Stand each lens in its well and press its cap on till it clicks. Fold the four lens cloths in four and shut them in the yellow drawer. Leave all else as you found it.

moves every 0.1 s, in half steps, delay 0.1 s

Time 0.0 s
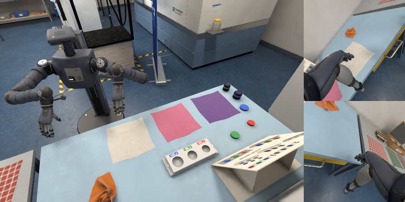C544 R344688397500600500501500400096t515488623i521606624m504606625r487607622l472604602e267662441 L440670423500600500499500600096t515512623i521394624m504394625r487393622l472396602e474673498

hold
R500496500 L500496500
R500488500e500488500 L500488500e500488500
R500476500e500476500 L500476500e501476503
R499464502e500464500 L499464502e501464503
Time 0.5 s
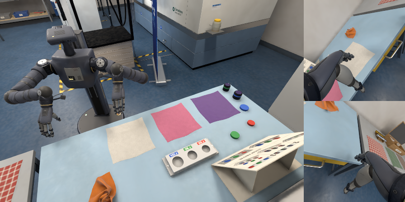C544 R344686397500600500501500400096t515488623i521606624m504606625r487607622l472604602e267661441 L440668423500600500499500600096t515512623i521394624m504394625r487393622l472396602e474672498

R499456502e500458500 L499456502e499458497
R500448500e501452498 L500448500e499454493
R500454500e501458498 L500454500e498460495
R500460500e500462500 L500460500e499462497
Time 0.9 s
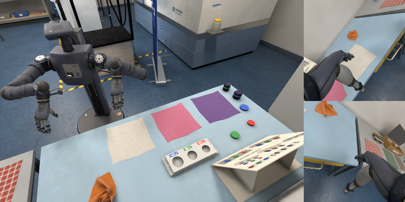C544 R344676397500600500501500400096t515488623i521606624m504606625r487607622l472604602e268652440 L440658423500600500499500600096t515512623i521394624m504394625r487393622l472396602e474663497

R500464500e500462500 L498464499e500464500
R500464500e500464500 L500464500e500464500
R500464500e500464500 L499464502e500464500
R500464500e500464500 L499464502e500464500
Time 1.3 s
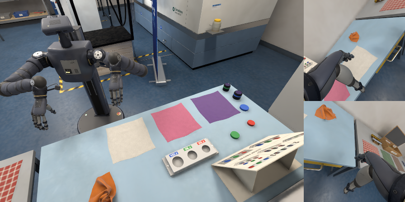C544 R344668397500600500501500400096t515488623i521606624m504606625r487607622l472604602e268644440 L440651423500600500499500600096t515512623i521394624m504394625r487393622l472396602e474655497

R500462500e500464500 L500462500e500464500
R498462499e500464500 L500462500e500462500
R498464499e500464500 L500464500e500464500
R499466502e500466500 L500466500e500466500
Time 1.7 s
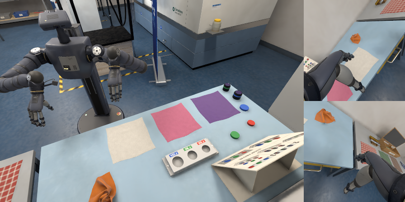C544 R344660397500600500501500400096t515488623i521606624m504606625r487607622l472604602e268636440 L440643423500600500499500600096t515512623i521394624m504394625r487393622l472396602e474648497

R499466502e500466500 L500466500e500466500
R500466500e500466500 L500466500e500466500
R500468500e500466500 L500466500e499466502
R500462500e500462500 L498462499e499460502
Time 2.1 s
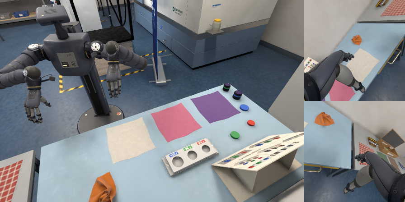C544 R344653397500600500501500400096t515488623i521606624m504606625r487607622l472604602e268629440 L440635423500600500499500600096t515512623i521394624m504394625r487393622l472396602e474640497

R500456500e500456500 L497456501e500456500
R499456502e500456500 L499456502e500456500
R499464502e500460500 L500464500e502460505
R500474500e497468501 L500474500e502464510
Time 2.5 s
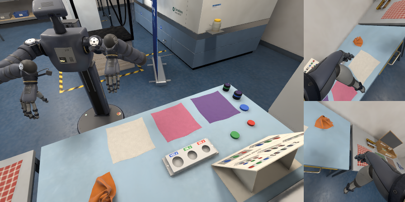C544 R344644397500600500501500400096t515488623i521606624m504606625r487607622l472604602e268620440 L440626423500600500499500600096t515512623i521394624m504394625r487393622l472396602e474631497

R500486500 L500486500e500478504
hold
hold
hold
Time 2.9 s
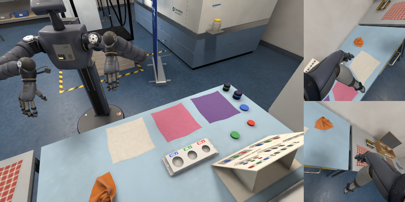C544 R344642397500600500501500400096t515488623i521606624m504606625r487607622l472604602e267615441 L440624423500600500499500600096t515512623i521394624m504394625r487393622l472396602e474627498

hold
L499498502
B500500502
B500500506
B500500513
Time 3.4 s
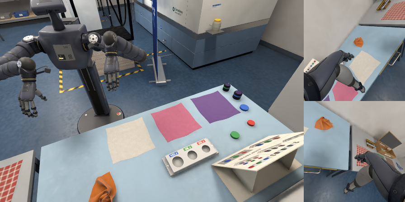C544 R344642397500600500501500400096t515488623i521606624m504606625r487607622l472604602e267615440 L440624423500600500499500600096t515512623i521394624m504394625r487393622l472396602e474627498

B500500521
B500500528
L504500502 B500500534
R502500501 B500500541
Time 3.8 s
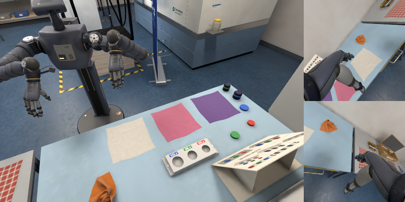C544 R352642398500600500507500400096t515488623i521606624m504606625r487607622l472604602e273615437 L446624429500600500493500600096t515512623i521394624m504394625r487393622l472396602e476627506

L501498503 B500500547
R502498501 B500500553
R502498501 B500500558
B500500563
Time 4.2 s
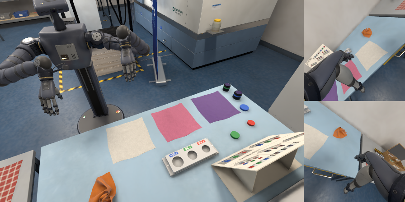C544 R371642400500600500520500402096t515488623i521606624m504606625r487607622l472604602e288615428 L460624444500600500480500598096t515512623i521394624m504394625r487393622l472396602e480627525

R502500501 B500500567
L501500503 B500500572
B500500576
B500500579
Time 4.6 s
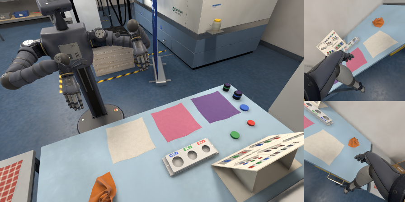C544 R398642409500600500539500408096t515488623i521606624m504606625r487607622l472604602e311615420 L477624470500600500461500592096t515512623i521394624m504394625r487393622l472396602e480626553

B500500581
B500500583
B500500585
B500500586
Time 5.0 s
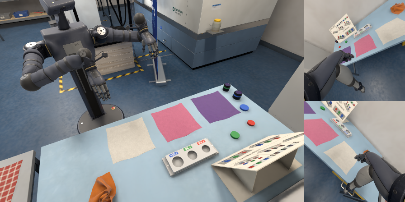C544 R428642427500600500560500420096t515488623i521606624m504606625r487607622l472604602e340615417 L490624505500600500440500580096t515512623i521394624m504394625r487393622l472396602e472626586

B500500587
B500500586
B500500585
B500500584
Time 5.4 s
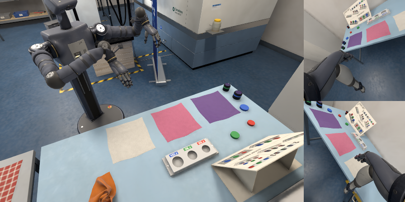C544 R453642453500600500578500438096t515488623i521606624m504606625r487607622l472604602e372615421 L494624544500600500422500562096t515512623i521394624m504394625r487393622l472396602e456626618

B500500582
B500500579
B500500576
B500500572
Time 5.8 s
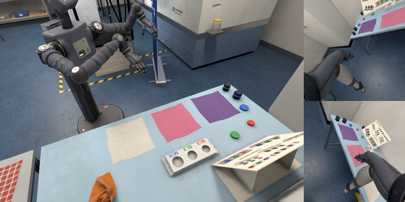C544 R471642482500600500591500458096t515488623i521606624m504606625r487607622l472604602e399615432 L488624581500600500409500541096t515512623i521394624m504394625r487393622l472396602e434626643

B500500568
B500500563
B500500558
B500500553
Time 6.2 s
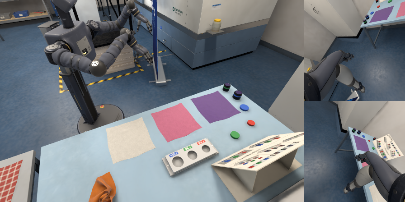C544 R480642510500600500598500478096t515488623i521606624m504606625r487607622l472604602e420615446 L476624610500600500402500522096t515512623i521394624m504394625r487393622l472396602e410626660

L501500498 B500500547
R499500497 B500500541
L502498496 B500500534
B500500527
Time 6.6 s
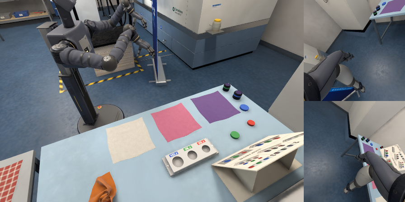C544 R482642530500600500600500492096t515488623i521606624m504606625r487607622l472604602e433615458 L465624629500600500400500508096t515512623i521394624m504394625r487393622l472396602e392627669

B500500520
R499500497 B500500514
R500500496 L499500497 B500500507
B502500502
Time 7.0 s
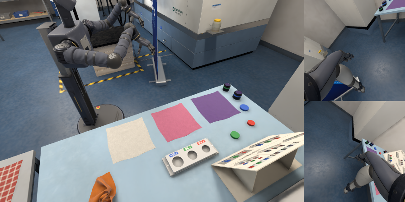C544 R483642540500600500600500499096t515488623i521606624m504606625r487607622l472604602e438615464 L459624636500600500400500501096t515512623i521394624m504394625r487393622l472396602e384627672

B507500499
L503500499 B514500499
B520500499
B526500500
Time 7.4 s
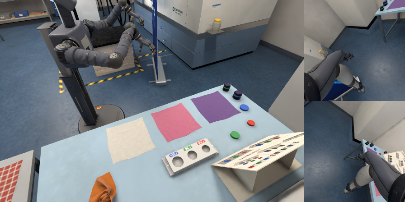C544 R485641539500600500600500499096t515488623i521606624m504606625r487607622l472604602e441615464 L461623636500600500400500501096t515512623i521394624m504394625r487393622l472396602e387627672

B533500500
B539500500
B544500499
B549500499
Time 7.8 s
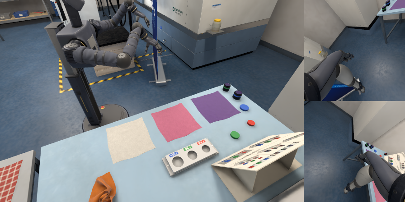C544 R499641539500600500600500499096t515488623i521606624m504606625r487607622l472604602e454615464 L475623636500600500400500501096t515512623i521394624m504394625r487393622l472396602e400627672

R502500501 B554500500
B558500500
B562500500
B566500499
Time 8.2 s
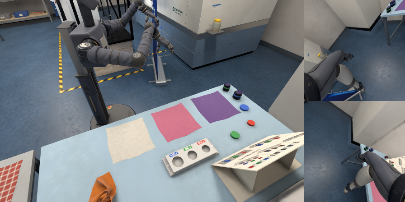C544 R521641539500600500600500499096t515488623i521606624m504606625r487607622l472604602e477615464 L498624636500600500400500501096t515512623i521394624m504394625r487393622l472396602e423627672

B569500499
B571500499
B573500500
B574500500
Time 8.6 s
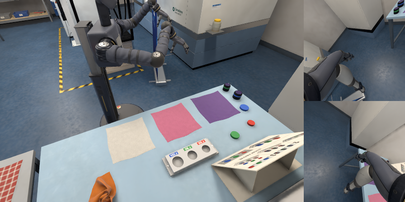C544 R551641539500600500600500499096t515488623i521606624m504606625r487607622l472604602e506615463 L527624635500600500400500501096t515512623i521394624m504394625r487393622l472396602e452627671

B574500500
B574500499
B574500499
B573500500
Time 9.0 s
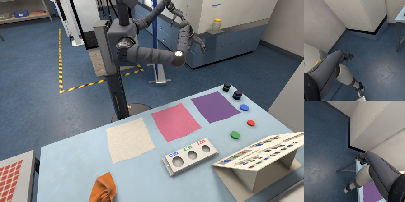C544 R583642538500600500600500499096t515488623i521606624m504606625r487607622l472604602e537615463 L559624635500600500400500501096t515512623i521394624m504394625r487393622l472396602e484627671

B571500500
B568500500
B565500499
B562500499
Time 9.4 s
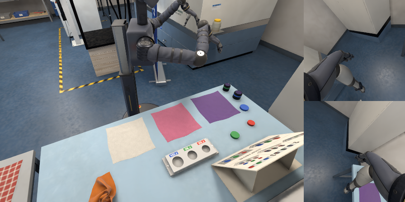C544 R613642537500600500600500499096t515488623i521606624m504606625r487607622l472604602e568615462 L590624634500600500400500501096t515512623i521394624m504394625r487393622l472396602e515627670

B559500500
B554500500
B549500500
B544500499
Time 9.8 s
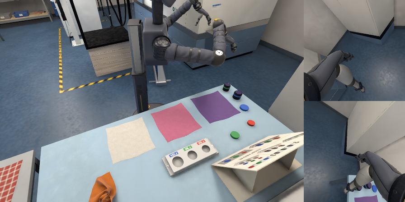C544 R639642537500600500600500498096t515488623i521606624m504606625r487607622l472604602e593615462 L615624634500600500400500501096t515512623i521394624m504394625r487393622l472396602e540627670

B538500500
B532500500
B526500500
B520500500
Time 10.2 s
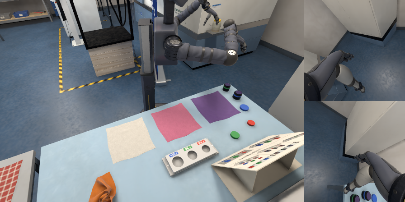C544 R654642537500600500600500498096t515488623i521606624m504606625r487607622l472604602e610615461 L631624633500600500400500501096t515512623i521394624m504394625r487393622l472396602e557627669

B513500500
B507500500
B502500498
B500500493
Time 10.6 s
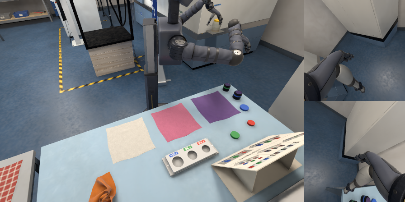C544 R662642536500600500600500498096t515488623i521606624m504606625r487607622l472604602e616615461 L639624633500600500400500502096t515512623i521394624m504394625r487393622l472396602e564627669

B499500485
B500500477
R502502496 L502500496 B500500470
L502500496 B500500464
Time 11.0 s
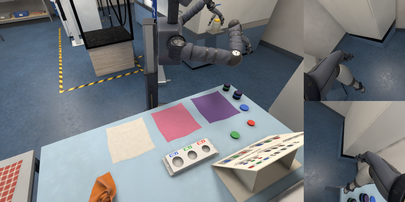C544 R661641531500600500600500494096t515488623i521606624m504606625r487607622l472604602e613615458 L642624629500600500400500505096t515512623i521394624m504394625r487393622l472396602e569627668

R500500496 B500500457
L499498497 B500500450
B500500444
B500500439
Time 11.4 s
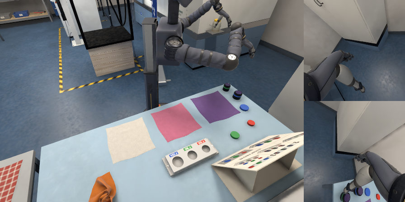C544 R659642513500600500598500482096t515488623i521606624m504606625r487607622l472604602e602615446 L652624613500600500402500518096t515512623i521394624m504394625r487393622l472396602e585627660

L501500498 B500500434
B500500430
B500500426
B500500422
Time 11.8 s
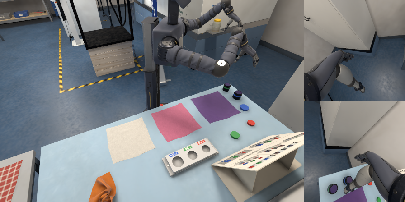C544 R652642486500600500593500463096t515488623i521606624m504606625r487607622l472604602e583615432 L665624585500600500407500536096t515512623i521394624m504394625r487393622l472396602e608627645

B500500419
B500500417
R498500499 B500500415
L498500499 B500500414
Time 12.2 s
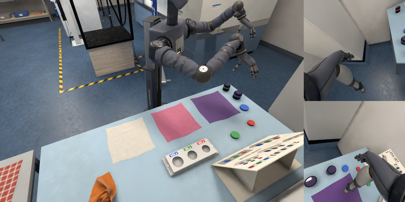C544 R637642456500600500582500443096t515488623i521606624m504606625r487607622l472604602e557615420 L672624549500600500418500557096t515512623i521394624m504394625r487393622l472396602e631627621

B500500414
R498498499 B500500415
B500500416
B500500417
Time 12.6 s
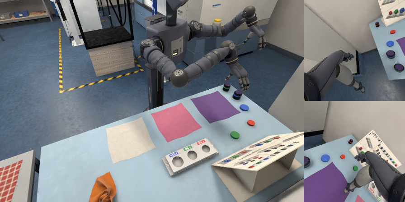C544 R612642429500600500565500424096t515488623i521606624m504606625r487607622l472604602e526615414 L670624510500600500435500576096t515512623i521394624m504394625r487393622l472396602e648627590

B500500419
R499500502 B500500422
B500500426
B500500431
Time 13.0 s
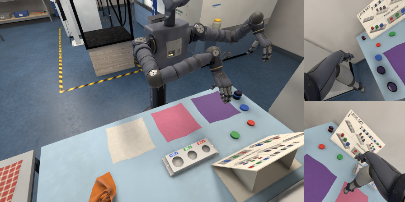C544 R584642410500600500544500410096t515488623i521606624m504606625r487607622l472604602e496615416 L659624475500600500455500590096t515512623i521394624m504394625r487393622l472396602e657627558

B500500436
B500500441
L501498503 B500500446
R502500501 B500500452
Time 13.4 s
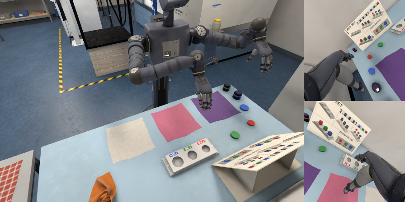C544 R558642400500600500526500404096t515488623i521606624m504606625r487607622l472604602e473615423 L645624449500600500474500596096t515512623i521394624m504394625r487393622l472396602e659627530

B500500458
B500500465
R502498501 B500500473
L501500503 B500500480
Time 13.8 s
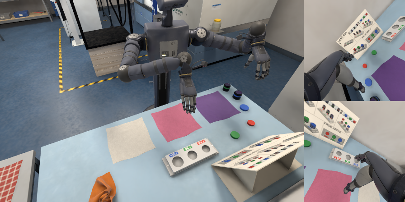C544 R540642396500600500514500401096t515488623i521606624m504606625r487607622l472604602e459615430 L632624434500600500486500599096t515512623i521394624m504394625r487393622l472396602e657627513

B500500487
R502500501 L504500502
R502500501 L502500501
hold
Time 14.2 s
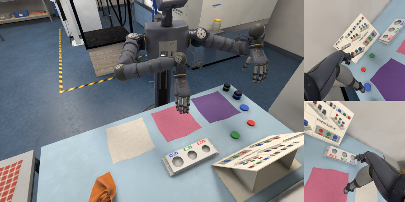C544 R534641396500600500509500400096t515488623i521606624m504606625r487607622l472604602e455615432 L628624429500600500491500600096t515512623i521394624m504394625r487393622l472396602e656627507

hold
hold
hold
B504500500
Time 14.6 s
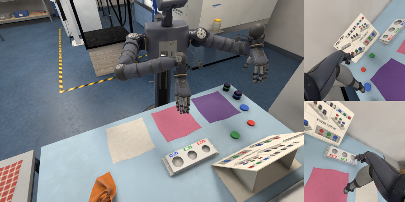C544 R535642396500600500510500400096t515488623i521606624m504606625r487607622l472604602e455615432 L628624430500600500490500600096t515512623i521394624m504394625r487393622l472396602e656627508

B515500500
B531500500
B543500500
B546500500
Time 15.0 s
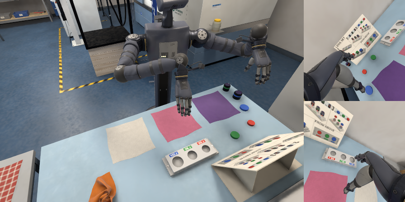C544 R536641388500600499510499400096t515488623i521606624m504606625r487607622l472604602e456615426 L629623422500600499490501600096t515512623i521394624m504394625r487393622l472396602e657627501

B539500500
B524500500
hold
hold
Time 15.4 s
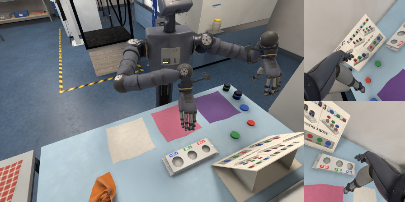C544 R537643371500600501510501400096t515488623i521606624m504606625r487607622l472604602e457615410 L631625405500600501490499600096t515512623i521394624m504394625r487393622l472396602e658627485

hold
hold
hold
hold
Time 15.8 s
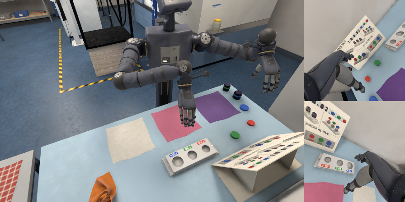C544 R537641374500600500510500400096t515488623i521606624m504606625r487607622l472604602e457615410 L630623408500600500490500600096t515512623i521394624m504394625r487393622l472396602e658627486

hold
hold
hold
hold
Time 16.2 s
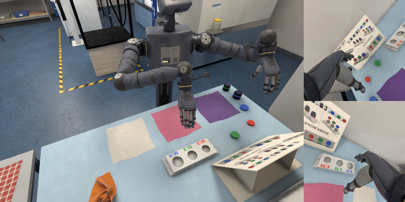C544 R537641374500600500510500400096t515488623i521606624m504606625r487607622l472604602e457615410 L630623408500600500490500600096t515512623i521394624m504394625r487393622l472396602e658627485

hold
Li501500500r500507501l500501500
Li502500500m501500500r500533498l502518507
Lm502500500r502561474l505549500
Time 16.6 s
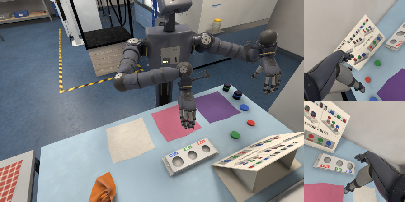C544 R537642373500600500510500400096t515488623i521606624m504606625r487607622l472604602e457615410 L630624407500600500490500600096t515512623i522395624m504394625r487397622l472397603e658627485

Li502500500r502555453l507563475
Lr504532452l505544455
Lr502506471l503516461
Lr500501491l501501481
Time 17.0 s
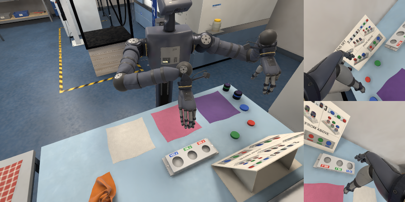C544 R537642373500600500510500400096t515488623i521606624m504606625r487607622l472604602e457615410 L630624407500600500490500600096t515512623i524395624m506394625r490460575l478462573e658627485

Lr500500494l501500493
Ll501500495
R502502501503500499500 Lr500500498l501500498
R505506504504500495500 Lr500500499l500500499
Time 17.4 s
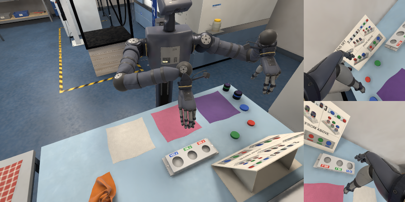C544 R537642373500600500510500400096t515488623i521606624m504606625r487607622l472604602e457615410 L630624407500600500490500600096t515512623i524395624m506394625r490460567l479461560e658627485

R509510509508500493500e500502500
R511512514511500492500e500500500
R515514516514500489500e500500500
R519520520519500484500e497504501
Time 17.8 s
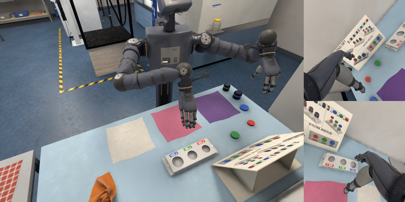C544 R539644376505600507510506401096t515488623i521606624m504606625r487607622l472604602e457616410 L630624407500600500490500600096t515512623i524395624m506394625r490460566l479461560e658627485

R523522526524502483500e497506501
R527520533528504478500e497506501
R529520536532504475500e490508502
R532516540534506474500e490506502
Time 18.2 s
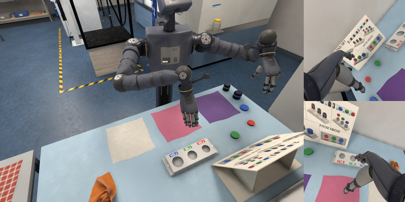C544 R544648382517596522510521403096t515488623i521606624m504606625r487607622l472604602e456617410 L630624407500600500490500600096t515512623i524395624m506394625r490460566l479461560e658627486

R534512541538510472500e495510502
R537506544543512470500e492510503
R538502547549514468500e492512503
R540492546553518468500e492512503
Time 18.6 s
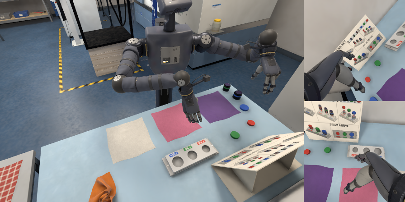C544 R554650393540577549511549414096t515488623i521606624m504606625r487607622l472604602e455619411 L630624407500600500490500600096t515512623i524395624m506394625r490460566l479461560e658627485

R540484541558522466500e492512503
R540474537563526466500e489512504
R537466529565530467500e489512504
R534456516569532467500e489512504
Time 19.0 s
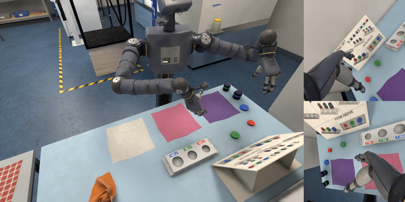C544 R563644402565538566514579440096t515488623i521606624m504606625r487607622l472604602e453621411 L630624407500600500490500600096t515512623i524395624m506394625r490460566l479461560e658627485

R532450502575534467500e488516506
R528446489579538469500e488516506
R523446471583540471500e488514506
R515448454586542473500e488516506
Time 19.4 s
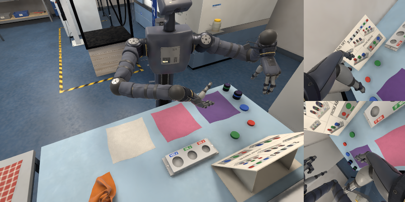C544 R571631402584486552524596486096t515488623i521606624m504606625r487607622l472604602e451624412 L630624407500600500490500600096t515512623i524395624m506394625r490460566l479461560e658626486

R506454436591544472500e486516507
R496464420594544474500e486516507
R487476407597544478500e488518507
R478492397599544479500e488518507
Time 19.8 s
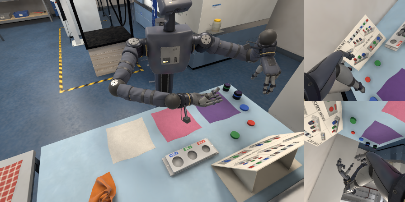C544 R572621385587451500545581538096t515488623i521606624m504606625r487607622l472604602e448627413 L630624407500600500490500600096t515512623i524395624m506394625r490460566l479461560e658627485

R469510392602544478500e488516507
R460530390602544478500e488516507
R453548393601544479500e487516509
R445568401603544480500e487516509
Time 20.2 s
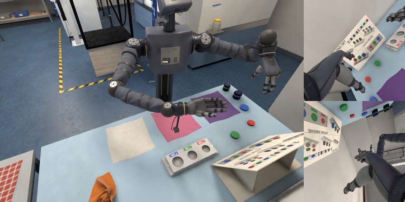C544 R565625359570464439571531563096t515488623i521606624m504606625r487607622l472604602e446630415 L630624407500600500490500600096t515512623i524395624m506394625r490460566l479461560e658627485

R438580411603542480500e487516509
R432590421599544479500e487516509
R424586428594548480500
R416568435582550486500
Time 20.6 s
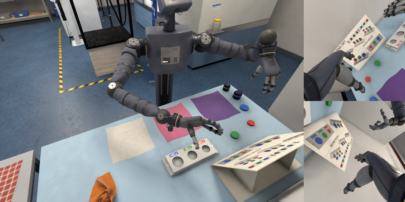C544 R550645339543515411589478539096t515488623i521606624m504606625r487607622l472604602e443633416 L630624407500600500490500600096t515512623i524395624m506394625r490460566l479461560e658626486

R411536444564548495500e484514510
R415510459547540503500e484510510
R419492475537532507500e485508508
R420488486533526509500e484508510
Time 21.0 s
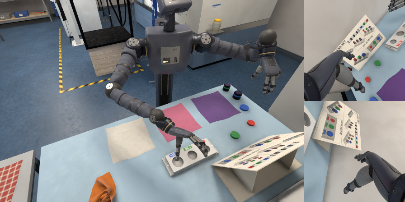C544 R533653329518551416594467500096t515488623i521606624m504606625r487607622l472604602e440635418 L630624407500600500490500600096t515512623i524395624m506394625r490460566l479461560e658626486

R419494497533520509500e482506509
R415500506535516510500e476504513
R406512515539514507500e472502513
R400518523542512505500e465500517
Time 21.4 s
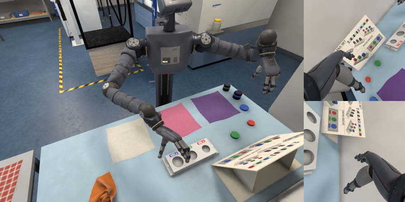C544 R512653328500574433594478475096t515488623i521606624m504606625r487607622l472604602e436636420 L630624407500600500490500600096t515512623i524395624m506394625r490460566l479461560e658627486

R396524532544512501500e462500519
R395526539545510499500e457498524
R397524544546510497500e457494526
R404518547542508496500
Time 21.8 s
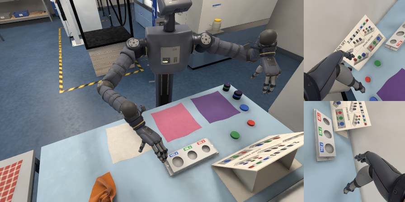C544 R490659337495591460592489462096t515488623i521606624m504606625r487607622l472604602e427637425 L630624407500600500490500600096t515512623i524395624m506394625r490460566l479461560e658627485

R414514550537508496500
R424508548533506496500
R436504545529504494500
R449500538525502494500
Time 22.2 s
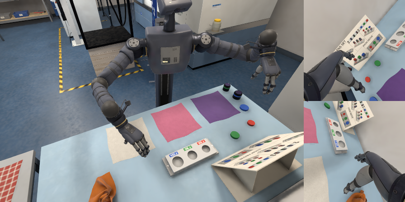C544 R472662348497599485590496456096t515488623i521606624m504606625r487607622l472604602e418635430 L630624407500600500490500600096t515512623i524395624m506394625r490460566l479461560e658627486

R459498531520502496500
R468496525514502498500
R480496519510500498500
R488498512505500498500
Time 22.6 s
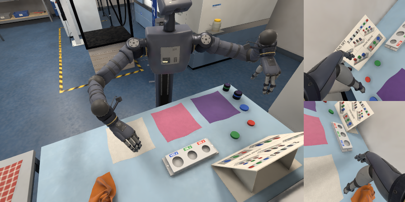C544 R464662355499600498589500455096t515488623i521606624m504606625r487607622l472604602e413633434 L630624407500600500490500600096t515512623i524395624m506394625r490460566l479461560e658626486

hold
hold
hold
L508506520500496500500t500493501i500508501m500508500
L517512539500492500500t500488501m500512500e513490557
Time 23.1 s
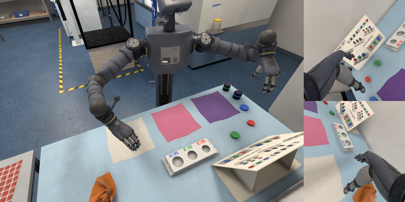C544 R463661356500600500589500455096t515488623i521606624m504606625r487607622l472604602e413633435 L630624407500600500490500600096t515512623i524395624m506394625r490460566l479461560e658626486

L522516552500490500500t500492501i500507501m500511500e506512556
L522518557500488500500t500494500i500505500m500505500e493546537
L523522558500486500500t500494501m500502500e484564528
L529532565500484500500t500498500i500501500e480570542
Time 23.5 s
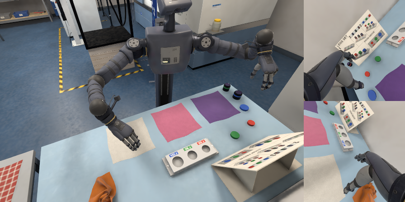C544 R463661356500600500589500455096t515488623i521606624m504606625r487607622l472604602e413633435 L634627417500600500483501599082t515502624i524404626m506406625r490460566l479461560e659630496

L534542578502484501500t500492501i500502501m500505500r500500499l500500499e475570561
L535548585503484499500t500501500i500501500m500501500r500499500e472566577
L535554585503484499500r500499500e465560587
L530560581503486499500r500500501e458554597
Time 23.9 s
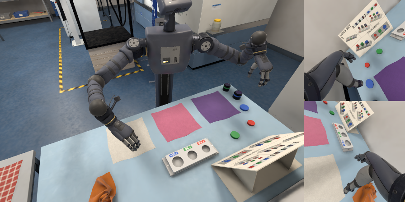C544 R463661355500600500589500455096t515488623i521606624m504606625r487607622l472604602e413633435 L641635433500600499472501596073t515496625i524407626m506409625r490460566l478461559e653645508

L528564576502486501500l501500500e449544606
L525568572502490501500e440534611
L522574570501492498500e426540600
L518578564e414550583
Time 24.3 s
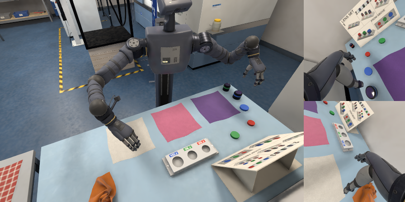C544 R463661355500600500589500455096t515488623i521606624m504606625r487607622l472604602e413633435 L647649449499600500463500593077t515499625i524407626m506407625r490460567l479461559e642655530

L516582559
L512588550
L509590542
L505576531
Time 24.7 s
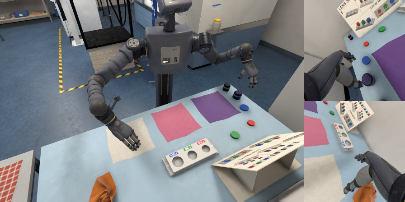C544 R463661356500600500589500455096t515488623i521606624m504606625r487607622l472604602e413633435 L650666462500600500461500592077t515499625i524407626m506407625r490460567l479461559e622666545

L503558521
L502532510
hold
L500500500500498500500
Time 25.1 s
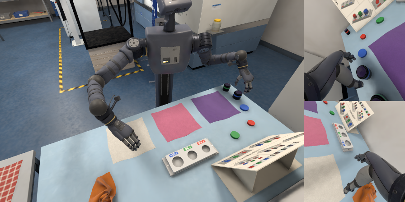C544 R463661356500600500589500455096t515488623i521606624m504606625r487607622l472604602e413633435 L651679467500600500461500592077t515499625i524407626m506407625r490460567l479461559e610669551

hold
hold
L500508500
L500518500
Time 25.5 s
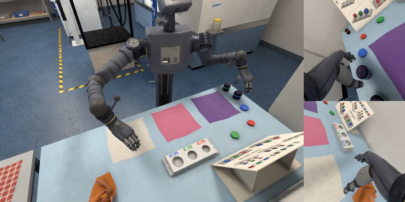C544 R463661356500600500589500455096t515488623i521606624m504606625r487607622l472604602e413633435 L651679467500600500461500592077t515499625i524407626m506407625r490460567l479461559e610669551

L500528500
L498534499
L498536499
L498536499
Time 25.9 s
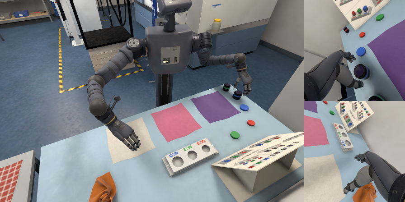C544 R463661356500600500589500455096t515488623i521606624m504606625r487607622l472604602e413633435 L651684467500600500461500592077t515499625i524407626m506407625r490460567l479461559e606670551

L500530500
L497522501
L500510500
L500504500
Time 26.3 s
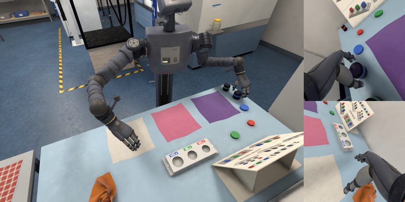C544 R463661356500600500589500455096t515488623i521606624m504606625r487607622l472604602e413633435 L650691467500600500461500592077t515499625i524407626m506407625r490460567l479461559e602672552

hold
hold
Lt500498500i500503500m500504500
Lt500497500i500504500m500505500
Li500504500
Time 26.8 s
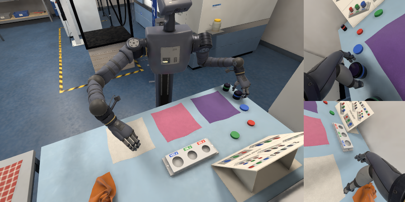C544 R463661356500600500589500455096t515488623i521606624m504606625r487607622l472604602e413633435 L650691467500600500461500592076t515499625i524408626m506408625r490460567l479461559e602672552

Lt500497500i500504500m501505500
Li500504500m501505500
Lt500497500i500504500m500505500
Li500504500m500505500
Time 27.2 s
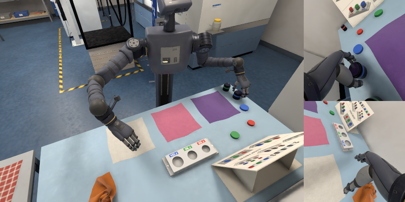C544 R463661356500600500589500455096t515488623i521606624m504606625r487607622l472604602e413633435 L650691467500600500461500592067t515495625i524413626m507415625r490460567l479461559e602672552

Lt500497500i500505500m500505500
Lt500497500i500505500m500505500
Li500505500m500505500
Lt500497500i500505500m500501500
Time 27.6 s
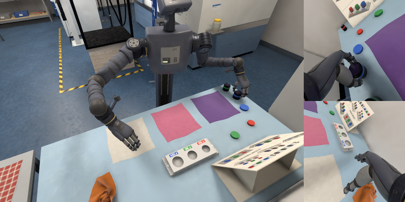C544 R463661356500600500589500455096t515488623i521606624m504606625r487607622l472604602e413633435 L650691467500600500461500592058t515492625i524419626m506420625r490460567l479461559e602672552

Lt500497500i500505500
Lt500496500i500505500m500499500
Li500500499
Lt500496499i500503499m500503499r500500499
Lt501486499i499508499m500508499r500500497l500499498
Lt501477496i499513498m500512497l500500497
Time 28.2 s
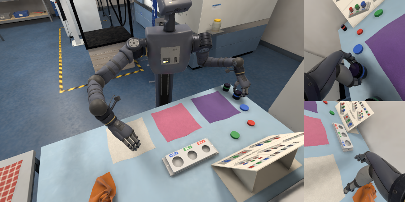C544 R463661356500600500589500455096t515488623i521606624m504606625r487607622l472604602e413633435 L650691467500600500461500592052t515489625i524422625m506421625r490460566l479461559e602672551

Lt502475496i498514498m499512497r500500497
Lt502473495i498516497m499514496r500500497l501500498
Lr500500497l501499498
Lr500500497l501499498
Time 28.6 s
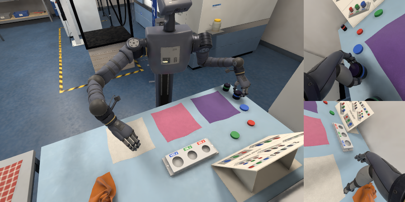C544 R463661356500600500589500455096t515488623i521606624m504606625r487607622l472604602e413633435 L650691467500600500461500592049t515487624i524424625m506424625r490460563l479461556e602672552

Lr500500497l500500498
Ll500500498
L500496500r500499497l500500498
L500478500
L498456495500502500500
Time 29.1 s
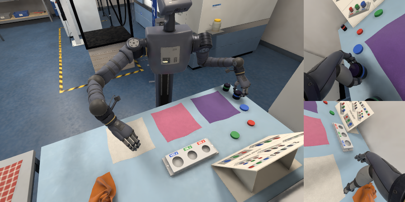C544 R463661356500600500589500455096t515488623i521606624m504606625r487607622l472604602e413633435 L650691467500600500461500592049t515488625i524424625m506424625r490460559l479460553e602672551

L486438473502504501500t501472495r499499499l500499499
L470432452502506501500
L452444437500508500500
L439462429500508500500r500499499l500499499
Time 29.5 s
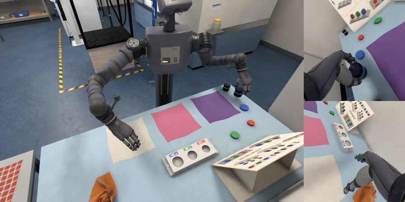C544 R463661356500600499589500455096t515488623i521606624m504606625r487607622l472604602e413633435 L647680462500600501463499593048t515488625i524425625m506424625r490459557l479459552e612670548

L432474425499510502500
L429480426499510502500
L429484426500510500500
L427486425500510500500e549500415
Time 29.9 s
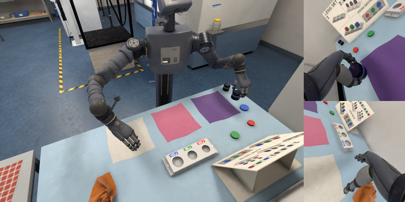C544 R463661356500600500589500455096t515488623i521606624m504606625r487607622l472604602e413633435 L634674446499600500469499595048t515488625i524425625m506424625r490458556l478458551e625670535

L427488425500510500500
L426490427497510501500
L426492427497512501500
L426494427499512502500e506502394
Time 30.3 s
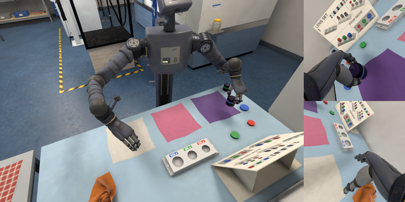C544 R463661355500600500589500455096t515488623i521606624m504606625r487607622l472604602e413633435 L618672430500600501476499597048t515488625i524425625m506424625r490458556l478458551e635669516

L424496426499510502500e490510391
L422498427499510502500e476514393
L421498429500510500500
L423496430497510501500
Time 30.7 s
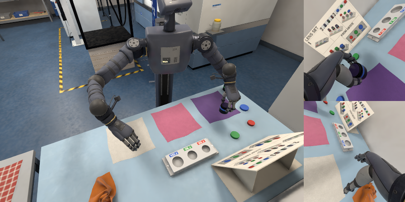C544 R463662355500600500589500455096t515488623i521606624m504606625r487607622l472604602e413633435 L603672414500600501484499599048t515488625i524425625m506424625r490458556l478458551e634670493

L422496432497510501500
L422498432499510502500
L422500432499510502500
L419500433497510501500
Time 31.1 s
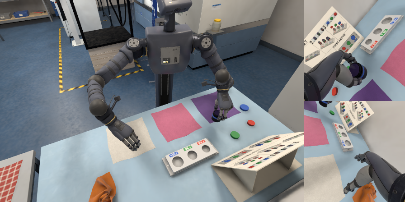C544 R463661356500600500589500455096t515488623i521606624m504606625r487607622l472604602e413633435 L586671399500600501491499600048t515488625i524425625m506424625r490458556l478458551e625671472

L419500433498510499500
L421500433500510500500
L421500433499512502500
L421500433499512502500
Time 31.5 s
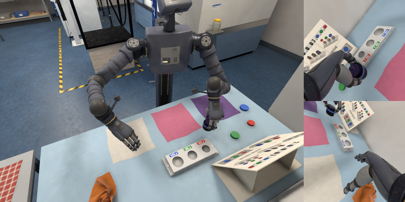C544 R463661355500600500589500455096t515488623i521606624m504606625r487607622l472604602e413633435 L569672384500600501499499600048t514488625i524425625m506424625r490458556l478458551e612670457

L421502433499510502500
L419502433497510501500e449470449
L419502433497510501500e469452443
L421504433499510502500e471444444
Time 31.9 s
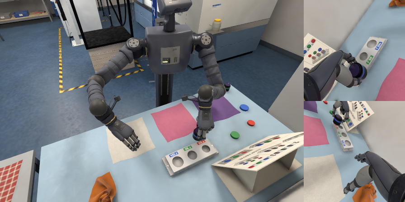C544 R463661355500600500589500455096t515488623i521606624m504606625r487607622l472604602e413633435 L552673369500600501507499600048t515488625i524425625m506424625r490458556l478458551e600665445

L424506432499510502500e452454453
L424506432499512502500e434462462
L425514433499512502500e429464468
L430524438498510504500e432466474
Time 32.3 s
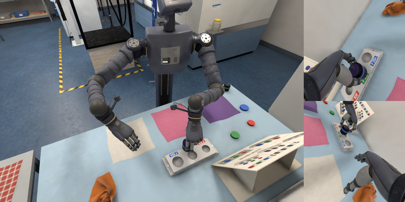C544 R463662355500600500589500455096t515488623i521606624m504606625r487607622l472604602e413633435 L536674354501600501515499599048t514488625i524425625m506424625r490458556l478458551e590654434

L447534453496508503500e453472482
L467534471497506501500e477478489
L486522487e491490496
hold
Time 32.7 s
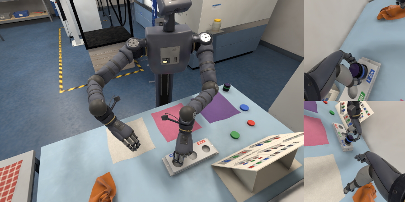C544 R463662355500600500589500455096t515488623i521606624m504606625r487607622l472604602e413633435 L525681343501600500521499598048t514488625i524425625m506424625r490458556l478458551e579647429

hold
hold
hold
L502500496
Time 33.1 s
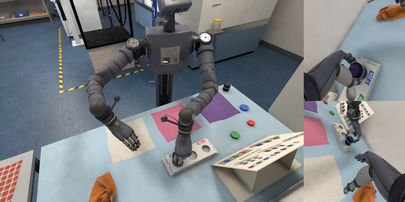C544 R463662355500600500589500455096t515488623i521606624m504606625r487607622l472604602e413633435 L524682343500600500521500598048t514488625i524425625m506424625r490458556l478458551e579647429

L503500493e503488495
L501502494e506484492
L502504496e507490495
L500506500e503498499
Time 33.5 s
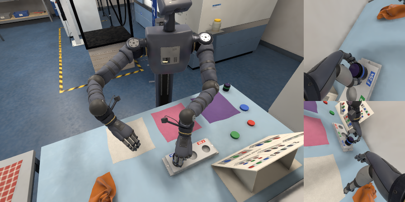C544 R463662355500600500589500455096t515488623i521606624m504606625r487607622l472604602e413633435 L524683341500600500521500598048t514488625i524425625m506424625r490458556l478458551e579645428

L499504502e502500501
L499506502e503498499
L502508501e505498498
L500506500e505496498
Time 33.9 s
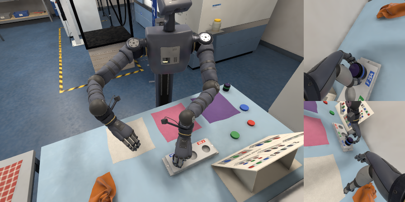C544 R463662355500600500589500455096t515488623i521606624m504606625r487607622l472604602e413633435 L524685341500600500521500598048t514488625i524425625m506424625r490458556l478458551e580645428

L500506500e505494498
L500506500e503496499
L502508501e502500501
L501506503
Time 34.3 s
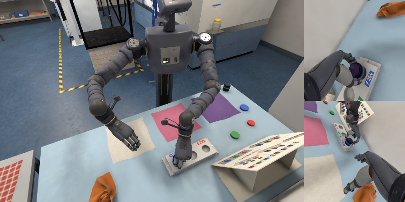C544 R463661355500600500589500455096t515488623i521606624m504606625r487607622l472604602e413633435 L524687341500600500521500598048t514488625i524425625m506424625r490458556l478458551e581644428

L501504503
L499504502
L500504500
L500502500
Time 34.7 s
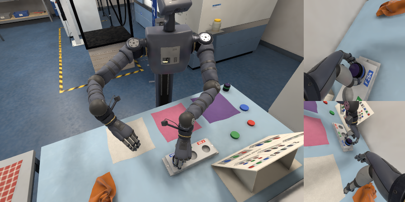C544 R463662355500600500589500455096t515488623i521606624m504606625r487607622l472604602e413633435 L524688341500600500521500598048t514488625i524425625m506424625r490458556l478458551e581645428

hold
hold
hold
L500502500
L500504500
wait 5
L500498500
hold
hold
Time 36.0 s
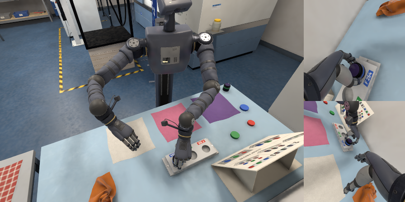C544 R463661356500600500589500455096t515488623i521606624m504606625r487607622l472604602e413633435 L524688341500600500521500598048t514488625i524425625m505424625r490458556l478458551e580645428

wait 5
Lt502478496i499512498m501510497r500499500
Lt501491499i499505499m500504499
Lt500501500i500499500m500499500r500501500
Lt500502500i500498500m499498500r500501500
Lt500503500i500497500m500497500
Lt500503500i500496500m500496500
Lt500509500i500488500m500488500r500502502l500501501
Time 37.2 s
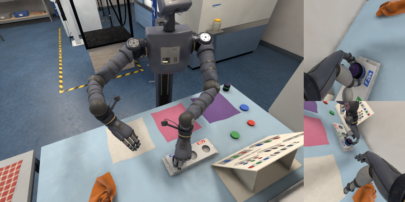C544 R463661356500600500589500455096t515488623i521606624m504606625r487607622l472604602e413633435 L524688341500600500521500598055t514491624i524422625m505422625r490458556l478458551e580645428

Lt501506500m500489500r500501506l500502505
Lt501503500i500492500m501492500r500501506l500501504
Li500497500l500500505
Lr500500502l501501504
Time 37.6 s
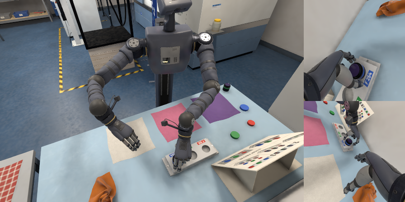C544 R463661356500600500589500455096t515488623i521606624m504606625r487607622l472604602e413633435 L524688341500600500521500598072t515497625i524411625m506410625r490460562l478460555e580645428

Lr500500502l501501504
Lr500500502
Lr500500502
Lr500500502
L500498500
L500484500
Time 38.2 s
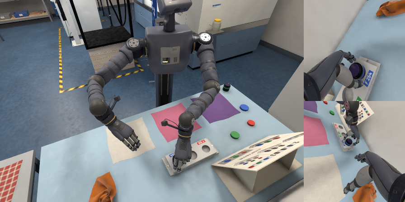C544 R463661356500600500589500455096t515488623i521606624m504606625r487607622l472604602e413633435 L524688341500600500521500598072t515497625i524410625m506410625r490460565l479461559e580645428

L503466504
L519450520
L536446541
L553458561
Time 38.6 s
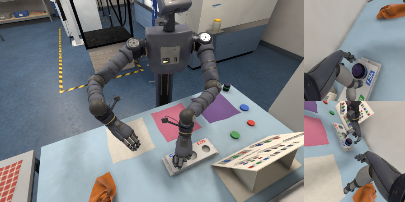C544 R463662355500600500589500455096t515488623i521606624m504606625r487607622l472604602e413633435 L526682343500600500521500598072t515497625i524410625m506410625r490460566l479461559e584644428

L564476570
L571492574502500501500
L572498572
L575502571e587518546
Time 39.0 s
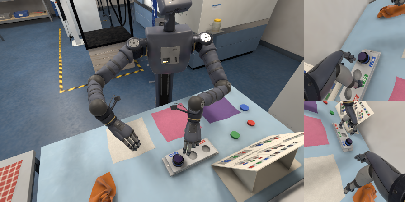C544 R463661356500600500589500455096t515488623i521606624m504606625r487607622l472604602e413633435 L538675357500600499521501598072t515497625i524410625m506410625r490460566l479461559e601649434

L575502569e585512549
L577504570503498499500e581508552
L578504568
L579504567502498501500
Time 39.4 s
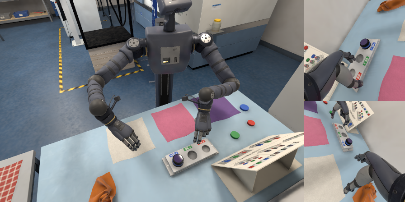C544 R463661356500600500589500455096t515488623i521606624m504606625r487607622l472604602e413633435 L554676372500600499521501598072t515497625i524410625m506410625r490460566l479461559e619652445

L579504567502498501500
L579504567
L578504564503498499500
L578504564
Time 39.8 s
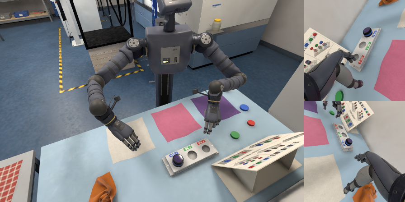C544 R463661356500600500589500455096t515488623i521606624m504606625r487607622l472604602e413633435 L570676386500600499519501598072t515497625i524410625m506410625r490460566l479461559e635652460

L578504564502498501500
L578502564502498501500
L577504566500498500500
L576504568500498500500
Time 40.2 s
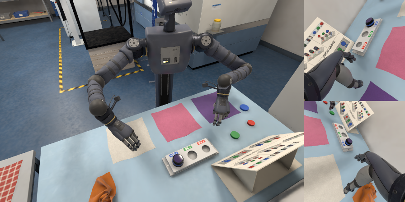C544 R463661355500600500589500455096t515488623i521606624m504606625r487607622l472604602e413633435 L585677398499600500518500598072t515497625i524410625m506410625r490460566l479461559e650645478

L576504568
L575504567503498499500
L571504569
L570504571500498500500
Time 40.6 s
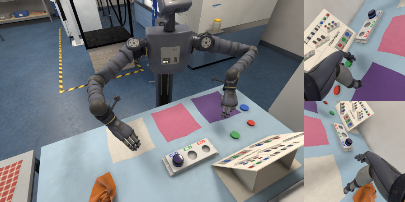C544 R463661356500600500589500455096t515488623i521606624m504606625r487607622l472604602e413633435 L603678415500600500516500599072t515497625i524410625m506410625r490460566l479461559e660624500

L569504573e489334561
L568502575
L568502577
L565504578
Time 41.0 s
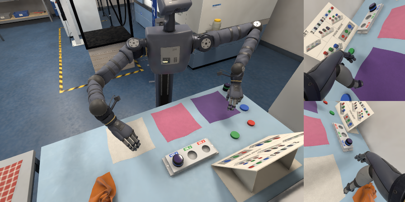C544 R463661356500600500589500455096t515488623i521606624m504606625r487607622l472604602e413633435 L618679430500600500516500599072t515497625i524410625m506410625r490460566l479461559e659590513

L562504579
L560506582
L558506583
L552506587
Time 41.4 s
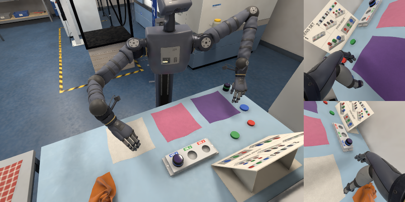C544 R463661356500600500589500455096t515488623i521606624m504606625r487607622l472604602e413633435 L631680448500600499516501599072t515497625i524410625m506410625r490460566l479461559e651574524

L544506590
L533508593
L520510596
L506510598
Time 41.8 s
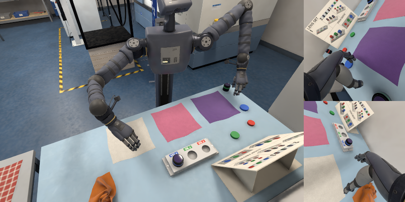C544 R463661356500600500589500455096t515488623i521606624m504606625r487607622l472604602e413633435 L640681467500600499516501599072t515497625i524410625m506410625r490460566l479461559e643567534

L495512598
L488510581
L488508558
L492506530
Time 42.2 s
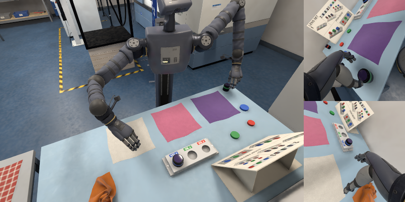C544 R463661356500600500589500455096t515488623i521606624m504606625r487607622l472604602e413633435 L639683487500600499516501599072t515497625i524410625m506410625r490460566l479461559e635565545

L497502510502500501500
hold
hold
L500508500
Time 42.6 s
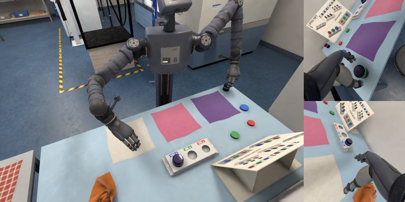C544 R463661355500600500589500455096t515488623i521606624m504606625r487607622l472604602e413633435 L638684491500600500516500599072t515497625i524410625m506410625r490460566l479461559e633565546

L500518500
L501526498
L502530496
L501528498
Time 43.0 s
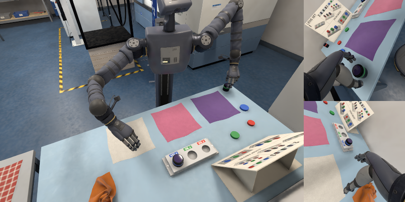C544 R463661356500600500589500455096t515488623i521606624m504606625r487607622l472604602e413633435 L638687491500600500516500599072t515497625i524410625m506410625r490460566l479461559e635568547

L500520500
L500510500
L500502500501500498500
hold
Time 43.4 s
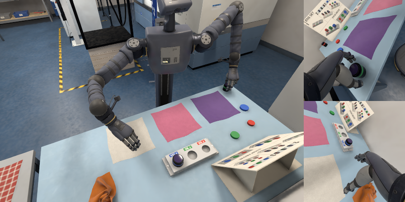C544 R463661356500600500589500455096t515488623i521606624m504606625r487607622l472604602e413633435 L639692490499600500516500599072t515497625i524410625m506410625r490460566l479461559e638573548

L500500500
Lt500496500i500504500m500504500
Li500505500m500505500
Lt500496500i500505500m500505500
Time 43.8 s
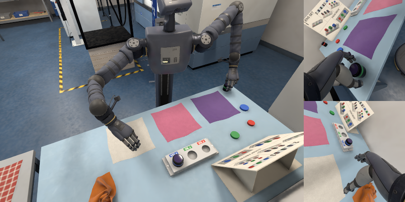C544 R463661356500600500589500455096t515488623i521606624m504606625r487607622l472604602e413633435 L639692490500600500516499599069t515495625i524412625m506412625r490460566l479461559e638573548

Lt500496500i500505500m500505500
Lt500496500i500505500m500505500
Lt500496500i500505500m500505500
Lt500496500i500505500m500505500
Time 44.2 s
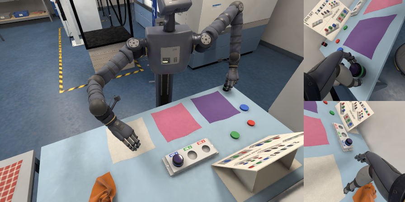C544 R463661356500600500589500455096t515488623i521606624m504606625r487607622l472604602e413633435 L639692490500600500516500599057t515491625i524418625m506418625r490460566l479461559e638573548

Lt500496500i500505500m500505500
Lt500496500i500505500m500505500
Lt500496500i500505500m500505500
Lt500496500i500505500m500505500
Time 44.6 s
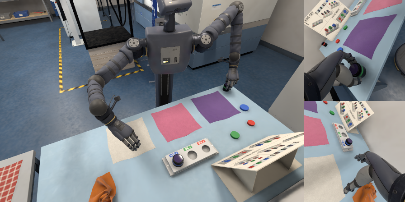C544 R463661356500600500589500455096t515488623i521606624m504606625r487607622l472604602e413633435 L639692490500600500516500599048t515487625i524424625m506424625r490460566l479461559e638573548

Lt500496500i500501500m500501500
Lt500491499i499504499m500503499r500500499
Lt501481496i499508498m500508497r500500497l500500498
Lt502473494i499513497m499512496l501500497
Lt502475494r500500497
Lt502474494i499514497m500514496r500500497l501499497
Lr500500497
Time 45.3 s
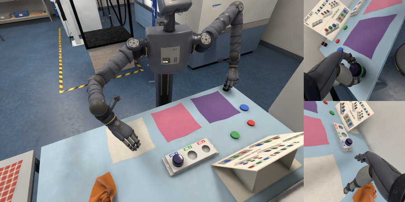C544 R463661356500600500589500455096t515488623i521606624m504606625r487607622l472604602e413633435 L639692491500600501516499599042t515483624i524426625m506426625r490460563l479461557e638573548

Li498514497r500500497l500500498
L500496500r500500497l500500498
L503478495
L503460484m499513496r500499498l500499498
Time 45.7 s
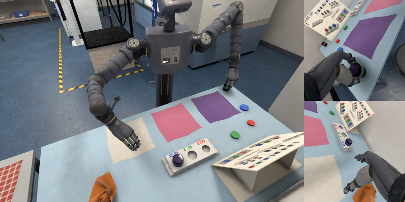C544 R463661356500600500589500455096t515488623i521606624m504606625r487607622l472604602e413633435 L639692490500600501516499599042t515483624i524427625m507427625r490460559l479460554e638573548

L507454457
L510458427497500501500
L508470409r499499499l500499499
L503480402
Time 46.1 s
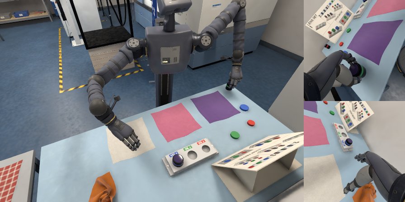C544 R463661356500600499589500455096t515488623i521606624m504606625r487607622l472604602e413633435 L640683482500600500516500599042t516483624i524427625m506427625r491459558l479459552e638566541

L491486403
L480488404500498500500r500499499
L464488408
L456490410498498499500
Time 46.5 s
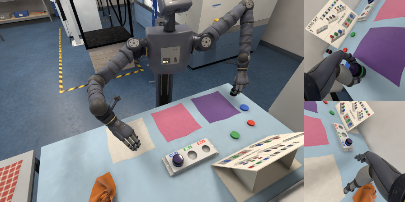C544 R463661356500600499589500455096t515488623i521606624m504606625r487607622l472604602e413633435 L639680461499600500515500599042t516483624i524427625m506427625r490458557l478459551e645567530

L450492414498496499500
L444492418
L440492421498498499500
L438494421498498499500
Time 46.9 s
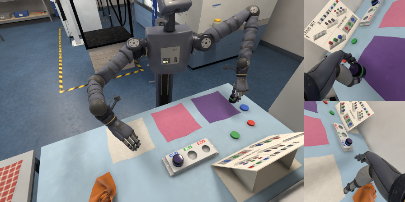C544 R463661356500600499589500455096t515488623i521606624m504606625r487607622l472604602e413633435 L629679442500600500513500599042t516483624i524427625m506427625r490458556l478459551e652575520

L436496421
L438496421
L438496421
L438498421
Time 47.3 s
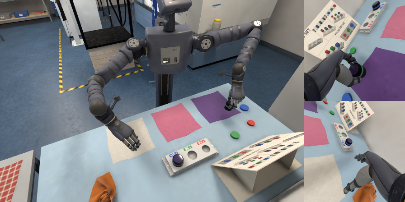C544 R463661355500600500589500455096t515488623i521606624m504606625r487607622l472604602e413633435 L616678425500600500512500599042t516483624i524427625m506427625r490458556l478459551e660596510

L434498424e480684426
L432498425e461654410
L429498426e448620400
L428498428
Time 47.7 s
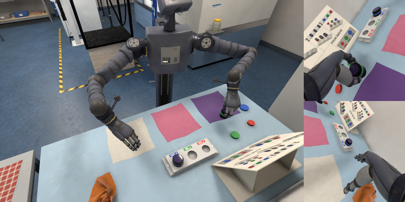C544 R463661356500600499589500455096t515488623i521606624m504606625r487607622l472604602e413633435 L603678408500600500512500599042t516483624i524427625m506427625r490458556l478459551e658634495

L428496428
L427498430
L429498431
L429498431
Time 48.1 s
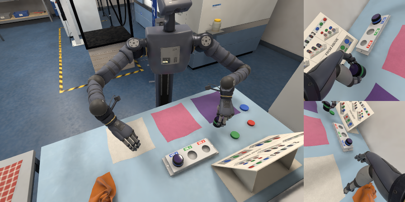C544 R463661355500600500589500455096t515488623i521606624m504606625r487607622l472604602e413633435 L587678392500600500512500599042t516483624i524427625m506427625r490458556l478459551e645650473

L426498432
L426498432
L426498432t501473493r500499499
L428498432
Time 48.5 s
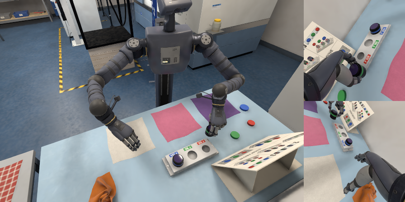C544 R463661355500600500589500455096t515488623i521606624m504606625r487607622l472604602e413633435 L574678379500600500512500599042t516483624i524427625m506427625r490458556l478459551e629655456

L428498432
L428498432
L428504432
L434512435
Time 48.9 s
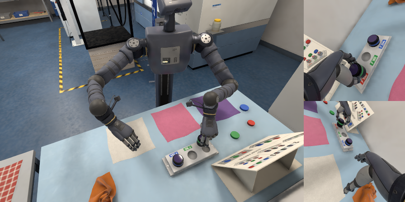C544 R463661355500600500589500455096t515488623i521606624m504606625r487607622l472604602e413633435 L557678362500600500512500599041t515483624i524427625m506427625r490457556l478459551e613654442

L448522451
L466524468
L485516484
hold
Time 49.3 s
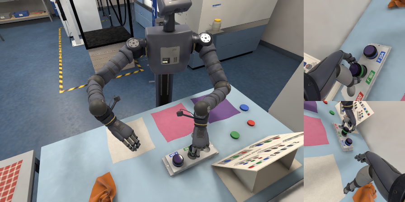C544 R463662355500600500589500455096t515488623i521606624m504606625r487607622l472604602e413633435 L545682351500600500512500599041t515483624i524427625m506427625r490457556l478459551e600652435

L502500501
hold
hold
L502502501e505496498
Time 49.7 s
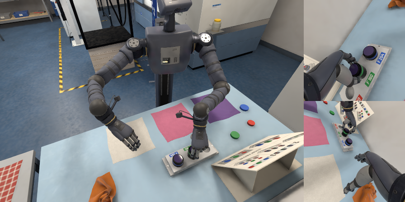C544 R463661355500600500589500455096t515488623i521606624m504606625r487607622l472604602e413633435 L545683351500600500512500599041t515483624i524427625m506427625r490457556l478459551e599652435

L502506501
L502506501
L499506502
L499506502
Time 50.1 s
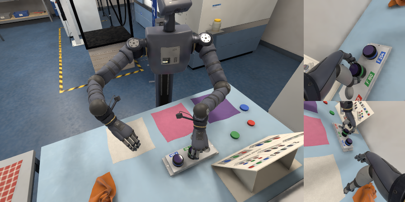C544 R463662355500600500589500455096t515488623i521606624m504606625r487607622l472604602e413633435 L545684351500600499512501599041t515483624i524427625m506427625r490457556l478459551e600652435

L500508500
L500508500
L499506502
L499506502
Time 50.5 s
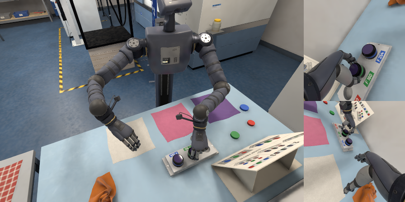C544 R463662355500600500589500455096t515488623i521606624m504606625r487607622l472604602e413633435 L545686350500600500512500599041t515483624i524427625m506427625r490457556l478459551e600653435

L500506500
L500506500
L499506502
L499506502
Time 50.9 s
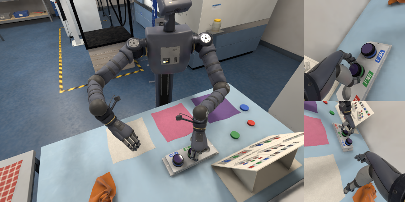C544 R463661355500600500589500455096t515488623i521606624m504606625r487607622l472604602e413633435 L545688350500600499512501599041t515483624i524427625m506427625r490457556l478459551e599654436

L500506500
L500504500
hold
hold
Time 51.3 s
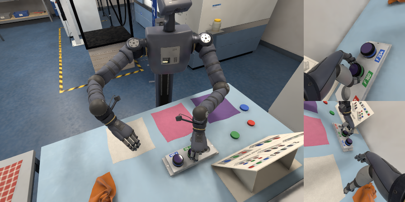C544 R463661356500600500589500455096t515488623i521606624m504606625r487607622l472604602e413633435 L545689350500600499512501599041t515483624i524427625m506427625r490457556l478459551e599654436

L501504503t502480496i499510498m500510497
Lt501493499i500504499m500503499
Lt500501500i500499500m500499500
Lt500502500i500498500m500498500
Lt500503500i500497500m500497500
L500502500t500504500i500496500m500497500
Lt500510500i500488500m500488500r500502504l500501502
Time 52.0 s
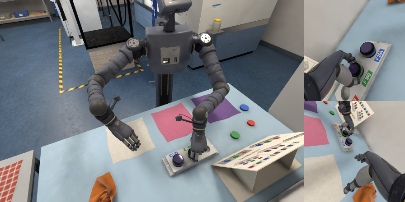C544 R463662355500600500589500455096t515488623i521606624m504606625r487607622l472604602e413633435 L545689351500600500512500599048t515486624i524423625m506423625r490457556l478459551e599654436

Lt500508500i500490500m500490500r500501504l500502505
Lr500502507l500501504
hold
Lr500500504l500500502
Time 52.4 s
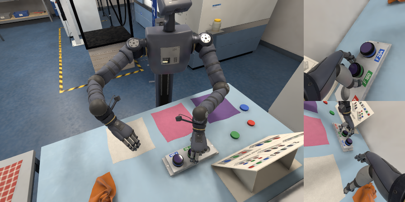C544 R463661356500600500589500455096t515488623i521606624m504606625r487607622l472604602e413633435 L545689351500600499512501599066t514494624i524413625m506413625r490459561l478460555e599654436

Lr500500502
Lr500500502
Ll501500502
Lr500500502
L500496500
L500478500l500501501
L504458502
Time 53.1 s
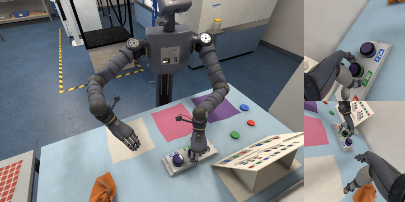C544 R463661356500600500589500455096t515488623i521606624m504606625r487607622l472604602e413633435 L545689351500600499512501599067t514494624i524413625m506413625r490459566l479460559e599654436

L516444521
L535444543
L557460556
L576480559502498501500
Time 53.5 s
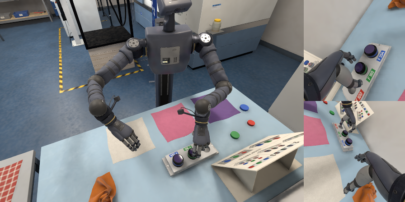C544 R463662355500600500589500455096t515488623i521606624m504606625r487607622l472604602e413633435 L548679355500600499512501599067t514494624i524413625m506413625r490459566l478461559e604652437

L587492555502496501500e581504548
L592498548503494499500
L594498545503492499500
L594500545502490501500
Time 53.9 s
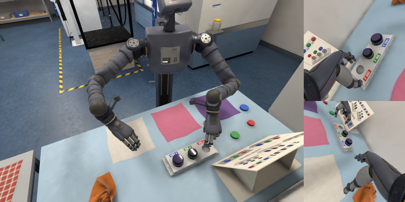C544 R463661355500600500589500455096t515488623i521606624m504606625r487607622l472604602e413633435 L565676367500600499509501600067t514494624i524413625m506413625r490459566l478461559e621654447

L594498545500486500500
L595498543501484498500
L595498543503484499500
L594500540502484501500
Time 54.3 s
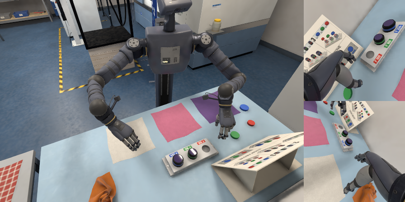C544 R463661356500600500589500455096t515488623i521606624m504606625r487607622l472604602e413633435 L585675376500600499500501600067t514494624i524413625m506413625r490459566l478461559e635653460

L594500540500482500500e557472567
L596500541501480498500
L595500543503480499500
L594500540502482501500
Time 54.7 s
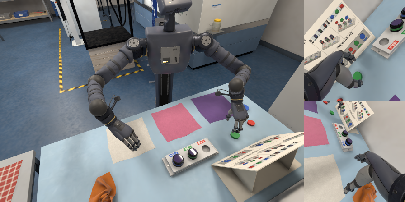C544 R463661355500600500589500455096t515488623i521606624m504606625r487607622l472604602e413633435 L603675384500600499488501599067t514494624i524413625m506413625r490459566l478461559e647647475

L594498540500482500500
L594498540500482500500
L594500540500482500500
L595500539500484500500
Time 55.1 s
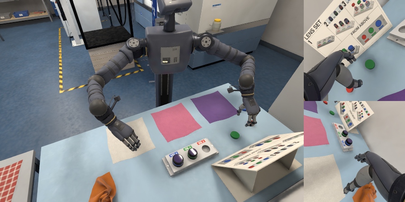C544 R463661356500600500589500455096t515488623i521606624m504606625r487607622l472604602e413633435 L626675395500600500473500596067t514494624i524413625m506413625r490459566l478461559e656638490

L597500533501486498500
L599502525503486499500
L600504513502488501500
L601504502500488500500
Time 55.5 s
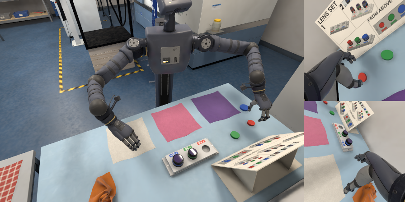C544 R463661356500600500589500455096t515488623i521606624m504606625r487607622l472604602e413633435 L646675402500600500462500593067t514494624i524413625m506413625r490459566l478461559e661622502

L602504491498488499500
L599506479498490499500
L589508458500492500500
L578512440500494500500e481582438
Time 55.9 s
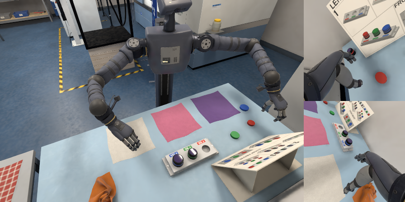C544 R463661356500600500589500455096t515488623i521606624m504606625r487607622l472604602e413633435 L668676401500600500455500589067t514494624i524413625m506413625r490459566l478461559e661619503

L558516421
L543516410
L533516403
L532514405
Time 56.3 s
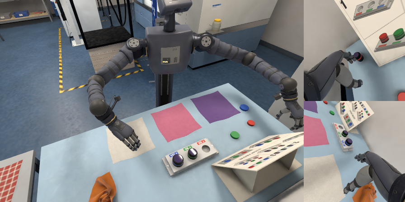C544 R463661356500600499589500455096t515488623i521606624m504606625r487607622l472604602e413633435 L682679386499600500453499588067t514494624i524413625m506413625r490459566l478461559e656636486

L525510421
L516506443
L508502470
hold
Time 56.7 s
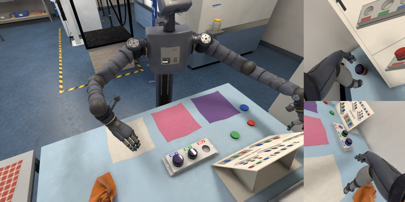C544 R463662355500600500589500455096t515488623i521606624m504606625r487607622l472604602e413633435 L688682369499600501453499588067t514494624i524413625m506413625r490459566l478461559e647638464

hold
L498500499
L499502497
L498510499
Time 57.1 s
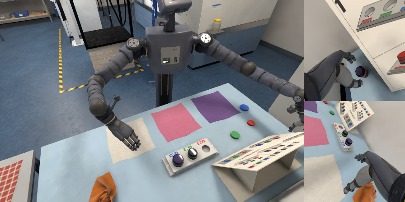C544 R463661356500600500589500455096t515488623i521606624m504606625r487607622l472604602e413633435 L688682368500600500453500588067t514494624i524413625m506413625r490459566l478461559e646638463

L500518500
L500530500
L500536500499500497500
L500534500
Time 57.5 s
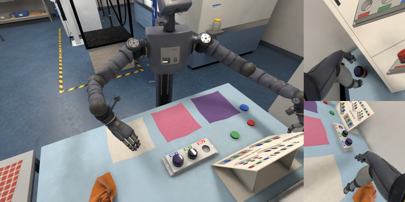C544 R463661356500600500589500455096t515488623i521606624m504606625r487607622l472604602e413633435 L688686368500600500453500588067t514494624i524413625m506413625r490459566l478461559e645639462

L500526500
hold
L499504502
hold
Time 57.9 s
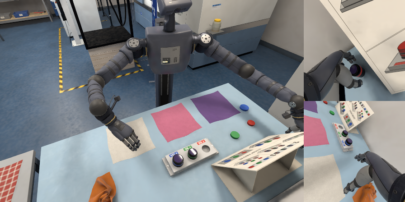C544 R463661355500600500589500455096t515488623i521606624m504606625r487607622l472604602e413633435 L688692368501600500453500588067t514494624i524413625m506413625r490459566l478461559e644641462

hold
Lt501495500i500505500m500504500
Lt501494500i500506500m500505500
Lt500494500m500505500
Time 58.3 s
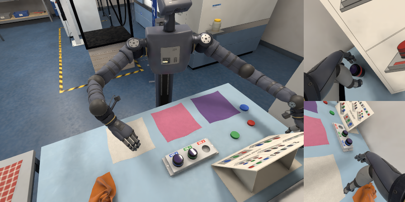C544 R463661356500600500589500455096t515488623i521606624m504606625r487607622l472604602e413633435 L688692368501600500453501588063t515492624i524415625m506414625r490459566l478461559e644641462

Lt500495500i500505500m500505500
Lt500495500i500505500m500505500
Li500505500m500505500
Lt500496500i500505500m500505500
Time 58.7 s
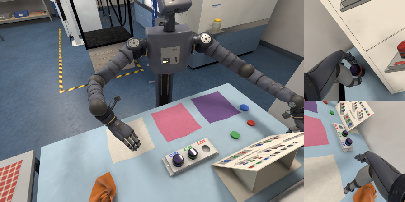C544 R463661356500600500589500455096t515488623i521606624m504606625r487607622l472604602e413633435 L688692368501600500453501588051t515486624i524421625m506420625r490459566l478461559e644641462

Lt500496500i500505500m500505500
Lt500496500i500505500m500505500
Lt500496500i500505500m500505500
Lt500496500i500504500m500505500
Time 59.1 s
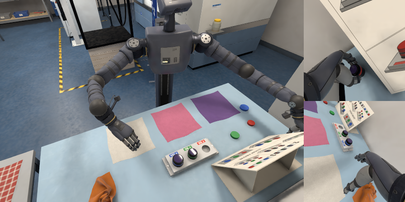C544 R463661356500600500589500455096t515488623i521606624m504606625r487607622l472604602e413633435 L688692368501600500453500588039t515482624i524428625m506427625r490459566l478461559e644641462

Lt500501500i500502500m500502500
Lt500492499i499504500m500504499r500500499
L500500500t501481496i499508498m500508497r500500497l501499498
Lt502473493i498511497m500511496
Lm500511496r500500497l501499497
Lt502474493i498513497m500513496r500500497
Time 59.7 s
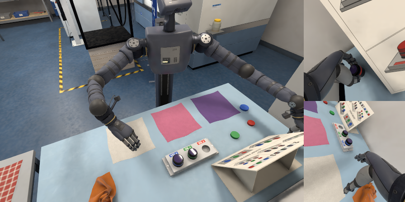C544 R463661356500600500589500455096t515488623i521606624m504606625r487607622l472604602e413633435 L688692368501600500453500588035t515479624i524430625m506429625r490459564l479460557e644641462

Ll500500498
Lr500500497l500500498
L499496502r500500497l500500498
L497480505
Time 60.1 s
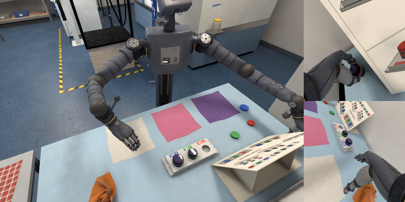C544 R463661355500600500589500455096t515488623i521606624m504606625r487607622l472604602e413633435 L688692368501600500453501588034t515479624i524430625m506429625r490459560l479460555e644641462

L496460513501500503500r500499497l500499498
L487452540
L473458569
L465470587r499499498l500499498e553480612
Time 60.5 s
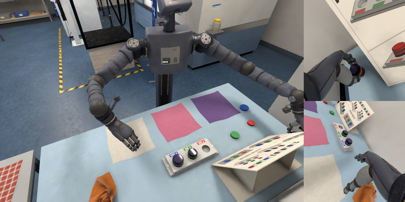C544 R463662355500600500589500455096t515488623i521606624m504606625r487607622l472604602e413633435 L686684373500600500453500588034t515479624i524430625m506429625r490459557l479459552e647640468

L460480592
L459486591
L452488586501502503500
L433488570501506503500
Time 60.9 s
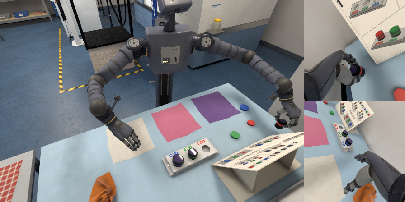C544 R463661356500600500589500455096t515488623i521606624m504606625r487607622l472604602e413633435 L677680392501600500453500588034t515479624i524430625m506430625r490458556l478458551e657634492

L416488551502508501500
L407490533502508501500
L403492518501510503500
L400494505499512502500
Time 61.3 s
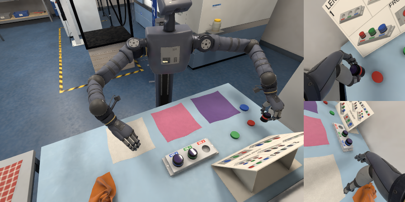C544 R463661356500600500589500455096t515488623i521606624m504606625r487607622l472604602e413633435 L659678402501600500458500591034t515479624i524430625m506430625r490458556l478458551e661620503

L402496497500512500500
L403496485502512501500
L406498470501514503500
L407500462499514502500
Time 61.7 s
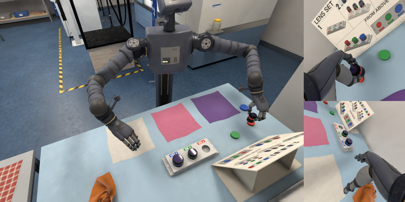C544 R463661356500600500589500455096t515488623i521606624m504606625r487607622l472604602e413633435 L639677400500600500466500594034t515479624i524430625m506430625r490458556l478458551e660627500

L408500460500514500500
L409498459500514500500
L409498459500514500500
L410498457500514500500
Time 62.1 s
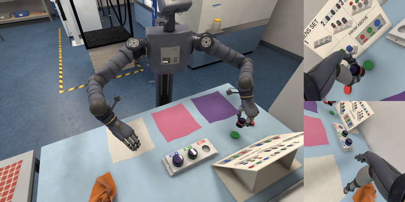C544 R463661355500600500589500455096t515488623i521606624m504606625r487607622l472604602e413633435 L619678391500600500476500597034t515479624i524430625m506430625r490458556l478458551e653643486

L411498455500514500500
L411500455500514500500
L412500456498514499500
L413500454497514501500
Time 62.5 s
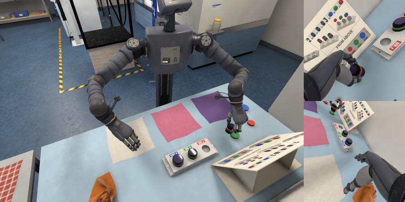C544 R463661355500600500589500455096t515488623i521606624m504606625r487607622l472604602e413633435 L600678381500600501486499599034t515479624i524430625m506430625r490458556l478458551e642652471

L412500453499514502500e446510437
L412500453500514500500
L414500452500512500500
L415506451499512502500
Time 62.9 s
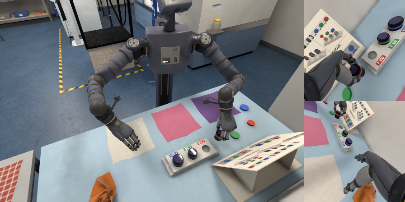C544 R463661355500600500589500455096t515488623i521606624m504606625r487607622l472604602e413633435 L582678370500600501496499600034t515479624i524430625m506430625r490458556l478458551e631654456

L421512451497510501500
L438518459498508499500
L459518469
L480512486499502502500
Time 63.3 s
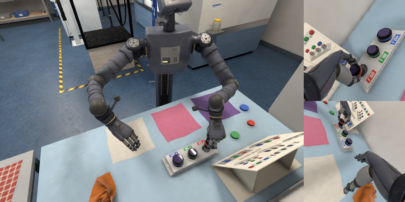C544 R463662355500600500589500455096t515488623i521606624m504606625r487607622l472604602e413633435 L567681361500600501503499600034t515479624i524430625m506430625r490458556l478458551e617655446

hold
L502500501
hold
hold
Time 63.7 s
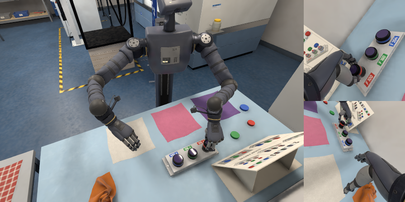C544 R463661356500600500589500455096t515488623i521606624m504606625r487607622l472604602e413633435 L565683359499600500504500600034t515479624i524430625m506430625r490458556l478458551e615656445

L500502500
L501504498
L500506500
L500508500
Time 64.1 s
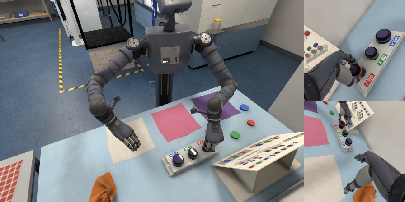C544 R463661355500600500589500455096t515488623i521606624m504606625r487607622l472604602e413633435 L565683359499600500504500600034t515479624i524430625m506430625r490458556l478458551e615656445

L500508500
L500508500
L499506502
L499506502
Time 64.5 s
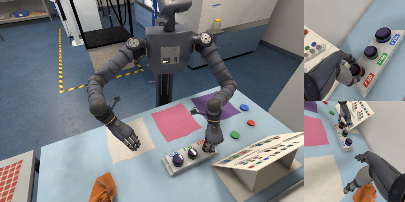C544 R463661355500600500589500455096t515488623i521606624m504606625r487607622l472604602e413633435 L565685359499600500504500600034t515479624i524430625m506430625r490458556l478458551e615657445

L499508502
L500508500
L500508500
L500506500
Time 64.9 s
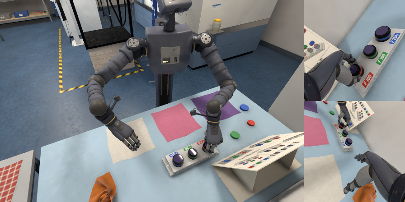C544 R463661355500600500589500455096t515488623i521606624m504606625r487607622l472604602e413633435 L565687359499600500504500600034t515479624i524430625m506430625r490458556l478458551e615657446

L499508502
L499506502
hold
L502502501
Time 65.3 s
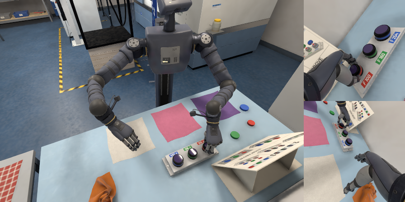C544 R463661356500600500589500455096t515488623i521606624m504606625r487607622l472604602e413633435 L565689359499600500504500600034t515479624i524430625m506430625r490458556l478458551e614658446

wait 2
Lt502487497i500506498m500507498
Lt500501500i500501500m500501500
Lt500502500i500498500m500499500
L500502500t500502500i499497500m500497500
Lt500503500i499496500m500496500
Lt500507500i500492500m500491500r500501502l500501501
Lt500513500i500486500m500486500r500502506l501503503
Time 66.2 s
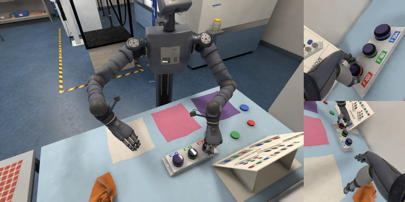C544 R463661356500600500589500455096t515488623i521606624m504606625r487607622l472604602e413633435 L565689359499600500504500600041t515482624i523427625m506427625r490458556l478458551e614658446

Lt500510500r500501505l501502505
hold
Lt500501500r500500502l500500502
Lr500500502l500500502
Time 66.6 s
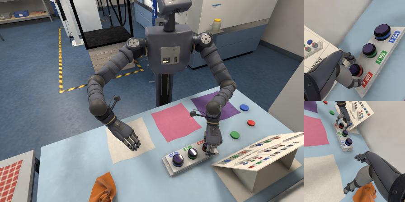C544 R463661356500600500589500455096t515488623i521606624m504606625r487607622l472604602e413633435 L565689359499600500504500600065t515494624i523414625m506413625r490459561l479461555e614658446

Lr500500502
Lr500500502
Lr500500502l500500502
Lr500500502
Lr500500502
Ll501500501
L500490500
L500472500
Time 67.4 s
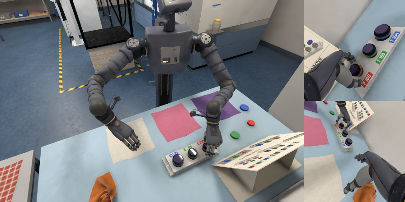C544 R463661356500600500589500455096t515488623i521606624m504606625r487607622l472604602e413633435 L565689359499600500504500600066t515494624i523413625m506413625r490459566l479461559e614658446

L510456507
L532450522
L555460533e553484523
L571480541e564488537
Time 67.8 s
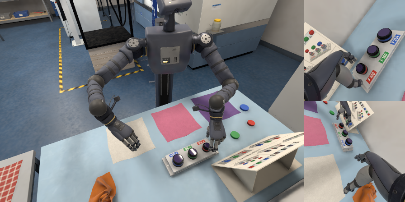C544 R463662355500600500589500455096t515488623i521606624m504606625r487607622l472604602e413633435 L569680362499600500504500600066t515494624i523413625m506413625r490459566l479461559e617656446

L582494541500498500500
L583502540
L584506538501496498500
L584510538
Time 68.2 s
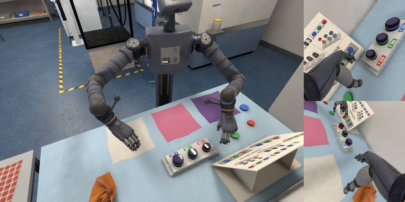C544 R463661356500600500589500455096t515488623i521606624m504606625r487607622l472604602e413633435 L586679371500600499503501600066t515494624i523413625m506413625r490459566l479461559e631654457

L585512536501496498500
L583516535500494500500
L579524533
L576536532
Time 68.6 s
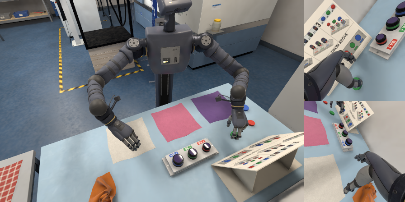C544 R463661356500600500589500455096t515488623i521606624m504606625r487607622l472604602e413633435 L604682379500600499499501600066t515494624i523413625m506413625r490459566l479461559e642652470

L561542525500498500500
L539544516
L519534507
hold
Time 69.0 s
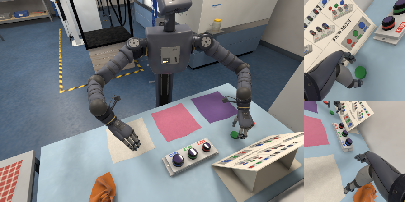C544 R463661356500600500589500455096t515488623i521606624m504606625r487607622l472604602e413633435 L615691384500600500498500600066t515494624i523413625m506413625r490459566l479461559e648649481

hold
hold
L500506500
L500514500
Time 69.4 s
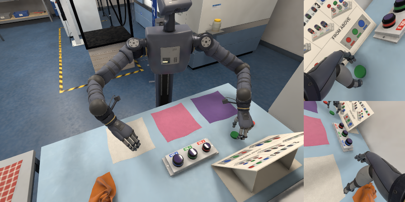C544 R463661356500600500589500455096t515488623i521606624m504606625r487607622l472604602e413633435 L615691383500600499498501600066t515494624i523413625m506413625r490459566l479461559e648650481

L499522502502500501500
L500526500
L500524500
L500516500
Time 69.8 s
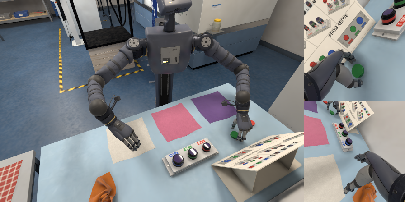C544 R463661356500600500589500455096t515488623i521606624m504606625r487607622l472604602e413633435 L615696384500600500498500600066t515494624i523413625m506413625r490459566l479461559e647651482

L500508500
hold
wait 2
Lt500494500i500505500m500505500
hold
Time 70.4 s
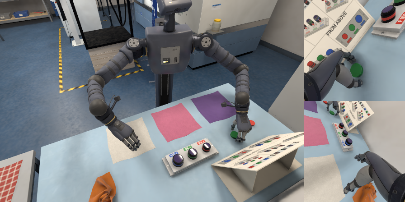C544 R463661356500600500589500455096t515488623i521606624m504606625r487607622l472604602e413633435 L615698384500600500498500600066t515494624i523413625m506413625r490459566l479461559e647652482

Li500505500m500505500
Lt500496500i500505500m500505500
Lt500496500i500505500m500505500
Lt500496500i500505500m500505500
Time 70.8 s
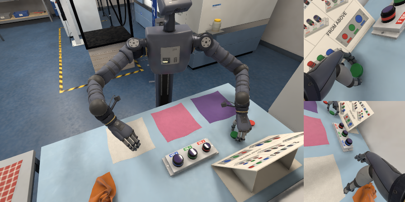C544 R463661356500600500589500455096t515488623i521606624m504606625r487607622l472604602e413633435 L615698384500600500498500600054t515488624i523419625m506419625r490459566l479461559e647652482

Lt500496500i500505500m500505500
Lt500496500i500505500m500505500
Lt500501500i500505500m500505500
Lt500496500i500501500m500502500
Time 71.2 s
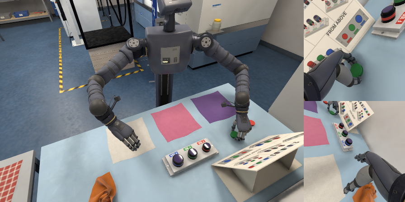C544 R463661356500600500589500455096t515488623i521606624m504606625r487607622l472604602e413633435 L615698384500600500498500600045t515485624i523425625m506424626r490459566l479461559e647652482

Lt501486498i500504499m500505498r500500498l500500498
Lt502477496i499507498m500507497r500500497
Lt502477495i499509498m500509497l501500497
Lt501477495i499512498m500511497r500500497
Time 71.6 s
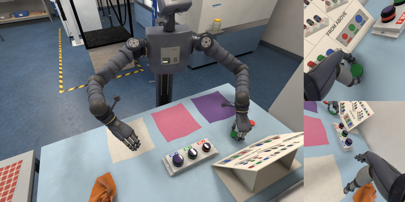C544 R463661356500600500589500455096t515488623i521606624m504606625r487607622l472604602e413633435 L615698384500600500498500600043t515483624i524425625m506425625r490459564l479461558e647652482

Lm500512497r500500497l501499498
Lt501478496l500500498
Lr500500497l500500498
L498490499
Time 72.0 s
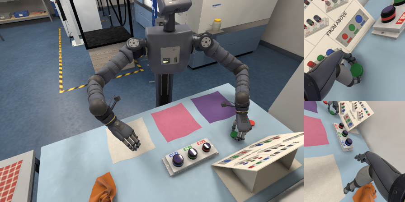C544 R463661356500600500589500455096t515488623i521606624m504606625r487607622l472604602e413633435 L615698384500600500498500600042t515483624i524426625m506426625r490460561l479460555e647652482

L496468500r500499497l500499498
L483446494e504482482
L463430485500502500500
L441430476t502477495r500499498l500499498
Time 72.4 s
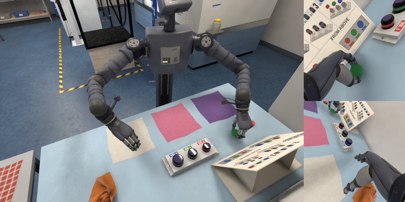C544 R463661356500600500589500455096t515488623i521606624m504606625r487607622l472604602e413633435 L613690383500600500498500600042t515483625i524426625m506426625r490459558l479460553e647650480

L422440469500504500500
L413456463500504500500
L410470461500504500500m499510497r500499499l500499500
L405484461500504500500
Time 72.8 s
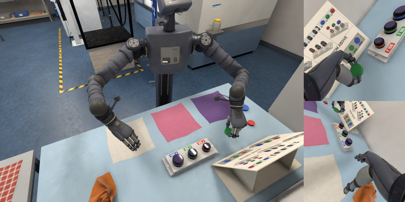C544 R463661356500600500589500455096t515488623i521606624m504606625r487607622l472604602e413633435 L596678375500600500501500600042t515483625i524426625m506426625r490458556l478459551e641651467

L404494459500506500500
L406498455500506500500
L407500453500506500500
L407502453498506499500
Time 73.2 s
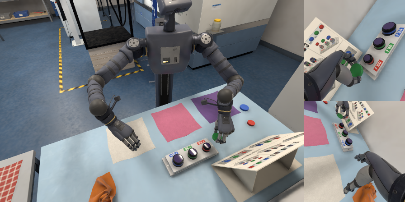C544 R463661356500600500589500455096t515488623i521606624m504606625r487607622l472604602e413633435 L576677366500600501505499600042t515483624i524426625m506426625r490457556l478458551e627654452

L407502453498506499500
L409504454
L408506456500502500500
L417512465e433486464
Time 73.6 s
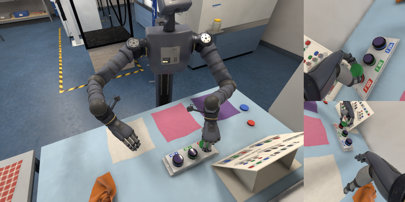C544 R463661356500600500589500455096t515488623i521606624m504606625r487607622l472604602e413633435 L557678356500600501508499600042t515483624i524426625m506426625r490457556l478458551e611653440

L437516474
L463516485497500501500
L485508495
hold
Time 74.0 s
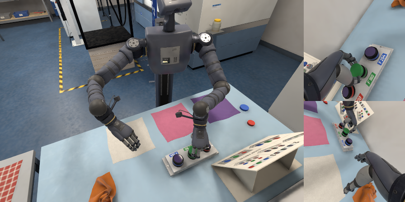C544 R463662355500600500589500455096t515488623i521606624m504606625r487607622l472604602e413633435 L545681350500600501509499600042t515483624i524426625m506426625r490457556l478458551e599651434

hold
hold
L502502501
L503504499
L503506499
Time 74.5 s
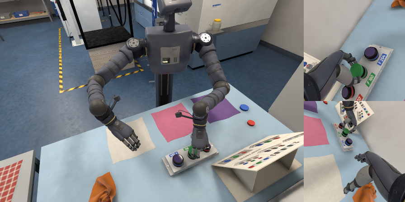C544 R463661355500600500589500455096t515488623i521606624m504606625r487607622l472604602e413633435 L545681350500600500509500600042t515483624i524426625m506426625r490457556l478458551e599651434

L502506501
L501506503
L500506500
L500508500
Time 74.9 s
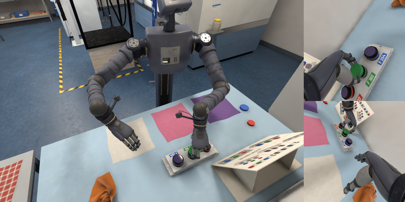C544 R463661356500600500589500455096t515488623i521606624m504606625r487607622l472604602e413633435 L545682350500600500509500600042t515483624i524426625m506426625r490457556l478458551e599652435

L500508500
L500510500
L500506500
L502506501
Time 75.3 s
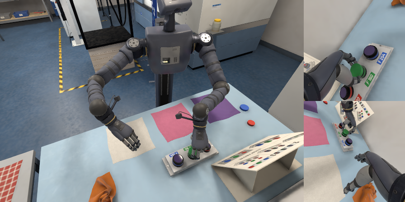C544 R463661356500600500589500455096t515488623i521606624m504606625r487607622l472604602e413633435 L545684350500600500509500600042t515483624i524426625m506426625r490457556l478458551e599652435

L502508501
L500510500
L500500500
hold
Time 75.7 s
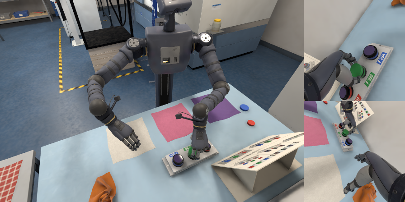C544 R463661356500600499589500455096t515488623i521606624m504606625r487607622l472604602e413633435 L545684350500600500509500600042t515483624i524426625m506426625r490457556l478458551e598653435

hold
hold
hold
hold
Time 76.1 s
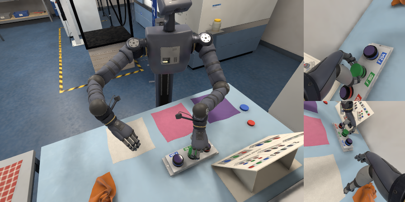C544 R463661356500600500589500455096t515488623i521606624m504606625r487607622l472604602e413633435 L545684350500600500509500600042t515483624i524426625m506426625r490457556l478458551e598653435

Lt503475494i498512497m501511497
L502506501t504463488i497518495m500517494
L502512501t505460486i497520495m500519494
L500514500t504459486i498521495m500520494
L500516500
L501518498
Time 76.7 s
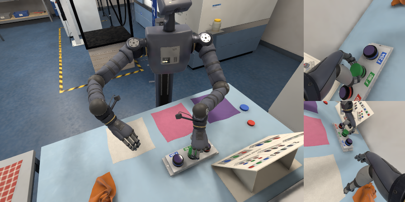C544 R463661356500600499589500455096t515488623i521606624m504606625r487607622l472604602e413633435 L545684351500600500509500600041t515482624i523426625m507426625r490457556l478458551e598653435

L503518499
L502518501
L502520501
L502522501
hold
L503524499
hold
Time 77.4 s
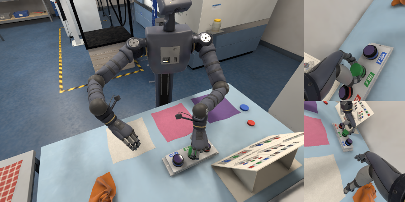C544 R463661356500600499589500455096t515488623i521606624m504606625r487607622l472604602e413633435 L545685350500600499509501600041t516482624i524427625m507426625r490457556l478458551e598653435

L502524501m499520493
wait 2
L501506498
L500506500
L500500500
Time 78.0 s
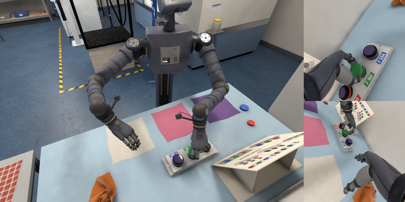C544 R463661356500600499589500455096t515488623i521606624m504606625r487607622l472604602e413633435 L545684351500600499508501600041t516482625i524427625m507426625r490457556l478458551e598653435

L501494503
L499494502
hold
hold
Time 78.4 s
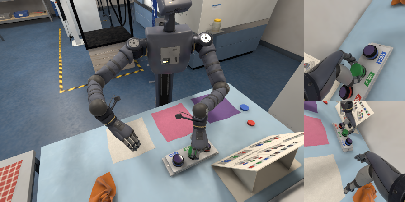C544 R463661355500600500589500455096t515488623i521606624m504606625r487607622l472604602e413633435 L545684351500600500509500600041t516482625i524427625m507426625r490457556l478458551e598653435

hold
L500496500t501478495i499511498m499511497
Lt500499500i500501500m500501500
Lt500501500i500499500m500499500
Lt500502500i500497500m500497500
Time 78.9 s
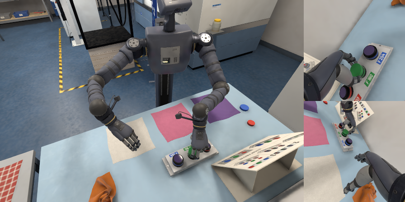C544 R463661355500600500589500455096t515488623i521606624m504606625r487607622l472604602e413633435 L545684351500600500509500600042t515483625i524426626m506426626r490457556l478458551e598653435

L500498500t500502500i500496500m500496500
Lt500507499i500492499m500493499r500501502l500501501
Lt500511499i500490499m500490499r500503503l501502505
Lt500507500i499492500m500493500r500502506l500501503
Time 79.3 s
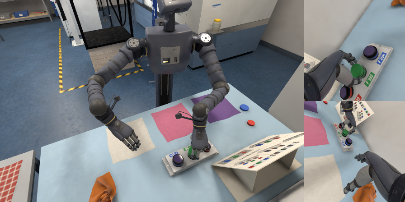C544 R463661356500600500589500455096t515488623i521606624m504606625r487607622l472604602e413633435 L545683351500600500509500600051t515487625i524421625m507421626r490458556l478458551e598653435

Lt500503500r500501504l501501506
Lt500499500r500500503
Lr500500502l501501504
Lt500499500r500500502
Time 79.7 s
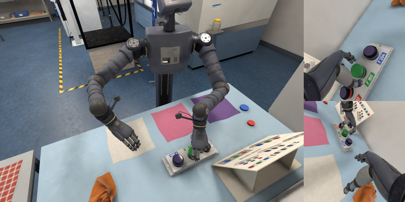C544 R463661356500600500589500455096t515488623i521606624m504606625r487607622l472604602e413633435 L545683351500600500509500600065t515494624i523413625m507414626r490460562l479460557e598653435

Lr500500502
Lr500500502
Lr500500502
L502488501
L502470501
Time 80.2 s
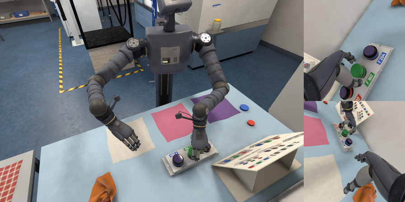C544 R463661356500600500589500455096t515488623i521606624m504606625r487607622l472604602e413633435 L545683351500600500509500600065t515493624i523413625m507414626r490460565l479461559e598653435

L519460511
L550466530
L576480545
L586492548
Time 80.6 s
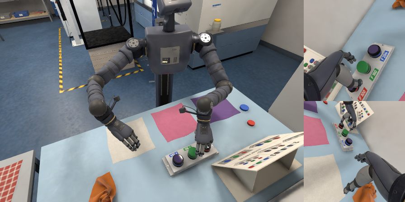C544 R463662355500600500589500455096t515488623i521606624m504606625r487607622l472604602e413633435 L552676355500600500508500600064t515493624i523413625m507414626r490460566l479461559e603652436

L587498546
L586502548502498501500
L586502548e576500554
L586504548503496499500e573494555
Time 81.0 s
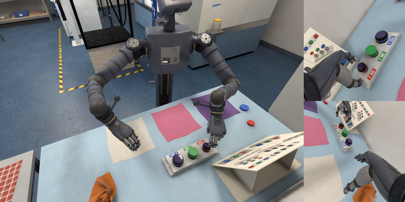C544 R463661355500600500589500455096t515488623i521606624m504606625r487607622l472604602e413633435 L570676365500600500508500600064t515493624i523413625m507414626r490460566l479461559e619654446

L586506548501494498500
L586506548500494500500
L587506546502494501500
L587508546502494501500
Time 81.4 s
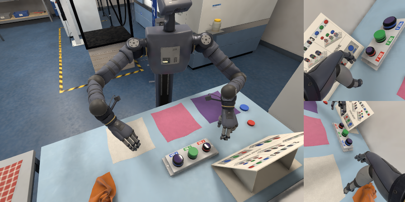C544 R463661356500600500589500455096t515488623i521606624m504606625r487607622l472604602e413633435 L588677376500600500504500600064t515493624i523413625m507414626r490460566l479461559e634653460

L585510545500494500500
L586510543500494500500
L588510544500494500500
L588512544500494500500
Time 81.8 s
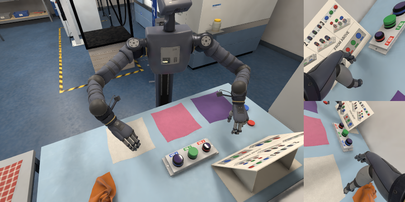C544 R463661356500600500589500455096t515488623i521606624m504606625r487607622l472604602e413633435 L607679385500600500499500600064t515493624i523413625m507414626r490460566l479461559e646649475

L587514541500494500500
L587514541
L587516540502496501500
L588518538
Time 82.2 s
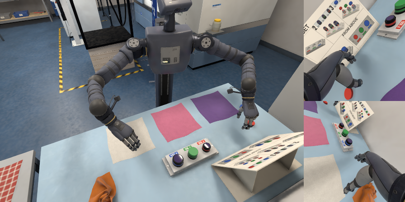C544 R463661356500600500589500455096t515488623i521606624m504606625r487607622l472604602e413633435 L625682395500600500496500600064t515493624i523413625m507414626r490460566l479461559e655639492

L587526537
L583534535
L572538530
L556532522
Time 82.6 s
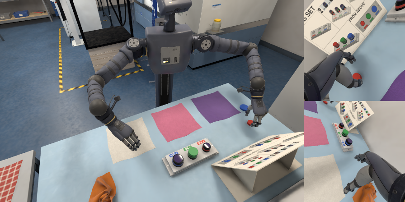C544 R463661356500600500589500455096t515488623i521606624m504606625r487607622l472604602e413633435 L643688403499600500495500600064t515493624i523413625m507414626r490460566l479461559e660625503

L533522514
L513510506
hold
L500500500
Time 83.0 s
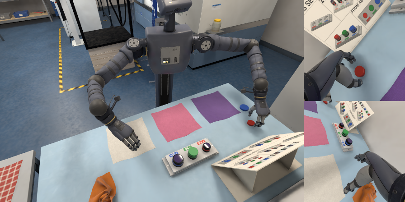C544 R463661356500600500589500455096t515488623i521606624m504606625r487607622l472604602e413633435 L649692405499600500495500600064t515493624i523413625m507414626r490460566l479461559e661620505

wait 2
L500506500
L497512501
L497520501499500497500
L500526500
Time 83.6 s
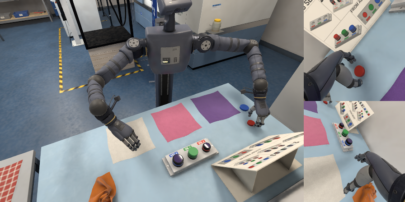C544 R463661356500600500589500455096t515488623i521606624m504606625r487607622l472604602e413633435 L649693405500600500495500600064t515493624i523413625m507414626r490460566l479461559e661621505

L500524500
L500516500
L500508500
hold
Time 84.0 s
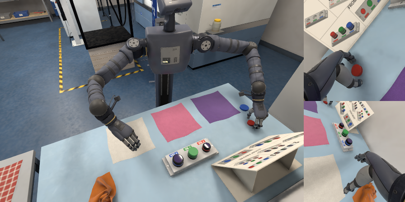C544 R463661356500600500589500455096t515488623i521606624m504606625r487607622l472604602e413633435 L649698405501600500495500600064t515493624i523413625m507414626r490460566l479461559e660624504

hold
Lt500495500i500504500m500504500
Lt500494500i500505500m500505500
Lm500505500
Lt500495500i500505500m500505500
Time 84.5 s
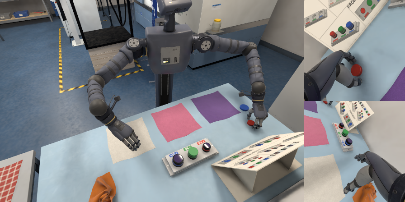C544 R463661356500600500589500455096t515488623i521606624m504606625r487607622l472604602e413633435 L649698405501600500495500600056t515489624i523417625m507418626r490460566l479461559e660625504

Lt500496500i500505500m500506500
Lt500496500i500505500m500506500
Lt500496500i500505500m500506500
Lt500496500i500505500m500506500
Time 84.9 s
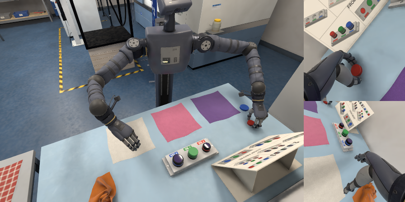C544 R463661356500600500589500455096t515488623i521606624m504606625r487607622l472604602e413633435 L649698405501600500495500600045t515484624i523423625m507424626r490460566l479461559e660625504

Lt500496500i500505500m500506500
Lt500496500i500505500m500506500
Lt500501500i500505500m500501499
Li500505500
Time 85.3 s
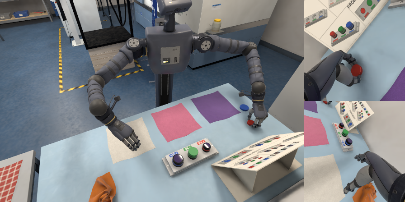C544 R463661356500600500589500455096t515488623i521606624m504606625r487607622l472604602e413633435 L649698405501600500495500600038t515482624i523429626m507430626r490460566l479461559e660625504

Lt500495499i500502499m500504498
Lt501485498i500504499m499508498r500499498l500500498
Lr500500497
Lt501484497i499505499m500508498l501500497
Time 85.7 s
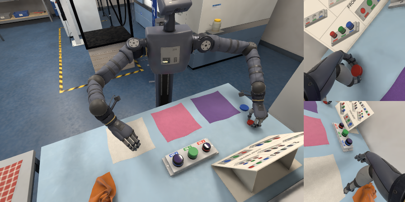C544 R463661356500600500589500455096t515488623i521606624m504606625r487607622l472604602e413633435 L649698405501600500495500600036t516481624i524430625m506431625r490459565l479461558e660625504

Lt500484497i499507499m500509498r500500497
Li499507498m500509497r500500497l501500498
Lt500484497m500510497l500500498
L500496500t501483497r499500497l500500498
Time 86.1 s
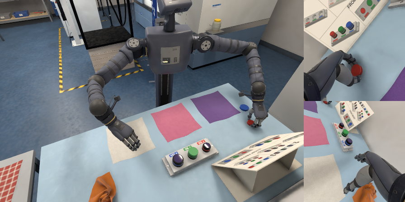C544 R463661356500600500589500455096t515488623i521606624m504606625r487607622l472604602e413633435 L649698405501600500495500600035t516480624i524430625m506431625r491460561l479461556e660625504

L497480501l500500498
L492460498499498502500t501482496i499507499r500499497l500499498
L471444486499500502500l500499498
L448438475t501481496m499510497r500499498
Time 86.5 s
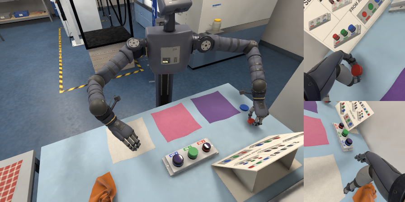C544 R463661356500600500589500455096t515488623i521606624m504606625r487607622l472604602e413633435 L648692405500600500494500600035t516480624i524430625m507431625r490460558l479460553e661622505

L430448466502502501500i499508498m499511496r499499499l500499499e491546469
L421460460t501481496l500499499
L417470456500504500500t501480496i499509498r500499499
L415476455t501480495r500498499
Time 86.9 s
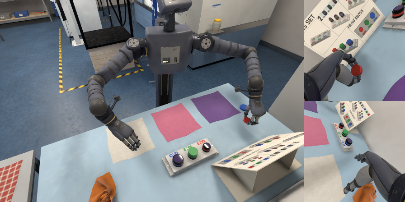C544 R463661356500600500589500455096t515488623i521606624m504606625r487607622l472604602e413633435 L633682397500600500496500600035t516480624i523430625m506431625r490459557l478459552e659630499

L415482455500504500500t501479495m500511496
L413488454
L414492452500502500500t501478495i499509498m500512496
L415494451498502499500
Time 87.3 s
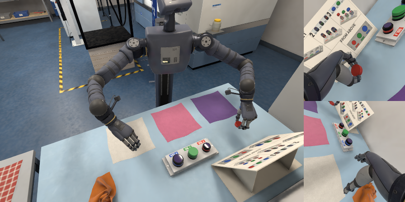C544 R463661356500600500589500455096t515488623i521606624m504606625r487607622l472604602e413633435 L615679387500600500498500600035t516480624i524430625m506431625r490457556l478458551e652644484

L416496449498504499500
L416496449
L416496449500502500500
L417498451500502500500
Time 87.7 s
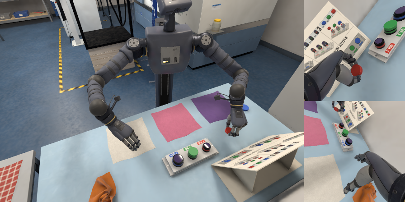C544 R463661356500600500589500455096t515488623i521606624m504606625r487607622l472604602e413633435 L597678376500600500500500600035t516480624i524430625m506431625r490457556l478458551e640652467

L416498453
L413498454
L412502456
L414506461
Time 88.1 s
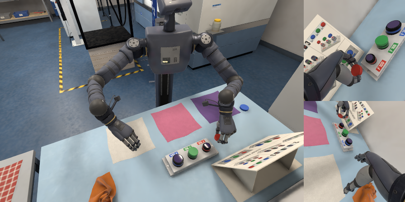C544 R463661356500600500589500455096t515488623i521606624m504606625r487607622l472604602e413633435 L579678365500600500501500600035t516480624i524430625m506431625r490457556l478458551e627655452

L432512472
L453516482
L477512491497502501500
hold
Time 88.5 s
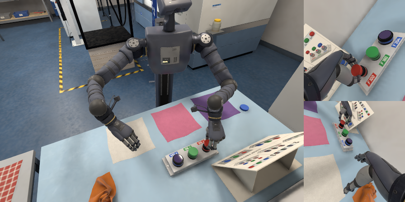C544 R463662355500600500589500455096t515488623i521606624m504606625r487607622l472604602e413633435 L565680359500600500501500600035t516480624i524430625m506431625r490457556l478458551e615656444

hold
hold
hold
L498502499
L497506501
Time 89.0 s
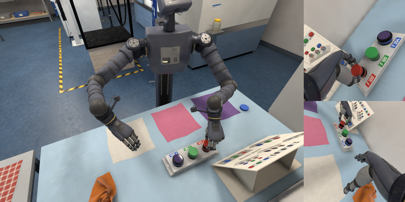C544 R463661355500600500589500455096t515488623i521606624m504606625r487607622l472604602e413633435 L565681359500600499502501600035t516480624i524430625m506431625r490457556l478458551e614656444

L499508502
L500506500e503496499
L500506500
L500504500
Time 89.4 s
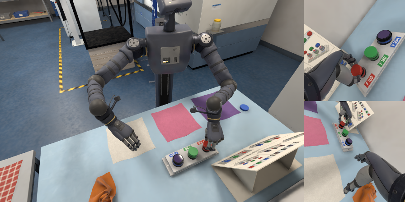C544 R463661356500600500589500455096t515488623i521606624m504606625r487607622l472604602e413633435 L565682359500600499502501600035t516480624i524430625m506431625r490457556l478458551e614656445

L502506501
L502506501
L500506500
L500506500t500479495
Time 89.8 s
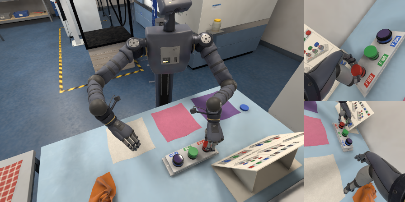C544 R463661356500600500589500455096t515488623i521606624m504606625r487607622l472604602e413633435 L565683359500600499502501600035t516480624i524430625m506431625r490457556l478458551e615656445

L500506500
L500506500
hold
hold
L500506500t501474493i498511497m500514494
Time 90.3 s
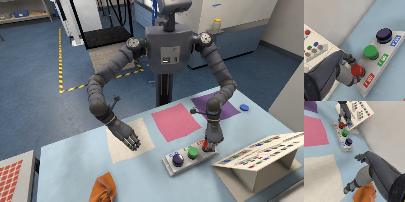C544 R463661356500600499589500455096t515488623i521606624m504606625r487607622l472604602e413633435 L565684359500600499502501600034t515480624i524431625m506431625r490457556l478458551e614657445

L500510500t503463487i498517495m500519492
L499514502t503462486i498518494m500520491
L499516502t503460485i498519494m499521491
L500518500503500499500
L500520500
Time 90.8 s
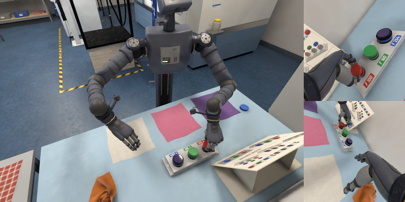C544 R463661356500600499589500455096t515488623i521606624m504606625r487607622l472604602e413633435 L565684359500600498502502600033t515480624i524431625m507431625r490457556l478458551e614657445

L500520500
L500522500
L500524500
L502526501
Lt505460486
Lt505460485m499520492
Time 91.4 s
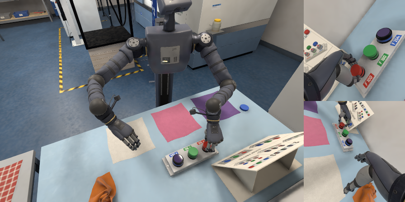C544 R463661356500600499589500455096t515488623i521606624m504606625r487607622l472604602e413633435 L565685359500600499502501600033t514480624i524432625m506432624r490457556l478458551e614657445

L499528502
hold
L502526501
L502526501
hold
L502504496500500500500
L501506498502500501500
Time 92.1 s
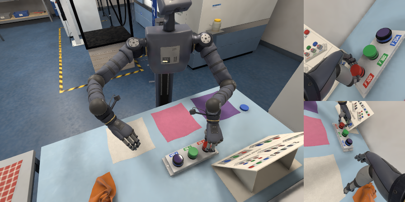C544 R463661356500600499589500455096t515488623i521606624m504606625r487607622l472604602e413633435 L565685359500600499502501600033t514480624i524432625m505432624r490457556l478458551e614657445

hold
L501502503
L499494502
L500494500
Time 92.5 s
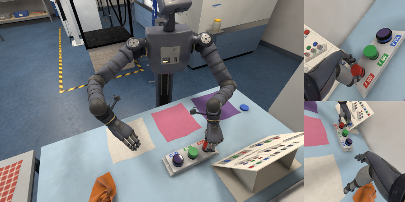C544 R463661356500600500589500455096t515488623i521606624m504606625r487607622l472604602e413633435 L565685359500600499502501600033t515479624i524432625m505432625r490457556l478458551e614657445

hold
L500496500
hold
hold
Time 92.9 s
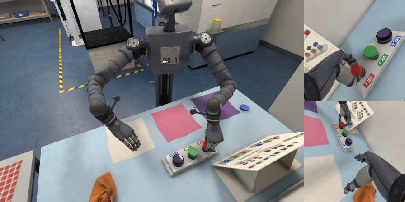C544 R463661355500600500589500455096t515488623i521606624m504606625r487607622l472604602e413633435 L565684359500600499502501600033t515480624i524432625m505432625r490457556l478458551e614657445

hold
Lt502469491i498514496m501515495
Lt500489498i499505499m500505499
Lt500501500i500499500m500499500
Lt500502500i500498500m499498500
Lt500503500i500497500m500497500
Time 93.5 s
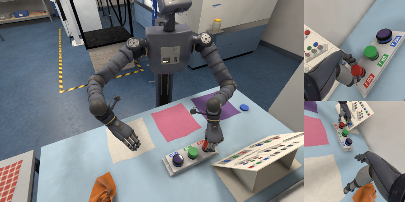C544 R463661355500600500589500455096t515488623i521606624m504606625r487607622l472604602e413633435 L565684359500600499502501600036t515481624i523431625m505431625r490457556l478458551e614657445

Lt500503500i500496500m500497500
Lt500510499i500488500m501489500r500502503l500501501
Lt501515499i500482500m501482500r500503504l500502505
Lt501512500r500501505l500501504
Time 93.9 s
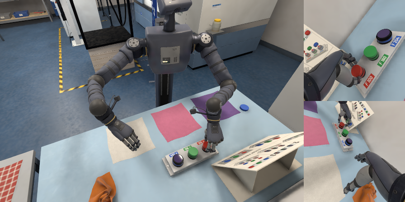C544 R463661356500600500589500455096t515488623i521606624m504606625r487607622l472604602e413633435 L565684359500600499502501600046t515486624i523425625m505425625r490457556l478459551e614657445

Lm501491500r500501503l500501503
Lt500501501r500500502l501500502
Lr500500502
Lr500500502l501500502
Lt500499500r500500502
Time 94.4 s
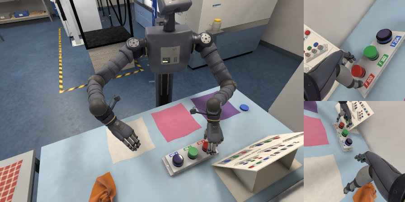C544 R463661356500600500589500455096t515488623i521606624m504606625r487607622l472604602e413633435 L565684359500600499502501600073t515497625i523410625m506410626r490459562l479460557e614657445

Lr500500502l500500502
Lr500500502
Lr500500502
L500496500l500500501
L502480501
L507462503
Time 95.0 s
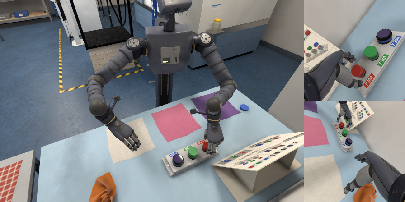C544 R463661356500600500589500455096t515488623i521606624m504606625r487607622l472604602e413633435 L565683359500600499502501600072t515496625i523410625m506410626r490459566l478460559e614657445

L534466523
L563478545503500499500
L579492558
L580496560
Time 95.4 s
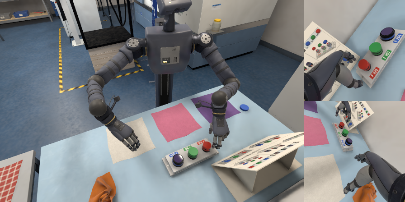C544 R463662355500600500589500455096t515488623i521606624m504606625r487607622l472604602e413633435 L574677365500600500501500600072t515496625i523410625m506410626r490459566l478460559e620655448

L576500563500498500500
L574502562
L574504564
L573504566502498501500e567474578
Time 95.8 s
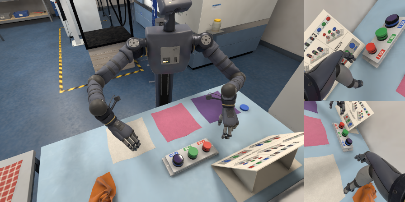C544 R463661355500600500589500455096t515488623i521606624m504606625r487607622l472604602e413633435 L590677379500600500501500600072t515496625i523410625m506410626r490459566l478460559e635655462

L572506568
L570506567502498501500
L570508567503496499500
L570508567501496498500
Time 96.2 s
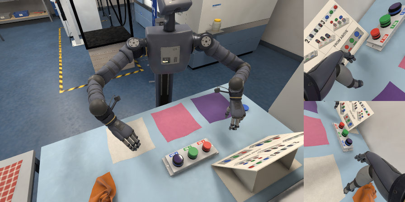C544 R463661356500600500589500455096t515488623i521606624m504606625r487607622l472604602e413633435 L605678393500600500499500600072t515496625i523410625m506410626r490459566l478460559e648648481

L569510569500496500500
L571512569
L571512569502496501500
L568512566
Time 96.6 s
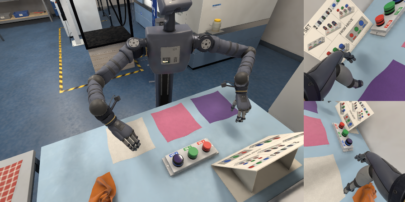C544 R463661356500600500589500455096t515488623i521606624m504606625r487607622l472604602e413633435 L620681408500600500496500600072t515496625i523410625m506410626r490459566l478460559e659630500

L566512565500498500500e500304522
L566514565e483340512
L573512566500498500500e477390520
L575518567
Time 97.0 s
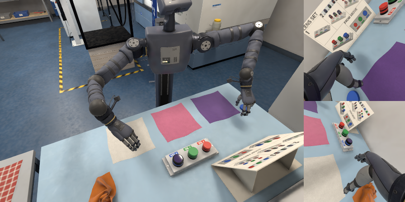C544 R463661355500600500589500455096t515488623i521606624m504606625r487607622l472604602e413633435 L634684422500600500495500600072t515496625i523410625m506410626r490459566l478460559e660593507

L572526563
L567534559
L554532546
L538524532
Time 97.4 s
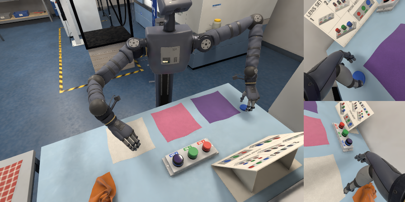C544 R463661356500600500589500455096t515488623i521606624m504606625r487607622l472604602e413633435 L649690436500600500494500600072t515496625i523410625m506410626r490459566l478460559e657583513

L519514516
L506504505
hold
hold
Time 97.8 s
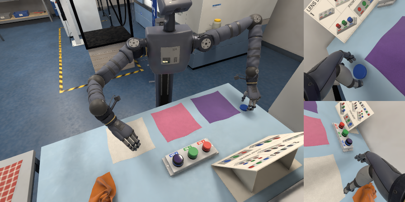C544 R463661356500600500589500455096t515488623i521606624m504606625r487607622l472604602e413633435 L653692439500600500495500600072t515496625i523410625m506410626r490459566l478460559e657584515

L500506500
L500514500
L500522500
L500526500
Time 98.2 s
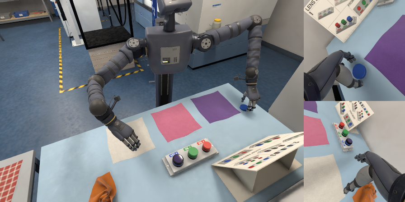C544 R463661356500600500589500455096t515488623i521606624m504606625r487607622l472604602e413633435 L653694439500600500495500600072t515496625i523410625m506410626r490459566l478460559e657586515

L500522500
L500516500
hold
L498502499
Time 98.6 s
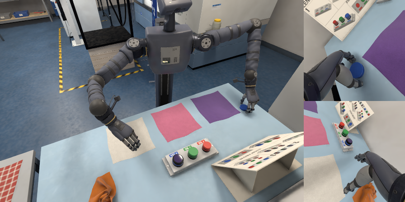C544 R463661356500600500589500455096t515488623i521606624m504606625r487607622l472604602e413633435 L653698439500600501494499600072t515496625i523410625m506410626r490459566l478460560e659590516

hold
hold
Lt500497500i500505500m500504500
Lt500496500i500506500m500505500
Li500506500
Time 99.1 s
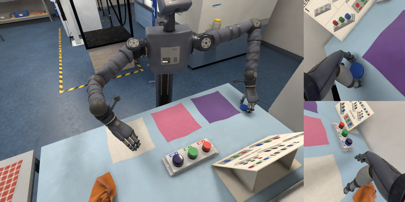C544 R463661356500600500589500455096t515488623i521606624m504606625r487607622l472604602e413633435 L653698439500600500494500600071t515496625i523411625m506411626r490459566l478460560e659591516

Lt500496500i500505500m500505500
Li500505500m500505500
Lt500496500i500505500m500505500
Lt500497500i500505500m500505500
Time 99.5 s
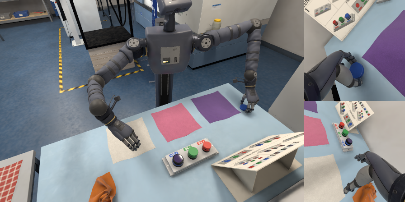C544 R463661356500600500589500455096t515488623i521606624m504606625r487607622l472604602e413633435 L653698439500600500494500600059t515491625i523418625m506417626r490459566l478460560e659591516

Lt500496500i500505500m500505500
Lt500496500i500505500m500505500
Lt499500500i501500500m500501500
Lt500492499i500503500m500504499r500500499l501500499
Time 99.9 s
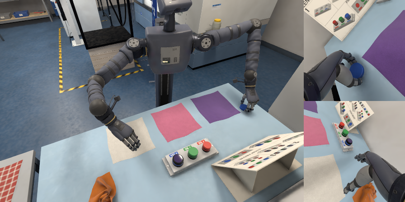C544 R463661356500600500589500455096t515488623i521606624m504606625r487607622l472604602e413633435 L653698439500600500495500600052t515489625i524423625m506422626r490459566l478460559e659591516

Lt501483498i499506499m500507498r500500497l501500497
Lt502477496i499510498m500510497
Lr500500497
Lt501477496i499512498m500513497r500500497l500500498
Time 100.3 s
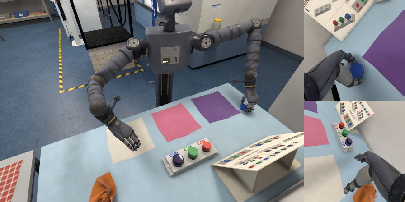C544 R463661356500600500589500455096t515488623i521606624m504606625r487607622l472604602e413633435 L653698439500600500494500600049t515487624i524424625m506423625r490459563l479460557e659591516

Ll500500498
Lr500500497l501499498
L500496500r500500497l501499498
L498480499
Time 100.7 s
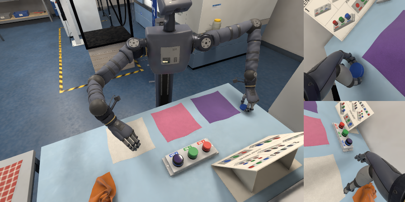C544 R463661356500600500589500455096t515488623i521606624m504606625r487607622l472604602e413633435 L653698439500600500494500600048t515487624i524424625m506423625r490460560l479460555e659591516

L494460495r500499497l500500498
L475444479500502500500
L452440461500504500500
L437450450500504500500t502478496r499499499l500499499
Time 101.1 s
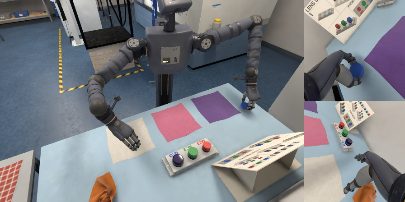C544 R463661356500600499589500455096t515488623i521606624m504606625r487607622l472604602e413633435 L650691437500600500495500600048t515487624i524424625m506423625r490459557l479460552e657584514

L428462446499504502500
L425472444499504502500
L425478444500504500500r500499499
L433484450500504500500e517556473
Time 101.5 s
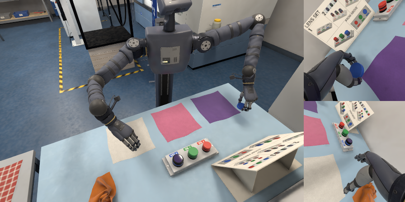C544 R463661355500600500589500455096t515488623i521606624m504606625r487607622l472604602e413633435 L636682425500600500498500600048t516487624i524424625m506423625r490458556l478459552e657583508

L443486457498504499500e517578484
L450488461e518634504
L455490465497502501500e507690517
L461492470499502502500e489686504
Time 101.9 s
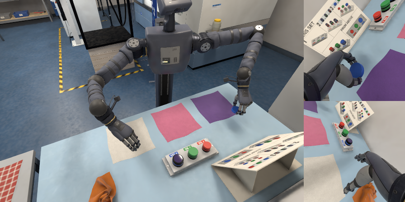C544 R463662355500600500589500455096t515488623i521606624m504606625r487607622l472604602e413633435 L623679415501600500500500600048t516487624i524424625m506423625r490458556l478458551e661602505

L460494472500502500500
L456496468
L442494459500504500500
L429494448500504500500
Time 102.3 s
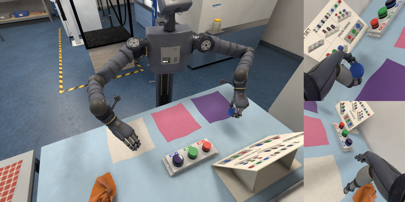C544 R463661356500600499589500455096t515488623i521606624m504606625r487607622l472604602e413633435 L614678409500600500502500600048t516487624i524424625m506424625r490458556l478458551e658635502

L421494442498506499500
L418496441
L417498442500504500500
L417498442500504500500
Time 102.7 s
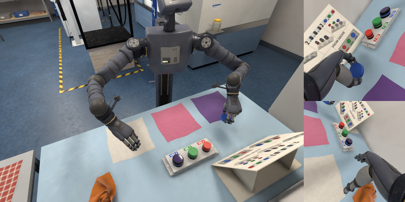C544 R463661355500600500589500455096t515488623i521606624m504606625r487607622l472604602e413633435 L598677397500600500505500600048t516487624i524424625m506424625r490458556l478458551e647652483

L418498443500506500500
L418498445498506499500
L418500445498504499500
L418500445499504502500
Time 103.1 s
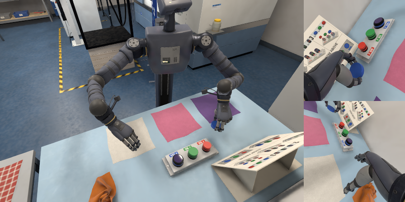C544 R463661355500600500589500455096t515488623i521606624m504606625r487607622l472604602e413633435 L581676384500600500509500600048t516487624i524424625m506424625r490458556l478458551e633658464

L417498447499506502500
L417498447498506499500
L418498445498504499500
L418498443499504502500
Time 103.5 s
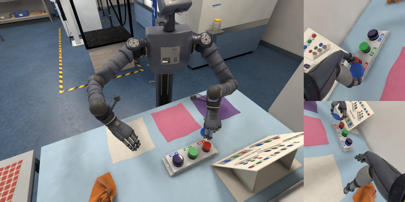C544 R463661355500600500589500455096t515488623i521606624m504606625r487607622l472604602e413633435 L563676372500600500513500599048t516487624i524424625m506424625r490458556l478458551e618659450

L420498444499506502500
L420500444e431476454
L419500441498504499500e434464453
L422500441498506499500e430462456
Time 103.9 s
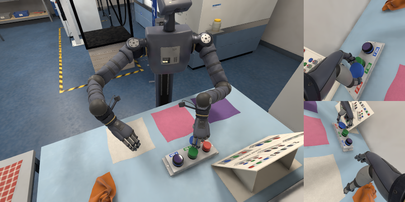C544 R463661355500600500589500455096t515488623i521606624m504606625r487607622l472604602e413633435 L546676360500600501516499599048t516487624i524424625m506424625r490458556l478458551e602656438

L425508440e424466464
L428518441499504502500
L444522451
L464524465497502501500e457478488
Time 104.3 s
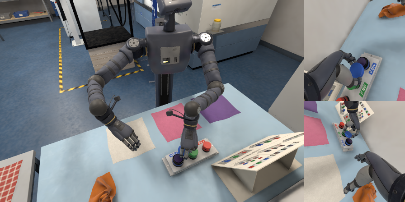C544 R463661355500600500589500455096t515488623i521606624m504606625r487607622l472604602e413633435 L530678347501600501520499598048t516487624i524424625m506424625r490458556l478458551e586648430

L484518481e483486494
hold
hold
hold
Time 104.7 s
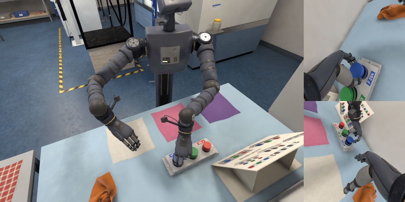C544 R463661355500600500589500455096t515488623i521606624m504606625r487607622l472604602e413633435 L524682342501600500521500598048t516487624i524424625m506424625r490458556l478458551e580644428

L500500500
L499502497
L499504497
L501504498
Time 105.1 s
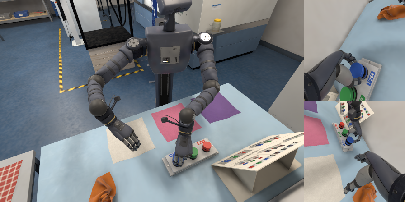C544 R463661355500600500589500455096t515488623i521606624m504606625r487607622l472604602e413633435 L525682342500600500521500598048t516487624i524424625m506424625r490458556l478458551e580644428

L500504500
L500506500
L499506502e505496498
L502506501e509494495
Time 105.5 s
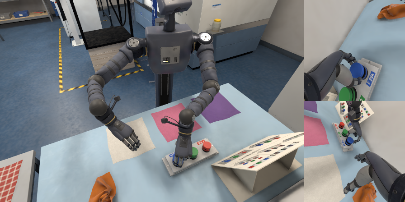C544 R463661356500600500589500455096t515488623i521606624m504606625r487607622l472604602e413633435 L524683341500600500521500598048t516487624i524424625m506424625r490458556l478458551e579644428

L503504499e509492495
L500506500
L500506500
L502506501
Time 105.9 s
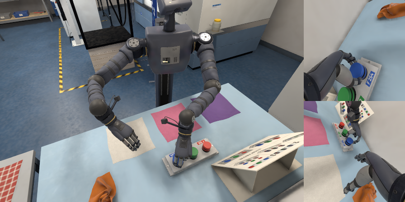C544 R463661355500600500589500455096t515488623i521606624m504606625r487607622l472604602e413633435 L524684341500600500521500598048t516487624i524424625m506424625r490458556l478459551e581643427

L502508501
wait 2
L502510501t501467493i497516497m500516495
L502514501t502460489i497520495m500520493
L502518501t503459488i497521495
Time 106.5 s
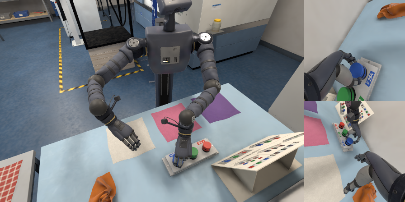C544 R463661356500600499589500455096t515488623i521606624m504606625r487607622l472604602e413633435 L524684341500600499521501598048t516487624i524425625m506424625r490458556l478459551e581644428

L502520501t503458488i498521495m500520493
L502520501r500499500
L503520499
L503522499
L502524501
hold
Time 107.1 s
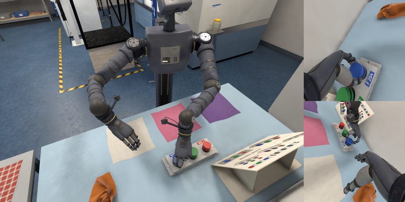C544 R463661356500600499589500455096t515488623i521606624m504606625r487607622l472604602e413633435 L524685341500600499521501598047t515487624i524425625m506425625r490457556l478458551e581644428

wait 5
L501506498
L500506500
L500502500
L501494503
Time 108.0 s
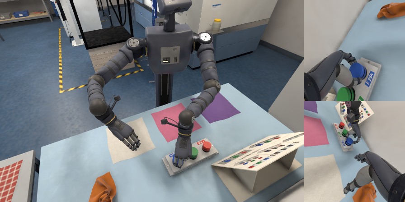C544 R463661356500600500589500455096t515488623i521606624m504606625r487607622l472604602e413633435 L524685341500600499521500598047t515487624i524426625m506425625r490457556l478458551e580644428

L500492500
L500494500
hold
hold
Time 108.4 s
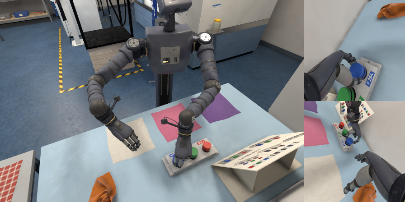C544 R463662355500600500589500455096t515488623i521606624m504606625r487607622l472604602e413633435 L524684341500600500521500598048t515487624i524425625m506424625r490457556l478458551e581643427

hold
Lt503467493i498516497m500515496
Lt501489499i499505499m500505499
Lt500501500i500499500m500499500
Lt500502500i500498500m500498500
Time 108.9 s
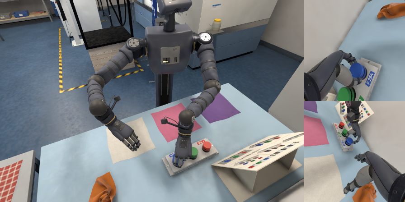C544 R463661355500600500589500455096t515488623i521606624m504606625r487607622l472604602e413633435 L524684341500600500521500598048t515488624i524425625m506424625r490457556l478458551e581643427

Lt500503500i500497500m500497500
Lt500503500i500496500m500496500
Lt500509499i500489500m500489500r500502503l500501502
Lt500507500i500488500m500489500l500502505
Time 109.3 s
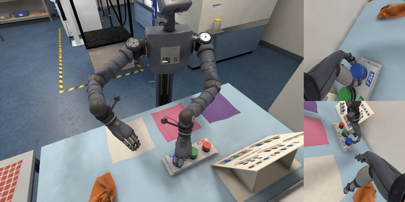C544 R463661356500600500589500455096t515488623i521606624m504606625r487607622l472604602e413633435 L524684341500600500521500598056t515491625i524421625m506420625r490457556l478458551e581643427

Lt500504500m500492500r500502507l500501504
Lr500500504
Lt500499500r500500503l500500502
Lr500500502
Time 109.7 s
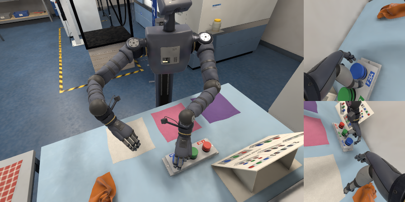C544 R463661355500600500589500455096t515488623i521606624m504606625r487607622l472604602e413633435 L524684341500600500521500598073t515498624i524410625m506410625r490459561l478460556e581643427

hold
Lr500500502l501500502
Lr500500502
R498500504t500504501i500496501m500496500r500496500l500497502 L500496500t500495500i500505500m500504500r500501502l501501502
R489500515498506499500t500512501i500488501m500488500r500488500l500491505 L500478500t500492500i500506500m500507500
R476500531496514498500t500511501i500488501m500488500r500488500 L501458503t500489500i499505500m500505499r500500499l500501500
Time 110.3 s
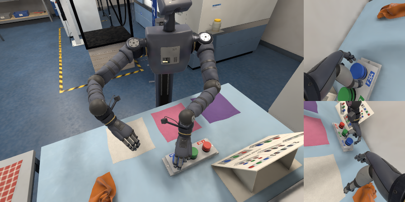C544 R463662356500600499589500454096t515490624i521603625m504604625r488604622l472603603e412633435 L524683341500600500521500598068t515495624i524412625m506412625r490460566l479461559e581643427

R458498551495522497500t500513500i500488500m500488500r500488500l501491504 L517444519t500498500i500503500m500502500r499500500l500500501
R447498565493528497500t500512500i500489500m500488500r500488500l501490503 L538440536t500496500i500505500m500505500l500499500
R443498573491530496500t500512500i500489500m500488500r500488500l501490502 L558452550i500505500r500500501
R447500574491530496500t500506500i500495500m500489500r500490500l500492501 L572468559t500498500i500501500m500501500
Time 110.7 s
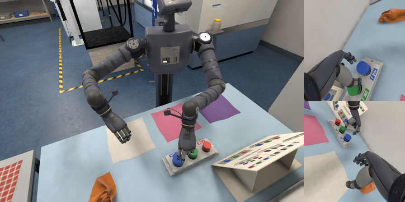C544 R453662367502600494580495440065t515507624i521586626m504588625r488588622l473590609e401632449 L529672346500600499521501598056t515488624i524418625m506418625r490460566l479461560e587642427

R446500572494530495500t500505500i500496500m500495500r500495500l500495500 L580482560t501482498i499509500m500507499r500500498l500500499e591516528
R446500572494530495500t500499500i500500499m500500499r500497500l500497500 L582488557t500499500i500501500m500501500r500500501l500501500
R446500572494530495500t500510499i500494499m500498499r500499500l500498500 L582490557t500490499i500506499m500507499r500500499l500500499
R446500572493530497500t500502500i500498500m500499500 L582490557t499508501i501497500m500498501r500500501l501500501
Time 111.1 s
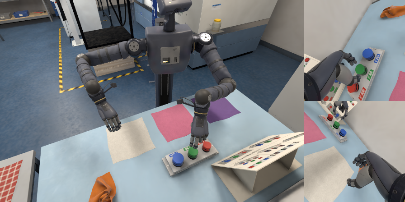C544 R441662382503599488564489424055t515511624i521582625m504581625r488580622l473582609e387618472 L546668359500600499520501598042t515479624i523423625m506422625r490460566l478461559e605646433

R444500571493530497500t500510499i500494500m500497500e502364588 L584492556
R444500571491530496500t500498501i500501501m500500501e517380581 L585494554
R442498570491530496500t500498500i500501500 L586494552i500499500
R444500571493530497500 L583494553
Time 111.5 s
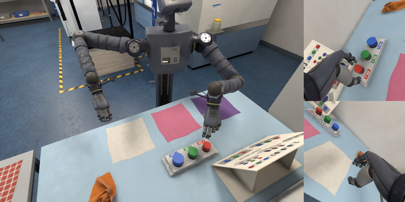C544 R429662397503598481545482412046t515517624i521578625m504579625r488580622l473582609e387590492 L563666371500600499521501598049t514485625i524421625m506421626r490460566l479461560e622648444

R444500571493530497500 L584494551
R446500572494530495500 L585496549
R444500571494530495500 L585496549502502501500
R446502572493530497500 L585496549
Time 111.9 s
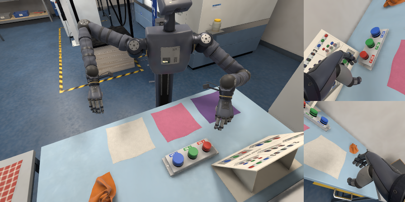C544 R417661412501597475524475406050t515515624i521579625m504580626r488580622l473582609e392580510 L581665382500600499521501598050t514485625i524421625m506421626r490460566l479461560e637647458

R447502570493530497500 L588496547
R447502570493530497500 L589498545
R446502572494530495500 L588500542
R448502568494530495500 L586500539e547442582
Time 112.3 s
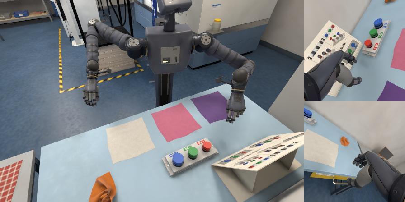C544 R405661426498595469501469405050t515515624i521579625m504580626r488580622l473582609e399587533 L600664392500600500521501598050t514485625i524421625m506421626r490460566l479461560e650641475

R455502556495524497500 L571498532
R468502540496518498500 L551498522
R482500520 L526500510
hold
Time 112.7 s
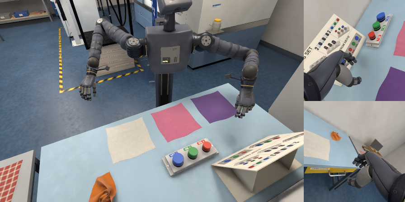C544 R397662437495594466485465407050t515515624i521579625m504580626r488580622l473582609e408590546 L613664399500600500521501598050t514485625i524421625m506421626r490460566l479461560e658630490

L501502498
hold
hold
B500500505
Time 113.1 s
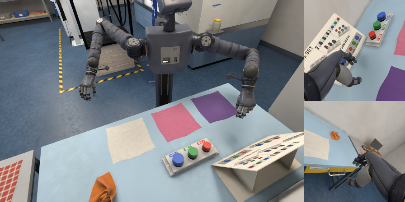C544 R396662437495594466485466407050t515515624i521579625m504580626r488580622l473582609e409589547 L614664398500600500521500598050t514485625i524421625m506421626r490460566l479461560e658629491

B500500515
B500500526
R503500499 L502500501 B500500536
R503500499 B500500546
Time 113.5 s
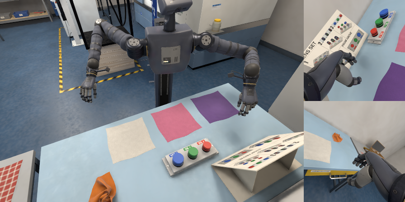C544 R400662431497594466490466407050t515515624i521579625m504580626r488580622l473582609e407589542 L620664403500600500516500599050t514485625i524421625m506421626r490460566l479461560e659629496

B500500555
L502500501 B500500562
R501500498 B500500568
L502500501 B500500574
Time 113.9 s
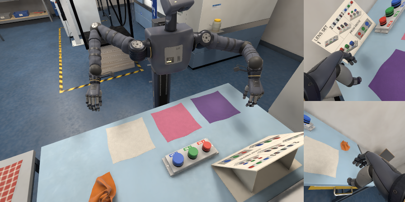C544 R416662411502594466506466406050t515515624i521579625m504580626r488580622l473582609e404590524 L637664422500600500500500600050t514485625i524421625m506421626r490460566l479461560e660629518

L501500503 B500500578
B500500580
B500500581
L500500500 B499500581
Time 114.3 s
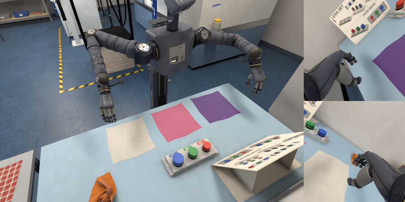C544 R443662390510594467527466410050t515515624i521579625m504580626r488580622l473582609e405590497 L656664451500600500477500597050t514485625i524421625m506421626r490460566l479461560e656628550

B499500580
B500500577
B500500572
B500500565
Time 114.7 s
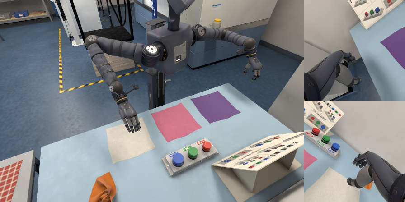C544 R474662375518594471548466419050t515515624i521579625m504580626r488580622l473582609e412590470 L667664484500600500455500589050t514485625i524421625m506421626r490460566l479461560e644628581

B500500559
B500500551
L499500497 B500500542
R497500501 B500500532
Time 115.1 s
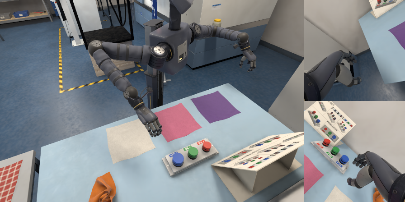C544 R498662369522594474561466428050t515515624i521579625m504580626r488580622l473582609e422590452 L670664509500600500440500580050t514485625i524421625m506421626r490460566l479461560e630628602

B500500522
B499500511
R498500499 L499498497 B495500503
L499498497 B485500499
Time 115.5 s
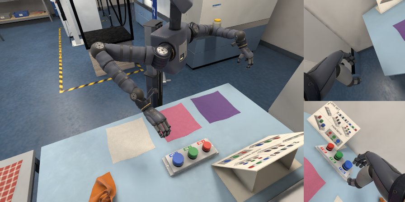C544 R506662368523594475564466432050t515515624i521579625m504580626r488580622l473582609e427590445 L670664517500600500436500577050t514485625i524421625m506421626r490460566l479461560e624629609

B470500499
B456500501
R490496506 B447500501
B442500501
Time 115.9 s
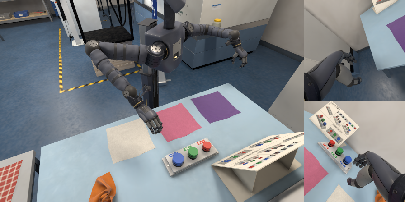C544 R497662374523594475564466431050t515515624i521579625m504580626r488580622l473582609e417590451 L661664522499600500436500577050t514485625i524421625m506421626r490460566l479461560e615629614

B440500501
B443500501
B451500500
B463500500
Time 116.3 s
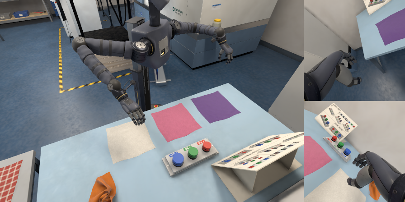C544 R473662389524594475564466431050t515515624i521579625m504580626r488580622l473582609e396589465 L637664537500600500436500577050t514485625i524421625m506421626r490460566l479461560e593629628

B477500500
B491500498
B499500488
B501500473
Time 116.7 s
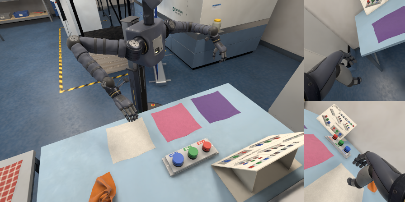C544 R465662394524594475564465431050t515515624i521579625m504580626r488580622l473582609e387590471 L629664542500600499436501577050t514485625i524421625m506421626r490460566l479461560e584629634

R498500499500502500500 B501500456
L496498498 B501500443
R493500501 L496498498 B500500434
L499500497 B500500430
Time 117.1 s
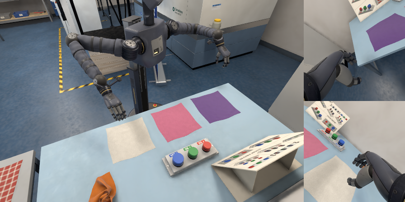C544 R446661397520594472554465423050t515515624i521579625m504580626r488580622l473582609e380590482 L629664521500600499447500585050t514485625i524421625m506421626r490460566l479461560e594629621

L501500498 B500500429
B500500432
B500500440
B500500452
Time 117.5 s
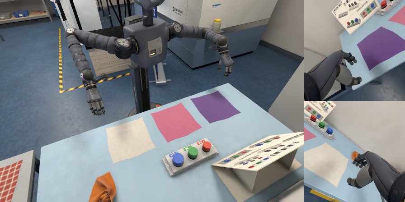C544 R417662407514594468537466414050t515515624i521579625m504580626r488580622l473582609e370590505 L622664491500600500466500594050t514485625i524421625m506421626r490460566l479461560e609630596

L501500503 B500500466
R504498500 B500500482
hold
R503500499 L501500503
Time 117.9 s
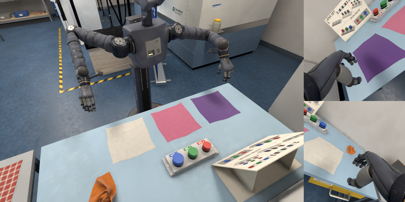C544 R406662413511594467529466411050t515515624i521579625m504580626r488580622l473582609e367590517 L617664479500600500474500597050t514485625i524421625m506421626r490460566l479461560e614629582

hold
hold
R497500496t500501500i500499500m500499500r500499500l500499500
R489500481504498502500t500505500i500495500m500495500r500495500l500495500
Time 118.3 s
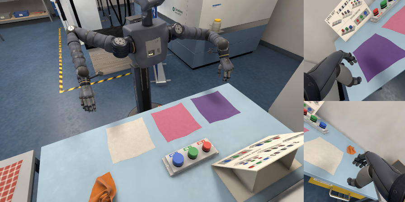C544 R406662413511594467529466411050t515515624i521579625m504580626r488580622l473582609e367591517 L617664480500600500474500597050t514485625i524421625m506421626r490460566l479461560e614629582

R479502465507496503500m500495500l500495500
R470506452512496503500t500505500i500495500m500495500r500495500l500495500
R464508445512496503500t500501500i500499500m500499500r500497500l500497500
R460508445511494505500t501510498i500495499m500497499e535412381
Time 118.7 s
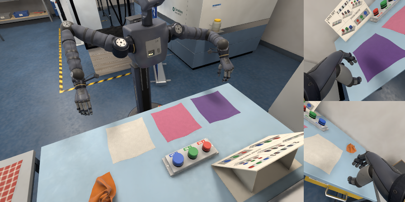C544 R401662405510596474532472410039t515520624i521574625m504574626r488575622l473576609e367580504 L617664480500600500474500596050t514485625i524421625m506421626r490460566l479461560e614629582

R455512445509494504500t500501500i500499500m500499500r500499500e546424376
R448518446509494504500t501513498i500493499m500495499e547450378
R450532461509494504500t499497501i500501501m500499500e526488408
R454550494504496502500e494526462
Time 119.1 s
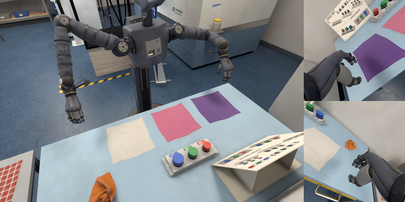C544 R392666394507598481537480409028t516527623i521570625m504571625r488573622l473575609e377564478 L617664480500600500474500596050t514485625i524421625m506421626r490460566l479461560e614629582

R457558530496498498500
R458556564489500495500m500501500
R465554578485500495500
R473562580481500493500
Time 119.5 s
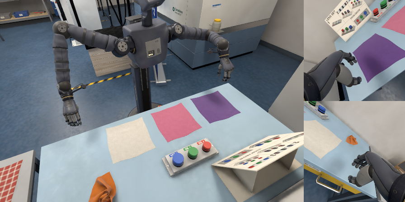C544 R383678402510597478538476411035t515522624i521572626m504572625r488573622l473575609e373572477 L617664480500600500474500597050t514485625i524421625m506421626r490460566l479461560e614629582

R479572563477500491500
R489582541474500490500
R499584526472500489500
R508576520475500488500
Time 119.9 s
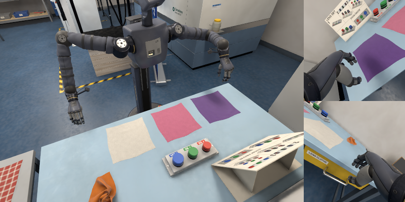C544 R379693412517590460536457417035t515522624i521572626m504572625r488573622l473575609e365587485 L617664480500600500474500597050t514485625i524421625m506421626r490460566l479461560e614629582

R513564515477500489500e506566414
R511544510481500493500e531548355
R507536508487500496500e548546352
R508538511489502495500e545562391
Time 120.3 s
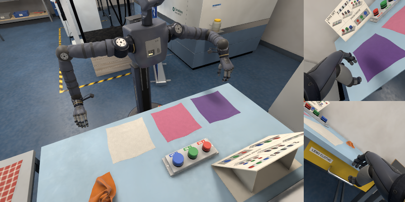C544 R382704414523581446532441426035t515522624i521572626m504572625r488573622l473575609e366602467 L617664480500600500474500596050t514485625i524421625m506421626r490460566l479461560e614629582

R508534511487502494500
R508530511487500496500
R511532510487500496500
R512530508487500494500e532568471
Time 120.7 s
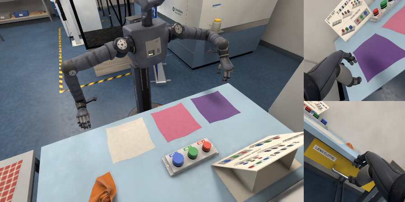C544 R383711416526574438530433432035t515522624i521572626m504572625r488573622l473575609e375616449 L617664480500600500474500597050t514485625i524421625m506421626r490460566l479461560e614629582

R507518503e517540488
Re503512499
hold
hold
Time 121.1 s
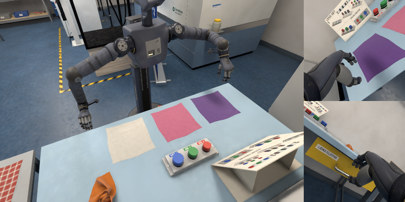C544 R385714417528571435528429435035t515522624i521572626m504572625r488573622l473575609e380625445 L617664480500600500474500597050t514485625i524421625m506421626r490460566l479461560e614629582

hold
R503510493
R507518486
R510526478e508522497
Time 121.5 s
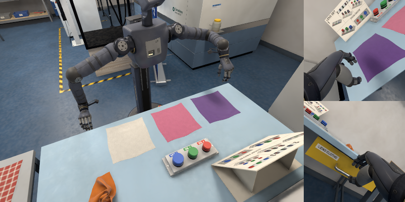C544 R385715416528571435528429435035t515522624i521572626m504572625r488573622l473575609e380625445 L617664480500600500474500597050t514485625i524421625m506421626r490460566l479461560e614629582

R512534470e505526503
R513538468e508530502
R513536468e511530501
R512528475e508524502
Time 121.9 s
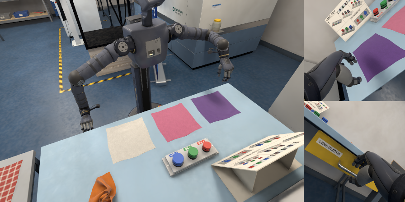C544 R388722410528571435528429435035t515522624i521572626m504572625r488573622l473575609e382631445 L617664480500600500474500597050t514485625i524421625m506421626r490460566l479461560e614629582

R509520482e506518501
R504510491e502510501
R501504498500502500500
hold
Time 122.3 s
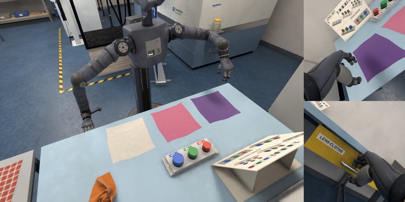C544 R389726406528571435528429435035t515522624i521572626m504572625r488573622l473575609e383635445 L617664480500600500474500596050t514485625i524421625m506421626r490460566l479461560e614629582

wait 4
R498500499
hold
R499500502
hold
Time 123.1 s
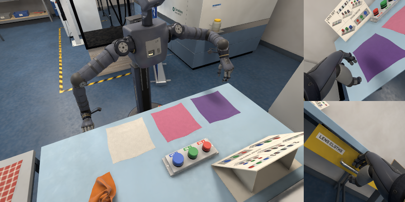C544 R389726406528571435527429435035t515522624i521572626m504572625r488573622l473575609e383635445 L617664480500600500474500597050t514485625i524421625m506421626r490460566l479461560e614629582

hold
Rt500505500i500494500m500496500r500495500l500495500
hold
Ri500494500m500496500r500495500l500495500
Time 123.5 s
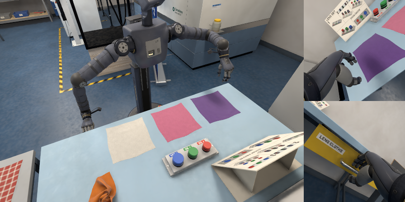C544 R389726406528571435527429435031t515524624i521570626m504570625r488571622l472573609e383635445 L617664480500600500474500597050t514485625i524421625m506421626r490460566l479461560e614629582

Rt500504500i500494500m500496500r500495500l500495500
Rt500504500i500494500m500496500r500495500l500495500
Rt500504500i500494499m500496500r500495500l500495500
Rt500504500i500494499m500496500r500495500l500495500
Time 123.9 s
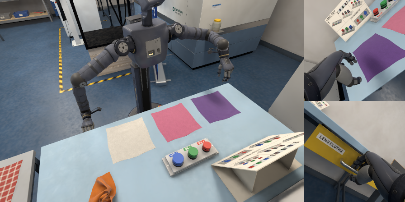C544 R389726406528571435527429435020t515529624i521562626m504565625r488565622l472566609e383635445 L617664480500600500474500597050t514485625i524421625m506421626r490460566l479461560e614629582

Rt500504500i500494500m500496500r500495500l500495500
Rt500504500m500496500r500495500l500495500
Rt500504500i500495500m500496500r500495500l500495500
R500500500t500504500i500500499m500496500r500497500l500495500
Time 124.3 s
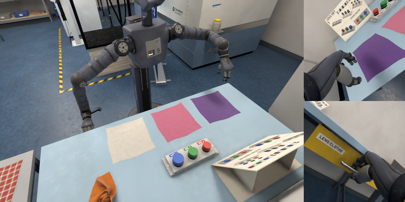C544 R389726406528571435527429435010t515534624i521557626m504560625r488559622l472560609e383635445 L617664480500600500474500596050t514485625i524421625m506421626r490460566l479461560e614629582

Rt500504500m500496500r500500499l500495500
Rt499500500m500496500l500495500
R499500502t500499500m500495500
Rt501507498i500497499m500499499r500499500l501499500
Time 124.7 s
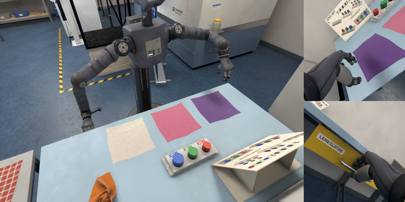C544 R389726406528571435527429435007t515535625i521557625m504556626r487559621l472554610e383635445 L617664480500600500474500596050t514485625i524421625m506421626r490460566l479461560e614629582

Rt502521492i499491497m500496497r500498499
Rt504532485i499484494m500493495r500496499
Rt504533484i499483493m501491495r501495498l500498499
Rl500497499 L500500500
R499498502500500500500t504530485l500496499
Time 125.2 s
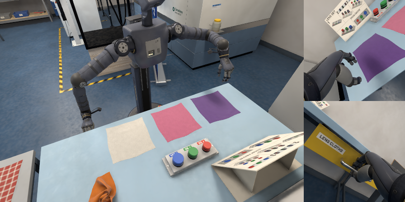C544 R389726406528571435528429435001t515539624i521555625m504556625r487558621l472555610e383635445 L617664479500600500474500596050t514485625i524421625m506421626r490460566l479461560e614629582

hold
Rl500497499
hold
R497498505t504531484r500497499l500498499
R494496513
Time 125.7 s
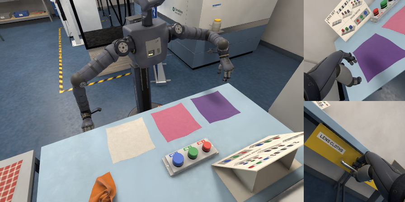C544 R389726406527571435529429435001t516539624i521555625m505556624r488558621l472555609e383635445 L617664479500600500474500596050t514485625i524421625m506421626r490460566l479461560e614629582

R491496523
R486496533
R482496542
R481496544
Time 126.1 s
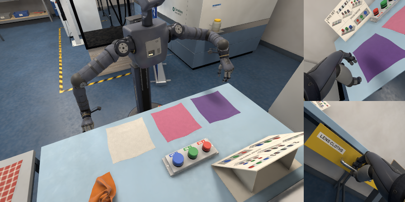C544 R387726410527571435528430435001t516540623i521555625m505556625r488559621l472556609e383636446 L617664479500600500474500596050t514485625i524421625m506421626r490460566l479461560e614629582

R484498539
R485498535
R486498533
R485498535
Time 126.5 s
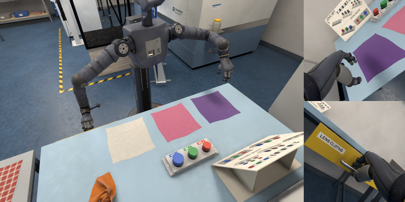C544 R384726418527571435528429435001t516540623i521555625m505556625r488559621l472556609e382638448 L617664479500600500474500597050t514485625i524421625m506421626r490460566l479461560e614629582

R485498537
R485498537
R485498537
R485498537
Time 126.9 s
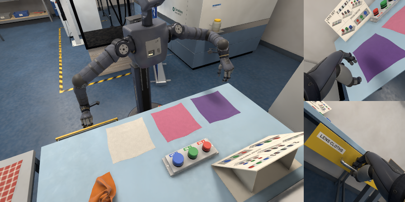C544 R381726425527571435528429435001t516540623i521555625m505556625r488559621l472556609e382640450 L617664479500600500474500597050t514485625i524421625m506421626r490460566l479461560e614629582

R485498537
R485498537
R485498535
R485498535
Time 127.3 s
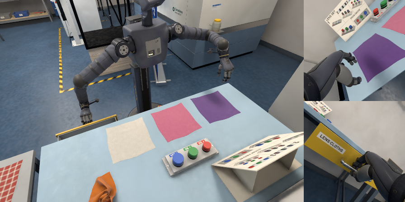C544 R378726433527571435528429435001t516540623i521555625m505556625r488559621l472556609e381642453 L617664479500600500474500596050t514485625i524421625m506421626r490460566l479461560e614629582

R485498537
R484498539
R486498533
R490498526
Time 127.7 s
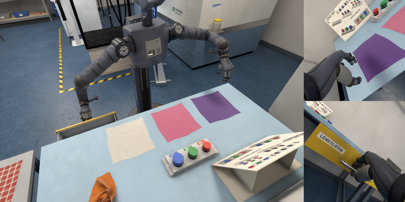C544 R374726440527571435528429435001t516540623i521555625m505556625r488559621l472556609e381645456 L617664479500600500474500597050t514485625i524421625m506421626r490460566l479461560e614629582

R493498514
hold
R499498502
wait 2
R498498504503500499500t503527487i499487494m499493497e490490506
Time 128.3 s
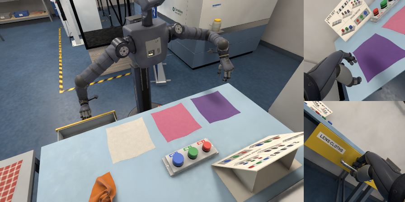C544 R373726442527571435528429435001t516540623i521555625m505556625r488559621l472556609e380647458 L617664479500600500474500597050t514485625i524421625m506421626r490460566l479461560e614629582

R496498509506500501500t503524489i499488495e488484506
R494498513508500502500t502522491i499490496m500495498r500497499e490482502
R494498513510500503500t502520491e492484498
R495498511510500503500t502520492l500498500e492482498
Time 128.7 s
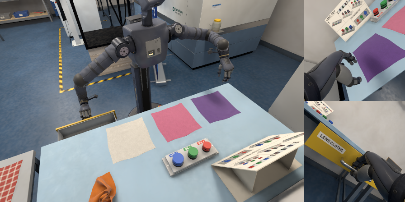C544 R373726444526573437529432433001t516540624i522555625m504556625r488559621l472556609e379644459 L617664479500600500474500596050t514485625i524421625m506421626r490460566l479461560e614629582

R494498513511500501500t502519492i499491496e491484500
R494498513511500501500t501519492r500498499e491484500
R496498513510500503500e491484500
R494498513508500502500t501518493
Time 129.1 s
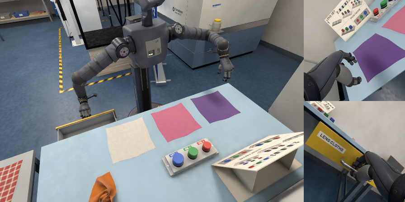C544 R372726446524578442531437429001t516539624i522556625m505556625r487559621l473555610e377641458 L617664479500600500474500596050t514485625i524421625m506421626r490460566l479461560e614629582

R494498513509500500500
R495498511511500501500
R495498511510500503500
R497498512508500502500e493484501
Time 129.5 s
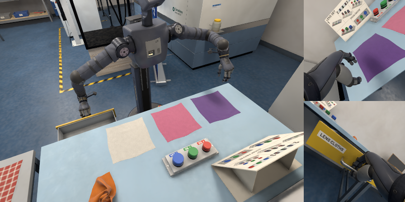C544 R371726448523582447532442425002t516539624i521555624m505556625r487559621l473555610e376638458 L617664479500600500474500596050t514485625i524421625m506421626r490460566l479461560e614629582

R497498512508500502500i499492497m500496498e491486505
R494498513508500502500
R494498513508500502500
R496498513508500502500
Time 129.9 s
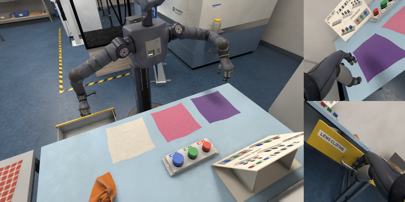C544 R370726451521585451534447422002t516539624i521555624m505556625r487559621l472555610e375635458 L617664479500600500474500597050t514485625i524421625m506421626r490460566l479461560e614629582

R497498512507500499500
R494498513507500499500
R494498513506500501500
R496498513506500501500r501499500
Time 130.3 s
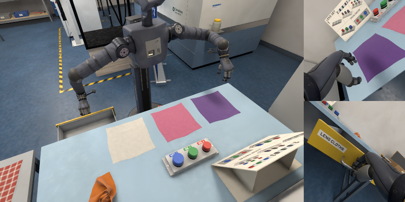C544 R369726453520587455534451420002t516539624i521555624m505556625r487559621l472555610e374634458 L617664479500600500474500597050t514485625i524421625m506421626r490460566l479461560e614629582

R496498513506500501500
R494498513
R496498513504500500500
R496498513
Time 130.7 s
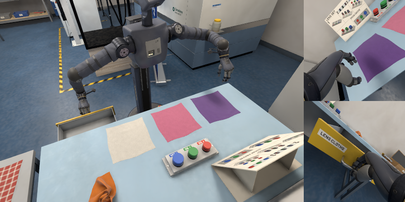C544 R368726455518589457535454419002t516539624i521555624m505556625r488559622l472555610e374633458 L617664479500600500474500596050t514485625i524421625m506421626r490460566l479461560e614629582

R495498515504500500500
R495498515
R496498513
R496498513
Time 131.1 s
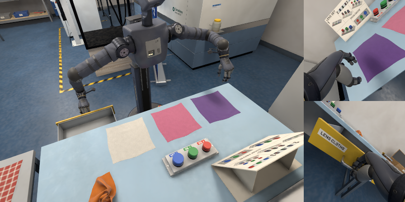C544 R367726457517590459536456418001t516539624i521555624m505556625r488559622l472555610e374633458 L617664479500600500474500596050t514485625i524421625m506421626r490460566l479461560e614629582

R496498513
R496498513
R496498513
R495498515
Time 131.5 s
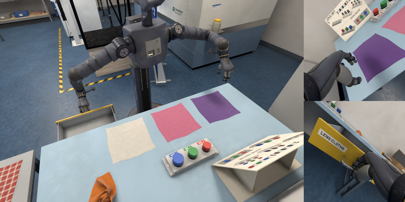C544 R366726459517590459536455418001t516539624i521555624m505556625r488559622l472555610e374635459 L617664479500600500474500596050t514485625i524421625m506421626r490460566l479461560e614629582

R495498515
R496498513
R496498513
R496498513
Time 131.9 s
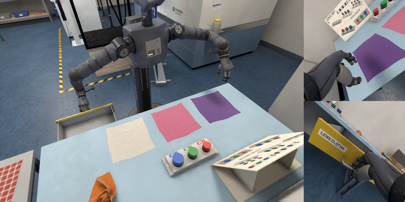C544 R365726462517590459536455418001t516539624i521555624m505556625r488559622l472555610e374636461 L617664479500600500474500597050t514485625i524421625m506421626r490460566l479461560e614629582

R495498515
R496498513
R496498513
R496498513
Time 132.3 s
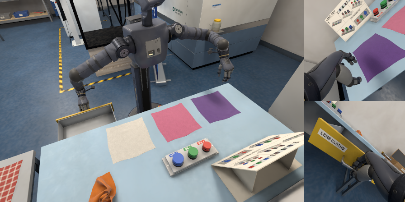C544 R364726464517590459536456418001t516539624i521555624m505556625r488559622l472555610e374637462 L617664479500600500474500597050t514485625i524421625m506421626r490460566l479461560e614629582

R495498515
R495498515
R496498513t501519492i499493498
R496498513
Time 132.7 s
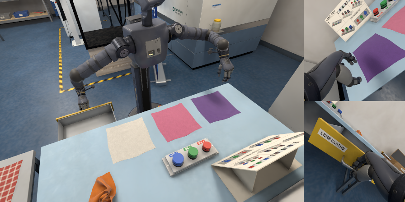C544 R363726467517590459536456418001t516539624i521555624m505556625r488559622l472555610e373638463 L617664479500600500474500597050t514485625i524421625m506421626r490460566l479461560e614629582

R496498513
R496498513
R496498513e495498511
R496498513
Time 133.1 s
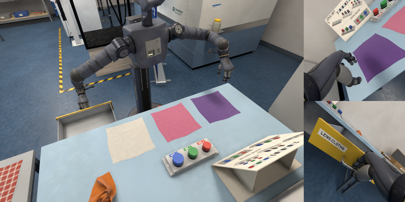C544 R362726469517590459536456418001t516539624i520556625m505556625r488559622l472555610e373639465 L617664479500600500474500596050t514485625i524421625m506421626r490460566l479461560e614629582

R495498515
R496498513
R496498513
R496498513
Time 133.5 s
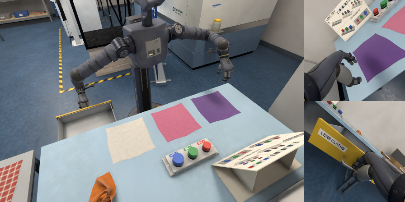C544 R361726471517590459536456418001t515539624i520556625m505556625r488559622l472555610e373640467 L617664479500600500474500597050t514485625i524421625m506421626r490460566l479461560e614629582

R496498513
R496498513
R496498513e494496513
R496498513
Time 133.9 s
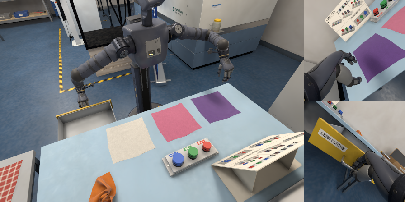C544 R360726473517590459536456418001t515539624i520556625m505556625r488559622l472555610e372641468 L617664479500600500474500596050t514485625i524421625m506421626r490460566l479461560e614629582

R495498515
R496498513
R496498513
R497498512
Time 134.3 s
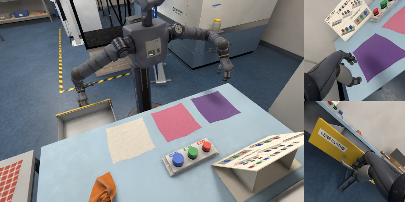C544 R359726476517590459536456418001t515539624i520556625m505556625r488559622l472555610e372641471 L617664479500600500474500597050t514485625i524421625m506421626r490460566l479461560e614629582

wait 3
Rt501513495i500495498m500497498r499499500
Rt500504499i500499500m500499500r500499500l500499500
Rt500499500i500501500m500501500r500501500l500501500
Rt500498500i500502500m500502500r501503500l500503500
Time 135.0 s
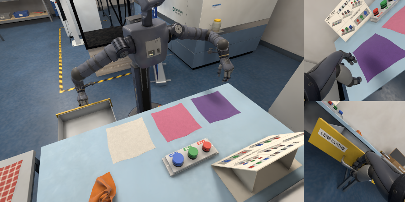C544 R359726477517590459536456418002t515539624i521556625m504556625r487559622l472555610e372641472 L617664479500600500474500597050t514485625i524421625m506421626r490460566l479461560e614629582

Rt500497500i500503500m500504500r500504500l499504500
R500500500t500496500i500504500m500504500r500505500l500503500
Rt500487500i500514500m500513500r500510500l501515500
Rt500487500i500512500m500511500r500509500l501514500
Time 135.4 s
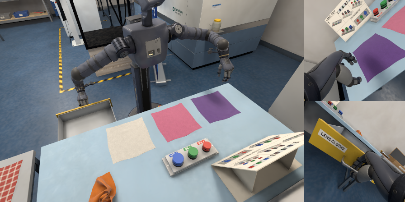C544 R359726477518590459535456418009t515535624i521559625m504560625r488563622l472559610e371641472 L617664479500600500474500597050t514485625i524421625m506421626r490460566l479461560e614629582

Rl501510499
Rl500505499
hold
hold
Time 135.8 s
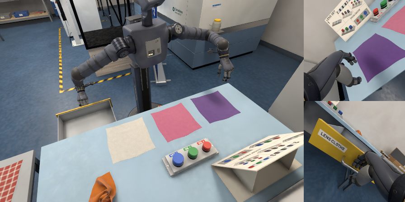C544 R359726477518590459535456418033t515523624i521571625m504571625r488572622l473573609e371641472 L617664479500600500474500597050t514485625i524421625m506421626r490460566l479461560e614629582

Rm499501500
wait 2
R499496502
R494484513m500502500e492484507
R490466522
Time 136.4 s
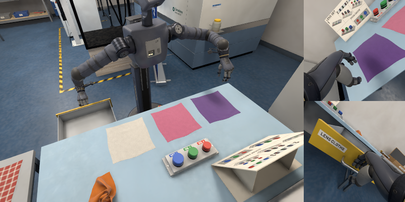C544 R359726478518590459535456418034t515522624i521571625m504571625r488572622l472574609e371641472 L617664479500600500474500596050t514485625i524421625m506421626r490460566l479461560e614629582

R491438524504500502500m501500500
R494416517507500503500
R500404500516500508500m500499500
R507404486524500509500
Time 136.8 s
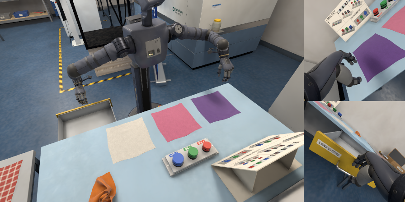C544 R357711482516592463536460416034t515522624i521571625m504572625r488572622l472574609e369633469 L617664480500600500474500596050t514485625i524421625m506421626r490460566l479461560e614629582

R510406478531500510500
R513410473531500510500
R518416458527500508500
R523424442523500507500
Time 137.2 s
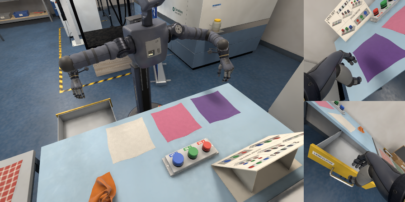C544 R359692478507598483538482409034t515522624i521571625m504571625r488572622l472574609e373611452 L617664479500600500474500596050t514485625i524421625m506421626r490460566l479461560e614629582

R530434428519498507500
R532444420515498505500
R534456414512500503500
R536466415510500503500
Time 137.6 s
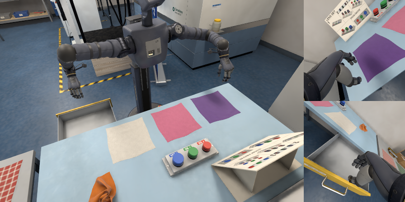C544 R365679462502600496539496408034t515522624i521571625m504571625r488572622l472574609e387588438 L617664479500600500474500596050t514485625i524421625m506421626r490460566l479461560e614629582

R529476430
R521484448504500502500
R509492471 L499498502
hold
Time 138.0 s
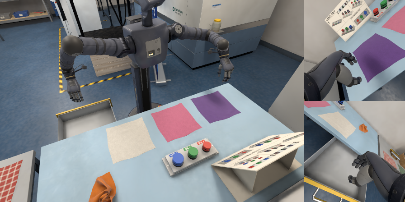C544 R371674449500600501539501408034t515522624i521571625m504571625r488572622l472574609e401575433 L617664479500600500474500596050t514485625i524421625m506421626r490460566l479461560e614629582

hold
R499500502
hold
Re489480519
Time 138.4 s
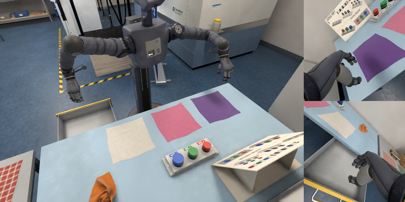C544 R371674449500600501539501408034t515522624i521571625m504571625r488572622l472574609e402575432 L617664480500600500474500597050t514485625i524421625m506421626r490460566l479461560e614629582

R500500500e481464535
Re480460542
Re481462544
Re482462547
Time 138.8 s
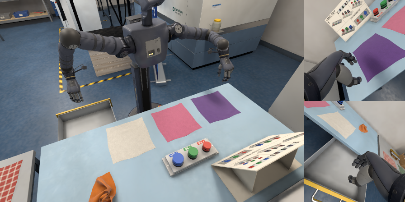C544 R371674449500600501539501408034t515522624i521571625m504571625r488572622l472574609e399569438 L617664480500600500474500596050t514485625i524421625m506421626r490460566l479461560e614629582

Re481466549
Re482468551 L500500500
Re480470555
Re480474557
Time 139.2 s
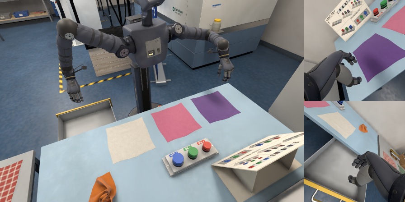C544 R371674449500600501539501408034t515522624i521571625m504571625r488572622l472574609e395561448 L617664480500600500474500597050t514485625i524421625m506421626r490460566l479461560e614629582

Re481476558
Re480480559
Re482482560
Re482486560
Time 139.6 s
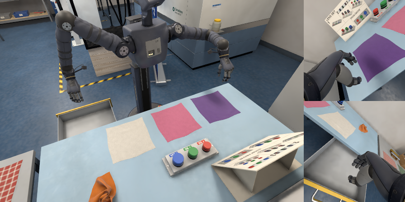C544 R371674449500600501539501408034t515522624i521571625m504571625r488572622l472574609e390556461 L617664480500600500474500597050t514485625i524421625m506421626r490460566l479461560e614629582

Re481490562
Re481492562
Re484496561
Re485500559
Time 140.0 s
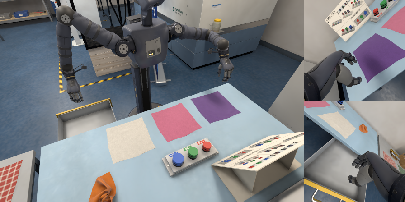C544 R371674449500600501539501408034t515522624i521571625m504571625r488572622l472574609e386553474 L617664480500600500474500597050t514485625i524421625m506421626r490460566l479461560e614629582

Rt500499500i500501500m500501500r500501500l500501500e486502558 Lt501498500i500501500m500501500
R506500487500502500500t500494500i500505500m500506500r500505500l500505500e490502540 L501500498t501496499m500502499
R516500468500506500500e497502516 L503502495t501490499i499504500m500505499r500500498l500500498
R532500442500510500500t500496500m500504500 L505504489t500496500i500502500m500502500r500500499l500500499
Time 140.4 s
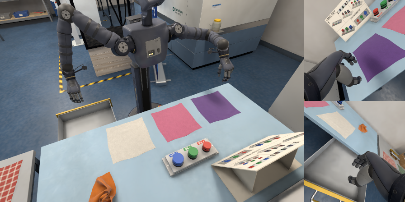C544 R372674447500600501538501408040t515519624i521574625m504574625r488575622l472577609e383554485 L617664480500600500474500596046t515483624i524422625m506422625r490460566l479461560e614629582

R547498420498514499500 L507506486500502500500t500502500i500501500r500500501l500501500
R557498410498518499500 L507508486r500500501l500500501
R561500409498518499500 L507508486500502500500m500499500l500500501
R559500424500514500500 L504506487
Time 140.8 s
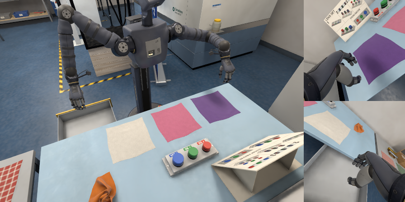C544 R382674430500600500528500404044t515517624i521576625m504577625r488577622l472579609e382555485 L619665477500600500475500597044t515482624i524424625m506424625r490460566l479461559e614631580

R553498441500510500500 L503504488
R548498450498508499500e436598569 L504504491
R550498446498508499500e444604538 L503504493
R561500436499510502500e455600492 L505506489500502500500
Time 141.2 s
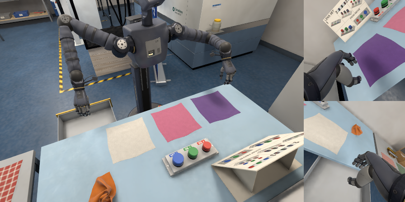C544 R394674417501600500520500402044t515517624i521576625m504577625r488577622l472579609e372569495 L620666474500600500475500597045t515483624i524424625m506423625r490460566l478461560e614634577

R578500429499508502500 L508510484
R585498430499506502500 L509512482500502500500
R589498438 L507510486
R594498452 L506508487
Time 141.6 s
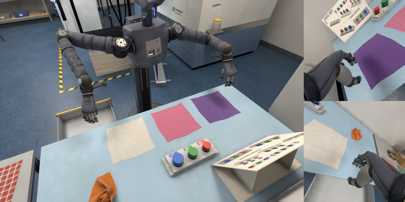C544 R408674405500600500515500401044t515517624i521576625m504577625r488577622l472579609e365587487 L621668472500600500476500597045t515483624i524424625m506423625r490460566l478461560e614636574

R599500461498496499500 L505510489
R601500469498492499500 L506512487500502500500
R605500475500490500500 L507512486
R607500480500490500500 L508510488
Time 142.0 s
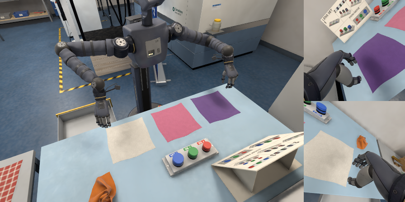C544 R432674395501600500518500402044t515517624i521576625m504577625r488577622l472579609e366597469 L622671469499600500478500597045t515483624i524424625m506423625r490460566l478461560e614638571

R609500486500488500500 L507510490
R609500490500488500500 L505512489
R609500494500488500500 L506512487500502500500
R607500498498488499500 L506512487
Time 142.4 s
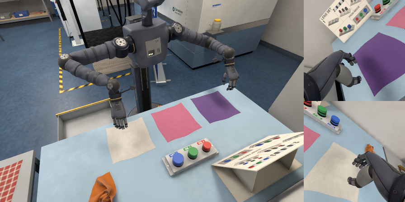C544 R455674393500600500526500404044t515517624i521576625m504577625r488577622l472579609e374607450 L624673466500600500478500597045t515483624i524424625m506423625r490460566l478461560e614640568

R607500504498488499500 L505512489
R606500511500488500500 L503514490
R608500516500490500500e577532431 L504514491
R607498522500490500500 L504514491
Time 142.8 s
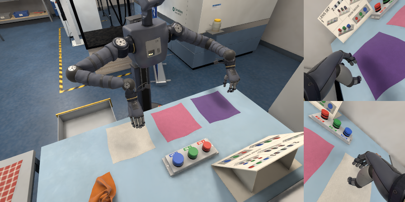C544 R478674394500600500535500406044t515517624i521576625m504577625r488577622l472579609e388617435 L625676464499600500479500598045t515483624i524424625m506423625r490460566l478461560e614641566

R604498528499492502500 L505514489
R601502535500494500500 L504514491
R600502541500494500500 L503516493
R598502545500494500500 L503516493
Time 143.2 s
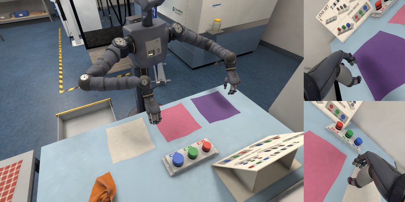C544 R500674401500600500540500408044t515517624i521576625m504577625r488577622l472579609e406623422 L626679462500600500478500598045t515483624i524424625m506423625r490460566l478461560e613643564

R597504547498494499500e601520469 L503516493
R597506547 L503516493
R597508548500496500500 L503516493
R596510550500496500500 L503516493
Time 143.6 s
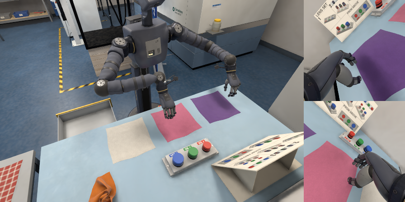C544 R521675411500600499543499410044t515517624i521576625m504577625r488577622l472579609e428628416 L627682460499600500479500598045t515483624i524424625m506423625r490460566l478461560e613645562

R597512548500496500500 L501516494
R597514548500496500500e604514505 L501516494
R594516549500496500500e603508512 L503516495
R595516548 L503516495
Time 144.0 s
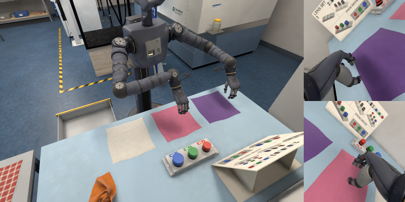C544 R542678422500600499546500411044t515517624i521576625m504577625r488577622l472579609e451633416 L627686458499600500479500598045t515483624i524424625m506423625r490460566l478461560e612646561

R595520548501498498500 L502516496
R596522546 L502516496
R593528542498498499500e590510539 L502516496
R587540540498498499500 L502516496
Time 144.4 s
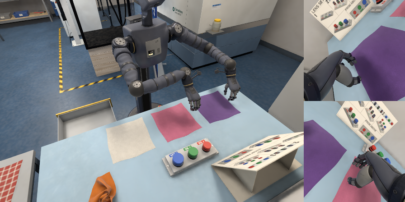C544 R562682432500600500547500412044t515517624i521576625m504577625r488577622l472579609e473636422 L628690458499600500479500598045t515483624i524424625m506423625r490460566l478461560e611648560

R576546532 L502516496
R553546523 L499512497
R530534512 L498508499
R512518503
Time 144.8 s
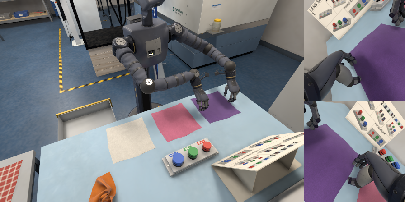C544 R576692438499600499547500412044t515517624i521576625m504577625r488577622l472579609e488639431 L628693457500600500479500598045t515483624i524424625m506423625r490460566l478461560e611649559

hold
hold
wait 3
R499498497
hold
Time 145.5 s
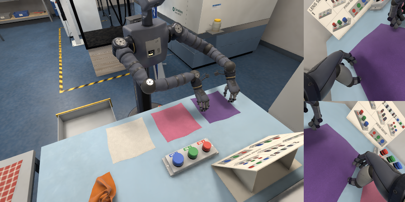C544 R577693438500600499547499412044t515517624i521576625m504577625r488577622l472579609e489641433 L628693457500600500479500598045t515483624i524424625m506423625r490460566l478461560e610649559

hold
R500500500
hold
L500500500
R500504500 L500504500
R500510500 L500508500
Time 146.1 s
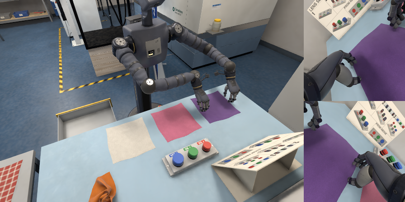C544 R577693438500600499547499412044t515517624i521576625m504577625r488577622l472579609e489641433 L628693457500600500478500598045t515483624i524424625m506423625r490460566l478461560e610649559

R500516500 L500516500499502497500
R500518500502500501500 L498520499
R499518502 L498518499
R500514500 L500512500
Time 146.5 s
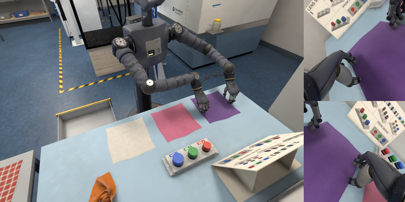C544 R577696438500600500547500412044t515517624i521576625m504577625r488577622l472579609e489642433 L628697457501600500479500598045t515483624i524424625m506423625r490460566l478461560e610650559

L500506500
hold
hold
R497500501 L500502500
R498504499 L500504500
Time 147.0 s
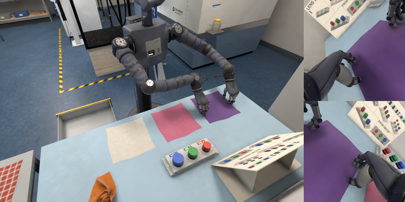C544 R578698438500600500547500412044t515517624i521576625m504577625r488577622l472579609e489643434 L628698457501600500479500598045t515483624i524424625m506423625r490460566l478461560e609651559

R500506500 L500506500
R500506500 L500508500
L499510502
R500504500 L499512502
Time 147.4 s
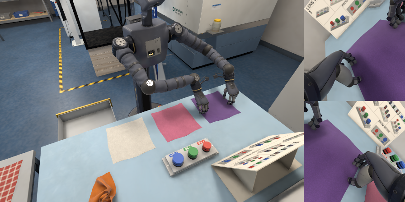C544 R577698438500600500547500412044t515517624i521576625m504577625r488577622l472579609e489643434 L628698457501600499479501598045t515483624i524424625m506423625r490460566l478461560e609651559

hold
R500506500 L500510500t500500501
hold
Li500499500
hold
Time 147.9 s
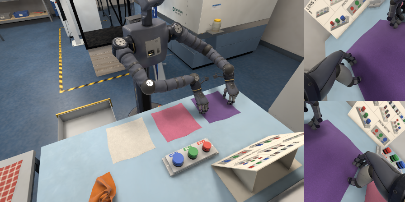C544 R577698438500600500547500412044t515517624i521576625m504577625r488577622l472579609e489643434 L628698457501600500479501598045t515483625i524424625m506423625r490460566l478461560e609651559

Rt500499501 L501510503
Rm501500501
Rt500505500i500495500m500496500r500495500l500494500 Lt500494500i500505500m500505500
R501508498m500495500 L500508500
Rt500506500i500495500m500495500r500495500l500494500 Li500505500m500505500
Ri500495500m500495500r500494500l500495500 Lt501494500i500505500m500505500
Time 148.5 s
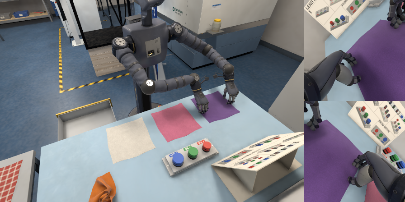C544 R577698438500600500547500412038t515519624i521572625m504573625r488573622l472574609e489643434 L628698457501600500479500598038t514480625i524427625m506427625r490460566l478461560e609651559

Rt501505500i500495500m500495500r500494500l500495500 Li500505500m500505500
R499508497t501506500i500495500m500495500r500494500l500495500 Lt501494500i500505500m500505500
Ri500495500m500495500r500494500l500495500 Lt500494499i500505500m500505500
Rt500506500i500495500m500495500r500494500l500495500 Lt500493499i500505500m500505500
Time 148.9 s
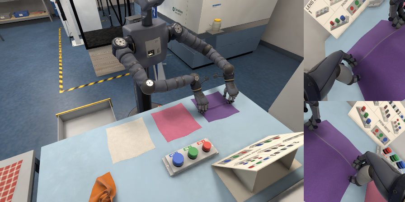C544 R577698438500600500548500412028t515524625i521566625m504567625r488566622l472568609e489643434 L628698457501600500479500598029t515477625i524433625m506433625r490460566l478461560e609651559

Rt500506500i500495500m500495500r500494500l500495500 Lt500494500i500505500m500505500
Rt500506500i500495500m500495500r500494500l500495500 Li500505500m500505500
Rt500506500i500495500m500495500r500494500l500495500 Lt501496500i500505500m500505500
R499506497t500507500i500495500m500495500r500494500l500495500 L501510498t501494500i500505500m500505500
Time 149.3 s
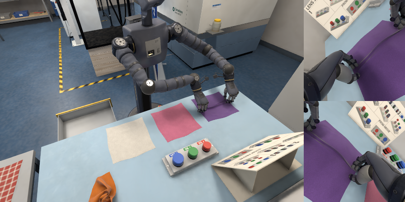C544 R577698438500600500547500412017t515529625i521560626m504561625r488558622l472562609e489643434 L628698457501600500479501598018t514472625i524439625m506439625r490460566l478461560e609651559

Rt500507500i500494500m500495500r500494500l500495500 Lt501493500i500505500m500505500
R501508498t500507500i500494500m500495500r500494499l500495500 L502510501i500505500m500505500
Rt500507500i500494500m500495500r500494499l500495500 L500510500t500493500i500506500m500505500
Rt501507499i500494499m500495500r500495500l500495500 Lt500493499i500506500m500505500
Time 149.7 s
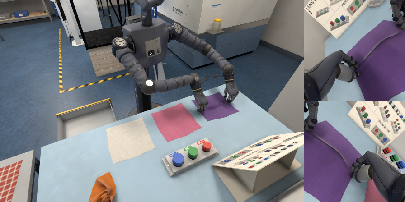C544 R577698438500600500547500412004t514535625i521554626m504555625r488551622l472555609e489643434 L628698457501600500479500598007t515467625i524445626m506445625r490460566l478461560e609651559

R500508496t501509499i500493498m500495500l500495500 L501512498t500492499i500506499m500505500
R501508498t501510499m500494499l500496500 Lt501492499i500506498m500505499
Rt500504499i500497499m500496499 L502510501m500505500
R501508498t501514495i499493498m500495498 Lt501492497i498504499m500504498
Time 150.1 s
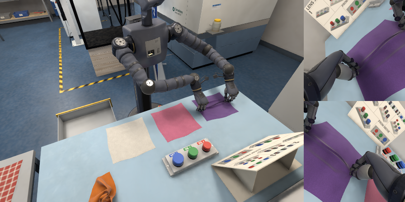C544 R577698438500600500547500412000t515539626i521551626m504552627r488547622l472550609e489643434 L628698457501600500479501598000t514463626i525450625m506449626r490460566l478461560e609651559

Rt502525489i499487495m501492496 Lt502481493i496509497m499509495r500500498l501500498
R501506498t503533484i498483492m501491495 Lt503470487i494514494m498513492r500500497
Rt503528486 Lt504467485i495515493m498514491l501500497
Rt504524488 Lr500500497l501500497
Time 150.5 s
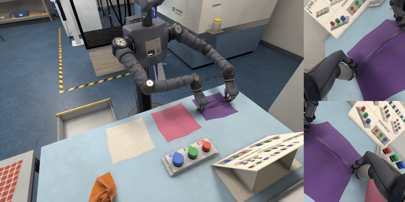C544 R577698438500600500547500412000t514548622i522548625m504548624r488547622l472549609e489643434 L628698457501600499479501598000t515462625i520450625m507451625r490460564l479461558e609651559

R500504500i497485493 Li499516493m497514492r500500497
R500506500 Lt503469486r500500497l500500498
Li495515493r500500497l500500498
L500512500l500500498
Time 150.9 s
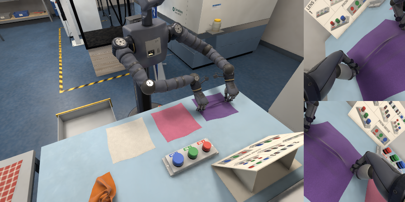C544 R577698438500600500547500412000t513549622i521550625m504548624r488547622l472549609e489644434 L628698457501600499479501598000t516461625i524451625m506454624r490460561l479461555e609651559

Lr500499497l500499498
Lt502469486l500499498
L498512499i493515493
Lm498510494r500499499l500499499
Ll500499499
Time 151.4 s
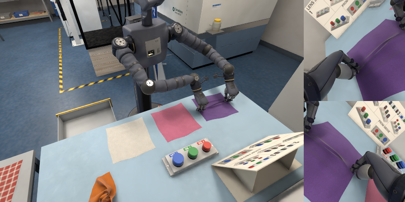C544 R577698439500600500548500412000t513549622i521550626m504548624r488547622l472549609e489644434 L628698457501600499479501598000t517460625i526450626m506455623r490459558l479460552e609651559

Lr500499499
Lm498510494r499499499l500499499
hold
Lr499499499
Lr500499499
hold
hold
hold
L499510502
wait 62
R499502497 L499506502
R499498497 L499502502
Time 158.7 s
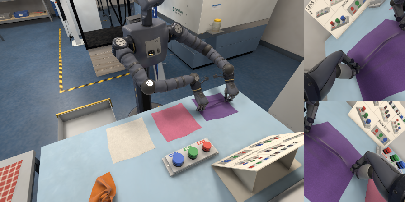C544 R577698439500600500548500412000t513549622i521550626m504548624r488547622l472549609e489644434 L628698457501600499479501598000t518459625i527450625m506456624r490457556l478458551e609651559

R499490497 L499492502502500501500
R501482498 L499484502
R500478500 L500478500
R500478500i499482492 L500478500501500503500
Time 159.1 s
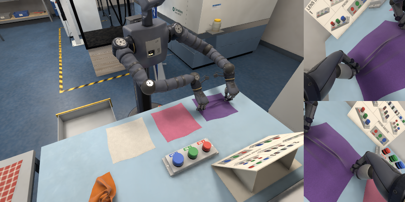C544 R577696438500600500547500412000t513549622i521551626m504548625r488547622l472549609e489643434 L628696457501600500479500598000t518459625i528450626m506456624r490457556l478458551e610651559

R500478500 L500476500
R500480500 L500478500
R500484500t503502499i500495498m501500500r500504500l500504500 L498484499
R498488499t502498500i501498499m500501501 L500488500m498510494
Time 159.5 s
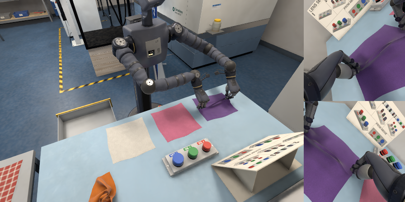C544 R577692438500600500547500412000t513549622i520551626m504549625r488547622l472549609e489641433 L628692457499600500479499598000t518459625i528450625m506456624r490457556l478458551e611649559

Rt501495500i502500500m499502501l500503500
R500498500t500497500i501498500
Rt500499500 L500500500
Rt500499500
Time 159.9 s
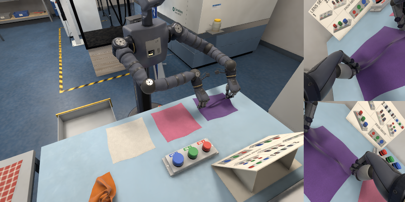C544 R577690438500600500547500412000t514546622i523552626m503549625r488551622l472553609e489640432 L628690457499600500479499598000t518459625i528450626m506456624r490457556l478458551e611648559

hold
Rm499502501
hold
hold
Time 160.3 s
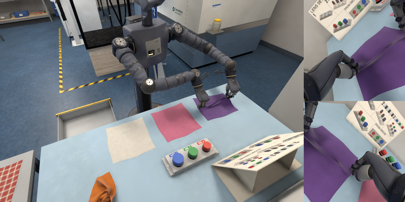C544 R577690438500600500547500412000t513545622i523551626m503549625r488551622l472553609e489640433 L628690457499600500479499598000t518459625i527451625m506456624r490457556l478458551e611648559

Lt501469485
Rt500500499i500501500
hold
Ri501501500
Rm501500500
Rt501501500
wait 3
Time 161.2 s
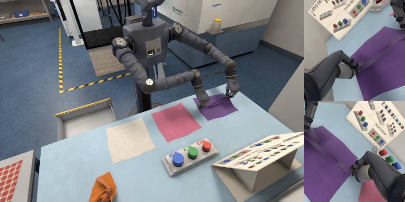C544 R577690438500600500547500412000t512543622i523548625m503551626r488551622l472553609e489640433 L628690457499600500479499598000t518459625i527451625m506456624r490457556l478458551e611648559

Rm500499499
Ri501507502
Rt500489503i503518504m499506502r500497497
Rt498473504i504533504m500524505r502487484l505493494
Rt500456502i504544500m500540503r503483463l510483477
Rt502453498i502539497m501543499r502491454l507485460
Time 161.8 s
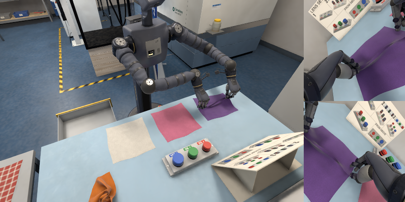C544 R577690438500600500547500412025t511527625i526570629m502565629r489542612l476548606e489640433 L628690457499600500479499598000t518459625i527451625m506456624r490457556l478458551e611648559

Ri499525496m503528497r500502466l501495461
Ri498514496m503514497r499505484l500502476
Ri498509497m503509497l500502491
Rr500500498
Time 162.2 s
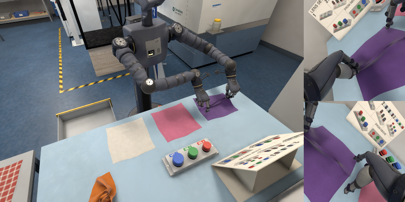C544 R577690438500600500547500412096t514487623i525600626m505601627r490538570l479538563e489640433 L628690457499600500479499598000t518459625i527451625m506456624r490457556l478458551e611648559

Ri500506498l500500498
Rt501501500i500503499r500501499
Ri499502499r500501499
Rl500500499
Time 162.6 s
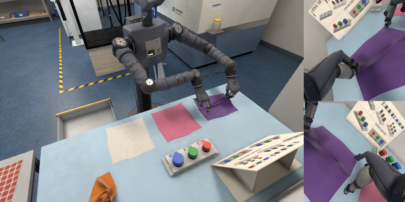C544 R577690438500600500547500412096t514487623i524605624m506606625r490539568l479538561e489640433 L628690457499600500479499598000t518459625i527451625m506456624r490457556l478458551e611648559

Rr500501499
Ri500502499
Rr500501499l500501499
hold
Rt500514502i500495500m500492500
Rt500519502i501491500m500488500 L500502500
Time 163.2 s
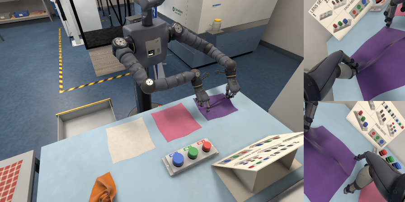C544 R577690438500600500547500412096t515488622i523601626m506607625r490540567l479539560e489640433 L628690457499600500479499598000t518459625i527451625m506456624r490457556l478458551e611648559

R502502501m500488500 L500504500
R502504501t500513500m500488500 L500506500
R501506503t500512500i500494499m500488500 L500506500
R503506504500502500500t500513500i500491499m500488500 L498506499
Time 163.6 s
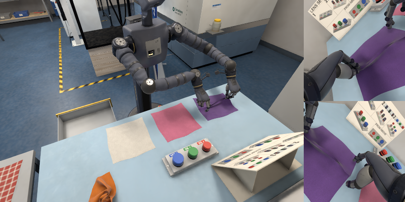C544 R578691438500600500547500412071t515507624i524592626m506593625r490540566l479539560e489641433 L628691457499600500479499598000t518459625i527451625m506456624r490457556l478458551e611649559

R503506504t500512500i500490500m500488500 L498506499
R503506504t500509500i500489500m500488500 L500508500500498500500
Rt500501500i500488500m500488500 L500508500
R504504502t500502500i500488500m500495500 L498506499
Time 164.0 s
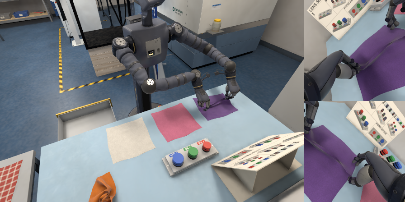C544 R578692439500600500547500411043t515521625i524581626m506577625r490540566l479539560e490641434 L628693457499600501479499598000t518459625i527451625m506456624r490457556l478458551e610649559

R504506502t500502500i500494500m500496500 L498506499
R503506504i500497500 L500506500
R502504501t501506499i499497499m500496499r500500499l500500499 L500506500498500499500
R502504501t500501500i500499500m500499500l501500500 L498506499
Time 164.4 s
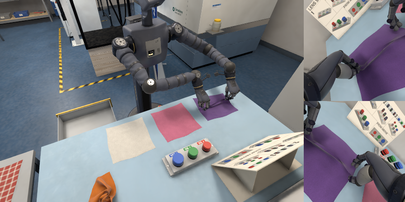C544 R579693439500600500547500412033t515523625i524570626m506571625r490540566l479539560e490642434 L628694457499600501478499598000t518459625i527451625m506456624r490457556l478458551e610650559

R501504503l501500500 L500506500
R501504503l500500501 L500504500
R502502501498500499500
hold
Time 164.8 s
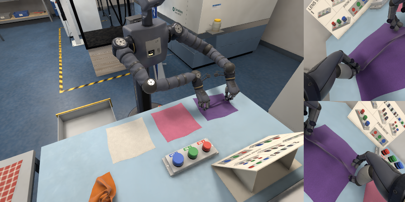C544 R579694440500600500547500412029t515525624i524569626m506569625r490540566l479539560e491642435 L628695457500600500478500598000t518459625i527451625m506456624r490457556l478458551e610650559

R500500500
hold
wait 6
R500506500 L500504500
R500512500 L500510500501500498500
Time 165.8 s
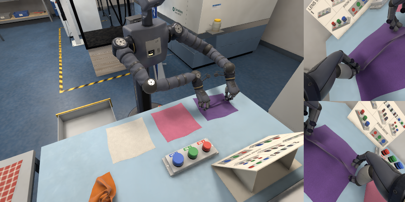C544 R579695440500600499547499412030t515524625i524569626m506569625r490540566l479539560e491642435 L628695457500600500478500598000t518459625i527451625m506456624r490457556l478458551e610650559

R498514499 L500512500501502498500
R499512497501498498500 L499510502
R499508497 L499506502
R500504500
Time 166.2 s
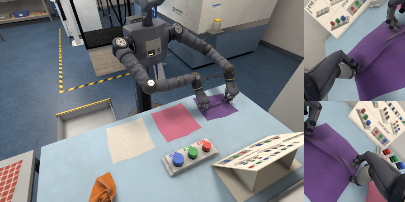C544 R579697439501600500547499412030t515524625i524569626m506569625r490540566l479539560e490644435 L628698457500600500479500598000t518459625i527451625m506456624r490457556l478458551e609651559

hold
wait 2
R500502500 L498502499
R500504500 L498504499
R500506500 L500506500
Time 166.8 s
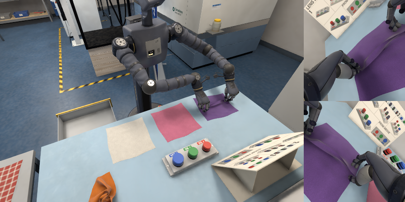C544 R580698439501600500547499412030t515524625i524569626m506569625r490540566l479539560e490644435 L628698457500600500479500598000t518459625i527451625m506456624r490457556l478458551e609651559

R500506500 L500508500
R498506499 L500510500
R498508499
hold
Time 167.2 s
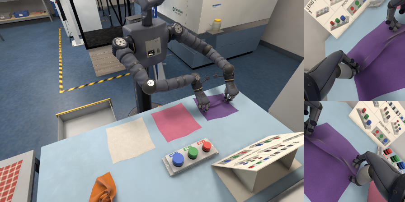C544 R579698440501600500547499412029t515525624i524569626m506569625r490540566l479539560e490644436 L628698457501600500479500598000t518459625i527451625m506456624r490457556l478458551e609651559

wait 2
Rt500490500i500508500m500508500 Lt500474488i493511495m499506495r500500501l500500501
Rt500479500i500516500m500517500 Lt499495496i497497500m500489501r500501504l501502504
Rt500474499i500517500m500517500 Lt498520500i499478502m501471503r500502508l501502506
Rt500476499i500513500m500513500 Lt498530500i499473500m501468502r500501505l501502507
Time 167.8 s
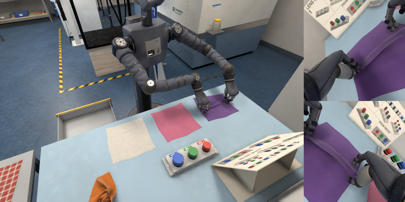C544 R579698439501600500547499412050t515515624i524580626m506580625r490540566l479539560e490644436 L628698457500600500479500598000t517459624i526448626m505452623r490458558l478459553e609651559

Rt500483498i500505500m500509500 Lt498532500i500472499m501474500
Rm500508500 Li499476498m500484499r500500502l500501503
R501506498t500507501i500498500m500497500l500500499 Lt500511499i497481497m500493500
Rt501522502i499493500m500489500r500501498l500500497 Li496486497r500500502
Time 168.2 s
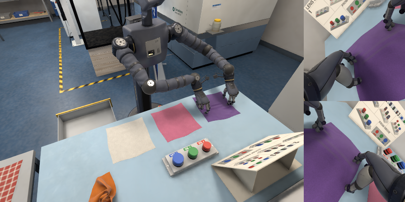C544 R579699440501600499547499412079t515495623i524588626m506589625r490540566l479539560e490645436 L628699457500600500479500598055t515488624i524418625m506419625r490459563l478461559e609652559

R500508500t500507502i500499500m500498501r500500501l501500500 Li499499501r500500502
Rt500503501m500500501r500500501 Lt500502500i501507502
R499508497t501511500i500495500m500496500r500500499l501500500 Lt500493500m500502500
Rt501519498i499490499m500491498r500500497l500500497 Lt501483500i501509501m500506500r500500498l501499498
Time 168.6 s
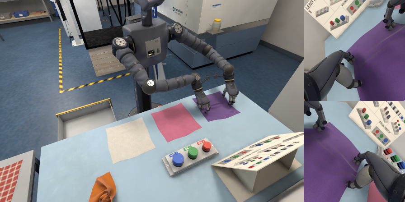C544 R580698440501600500547499412065t515505625i524586626m506584625r490540566l479539560e490645436 L628699457501600500479500598062t515493624i523414625m506418625r490459565l478461559e609652559

R498506499t501517499i499491499m500492499 Lt501474498i500511500m500510499r500500497
Ri500493499m500493499r500500497 Lt501476497i500511500m500509498l501499497
Ri500495500m500494501r500500497l501501498 Lt501487498i500508499m500507499r500500497
Rt500501500l501501498 Lt499514502i500498500m500494501r500500502l500500502
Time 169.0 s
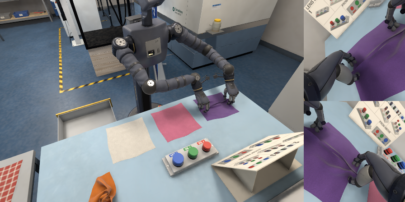C544 R579698440501600500548500412039t515520624i523575625m506574624r490540562l479539556e490645436 L628699457501600500479501598027t516468622i523425625m506428623r490459563l479460557e609652559

Rt500487500i501511500m500512501r500500502l500499502 Lt499522503i500491501m500489502r500500502l500501503
R499504497t499481500i501515500m500516500r500499503l500499503 Lt499519502i500489501
Rt499480500m500516500l500499503 Lt500513500i500491500r500500502
Rt500485499m500510500r500500502l500500502 Lt500508500
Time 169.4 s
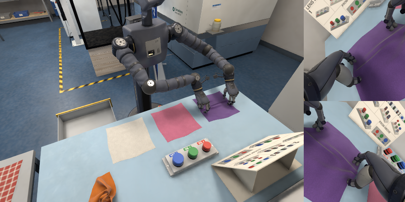C544 R579698440501600500547499412061t515508624i524584625m506583625r491540564l479539558e490645436 L628698457501600500479500598052t515485624i523417626m506419625r490459564l479461559e609652559

Rm500506500 Lt500506500
R500504500t501497500m500505501 Li501499500
R501506498t500505501m500503501r500501501 Li501502500
Rt500508501 Li500503500
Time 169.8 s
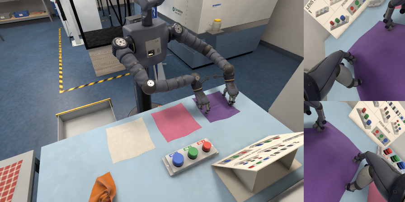C544 R579699440501600499547499412076t515498624i524587625m506590625r491540565l479539559e490645436 L628698457501600500479500598059t515490624i524414625m506419625r490459566l479461559e609652559

Rt500508501m500501501 Lt500501500i500504500
Rt500508501
R501506498t500507500 Lt500499500i500503500
Rt500506500m500499501 Lm500499500
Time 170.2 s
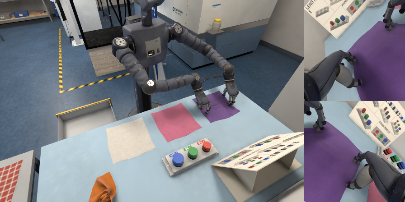C544 R579698440501600500547499412070t515504625i524587625m506590625r491540566l479539559e490645436 L628698457501600500479500598058t515491624i524417625m506418625r490459566l479461559e609652559

R501504498t500505500 Lt500498500
Rt500504500
Rt500502500m500499500 Lt500497500i499501500
R500506500m500498500
Lt500497501
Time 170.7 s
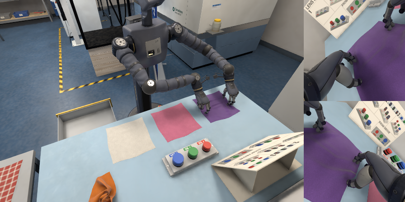C544 R580698439501600499547499412063t515509624i524587625m506588626r491540566l479539559e490644436 L628698457501600500479500598056t515489624i523419625m506418625r490459566l479461559e609652559

Rt500499500
Rm501498500 Lt501497501i500501501
Rt501498500 Li501500500
Li501499500m500501500
Rt501497500 Lt500498499
R500500500m500499500 L500502500
R500494500 L500494500
R505488498501498503500t500499500m499500500 L499488502500502500500
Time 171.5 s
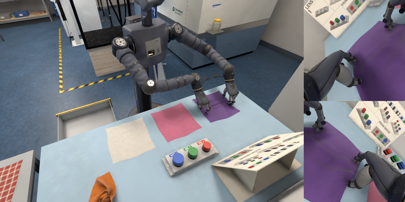C544 R579698439501600500547499412065t516507624i524587625m507587625r491540566l479539559e490645436 L628698457500600500479500598054t515487624i524419625m506418625r490459566l479461559e609651559

R512484497499494502500 L495484502500506500500t500501500
R518488500500492500500t499500500 L491488500499510502500
R515496501500492500500 L492494498499510502500
R511500501500494500500 L496500500t500501500
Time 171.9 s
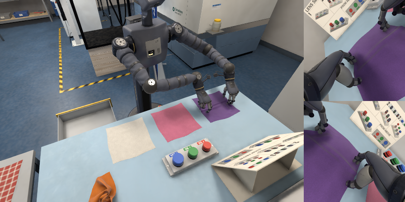C544 R582696439500600500551500414066t516506624i524587625m506587625r491540566l479539559e492643436 L627696457500600500483500599054t515487624i524418625m506418625r490459566l479461560e610650559

L497500501500502500500
R500500500
hold
hold
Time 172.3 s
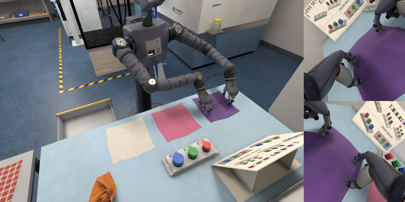C544 R583696439500600500553500415066t515506624i524587625m506587625r491540566l479539559e492643436 L626696457500600500486500599054t515488624i524418625m506418625r490459566l479461559e610650559

Rt500505500i500494501m500495500 L501502498t500497500i500502500m500501500
R500502500 Lt501489499i499505499m500505499r500500498l500500499
R500504500t500505500i500494500m500495500 L498504499t500495500i500502500m500502500r500501500l500499500
R499506502t500505500i500496500m500496500 L497504501t500488499i499506500m500506499r500500498l500499498
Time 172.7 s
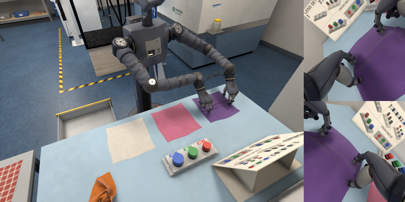C544 R583696439500600500553500415057t515510624i524582626m506583625r491540566l479539559e492643436 L626696457500600500486500599046t516482624i524422625m506421625r490459565l479461559e610650559

R499506502i500499500 L499506502t499505501i500499501m500499501r500500501l500500501
R500506500t501513499i499494500m500493499r499500498l500501498 L500506500
R500504500500498500500t500503500i500498500m500498500r499500500l500500501
Rt500498500i500500499m500501500l500500501 L500504500
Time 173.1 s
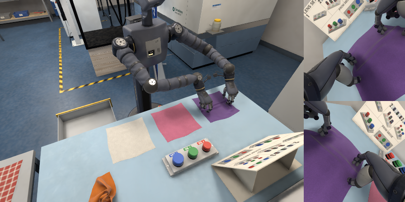C544 R583697439500600500553500415044t515519624i524578626m506577625r490540565l479539558e492643437 L626697457500600500486500599047t515484625i523422626m506421625r490460566l478461560e610651559

R498502499i500503500
Ri500502500
Rt500499500
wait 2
R500502500 L500504500
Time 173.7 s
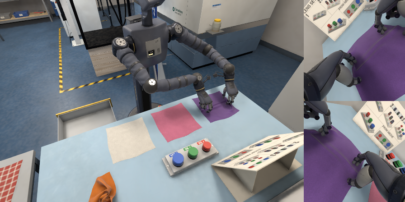C544 R583698439500600500554500416050t515514624i524580625m506579625r490540566l478539560e492643437 L626698457500600500486500599050t514485625i523421626m506421626r490460566l478461560e610651559

R500504500 L500506500
R500506500 L500510500
R500504500 L499510502
R500504500 L499512502m500499500
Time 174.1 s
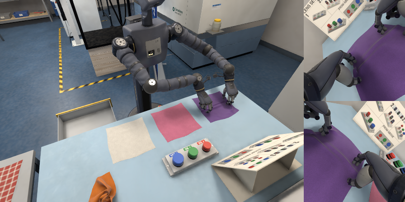C544 R583698439500600500554500416050t515514624i524580625m506579625r490540566l478539560e492644437 L626698457500600500486500599049t514486625i523421626m506422625r490460566l478461560e609651559

R500506500
hold
Lt501500500
Rm501500500 Lm500499501
hold
Rt500504500i500496500m500496500 Lt501496500i500504500m500503501
Rt500511500i500489500m500489500 Lt501489500i500511500m500510501
R501508498t500504500i500498500m500498500l501500499 Lt501495500i500502500m500502500l501500499
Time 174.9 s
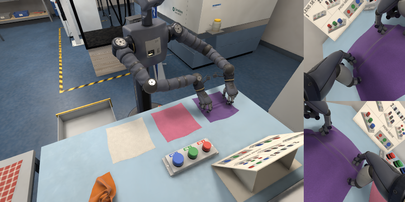C544 R583698439500600500554500416047t515516624i524578625m507578625r490540566l478539560e492644437 L626698457500600499486501599047t514485625i523423626m506422625r490460566l478461560e609651559

Rt501509499i500496499m500497499r500500497l501500497 Lt501490499i500504499m500504499r500500497l501500497
Rt501509498i500497499m500497499 Lt501490498i500504499m500504499
Rt501509499r500500497 Lr500500497
Rr500500497l501500497 Lr500500497l501500497
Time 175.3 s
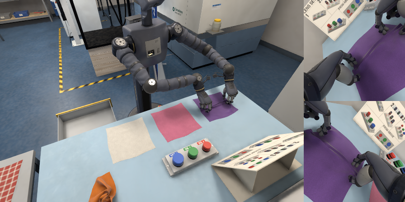C544 R583699439500600500554500416031t515526623i524572625m507571624r490540563l479539557e492644437 L626699457500600500486500599029t515474624i524429625m506429624r490460563l479461557e609651559

R498508499t500503500i499497500m500498500 L499512502t500496500i500504500m500503500
Rt500503500i499497500m500498500r500500497 Lr500500497
R500508500r500501497l500500498 Li500503500m500502500r500500497l500500498
Rt500503500i500497500m500498500l500500498 L501514503t500497500i500503500m500503500l500500498
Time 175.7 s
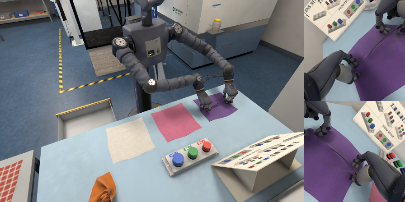C544 R583699439500600500554499416023t516530623i523569624m507568624r490540560l479539554e492644437 L626699457500600499486501599021t516469623i524433625m506433624r491460560l480461555e609652559

Ri500497500m500498500r500501497l500501498 L501514503503500499500t500499500m500502500r499499498l500499498
Rt500503500i500497500m500498500 Lt500501500
Rt500501500m500498500r500501498l500501499 Lr499498501l500499501
Rr500502499l500501500 Lt500502501m500500501r500499502l500500502
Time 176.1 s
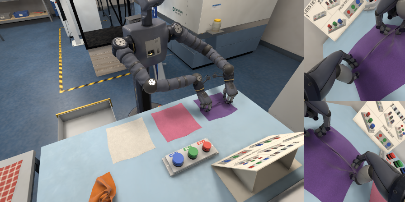C544 R583699439500600499554499416018t516533623i523566624m507566624r490541557l479540552e492644437 L626699457501600499486501599018t516468623i524435625m506435624r490459558l479460552e609652559

Rt500498500r500501501l500501501 Lt500502501r500500503l500500503
Rt500497501m500500501r500500503l500500502 Lt500503501i500499500m500499501r500501503
Rt500498501r500499504l501499503 Lt500501500i500501500m500500501r500501503l501501502
Rt500504499i500497500m500498499 Lt500496499i499503500m500503500r500500501
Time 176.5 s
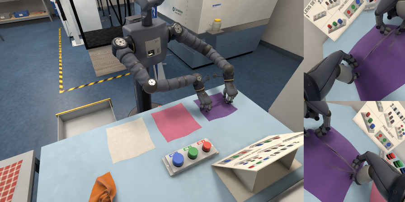C544 R583699439501600499554499416018t516533623i523566624m506565625r490542559l478541553e492644437 L626699457501600499486501599018t516468623i524435625m506435624r490459561l478460556e609652559

Rt501510497i500493499m499495498r499500500l501500500 Lt501490497i499506498m500506498r500499499l500500499
Rt501512497i499493499m499494498r500501497l500501498 Lt501487496i499507498m500506498r500500497l500500498
Ri499494499m500495499 Lt501489497i499506499m500505499r500500497
R498508499t500506498i499496499m500496499l500501498 Lm500503500r500499497l501499498
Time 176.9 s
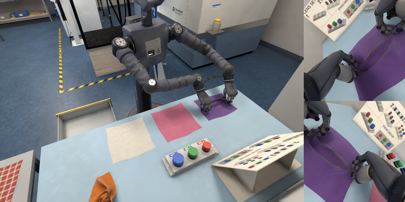C544 R583699439501600499554499416005t516541621i523561624m506561623r490542559l479540554e492644437 L626699457501600499486501599006t516460621i523440623m506440623r490459561l478460555e609652559

Rt500504499i500496499m500496500r500501498l500501498 Li500503500r500499497l501499498
Rt500504499i500495499 Lt500495499i500504499m500504499l501499498
R498510499t500504499m500497499 Li500505499r500499498l500499498
R498510499t500505498i499495499m500496499 Lt500494498m500504499
Rt500506498i499495499 Li499505499m499504499
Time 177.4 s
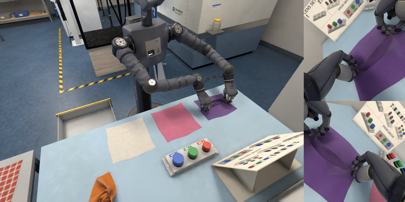C544 R583699439501600499554499416000t517544621i524558624m506557623r490543556l478542551e492644437 L626699457501600499486501599000t517457621i523442624m506442623r490458557l479459552e609652559

L503514504i499505499r499499499
Lt500493498m500504499
Rt500507498i499494499m500496499 Li499505499
Lm500504499
Lt500492497i499506498
Rt500508497i499493498m500495498 Lm500505498
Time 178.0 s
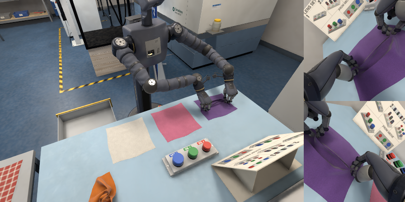C544 R583699439501600499554499416000t517543622i523558625m506557624r490543556l478542551e492644437 L626699457500600499486501599000t517457622i523443624m506444623r490457556l478459551e609652559

Rt500509497 L503514504
R498508499 L503510504
R498502499m499494498 L503504504i499506498
R498496499 L503498504
R498488499 L501488503504500502500
R498480499t500510496i498493497 L500480500i499506498
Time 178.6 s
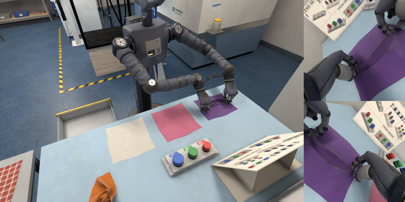C544 R583698439500600500554500416000t517543622i524557625m506556624r490543556l478542551e492644437 L626698457500600500486500599000t517457622i523444624m507445623r490457556l478459551e609651559

R500478500 L500478500m499504499
R500480500500502500500 L498478499
R500480500 L499478497t500491497
R500484500 L501482498
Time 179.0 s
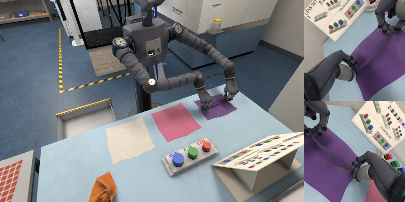C544 R583694439500600500553500415000t516543622i523557625m505556624r490543556l478542551e492642436 L626694457500600501486499599000t517457622i524444624m506446623r490457556l478459551e610650559

R498490499 L500488500
R498494499 Li499507498m500504498
hold
hold
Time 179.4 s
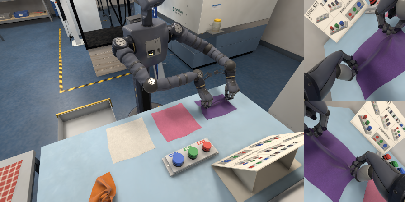C544 R583691439500600500553500415000t516543622i523557625m505556624r490543556l478542551e492641436 L626692457500600501486499599000t517456622i524444624m506446623r490457556l478459551e611649559

Lt500490496i498507498
R502500501 L501498503
R501492503 L499492502
R499482502 L500484500
R498472499e502472487 L500472500m500504498
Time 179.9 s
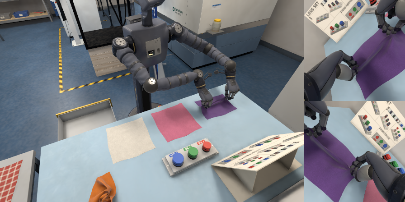C544 R583691439500600500553500415000t516543622i523557625m505556624r490543556l478542551e492641436 L626691457500600501486499599000t516457622i523445625m506446623r490457556l478459551e611649559

R498466499e504456482 L500462500
R500460500e504462487 L500460500
R500460500e502476492 L500462500
R500460500e501480494 L500460500
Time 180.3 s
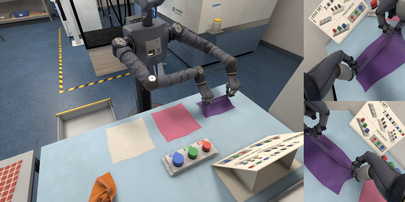C544 R583684439500600500553500415000t516543622i523557625m505556624r490543556l478542551e493634433 L626684457500600501486499599000t516457622i523445625m506446623r490457556l478459551e612646559

R500460500500498500500 L500460500
R500460500 L500460500
R498462499 L500460500
R498460499 L499460502
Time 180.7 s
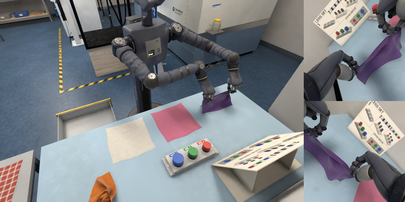C544 R583675439500600500553500415000t516543622i523557625m505556624r490543556l478542551e493630432 L626675457500600501486499599000t516457622i523445625m506446623r490457556l478459551e613644558

R498462499 L500462500
R500470500 L500470500
R500478500 L500478500
R500488500 L500488500
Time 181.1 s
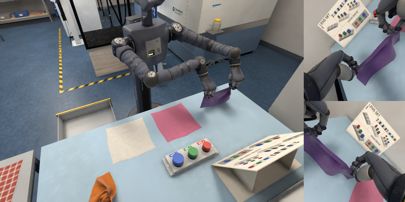C544 R583668439500600500554500416000t516543622i523557625m505556624r490543556l478542551e494627431 L626668457500600501486499599000t516457622i523445625m506446623r490457556l478459551e614641557

hold
hold
hold
hold
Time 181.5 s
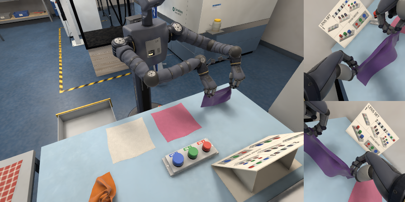C544 R583666439500600500553500415000t516543622i523557625m505556624r490543556l478542551e494626431 L627666457500600501486499599000t516457622i523445625m506446623r490457556l478459551e615641556

hold
hold
hold
hold
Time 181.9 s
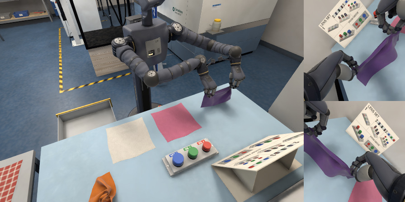C544 R583666439500600500553500415000t516543622i523557625m505556624r490543556l478542551e494626431 L627666457500600501486499599000t516457622i523445625m506446623r490457556l478459551e615641556

hold
hold
hold
R498498499
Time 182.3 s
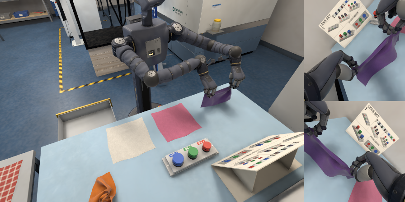C544 R583666439500600500553500415000t516543622i523557625m505556624r490543556l478542551e494626431 L627666457500600501486499599000t516457622i523445625m506446623r490457556l478459551e615641556

hold
R499498493 L498500495
R500500487 L498500486
R499500475 L499500475
R498500463 L499500464
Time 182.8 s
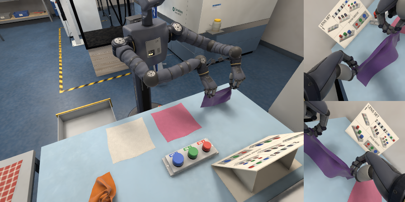C544 R583666437500600500554500416000t516543622i523557625m505556624r490543556l478542551e494626431 L626666455500600501486499599000t516457622i523445625m506446623r490457556l478459551e615641555

R496500458 L497500461
R495502460e484494488 L495500460499502497500
R495502460e485492489 L492500461
R492502461 L492500461498500499500
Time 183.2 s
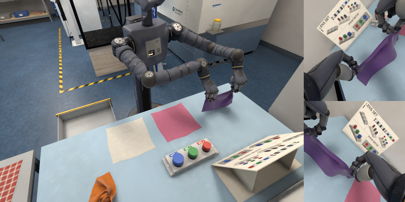C544 R582666429500600500553500415000t516543622i523557625m505556624r490543556l478542551e491626429 L626667447500600501487499599000t516457622i523445625m506446623r490457556l478459551e614642547

R490508480499500497500 L492510479496498500500
R488518503495502496500 L490518502492500498500
R487524523491502496500 L489522523490500497500
R487524532489500495500 L489524532487500498500
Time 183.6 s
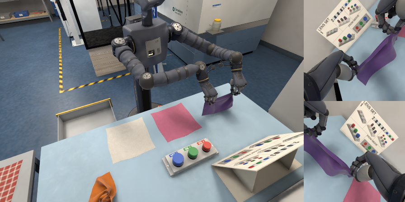C544 R580669426502600498553497415000t516543622i523557625m505556624r490543556l478542551e488627427 L624669443501600497486503599000t516457622i523445625m506446623r490457556l478459551e613643544

R487524532490500493500 L486524533487500498500
R485526531492500494500 L487526532489500499500
R486526529491500496500 L488526530491500500500
R486526529491500496500 L488526530491500500500
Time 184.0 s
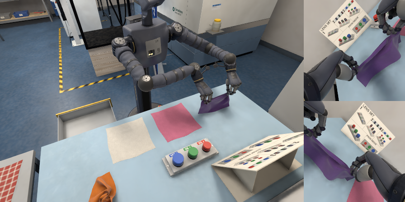C544 R577674432507599491553489416000t516543622i523557625m505556624r490543556l478542551e486631427 L621674450502599489486512598000t516457622i523445625m506446623r490457556l478459551e612646556

R487526532491500496500e496514503 L487526532490500497500
R487526532491500496500e498514504 L489526532490500497500
R487526532491500496500e499518506 L487526532489500499500
R487526532494500495500e501518507 L487526532491500500500
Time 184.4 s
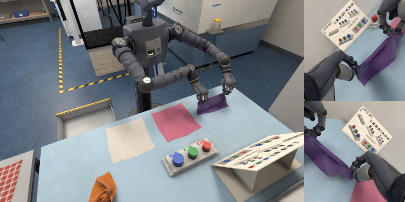C544 R575680438510598484552481417000t516543622i523557625m505556624r490543556l478542551e485635428 L619680456503598481486519597000t516457622i523445625m506446623r490457556l478459551e611648567

R488526530494500495500 L487524532491500500500
R486524529493500497500 L487524532491500500500
R485524531493500497500 L487526532492500498500
R486524533493500497500 L487524532494500499500
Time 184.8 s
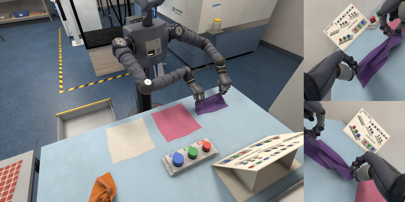C544 R572685444513597479551475418000t516543622i523557625m505556624r490543556l478542551e486639429 L616685463504597475487526596000t516457622i523445625m506446623r490457556l478459551e609647577

R486524533495500497500 L487524532494500499500
R487522532495500497500 L489522532494500499500
R487522532495500497500 L487522532494502499500
R486522533495500497500 L486522533496500500500
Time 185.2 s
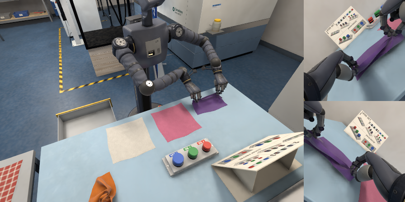C544 R569690451516595474551470419000t516543622i523557625m505556624r490543556l478542551e486643432 L613690469505595470487530594000t516457622i523445625m506446623r490457556l478459551e607645586

R486522533497500496500e507514514 L486522533496500500500
R484520532497500496500e507510512 L486520533496500500500
R487516527496500498500e506512512 L489516528
R490514522 L491514523498500499500
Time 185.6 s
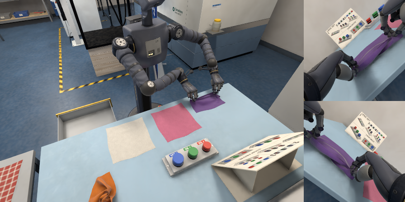C544 R567694457518594472550467420000t516543622i523557625m505556624r490543556l478542551e488646435 L611694476505594467487534593000t516457622i523445625m506446623r490457556l478459551e604642593

R496508513 L496508513
hold
hold
R496494505502500501500 L497494505504500500500
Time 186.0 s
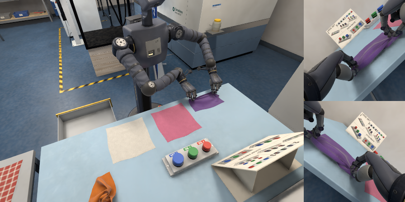C544 R566696461518594471550466420000t516543622i523557625m505556624r490543556l478542551e488648437 L609696479505594466487534593000t516457622i523445625m506446623r490457556l478459551e603641595

R494488513505500503500 L494488513508500502500
R490480522510500507500 L490482522513500502500
R488476530514500509500 L488478530514498502500
R487476532514500509500 L486476533516498503500
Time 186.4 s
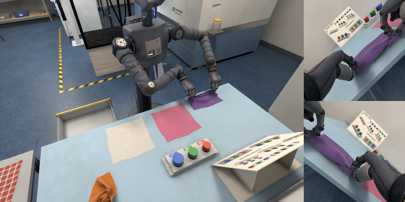C544 R564693464515596476551472419000t516543622i523557625m505556624r490543556l478542551e488648437 L608693482504596472487528595000t516457622i523445625m506446623r490457556l478459551e605637596

R486478533514500509500 L484478532517500501500
R486482533514500509500 L484480534517500501500
R485484535514500509500 L485482535516500503500
R485484537514500509500 L485486537516500503500
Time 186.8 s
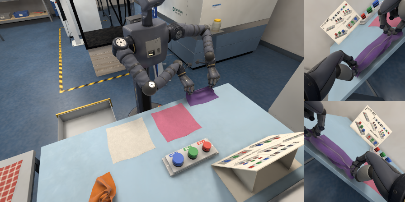C544 R561689471509599486552484416000t516543622i523557625m505555624r490543556l478542551e490649438 L605689490503599484486516598000t516456622i523445625m506446623r490457556l478459551e608625598

R485486537514500509500 L485486537516500503500
R485488537512500508500 L485488537515502501500
R485490535512500508500 L485490537514500502500
R486494529510500507500 L487492532513500502500
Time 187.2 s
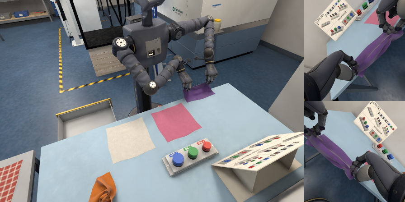C544 R557686480503600495553495415000t516543622i523557625m505555624r490543556l478542551e491651441 L601686498501600495486505599000t516456622i523445625m506446623r490457556l478459551e610607596

R490496522506500505500 L491494523508500502500
L496498513
hold
R500500500
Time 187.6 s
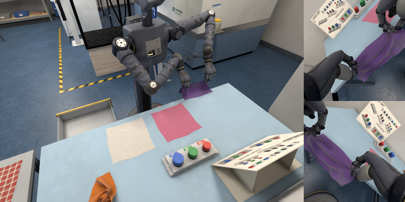C544 R555685484500600499553500415000t516543622i523557625m505555624r490543556l478542551e492653444 L599685502500600500485500599000t516456622i523445625m506446623r490457556l478459551e611596594

hold
hold
hold
hold
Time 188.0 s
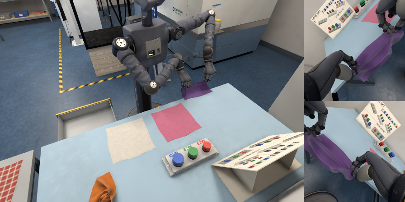C544 R555685484500600499553500415000t516543622i523557625m505555624r490543556l478542551e493653444 L599685502500600500486500599000t516456622i523445625m506446623r490457556l478459551e610596594

hold
hold
hold
hold
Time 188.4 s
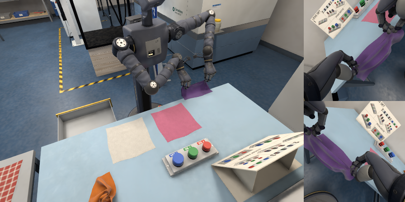C544 R555685484500600499553500415000t516543622i523557625m505555624r490543556l478542551e493653444 L599685502500600500486500599000t516456622i523445625m506446623r490457556l478459551e610596594

hold
hold
hold
hold
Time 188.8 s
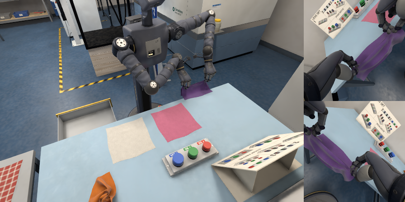C544 R555685484500600499553500415000t516543622i523557625m505555624r490543556l478542551e493653444 L599685502500600500486500599000t516456622i523445625m506446623r490457556l478459551e610596594

hold
hold
hold
hold
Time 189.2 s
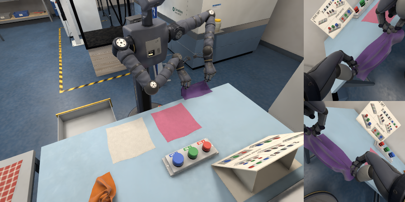C544 R555685484500600499553500415000t516543622i523557625m505555624r490543556l478542551e493653444 L599685502500600500486500599000t516456622i523445625m506446623r490457556l478459551e610596594

hold
hold
hold
hold
hold
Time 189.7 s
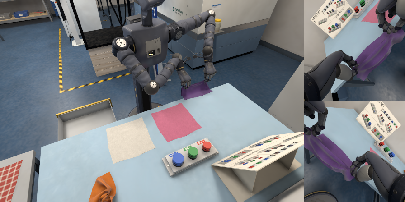C544 R555685484500600499553500415000t516543622i523557625m505555624r490543556l478542551e493653444 L599685502500600500486500599000t516456622i523445625m506446623r490457556l478459551e610596594

hold
hold
R494498504502498501500 L496498505503500499500
R489498508505496503500e496496494 L489498508506500501500
R483498512509494504500e495494491 L485498513508500502500
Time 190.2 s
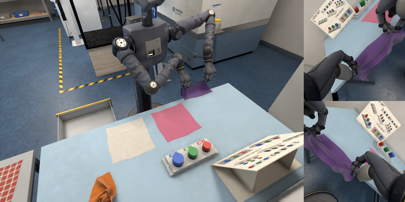C544 R555685484500600500553500415000t516543622i523557625m505555624r490543556l478542551e492653444 L599685503500600500486500599000t516456622i523445625m506446623r490457556l478459551e610596594

R478498514510494507500e495488487 L483498516511500501500
R477496516510494507500e497482483 L482496518513500502500
R477496516510492507500e500476482 L482496520513502502500
R475498515510492507500e499476479 L482498520513502502500e499490497
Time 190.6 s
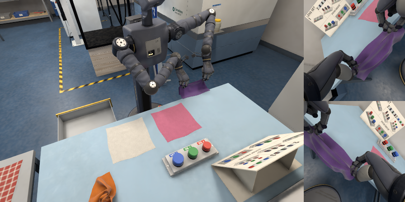C544 R551685487496600506557508418000t516543622i523557625m505555624r490543556l478542551e492650441 L595685506499600508486492599000t516456622i524444625m506446623r490457556l478459551e611593593

R475498515510492507500i499492498e496484485 L482496518511500501500e499496497
R481496513508494506500e495490491 L487498514509500500500e500494496
R487496509506496505500e499490493 L490498511509500500500
R491500505m500495497e499492493
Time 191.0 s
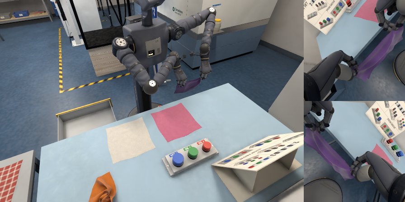C544 R546684491491599513561516422000t517543622i523558625m505555624r490543556l478542551e491647438 L591684510498599515486485598000t516456622i524444625m506446623r490457556l478459551e611591592

L501500503
hold
Rm500495498
hold
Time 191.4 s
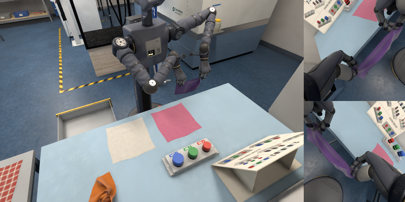C544 R545684492489598514561518423000t517543622i523558625m506555624r490543556l478542551e492645438 L591684511498598518486482597000t516456622i524444625m506446623r490457556l478459551e611591592

hold
hold
hold
hold
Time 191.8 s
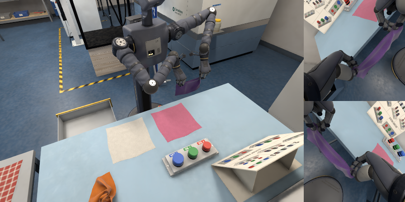C544 R545684492489598514561518423000t517543622i523558625m506555624r490543556l478542551e492645438 L590684511497598518486482597000t516456622i524444625m506446623r490457556l478459551e611591592

hold
hold
hold
hold
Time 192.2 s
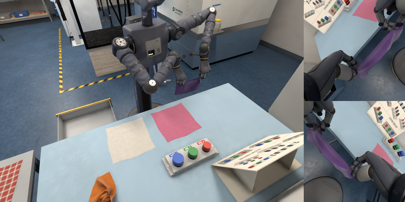C544 R545684492489598514561518423000t517543622i523558625m506555624r490543556l478542551e492645438 L590684511497598518486482597000t516456622i524444625m506446623r490457556l478459551e611591592

hold
hold
hold
hold
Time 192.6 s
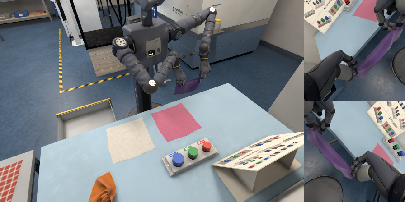C544 R545684492489598514561518423000t517543622i523558625m506555624r490543556l478542551e492645438 L590684511497598518486482597000t516456622i524444625m506446623r490457556l478459551e611591592

hold
hold
hold
Le498510508
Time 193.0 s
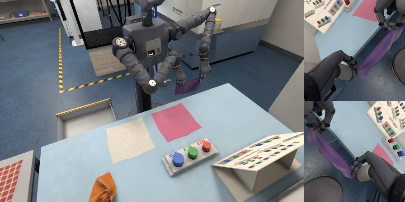C544 R545684492489598514561518423000t517543622i523558625m506555624r490543556l478542551e492645438 L590684511497598518486482597000t516456622i524444625m506446623r490457556l478459551e611591592

Le498522514
Le498526519
R500502496 L506502496m500505498
R505508489 L510508489
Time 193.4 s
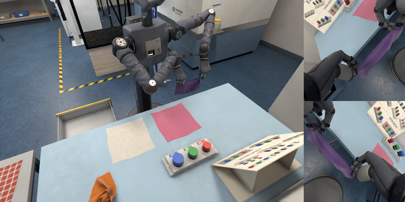C544 R546684492489598514561518423000t517543622i523558625m506555624r490543556l478542551e492646438 L591684511497598518486482597000t516456622i524444625m506446623r490457556l478459551e610594594

R512514479500502500500e494494490 L516514481
R518520471500504500500e496478485 L524518474i498508497
R522520468e497474483 L527522471e484644519
R524520467499504502500e494486488 L528522469e482634505
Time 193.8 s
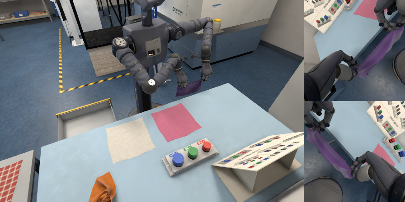C544 R549687487490598514560518422000t517543622i523558625m506555624r490543556l478542551e491644436 L594687506497598518486482597000t517456622i524444625m506446624r490457556l478459551e610610597

R523518462e492496489 L526518464e485610486
R520516458500502500500e487498489 L523516462
R518512458500502500500e486494487 L520512458
R516508457 L521508457501500498500
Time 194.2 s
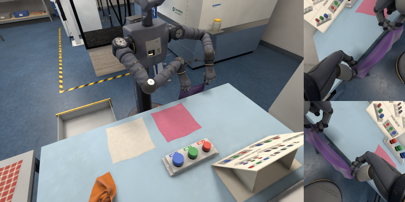C544 R554691480489598515559518421000t517543622i523557625m506555624r490543556l478542551e490642434 L599691499497598518486482597000t516456622i524444625m506446624r490457556l478459551e607634595

R517506455502502501500 L521504457503500499500
R517504455504500502500 L521502457503500499500
R517502455503500504500 L521502457504500500500
R517502455503500504500 L519502456504500500500
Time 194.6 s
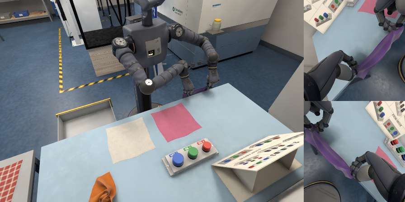C544 R558692471488598516558520421000t517543622i523557625m506555624r490543556l478542551e487640431 L603692490497598520486480597000t516456622i523444625m506446624r490457556l478459551e606645585

R517502455505500504500 L519502456505500498500
R518502453 L519502456505500498500
R515502454504500502500e494488490 L519502456504500500500
R515502454504500502500e492496494 L520502458504500500500
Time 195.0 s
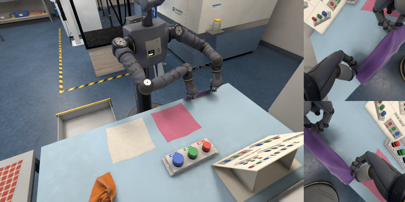C544 R561692463486597519557524422000t517543622i523557625m506555624r490543556l478542551e485639430 L606692482497597523486476596000t516456622i523444625m506446624r490457556l478459551e607652573

R517504455e494504499 L520502458
R517506455 L518504458
R514506456 L519504456
R515504454i499492497 L521506457
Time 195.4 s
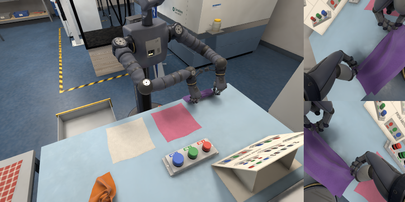C544 R566693453485597521557526422000t517543622i523557625m506555624r490543556l478542551e485638429 L610693473496597525486474596000t516456622i523444625m506446624r490457556l478459551e607655563

R517506455 L520506458
R516508457 L520506458
R516508457 L520508458
R516508457t499511496 L518508458
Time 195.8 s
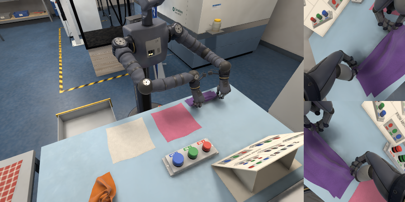C544 R569694445485597521557526422000t517543622i524557625m506555624r490543556l478542551e485638429 L614694464496597526486474596000t516456622i523444625m506446624r490457556l478459551e606656553

R515508460 L515508463
R511506468 L514506471
R506504478i498492497m500494497 L509504482
L504500491
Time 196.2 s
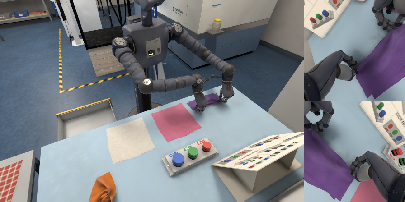C544 R572696437485597521557526422000t517543622i524557625m506555624r490543556l478542551e486638429 L617696457496597526486474596000t516456622i523444625m506446624r490457556l478459551e605656545

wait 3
Rt499509497i499493498m500496498 Lt500492497i499506498m499503499
Rt498500499i499499499m500501499r500498503l501499503 Lt499501500i500500499m500497500r500502504l500500502
Rt498489502i500506500m500508501r500497508l501497505 Lt499511502i500493500m500491501r501503508l501502507
Rt498485502i500508500m500510501r500498506l500498504 Lt499515502i500491500m500489501r500502506l500501505
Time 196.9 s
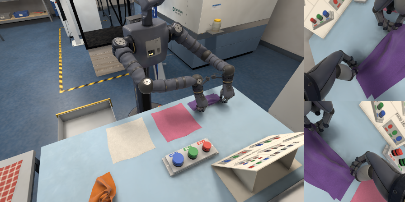C544 R573696437485597521557525422000t517543623i524557625m506556624r490543557l478542552e486638429 L617696456496597525486474596000t516457622i524444625m506446624r490458557l478459552e605656544

Rt498486501i500508500m500509501 Lt499515502i500491501m500490502l500501503
Rt499493500i500504500m500504500r500500502l500500502 Lt499508501m500496501r500500502l500500502
Rt500498500 Lt500502500i500498500
Rr500500502 Lr500500502
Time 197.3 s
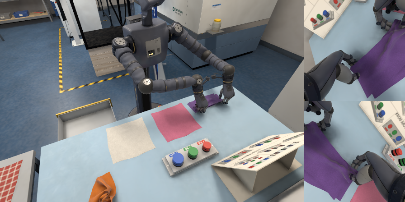C544 R572696437485597520557525422022t515528624i524565625m506565625r490540563l478539556e486638429 L617696456497597525486475596023t515472624i524435626m506434625r490460563l478460557e605656544

Rr500500502l500500502 Lr500500502l500500501
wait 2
R502500496l501500501 L502500496l501501501
R504500491 L503500490
R508498484 L506500483
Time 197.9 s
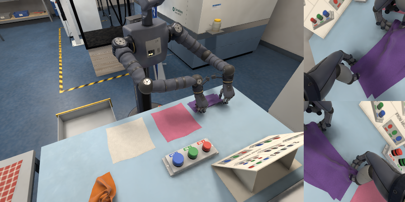C544 R572696436485597520557525422022t515528624i524565625m506565625r490540566l478539559e486638429 L617696456497597525486475596022t515472624i524434625m506435625r490460566l478461559e605656544

R509498480 L508498479
R510498478 L507498477
R509498477 L508498479
R508494479 L507494481
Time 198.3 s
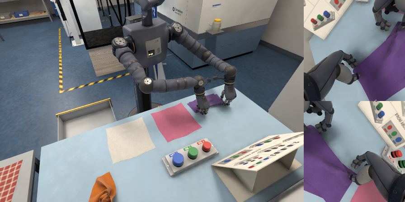C544 R574696433485597520557526422022t515528624i524565625m506565625r490540566l479539559e487637430 L619696452497597525486474596022t515472624i524434625m506435625r490460566l479461560e604656540

R507488481 L506490483
R506482487e504484495 L507484486
R503480490 L505480489
R502482492 L502482492
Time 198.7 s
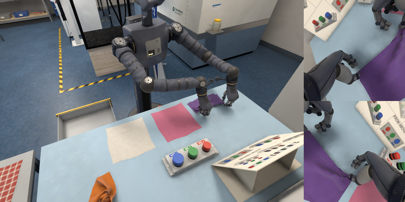C544 R576693429485597520557525422022t515528624i524565625m506565625r490540566l479539559e488635430 L621694448497597525486474596022t515472624i524434625m506435625r490460566l479461560e604654535

R503488495 L500486496
R501494498
L500498500
hold
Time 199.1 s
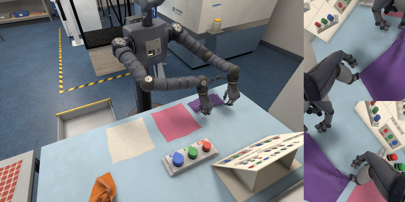C544 R577691428485597520557525422022t515528624i524565625m506565625r490540566l479539559e489633429 L621691447497597525486475596022t515472624i524434625m506435625r490460566l479461560e605653534

hold
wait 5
R497492505497494496500t500491500i500509500m500509500 L507494503t500509500i500491500m500491500
R492486512494488495500t500486500i500514500m500514500 L514488509497500501500t500514500i500487500m500486500
R489478519491480491500 L523480517494500499500i500488500
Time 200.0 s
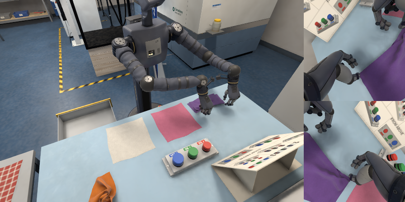C544 R576690428485597520559524423025t515527624i524567625m506567625r490540566l479539559e488633429 L621691447497597525486474596025t515473624i524433625m506433625r490460566l479461560e605653534

R489474523489472490500 L529476523494500499500
R489476523489468490500 L532476526492500498500
R490484522493468492500 L532478526492500498500
R491490523495468491500 L531478528491500500500
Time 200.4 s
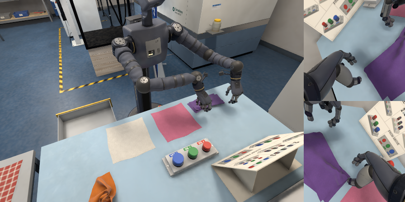C544 R574685432489599510573514434049t515515624i524579625m506579625r490540566l479539559e482632425 L627686451497598521486479597050t515485624i524421625m506421625r490460566l479461560e607652540

R494492522495466491500e476492486 L530478530491500500500
R497492521497466492500e479492488 L528480533491502500500
R501490521497466492500 L527482535489502499500
R501494521497466492500 L525482536489506499500
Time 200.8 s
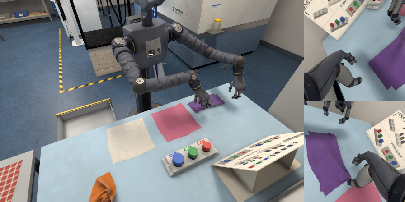C544 R573683436494600504588507453050t515514624i524579625m506579625r490540566l479539559e477631422 L634682458498599514486486598050t515486624i524421625m506421625r490460566l479461560e609650547

R504494520498466495500 L523484535491510500500
R505496518498466495500 L519488534492512498500
R507496517498466495500 L516490532492512498500
R509496518500466496500 L514492531491512500500
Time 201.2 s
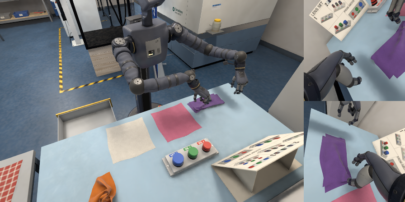C544 R574682440498600501597502477050t515514624i524579625m506579625r490540566l479539559e474631421 L639678465499600507493493599050t515486624i524421625m506421625r490460566l479461560e611649556

R512496517501466498500 L512492530493512501500
R512498512501472498500 L508494524493510501500
R510500507501480498500 L505496518496508500500
hold
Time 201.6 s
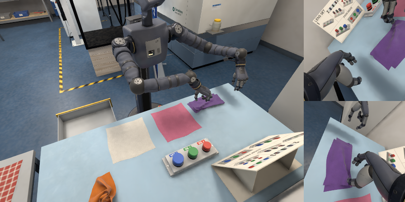C544 R576682444500600500600500501050t515514624i524579625m506579625r490540566l479539559e475631421 L641677471500600501501499600050t515486624i524421625m506421625r490460566l479461560e611648563

L501500503500502500500
R497500501500500500500 L500500500
hold
R502500501500498500500
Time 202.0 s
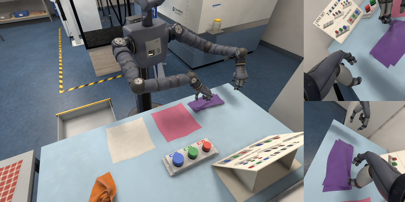C544 R577682444500600501600500505050t515514624i524579625m506579625r490540566l479539559e475631421 L641677472500600500503500600050t515486624i524421625m506421625r490460566l479461560e611648564

R508500506500494500500
R515502511500488500500
R524504518500480500500
R532510522500474500500e536498517
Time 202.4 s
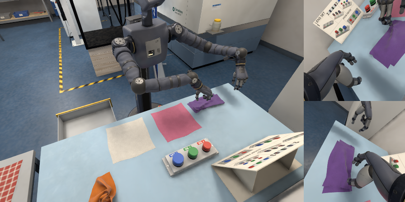C544 R579682445500600500600500510050t515514624i524579625m506579625r490540566l479539559e477631422 L641677472500600500503500600050t515486624i524421625m506421625r490460566l479461560e611648564

R536514526500470500500
R534520525498472499500
R531528524498476499500
R528532520500482500500
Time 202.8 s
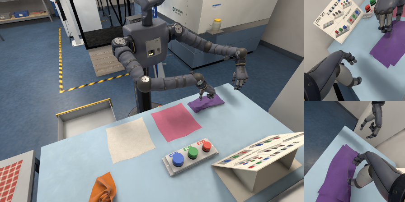C544 R586685451500600500595500530050t515514624i524579625m506579625r490540566l479539559e485632427 L641677472500600500503500600050t515486624i524421625m506421625r490460566l479461560e611648564

R522538515500490500500
R513542511
R506538505
R501528503
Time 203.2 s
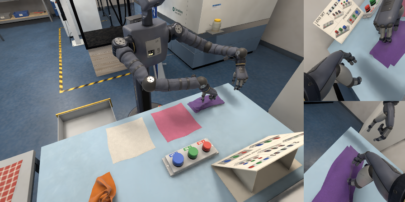C544 R590692454500600500592500538050t515514624i524579625m506579625r490540566l479539559e491636432 L641677472500600500503500600050t515486624i524421625m506421625r490460566l479461560e611648564

R500514500
hold
hold
hold
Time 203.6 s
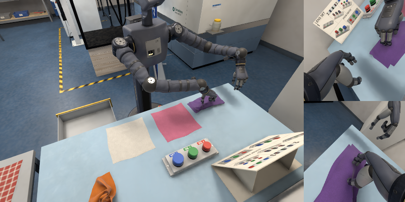C544 R591697454500600500592500538050t515514624i524579625m506579625r490540566l479539559e491639434 L641677472500600500503500600050t515486624i524421625m506421625r490460566l479461560e611648564

R498502499
R498504499
R500504500
R500504500
R500504500
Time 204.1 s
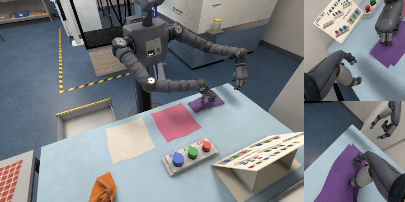C544 R591697454500600500592500538050t515514624i524579625m506579625r490540566l479539559e491639434 L641677472500600500503500600050t515486624i524421625m506421625r490460566l479461560e611648564

hold
R500502500
R500504500
hold
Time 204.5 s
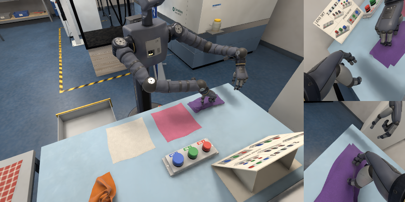C544 R591698454500600500592500538050t515514624i524579625m506579625r490540566l479539559e491639434 L641677472500600500503500600050t515486624i524421625m506421625r490460566l479461560e611648564

hold
Rt500505500i500496500m500496500
R500504500t500511500i500489500m500489500
R498506499t500505500i500498500m500499500r500500499
Rt501509499i500497500m500497500r500500497l500500498
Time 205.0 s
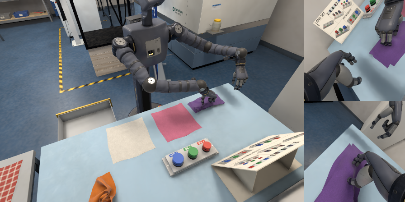C544 R591698454500600500592500538043t515518624i524575625m506575625r490540566l479539559e491639434 L641677472500600500503500600050t515486624i524421625m506421625r490460566l479461560e611648564

Rt501509498i500497499m500498499
R500508500r500500497l501500497
Rt500506499m500497499r500500497
Ri500498500m500498500l501500498
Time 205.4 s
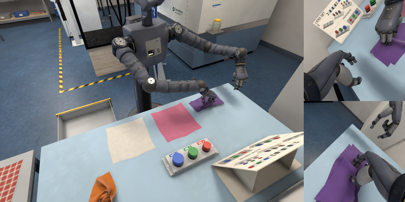C544 R591699454500600500592500538029t516527623i524571624m506571624r490540563l479539557e491640434 L641677472500600500503500600050t515486624i524421625m506421625r490460566l479461560e611648564

Rm500498500r500500497l500500498
Rt500502500i500498500m500498500l500500498
R498508499t500502500i500498500m500498500r499500497l500500498
Rt500503500i500498500l500500498
Ri500498500m500498500r500501498l500501498
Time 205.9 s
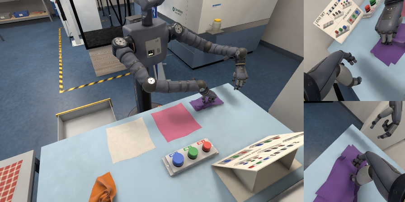C544 R591699454501600500593500538023t516530623i524569624m506568624r490540559l479539554e491640434 L641677472500600500503500600050t515486624i524421625m506421625r490460566l479461560e611648564

Rt500503500i500498500r500501498
Ri500498500m500498500l500501499
Ri500498500r500501499l500501499
Rr500502499
Rt500499501i500500501m500500501r500502500l500501500
Rt500498501r499501502l500500502
Rt500503499i500498500m500498500r500499503l501499503
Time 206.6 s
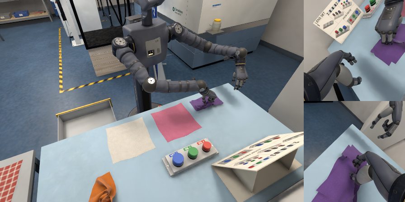C544 R591699454500600500593500538017t516533623i524566624m506566624r490542556l478541551e491640434 L641677472500600500503500600050t515486624i524421625m506421625r490460566l479461560e611648564

Rt501511497i499493499m500494498r500499502l501499502
Rt502518494i499490498m499491497r500500499l500500499
Rm499492497
Rt501510496i499494499m500494498
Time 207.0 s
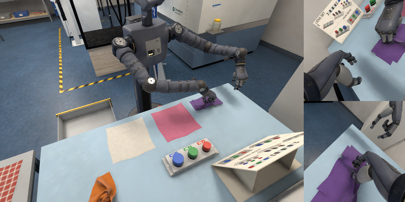C544 R591699455500600500592500538003t516542621i523559623m506560623r490541559l479541554e491640434 L641677472500600500503500600050t515486624i524421625m506421625r490460566l479461560e611648564

R496508498t501510497m500494499r500501498l500501499
Rt501510496i499494498l500501499 L499500497
Rt501511496i499493498m500494498
Rt501512496i499492498m500493498
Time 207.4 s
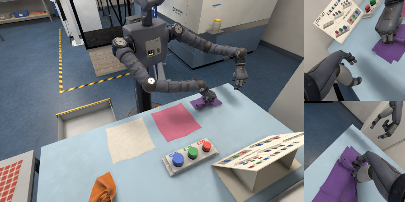C544 R591699455501600500592499538000t516543621i522559624m506558623r490543556l478542552e491640434 L641677472500600500503500600050t515486624i524421625m506421625r490460566l479461560e611648564

Rt501512495
Rt501513495i499491498
Rt501514494m499493497
L502502501
Ri499490497m499492497
hold
R499500497500500500500
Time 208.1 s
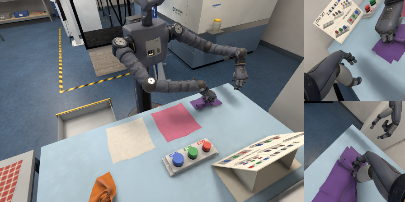C544 R591698455501600500592499538000t516542622i523558625m506557624r490543556l478542551e491640434 L641677472500600500503500600050t515486624i524421625m506421625r490460566l479461560e611648564

Rt501515494
R497496496499500502500t501516494
R496486498
R498478499i499490496m500492496
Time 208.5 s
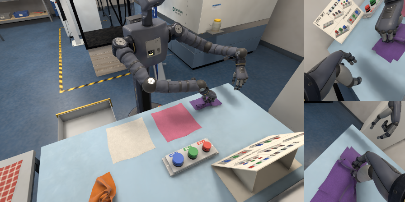C544 R591698454500600500592500538000t516542622i523558625m505556624r490543556l478542551e491640434 L641677472500600500503500600050t515486624i524421625m506421625r490460566l479461560e611648564

R502474501i499489496
R502474501t501516493m500491496
R500474500
R500478500
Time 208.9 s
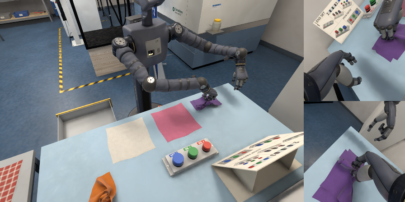C544 R591692454500600500592500538000t517542622i524558625m506556624r490543556l478542551e491637433 L641677472500600500503500600050t515486624i524421625m506421625r490460566l479461560e611648564

R500482500t501517493
R499490502
hold
hold
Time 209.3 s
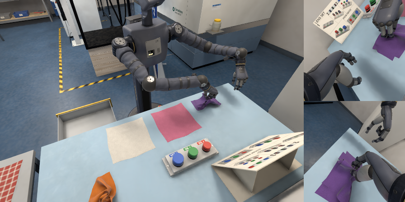C544 R591689454500600500592500538000t517543623i524558625m506556625r490543556l478542551e491635432 L641677472500600500503500600050t515486624i524421625m506421625r490460566l479461560e611648564

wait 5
R501490503
R499480502
R500466500500502500500
R501458498
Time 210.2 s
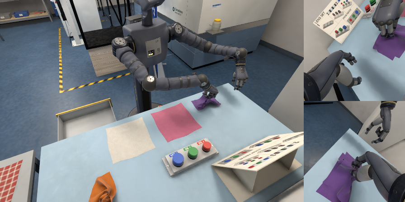C544 R591687455500600500592500538000t517543623i524558625m506556625r490543556l478542551e491635432 L641677472500600500503500600050t515486624i524421625m506421625r490460566l479461560e611648564

R500454500
R498456499e500474491
R500456500e502472492
R500456500502500501500e501474494
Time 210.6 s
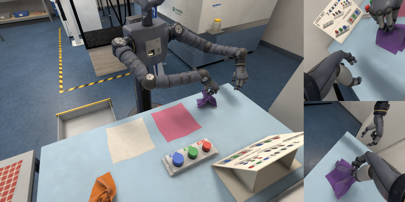C544 R591678454500600500593500537000t517543623i524558625m506556625r490543556l478542551e491630430 L641677472500600500503500600050t515486624i524421625m506421625r490460566l479461560e611648564

R500456500
R500456500
R500464500
R500474500
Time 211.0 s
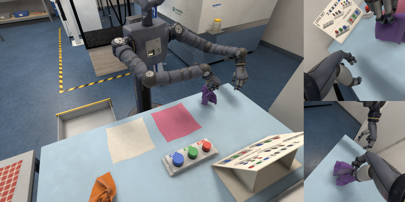C544 R591669454500600501593500537000t517543623i524558625m506556625r490543556l478542551e492625429 L641677472500600500503500600050t515486624i524421625m506421625r490460566l479461560e611648564

R500486500
hold
hold
hold
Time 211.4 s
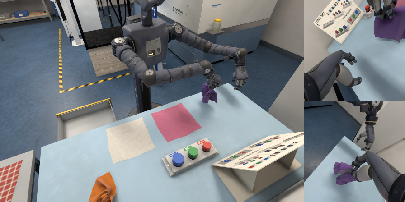C544 R591665454500600501593500537000t517543623i524558625m506556625r490543556l478542551e492623428 L641677472500600500503500600050t515486624i524421625m506421625r490460566l479461560e611648564

hold
hold
hold
hold
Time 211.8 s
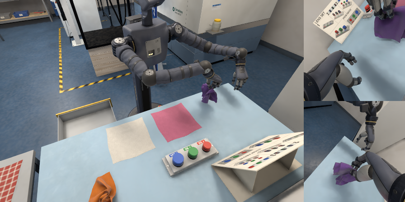C544 R591665454500600501593500537000t517543623i524558625m506556625r490543556l478542551e492623429 L641677472500600500503500600050t515486624i524421625m506421625r490460566l479461560e611648564

hold
hold
hold
hold
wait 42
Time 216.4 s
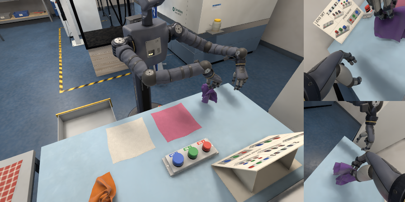C544 R591666454500600501593500537000t517543623i524558625m506556625r490543556l478542551e492623429 L641677472500600500503500600050t515486624i524421625m506421625r490460566l479461560e611648564

hold
hold
hold
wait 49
R479498488501506498500
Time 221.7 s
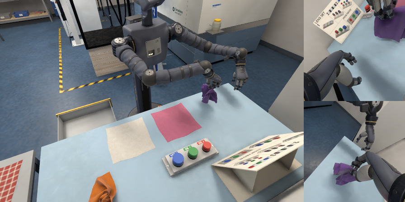C544 R591666454500600501593500537000t517543623i524558625m506556625r490543556l478542551e492623429 L641677472500600500503500600050t515486624i524421625m506421625r490460566l479461560e611648564

R456498472501514498500
R429498455500524500500 L498498499
R410498446500530500500e405494452
R402498444500532500500e399490456
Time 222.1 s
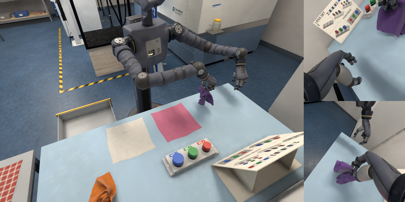C544 R580665447501600500597499525000t517543623i524558625m506556625r490543556l478542551e482624423 L641677472500600500503500600050t515486624i524421625m506421625r490460566l479461560e611648564

R400498445500532500500
R401498448499530502500
R401498448501530503500
R398498449501530503500
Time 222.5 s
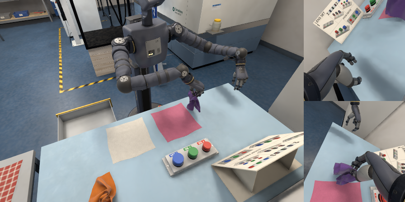C544 R559665436501600500600499502000t516543623i524558625m506556625r490543556l478542551e460622414 L641677472500600500503500600050t515486624i524421625m506421625r490460566l479461560e611648564

R397498451500530500500e393490496
R398498453500528500500
R397498455499528502500
R395500456501526503500
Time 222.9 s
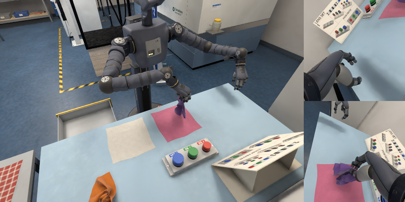C544 R537664425501600500598499480000t516543623i524558625m506556625r490543556l478542551e437621413 L641677472500600500503500600050t515486624i524421625m506421625r490460566l479461560e611648564

R395502456502526501500
R396500459500526500500
R394500463499526502500
R393500464501526503500
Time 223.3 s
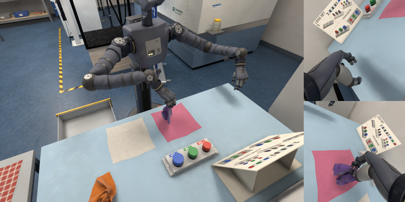C544 R515664415501600500592499461000t516543623i524558625m506557625r490543556l478542551e414620418 L641677472500600500503500600050t515486624i524421625m506421625r490460566l479461560e611648564

R392500466502526501500
R393502469500524500500i498489496
R392500471499524502500
R390500474501524503500
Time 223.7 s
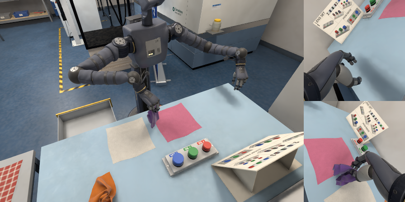C544 R492665408501600500583499444000t516542623i524557625m506557625r490543556l478542551e393616430 L641677472500600500503500600050t515486624i524421625m506421625r490460566l479461560e611648564

R390500476502524501500m499490495
R390500476500524500500
R389500478500522500500
R389502482500520500500e451472583
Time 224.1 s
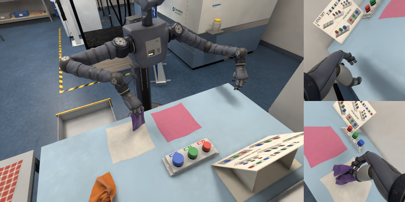C544 R468665402501600500572499430000t516542623i524557625m505556625r490543556l478542551e377609446 L641677472500600500503500600050t515486624i524421625m506421625r490460566l479461560e611648564

R397502484499520502500
R434500489
R476500495502504501500
hold
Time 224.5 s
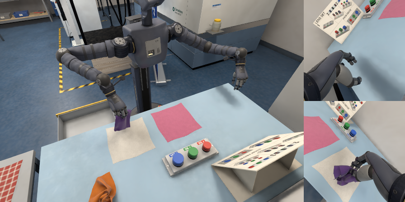C544 R450665399501600499564499423000t517543623i524556625m505554624r490543556l478542551e369603461 L641677472500600500503500600050t515486624i524421625m506421625r490460566l479461560e611648564

R503500499
hold
hold
Ri497490496
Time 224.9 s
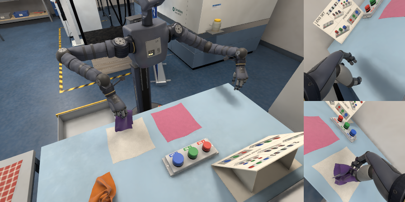C544 R451665399500600500564500423000t517543623i524556625m505554624r490543556l478542551e369603461 L641677472500600500503500600050t515486624i524421625m506421625r490460566l479461560e611648564

hold
hold
hold
hold
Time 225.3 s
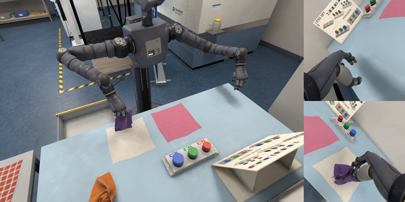C544 R451665399500600500564500423000t516543623i523557625m505554624r490543556l478542551e369603461 L641677472500600500503500600050t515486624i524421625m506421625r490460566l479461560e611648564

R491500500500502500500
R453500495500508500500
R411500491500514500500
R389500491500516500500
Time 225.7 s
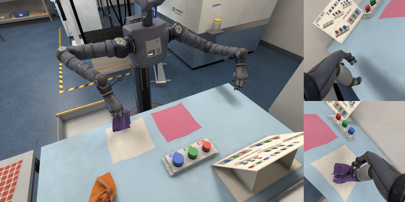C544 R444665398500600500561500421000t516543623i523557625m505554624r490543556l478542551e367602464 L641677472500600500503500600050t515486624i524421625m506421625r490460566l479461560e611648564

R384500493500514500500e483482574
R385502498500512500500e486488571
R388504506502512501500
R389504518504510502500
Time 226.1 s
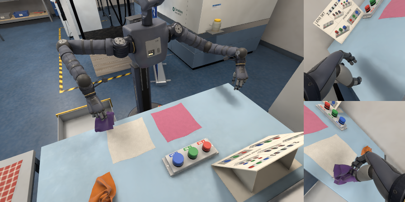C544 R420665397501600500552500415000t516543623i523557625m505554624r490543556l478542551e363598480 L641677472500600500503500600050t515486624i524421625m506421625r490460566l479461560e611648564

R391506528505510503500
R393506533505510504500
R395508539505508504500e500508560
R397510544507506503500
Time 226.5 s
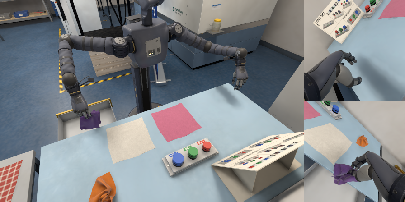C544 R396667403498600503546504411000t516543623i523556625m505554624r490543556l478542551e362596493 L641677472500600500503500600050t515486624i524421625m506421625r490460566l479461560e611647564

R400512547507506503500
R402512553507506503500
R404512558505506503500
R408514562505506503500
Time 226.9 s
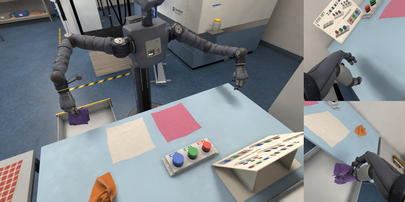C544 R375669414497600508542509410000t516543623i523556625m505554624r490543556l478542551e363598505 L641677472500600500503500600050t515486624i524421625m506421625r490460566l479461560e611648564

R413516567507504503500
R418516574507502503500
R422518580
R429524584504500502500
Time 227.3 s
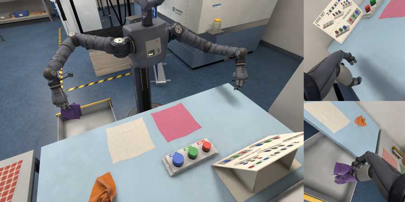C544 R356673429495599512539513409000t516543623i523556625m505554624r490543556l478542551e365601516 L641677472500600500503500600050t515486624i524421625m506421625r490460566l479461560e611648564

R434528586504500502500e512468526
R438532588504500502500e511420501
R438532588e510420489
R442536590504500502500e507452490
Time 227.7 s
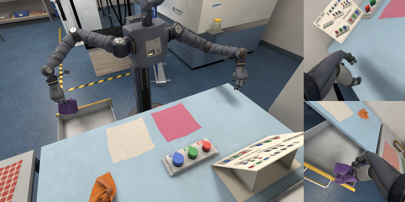C544 R342679447495599514539515409000t516543623i523556625m505554624r490543556l478542551e367595522 L641677472500600500503500600050t515486624i524421625m506421625r490460566l479461560e611648564

R449536589e504476495
R460532574502500501500e503490499
R474522554e502496501
R488512530e500498500
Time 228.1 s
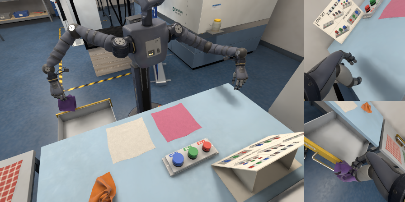C544 R332686464494599515539517409000t516543623i523556625m505554624r490543556l478542551e368589521 L641677472500600500503500600050t515486624i524421625m506421625r490460566l479461560e611648564

R497504510502500501500
hold
hold
hold
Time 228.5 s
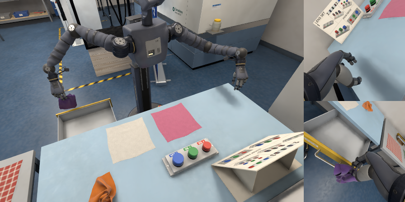C544 R331687466494598516539517409000t516543623i523556625m505554624r490543556l478542551e368589521 L641677472500600500503500600050t515486624i524421625m506421625r490460566l479461560e611648564

hold
hold
hold
hold
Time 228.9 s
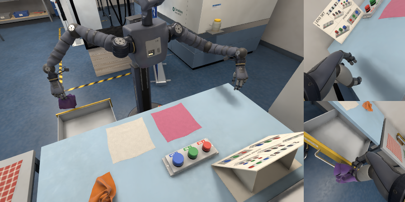C544 R331687466494598516539517409000t516543623i523556625m505554624r490543556l478542551e368589521 L641677472500600500503500600050t515486624i524421625m506421625r490460566l479461560e611648564

hold
hold
hold
hold
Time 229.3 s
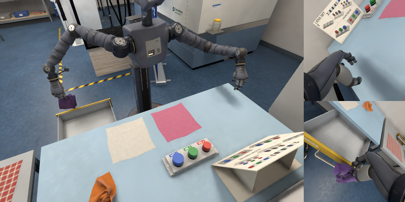C544 R331687466494598516539517409000t516543623i523556625m505554624r490543556l478542551e368589521 L641677472500600500503500600050t515486624i524421625m506421625r490460566l479461560e611648564

hold
hold
hold
hold
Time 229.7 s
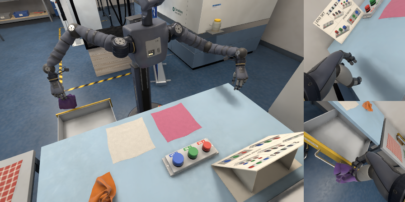C544 R331687466494598516539517409000t516543623i523556625m505554624r490543556l478542551e368589521 L641677472500600500503500600050t515486624i524421625m506421625r490460566l479461560e611648564

hold
hold
hold
R503506495
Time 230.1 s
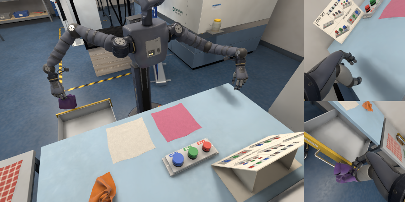C544 R331687466494598516539517409000t516543623i523556625m505554624r490543556l478542551e368589521 L641677472500600500503500600050t515486624i524421625m506421625r490460566l479461560e611648564

R506514487
R509522477
R511528472
R512530470499500502500
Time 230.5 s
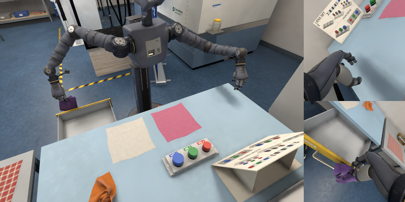C544 R332690463494598516539517409000t516543623i523556625m505554624r490543556l478542551e367590519 L641677472500600500503500600050t515486624i524421625m506421625r490460566l479461560e611648564

R513528468e493526492
R516524468
R516522466
R515520465
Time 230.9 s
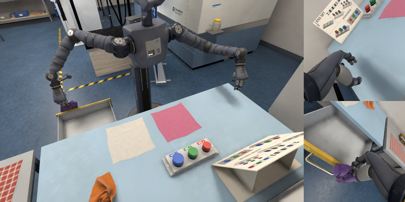C544 R335696456493598516539517409000t516543623i523556625m505554624r490543556l478542551e366595517 L641677472500600500503500600050t515486624i524421625m506421625r490460566l479461560e611648564

R515520463
R515518463
R515518463e493522483
R515518463
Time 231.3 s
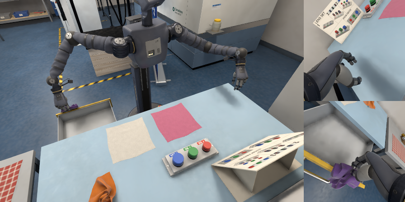C544 R339700448493598516539517409000t516543623i523556625m505554624r490543556l478542551e364597511 L641677472500600500503500600050t515486624i524421625m506421625r490460566l479461560e611648564

R515520465
R514524467
R514526467
R513528468498500499500
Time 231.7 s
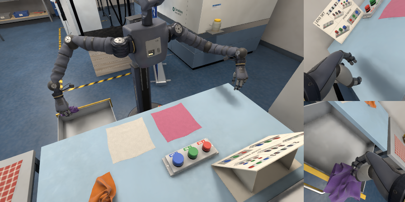C544 R342705441493598516539517409000t516543623i523556625m505554624r490543556l478542551e363602506 L641677472500600500503500600050t515486624i524421625m506421625r490460566l479461560e611647564

R512528470e497536488 Le500502500
R512530470496500498500
R512528470
R512528470497500501500
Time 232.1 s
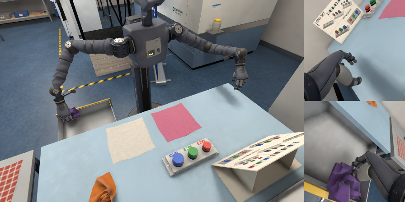C544 R344711435494599515539516409000t516543623i523556625m505554624r490543556l478542551e362609503 L641677472500600500503500600050t515486624i524421625m506421625r490460566l479461560e611648564

R513526468496500500500e500536487
R513526468495500497500e502544492
R513526468495500497500
R513524468492500498500
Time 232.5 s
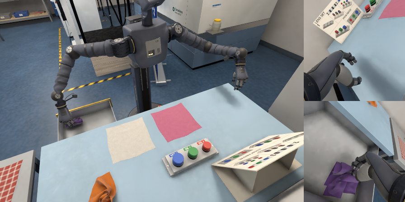C544 R347717428496599511539512409000t516543623i523556625m505554624r490543556l478542551e362616499 L641677472500600500503500600050t515486624i524421625m506421625r490460566l479461560e611648564

R514522467490500497500
R516522468489500495500e509550500
R516520468489500495500e511554501
R514518467488500497500e511546496
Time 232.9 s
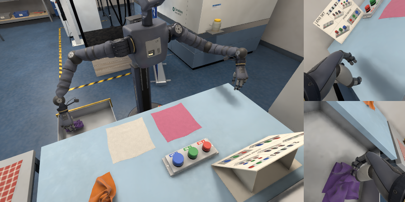C544 R351722420498600504539505408000t516543623i523556625m505554624r490543556l478542551e363625497 L641677472500600500503500600050t515486624i524421625m506421625r490460566l479461560e611648564

R515514463487500496500e509538491
R515510463487500496500e509536491
R515508463485500495500e513546495
R515506463486500493500e521554499
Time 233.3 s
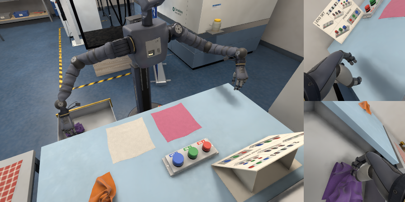C544 R354725412502600495539495408000t516543623i523556625m505554624r490543556l478542551e365633496 L641677472500600500503500600050t515486624i524421625m506421625r490460566l479461560e611648564

R515506465486500493500
R513504468487500496500
R510502478491500496500
R505500489495500497500
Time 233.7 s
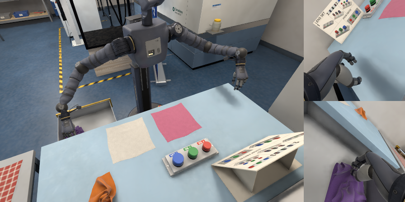C544 R357726405506599485539484409000t516543623i523557625m505554624r490543556l478542551e369643495 L641677472500600500503500600050t515486624i524421625m506421625r490460566l479461560e611648564

hold
hold
R500498500
hold
Rt501510496i499494498m501497498r500499502l501499501
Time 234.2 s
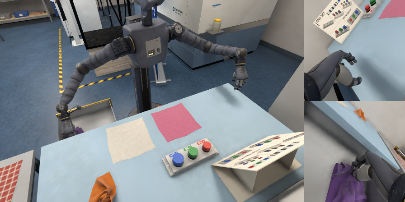C544 R358726404507598484539482410000t516543623i523557625m505554624r490543556l478542551e370645495 L641677472500600500503500600050t515486624i524421625m506421625r490460566l479461560e611648564

Rt500496500i500502499m501504500r500499504l501499503
Rt499487501i500507500m501509501r500499506l501497506
Rt498485502i500508501m501509502r500499505l501498506
Rr500500502
Rt500495501r500500502l500500502
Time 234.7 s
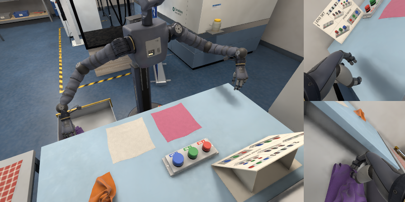C544 R358726404507598484539482410013t515534623i523562625m506562625r490541562l479539557e370645495 L641677472500600500503500600050t515486624i524421625m506421625r490460566l479461560e611648564

Rt500499500r500500502l500500502
hold
Rr500500502
hold
Rr500499501
Rr500499501
hold
R502500496496500498500
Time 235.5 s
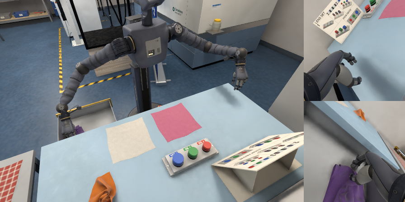C544 R358726404507598484539482410020t515529624i524565626m507565626r490540566l479539560e370645495 L641677472500600500503500600050t515486624i524421625m506421625r490460566l479461560e611648564

R503500493493500497500
R504500487489500495500
R506500483484500492500
R506494487481502493500
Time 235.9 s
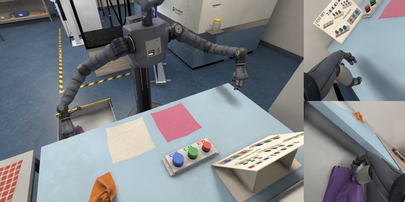C544 R359726401510597478538476411020t515529624i524565626m507565626r490540566l479539560e371648495 L641677472500600500503500600050t515486624i524421625m506421625r490460566l479461560e611648564

R504488491483502494500
R503482495488500497500
R502480496493498497500
R501482498495500497500
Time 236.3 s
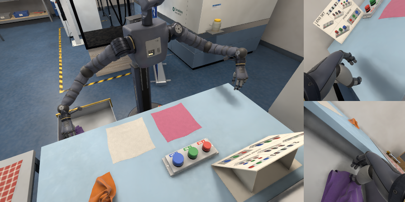C544 R360723399513594467537465414020t515529624i524565626m507565626r490540566l479539560e375653497 L641677472500600500503500600050t515486624i524421625m506421625r490460566l479461560e611648564

R501488498
R500494500
hold
hold
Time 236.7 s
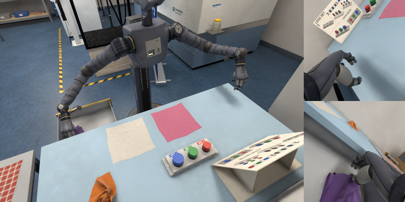C544 R360721399514593466536463414020t515529624i524565626m507565626r490540566l479539560e374653498 L641677472500600500503500600050t515486624i524421625m506421625r490460566l479461560e611648564

R499490506506504501500t500496500i500504499m500504499
R498480514512508503500t500495500m500505499
R497468521517514506500i500504500
R497462525521520508500e458406527
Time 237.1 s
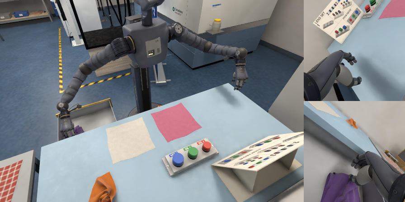C544 R359718401511595471533469411027t515526624i524568625m507568625r490540566l479539560e372649500 L641677472500600500503500600050t515486624i524421625m506421625r490460566l479461560e611648564

R499468526520526505500e461398517
R499480526517530501500e470404503
R495486524513530500500e477408493
R496490522511530501500
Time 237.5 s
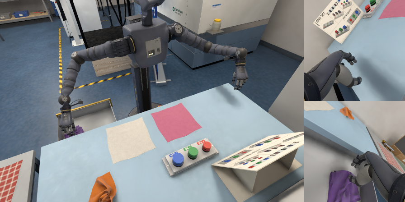C544 R358712407504598483515482403030t515524624i524569626m507570625r490540566l479539560e365629504 L641677472500600500503500600050t515486624i524421625m506421625r490460566l479461560e611648564

R497492521511532501500
R495494520510534498500
R496496518510534498500
R496496518509532500500
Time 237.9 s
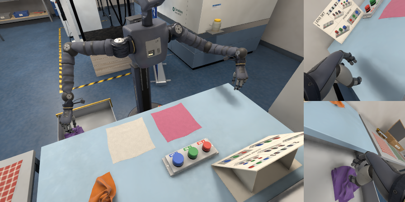C544 R357711412501599490491490401030t515524624i524569626m507570625r490540566l479539560e361609496 L641677472500600500503500600050t515486624i524421625m506421625r490460566l479461560e611648564

R497496516509532500500e512430424
R497496516507534499500e517440422
R498498514505534498500e519450432
R497498512505532498500e520466439
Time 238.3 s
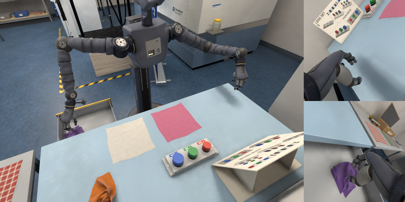C544 R356710416500600495467495406030t515524624i524569626m507570625r490540566l479539560e364594481 L641677472500600500503500600050t515486624i524421625m506421625r490460566l479461560e611648564

R497498510504528500500e519476447
R498498508504524500500e521478446
R497498505504522500500e528476438
R498498504503520499500e533480431
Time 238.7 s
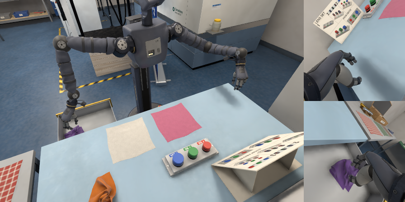C544 R355709418500600498448498414030t515524624i524569626m507570625r490540566l479539560e368588469 L641677472500600500503500600050t515486624i524421625m506421625r490460566l479461560e611648564

R500500504502518501500e535486432
R498498504502516501500e538488434
R498500504502516501500e540494435
R496498503500516500500e546496431
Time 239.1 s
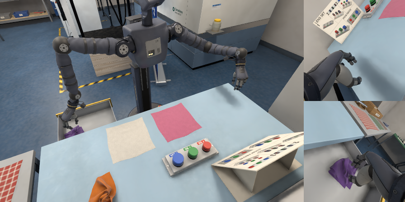C544 R355709418500600499439499421030t515524624i524569626m507570625r490540566l479539560e376584455 L641677472500600500503500600050t515486624i524421625m506421625r490460566l479461560e611648564

R498500504500516500500e551500431
R498500504502516501500e554504433
R498500504503516499500e559508433
R499498502500516500500e562514434
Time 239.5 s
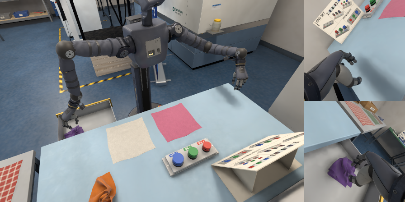C544 R355709418500600499428500430030t515524624i524569626m507570625r490540566l479539560e386584441 L641677472500600500503500600050t515486624i524421625m506421625r490460566l479461560e611648564

R499500502500516500500e565520438
R501502503502514501500e554518453
R501502503e530512474
Re508504493
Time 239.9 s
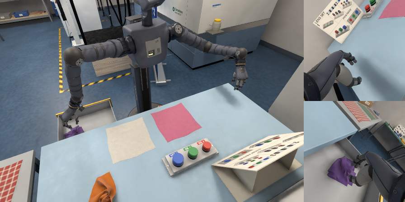C544 R355709419500600500422500438030t515524624i524569626m507570625r490540566l479539560e399588428 L641677472500600500503500600050t515486624i524421625m506421625r490460566l479461560e611648564

hold
hold
R497508505501496498500
R495514511501492498500
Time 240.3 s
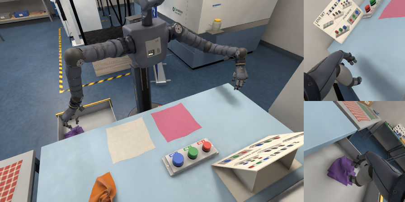C544 R355709419500600500422500438030t515524624i524569626m507570625r490540566l479539560e400588427 L641677472500600500503500600050t515486624i524421625m506421625r490460566l479461560e611648564

R490524515500488500500
R490532517500486500500e456528528
R491538514500488500500e454526531
R494540508498492499500e460530528
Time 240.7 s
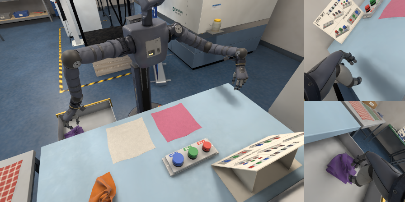C544 R353715422501600501427501431030t515524624i524569626m507570625r490540566l479539560e394592431 L641677472500600500503500600050t515486624i524421625m506421625r490460566l479461560e611648564

R498542504e462532528
R501540503499498502500e467530527
R502532501
R500524500
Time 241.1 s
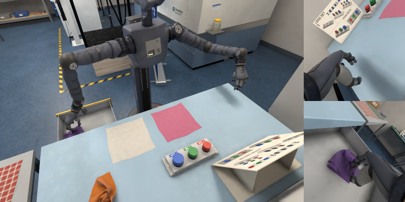C544 R353724423500600500430500429030t515524624i524569626m507570625r490540566l479539560e386599437 L641677472500600500503500600050t515486624i524421625m506421625r490460566l479461560e611648564

hold
R499504502
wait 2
R500500500
R500502500
hold
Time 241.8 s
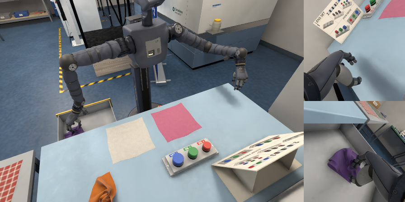C544 R353726423500600500430500429030t515524624i524569626m507570625r490540566l479539560e384601439 L641677472500600500503500600050t515486624i524421625m506421625r490460566l479461560e611648564

R500504500
hold
R500502500
R500502500
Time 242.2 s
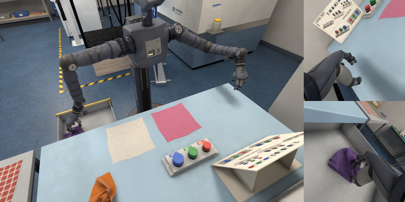C544 R353727423500600500430500429030t515524624i524569626m507570625r490540566l479539560e383602439 L641677472500600500503500600050t515486624i524421625m506421625r490460566l479461560e611648564

hold
R499502502
hold
hold
hold
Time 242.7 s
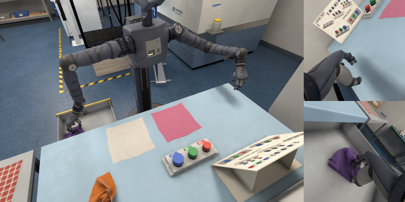C544 R353727423500600500430500429030t515524624i524569626m507570625r490540566l479539560e383602439 L641677472500600500503500600050t515486624i524421625m506421625r490460566l479461560e611648564

R500500500t500491501i500509500m500508501
R499502497t500483501i500517500m500517501
R497504496t500476500i500523500m500523500
R495504496
R497504496
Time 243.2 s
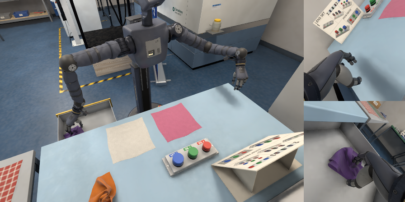C544 R353728422500600500430500429068t515505625i524589626m507589626r490540566l479539560e383603440 L641677472500600500503500600050t515486624i524421625m506421625r490460566l479461560e611648564

R497502496m499504500
R495502496m499503500
R495502496
R497502496501500498500
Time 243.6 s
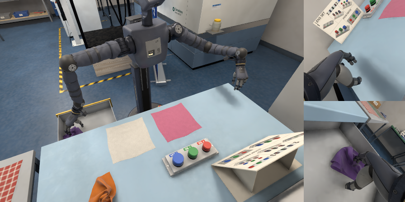C544 R352728422500600500430500429080t515499624i524594626m506594625r490540566l479539560e382603440 L641677472500600500503500600050t515486624i524421625m506421625r490460566l479461560e611648564

R497502496
R495502496
R495502496m500501501
hold
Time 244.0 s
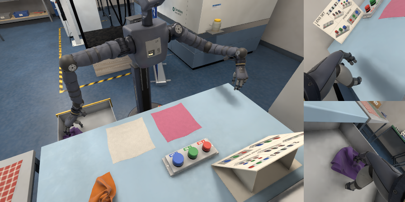C544 R351728421500600500430500429080t515499624i524594626m506595625r490540566l479539560e382603440 L641677472500600500503500600050t515486624i524421625m506421625r490460566l479461560e611648564

R497502496
R495502496
R495504496
R495504497m501500500
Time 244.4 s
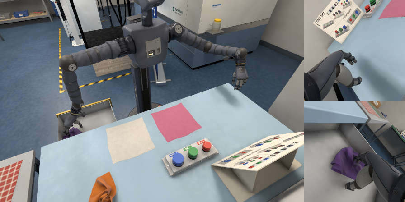C544 R350728420500600500430500429080t515499624i524594626m506595625r490540566l479539560e382603440 L641677472500600500503500600050t515486624i524421625m506421625r490460566l479461560e611648564

R495502497
hold
R499502497
hold
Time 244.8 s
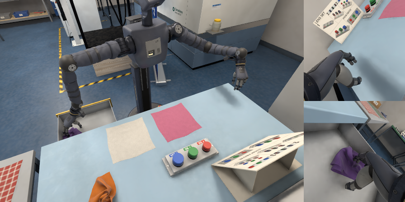C544 R350728419500600500430500429080t515499624i524594626m507594625r490540566l479539560e382604440 L641677472500600500503500600050t515486624i524421625m506421625r490460566l479461560e611648564

hold
hold
R500480500t500509500i500493500m500492500
R502458501t500512500i500489500m500488500
R508432502500496500500t500512500i500489500m499488500
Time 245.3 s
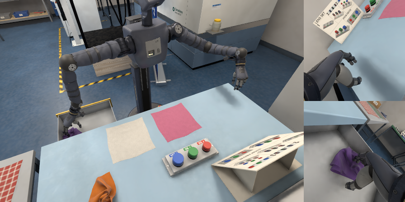C544 R349725419500600500430500429072t515503624i524590626m507590625r490540566l479539560e383602439 L641677472500600500503500600050t515486624i524421625m506421625r490460566l479461560e611648564

R513414506500490500500t500501500i500501500m500499500
R514414507500480500500t501507500i500498500m500497500r500500499l500500499
R516430508500472500500t500502500i500497500m500497500r499500500l500500499
R514454507500474500500t500504500i500497500l501500500
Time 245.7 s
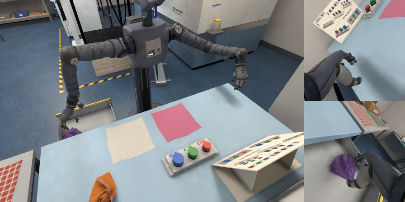C544 R352708421500600500437500422057t515512624i524584626m507583625r490540566l479539559e391589434 L641677472500600500503500600050t515486624i524421625m506421625r490460566l479461560e611648564

R509472504500480500500i500496500r500500501l500500501
R505486503t500509499i500497499m500496499r500500499l500500499
Rt500501500i500498500m500499500r501500500l500501500
Rl501500500
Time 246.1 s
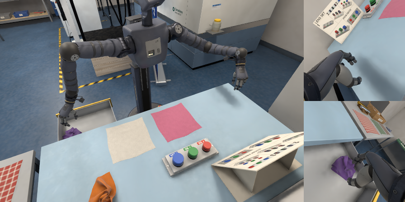C544 R354703421500600500447500415049t515515624i524580626m506579625r490540566l479539560e394583434 L641677472500600500503500600050t515486624i524421625m506421625r490460566l479461560e611648564

Rr500500501l500500501
hold
Re490494511
Re480488524
R500500500e475486530
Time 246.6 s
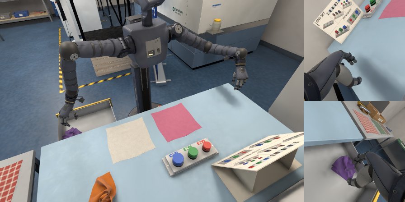C544 R354703421500600500447500415050t515515624i524580626m506579625r490540566l478539560e393583435 L641677472500600500503500600050t515486624i524421625m506421625r490460566l479461560e611648564

Re474488532
Re474490532
Re476492531
Re476492531
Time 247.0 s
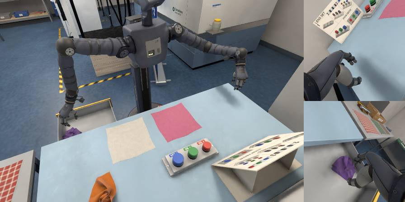C544 R354703421500600500447500415050t515515624i524580626m506579625r490540566l478539560e388580441 L641677472500600500503500600050t515486624i524421625m506421625r490460566l479461560e611648564

Re479492530
Re479494530
Re478496532
R501498498500498500500e482496529
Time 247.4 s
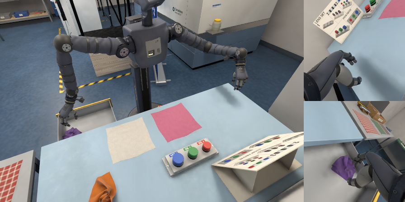C544 R354703421500600500447500415050t515515624i524580626m506579625r490540566l478539560e383579447 L641677472500600500503500600050t515486624i524421625m506421625r490460566l479461560e611648564

R504486491500492500500e498486514 L495500496500498500500
R510470483500484500500 L491500491
R519450469500476500500 L486502487500496500500
R528436460500470500500 L483502485500494500500
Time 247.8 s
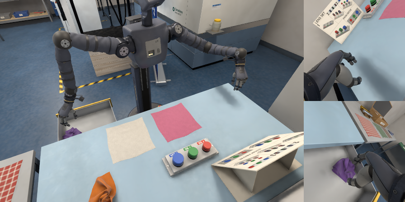C544 R356699419500600500454500411050t515515624i524580626m506579625r490540566l478539560e382576451 L640677471500600500502500600050t515486624i524421625m506421625r490460566l479461560e611648564

R536430457501466498500 L479502483500492500500
R540434457501464498500 L479502483500494500500
R546436455501464498500 L478502481500494500500
R554442453498466499500 L480502482500494500500
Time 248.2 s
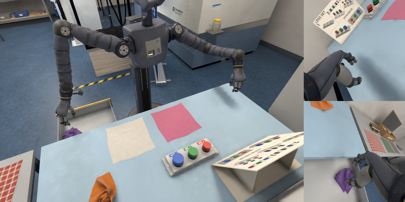C544 R364685410500600501478501402050t515514624i524580626m506579625r490540566l478539560e384565459 L636677467500600500497500600050t515486624i524421625m506421625r490460566l479461560e610650562

R557454454498468499500 L482502482500494500500
R560464453500470500500e485500531 L483502485500494500500
R566476450500470500500e503500495 L481502484500494500500
R579490447500472500500 L482502482500494500500
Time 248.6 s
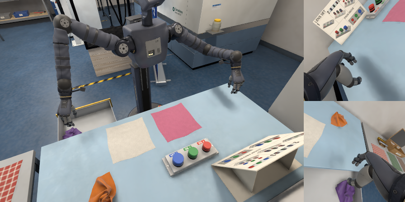C544 R376675400500600500501500400050t515514624i524580626m506579625r490540566l478539560e381562468 L632678463500600500493500600050t515486624i524421625m506421625r490460566l479461560e609651560

R590500446501474498500 L483504481500494500500
R591500448501478498500 L480502482500494500500
R593500454498482499500 L480502482500494500500
R595500459498484499500 L479500483500494500500
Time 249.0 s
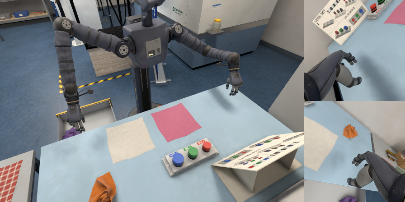C544 R395674389500600501519501402050t515514624i524580626m506579625r490540566l478539560e385562460 L628678459500600500488500599050t515486624i524421625m506421625r490460566l479461560e609653557

R597498464498484499500 L476500484498494499500
R598500467500486500500 L480502482498494499500
R603498470500486500500 L483506481500494500500
R602500476500486500500 L480504482500492500500
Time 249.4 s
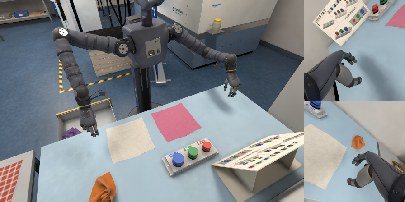C544 R416674381500600500530500404050t515514624i524580626m506579625r490540566l478539560e378574459 L624679455500600500483500599050t515486624i524421625m506421625r490460566l479461560e607654554

R602500487498484499500 L479502483500492500500
R602500496499482497500 L479500483500494500500
R604500505501482498500 L480500482500494500500
R605502512500482500500 L480502482500494500500
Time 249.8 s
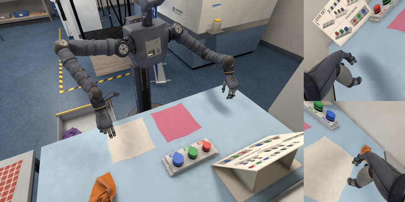C544 R438674379500600501541500409050t515514624i524580626m506579625r490540566l478539560e377587452 L619679452500600500478500598050t515486624i524421625m506421625r490460566l479461560e606656551

R604502519498482499500 L480502482500494500500
R602500522498482499500 L480502482500494500500
R600500523500484500500 L479502483500494500500
R599502525500484500500 L479502483500494500500
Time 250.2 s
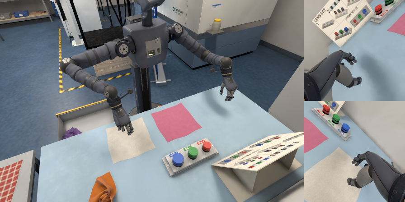C544 R460674383500600500553500415050t515514624i524580626m506579625r490540566l478539560e378610445 L615680447500600500474500597050t515486624i524421625m506421625r490460566l479461560e605658547

R602502529500482500500 L482504482500494500500
R603502529500482500500 L482504482500494500500
R603502529500484500500 L480502482500492500500
R602502529500486500500 L480500482500492500500
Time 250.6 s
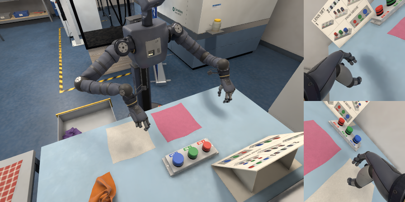C544 R482675389500600500563500422050t515514624i524580626m506579625r490540566l478539560e390637439 L611680444500600500469500595050t515486624i524421625m506421625r490460566l479461560e603659543

R600504528500486500500 L480502482500494500500
R601504526500486500500 L479502483500494500500
R601504526498488499500 L479504483500494500500
R602504524498490499500 L480502482500494500500
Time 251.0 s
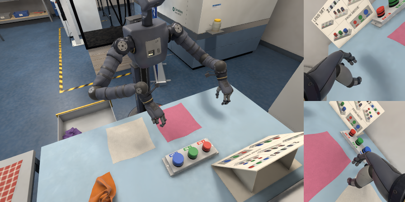C544 R504676396500600500570500429050t515514624i524580626m506579625r490540566l478539560e409650432 L606681440500600500464500593050t515486624i524421625m506421625r490460566l479461560e601660538

R601506520501490498500 L480502482500494500500
R602506513501492498500 L480502482500494500500
R603508507500492500500 L480502482500494500500
R605510499498494499500 L479502483500494500500
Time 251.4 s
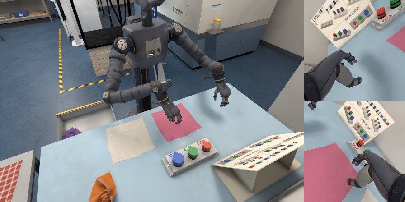C544 R525677400500600501575500434050t515514624i524580626m506579625r490540566l478539560e429656428 L602681436500600500460500592050t515486624i524421625m506421625r490460566l479461560e598662534

R604514492498494499500 L479502483500494500500
R602518487 L480502482500494500500
R587516486500496500500 L481502484500494500500
R566512487 L487502489500494500500
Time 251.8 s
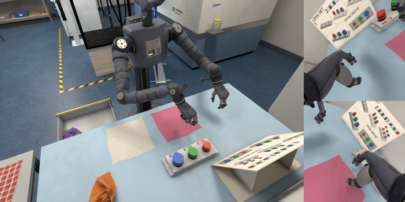C544 R548680398500600501578501437050t515514624i524580626m506579625r490540566l478539560e451656427 L598682432500600500456500590050t515486624i524421625m506421625r490460566l479461560e595662529

R539508492499500497500 L492500494
hold
R501500498 L498498499
hold
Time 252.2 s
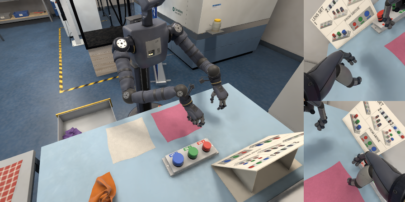C544 R555682397500600501578500437050t515514624i524580626m506579625r490540566l478539560e460655428 L597682431500600500454500589050t515486624i524421625m506421625r490460566l479461560e594663527

hold
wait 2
L501500503
hold
hold
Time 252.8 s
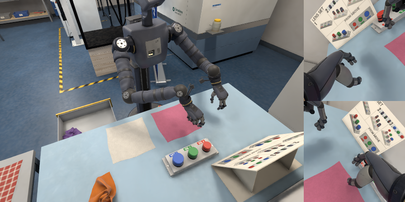C544 R555682397500600500578500437050t515514624i524580626m506579625r490540566l478539560e460655428 L597682431500600500454500589050t515486624i524421625m506421625r490460566l479461560e594663527

hold
B496500494
B485500480
R495498502 L496498500 B472501462
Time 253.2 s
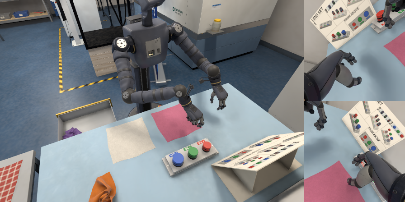C544 R553682396500600501577500436050t515514624i524580626m506579625r490540566l478539560e459655428 L595682430499600500455500589050t515486624i524421625m506421625r490460566l479461560e594663527

B462502448
R489494504 B456502441
B456502442
L503500499 B462502449
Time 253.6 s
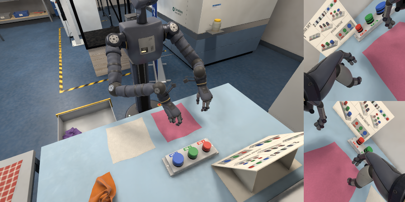C544 R520682402501600500566500425050t515514624i524580626m506579625r490540566l478539560e436655446 L568682428500600500470500595050t515486624i524421625m506421625r490460566l479461560e584663524

B473501463
R504502497 L504504497 B487500483
R506502496
R509504495 L508506497
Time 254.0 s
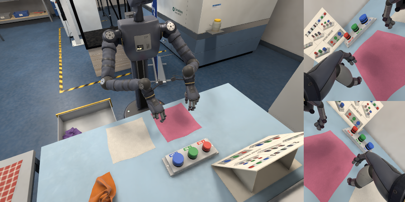C544 R503681408501600500559499419050t515514624i524580626m506579625r490540566l478539560e419655462 L552681430500600500479500598050t515486624i524421625m506421625r490460566l479461560e575663523

hold
hold
hold
hold
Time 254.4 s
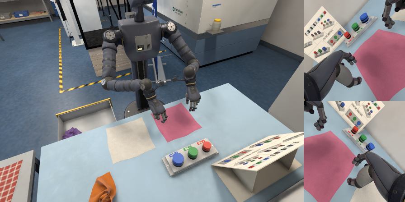C544 R504682407501600500559500420050t515514624i524580626m506579625r490540566l478539560e420655461 L553682429500600500478500598050t515486624i524421625m506421625r490460566l479461560e576663523

hold
hold
hold
R502506501 L497506496
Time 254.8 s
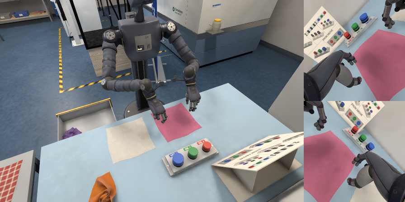C544 R504682407500600500559500419050t515514624i524580626m506579625r490540566l478539560e420655462 L553682429500600500479500598050t515486624i524421625m506421625r490460566l479461560e576663523

R505516498 L495514491
R511526496 L494524488
R512532494 L493532486
R511536496498502499500 L494536488
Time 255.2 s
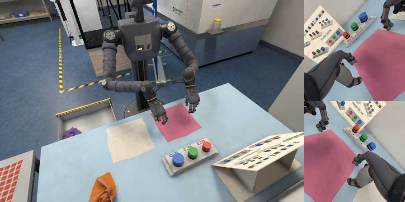C544 R505686406500600500559500419050t515514624i524580626m506579625r490540566l478539560e421656462 L553686427500600500479500598050t515486624i524421625m506421625r490460566l479461560e574663523

R507538499 L495536491498502499500
R503538499 L498536495
R501536498 L499536497500500500500
R501530498 L500530500
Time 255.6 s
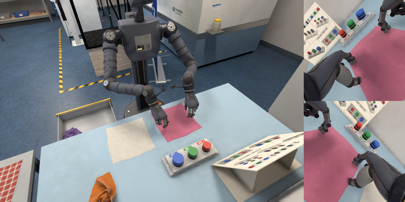C544 R507694406501600500559499419050t515514624i524580626m506579625r490540566l478539560e422659464 L552694425500600500479500598050t515486624i524421625m506421625r490460566l479461560e572666523

R500522500 L500522500
R499510502 L500510500
hold
R500500500
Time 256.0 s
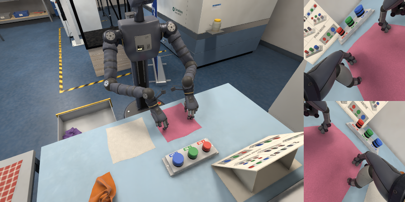C544 R507698406501600500559499419050t515514624i524580626m506579625r490540566l478539560e423661465 L552698425500600500479500598050t515486624i524421625m506421625r490460566l479461560e571667524

hold
L500500500
R500502500 L500504500
L500506500
R500504500 L500506500
R500504500 L500508500
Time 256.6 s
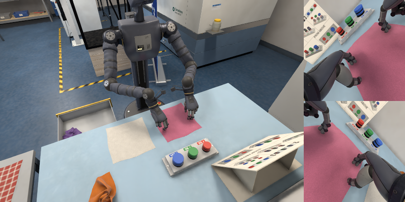C544 R507698406501600499559499419050t515514624i524580626m506579625r490540566l478539560e423661465 L552698425500600500479500598050t515486624i524421625m506421625r490460566l479461560e571667524

L499510502
R500504500 L499512502
R500506500
hold
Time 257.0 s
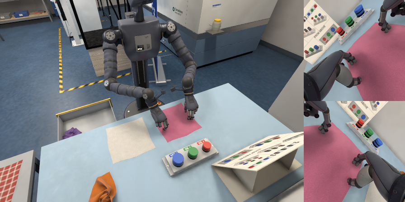C544 R507698406501600499559499419049t515515624i524580626m506579625r490540566l478539560e423661466 L552698425500600499479501598050t515486624i524421625m506421625r490460566l479461560e571667525

hold
R501508498t501499500 Lt500500501m500499501
hold
hold
R500508500 Lm501499500
Rm500501500 L502512501
R500510500
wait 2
Rt501508500i500491499m500492500 L500510500t500492500i500508500m500508500
Rt501502500i500498500m500499500 Lt500498500i500501500m499501500
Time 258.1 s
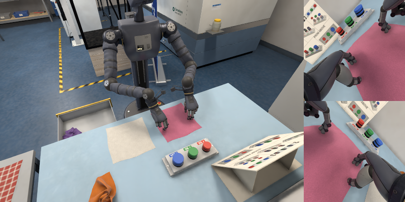C544 R507698406501600499559499419050t515515624i524579626m506579625r490540566l478539560e423661466 L552698425500600500479500598050t515485625i524421625m507420625r490460566l479461560e571667524

R500508500t501508499i500497499m500497499r500501498l501500498 Lt501493499i500503500m499503500r500500498l500499498
Rt501510499i500497499m500497499r500500497 Lt501489498i500503499m499503499r500500497l501500497
Rl501500497 L503512499
Ri500497500r500500497l501500497 Li500504500r500500497l501500497
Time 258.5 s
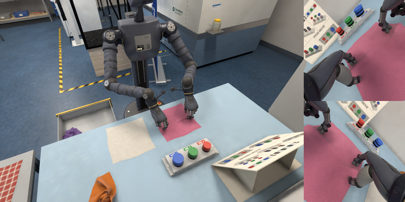C544 R507698406501600500559499419039t515520624i524574625m506575624r490540565l479539559e423661466 L552698425500600500479500598040t515480624i524425625m506425625r490460565l479461558e571667524

Rt500505500i500497500m500497500r500500497 Lt501495500i500503500m500503500r500500497
Rm500497500r500500497l501500498 Ll500500498
Rt500504500i500497500m500497500r500500497l500500498 Lt500497500i500503500m500503500r500500497l500500498
Rt500504500i500497500m500497500l500500498 Lt500496500i500504500m500503500l500500498
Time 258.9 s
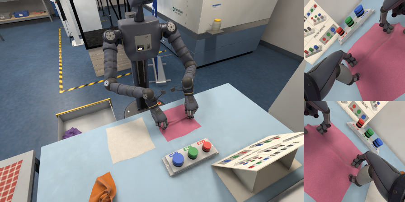C544 R507699406501600500559499419028t515527623i524570625m506571624r490540561l479539556e423661466 L552699425500600499479501598029t515472623i524429625m506429624r490460561l479461555e571667524

Ri500497500m500497500r500501497l500500498 Lr500499497l500499498
Rt500504499i500497500m500497500l500501498 Lt500496499i500503500m500503500l500499498
Rt500504499i500497500m500497500r500501498 Lt500496499i499503500m500503500r500499498
Rl500501499 Ll500499499
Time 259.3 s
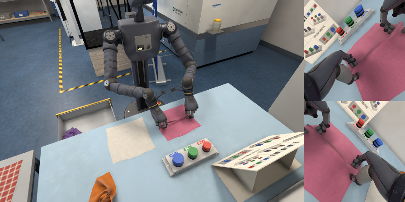C544 R507699406501600499559499419021t515531623i524567625m506567624r490540558l479540553e423661466 L552699425500600499479501598023t515470623i524432625m506432624r490460558l479460553e571667525

Rt500500501r499501499l500501499 Li500502500r499499499l500499499
Rt500498501r499501500l500501500 Lt500500501r499498499
Rt500499501r500501502l500500502 Lr500499501l500500501
R498508499t500505499i499496499m500496499 L501512503t500494499i499504500m500504499
Rt501511497i499493499m500494498r500500501l500500501 Lt501489497i499507499m500506498
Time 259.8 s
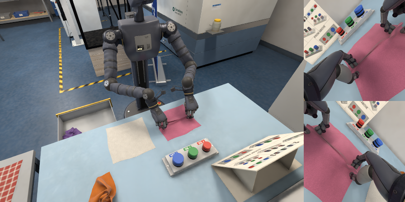C544 R507699406501600499559499419016t515533623i524565625m506565624r490542558l478541552e423661466 L552699425500600499479501598017t516466623i524435624m506434624r490458557l478459552e571667525

R499510497t501511496m500493498r500501498l500501499 Lm500506498r500499499l500500499
Rt501508497i500495499l500501498 L502514501t501492497i500506499m500505499l500499499
R498510499501500503500t500505499i500496500m500497500 Lm500504500r499499498
Rt500503500r500501499 Lt500497499i500504500
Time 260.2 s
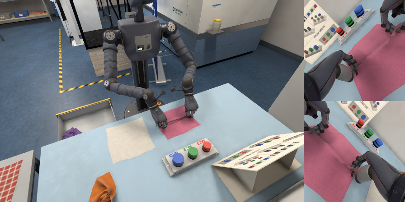C544 R507699405501600499559498419000t516543620i523559624m506558622r490542557l478542553e423661466 L552699425500600499479501598001t517456620i523441623m506441622r490457557l478459552e571667525

R497510501t500504499i499496499m500497499l500500499 Lt500496499m500503499
Rt500505499i499495499m499495499r499500499 Li499504499m500503499
L501514503t500494499i499504499
Rt500506498 Lm500504499
Rt501507497i499494498m500495498 Lt500494498
Lt500494498i499505499l501500499
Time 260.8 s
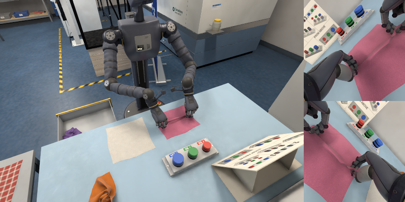C544 R507699406501600499559498419000t516543621i523557624m506557624r489543556l478542551e423661466 L552699425500600499479501598000t517456621i523442624m506443623r490457556l478458551e571668525

Lt500493498i499506499m500504499
hold
hold
Lt500492497i499507498m500505498
hold
hold
Lt500491497
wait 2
R498508499 L503512504
R498504499 L503508504
R498500499 L502502501
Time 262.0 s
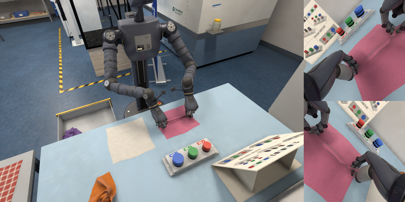C544 R507699406501600499559499419000t516543621i523557624m506557624r489543556l478542551e423661466 L552699425500600499479501598000t517456622i523442625m506444623r490457556l478458551e571667525

R498494499 L502496501
R498488499 L500490500i499508497
R500484500 L500484500t500491496m499505498
R502482501 L500482500
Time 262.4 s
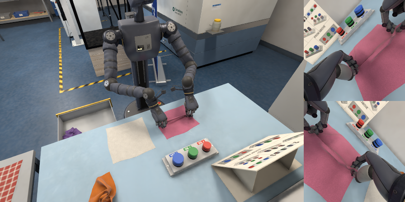C544 R507697406500600499559499419000t516543621i523557624m506557624r489543556l478542551e423661465 L552697425500600500479500598000t517456622i523443625m506445623r490457556l478458551e571667524

R502484501 L500482500
R502488501 L500486500
R500492500 L500490500
hold
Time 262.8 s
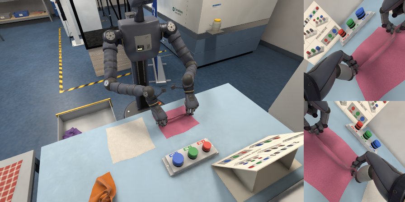C544 R507694406500600499559499419000t516543621i523557624m506557624r489543556l478542551e423660465 L552694425500600500479500598000t517456622i523443625m505447623r490457556l478458551e572666523

hold
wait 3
R499488502 L500488500
R499474502 L499474502
R497458501 L499458502
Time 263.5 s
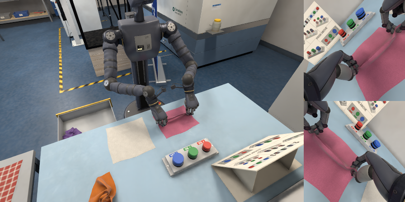C544 R507693406500600500559500419000t516543621i523557624m506557624r489543556l478542551e423659464 L552693425500600500479500598000t517456622i523443625m505447623r490457556l478458551e572666523

R496450503 L501448503
R497442505 L500442504
R497444507 L498444508
R493444510 L497446512
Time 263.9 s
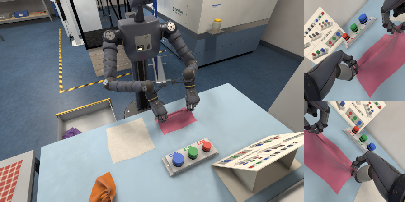C544 R507683406500600499559499419000t516543621i523557624m506557624r489543556l478542551e423656462 L552683426500600500479500598000t517456622i523443625m505447623r490457556l478458551e573663521

R490448515 L494448517
R488452525502500501500 L492452525
R484456532 L488458534501500498500
R483466541 L485468541
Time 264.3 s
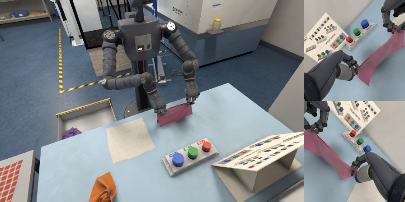C544 R505672410500600500559499419000t516543621i523557624m506557624r489543556l478542551e422653460 L550671429500600500479500598000t517456622i523443625m505447623r490457556l478458551e575660519

R480476546 L482476547
R479488550e473504505 L480488550
R478496551 L479496552
R477502553 L479500552
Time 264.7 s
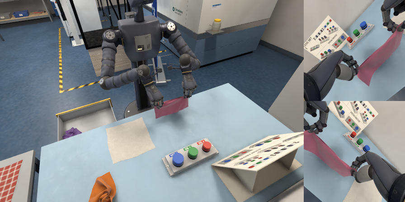C544 R501666419501600500559499419000t516543621i523557624m506557624r489543556l478542551e417654461 L546666439501600500479501598000t517456622i523443625m505447623r490457556l478458551e576661522

R479502554 L481500553
R478502551 L479500554
R478502551 L479502554e508510521
R478502551 L479504552
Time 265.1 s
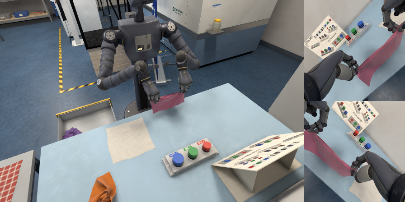C544 R496666431500600500559499419000t516543621i523557624m506556624r489543556l478542551e412657463 L542666450501600499479501598000t517456622i523443625m505447623r490457556l478458551e577664527

R477502553 L479502552
R477502553 L479502552
R478504551 L479504552
R479506552 L479506552
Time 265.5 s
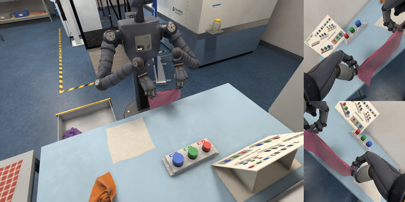C544 R491667442501600500559499419000t516543621i523557624m506556624r489543556l478542551e407660466 L537666461500600499479501598000t517456622i524443625m505447623r490457556l478458551e578667531

R480504550 L480504550
R482504542 L484504543
R486504529 L490502531
R493502514 L495502515
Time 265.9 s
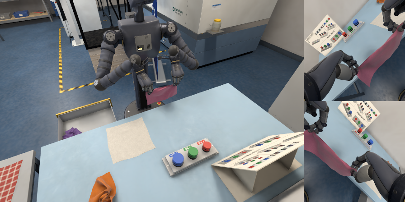C544 R487667452500600500559499419000t516543621i523557624m506556624r489543556l478542551e404662469 L533667472500600499479501598000t517456622i524443625m505447623r490457556l478458551e577669535

R498500504
hold
L500500500
hold
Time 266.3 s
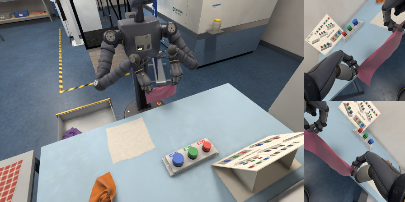C544 R486668454500600500559500419000t516543621i523557624m506556624r489543556l478542551e403663470 L532668474500600500479500598000t517456622i524443625m505447623r490457556l478458551e577670536

hold
hold
hold
hold
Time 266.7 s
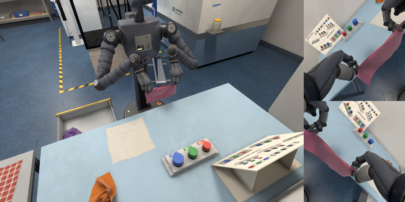C544 R486668454500600500559500419000t516543621i523557624m506556624r489543556l478542551e403663470 L532668474500600500479500598000t517456622i524443625m505447623r490457556l478458551e577670536

hold
hold
hold
hold
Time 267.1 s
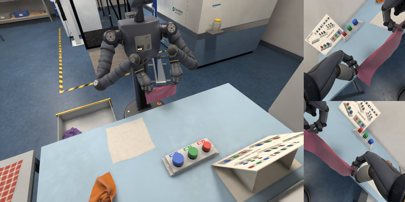C544 R486668454500600500559500419000t516543621i523557624m506556624r489543556l478542551e403663470 L532668474500600500479500598000t517456622i524443625m505447623r490457556l478458551e577670536

hold
hold
hold
hold
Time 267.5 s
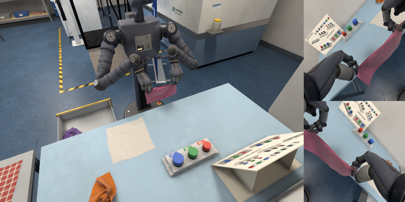C544 R486668454500600500559500419000t516543621i523557624m506556624r489543556l478542551e403663470 L532668474500600500479500598000t517456622i524443625m505447623r490457556l478458551e577670536

hold
hold
R500502500 L501502498
R500510500 L501510498
R501522498 L500522500
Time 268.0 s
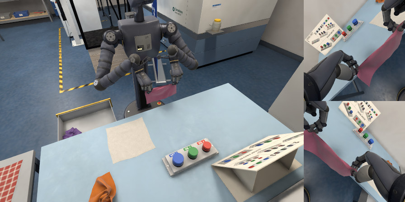C544 R486668454500600500559500419000t516543621i523557624m506556624r489543556l478542551e403663470 L532668474500600500479500598000t517456622i524443625m505447623r490457556l478458551e577670536

R501536498 L501536498502500501500
R499546497501500503500 L502546496504500502500
R501550494503500504500 L503550495504500502500
R503550493505500503500 L503550495506500501500
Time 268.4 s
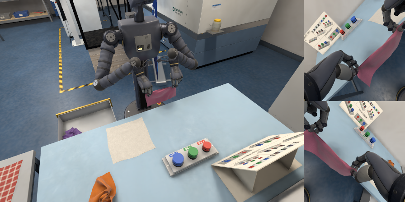C544 R486675454499600500559501419000t516543621i523557624m506556624r489543556l478542551e401665473 L532675474500600501479499598000t517456622i524443625m505447623r490457556l478458551e577672541

R504550491509500504500 L504550491510500503500
R503550488510500507500 L506550487512500503500
R507546481515498511500e512498493 L508548479518500504500
R511540472518500513500 L511540472522502504500
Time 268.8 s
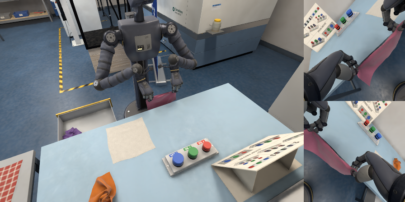C544 R487686452496600506559508419000t516543621i523557624m506556624r489543556l478542551e400667476 L533686472498600508479492597000t517456622i524443625m505447623r490457556l478458551e577673545

R516526461515500511500 L516526461518500504500
R520514454510500507500 L520512454512500503500
R519504451506500505500 L519504451508500502500
R519500451505500503500 L520502450504500500500
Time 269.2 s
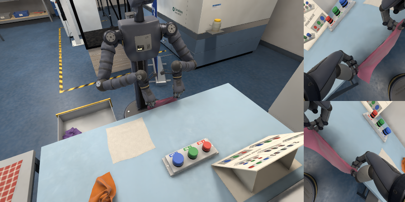C544 R489692446487598517558521421000t516543621i523557624m506556624r489543556l478542551e406666472 L535692465495598521480478596000t517456622i524443625m505447623r490457556l478458551e575672539

R520500450504500502500 L520500450504500502500
R520500450502500501500 L521500450
R521500452502500501500 L521500450502500501500
R521500452 L521500450
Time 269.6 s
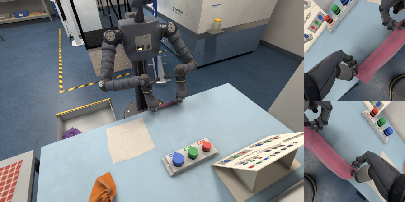C544 R494692435485597520557525422000t516543621i523557624m506556624r489543556l478542551e413663468 L540692455494597525480475595000t517456622i524443625m505447623r490457556l478458551e574670532

R521500452500500500500 L521500452
R519502451 L519502451
R519502451 L519504451
R519504451 L521504452
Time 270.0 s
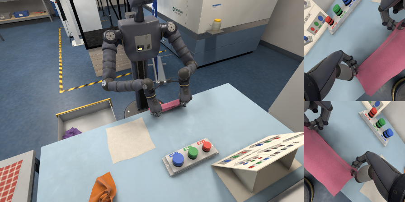C544 R498693426485597521557526422000t516543621i523557624m506556624r489543556l478542551e420660465 L544693445494597526480474594000t517456622i524443625m505447623r490457556l478458551e572667525

R521504452 L521504452
R519504451 L520506450
R519506451 L519508451
R518506453 L518508453
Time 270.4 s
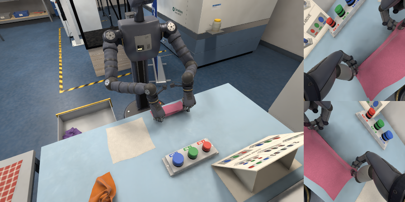C544 R502695416485597521557526422000t516543621i523557624m506556624r489543556l478542551e426657462 L548694435494596526480474594000t517456622i524443625m505447623r490457556l478458551e570664519

R515504463 L516506461
R513502473 L513502473
R505500485 L507500486
R503498495
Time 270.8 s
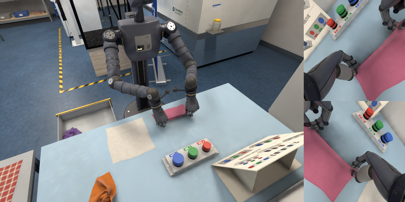C544 R506696408485597521557526422000t516543621i523557624m506556624r489543556l478542551e433653461 L552696427494596526480474594000t517456622i524443625m505447623r490457556l478458551e568661514

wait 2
Rt500507498 Ll500500501
Rt500502499i500498499m500499499r500500502l501500501 Lt499497498i499504498m501499500r500501502l500501501
Rt499493502i501504501m500505501r500499504l501499502 Lt498508501i500497500m501493502r500501504l501501503
Rt499486503i501508501m500509502r501497507l501498507 Lt498515503i500492501m501488503r501503507l501502507
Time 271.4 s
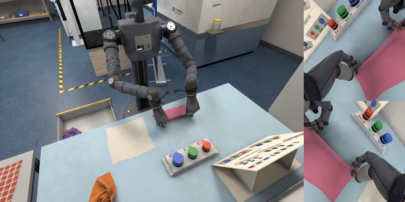C544 R506696407485597521557526422000t516543621i523557624m506556624r489543556l478542551e433653461 L552696426494597525480474595000t517456622i523443625m505447623r490457556l478458551e568660514

Rt499485503i501509501r500498507l500498504 Lt498516503i500491501m500489502r500502508l500502505
Rt499490502i500505501r500499505 Lt499510502i500494501m500494501r500501505l500501503
Rr500500502l500500502 Li500498500r500500502l500500502
Rt500499500r500500502 Lt500501500r500500501
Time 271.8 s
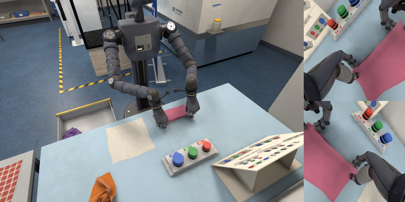C544 R506696407485597521557526422021t515529624i524565625m506565625r490540564l478539556e433653461 L552696426494597525480474595021t515471625i523435625m506435625r490460565l478461557e568660514

hold
Rl501500501 Ll501500501
Rl501500501
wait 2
R502500496 L502500496
R504500491 L503500490
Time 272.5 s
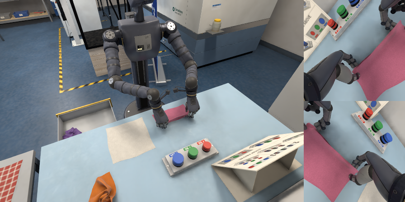C544 R506696407485597521557526422022t515528624i523565626m506565625r490540566l479540559e433653461 L552696426494597525480474595022t515472624i523434625m506435625r490460566l479461559e568660514

R506500483 L506500483
R508500479 L508500479
R508498479 L509498477
R509496480 L508496479
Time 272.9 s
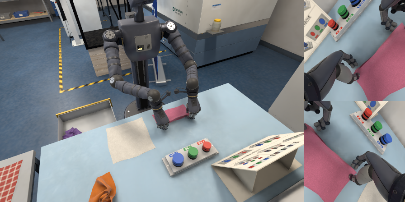C544 R507696404485597521557526422022t515528624i523565626m506565625r490540566l479540559e436651460 L553696423494597525480474595022t515472624i523434625m506435625r490460566l479461559e567659511

R508494479 L509492480
R509490482 L509488482
R507484486 L505484485
R503482490 L503480488
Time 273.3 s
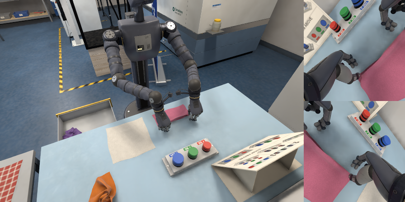C544 R509695400485597521557526422022t515528624i523565626m506565625r490540566l479540559e440647459 L555695419494597525480474595022t515472624i523434625m506435625r490460566l479461559e566656508

R502482492 L503482495
R502486496 L502486496
hold
hold
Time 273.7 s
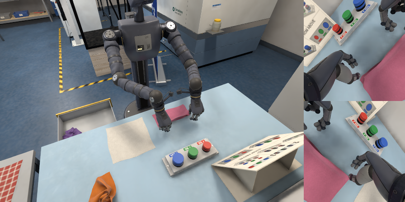C544 R510691398485597521557526422022t515528624i523565626m506565625r490540566l479540559e442645458 L556691417494597525480474595022t515472624i523434625m506435625r490460566l479461559e566653506

hold
R503496504498494499500t500496500i500504500m500504500 L505496507498500499500t500504500i500496500m500496500e513498506
R508490511496486498500t500488500i500513500m500513500 L513492511496502498500t500513500i500488500m500487500
R513486519495476496500t500484500i500516500m500516500 L521486517494502499500t500513500i500487500m500487500
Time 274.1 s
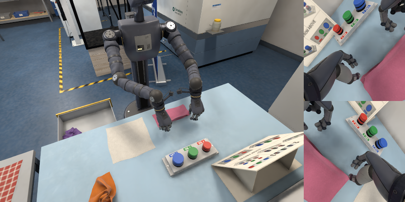C544 R510691398485597520559525423023t515527624i523566626m506566626r490540566l479540559e442645458 L556691417495597525480475595024t515472625i523434625m506434625r490460566l479461559e566653506

R516486523494468495500 L525484521492502498500
R516486523495466493500 L528482525490502497500
R517486526495466493500 L526482524492504498500
R517488526495466493500e485504499 L526482524492504498500
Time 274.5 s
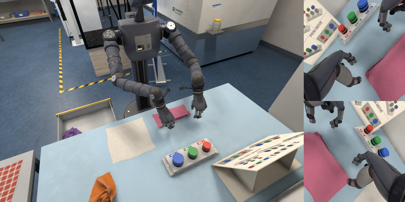C544 R513688402485598513574520436054t515512624i523581626m506581626r490540566l479540559e439647458 L561687421497598519481481596049t515485625i523421625m506421625r490460566l479461559e572655512

R515492525496466494500e487502498 L526484524492504498500
R514494527496468494500i500501500 L527486526492504498500
R516494527496466494500 L527486526494502499500
R514496527499466493500 L527486526493502501500
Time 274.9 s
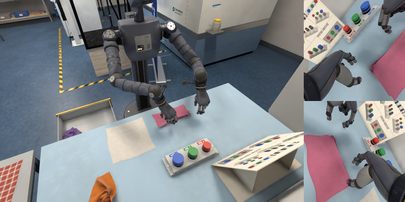C544 R516686407487599506587515453055t515511624i523582626m506582626r490540566l479540559e436648458 L566684426498599514484486598050t515485624i523421625m506421625r490460566l479461559e578657519

R514496527499466493500 L525488525494504499500
R514500527499466493500 L525488525494504499500
R514500527501466494500 L527488526496504500500
R511502528500466496500 L526490528496504500500
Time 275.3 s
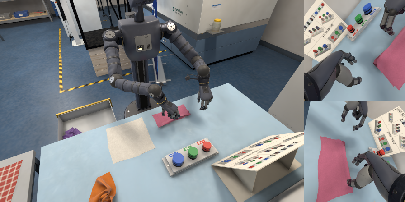C544 R520685413492600501598509480056t515511624i524582626m506582626r490540566l479540559e436649459 L572681432499600508486492599050t515485624i523421625m506421625r490460566l479461559e583658526

R511502528500466496500 L526490528496504500500
R510504529501466494500 L526490530496504500500
R510506529503466495500 L526490530496504500500
R510508529503466495500 L524492529496504498500
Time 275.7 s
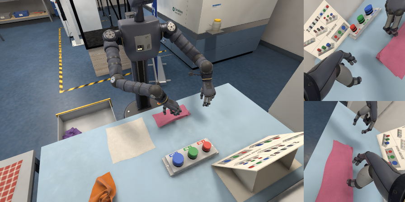C544 R522686419495600500600505505056t515511624i523582626m506582626r490540566l479540559e437650460 L578679438500600504489496599050t515485624i523421625m506421625r490460566l479461559e588658534

R512510530501466494500 L524492529496504498500
R512520530500466496500 L524492529497506501500
R509530527502468496500 L523494531497506501500
R505542518501480498500 L519496525
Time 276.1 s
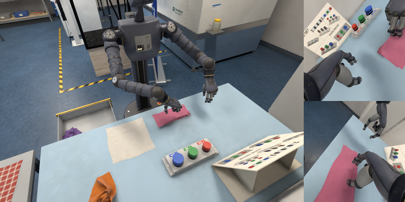C544 R525689425499600500595501530056t515511624i523582626m506582626r490540566l479540559e440650461 L583677444500600501493499600050t515485624i523421625m506421625r490460566l479461559e592657541

R501546507 L514498518500502500500
R498530499
R498510499 L501498503
hold
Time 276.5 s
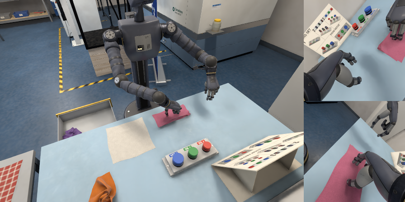C544 R526696428500600500592500539056t515511624i524582626m506582626r490540566l479540559e443652463 L586677448500600501495499600050t515485624i523421625m506421625r490460566l479461559e594656546

hold
hold
R500504500
R500506500
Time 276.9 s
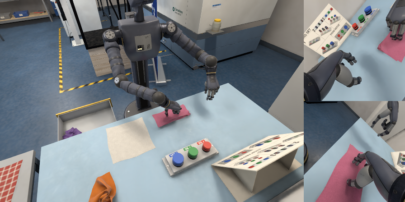C544 R526697428500600500592500539056t515511624i524582626m506582626r490540566l479540559e442653463 L586677448500600501495499600050t515485624i523421625m506421625r490460566l479461559e594656546

R500508500
R500508500
R500508500
R500510500m500501500
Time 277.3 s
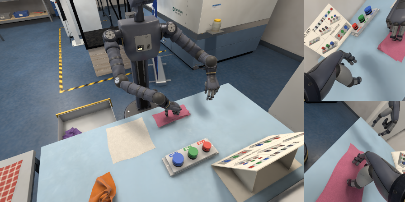C544 R526698428500600500592500539056t515511624i523582626m506582625r490540566l479540559e443653463 L586676448500600501495499600050t515485624i523421625m506421625r490460566l479461559e594656546

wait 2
L501502498
Rm501502500
hold
Rt500501500i501501499
hold
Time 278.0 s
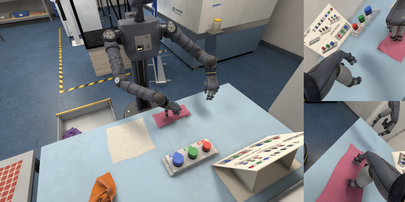C544 R526698428501600500592500539056t515511624i523582626m507583625r490540566l479540559e443653463 L586676448500600501495499600050t515485624i523421625m506421625r490460566l479461559e594656546

Rm500501501
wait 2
Rt500509501i499491501m499492501
Rt500513500i499487500m499488500
Ri499488500m500488500
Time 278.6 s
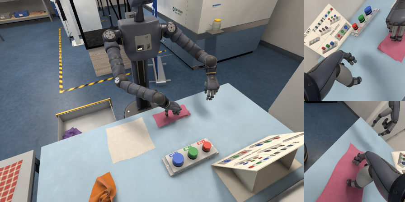C544 R526698428500600500592500539055t515512624i524581625m507582625r490540566l479540559e443653463 L586676448500600501495499600050t515485624i523421625m506421625r490460566l479461559e594656546

Rt500510500i500495500m500495500
Rt500504500i500497500m500496500
R499508502t500504500
Rt501502499i500499500m500499500
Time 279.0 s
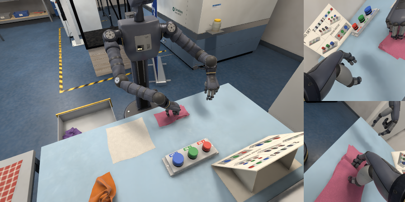C544 R526698428500600499592500539034t514521625i524570625m506571625r490540566l479540559e443653463 L586676448500600501495499600050t515485624i523421625m506421625r490460566l479461559e594656546

Rt501508498i500497499m500497499r500500498l500500499
Rt501510498i500496499m500496499r500500497l500500497
hold
Ri500498500r500500497
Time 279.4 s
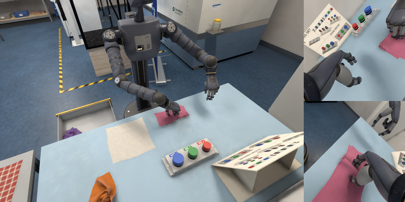C544 R526698428500600500592500539025t515527623i523567624m506567624r490540565l479540558e443653463 L586677448500600501495499600050t515485624i523421625m506421625r490460566l479461559e594656546

Rt501503500i500498501m500498500r500500497l501501498
R498506499l501501498
Rt500500501r500500497l501501498
Rr500501498l500500498
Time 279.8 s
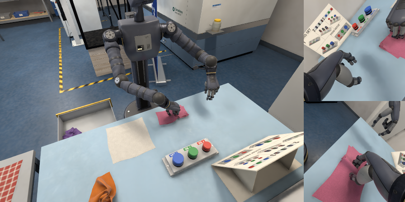C544 R526698428500600500592500539017t516532623i523564625m506564624r490540561l479540555e443653463 L586676448500600501495499600050t515485624i523421625m506421625r490460566l479461559e594656546

Rt500498501l500500499
Rr500501500l500499501
Rt500503499i500497499m500497500r500500502l500499502
Rt501511497i499493499m500493499r500501501l500500501
Rt502518494i499490497m500490497r500501499l500501499
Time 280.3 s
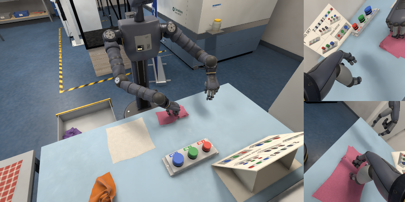C544 R526698428500600500592500539014t516533623i523562624m506562624r490541561l478540555e443653463 L586676448500600501495499600050t515485624i523421625m506421625r490460566l479461559e594656546

R498508499t501516494i499491498m500492497r500500497l501501498
R498508499t501512496i499493498m500494498r500501497l501501498
Rm499495498r500501497l500501498
Ri499493498m499494498
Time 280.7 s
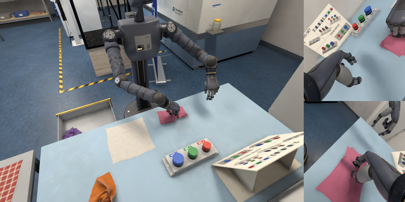C544 R526699428500600500592500539000t516541621i523557624m506556623r490541558l479541553e443653463 L586676448500600501495499600050t515485624i523421625m506421625r490460566l479461559e594656546

Rt501513495i499492498m499493498r499501498
Rl500500499
Ri499491497
Rt501514494m500493497
Ri499491497
hold
Rt501515494m500493497
hold
R500498500500500500500m500492497
R498496499
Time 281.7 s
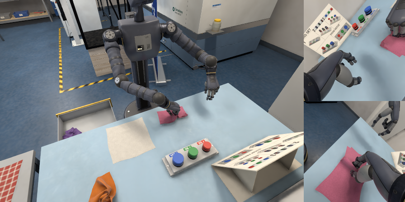C544 R526699428501600500592500539000t516541622i523556624m506555624r490543556l478542551e443653463 L586676448500600501495499600050t515485624i523421625m506421625r490460566l479461559e594656546

R498486499t501516494i498490497
R497472501
R499460502i498489496m499492496
R500458500t501517493
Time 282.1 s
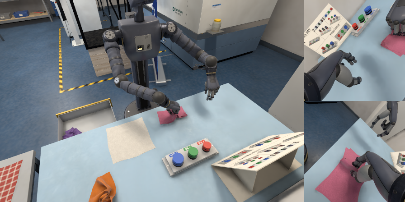C544 R526696428501600500592500539000t517541622i523557625m507554624r490543556l478542551e442652463 L586677448500600501495499600050t515485624i523421625m506421625r490460566l479461559e594656546

R500458500
R500460500
R500460500
R500460500
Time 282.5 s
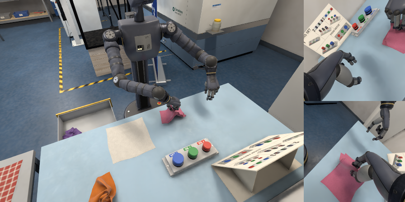C544 R526687428501600500592499539000t517541623i523557625m506554624r490543556l478542551e442650461 L586677448500600501495499600050t515485624i523421625m506421625r490460566l479461559e594656546

R500460500
R500460500
R500460500
R500460500
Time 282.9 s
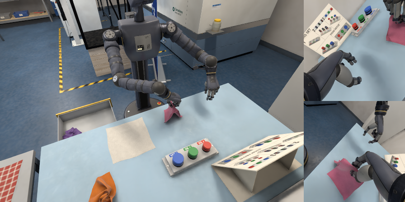C544 R526678428500600500592500539000t517541623i523557625m506554624r490543556l478542551e442647459 L586677448500600501495499600050t515485624i523421625m506421625r490460566l479461559e594656546

R500460500
R500460500502500501500
R500464500
R500472500
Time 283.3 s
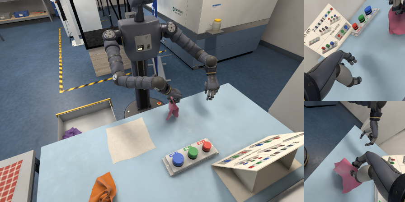C544 R526670428500600500592500539000t517541623i523557625m506554624r490543556l478542551e442643457 L586677448500600501495499600050t515485624i523421625m506421625r490460566l479461559e594656546

R500482500
hold
hold
hold
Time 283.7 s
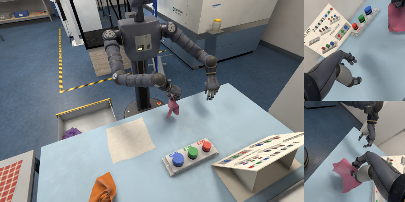C544 R526665428500600500592500539000t517541623i523557625m506554624r490543556l478542551e443641457 L586677448500600501495499600050t515485624i523421625m506421625r490460566l479461559e594656546

hold
hold
hold
hold
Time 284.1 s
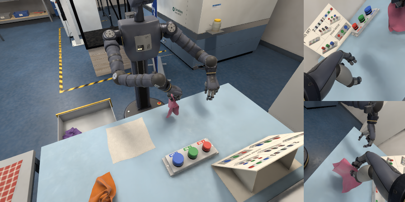C544 R526665428500600501592500539000t517541623i523557625m506554624r490543556l478542551e443641457 L586677448500600501495499600050t515485624i523421625m506421625r490460566l479461559e594656546

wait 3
R488500512
R473500525
R453500538
R441498545500498500500
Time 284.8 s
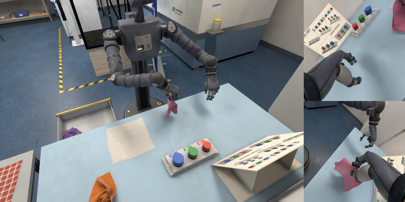C544 R522666431500600500592500539000t517541623i523557625m506554624r490543556l478542551e440643457 L586677448500600501495499600050t515485624i523421625m506421625r490460566l479461559e594656546

R434500546
R432500545e429526510
R431500542
R430500540
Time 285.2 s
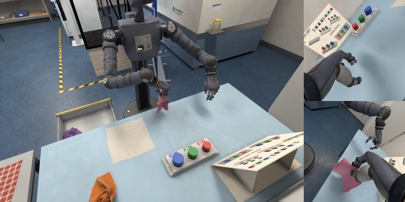C544 R508665440500600500592500539000t517541623i523557625m506554624r490543556l478542551e425651459 L586677448500600501495499600050t515485624i523421625m506421625r490460566l479461559e594656546

R427500536
R425502531
R424506528
R425510526
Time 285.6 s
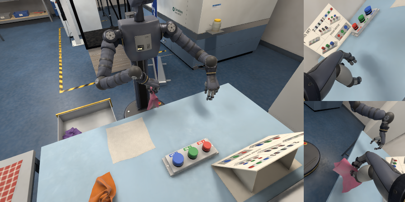C544 R492666448500600500592500539000t517541623i523557625m506554624r490543556l478542551e410655462 L586677448500600501495499600050t515485624i523421625m506421625r490460566l479461559e594656546

R427516523
R426524520499500502500
R426528516
R427530509
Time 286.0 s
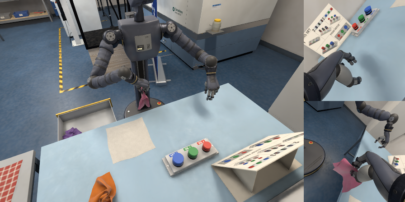C544 R476670452500600499592500539000t517541623i523557625m506554624r490543556l478542551e394657469 L586677448500600501495499600050t515485624i523421625m506421625r490460566l479461559e594656546

R428534501
R431540496
R436546489503500499500
R441552485
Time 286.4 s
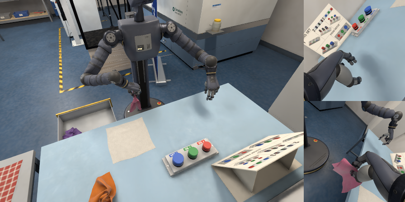C544 R461678452500600499592500539000t517541623i523557625m506554624r490543556l478542551e380657478 L586677448500600501495499600050t515485624i523421625m506421625r490460566l479461559e594656546

R446556483502500496500
R449560482502500496500
R449560482503500495500
R448558479501500494500
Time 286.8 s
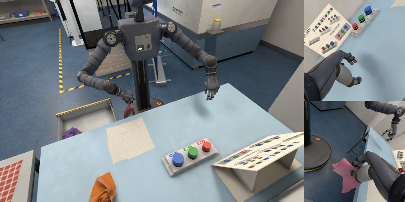C544 R450690448503600501592497539000t517541623i523557625m506554624r490543556l478542551e371656486 L586677448500600501495499600050t515485624i523421625m506421625r490460566l479461559e594656546

R442552477501500494500
R439548475503500495500
R435540473503500495500
R432534474503500493500
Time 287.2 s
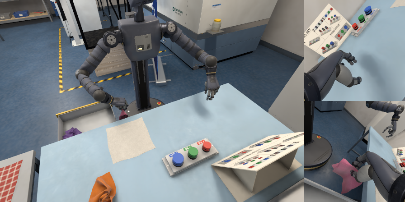C544 R437701443508600503592492539000t517541623i523557625m506554624r490543556l478542551e367656491 L586677448500600501495499600050t515485624i523421625m506421625r490460566l479461559e594656546

R429524473503500493500
R430518471503500493500
R441508474502500492500
R458504482503500495500
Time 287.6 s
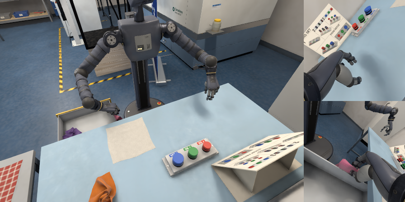C544 R423706437514599506591485539000t517541622i523557625m506554624r490543556l478542551e364655492 L586677448500600501495499600050t515485624i523421625m506421625r490460566l479461559e594656546

R477500491
hold
R500500500
hold
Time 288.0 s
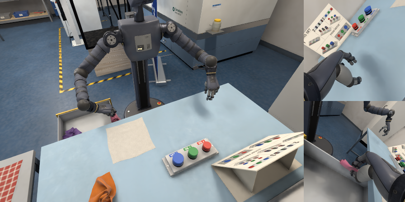C544 R419706435516599507591483538000t517541623i523557625m506554624r490543556l478542551e364654492 L586677448500600501495499600050t515485624i523421625m506421625r490460566l479461559e594656546

hold
hold
hold
hold
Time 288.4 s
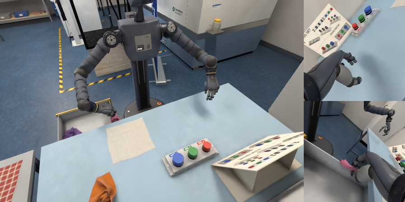C544 R419706435515599507591483538000t517541623i523557625m506554624r490543556l478542551e364654492 L586677448500600501495499600050t515485624i523421625m506421625r490460566l479461559e594656546

hold
hold
hold
hold
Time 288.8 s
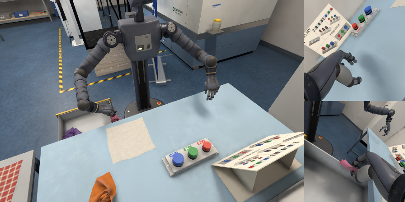C544 R419706435515599507591483538000t517541623i523557625m506554624r490543556l478542551e364654492 L586677448500600501495499600050t515485624i523421625m506421625r490460566l479461559e594656546

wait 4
R494504499
R487510496
R479516492501500498500
R475520488
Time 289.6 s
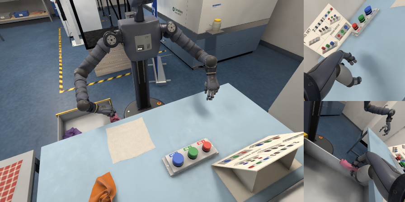C544 R418707435515599507591483538000t517541623i523557625m506554624r490543556l478542551e365654492 L586677448500600501495499600050t515485624i523421625m506421625r490460566l479461559e594656546

R473522487
R472522489
R474524490
R476526491
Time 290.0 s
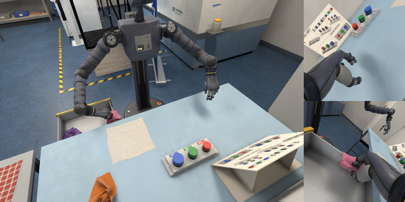C544 R412711432516598507591482538000t517541623i523557625m506554624r490543556l478542551e366655490 L586677448500600501495499600050t515485624i523421625m506421625r490460566l479461559e594656546

R477528491
R477528491
R480528491
R479528492
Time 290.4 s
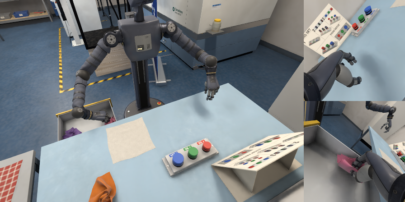C544 R407717430516598507591482538000t517541622i523557625m506554624r490543556l478542551e369656489 L586677448500600501495499600050t515485624i523421625m506421625r490460566l479461559e594656546

R476524491
R472522489
R470518488
R468514487
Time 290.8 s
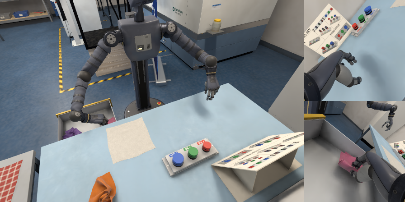C544 R402723428517598507591482538000t517541622i523557625m506554624r490543556l478542551e372657486 L586677448500600501495499600050t515485624i523421625m506421625r490460566l479461559e594656546

R467510486
R468510487
R474506490
R482502491
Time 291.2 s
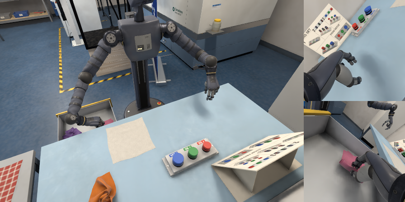C544 R396725426516598507591482538000t517541622i523557625m506554624r490543556l478542551e375656481 L586677448500600501495499600050t515485624i523421625m506421625r490460566l479461559e594656546

R489500495
R496500498
hold
hold
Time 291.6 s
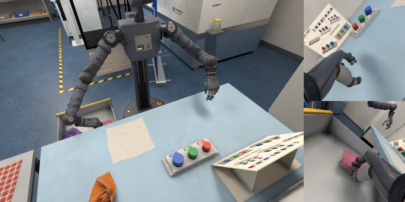C544 R392726424516598507591482538000t517541623i523557625m506554624r490543556l478542551e377655478 L586677448500600501495499600050t515485624i523421625m506421625r490460566l479461559e594656546

Rt501514494i499490496m499493496r500500501l500500501
Rt500504498i500498498m500501499r501498503
Rt499491501i500507500m500509501r500499505l500499504
Rt498486502i500510500m500512501r500499506l501498505
Rt498485502i500510501m500511501r500499504
Rt499492502i500505501m500505501r500500502
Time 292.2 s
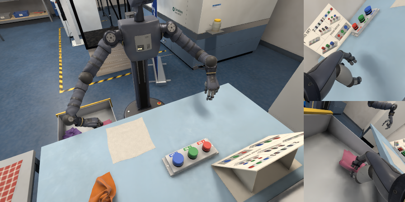C544 R392726424516598507591482538012t516535623i523562625m506561625r490541561l478541555e377655478 L586677448500600501495499600050t515485624i523421625m506421625r490460566l479461559e594656546

Rt500498500r500500502l500500502
Rr500500502
Rr500500502l500500502
Rr500500502
hold
Rr500499501l501500501
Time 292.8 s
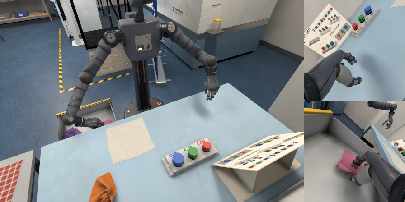C544 R392726424516598507591482538024t515528624i524567626m506567626r490541565l478540559e377655478 L586677448500600501495499600050t515485624i523421625m506421625r490460566l479461559e594656546

hold
R498500499l501499501
R493500497499500502500
R485500495498500504500
R477498491497500505500
R474496490496500509500
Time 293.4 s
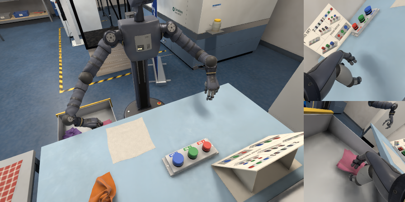C544 R391726423515599506591484539024t515528624i524567626m506567626r490540566l479539560e377654478 L586677448500600501495499600050t515485624i523421625m506421625r490460566l479461559e594656546

R474496490495500511500
R477492491496500509500
R484482492496500509500
R489476495496500509500
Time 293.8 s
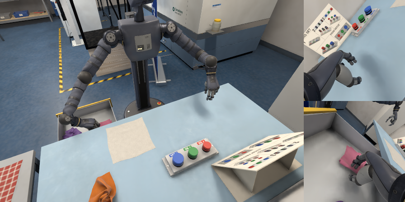C544 R385725421509600503592491539024t515528624i524567626m506567626r490540566l479539560e376652477 L586677448500600501495499600050t515485624i523421625m506421625r490460566l479461559e594656546

R492472498497500507500
R496470500497500505500
R498470499498504504500
R500472500499508502500
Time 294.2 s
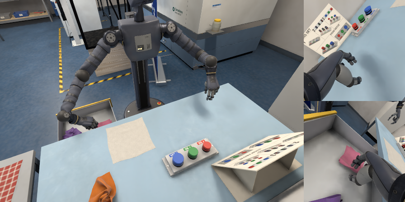C544 R383719420503600501592497539024t515528624i524567626m506567626r490540566l479539560e371651480 L586677448500600501495499600050t515485624i523421625m506421625r490460566l479461559e594656546

R500472500501510503500
R502470501499512502500
R502470501499516502500
R499474502499516502500
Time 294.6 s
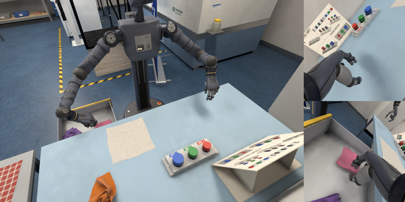C544 R383713420501600500595499533024t515528624i524567626m506567626r490540566l479539560e366649484 L586677448500600501495499600050t515485624i523421625m506421625r490460566l479461559e594656546

R500478500500514500500
R500488500500508500500e485488508
R500494500500504500500e492492503
Re497498501
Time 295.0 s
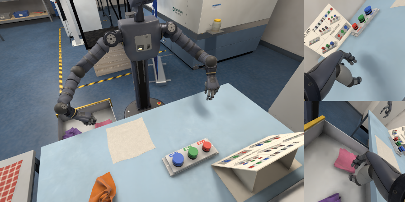C544 R383709420500600499597500523024t515528624i524567626m506567626r490540566l479539560e362647487 L586677448500600501495499600050t515485624i523421625m506421625r490460566l479461559e594656546

hold
hold
R500480500500504500500t500491501i500508500m500508500 L487500494498498499500t500503500i500497500m500497500
R503456499500512500500t500484501i500515500m500516500 L471502486
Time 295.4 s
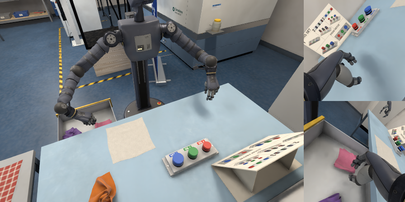C544 R383708420500600500597500523024t515528624i524567626m506567626r490540566l479539560e362646487 L586677448500600501495499600050t515485624i523421625m506421625r490460566l479461559e594656546

R505428498500520500500t500485500 L453504478500496500500t500503500m500497500
R509414495500524500500 L442504472500492500500
R517416493500528500500 L437502470500492500500
R528432489501532498500 L436504467500492500500
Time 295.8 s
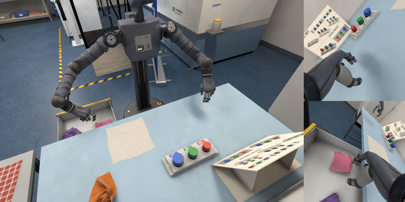C544 R384695420500600500599500510054t515512625i524581626m506582626r490540566l479539560e356641491 L577677444500600500491500600056t515488625i523418625m506418625r490460566l479461559e590659540

R542450482501534498500 L436504467500492500500
R559464473501534498500 L437504470500492500500
R575474467500532500500 L437504470500492500500
R587480462500530500500 L438504468500492500500
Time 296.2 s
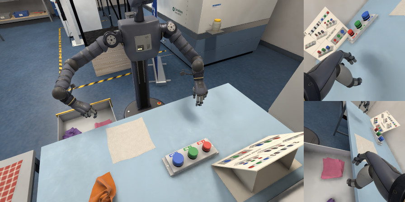C544 R393683416500600500599500486056t515511624i524582626m506582626r490540566l479539560e354637493 L564678437500600500485500599056t515488625i523418625m506418625r490460566l479461559e583661531

R591484459498530499500 L438504468500494500500
R591488459498528499500 L438504468498494499500
R591492459500526500500 L437506470500492500500
R591496457500524500500 L435504469499492502500
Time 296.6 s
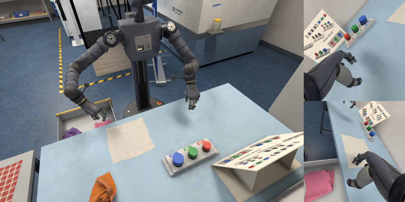C544 R412680408500600500594500465056t515511624i524582626m506582626r490540566l479539560e360642486 L551679430500600500480500598056t515489625i523418625m506418625r490460566l479461559e574663522

R592498455498524499500 L438504468499492502500
R590500456498524499500 L437504470500492500500
R588500456498522499500 L437502470498492499500
R587500453498522499500 L435504469498492499500
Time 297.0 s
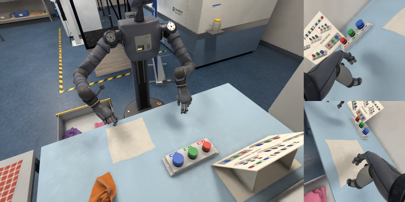C544 R432679399500600501586500448056t515511624i524582626m506582626r490540566l479539560e372647476 L537680423500600500474500597056t515489625i523418625m506418625r490460566l479461559e564663513

R587502453500520500500 L437504470500494500500
R587504453500518500500 L437504470500494500500
R588506451498516499500 L438504468500492500500
R585508452497516501500 L440502469498492499500
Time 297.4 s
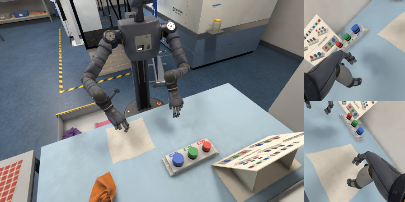C544 R450680389500600501577500436056t515511624i524582626m506582626r490540566l479539560e388650466 L523681416500600500469500595056t515489625i523418625m506418625r490460566l479461559e552661506

R567508461497512501500 L449502476498494499500e463482476
R549506472 L463502485e483480481
R525504485500504500500 L482500491499498502500e494486488
hold
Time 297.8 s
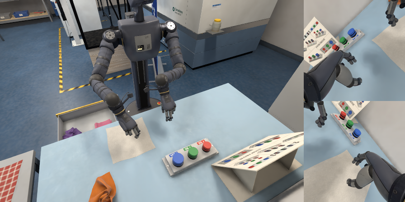C544 R465681380500600500572500430056t515511624i524582626m506582626r490540566l479539560e403649460 L513682410501600500465500594056t515489625i523418625m506418625r490460566l479461559e544657500

L499500502500500500500
hold
hold
hold
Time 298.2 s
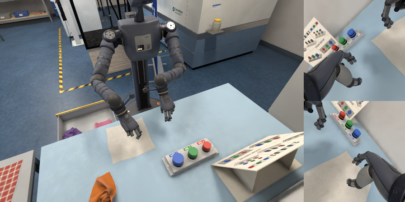C544 R466681380500600500571500429056t515511624i524582626m506582626r490540566l479539560e404649460 L512682410500600500464500593056t515489625i523418625m506418625r490460566l479461559e544656499

B501500495
B505500481
R497500501 L498500499 B509500462
B512499449
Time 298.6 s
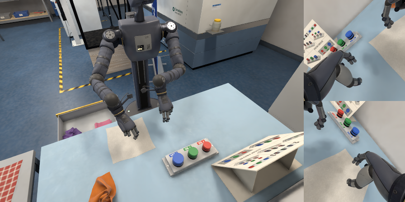C544 R460681379500600500568500427056t515511624i524582626m506582626r490540566l479539560e402649460 L507681407500600499468500595056t515489625i523418625m506418625r490460566l479461559e543657497

R493504497 L493502497 B513499445
B512499451
B508500465
R507496503 L505498503 B504500484
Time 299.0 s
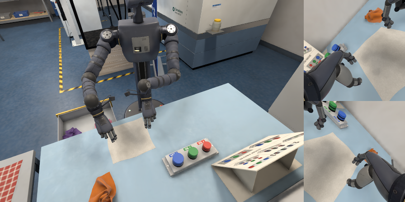C544 R432682377500600500556500417056t515511624i524582626m506582626r490540566l479539560e388649467 L482682398500600500483500599056t515489625i523418625m506418625r490460566l479461559e532656481

R510496503 L507498503
hold
R500500500
hold
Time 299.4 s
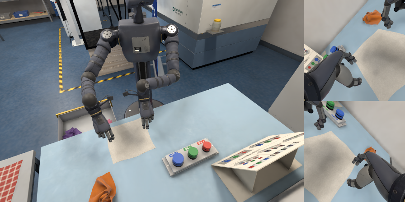C544 R431681378500600500555500416056t515511624i524582626m506582626r490540566l479539560e386649468 L482682398500600500484500599056t515489625i523418625m506418625r490460566l479461559e531657479

hold
hold
hold
R504506497 L498506495
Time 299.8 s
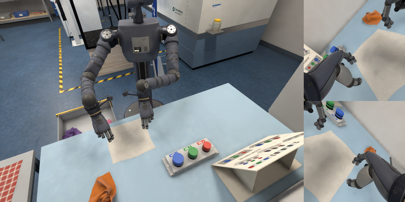C544 R430682378500600500555500416056t515511624i524582626m506582626r490540566l479539560e386649468 L481682398500600500484500599056t515489625i523418625m506418625r490460566l479461559e531657479

R504516495 L495514491e501490494
R508526493 L492522485e505484489
R511532492 L493530481e504482487
R510536494498500499500 L494534484e503486490
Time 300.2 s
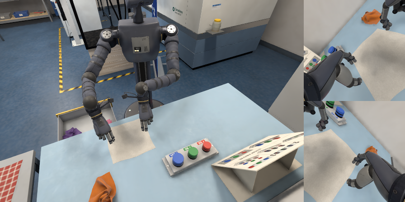C544 R431686377500600500555500416056t515511624i524582626m506582626r490540566l479539560e387649468 L480685395500600500484500599056t515489625i523418625m506418625r490460566l479461559e531655477

R504536495 L496536489e500492496
R501538498 L496538494e501496498
R500536500 L496538498e504498497
R500532500 L500530500e504500500
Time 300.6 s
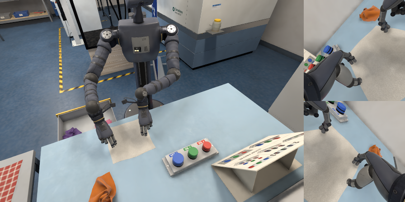C544 R432694376501600500555500416056t515511624i524582626m506582626r490540566l479539560e390652469 L479693393500600500484500599056t515489625i523418625m506418625r490460566l479461559e531653476

R500522500 L502522501
L500512500
hold
hold
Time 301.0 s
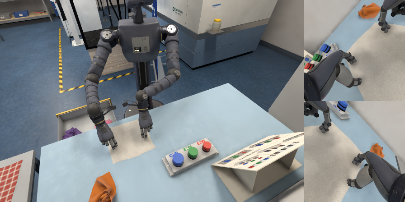C544 R432698376501600500555499416056t515511624i524582626m506582626r490540566l479539560e391653469 L479698393500600500484500599056t515489625i523418625m506418625r490460566l479461559e531653476

R500500500
hold
hold
hold
R503500499
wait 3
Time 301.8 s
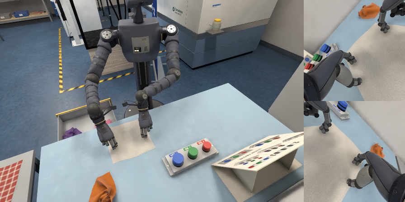C544 R433698376501600500555499416056t515511624i524582626m506582626r490540566l479539560e391653469 L479697393500600500484500599056t515489625i523418625m506418625r490460566l479461559e531653476

L502502501
R500504500 L502508501
R500508500 L500510500
R500510500 L500510500
R499510502 L499512502
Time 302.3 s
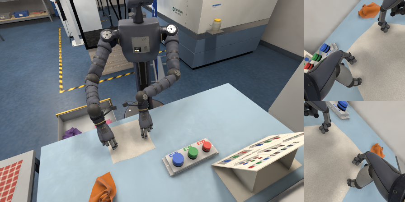C544 R433698375501600499555499416056t515511624i524582626m506582625r490540566l479539560e391653469 L479698393500600500484500599056t515489625i523418625m506418625r490460566l479461559e531653476

L500516500
R500512500 Lt501500500
L500514500
hold
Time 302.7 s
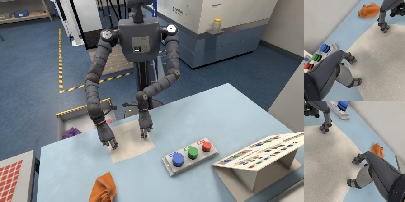C544 R433698376501600499555499416055t514511624i524582626m506582625r490540566l479539560e391653469 L479698393500600499484501599056t514489624i523418625m506418625r490460566l479461559e531653477

hold
Rt501500501m501500500 Lt502500500
hold
Rt502500501
R498514499
Rt502500500m499500500
hold
Lt503500501
Rt501507500i500492500m500492500 Lt501491500i500508500m500508500
Rt500512500i500488500m500488500 Lt501488500i500512500m500512500
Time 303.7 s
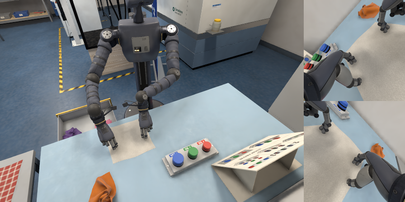C544 R433698375500600500555500416055t515511625i523582626m506582625r490540566l479539560e392653469 L479698393500600499484501599056t514489624i523418625m506418625r490460566l479461559e531653477

Ri500488500m500488500 Li500512500m500512500
R498512499t500511500m500495500 Lt501490500i500505500m500505500
Rt501501499i500497499 Lt501497500i500504500m500503500
Rt501505499i500495499m500496499r500500499l500501499 Lt500497500m500502500
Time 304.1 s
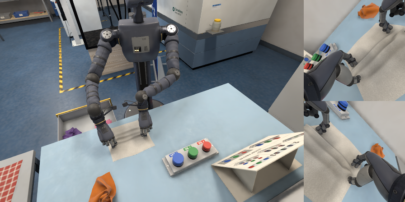C544 R433698376500600500555499416034t514520625i524570626m506570625r490540566l479539560e391653469 L478698393500600499485501599035t515480624i524429625m506430625r490460566l479461559e531653477

Rt501508499i500494499m500494499r500500497l500500497 Lt500496500
Rt501508499l501500497 Lt501498500
R500512500t501507499i500496499m500497499r500500497l501500497 L503512499t501493499i500504499m500503499r500499498l500500499
Rt500505499i500497499m500497499r500500497l501501497 Lt501490498i500505499m500504499r500500497l500500497
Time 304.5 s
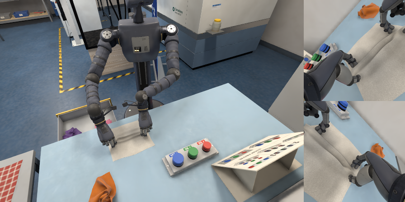C544 R432698376500600500555499416023t515526624i524564625m506565624r490540564l479539557e391653469 L478698393500600499484500599032t514478624i524432625m506432625r490460566l479461559e531653476

R501512498t500501500i500498500m500499500
Rt500498501i500500501r500501497l500500498 L503512499m500503500r500500497
Rr500501499l500501499 L503512499i499502500r500500497l501499498
R498512499m500500501l499500500 Lt500500501l501499498
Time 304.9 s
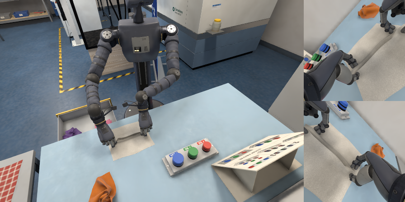C544 R433699376501600499555499416018t515529623i524561624m506563624r490540561l479540554e391653469 L478699393500600499484501599019t515469623i524436624m506436624r490460563l479460556e531653477

Rr500501501l500500502 L502512501503500499500t500502501r500499497l500499498
Rr500500502 Li500500501m500499501r500499499
Ri500500501r500500502l501500502 L503512499t500503501m500500501
Rt500498501r500500502l500500502 Lr500500502l500501502
Rr500500502
Rt500503499i500498499m500497499 Lt500497500i500502500m500502500r500500502l501501502
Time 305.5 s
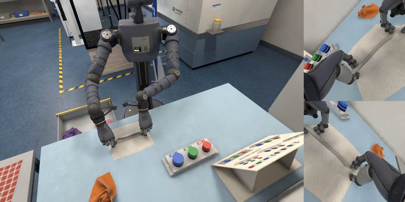C544 R433698375501600499555499416018t515528624i523560625m506563625r490541563l479540557e391653469 L479698393500600499485501599018t515470623i523438625m506437625r490459561l478460555e531653477

Rt501510498i499495498m500494498r500500499l500500499 Lt501491498i500505499m500505499r500499500l501500500
R497512501t501516496i499491497m500491497r500500497l501500498 Lt501484495i499508497m500508497r500499498l500499498
Rt501514496 Lt501486495i499508497m500507497l500500498
Rt501510497i499494498m500495498r500500497l501501498 Lt501491497i499506499m500505498r500500497l500499498
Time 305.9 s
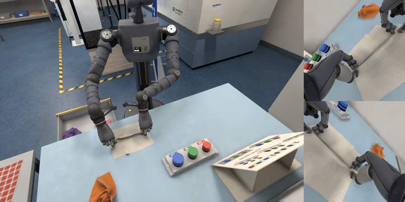C544 R433699376501600499555499416001t516539621i523555623m506556623r490541562l479540556e391654469 L478699393500600499485501599001t516459621i523443623m506443623r490459561l479460555e531653477

Ri499495499m500496499r500500497l500501498 Lr500499497l500499498
Rt501507498l500500498 L502512501l500499498
R496510500t501508498i499494499m499495499r499501497l500500498 L502514501t500493498i499505499m499504499r499499498l500499498
R496512500t501509497i499493498l500501498 Lr499499498
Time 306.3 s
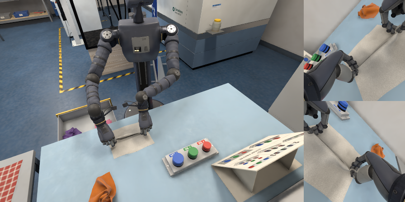C544 R433699376501600499555499416000t516540621i523554624m506555623r491541559l479541553e391654469 L478699393500600499485501599000t516458621i523445624m506445623r490458557l478459552e531653477

Rt501510497i499492498m499494498l500501498 Lt500492498i499505499m500505499
Rm500494498r500501499 Lt501491497i500506498
R497514501t501511496 L504516502
Rt501512496i498492497m500494498r500501499 Li499507498m499506498
Rr500501499 Lt500490497
Ri498492497
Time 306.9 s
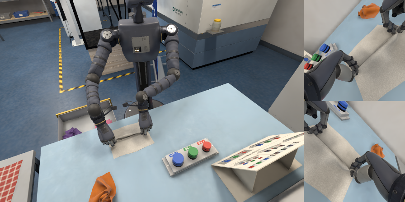C544 R433699376501600499555498416000t516539622i523553625m506553624r490542556l478541551e391654469 L479699393499600499485501599000t517458622i523446624m506446624r490457556l478458551e531653477

Rt501513495i498491497m500494497
Rm500493497 Lt500489496i499508498m500506498
R496512498 L502514501
R496510498 L502512501i499508497m500506497
R497504501t501514495i498491497 L502506501t500487495i498508497m500506497
R497496501 L502500501
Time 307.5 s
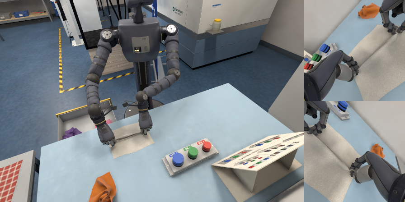C544 R433698376501600499555499416000t516539623i523552625m507552624r490543556l478541551e391654469 L479698393500600499485501599000t517459622i523446625m506447624r490457556l478458551e531653477

R498490499m499493497 L502492501m500506497
R500484500t501515495 L500486500
R502482501i498491496 L500482500
R502480501i498490496m499493496 L500480500
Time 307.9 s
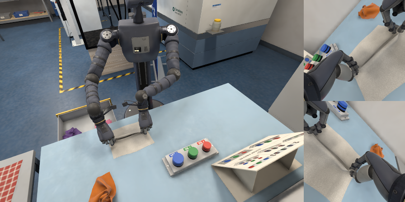C544 R433697376501600500555500416000t516538623i523552625m506552624r490543556l478541551e391653469 L479697393500600500484500599000t517458622i523446625m506448623r490457556l478458551e531653476

R500484500t501516494m499492496 L500484500
R500488500 L500488500
R502492501 L500492500
hold
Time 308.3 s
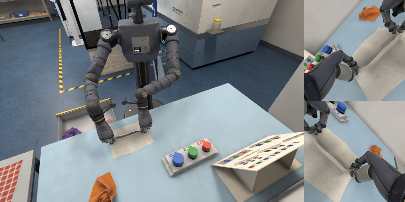C544 R433693376500600500555499416000t516539623i523552625m505551624r490543556l478541551e390652469 L479693393500600500484500599000t517458622i523446625m506448623r490457556l478458551e531652476

hold
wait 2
R500488500 L500488500
R500474500 L500474500
R500458500 L501458503
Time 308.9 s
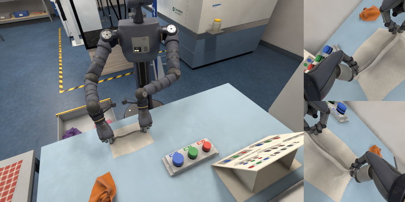C544 R433692376501600500555499416000t517539623i523552625m505550624r490543556l478541551e390652469 L479692393500600500484500599000t517458622i523446625m506448623r490457556l478458551e531651475

R501450503 L503450504
R501444503501500503500 L505444504
R503444504 L506444505
R509448509 L511446514
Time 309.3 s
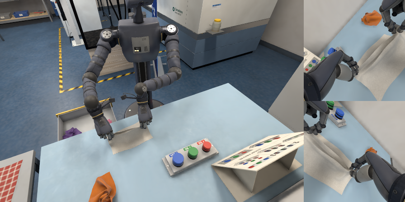C544 R433682376500600500555500416000t517539623i523552625m505550624r490543556l478541551e389649467 L479682393500600500484500599000t517458622i523446625m506448623r490457556l478458551e532648474

R515452516 L516452521e527488495
R520460527 L524460529500498500500
R527466535 L529468536
R532474540501498498500 L531474541
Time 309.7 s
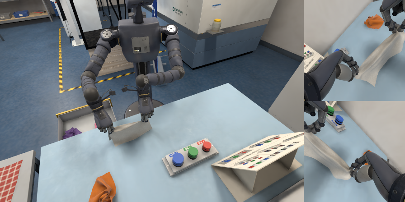C544 R436672379499600500555500416000t517539623i523552625m505550624r490543556l478541551e387646466 L482672397500600499484501599000t517458622i523446625m506448623r490457556l478458551e538646473

R533480542 L530478543
R532486544500498500500 L531486546
R531490546 L530490548503498499500e546502511
R530496548 L530494548e551492509
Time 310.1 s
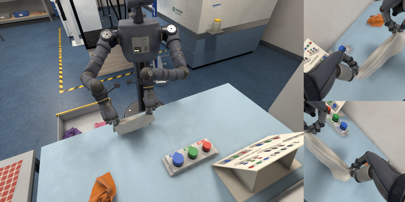C544 R443667388500600499555500417000t517539623i523552625m505550624r490543556l478541551e386648468 L489667407500600499483501599000t517458622i523446625m506448623r490457556l478458551e546649476

R530498548502498501500 L530498550e547498513
R529500547 L527500551500498500500e540508519
R528500549 L527502551
R527500551 L527502551
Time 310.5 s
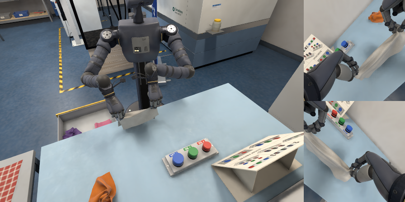C544 R449667398499600500556500417000t517539623i523552625m505550624r490543556l478541551e385651471 L495666417500600499482501598000t517458622i523446625m506448623r490457556l478458551e556649479

R524502551500498500500 L524502551
R522502551 L522500552
R522502552 L521500554
R518502555 L518502555503498499500
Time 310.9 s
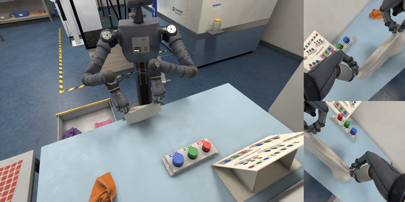C544 R454667409500600499557500418000t517539623i523552625m505550624r490543556l478541551e384654473 L500667429500600499482501598000t517458622i523446625m506448623r490457556l478458551e562652484

R514502555 L514502555
R507502554 L509502555
R503504555 L502504556500500500500e515508516
R498508555 L497510556e517498510
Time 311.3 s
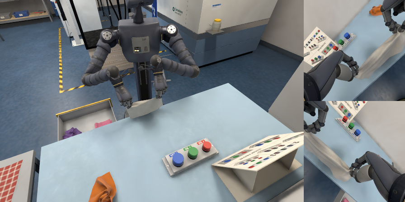C544 R457667421500600499557500418000t517539623i523552625m505550624r490543556l478541551e382657477 L503667440500600500481500598000t517458622i523446625m506448623r490457556l478458551e566655489

R496514556 L496514556e518492504
R492518554 L493518552e515490501
R489520550 L490518548e512490499
R490516540 L489516541e505494498
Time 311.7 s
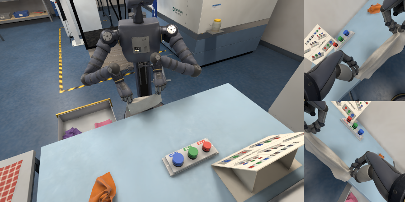C544 R456670433500600499557500418000t517539623i523552625m505550624r490543556l478541551e377660482 L502670452500600499481500598000t517458622i523446625m506448623r490457556l478458551e570654490

R493512528 L492512530e501498498
R496506513 L498508514
L500502504
R500500500
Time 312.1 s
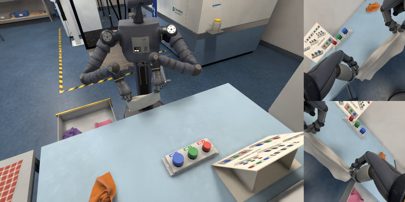C544 R454673439500600500557500418000t517539623i523552625m505550624r490543556l478541551e374661486 L500673459500600499481500598000t517458622i523446625m506448623r490457556l478458551e570653490

hold
hold
hold
hold
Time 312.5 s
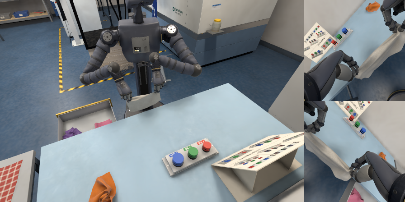C544 R454673439500600500557500418000t517539623i523552625m505550624r490543556l478541551e374661487 L500673459500600500481500598000t517458622i523446625m506448623r490457556l478458551e570654490

hold
hold
hold
hold
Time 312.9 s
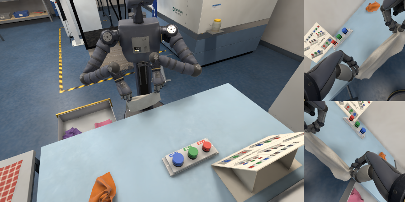C544 R454673439499600500557500418000t517539623i523552625m505550624r490543556l478541551e374661487 L500673459500600500481500598000t517458622i523446625m506448623r490457556l478458551e570654490

hold
hold
hold
hold
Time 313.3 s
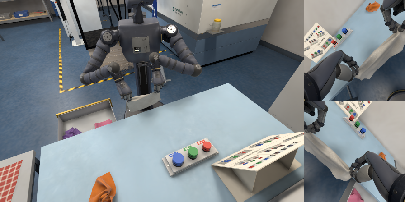C544 R454673439499600500557500418000t517539623i523552625m505550624r490543556l478541551e374661486 L500673459500600500481500598000t517458622i523446625m506448623r490457556l478458551e570654490

hold
hold
hold
hold
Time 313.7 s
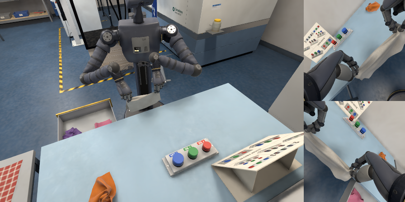C544 R454673439499600500557500418000t517539623i523552625m505550624r490543556l478541551e374661486 L500673459500600500481500598000t517458622i523446625m506448623r490457556l478458551e570654490

hold
hold
R500510500 L500510500
R498522499502498501500 L500522500502500501500
R499536497504498502500 L501536498504500500500
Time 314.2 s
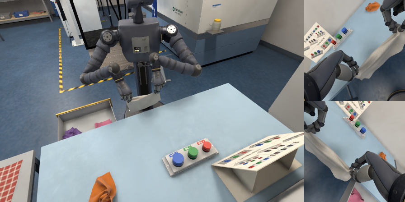C544 R454674439499600500557500418000t517539623i523552625m505550624r490543556l478541551e374661487 L500674459500600500481500598000t517458622i523446625m506448623r490457556l478458551e571654490

R500546496505500503500 L502546496506500501500
R501550494507500503500 L503550495508500502500
R503550493511500505500 L505548494512500503500
R507548486515500510500 L507546486518500504500
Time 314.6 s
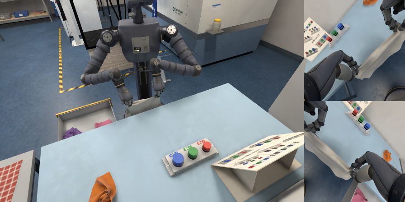C544 R454684438497600505558506418000t517539623i523552625m505550624r490543556l478541551e374663489 L500684458499600506481494598000t517458622i523446625m506448623r490457556l478458551e572657494

R510542478518500513500 L509542477522500504500e508498506
R514528467516500512500 L514530467521500503500e508490497
R518514458512500508500 L518514458513500504500i499509497
R520504454506500505500 L518504453508500502500
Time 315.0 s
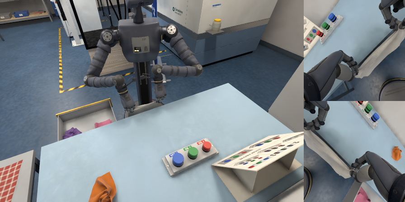C544 R456691433489598517556520420000t517539623i523552625m505550624r490543556l478541551e381664484 L503691453496598520481480596000t517458622i523446625m506448623r490457556l478458551e574657496

R520502454505500504500 L519500451506500501500
R520502454 L518502453
R520500454502500501500 L520502454502500501500
R520500454502500501500 L520502454502500501500t500487495
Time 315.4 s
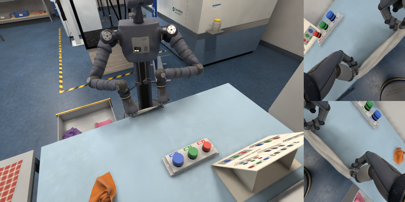C544 R460692423486597520556525421000t517539623i523552625m505550624r490543556l478541551e389662477 L507692443496597524481475595000t517458622i524447625m506448623r490457556l478458551e574655494

R518500453 L520500454
R518502453 L518502453
R520504454499500502500 L518504453500500500500m499506498
R520504454 L519504456
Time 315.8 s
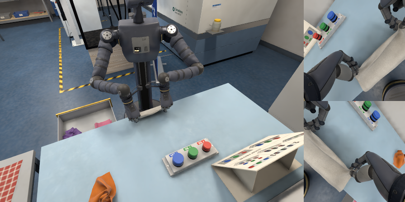C544 R465692413486597522556526421000t517539623i523552625m505550624r490543556l478541551e397660472 L511692433495597526482474595000t517458623i524447625m506448623r490457556l478458551e574653492

R520506454 L519504456
R519508456 L520506454
R517506455 L520508454t500486495e495488487
R517508455 L520508454i498509497
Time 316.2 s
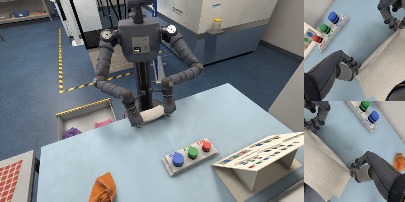C544 R469694404485596522556527421000t517539623i523552625m505550624r490543556l478541551e405656467 L515694423495596526482474595000t517458623i524447625m505450623r490457556l478458551e572651490

R519508456 L516508457
R515506463 L515508465i498510496m500505497
R509504476 L510506474t500486494
R505502489 L506502487m500506497
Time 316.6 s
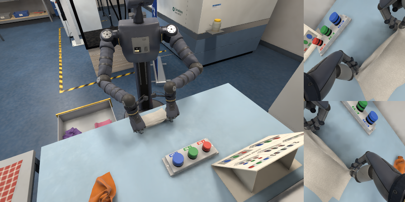C544 R472695395485596522556526421000t517539623i523552625m505550624r490543556l478541551e413652463 L519696415495596526482474595000t517458623i524447626m505450624r490457556l478458551e571649487

Li497510496
R500500500
hold
hold
Rt500509497i499496498m501499499r500499502l500500501 Lt499492497i498505498m501500499r500501502l500501501
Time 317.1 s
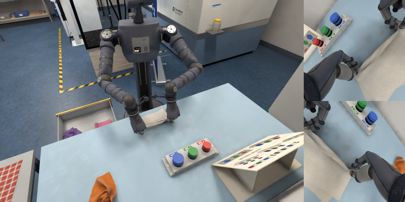C544 R473696394485597521556526421000t517539623i523552625m505550624r490543556l478541551e415652463 L519696414495597525482474595000t517458623i524447626m505451623r490457556l478458551e570649486

Rt499498500i500506500m501508501r500498507l500499503 Lt498504500i499495499m501491501r500501504l501501502
Rt498490501i500513500m501514501r500498506l500499505 Lt498513501i500489500m501485502r501503507l501502507
Rt498488501i500513500m500514501l500499504 Lt498515502i500489500m500485502r500502508
Rr500500502 Ll500501505
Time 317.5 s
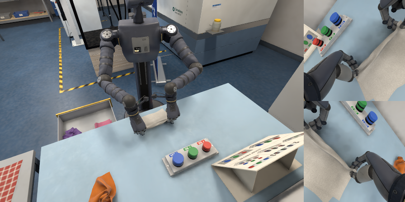C544 R473696394485597521556526421010t515535624i523560625m506560625r490541562l478540555e415652463 L519696414495597525482474595010t516465623i524440625m506440625r490460561l479460556e570649486

Ri500503500m500503500r500500502l500500502 Lt499504500m500497500r500500502
Rt500499500r500500502 Lt500501500r500500501l500500501
Rr500500502
Rr500500502l501500501
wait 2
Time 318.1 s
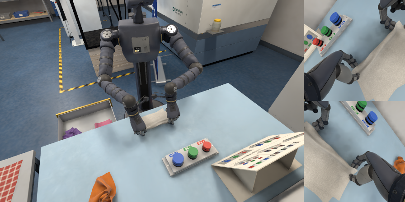C544 R473696394485597521556526421022t515528624i523565625m506566625r490541565l479540558e415652463 L519696414495597526482474595023t515472624i524434626m506434625r490460566l478460559e570649486

R503500495l500499501 L500500496
R503498488 L503500490
R508498484 L506500483
R509498482 L509498480
R509498480l501500501 L510498478
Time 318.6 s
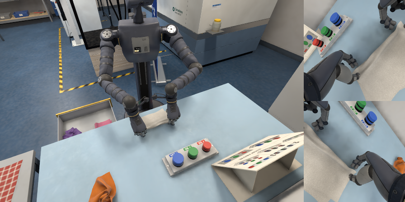C544 R474696392485597521556526421022t515528624i523565625m506566625r490541566l478539559e417650462 L520696412495597526482474595023t515472624i524434626m506434625r490460566l478460559e569649486

R509498477 L509496477
R509494480 L508494479
R506490483 L507490481
R507482486 L504484487
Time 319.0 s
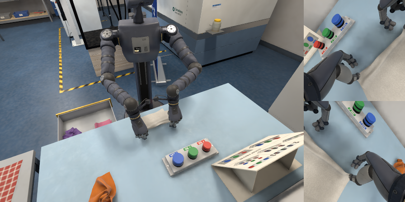C544 R476695388485597521556526421022t515528624i523565625m506566625r490541566l479539560e422646460 L522695407495597526482474595023t515472624i524434626m506434625r490460566l478460559e568647484

R505480489 L504480491
R503482493 L503482493
R502488496 L503486495
R500494500
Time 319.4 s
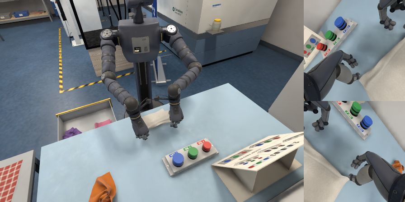C544 R477691385485597521556526421022t515528624i523565625m506566625r490541566l479539560e425643458 L523691405495597526482474595023t515472624i524434626m506434625r490460566l478460559e567645482

hold
hold
R500500500
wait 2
Lt500504501i500494501m500504498
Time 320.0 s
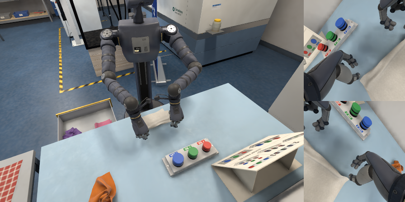C544 R477691385485597521556526421022t515528624i523565625m506566625r490541566l479539560e425642458 L523691405495597526482474595023t515472624i524434626m506434625r490460566l478460559e567645482

Lt500516502i498481502m499516486
Lt500530501i497469501m499520469
Lt500534498i494468498m499518460
Lt500526497i494479496m501508468
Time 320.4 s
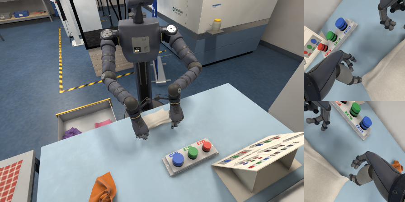C544 R477691385485597521556526421022t515528624i523565625m506566625r490541566l479539560e425642458 L523691405495597526482474595039t515487627i522416628m505450610r490460566l478460559e567645482

Lt500513497i494490497m501501481
Lm501499491
Li499498499
Lm500500498
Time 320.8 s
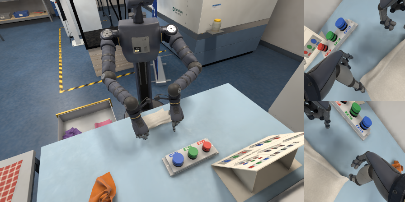C544 R477691385485597521556526421022t515528624i523565625m506566625r490541566l479539560e425642458 L523691405495597526482474595071t515512623i515396624m506457576r490460566l478460559e567645482

hold
Rt500496501i500506501m500496498
Rt500484503i498519503m499484486
Rt500470501i497531501m499480469
Rt500466498i494532497m500482460
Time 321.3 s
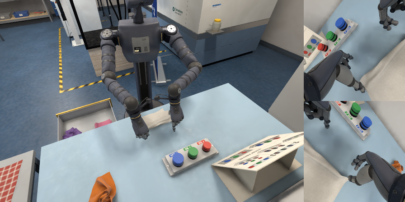C544 R477691385485597521556526421032t515519626i523578628m506555616r490541566l479539560e425642458 L523691405495597526482474595070t515512623i515397625m506457574r490460566l478460559e567645482

Rt500475496i494522495m501493468
Ri495511497m501499481
hold
Rm500501496
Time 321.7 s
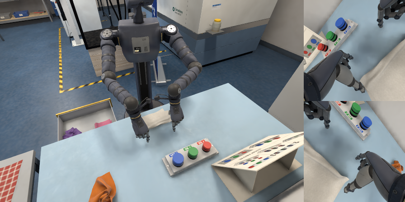C544 R477691385485597521556526421070t515489623i516606624m506543577r490541566l479539560e425642458 L523691405495597526482474595070t515512623i515397625m506457574r490460566l478460559e567645482

Rm500500498
Rt501499500
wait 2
R496496505499500497500t500513502i500493502 L501494507498506499500t500493502i499508501
R493492510497500496500t500517502i500488502 L499490515496514500500t500489502i499512501
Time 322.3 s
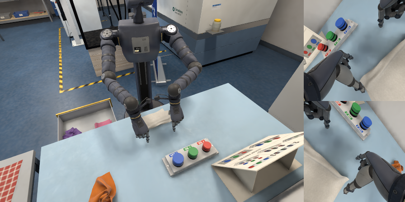C544 R477691385485597521556526421072t515488623i515606624m506543574r490541566l479539560e425642458 L523691405495597525482474595070t515512623i515397625m506457574r490460566l478460559e567645482

R488490516495502497500i500487501e461516508 L497486525493522501500t500489501i500510500
R483488521495502497500t500510500i500488500 L496484531491528500500t500489500
R482488524494502495500t500510500i500489500 L495486533491530500500t500491499i500506499
R483490527494504495500t500511500i500488500 L494488535491530500500t500490500i500511500
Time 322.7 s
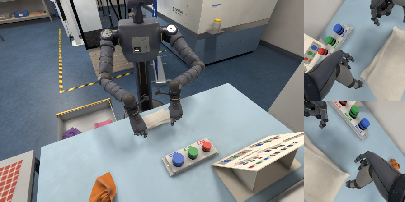C544 R474688389488598517556521420046t515506625i516589625m506543574r490541566l479539560e417646460 L523688410500598520499480598050t515498625i515410625m506457574r490460566l478460559e573645486

R482492524494504495500t500511500i500488500 L493490534493530501500t500489500i500512500
R482494524494504495500t500509500i500489500 L493492534493532501500t500489500i500511500
R483496525494504495500t500508500i500495500 L491492533492532503500t500491500i500510500e531494524
R484496528495504496500t500502500i500495500 L490494535492530503500t500491500i500505500
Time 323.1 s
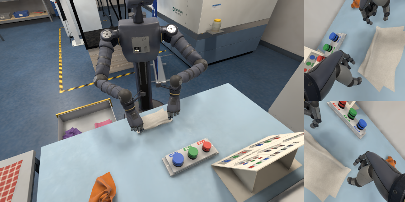C544 R471687394492599512554515417026t515518625i516575626m506543574r490541566l479539560e408651463 L521686417503599514521486597030t515485625i515424626m506457574r490460566l478460559e579646491

R483496527495504496500t500504500i500496500 L490496535495530502500t500502500
R483498525495504497500t500502499i500496499 L487500536495532502500t500496499i500507499m500500499r500499499
R483502525495504497500t500510498i500490498m500500498r500500499l500500498 L485500535494532504500t500498500i500502500m500499500r500499500
R485502526495504497500t500501500i499499500m500501500r500499500l500499500 L485502535496532505500t500495499i500504499
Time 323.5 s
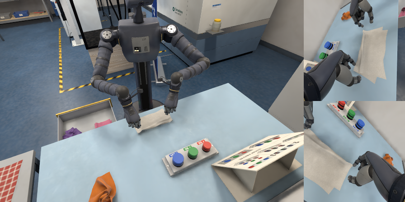C544 R467686399495600508551509415019t515523625i516570625m506543574r490541566l479539560e401656468 L519685424505600508543491590022t515481624i515430625m506457574r490460565l478460559e585645496

R485506526495504497500m500500501l500499500 L485506535496532505500t501488498i501510498m500500498r500500498l501500498
R485508526495504496500m500500501r500500501l500500501 L483510536496530505500t500498500i500502500m500500501r500500501l501501500
R485512526495504496500t500499500 L482514538496530503500t500494499i500505499m500500499r500500499l500500499
R486514524495504497500 L479516539496532503500t499504501i499493501m500500501r500500502l500500502
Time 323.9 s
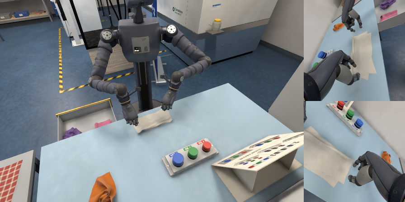C544 R464688405498600504549505413018t515523625i515570625m506543574r490540566l479539560e394660473 L515687431503600503563496578013t516473624i516435625m506457573r490460565l479461558e588645501

R487516523496504498500 L478518536496532505500m500500501r500500501l500500501
R490514522496504498500 L479518534497530505500t500504501
R491512518496504498500 L482516529498524504500
R494510513498504499500 L485512522499518502500
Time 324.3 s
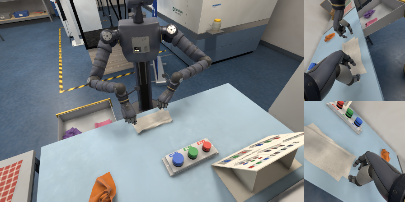C544 R461691409500600501546501411018t515524624i515570625m506543574r490540566l479539560e390663478 L510690439501600500579499561018t515476624i515430625m506456574r490460566l479461560e590647504

R497506507 L492508512
L496504505502504501500
hold
hold
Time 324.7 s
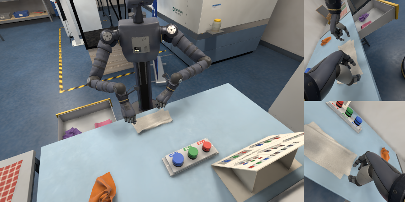C544 R461692411500600500545500411018t515524624i515570625m506543574r490540566l479539560e388664480 L509692441500600500583500556019t515477624i515430625m506456575r490460566l479461560e590647505

hold
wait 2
R500506500498500499500 L500504500499500502500
R499512502496500498500 L500510500
R499518502496500498500 L501518503496500503500
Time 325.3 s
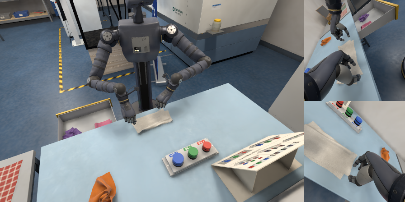C544 R461693410501600500545500411018t515524624i515570625m506543574r490540566l479539560e388665480 L509693441499600500583500556019t515477624i515430625m506456575r490460566l479461560e590647505

R501520503495500497500 L500522504496500503500
R500520504 L501520503498498504500
R501514503496500498500 L499516502498498504500
R500508500 L500508500
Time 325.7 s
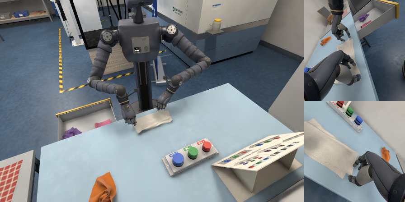C544 R461697411502600497545496411018t515524624i515570625m506543574r490540566l479539560e387667483 L509697442497600498582503557019t515477624i515430625m506456575r490460566l479461560e590649507

hold
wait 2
L500502500
R500504500 L500504500
R500506500 L500506500
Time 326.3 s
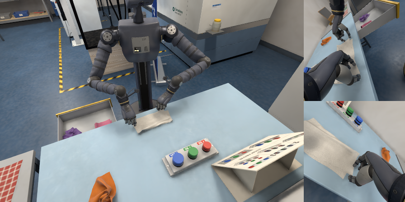C544 R461697411502600496545495411018t515524624i515570625m506543574r490540566l479539560e387667484 L509697441497600498582504557019t515477624i515430625m506456575r490460566l479461560e590650508

R502508501 L500508500
R502506501 L500508500
R500508500 L500512500
hold
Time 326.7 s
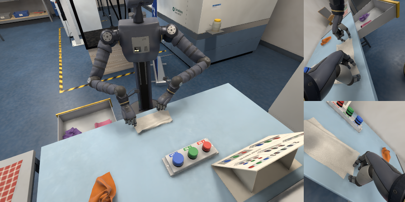C544 R461698411502600496545495411018t514524624i515570625m506543574r490540566l479539560e387667484 L509698442497600498582504557019t515477624i515430625m506456575r490460566l479461560e590650508

Rt501499500
hold
L500510500
hold
hold
R500506500
Rt501499501
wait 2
Rt501505500i500495500 Lt500495500i500504500
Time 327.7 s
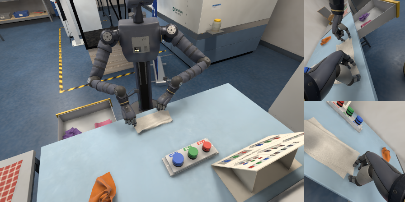C544 R461698411502600496545495411017t515524624i515570625m506543574r490540566l479539560e387667484 L509698441497600498582504557019t515477624i515430625m506456575r490460566l479461560e590650508

Rt500505500
Rt500506500i500494500 Li500504500
Rt500506500i500495500 L498510499t500495500i500504500
Rt501503499i500498499 Lt500495500i500504500
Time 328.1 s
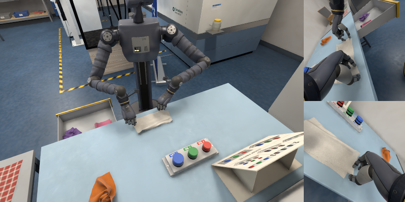C544 R461698411502600496545496411012t514527625i515565626m506543574r490540566l479539560e387667484 L509698442497600498582504557016t515476625i515434625m506456574r490460566l479461560e590650508

Rt501508498i501493498m500500499r500500498l500500499 Lt500494500i500504500
Rt501511497i501491497m500500497r500500497l501500497 L498510499t500493499i500503500
Ri501492498 Lt500496499i500501500
Rm500500497r500500497l501501497 Lt501491498i501505499m500500499r500500499l500500499
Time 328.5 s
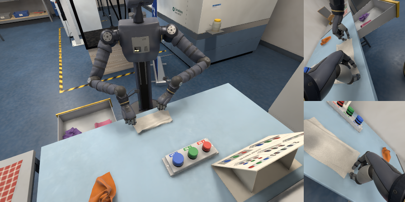C544 R461699411502600496545496411000t515536623i516556623m506543572r490540564l479539558e387667484 L509698442497600498582503557012t515474625i515438625m506456574r490460566l479461560e590650508

Rt500502500i500499500m500500497r500500497l501500497 L500508500t501489498i501508498m500500497r500500497l500500497
R501504498m500500497 Lt501489498l501500497
Ri500499500m500500497r500500497l500500498 L498508499i501505498m500500497r500500497l501499497
Rm500500497l500500498 Lt500496499m500500497r500500497l501499498
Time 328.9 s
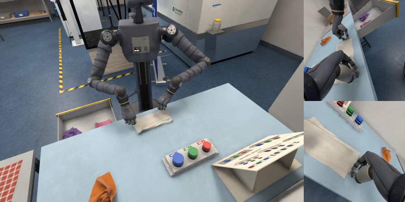C544 R461699411503600496545495411000t515539622i517554623m506544569r491540561l480539555e387667484 L509699442497600498582504557000t516464623i516445624m506456572r490460563l479461557e590650508

Rt500499501i500501501m500500497r500501497 Lt500504502i499493502m500500502r500500502l500500502
R499506497t500498501i499503501m500501498r499501499l500501499 L500508500t499505502r500499503l500501503
Rt500497501i499503501m500501500r499502500l500501500 Lt499506502m500501503
Rm500500502r499501502l500501502 Lt499507502m500500502r500500502l500500502
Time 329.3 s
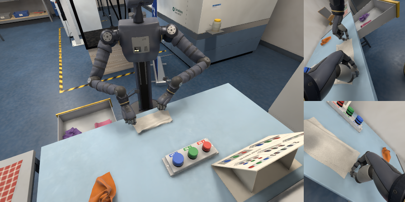C544 R461699411503600496545495411000t515539623i517554624m507544566r490541558l479540553e387667484 L508699442497600498582504557000t516464623i516441625m506456573r490460564l479461558e590650508

Ri500502501m500499503r500500503 Lt499508502
Rt500496501m500499503l500499503 Lt499508502
Rm500500503r500499503 Lt499509502
Rt499496501m500500503l500499502 Lt499509502
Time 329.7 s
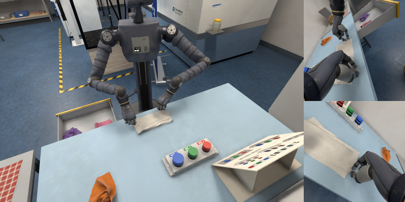C544 R461699411503600496545495411000t516538623i516557625m507543568r490541561l479540555e387667484 L508698441497600497582504557002t515464624i516439625m506457574r490460566l479461560e590650508

R500506500i499501500r500500502 Lt499510502
R501500498503500504500l501500501 L498502499502498496500t499511502
R503488493508498506500m500500501r500500501 L494490495506490492500
R504484491508498506500l501500501 L490486493506488492500
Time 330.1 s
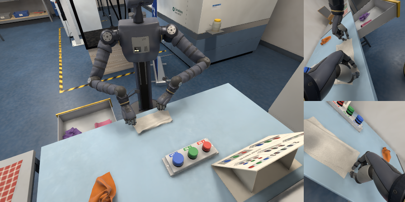C544 R461698411501600497545497411000t515536623i516558625m507543571r490541564l479539557e388667483 L508698441499600499582502558008t515471625i516439625m506456574r490460566l479461560e589650507

R503488495t500497501i500504501m500500502r500500502l500500502 L493488497t500499500
Rm500500502 Lt501494499
Rr500500502 Lt501493499
hold
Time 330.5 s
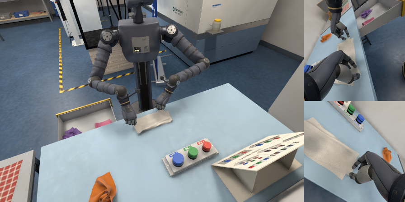C544 R461696410499600500546501411004t515533624i516561626m507543573r490541565l479539559e389665480 L507696441501600501579499561009t515471625i516439625m506456574r490460566l479461560e588650505

Rt500498500i499501500 Lt500500499i499497500
Rt500490500i499509500 Lt500509500i499490500
Ri499509500 Lt500509500
hold
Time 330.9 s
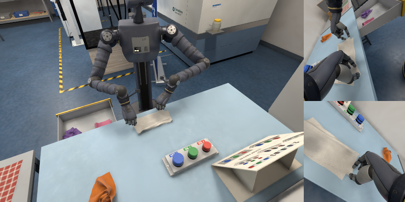C544 R461696410499600500546501411012t515528624i515566626m507543574r490540566l479539559e389665480 L507696441501600501579499561013t515473624i515433625m507456575r490460566l479461560e588650505

hold
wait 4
R500502500
hold
hold
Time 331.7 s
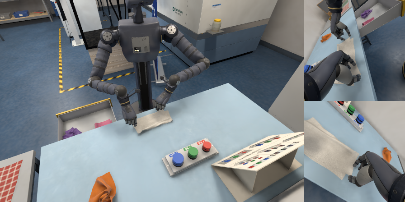C544 R461696410499600500546501411019t515523624i515570626m507543574r490540566l479539559e389665480 L507696441501600501579499561020t515477624i515429625m507456575r490460566l479461560e588650505

hold
R500504500 L500504500
R499506502 L500508500
hold
R500502500
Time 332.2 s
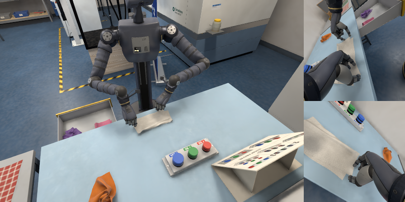C544 R461697410499600500546501411019t515523624i515570626m507543574r490540566l479539559e389666481 L507697441501600501579499561020t515477624i515429625m507456575r490460566l479461560e588651505

hold
hold
hold
R500502500 L500504500
R500504500 L500508500
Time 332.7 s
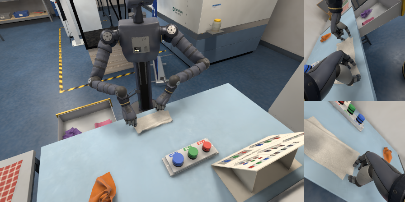C544 R462698410499600500546501411019t515523624i515570626m507543574r490540566l479539559e389666481 L507697441501600501579499561020t515477624i515429625m507456575r490460566l479461560e587651505

R499506502 L500510500
R499506502 L500508500
L502510501
R498506499 L502510501
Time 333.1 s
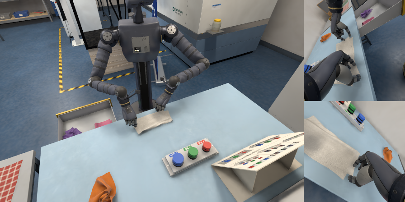C544 R461698410499600500546500411019t515523624i515571626m507543574r490540566l479539559e389666481 L507698441501600500579499561019t515477624i515430625m507456575r490460566l479461560e587651505

R499508497
hold
R500508500 Li500499501
Ri500501500
hold
Li500498501
Ri500501500
hold
Rt500504500i500497500 Lt500495500i500505500
Rt500505500i500496500 Li500506500
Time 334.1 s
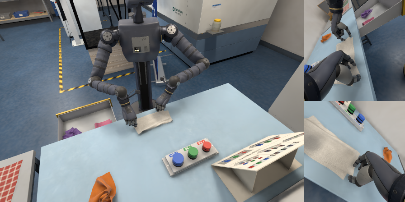C544 R461698410499600500546500411019t515523624i515571625m507543574r490540566l479539559e389666481 L507698441500600500579500561019t515477624i515430626m507456574r490460566l479461560e587651505

R498510499 Lt500495500i500507500
Rt500505500i500495500 Lt500495500
Rt500505500i500495500 Lt500499500i501505499
R500508500i500495500 Lt500494499i501509498m500500498r500500499l500500499
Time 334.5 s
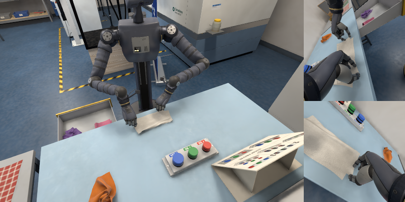C544 R461698410500600500546500411014t515527625i515568626m507543574r490540566l479539559e389666481 L507698440500600499579500561010t515471624i515435626m507456574r490460566l479461560e587651505

Rt500502499i500497499 Lt501492498i502512497m500500497r500500497l500500497
Rt500506498i501492498m500500499r500500498l500500499 Lm500500497l501500497
Rt501508498i502490498m500500497r500500497l501500497 Lt500495498m500500497r500500497
R497508501 Lt500499500i500501500m500500497r500500497l501499498
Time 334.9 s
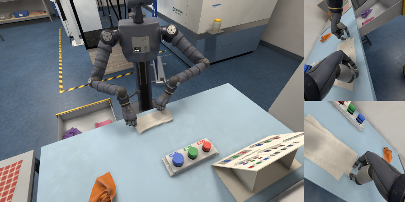C544 R462699410500600500546500411006t515532623i515562624m507543573r490541565l478539559e389666481 L507699440501600500579500561000t516464623i517445624m507456571r490460563l479461557e587651505

Rm500500497r500500497 Lt500501501i500499501m500500497l500500498
Rt500503499i500498499m500500497r500500497l501500498 Lt500503501i500498501m500500497r500500497l500500498
Ri500498500m500500497l500500498 Lr499499499l500500499
Rt500501500i500499500m500500497r500500497l500500498 Lt499502501m500500501l500499500
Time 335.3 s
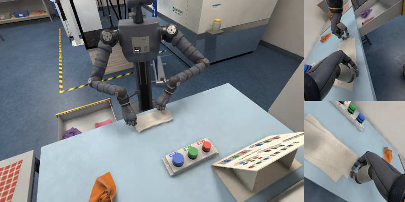C544 R461699410499600500546500411000t516538622i517556623m507544569r490540562l479539556e389666481 L507699440501600500579499561000t516464623i517446624m507456568r491460560l479460555e587651505

Rm500500497l500500498 Li499497501r500499502l500500502
Rt499492502i498508502m499500506r500500505l500500504 Lt499500501i499499501m500500503
Ri498510503 Lt500495499i500504499m500500501
R501502498500500500500t499491503i498511503 L501500498500500500500t501489496i502510496m500500499r500500499l500500499
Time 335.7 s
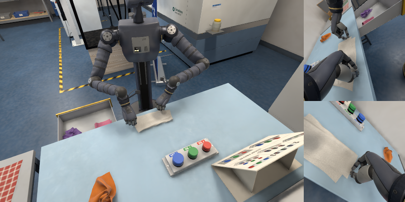C544 R461699410499600500546500411000t516537623i516556624m506543570r490540562l479539556e389666481 L507699441501600500579499561000t515464624i516446624m507456570r490459562l479460556e587651505

R499502497t499493502i498510502l500500502 Lt501487495i502513495m500500497r500500497l500499498
Ri498509502m500500501r500500501 Ll501499498
Rt500496501 L500502500m500500497r500500497l501499498
Lm500500497r499499497l500499498
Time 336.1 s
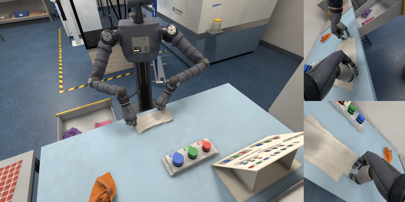C544 R462698410500600500546500411008t515530625i515563626m506544574r490540566l479539559e389666481 L507699440501600500579499561000t516462623i517447624m507456567r490459559l479459554e587651505

R498502499t501493500i499511500 Lt501488496i502513495m500500497l500500498
R504492500t501489500i499514500 Ll500500498
R509484504500504500500t500490499i499514499 Lt501487496m500499498r500499498l500499498
R511486510500512500500t500498499i500502499 Lt501486495
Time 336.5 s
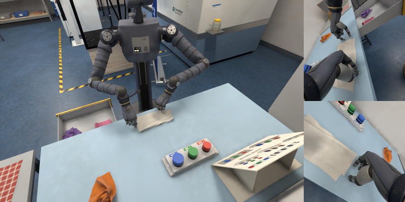C544 R462697410500600500546500411023t515521625i514575626m506543574r490540566l479539559e390666481 L507699440501600500579499561000t516462623i517448624m507456564r490458557l478459552e587651505

R509494513500518500500t500503499i501495499 Li502513494
R506498512500518500500t500504500
R503498508500512500500i500496500
hold
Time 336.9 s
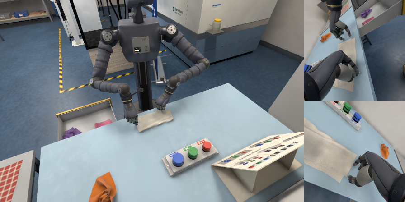C544 R464696413500600500535500406021t515522624i515573625m506543574r490540566l479539559e392668482 L507699440501600500579499561000t516462623i517448624m507455563r490457556l478458551e587651505

R502500501500502500500
hold
Ri500499500
R498504499
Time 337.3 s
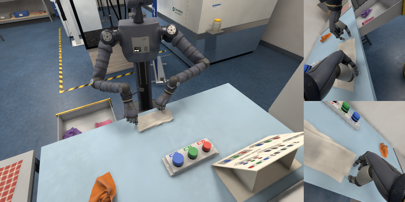C544 R464696413500600500534500406020t515523624i515572625m506543574r490540566l479539559e393668482 L507699440501600500579499561000t516462623i517448624m507455563r490457556l478458551e587651505

R498508499
R500512500
hold
hold
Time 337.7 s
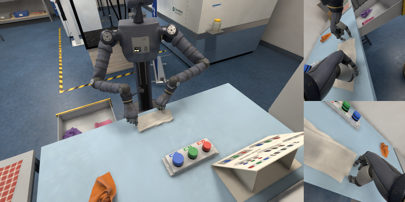C544 R464697413500600500534500406020t515523625i515572625m506543574r490540566l479539559e392668482 L507699440501600500579499561000t516462623i517448624m507455563r490457556l478458551e587651505

hold
R500502500
R500504500
R500506500
R500508500
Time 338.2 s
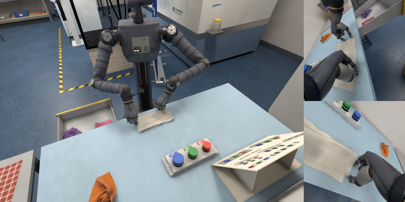C544 R464698413500600500534500406020t515523625i515572625m506543574r490540566l479539559e393669482 L507699440501600500579499561000t516462623i517448624m507455563r490457556l478458551e587651505

R500508500
R499508502
hold
hold
Ri500499500
hold
hold
Ri500498500
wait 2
Rt500505500i500495500
hold
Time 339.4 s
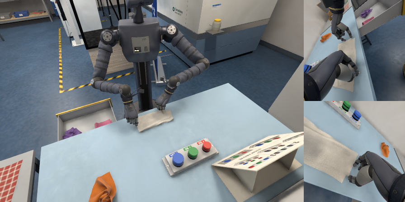C544 R464698413500600500534500406019t515523624i515571625m506543574r490540566l479539559e393669483 L507699441501600500579499561000t516462623i517448624m507455563r490457556l478458551e587651505

Ri500495500
R498506499t500506500i500495500
Rt500506500i500495500
R498508499t500503500i500497500
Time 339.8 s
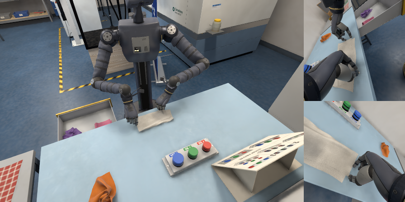C544 R464698413500600500534500406014t515526625i515567626m506543574r490540566l479539559e393669483 L507699441501600500579499561000t516462623i517448624m507455563r490457556l478458551e587651505

Rt501506499i501494499m500500499r500500499
Rt501510497i501490497m500500497r500500497l501500497
hold
Rt501508498m500500497r500500497
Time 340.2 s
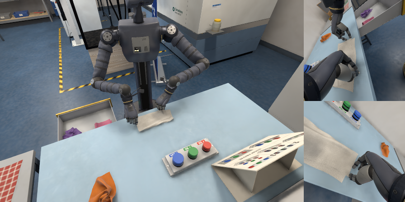C544 R464698413500600500534500406006t515531624i516560625m506543573r490540565l479539559e392669483 L507699441501600500579499561000t516462623i517448624m507455563r490457556l478458551e587651505

R501504498m500500497r500500497l501500497
R500500500t500502500m500500497r500500497
Rt500502500m500500497r500500497
Rt500502500i500499500m500500497r500500497l500500498
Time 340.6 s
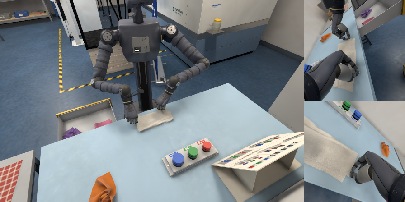C544 R464699413500600500534500406000t516538622i517554623m506543569r491540561l479539555e392669483 L507699441501600500579499561000t516462623i517448624m507455563r490457556l478458551e587651505

Rm500500497l500500498 L500500500
Ri500499500m500500497r499501498l500501498
Rt499490502i498510503m500500505r499500505l500500504
R498496499t499479502i498519503l500499505 L500496500
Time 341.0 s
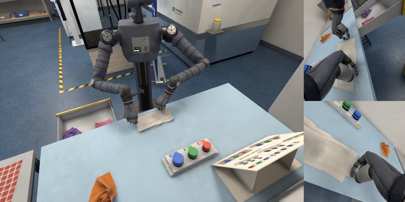C544 R464699413500600500534500406000t516539622i517553623m506544566r490540558l479540553e392669483 L507699440501600500579499561000t516462623i517448624m507455563r490457556l478458551e587651505

R498490499t499473502i498519502 L500488500
R495482497t500483500i500516500m500500502r500500502 L501480498
R493474497t500496500i500506500m500500502r500500502l500500502 L504474497
R491472496t500503500i500501500m500500502 L507470495500502500500
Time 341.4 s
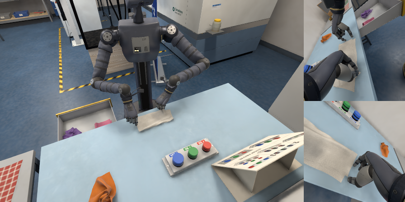C544 R463697413500600500534500406028t515516625i515573625m506543571r490540564l479539558e392668482 L507696440501600500579499561000t516462623i517448624m507455563r490457556l478458551e588650505

R491472496500498500500t500504500m500500502 L510470494500506500500
R490472493500496500500r500501501 L514474493500510500500
R490474489500494500500m500500501 L517476493499514502500
R489476486500490500500 L518478491501516503500
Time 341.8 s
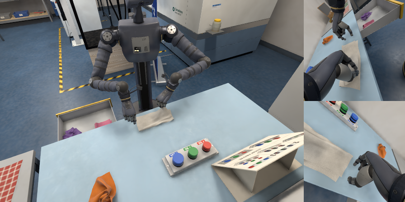C544 R461691411500600500535500406025t515519624i515575625m506543574r490540565l478539559e391666481 L509690439501600500581499558000t516462623i517448624m507455563r490457556l478458551e589647504

R487478485500488500500 L520478490502516501500
R488478483500488500500 L521480488500516500500
R488480483501486498500 L521484488500516500500
R487480481501484498500 L524486487500516500500
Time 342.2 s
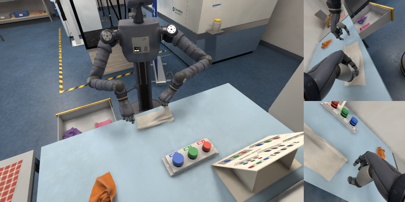C544 R459686408500600500542500409025t515519624i515575625m506543574r490540566l478539559e389663478 L513686437500600500588500548000t516462623i517448624m507455563r490457556l478458551e590644503

R487482481500484500500 L525488485500516500500
R488486483500486500500 L521490488500512500500
R491490487500490500500 L515494492500510500500
R495494493500494500500 L509498495
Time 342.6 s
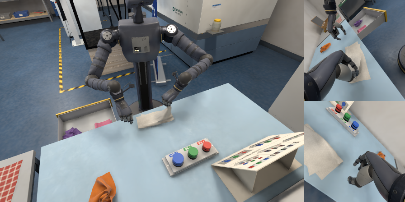C544 R456682404500600500552500415025t515519624i515575625m506543574r490540566l478539559e387659476 L518683434500600500592500538000t516462623i517448624m507455563r490457556l478458551e591642502

hold
hold
R505500513
R511502528502502501500
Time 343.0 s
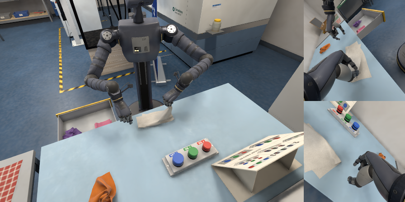C544 R456681403500600500555500416025t515519624i515575625m506543574r490540566l478539559e387658475 L519683434500600500593500536000t516462623i517448624m507455563r490457556l478458551e591642502

R516502545504502502500
R522504557505502503500
R523506562505502503500
R526508561505502503500
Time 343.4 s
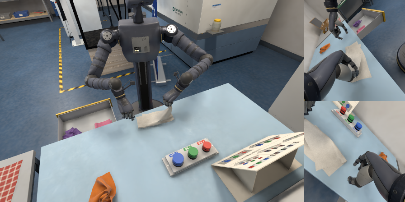C544 R459682412499600502554502416025t515519624i515575625m506543574r490540566l478539559e386661477 L519683434500600500593500536000t516462623i517448624m507455563r490457556l478458551e591642502

R526512561504502502500
R528516558504502502500
R531520557504502502500
R532524553
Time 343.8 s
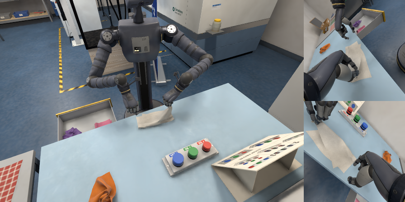C544 R464684425498600505552505415025t515519624i515575625m506543574r490540566l478539559e387665481 L519683434500600500593500536000t516462623i517448624m507455563r490457556l478458551e591642502

R529534545
R527540537
R521540526
R515532516
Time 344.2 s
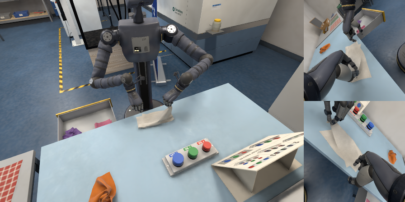C544 R470691435497600506552506415025t515519624i515575625m506543574r490540566l478539559e390669485 L519683434500600500593500536000t516462623i517448624m507455563r490457556l478458551e591642502

R507518508
hold
hold
hold
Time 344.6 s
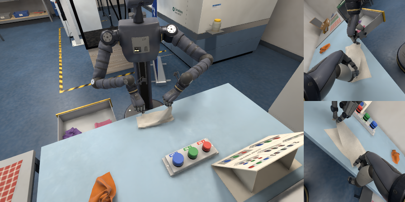C544 R472696437497600506552506415025t515519624i515575625m506543574r490540566l478539559e391671487 L519683434500600500593500536000t516462623i517448624m507455563r490457556l478458551e591642502

hold
hold
R498500499
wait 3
R499504502
R499508502
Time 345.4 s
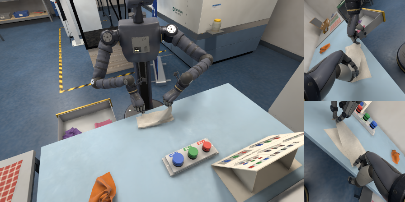C544 R472696437497600506552506415025t515519624i515575625m506543574r490540566l478539559e391671487 L519683434500600500593500536000t516462623i517448624m507455563r490457556l478458551e591642502

R499508502
hold
hold
hold
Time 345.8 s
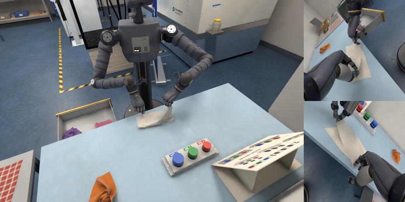C544 R472697437497600506552506415025t515519624i515575625m506543574r490540566l478539559e391672487 L519683434500600500593500536000t516462623i517448624m507455563r490457556l478458551e591642502

hold
R500500500
R500502500
hold
R499502502
hold
R500502500
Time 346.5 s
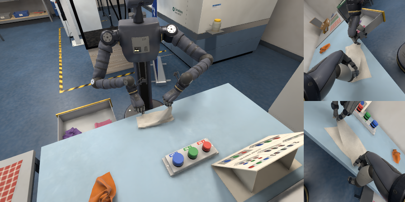C544 R472697438497600506552506415025t515519624i515575625m506543574r490540566l478539559e390672488 L519683434500600500593500536000t516462623i517448624m507455563r490457556l478458551e591642502

hold
R500502500
R500502500
hold
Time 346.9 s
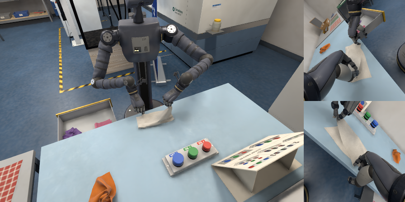C544 R472698438497600506552506415025t515519624i515575625m506543574r490540566l478539559e390672488 L519683434500600500593500536000t516462623i517448624m507455563r490457556l478458551e591642502

hold
R496502500
R492500498 L496502500
R488500497 L494504499500502500500
R485500495 L492506498
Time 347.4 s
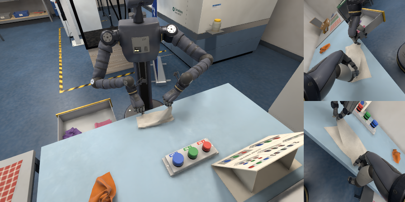C544 R471698437497600506552506415025t515519624i515574625m506543574r490540566l478539559e390672488 L519683434500600500593500536000t516462623i517448624m507455563r490457556l478458551e591642502

R485500495 L492508498500502500500
R485500495 L491508500500502500500
R485500495 L491506500500504500500
R485500495 L491506500
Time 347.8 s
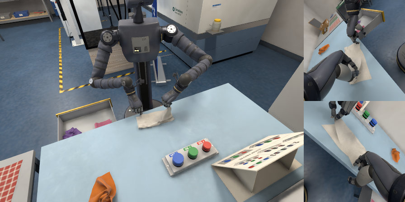C544 R468698436497600506552506415025t515519624i515574625m506543574r490540566l478539559e387671489 L517684433500600500594500534000t516462623i517448624m507455563r490457556l478458551e589643501

R485500495 L493506501500502500500
R485500495 L493508501500502500500
R485500495 L494508499
R483500494 L493508501500502500500
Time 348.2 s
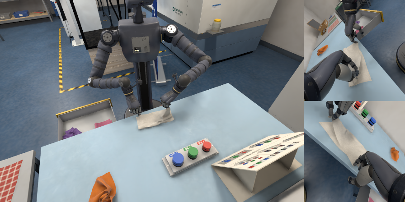C544 R465698435497600506552506415025t515519624i515574625m506543574r490540566l478539559e385670489 L516686433500600500595500533000t516462623i517448624m507455563r490457556l478458551e588644500

R483500494 L493508501500504500500
R485500495 L493508501
R485500495 L495508502500502500500
R485500495 L496508503500502500500
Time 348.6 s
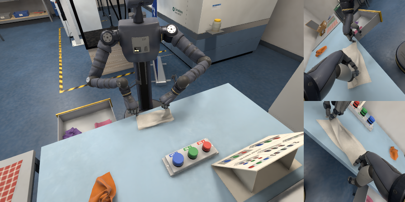C544 R461698434497600506552506415025t515519624i515574625m506543574r490540566l478539559e382669490 L514688434500600500595500531000t516462623i517448624m507455563r490457556l478458551e587645499

R488500497 L496506503
R492500498 L496504503500502500500
R495500497 L497502501
R498500499
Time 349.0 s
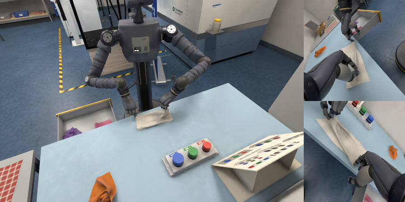C544 R459698433497600506552506415025t515519624i515574625m506543574r490540566l478539559e380669490 L513689434500600500596500529000t516462623i517448624m507455563r490457556l478458551e587645499

hold
L500500500
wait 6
Ri500499500
hold
hold
hold
L500502504
L499504506
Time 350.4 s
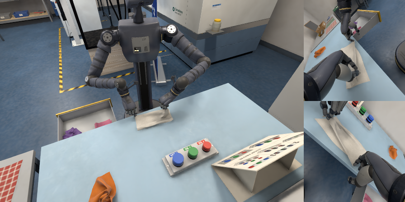C544 R459698433497600506552506415024t515519624i515574625m506543574r490540566l478539559e380668490 L513689434500600500596500529000t516462623i517448624m507455563r490457556l478458551e587646499

R501500498 L499508511
R502500496 L500510513498502499500
R502500496 L500514513
R502500496 L499514511500502500500
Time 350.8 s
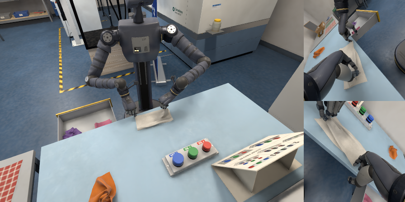C544 R459698432497600506552506415024t515519624i515574625m506543574r490540566l478539559e380668490 L513691436500600500596500528000t516462623i517448624m507455563r490457556l478458551e587646501

R502500496 L498514508
R502500496i500501500 L499516506500502500500
R502500496 L502518505
L501516503500502500500
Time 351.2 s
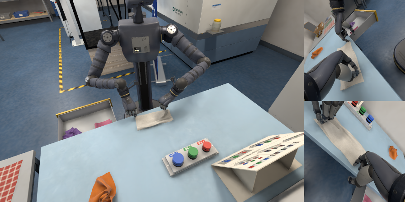C544 R459698432497600506552506415024t515519624i515574625m506543574r490540566l478539559e381668490 L513694438500600500596500527000t516462623i517448624m507455563r490457556l478458551e588647502

R501500498 L501512503
L499510502499502502500
R501500498
L500502500500500500500
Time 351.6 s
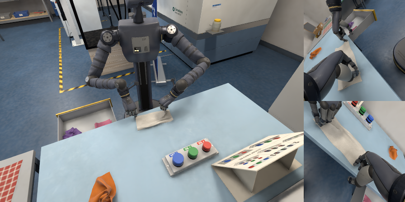C544 R459698431497600506552506415025t515519624i515574625m506543574r490540566l478539559e381668489 L513697438500600500597500526000t516462623i517448624m507455563r490457556l478458551e587648503

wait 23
Ri499500500
hold
hold
hold
hold
Ri500499500
hold
Ri501500500
hold
hold
hold
hold
hold
hold
Ri499500500
hold
hold
hold
hold
hold
hold
hold
L500502500
L500504500
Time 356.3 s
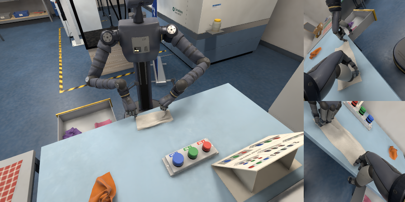C544 R460698431497600506552506415025t515519624i515574625m506543574r490540566l478539559e381668489 L513697438500600500597500526000t516462623i517448624m507455563r490457556l478458551e587649503

L500506500
L500506500
L500504500
L500504500
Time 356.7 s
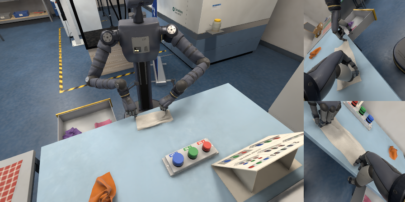C544 R460698431497600506552506415025t515519624i515574625m506543574r490540566l478539559e381668489 L513698438500600500597500526000t516462623i517448624m507455563r490457556l478458551e587649503

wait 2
Lt500487495i502512495
L504502502t500495498i501504498m500500502r500500503l501502502
L505502503t499506501i499491501m499501508r500501504l501502506
L508502502t498513501i498484501m499501509r500501506l501503506
Ri501500500 L508502502t498515501i498483501r500501504l500501506
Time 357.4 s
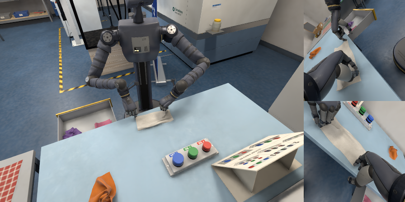C544 R459698431497600506552506415025t515519624i515574625m506543574r490540566l478539559e381668489 L514699439500600500597500526000t516461623i517446624m507456566r490458558l479460553e587649503

L508502502t499514501i499485501m500501504
L506504501t500511501i499490501m500500502r500500502l500500502
L506504501t500508501i499493501r500500502l501500501
L505504503t500505501i499493501r500501504
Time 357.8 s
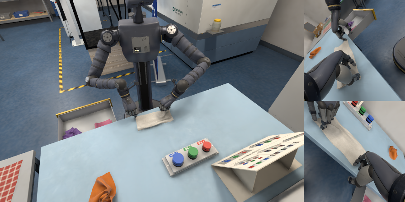C544 R459698431497600506552506415025t515519624i516574625m506543574r490540566l478539559e381668489 L515698439500600499597500526017t515475624i515431625m506457573r490459562l478461559e588649504

Ri499500500 Lt500494500i500502500r500501502
L504504500t501487498i501510498m500500497r500500499l500500498
Lt502481496i502517496r500500497
L502504501t502485496i502514496m500500497r500500497l501500497
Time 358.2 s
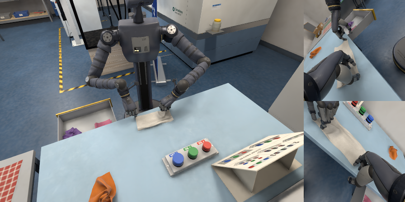C544 R459698431497600506552506415025t515519624i515574625m506543574r490540566l478539559e381668489 L516698439500600499597500526012t515471624i515431625m506456573r490460565l479461559e589649505

Lt500495499i500505499m500500497r500500497
Lt499502501i499498501m500500497r500500497l501499498
Lt499504502i499497502m500500497l500500498
Li499497502m500500497r500500497l500500498
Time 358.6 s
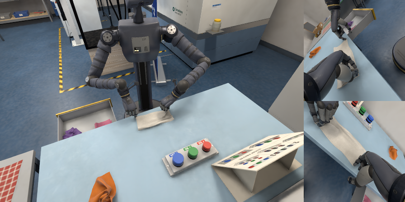C544 R460698431497600506552506415025t515519624i515574625m506543574r490540566l478539559e381668489 L516699439500600500597500526000t516459621i516443623m506456569r490460561l479461556e589649505

Lt500503501i500497501r500499498l500499498
Lt500502501m500500499r500499500l500499500
Lt500502501m500500502r500499502l500500501
Lt500502501i499497501m500500503l500501502
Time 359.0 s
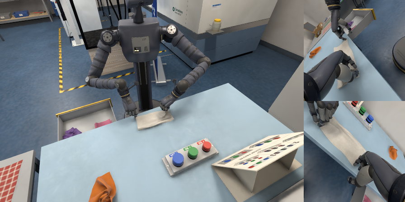C544 R459698431497600506552506415025t515519624i515574625m506543574r490540566l478539559e381668489 L516699439500600500597500526000t516462623i516441624m506456566r490459559l479460554e589649505

L500500500t500503501m500500502r500500502l500500502
R500490500 L502488501t500505501i499496501m500500502r499500502l500500502
R500476500 L504472502t499511501i499492501m500500502
R502462496500494500500 L513454502500492500500t499515501i499489501m500499504r500500502l500500502
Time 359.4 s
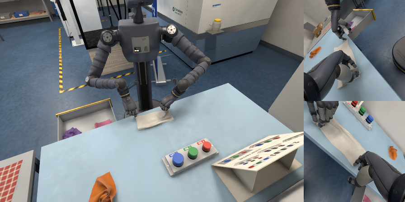C544 R459696431497600506552506415025t515519624i515574625m506543574r490540566l478539559e381668489 L516697439500600500597500526004t515465624i515437625m506456569r490459562l478460556e589648505

R504454491498488499500 L524442505500484500500t500514500i500490500r500500502
R506460487495480497500 L533448505500476500500i500494500m500500502r500500502l500500502
R510470485493476497500 L534464503502470501500m500500502r500500502
R510480485495474497500 L535476501502466501500t500501500
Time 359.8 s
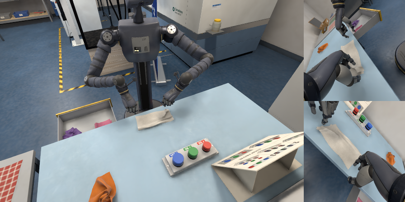C544 R461688429498600503561504421025t515519624i515574625m506543574r490540566l478539559e381665485 L522686440500600499592500539024t515480624i515426625m506456573r490459564l478460558e594643508

R509484482497474496500 L538480500500464500500m500501501r500501501
R509488482499472497500 L541482502500464500500r500501501l501501501
R513486482498472499500 L546484502500466500500
R517488484498472499500 L550484502500466500500
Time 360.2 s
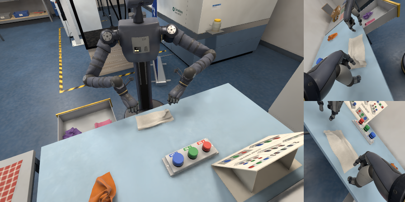C544 R463685425499600501575501434025t515519624i515574625m506543574r490540566l478539559e381662482 L530682441500600500579500562025t515481624i515426625m506457574r490460566l478461559e599640514

R519488484500472500500 L553484501501466498500
R520490485501472498500 L557486501501466498500
R523490484501472498500 L562488501500466500500
R527492486500474500500 L564490500500464500500
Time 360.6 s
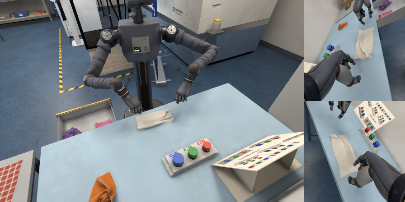C544 R467683422500600500587501451025t515519624i515574625m506543574r490540566l478539559e384659477 L542679441500600500561500579025t515481624i515426625m506457574r490460566l479461560e604635522

R529494490500474500500 L566492501500464500500
R524498492500476500500 L557496501500472500500
R517498493500482500500 L545496499500480500500
R511498496500490500500 L526498501501488498500
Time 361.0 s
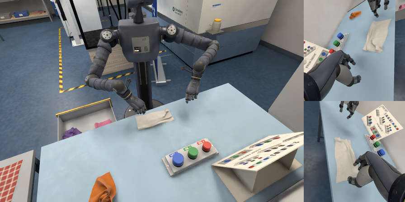C544 R473681419499600500595501468025t515519624i515574625m506543574r490540566l478539559e390656472 L555677441500600500541500591025t515481624i515426625m506457574r490460566l479461560e608630530

hold
L500500500
L498500499500500500500
hold
Rt500498501i501503501m500500503
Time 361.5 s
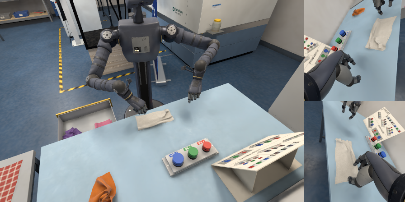C544 R474681419499600500596501471025t515519624i515574625m506543574r490540566l478539559e391656471 L557677441500600500537500593025t515481624i515426625m506457574r490460566l479461560e608629531

Rt500490502i502512502m499500516
Rt500479501i505523501m498517539
Rt500474498i505525498m499549546
Rt500479497i506519497m501560533
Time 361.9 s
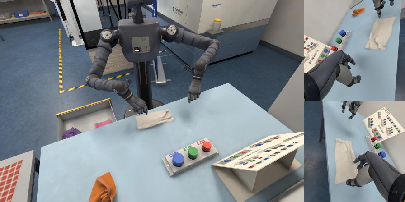C544 R474681419499600500596501471051t515505626i518592627m505549603r490540566l478539559e391656471 L557677441500600500537500593025t515481624i515426625m506457574r490460566l479461560e608629531

Ri505509497m502541512
Rm501522501
hold
Rt500499500i500501500
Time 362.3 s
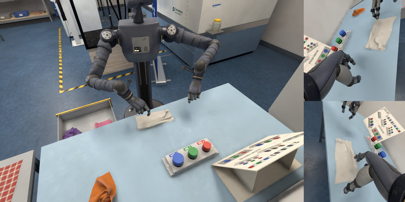C544 R474681419499600500596501471096t515488623i524605624m506603626r490540566l478539559e391656471 L557677441500600500537500593025t515481624i515426625m506457574r490460566l479461560e608629531

Rt500502500i500496501m500498499
R504500500500496500500t500510501i500484501m500489499
R509500500500492500500t500513502m500489500
R518500500500486500500t500513501i500488500m500487500
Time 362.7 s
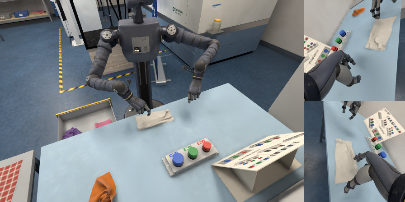C544 R474681419499600500596501472095t515490623i524600625m506602625r490540566l478539559e392656471 L557677441500600500537500593025t515481624i515426625m506457574r490460566l479461560e608629531

R524502500498480499500i500494500m500488500
R528502502499478497500i500493500m500489500
R526504501501478498500t500503498i500494500m500495500
R526506501500478500500t500501500i500499500m500499500
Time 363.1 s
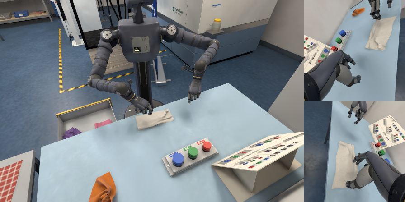C544 R479682419500600500599500487066t515504625i524585625m506585625r490540566l478539559e396655469 L557677441500600500537500593025t515481624i515426625m506457574r490460566l479461560e608629531

R526506501500480500500t500505500i500497500m500497500r500500499
R526508501500480500500t500505500i500499500m500498500r500499500
R526510501500480500500t500504500
R524512500498480499500t500501500i500499500r500500501
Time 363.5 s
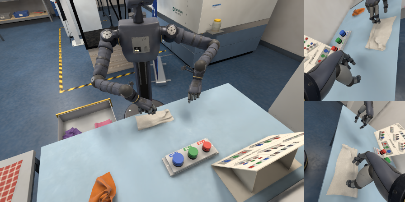C544 R485684420500600500600500502058t515509624i524582625m506582625r490540566l478539559e402654466 L557677441500600500537500593025t515481624i515426625m506457574r490460566l479461560e608629531

R523510502499482497500t500505500i500497500m500497500r500501499l501501499
R523514502501482498500t500501500i500499500m500499500r500501500l501500500
R523516502500484500500t500501500i500501500m500501500
R519518502500486500500r500500501l500500501
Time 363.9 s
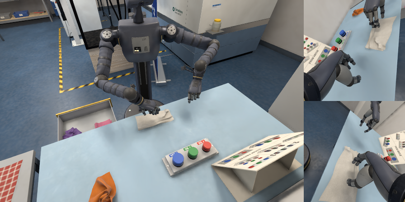C544 R489686420501600500599499514054t515512624i524580625m506581625r490541565l479539559e408653465 L557677441500600500537500593025t515481624i515426625m506457574r490460566l479461560e608629531

R517520501500488500500
R515522501500490500500
R513522502498492499500
R511524501498494499500
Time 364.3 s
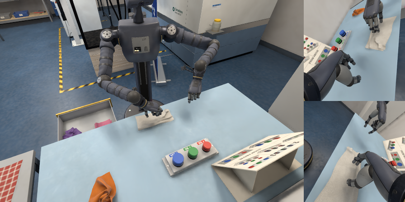C544 R494691420501600500597499524056t515511625i524582625m506583625r490541566l479539560e413653464 L557677441500600500537500593025t515481624i515426625m506457574r490460566l479461560e608629531

R508526502500494500500
R504522502
R502516501
R502510501
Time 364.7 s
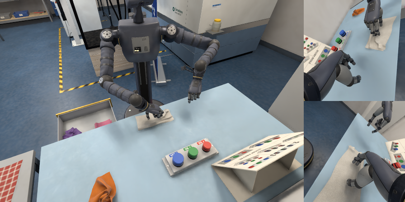C544 R495696420501600500596499528056t515511625i524582625m506583625r490541566l479539560e416654465 L557677441500600500537500593025t515481624i515426625m506457574r490460566l479461560e608629531

hold
hold
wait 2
R500504500
R500508500
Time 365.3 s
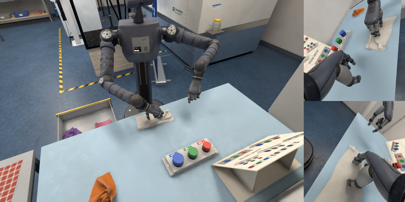C544 R495697421501600500596499527056t515511625i524582625m506583625r490541566l479539560e416655465 L557677441500600500537500593025t515481624i515426625m506457574r490460566l479461560e608629531

R500508500
R500508500
R500506500
R498504499
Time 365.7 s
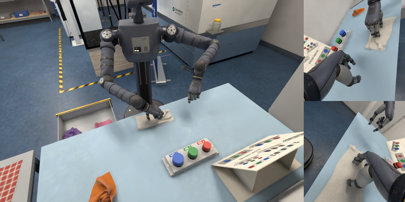C544 R495698421501600500596499527056t515511624i524582625m506583625r490541566l479539560e417655465 L557677441500600500537500593025t515481624i515426625m506457574r490460566l479461560e608629531

R498506499t500501500
hold
Rm501500500
R498508499
Rt500501500
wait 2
Rt500507500i500493500m500493500
R497506501t500512500i500488500m500488500
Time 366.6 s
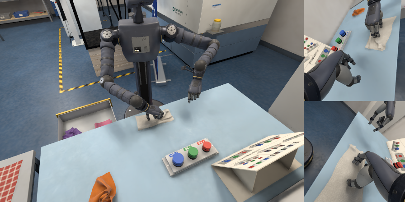C544 R495698420501600500596499527056t515511624i524582625m507582625r490541566l479539560e417655465 L557677441500600500537500593025t515481624i515426625m506457574r490460566l479461560e608629531

Rt500512500i500488500m500488500
Rt500511500i500495500m500495500
R500508500t500503500i500496500m500496500
Rt500503500
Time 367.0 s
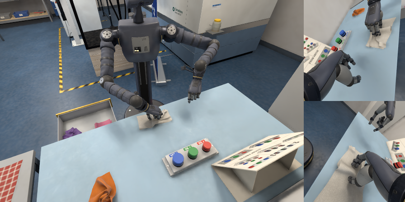C544 R495698421501600500596500527034t515521625i524570625m507571625r490541566l479539560e417655465 L557677441500600500537500593025t515481624i515426625m506457574r490460566l479461560e608629531

Rt501500500i499500500m499500500
Rt501506499i500498499m500498499r500500499l500500499
Rt501510498i500496499m500496499r500500497l501500497
R498506499
Rr500500497
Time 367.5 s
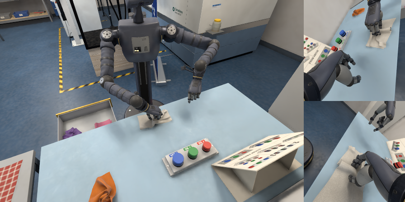C544 R495698420500600500596500527025t515526623i524566624m506567624r490540564l479539558e417655465 L557677441500600500537500593025t515481624i515426625m506457574r490460566l479461560e608629531

R499506502t500504500i500498500m500498500r500500497l501500497
Rt500503500
Rt500502500r500500497 L500500500
R498506499t500500501r500500497l500500498
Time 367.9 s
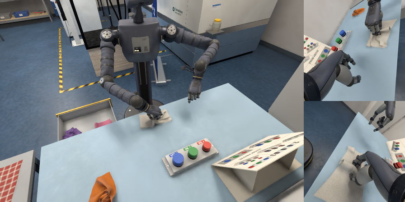C544 R495699421501600500596499527018t515531623i524564624m506564624r490540561l479539555e417655465 L557677441500600500537500593025t515481624i515426625m506457574r490460566l479461560e608629531

Rt500499501r500501498l500501499
Rt500498501i500500501
Rm500500501r500501501l500501501
Rt500501500i500498500m500498500r500500502l500500502
R498508499t501509498i499494499m500494499
Rt501518494i499490497m499490496r499501499l500500499
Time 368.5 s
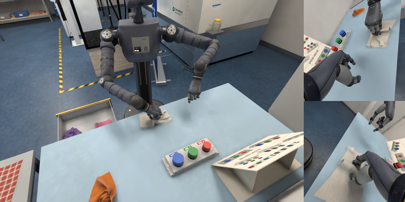C544 R496698421501600500596499527017t516531623i524563625m506564625r490541560l479540554e417655465 L557677441500600500537500593025t515481624i515426625m506457574r490460566l479461560e608629531

Rt502518493i499490497m499491496r499501497
R497508501t501513495i499493498m499493498l500501498
Rr500501497l500501498
R496508500i499494499
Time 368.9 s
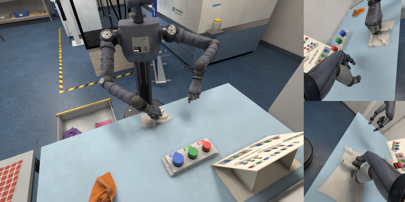C544 R496699421501600500596499527000t516541621i523557623m506556622r490542559l478541553e417655465 L557677441500600500537500593025t515481624i515426625m506457574r490460566l479461560e608629531

Rt501512496i499493498m500494498r500501498l500501498
Ri499492498
Rt501513495m500494497
Rt501514495i499491497m500493497
Ri499491497
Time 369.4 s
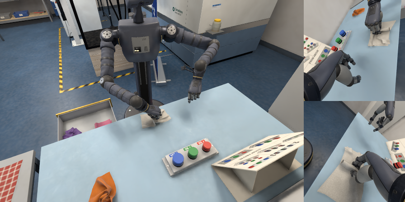C544 R496699420502600500596498527000t516541622i523556624m506555624r490543556l478542551e417655465 L557677441500600500537500593025t515481624i515426625m506457574r490460566l479461560e608629531

hold
R500500500500500500500t501515494
R497496501i498490497m500492497
R497488501501500503500
R498474499t501516494
R500462500i498489496m499492496
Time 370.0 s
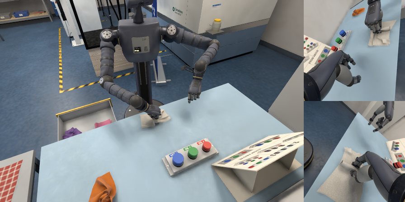C544 R495697420501600500596499527000t516540622i523556625m507554624r490543556l478542551e416655465 L557677441500600500537500593025t515481624i515426625m506457574r490460566l479461560e608629531

R500458500t501517493
R500460500t501517493
R500458500500498500500i498488496
R499458502
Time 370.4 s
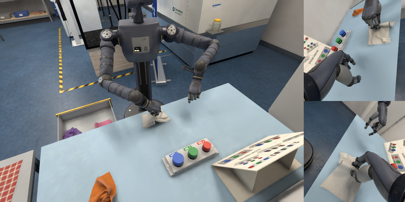C544 R495688420500600500596500528000t516541623i523556625m506554624r490543556l478542551e416652463 L557677441500600500537500593025t515481624i515426625m506457574r490460566l479461560e608629531

R498460504500498500500
R498460504500496500500t501518493m499492496
R498460504500496500500
R500460504502496501500
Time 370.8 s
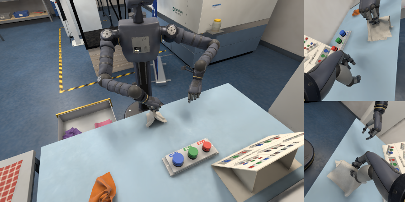C544 R495679421501600500595499530000t516540623i523556626m506554624r490543556l478542551e416649462 L557677441500600500537500593025t515481624i515426625m506457574r490460566l479461560e608629531

R500460504501496503500i498488495m500491496
R500460504499494502500
R497458505500494500500t501519492
R497462505500494500500
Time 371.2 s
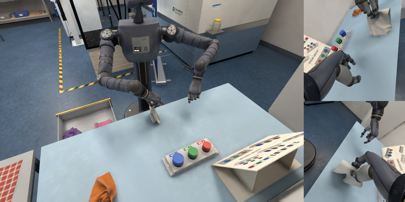C544 R495672422500600500595500533000t517540623i523556626m507553624r490543556l478542551e416645460 L557677441500600500537500593025t515481624i515426625m506457574r490460566l479461560e608629531

R498470504i498487495
R498480504501496503500
hold
hold
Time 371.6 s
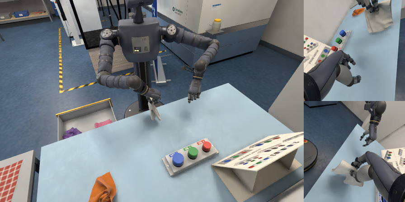C544 R494665423499600500593501536000t517540623i525555626m507553625r490543556l478542551e417642458 L557677441500600500537500593025t515481624i515426625m506457574r490460566l479461560e608629531

hold
R500500500
hold
hold
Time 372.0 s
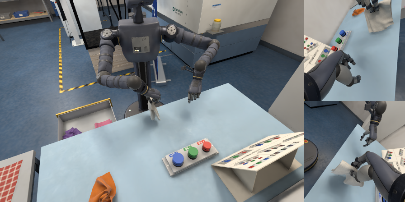C544 R494665423498600500593501536000t517540623i525555626m507553625r490543556l478542551e417642458 L557677441500600500537500593025t515481624i515426625m506457574r490460566l479461560e608629531

hold
hold
hold
hold
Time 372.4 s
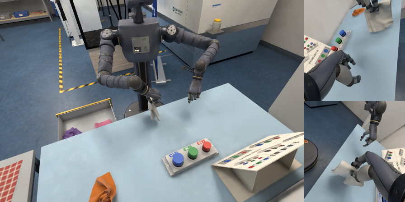C544 R494665423498600500593501536000t517540623i525555626m507553625r490543556l478542551e417642458 L557677441500600500537500593025t515481624i515426625m506457574r490460566l479461560e608629531

hold
hold
hold
R491500509499500497500
R481500522
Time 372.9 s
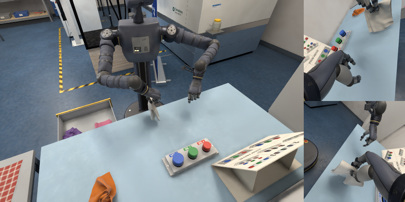C544 R494665423498600500593501536000t517540623i525555626m507553625r490543556l478542551e417642458 L557677441500600500537500593025t515481624i515426625m506457574r490460566l479461560e608629531

R470500535500498500500
R460500543500496500500
R456502546501496498500
R456502546501496498500
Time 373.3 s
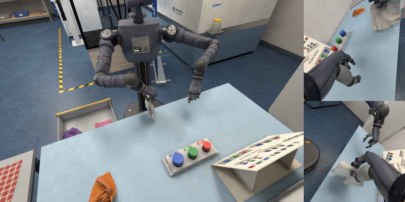C544 R489665429499600500593501538000t517540623i525555626m507553625r490543556l478542551e410646460 L557677441500600500537500593025t515481624i515426625m506457574r490460566l479461560e608629531

R454500545500496500500e447512519
R452502544500494500500
R452502541
R451504538502496501500
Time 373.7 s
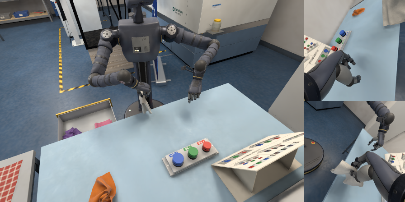C544 R479666439500600499591500540000t517540623i525555626m507553625r490543556l478542551e398650465 L557677441500600500537500593025t515481624i515426625m506457574r490460566l479461560e608629531

R450508536502494501500m498491495
R451518534
R454526531500496500500
R456532528500496500500
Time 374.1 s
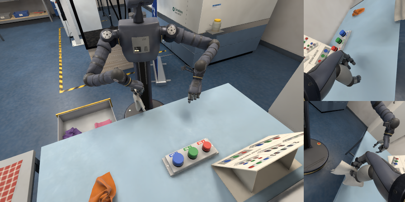C544 R468668446500600499590500543000t516540623i525555626m506553624r490543556l478542551e387653470 L557677441500600500537500593025t515481624i515426625m506457574r490460566l479461560e608629531

R457538524500496500500
R458542522502496501500
R457542520502496501500
R457544515500496500500
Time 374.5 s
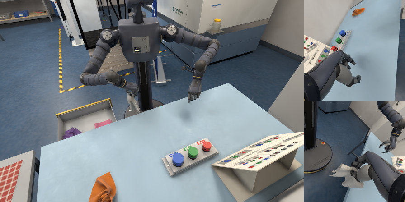C544 R459676452500600499589500546000t515541623i525554625m505553624r490543556l478542551e378656478 L557677441500600500537500593025t515481624i515426625m506457574r490460566l479461560e608629531

R457544511500496500500
R457544506503496499500
R456544499503496499500
R456546495502496496500
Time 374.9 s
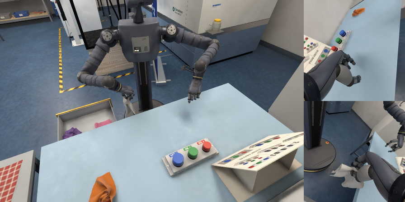C544 R450685454501600500587499549000t515541623i525554625m505553624r490543556l478542551e371657486 L557677441500600500537500593025t515481624i515426625m506457574r490460566l479461560e608629531

R457546493503496495500
R456546495503496495500
R453542495503498495500
R450538498503500493500
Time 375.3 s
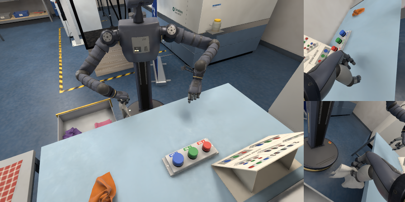C544 R440695453504600502586495551000t515541623i525554625m505553624r490543556l478542551e366658492 L557677441500600500537500593025t515481624i515426625m506457574r490460566l479461560e608629531

R447534504503500493500
R446530512503500493500
R445522518503500495500
R444516524504500495500
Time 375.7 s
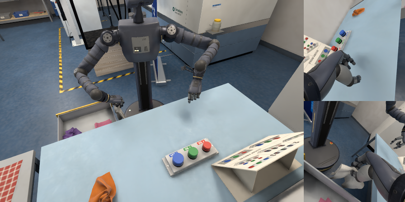C544 R429702453510599505585489551000t515541623i525554625m505553624r490543556l478542551e360657498 L557677441500600500537500593025t515481624i515426625m506457574r490460566l479461560e608629531

R444510529504504495500
R445508531504506495500
R443506526502508496500
R444504520502510496500
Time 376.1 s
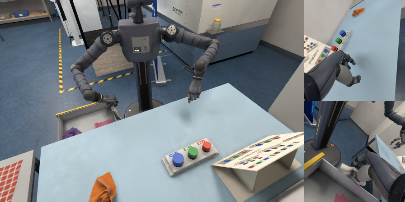C544 R418705459513599507586485549000t515541623i525554625m505553624r490543556l478542551e352652507 L557677441500600500537500593025t515481624i515426625m506457574r490460566l479461560e608629531

R451504514502510496500
R463502507501508498500
R481502502
R495500502500502500500
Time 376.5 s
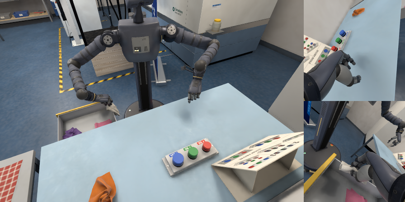C544 R407706462516598507589482542000t515541623i525554625m505553624r490543556l478542551e347646514 L557677441500600500537500593025t515481624i515426625m506457574r490460566l479461560e608629531

hold
R500500500
hold
hold
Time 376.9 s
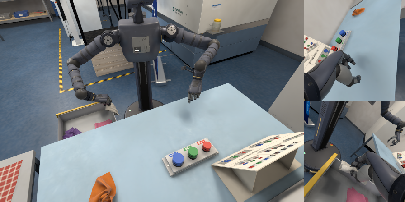C544 R407706462516598507589482542000t515541623i525554625m505553624r490543556l478542551e346646514 L557677441500600500537500593025t515481624i515426625m506457574r490460566l479461560e608629531

hold
hold
hold
hold
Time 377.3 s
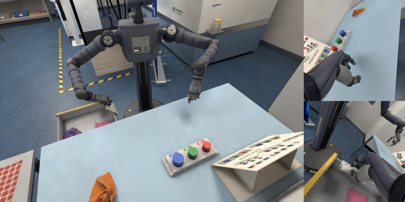C544 R407706462516598507589482542000t515541623i525554625m505553624r490543556l478542551e346646514 L557677441500600500537500593025t515481624i515426625m506457574r490460566l479461560e608629531

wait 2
R495504497
R487510496502502501500
R477518491502504501500
R472524489
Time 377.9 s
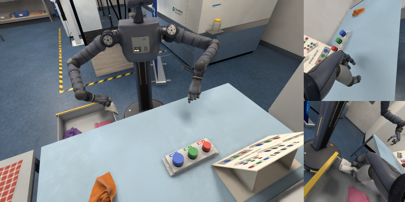C544 R405707462516598507590482541000t515541623i525554625m505553624r490543556l478542551e346646514 L557677441500600500537500593025t515481624i515426625m506457574r490460566l479461560e608629531

R469526490500504500500
R471526491
R473528492
R473530492
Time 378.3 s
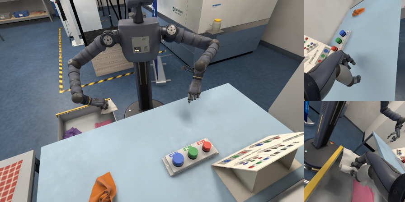C544 R399713459517598507590482539000t515541623i525554625m505553624r490543556l478542551e347647514 L557677441500600500537500593025t515481624i515426625m506457574r490460566l479461560e608629531

R475530492
R477532493
R475530492
R471528491499500502500
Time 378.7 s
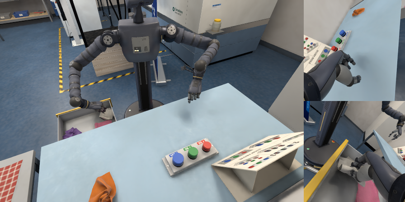C544 R393720458517598507590482539000t515541623i525554625m505553624r490543556l478542551e349650513 L557677441500600500537500593025t515481624i515426625m506457574r490460566l479461560e608629531

R469522490
R468518489
R464514487
R465510485
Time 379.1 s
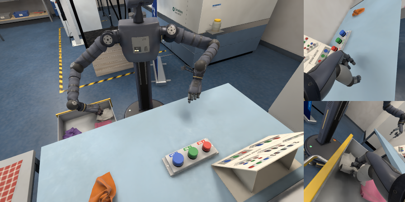C544 R386724455516598507591482539000t515541623i525554625m505553624r490543556l478542551e351652511 L557677441500600500537500593025t515481624i515426625m506457574r490460566l479461560e608629531

R470506488
R479504492
R488502497
hold
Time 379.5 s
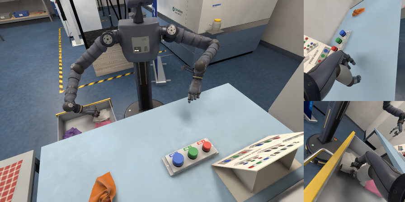C544 R381726453516598507591483539000t515541623i525554625m505553624r490543556l478542551e353653508 L557677441500600500537500593025t515481624i515426625m506457574r490460566l479461560e608629531

hold
hold
R508486502499500502500t502517493i497491496m500492496
R516472503500500504500t502515494m501493497
R522456504498500508500t502514495i497492497
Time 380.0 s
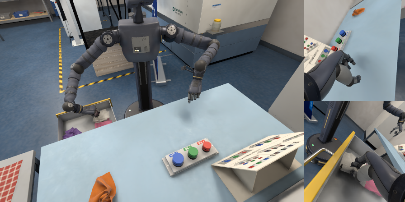C544 R381725453515599507591483539000t515541623i525554625m505553624r490543556l478542551e352653508 L557677441500600500537500593025t515481624i515426625m506457574r490460566l479461560e608629531

R528444507496500509500e470460517
R530436508496500509500t501513495m499494497
R530436508496500509500
R528436507496500509500
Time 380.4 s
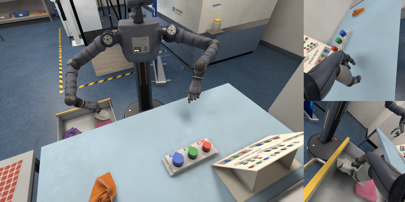C544 R386714454509600504591490539000t516541623i524555625m507553624r490543556l478542551e347645511 L557677441500600500537500593025t515481624i515426625m506457574r490460566l479461560e608629531

R526436506497500507500
R528436507497500507500
R528436507497500507500
R531440510
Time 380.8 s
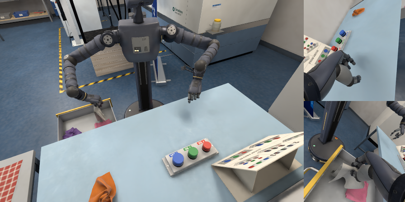C544 R392700455502600501592498540000t516541623i524554625m506553624r490543556l478542551e343638513 L557677441500600500537500593025t515481624i515426625m506457574r490460566l479461560e608629531

R535444515
R541448517
R547450518500502500500
R550456520
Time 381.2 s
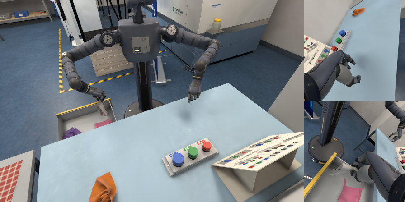C544 R400688458500600500592500540000t516541623i524554625m506553624r490543556l478542551e341633513 L557677441500600500537500593025t515481624i515426625m506457574r490460566l479461560e608629531

R554464521
R558476523
R560486527
R563498526
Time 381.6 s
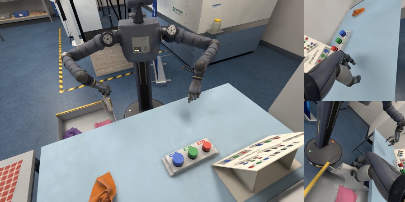C544 R411680463500600500592500539000t516541623i524554625m506553624r490543556l478542551e342634511 L557677441500600500537500593025t515481624i515426625m506457574r490460566l479461560e608629531

R563510526
R561520525
R555528524
R544542519
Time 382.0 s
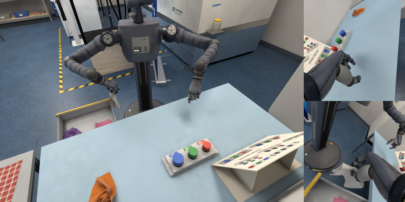C544 R424681469500600500592500539000t516541623i524554625m506553624r490543556l478542551e346641508 L557677441500600500537500593025t515481624i515426625m506457574r490460566l479461560e608629531

R532554516
R520550509
R511538505
R504520502
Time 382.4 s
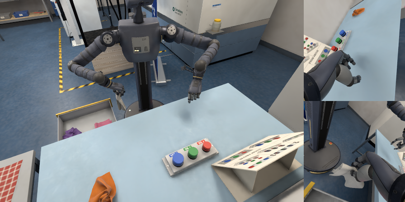C544 R432691472500600500592500539000t516541623i524554625m506553624r490543556l478542551e350648508 L557677441500600500537500593025t515481624i515426625m506457574r490460566l479461560e608629531

hold
hold
hold
hold
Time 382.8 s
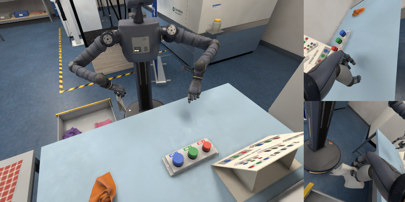C544 R432694472500600500592500539000t516541623i524554625m506553624r490543556l478542551e350649508 L557677441500600500537500593025t515481624i515426625m506457574r490460566l479461560e608629531

hold
hold
hold
hold
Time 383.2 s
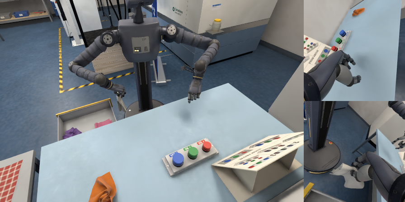C544 R432694472500600500592500539000t516541623i524554625m506553624r490543556l478542551e350649508 L557677441500600500537500593025t515481624i515426625m506457574r490460566l479461560e608629531

hold
hold
R496506498501498498500
R489516495502498496500
R479524492503500495500
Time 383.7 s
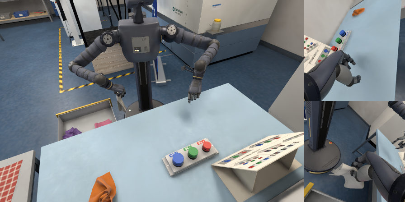C544 R432694472500600500592500539000t516541623i524554625m506553624r490543556l478542551e350649509 L557677441500600500537500593025t515481624i515426625m506457574r490460566l479461560e608629531

R473528492503500493500
R467530491503500493500
R466526488502500492500
R462522486502500492500
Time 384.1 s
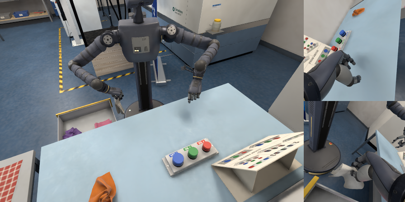C544 R427700470505600503592494539000t516541623i524554625m506553624r490543556l478542551e348648512 L557677441500600500537500593025t515481624i515426625m506457574r490460566l479461560e608629531

R460518487503500493500
R460514487503500495500
R459508485503500495500
R459506483503500495500
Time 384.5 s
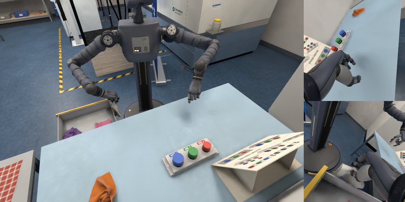C544 R419704467511599504591488539000t516541623i524554625m506553624r490543556l478542551e347646514 L557677441500600500537500593025t515481624i515426625m506457574r490460566l479461560e608629531

R459506483503500495500
R459506483503500495500
R458506482
R460512485
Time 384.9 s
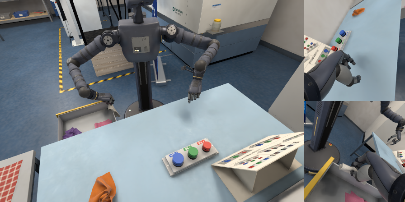C544 R410705464515599507591484539000t516541623i524554625m506553624r490543556l478542551e346645515 L557677441500600500537500593025t515481624i515426625m506457574r490460566l479461560e608629531

R464518487
R468524487
R471528486500500500500
R470532488
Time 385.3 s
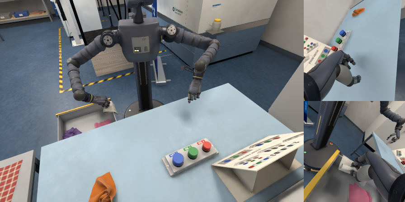C544 R402709461516599507591483539000t516541623i524554625m506553624r490543556l478542551e346646514 L557677441500600500537500593025t515481624i515426625m506457574r490460566l479461560e608629531

R470532488
R474532490
R474534490
R474534490
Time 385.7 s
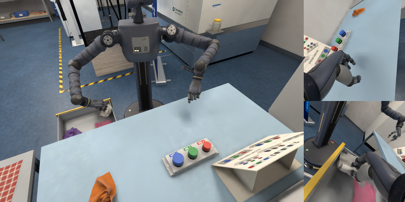C544 R396716458516598507591483539000t516541623i524554625m506553624r490543556l478542551e348649513 L557677441500600500537500593025t515481624i515426625m506457574r490460566l479461560e608629531

R472532489
R470528488
R467522486
R463516485
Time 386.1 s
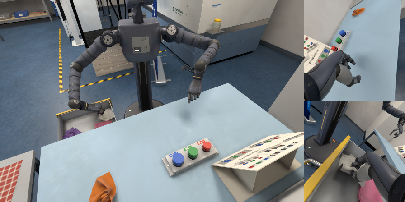C544 R390723455516598507591483539000t516541623i524554625m506553624r490543556l478542551e351652511 L557677441500600500537500593025t515481624i515426625m506457574r490460566l479461560e608629531

R463512485
R468508487
R477504491
R488502497
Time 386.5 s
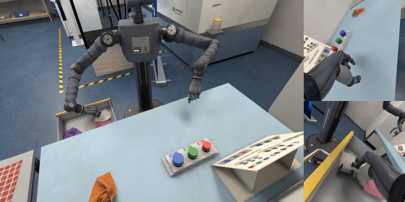C544 R383725452516598507591483539000t516541623i524554625m506553624r490543556l478542551e353653508 L557677441500600500537500593025t515481624i515426625m506457574r490460566l479461560e608629531

hold
hold
R500500500
Rt501512495
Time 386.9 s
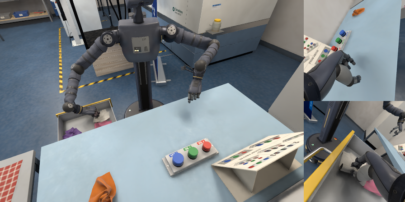C544 R381726452516599507591483539000t516541623i524554625m506553624r490543556l478542551e353653507 L557677441500600500537500593025t515481624i515426625m506457574r490460566l479461560e608629531

Rt501506497i499496498m500499498r500499502l500499501
Rt500495500i500505499m501507500r500499504l501498505
Rt500487501i500511500m501513501r500498508l501497506
Rt500485502i500512501m500513502l501498506
Rt499490501m500508501
Ri500503500r500500502
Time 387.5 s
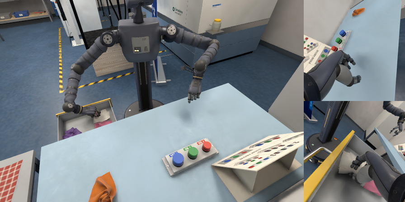C544 R381726452516599507591483539018t515531624i524563625m506564625r490540563l479539557e353653507 L557677441500600500537500593025t515481624i515426625m506457574r490460566l479461560e608629531

Rr500500502l500500502
hold
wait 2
R495500497
R487500496499500502500
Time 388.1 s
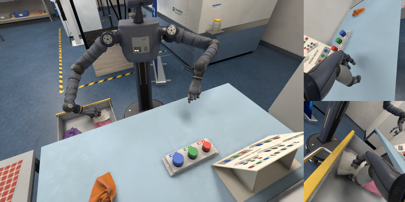C544 R381726452516599507591483539024t515527624i523566625m506567625r490540566l478539560e353653507 L557677441500600500537500593025t515481624i515426625m506457574r490460566l479461560e608629531

R481500493498500504500
R476498491497500507500
R475496488496500509500
R477492489496500509500
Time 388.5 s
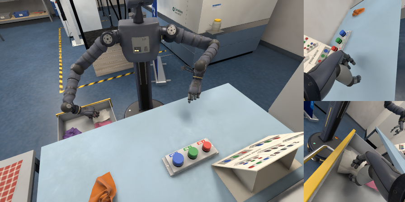C544 R377726450513599506591486539024t515527624i523566625m506567625r490540566l478539560e353653506 L557677441500600500537500593025t515481624i515426625m506457574r490460566l479461560e608629531

R482486491496500509500e487480498
R486478491496500509500
R493474492497500507500
R496472494499500506500
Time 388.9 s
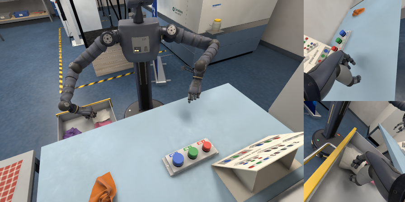C544 R373723448506600502592493539024t515527624i523566625m506567625r490540566l478539560e351649506 L557677441500600500537500593025t515481624i515426625m506457574r490460566l479461560e608629531

R501472494499500506500
R504472491498500504500
R509474491499500502500
R513476491499500502500
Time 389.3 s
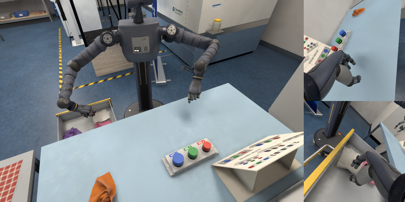C544 R373717446502600501592498539024t515527624i523566625m506567625r490540566l478539560e349646506 L557677441500600500537500593025t515481624i515426625m506457574r490460566l479461560e608629531

R515478487
R518480486499500502500
R520482490
R520486490
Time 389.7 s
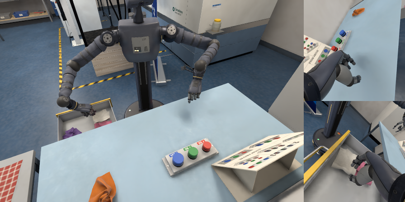C544 R375713444501600501592499539024t515527624i523566625m506567625r490540566l478539560e349645505 L557677441500600500537500593025t515481624i515426625m506457574r490460566l479461560e608629531

R518488491
R513492495
R507496499
hold
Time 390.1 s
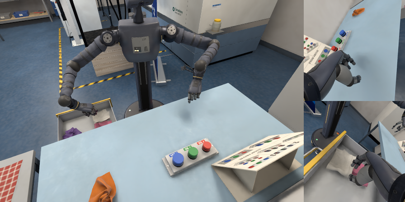C544 R380710442500600501592499539024t515527624i523566625m506567625r490540566l478539560e350645504 L557677441500600500537500593025t515481624i515426625m506457574r490460566l479461560e608629531

hold
R506502496t500495500i500505500m500505500
R515504492t500489500i500511500m500511500
R527508486
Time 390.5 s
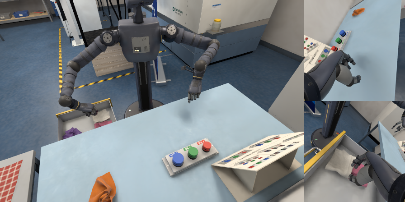C544 R381710441501600500592499539029t514525624i524569625m506569625r490540566l478539560e350646504 L557677441500600500537500593025t515481624i515426625m506457574r490460566l479461560e608629531

R530512483m500506500
R533516482
R531518482
R530522483497500501500
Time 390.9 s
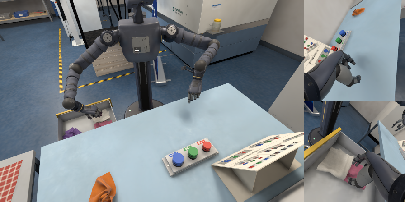C544 R387713438501600501592499539046t514516624i524577625m506577625r490540566l478539560e354649500 L557677441500600500537500593025t515481624i515426625m506457574r490460566l479461560e608629531

R527526484
R522530486
R518532486
R514534489
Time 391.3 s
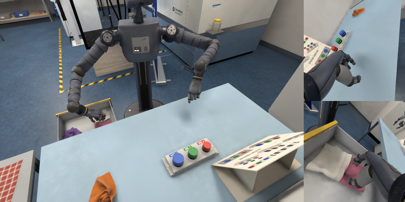C544 R393718435500600500592500539046t514516624i524577625m506577625r490540566l478539560e358653497 L557677441500600500537500593025t515481624i515426625m506457574r490460566l479461560e608629531

R511536492500500500500
R507532495
R504522497
R500510500
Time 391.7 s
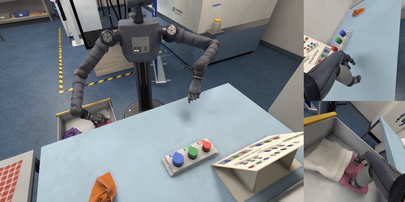C544 R395726433500600500592500539046t514516624i524577625m506577625r490540566l478539560e363656494 L557677441500600500537500593025t515481624i515426625m506457574r490460566l479461560e608629531

hold
hold
R500500500
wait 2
R500502500
hold
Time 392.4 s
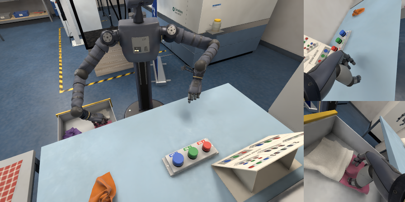C544 R395726433500600500592500539046t514516624i524577625m506577625r490540566l478539560e363657494 L557677441500600500537500593025t515481624i515426625m506457574r490460566l479461560e608629531

hold
hold
R500502500
hold
hold
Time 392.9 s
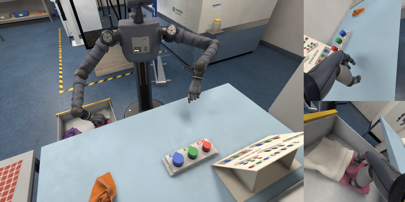C544 R395727433500600500592500539046t514516624i524577625m506577625r490540566l478539560e364657494 L557677441500600500537500593025t515481624i515426625m506457574r490460566l479461560e608629531

R500502500
hold
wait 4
R502500501t501492500i500508500m500508500
R505502503t501491500i500509500m500509500
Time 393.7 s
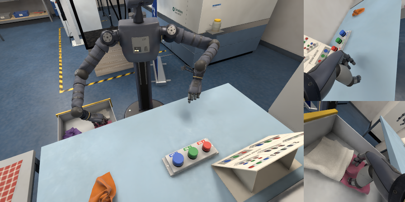C544 R395727433500600500592500539046t514516624i524577625m506577625r490540566l478539560e364657494 L557677441500600500537500593025t515481624i515426625m506457574r490460566l479461560e608629531

R507504503
R505504503
R505502503
R507502503
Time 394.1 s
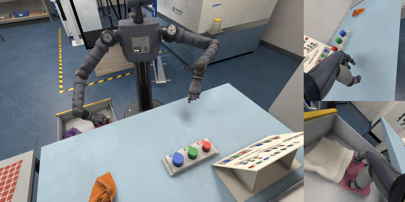C544 R396728433500600500592500539063t515508624i524586625m506586625r490540566l478539560e364658494 L557677441500600500537500593025t515481624i515426625m506457574r490460566l479461560e608629531

R505502503
hold
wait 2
R501502498m500501500
R503502495
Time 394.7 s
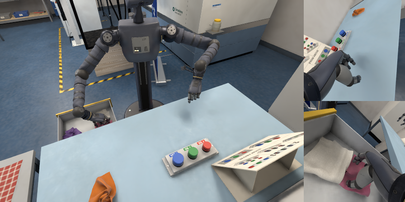C544 R397728434500600500592500539063t515507624i524586625m506586625r490540566l478539560e364658494 L557677441500600500537500593025t515481624i515426625m506457574r490460566l479461560e608629531

R504502491
R504504487i500501500
R505504485
R507502486
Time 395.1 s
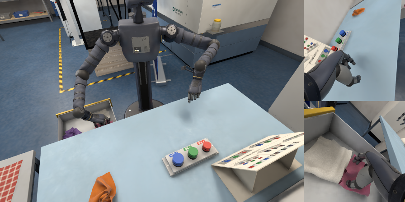C544 R398728432501600500592499539064t515507624i524586625m507587625r490540566l478539560e366658493 L557677441500600500537500593025t515481624i515426625m506457574r490460566l479461560e608629531

R505504485
R505504485
R506502483
R506504483m499500501
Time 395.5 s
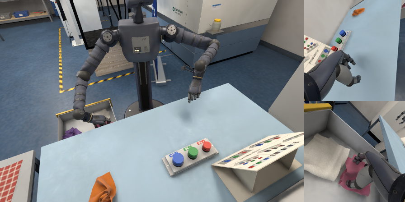C544 R399728429501600500592499539065t516507624i524587625m507587625r490540566l478539560e368658490 L557677441500600500537500593025t515481624i515426625m506457574r490460566l479461560e608629531

R504504487i500499501
R504502491
R503504493
hold
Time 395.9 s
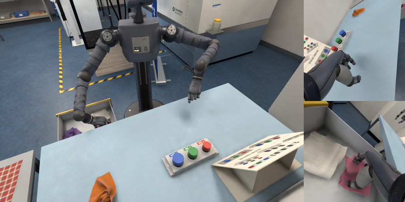C544 R400728427501600500592499539064t516507624i524587626m506587625r490540566l478539560e371658487 L557677441500600500537500593025t515481624i515426625m506457574r490460566l479461560e608629531

Ri501499499
hold
hold
hold
hold
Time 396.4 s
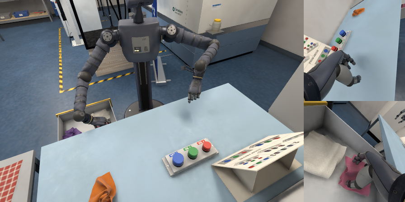C544 R401728426501600500592499540064t515507624i524586625m506586626r490540566l478539560e371658486 L557677441500600500537500593025t515481624i515426625m506457574r490460566l479461560e608629531

R498494499
R497486501i499500500
R497474501m501500499
R497466501
R492462503498500504500
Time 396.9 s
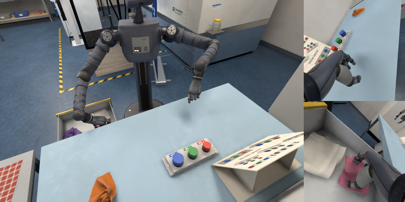C544 R400725426500600500592500539064t515507624i524586625m506587626r490540566l478539560e370658487 L557677441500600500537500593025t515481624i515426625m506457574r490460566l479461560e608629531

R486466507497500505500
R479472512498500508500
R474476512497502510500
R476482508496500509500
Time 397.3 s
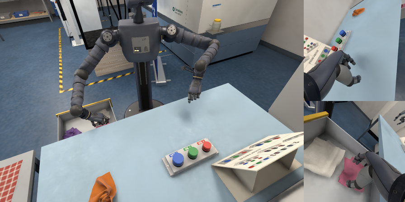C544 R397718427496600498592504539064t515507624i523586625m507586625r490540566l478539560e365655490 L557677441500600500537500593025t515481624i515426625m506457574r490460566l479461560e608629531

R483488507497500505500
R491496505
hold
hold
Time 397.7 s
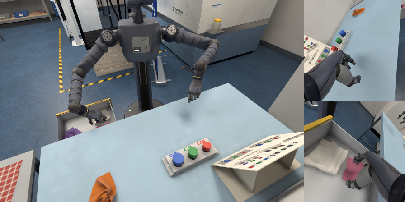C544 R393715429492600496592509539064t515507624i523586625m507586625r490540566l478539560e361653492 L557677441500600500537500593025t515481624i515426625m506457574r490460566l479461560e608629531

hold
R500498500499500502500i500501500
Rt515508501i501510499m500504501r500499501
Rt543532494i502526494m499519502r500500517l500500504
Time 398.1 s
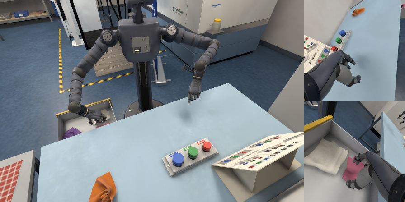C544 R393715429491600496592510539064t516507624i523586625m507587625r490540566l478539560e361653492 L557677441500600500537500593025t515481624i515426625m506457574r490460566l479461560e608629531

Rt554556478i503545482m499542495r496527548l497508530
Rt538572460i502542477m498551485r493579546l487543544
Rt500569455i501530479m498540481r493598516l480574527
Rt486545468m499521486l483572499
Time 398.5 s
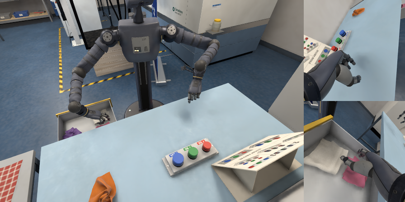C544 R393715429491600496592510539049t575570597i526633606m505635618r484588621l470559601e361653492 L557677441500600500537500593025t515481624i515426625m506457574r490460566l479461560e608629531

Rt484522484m499510491l494539487
Rt494504499i501497503m500498502r500510492l499514489
Rt495494509i502487512m500455519r501478513l501497502
Rt491485516i502480516m501405502r505423511l507458513
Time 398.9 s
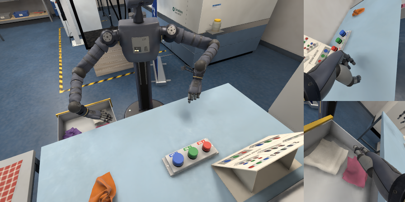C544 R393715429491600496592510539026t558602576i527640601m504645609r483640602l459617591e361653492 L557677441500600500537500593025t515481624i515426625m506457574r490460566l479461560e608629531

Rt481480516i502477516m501401456r507399474l516424493
Rt481483510m500440439r506427445l516429461
Rt484493503m500484455r503473445l517464454
Rt493497500i500493503
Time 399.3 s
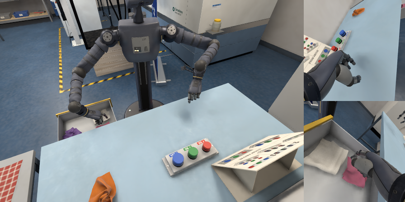C544 R393715429491600496592510539000t537582593i529616619m505540572r490537574l477538574e361653492 L557677441500600500537500593025t515481624i515426625m506457574r490460566l479461560e608629531

Rt497497502m500500496
R500502500t500497501l500500497
R499506502
R499512502l500500498
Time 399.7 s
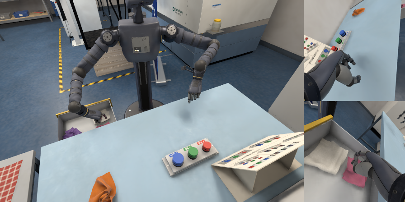C544 R393716429491600496592510539000t533579594i529610621m505540564r490537559l478536557e361653492 L557677441500600500537500593025t515481624i515426625m506457574r490460566l479461560e608629531

R499520502t499499500l500500498
R499526502501500498500
R498528504l500501499
R498528504l500501499
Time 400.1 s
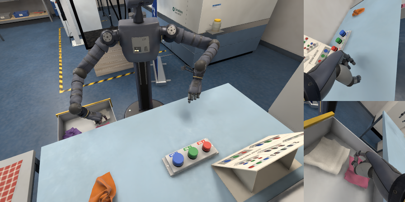C544 R393719429492600496592509539000t533578594i529610621m505540564r490537559l478536555e362654492 L557677441500600500537500593025t515481624i515426625m506457574r490460566l479461560e608629531

R498530504
R498528504
R498522504
R499516502
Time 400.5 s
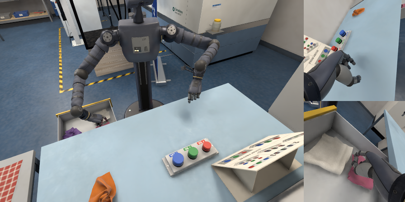C544 R392725430492600497592509539000t532578594i529610621m505540564r490537559l478537555e364656492 L557677441500600500537500593025t515481624i515426625m506457574r490460566l479461560e608629531

hold
R500502500
R500500500
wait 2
R500502500
R500504500
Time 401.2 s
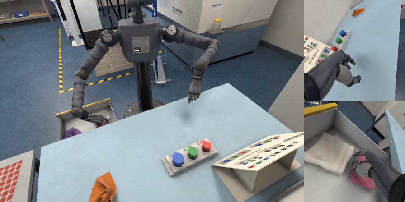C544 R392728430492600497592509539000t532578594i529610621m505540564r490537559l478537555e365657492 L557677441500600500537500593025t515481624i515426625m506457574r490460566l479461560e608629531

R500504500
R500504500
R500504500
R502504501
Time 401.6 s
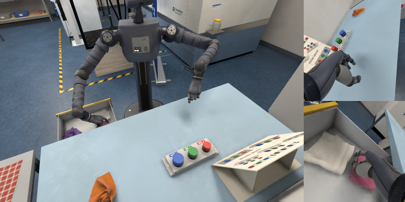C544 R392729430492600497592509539000t532578594i529610621m505540564r490537559l478537555e365657492 L557677441500600500537500593025t515481624i515426625m506457574r490460566l479461560e608629531

Ri499499501
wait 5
R503504499
R506504496
R509504495
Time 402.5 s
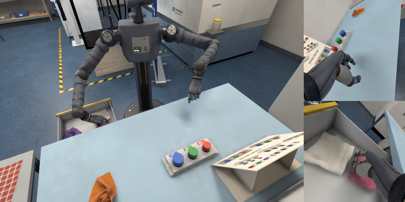C544 R393729430493600497592508539000t532578594i529610621m505540564r490537559l478537555e365657492 L557677441500600500537500593025t515481624i515426625m506457574r490460566l479461560e608629531

R511502496
R511504496
R512504494
R512504494
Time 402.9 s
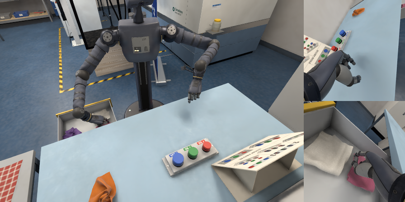C544 R395729429493600497592508539000t532578594i529610621m505540564r490537559l478537555e366658491 L557677441500600500537500593025t515481624i515426625m506457574r490460566l479461560e608629531

R512502494
R512502494
R512502494
R509502495
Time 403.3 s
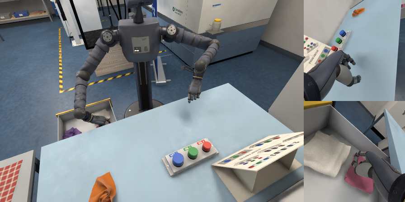C544 R397728428492600497592508539000t532578594i529610621m505540564r490537559l478537555e368658490 L557677441500600500537500593025t515481624i515426625m506457574r490460566l479461560e608629531

R505504498
hold
hold
R500488500
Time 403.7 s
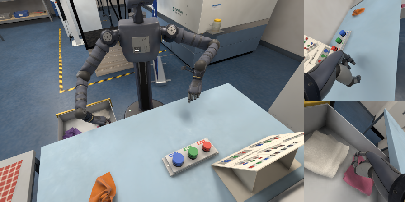C544 R399728427492600497592508539000t532578594i529610621m505540564r490537559l478537555e368658490 L557677441500600500537500593025t515481624i515426625m506457574r490460566l479461560e608629531

R500474500
R496456503500500500500
R492448512
R478458527503500499500
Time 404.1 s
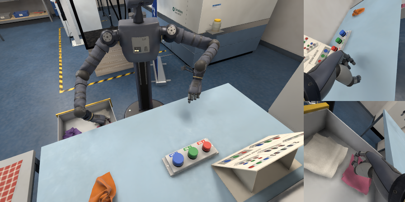C544 R398723428492600497592508539000t532578594i528609622m505540564r490537559l478537555e366657490 L557677441500600500537500593025t515481624i515426625m506457574r490460566l479461560e608629531

R466476544504500500500i500501500
R462488551507500499500
R462494553
R463494553505500498500
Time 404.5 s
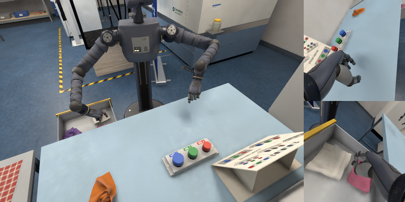C544 R392717436492600500592507539000t532578594i528610622m505540564r490537559l478537555e358653497 L557677441500600500537500593025t515481624i515426625m506457574r490460566l479461560e608629531

R465496554506500501500
R469500556506500501500
R472506558508500502500
R474516559508500502500
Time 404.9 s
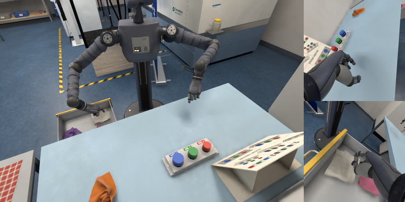C544 R385716447492600503592506539000t532578594i528610622m505540564r490537559l478537555e351649506 L557677441500600500537500593025t515481624i515426625m506457574r490460566l479461560e608629531

R477526553507502503500
R483526541505502503500
R489520528
R495512515502500501500
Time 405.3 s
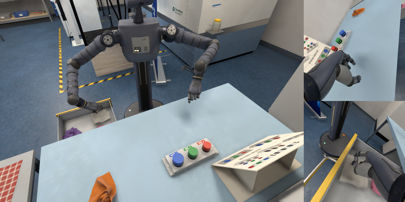C544 R380721458490599508592506539000t532578594i528610622m505540564r490537559l478537555e347646513 L557677441500600500537500593025t515481624i515426625m506457574r490460566l479461560e608629531

R497504505
hold
hold
R508500497
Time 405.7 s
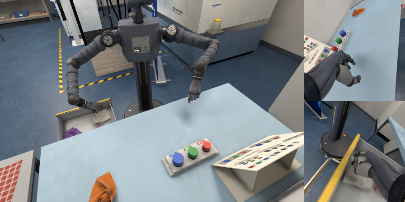C544 R379722460490599509592506539000t532578594i528610622m505540564r490537559l478537555e346646514 L557677441500600500537500593025t515481624i515426625m506457574r490460566l479461560e608629531

R513500495
R521502492
R528502491501500498500
R531506491
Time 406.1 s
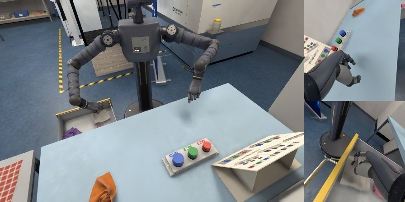C544 R382722459490599509592506539000t532578594i528610622m505540564r490537559l478537555e347647513 L557677441500600500537500593025t515481624i515426625m506457574r490460566l479461560e608629531

R528510491
R523516493
R516522494
R508522497
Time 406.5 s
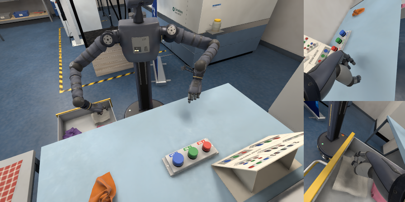C544 R388725458491599510592505539000t532578594i528610622m505540564r490537559l478537555e350651511 L557677441500600500537500593025t515481624i515426625m506457574r490460566l479461560e608629531

R503516499
R500508500
hold
hold
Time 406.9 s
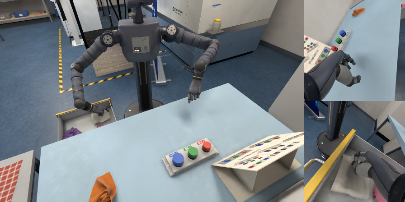C544 R389728457491599509592505539000t532578594i528610622m505540564r490537559l478537555e352653510 L557677441500600500537500593025t515481624i515426625m506457574r490460566l479461560e608629531

R500500500
R500502500
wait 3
R500502500
hold
hold
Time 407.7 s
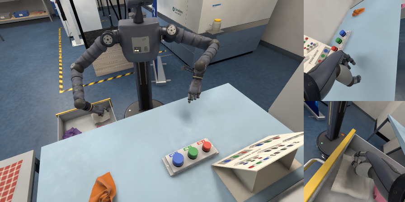C544 R389728457491599509592505539000t532578594i528610622m505540564r490537559l478537555e352653510 L557677441500600500537500593025t515481624i515426625m506457574r490460566l479461560e608629531

hold
R500502500
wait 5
R499502502
hold
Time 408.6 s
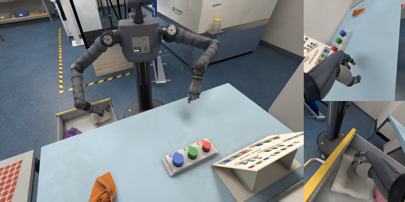C544 R389729457491599509592505539000t532578594i528610622m505540564r490537559l478537555e352653510 L557677441500600500537500593025t515481624i515426625m506457574r490460566l479461560e608629531

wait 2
Ri501499500
R498502504
R497502505
R496500509i500500499
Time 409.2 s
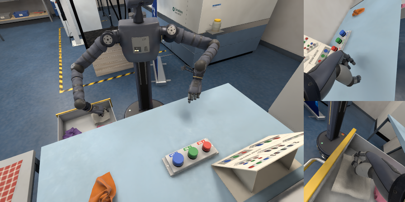C544 R388729457491599509592505539000t532578594i529610622m505540564r490537559l478537555e352653510 L557677441500600500537500593025t515481624i515426625m506457574r490460566l479461560e608629531

R496500509
R496500509
R496500509
R495502511i500500501
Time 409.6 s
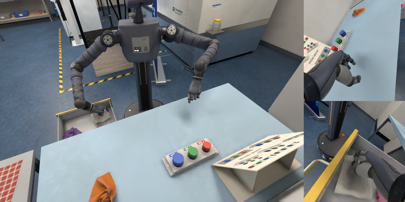C544 R387729459491599509592505539000t532578594i529610621m505540564r490537559l478537555e351653511 L557677441500600500537500593025t515481624i515426625m506457574r490460566l479461560e608629531

R495502511
R495502511
R495502511
R495502511
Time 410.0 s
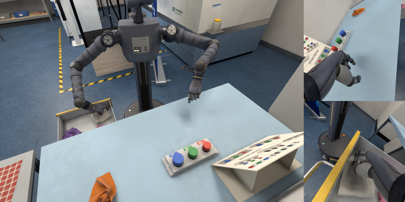C544 R386729462491599509592505539000t532578594i529611621m505540564r490537559l478537555e350651513 L557677441500600500537500593025t515481624i515426625m506457574r490460566l479461560e608629531

R496502509i499498500
R497502507
hold
Ri500498501
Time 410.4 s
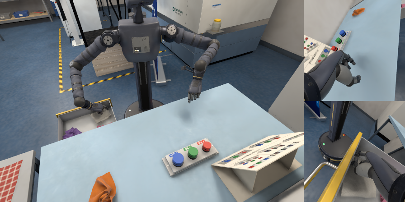C544 R386730463491599510592504539000t532578594i528610621m505540564r490537559l478537555e349650514 L557677441500600500537500593025t515481624i515426625m506457574r490460566l479461560e608629531

hold
hold
R500486500
R499472497
R496454489
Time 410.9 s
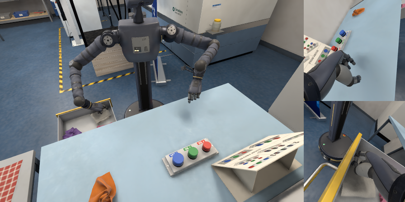C544 R385728463491599510592505539000t532578594i528609622m505540564r490537559l478537555e348650515 L557677441500600500537500593025t515481624i515426625m506457574r490460566l479461560e608629531

R497442479499498497500i500501500
R492444465498498495500
R490452455497500492500
R486460447495500493500
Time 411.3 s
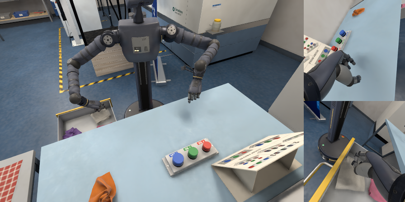C544 R385718459493599509592503540000t532578594i528610622m505540564r490537559l478537555e347646513 L557677441500600500537500593025t515481624i515426625m506457574r490460566l479461560e608629531

R486464442493500492500
R486466442494500495500
R483468443495502497500
R484472441495504497500
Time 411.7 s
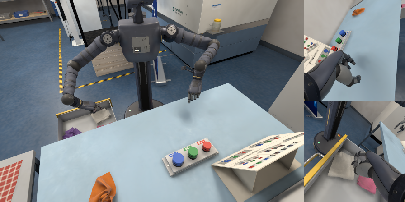C544 R381709446498600504592500540000t532578594i528610622m505540564r490537559l478537555e349647507 L557677441500600500537500593025t515481624i515426625m506457574r490460566l479461560e608629531

R484476441495504497500
R486482451496504500500
R488490465497502501500
R493496481
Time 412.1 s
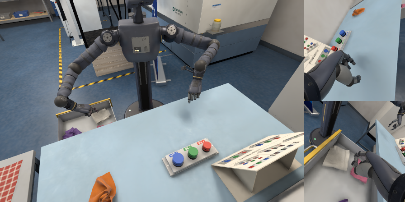C544 R378704434500600501593500537000t532578594i528610622m505540564r490537559l478537555e353647499 L557677441500600500537500593025t515481624i515426625m506457574r490460566l479461560e608629531

R498498495
hold
hold
hold
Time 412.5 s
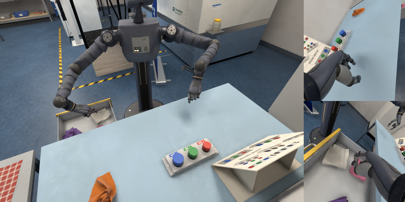C544 R378704433500600500593500537000t532578594i528610622m505540564r490537559l478537555e354647497 L557677441500600500537500593025t515481624i515426625m506457574r490460566l479461560e608629531

Rt500494508i498500500
Rt498473524i494499502m501501503r500501501
Rt490436532i491497502m501501505r500500502l501500501
Rt486425522i490496502m501503508r500501505l501501503
Rt485436506i492496501m500502506
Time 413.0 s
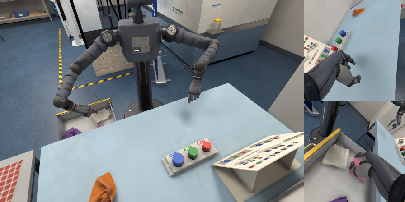C544 R378704433500600500593500537007t530553618i523609623m506541567r490538560l478537555e354647497 L557677441500600500537500593025t515481624i515426625m506457574r490460566l479461560e608629531

Rt491464496m500502505
Rt495484496m500501503r500501501l500500501
Rr500501501l500500501
hold
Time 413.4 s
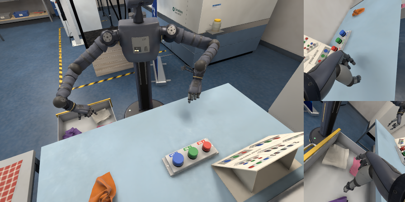C544 R378704433500600500593500537069t516490624i515605624m506543574r491539564l479538558e354647497 L557677441500600500537500593025t515481624i515426625m506457574r490460566l479461560e608629531

Rr500501501l500501501
Rr500501501
Rl500501501
Rr499501501
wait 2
R497498496498508499500t500503501i500494502
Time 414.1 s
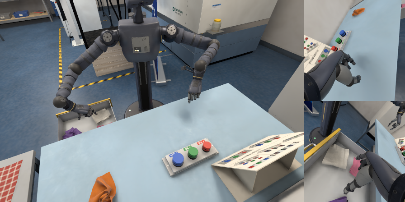C544 R378704433500600500593500537072t515487623i515605624m506543574r490540566l478539559e354647497 L557677441500600500537500593025t515481624i515426625m506457574r490460566l479461560e608629531

R494496495498518499500t500511502i500484502
R488492492500528500500t500511501i500484501
R486490491500534500500t500512501i500489500
R485490490500536500500t500510500i500491500
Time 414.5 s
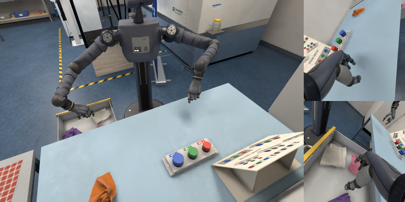C544 R377703432500600500597500525056t515496625i515591626m506543574r490541566l478539560e353647499 L557677441500600500537500593025t515481624i515426625m506457574r490460566l479461560e608629531

R485492490500538500500t500511500i500488500
R485492490498538499500t500510500
R486492491498538499500t500510500i500496500
R486494491500538500500t500500499i500498500
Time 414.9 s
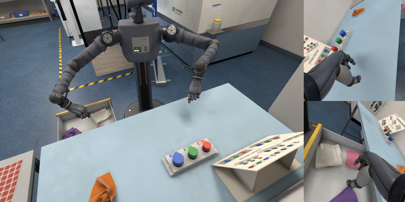C544 R373701429500600500600500494035t515510625i515577626m506543574r490541566l478539560e350645504 L557677441500600500537500593025t515481624i515426625m506457574r490460566l479461560e608629531

R486494491500536500500t500504500i500492499m500500499r500500499l501500499e483484523
R486494491500536500500i500499500m500501500r501500500l501500500
R486494491500538500500t500505500i500501500
R486496493498538499500t500502500i500501500
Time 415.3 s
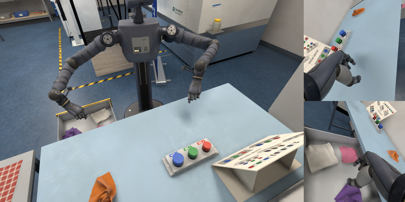C544 R371700427500600500596500471029t515514625i515573625m506543574r490540565l479539559e346643509 L557677441500600500537500593025t515481624i515426625m506457574r490460566l479461560e608629531

R486496493498538499500t500502500i500501500
R486496493500538500500m500499500r499500500
R486498493500538500500
R486500493500536500500
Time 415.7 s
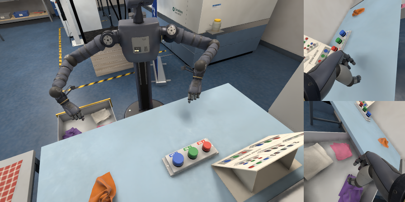C544 R367699426500600500581500442028t515517625i515576625m506544574r490540566l479539559e343639514 L557677441500600500537500593025t515481624i515426625m506457574r490460566l479461560e608629531

R487500496500536500500
R487498496498538499500
R487500496498538499500
R487502494500536500500
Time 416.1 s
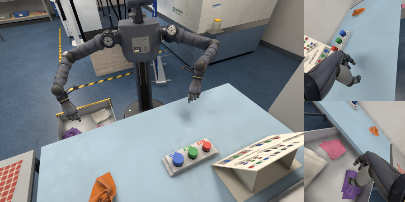C544 R364699424501600500562499422028t515517625i515576625m506543574r490540566l479539559e341635518 L557677441500600500537500593025t515481624i515426625m506457574r490460566l479461560e608629531

R487502496499536502500
R487502496500538500500
R487502498500538500500
R487504498500538500500
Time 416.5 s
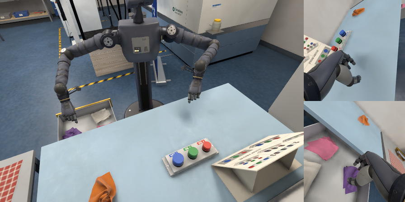C544 R361699423500600500539499408028t515517625i515576625m506543574r490540566l479539559e339629520 L557677441500600500537500593025t515481624i515426625m506457574r490460566l479461560e608629531

R486504498500538500500
R487504496500538500500
R488506497500538500500
R487508498500538500500
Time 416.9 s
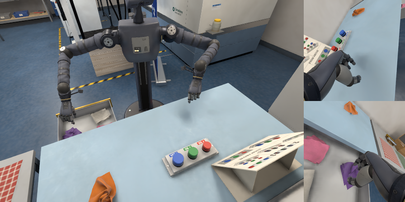C544 R358700423500600499512499401028t515517625i515576625m506543574r490540566l479539559e338627521 L557677441500600500537500593025t515481624i515426625m506457574r490460566l479461560e608629531

R485506499500538500500
R487506498500538500500
R487508498500538500500
R487508498500538500500
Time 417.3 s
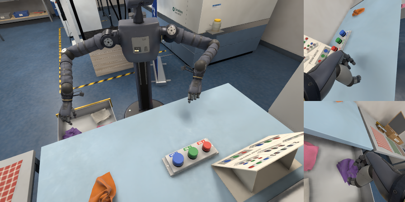C544 R356702422500600500484500401028t515517625i515576625m506543574r490540566l479539559e339630521 L557677441500600500537500593025t515481624i515426625m506457574r490460566l479461560e608629531

R487508498500538500500
R487508498500538500500
R487510498500538500500
R487512498500538500500
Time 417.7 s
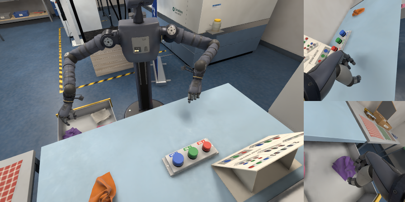C544 R353704422500600499457500410028t515517625i515576625m506543574r490540566l479539559e341638521 L557677441500600500537500593025t515481624i515426625m506457574r490460566l479461560e608629531

R487516500502538501500e517532488
R486518502502538501500
R486522502500536500500
R486526502500536500500
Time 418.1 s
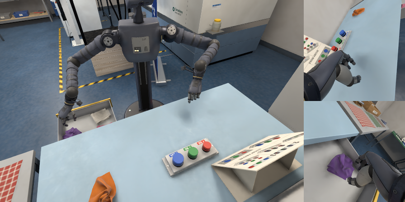C544 R350707422501600500433500425028t515517625i515576625m506543574r490540566l479539559e345646519 L557677441500600500537500593025t515481624i515426625m506457574r490460566l479461560e608629531

R486528502499538502500
R486530502499538502500
R486530502500536500500
R490524502502530501500
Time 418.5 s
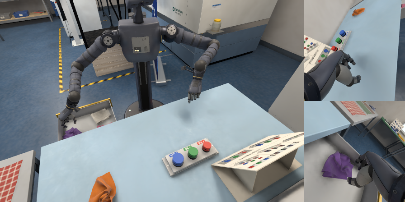C544 R347713422500600499415500447028t515517625i515576625m506543574r490540566l479539559e350654516 L557677441500600500537500593025t515481624i515426625m506457574r490460566l479461560e608629531

R492516503502522501500
R495508502
hold
R500500500
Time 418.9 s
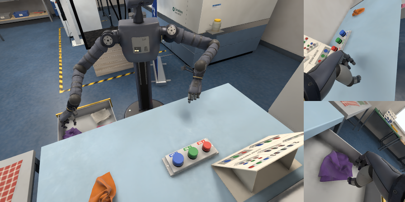C544 R345716423500600500409500458028t515517625i515576625m506543574r490540566l479539559e354658513 L557677441500600500537500593025t515481624i515426625m506457574r490460566l479461560e608629531

R500500500500500500500
hold
R498502499497500505500
R497504501494500513500
R495508502491500520500
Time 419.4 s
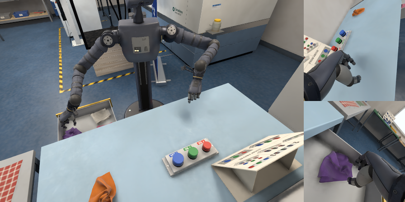C544 R345717423497600498409497458028t515517625i515576625m506543574r490540566l479539559e354658513 L557677441500600500537500593025t515481624i515426625m506457574r490460566l479461560e608629531

R495512502491500524500
R495518502491500524500
R495524502491500520500
R496528500
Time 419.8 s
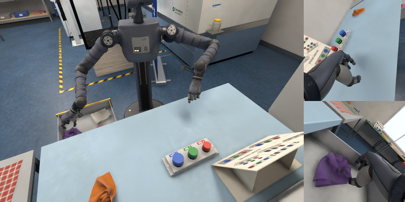C544 R343720423481598491411479459028t515517625i515576625m506543574r490540566l479539559e356661515 L557677441500600500537500593025t515481624i515426625m506457574r490460566l479461560e608629531

R497530501498500504500
R500524500
R500516500
R500508500
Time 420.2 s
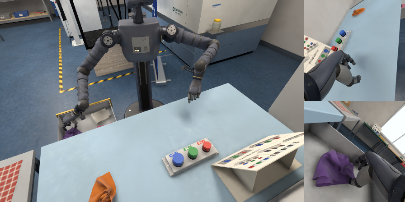C544 R342725423478597490412476459028t515517625i515576625m506543574r490540566l479539559e359664515 L557677441500600500537500593025t515481624i515426625m506457574r490460566l479461560e608629531

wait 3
R500500500
R500502500
hold
R500502500
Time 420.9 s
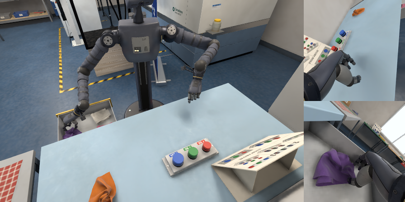C544 R342726423478597490412476459028t515517625i515576625m506543574r490540566l479539559e359664515 L557677441500600500537500593025t515481624i515426625m506457574r490460566l479461560e608629531

hold
R500504500
hold
hold
R497504501
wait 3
R500504500
R504504502
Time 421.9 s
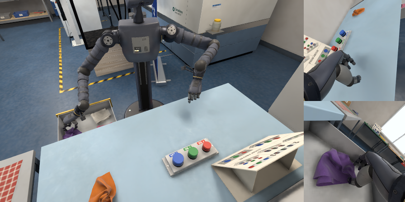C544 R342726422478597489412476459027t515518625i515576625m506543574r490540566l479539559e359664515 L557677441500600500537500593025t515481624i515426625m506457574r490460566l479461560e608629531

R509506504
R513506506t501499500
R515506505
R517506506t501496500
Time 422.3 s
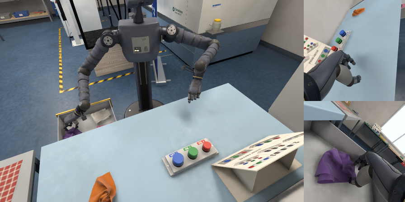C544 R344726423478597489412476459025t515520624i515576625m506543574r490540566l479539559e360665515 L557677441500600500537500593025t515481624i515426625m506457574r490460566l479461560e608629531

R517506506
R516508508t500495500
R517508506t500494500
R519508507
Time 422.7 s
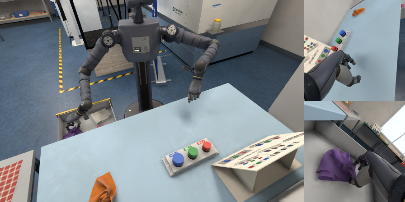C544 R347727424478597489412476460024t516521624i515576625m506543574r490540566l479539559e360666516 L557677441500600500537500593025t515481624i515426625m506457574r490460566l479461560e608629531

R519508507t500493501
R517510506
R517510506t499493501
R518510509t499492501
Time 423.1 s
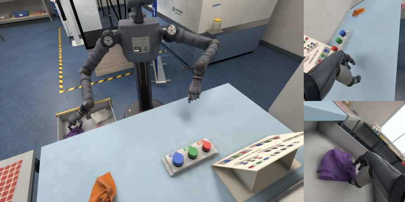C544 R350727425478597489412476460025t515520623i515576625m506543574r490540566l479539559e361667516 L557677441500600500537500593025t515481624i515426625m506457574r490460566l479461560e608629531

R518510509t499491501
R518512509
R518512509t500491501
R518512509
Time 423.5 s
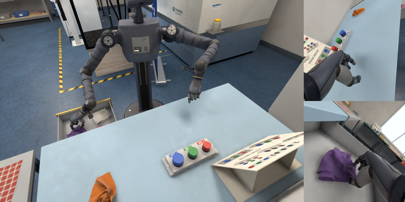C544 R354727426478597489412476460025t515519624i515576625m506543574r490540566l479539559e362668517 L557677441500600500537500593025t515481624i515426625m506457574r490460566l479461560e608629531

R516512508t500490502
R514512507
R511512505
hold
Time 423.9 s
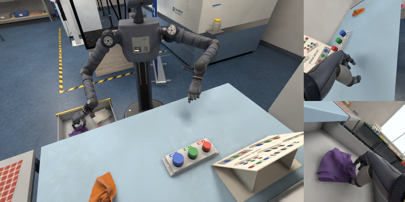C544 R357726428478597489412476460026t514519625i515576625m506543574r490540566l479539559e363668518 L557677441500600500537500593025t515481624i515426625m506457574r490460566l479461560e608629531

Rt501490500
Rt501489500
hold
R500500500502500496500t501500500i500498500
R500498500505498494500t501507499i501493499m500500499r500500499l500500499
R497500501508498488500t500503500i500498500m500501500r501500500l500499500
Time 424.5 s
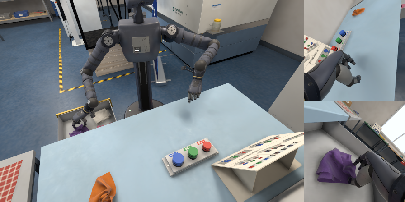C544 R357726428480597490411477459029t515516625i515576625m506543574r490540566l479539559e362668518 L557677441500600500537500593025t515481624i515426625m506457574r490460566l479461560e608629531

R496498503510500483500t500509499i500493499m500500499r500500499l500500499
R496500503509500480500t500499500i500501500m500500501r500500501l500500501
R496504503508500484500t500506499i500495499m500500499r499500500l500501500
R499506502505500489500t500498500i500502500m500500501r500500501l500500501
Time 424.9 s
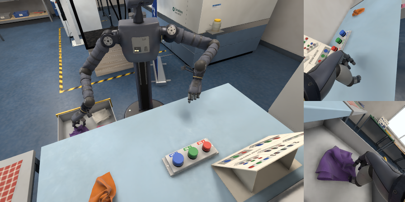C544 R357726428491600497410490458018t515523624i515570625m506543574r490540565l479539559e361667517 L557677441500600500537500593025t515481624i515426625m506457574r490460566l479461560e608629531

hold
R500500500
hold
hold
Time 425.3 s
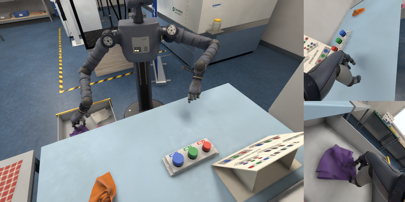C544 R357727429496600499410496457021t515522624i516572625m506543574r490540566l478539560e360666517 L557677441500600500537500593025t515481624i515426625m506457574r490460566l479461560e608629531

Rt500505500i500494500
Ri500491500
hold
Rt500504500i500497500
Ri500498500
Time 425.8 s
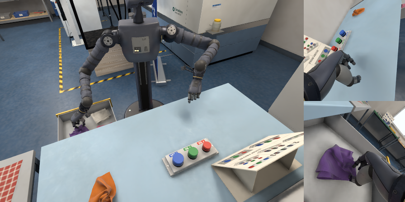C544 R357727429496600499410496457013t515526624i516564625m506543574r490540566l478539560e360666517 L557677441500600500537500593025t515481624i515426625m506457574r490460566l479461560e608629531

Rt500503500
Rt499500500i500501500
Rt500505499i500496499m500500499r500500499l501500499
Rt501509498i501492498m500500497r500500497l501500497
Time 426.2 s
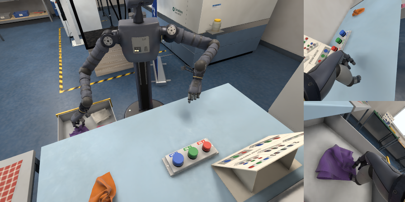C544 R357727429496600499410496457010t515529624i516563625m506543574r490540566l478539560e360666517 L557677441500600500537500593025t515481624i515426625m506457574r490460566l479461560e608629531

Rt501509498i501491498
Rt501507498m500500497r500500497l501500497
Rt500504499i500496499m500500497r500500497l501500497
Rm500500497
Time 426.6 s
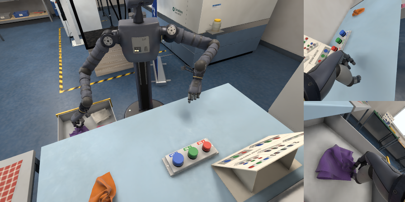C544 R357727429496600499410496457000t516538622i517555623m506543571r490540563l479539557e360666517 L557677441500600500537500593025t515481624i515426625m506457574r490460566l479461560e608629531

Rm500500497r500500497l500500498
Rt500500501i500500501m500500497r500500497l500500498
Rt500498501i500502501m500500497r500501498l500501498
Rm500501498l500501499
Rt499498501m500501500r499502501l500501501
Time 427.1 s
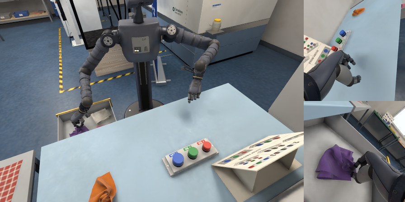C544 R357727429496600499410496457000t516537623i517555624m507544566r490540559l479540553e360666517 L557677441500600500537500593025t515481624i515426625m506457574r490460566l479461560e608629531

Ri499502501m500500502r499501502l500500502
Rt500503500i500498500m500499503r500500503l500500503
Rt501509497i501492497m500500501r500500501l500500501
Rt501515495i502486495m500501498r500501498l500500498
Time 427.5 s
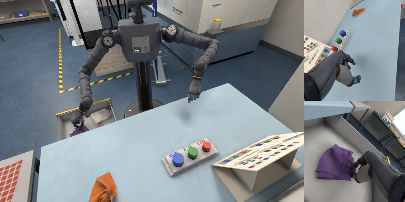C544 R357727429496600499410496457000t515537624i516555624m507543568r490541561l478540555e360666517 L557677441500600500537500593025t515481624i515426625m506457574r490460566l479461560e608629531

Rt501513495i502488495m500500497r500500497
Rm500500497r500501497l501501498
Ri502488495m500500497r500501497l501501498
Rl500501498
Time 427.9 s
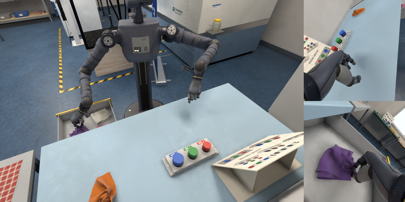C544 R357727429496600499410496457000t516539623i517554624m507544565r490542558l479541553e360666517 L557677441500600500537500593025t515481624i515426625m506457574r490460566l479461560e608629531

Rm500501498
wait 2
R500496500
R498492499
R496486498r500501499
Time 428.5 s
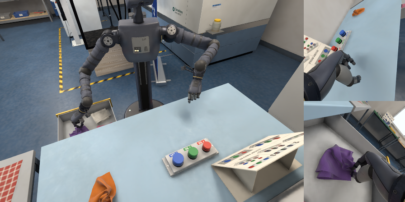C544 R357727429496600499410496457000t516539623i517554624m507545563r490543556l478541551e360666517 L557677441500600500537500593025t515481624i515426625m506457574r490460566l479461560e608629531

R497482496
R495480496
R494480495
R492482494499500502500
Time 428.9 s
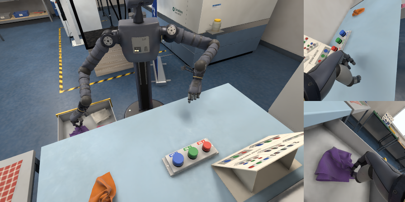C544 R357723428496600499410495457000t516539623i517554624m507545563r490543556l478541551e359665517 L557677441500600500537500593025t515481624i515426625m506457574r490460566l479461560e608629531

R490484493498500504500
R488484492497500505500
R488486492496500505500
R490490493496500505500
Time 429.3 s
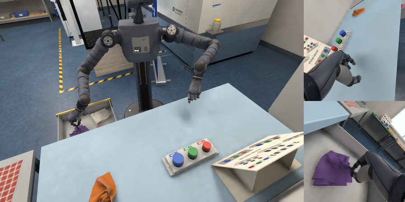C544 R354720426493600498410493457000t516539623i517554624m507545563r490543556l478541551e358664516 L557677441500600500537500593025t515481624i515426625m506457574r490460566l479461560e608629531

R494494495
R497496496499500502500
hold
hold
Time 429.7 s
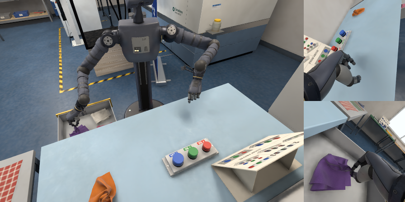C544 R353718425491599496410490458000t516539623i517554624m507545563r490543556l478541551e358663516 L557677441500600500537500593025t515481624i515426625m506457574r490460566l479461560e608629531

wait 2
R496498498499500502500
R491494496497498505500
R486490491497496507500
R483490490497494507500
R482492487496492509500
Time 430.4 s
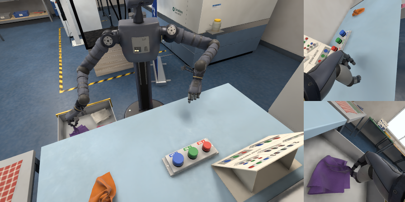C544 R351717424488599494411487457000t516539623i517554624m507545563r490543556l478541551e358663516 L557677441500600500537500593025t515481624i515426625m506457574r490460566l479461560e608629531

R480496486496492509500
R480502486496492509500
R479506488497492507500
R484510488497492507500
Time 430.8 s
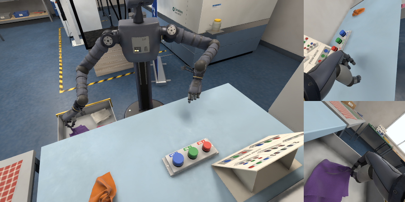C544 R347716421482598490415480452000t516539623i517554624m507545563r490543556l478541551e357662516 L557677441500600500537500593025t515481624i515426625m506457574r490460566l479461560e608629531

R484512488495494506500e497496496
R486516487496494505500
R485518489497494505500
R489520490498494504500
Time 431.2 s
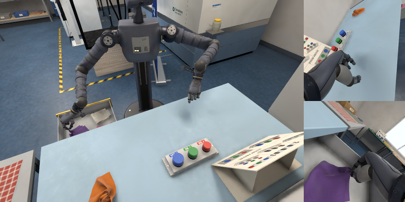C544 R343719418478597487418475448000t516539623i517554624m507545563r490543556l478541551e356661515 L557677441500600500537500593025t515481624i515426625m506457574r490460566l479461560e608629531

R491522491497494501500
R494518495497496501500
R497514496
hold
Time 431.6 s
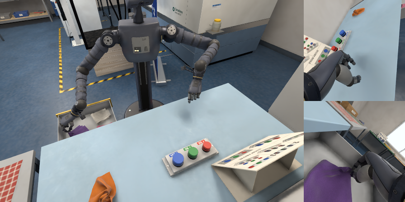C544 R341723416477596484421473446000t516539623i517554624m507545563r490543556l478541551e358662515 L557677441500600500537500593025t515481624i515426625m506457574r490460566l479461560e608629531

hold
hold
hold
R499502502
R501506503499498502500
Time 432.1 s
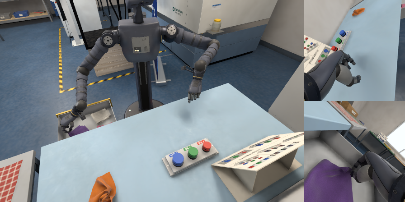C544 R341724416477596484421472446000t516539623i517554624m507545563r490543556l478541551e358663514 L557677441500600500537500593025t515481624i515426625m506457574r490460566l479461560e608629531

R503510504498498504500
R504512506498498504500
R505510504498500504500
R505508504
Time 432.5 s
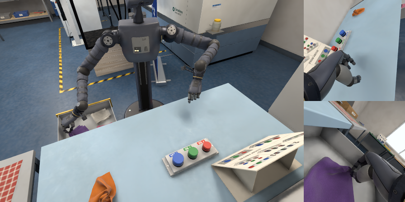C544 R341726417475595483422470445000t516539623i517554624m507545563r490543556l478541551e358664515 L557677441500600500537500593025t515481624i515426625m506457574r490460566l479461560e608629531

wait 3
Rt501511496i502490496m500500501r500500501
Rt500503499i500497499m500501503r500499502l501498502
R500500500t499495501i499506501m500497507r500499505l500499504
Rt499491501i498509501m499498510r500498505l500498505
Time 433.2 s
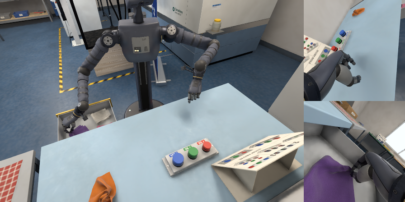C544 R342727417475595483422469445000t516539623i517554624m507545564r490543557l478541551e359664515 L557677441500600500537500593025t515481624i515426625m506457574r490460566l479461560e608629531

Rt499490501i498510501l500499504
Rt500494501i499506501r500499502l500500502
Rt500499501r500500502l501500502
hold
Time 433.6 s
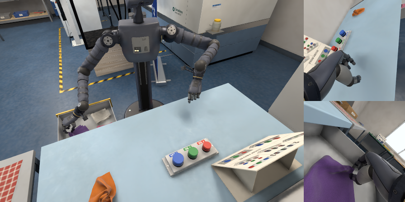C544 R342727417475595483422469445008t515530624i515563625m506543574r490541562l478539557e359664515 L557677441500600500537500593025t515481624i515426625m506457574r490460566l479461560e608629531

Rt500501500r500500502l501499502
Rr500500502l500500502
hold
Rr500500502
Rr500499501
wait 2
R495496496496500503500t500493500i500506500
R491490491496500505500
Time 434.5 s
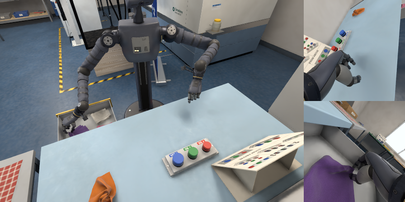C544 R342727417475595483422469445008t515531625i515564625m506543574r490540566l478539560e359664515 L557677441500600500537500593025t515481624i515426625m506457574r490460566l479461560e608629531

R494476495500502500500i500505500
R498462499505504494500
R504458506508510488500
R512464512508518484500
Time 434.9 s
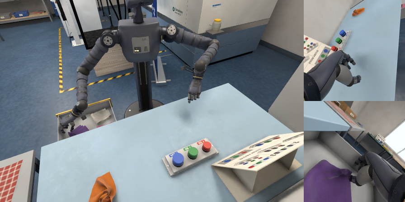C544 R341722416475595483421469446017t515524625i515569625m506544574r490540566l478539560e358663515 L557677441500600500537500593025t515481624i515426625m506457574r490460566l479461560e608629531

R521474521509522482500
R527484526509524482500
R528488529507526486500e506504492
R531492528506528487500
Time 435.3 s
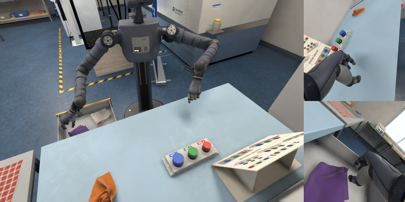C544 R344716420483598491412481456017t515524625i515569625m506544574r490540566l478539560e358662514 L557677441500600500537500593025t515481624i515426625m506457574r490460566l479461560e608629531

R531500528506528487500
R531508528507526486500
R529512527504526487500
R528516525503524490500
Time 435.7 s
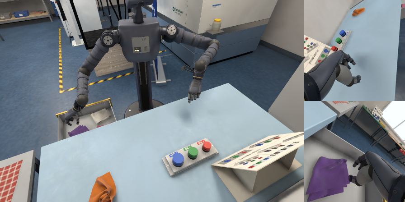C544 R352716427494600498403493476017t515524625i515569625m506544574r490540566l478539560e360665513 L557677441500600500537500593025t515481624i515426625m506457574r490460566l479461560e608629531

R523516522502518492500
R517514515503512495500
R507508508
R502502501500502500500
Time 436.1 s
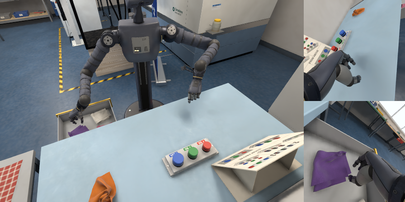C544 R357719432500600500401500490017t515524625i515569625m506544574r490540566l478539560e364668513 L557677441500600500537500593025t515481624i515426625m506457574r490460566l479461560e608629531

R500500500
hold
R500500500500502500500t501503500i500497500
R500502500500506500500t501506499i500495499
R502506501500512500500t500503500i499497500
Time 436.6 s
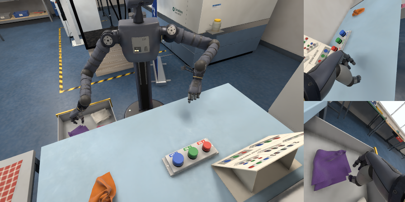C544 R357719432500600500400500491017t515524625i515569625m506544574r490540566l478539560e365669513 L557677441500600500537500593025t515481624i515426625m506457574r490460566l479461560e608629531

R504510502500520500500t500506499i500495499
R505514503502524501500t500499500i500501500
R505518503501524503500i500501500m500500501
R504522502499522502500
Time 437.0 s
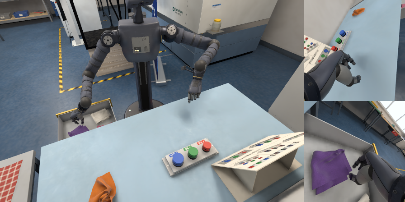C544 R358721432500600500400500502009t515530624i515565625m506543574r490540566l478539560e368671511 L557677441500600500537500593025t515481624i515426625m506457574r490460566l479461560e608629531

R502522501500514500500
R502522501
R500518500
R499514502
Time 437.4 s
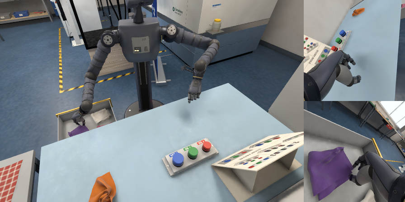C544 R358726432499600500401499515012t515527624i515566625m506543574r490540566l478539560e372673508 L557677441500600500537500593025t515481624i515426625m506457574r490460566l479461560e608629531

hold
hold
hold
hold
R500502500
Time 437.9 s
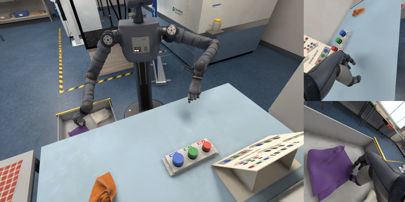C544 R358728432499600500401499515012t515527624i515566625m506543575r490540566l478539560e373673509 L557677441500600500537500593025t515481624i515426625m506457574r490460566l479461560e608629531

R500506500
R500506500
R500506500
Rt500505499i500495499m500500499r500500499l500500499
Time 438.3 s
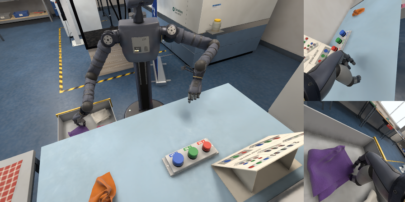C544 R358728432499600500401499515012t515528624i515566625m506543575r490540566l478539560e373674509 L557677441500600500537500593025t515481624i515426625m506457574r490460566l479461560e608629531

R500504500t501510498i501490498m500500497r500500497l501500497
Rt502513497i502488497
Rt501508498i501492498m500500497r500500497
R499504502t500502500i500498500m500500497r500500497l501500498
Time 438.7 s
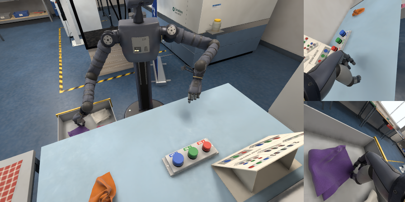C544 R358729432499600500401499515000t516538622i517556623m506543572r490540563l479539557e373674509 L557677441500600500537500593025t515481624i515426625m506457574r490460566l479461560e608629531

Rt499497501i499503501m500500497l500500498
Rt499496502m500500497r500500497l500500498
Ri499504502m500500497r499501498l500501498
Rt499496502m500500499r499501500l500501500
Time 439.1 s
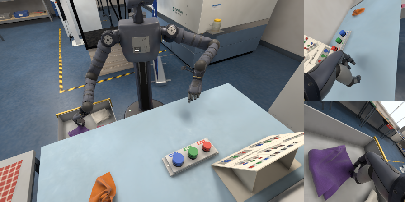C544 R358729432499600500401499515000t516538622i516557623m506543568r491540560l479539555e373674509 L557677441500600500537500593025t515481624i515426625m506457574r490460566l479461560e608629531

R502504501i499503501m500500501
Rt500502500i500498500r500500502l500500502
R504506500t501506498i501494498m500501500r500501499l500500499
Ri501493498m500500497r500501498l500501498
R504504500t501505499i501494498
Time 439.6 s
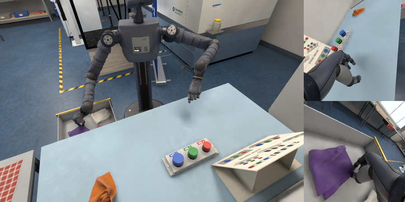C544 R358729432499600500401499515000t515538623i516556624m506544568r490541561l478540555e373674508 L557677441500600500537500593025t515481624i515426625m506457574r490460566l479461560e608629531

R504504500m500500497r500501497l501501498
R507504499m500501498l500501498
Rm500501498
R505504498t500504499m500501498r500501499
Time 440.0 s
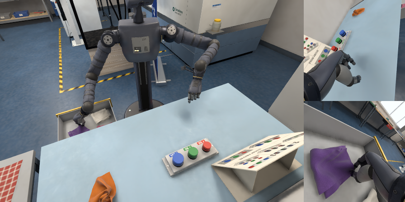C544 R359729432499600500401499515000t516541622i516555624m506544565r490542557l478542552e374674508 L557677441500600500537500593025t515481624i515426625m506457574r490460566l479461560e608629531

R504504500
Ri501495499r500501499
hold
hold
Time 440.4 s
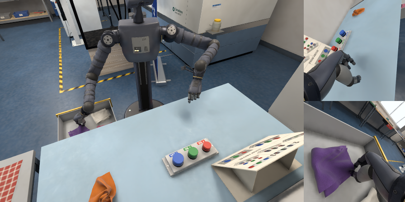C544 R360729432499600500401499515000t516541623i517555624m506545563r490543556l478542551e374674508 L557677441500600500537500593025t515481624i515426625m506457574r490460566l479461560e608629531

hold
R500494500t500502500i500497499
R500490500500500500500t500501500i500498499m500500501r500500501
Ri500499500m500499502r500499502l501499501
Rt500499500m500499503r500499503l501499502
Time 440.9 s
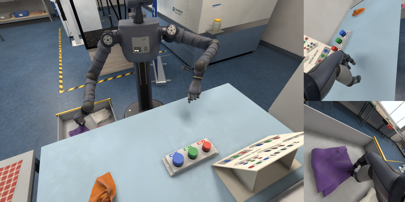C544 R360728432499600500401499515000t516540623i516555624m506545563r490543556l478542551e374674508 L557677441500600500537500593025t515481624i515426625m506457574r490460566l479461560e608629531

Ri500500501m500499504r500499503l501499503
R500498500t500499500m500500504r500499503l501499503
Ri500501500m500500504r500499503
Rt500499501m500500503r500499503l500499502
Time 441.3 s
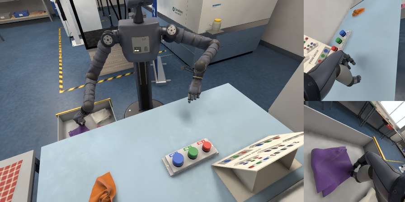C544 R360727432499600500401499515000t516539623i516555625m506544568r490542560l479540555e373674508 L557677441500600500537500593025t515481624i515426625m506457574r490460566l479461560e608629531

hold
Rt500498501i500501501m500500502r500500502l500500502
Rt500496501i499504501m500500502r500500502l500500502
Rt500492500i499507500m500499503
Rt500492500i499507500m500500502r500500502l500500502
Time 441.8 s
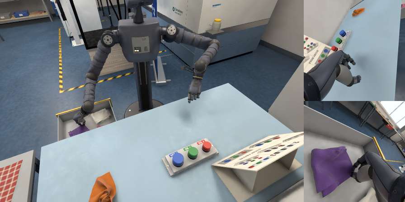C544 R360727432499600500401499515000t515536625i516558626m506544571r490541564l478540558e373674508 L557677441500600500537500593025t515481624i515426625m506457574r490460566l479461560e608629531

Rm500500502
hold
Rr500499501l501499501
hold
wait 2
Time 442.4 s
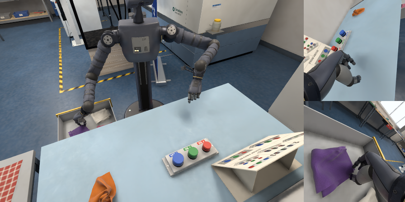C544 R360727432499600500401499515009t515529624i516564626m506544574r490540566l479539560e373674508 L557677441500600500537500593025t515481624i515426625m506457574r490460566l479461560e608629531

hold
R499492506t500496500i500505500
R497484510t500487500i500514500
R496472509500494500500t500483500i500517500
R498462504501488498500
R498462495501478498500
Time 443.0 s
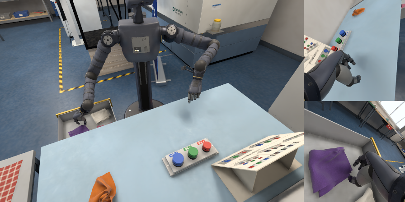C544 R360724434499600500401499513026t515519624i516575626m506544574r490540566l479539560e372673510 L557677441500600500537500593025t515481624i515426625m506457574r490460566l479461560e608629531

R496472489501470498500
R497484488501466498500
R496492485498464499500
R494496484498464499500
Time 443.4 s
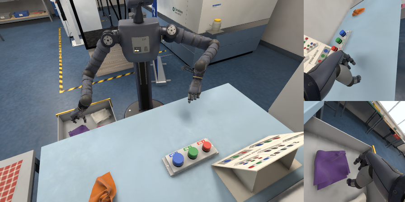C544 R359718432500600501400500493036t515512624i516581626m506544574r490540566l479539560e366670512 L557677441500600500537500593025t515481624i515426625m506457574r490460566l479461560e608629531

R493498483500466500500
R492498479500466500500e475478506
R491500478500466500500
R489500477498466499500
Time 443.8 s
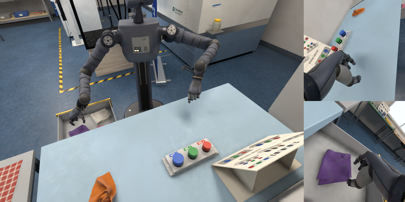C544 R358717428500600500405500468036t515511624i516581626m506544574r490540566l479539560e361666515 L557677441500600500537500593025t515481624i515426625m506457574r490460566l479461560e608629531

R489500477498468499500
R492500480500474500500
R494498484500480500500
R496498489
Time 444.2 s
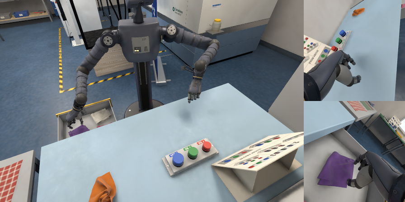C544 R356717424500600500414500449036t515511624i516581626m506544574r490540566l479539560e358663515 L557677441500600500537500593025t515481624i515426625m506457574r490460566l479461560e608629531

hold
hold
hold
R499506497500494500500
R498514495499490502500
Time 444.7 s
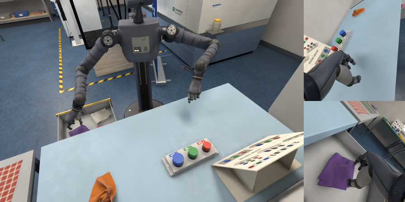C544 R355717422500600500418500443036t515511624i516581626m506544574r490540566l479539560e357662515 L557677441500600500537500593025t515481624i515426625m506457574r490460566l479461560e608629531

R497522492497486501500
R498528490497486501500
R497532492500490500500
R501532494500494500500
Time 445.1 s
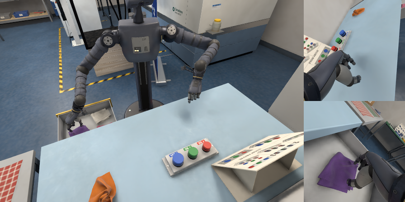C544 R355721420499600499423499436036t515511624i516581626m506544574r490540566l479539560e357662515 L557677441500600500537500593025t515481624i515426625m506457574r490460566l479461560e608629531

R499526497
R500518500
R500508500
hold
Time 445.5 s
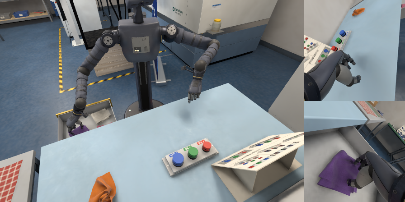C544 R355727419499600499425499434036t515511624i516581626m506544574r490540566l479539560e359664515 L557677441500600500537500593025t515481624i515426625m506457574r490460566l479461560e608629531

hold
hold
R500502500
R500504500
R500506500
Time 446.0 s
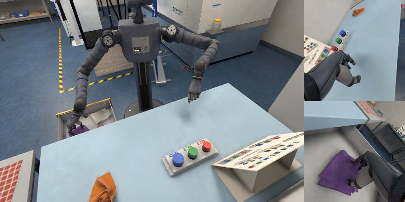C544 R355728419499600499425499434036t515511624i516581626m506544574r490540566l479539560e359664515 L557677441500600500537500593025t515481624i515426625m506457574r490460566l479461560e608629531

R500506500
R500508500i499501500
Rt500501500
R501510503
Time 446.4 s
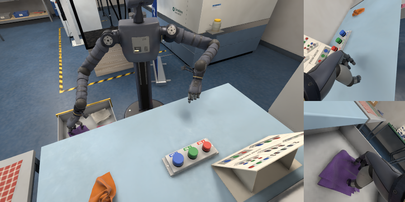C544 R355728419499600499425499434037t515511624i515581626m506544574r490540566l479539560e360664515 L557677441500600500537500593025t515481624i515426625m506457574r490460566l479461560e608629531

hold
R499508502
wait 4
Rt501502501
hold
Ri501501500
hold
R501508498
R503508495499504502500t500501500i500499500
R503508490499506502500t501505499i500494499m500500499r500500499l500500499
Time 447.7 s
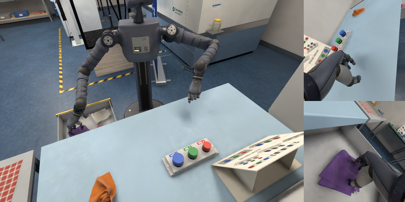C544 R355728419500600499425499434036t515512625i516582626m506544574r490540566l479539560e360664514 L557677441500600500537500593025t515481624i515426625m506457574r490460566l479461560e608629531

R505508485499508502500t501510499i500490499m500500497r500500497l500500497
R507506481499510502500t502510499i501490499l501500497
R507506481500510500500i500494500m500500497r500500497
R505506480500510500500t501504500m500500497r500500497l501500497
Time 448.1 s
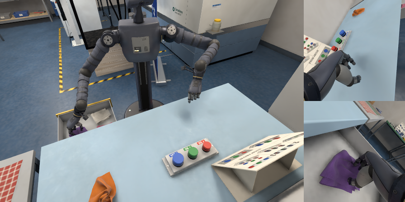C544 R356728416499600499421499438026t514518624i516574625m506544572r490540564l479539557e363666511 L557677441500600500537500593025t515481624i515426625m506457574r490460566l479461560e608629531

R505504480499510502500m500500497
R507504481499510502500r500501498l500501499
R507506481499510502500r499501500l499501500
R505504480500510500500m500500501l499501501
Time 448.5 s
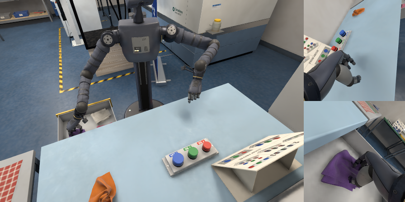C544 R357728412499600499417499444021t514522624i515571625m506544568r491540561l480539555e367668506 L557677441500600500537500593025t515481624i515426625m506457574r490460566l479461560e608629531

R508504479500510500500m500500502r500500502
R506506478499510502500m500500503r500500502l501500502
R507504481499508502500t501500500r500500502
R507504481500508500500m500500502
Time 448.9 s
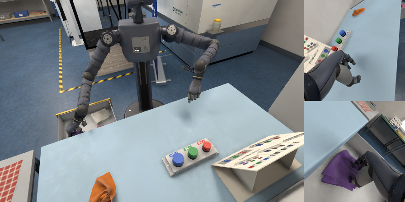C544 R358728408499600499414499450020t514522624i515571625m506544569r490540562l478540556e371669501 L557677441500600500537500593025t515481624i515426625m506457574r490460566l479461560e608629531

R507506481500510500500r500500501l500500501
R505506480500510500500t501499501
R505504480499510502500m500500501r500500501
R506504483499510502500
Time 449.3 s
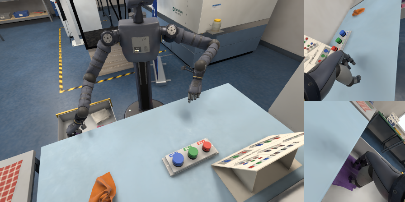C544 R359728404499600499410499456020t514522624i515571625m506544572r490540564l479540558e375669496 L557677441500600500537500593025t515481624i515426625m506457574r490460566l479461560e608629531

R504506487
R504506491500504500500
R502506496
hold
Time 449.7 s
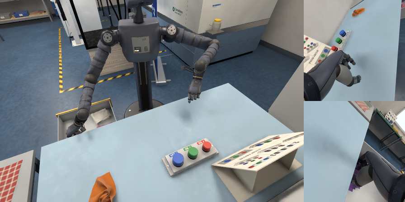C544 R360728401499600499408498460021t514521624i515571625m506543572r490540564l479540558e378668492 L557677441500600500537500593025t515481624i515426625m506457574r490460566l479461560e608629531

Rt501500500
hold
Rt501499500i499501501l500499501
Rt501494500i499506501m500500501r500500501
Rt502489500i500511500m500500502r500500502l500500501
Rt501488500i500512500
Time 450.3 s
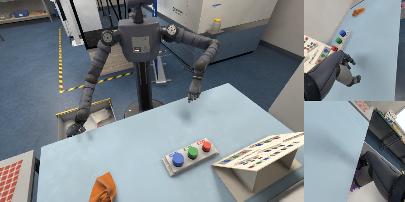C544 R360728401499600499408498461024t514520624i515575626m507543573r490540565l478539559e378668492 L557677441500600500537500593025t515481624i515426625m506457574r490460566l479461560e608629531

Rt501489500i500510499
Rt501491500i500504500l501500501
Rt501493500
Rt501494500
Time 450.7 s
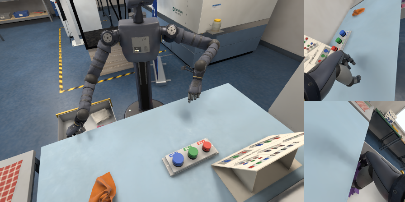C544 R360728401499600499408498461041t515509624i515585625m506543574r490540566l479539559e378668492 L557677441500600500537500593025t515481624i515426625m506457574r490460566l479461560e608629531

hold
Rt500498500
hold
Rt500501500i500499500
Rt500508501i500493500m500500499r500500499l500500499
Rt500513500i501489499m500500497r500500497l500500497
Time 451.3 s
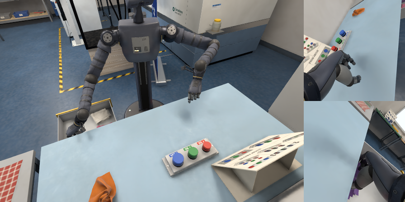C544 R360728401499600499408499461043t515506624i515584625m506543574r490540566l479539560e378668492 L557677441500600500537500593025t515481624i515426625m506457574r490460566l479461560e608629531

Rt500514500i501488499
Rm500500497r500500497l501500497
Rm500500497r500500497l501500498
Rm500500497r500500497l500500498
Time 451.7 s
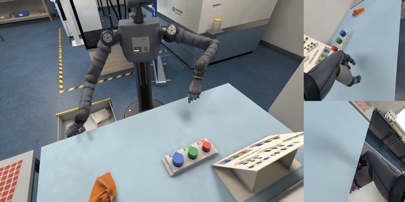C544 R360728401499600499408499461026t515517624i516572625m507544571r490540563l479539557e378668492 L557677441500600500537500593025t515481624i515426625m506457574r490460566l479461560e608629531

Rm500500497l500501498
R498494499i499500501m500500499r500501499l500501499
R497484501m500500501r500501500l500500501
R496466505m500500502r500500502
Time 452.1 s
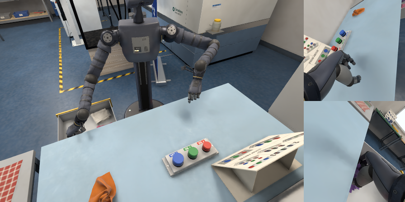C544 R360727401499600499408498461023t515520624i515572625m507544568r490541561l479540554e378668492 L557677441500600500537500593025t515481624i515426625m506457574r490460566l479461560e608629531

R497448510502498501500t500497500i500505500m500500506l500499502
R497440521502492501500t500489500i500513500r500500502l500500502
R497454525501488498500r500500502l500500502
R497478516501492498500
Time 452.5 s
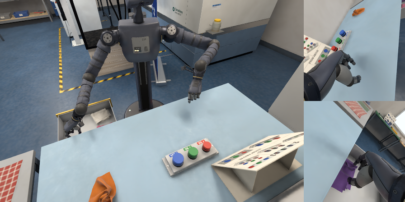C544 R359717404498600499410498458033t515514624i515580626m507543574r490541563l478539557e374667495 L557677441500600500537500593025t515481624i515426625m506457574r490460566l479461560e608629531

Rr500500502l500500502
Rr500500502
R502494501500498500500t500509500i500494500
R504474506500492500500t500513500i500488500 L500498504497502501500
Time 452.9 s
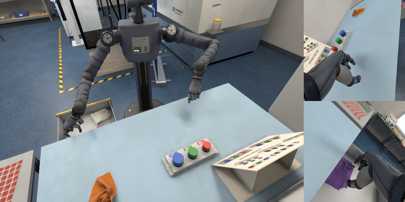C544 R359715405499600500411499455040t515509624i515584625m507544574r490541565l478539559e371667497 L557677441500600500537500593025t515481624i515426625m506457574r490460566l479461560e608629531

R504450511500486500500t500512500i500488500 L499494511496502503500
R509424513501478498500t500501500i500498500 L500492513494504504500
R517412515501472498500t501512498i502487498m500500498r500500499l501500499 L499492515491504505500
R524420514501468498500t500501500i500497500m499500500r500500501l501499501 L499492515491504505500
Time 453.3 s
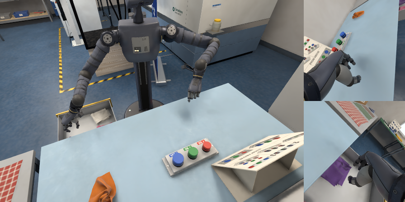C544 R361703407499600500417499444024t515520624i515574626m507544574r490541566l478540559e366664500 L557676443498600497539504592025t515481624i515426625m506457574r490460566l479461560e609627534

R534434507501466498500t500502500 L499492515491504505500
R545448493501464498500m500500501r500500501l500500501 L499492515491504505500
R557456474501466498500 L499492515491504505500
R569464458500466500500 L501492516493506505500
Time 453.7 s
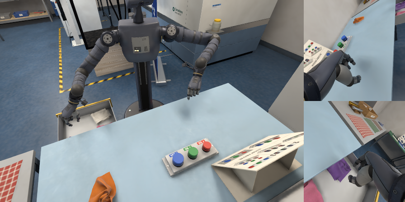C544 R369689408500600500434500425019t515523624i515570626m506544574r490540566l479539560e361660502 L556675446495599490542511590025t515481624i515426625m506457574r490460566l479461560e611623540

R578470449500466500500 L501494516493506505500
R581476446500466500500 L501494516491504505500
R582482444500466500500 L499492515491504505500
R581492446500466500500e537492451 L499492515491504505500
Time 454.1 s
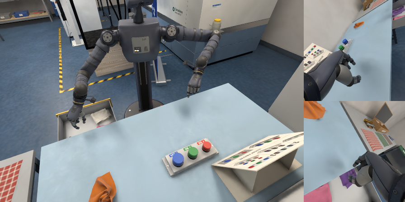C544 R386683397500600500454500411019t515523624i515570626m506544574r490540566l479539560e367659492 L556673449491598484545518588025t515481624i515426625m506457574r490460566l479461560e612617545

R581498450498466499500 L499492515492504503500
R581500450498466499500 L499494515494506504500
R582500448501466498500 L499494517493506505500
R584502445500466500500 L501494516491504505500
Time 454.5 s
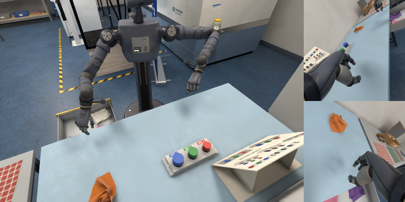C544 R403683386500600501478500402019t515523624i515570626m506544574r490540566l479539560e376658482 L556671452488597479547524585025t515481624i515426625m506457574r490460566l479461560e612612549

R586504446498466499500 L501494516491504505500
R586504446498466499500 L499492515493506505500
R580504449498470499500 L498492514493504505500
R565506458498476499500 L499494511494502504500
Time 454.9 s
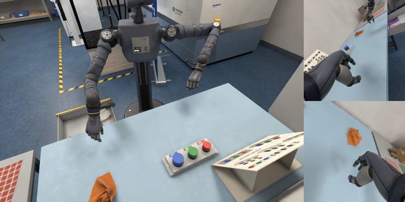C544 R422683374500600501503501400019t515523624i515570626m506544574r490540566l479539560e388654471 L556669455484595473549531581025t515481624i515426625m506457574r490460566l479461560e612606553

R544506472498484499500 L500496509495502502500
R519502487498492499500 L500498504497502501500
R505500498
hold
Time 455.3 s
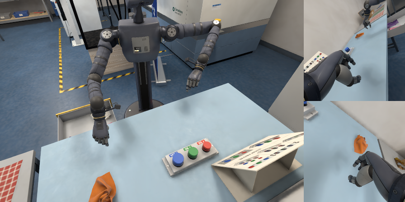C544 R430684370500600500514500401019t515523624i515570626m506544574r490540566l479539560e396651466 L556669457482594471550534580025t515481624i515426625m506457574r490460566l479461560e611603555

hold
B502500500
B511500500
B526500500
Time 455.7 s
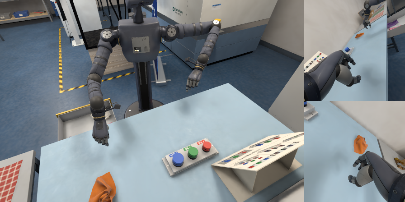C544 R430684369500600500514500401019t515523624i515570626m506544574r490540566l479539560e396651466 L556669456482594471550534580025t515481624i515426625m506457574r490460566l479461560e611604555

B541500499
B551500499
R500508491 B555500499
B552500499
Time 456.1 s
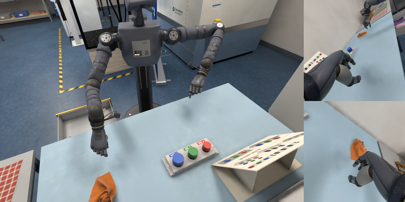C544 R432685351500600500514500401019t515523624i515570626m506544574r490540566l479539560e398651451 L558669438482594471550534580025t515481624i515426625m506457574r490460566l479461560e613603540

B543500499
B530500499
B514500500
hold
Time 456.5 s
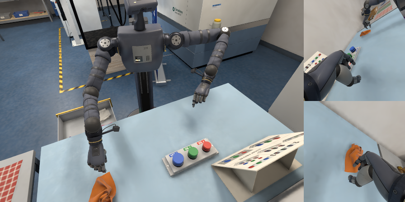C544 R434685334500600500513500401019t515523624i515570626m506544574r490540566l479539560e400651432 L559669421482594471550534580025t515481624i515426625m506457574r490460566l479461560e615604521

hold
hold
hold
hold
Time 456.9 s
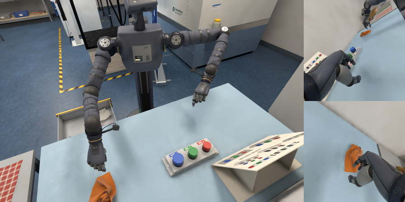C544 R434684335500600500513500401019t515523624i515570626m506544574r490540566l479539560e400651432 L559669422482594471550534580025t515481624i515426625m506457574r490460566l479461560e615604520

hold
hold
R501504498
R502512492500498500500
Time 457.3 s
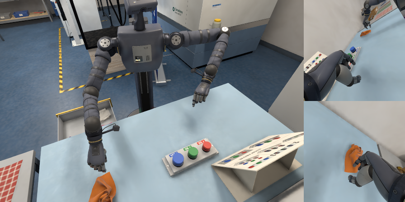C544 R434684335500600500513500401019t515523624i515570626m506544574r490540566l479539560e400651431 L559669422482594471550534580025t515481624i515426625m506457574r490460566l479461560e615604520

R504520487500496500500
R503526484500494500500
R504530487
R502530487498498499500
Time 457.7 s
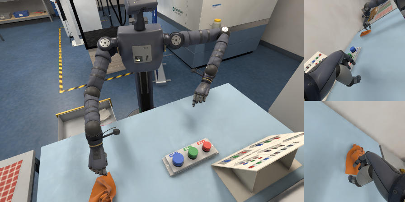C544 R434689332500600500517500401019t515523624i515570626m506544574r490540566l479539560e402651430 L559669422482594471550534580025t515481624i515426625m506457574r490460566l479461560e615604520

R501530489
R502530492
R500526496
R499520497
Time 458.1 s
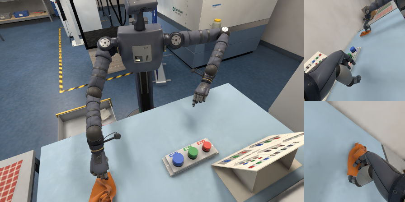C544 R435695330501600500517500401019t515523624i515570626m506544574r490540566l479539560e405651430 L559669422482594471550534580025t515481624i515426625m506457574r490460566l479461560e615604520

hold
hold
hold
R500502500
R500504500
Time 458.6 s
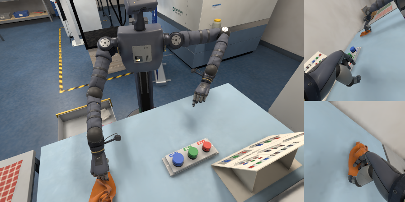C544 R435697330501600499517499401019t515523624i515570626m506544574r490540566l479539560e406651430 L559669422482594471550534580025t515481624i515426625m506457574r490460566l479461560e615604520

R500504500
hold
R500502500
R500504500
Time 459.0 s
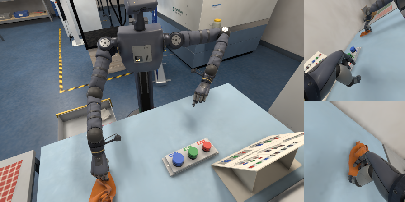C544 R435698329501600499517499401019t515523624i515570626m506544574r490540566l479539560e406651430 L559669422482594471550534580025t515481624i515426625m506457574r490460566l479461560e615604520

R500504500
R499504502
R499506502
hold
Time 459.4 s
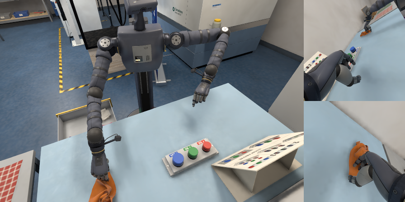C544 R435698329501600499517499401019t515523624i515571625m506544574r490540566l479539560e406652430 L559669422482594471550534580025t515481624i515426625m506457574r490460566l479461560e615604520

R500508500
Rt500500501
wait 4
Rt500506500i500495500
hold
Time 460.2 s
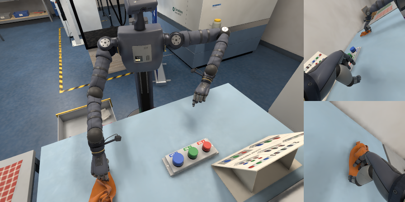C544 R435698329501600499517499401019t515523625i515570626m506544574r490540566l479539560e406651430 L559669422482594471550534580025t515481624i515426625m506457574r490460566l479461560e615604520

Rt500507500i500494500
Rt501504499i500498499
Rt501509498i501494499m500500499r500500498l500500499
Rt501512497i501491498m500500497r500500497l500500497
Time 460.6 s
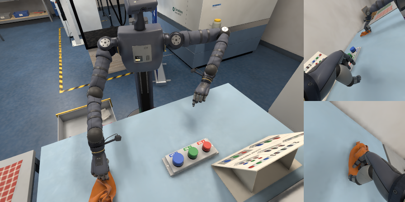C544 R435698330501600499517499401013t515526625i515565625m506544574r490540566l479539560e407651430 L559669422482594471550534580025t515481624i515426625m506457574r490460566l479461560e615604520

R498508499l501500497
Rm500500497r500500497
Rt500504499i500498499m500500497r500500497l501501498
Ri500498500m500500497l500500498
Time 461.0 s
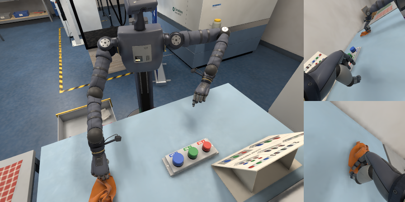C544 R435699329501600499517499401000t515536622i516556624m506544571r491540563l479539557e407652430 L559669422482594471550534580025t515481624i515426625m506457574r490460566l479461560e615604520

R497506501m500500497r499500497l500500498
Rm500500497l500500498
Rt500500501i500501501m500500497r500500497l500501498
R499508502t500498501i500502501m500501498r500501498
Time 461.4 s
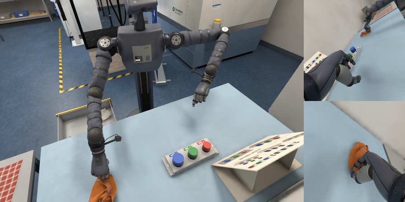C544 R435699329501600499517499401000t515539622i516554624m507544567r490540560l479540554e406652430 L559669422482594471550534580025t515481624i515426625m506457574r490460566l479461560e615604520

Ri500503501m500500501r500502500l500501500
Rt500498501m500500502r500501502l500500502
Rt500497501i499503501m500499503r500500503
Rm500500503r500499503l501499502
Rt500501500i500499500m500500503l501499502
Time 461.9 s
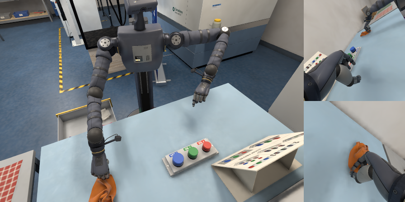C544 R435699329501600499517499401000t516539623i517555624m507544567r490541560l478541555e406652430 L559669422482594471550534580025t515481624i515426625m506457574r490460566l479461560e615604520

Rt501507498i501493498m500500501r499500500l501500500
R497506501t501514495i502487495m500500497r500501498l500501498
Rr500500497l500500498
Rt501514495r500501497l500500498
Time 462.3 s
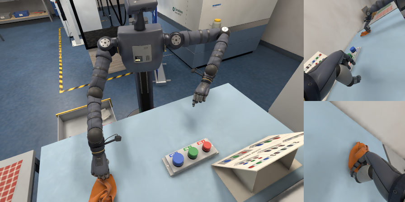C544 R435699329501600499517499401000t515539623i517554624m507544568r490541561l479541555e406652430 L559669422482594471550534580025t515481624i515426625m506457574r490460566l479461560e615604520

Ri502488495m500500497r500501497l500501498
R498508499i502487495m500500497l500501498
Rr500501498l500501498
Rm500501498
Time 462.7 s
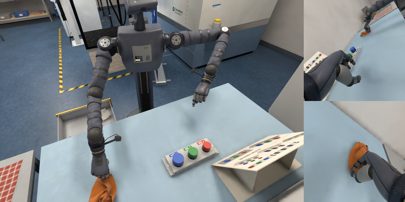C544 R435699329501600499517499401000t515540623i517554624m507544565r490542558l478541552e406652430 L559669422482594471550534580025t515481624i515426625m506457574r490460566l479461560e615604520

Rt502515495r499501498
R499508502
Ri503486494
hold
R498500499
R500500500t501515494
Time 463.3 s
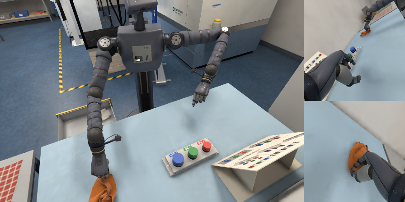C544 R435699329501600499517499401000t516540623i518554625m507545563r489543556l478542551e406652430 L559669422482594471550534580025t515481624i515426625m506457574r490460566l479461560e615604520

R500496500
R499488502
R500480500
R500478500
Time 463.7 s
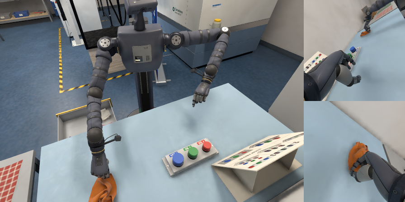C544 R435698330500600499517499401000t517540623i519554625m507545563r489543556l478542551e406652430 L559669422482594471550534580025t515481624i515426625m506457574r490460566l479461560e615604520

R500478500
R500480500
R500480500i500487494
R500486500
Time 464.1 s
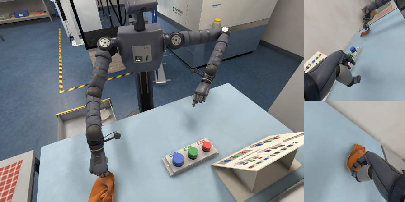C544 R435693330501600499517499401000t513542622i519551624m507545563r489543556l478542551e405651429 L559669422482594471550534580025t515481624i515426625m506457574r490460566l479461560e615604520

R500490500t504513495
hold
hold
hold
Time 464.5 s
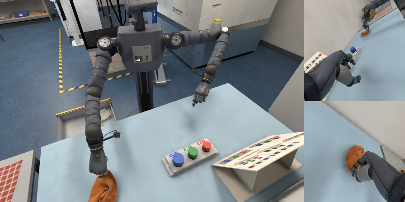C544 R435691330501600499517499401000t511542622i517551624m507545563r489543556l478542551e405650429 L559669422482594471550534580025t515481624i515426625m506457574r490460566l479461560e615604520

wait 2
R501486498499498502500
R501470498497498501500
R504450497494498499500
R505438498492496498500
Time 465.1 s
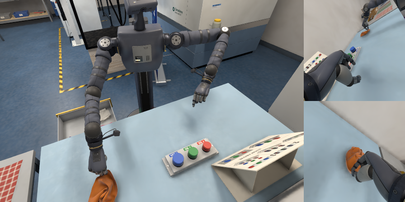C544 R435687329500600498518498402000t511542622i517551624m507545563r489543556l478542551e405649429 L559669422482594471550534580025t515481624i515426625m506457574r490460566l479461560e615604520

R507430499492496498500
R506432501492496498500
R508432502492496498500
R510432503492496498500
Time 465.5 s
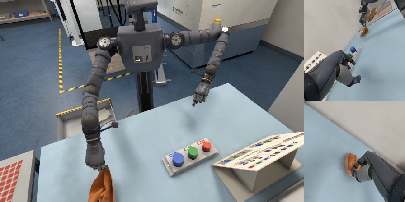C544 R437672329501600491521491403000t511542622i517551623m507545563r489543556l478542551e402647428 L559669422482594471550534580025t515481624i515426625m506457574r490460566l479461560e615604520

R511432505490496497500
R511432505490496497500
R512432508490494497500i502491496
R513434511490494497500t505496503i499506503m499499511r501497510l501498508
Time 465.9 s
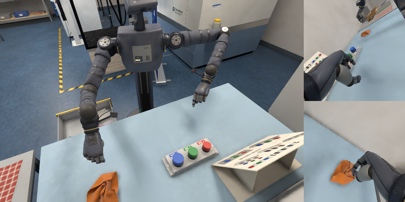C544 R439657329503599484523484404000t510544622i517548622m507545563r489543556l478542551e400645427 L559669422482594471550534580025t515481624i515426625m506457574r490460566l479461560e615604520

R510460507t506498503i499504503
R504486502t505499502l501498507
Rt504500500i500499500m500500503
Rt502507498i501493498m501500500l501500500
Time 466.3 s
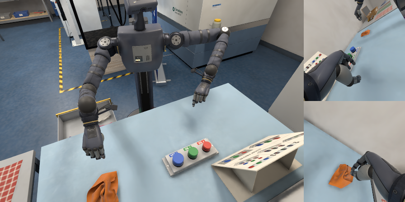C544 R441650331505598481525480405000t513541624i517553626m506544574r490540565l479539559e400643427 L559669422482594471550534580025t515481624i515426625m506457574r490460566l479461560e615604520

Rt502504499i500498499m500500501l500500499
Rt501490502i500511502m499501514
Rt500471503i501535503m498517538
Rt500455501i505547500m500549548l500500501
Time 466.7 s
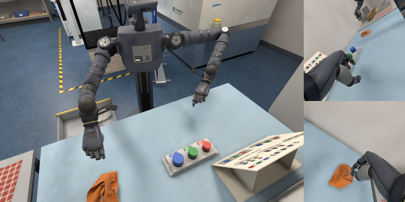C544 R441650331505598481525480405000t514537625i517558626m506543582r490540566l479539559e400643427 L559669422482594471550534580025t515481624i515426625m506457574r490460566l479461560e615604520

Rt501458498i504533499m500558535
Rt501471495i506520496m502546513
Ri504510497m501519500
Rm501508500
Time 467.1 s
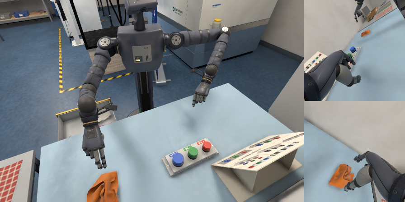C544 R441651330505598481525480405095t515491624i522599626m506602625r490540566l479539560e400643427 L559669422482594471550534580025t515481624i515426625m506457574r490460566l479461560e615604520

Ri501506498m500503500
hold
hold
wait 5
R502512496502498501500t500514502i500494500m500492500
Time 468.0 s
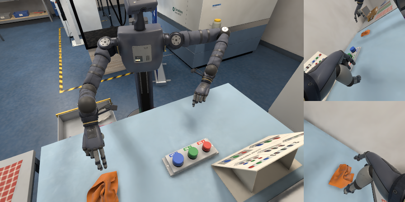C544 R441651330505598481525480405096t515487623i524603625m506606625r490540566l479539560e400643427 L559669422482594471550534580025t515481624i515426625m506457574r490460566l479461560e615604520

R502528492506496501500t500518502i500489500m500488500
R502544486510494503500t500516501i500489500m500488500
R503556484512492503500t500512500i500490500m500488500
R505562485512492503500t500513500i500488500m500488500
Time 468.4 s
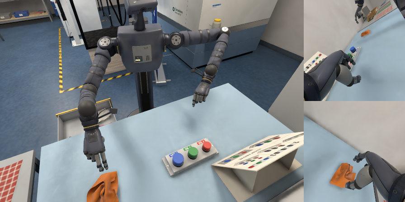C544 R441656329504599485528485405076t515503625i523593625m506595625r490540566l479539560e402642426 L559669422482594471550534580025t515481624i515426625m506457574r490460566l479461560e615604520

R502564486512494503500t500514500i500489500m500488500
R502564487510494503500t500506500i500489500m500488500
R503564490507496503500t500503500i500495500m500489500
R503564493505498503500t500502500i500495500m500495500
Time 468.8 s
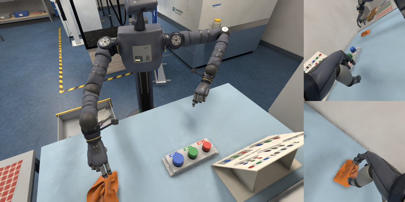C544 R442670326502600494533494406048t515517624i523580626m506581625r490540566l479539560e407641424 L559669422482594471550534580025t515481624i515426625m506457574r490460566l479461560e615604520

R500564496505500503500i500496500m500496500
R499564497505500503500t500499500i500499500m501500500
R501562498504500502500t501504499i500497499m500496499l500500499
R501552498t500502500i500499500m500499500l501500500
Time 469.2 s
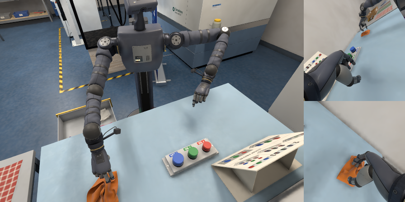C544 R442684325500600499534499406041t515518624i523575626m506574625r490540566l479539560e411642424 L559669422482594471550534580025t515481624i515426625m506457574r490460566l479461560e615604520

R500538500t501506499i500496499m500497499l500500499
R500518500500500500500t501511498i500494499m500495499r500500497l500500498
R499506502t500499500i500501500m500501500r499500500l500500501
Ri500503501m500503501l500500501
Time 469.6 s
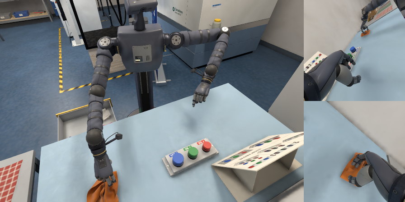C544 R442692325500600500534500406031t516524623i523571625m506571624r490540565l479539559e414644424 L559669422482594471550534580025t515481624i515426625m506457574r490460566l479461560e615604520

Rr500500502
hold
hold
R500502500
R500506500
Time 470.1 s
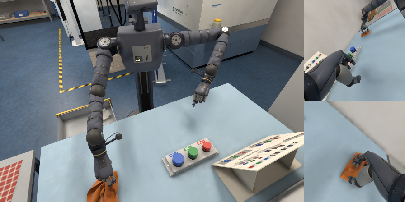C544 R442692325500600500534500406038t515520624i523574626m506573625r490540566l479539559e413644424 L559669422482594471550534580025t515481624i515426625m506457574r490460566l479461560e615604520

R501512498
R503514499
R503514499
R502516501
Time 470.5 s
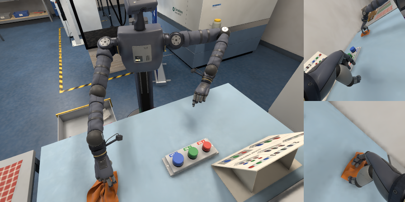C544 R442694325500600500534500406038t515520624i523574626m506573625r490540566l479539559e414644424 L559669422482594471550534580025t515481624i515426625m506457574r490460566l479461560e615604520

R500512500
R500508500
R500504500
hold
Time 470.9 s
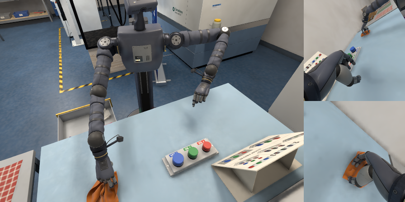C544 R442697325500600500534500406038t515520624i523574626m506573625r490540566l479539559e415644424 L559669422482594471550534580025t515481624i515426625m506457574r490460566l479461560e615604520

hold
hold
hold
R499492497506500501500
R498484495512500503500
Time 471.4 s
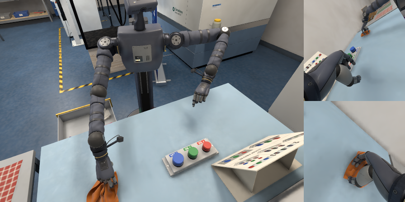C544 R442697325500600500534500406038t515520624i523574626m506573625r490540566l479539559e415644424 L559669422482594471550534580025t515481624i515426625m506457574r490460566l479461560e615604520

R500484496
hold
hold
hold
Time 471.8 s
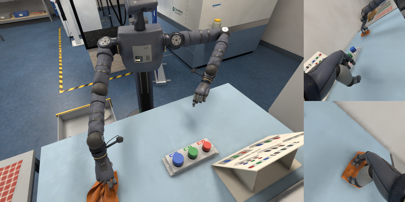C544 R442695324498600505534505406038t515520624i523574626m506573625r490540566l479539559e419638422 L560669422482594471550534580025t515481624i515426625m506457574r490460566l479461560e615604520

R501500498t500504500i500495500m500496500
Rt500505500i500494500m500495500
R502500496i500494500m500495500
R500500496498500499500t500504500i500496500m500495500
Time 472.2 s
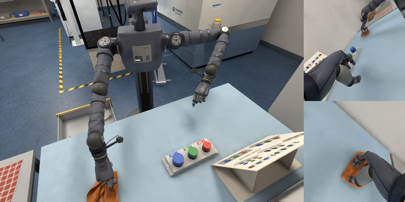C544 R442695324498600505534505406030t515524624i523569626m506570625r490540566l479539559e419638421 L559669422482594471550534580025t515481624i515426625m506457574r490460566l479461560e615604520

R500500496t500503500m500497500
R501502498498500499500t500503499i500497499m500498499
R501500498t500501500i500499500m500499500
Rt500504499i500497499m500497499r500500499
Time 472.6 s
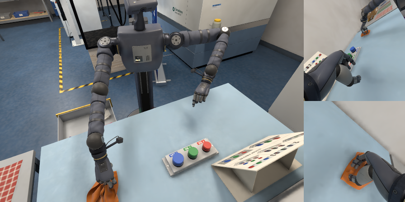C544 R443695323499600504534504406023t515528624i523565625m506566625r490540566l479539559e420637421 L559669422482594471550534580025t515481624i515426625m506457574r490460566l479461560e615604520

Rt501509498i499495499m500495499r500500497l500500498
Rt500500501i500501500m500501500r500501500l501500500
Rr500500501l500500501
R500504500498500499500
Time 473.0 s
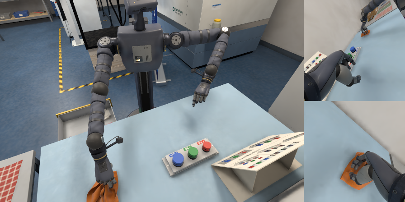C544 R442695323499600504534504406017t516531624i523563625m506564624r490540565l479539559e420636421 L559669422482594471550534580025t515481624i515426625m506457574r490460566l479461560e615604520

R501508503496500498500
R498512504496500500500
R499510502496500500500
hold
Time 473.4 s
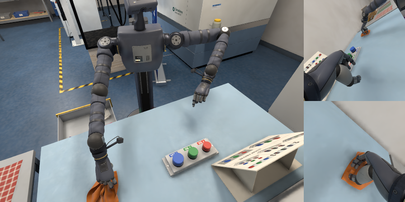C544 R443697323499600501534501406022t515528625i523566625m506566625r490540566l478539560e419640422 L559669422482594471550534580025t515481624i515426625m506457574r490460566l479461560e615604520

hold
hold
hold
Rt500506499i500496500m500496500
R499500502
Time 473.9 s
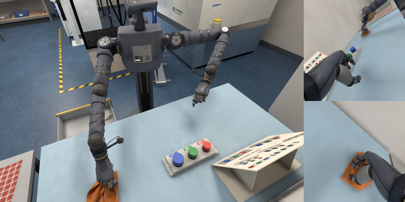C544 R443697323500600500534501406022t515528625i523566625m506566625r490540566l478539560e418641423 L559669422482594471550534580025t515481624i515426625m506457574r490460566l479461560e615604520

R498500504498500499500t500506500i500495500m500496500
Ri500495500m500496500
R498502504t500503500i500495500m500496500
R500500504t500504500i500495500m500496500
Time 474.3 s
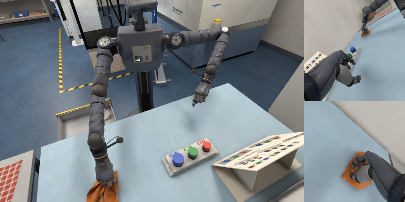C544 R442697324500600500534500406010t515535624i524559625m506560625r490540566l478539560e417642423 L559669422482594471550534580025t515481624i515426625m506457574r490460566l479461560e615604520

Rt500504500i500495500m500496500
Rt500504500i500495500m500496500
Rt500504500i500495500m500496500
Rt499505500i500495500m500496500
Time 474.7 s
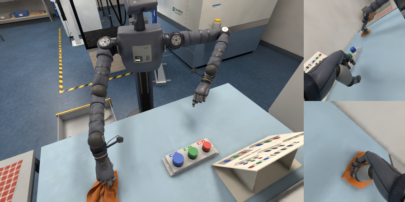C544 R442697324500600500534500406000t516539624i524554626m506556625r490540566l478539560e416643424 L559669422482594471550534580025t515481624i515426625m506457574r490460566l479461560e615604520

Rt499505500i500494499m500496500
Rt500506500m500495501
Rm500495500
hold
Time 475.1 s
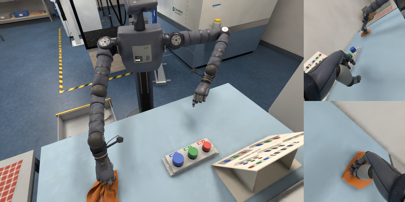C544 R442697324500600500534500406000t514542626i525550626m507551626r490540566l478539560e416643424 L559669422482594471550534580025t515481624i515426625m506457574r490460566l479461560e615604520

Rt501511497i498494498m499494498r500500499l501500499
Rt502518494i497491497m499492496r500500497l501500497
Rt503523491i496489495m499490494
Ri496490496r500500497l501500497
Rm498491495r500500497l501500497
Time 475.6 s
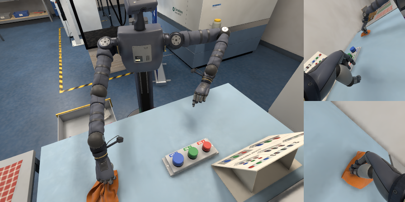C544 R442697324500600500534500406000t515544625i525548625m507549626r490540564l479539558e416643424 L559669422482594471550534580025t515481624i515426625m506457574r490460566l479461560e615604520

Rr500500497
Rt501521492r500500497l500500498
Rr500500497l500500498
Rl500500498
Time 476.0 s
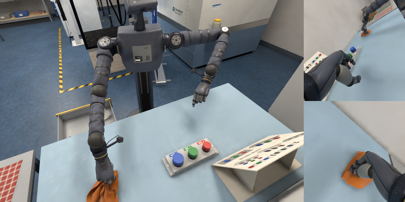C544 R442697324500600500534500406000t515545625i524549625m505548625r491540560l479539555e416643424 L559669422482594471550534580025t515481624i515426625m506457574r490460566l479461560e615604520

Rr499501498l500501498
R499498502
R499496502l500501499
R498492504r500501499l500501499
R499488506
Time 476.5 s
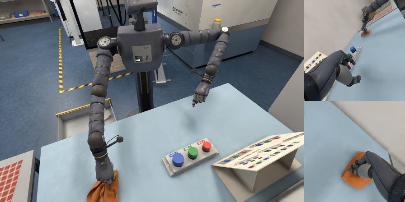C544 R442697324500600500534500406000t515545625i524549625m505548625r490540558l479540552e416643424 L559669422482594471550534580025t515481624i515426625m506457574r490460566l479461560e615604520

R498488508r500501499l500501499
R498488508499500497500r500502499
R499486506
R499486506
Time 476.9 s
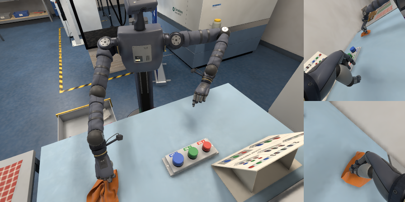C544 R442694326501600499534499406000t515545625i524549625m505548625r490541556l478541551e413646425 L559669422482594471550534580025t515481624i515426625m506457574r490460566l479461560e615604520

R499486506
R499486506
R499486506
R498490504
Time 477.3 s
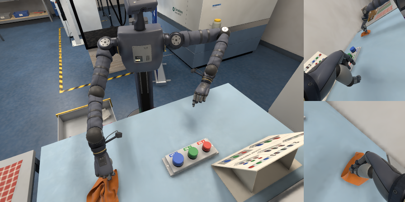C544 R442691327501600499534499406000t515545625i524549625m505548625r490543556l478541551e411647426 L559669422482594471550534580025t515481624i515426625m506457574r490460566l479461560e615604520

R498494504
hold
hold
hold
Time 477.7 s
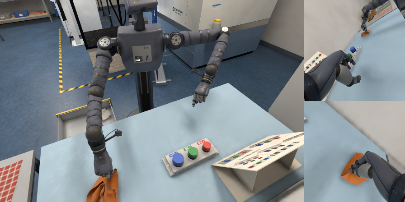C544 R442690328501600499534499406000t515545625i524549625m505548625r490543556l478541551e410647427 L559669422482594471550534580025t515481624i515426625m506457574r490460566l479461560e615604520

hold
R500494504498500499500
R499486511
R499478517497500501500
R501472521
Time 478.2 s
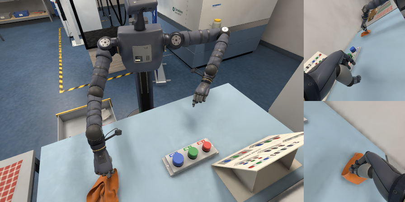C544 R442689329501600498534498406000t515545625i524549625m505548625r490543556l478541551e408648428 L559669422482594471550534580025t515481624i515426625m506457574r490460566l479461560e615604520

R500468522498500499500
R502470523498500499500e472506511
R504470524498498499500
R504470524498498499500
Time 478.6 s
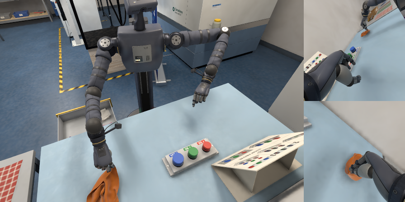C544 R442682333501600496534496406000t515545625i524549625m505548625r490543556l478541551e403651430 L559669422482594471550534580025t515481624i515426625m506457574r490460566l479461560e615604520

R504470524498500499500
R505470522498500499500
R507470523496500498500
R507470523
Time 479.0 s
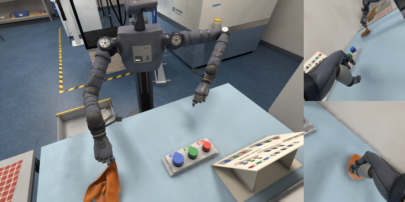C544 R443676338502600494535494406000t515545625i524549625m505548625r490543556l478541551e399652432 L559669422482594471550534580025t515481624i515426625m506457574r490460566l479461560e615604520

R508472524498500499500
R510472525498500499500
R510472525498498499500
R511472523496498498500
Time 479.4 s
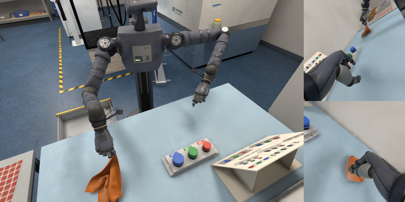C544 R445670343502600492535492407000t515545625i524549625m505548625r490543556l478541551e397653434 L559669422482594471550534580025t515481624i515426625m506457574r490460566l479461560e615604520

R511474523
R513474524498500499500
R513472524496500498500
R515474525
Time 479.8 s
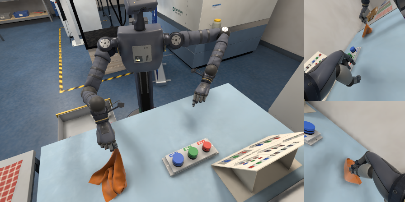C544 R447665348503599490535490407000t515545625i524549625m505548625r490543556l478541551e395653434 L559669422482594471550534580025t515481624i515426625m506457574r490460566l479461560e615604520

R515474525498498499500
R516474523496498498500
R513480519
R509486513
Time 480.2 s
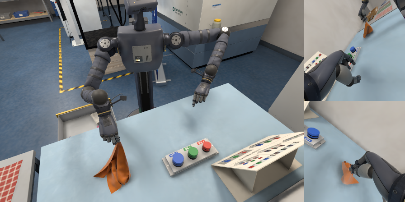C544 R450658354505599487536486408000t515545625i524549625m505548625r490543556l478541551e395654435 L559669422482594471550534580025t515481624i515426625m506457574r490460566l479461560e615604520

hold
R502498501
hold
hold
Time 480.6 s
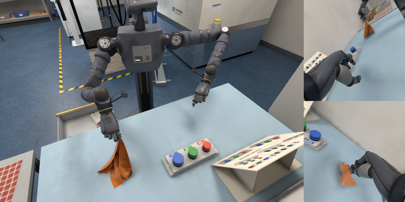C544 R452656355505599487536486408000t515545625i524549625m505548625r490543556l478541551e395654435 L559669422482594471550534580025t515481624i515426625m506457574r490460566l479461560e615604520

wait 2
R503490504496498498500
R506480505495498497500
R510470507493498497500
R513462506491498496500
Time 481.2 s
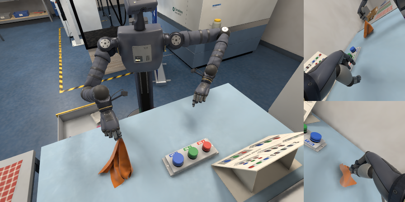C544 R452654356506599485536484408000t515545625i524549625m505548625r490543556l478541551e395654435 L559669422482594471550534580025t515481624i515426625m506457574r490460566l479461560e615604520

R516460508488496497500
R518460509488496497500
R517460510489496495500
R517460510489496495500
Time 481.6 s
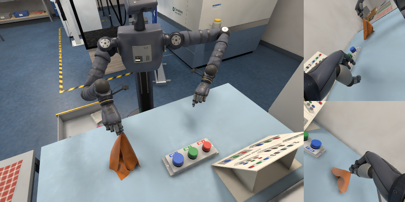C544 R456645357510597477538475411000t515545625i524549625m505548625r490543556l478541551e395653434 L559669422482594471550534580025t515481624i515426625m506457574r490460566l479461560e615604520

R518460509489496495500
R518460509491496496500
R520460509491496496500
R521462512489496495500
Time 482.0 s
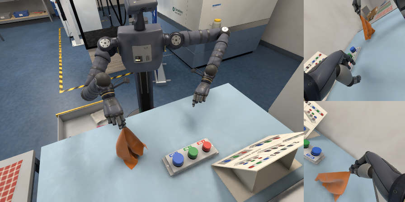C544 R460636359514594470540467414000t515545625i524548625m505548625r490543556l478541551e397652433 L559669422482594471550534580025t515481624i515426625m506457574r490460566l479461560e615604520

R521464512489494495500
R522464510491494496500
R522464510492494494500
R523464511492496494500
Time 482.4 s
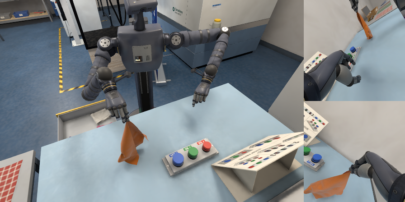C544 R465628361518591464542459419000t515545625i524548625m505548625r490543556l478541551e398650431 L559669422482594471550534580025t515481624i515426625m506457574r490460566l479461560e615604520

R525464512491496496500
R525466512491494496500
R527466513491494496500
R527466513491494496500
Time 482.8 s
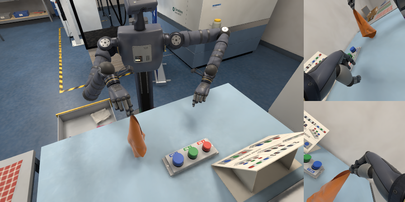C544 R470621364523588459543453423000t515545625i524548625m505548625r490543556l478541551e401649430 L559669422482594471550534580025t515481624i515426625m506457574r490460566l479461560e615604520

R527468513492494494500
R527470513492496494500
R529470514492496494500
R527470513491494496500
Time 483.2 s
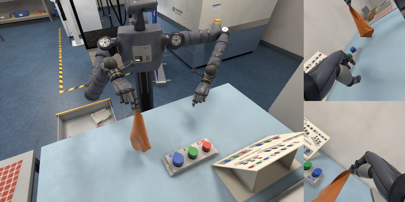C544 R477614366528584454544446428000t515545625i524548625m505548625r490543556l478541551e405647428 L559669422482594471550534580025t515481624i515426625m506457574r490460566l479461560e615604520

R523476511493494497500
R518484509
R509492504498498499500
R502496501
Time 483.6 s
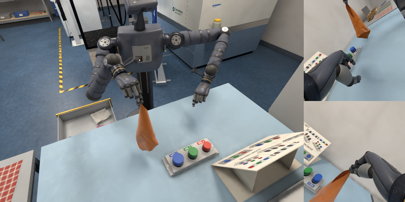C544 R481609368531582452545443431000t515545625i524548625m505548625r490543556l478541551e408646427 L559669422482594471550534580025t515481624i515426625m506457574r490460566l479461560e615604520

hold
hold
hold
hold
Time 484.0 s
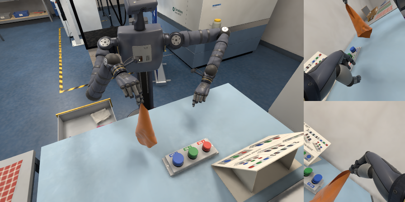C544 R481609368532582452545442432000t515545625i524548625m505548625r490543556l478541551e408646426 L559669422482594471550534580025t515481624i515426625m506457574r490460566l479461560e615604520

hold
hold
hold
hold
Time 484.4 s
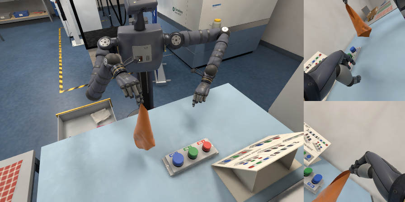C544 R481609368532582452545442432000t515545625i524548625m505548625r490543556l478541551e408646426 L559669422482594471550534580025t515481624i515426625m506457574r490460566l479461560e615604520

hold
hold
hold
hold
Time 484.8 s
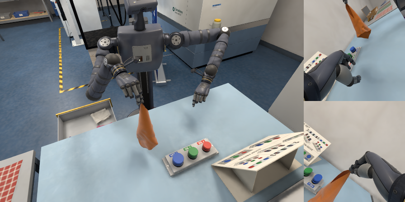C544 R481609368531582452545442432000t515545625i524548625m505548625r490543556l478541551e408646426 L559669422482594471550534580025t515481624i515426625m506457574r490460566l479461560e615604520

hold
hold
hold
hold
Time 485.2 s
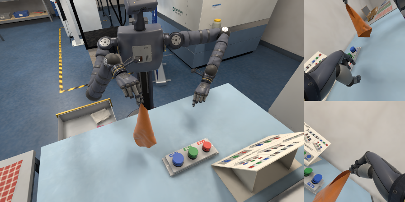C544 R481609368531582452545442432000t515545625i524548625m505548625r490543556l478541551e408646426 L559669422482594471550534580025t515481624i515426625m506457574r490460566l479461560e615604520

hold
hold
hold
hold
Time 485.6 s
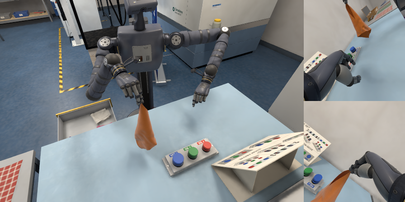C544 R481609368532582452545442432000t515545625i524548625m505548625r490543556l478541551e408646426 L559669422482594471550534580025t515481624i515426625m506457574r490460566l479461560e615604520

hold
hold
hold
hold
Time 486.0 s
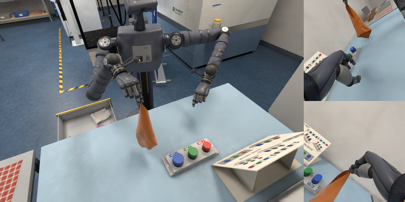C544 R481609368532582452545442432000t515545625i524548625m505548625r490543556l478541551e408646426 L559669422482594471550534580025t515481624i515426625m506457574r490460566l479461560e615604520

hold
hold
hold
hold
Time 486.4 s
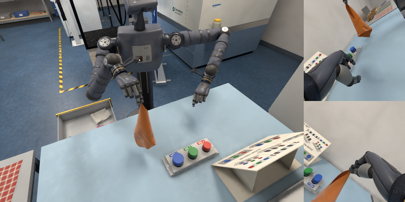C544 R481609368532582452545442432000t515545625i524548625m505548625r490543556l478541551e408646426 L559669422482594471550534580025t515481624i515426625m506457574r490460566l479461560e615604520

hold
hold
hold
hold
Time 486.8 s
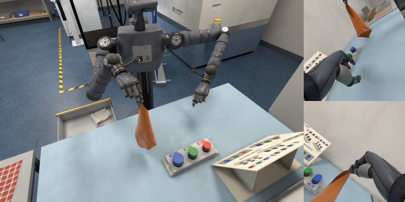C544 R481609368532582452545442432000t515545625i524548625m505548625r490543556l478541551e408646426 L559669422482594471550534580025t515481624i515426625m506457574r490460566l479461560e615604520

hold
hold
hold
hold
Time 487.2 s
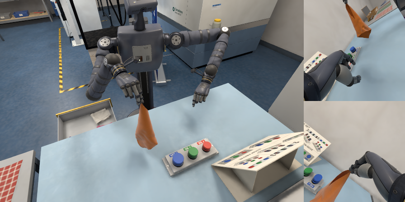C544 R481609368532582452545442432000t515545625i524548625m505548625r490543556l478541551e408646426 L559669422482594471550534580025t515481624i515426625m506457574r490460566l479461560e615604520

hold
hold
hold
hold
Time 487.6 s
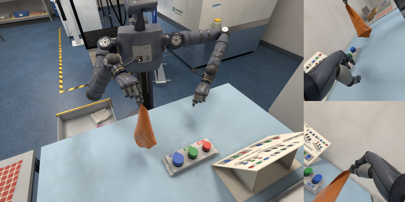C544 R481609368532582452545442432000t515545625i524548625m505548625r490543556l478541551e408646426 L559669422482594471550534580025t515481624i515426625m506457574r490460566l479461560e615604520

hold
Li500499500
Lt500505501i501493501m499500507
Lt500515502i503482502m499495526
Lt500525500i505478501m499470545
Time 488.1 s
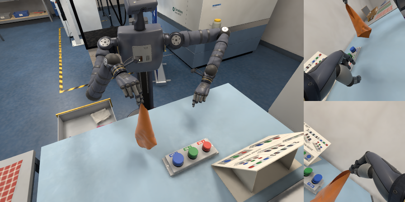C544 R481609368532582452545442432000t515545625i524548625m505548625r490543556l478541551e408646426 L559669422482594471550534580029t515483625i516422626m506457578r490460566l479461560e615604520

Lt500526498i506480499m498448542
Li506485497m500444524
Lm503466506
Lm502483500
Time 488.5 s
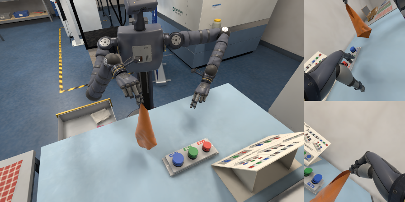C544 R481609368532582452545442432000t515545625i524548625m505548625r490543556l478541551e408646426 L559669422482594471550534580096t515511623i523397625m504404626r490460566l479461560e615604520

hold
hold
hold
hold
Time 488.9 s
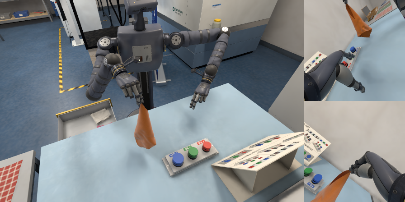C544 R481609368531582452545442432000t515545625i524548625m505548625r490543556l478541551e408646426 L559669422482594471550534580096t515512623i524394624m506394625r490460566l479461560e615604520

hold
L490490493505496504500t500494501i500502501m500503500
L478478485509492509500t500485501i500511501m500511500
L465464476513488515500t500484501i500511501m500512500
L457454470517486519500t500487500i500512500m500512500
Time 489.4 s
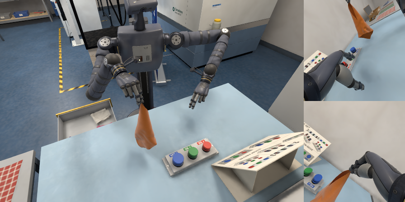C544 R481609368531582452545442432000t515545625i524548625m505548625r490543556l478541551e408646426 L556666420479594474545533583086t515502624i524402626m506401625r490460566l479461560e615606519

L453450469518484522500t500488500i500511500m500512500
L453452469516484523500t500486500i500511500m500512500
L451454468516482523500t500484500i500511500m500512500
L451454468516482523500t500488500i500511500m500512500
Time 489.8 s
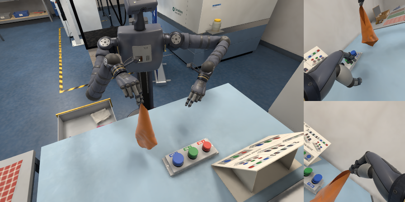C544 R481609368531582452545442432000t515545625i524548625m505548625r490543556l478541551e408646426 L546656413466592483530528591055t515486624i524416626m506416625r490460566l479461560e616615511

L451454468515482525500t500492500i500512500m500512500
L451458468514482527500t500499500i500511500m500511500
L451460468512482526500t500498500i500506500m500505500
L451462468510482525500t500499500i500501500m500501500
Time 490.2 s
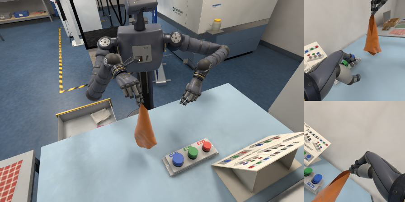C544 R481609368531582452545442432000t515545625i524548625m505548625r490543556l478541551e408646426 L535646406451586487512522597032t515477624i524430626m506430625r490460566l479461560e613625499

L449462467509482527500t501492499i500503499m500502499r500500499l500500499
L448464466507482528500t500499500r500500501l500499500
L449468467504482529500t500493498i500506499m500505499r500500499l500500499
L450470470504480529500t499503500i500499500m500500501r500500501l500500501
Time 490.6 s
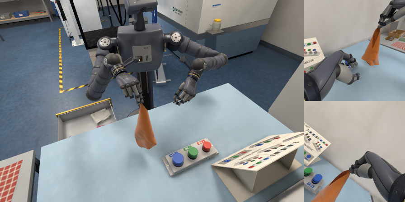C544 R481609368531582452545442432000t515545625i524548625m505548625r490543556l478541551e408646426 L524638399437576484495517599025t515473624i524433625m506432625r490460566l479461559e608633486

L452472470502480528500i500498501
L454474471503480526500t500504501
L454476471503480526500
L453476473500480527500e458530458
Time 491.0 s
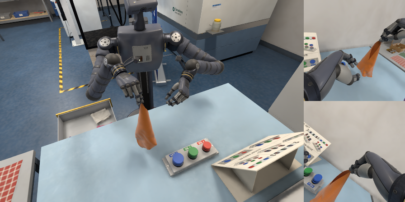C544 R481609368531582452545442432000t515545625i524548625m505548625r490543556l478541551e408646426 L513632392425562476478511597028t515475624i524431626m506432626r490460567l478461560e601640475

L455480474499478526500
L457482475499478526500
L458484476497478525500
L458484476497476525500
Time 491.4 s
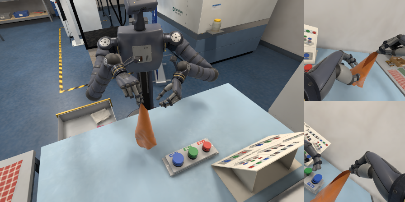C544 R481609368531582452545442432000t515545625i524548625m505548625r490543556l478541551e408646426 L503627386419547463462506592028t515475624i524431626m506432626r490460567l478461560e591648467

L458486477494476526500
L459488478495478524500
L467492482495482520500
L477494487496486513500
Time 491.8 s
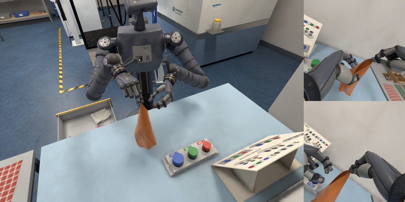C544 R481609368531582452545442432000t515545625i524548625m505548625r490543556l478541551e408646426 L495623380420530449446501584028t515475624i524431626m506432626r490460567l478461560e576658460

L489498495
L496498498499498502500
hold
hold
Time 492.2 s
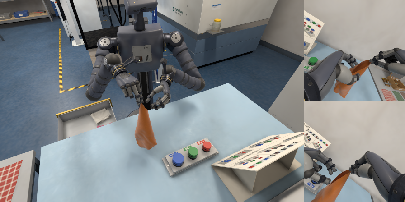C544 R481609368531582452545442432000t515545625i524548625m505548625r490543556l478541551e408646426 L493622378421526445442500582028t515475624i524431626m506432626r490460567l478461560e570661459

hold
L495500497
L489498495
L484498492
L478498490
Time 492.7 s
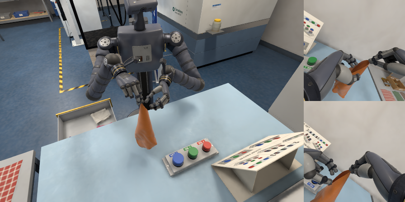C544 R481609368531582452545442432000t515545625i524548625m505548625r490543556l478541551e408646426 L491622378421526445443500582028t515475624i524431626m506432626r490460567l478461560e569661458

L475498488e483496485
L475498488e483496485
L476500491e479498488
L475502492e478502490
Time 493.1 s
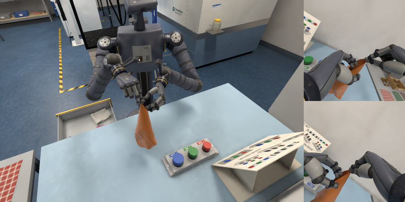C544 R481609368531582452545442432000t515545625i524548625m505548625r490543556l478541551e408646426 L486622375421526445443500582028t515475624i524431626m506432626r490460567l478461560e565660455

L480502495e484502492
L487502496e489502495
Le494500499
L498500499
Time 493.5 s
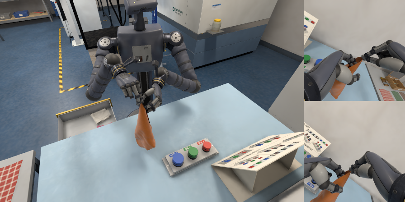C544 R481609368531582452545442432000t515545625i524548625m505548625r490543556l478541551e408646426 L482622374421526445443500582028t515475624i524431626m506432626r490460567l478461560e561660453

hold
hold
hold
hold
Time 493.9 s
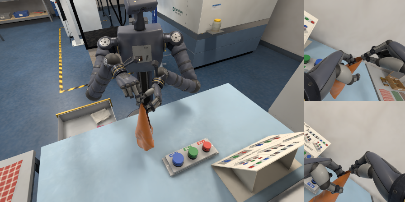C544 R481609368532582452545442432000t515545625i524548625m505548625r490543556l478541551e408646426 L482622374421526445443500582028t515475624i524431626m506432626r490460567l478461560e561660453

hold
hold
hold
hold
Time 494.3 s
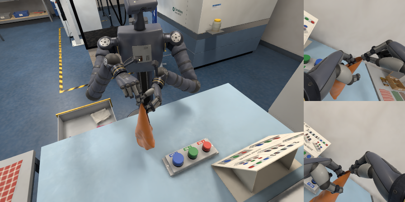C544 R481609368532582452545442432000t515545625i524548625m505548625r490543556l478541551e408646426 L482622374421526445443500582028t515475624i524431626m506432626r490460567l478461560e561660453

hold
hold
L500504500t500495500i500506500m500506500
L500506500
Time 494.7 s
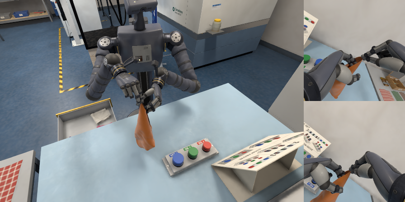C544 R481609368532582452545442432000t515545625i524548625m505548625r490543556l478541551e408646426 L482622374421526445443500582028t515475624i524432626m506432626r490460567l478461560e561660453

L500510500t500495500i500506500m500506500
L500514500t500496500i500504500
L500512500t500496499i500503499m500503499r500500499l501500499
L500508500499500502500t500498500i500501500m500501500
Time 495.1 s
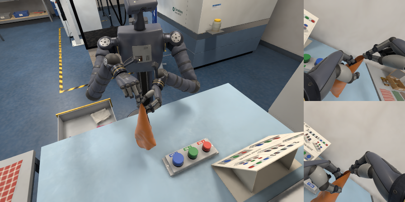C544 R481609368532582452545442432000t515545625i524548625m505548625r490543556l478541551e408646426 L482625374421526445443500582015t515469624i524439626m506439626r490460567l478461560e561661454

hold
hold
hold
hold
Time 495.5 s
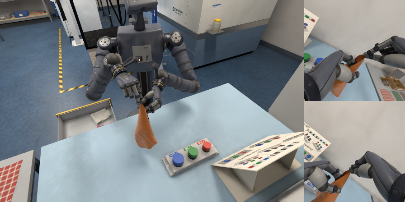C544 R481609368532582452545442432000t515545625i524548625m505548625r490543556l478541551e408646426 L482626374421525444443500582013t515467624i524439626m506439626r490460566l479461559e561662455

hold
hold
hold
hold
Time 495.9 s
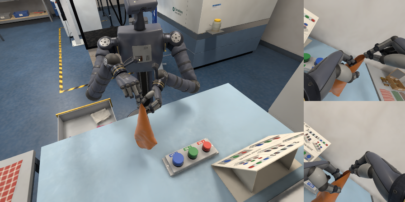C544 R481609368532582452545442432000t515545625i524548625m505548625r490543556l478541551e408646426 L482626374421525444443500582013t515467624i524439626m506439626r490460566l479461559e561662455

hold
hold
hold
hold
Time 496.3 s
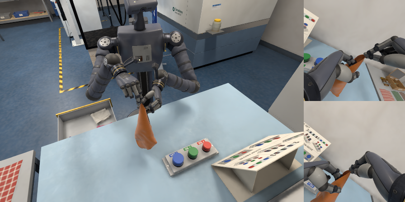C544 R481609368532582452545442432000t515545625i524548625m505548625r490543556l478541551e408646426 L482626374421525444443500582013t515467624i524439626m506439626r490460566l479461559e561662455

hold
hold
hold
hold
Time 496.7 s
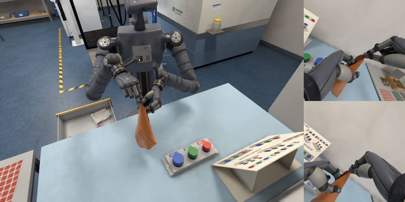C544 R481609368532582452545442432000t515545625i524548625m505548625r490543556l478541551e408646426 L482626374421525444443500582013t515467624i524439626m506439626r490460566l479461559e561662455

hold
hold
hold
hold
hold
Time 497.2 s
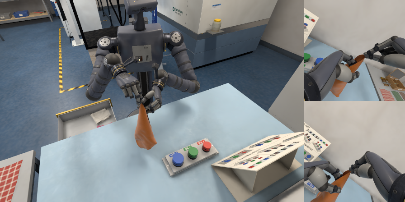C544 R481609368532582452545442432000t515545625i524548625m505548625r490543556l478541551e408646426 L482626374421525444443500582013t515467624i524439626m506439626r490460566l479461559e561662455

hold
hold
hold
hold
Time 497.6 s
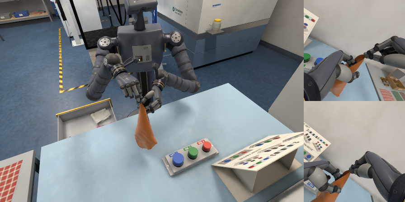C544 R481609368532582452545442432000t515545625i524548625m505548625r490543556l478541551e408646426 L482626374421525444443500582013t515467624i524439626m506439626r490460566l479461559e561662455

L502508501
L502516501
L503524504
L503530504e510512516
L503536504
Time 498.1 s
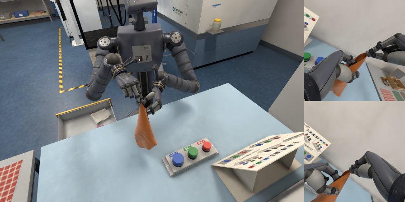C544 R481609368532582452545442432000t515545625i524548625m505548625r490543556l478541551e408646426 L483629374421525444443500582013t515467624i524439626m506439626r490460566l479461559e561664457

L504534502
L505534503499500497500
L505534504
L505534504
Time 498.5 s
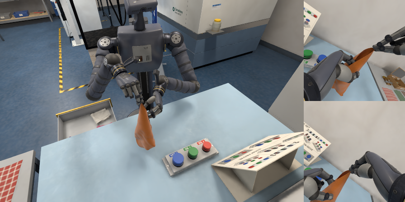C544 R481609368532582452545442432000t515545625i524548625m505548625r490543556l478541551e408646426 L484636374421526444443500582013t515467624i524439626m506439626r490460566l479461559e563667461

L505534504
L505534504e508510520
L505534504e509510518
L505534504e508512520
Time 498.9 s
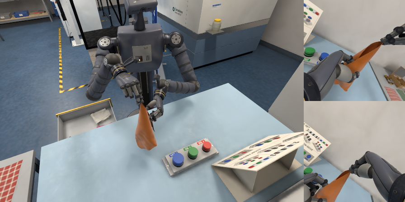C544 R481609368532582452545442432000t515545625i524548625m505548625r490543556l478541551e408646426 L485644375421526444443501582013t515467624i524439626m506439626r490460566l479461559e564670466

L507534503
L507534503
L506534505
L505534507
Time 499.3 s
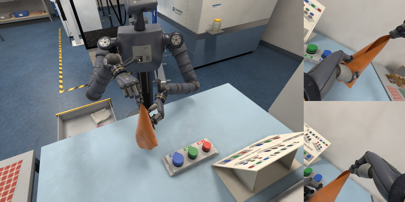C544 R481609368532582452545442432000t515545625i524548625m505548625r490543556l478541551e408646426 L486651376421526444443501582013t515467624i524439626m506439626r490460566l479461559e565673470

L506532505
L507526503
L505518503
L504510502
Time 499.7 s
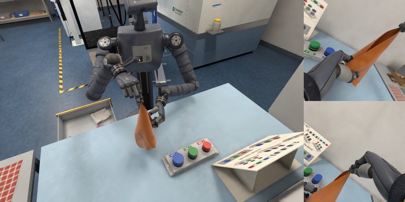C544 R481609368532582452545442432000t515545625i524548625m505548625r490543556l478541551e408646426 L487658377421526445443501582013t515467624i524439626m506439626r490460566l479461559e566675475

L499504502
Le504496497
hold
hold
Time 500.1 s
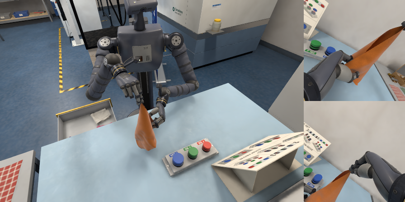C544 R481609368532582452545442432000t515545625i524548625m505548625r490543556l478541551e408646426 L487659377421526444443501582013t515467624i524439626m506439626r490460566l479461559e566676475

hold
hold
hold
hold
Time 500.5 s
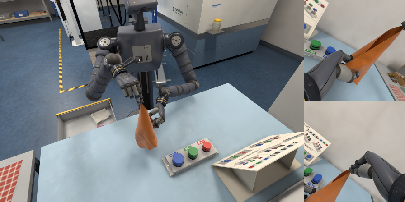C544 R481609368532582452545442432000t515545625i524548625m505548625r490543556l478541551e408646426 L487659377421526444443501582013t515467624i524439626m506439626r490460566l479461559e566675475

L504502502
L506504501
L510506503502500501500
L511508505
L511508505
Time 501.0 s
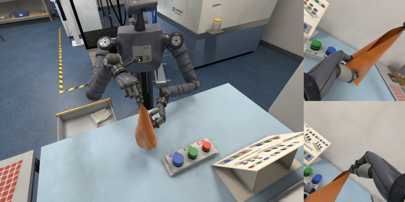C544 R481609368532582452545442432000t515545625i524548625m505548625r490543556l478541551e408646426 L489660378421526445443500582013t515467624i524439626m506439626r490460566l479461559e567675476

L511510505
L513510504499500502500
L513510504
L509506504
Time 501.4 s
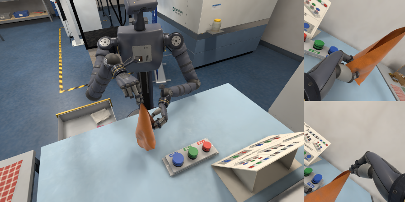C544 R481609368532582452545442432000t515545625i524548625m505548625r490543556l478541551e408646426 L491662379421526445443500582013t515467624i524439626m506439626r490460566l479461559e569676479

L505504503
L504502502
hold
hold
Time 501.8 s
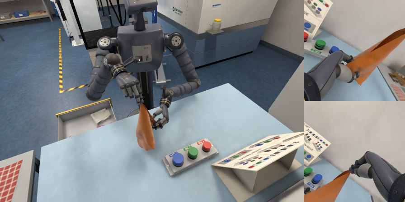C544 R481609368532582452545442432000t515545625i524548625m505548625r490543556l478541551e408646426 L493663379421525445443500582013t515467624i524439626m506439626r490460566l479461559e570676480

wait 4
L499500502t500506500i500494500m500494500
L498498504t500510500i500491500m500490500
L497498507
L496498509t500505500
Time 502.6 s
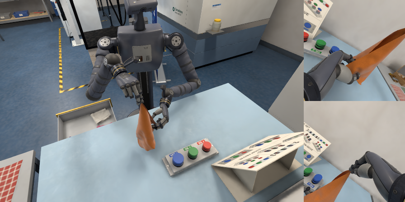C544 R481609368532582452545442432000t515545625i524548625m505548625r490543556l478541551e408646426 L492663380421525445443500582026t515474624i524433626m506432626r490460566l479461559e570676481

L496498509
L497498505501498498500
L498500504
L497500501500500500500
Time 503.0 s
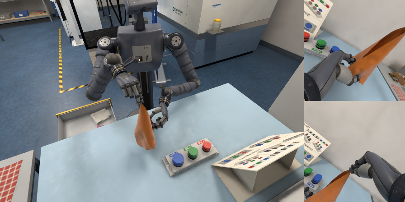C544 R481609368532582452545442432000t515545625i524548625m505548625r490543556l478541551e408646426 L492662381421526444442500581032t515477624i524430626m506429626r490460566l479461559e570676481

hold
hold
hold
hold
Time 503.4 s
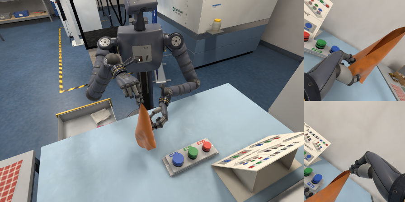C544 R481609368532582452545442432000t515545625i524548625m505548625r490543556l478541551e408646426 L491663381421526444442500582032t515477624i524430626m506429626r490460566l479461559e569677481

hold
hold
hold
hold
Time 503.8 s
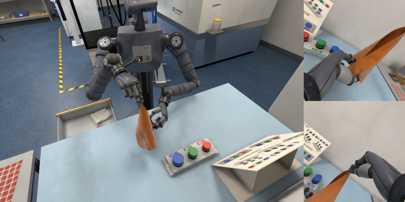C544 R481609368532582452545442432000t515545625i524548625m505548625r490543556l478541551e408646426 L491663381421526444442500582032t515477624i524430626m506429626r490460566l479461559e569677481

hold
hold
hold
hold
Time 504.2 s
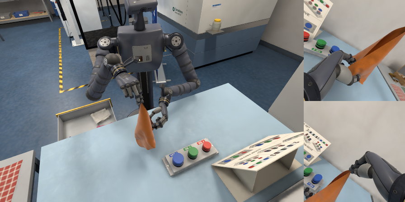C544 R481609368532582452545442432000t515545625i524548625m505548625r490543556l478541551e408646426 L491663381421526444442500582032t515477624i524430626m506429626r490460566l479461559e569677481

hold
hold
hold
hold
hold
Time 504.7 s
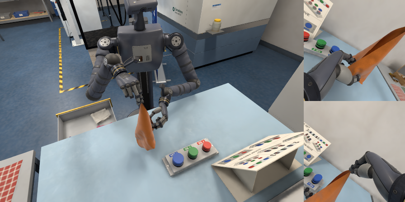C544 R481609368532582452545442432000t515545625i524548625m505548625r490543556l478541551e408646426 L491663381421526444442500582032t515477624i524430626m506429626r490460566l479461559e569677481

hold
hold
hold
hold
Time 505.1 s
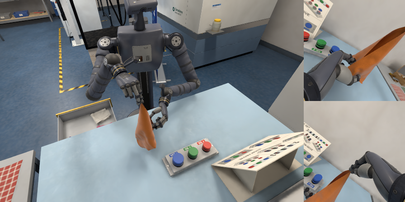C544 R481609368532582452545442432000t515545625i524548625m505548625r490543556l478541551e408646426 L491663381421526444442500582032t515477624i524430626m506429626r490460566l479461559e569677481

hold
hold
L502500501500506500500t500501500i500499500m500499500
L504500502500514500500t500504500i500496500m500496500
L505502503500522500500
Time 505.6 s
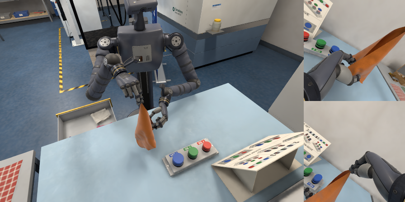C544 R481609368532582452545442432000t515545625i524548625m505548625r490543556l478541551e408646426 L491663381420526445444500583032t515477624i524430626m506429626r490460566l479461559e570676481

L505502503500530500500e562450481
L508504502500532500500
L509502500500532500500
L507502499500532500500
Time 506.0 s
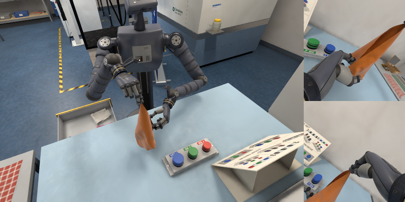C544 R481609368531582452545442432000t515545625i524548625m505548625r490543556l478541551e408646426 L492663382411526462460500592040t515481624i524426626m506426626r490460566l479461559e582667478

L507502499500532500500
L510502498500532500500
L511502496500532500500
L510502494500532500500
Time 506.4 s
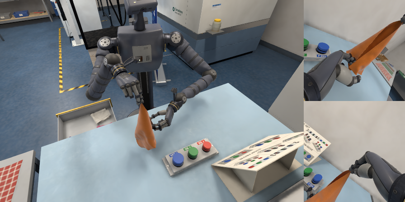C544 R481609368531582452545442432000t515545625i524548625m505548625r490543556l478541551e408646426 L493664383405526484483500599040t515481624i524426626m506425626r490460566l479461559e592651471

L511502492500530500500
L512502493501524498500
L509502495501518498500
L503500499501510498500
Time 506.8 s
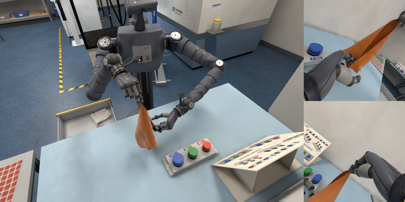C544 R481609368531582452545442432000t515545625i524548625m505548625r490543556l478541551e408646426 L496664382403525504504500600040t515481624i524426626m506425626r490460566l479461559e594628459

hold
L500500500
hold
hold
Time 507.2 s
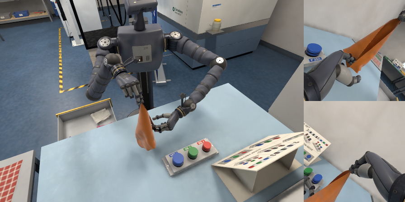C544 R481609368532582452545442432000t515545625i524548625m505548625r490543556l478541551e408646426 L496664382404526508508500600040t515481624i524426626m506425626r490460566l479461559e594623457

hold
hold
hold
hold
Lt500495500i500506499m500505499
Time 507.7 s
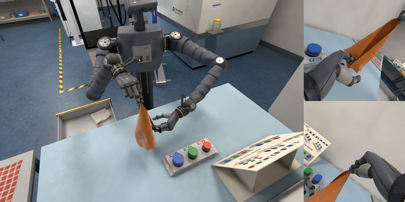C544 R481609368532582452545442432000t515545625i524548625m505548625r490543556l478541551e408646426 L496664382404526508508500600040t515481624i524426626m506425626r490460566l479461559e594623457

L499500497t500494500i500507499m500506499
L498500495500502500500i500506500
L499498493t500496500i500504500m500504500
L496498494t500496500i500504500m500504500
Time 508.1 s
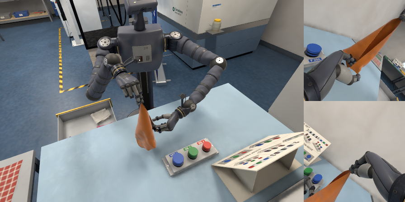C544 R481609368531582452545442432000t515545625i524548625m505548625r490543556l478541551e408646426 L496664381404526509509500600028t515475624i524433625m506431625r490460566l479461559e593623456

L496498494t500496500i500505500m500504500
L499498493t500496500i500505500m500504500
L500498491t500496500i500505500m500504500
L499500493t500496500i500505500m500504500
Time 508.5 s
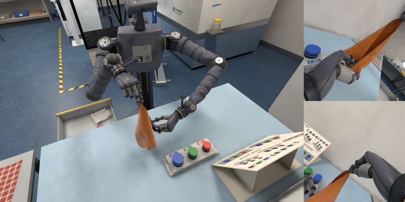C544 R481609368532582452545442432000t515545625i524548625m505548625r490543556l478541551e408646426 L496664380404526509509500600020t515471624i524438625m506435625r490460566l479461559e592622455

L498500495t500496500i500505500m500504500
L498500495t500496500i500505500m500504500
Lt500496500i500505500m500504500
L498500499t500495500i500505500m500504500
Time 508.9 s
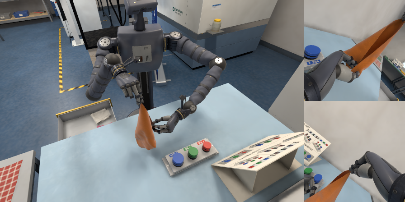C544 R481609368532582452545442432000t515545625i524548625m505548625r490543556l478541551e408646426 L495664378404526509509500600009t515466624i524444626m506441625r490460566l479461559e591622454

Lt500495500i500506500m500504500
Lt500495500i500506499m500504500
Lt500495500i500505499m500504500
Lt500495500m500505500
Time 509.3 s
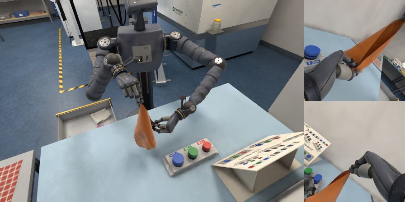C544 R481609368532582452545442432000t515545625i524548625m505548625r490543556l478541551e408646426 L495664378404526509509500600000t515461625i524450626m506446625r490460566l479461559e591622454

Lt500493500i499503499m500505500
Lt500493499m500505500
Lm500501499
Lt501488496i498506497m500506497
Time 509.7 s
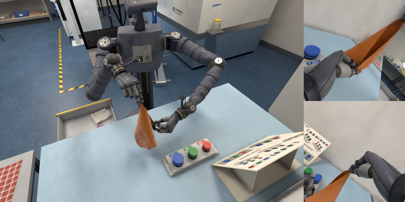C544 R481609368532582452545442432000t515545625i524548625m505548625r490543556l478541551e408646426 L495664378404526509509500600000t515460626i525450626m506449626r490460566l479461559e591622454

Lt502481493i497509496m499509495r500500497l500500498
Lt502477492i496511496m499511495
Lr500500497l501500497
Lt502479492r500500497
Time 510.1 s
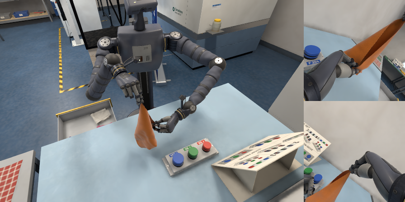C544 R481609368532582452545442432000t515545625i524548625m505548625r490543556l478541551e408646426 L495664378404526509509500600000t515457625i526450626m506450626r490460563l479461557e591622454

Lr500500497l501499498
Lt502479492m499510495r500500497l500500498
Lr500500497l500500498
Ll500500498
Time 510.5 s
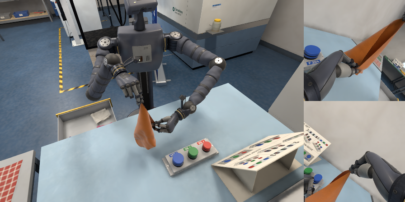C544 R481609368532582452545442432000t515545625i524548625m505548625r490543556l478541551e408646426 L495664378404526509509500600000t515457625i526450626m505451626r490460560l479460555e591622454

Lr500499497l500499498
Ll500499498
hold
Lr499499499l500499499
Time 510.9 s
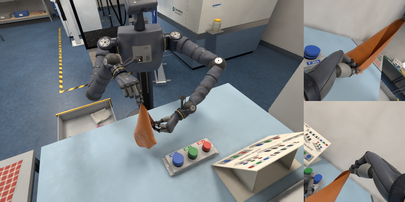C544 R481609368532582452545442432000t515545625i524548625m505548625r490543556l478541551e408646426 L495664378404526509509500600000t515457625i526450626m504452625r490459557l479460552e591622454

hold
Lr499498499l500499499
hold
hold
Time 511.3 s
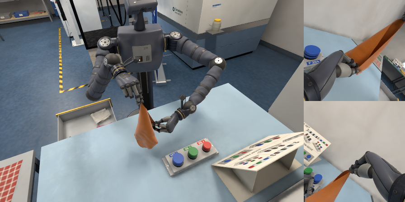C544 R481609368532582452545442432000t515545625i524548625m505548625r490543556l478541551e408646426 L495664378404526509509500600000t515457625i526450626m504452625r490458556l478459551e591622454

hold
hold
hold
hold
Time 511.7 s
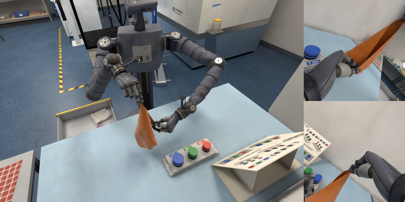C544 R481609368532582452545442432000t515545625i524548625m505548625r490543556l478541551e408646426 L495664378404526509509500600000t515457625i526450626m504452625r490457556l478458551e591622454

hold
hold
hold
hold
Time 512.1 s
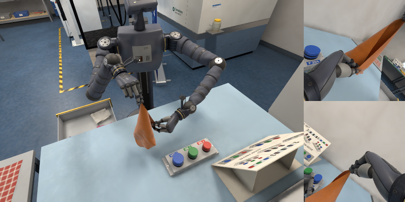C544 R481609368532582452545442432000t515545625i524548625m505548625r490543556l478541551e408646426 L495664378404526509509500600000t515457625i526450626m504452625r490457556l478458551e591622454

hold
R496500500 L505494504496500494500
R491500500502500501500 L512488508494498488500
R488500503 L515484511495496487500
R488498503502500501500 L515484514493496486500
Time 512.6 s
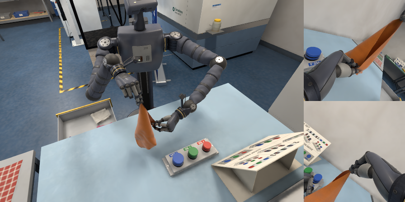C544 R481609368531582452545443431000t515545625i524548625m505548625r490543556l478541551e407646426 L496663379405530508508501600000t515457625i526450626m504452625r490457556l478458551e592620455

R488500503504500502500 L515484514493496483500
R488500503504498502500 L515480514493496481500
R486502502504498502500 L517480515494496480500
R483502503504500502500 L516478517492494479500
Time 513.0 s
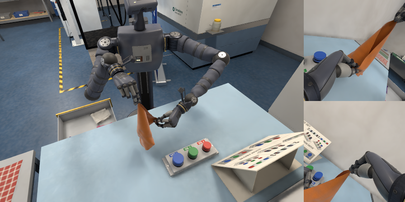C544 R478609369531583454546445431000t515546625i524548625m505548625r490543556l478541551e405645426 L500660382409541503505505600000t515457625i526450626m504452625r490457556l478458551e596615458

R485502504504500502500 L518476518491494478500
R487500505504498502500 L518472518492494476500
R486502507504498502500 L518470518492494474500
R484504506503498504500 L516470519492492474500
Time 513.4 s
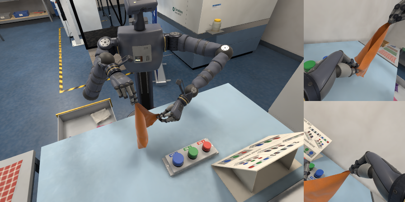C544 R475610369530585456547447430000t515546625i524548625m505548625r490543556l478541551e403645427 L504655385417556496502510599000t515457625i526450626m504452625r490457556l478458551e600607463

R482506505505498504500 L516468519492492474500
R485506504 L516466519492492474500
R487508505504500502500 L516466519491492472500e498440514
R489510508505498503500 L516470519491492472500e494442513
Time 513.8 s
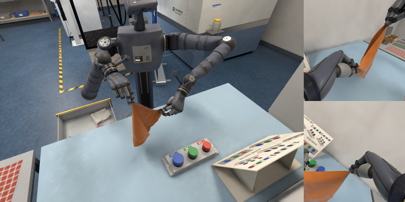C544 R471611370528587459549450429000t515546625i524548625m505548625r490543556l478541551e401645427 L508649389430570488498516599000t515457625i526450626m504453625r490457556l478458551e601596466

R489512508505498503500 L512470517493490472500
R488516506503498504500 L512474517493488472500
R488520506503498504500 L512476517494488471500
R489522508505498503500 L510476516493490472500
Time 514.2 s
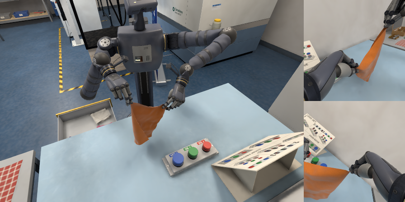C544 R469613372527588462551453428000t515546625i524548625m505548625r490543556l478541551e399646429 L511644392444581480495521598000t515457625i526450626m504453625r490457556l478458551e600586469

R491524509505500503500 L508476515493490472500
R494524508504500502500 L508478515495488473500e487478494
R497524507503498504500 L507478514495488473500
R497522507503498504500 L505478513496488476500
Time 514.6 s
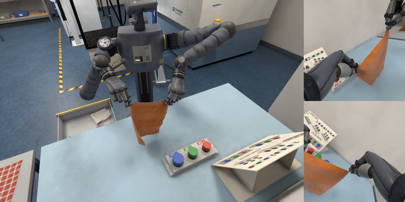C544 R467619374526590465552456427000t515546625i524548625m505548625r490543556l478541551e396648431 L515638395466590471491528596000t515456625i526450626m504453625r490457556l478458551e597579469

R498520508504498502500 L501478512495488478500
R497520510504498502500 L501478512495490478500
R498518508504500502500 L502480510497490479500
R498516508504500502500 L501482507498490481500
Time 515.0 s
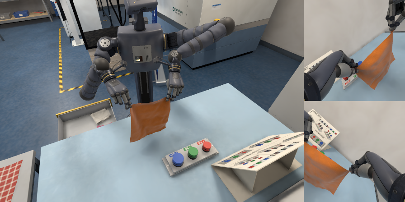C544 R466624376525591467554459427000t515546625i524548625m505548625r490543556l478541551e395650433 L516634398485593466488533594000t515456625i526450626m504453625r490457556l478458551e592572467

R501516507504498502500 L501484507497490483500
R501516507 L501486507497492483500
R499514506501500503500 L499486506496492485500e469470494
R499510506501500503500 L499488506497494488500e471474495
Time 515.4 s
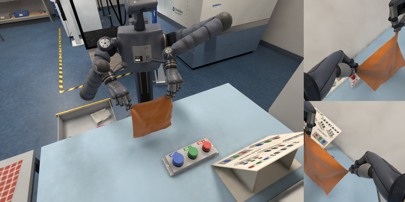C544 R466627377524592469555461426000t515546625i524548625m505548625r490543556l478541551e394652434 L517630399500593463486536592000t516456625i526450626m504453625r490457556l478458551e586566464

R500506504 L500492504499496493500
hold
hold
hold
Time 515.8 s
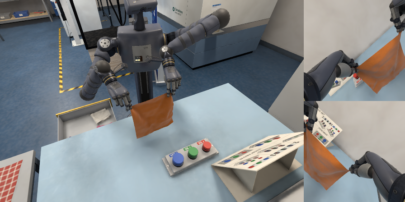C544 R466629378523593470556462426000t515546625i524548625m505548625r490543556l478541551e394653435 L517629400506592462486538591000t516456625i526449626m504453625r490457556l478458551e582562464

hold
hold
hold
hold
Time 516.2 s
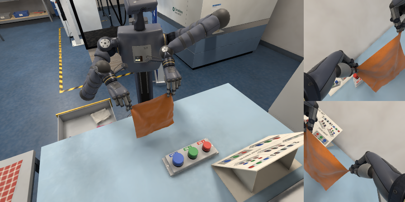C544 R466629378523593470556462426000t515546625i524548625m505548625r490543556l478541551e394653435 L517629400506592462486538591000t516456625i526449626m504453625r490457556l478458551e582562464

hold
hold
R500500500
hold
B497500500
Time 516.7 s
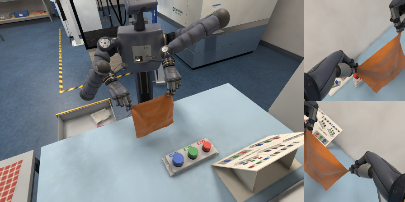C544 R466629378523593470556462426000t515546625i524548625m505548625r490543556l478541551e394653435 L517629400506593462486538591000t516456625i526449626m504453625r490457556l478458551e582562464

B486500500
B471500500
B457500500
B448500500
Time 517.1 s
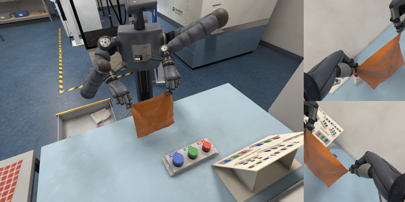C544 R465630384523593471556463426000t515546625i524548625m505548625r490543556l478541551e393653441 L517629406506593463486537592000t516456625i526449626m504453625r490457556l478458551e582562470

L499494511 B445500500
B448500500
B458500500
B472500500
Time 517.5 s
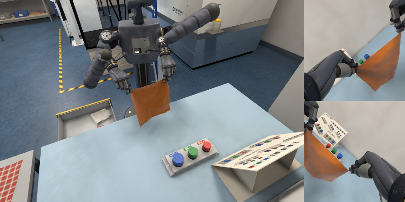C544 R463628409523592469556462426000t515546625i524548625m505548625r490543556l478541551e391653463 L514628431506592462486538591000t516456625i526449626m504453625r490457556l478458551e579562492

B488500500
hold
hold
L500502496
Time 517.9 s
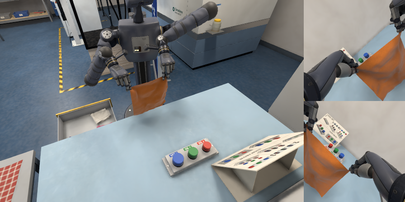C544 R462629413523593470556462426000t515546625i524548625m505548625r490543556l478541551e390653470 L514629435506592462486538591000t516456625i526449626m504453625r490457556l478458551e578562499

hold
hold
hold
hold
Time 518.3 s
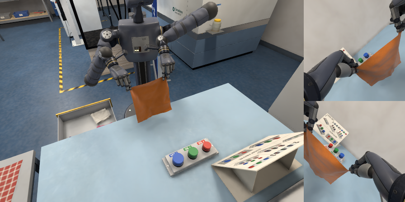C544 R462629414523593470556462426000t515546625i524548625m505548625r490543556l478541551e390653470 L513628435506592462486538591000t516456625i526449626m504453625r490457556l478458551e578562499

hold
hold
hold
hold
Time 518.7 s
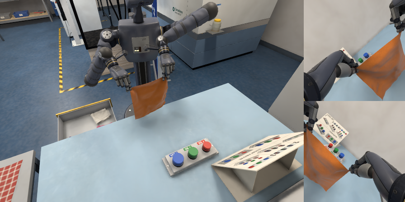C544 R462629413523593470556462426000t515546625i524548625m505548625r490543556l478541551e390653470 L513629435506593462486538591000t516456625i526449626m504453625r490457556l478458551e578562499

hold
hold
hold
hold
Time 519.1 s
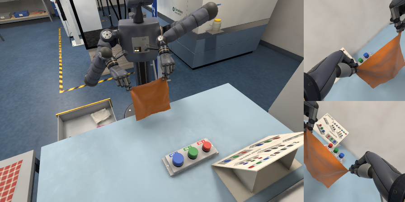C544 R462629413523593470556462426000t515546625i524548625m505548625r490543556l478541551e390653470 L513629435506593462486538591000t516456625i526449626m504453625r490457556l478458551e578562499

hold
hold
hold
hold
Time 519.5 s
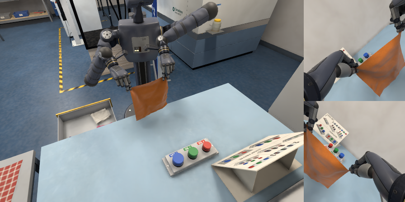C544 R462629413523593470556462426000t515546625i524548625m505548625r490543556l478541551e390653470 L513629435506593462486538591000t516456625i526449626m504453625r490457556l478458551e578562499

hold
hold
hold
hold
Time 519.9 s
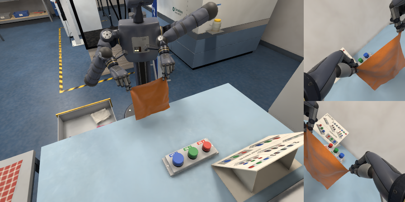C544 R462629413523593470556462426000t515546625i524548625m505548625r490543556l478541551e390653470 L513629435506593462486538591000t516456625i526449626m504453625r490457556l478458551e578562499

hold
hold
hold
hold
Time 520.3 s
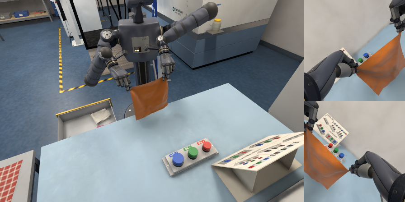C544 R462629413523593470556462426000t515546625i524548625m505548625r490543556l478541551e390653470 L513629435506593462486538591000t516456625i526449626m504453625r490457556l478458551e578562499

hold
hold
hold
hold
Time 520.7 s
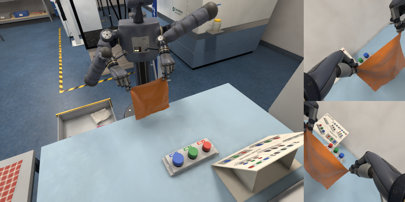C544 R462629413523593470556462426000t515546625i524548625m505548625r490543556l478541551e390653470 L513629435506593462486538591000t516456625i526449626m504453625r490457556l478458551e578562499

hold
hold
hold
hold
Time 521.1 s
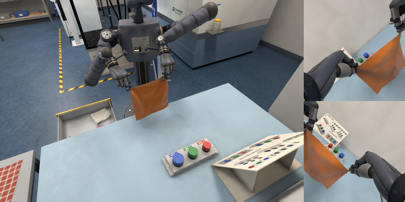C544 R462629413523593470556462426000t515546625i524548625m505548625r490543556l478541551e390653470 L513629435506593462486538591000t516456625i526449626m504453625r490457556l478458551e578562499

hold
R496500509502500501500 L496500509502500501500
R491500520504500502500 L491500520504500500500
R489502528505500504500 L487502527506500501500
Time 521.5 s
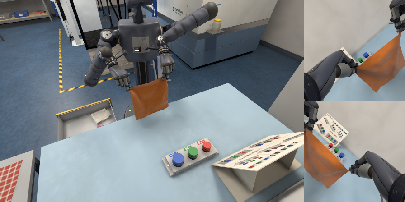C544 R462629414522593471556463426000t515546625i524548625m505548625r490543556l478541551e390653470 L513629436505593463485537592000t516456625i526449626m504453625r490457556l478458551e578562499

R488504530505500504500 L485504531506500501500
R487506532506500505500 L487506532508500502500
R486508533506500505500 L487508532508500502500
R486510533506500505500 L486512533509500500500e486488498
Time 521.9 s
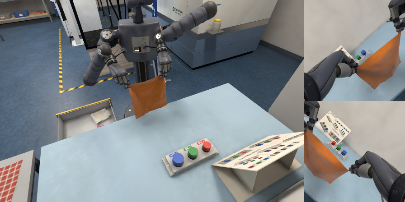C544 R459630421519595474557468424000t515546625i524548625m505548625r490543556l478541551e387652471 L510630443505595468485532594000t516456625i526449626m504453625r490457556l478458551e577561499

R486514533509500504500 L486514533511500501500e484488497
R484518532511500505500 L484518532511500501500e486494493
R486522533510500507500 L484522532511498501500e486500487
R489532532510500507500 L486532533513498502500e484504483
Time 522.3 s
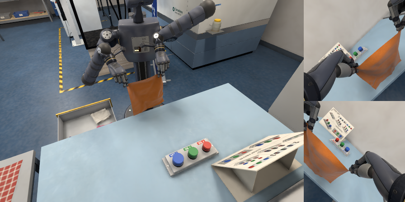C544 R455634428515597480558475422000t515546625i524548625m505548625r490543556l478541551e384653473 L507634450504597475485525596000t516456625i526449626m504453625r490457556l478458551e574559498

R489540532510500507500 L487540532513498502500e482506478
R488548530510502507500 L488550530513498502500e481512471
R489554523510502507500 L491554524513498502500e480520468
R492558516510502507500 L492558516510500503500e484526468
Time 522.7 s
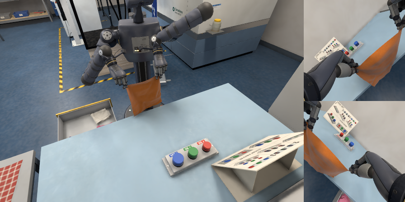C544 R453643435510599487558483420000t515546625i524548625m505548625r490543556l478541551e381656477 L504643457503599484483516597000t516456625i526449626m504453625r490457556l478458551e570561493

R497556510510500507500 L496558509510500503500e488530470
R500556504508500506500 L498558504510498503500e491532469
R502556501508502506500 L500558500510498503500e490534471
R500556500508502506500 L500558500509500500500
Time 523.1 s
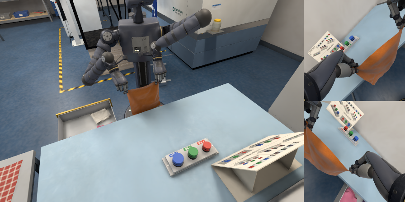C544 R452655437506600493558491419000t515546625i524548625m505548625r490543556l478541551e379661483 L503655459501600491482509598000t516456625i526449626m504453625r490457556l478458551e567567486

R500554500506502505500 L500556500508498502500
R500552500505500504500 L500554500508498502500
R500548500505500504500 L502552501506500501500
R502544501 L500546500504500500500
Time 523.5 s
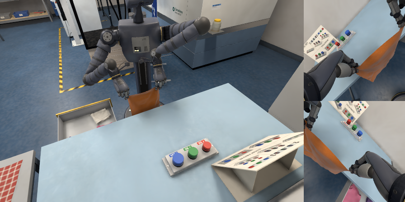C544 R452667437502600498558497419000t515546625i524548625m505548625r490543556l478541551e378664487 L503667459501600498481503598000t516456625i526449626m504453625r490457556l478458551e565575480

R500536500504502502500 L500538500504500502500e493524486
R500522500 L500522500
hold
hold
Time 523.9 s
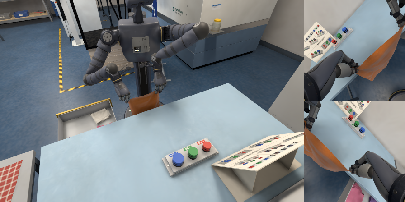C544 R452673437500600500557500418000t515546625i524548625m505548625r490543556l478541551e377666490 L503674459500600500481500598000t516456625i526449626m504453625r490457556l478458551e564580477

hold
L500500500
hold
hold
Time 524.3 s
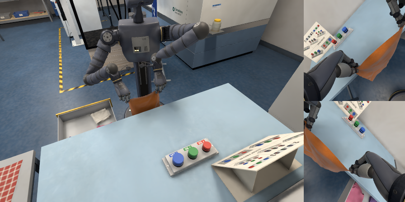C544 R452673437500600500557500418000t515546625i524548625m505548625r490543556l478541551e377666490 L503674459500600500481500598000t516456625i526449626m504453625r490457556l478458551e564581477

hold
hold
hold
R500502500 L500500500
R502508496 L502508496
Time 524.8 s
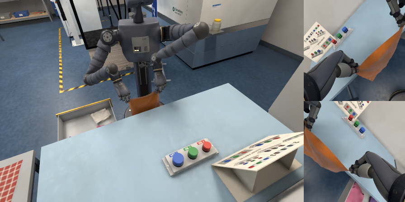C544 R452673437500600500557500418000t515546625i524548625m505548625r490543556l478541551e377666490 L503674459500600500481500598000t516456625i526449626m504453625r490457556l478458551e564581477

R503516493 L503516493
R506522487 L505520489502498501500
R507524486 L506522487
R508524484 L507524486e511528496
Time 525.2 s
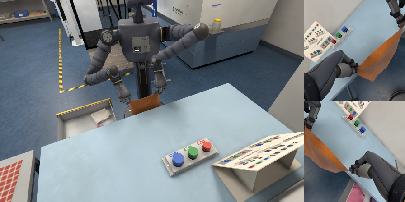C544 R452676436500600500557500418000t515546625i524548625m505548625r490543556l478541551e378667491 L503677458500600500481500598000t516456625i526449626m504453625r490457556l478458551e565583476

R509524482 L509524482e519540498
R509526477499500502500 L510524478e518538500
R510526474 L509524476e521536501
R512522470 L510522474e522540504
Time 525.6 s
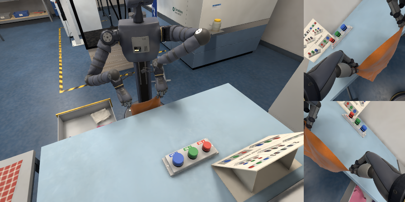C544 R454681432500600500557500418000t515546625i524548625m505548625r490543556l478541551e380668491 L505682454500600500480499598000t516456625i526449626m504453625r490457556l478458551e568590476

R513520468 L512518470e520530505
R514516467 L516514468498500499500e515516505
R515514463498500499500 L515512463e519520507
R519512456496500498500 L518512458498500499500e524528509
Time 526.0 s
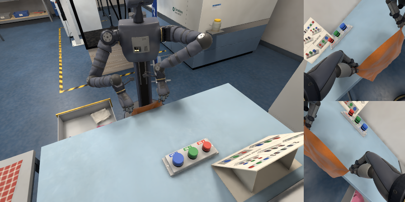C544 R457686425499600500557500418000t515546625i524548625m505548625r490543556l478541551e384669489 L508686447500600500481500598000t516456625i526449626m504453625r490457556l478458551e572596477

R520510450496500498500 L521510452496500498500e518526509
R522510444497500496500 L523508447494500499500e514510507
R523508442495500496500 L524508445e511502505
R524506441495500497500 L525506443496500500500e505500503
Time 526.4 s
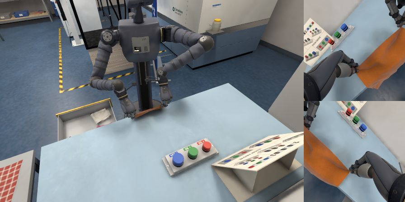C544 R462688414501600499558498418000t515546625i524548625m505548625r490543556l478541551e390668484 L512689437501600498481502598000t516456625i526449626m504453625r490457556l478458551e576600479

R523506442495500497500 L525504443496500500500
R523502442495500497500 L524502445494500499500
R522502444495500497500 L523502447494500499500e509518504
R522502444493500497500 L523502447492500498500e509524504
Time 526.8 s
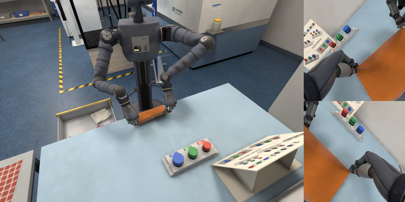C544 R466690403503600496558495418000t515546625i524548625m505548625r490543556l478541551e398665478 L517690427501600496481505598000t516456625i526449626m504453625r490457556l478458551e577601479

R521502446494500495500 L523502447492498498500e505520503
R521500448494500495500 L522502449494498499500
R519500447493500497500 L521500450494500499500
R520498450493500497500 L521498450492500498500
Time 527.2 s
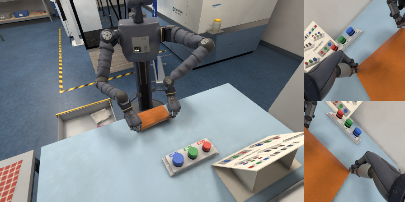C544 R472690390506599492558490419000t515546625i524548625m505548625r490543556l478541551e405663473 L523690414502600490480510598000t516456625i526449626m504453625r490457556l478458551e577605479

R519500451495502497500 L521500452492500498500
R518500453493502497500 L520500454494500499500e490502493
R519500456493500497500 L519500456494500499500
R515500459493500497500 L517500459492500498500
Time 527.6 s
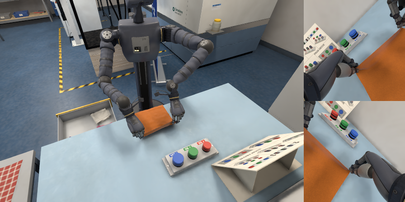C544 R476690380508599488557486419000t515546625i524548625m505548625r490543556l478541551e412658468 L527690404503599486480514597000t516456625i526449626m504453625r490457556l478458551e576606479

R515500460495500496500 L515500463494500499500
R515498463495500496500 L515500463494500499500
R515498465495500497500 L515500465494500499500
R513500468495500497500 L513500468494500499500
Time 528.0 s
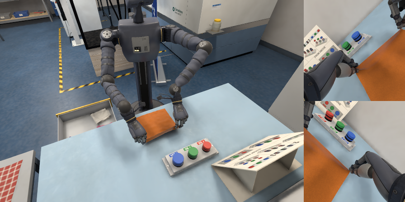C544 R480690370511598484557481420000t515546625i524548625m505548625r490543556l478541551e419653464 L531690394504598481481519596000t516456625i526449626m504453625r490457556l478458551e575608477

R512500470495500497500 L514498471
R510500474 L512498475496500500500e492500494
R510498478496500498500 L509500477496500498500
R504498487 L504500487496500498500
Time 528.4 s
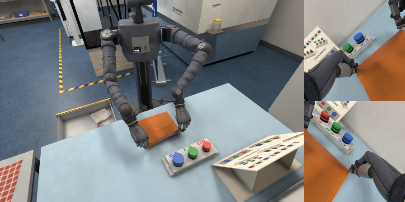C544 R483690364513597481556477421000t515546625i524548625m505548625r490543556l478541551e425648462 L534690388504597478481522596000t516456625i526449626m504453625r490457556l478458551e573609476

hold
hold
hold
hold
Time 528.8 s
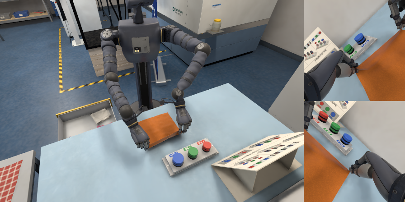C544 R484690362514597480556476421000t515546625i524548625m505548625r490543556l478541551e427646461 L535690386505597477481524595000t516456625i526449626m504453625r490457556l478458551e572610476

hold
R499494502 L499494502
R498488504 L498486504
R498484508 L497480505
R497482510499500497500 L497482507
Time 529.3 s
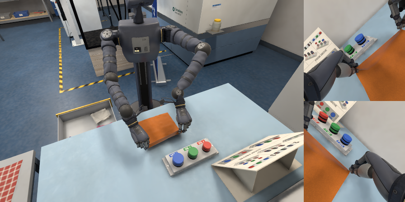C544 R483689362513597480556476421000t515546625i524548625m505548625r490543556l478541551e426647461 L535689386505597477481524595000t516456625i526449626m504453625r490457556l478458551e573609476

R497480512 L496482509
R494480513 L494480513498502499500
R494478517 L495478515
R494478522498500499500 L494480517497500501500
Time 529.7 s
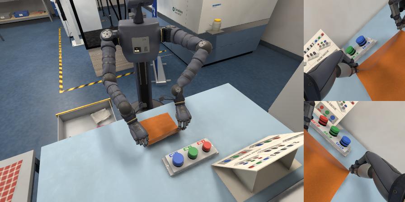C544 R483685364514597480556475421000t515546625i524548625m505548625r490543556l478541551e423649462 L534685388505597476481525595000t516456625i526449626m504453625r490457556l478458551e574607477

R491480524 L491480520
R489478528499500497500 L489478523497500501500e508482506
R484476532497502496500 L488476530496500498500
R483476541496500498500 L487478536496500498500
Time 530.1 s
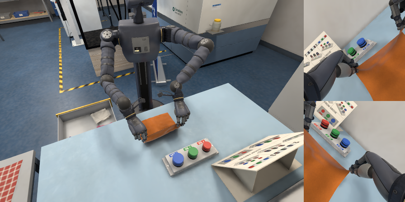C544 R481680369515596479555474421000t515546625i524548625m505548625r490543556l478541551e417653464 L532681393505596474481526595000t516456625i526449626m504453625r490457556l478458551e577604479

R481480549496500498500 L485482541496500498500
R480482550496500498500 L481484544496500500500
R479490552497500496500 L481492544496500500500
R479500550497500496500 L481500544496500500500e508498506
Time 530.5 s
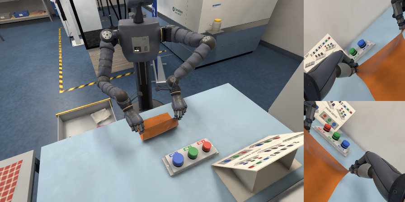C544 R477676378516596475554470422000t515546625i524548625m505548625r490543556l478541551e408660470 L529677400506596472482529594000t516456625i526449626m504453625r490457556l478458551e580602482

R479512550497500496500 L483512545496500498500
R481524549497498496500 L484522543496500498500
R481532549496498498500 L484530543496500498500
R482534547496500498500 L483532541496500500500
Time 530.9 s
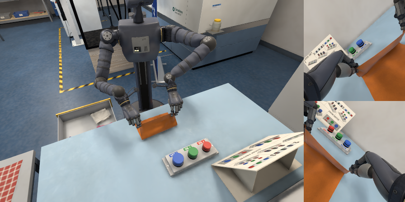C544 R472677390519594473554467423000t515546625i524548625m505548625r490543556l478541551e400667478 L525678410506594468482533593000t516456625i526449626m504453625r490457556l478458551e581604482

R482532542 L484532539496500500500e495524493
R484532539499500497500 L485530535e492518494
R485530537 L487528532498500499500
R485530535498500499500 L488528530
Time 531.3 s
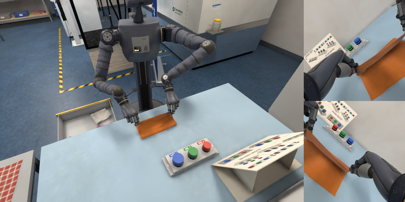C544 R468684399521593471553464423000t515546625i524548625m505548625r490543556l478541551e394672487 L521685418506593465482536592000t516456625i526449626m504453625r490457556l478458551e580609481

R488526530 L489524528498500499500
R489528528 L490526526
R490526526 L491524523
R491524523 L492522521
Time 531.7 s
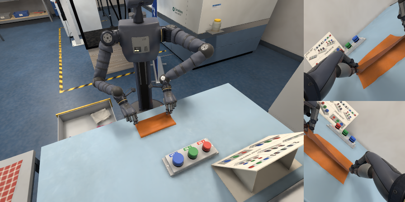C544 R465690405521593470553463424000t515546625i524548625m505548625r490543556l478541551e389676495 L519690424507593464482537591000t516456625i526449626m504453625r490457556l478458551e579614481

R492520521 L494518517e493512497
R494518517 L495516515498500499500e492506494
R496512509 L496508509e493508497
Le500504500
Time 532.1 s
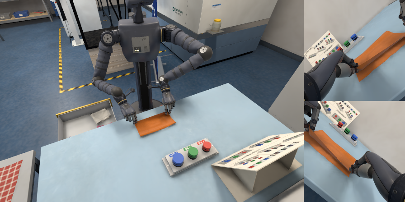C544 R464695410521593470553463424000t515546625i524548625m505548625r490543556l478541551e387677500 L517695428507593464482537591000t516456625i526449626m504453625r490457556l478458551e577617480

hold
L503502499
R500498500498500499500
L500500500
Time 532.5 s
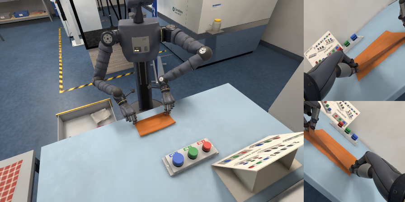C544 R464696410521593470553463424000t515546625i524548625m505548625r490543556l478541551e387678500 L517695428507593463482537591000t516456625i526449626m504453625r490457556l478458551e577618480

R499500502
hold
R499504502 L501504498
R499508502 L501508498
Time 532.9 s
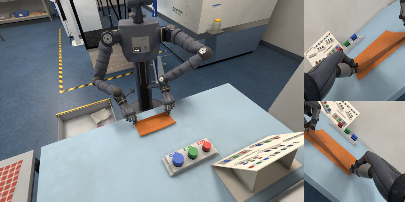C544 R463695410521593469553462424000t515546625i524548625m505548625r490543556l478541551e387678500 L517695428507593463482537591000t516456625i526449626m504453625r490457556l478458551e577618480

R499508502 L501508498
hold
hold
R500500500
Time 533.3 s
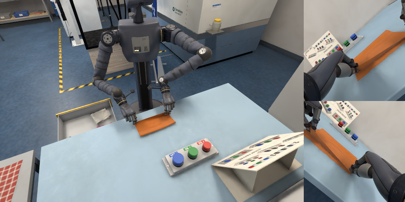C544 R463697411521593469553462424000t515546625i524548625m505548625r490543556l478541551e387678501 L517696428507593463482538591000t516456625i526449626m504453625r490457556l478458551e577618480

Rt502519492
Rt502511496i498497498m501497497r500499502l500499501 Lt501489496i496506498m502501498r500500502l500501501
Rt501495499i500507500m501509499r500499503l501499503 Lt500504499i498495500m502491500r500502506l501502506
Rt501485500i500515501m501516501r500498508l501498507 Lt499515499i499486500m502483500l501502505
Rt500482500i501516500m500515501r500499505l500499505 Lt499517499i499486500m501482501r500502507l501501507
Rt500483500i499514499m500510501 Lt499514500i499489498m500487501
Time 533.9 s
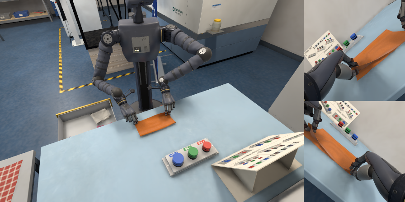C544 R463697411521593469553462424005t515538624i524557626m506559625r490541561l479540556e387678501 L518696428507593463482537591006t515463624i524443627m506442625r490459561l479461556e577618480

Rt500493500i499506500r500500502l500500502 Lt500506500m500496501
Ri499501500 Lt500501500r500500502l500500501
Rr500500502
Rr500500502l501500501
hold
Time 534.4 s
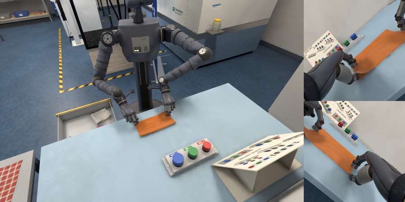C544 R463696411521593469553462424023t515528624i523566625m506566626r490540565l479539559e387678501 L517696428507593463482537591023t515472624i524434625m506434626r490460566l478461559e577618480

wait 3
R500502500
hold
hold
R499502502t499500500 L499500506
R497502505 L497500510
R496500509 L495500515
R494496513 L493500519
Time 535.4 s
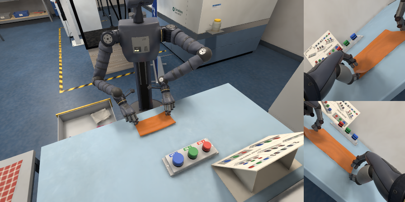C544 R463697411521593469553462424021t515530624i523566625m506566626r490540566l479539559e386678502 L517696429507593463482537591023t515472624i524434625m506434626r490460566l479461559e577619480

R492492512t500498500 L491500523e497498496
R493490510 L493500523
R494488508t501500500 L494498522
R496486505 L496496522
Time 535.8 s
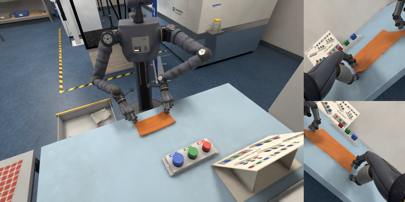C544 R461695414521593469553462424023t514528624i523566625m506566626r490540566l479539559e384678503 L515696434507593463482538591023t515472624i524434625m506434626r490460566l479461559e576619479

R496484503 L496488518
R498484504 L498484513
R499484502 L500480509
R497486501 L500480509
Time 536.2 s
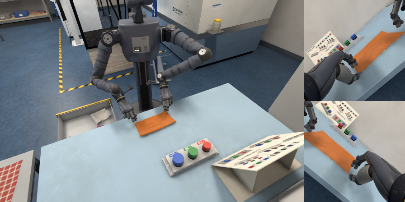C544 R461692414521593469553462424022t515528624i523566625m506566626r490540566l479539559e383677503 L515694437507593463482538591023t515472624i524434625m506434626r490460566l479461559e577619480

R498488499 L499482506
R500490500 L501486503
L500492500
hold
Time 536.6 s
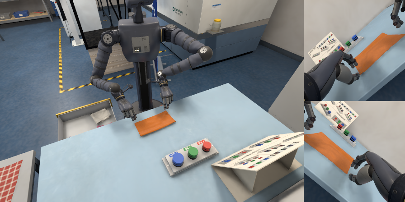C544 R460690414521593469553462424022t515528624i523566625m506566626r490540566l479539559e383676502 L515690438507593463482537591023t515472624i524434625m506434626r490460566l479461559e578618480

hold
R503492499502492501500t500496500i500504500m500504500 L504494500502502501500e507488503
R505484498505484503500t500487500i500512500m500512500 L512486499e513476506
R509476495506478505500t500484500i500516500m500516500 L521478497502502501500
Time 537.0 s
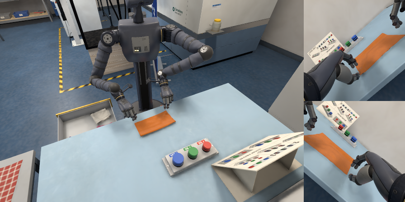C544 R461688414522593471556463426026t515526624i523567625m506568626r490540566l479539559e382676501 L515689438507593464483537591023t515472624i524434625m506434626r490460566l479461559e579617481

R513472495506472505500t500487500 L528474498502504501500
R515470496508468506500 L530470497503504499500e539486534
R518470495507466508500 L532472498503504499500e546496542
R520474496507466508500 L532474498502504501500e543488540
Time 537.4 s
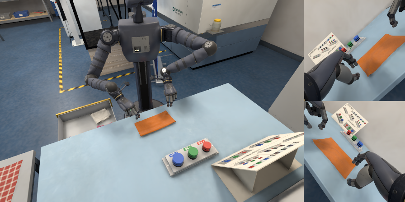C544 R464683414523595480572470437055t515512624i523582625m506582626r490540566l479539559e379668491 L521684438506594465485535592023t515472624i524434625m506434626r490460566l479461559e585612486

R521482497507466508500 L535476497502504501500
R522486495505466507500 L535478497502504501500
R524492496504468506500 L537482498502504501500
R526496497503468508500 L540484499502504501500
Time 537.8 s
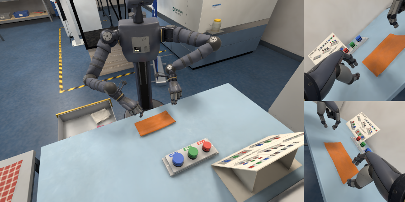C544 R468679413521597490587477456056t515511624i523582625m506582626r490540566l479539559e382661481 L528679437504594466487534593023t515472624i524434625m506434626r490460566l479461559e594608494

R530498497503466508500 L540486499
R532498498503466508500 L540486499502502501500e531504550
R534500499502468510500 L539488501502504501500
R537500498502468510500 L539488501502504501500
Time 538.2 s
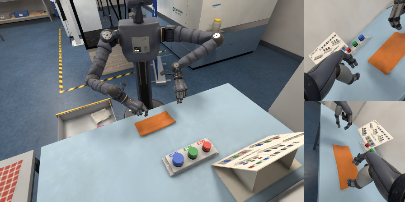C544 R475679413516599496596483479056t515511624i523582625m506582626r490540566l479539559e389657473 L537676437503595468489533594023t515472624i524434625m506434626r490460566l479461559e601607505

R538500498502468510500 L539486501
R538502498500468509500 L540488499501502498500
R538502498500466509500 L540490499501504498500
R538502498500466509500 L541492502502504501500
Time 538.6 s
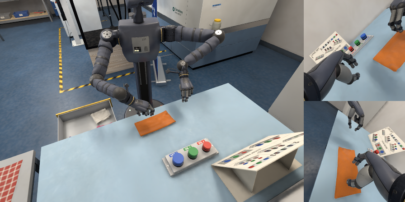C544 R483680413509600500600491503056t515511624i523582625m506582626r490540566l479539559e401652466 L546673437503595468492532594023t515472624i524434625m506434626r490460566l479461559e606606515

R537504498498468508500 L541492502
R535508497498468508500 L541494502500502500500
R533514496499466506500 L541494502500502500500
R531530495497466505500 L541496502500502500500
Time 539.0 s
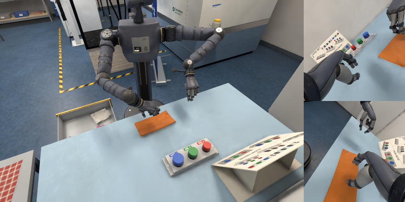C544 R490681412503600501596497527056t515511624i523582625m506582626r490540566l479539559e414646460 L554672438502595469494531595023t515472624i524434625m506434626r490460566l479461559e609606525

R529546494498468504500 L541498502502502501500
R524544496498474504500 L534498503
R517534497497480501500 L523498502500502500500
R508518497497490501500 L511498501
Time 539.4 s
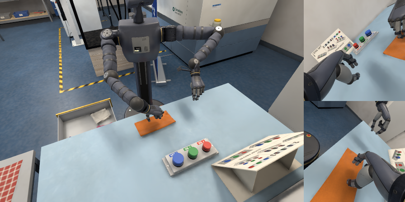C544 R496689412500600501588499548056t515511624i523582625m506582626r490540566l479539559e428641459 L562672439501595470495530595023t515472624i524434625m506434626r490460566l479461559e611607534

R501506498
R498500499
R498500499500500500500
hold
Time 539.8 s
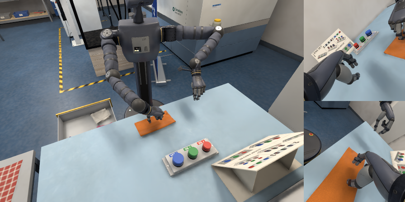C544 R496691411500600500587500550056t515511624i523582625m506582626r490540566l479539559e432640459 L563671439501595469495531595023t515472624i524434625m506434626r490460566l479461559e611607535

hold
hold
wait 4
R498504499 L500500500
R498510499
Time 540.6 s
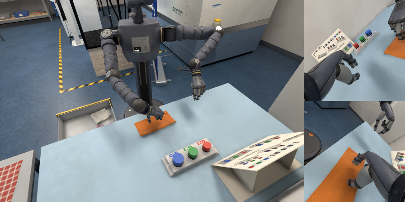C544 R496691411500600500586500550056t515511624i523582625m506582626r490540566l479539559e432640459 L563671439501595469495531595023t515472624i524434625m506434626r490460566l479461559e611607535

R500518500
R499524502
R497522501
R498516499e498494499
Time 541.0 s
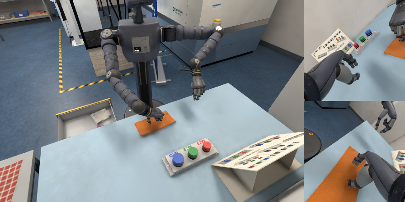C544 R496694411500600500587500550056t515511624i523582625m506582626r490540566l479539559e433641459 L563671439501595469495531595023t515472624i524434625m506434626r490460566l479461559e611607535

Re498492499
hold
R499500502
hold
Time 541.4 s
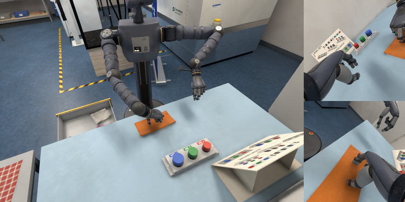C544 R496697411500600500587500550056t515511624i523582625m506582626r490540566l479539559e433640459 L563671438501595469495531595023t515472624i524434625m506434626r490460566l479461559e611607535

hold
R500502500
R500504500
R500506500
R500506500
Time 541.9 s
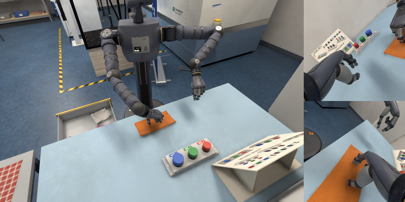C544 R496697411500600500587500550056t515511624i523582625m506582626r490540566l479539559e433640459 L563671439501595469495531595023t515472624i524434625m506434626r490460566l479461559e611607535

R500506500
R500506500
R500508500
R500510500
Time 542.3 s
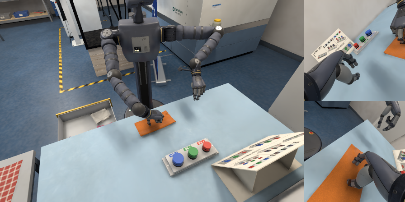C544 R496698411500600500586500550056t515511624i523582625m506582625r490540566l479539559e434640460 L563671439501595469495531595023t515472624i524434625m506434626r490460566l479461559e611607535

R498512499m500501500
R498510499t500501500
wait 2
Ri501501500
hold
Rt500502500m500502501
hold
Rt500505500i500496500m500497501
Rt500513500i500488500m500488500
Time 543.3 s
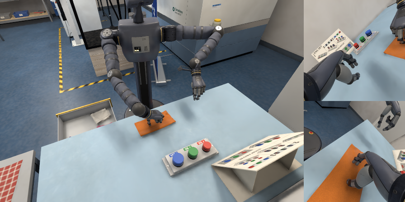C544 R496698411500600500586500550056t515511624i524582625m507582625r490540566l479539559e434640460 L563671439501595469495531595023t515472624i524434625m506434626r490460566l479461559e611607535

Ri500488500
Rt500511500i500493500m500490500
Rt500503500i500495500
R497510501500500500500t500503500
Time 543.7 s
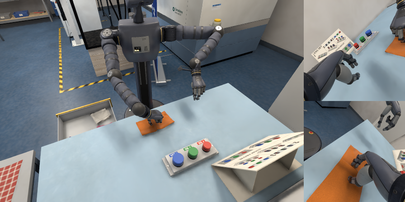C544 R496698411500600500586500550034t515521624i524571625m507570625r490540566l479539559e434640460 L563671439501595469495531595023t515472624i524434625m506434626r490460566l479461559e611607535

Rt500504500
Rt500504499m500498499
Rt501509498i499496499m499495499r500500497l500500498
Rt501509498
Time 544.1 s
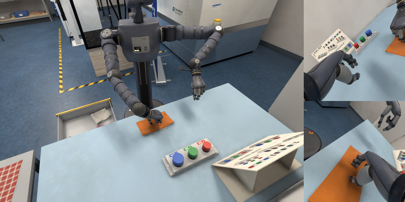C544 R496698411500600500586500550029t515524624i524568625m507568625r490540566l479539559e434640460 L563671439501595469495531595023t515472624i524434625m506434626r490460566l479461559e611607535

Rl501500497
Ri500497500m500498500r500500497
Rt500501500i500498500l501500498
Rt500499501r500500497l500500498
R498510499t500498501l500500498
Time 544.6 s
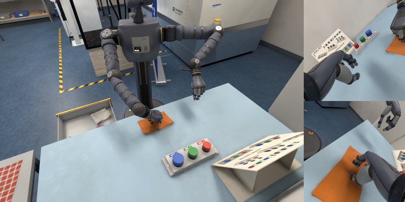C544 R496699411501600500586499550017t516531623i523564624m506563624r491540561l480539556e434641460 L563671439501595469495531595023t515472624i524434625m506434626r490460566l479461559e611607535

Rt500497501i500500501r499501499l499501499
Rm500500501r499501500l500501500
R496510498r500501502l500500502
hold
Rr500500502l500499502
Rr500499502l500500502
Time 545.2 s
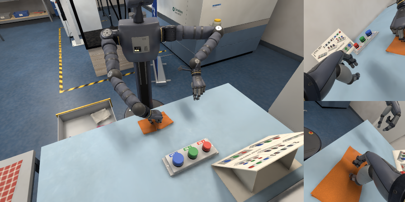C544 R496698411501600500586499550018t516530623i523563625m506563625r490541562l479540556e434640460 L563671439501595469495531595023t515472624i524434625m506434626r490460566l479461559e611607535

Rt500500501m500499500
Rt500506499i500497499m500496499
Rt501514496i499493498m500492497r500501498l501500498
R496510498t502520493i499489497m500490496r500500497
hold
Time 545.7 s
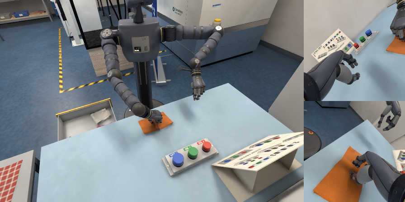C544 R496699411501600500586500550005t516538622i523559623m506557623r490541562l479540557e434640460 L563671439501595469495531595023t515472624i524434625m506434626r490460566l479461559e611607535

Rr500500497l500500498
R497508501i499495498m500494498l500501498
R497510501t501511496i499494498r500501497l500501498
Rm499493498l500501498
Rt501512496i500493499r499501498l500501498
Rm499493497
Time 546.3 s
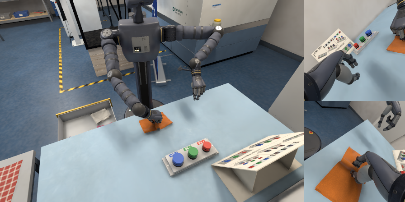C544 R496699411501600500586499550000t516541621i522556623m506556623r491541558l479541553e434641460 L563671439501595469495531595023t515472624i524434625m506434626r490460566l479461559e611607535

Rt501513495i499493498m500493497r499501499l500501499
R496512500t501514495i499493498m500492497r500501499
Rl500500499
Rr500501499
Rt501515494i498492497m499491496
R501502498500500500500
R498502499
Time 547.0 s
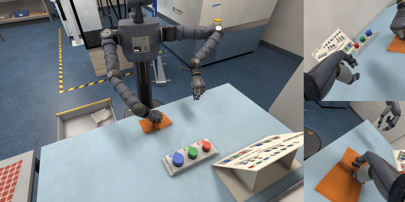C544 R496699411501600500586499550000t517541622i523555624m506555624r490543556l478542551e434640460 L563671439501595469495531595023t515472624i524434625m506434626r490460566l479461559e611607535

R496502500499500502500i499491497
R496496500t501515494e491494496
R497486501e491490491
R498480499t501515494e490490493
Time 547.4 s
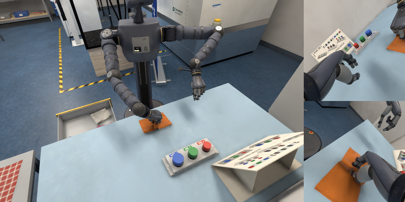C544 R496698411500600500586500550000t517541622i523554624m505553624r490543556l478542551e433640459 L563671439501595469495531595023t515472624i524434625m506434626r490460566l479461559e611607535

R500478500t501515494m500493497
R500478500502502501500i498491497
R500478500
R500482500t501516493i498490496m500492496
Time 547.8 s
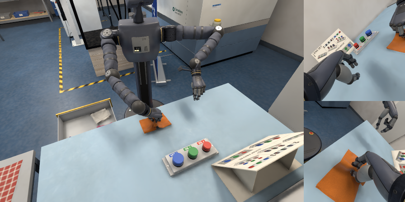C544 R496694411500600500587500550000t517542622i524555625m505552624r490543556l478542551e431639458 L563671439501595469495531595023t515472624i524434625m506434626r490460566l479461559e611607535

R500486500
hold
hold
hold
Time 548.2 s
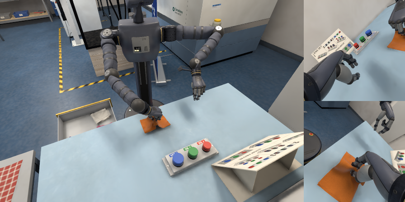C544 R496691411500600500587500550000t517541622i524554625m505552624r490543556l478542551e430638458 L563671439501595469495531595023t515472624i524434625m506434626r490460566l479461559e611607535

hold
R500488500
R500472500
R500456500
R499446502498502499500
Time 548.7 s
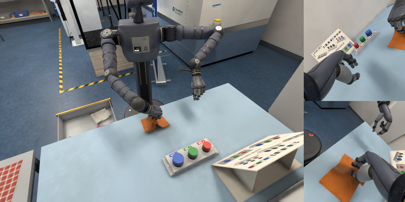C544 R496687411499600500587500550000t517541622i524554625m505552624r490543556l478542551e430637457 L563671438501595469495531595023t515472624i524434625m506434626r490460566l479461559e611607535

R499440502500504500500
R497440501500506500500
R493440501500508500500
R487444500500512500500
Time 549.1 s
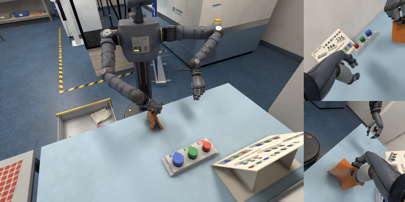C544 R496675411500600499588501547000t517541622i524554625m505552624r490543556l478542551e426634456 L563671439501595469495531595023t515472624i524434625m506434626r490460566l479461559e611607535

R478446500500518500500
R467452500500522500500e446492496
R456466499501528498500e433500501
R449482500501530498500
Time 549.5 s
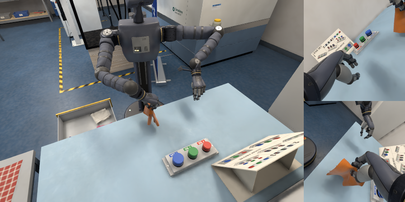C544 R490664411499600499594501534000t517541622i524554625m505552624r490543556l478542551e418632455 L563671439501595469495531595023t515472624i524434625m506434626r490460566l479461559e611607535

R444492497500532500500
R442496497502530501500
R441498498502528501500
R439498498500528500500
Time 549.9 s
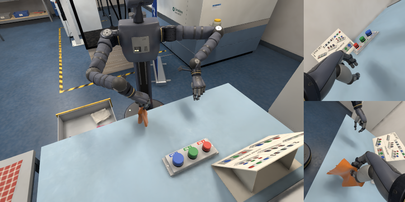C544 R480662410500600500599500514000t517541622i524554625m505552624r490543556l478542551e403634457 L563671439501595469495531595023t515472624i524434625m506434626r490460566l479461559e611607535

R439498498500526500500
R439498498500524500500
R441498498500524500500
R442500497500524500500
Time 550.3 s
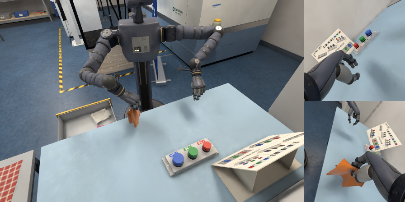C544 R465661410500600500600500492000t517541622i524554625m505552624r490543556l478542551e390636461 L563671439501595469495531595023t515472624i524434625m506434626r490460566l479461559e611607535

R453500497500518500500
R465500499500512500500
R482500500
R496500500502502501500
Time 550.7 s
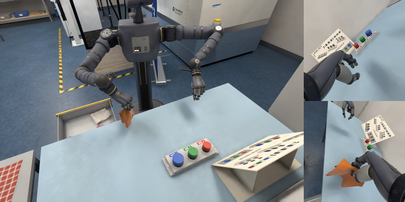C544 R456661409500600499598500480000t517541622i524554625m505551624r490543556l478542551e381637466 L563671439501595469495531595023t515472624i524434625m506434626r490460566l479461559e611607535

hold
R500500500500500500500
hold
hold
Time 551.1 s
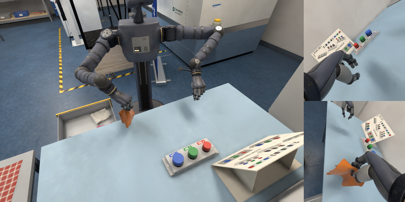C544 R456661409500600500598500480000t517541622i524554625m505551624r490543556l478542551e381637466 L563671439501595469495531595023t515472624i524434625m506434626r490460566l479461559e611607535

hold
hold
R484500501500508500500
R464500501500516500500
R441500503500524500500e450494530
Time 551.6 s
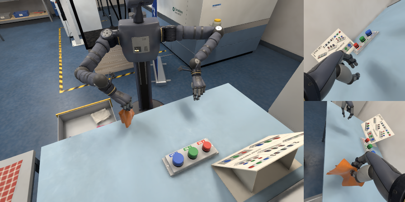C544 R455661409500600500597500478000t517541622i524554625m505551624r490543556l478542551e380637466 L563671438501595469495531595023t515472624i524434625m506434626r490460566l479461559e611607535

R427498505500530500500
R420500504500534500500
R420500504501534498500
R420500504500534500500
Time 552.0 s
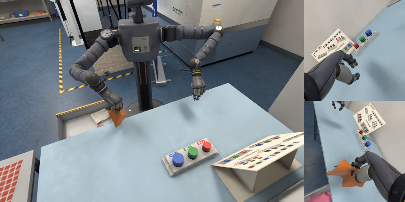C544 R440661409500600500591500458000t517541622i524554625m505551624r490543556l478542551e368636474 L563671439501595469495531595023t515472624i524434625m506434626r490460566l479461559e611607535

R420500504500534500500
R422500505500534500500
R422498505500534500500
R422500505500534500500
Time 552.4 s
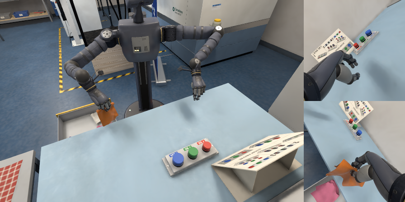C544 R423661410500600500577500436000t517541622i524554625m505551624r490543556l478542551e357634484 L563671439501595469495531595023t515472624i524434625m506434626r490460566l479461559e611607535

R422500505500532500500
R422500505500532500500
R422500505500534500500
R424502506502534501500
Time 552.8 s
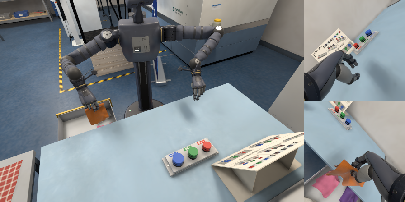C544 R407661411500600500559499419000t517541622i524554625m505551624r490543556l478542551e348630494 L563671439501595469495531595023t515472624i524434625m506434626r490460566l479461559e611607535

R424500506502534501500
R424500506499534502500
R422502505499534502500
R424502506500534500500
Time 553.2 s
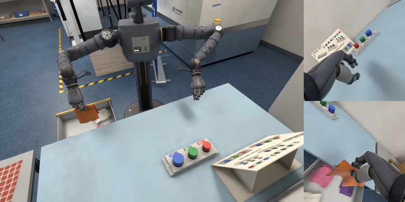C544 R390662412500600500537500407000t517541622i524554625m505551624r490543556l478542551e343625503 L563671438501595469495531595023t515472624i524434625m506434626r490460566l479461559e611607535

R424502506500534500500
R424502506500534500500
R424502506500534500500
R426502507499534502500
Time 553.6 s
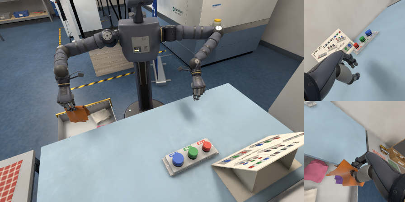C544 R374662413500600500512500401000t517541622i524554625m505551624r490543556l478542551e339619511 L563671439501595469495531595023t515472624i524434625m506434626r490460566l479461559e611607535

R428502508499534502500
R429502506500534500500
R429502506500534500500
R429502506502534501500
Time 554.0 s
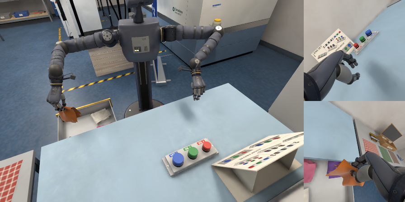C544 R358663414500600500487500401000t517542622i524554625m505551624r490543556l478542551e337614515 L563671439501595469495531595023t515472624i524434625m506434626r490460566l479461559e611607535

R428504508502534501500
R428504508500534500500
R428504508500534500500
R428504508499534502500
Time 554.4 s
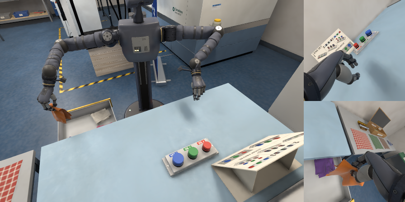C544 R343663415500600500462500407000t517542622i524554625m505551624r490543556l478542551e337612517 L563671439501595469495531595023t515472624i524434625m506434626r490460566l479461559e611607535

R430506507499534502500
R432508507500534500500
R437508507500534500500
R439508506501534503500
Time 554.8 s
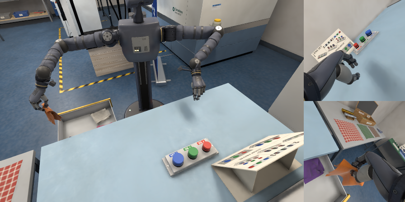C544 R329664416500600500443500418000t517542622i524554625m505551624r490543556l478542551e337613517 L563671439501595469495531595023t515472624i524434625m506434626r490460566l479461559e611607535

R444512506502534501500
R447518508500534500500
R452524508499534502500
R455532507499534502500
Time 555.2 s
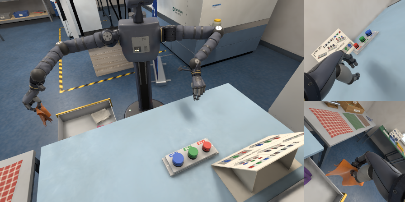C544 R315667418501600500422500437000t517542622i524554625m505551624r490543556l478542551e338616515 L563671439501595469495531595023t515472624i524434625m506434626r490460566l479461559e611607535

R459538507500532500500e508518479
R468534507500526500500
R479524503499518502500
R490514502501510503500
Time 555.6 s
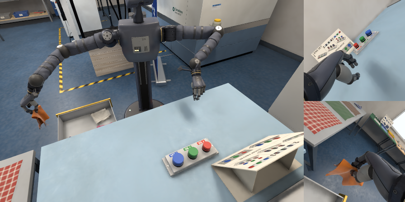C544 R306675419501600500410500457000t517542622i524554625m505551624r490543556l478542551e339620511 L563671438501595469495531595023t515472624i524434625m506434626r490460566l479461559e611607535

hold
hold
R499498502500500500500
hold
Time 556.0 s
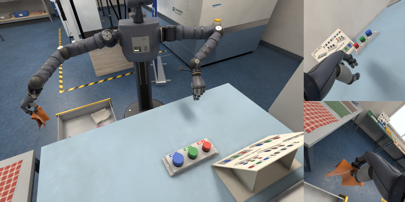C544 R305677419500600500408500461000t517542622i524554625m505551624r490543556l478542551e340621510 L563671439501595469495531595023t515472624i524434625m506434626r490460566l479461559e611607535

hold
hold
hold
hold
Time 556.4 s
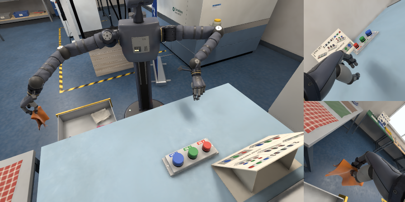C544 R305676420500600500408500461000t517542622i524554625m505551624r490543556l478542551e340621510 L563671439501595469495531595023t515472624i524434625m506434626r490460566l479461559e611607535

hold
hold
hold
hold
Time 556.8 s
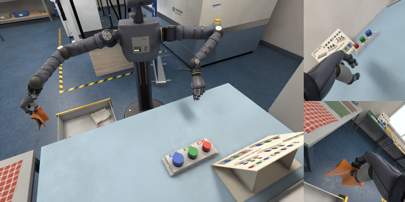C544 R305676420500600500408500461000t517542622i524554625m505551624r490543556l478542551e340621510 L563671439501595469495531595023t515472624i524434625m506434626r490460566l479461559e611607535

hold
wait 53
R501510498
R503522495
R503536493
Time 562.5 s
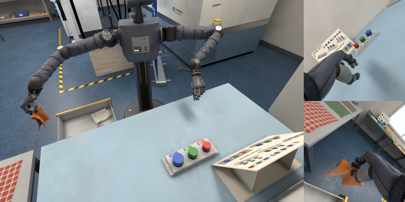C544 R305677419500600500408500461000t517542622i524554625m505551624r490543556l478542551e340621509 L563671439501595469495531595023t515472624i524434625m506434626r490460566l479461559e611607535

R503544493499500502500
R505548494498500504500
R505548494498500504500
R507548495496500503500
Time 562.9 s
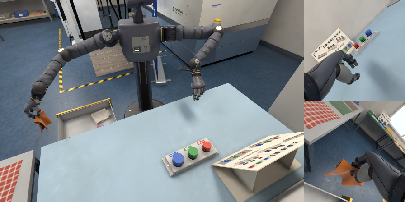C544 R306686418498600500408498461000t517542622i524554625m505551624r490543556l478542551e341625508 L563671438501595469495531595023t515472624i524434625m506434626r490460566l479461559e611607535

R508548497498500504500
R515546501497500505500
R520544505497500505500
R528538511497500505500
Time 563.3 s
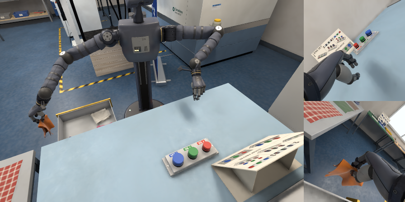C544 R308696417496600498408495461000t517542622i524554625m505551624r490543556l478542551e343630506 L563671438501595469495531595023t515472624i524434625m506434626r490460566l479461559e611607535

R536530513497500505500
R541522515497500505500
R542516518497500505500
R543512521497500507500
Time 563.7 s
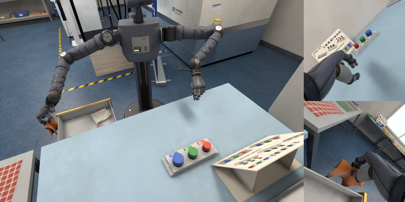C544 R313702419492600496408491461000t517542622i524554625m505551624r490543556l478542551e342631509 L563671439501595469495531595023t515472624i524434625m506434626r490460566l479461559e611607535

R546508520497500507500
R549506519499500506500
R547506518499500506500
R544510519
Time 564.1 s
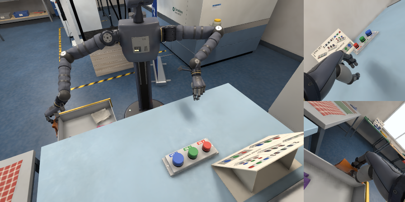C544 R323705423487599494409486461000t517542622i524554625m505551624r490543556l478542551e341631511 L563671439501595469495531595023t515472624i524434625m506434626r490460566l479461559e611607535

R542516518
R539522516500500500500
R535530515e504512495
R533536514e506514492
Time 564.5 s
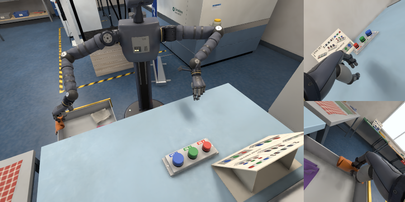C544 R333708428484599493409483461000t517542622i524554625m505551624r490543556l478542551e341632512 L563671439501595469495531595023t515472624i524434625m506434626r490460566l479461559e611607535

R532536511
R530538512
R528538511
R528536511
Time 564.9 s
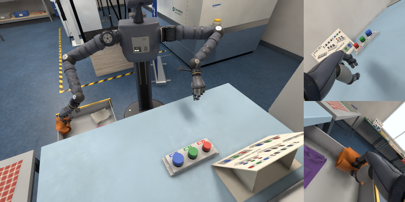C544 R340716430484599493409483461000t517542622i524554625m505551624r490543556l478542551e343636511 L563671439501595469495531595023t515472624i524434625m506434626r490460566l479461559e611607535

R532534513
R537528515
R542522518
R542514518
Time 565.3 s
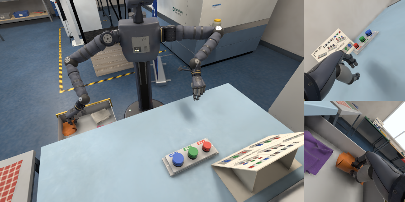C544 R347723433485599493409483461000t517542622i524554625m505551624r490543556l478542551e345641510 L563671438501595469495531595023t515472624i524434625m506434626r490460566l479461559e611607535

R543510516
R535506515
R525504512
R513502506
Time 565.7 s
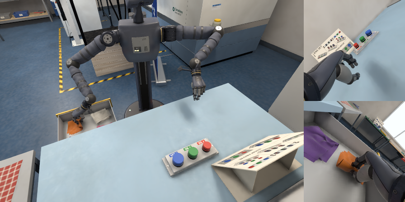C544 R355725437484599493409483461000t517542622i524554625m505551624r490543556l478542551e347644510 L563671439501595469495531595023t515472624i524434625m506434626r490460566l479461559e611607535

R505500503
hold
hold
hold
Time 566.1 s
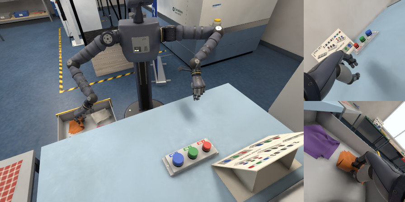C544 R357726438485599493409483461000t517542622i524554625m505551624r490543556l478542551e347645510 L563671439501595469495531595023t515472624i524434625m506434626r490460566l479461559e611607535

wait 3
R500496500498500504500
R502492501497500507500
R504488502495500511500
R505486503495500515500
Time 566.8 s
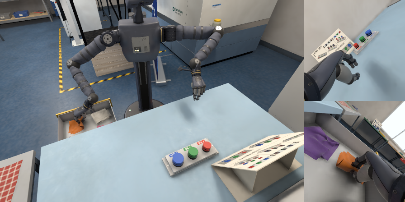C544 R357724438481598491410479462000t517542622i524554625m505551624r490543556l478542551e347645510 L563671439501595469495531595023t515472624i524434625m506434626r490460566l479461559e611607535

R507488503493500519500
R508492502493500519500
R512496503493500519500
R514500507493500519500
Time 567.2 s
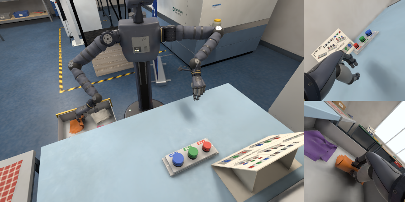C544 R358722438469594487414466463000t517542622i524554625m505551624r490543556l478542551e349648510 L563671439501595469495531595023t515472624i524434625m506434626r490460566l479461559e611607535

R518504509492500516500
R516504508493502514500
R514504507495502511500
R511504505497500507500
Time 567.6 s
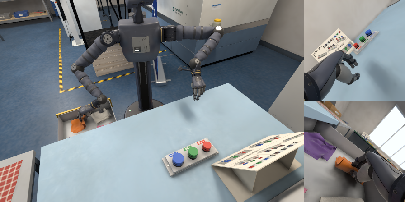C544 R361722440458589482418454466000t517542622i524554625m505551624r490543556l478542551e353653509 L563671439501595469495531595023t515472624i524434625m506434626r490460566l479461559e611607535

hold
R502500501499500502500
hold
hold
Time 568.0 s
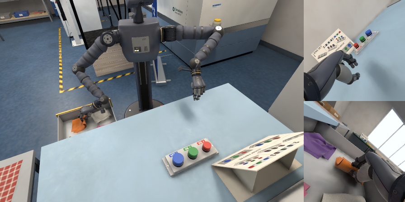C544 R362723440456588481419452466000t517542622i524554625m505551624r490543556l478542551e354655509 L563671439501595469495531595023t515472624i524434625m506434626r490460566l479461559e611607535

hold
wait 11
R496506498506500487500e490484497
R493510497511500477500
R491510496514500471500
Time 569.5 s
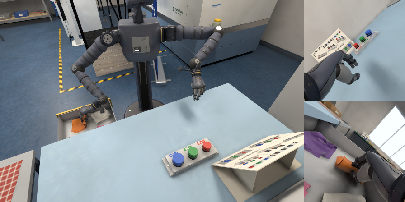C544 R362723440459589482418455465000t517542622i524554625m505551624r490543556l478542551e353654508 L563671439501595469495531595023t515472624i524434625m506434626r490460566l479461559e611607535

R492510498512498470500
R494504499507498481500
hold
hold
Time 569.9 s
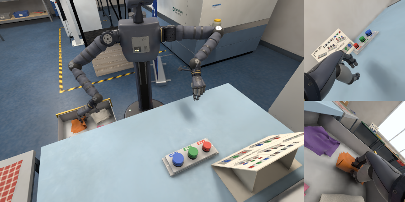C544 R361725440476597490411474462000t517542622i524554625m505551624r490543556l478542551e349649510 L563671439501595469495531595023t515472624i524434625m506434626r490460566l479461559e611607535

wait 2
Rt501514495i498493497m500495497r500500501l500500501
Rt500503499i499500499m501503500r500499504l500500503
Rt499490501i500509500m501512501r500498509l501498506
Rt498485502i500511500m501514501r500499506l501498507
Rt498484502i500511501m500513501
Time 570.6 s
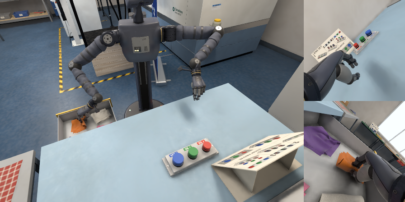C544 R361725440476597490411474462000t517541622i523556624m506555624r490541560l478541554e349649510 L563671439501595469495531595023t515472624i524434625m506434626r490460566l479461559e611607535

Rt499492502i500506501m500506501r500500502l501499503
Ri500502501m500501501l500500501
Rl500500501
Rt500501500i500499500m500499500r500499501
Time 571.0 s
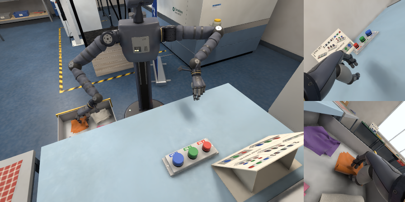C544 R361725440476597490411474462025t515527625i524567626m506567626r490541565l478539559e349649510 L563671439501595469495531595023t515472624i524434625m506434626r490460566l479461559e611607535

Rr500499501
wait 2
R506502501501502498500
R514502502502502496500
R520502505503500495500
R526502506503500493500
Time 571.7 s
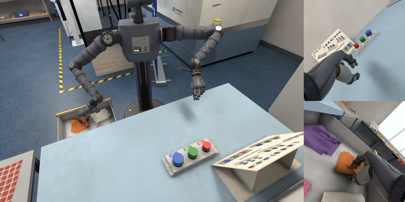C544 R362726440477597491411475462024t515527625i524566626m506566625r490540566l478539560e350649510 L563671439501595469495531595023t515472624i524434625m506434626r490460566l479461559e611607535

R531502506504500491500
R529498505503500490500
R524490505502498492500
R521484503503494493500
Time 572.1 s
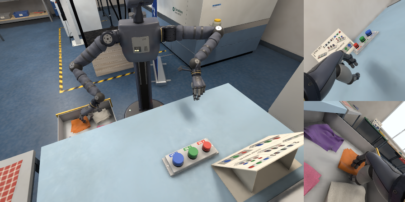C544 R369726441483598493409482462024t515527625i524566626m506566625r490540566l478539560e350650509 L563671439501595469495531595023t515472624i524434625m506434626r490460566l479461559e611607535

R515478501503492493500
R511472501503490495500
R507470499503488495500
R501468498503488493500
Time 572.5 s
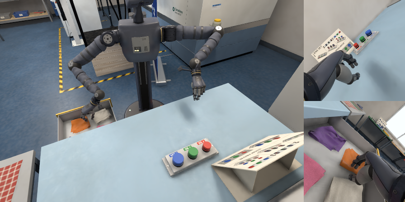C544 R372722442488599494411487456024t515527625i524566626m506566625r490540566l478539560e349647510 L563671439501595469495531595023t515472624i524434625m506434626r490460566l479461559e611607535

R499468497503486493500
R497468496503484495500
R495468497504482495500
R493470497504482495500
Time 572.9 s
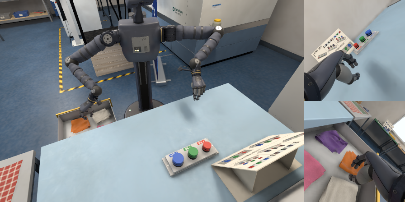C544 R373715441493600496416492447024t515527625i524566626m506566625r490540566l478539560e345640512 L563671439501595469495531595023t515472624i524434625m506434626r490460566l479461559e611607535

R491470496503482495500
R489472495502482496500
R489478495501484498500
R491484496501488498500
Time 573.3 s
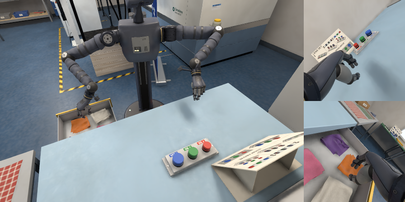C544 R371708441496600497423495436024t515527625i524566626m506566625r490540566l478539560e341632514 L563671439501595469495531595023t515472624i524434625m506434626r490460566l479461559e611607535

hold
hold
hold
Rt500499500i500502501
Rt500491501i499512502m499492494
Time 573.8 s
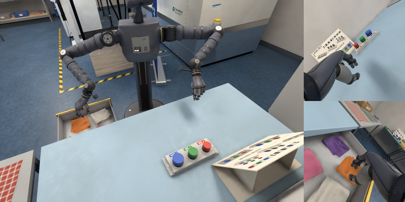C544 R370706440497600498427496432024t515527625i524566626m506566625r490540566l478539560e340629515 L563671439501595469495531595023t515472624i524434625m506434626r490460566l479461559e611607535

Rt500477502i497526502m499479476
Rt500467499i493533498m500478459
Rt500469497i493527496m501488459
Rt501481496m501497477
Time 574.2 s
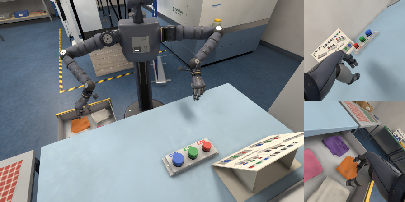C544 R370706440497600498427496432053t514501626i519596627m506543593r490540566l478539560e340629515 L563671439501595469495531595023t515472624i524434625m506434626r490460566l479461559e611607535

Rm500499492
Rm500500496
Rt500499500
hold
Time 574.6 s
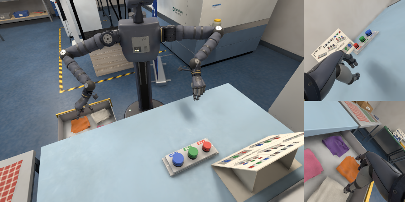C544 R370706440497600498427496432070t515488623i516604624m506543576r490540566l478539560e340629515 L563671439501595469495531595023t515472624i524434625m506434626r490460566l479461559e611607535

hold
hold
R495500496501506498500t500502501i499497501
R490500493501514498500t500511501i499489501
R484500488501524498500t500511501i500488501
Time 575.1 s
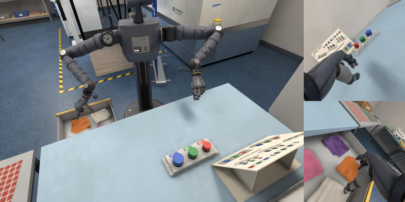C544 R369706440498600498426497433070t515488623i516604624m506543575r490540566l478539560e340629515 L563671439501595469495531595023t515472624i524434625m506434626r490460566l479461559e611607535

R479502483501530498500t500513501i500488500
R476504480501532498500t500512500i500490500e513522477
R475504477503532499500t500513500i500489500e514522476
R475506477503532499500t500512500i500489500
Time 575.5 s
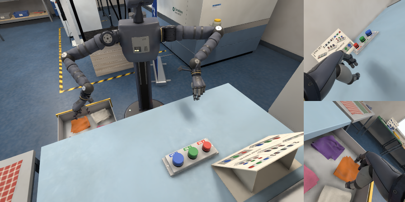C544 R365707436499600499414498450048t515503625i515588626m506543575r490540566l478539560e342633512 L563671439501595469495531595023t515472624i524434625m506434626r490460566l479461559e611607535

R476508480501532498500t500511500i500489500
R475508479500532500500t500510500i500489500
R475508477500532500500t500509500i500494500
R475510477500532500500t500499500
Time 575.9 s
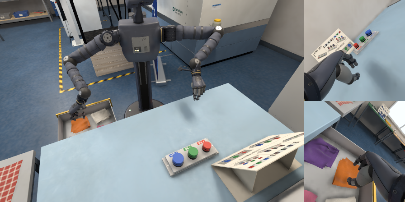C544 R360708432500600500404500471027t515517625i515574626m506543575r490540566l478539560e346639507 L563671439501595469495531595023t515472624i524434625m506434626r490460566l479461559e611607535

R474510476500532500500t500507499i501489498m500500498r500500499l501500499
R475512475500532500500t500501499i500497499m500500499r500500501l501500500
R475514475500532500500t501510498i501491498m500500498r500500499l500500499
R475518475500532500500t500500501i499505501m500500501r500500501l500500501
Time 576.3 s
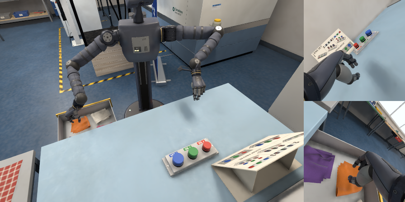C544 R355711426501600500400501495016t515523624i516565625m506543573r490540565l479539559e351644501 L563671439501595469495531595023t515472624i524434625m506434626r490460566l479461559e611607535

R475520475499532502500i499504501
R478524476499528502500t499497501
R482530482499522502500
R489536490500512500500
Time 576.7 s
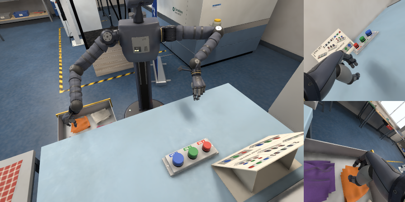C544 R349715421500600500402500518018t515524625i515569625m506543574r490540566l479539560e358649494 L563671439501595469495531595023t515472624i524434625m506434626r490460566l479461559e611607535

R495540496
R498534499
R500524500
R502512501
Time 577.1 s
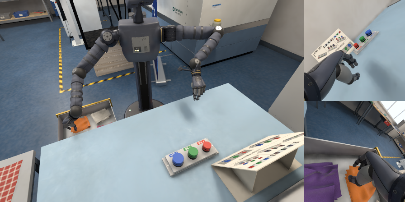C544 R348723420501600501403501523018t515523624i515570625m506543574r490540566l479539560e363653491 L563671439501595469495531595023t515472624i524434625m506434626r490460566l479461559e611607535

hold
hold
hold
R498504499
R498508499
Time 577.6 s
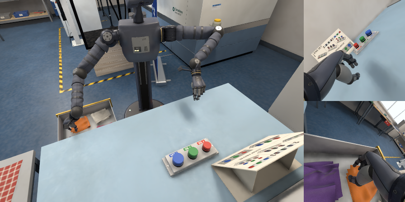C544 R348725420501600500403500523018t515523624i515570625m506543574r490540566l479539560e363653491 L563671439501595469495531595023t515472624i524434625m506434626r490460566l479461559e611607535

R501510498499500502500
R501512498
R501512498
R498510499
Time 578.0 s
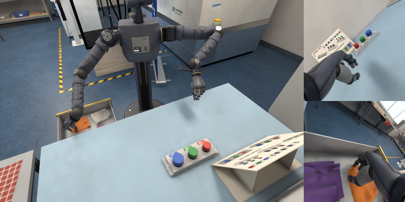C544 R348727419500600500403500523018t515523624i515570625m506543574r490540566l479539560e364654490 L563671439501595469495531595023t515472624i524434625m506434626r490460566l479461559e611607535

hold
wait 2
R502500501
R500502500
R500504500
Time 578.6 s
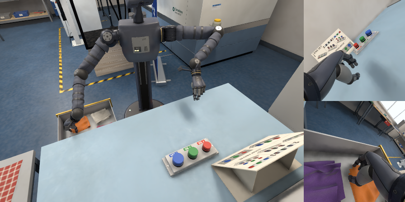C544 R348728419500600500403500523018t515523624i515570625m506543574r490540566l479539560e365655490 L563671439501595469495531595023t515472624i524434625m506434626r490460566l479461559e611607535

R500504500
R500506500
hold
hold
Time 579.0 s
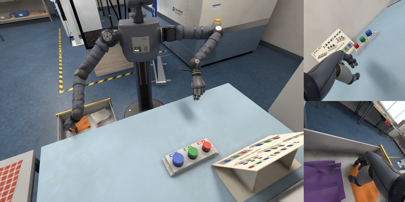C544 R348728419500600500403500523018t515524624i515570625m506543574r490540566l479539560e365655490 L563671439501595469495531595023t515472624i524434625m506434626r490460566l479461559e611607535

hold
hold
Ri500501500
Rt501500500
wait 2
Rt501504500i500495500
Rt500504500
Rt500504500
Rt500504500i500494500
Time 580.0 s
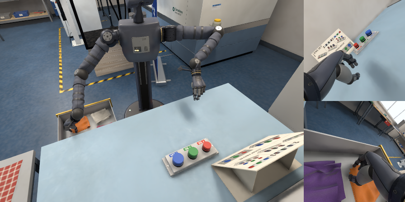C544 R348728419500600500403500523014t515527624i515568626m506543574r490540566l479539560e365655490 L563671439501595469495531595023t515472624i524434625m506434626r490460566l479461559e611607535

R502504501t500504500i500494500
Ri500494500
Rt500504500i501493499
Ri501493499
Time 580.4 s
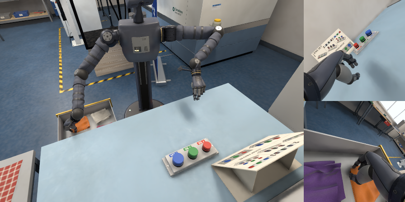C544 R348728419499600500403499523008t515531624i515563626m506543574r490540566l479539560e365655490 L563671439501595469495531595023t515472624i524434625m506434626r490460566l479461559e611607535

Rt500504500
Rt500504500
Rt500504500
Rt500502499i500498499l500500499
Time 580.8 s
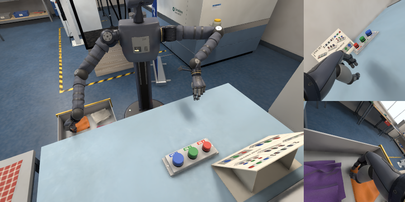C544 R348728419500600500403500523000t515535624i516557625m506543574r490540566l479539560e365655490 L563671439501595469495531595023t515472624i524434625m506434626r490460566l479461559e611607535

Rt501507498i501492498m500500498r500501498l500500498
Rt501511496i502487496m500500497r500500497l501500497
Rt501511496i502488496m500500497r500500497
R500504500m500500497r500500497l501501497
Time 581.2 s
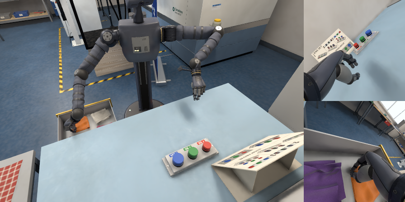C544 R348729419500600500403500523000t515539623i517553624m506543572r490540564l479539558e365655490 L563671439501595469495531595023t515472624i524434625m506434626r490460566l479461559e611607535

Rt501511496m500500497r500500497
Rm500500497r500500497l500500498
Ri502490496m500500497r500500497l500500498
Rm500500497l500500498
Rm500500497r500501497l500501498
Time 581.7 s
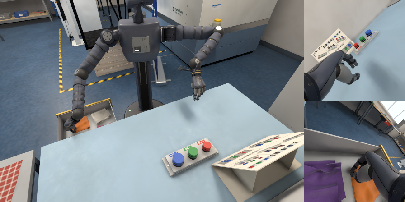C544 R348729419500600500403500523000t515539623i517552624m506544568r490540560l479540554e365655489 L563671439501595469495531595023t515472624i524434625m506434626r490460566l479461559e611607535

Rm500500497l500501498
Rm500500497r500501498l500501498
Rm500501498
Rm500501498r499501499l500501499
Rm500501499
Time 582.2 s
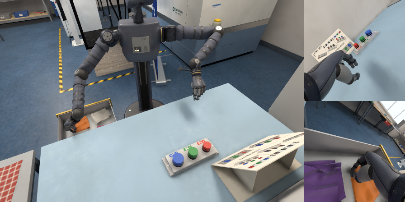C544 R348729419500600500403500523000t515539623i517552624m506544563r490541557l478542551e365655489 L563671439501595469495531595023t515472624i524434625m506434626r490460566l479461559e611607535

Rr500501499
R500496500r500502499
R500490500
R498488499500502500500
hold
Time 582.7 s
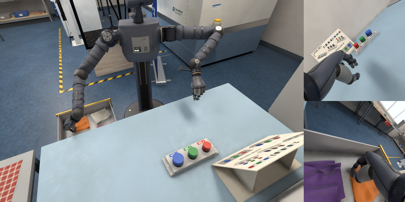C544 R348727419500600500403500523000t515539623i517552624m506545563r490543556l478542551e365655490 L563671438501595469495531595023t515472624i524434625m506434626r490460566l479461559e611607535

hold
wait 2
Rt500506498i500495498m500500502r500499502l500499501
Rt500498500i499504500m500499504r500499504l501497503
Rt499492501i498510501m500497508r500496507l501498505
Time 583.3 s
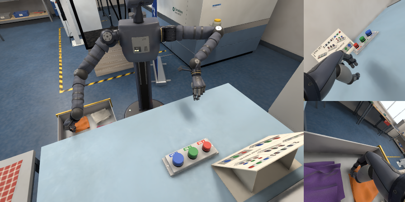C544 R348727419500600500403500524000t515539623i517552624m506545563r490543556l478542551e365654490 L563671439501595469495531595023t515472624i524434625m506434626r490460566l479461559e611607535

Rt500491501i498511501m500499509r500498507
Rr500499505l500499503
Rt500497501r500501503l500500502
Ri500501500m500500502r500500502l500500502
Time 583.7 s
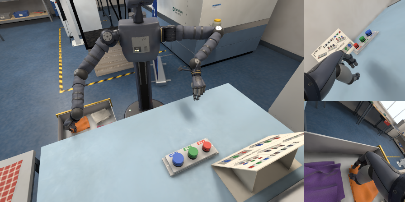C544 R348727419500600500403500524007t515531624i515563625m506543573r490540564l479540556e365654490 L563671439501595469495531595023t515472624i524434625m506434626r490460566l479461559e611607535

Rm500500501
Rl500500502
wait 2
R500490500
R500480500
R500470500
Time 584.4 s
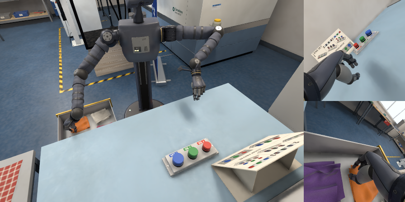C544 R348726419500600500403500524009t515530625i515564625m506543574r490540566l478539559e365654490 L563671439501595469495531595023t515472624i524434625m506434626r490460566l479461559e611607535

R502464501500498500500
R501460503500496500500
R502460505500494500500
R506462512500488500500
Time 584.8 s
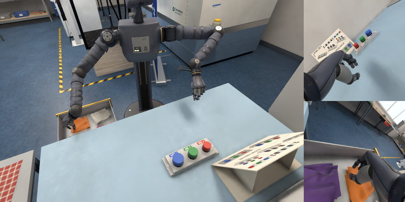C544 R348719419500600500403500523009t515530625i515564625m506543574r490540566l478539559e361652491 L563671439501595469495531595023t515472624i524434625m506434626r490460566l479461559e611607535

R509466518500482500500
R511470523501476498500
R515472525501472498500
R516476527500470500500
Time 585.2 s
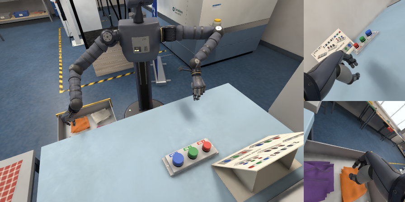C544 R350711422500600500401500510009t515530625i515564625m506543574r490540566l478539559e355648497 L563671439501595469495531595023t515472624i524434625m506434626r490460566l479461559e611607535

R516480527500472500500
R513486524500476500500
R509490518501482498500
R505496509
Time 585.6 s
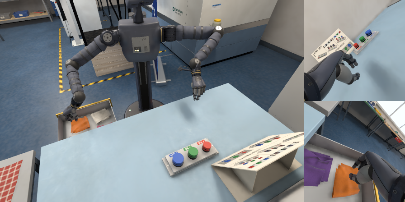C544 R353707428499600499401499490009t515530625i515564625m506543574r490540566l478539559e348642504 L563671439501595469495531595023t515472624i524434625m506434626r490460566l479461559e611607535

R501498503500498500500
hold
R500500500
R498500499t500496499i499504500
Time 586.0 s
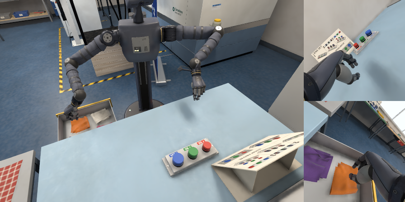C544 R354706429500600500401500486009t515530625i515564625m506543574r490540566l478539559e347641506 L563671438501595469495531595023t515472624i524434625m506434626r490460566l479461559e611607535

R496504494500506500500t500490499i499510500
R493512486500512500500t500490500i500510500
R491520478500520500500
R487526472500524500500e529524463
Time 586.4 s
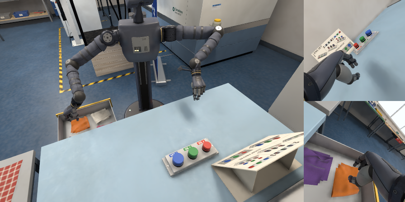C544 R353708427500600500400500492022t515521624i515573625m506543574r490540566l478539559e348643504 L563671439501595469495531595023t515472624i524434625m506434626r490460566l479461559e611607535

R488530474502524501500
R489532477500522500500
R491538482500514500500
R493540486500508500500
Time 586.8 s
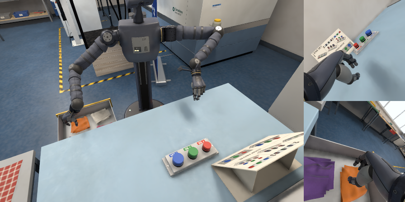C544 R350715422500600500400500509024t515519625i515574625m506543574r490540566l478539559e355648497 L563671438501595469495531595023t515472624i524434625m506434626r490460566l479461559e611607535

R496542489
R497540492
R499534497
R498524499
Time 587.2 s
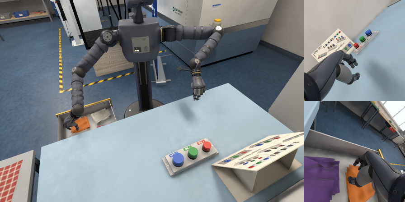C544 R349724420500600501401500511024t515519625i515574625m506543574r490540566l478539559e360652493 L563671438501595469495531595023t515472624i524434625m506434626r490460566l479461559e611607535

R500512500
hold
hold
R499508502
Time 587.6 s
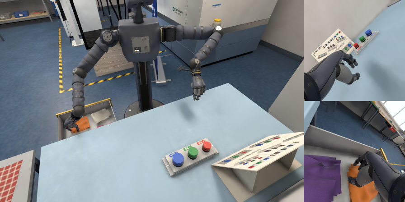C544 R349726420500600501401500511024t515519625i515574625m506543574r490540566l478539559e362654493 L563671439501595469495531595023t515472624i524434625m506434626r490460566l479461559e611607535

R499514502497500501500
R500512500
hold
hold
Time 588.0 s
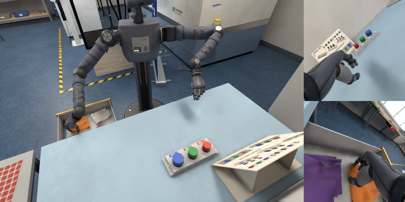C544 R349728420500600500401500511024t515519625i515574625m506543574r490540566l478539559e362655493 L563671439501595469495531595023t515472624i524434625m506434626r490460566l479461559e611607535

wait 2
R500502500
R500504500
R500504500
R500504500
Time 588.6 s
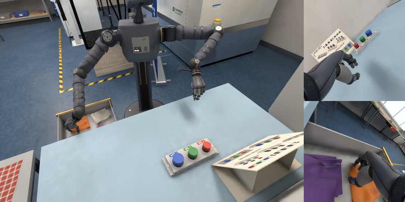C544 R349728420500600499401500511024t515519625i515574625m506543574r490540566l478539559e362655493 L563671439501595469495531595023t515472624i524434625m506434626r490460566l479461559e611607535

hold
R500506500t501500500
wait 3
Rt501505500i500496500
hold
hold
R502504501t500505500i500496500
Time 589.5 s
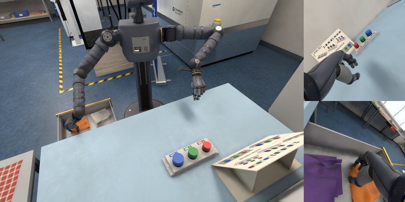C544 R349728420500600499401500511021t515522624i515572625m506543574r490540566l478539559e362655493 L563671439501595469495531595023t515472624i524434625m506434626r490460566l479461559e611607535

Ri500496500
R499506502t500504500
Rt500505500i500496500
Rt500505500i500496500
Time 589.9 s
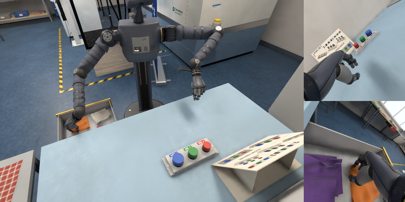C544 R349728419500600499401500511015t515525625i515568625m506543574r490540566l478539559e362655493 L563671439501595469495531595023t515472624i524434625m506434626r490460566l479461559e611607535

Rt500505500i500496500
Rt500505500i500496500
Rt500505500i500496500
Rt500506499i500496500
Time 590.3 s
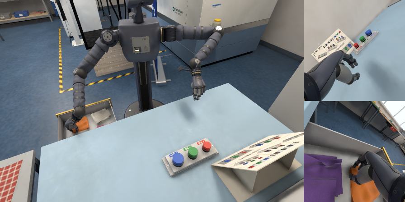C544 R349728419500600499401500511009t515530625i515564625m506543574r490540566l478539559e362655493 L563671439501595469495531595023t515472624i524434625m506434626r490460566l479461559e611607535

Rt500506499i500496500
Rt500506500i500495500
Rt500502500i500497500
Rt501505499i501495499m500500499r500500499
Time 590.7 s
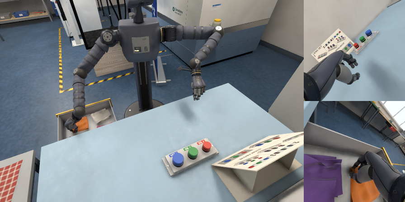C544 R349728420500600499401500511001t515536624i516559625m506543574r490540566l478539559e362655493 L563671439501595469495531595023t515472624i524434625m506434626r490460566l479461559e611607535

Rt502511496i502489496m500500497r500500497l501500498
Rt502514495i503486495
Rm500500497r500500497l501501497
Rm500500497r500500497
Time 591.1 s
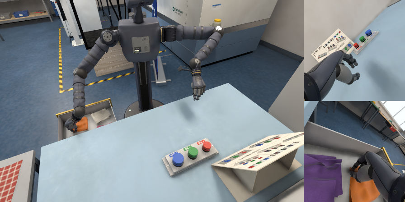C544 R349729420500600499401500511000t515539623i517555625m507544572r490540564l479539558e362655493 L563671439501595469495531595023t515472624i524434625m506434626r490460566l479461559e611607535

R500506500m500500497l501500498
Rm500500497r500500497l500500498
Rm500500497l500500498
Rm500500497r500501497l500500498
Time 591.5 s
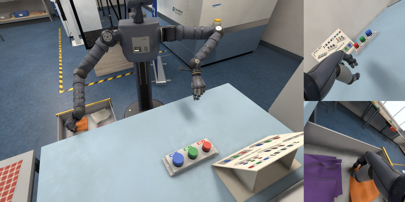C544 R349728420500600499401500511000t516539624i518554625m507544568r490540560l479540555e362655493 L563671439501595469495531595023t515472624i524434625m506434626r490460566l479461559e611607535

R502508501m500500497r500501497l500501498
Rm500500497l500501498
Rr500501498l500501498
Rm500501498
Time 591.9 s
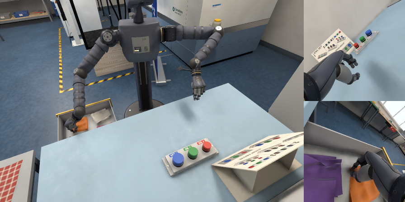C544 R349729420499600499401500511000t516539624i518554625m507544564r490541557l478541552e362655493 L563671439501595469495531595023t515472624i524434625m506434626r490460566l479461559e611607535

Rr499501499
R500506500m500501499r499502499
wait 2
R500492500
R500484500503500499500
R500488500
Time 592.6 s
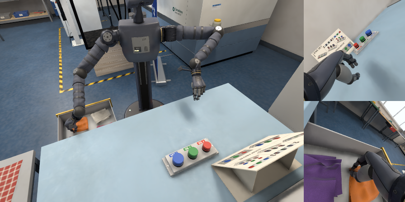C544 R349727420500600500401500511000t516539624i518554625m507545563r490543556l478541551e362655493 L563671439501595469495531595023t515472624i524434625m506434626r490460566l479461559e611607535

hold
hold
hold
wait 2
Rt500507497i500493497m500499503r500499502l500500501
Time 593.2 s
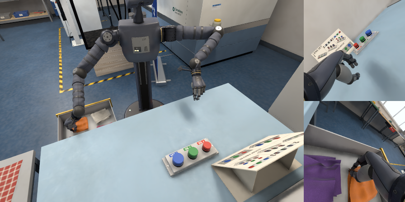C544 R349727420500600500401500511000t516539624i518554625m507545563r490543556l478541551e362654493 L563671438501595469495531595023t515472624i524434625m506434626r490460566l479461559e611607535

R500498500t500499500i499502500m500499506r500498506l501498503
Rt499493501i498507501m500499509r500499506l501498507
Rt500492501i498508501m500500505r500499508
Rr500499505
Rm500500502l500500502
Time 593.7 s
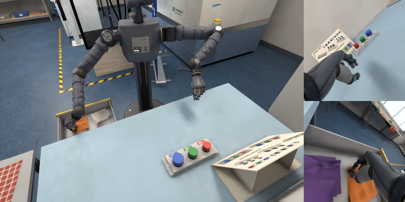C544 R349726420500600500401500511002t515534624i516560625m507544571r490541563l479539557e362654493 L563671439501595469495531595023t515472624i524434625m506434626r490460566l479461559e611607535

Rt500499500
Rr500500501
Rm500500502
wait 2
R500492500
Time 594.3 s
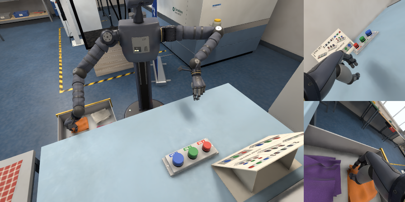C544 R349726420500600500401500511007t515531624i515563626m507544574r490540566l479539559e362654493 L563671439501595469495531595023t515472624i524434625m506434626r490460566l479461559e611607535

R500480500
R500466500
R500458500500498500500
R502456505500494500500
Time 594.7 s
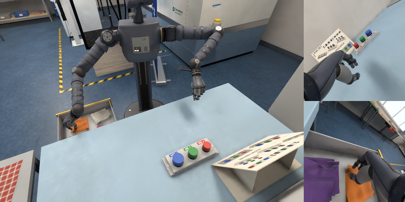C544 R349722420500600500401500511007t515531624i515563626m507544574r490540566l479539559e360653494 L563671438501595469495531595023t515472624i524434625m506434626r490460566l479461559e611607535

R502458510500492500500
R505460518501486498500
R508462521501478498500
R509468528500474500500
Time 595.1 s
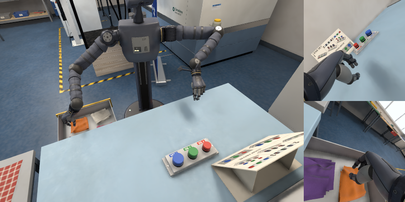C544 R350712422500600500400500502007t515531624i515563626m507544574r490540566l479539559e355648497 L563671438501595469495531595023t515472624i524434625m506434626r490460566l479461559e611607535

R509472531500472500500
R510474534500468500500
R511476536501468498500
R509482531501474498500
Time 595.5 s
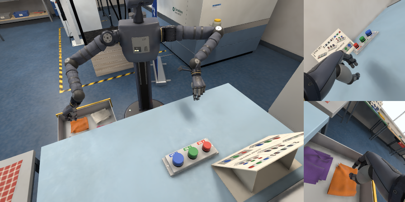C544 R352706429500600500402500480007t515531624i515563626m507544574r490540566l479539559e347641506 L563671438501595469495531595023t515472624i524434625m506434626r490460566l479461559e611607535

R508488521500482500500
R506496512500490500500
hold
hold
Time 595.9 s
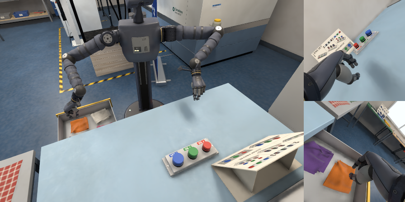C544 R353704433500600500405500469007t515531624i515563626m507544574r490540566l479539559e342635511 L563671439501595469495531595023t515472624i524434625m506434626r490460566l479461559e611607535

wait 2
Rt500495501i500506501m499500504r500500501
Rt499483503i501520503m499502520r500498512l501498506
Rt500468501i503533501m497522542r499509538l501500526
Rt500463498i503533498m497555545r495543553l497524546
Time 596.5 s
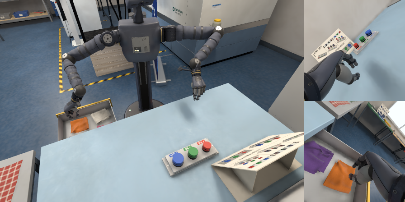C544 R353704433500600500405500469016t515526626i515570627m506543580r490539569l479539560e342635511 L563671439501595469495531595023t515472624i524434625m506434626r490460566l479461559e611607535

Rt501472496i505524496m499554530r498566541l492559539
Rm501539510r499550518l492562517
Rm501518500r501530500l497538498
Rr500511498l500515494
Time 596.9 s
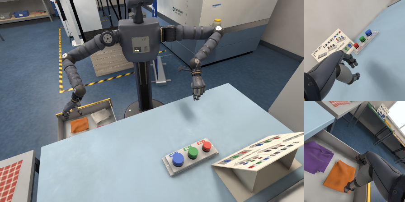C544 R353704433500600500405500469096t515489623i520604625m504598626r487596623l472588609e342635511 L563671439501595469495531595023t515472624i524434625m506434626r490460566l479461559e611607535

Rr500507499l500507496
Re502510505
Re506524512
R500500500e510536516
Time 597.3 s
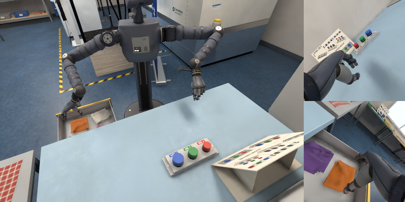C544 R353704433500600500405500469096t515488623i521606624m504606625r487607622l472604602e343636512 L563671439501595469495531595023t515472624i524434625m506434626r490460566l479461559e611607535

Rl500499501e515544516
R500500500500500500500e517550519
Rl500500501e521552517
Re525556517
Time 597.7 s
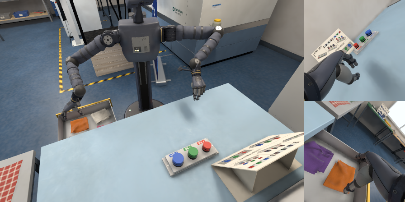C544 R353704433500600500405500469096t515487623i521606624m504606625r487607622l472604602e345644515 L563671439501595469495531595023t515472624i524434625m506434626r490460566l479461559e611607535

Re532558516
Re537560515
Re540560513
Re547560509
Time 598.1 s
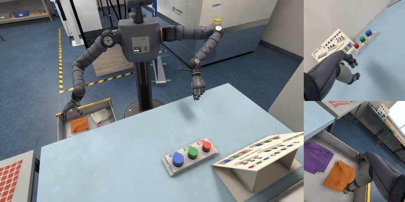C544 R353704433500600500405500469096t515487623i521606624m504606625r488607622l472603603e352656518 L563671439501595469495531595023t515472624i524434625m506434626r490460566l479461559e611607535

Re550558506
Re554556504
Re557554501
Re562548496
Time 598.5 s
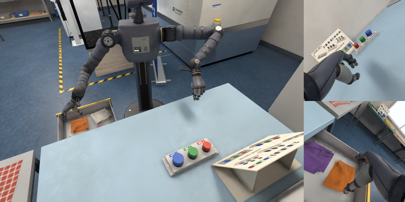C544 R353704433501600500405501469096t515487623i521606624m504606625r488607622l472603603e362669520 L563671439501595469495531595023t515472624i524434625m506434626r490460566l479461559e611607535

R500498500500498500500t500507502i500489502m500494500r500493500l500494503e552538498
R498496504500492500500t500512502i500484502m500488500r500488500l500490505e523518507
R497490507502484501500t500512501i500485501m500488500r500489500l500490505
R497484512502474501500t499511500i500490500m500488500r500489500l500488503
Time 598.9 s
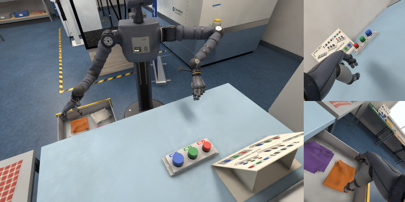C544 R353704433501600500406501466090t516493625i521596626m504600625r488600622l472596606e372676520 L563671438501595469495531595023t515472624i524434625m506434626r490460566l479461559e611607535

R496480513501468498500t499509500i500491500m500488500r500489500l500489501
R498480514501466498500t500511500i500490500m500488500r500489500l500487500
R497480516501468498500t500511500i500490500m500488500r500489500l500490500
R496482518501468498500t500509500i500489500m500488500r500488500l500494500
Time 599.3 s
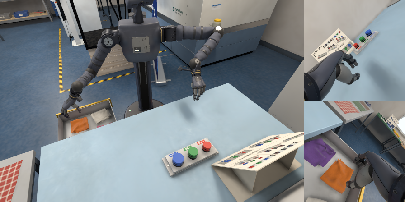C544 R352700436501600502415501447062t515507625i521583626m504585625r488586622l472581609e367674526 L563671439501595469495531595023t515472624i524434625m506434626r490460566l479461559e611607535

R495484520500466500500t500509500i500494500m500495500r500490500l500497500
R497486521500466500500t500508500i500496500m500495500r500495500
R497486521498466499500t500505499i500495499m500497499r500497500
R496488522498466499500t500501500i500499500m500498500
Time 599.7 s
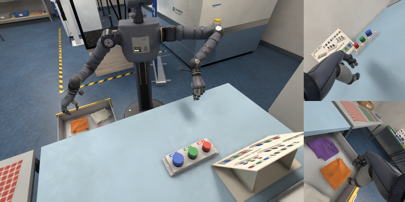C544 R352696440501600502431502428041t515518625i521573626m504575626r488574622l472575609e362670535 L563671439501595469495531595023t515472624i524434625m506434626r490460566l479461559e611607535

R496490522498468499500t500501500m500499500
R498492523496468500500t500501500i500502500
R497494525496466500500
R498496528496466500500
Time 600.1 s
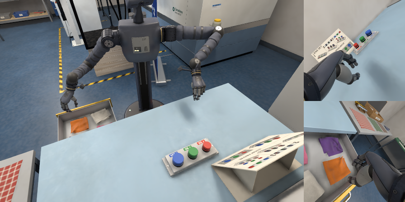C544 R351694444500600501448501414037t515520625i521572626m504573625r488573622l472575609e359666544 L563671439501595469495531595023t515472624i524434625m506434626r490460566l479461559e611607535

R499496526495468502500
R499498526495468502500
R500498529493466501500e495476547
R501498531493466501500
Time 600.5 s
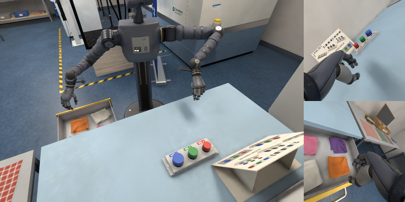C544 R350693450499600497474497403036t515521624i521572625m504572625r488573622l472575609e358662554 L563671439501595469495531595023t515472624i524434625m506434626r490460566l479461559e611607535

R502498532491468500500
R501500534491468500500
R500500538491468500500
R500500542489468499500
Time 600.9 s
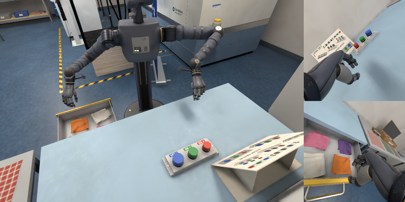C544 R351693457500600490498490400036t515521624i521572625m504572625r488573622l472575609e358658564 L563671439501595469495531595023t515472624i524434625m506434626r490460566l479461559e611607535

R499502548487468498500e529502545
R496504556484470497500
R495508562478474494500
R492514563475478492500
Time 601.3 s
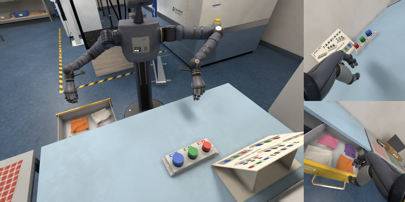C544 R350693467505598481521481404036t515521624i521572625m504572625r488573622l472575609e363657574 L563671439501595469495531595023t515472624i524434625m506434626r490460566l479461559e611607535

R493518561473480492500
R493522556471484491500
R497528547469488490500
R501536534469492490500
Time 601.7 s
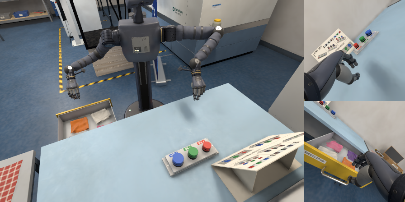C544 R349696479515592463532461414036t515521624i521572625m504572625r488573622l472575609e375662581 L563671439501595469495531595023t515472624i524434625m506434626r490460566l479461559e611607535

R507548523470494488500
R509570513468498487500
R511582505470500488500
R512574499477500491500
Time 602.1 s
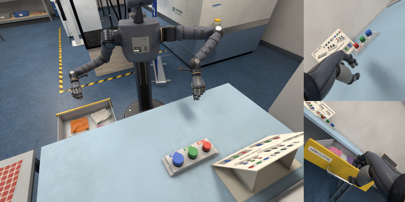C544 R350706484524579444531439427036t515521624i521572625m504572625r488573622l472575609e387672577 L563671439501595469495531595023t515472624i524434625m506434626r490460566l479461559e611607535

R508550497487498494500
R503524499495498497500
hold
hold
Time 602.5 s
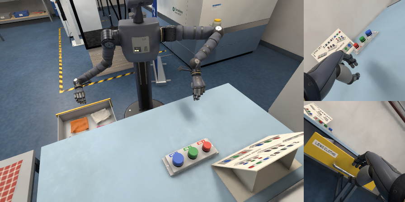C544 R352717483528570435528429435036t515521624i521572625m504572625r488573622l472575609e390678570 L563671438501595469495531595023t515472624i524434625m506434626r490460566l479461559e611607535

hold
hold
R502504496
R506510492
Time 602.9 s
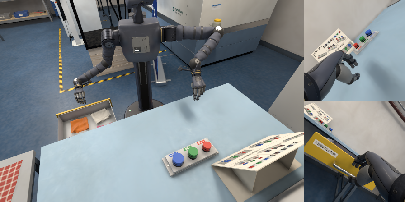C544 R352717484528571435528429435036t515521624i521572625m504572625r488573622l472575609e390678570 L563671439501595469495531595023t515472624i524434625m506434626r490460566l479461559e611607535

R510518485
R514522480500502500500
R514524480
R511524481
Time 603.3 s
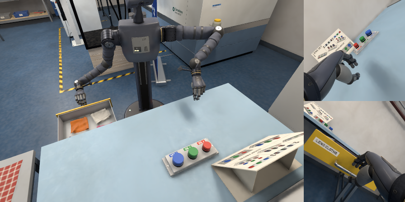C544 R354720481528571435528429435036t515521624i521572625m504572625r488573622l472575609e391680568 L563671439501595469495531595023t515472624i524434625m506434626r490460566l479461559e611607535

R510520485
R508514488
R505508494
R501502498502500501500
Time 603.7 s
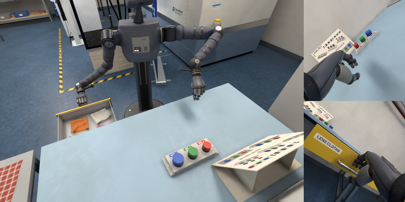C544 R356725477528571435527429435036t515521624i521572625m504572625r488573622l472575609e392681565 L563671439501595469495531595023t515472624i524434625m506434626r490460566l479461559e611607535

R500500500
hold
Rt500504500i500496500m500496500r500495500l500495500
Rt500505500i500495500m500495500r500494500
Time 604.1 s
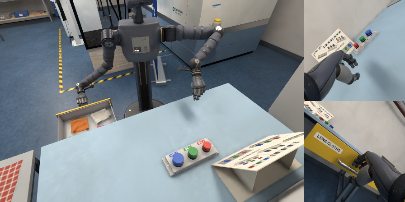C544 R356725477527571435528430434036t515521624i521572625m504572625r488573622l472575609e392681565 L563671439501595469495531595023t515472624i524434625m506434626r490460566l479461559e611607535

Ri500495500m500495500r500494500l500494500
Rt500504500i500495500m500495500r500494500l501495500
Rt500504500i500495500m500495500r500494500l501495500
Rt500504500i500495500m500495500r500494500l500495500
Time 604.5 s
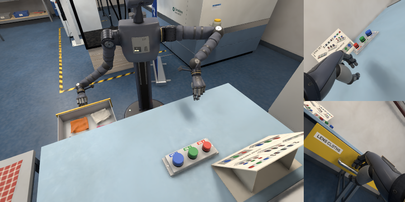C544 R356725477527571435528430434025t515526624i521567625m504567625r488566622l472568609e392681565 L563671439501595469495531595023t515472624i524434625m506434626r490460566l479461559e611607535

Rt500504500i500495500m500495500r500494500l500495500
Rt500504500i500495500m500495500r500494500l500495500
Rt500504500i500495500m500495500r500494500l500495500
Rt500505500i500494500m500495500r500499499l500495500
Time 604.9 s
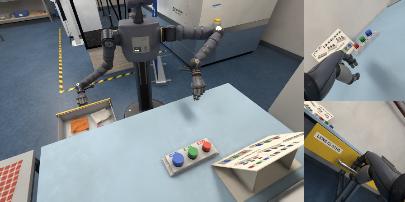C544 R356725477527571435528430434014t515531624i521560626m504560625r488559622l472562609e392681565 L563671439501595469495531595023t515472624i524434625m506434626r490460566l479461559e611607535

Rt500505500i500494500m500495500l500495500
Rt500501499i500499499m500499499r500497499l500495500
Rt500508497i500495498m500497498r500498499
Rt501516494i499491496m500495497r500497499
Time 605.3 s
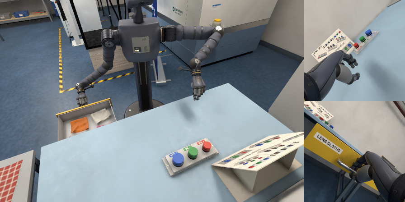C544 R357725477527571435528430435009t515534625i521557626m504557626r487558622l472556609e392681565 L563671439501595469495531595023t515472624i524434625m506434626r490460566l479461559e611607535

Rt502521492i499488495m500494497r501496498
Rm500494497
Rm500493497l500499500
Rt502519493r500497499
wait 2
R501498494
R506500483
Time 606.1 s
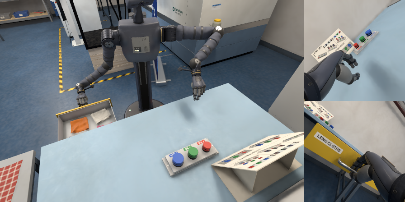C544 R357725477527571435528430435006t515535624i521556625m504557625r487558622l472553609e392681565 L563671438501595469495531595023t515472624i524434625m506434626r490460566l479461559e611607535

R512500470
R515498459498500499500e501506485
R518498453e500506482
R518494453t502520492i500494498m500498499l501499500
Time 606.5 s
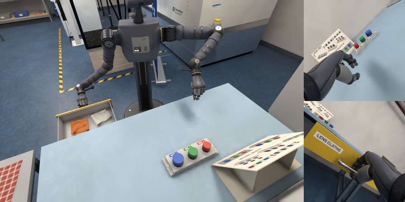C544 R359726472527571435528430434003t515536624i520553624m504554624r487556621l472553609e393682563 L563671439501595469495531595023t515472624i524434625m506434626r490460566l479461559e611607535

R518494453498500499500
R517494455
R517494455l500499500
R517494455498500499500
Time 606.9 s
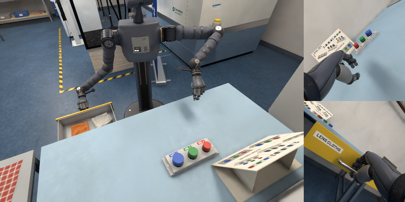C544 R362726463528571435528429435002t516536623i521552624m504553624r487556621l473553609e393684559 L563671439501595469495531595023t515472624i524434625m506434626r490460566l479461559e611607535

R516494457
R516494457r500498499l499499499
R516494457t501519493i500495498
R517494455
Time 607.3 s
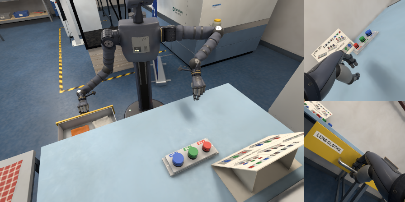C544 R366726454528570435528429435002t516536623i521552624m504553624r487556621l472553609e394686554 L563671439501595469495531595023t515472624i524434625m506434626r490460566l479461559e611607535

R517494455499502497500l500499500
R517494455m501499500
R516494457498500499500
R516494457
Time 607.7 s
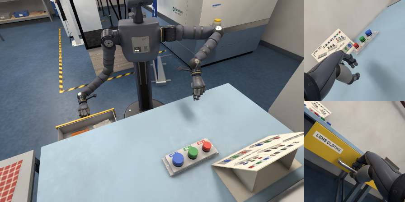C544 R370726445528570434527429435002t516536624i521552624m504554624r487555621l472553609e395687548 L563671439501595469495531595023t515472624i524434625m506434626r490460566l479461559e611607535

R516494457498500499500
R516494457
R516494457
R517494455i499496499
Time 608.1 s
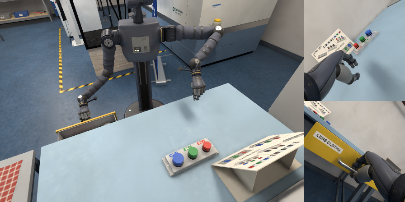C544 R374726437528569434527428436002t516536624i521552624m505554624r487555621l472553609e396688542 L563671439501595469495531595023t515472624i524434625m506434626r490460566l479461559e611607535

R517494455498500499500
R514494456r501498499e498500472
R514494456e498500472
R514494456e501500470
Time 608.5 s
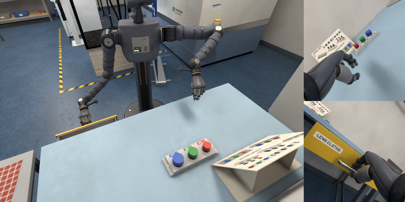C544 R377726429529569434527428436002t516536624i521552624m505554624r487555621l472553609e396689536 L563671439501595469495531595023t515472624i524434625m506434626r490460566l479461559e611607535

R516494457499502497500m499500500e504500469
R514494456
R514494456498500499500i500496498
R514494456
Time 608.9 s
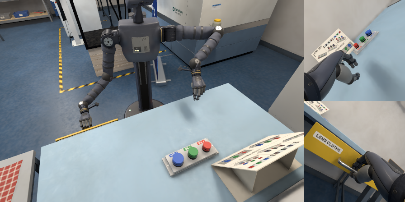C544 R381726419529569433526427437002t516536624i520552624m504554624r488556621l472553609e397689529 L563671439501595469495531595023t515472624i524434625m506434626r490460566l479461559e611607535

R513494464l499498499
R508494473
hold
Rm501497498
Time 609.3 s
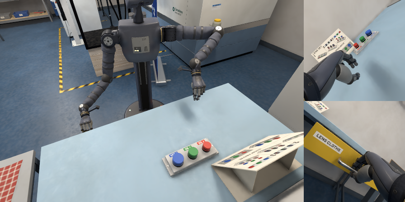C544 R384726412529568433527427437002t516536624i521552624m504554624r488556621l472553609e398688523 L563671438501595469495531595023t515472624i524434625m506434626r490460566l479461559e611607535

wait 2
R499494497m500498499
R499494493
R501494489
R502494487i500497499
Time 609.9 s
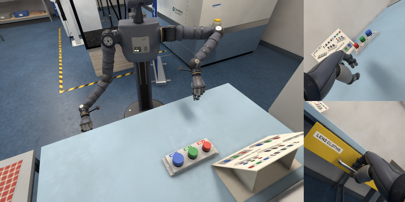C544 R384726411529568433527427437001t516536624i521552624m504553624r488555621l472553609e398688522 L563671439501595469495531595023t515472624i524434625m506434626r490460566l479461559e611607535

R501494489l500498500
R501494489
R501494489
R501494489
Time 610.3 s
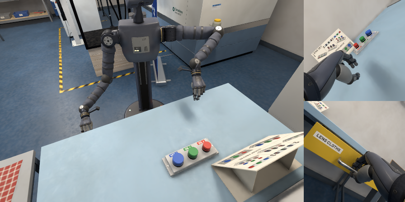C544 R385726410529569433527427437002t516536624i521553624m504553624r488555621l472553609e398688521 L563671438501595469495531595023t515472624i524434625m506434626r490460566l479461559e611607535

R501494489
R502494487
R502494487
R501494489
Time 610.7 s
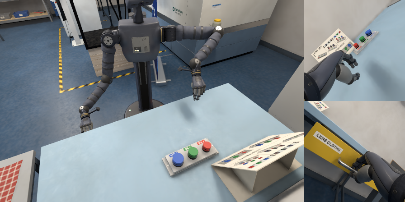C544 R386726408529568433527427437002t516536624i521553624m504553624r488555621l473553609e398688519 L563671438501595469495531595023t515472624i524434625m506434626r490460566l479461559e611607535

R502494492
R502494492t500518493
R500494491
R500494491
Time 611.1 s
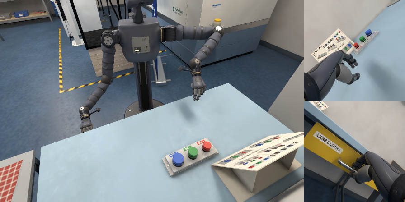C544 R387726405529568433527427437002t516536624i521553624m504554624r488556621l473553609e399688518 L563671438501595469495531595023t515472624i524434625m506434626r490460566l479461559e611607535

R501494494
R502494492
R501494489
Ri500498499
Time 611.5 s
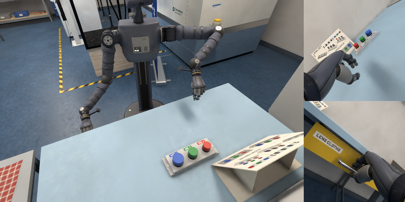C544 R387726404529568433527427437001t516536624i521552624m504553624r488555620l473553609e399687516 L563671439501595469495531595023t515472624i524434625m506434626r490460566l479461559e611607535

R500500500500500500500t500519493
Ri500499500
Rl499498499
hold
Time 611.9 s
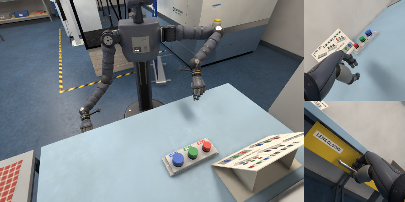C544 R387726404528569433527427437001t516537623i521552624m504553624r488555620l473553609e399687516 L563671439501595469495531595023t515472624i524434625m506434626r490460566l479461559e611607535

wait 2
R500500500500500500500
hold
Rl500497499
Rt500517494
R500500500500500500500
hold
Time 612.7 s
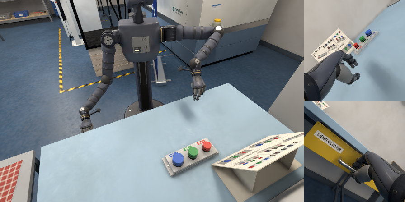C544 R387726404528569433528427438001t516537623i521553625m504553624r488555620l472553609e399687516 L563671439501595469495531595023t515472624i524434625m506434626r490460566l479461559e611607535

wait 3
Rt500509497m500499500l500498499
Rt500501500i500499500m500499500r500499500l500499500
Rt500499500i500501500m500501500r500501500l500502500
Rt500498500i500503500m500503500r500503500
Rt500497500i500505500m500505500r500505500l500503500
Rt500493499i500510500m500509500r500508500l499510500
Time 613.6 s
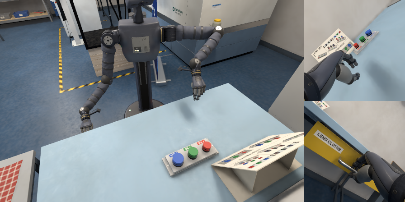C544 R387726404528568432528427438005t516535624i521554625m504555624r488557621l473555609e399687516 L563671439501595469495531595023t515472624i524434625m506434626r490460566l479461559e611607535

Rt499490500i500512501m500511501r500510501l499515500
Rt499493500m500509501
Rm500506501l500508500
Ri500502500r500502500
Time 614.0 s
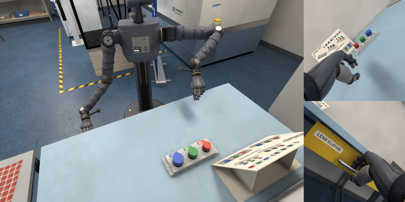C544 R387726404528568433528427438025t515526624i521567626m504566625r488567621l472569609e399687516 L563671439501595469495531595023t515472624i524434625m506434626r490460566l479461559e611607535

hold
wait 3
R497494505501500498500
R495486511502500496500
R491478520
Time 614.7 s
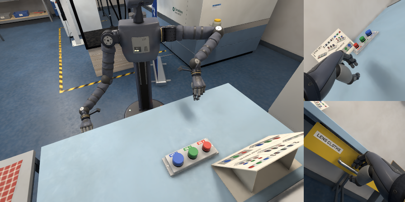C544 R387726405528569433528427437027t515525624i521568625m504568625r488569621l472571609e399688517 L563671438501595469495531595023t515472624i524434625m506434626r490460566l479461559e611607535

R489474528
R488474530
R489474528499500497500
R491478523
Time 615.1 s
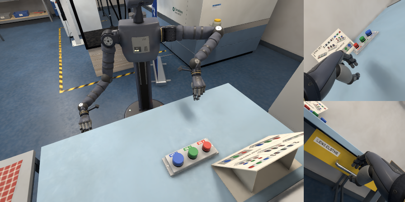C544 R385720411529569433527427437027t515525624i521568625m504568625r488569621l472571609e398688523 L563671439501595469495531595023t515472624i524434625m506434626r490460566l479461559e611607535

R494484517
R496492509
hold
hold
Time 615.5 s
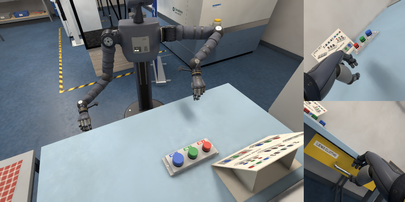C544 R384717414529568433526427437027t515525624i521568625m504568625r488569621l472571609e397689528 L563671439501595469495531595023t515472624i524434625m506434626r490460566l479461559e611607535

hold
R497494507t500495500i500505500m500505500r500505500l500504500 L499496502t500505500i500496500m500496499
R494486517502500501500t500487500i500513500m500513500r500513500l500513500 L498494504t500513500i500487500m500487499
R490478526t500479500i500521500m500519500r500518501l500517500 L497490507t500521500i500480500m500479500
R487472532502500501500t500475500i500525500m500525500r500524500l500520497 L496486509t500525500i500475500m500475500
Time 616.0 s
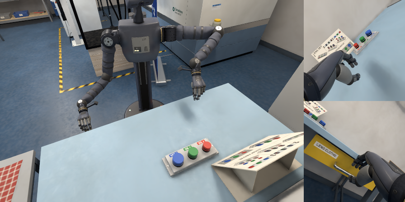C544 R383716415529569433526427437037t515521624i521573626m504573625r488574621l472576609e396689529 L563671439501595469495531595032t515477624i524430625m506430625r490460566l479461559e611607536

R486472533t501476500i500523500m500526500r500523500l500519494 L496484509t500526500i500474500m500474500
R486472533502500501500t500482499l500514495 L496486509t500521498i500481499m500479499
R485470535i500508498r500509500 L498486508m500488500
R485470535502500501500i500504499r500505500l500504498 L497486510i500497499
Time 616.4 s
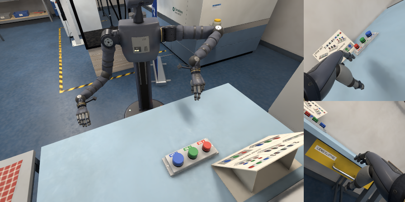C544 R380710422529570434527428436096t515491624i521602625m504603626r488601622l472600604e394688537 L562668441501595469495531595095t515508624i524397625m506398625r490460566l479461559e611607538

R485470535m500501500 L496486509t500501500
R486472533502500501500 L496486509
R488476525 L497490507
R491484518 L497492505
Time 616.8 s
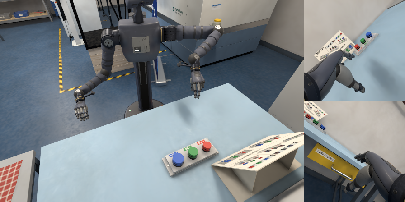C544 R377704430528571435527429435096t515488623i522606624m504606625r488606622l472604602e391687544 L561665443502595469495531595096t515512623i524395625m506394625r490460566l479461559e612607540

R496490509
R498498504
hold
hold
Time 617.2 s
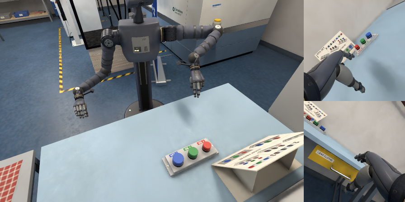C544 R376701432528571435527429435096t515488623i522606624m504606625r488607622l472604602e390686547 L561664443501595469495531595096t515512623i524395624m506394625r490460566l479461559e612607541

hold
hold
hold
hold
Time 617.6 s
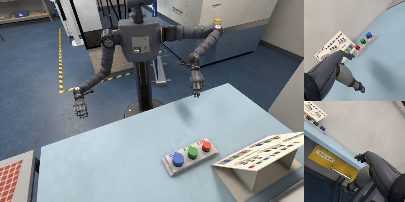C544 R375702432528571435527429435096t515488623i522606624m504606625r488607622l472604602e390686547 L561664443501595469495531595096t515512623i524395624m506394625r490460566l479461559e612607541

hold
hold
hold
hold
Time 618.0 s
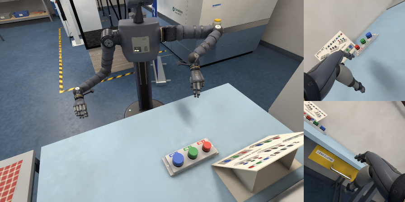C544 R375702432528571435527429435096t515488623i522606624m504606625r488607622l472604602e390686547 L561664443501595469495531595096t515512623i524395624m506394625r490460566l479461559e612607541

done
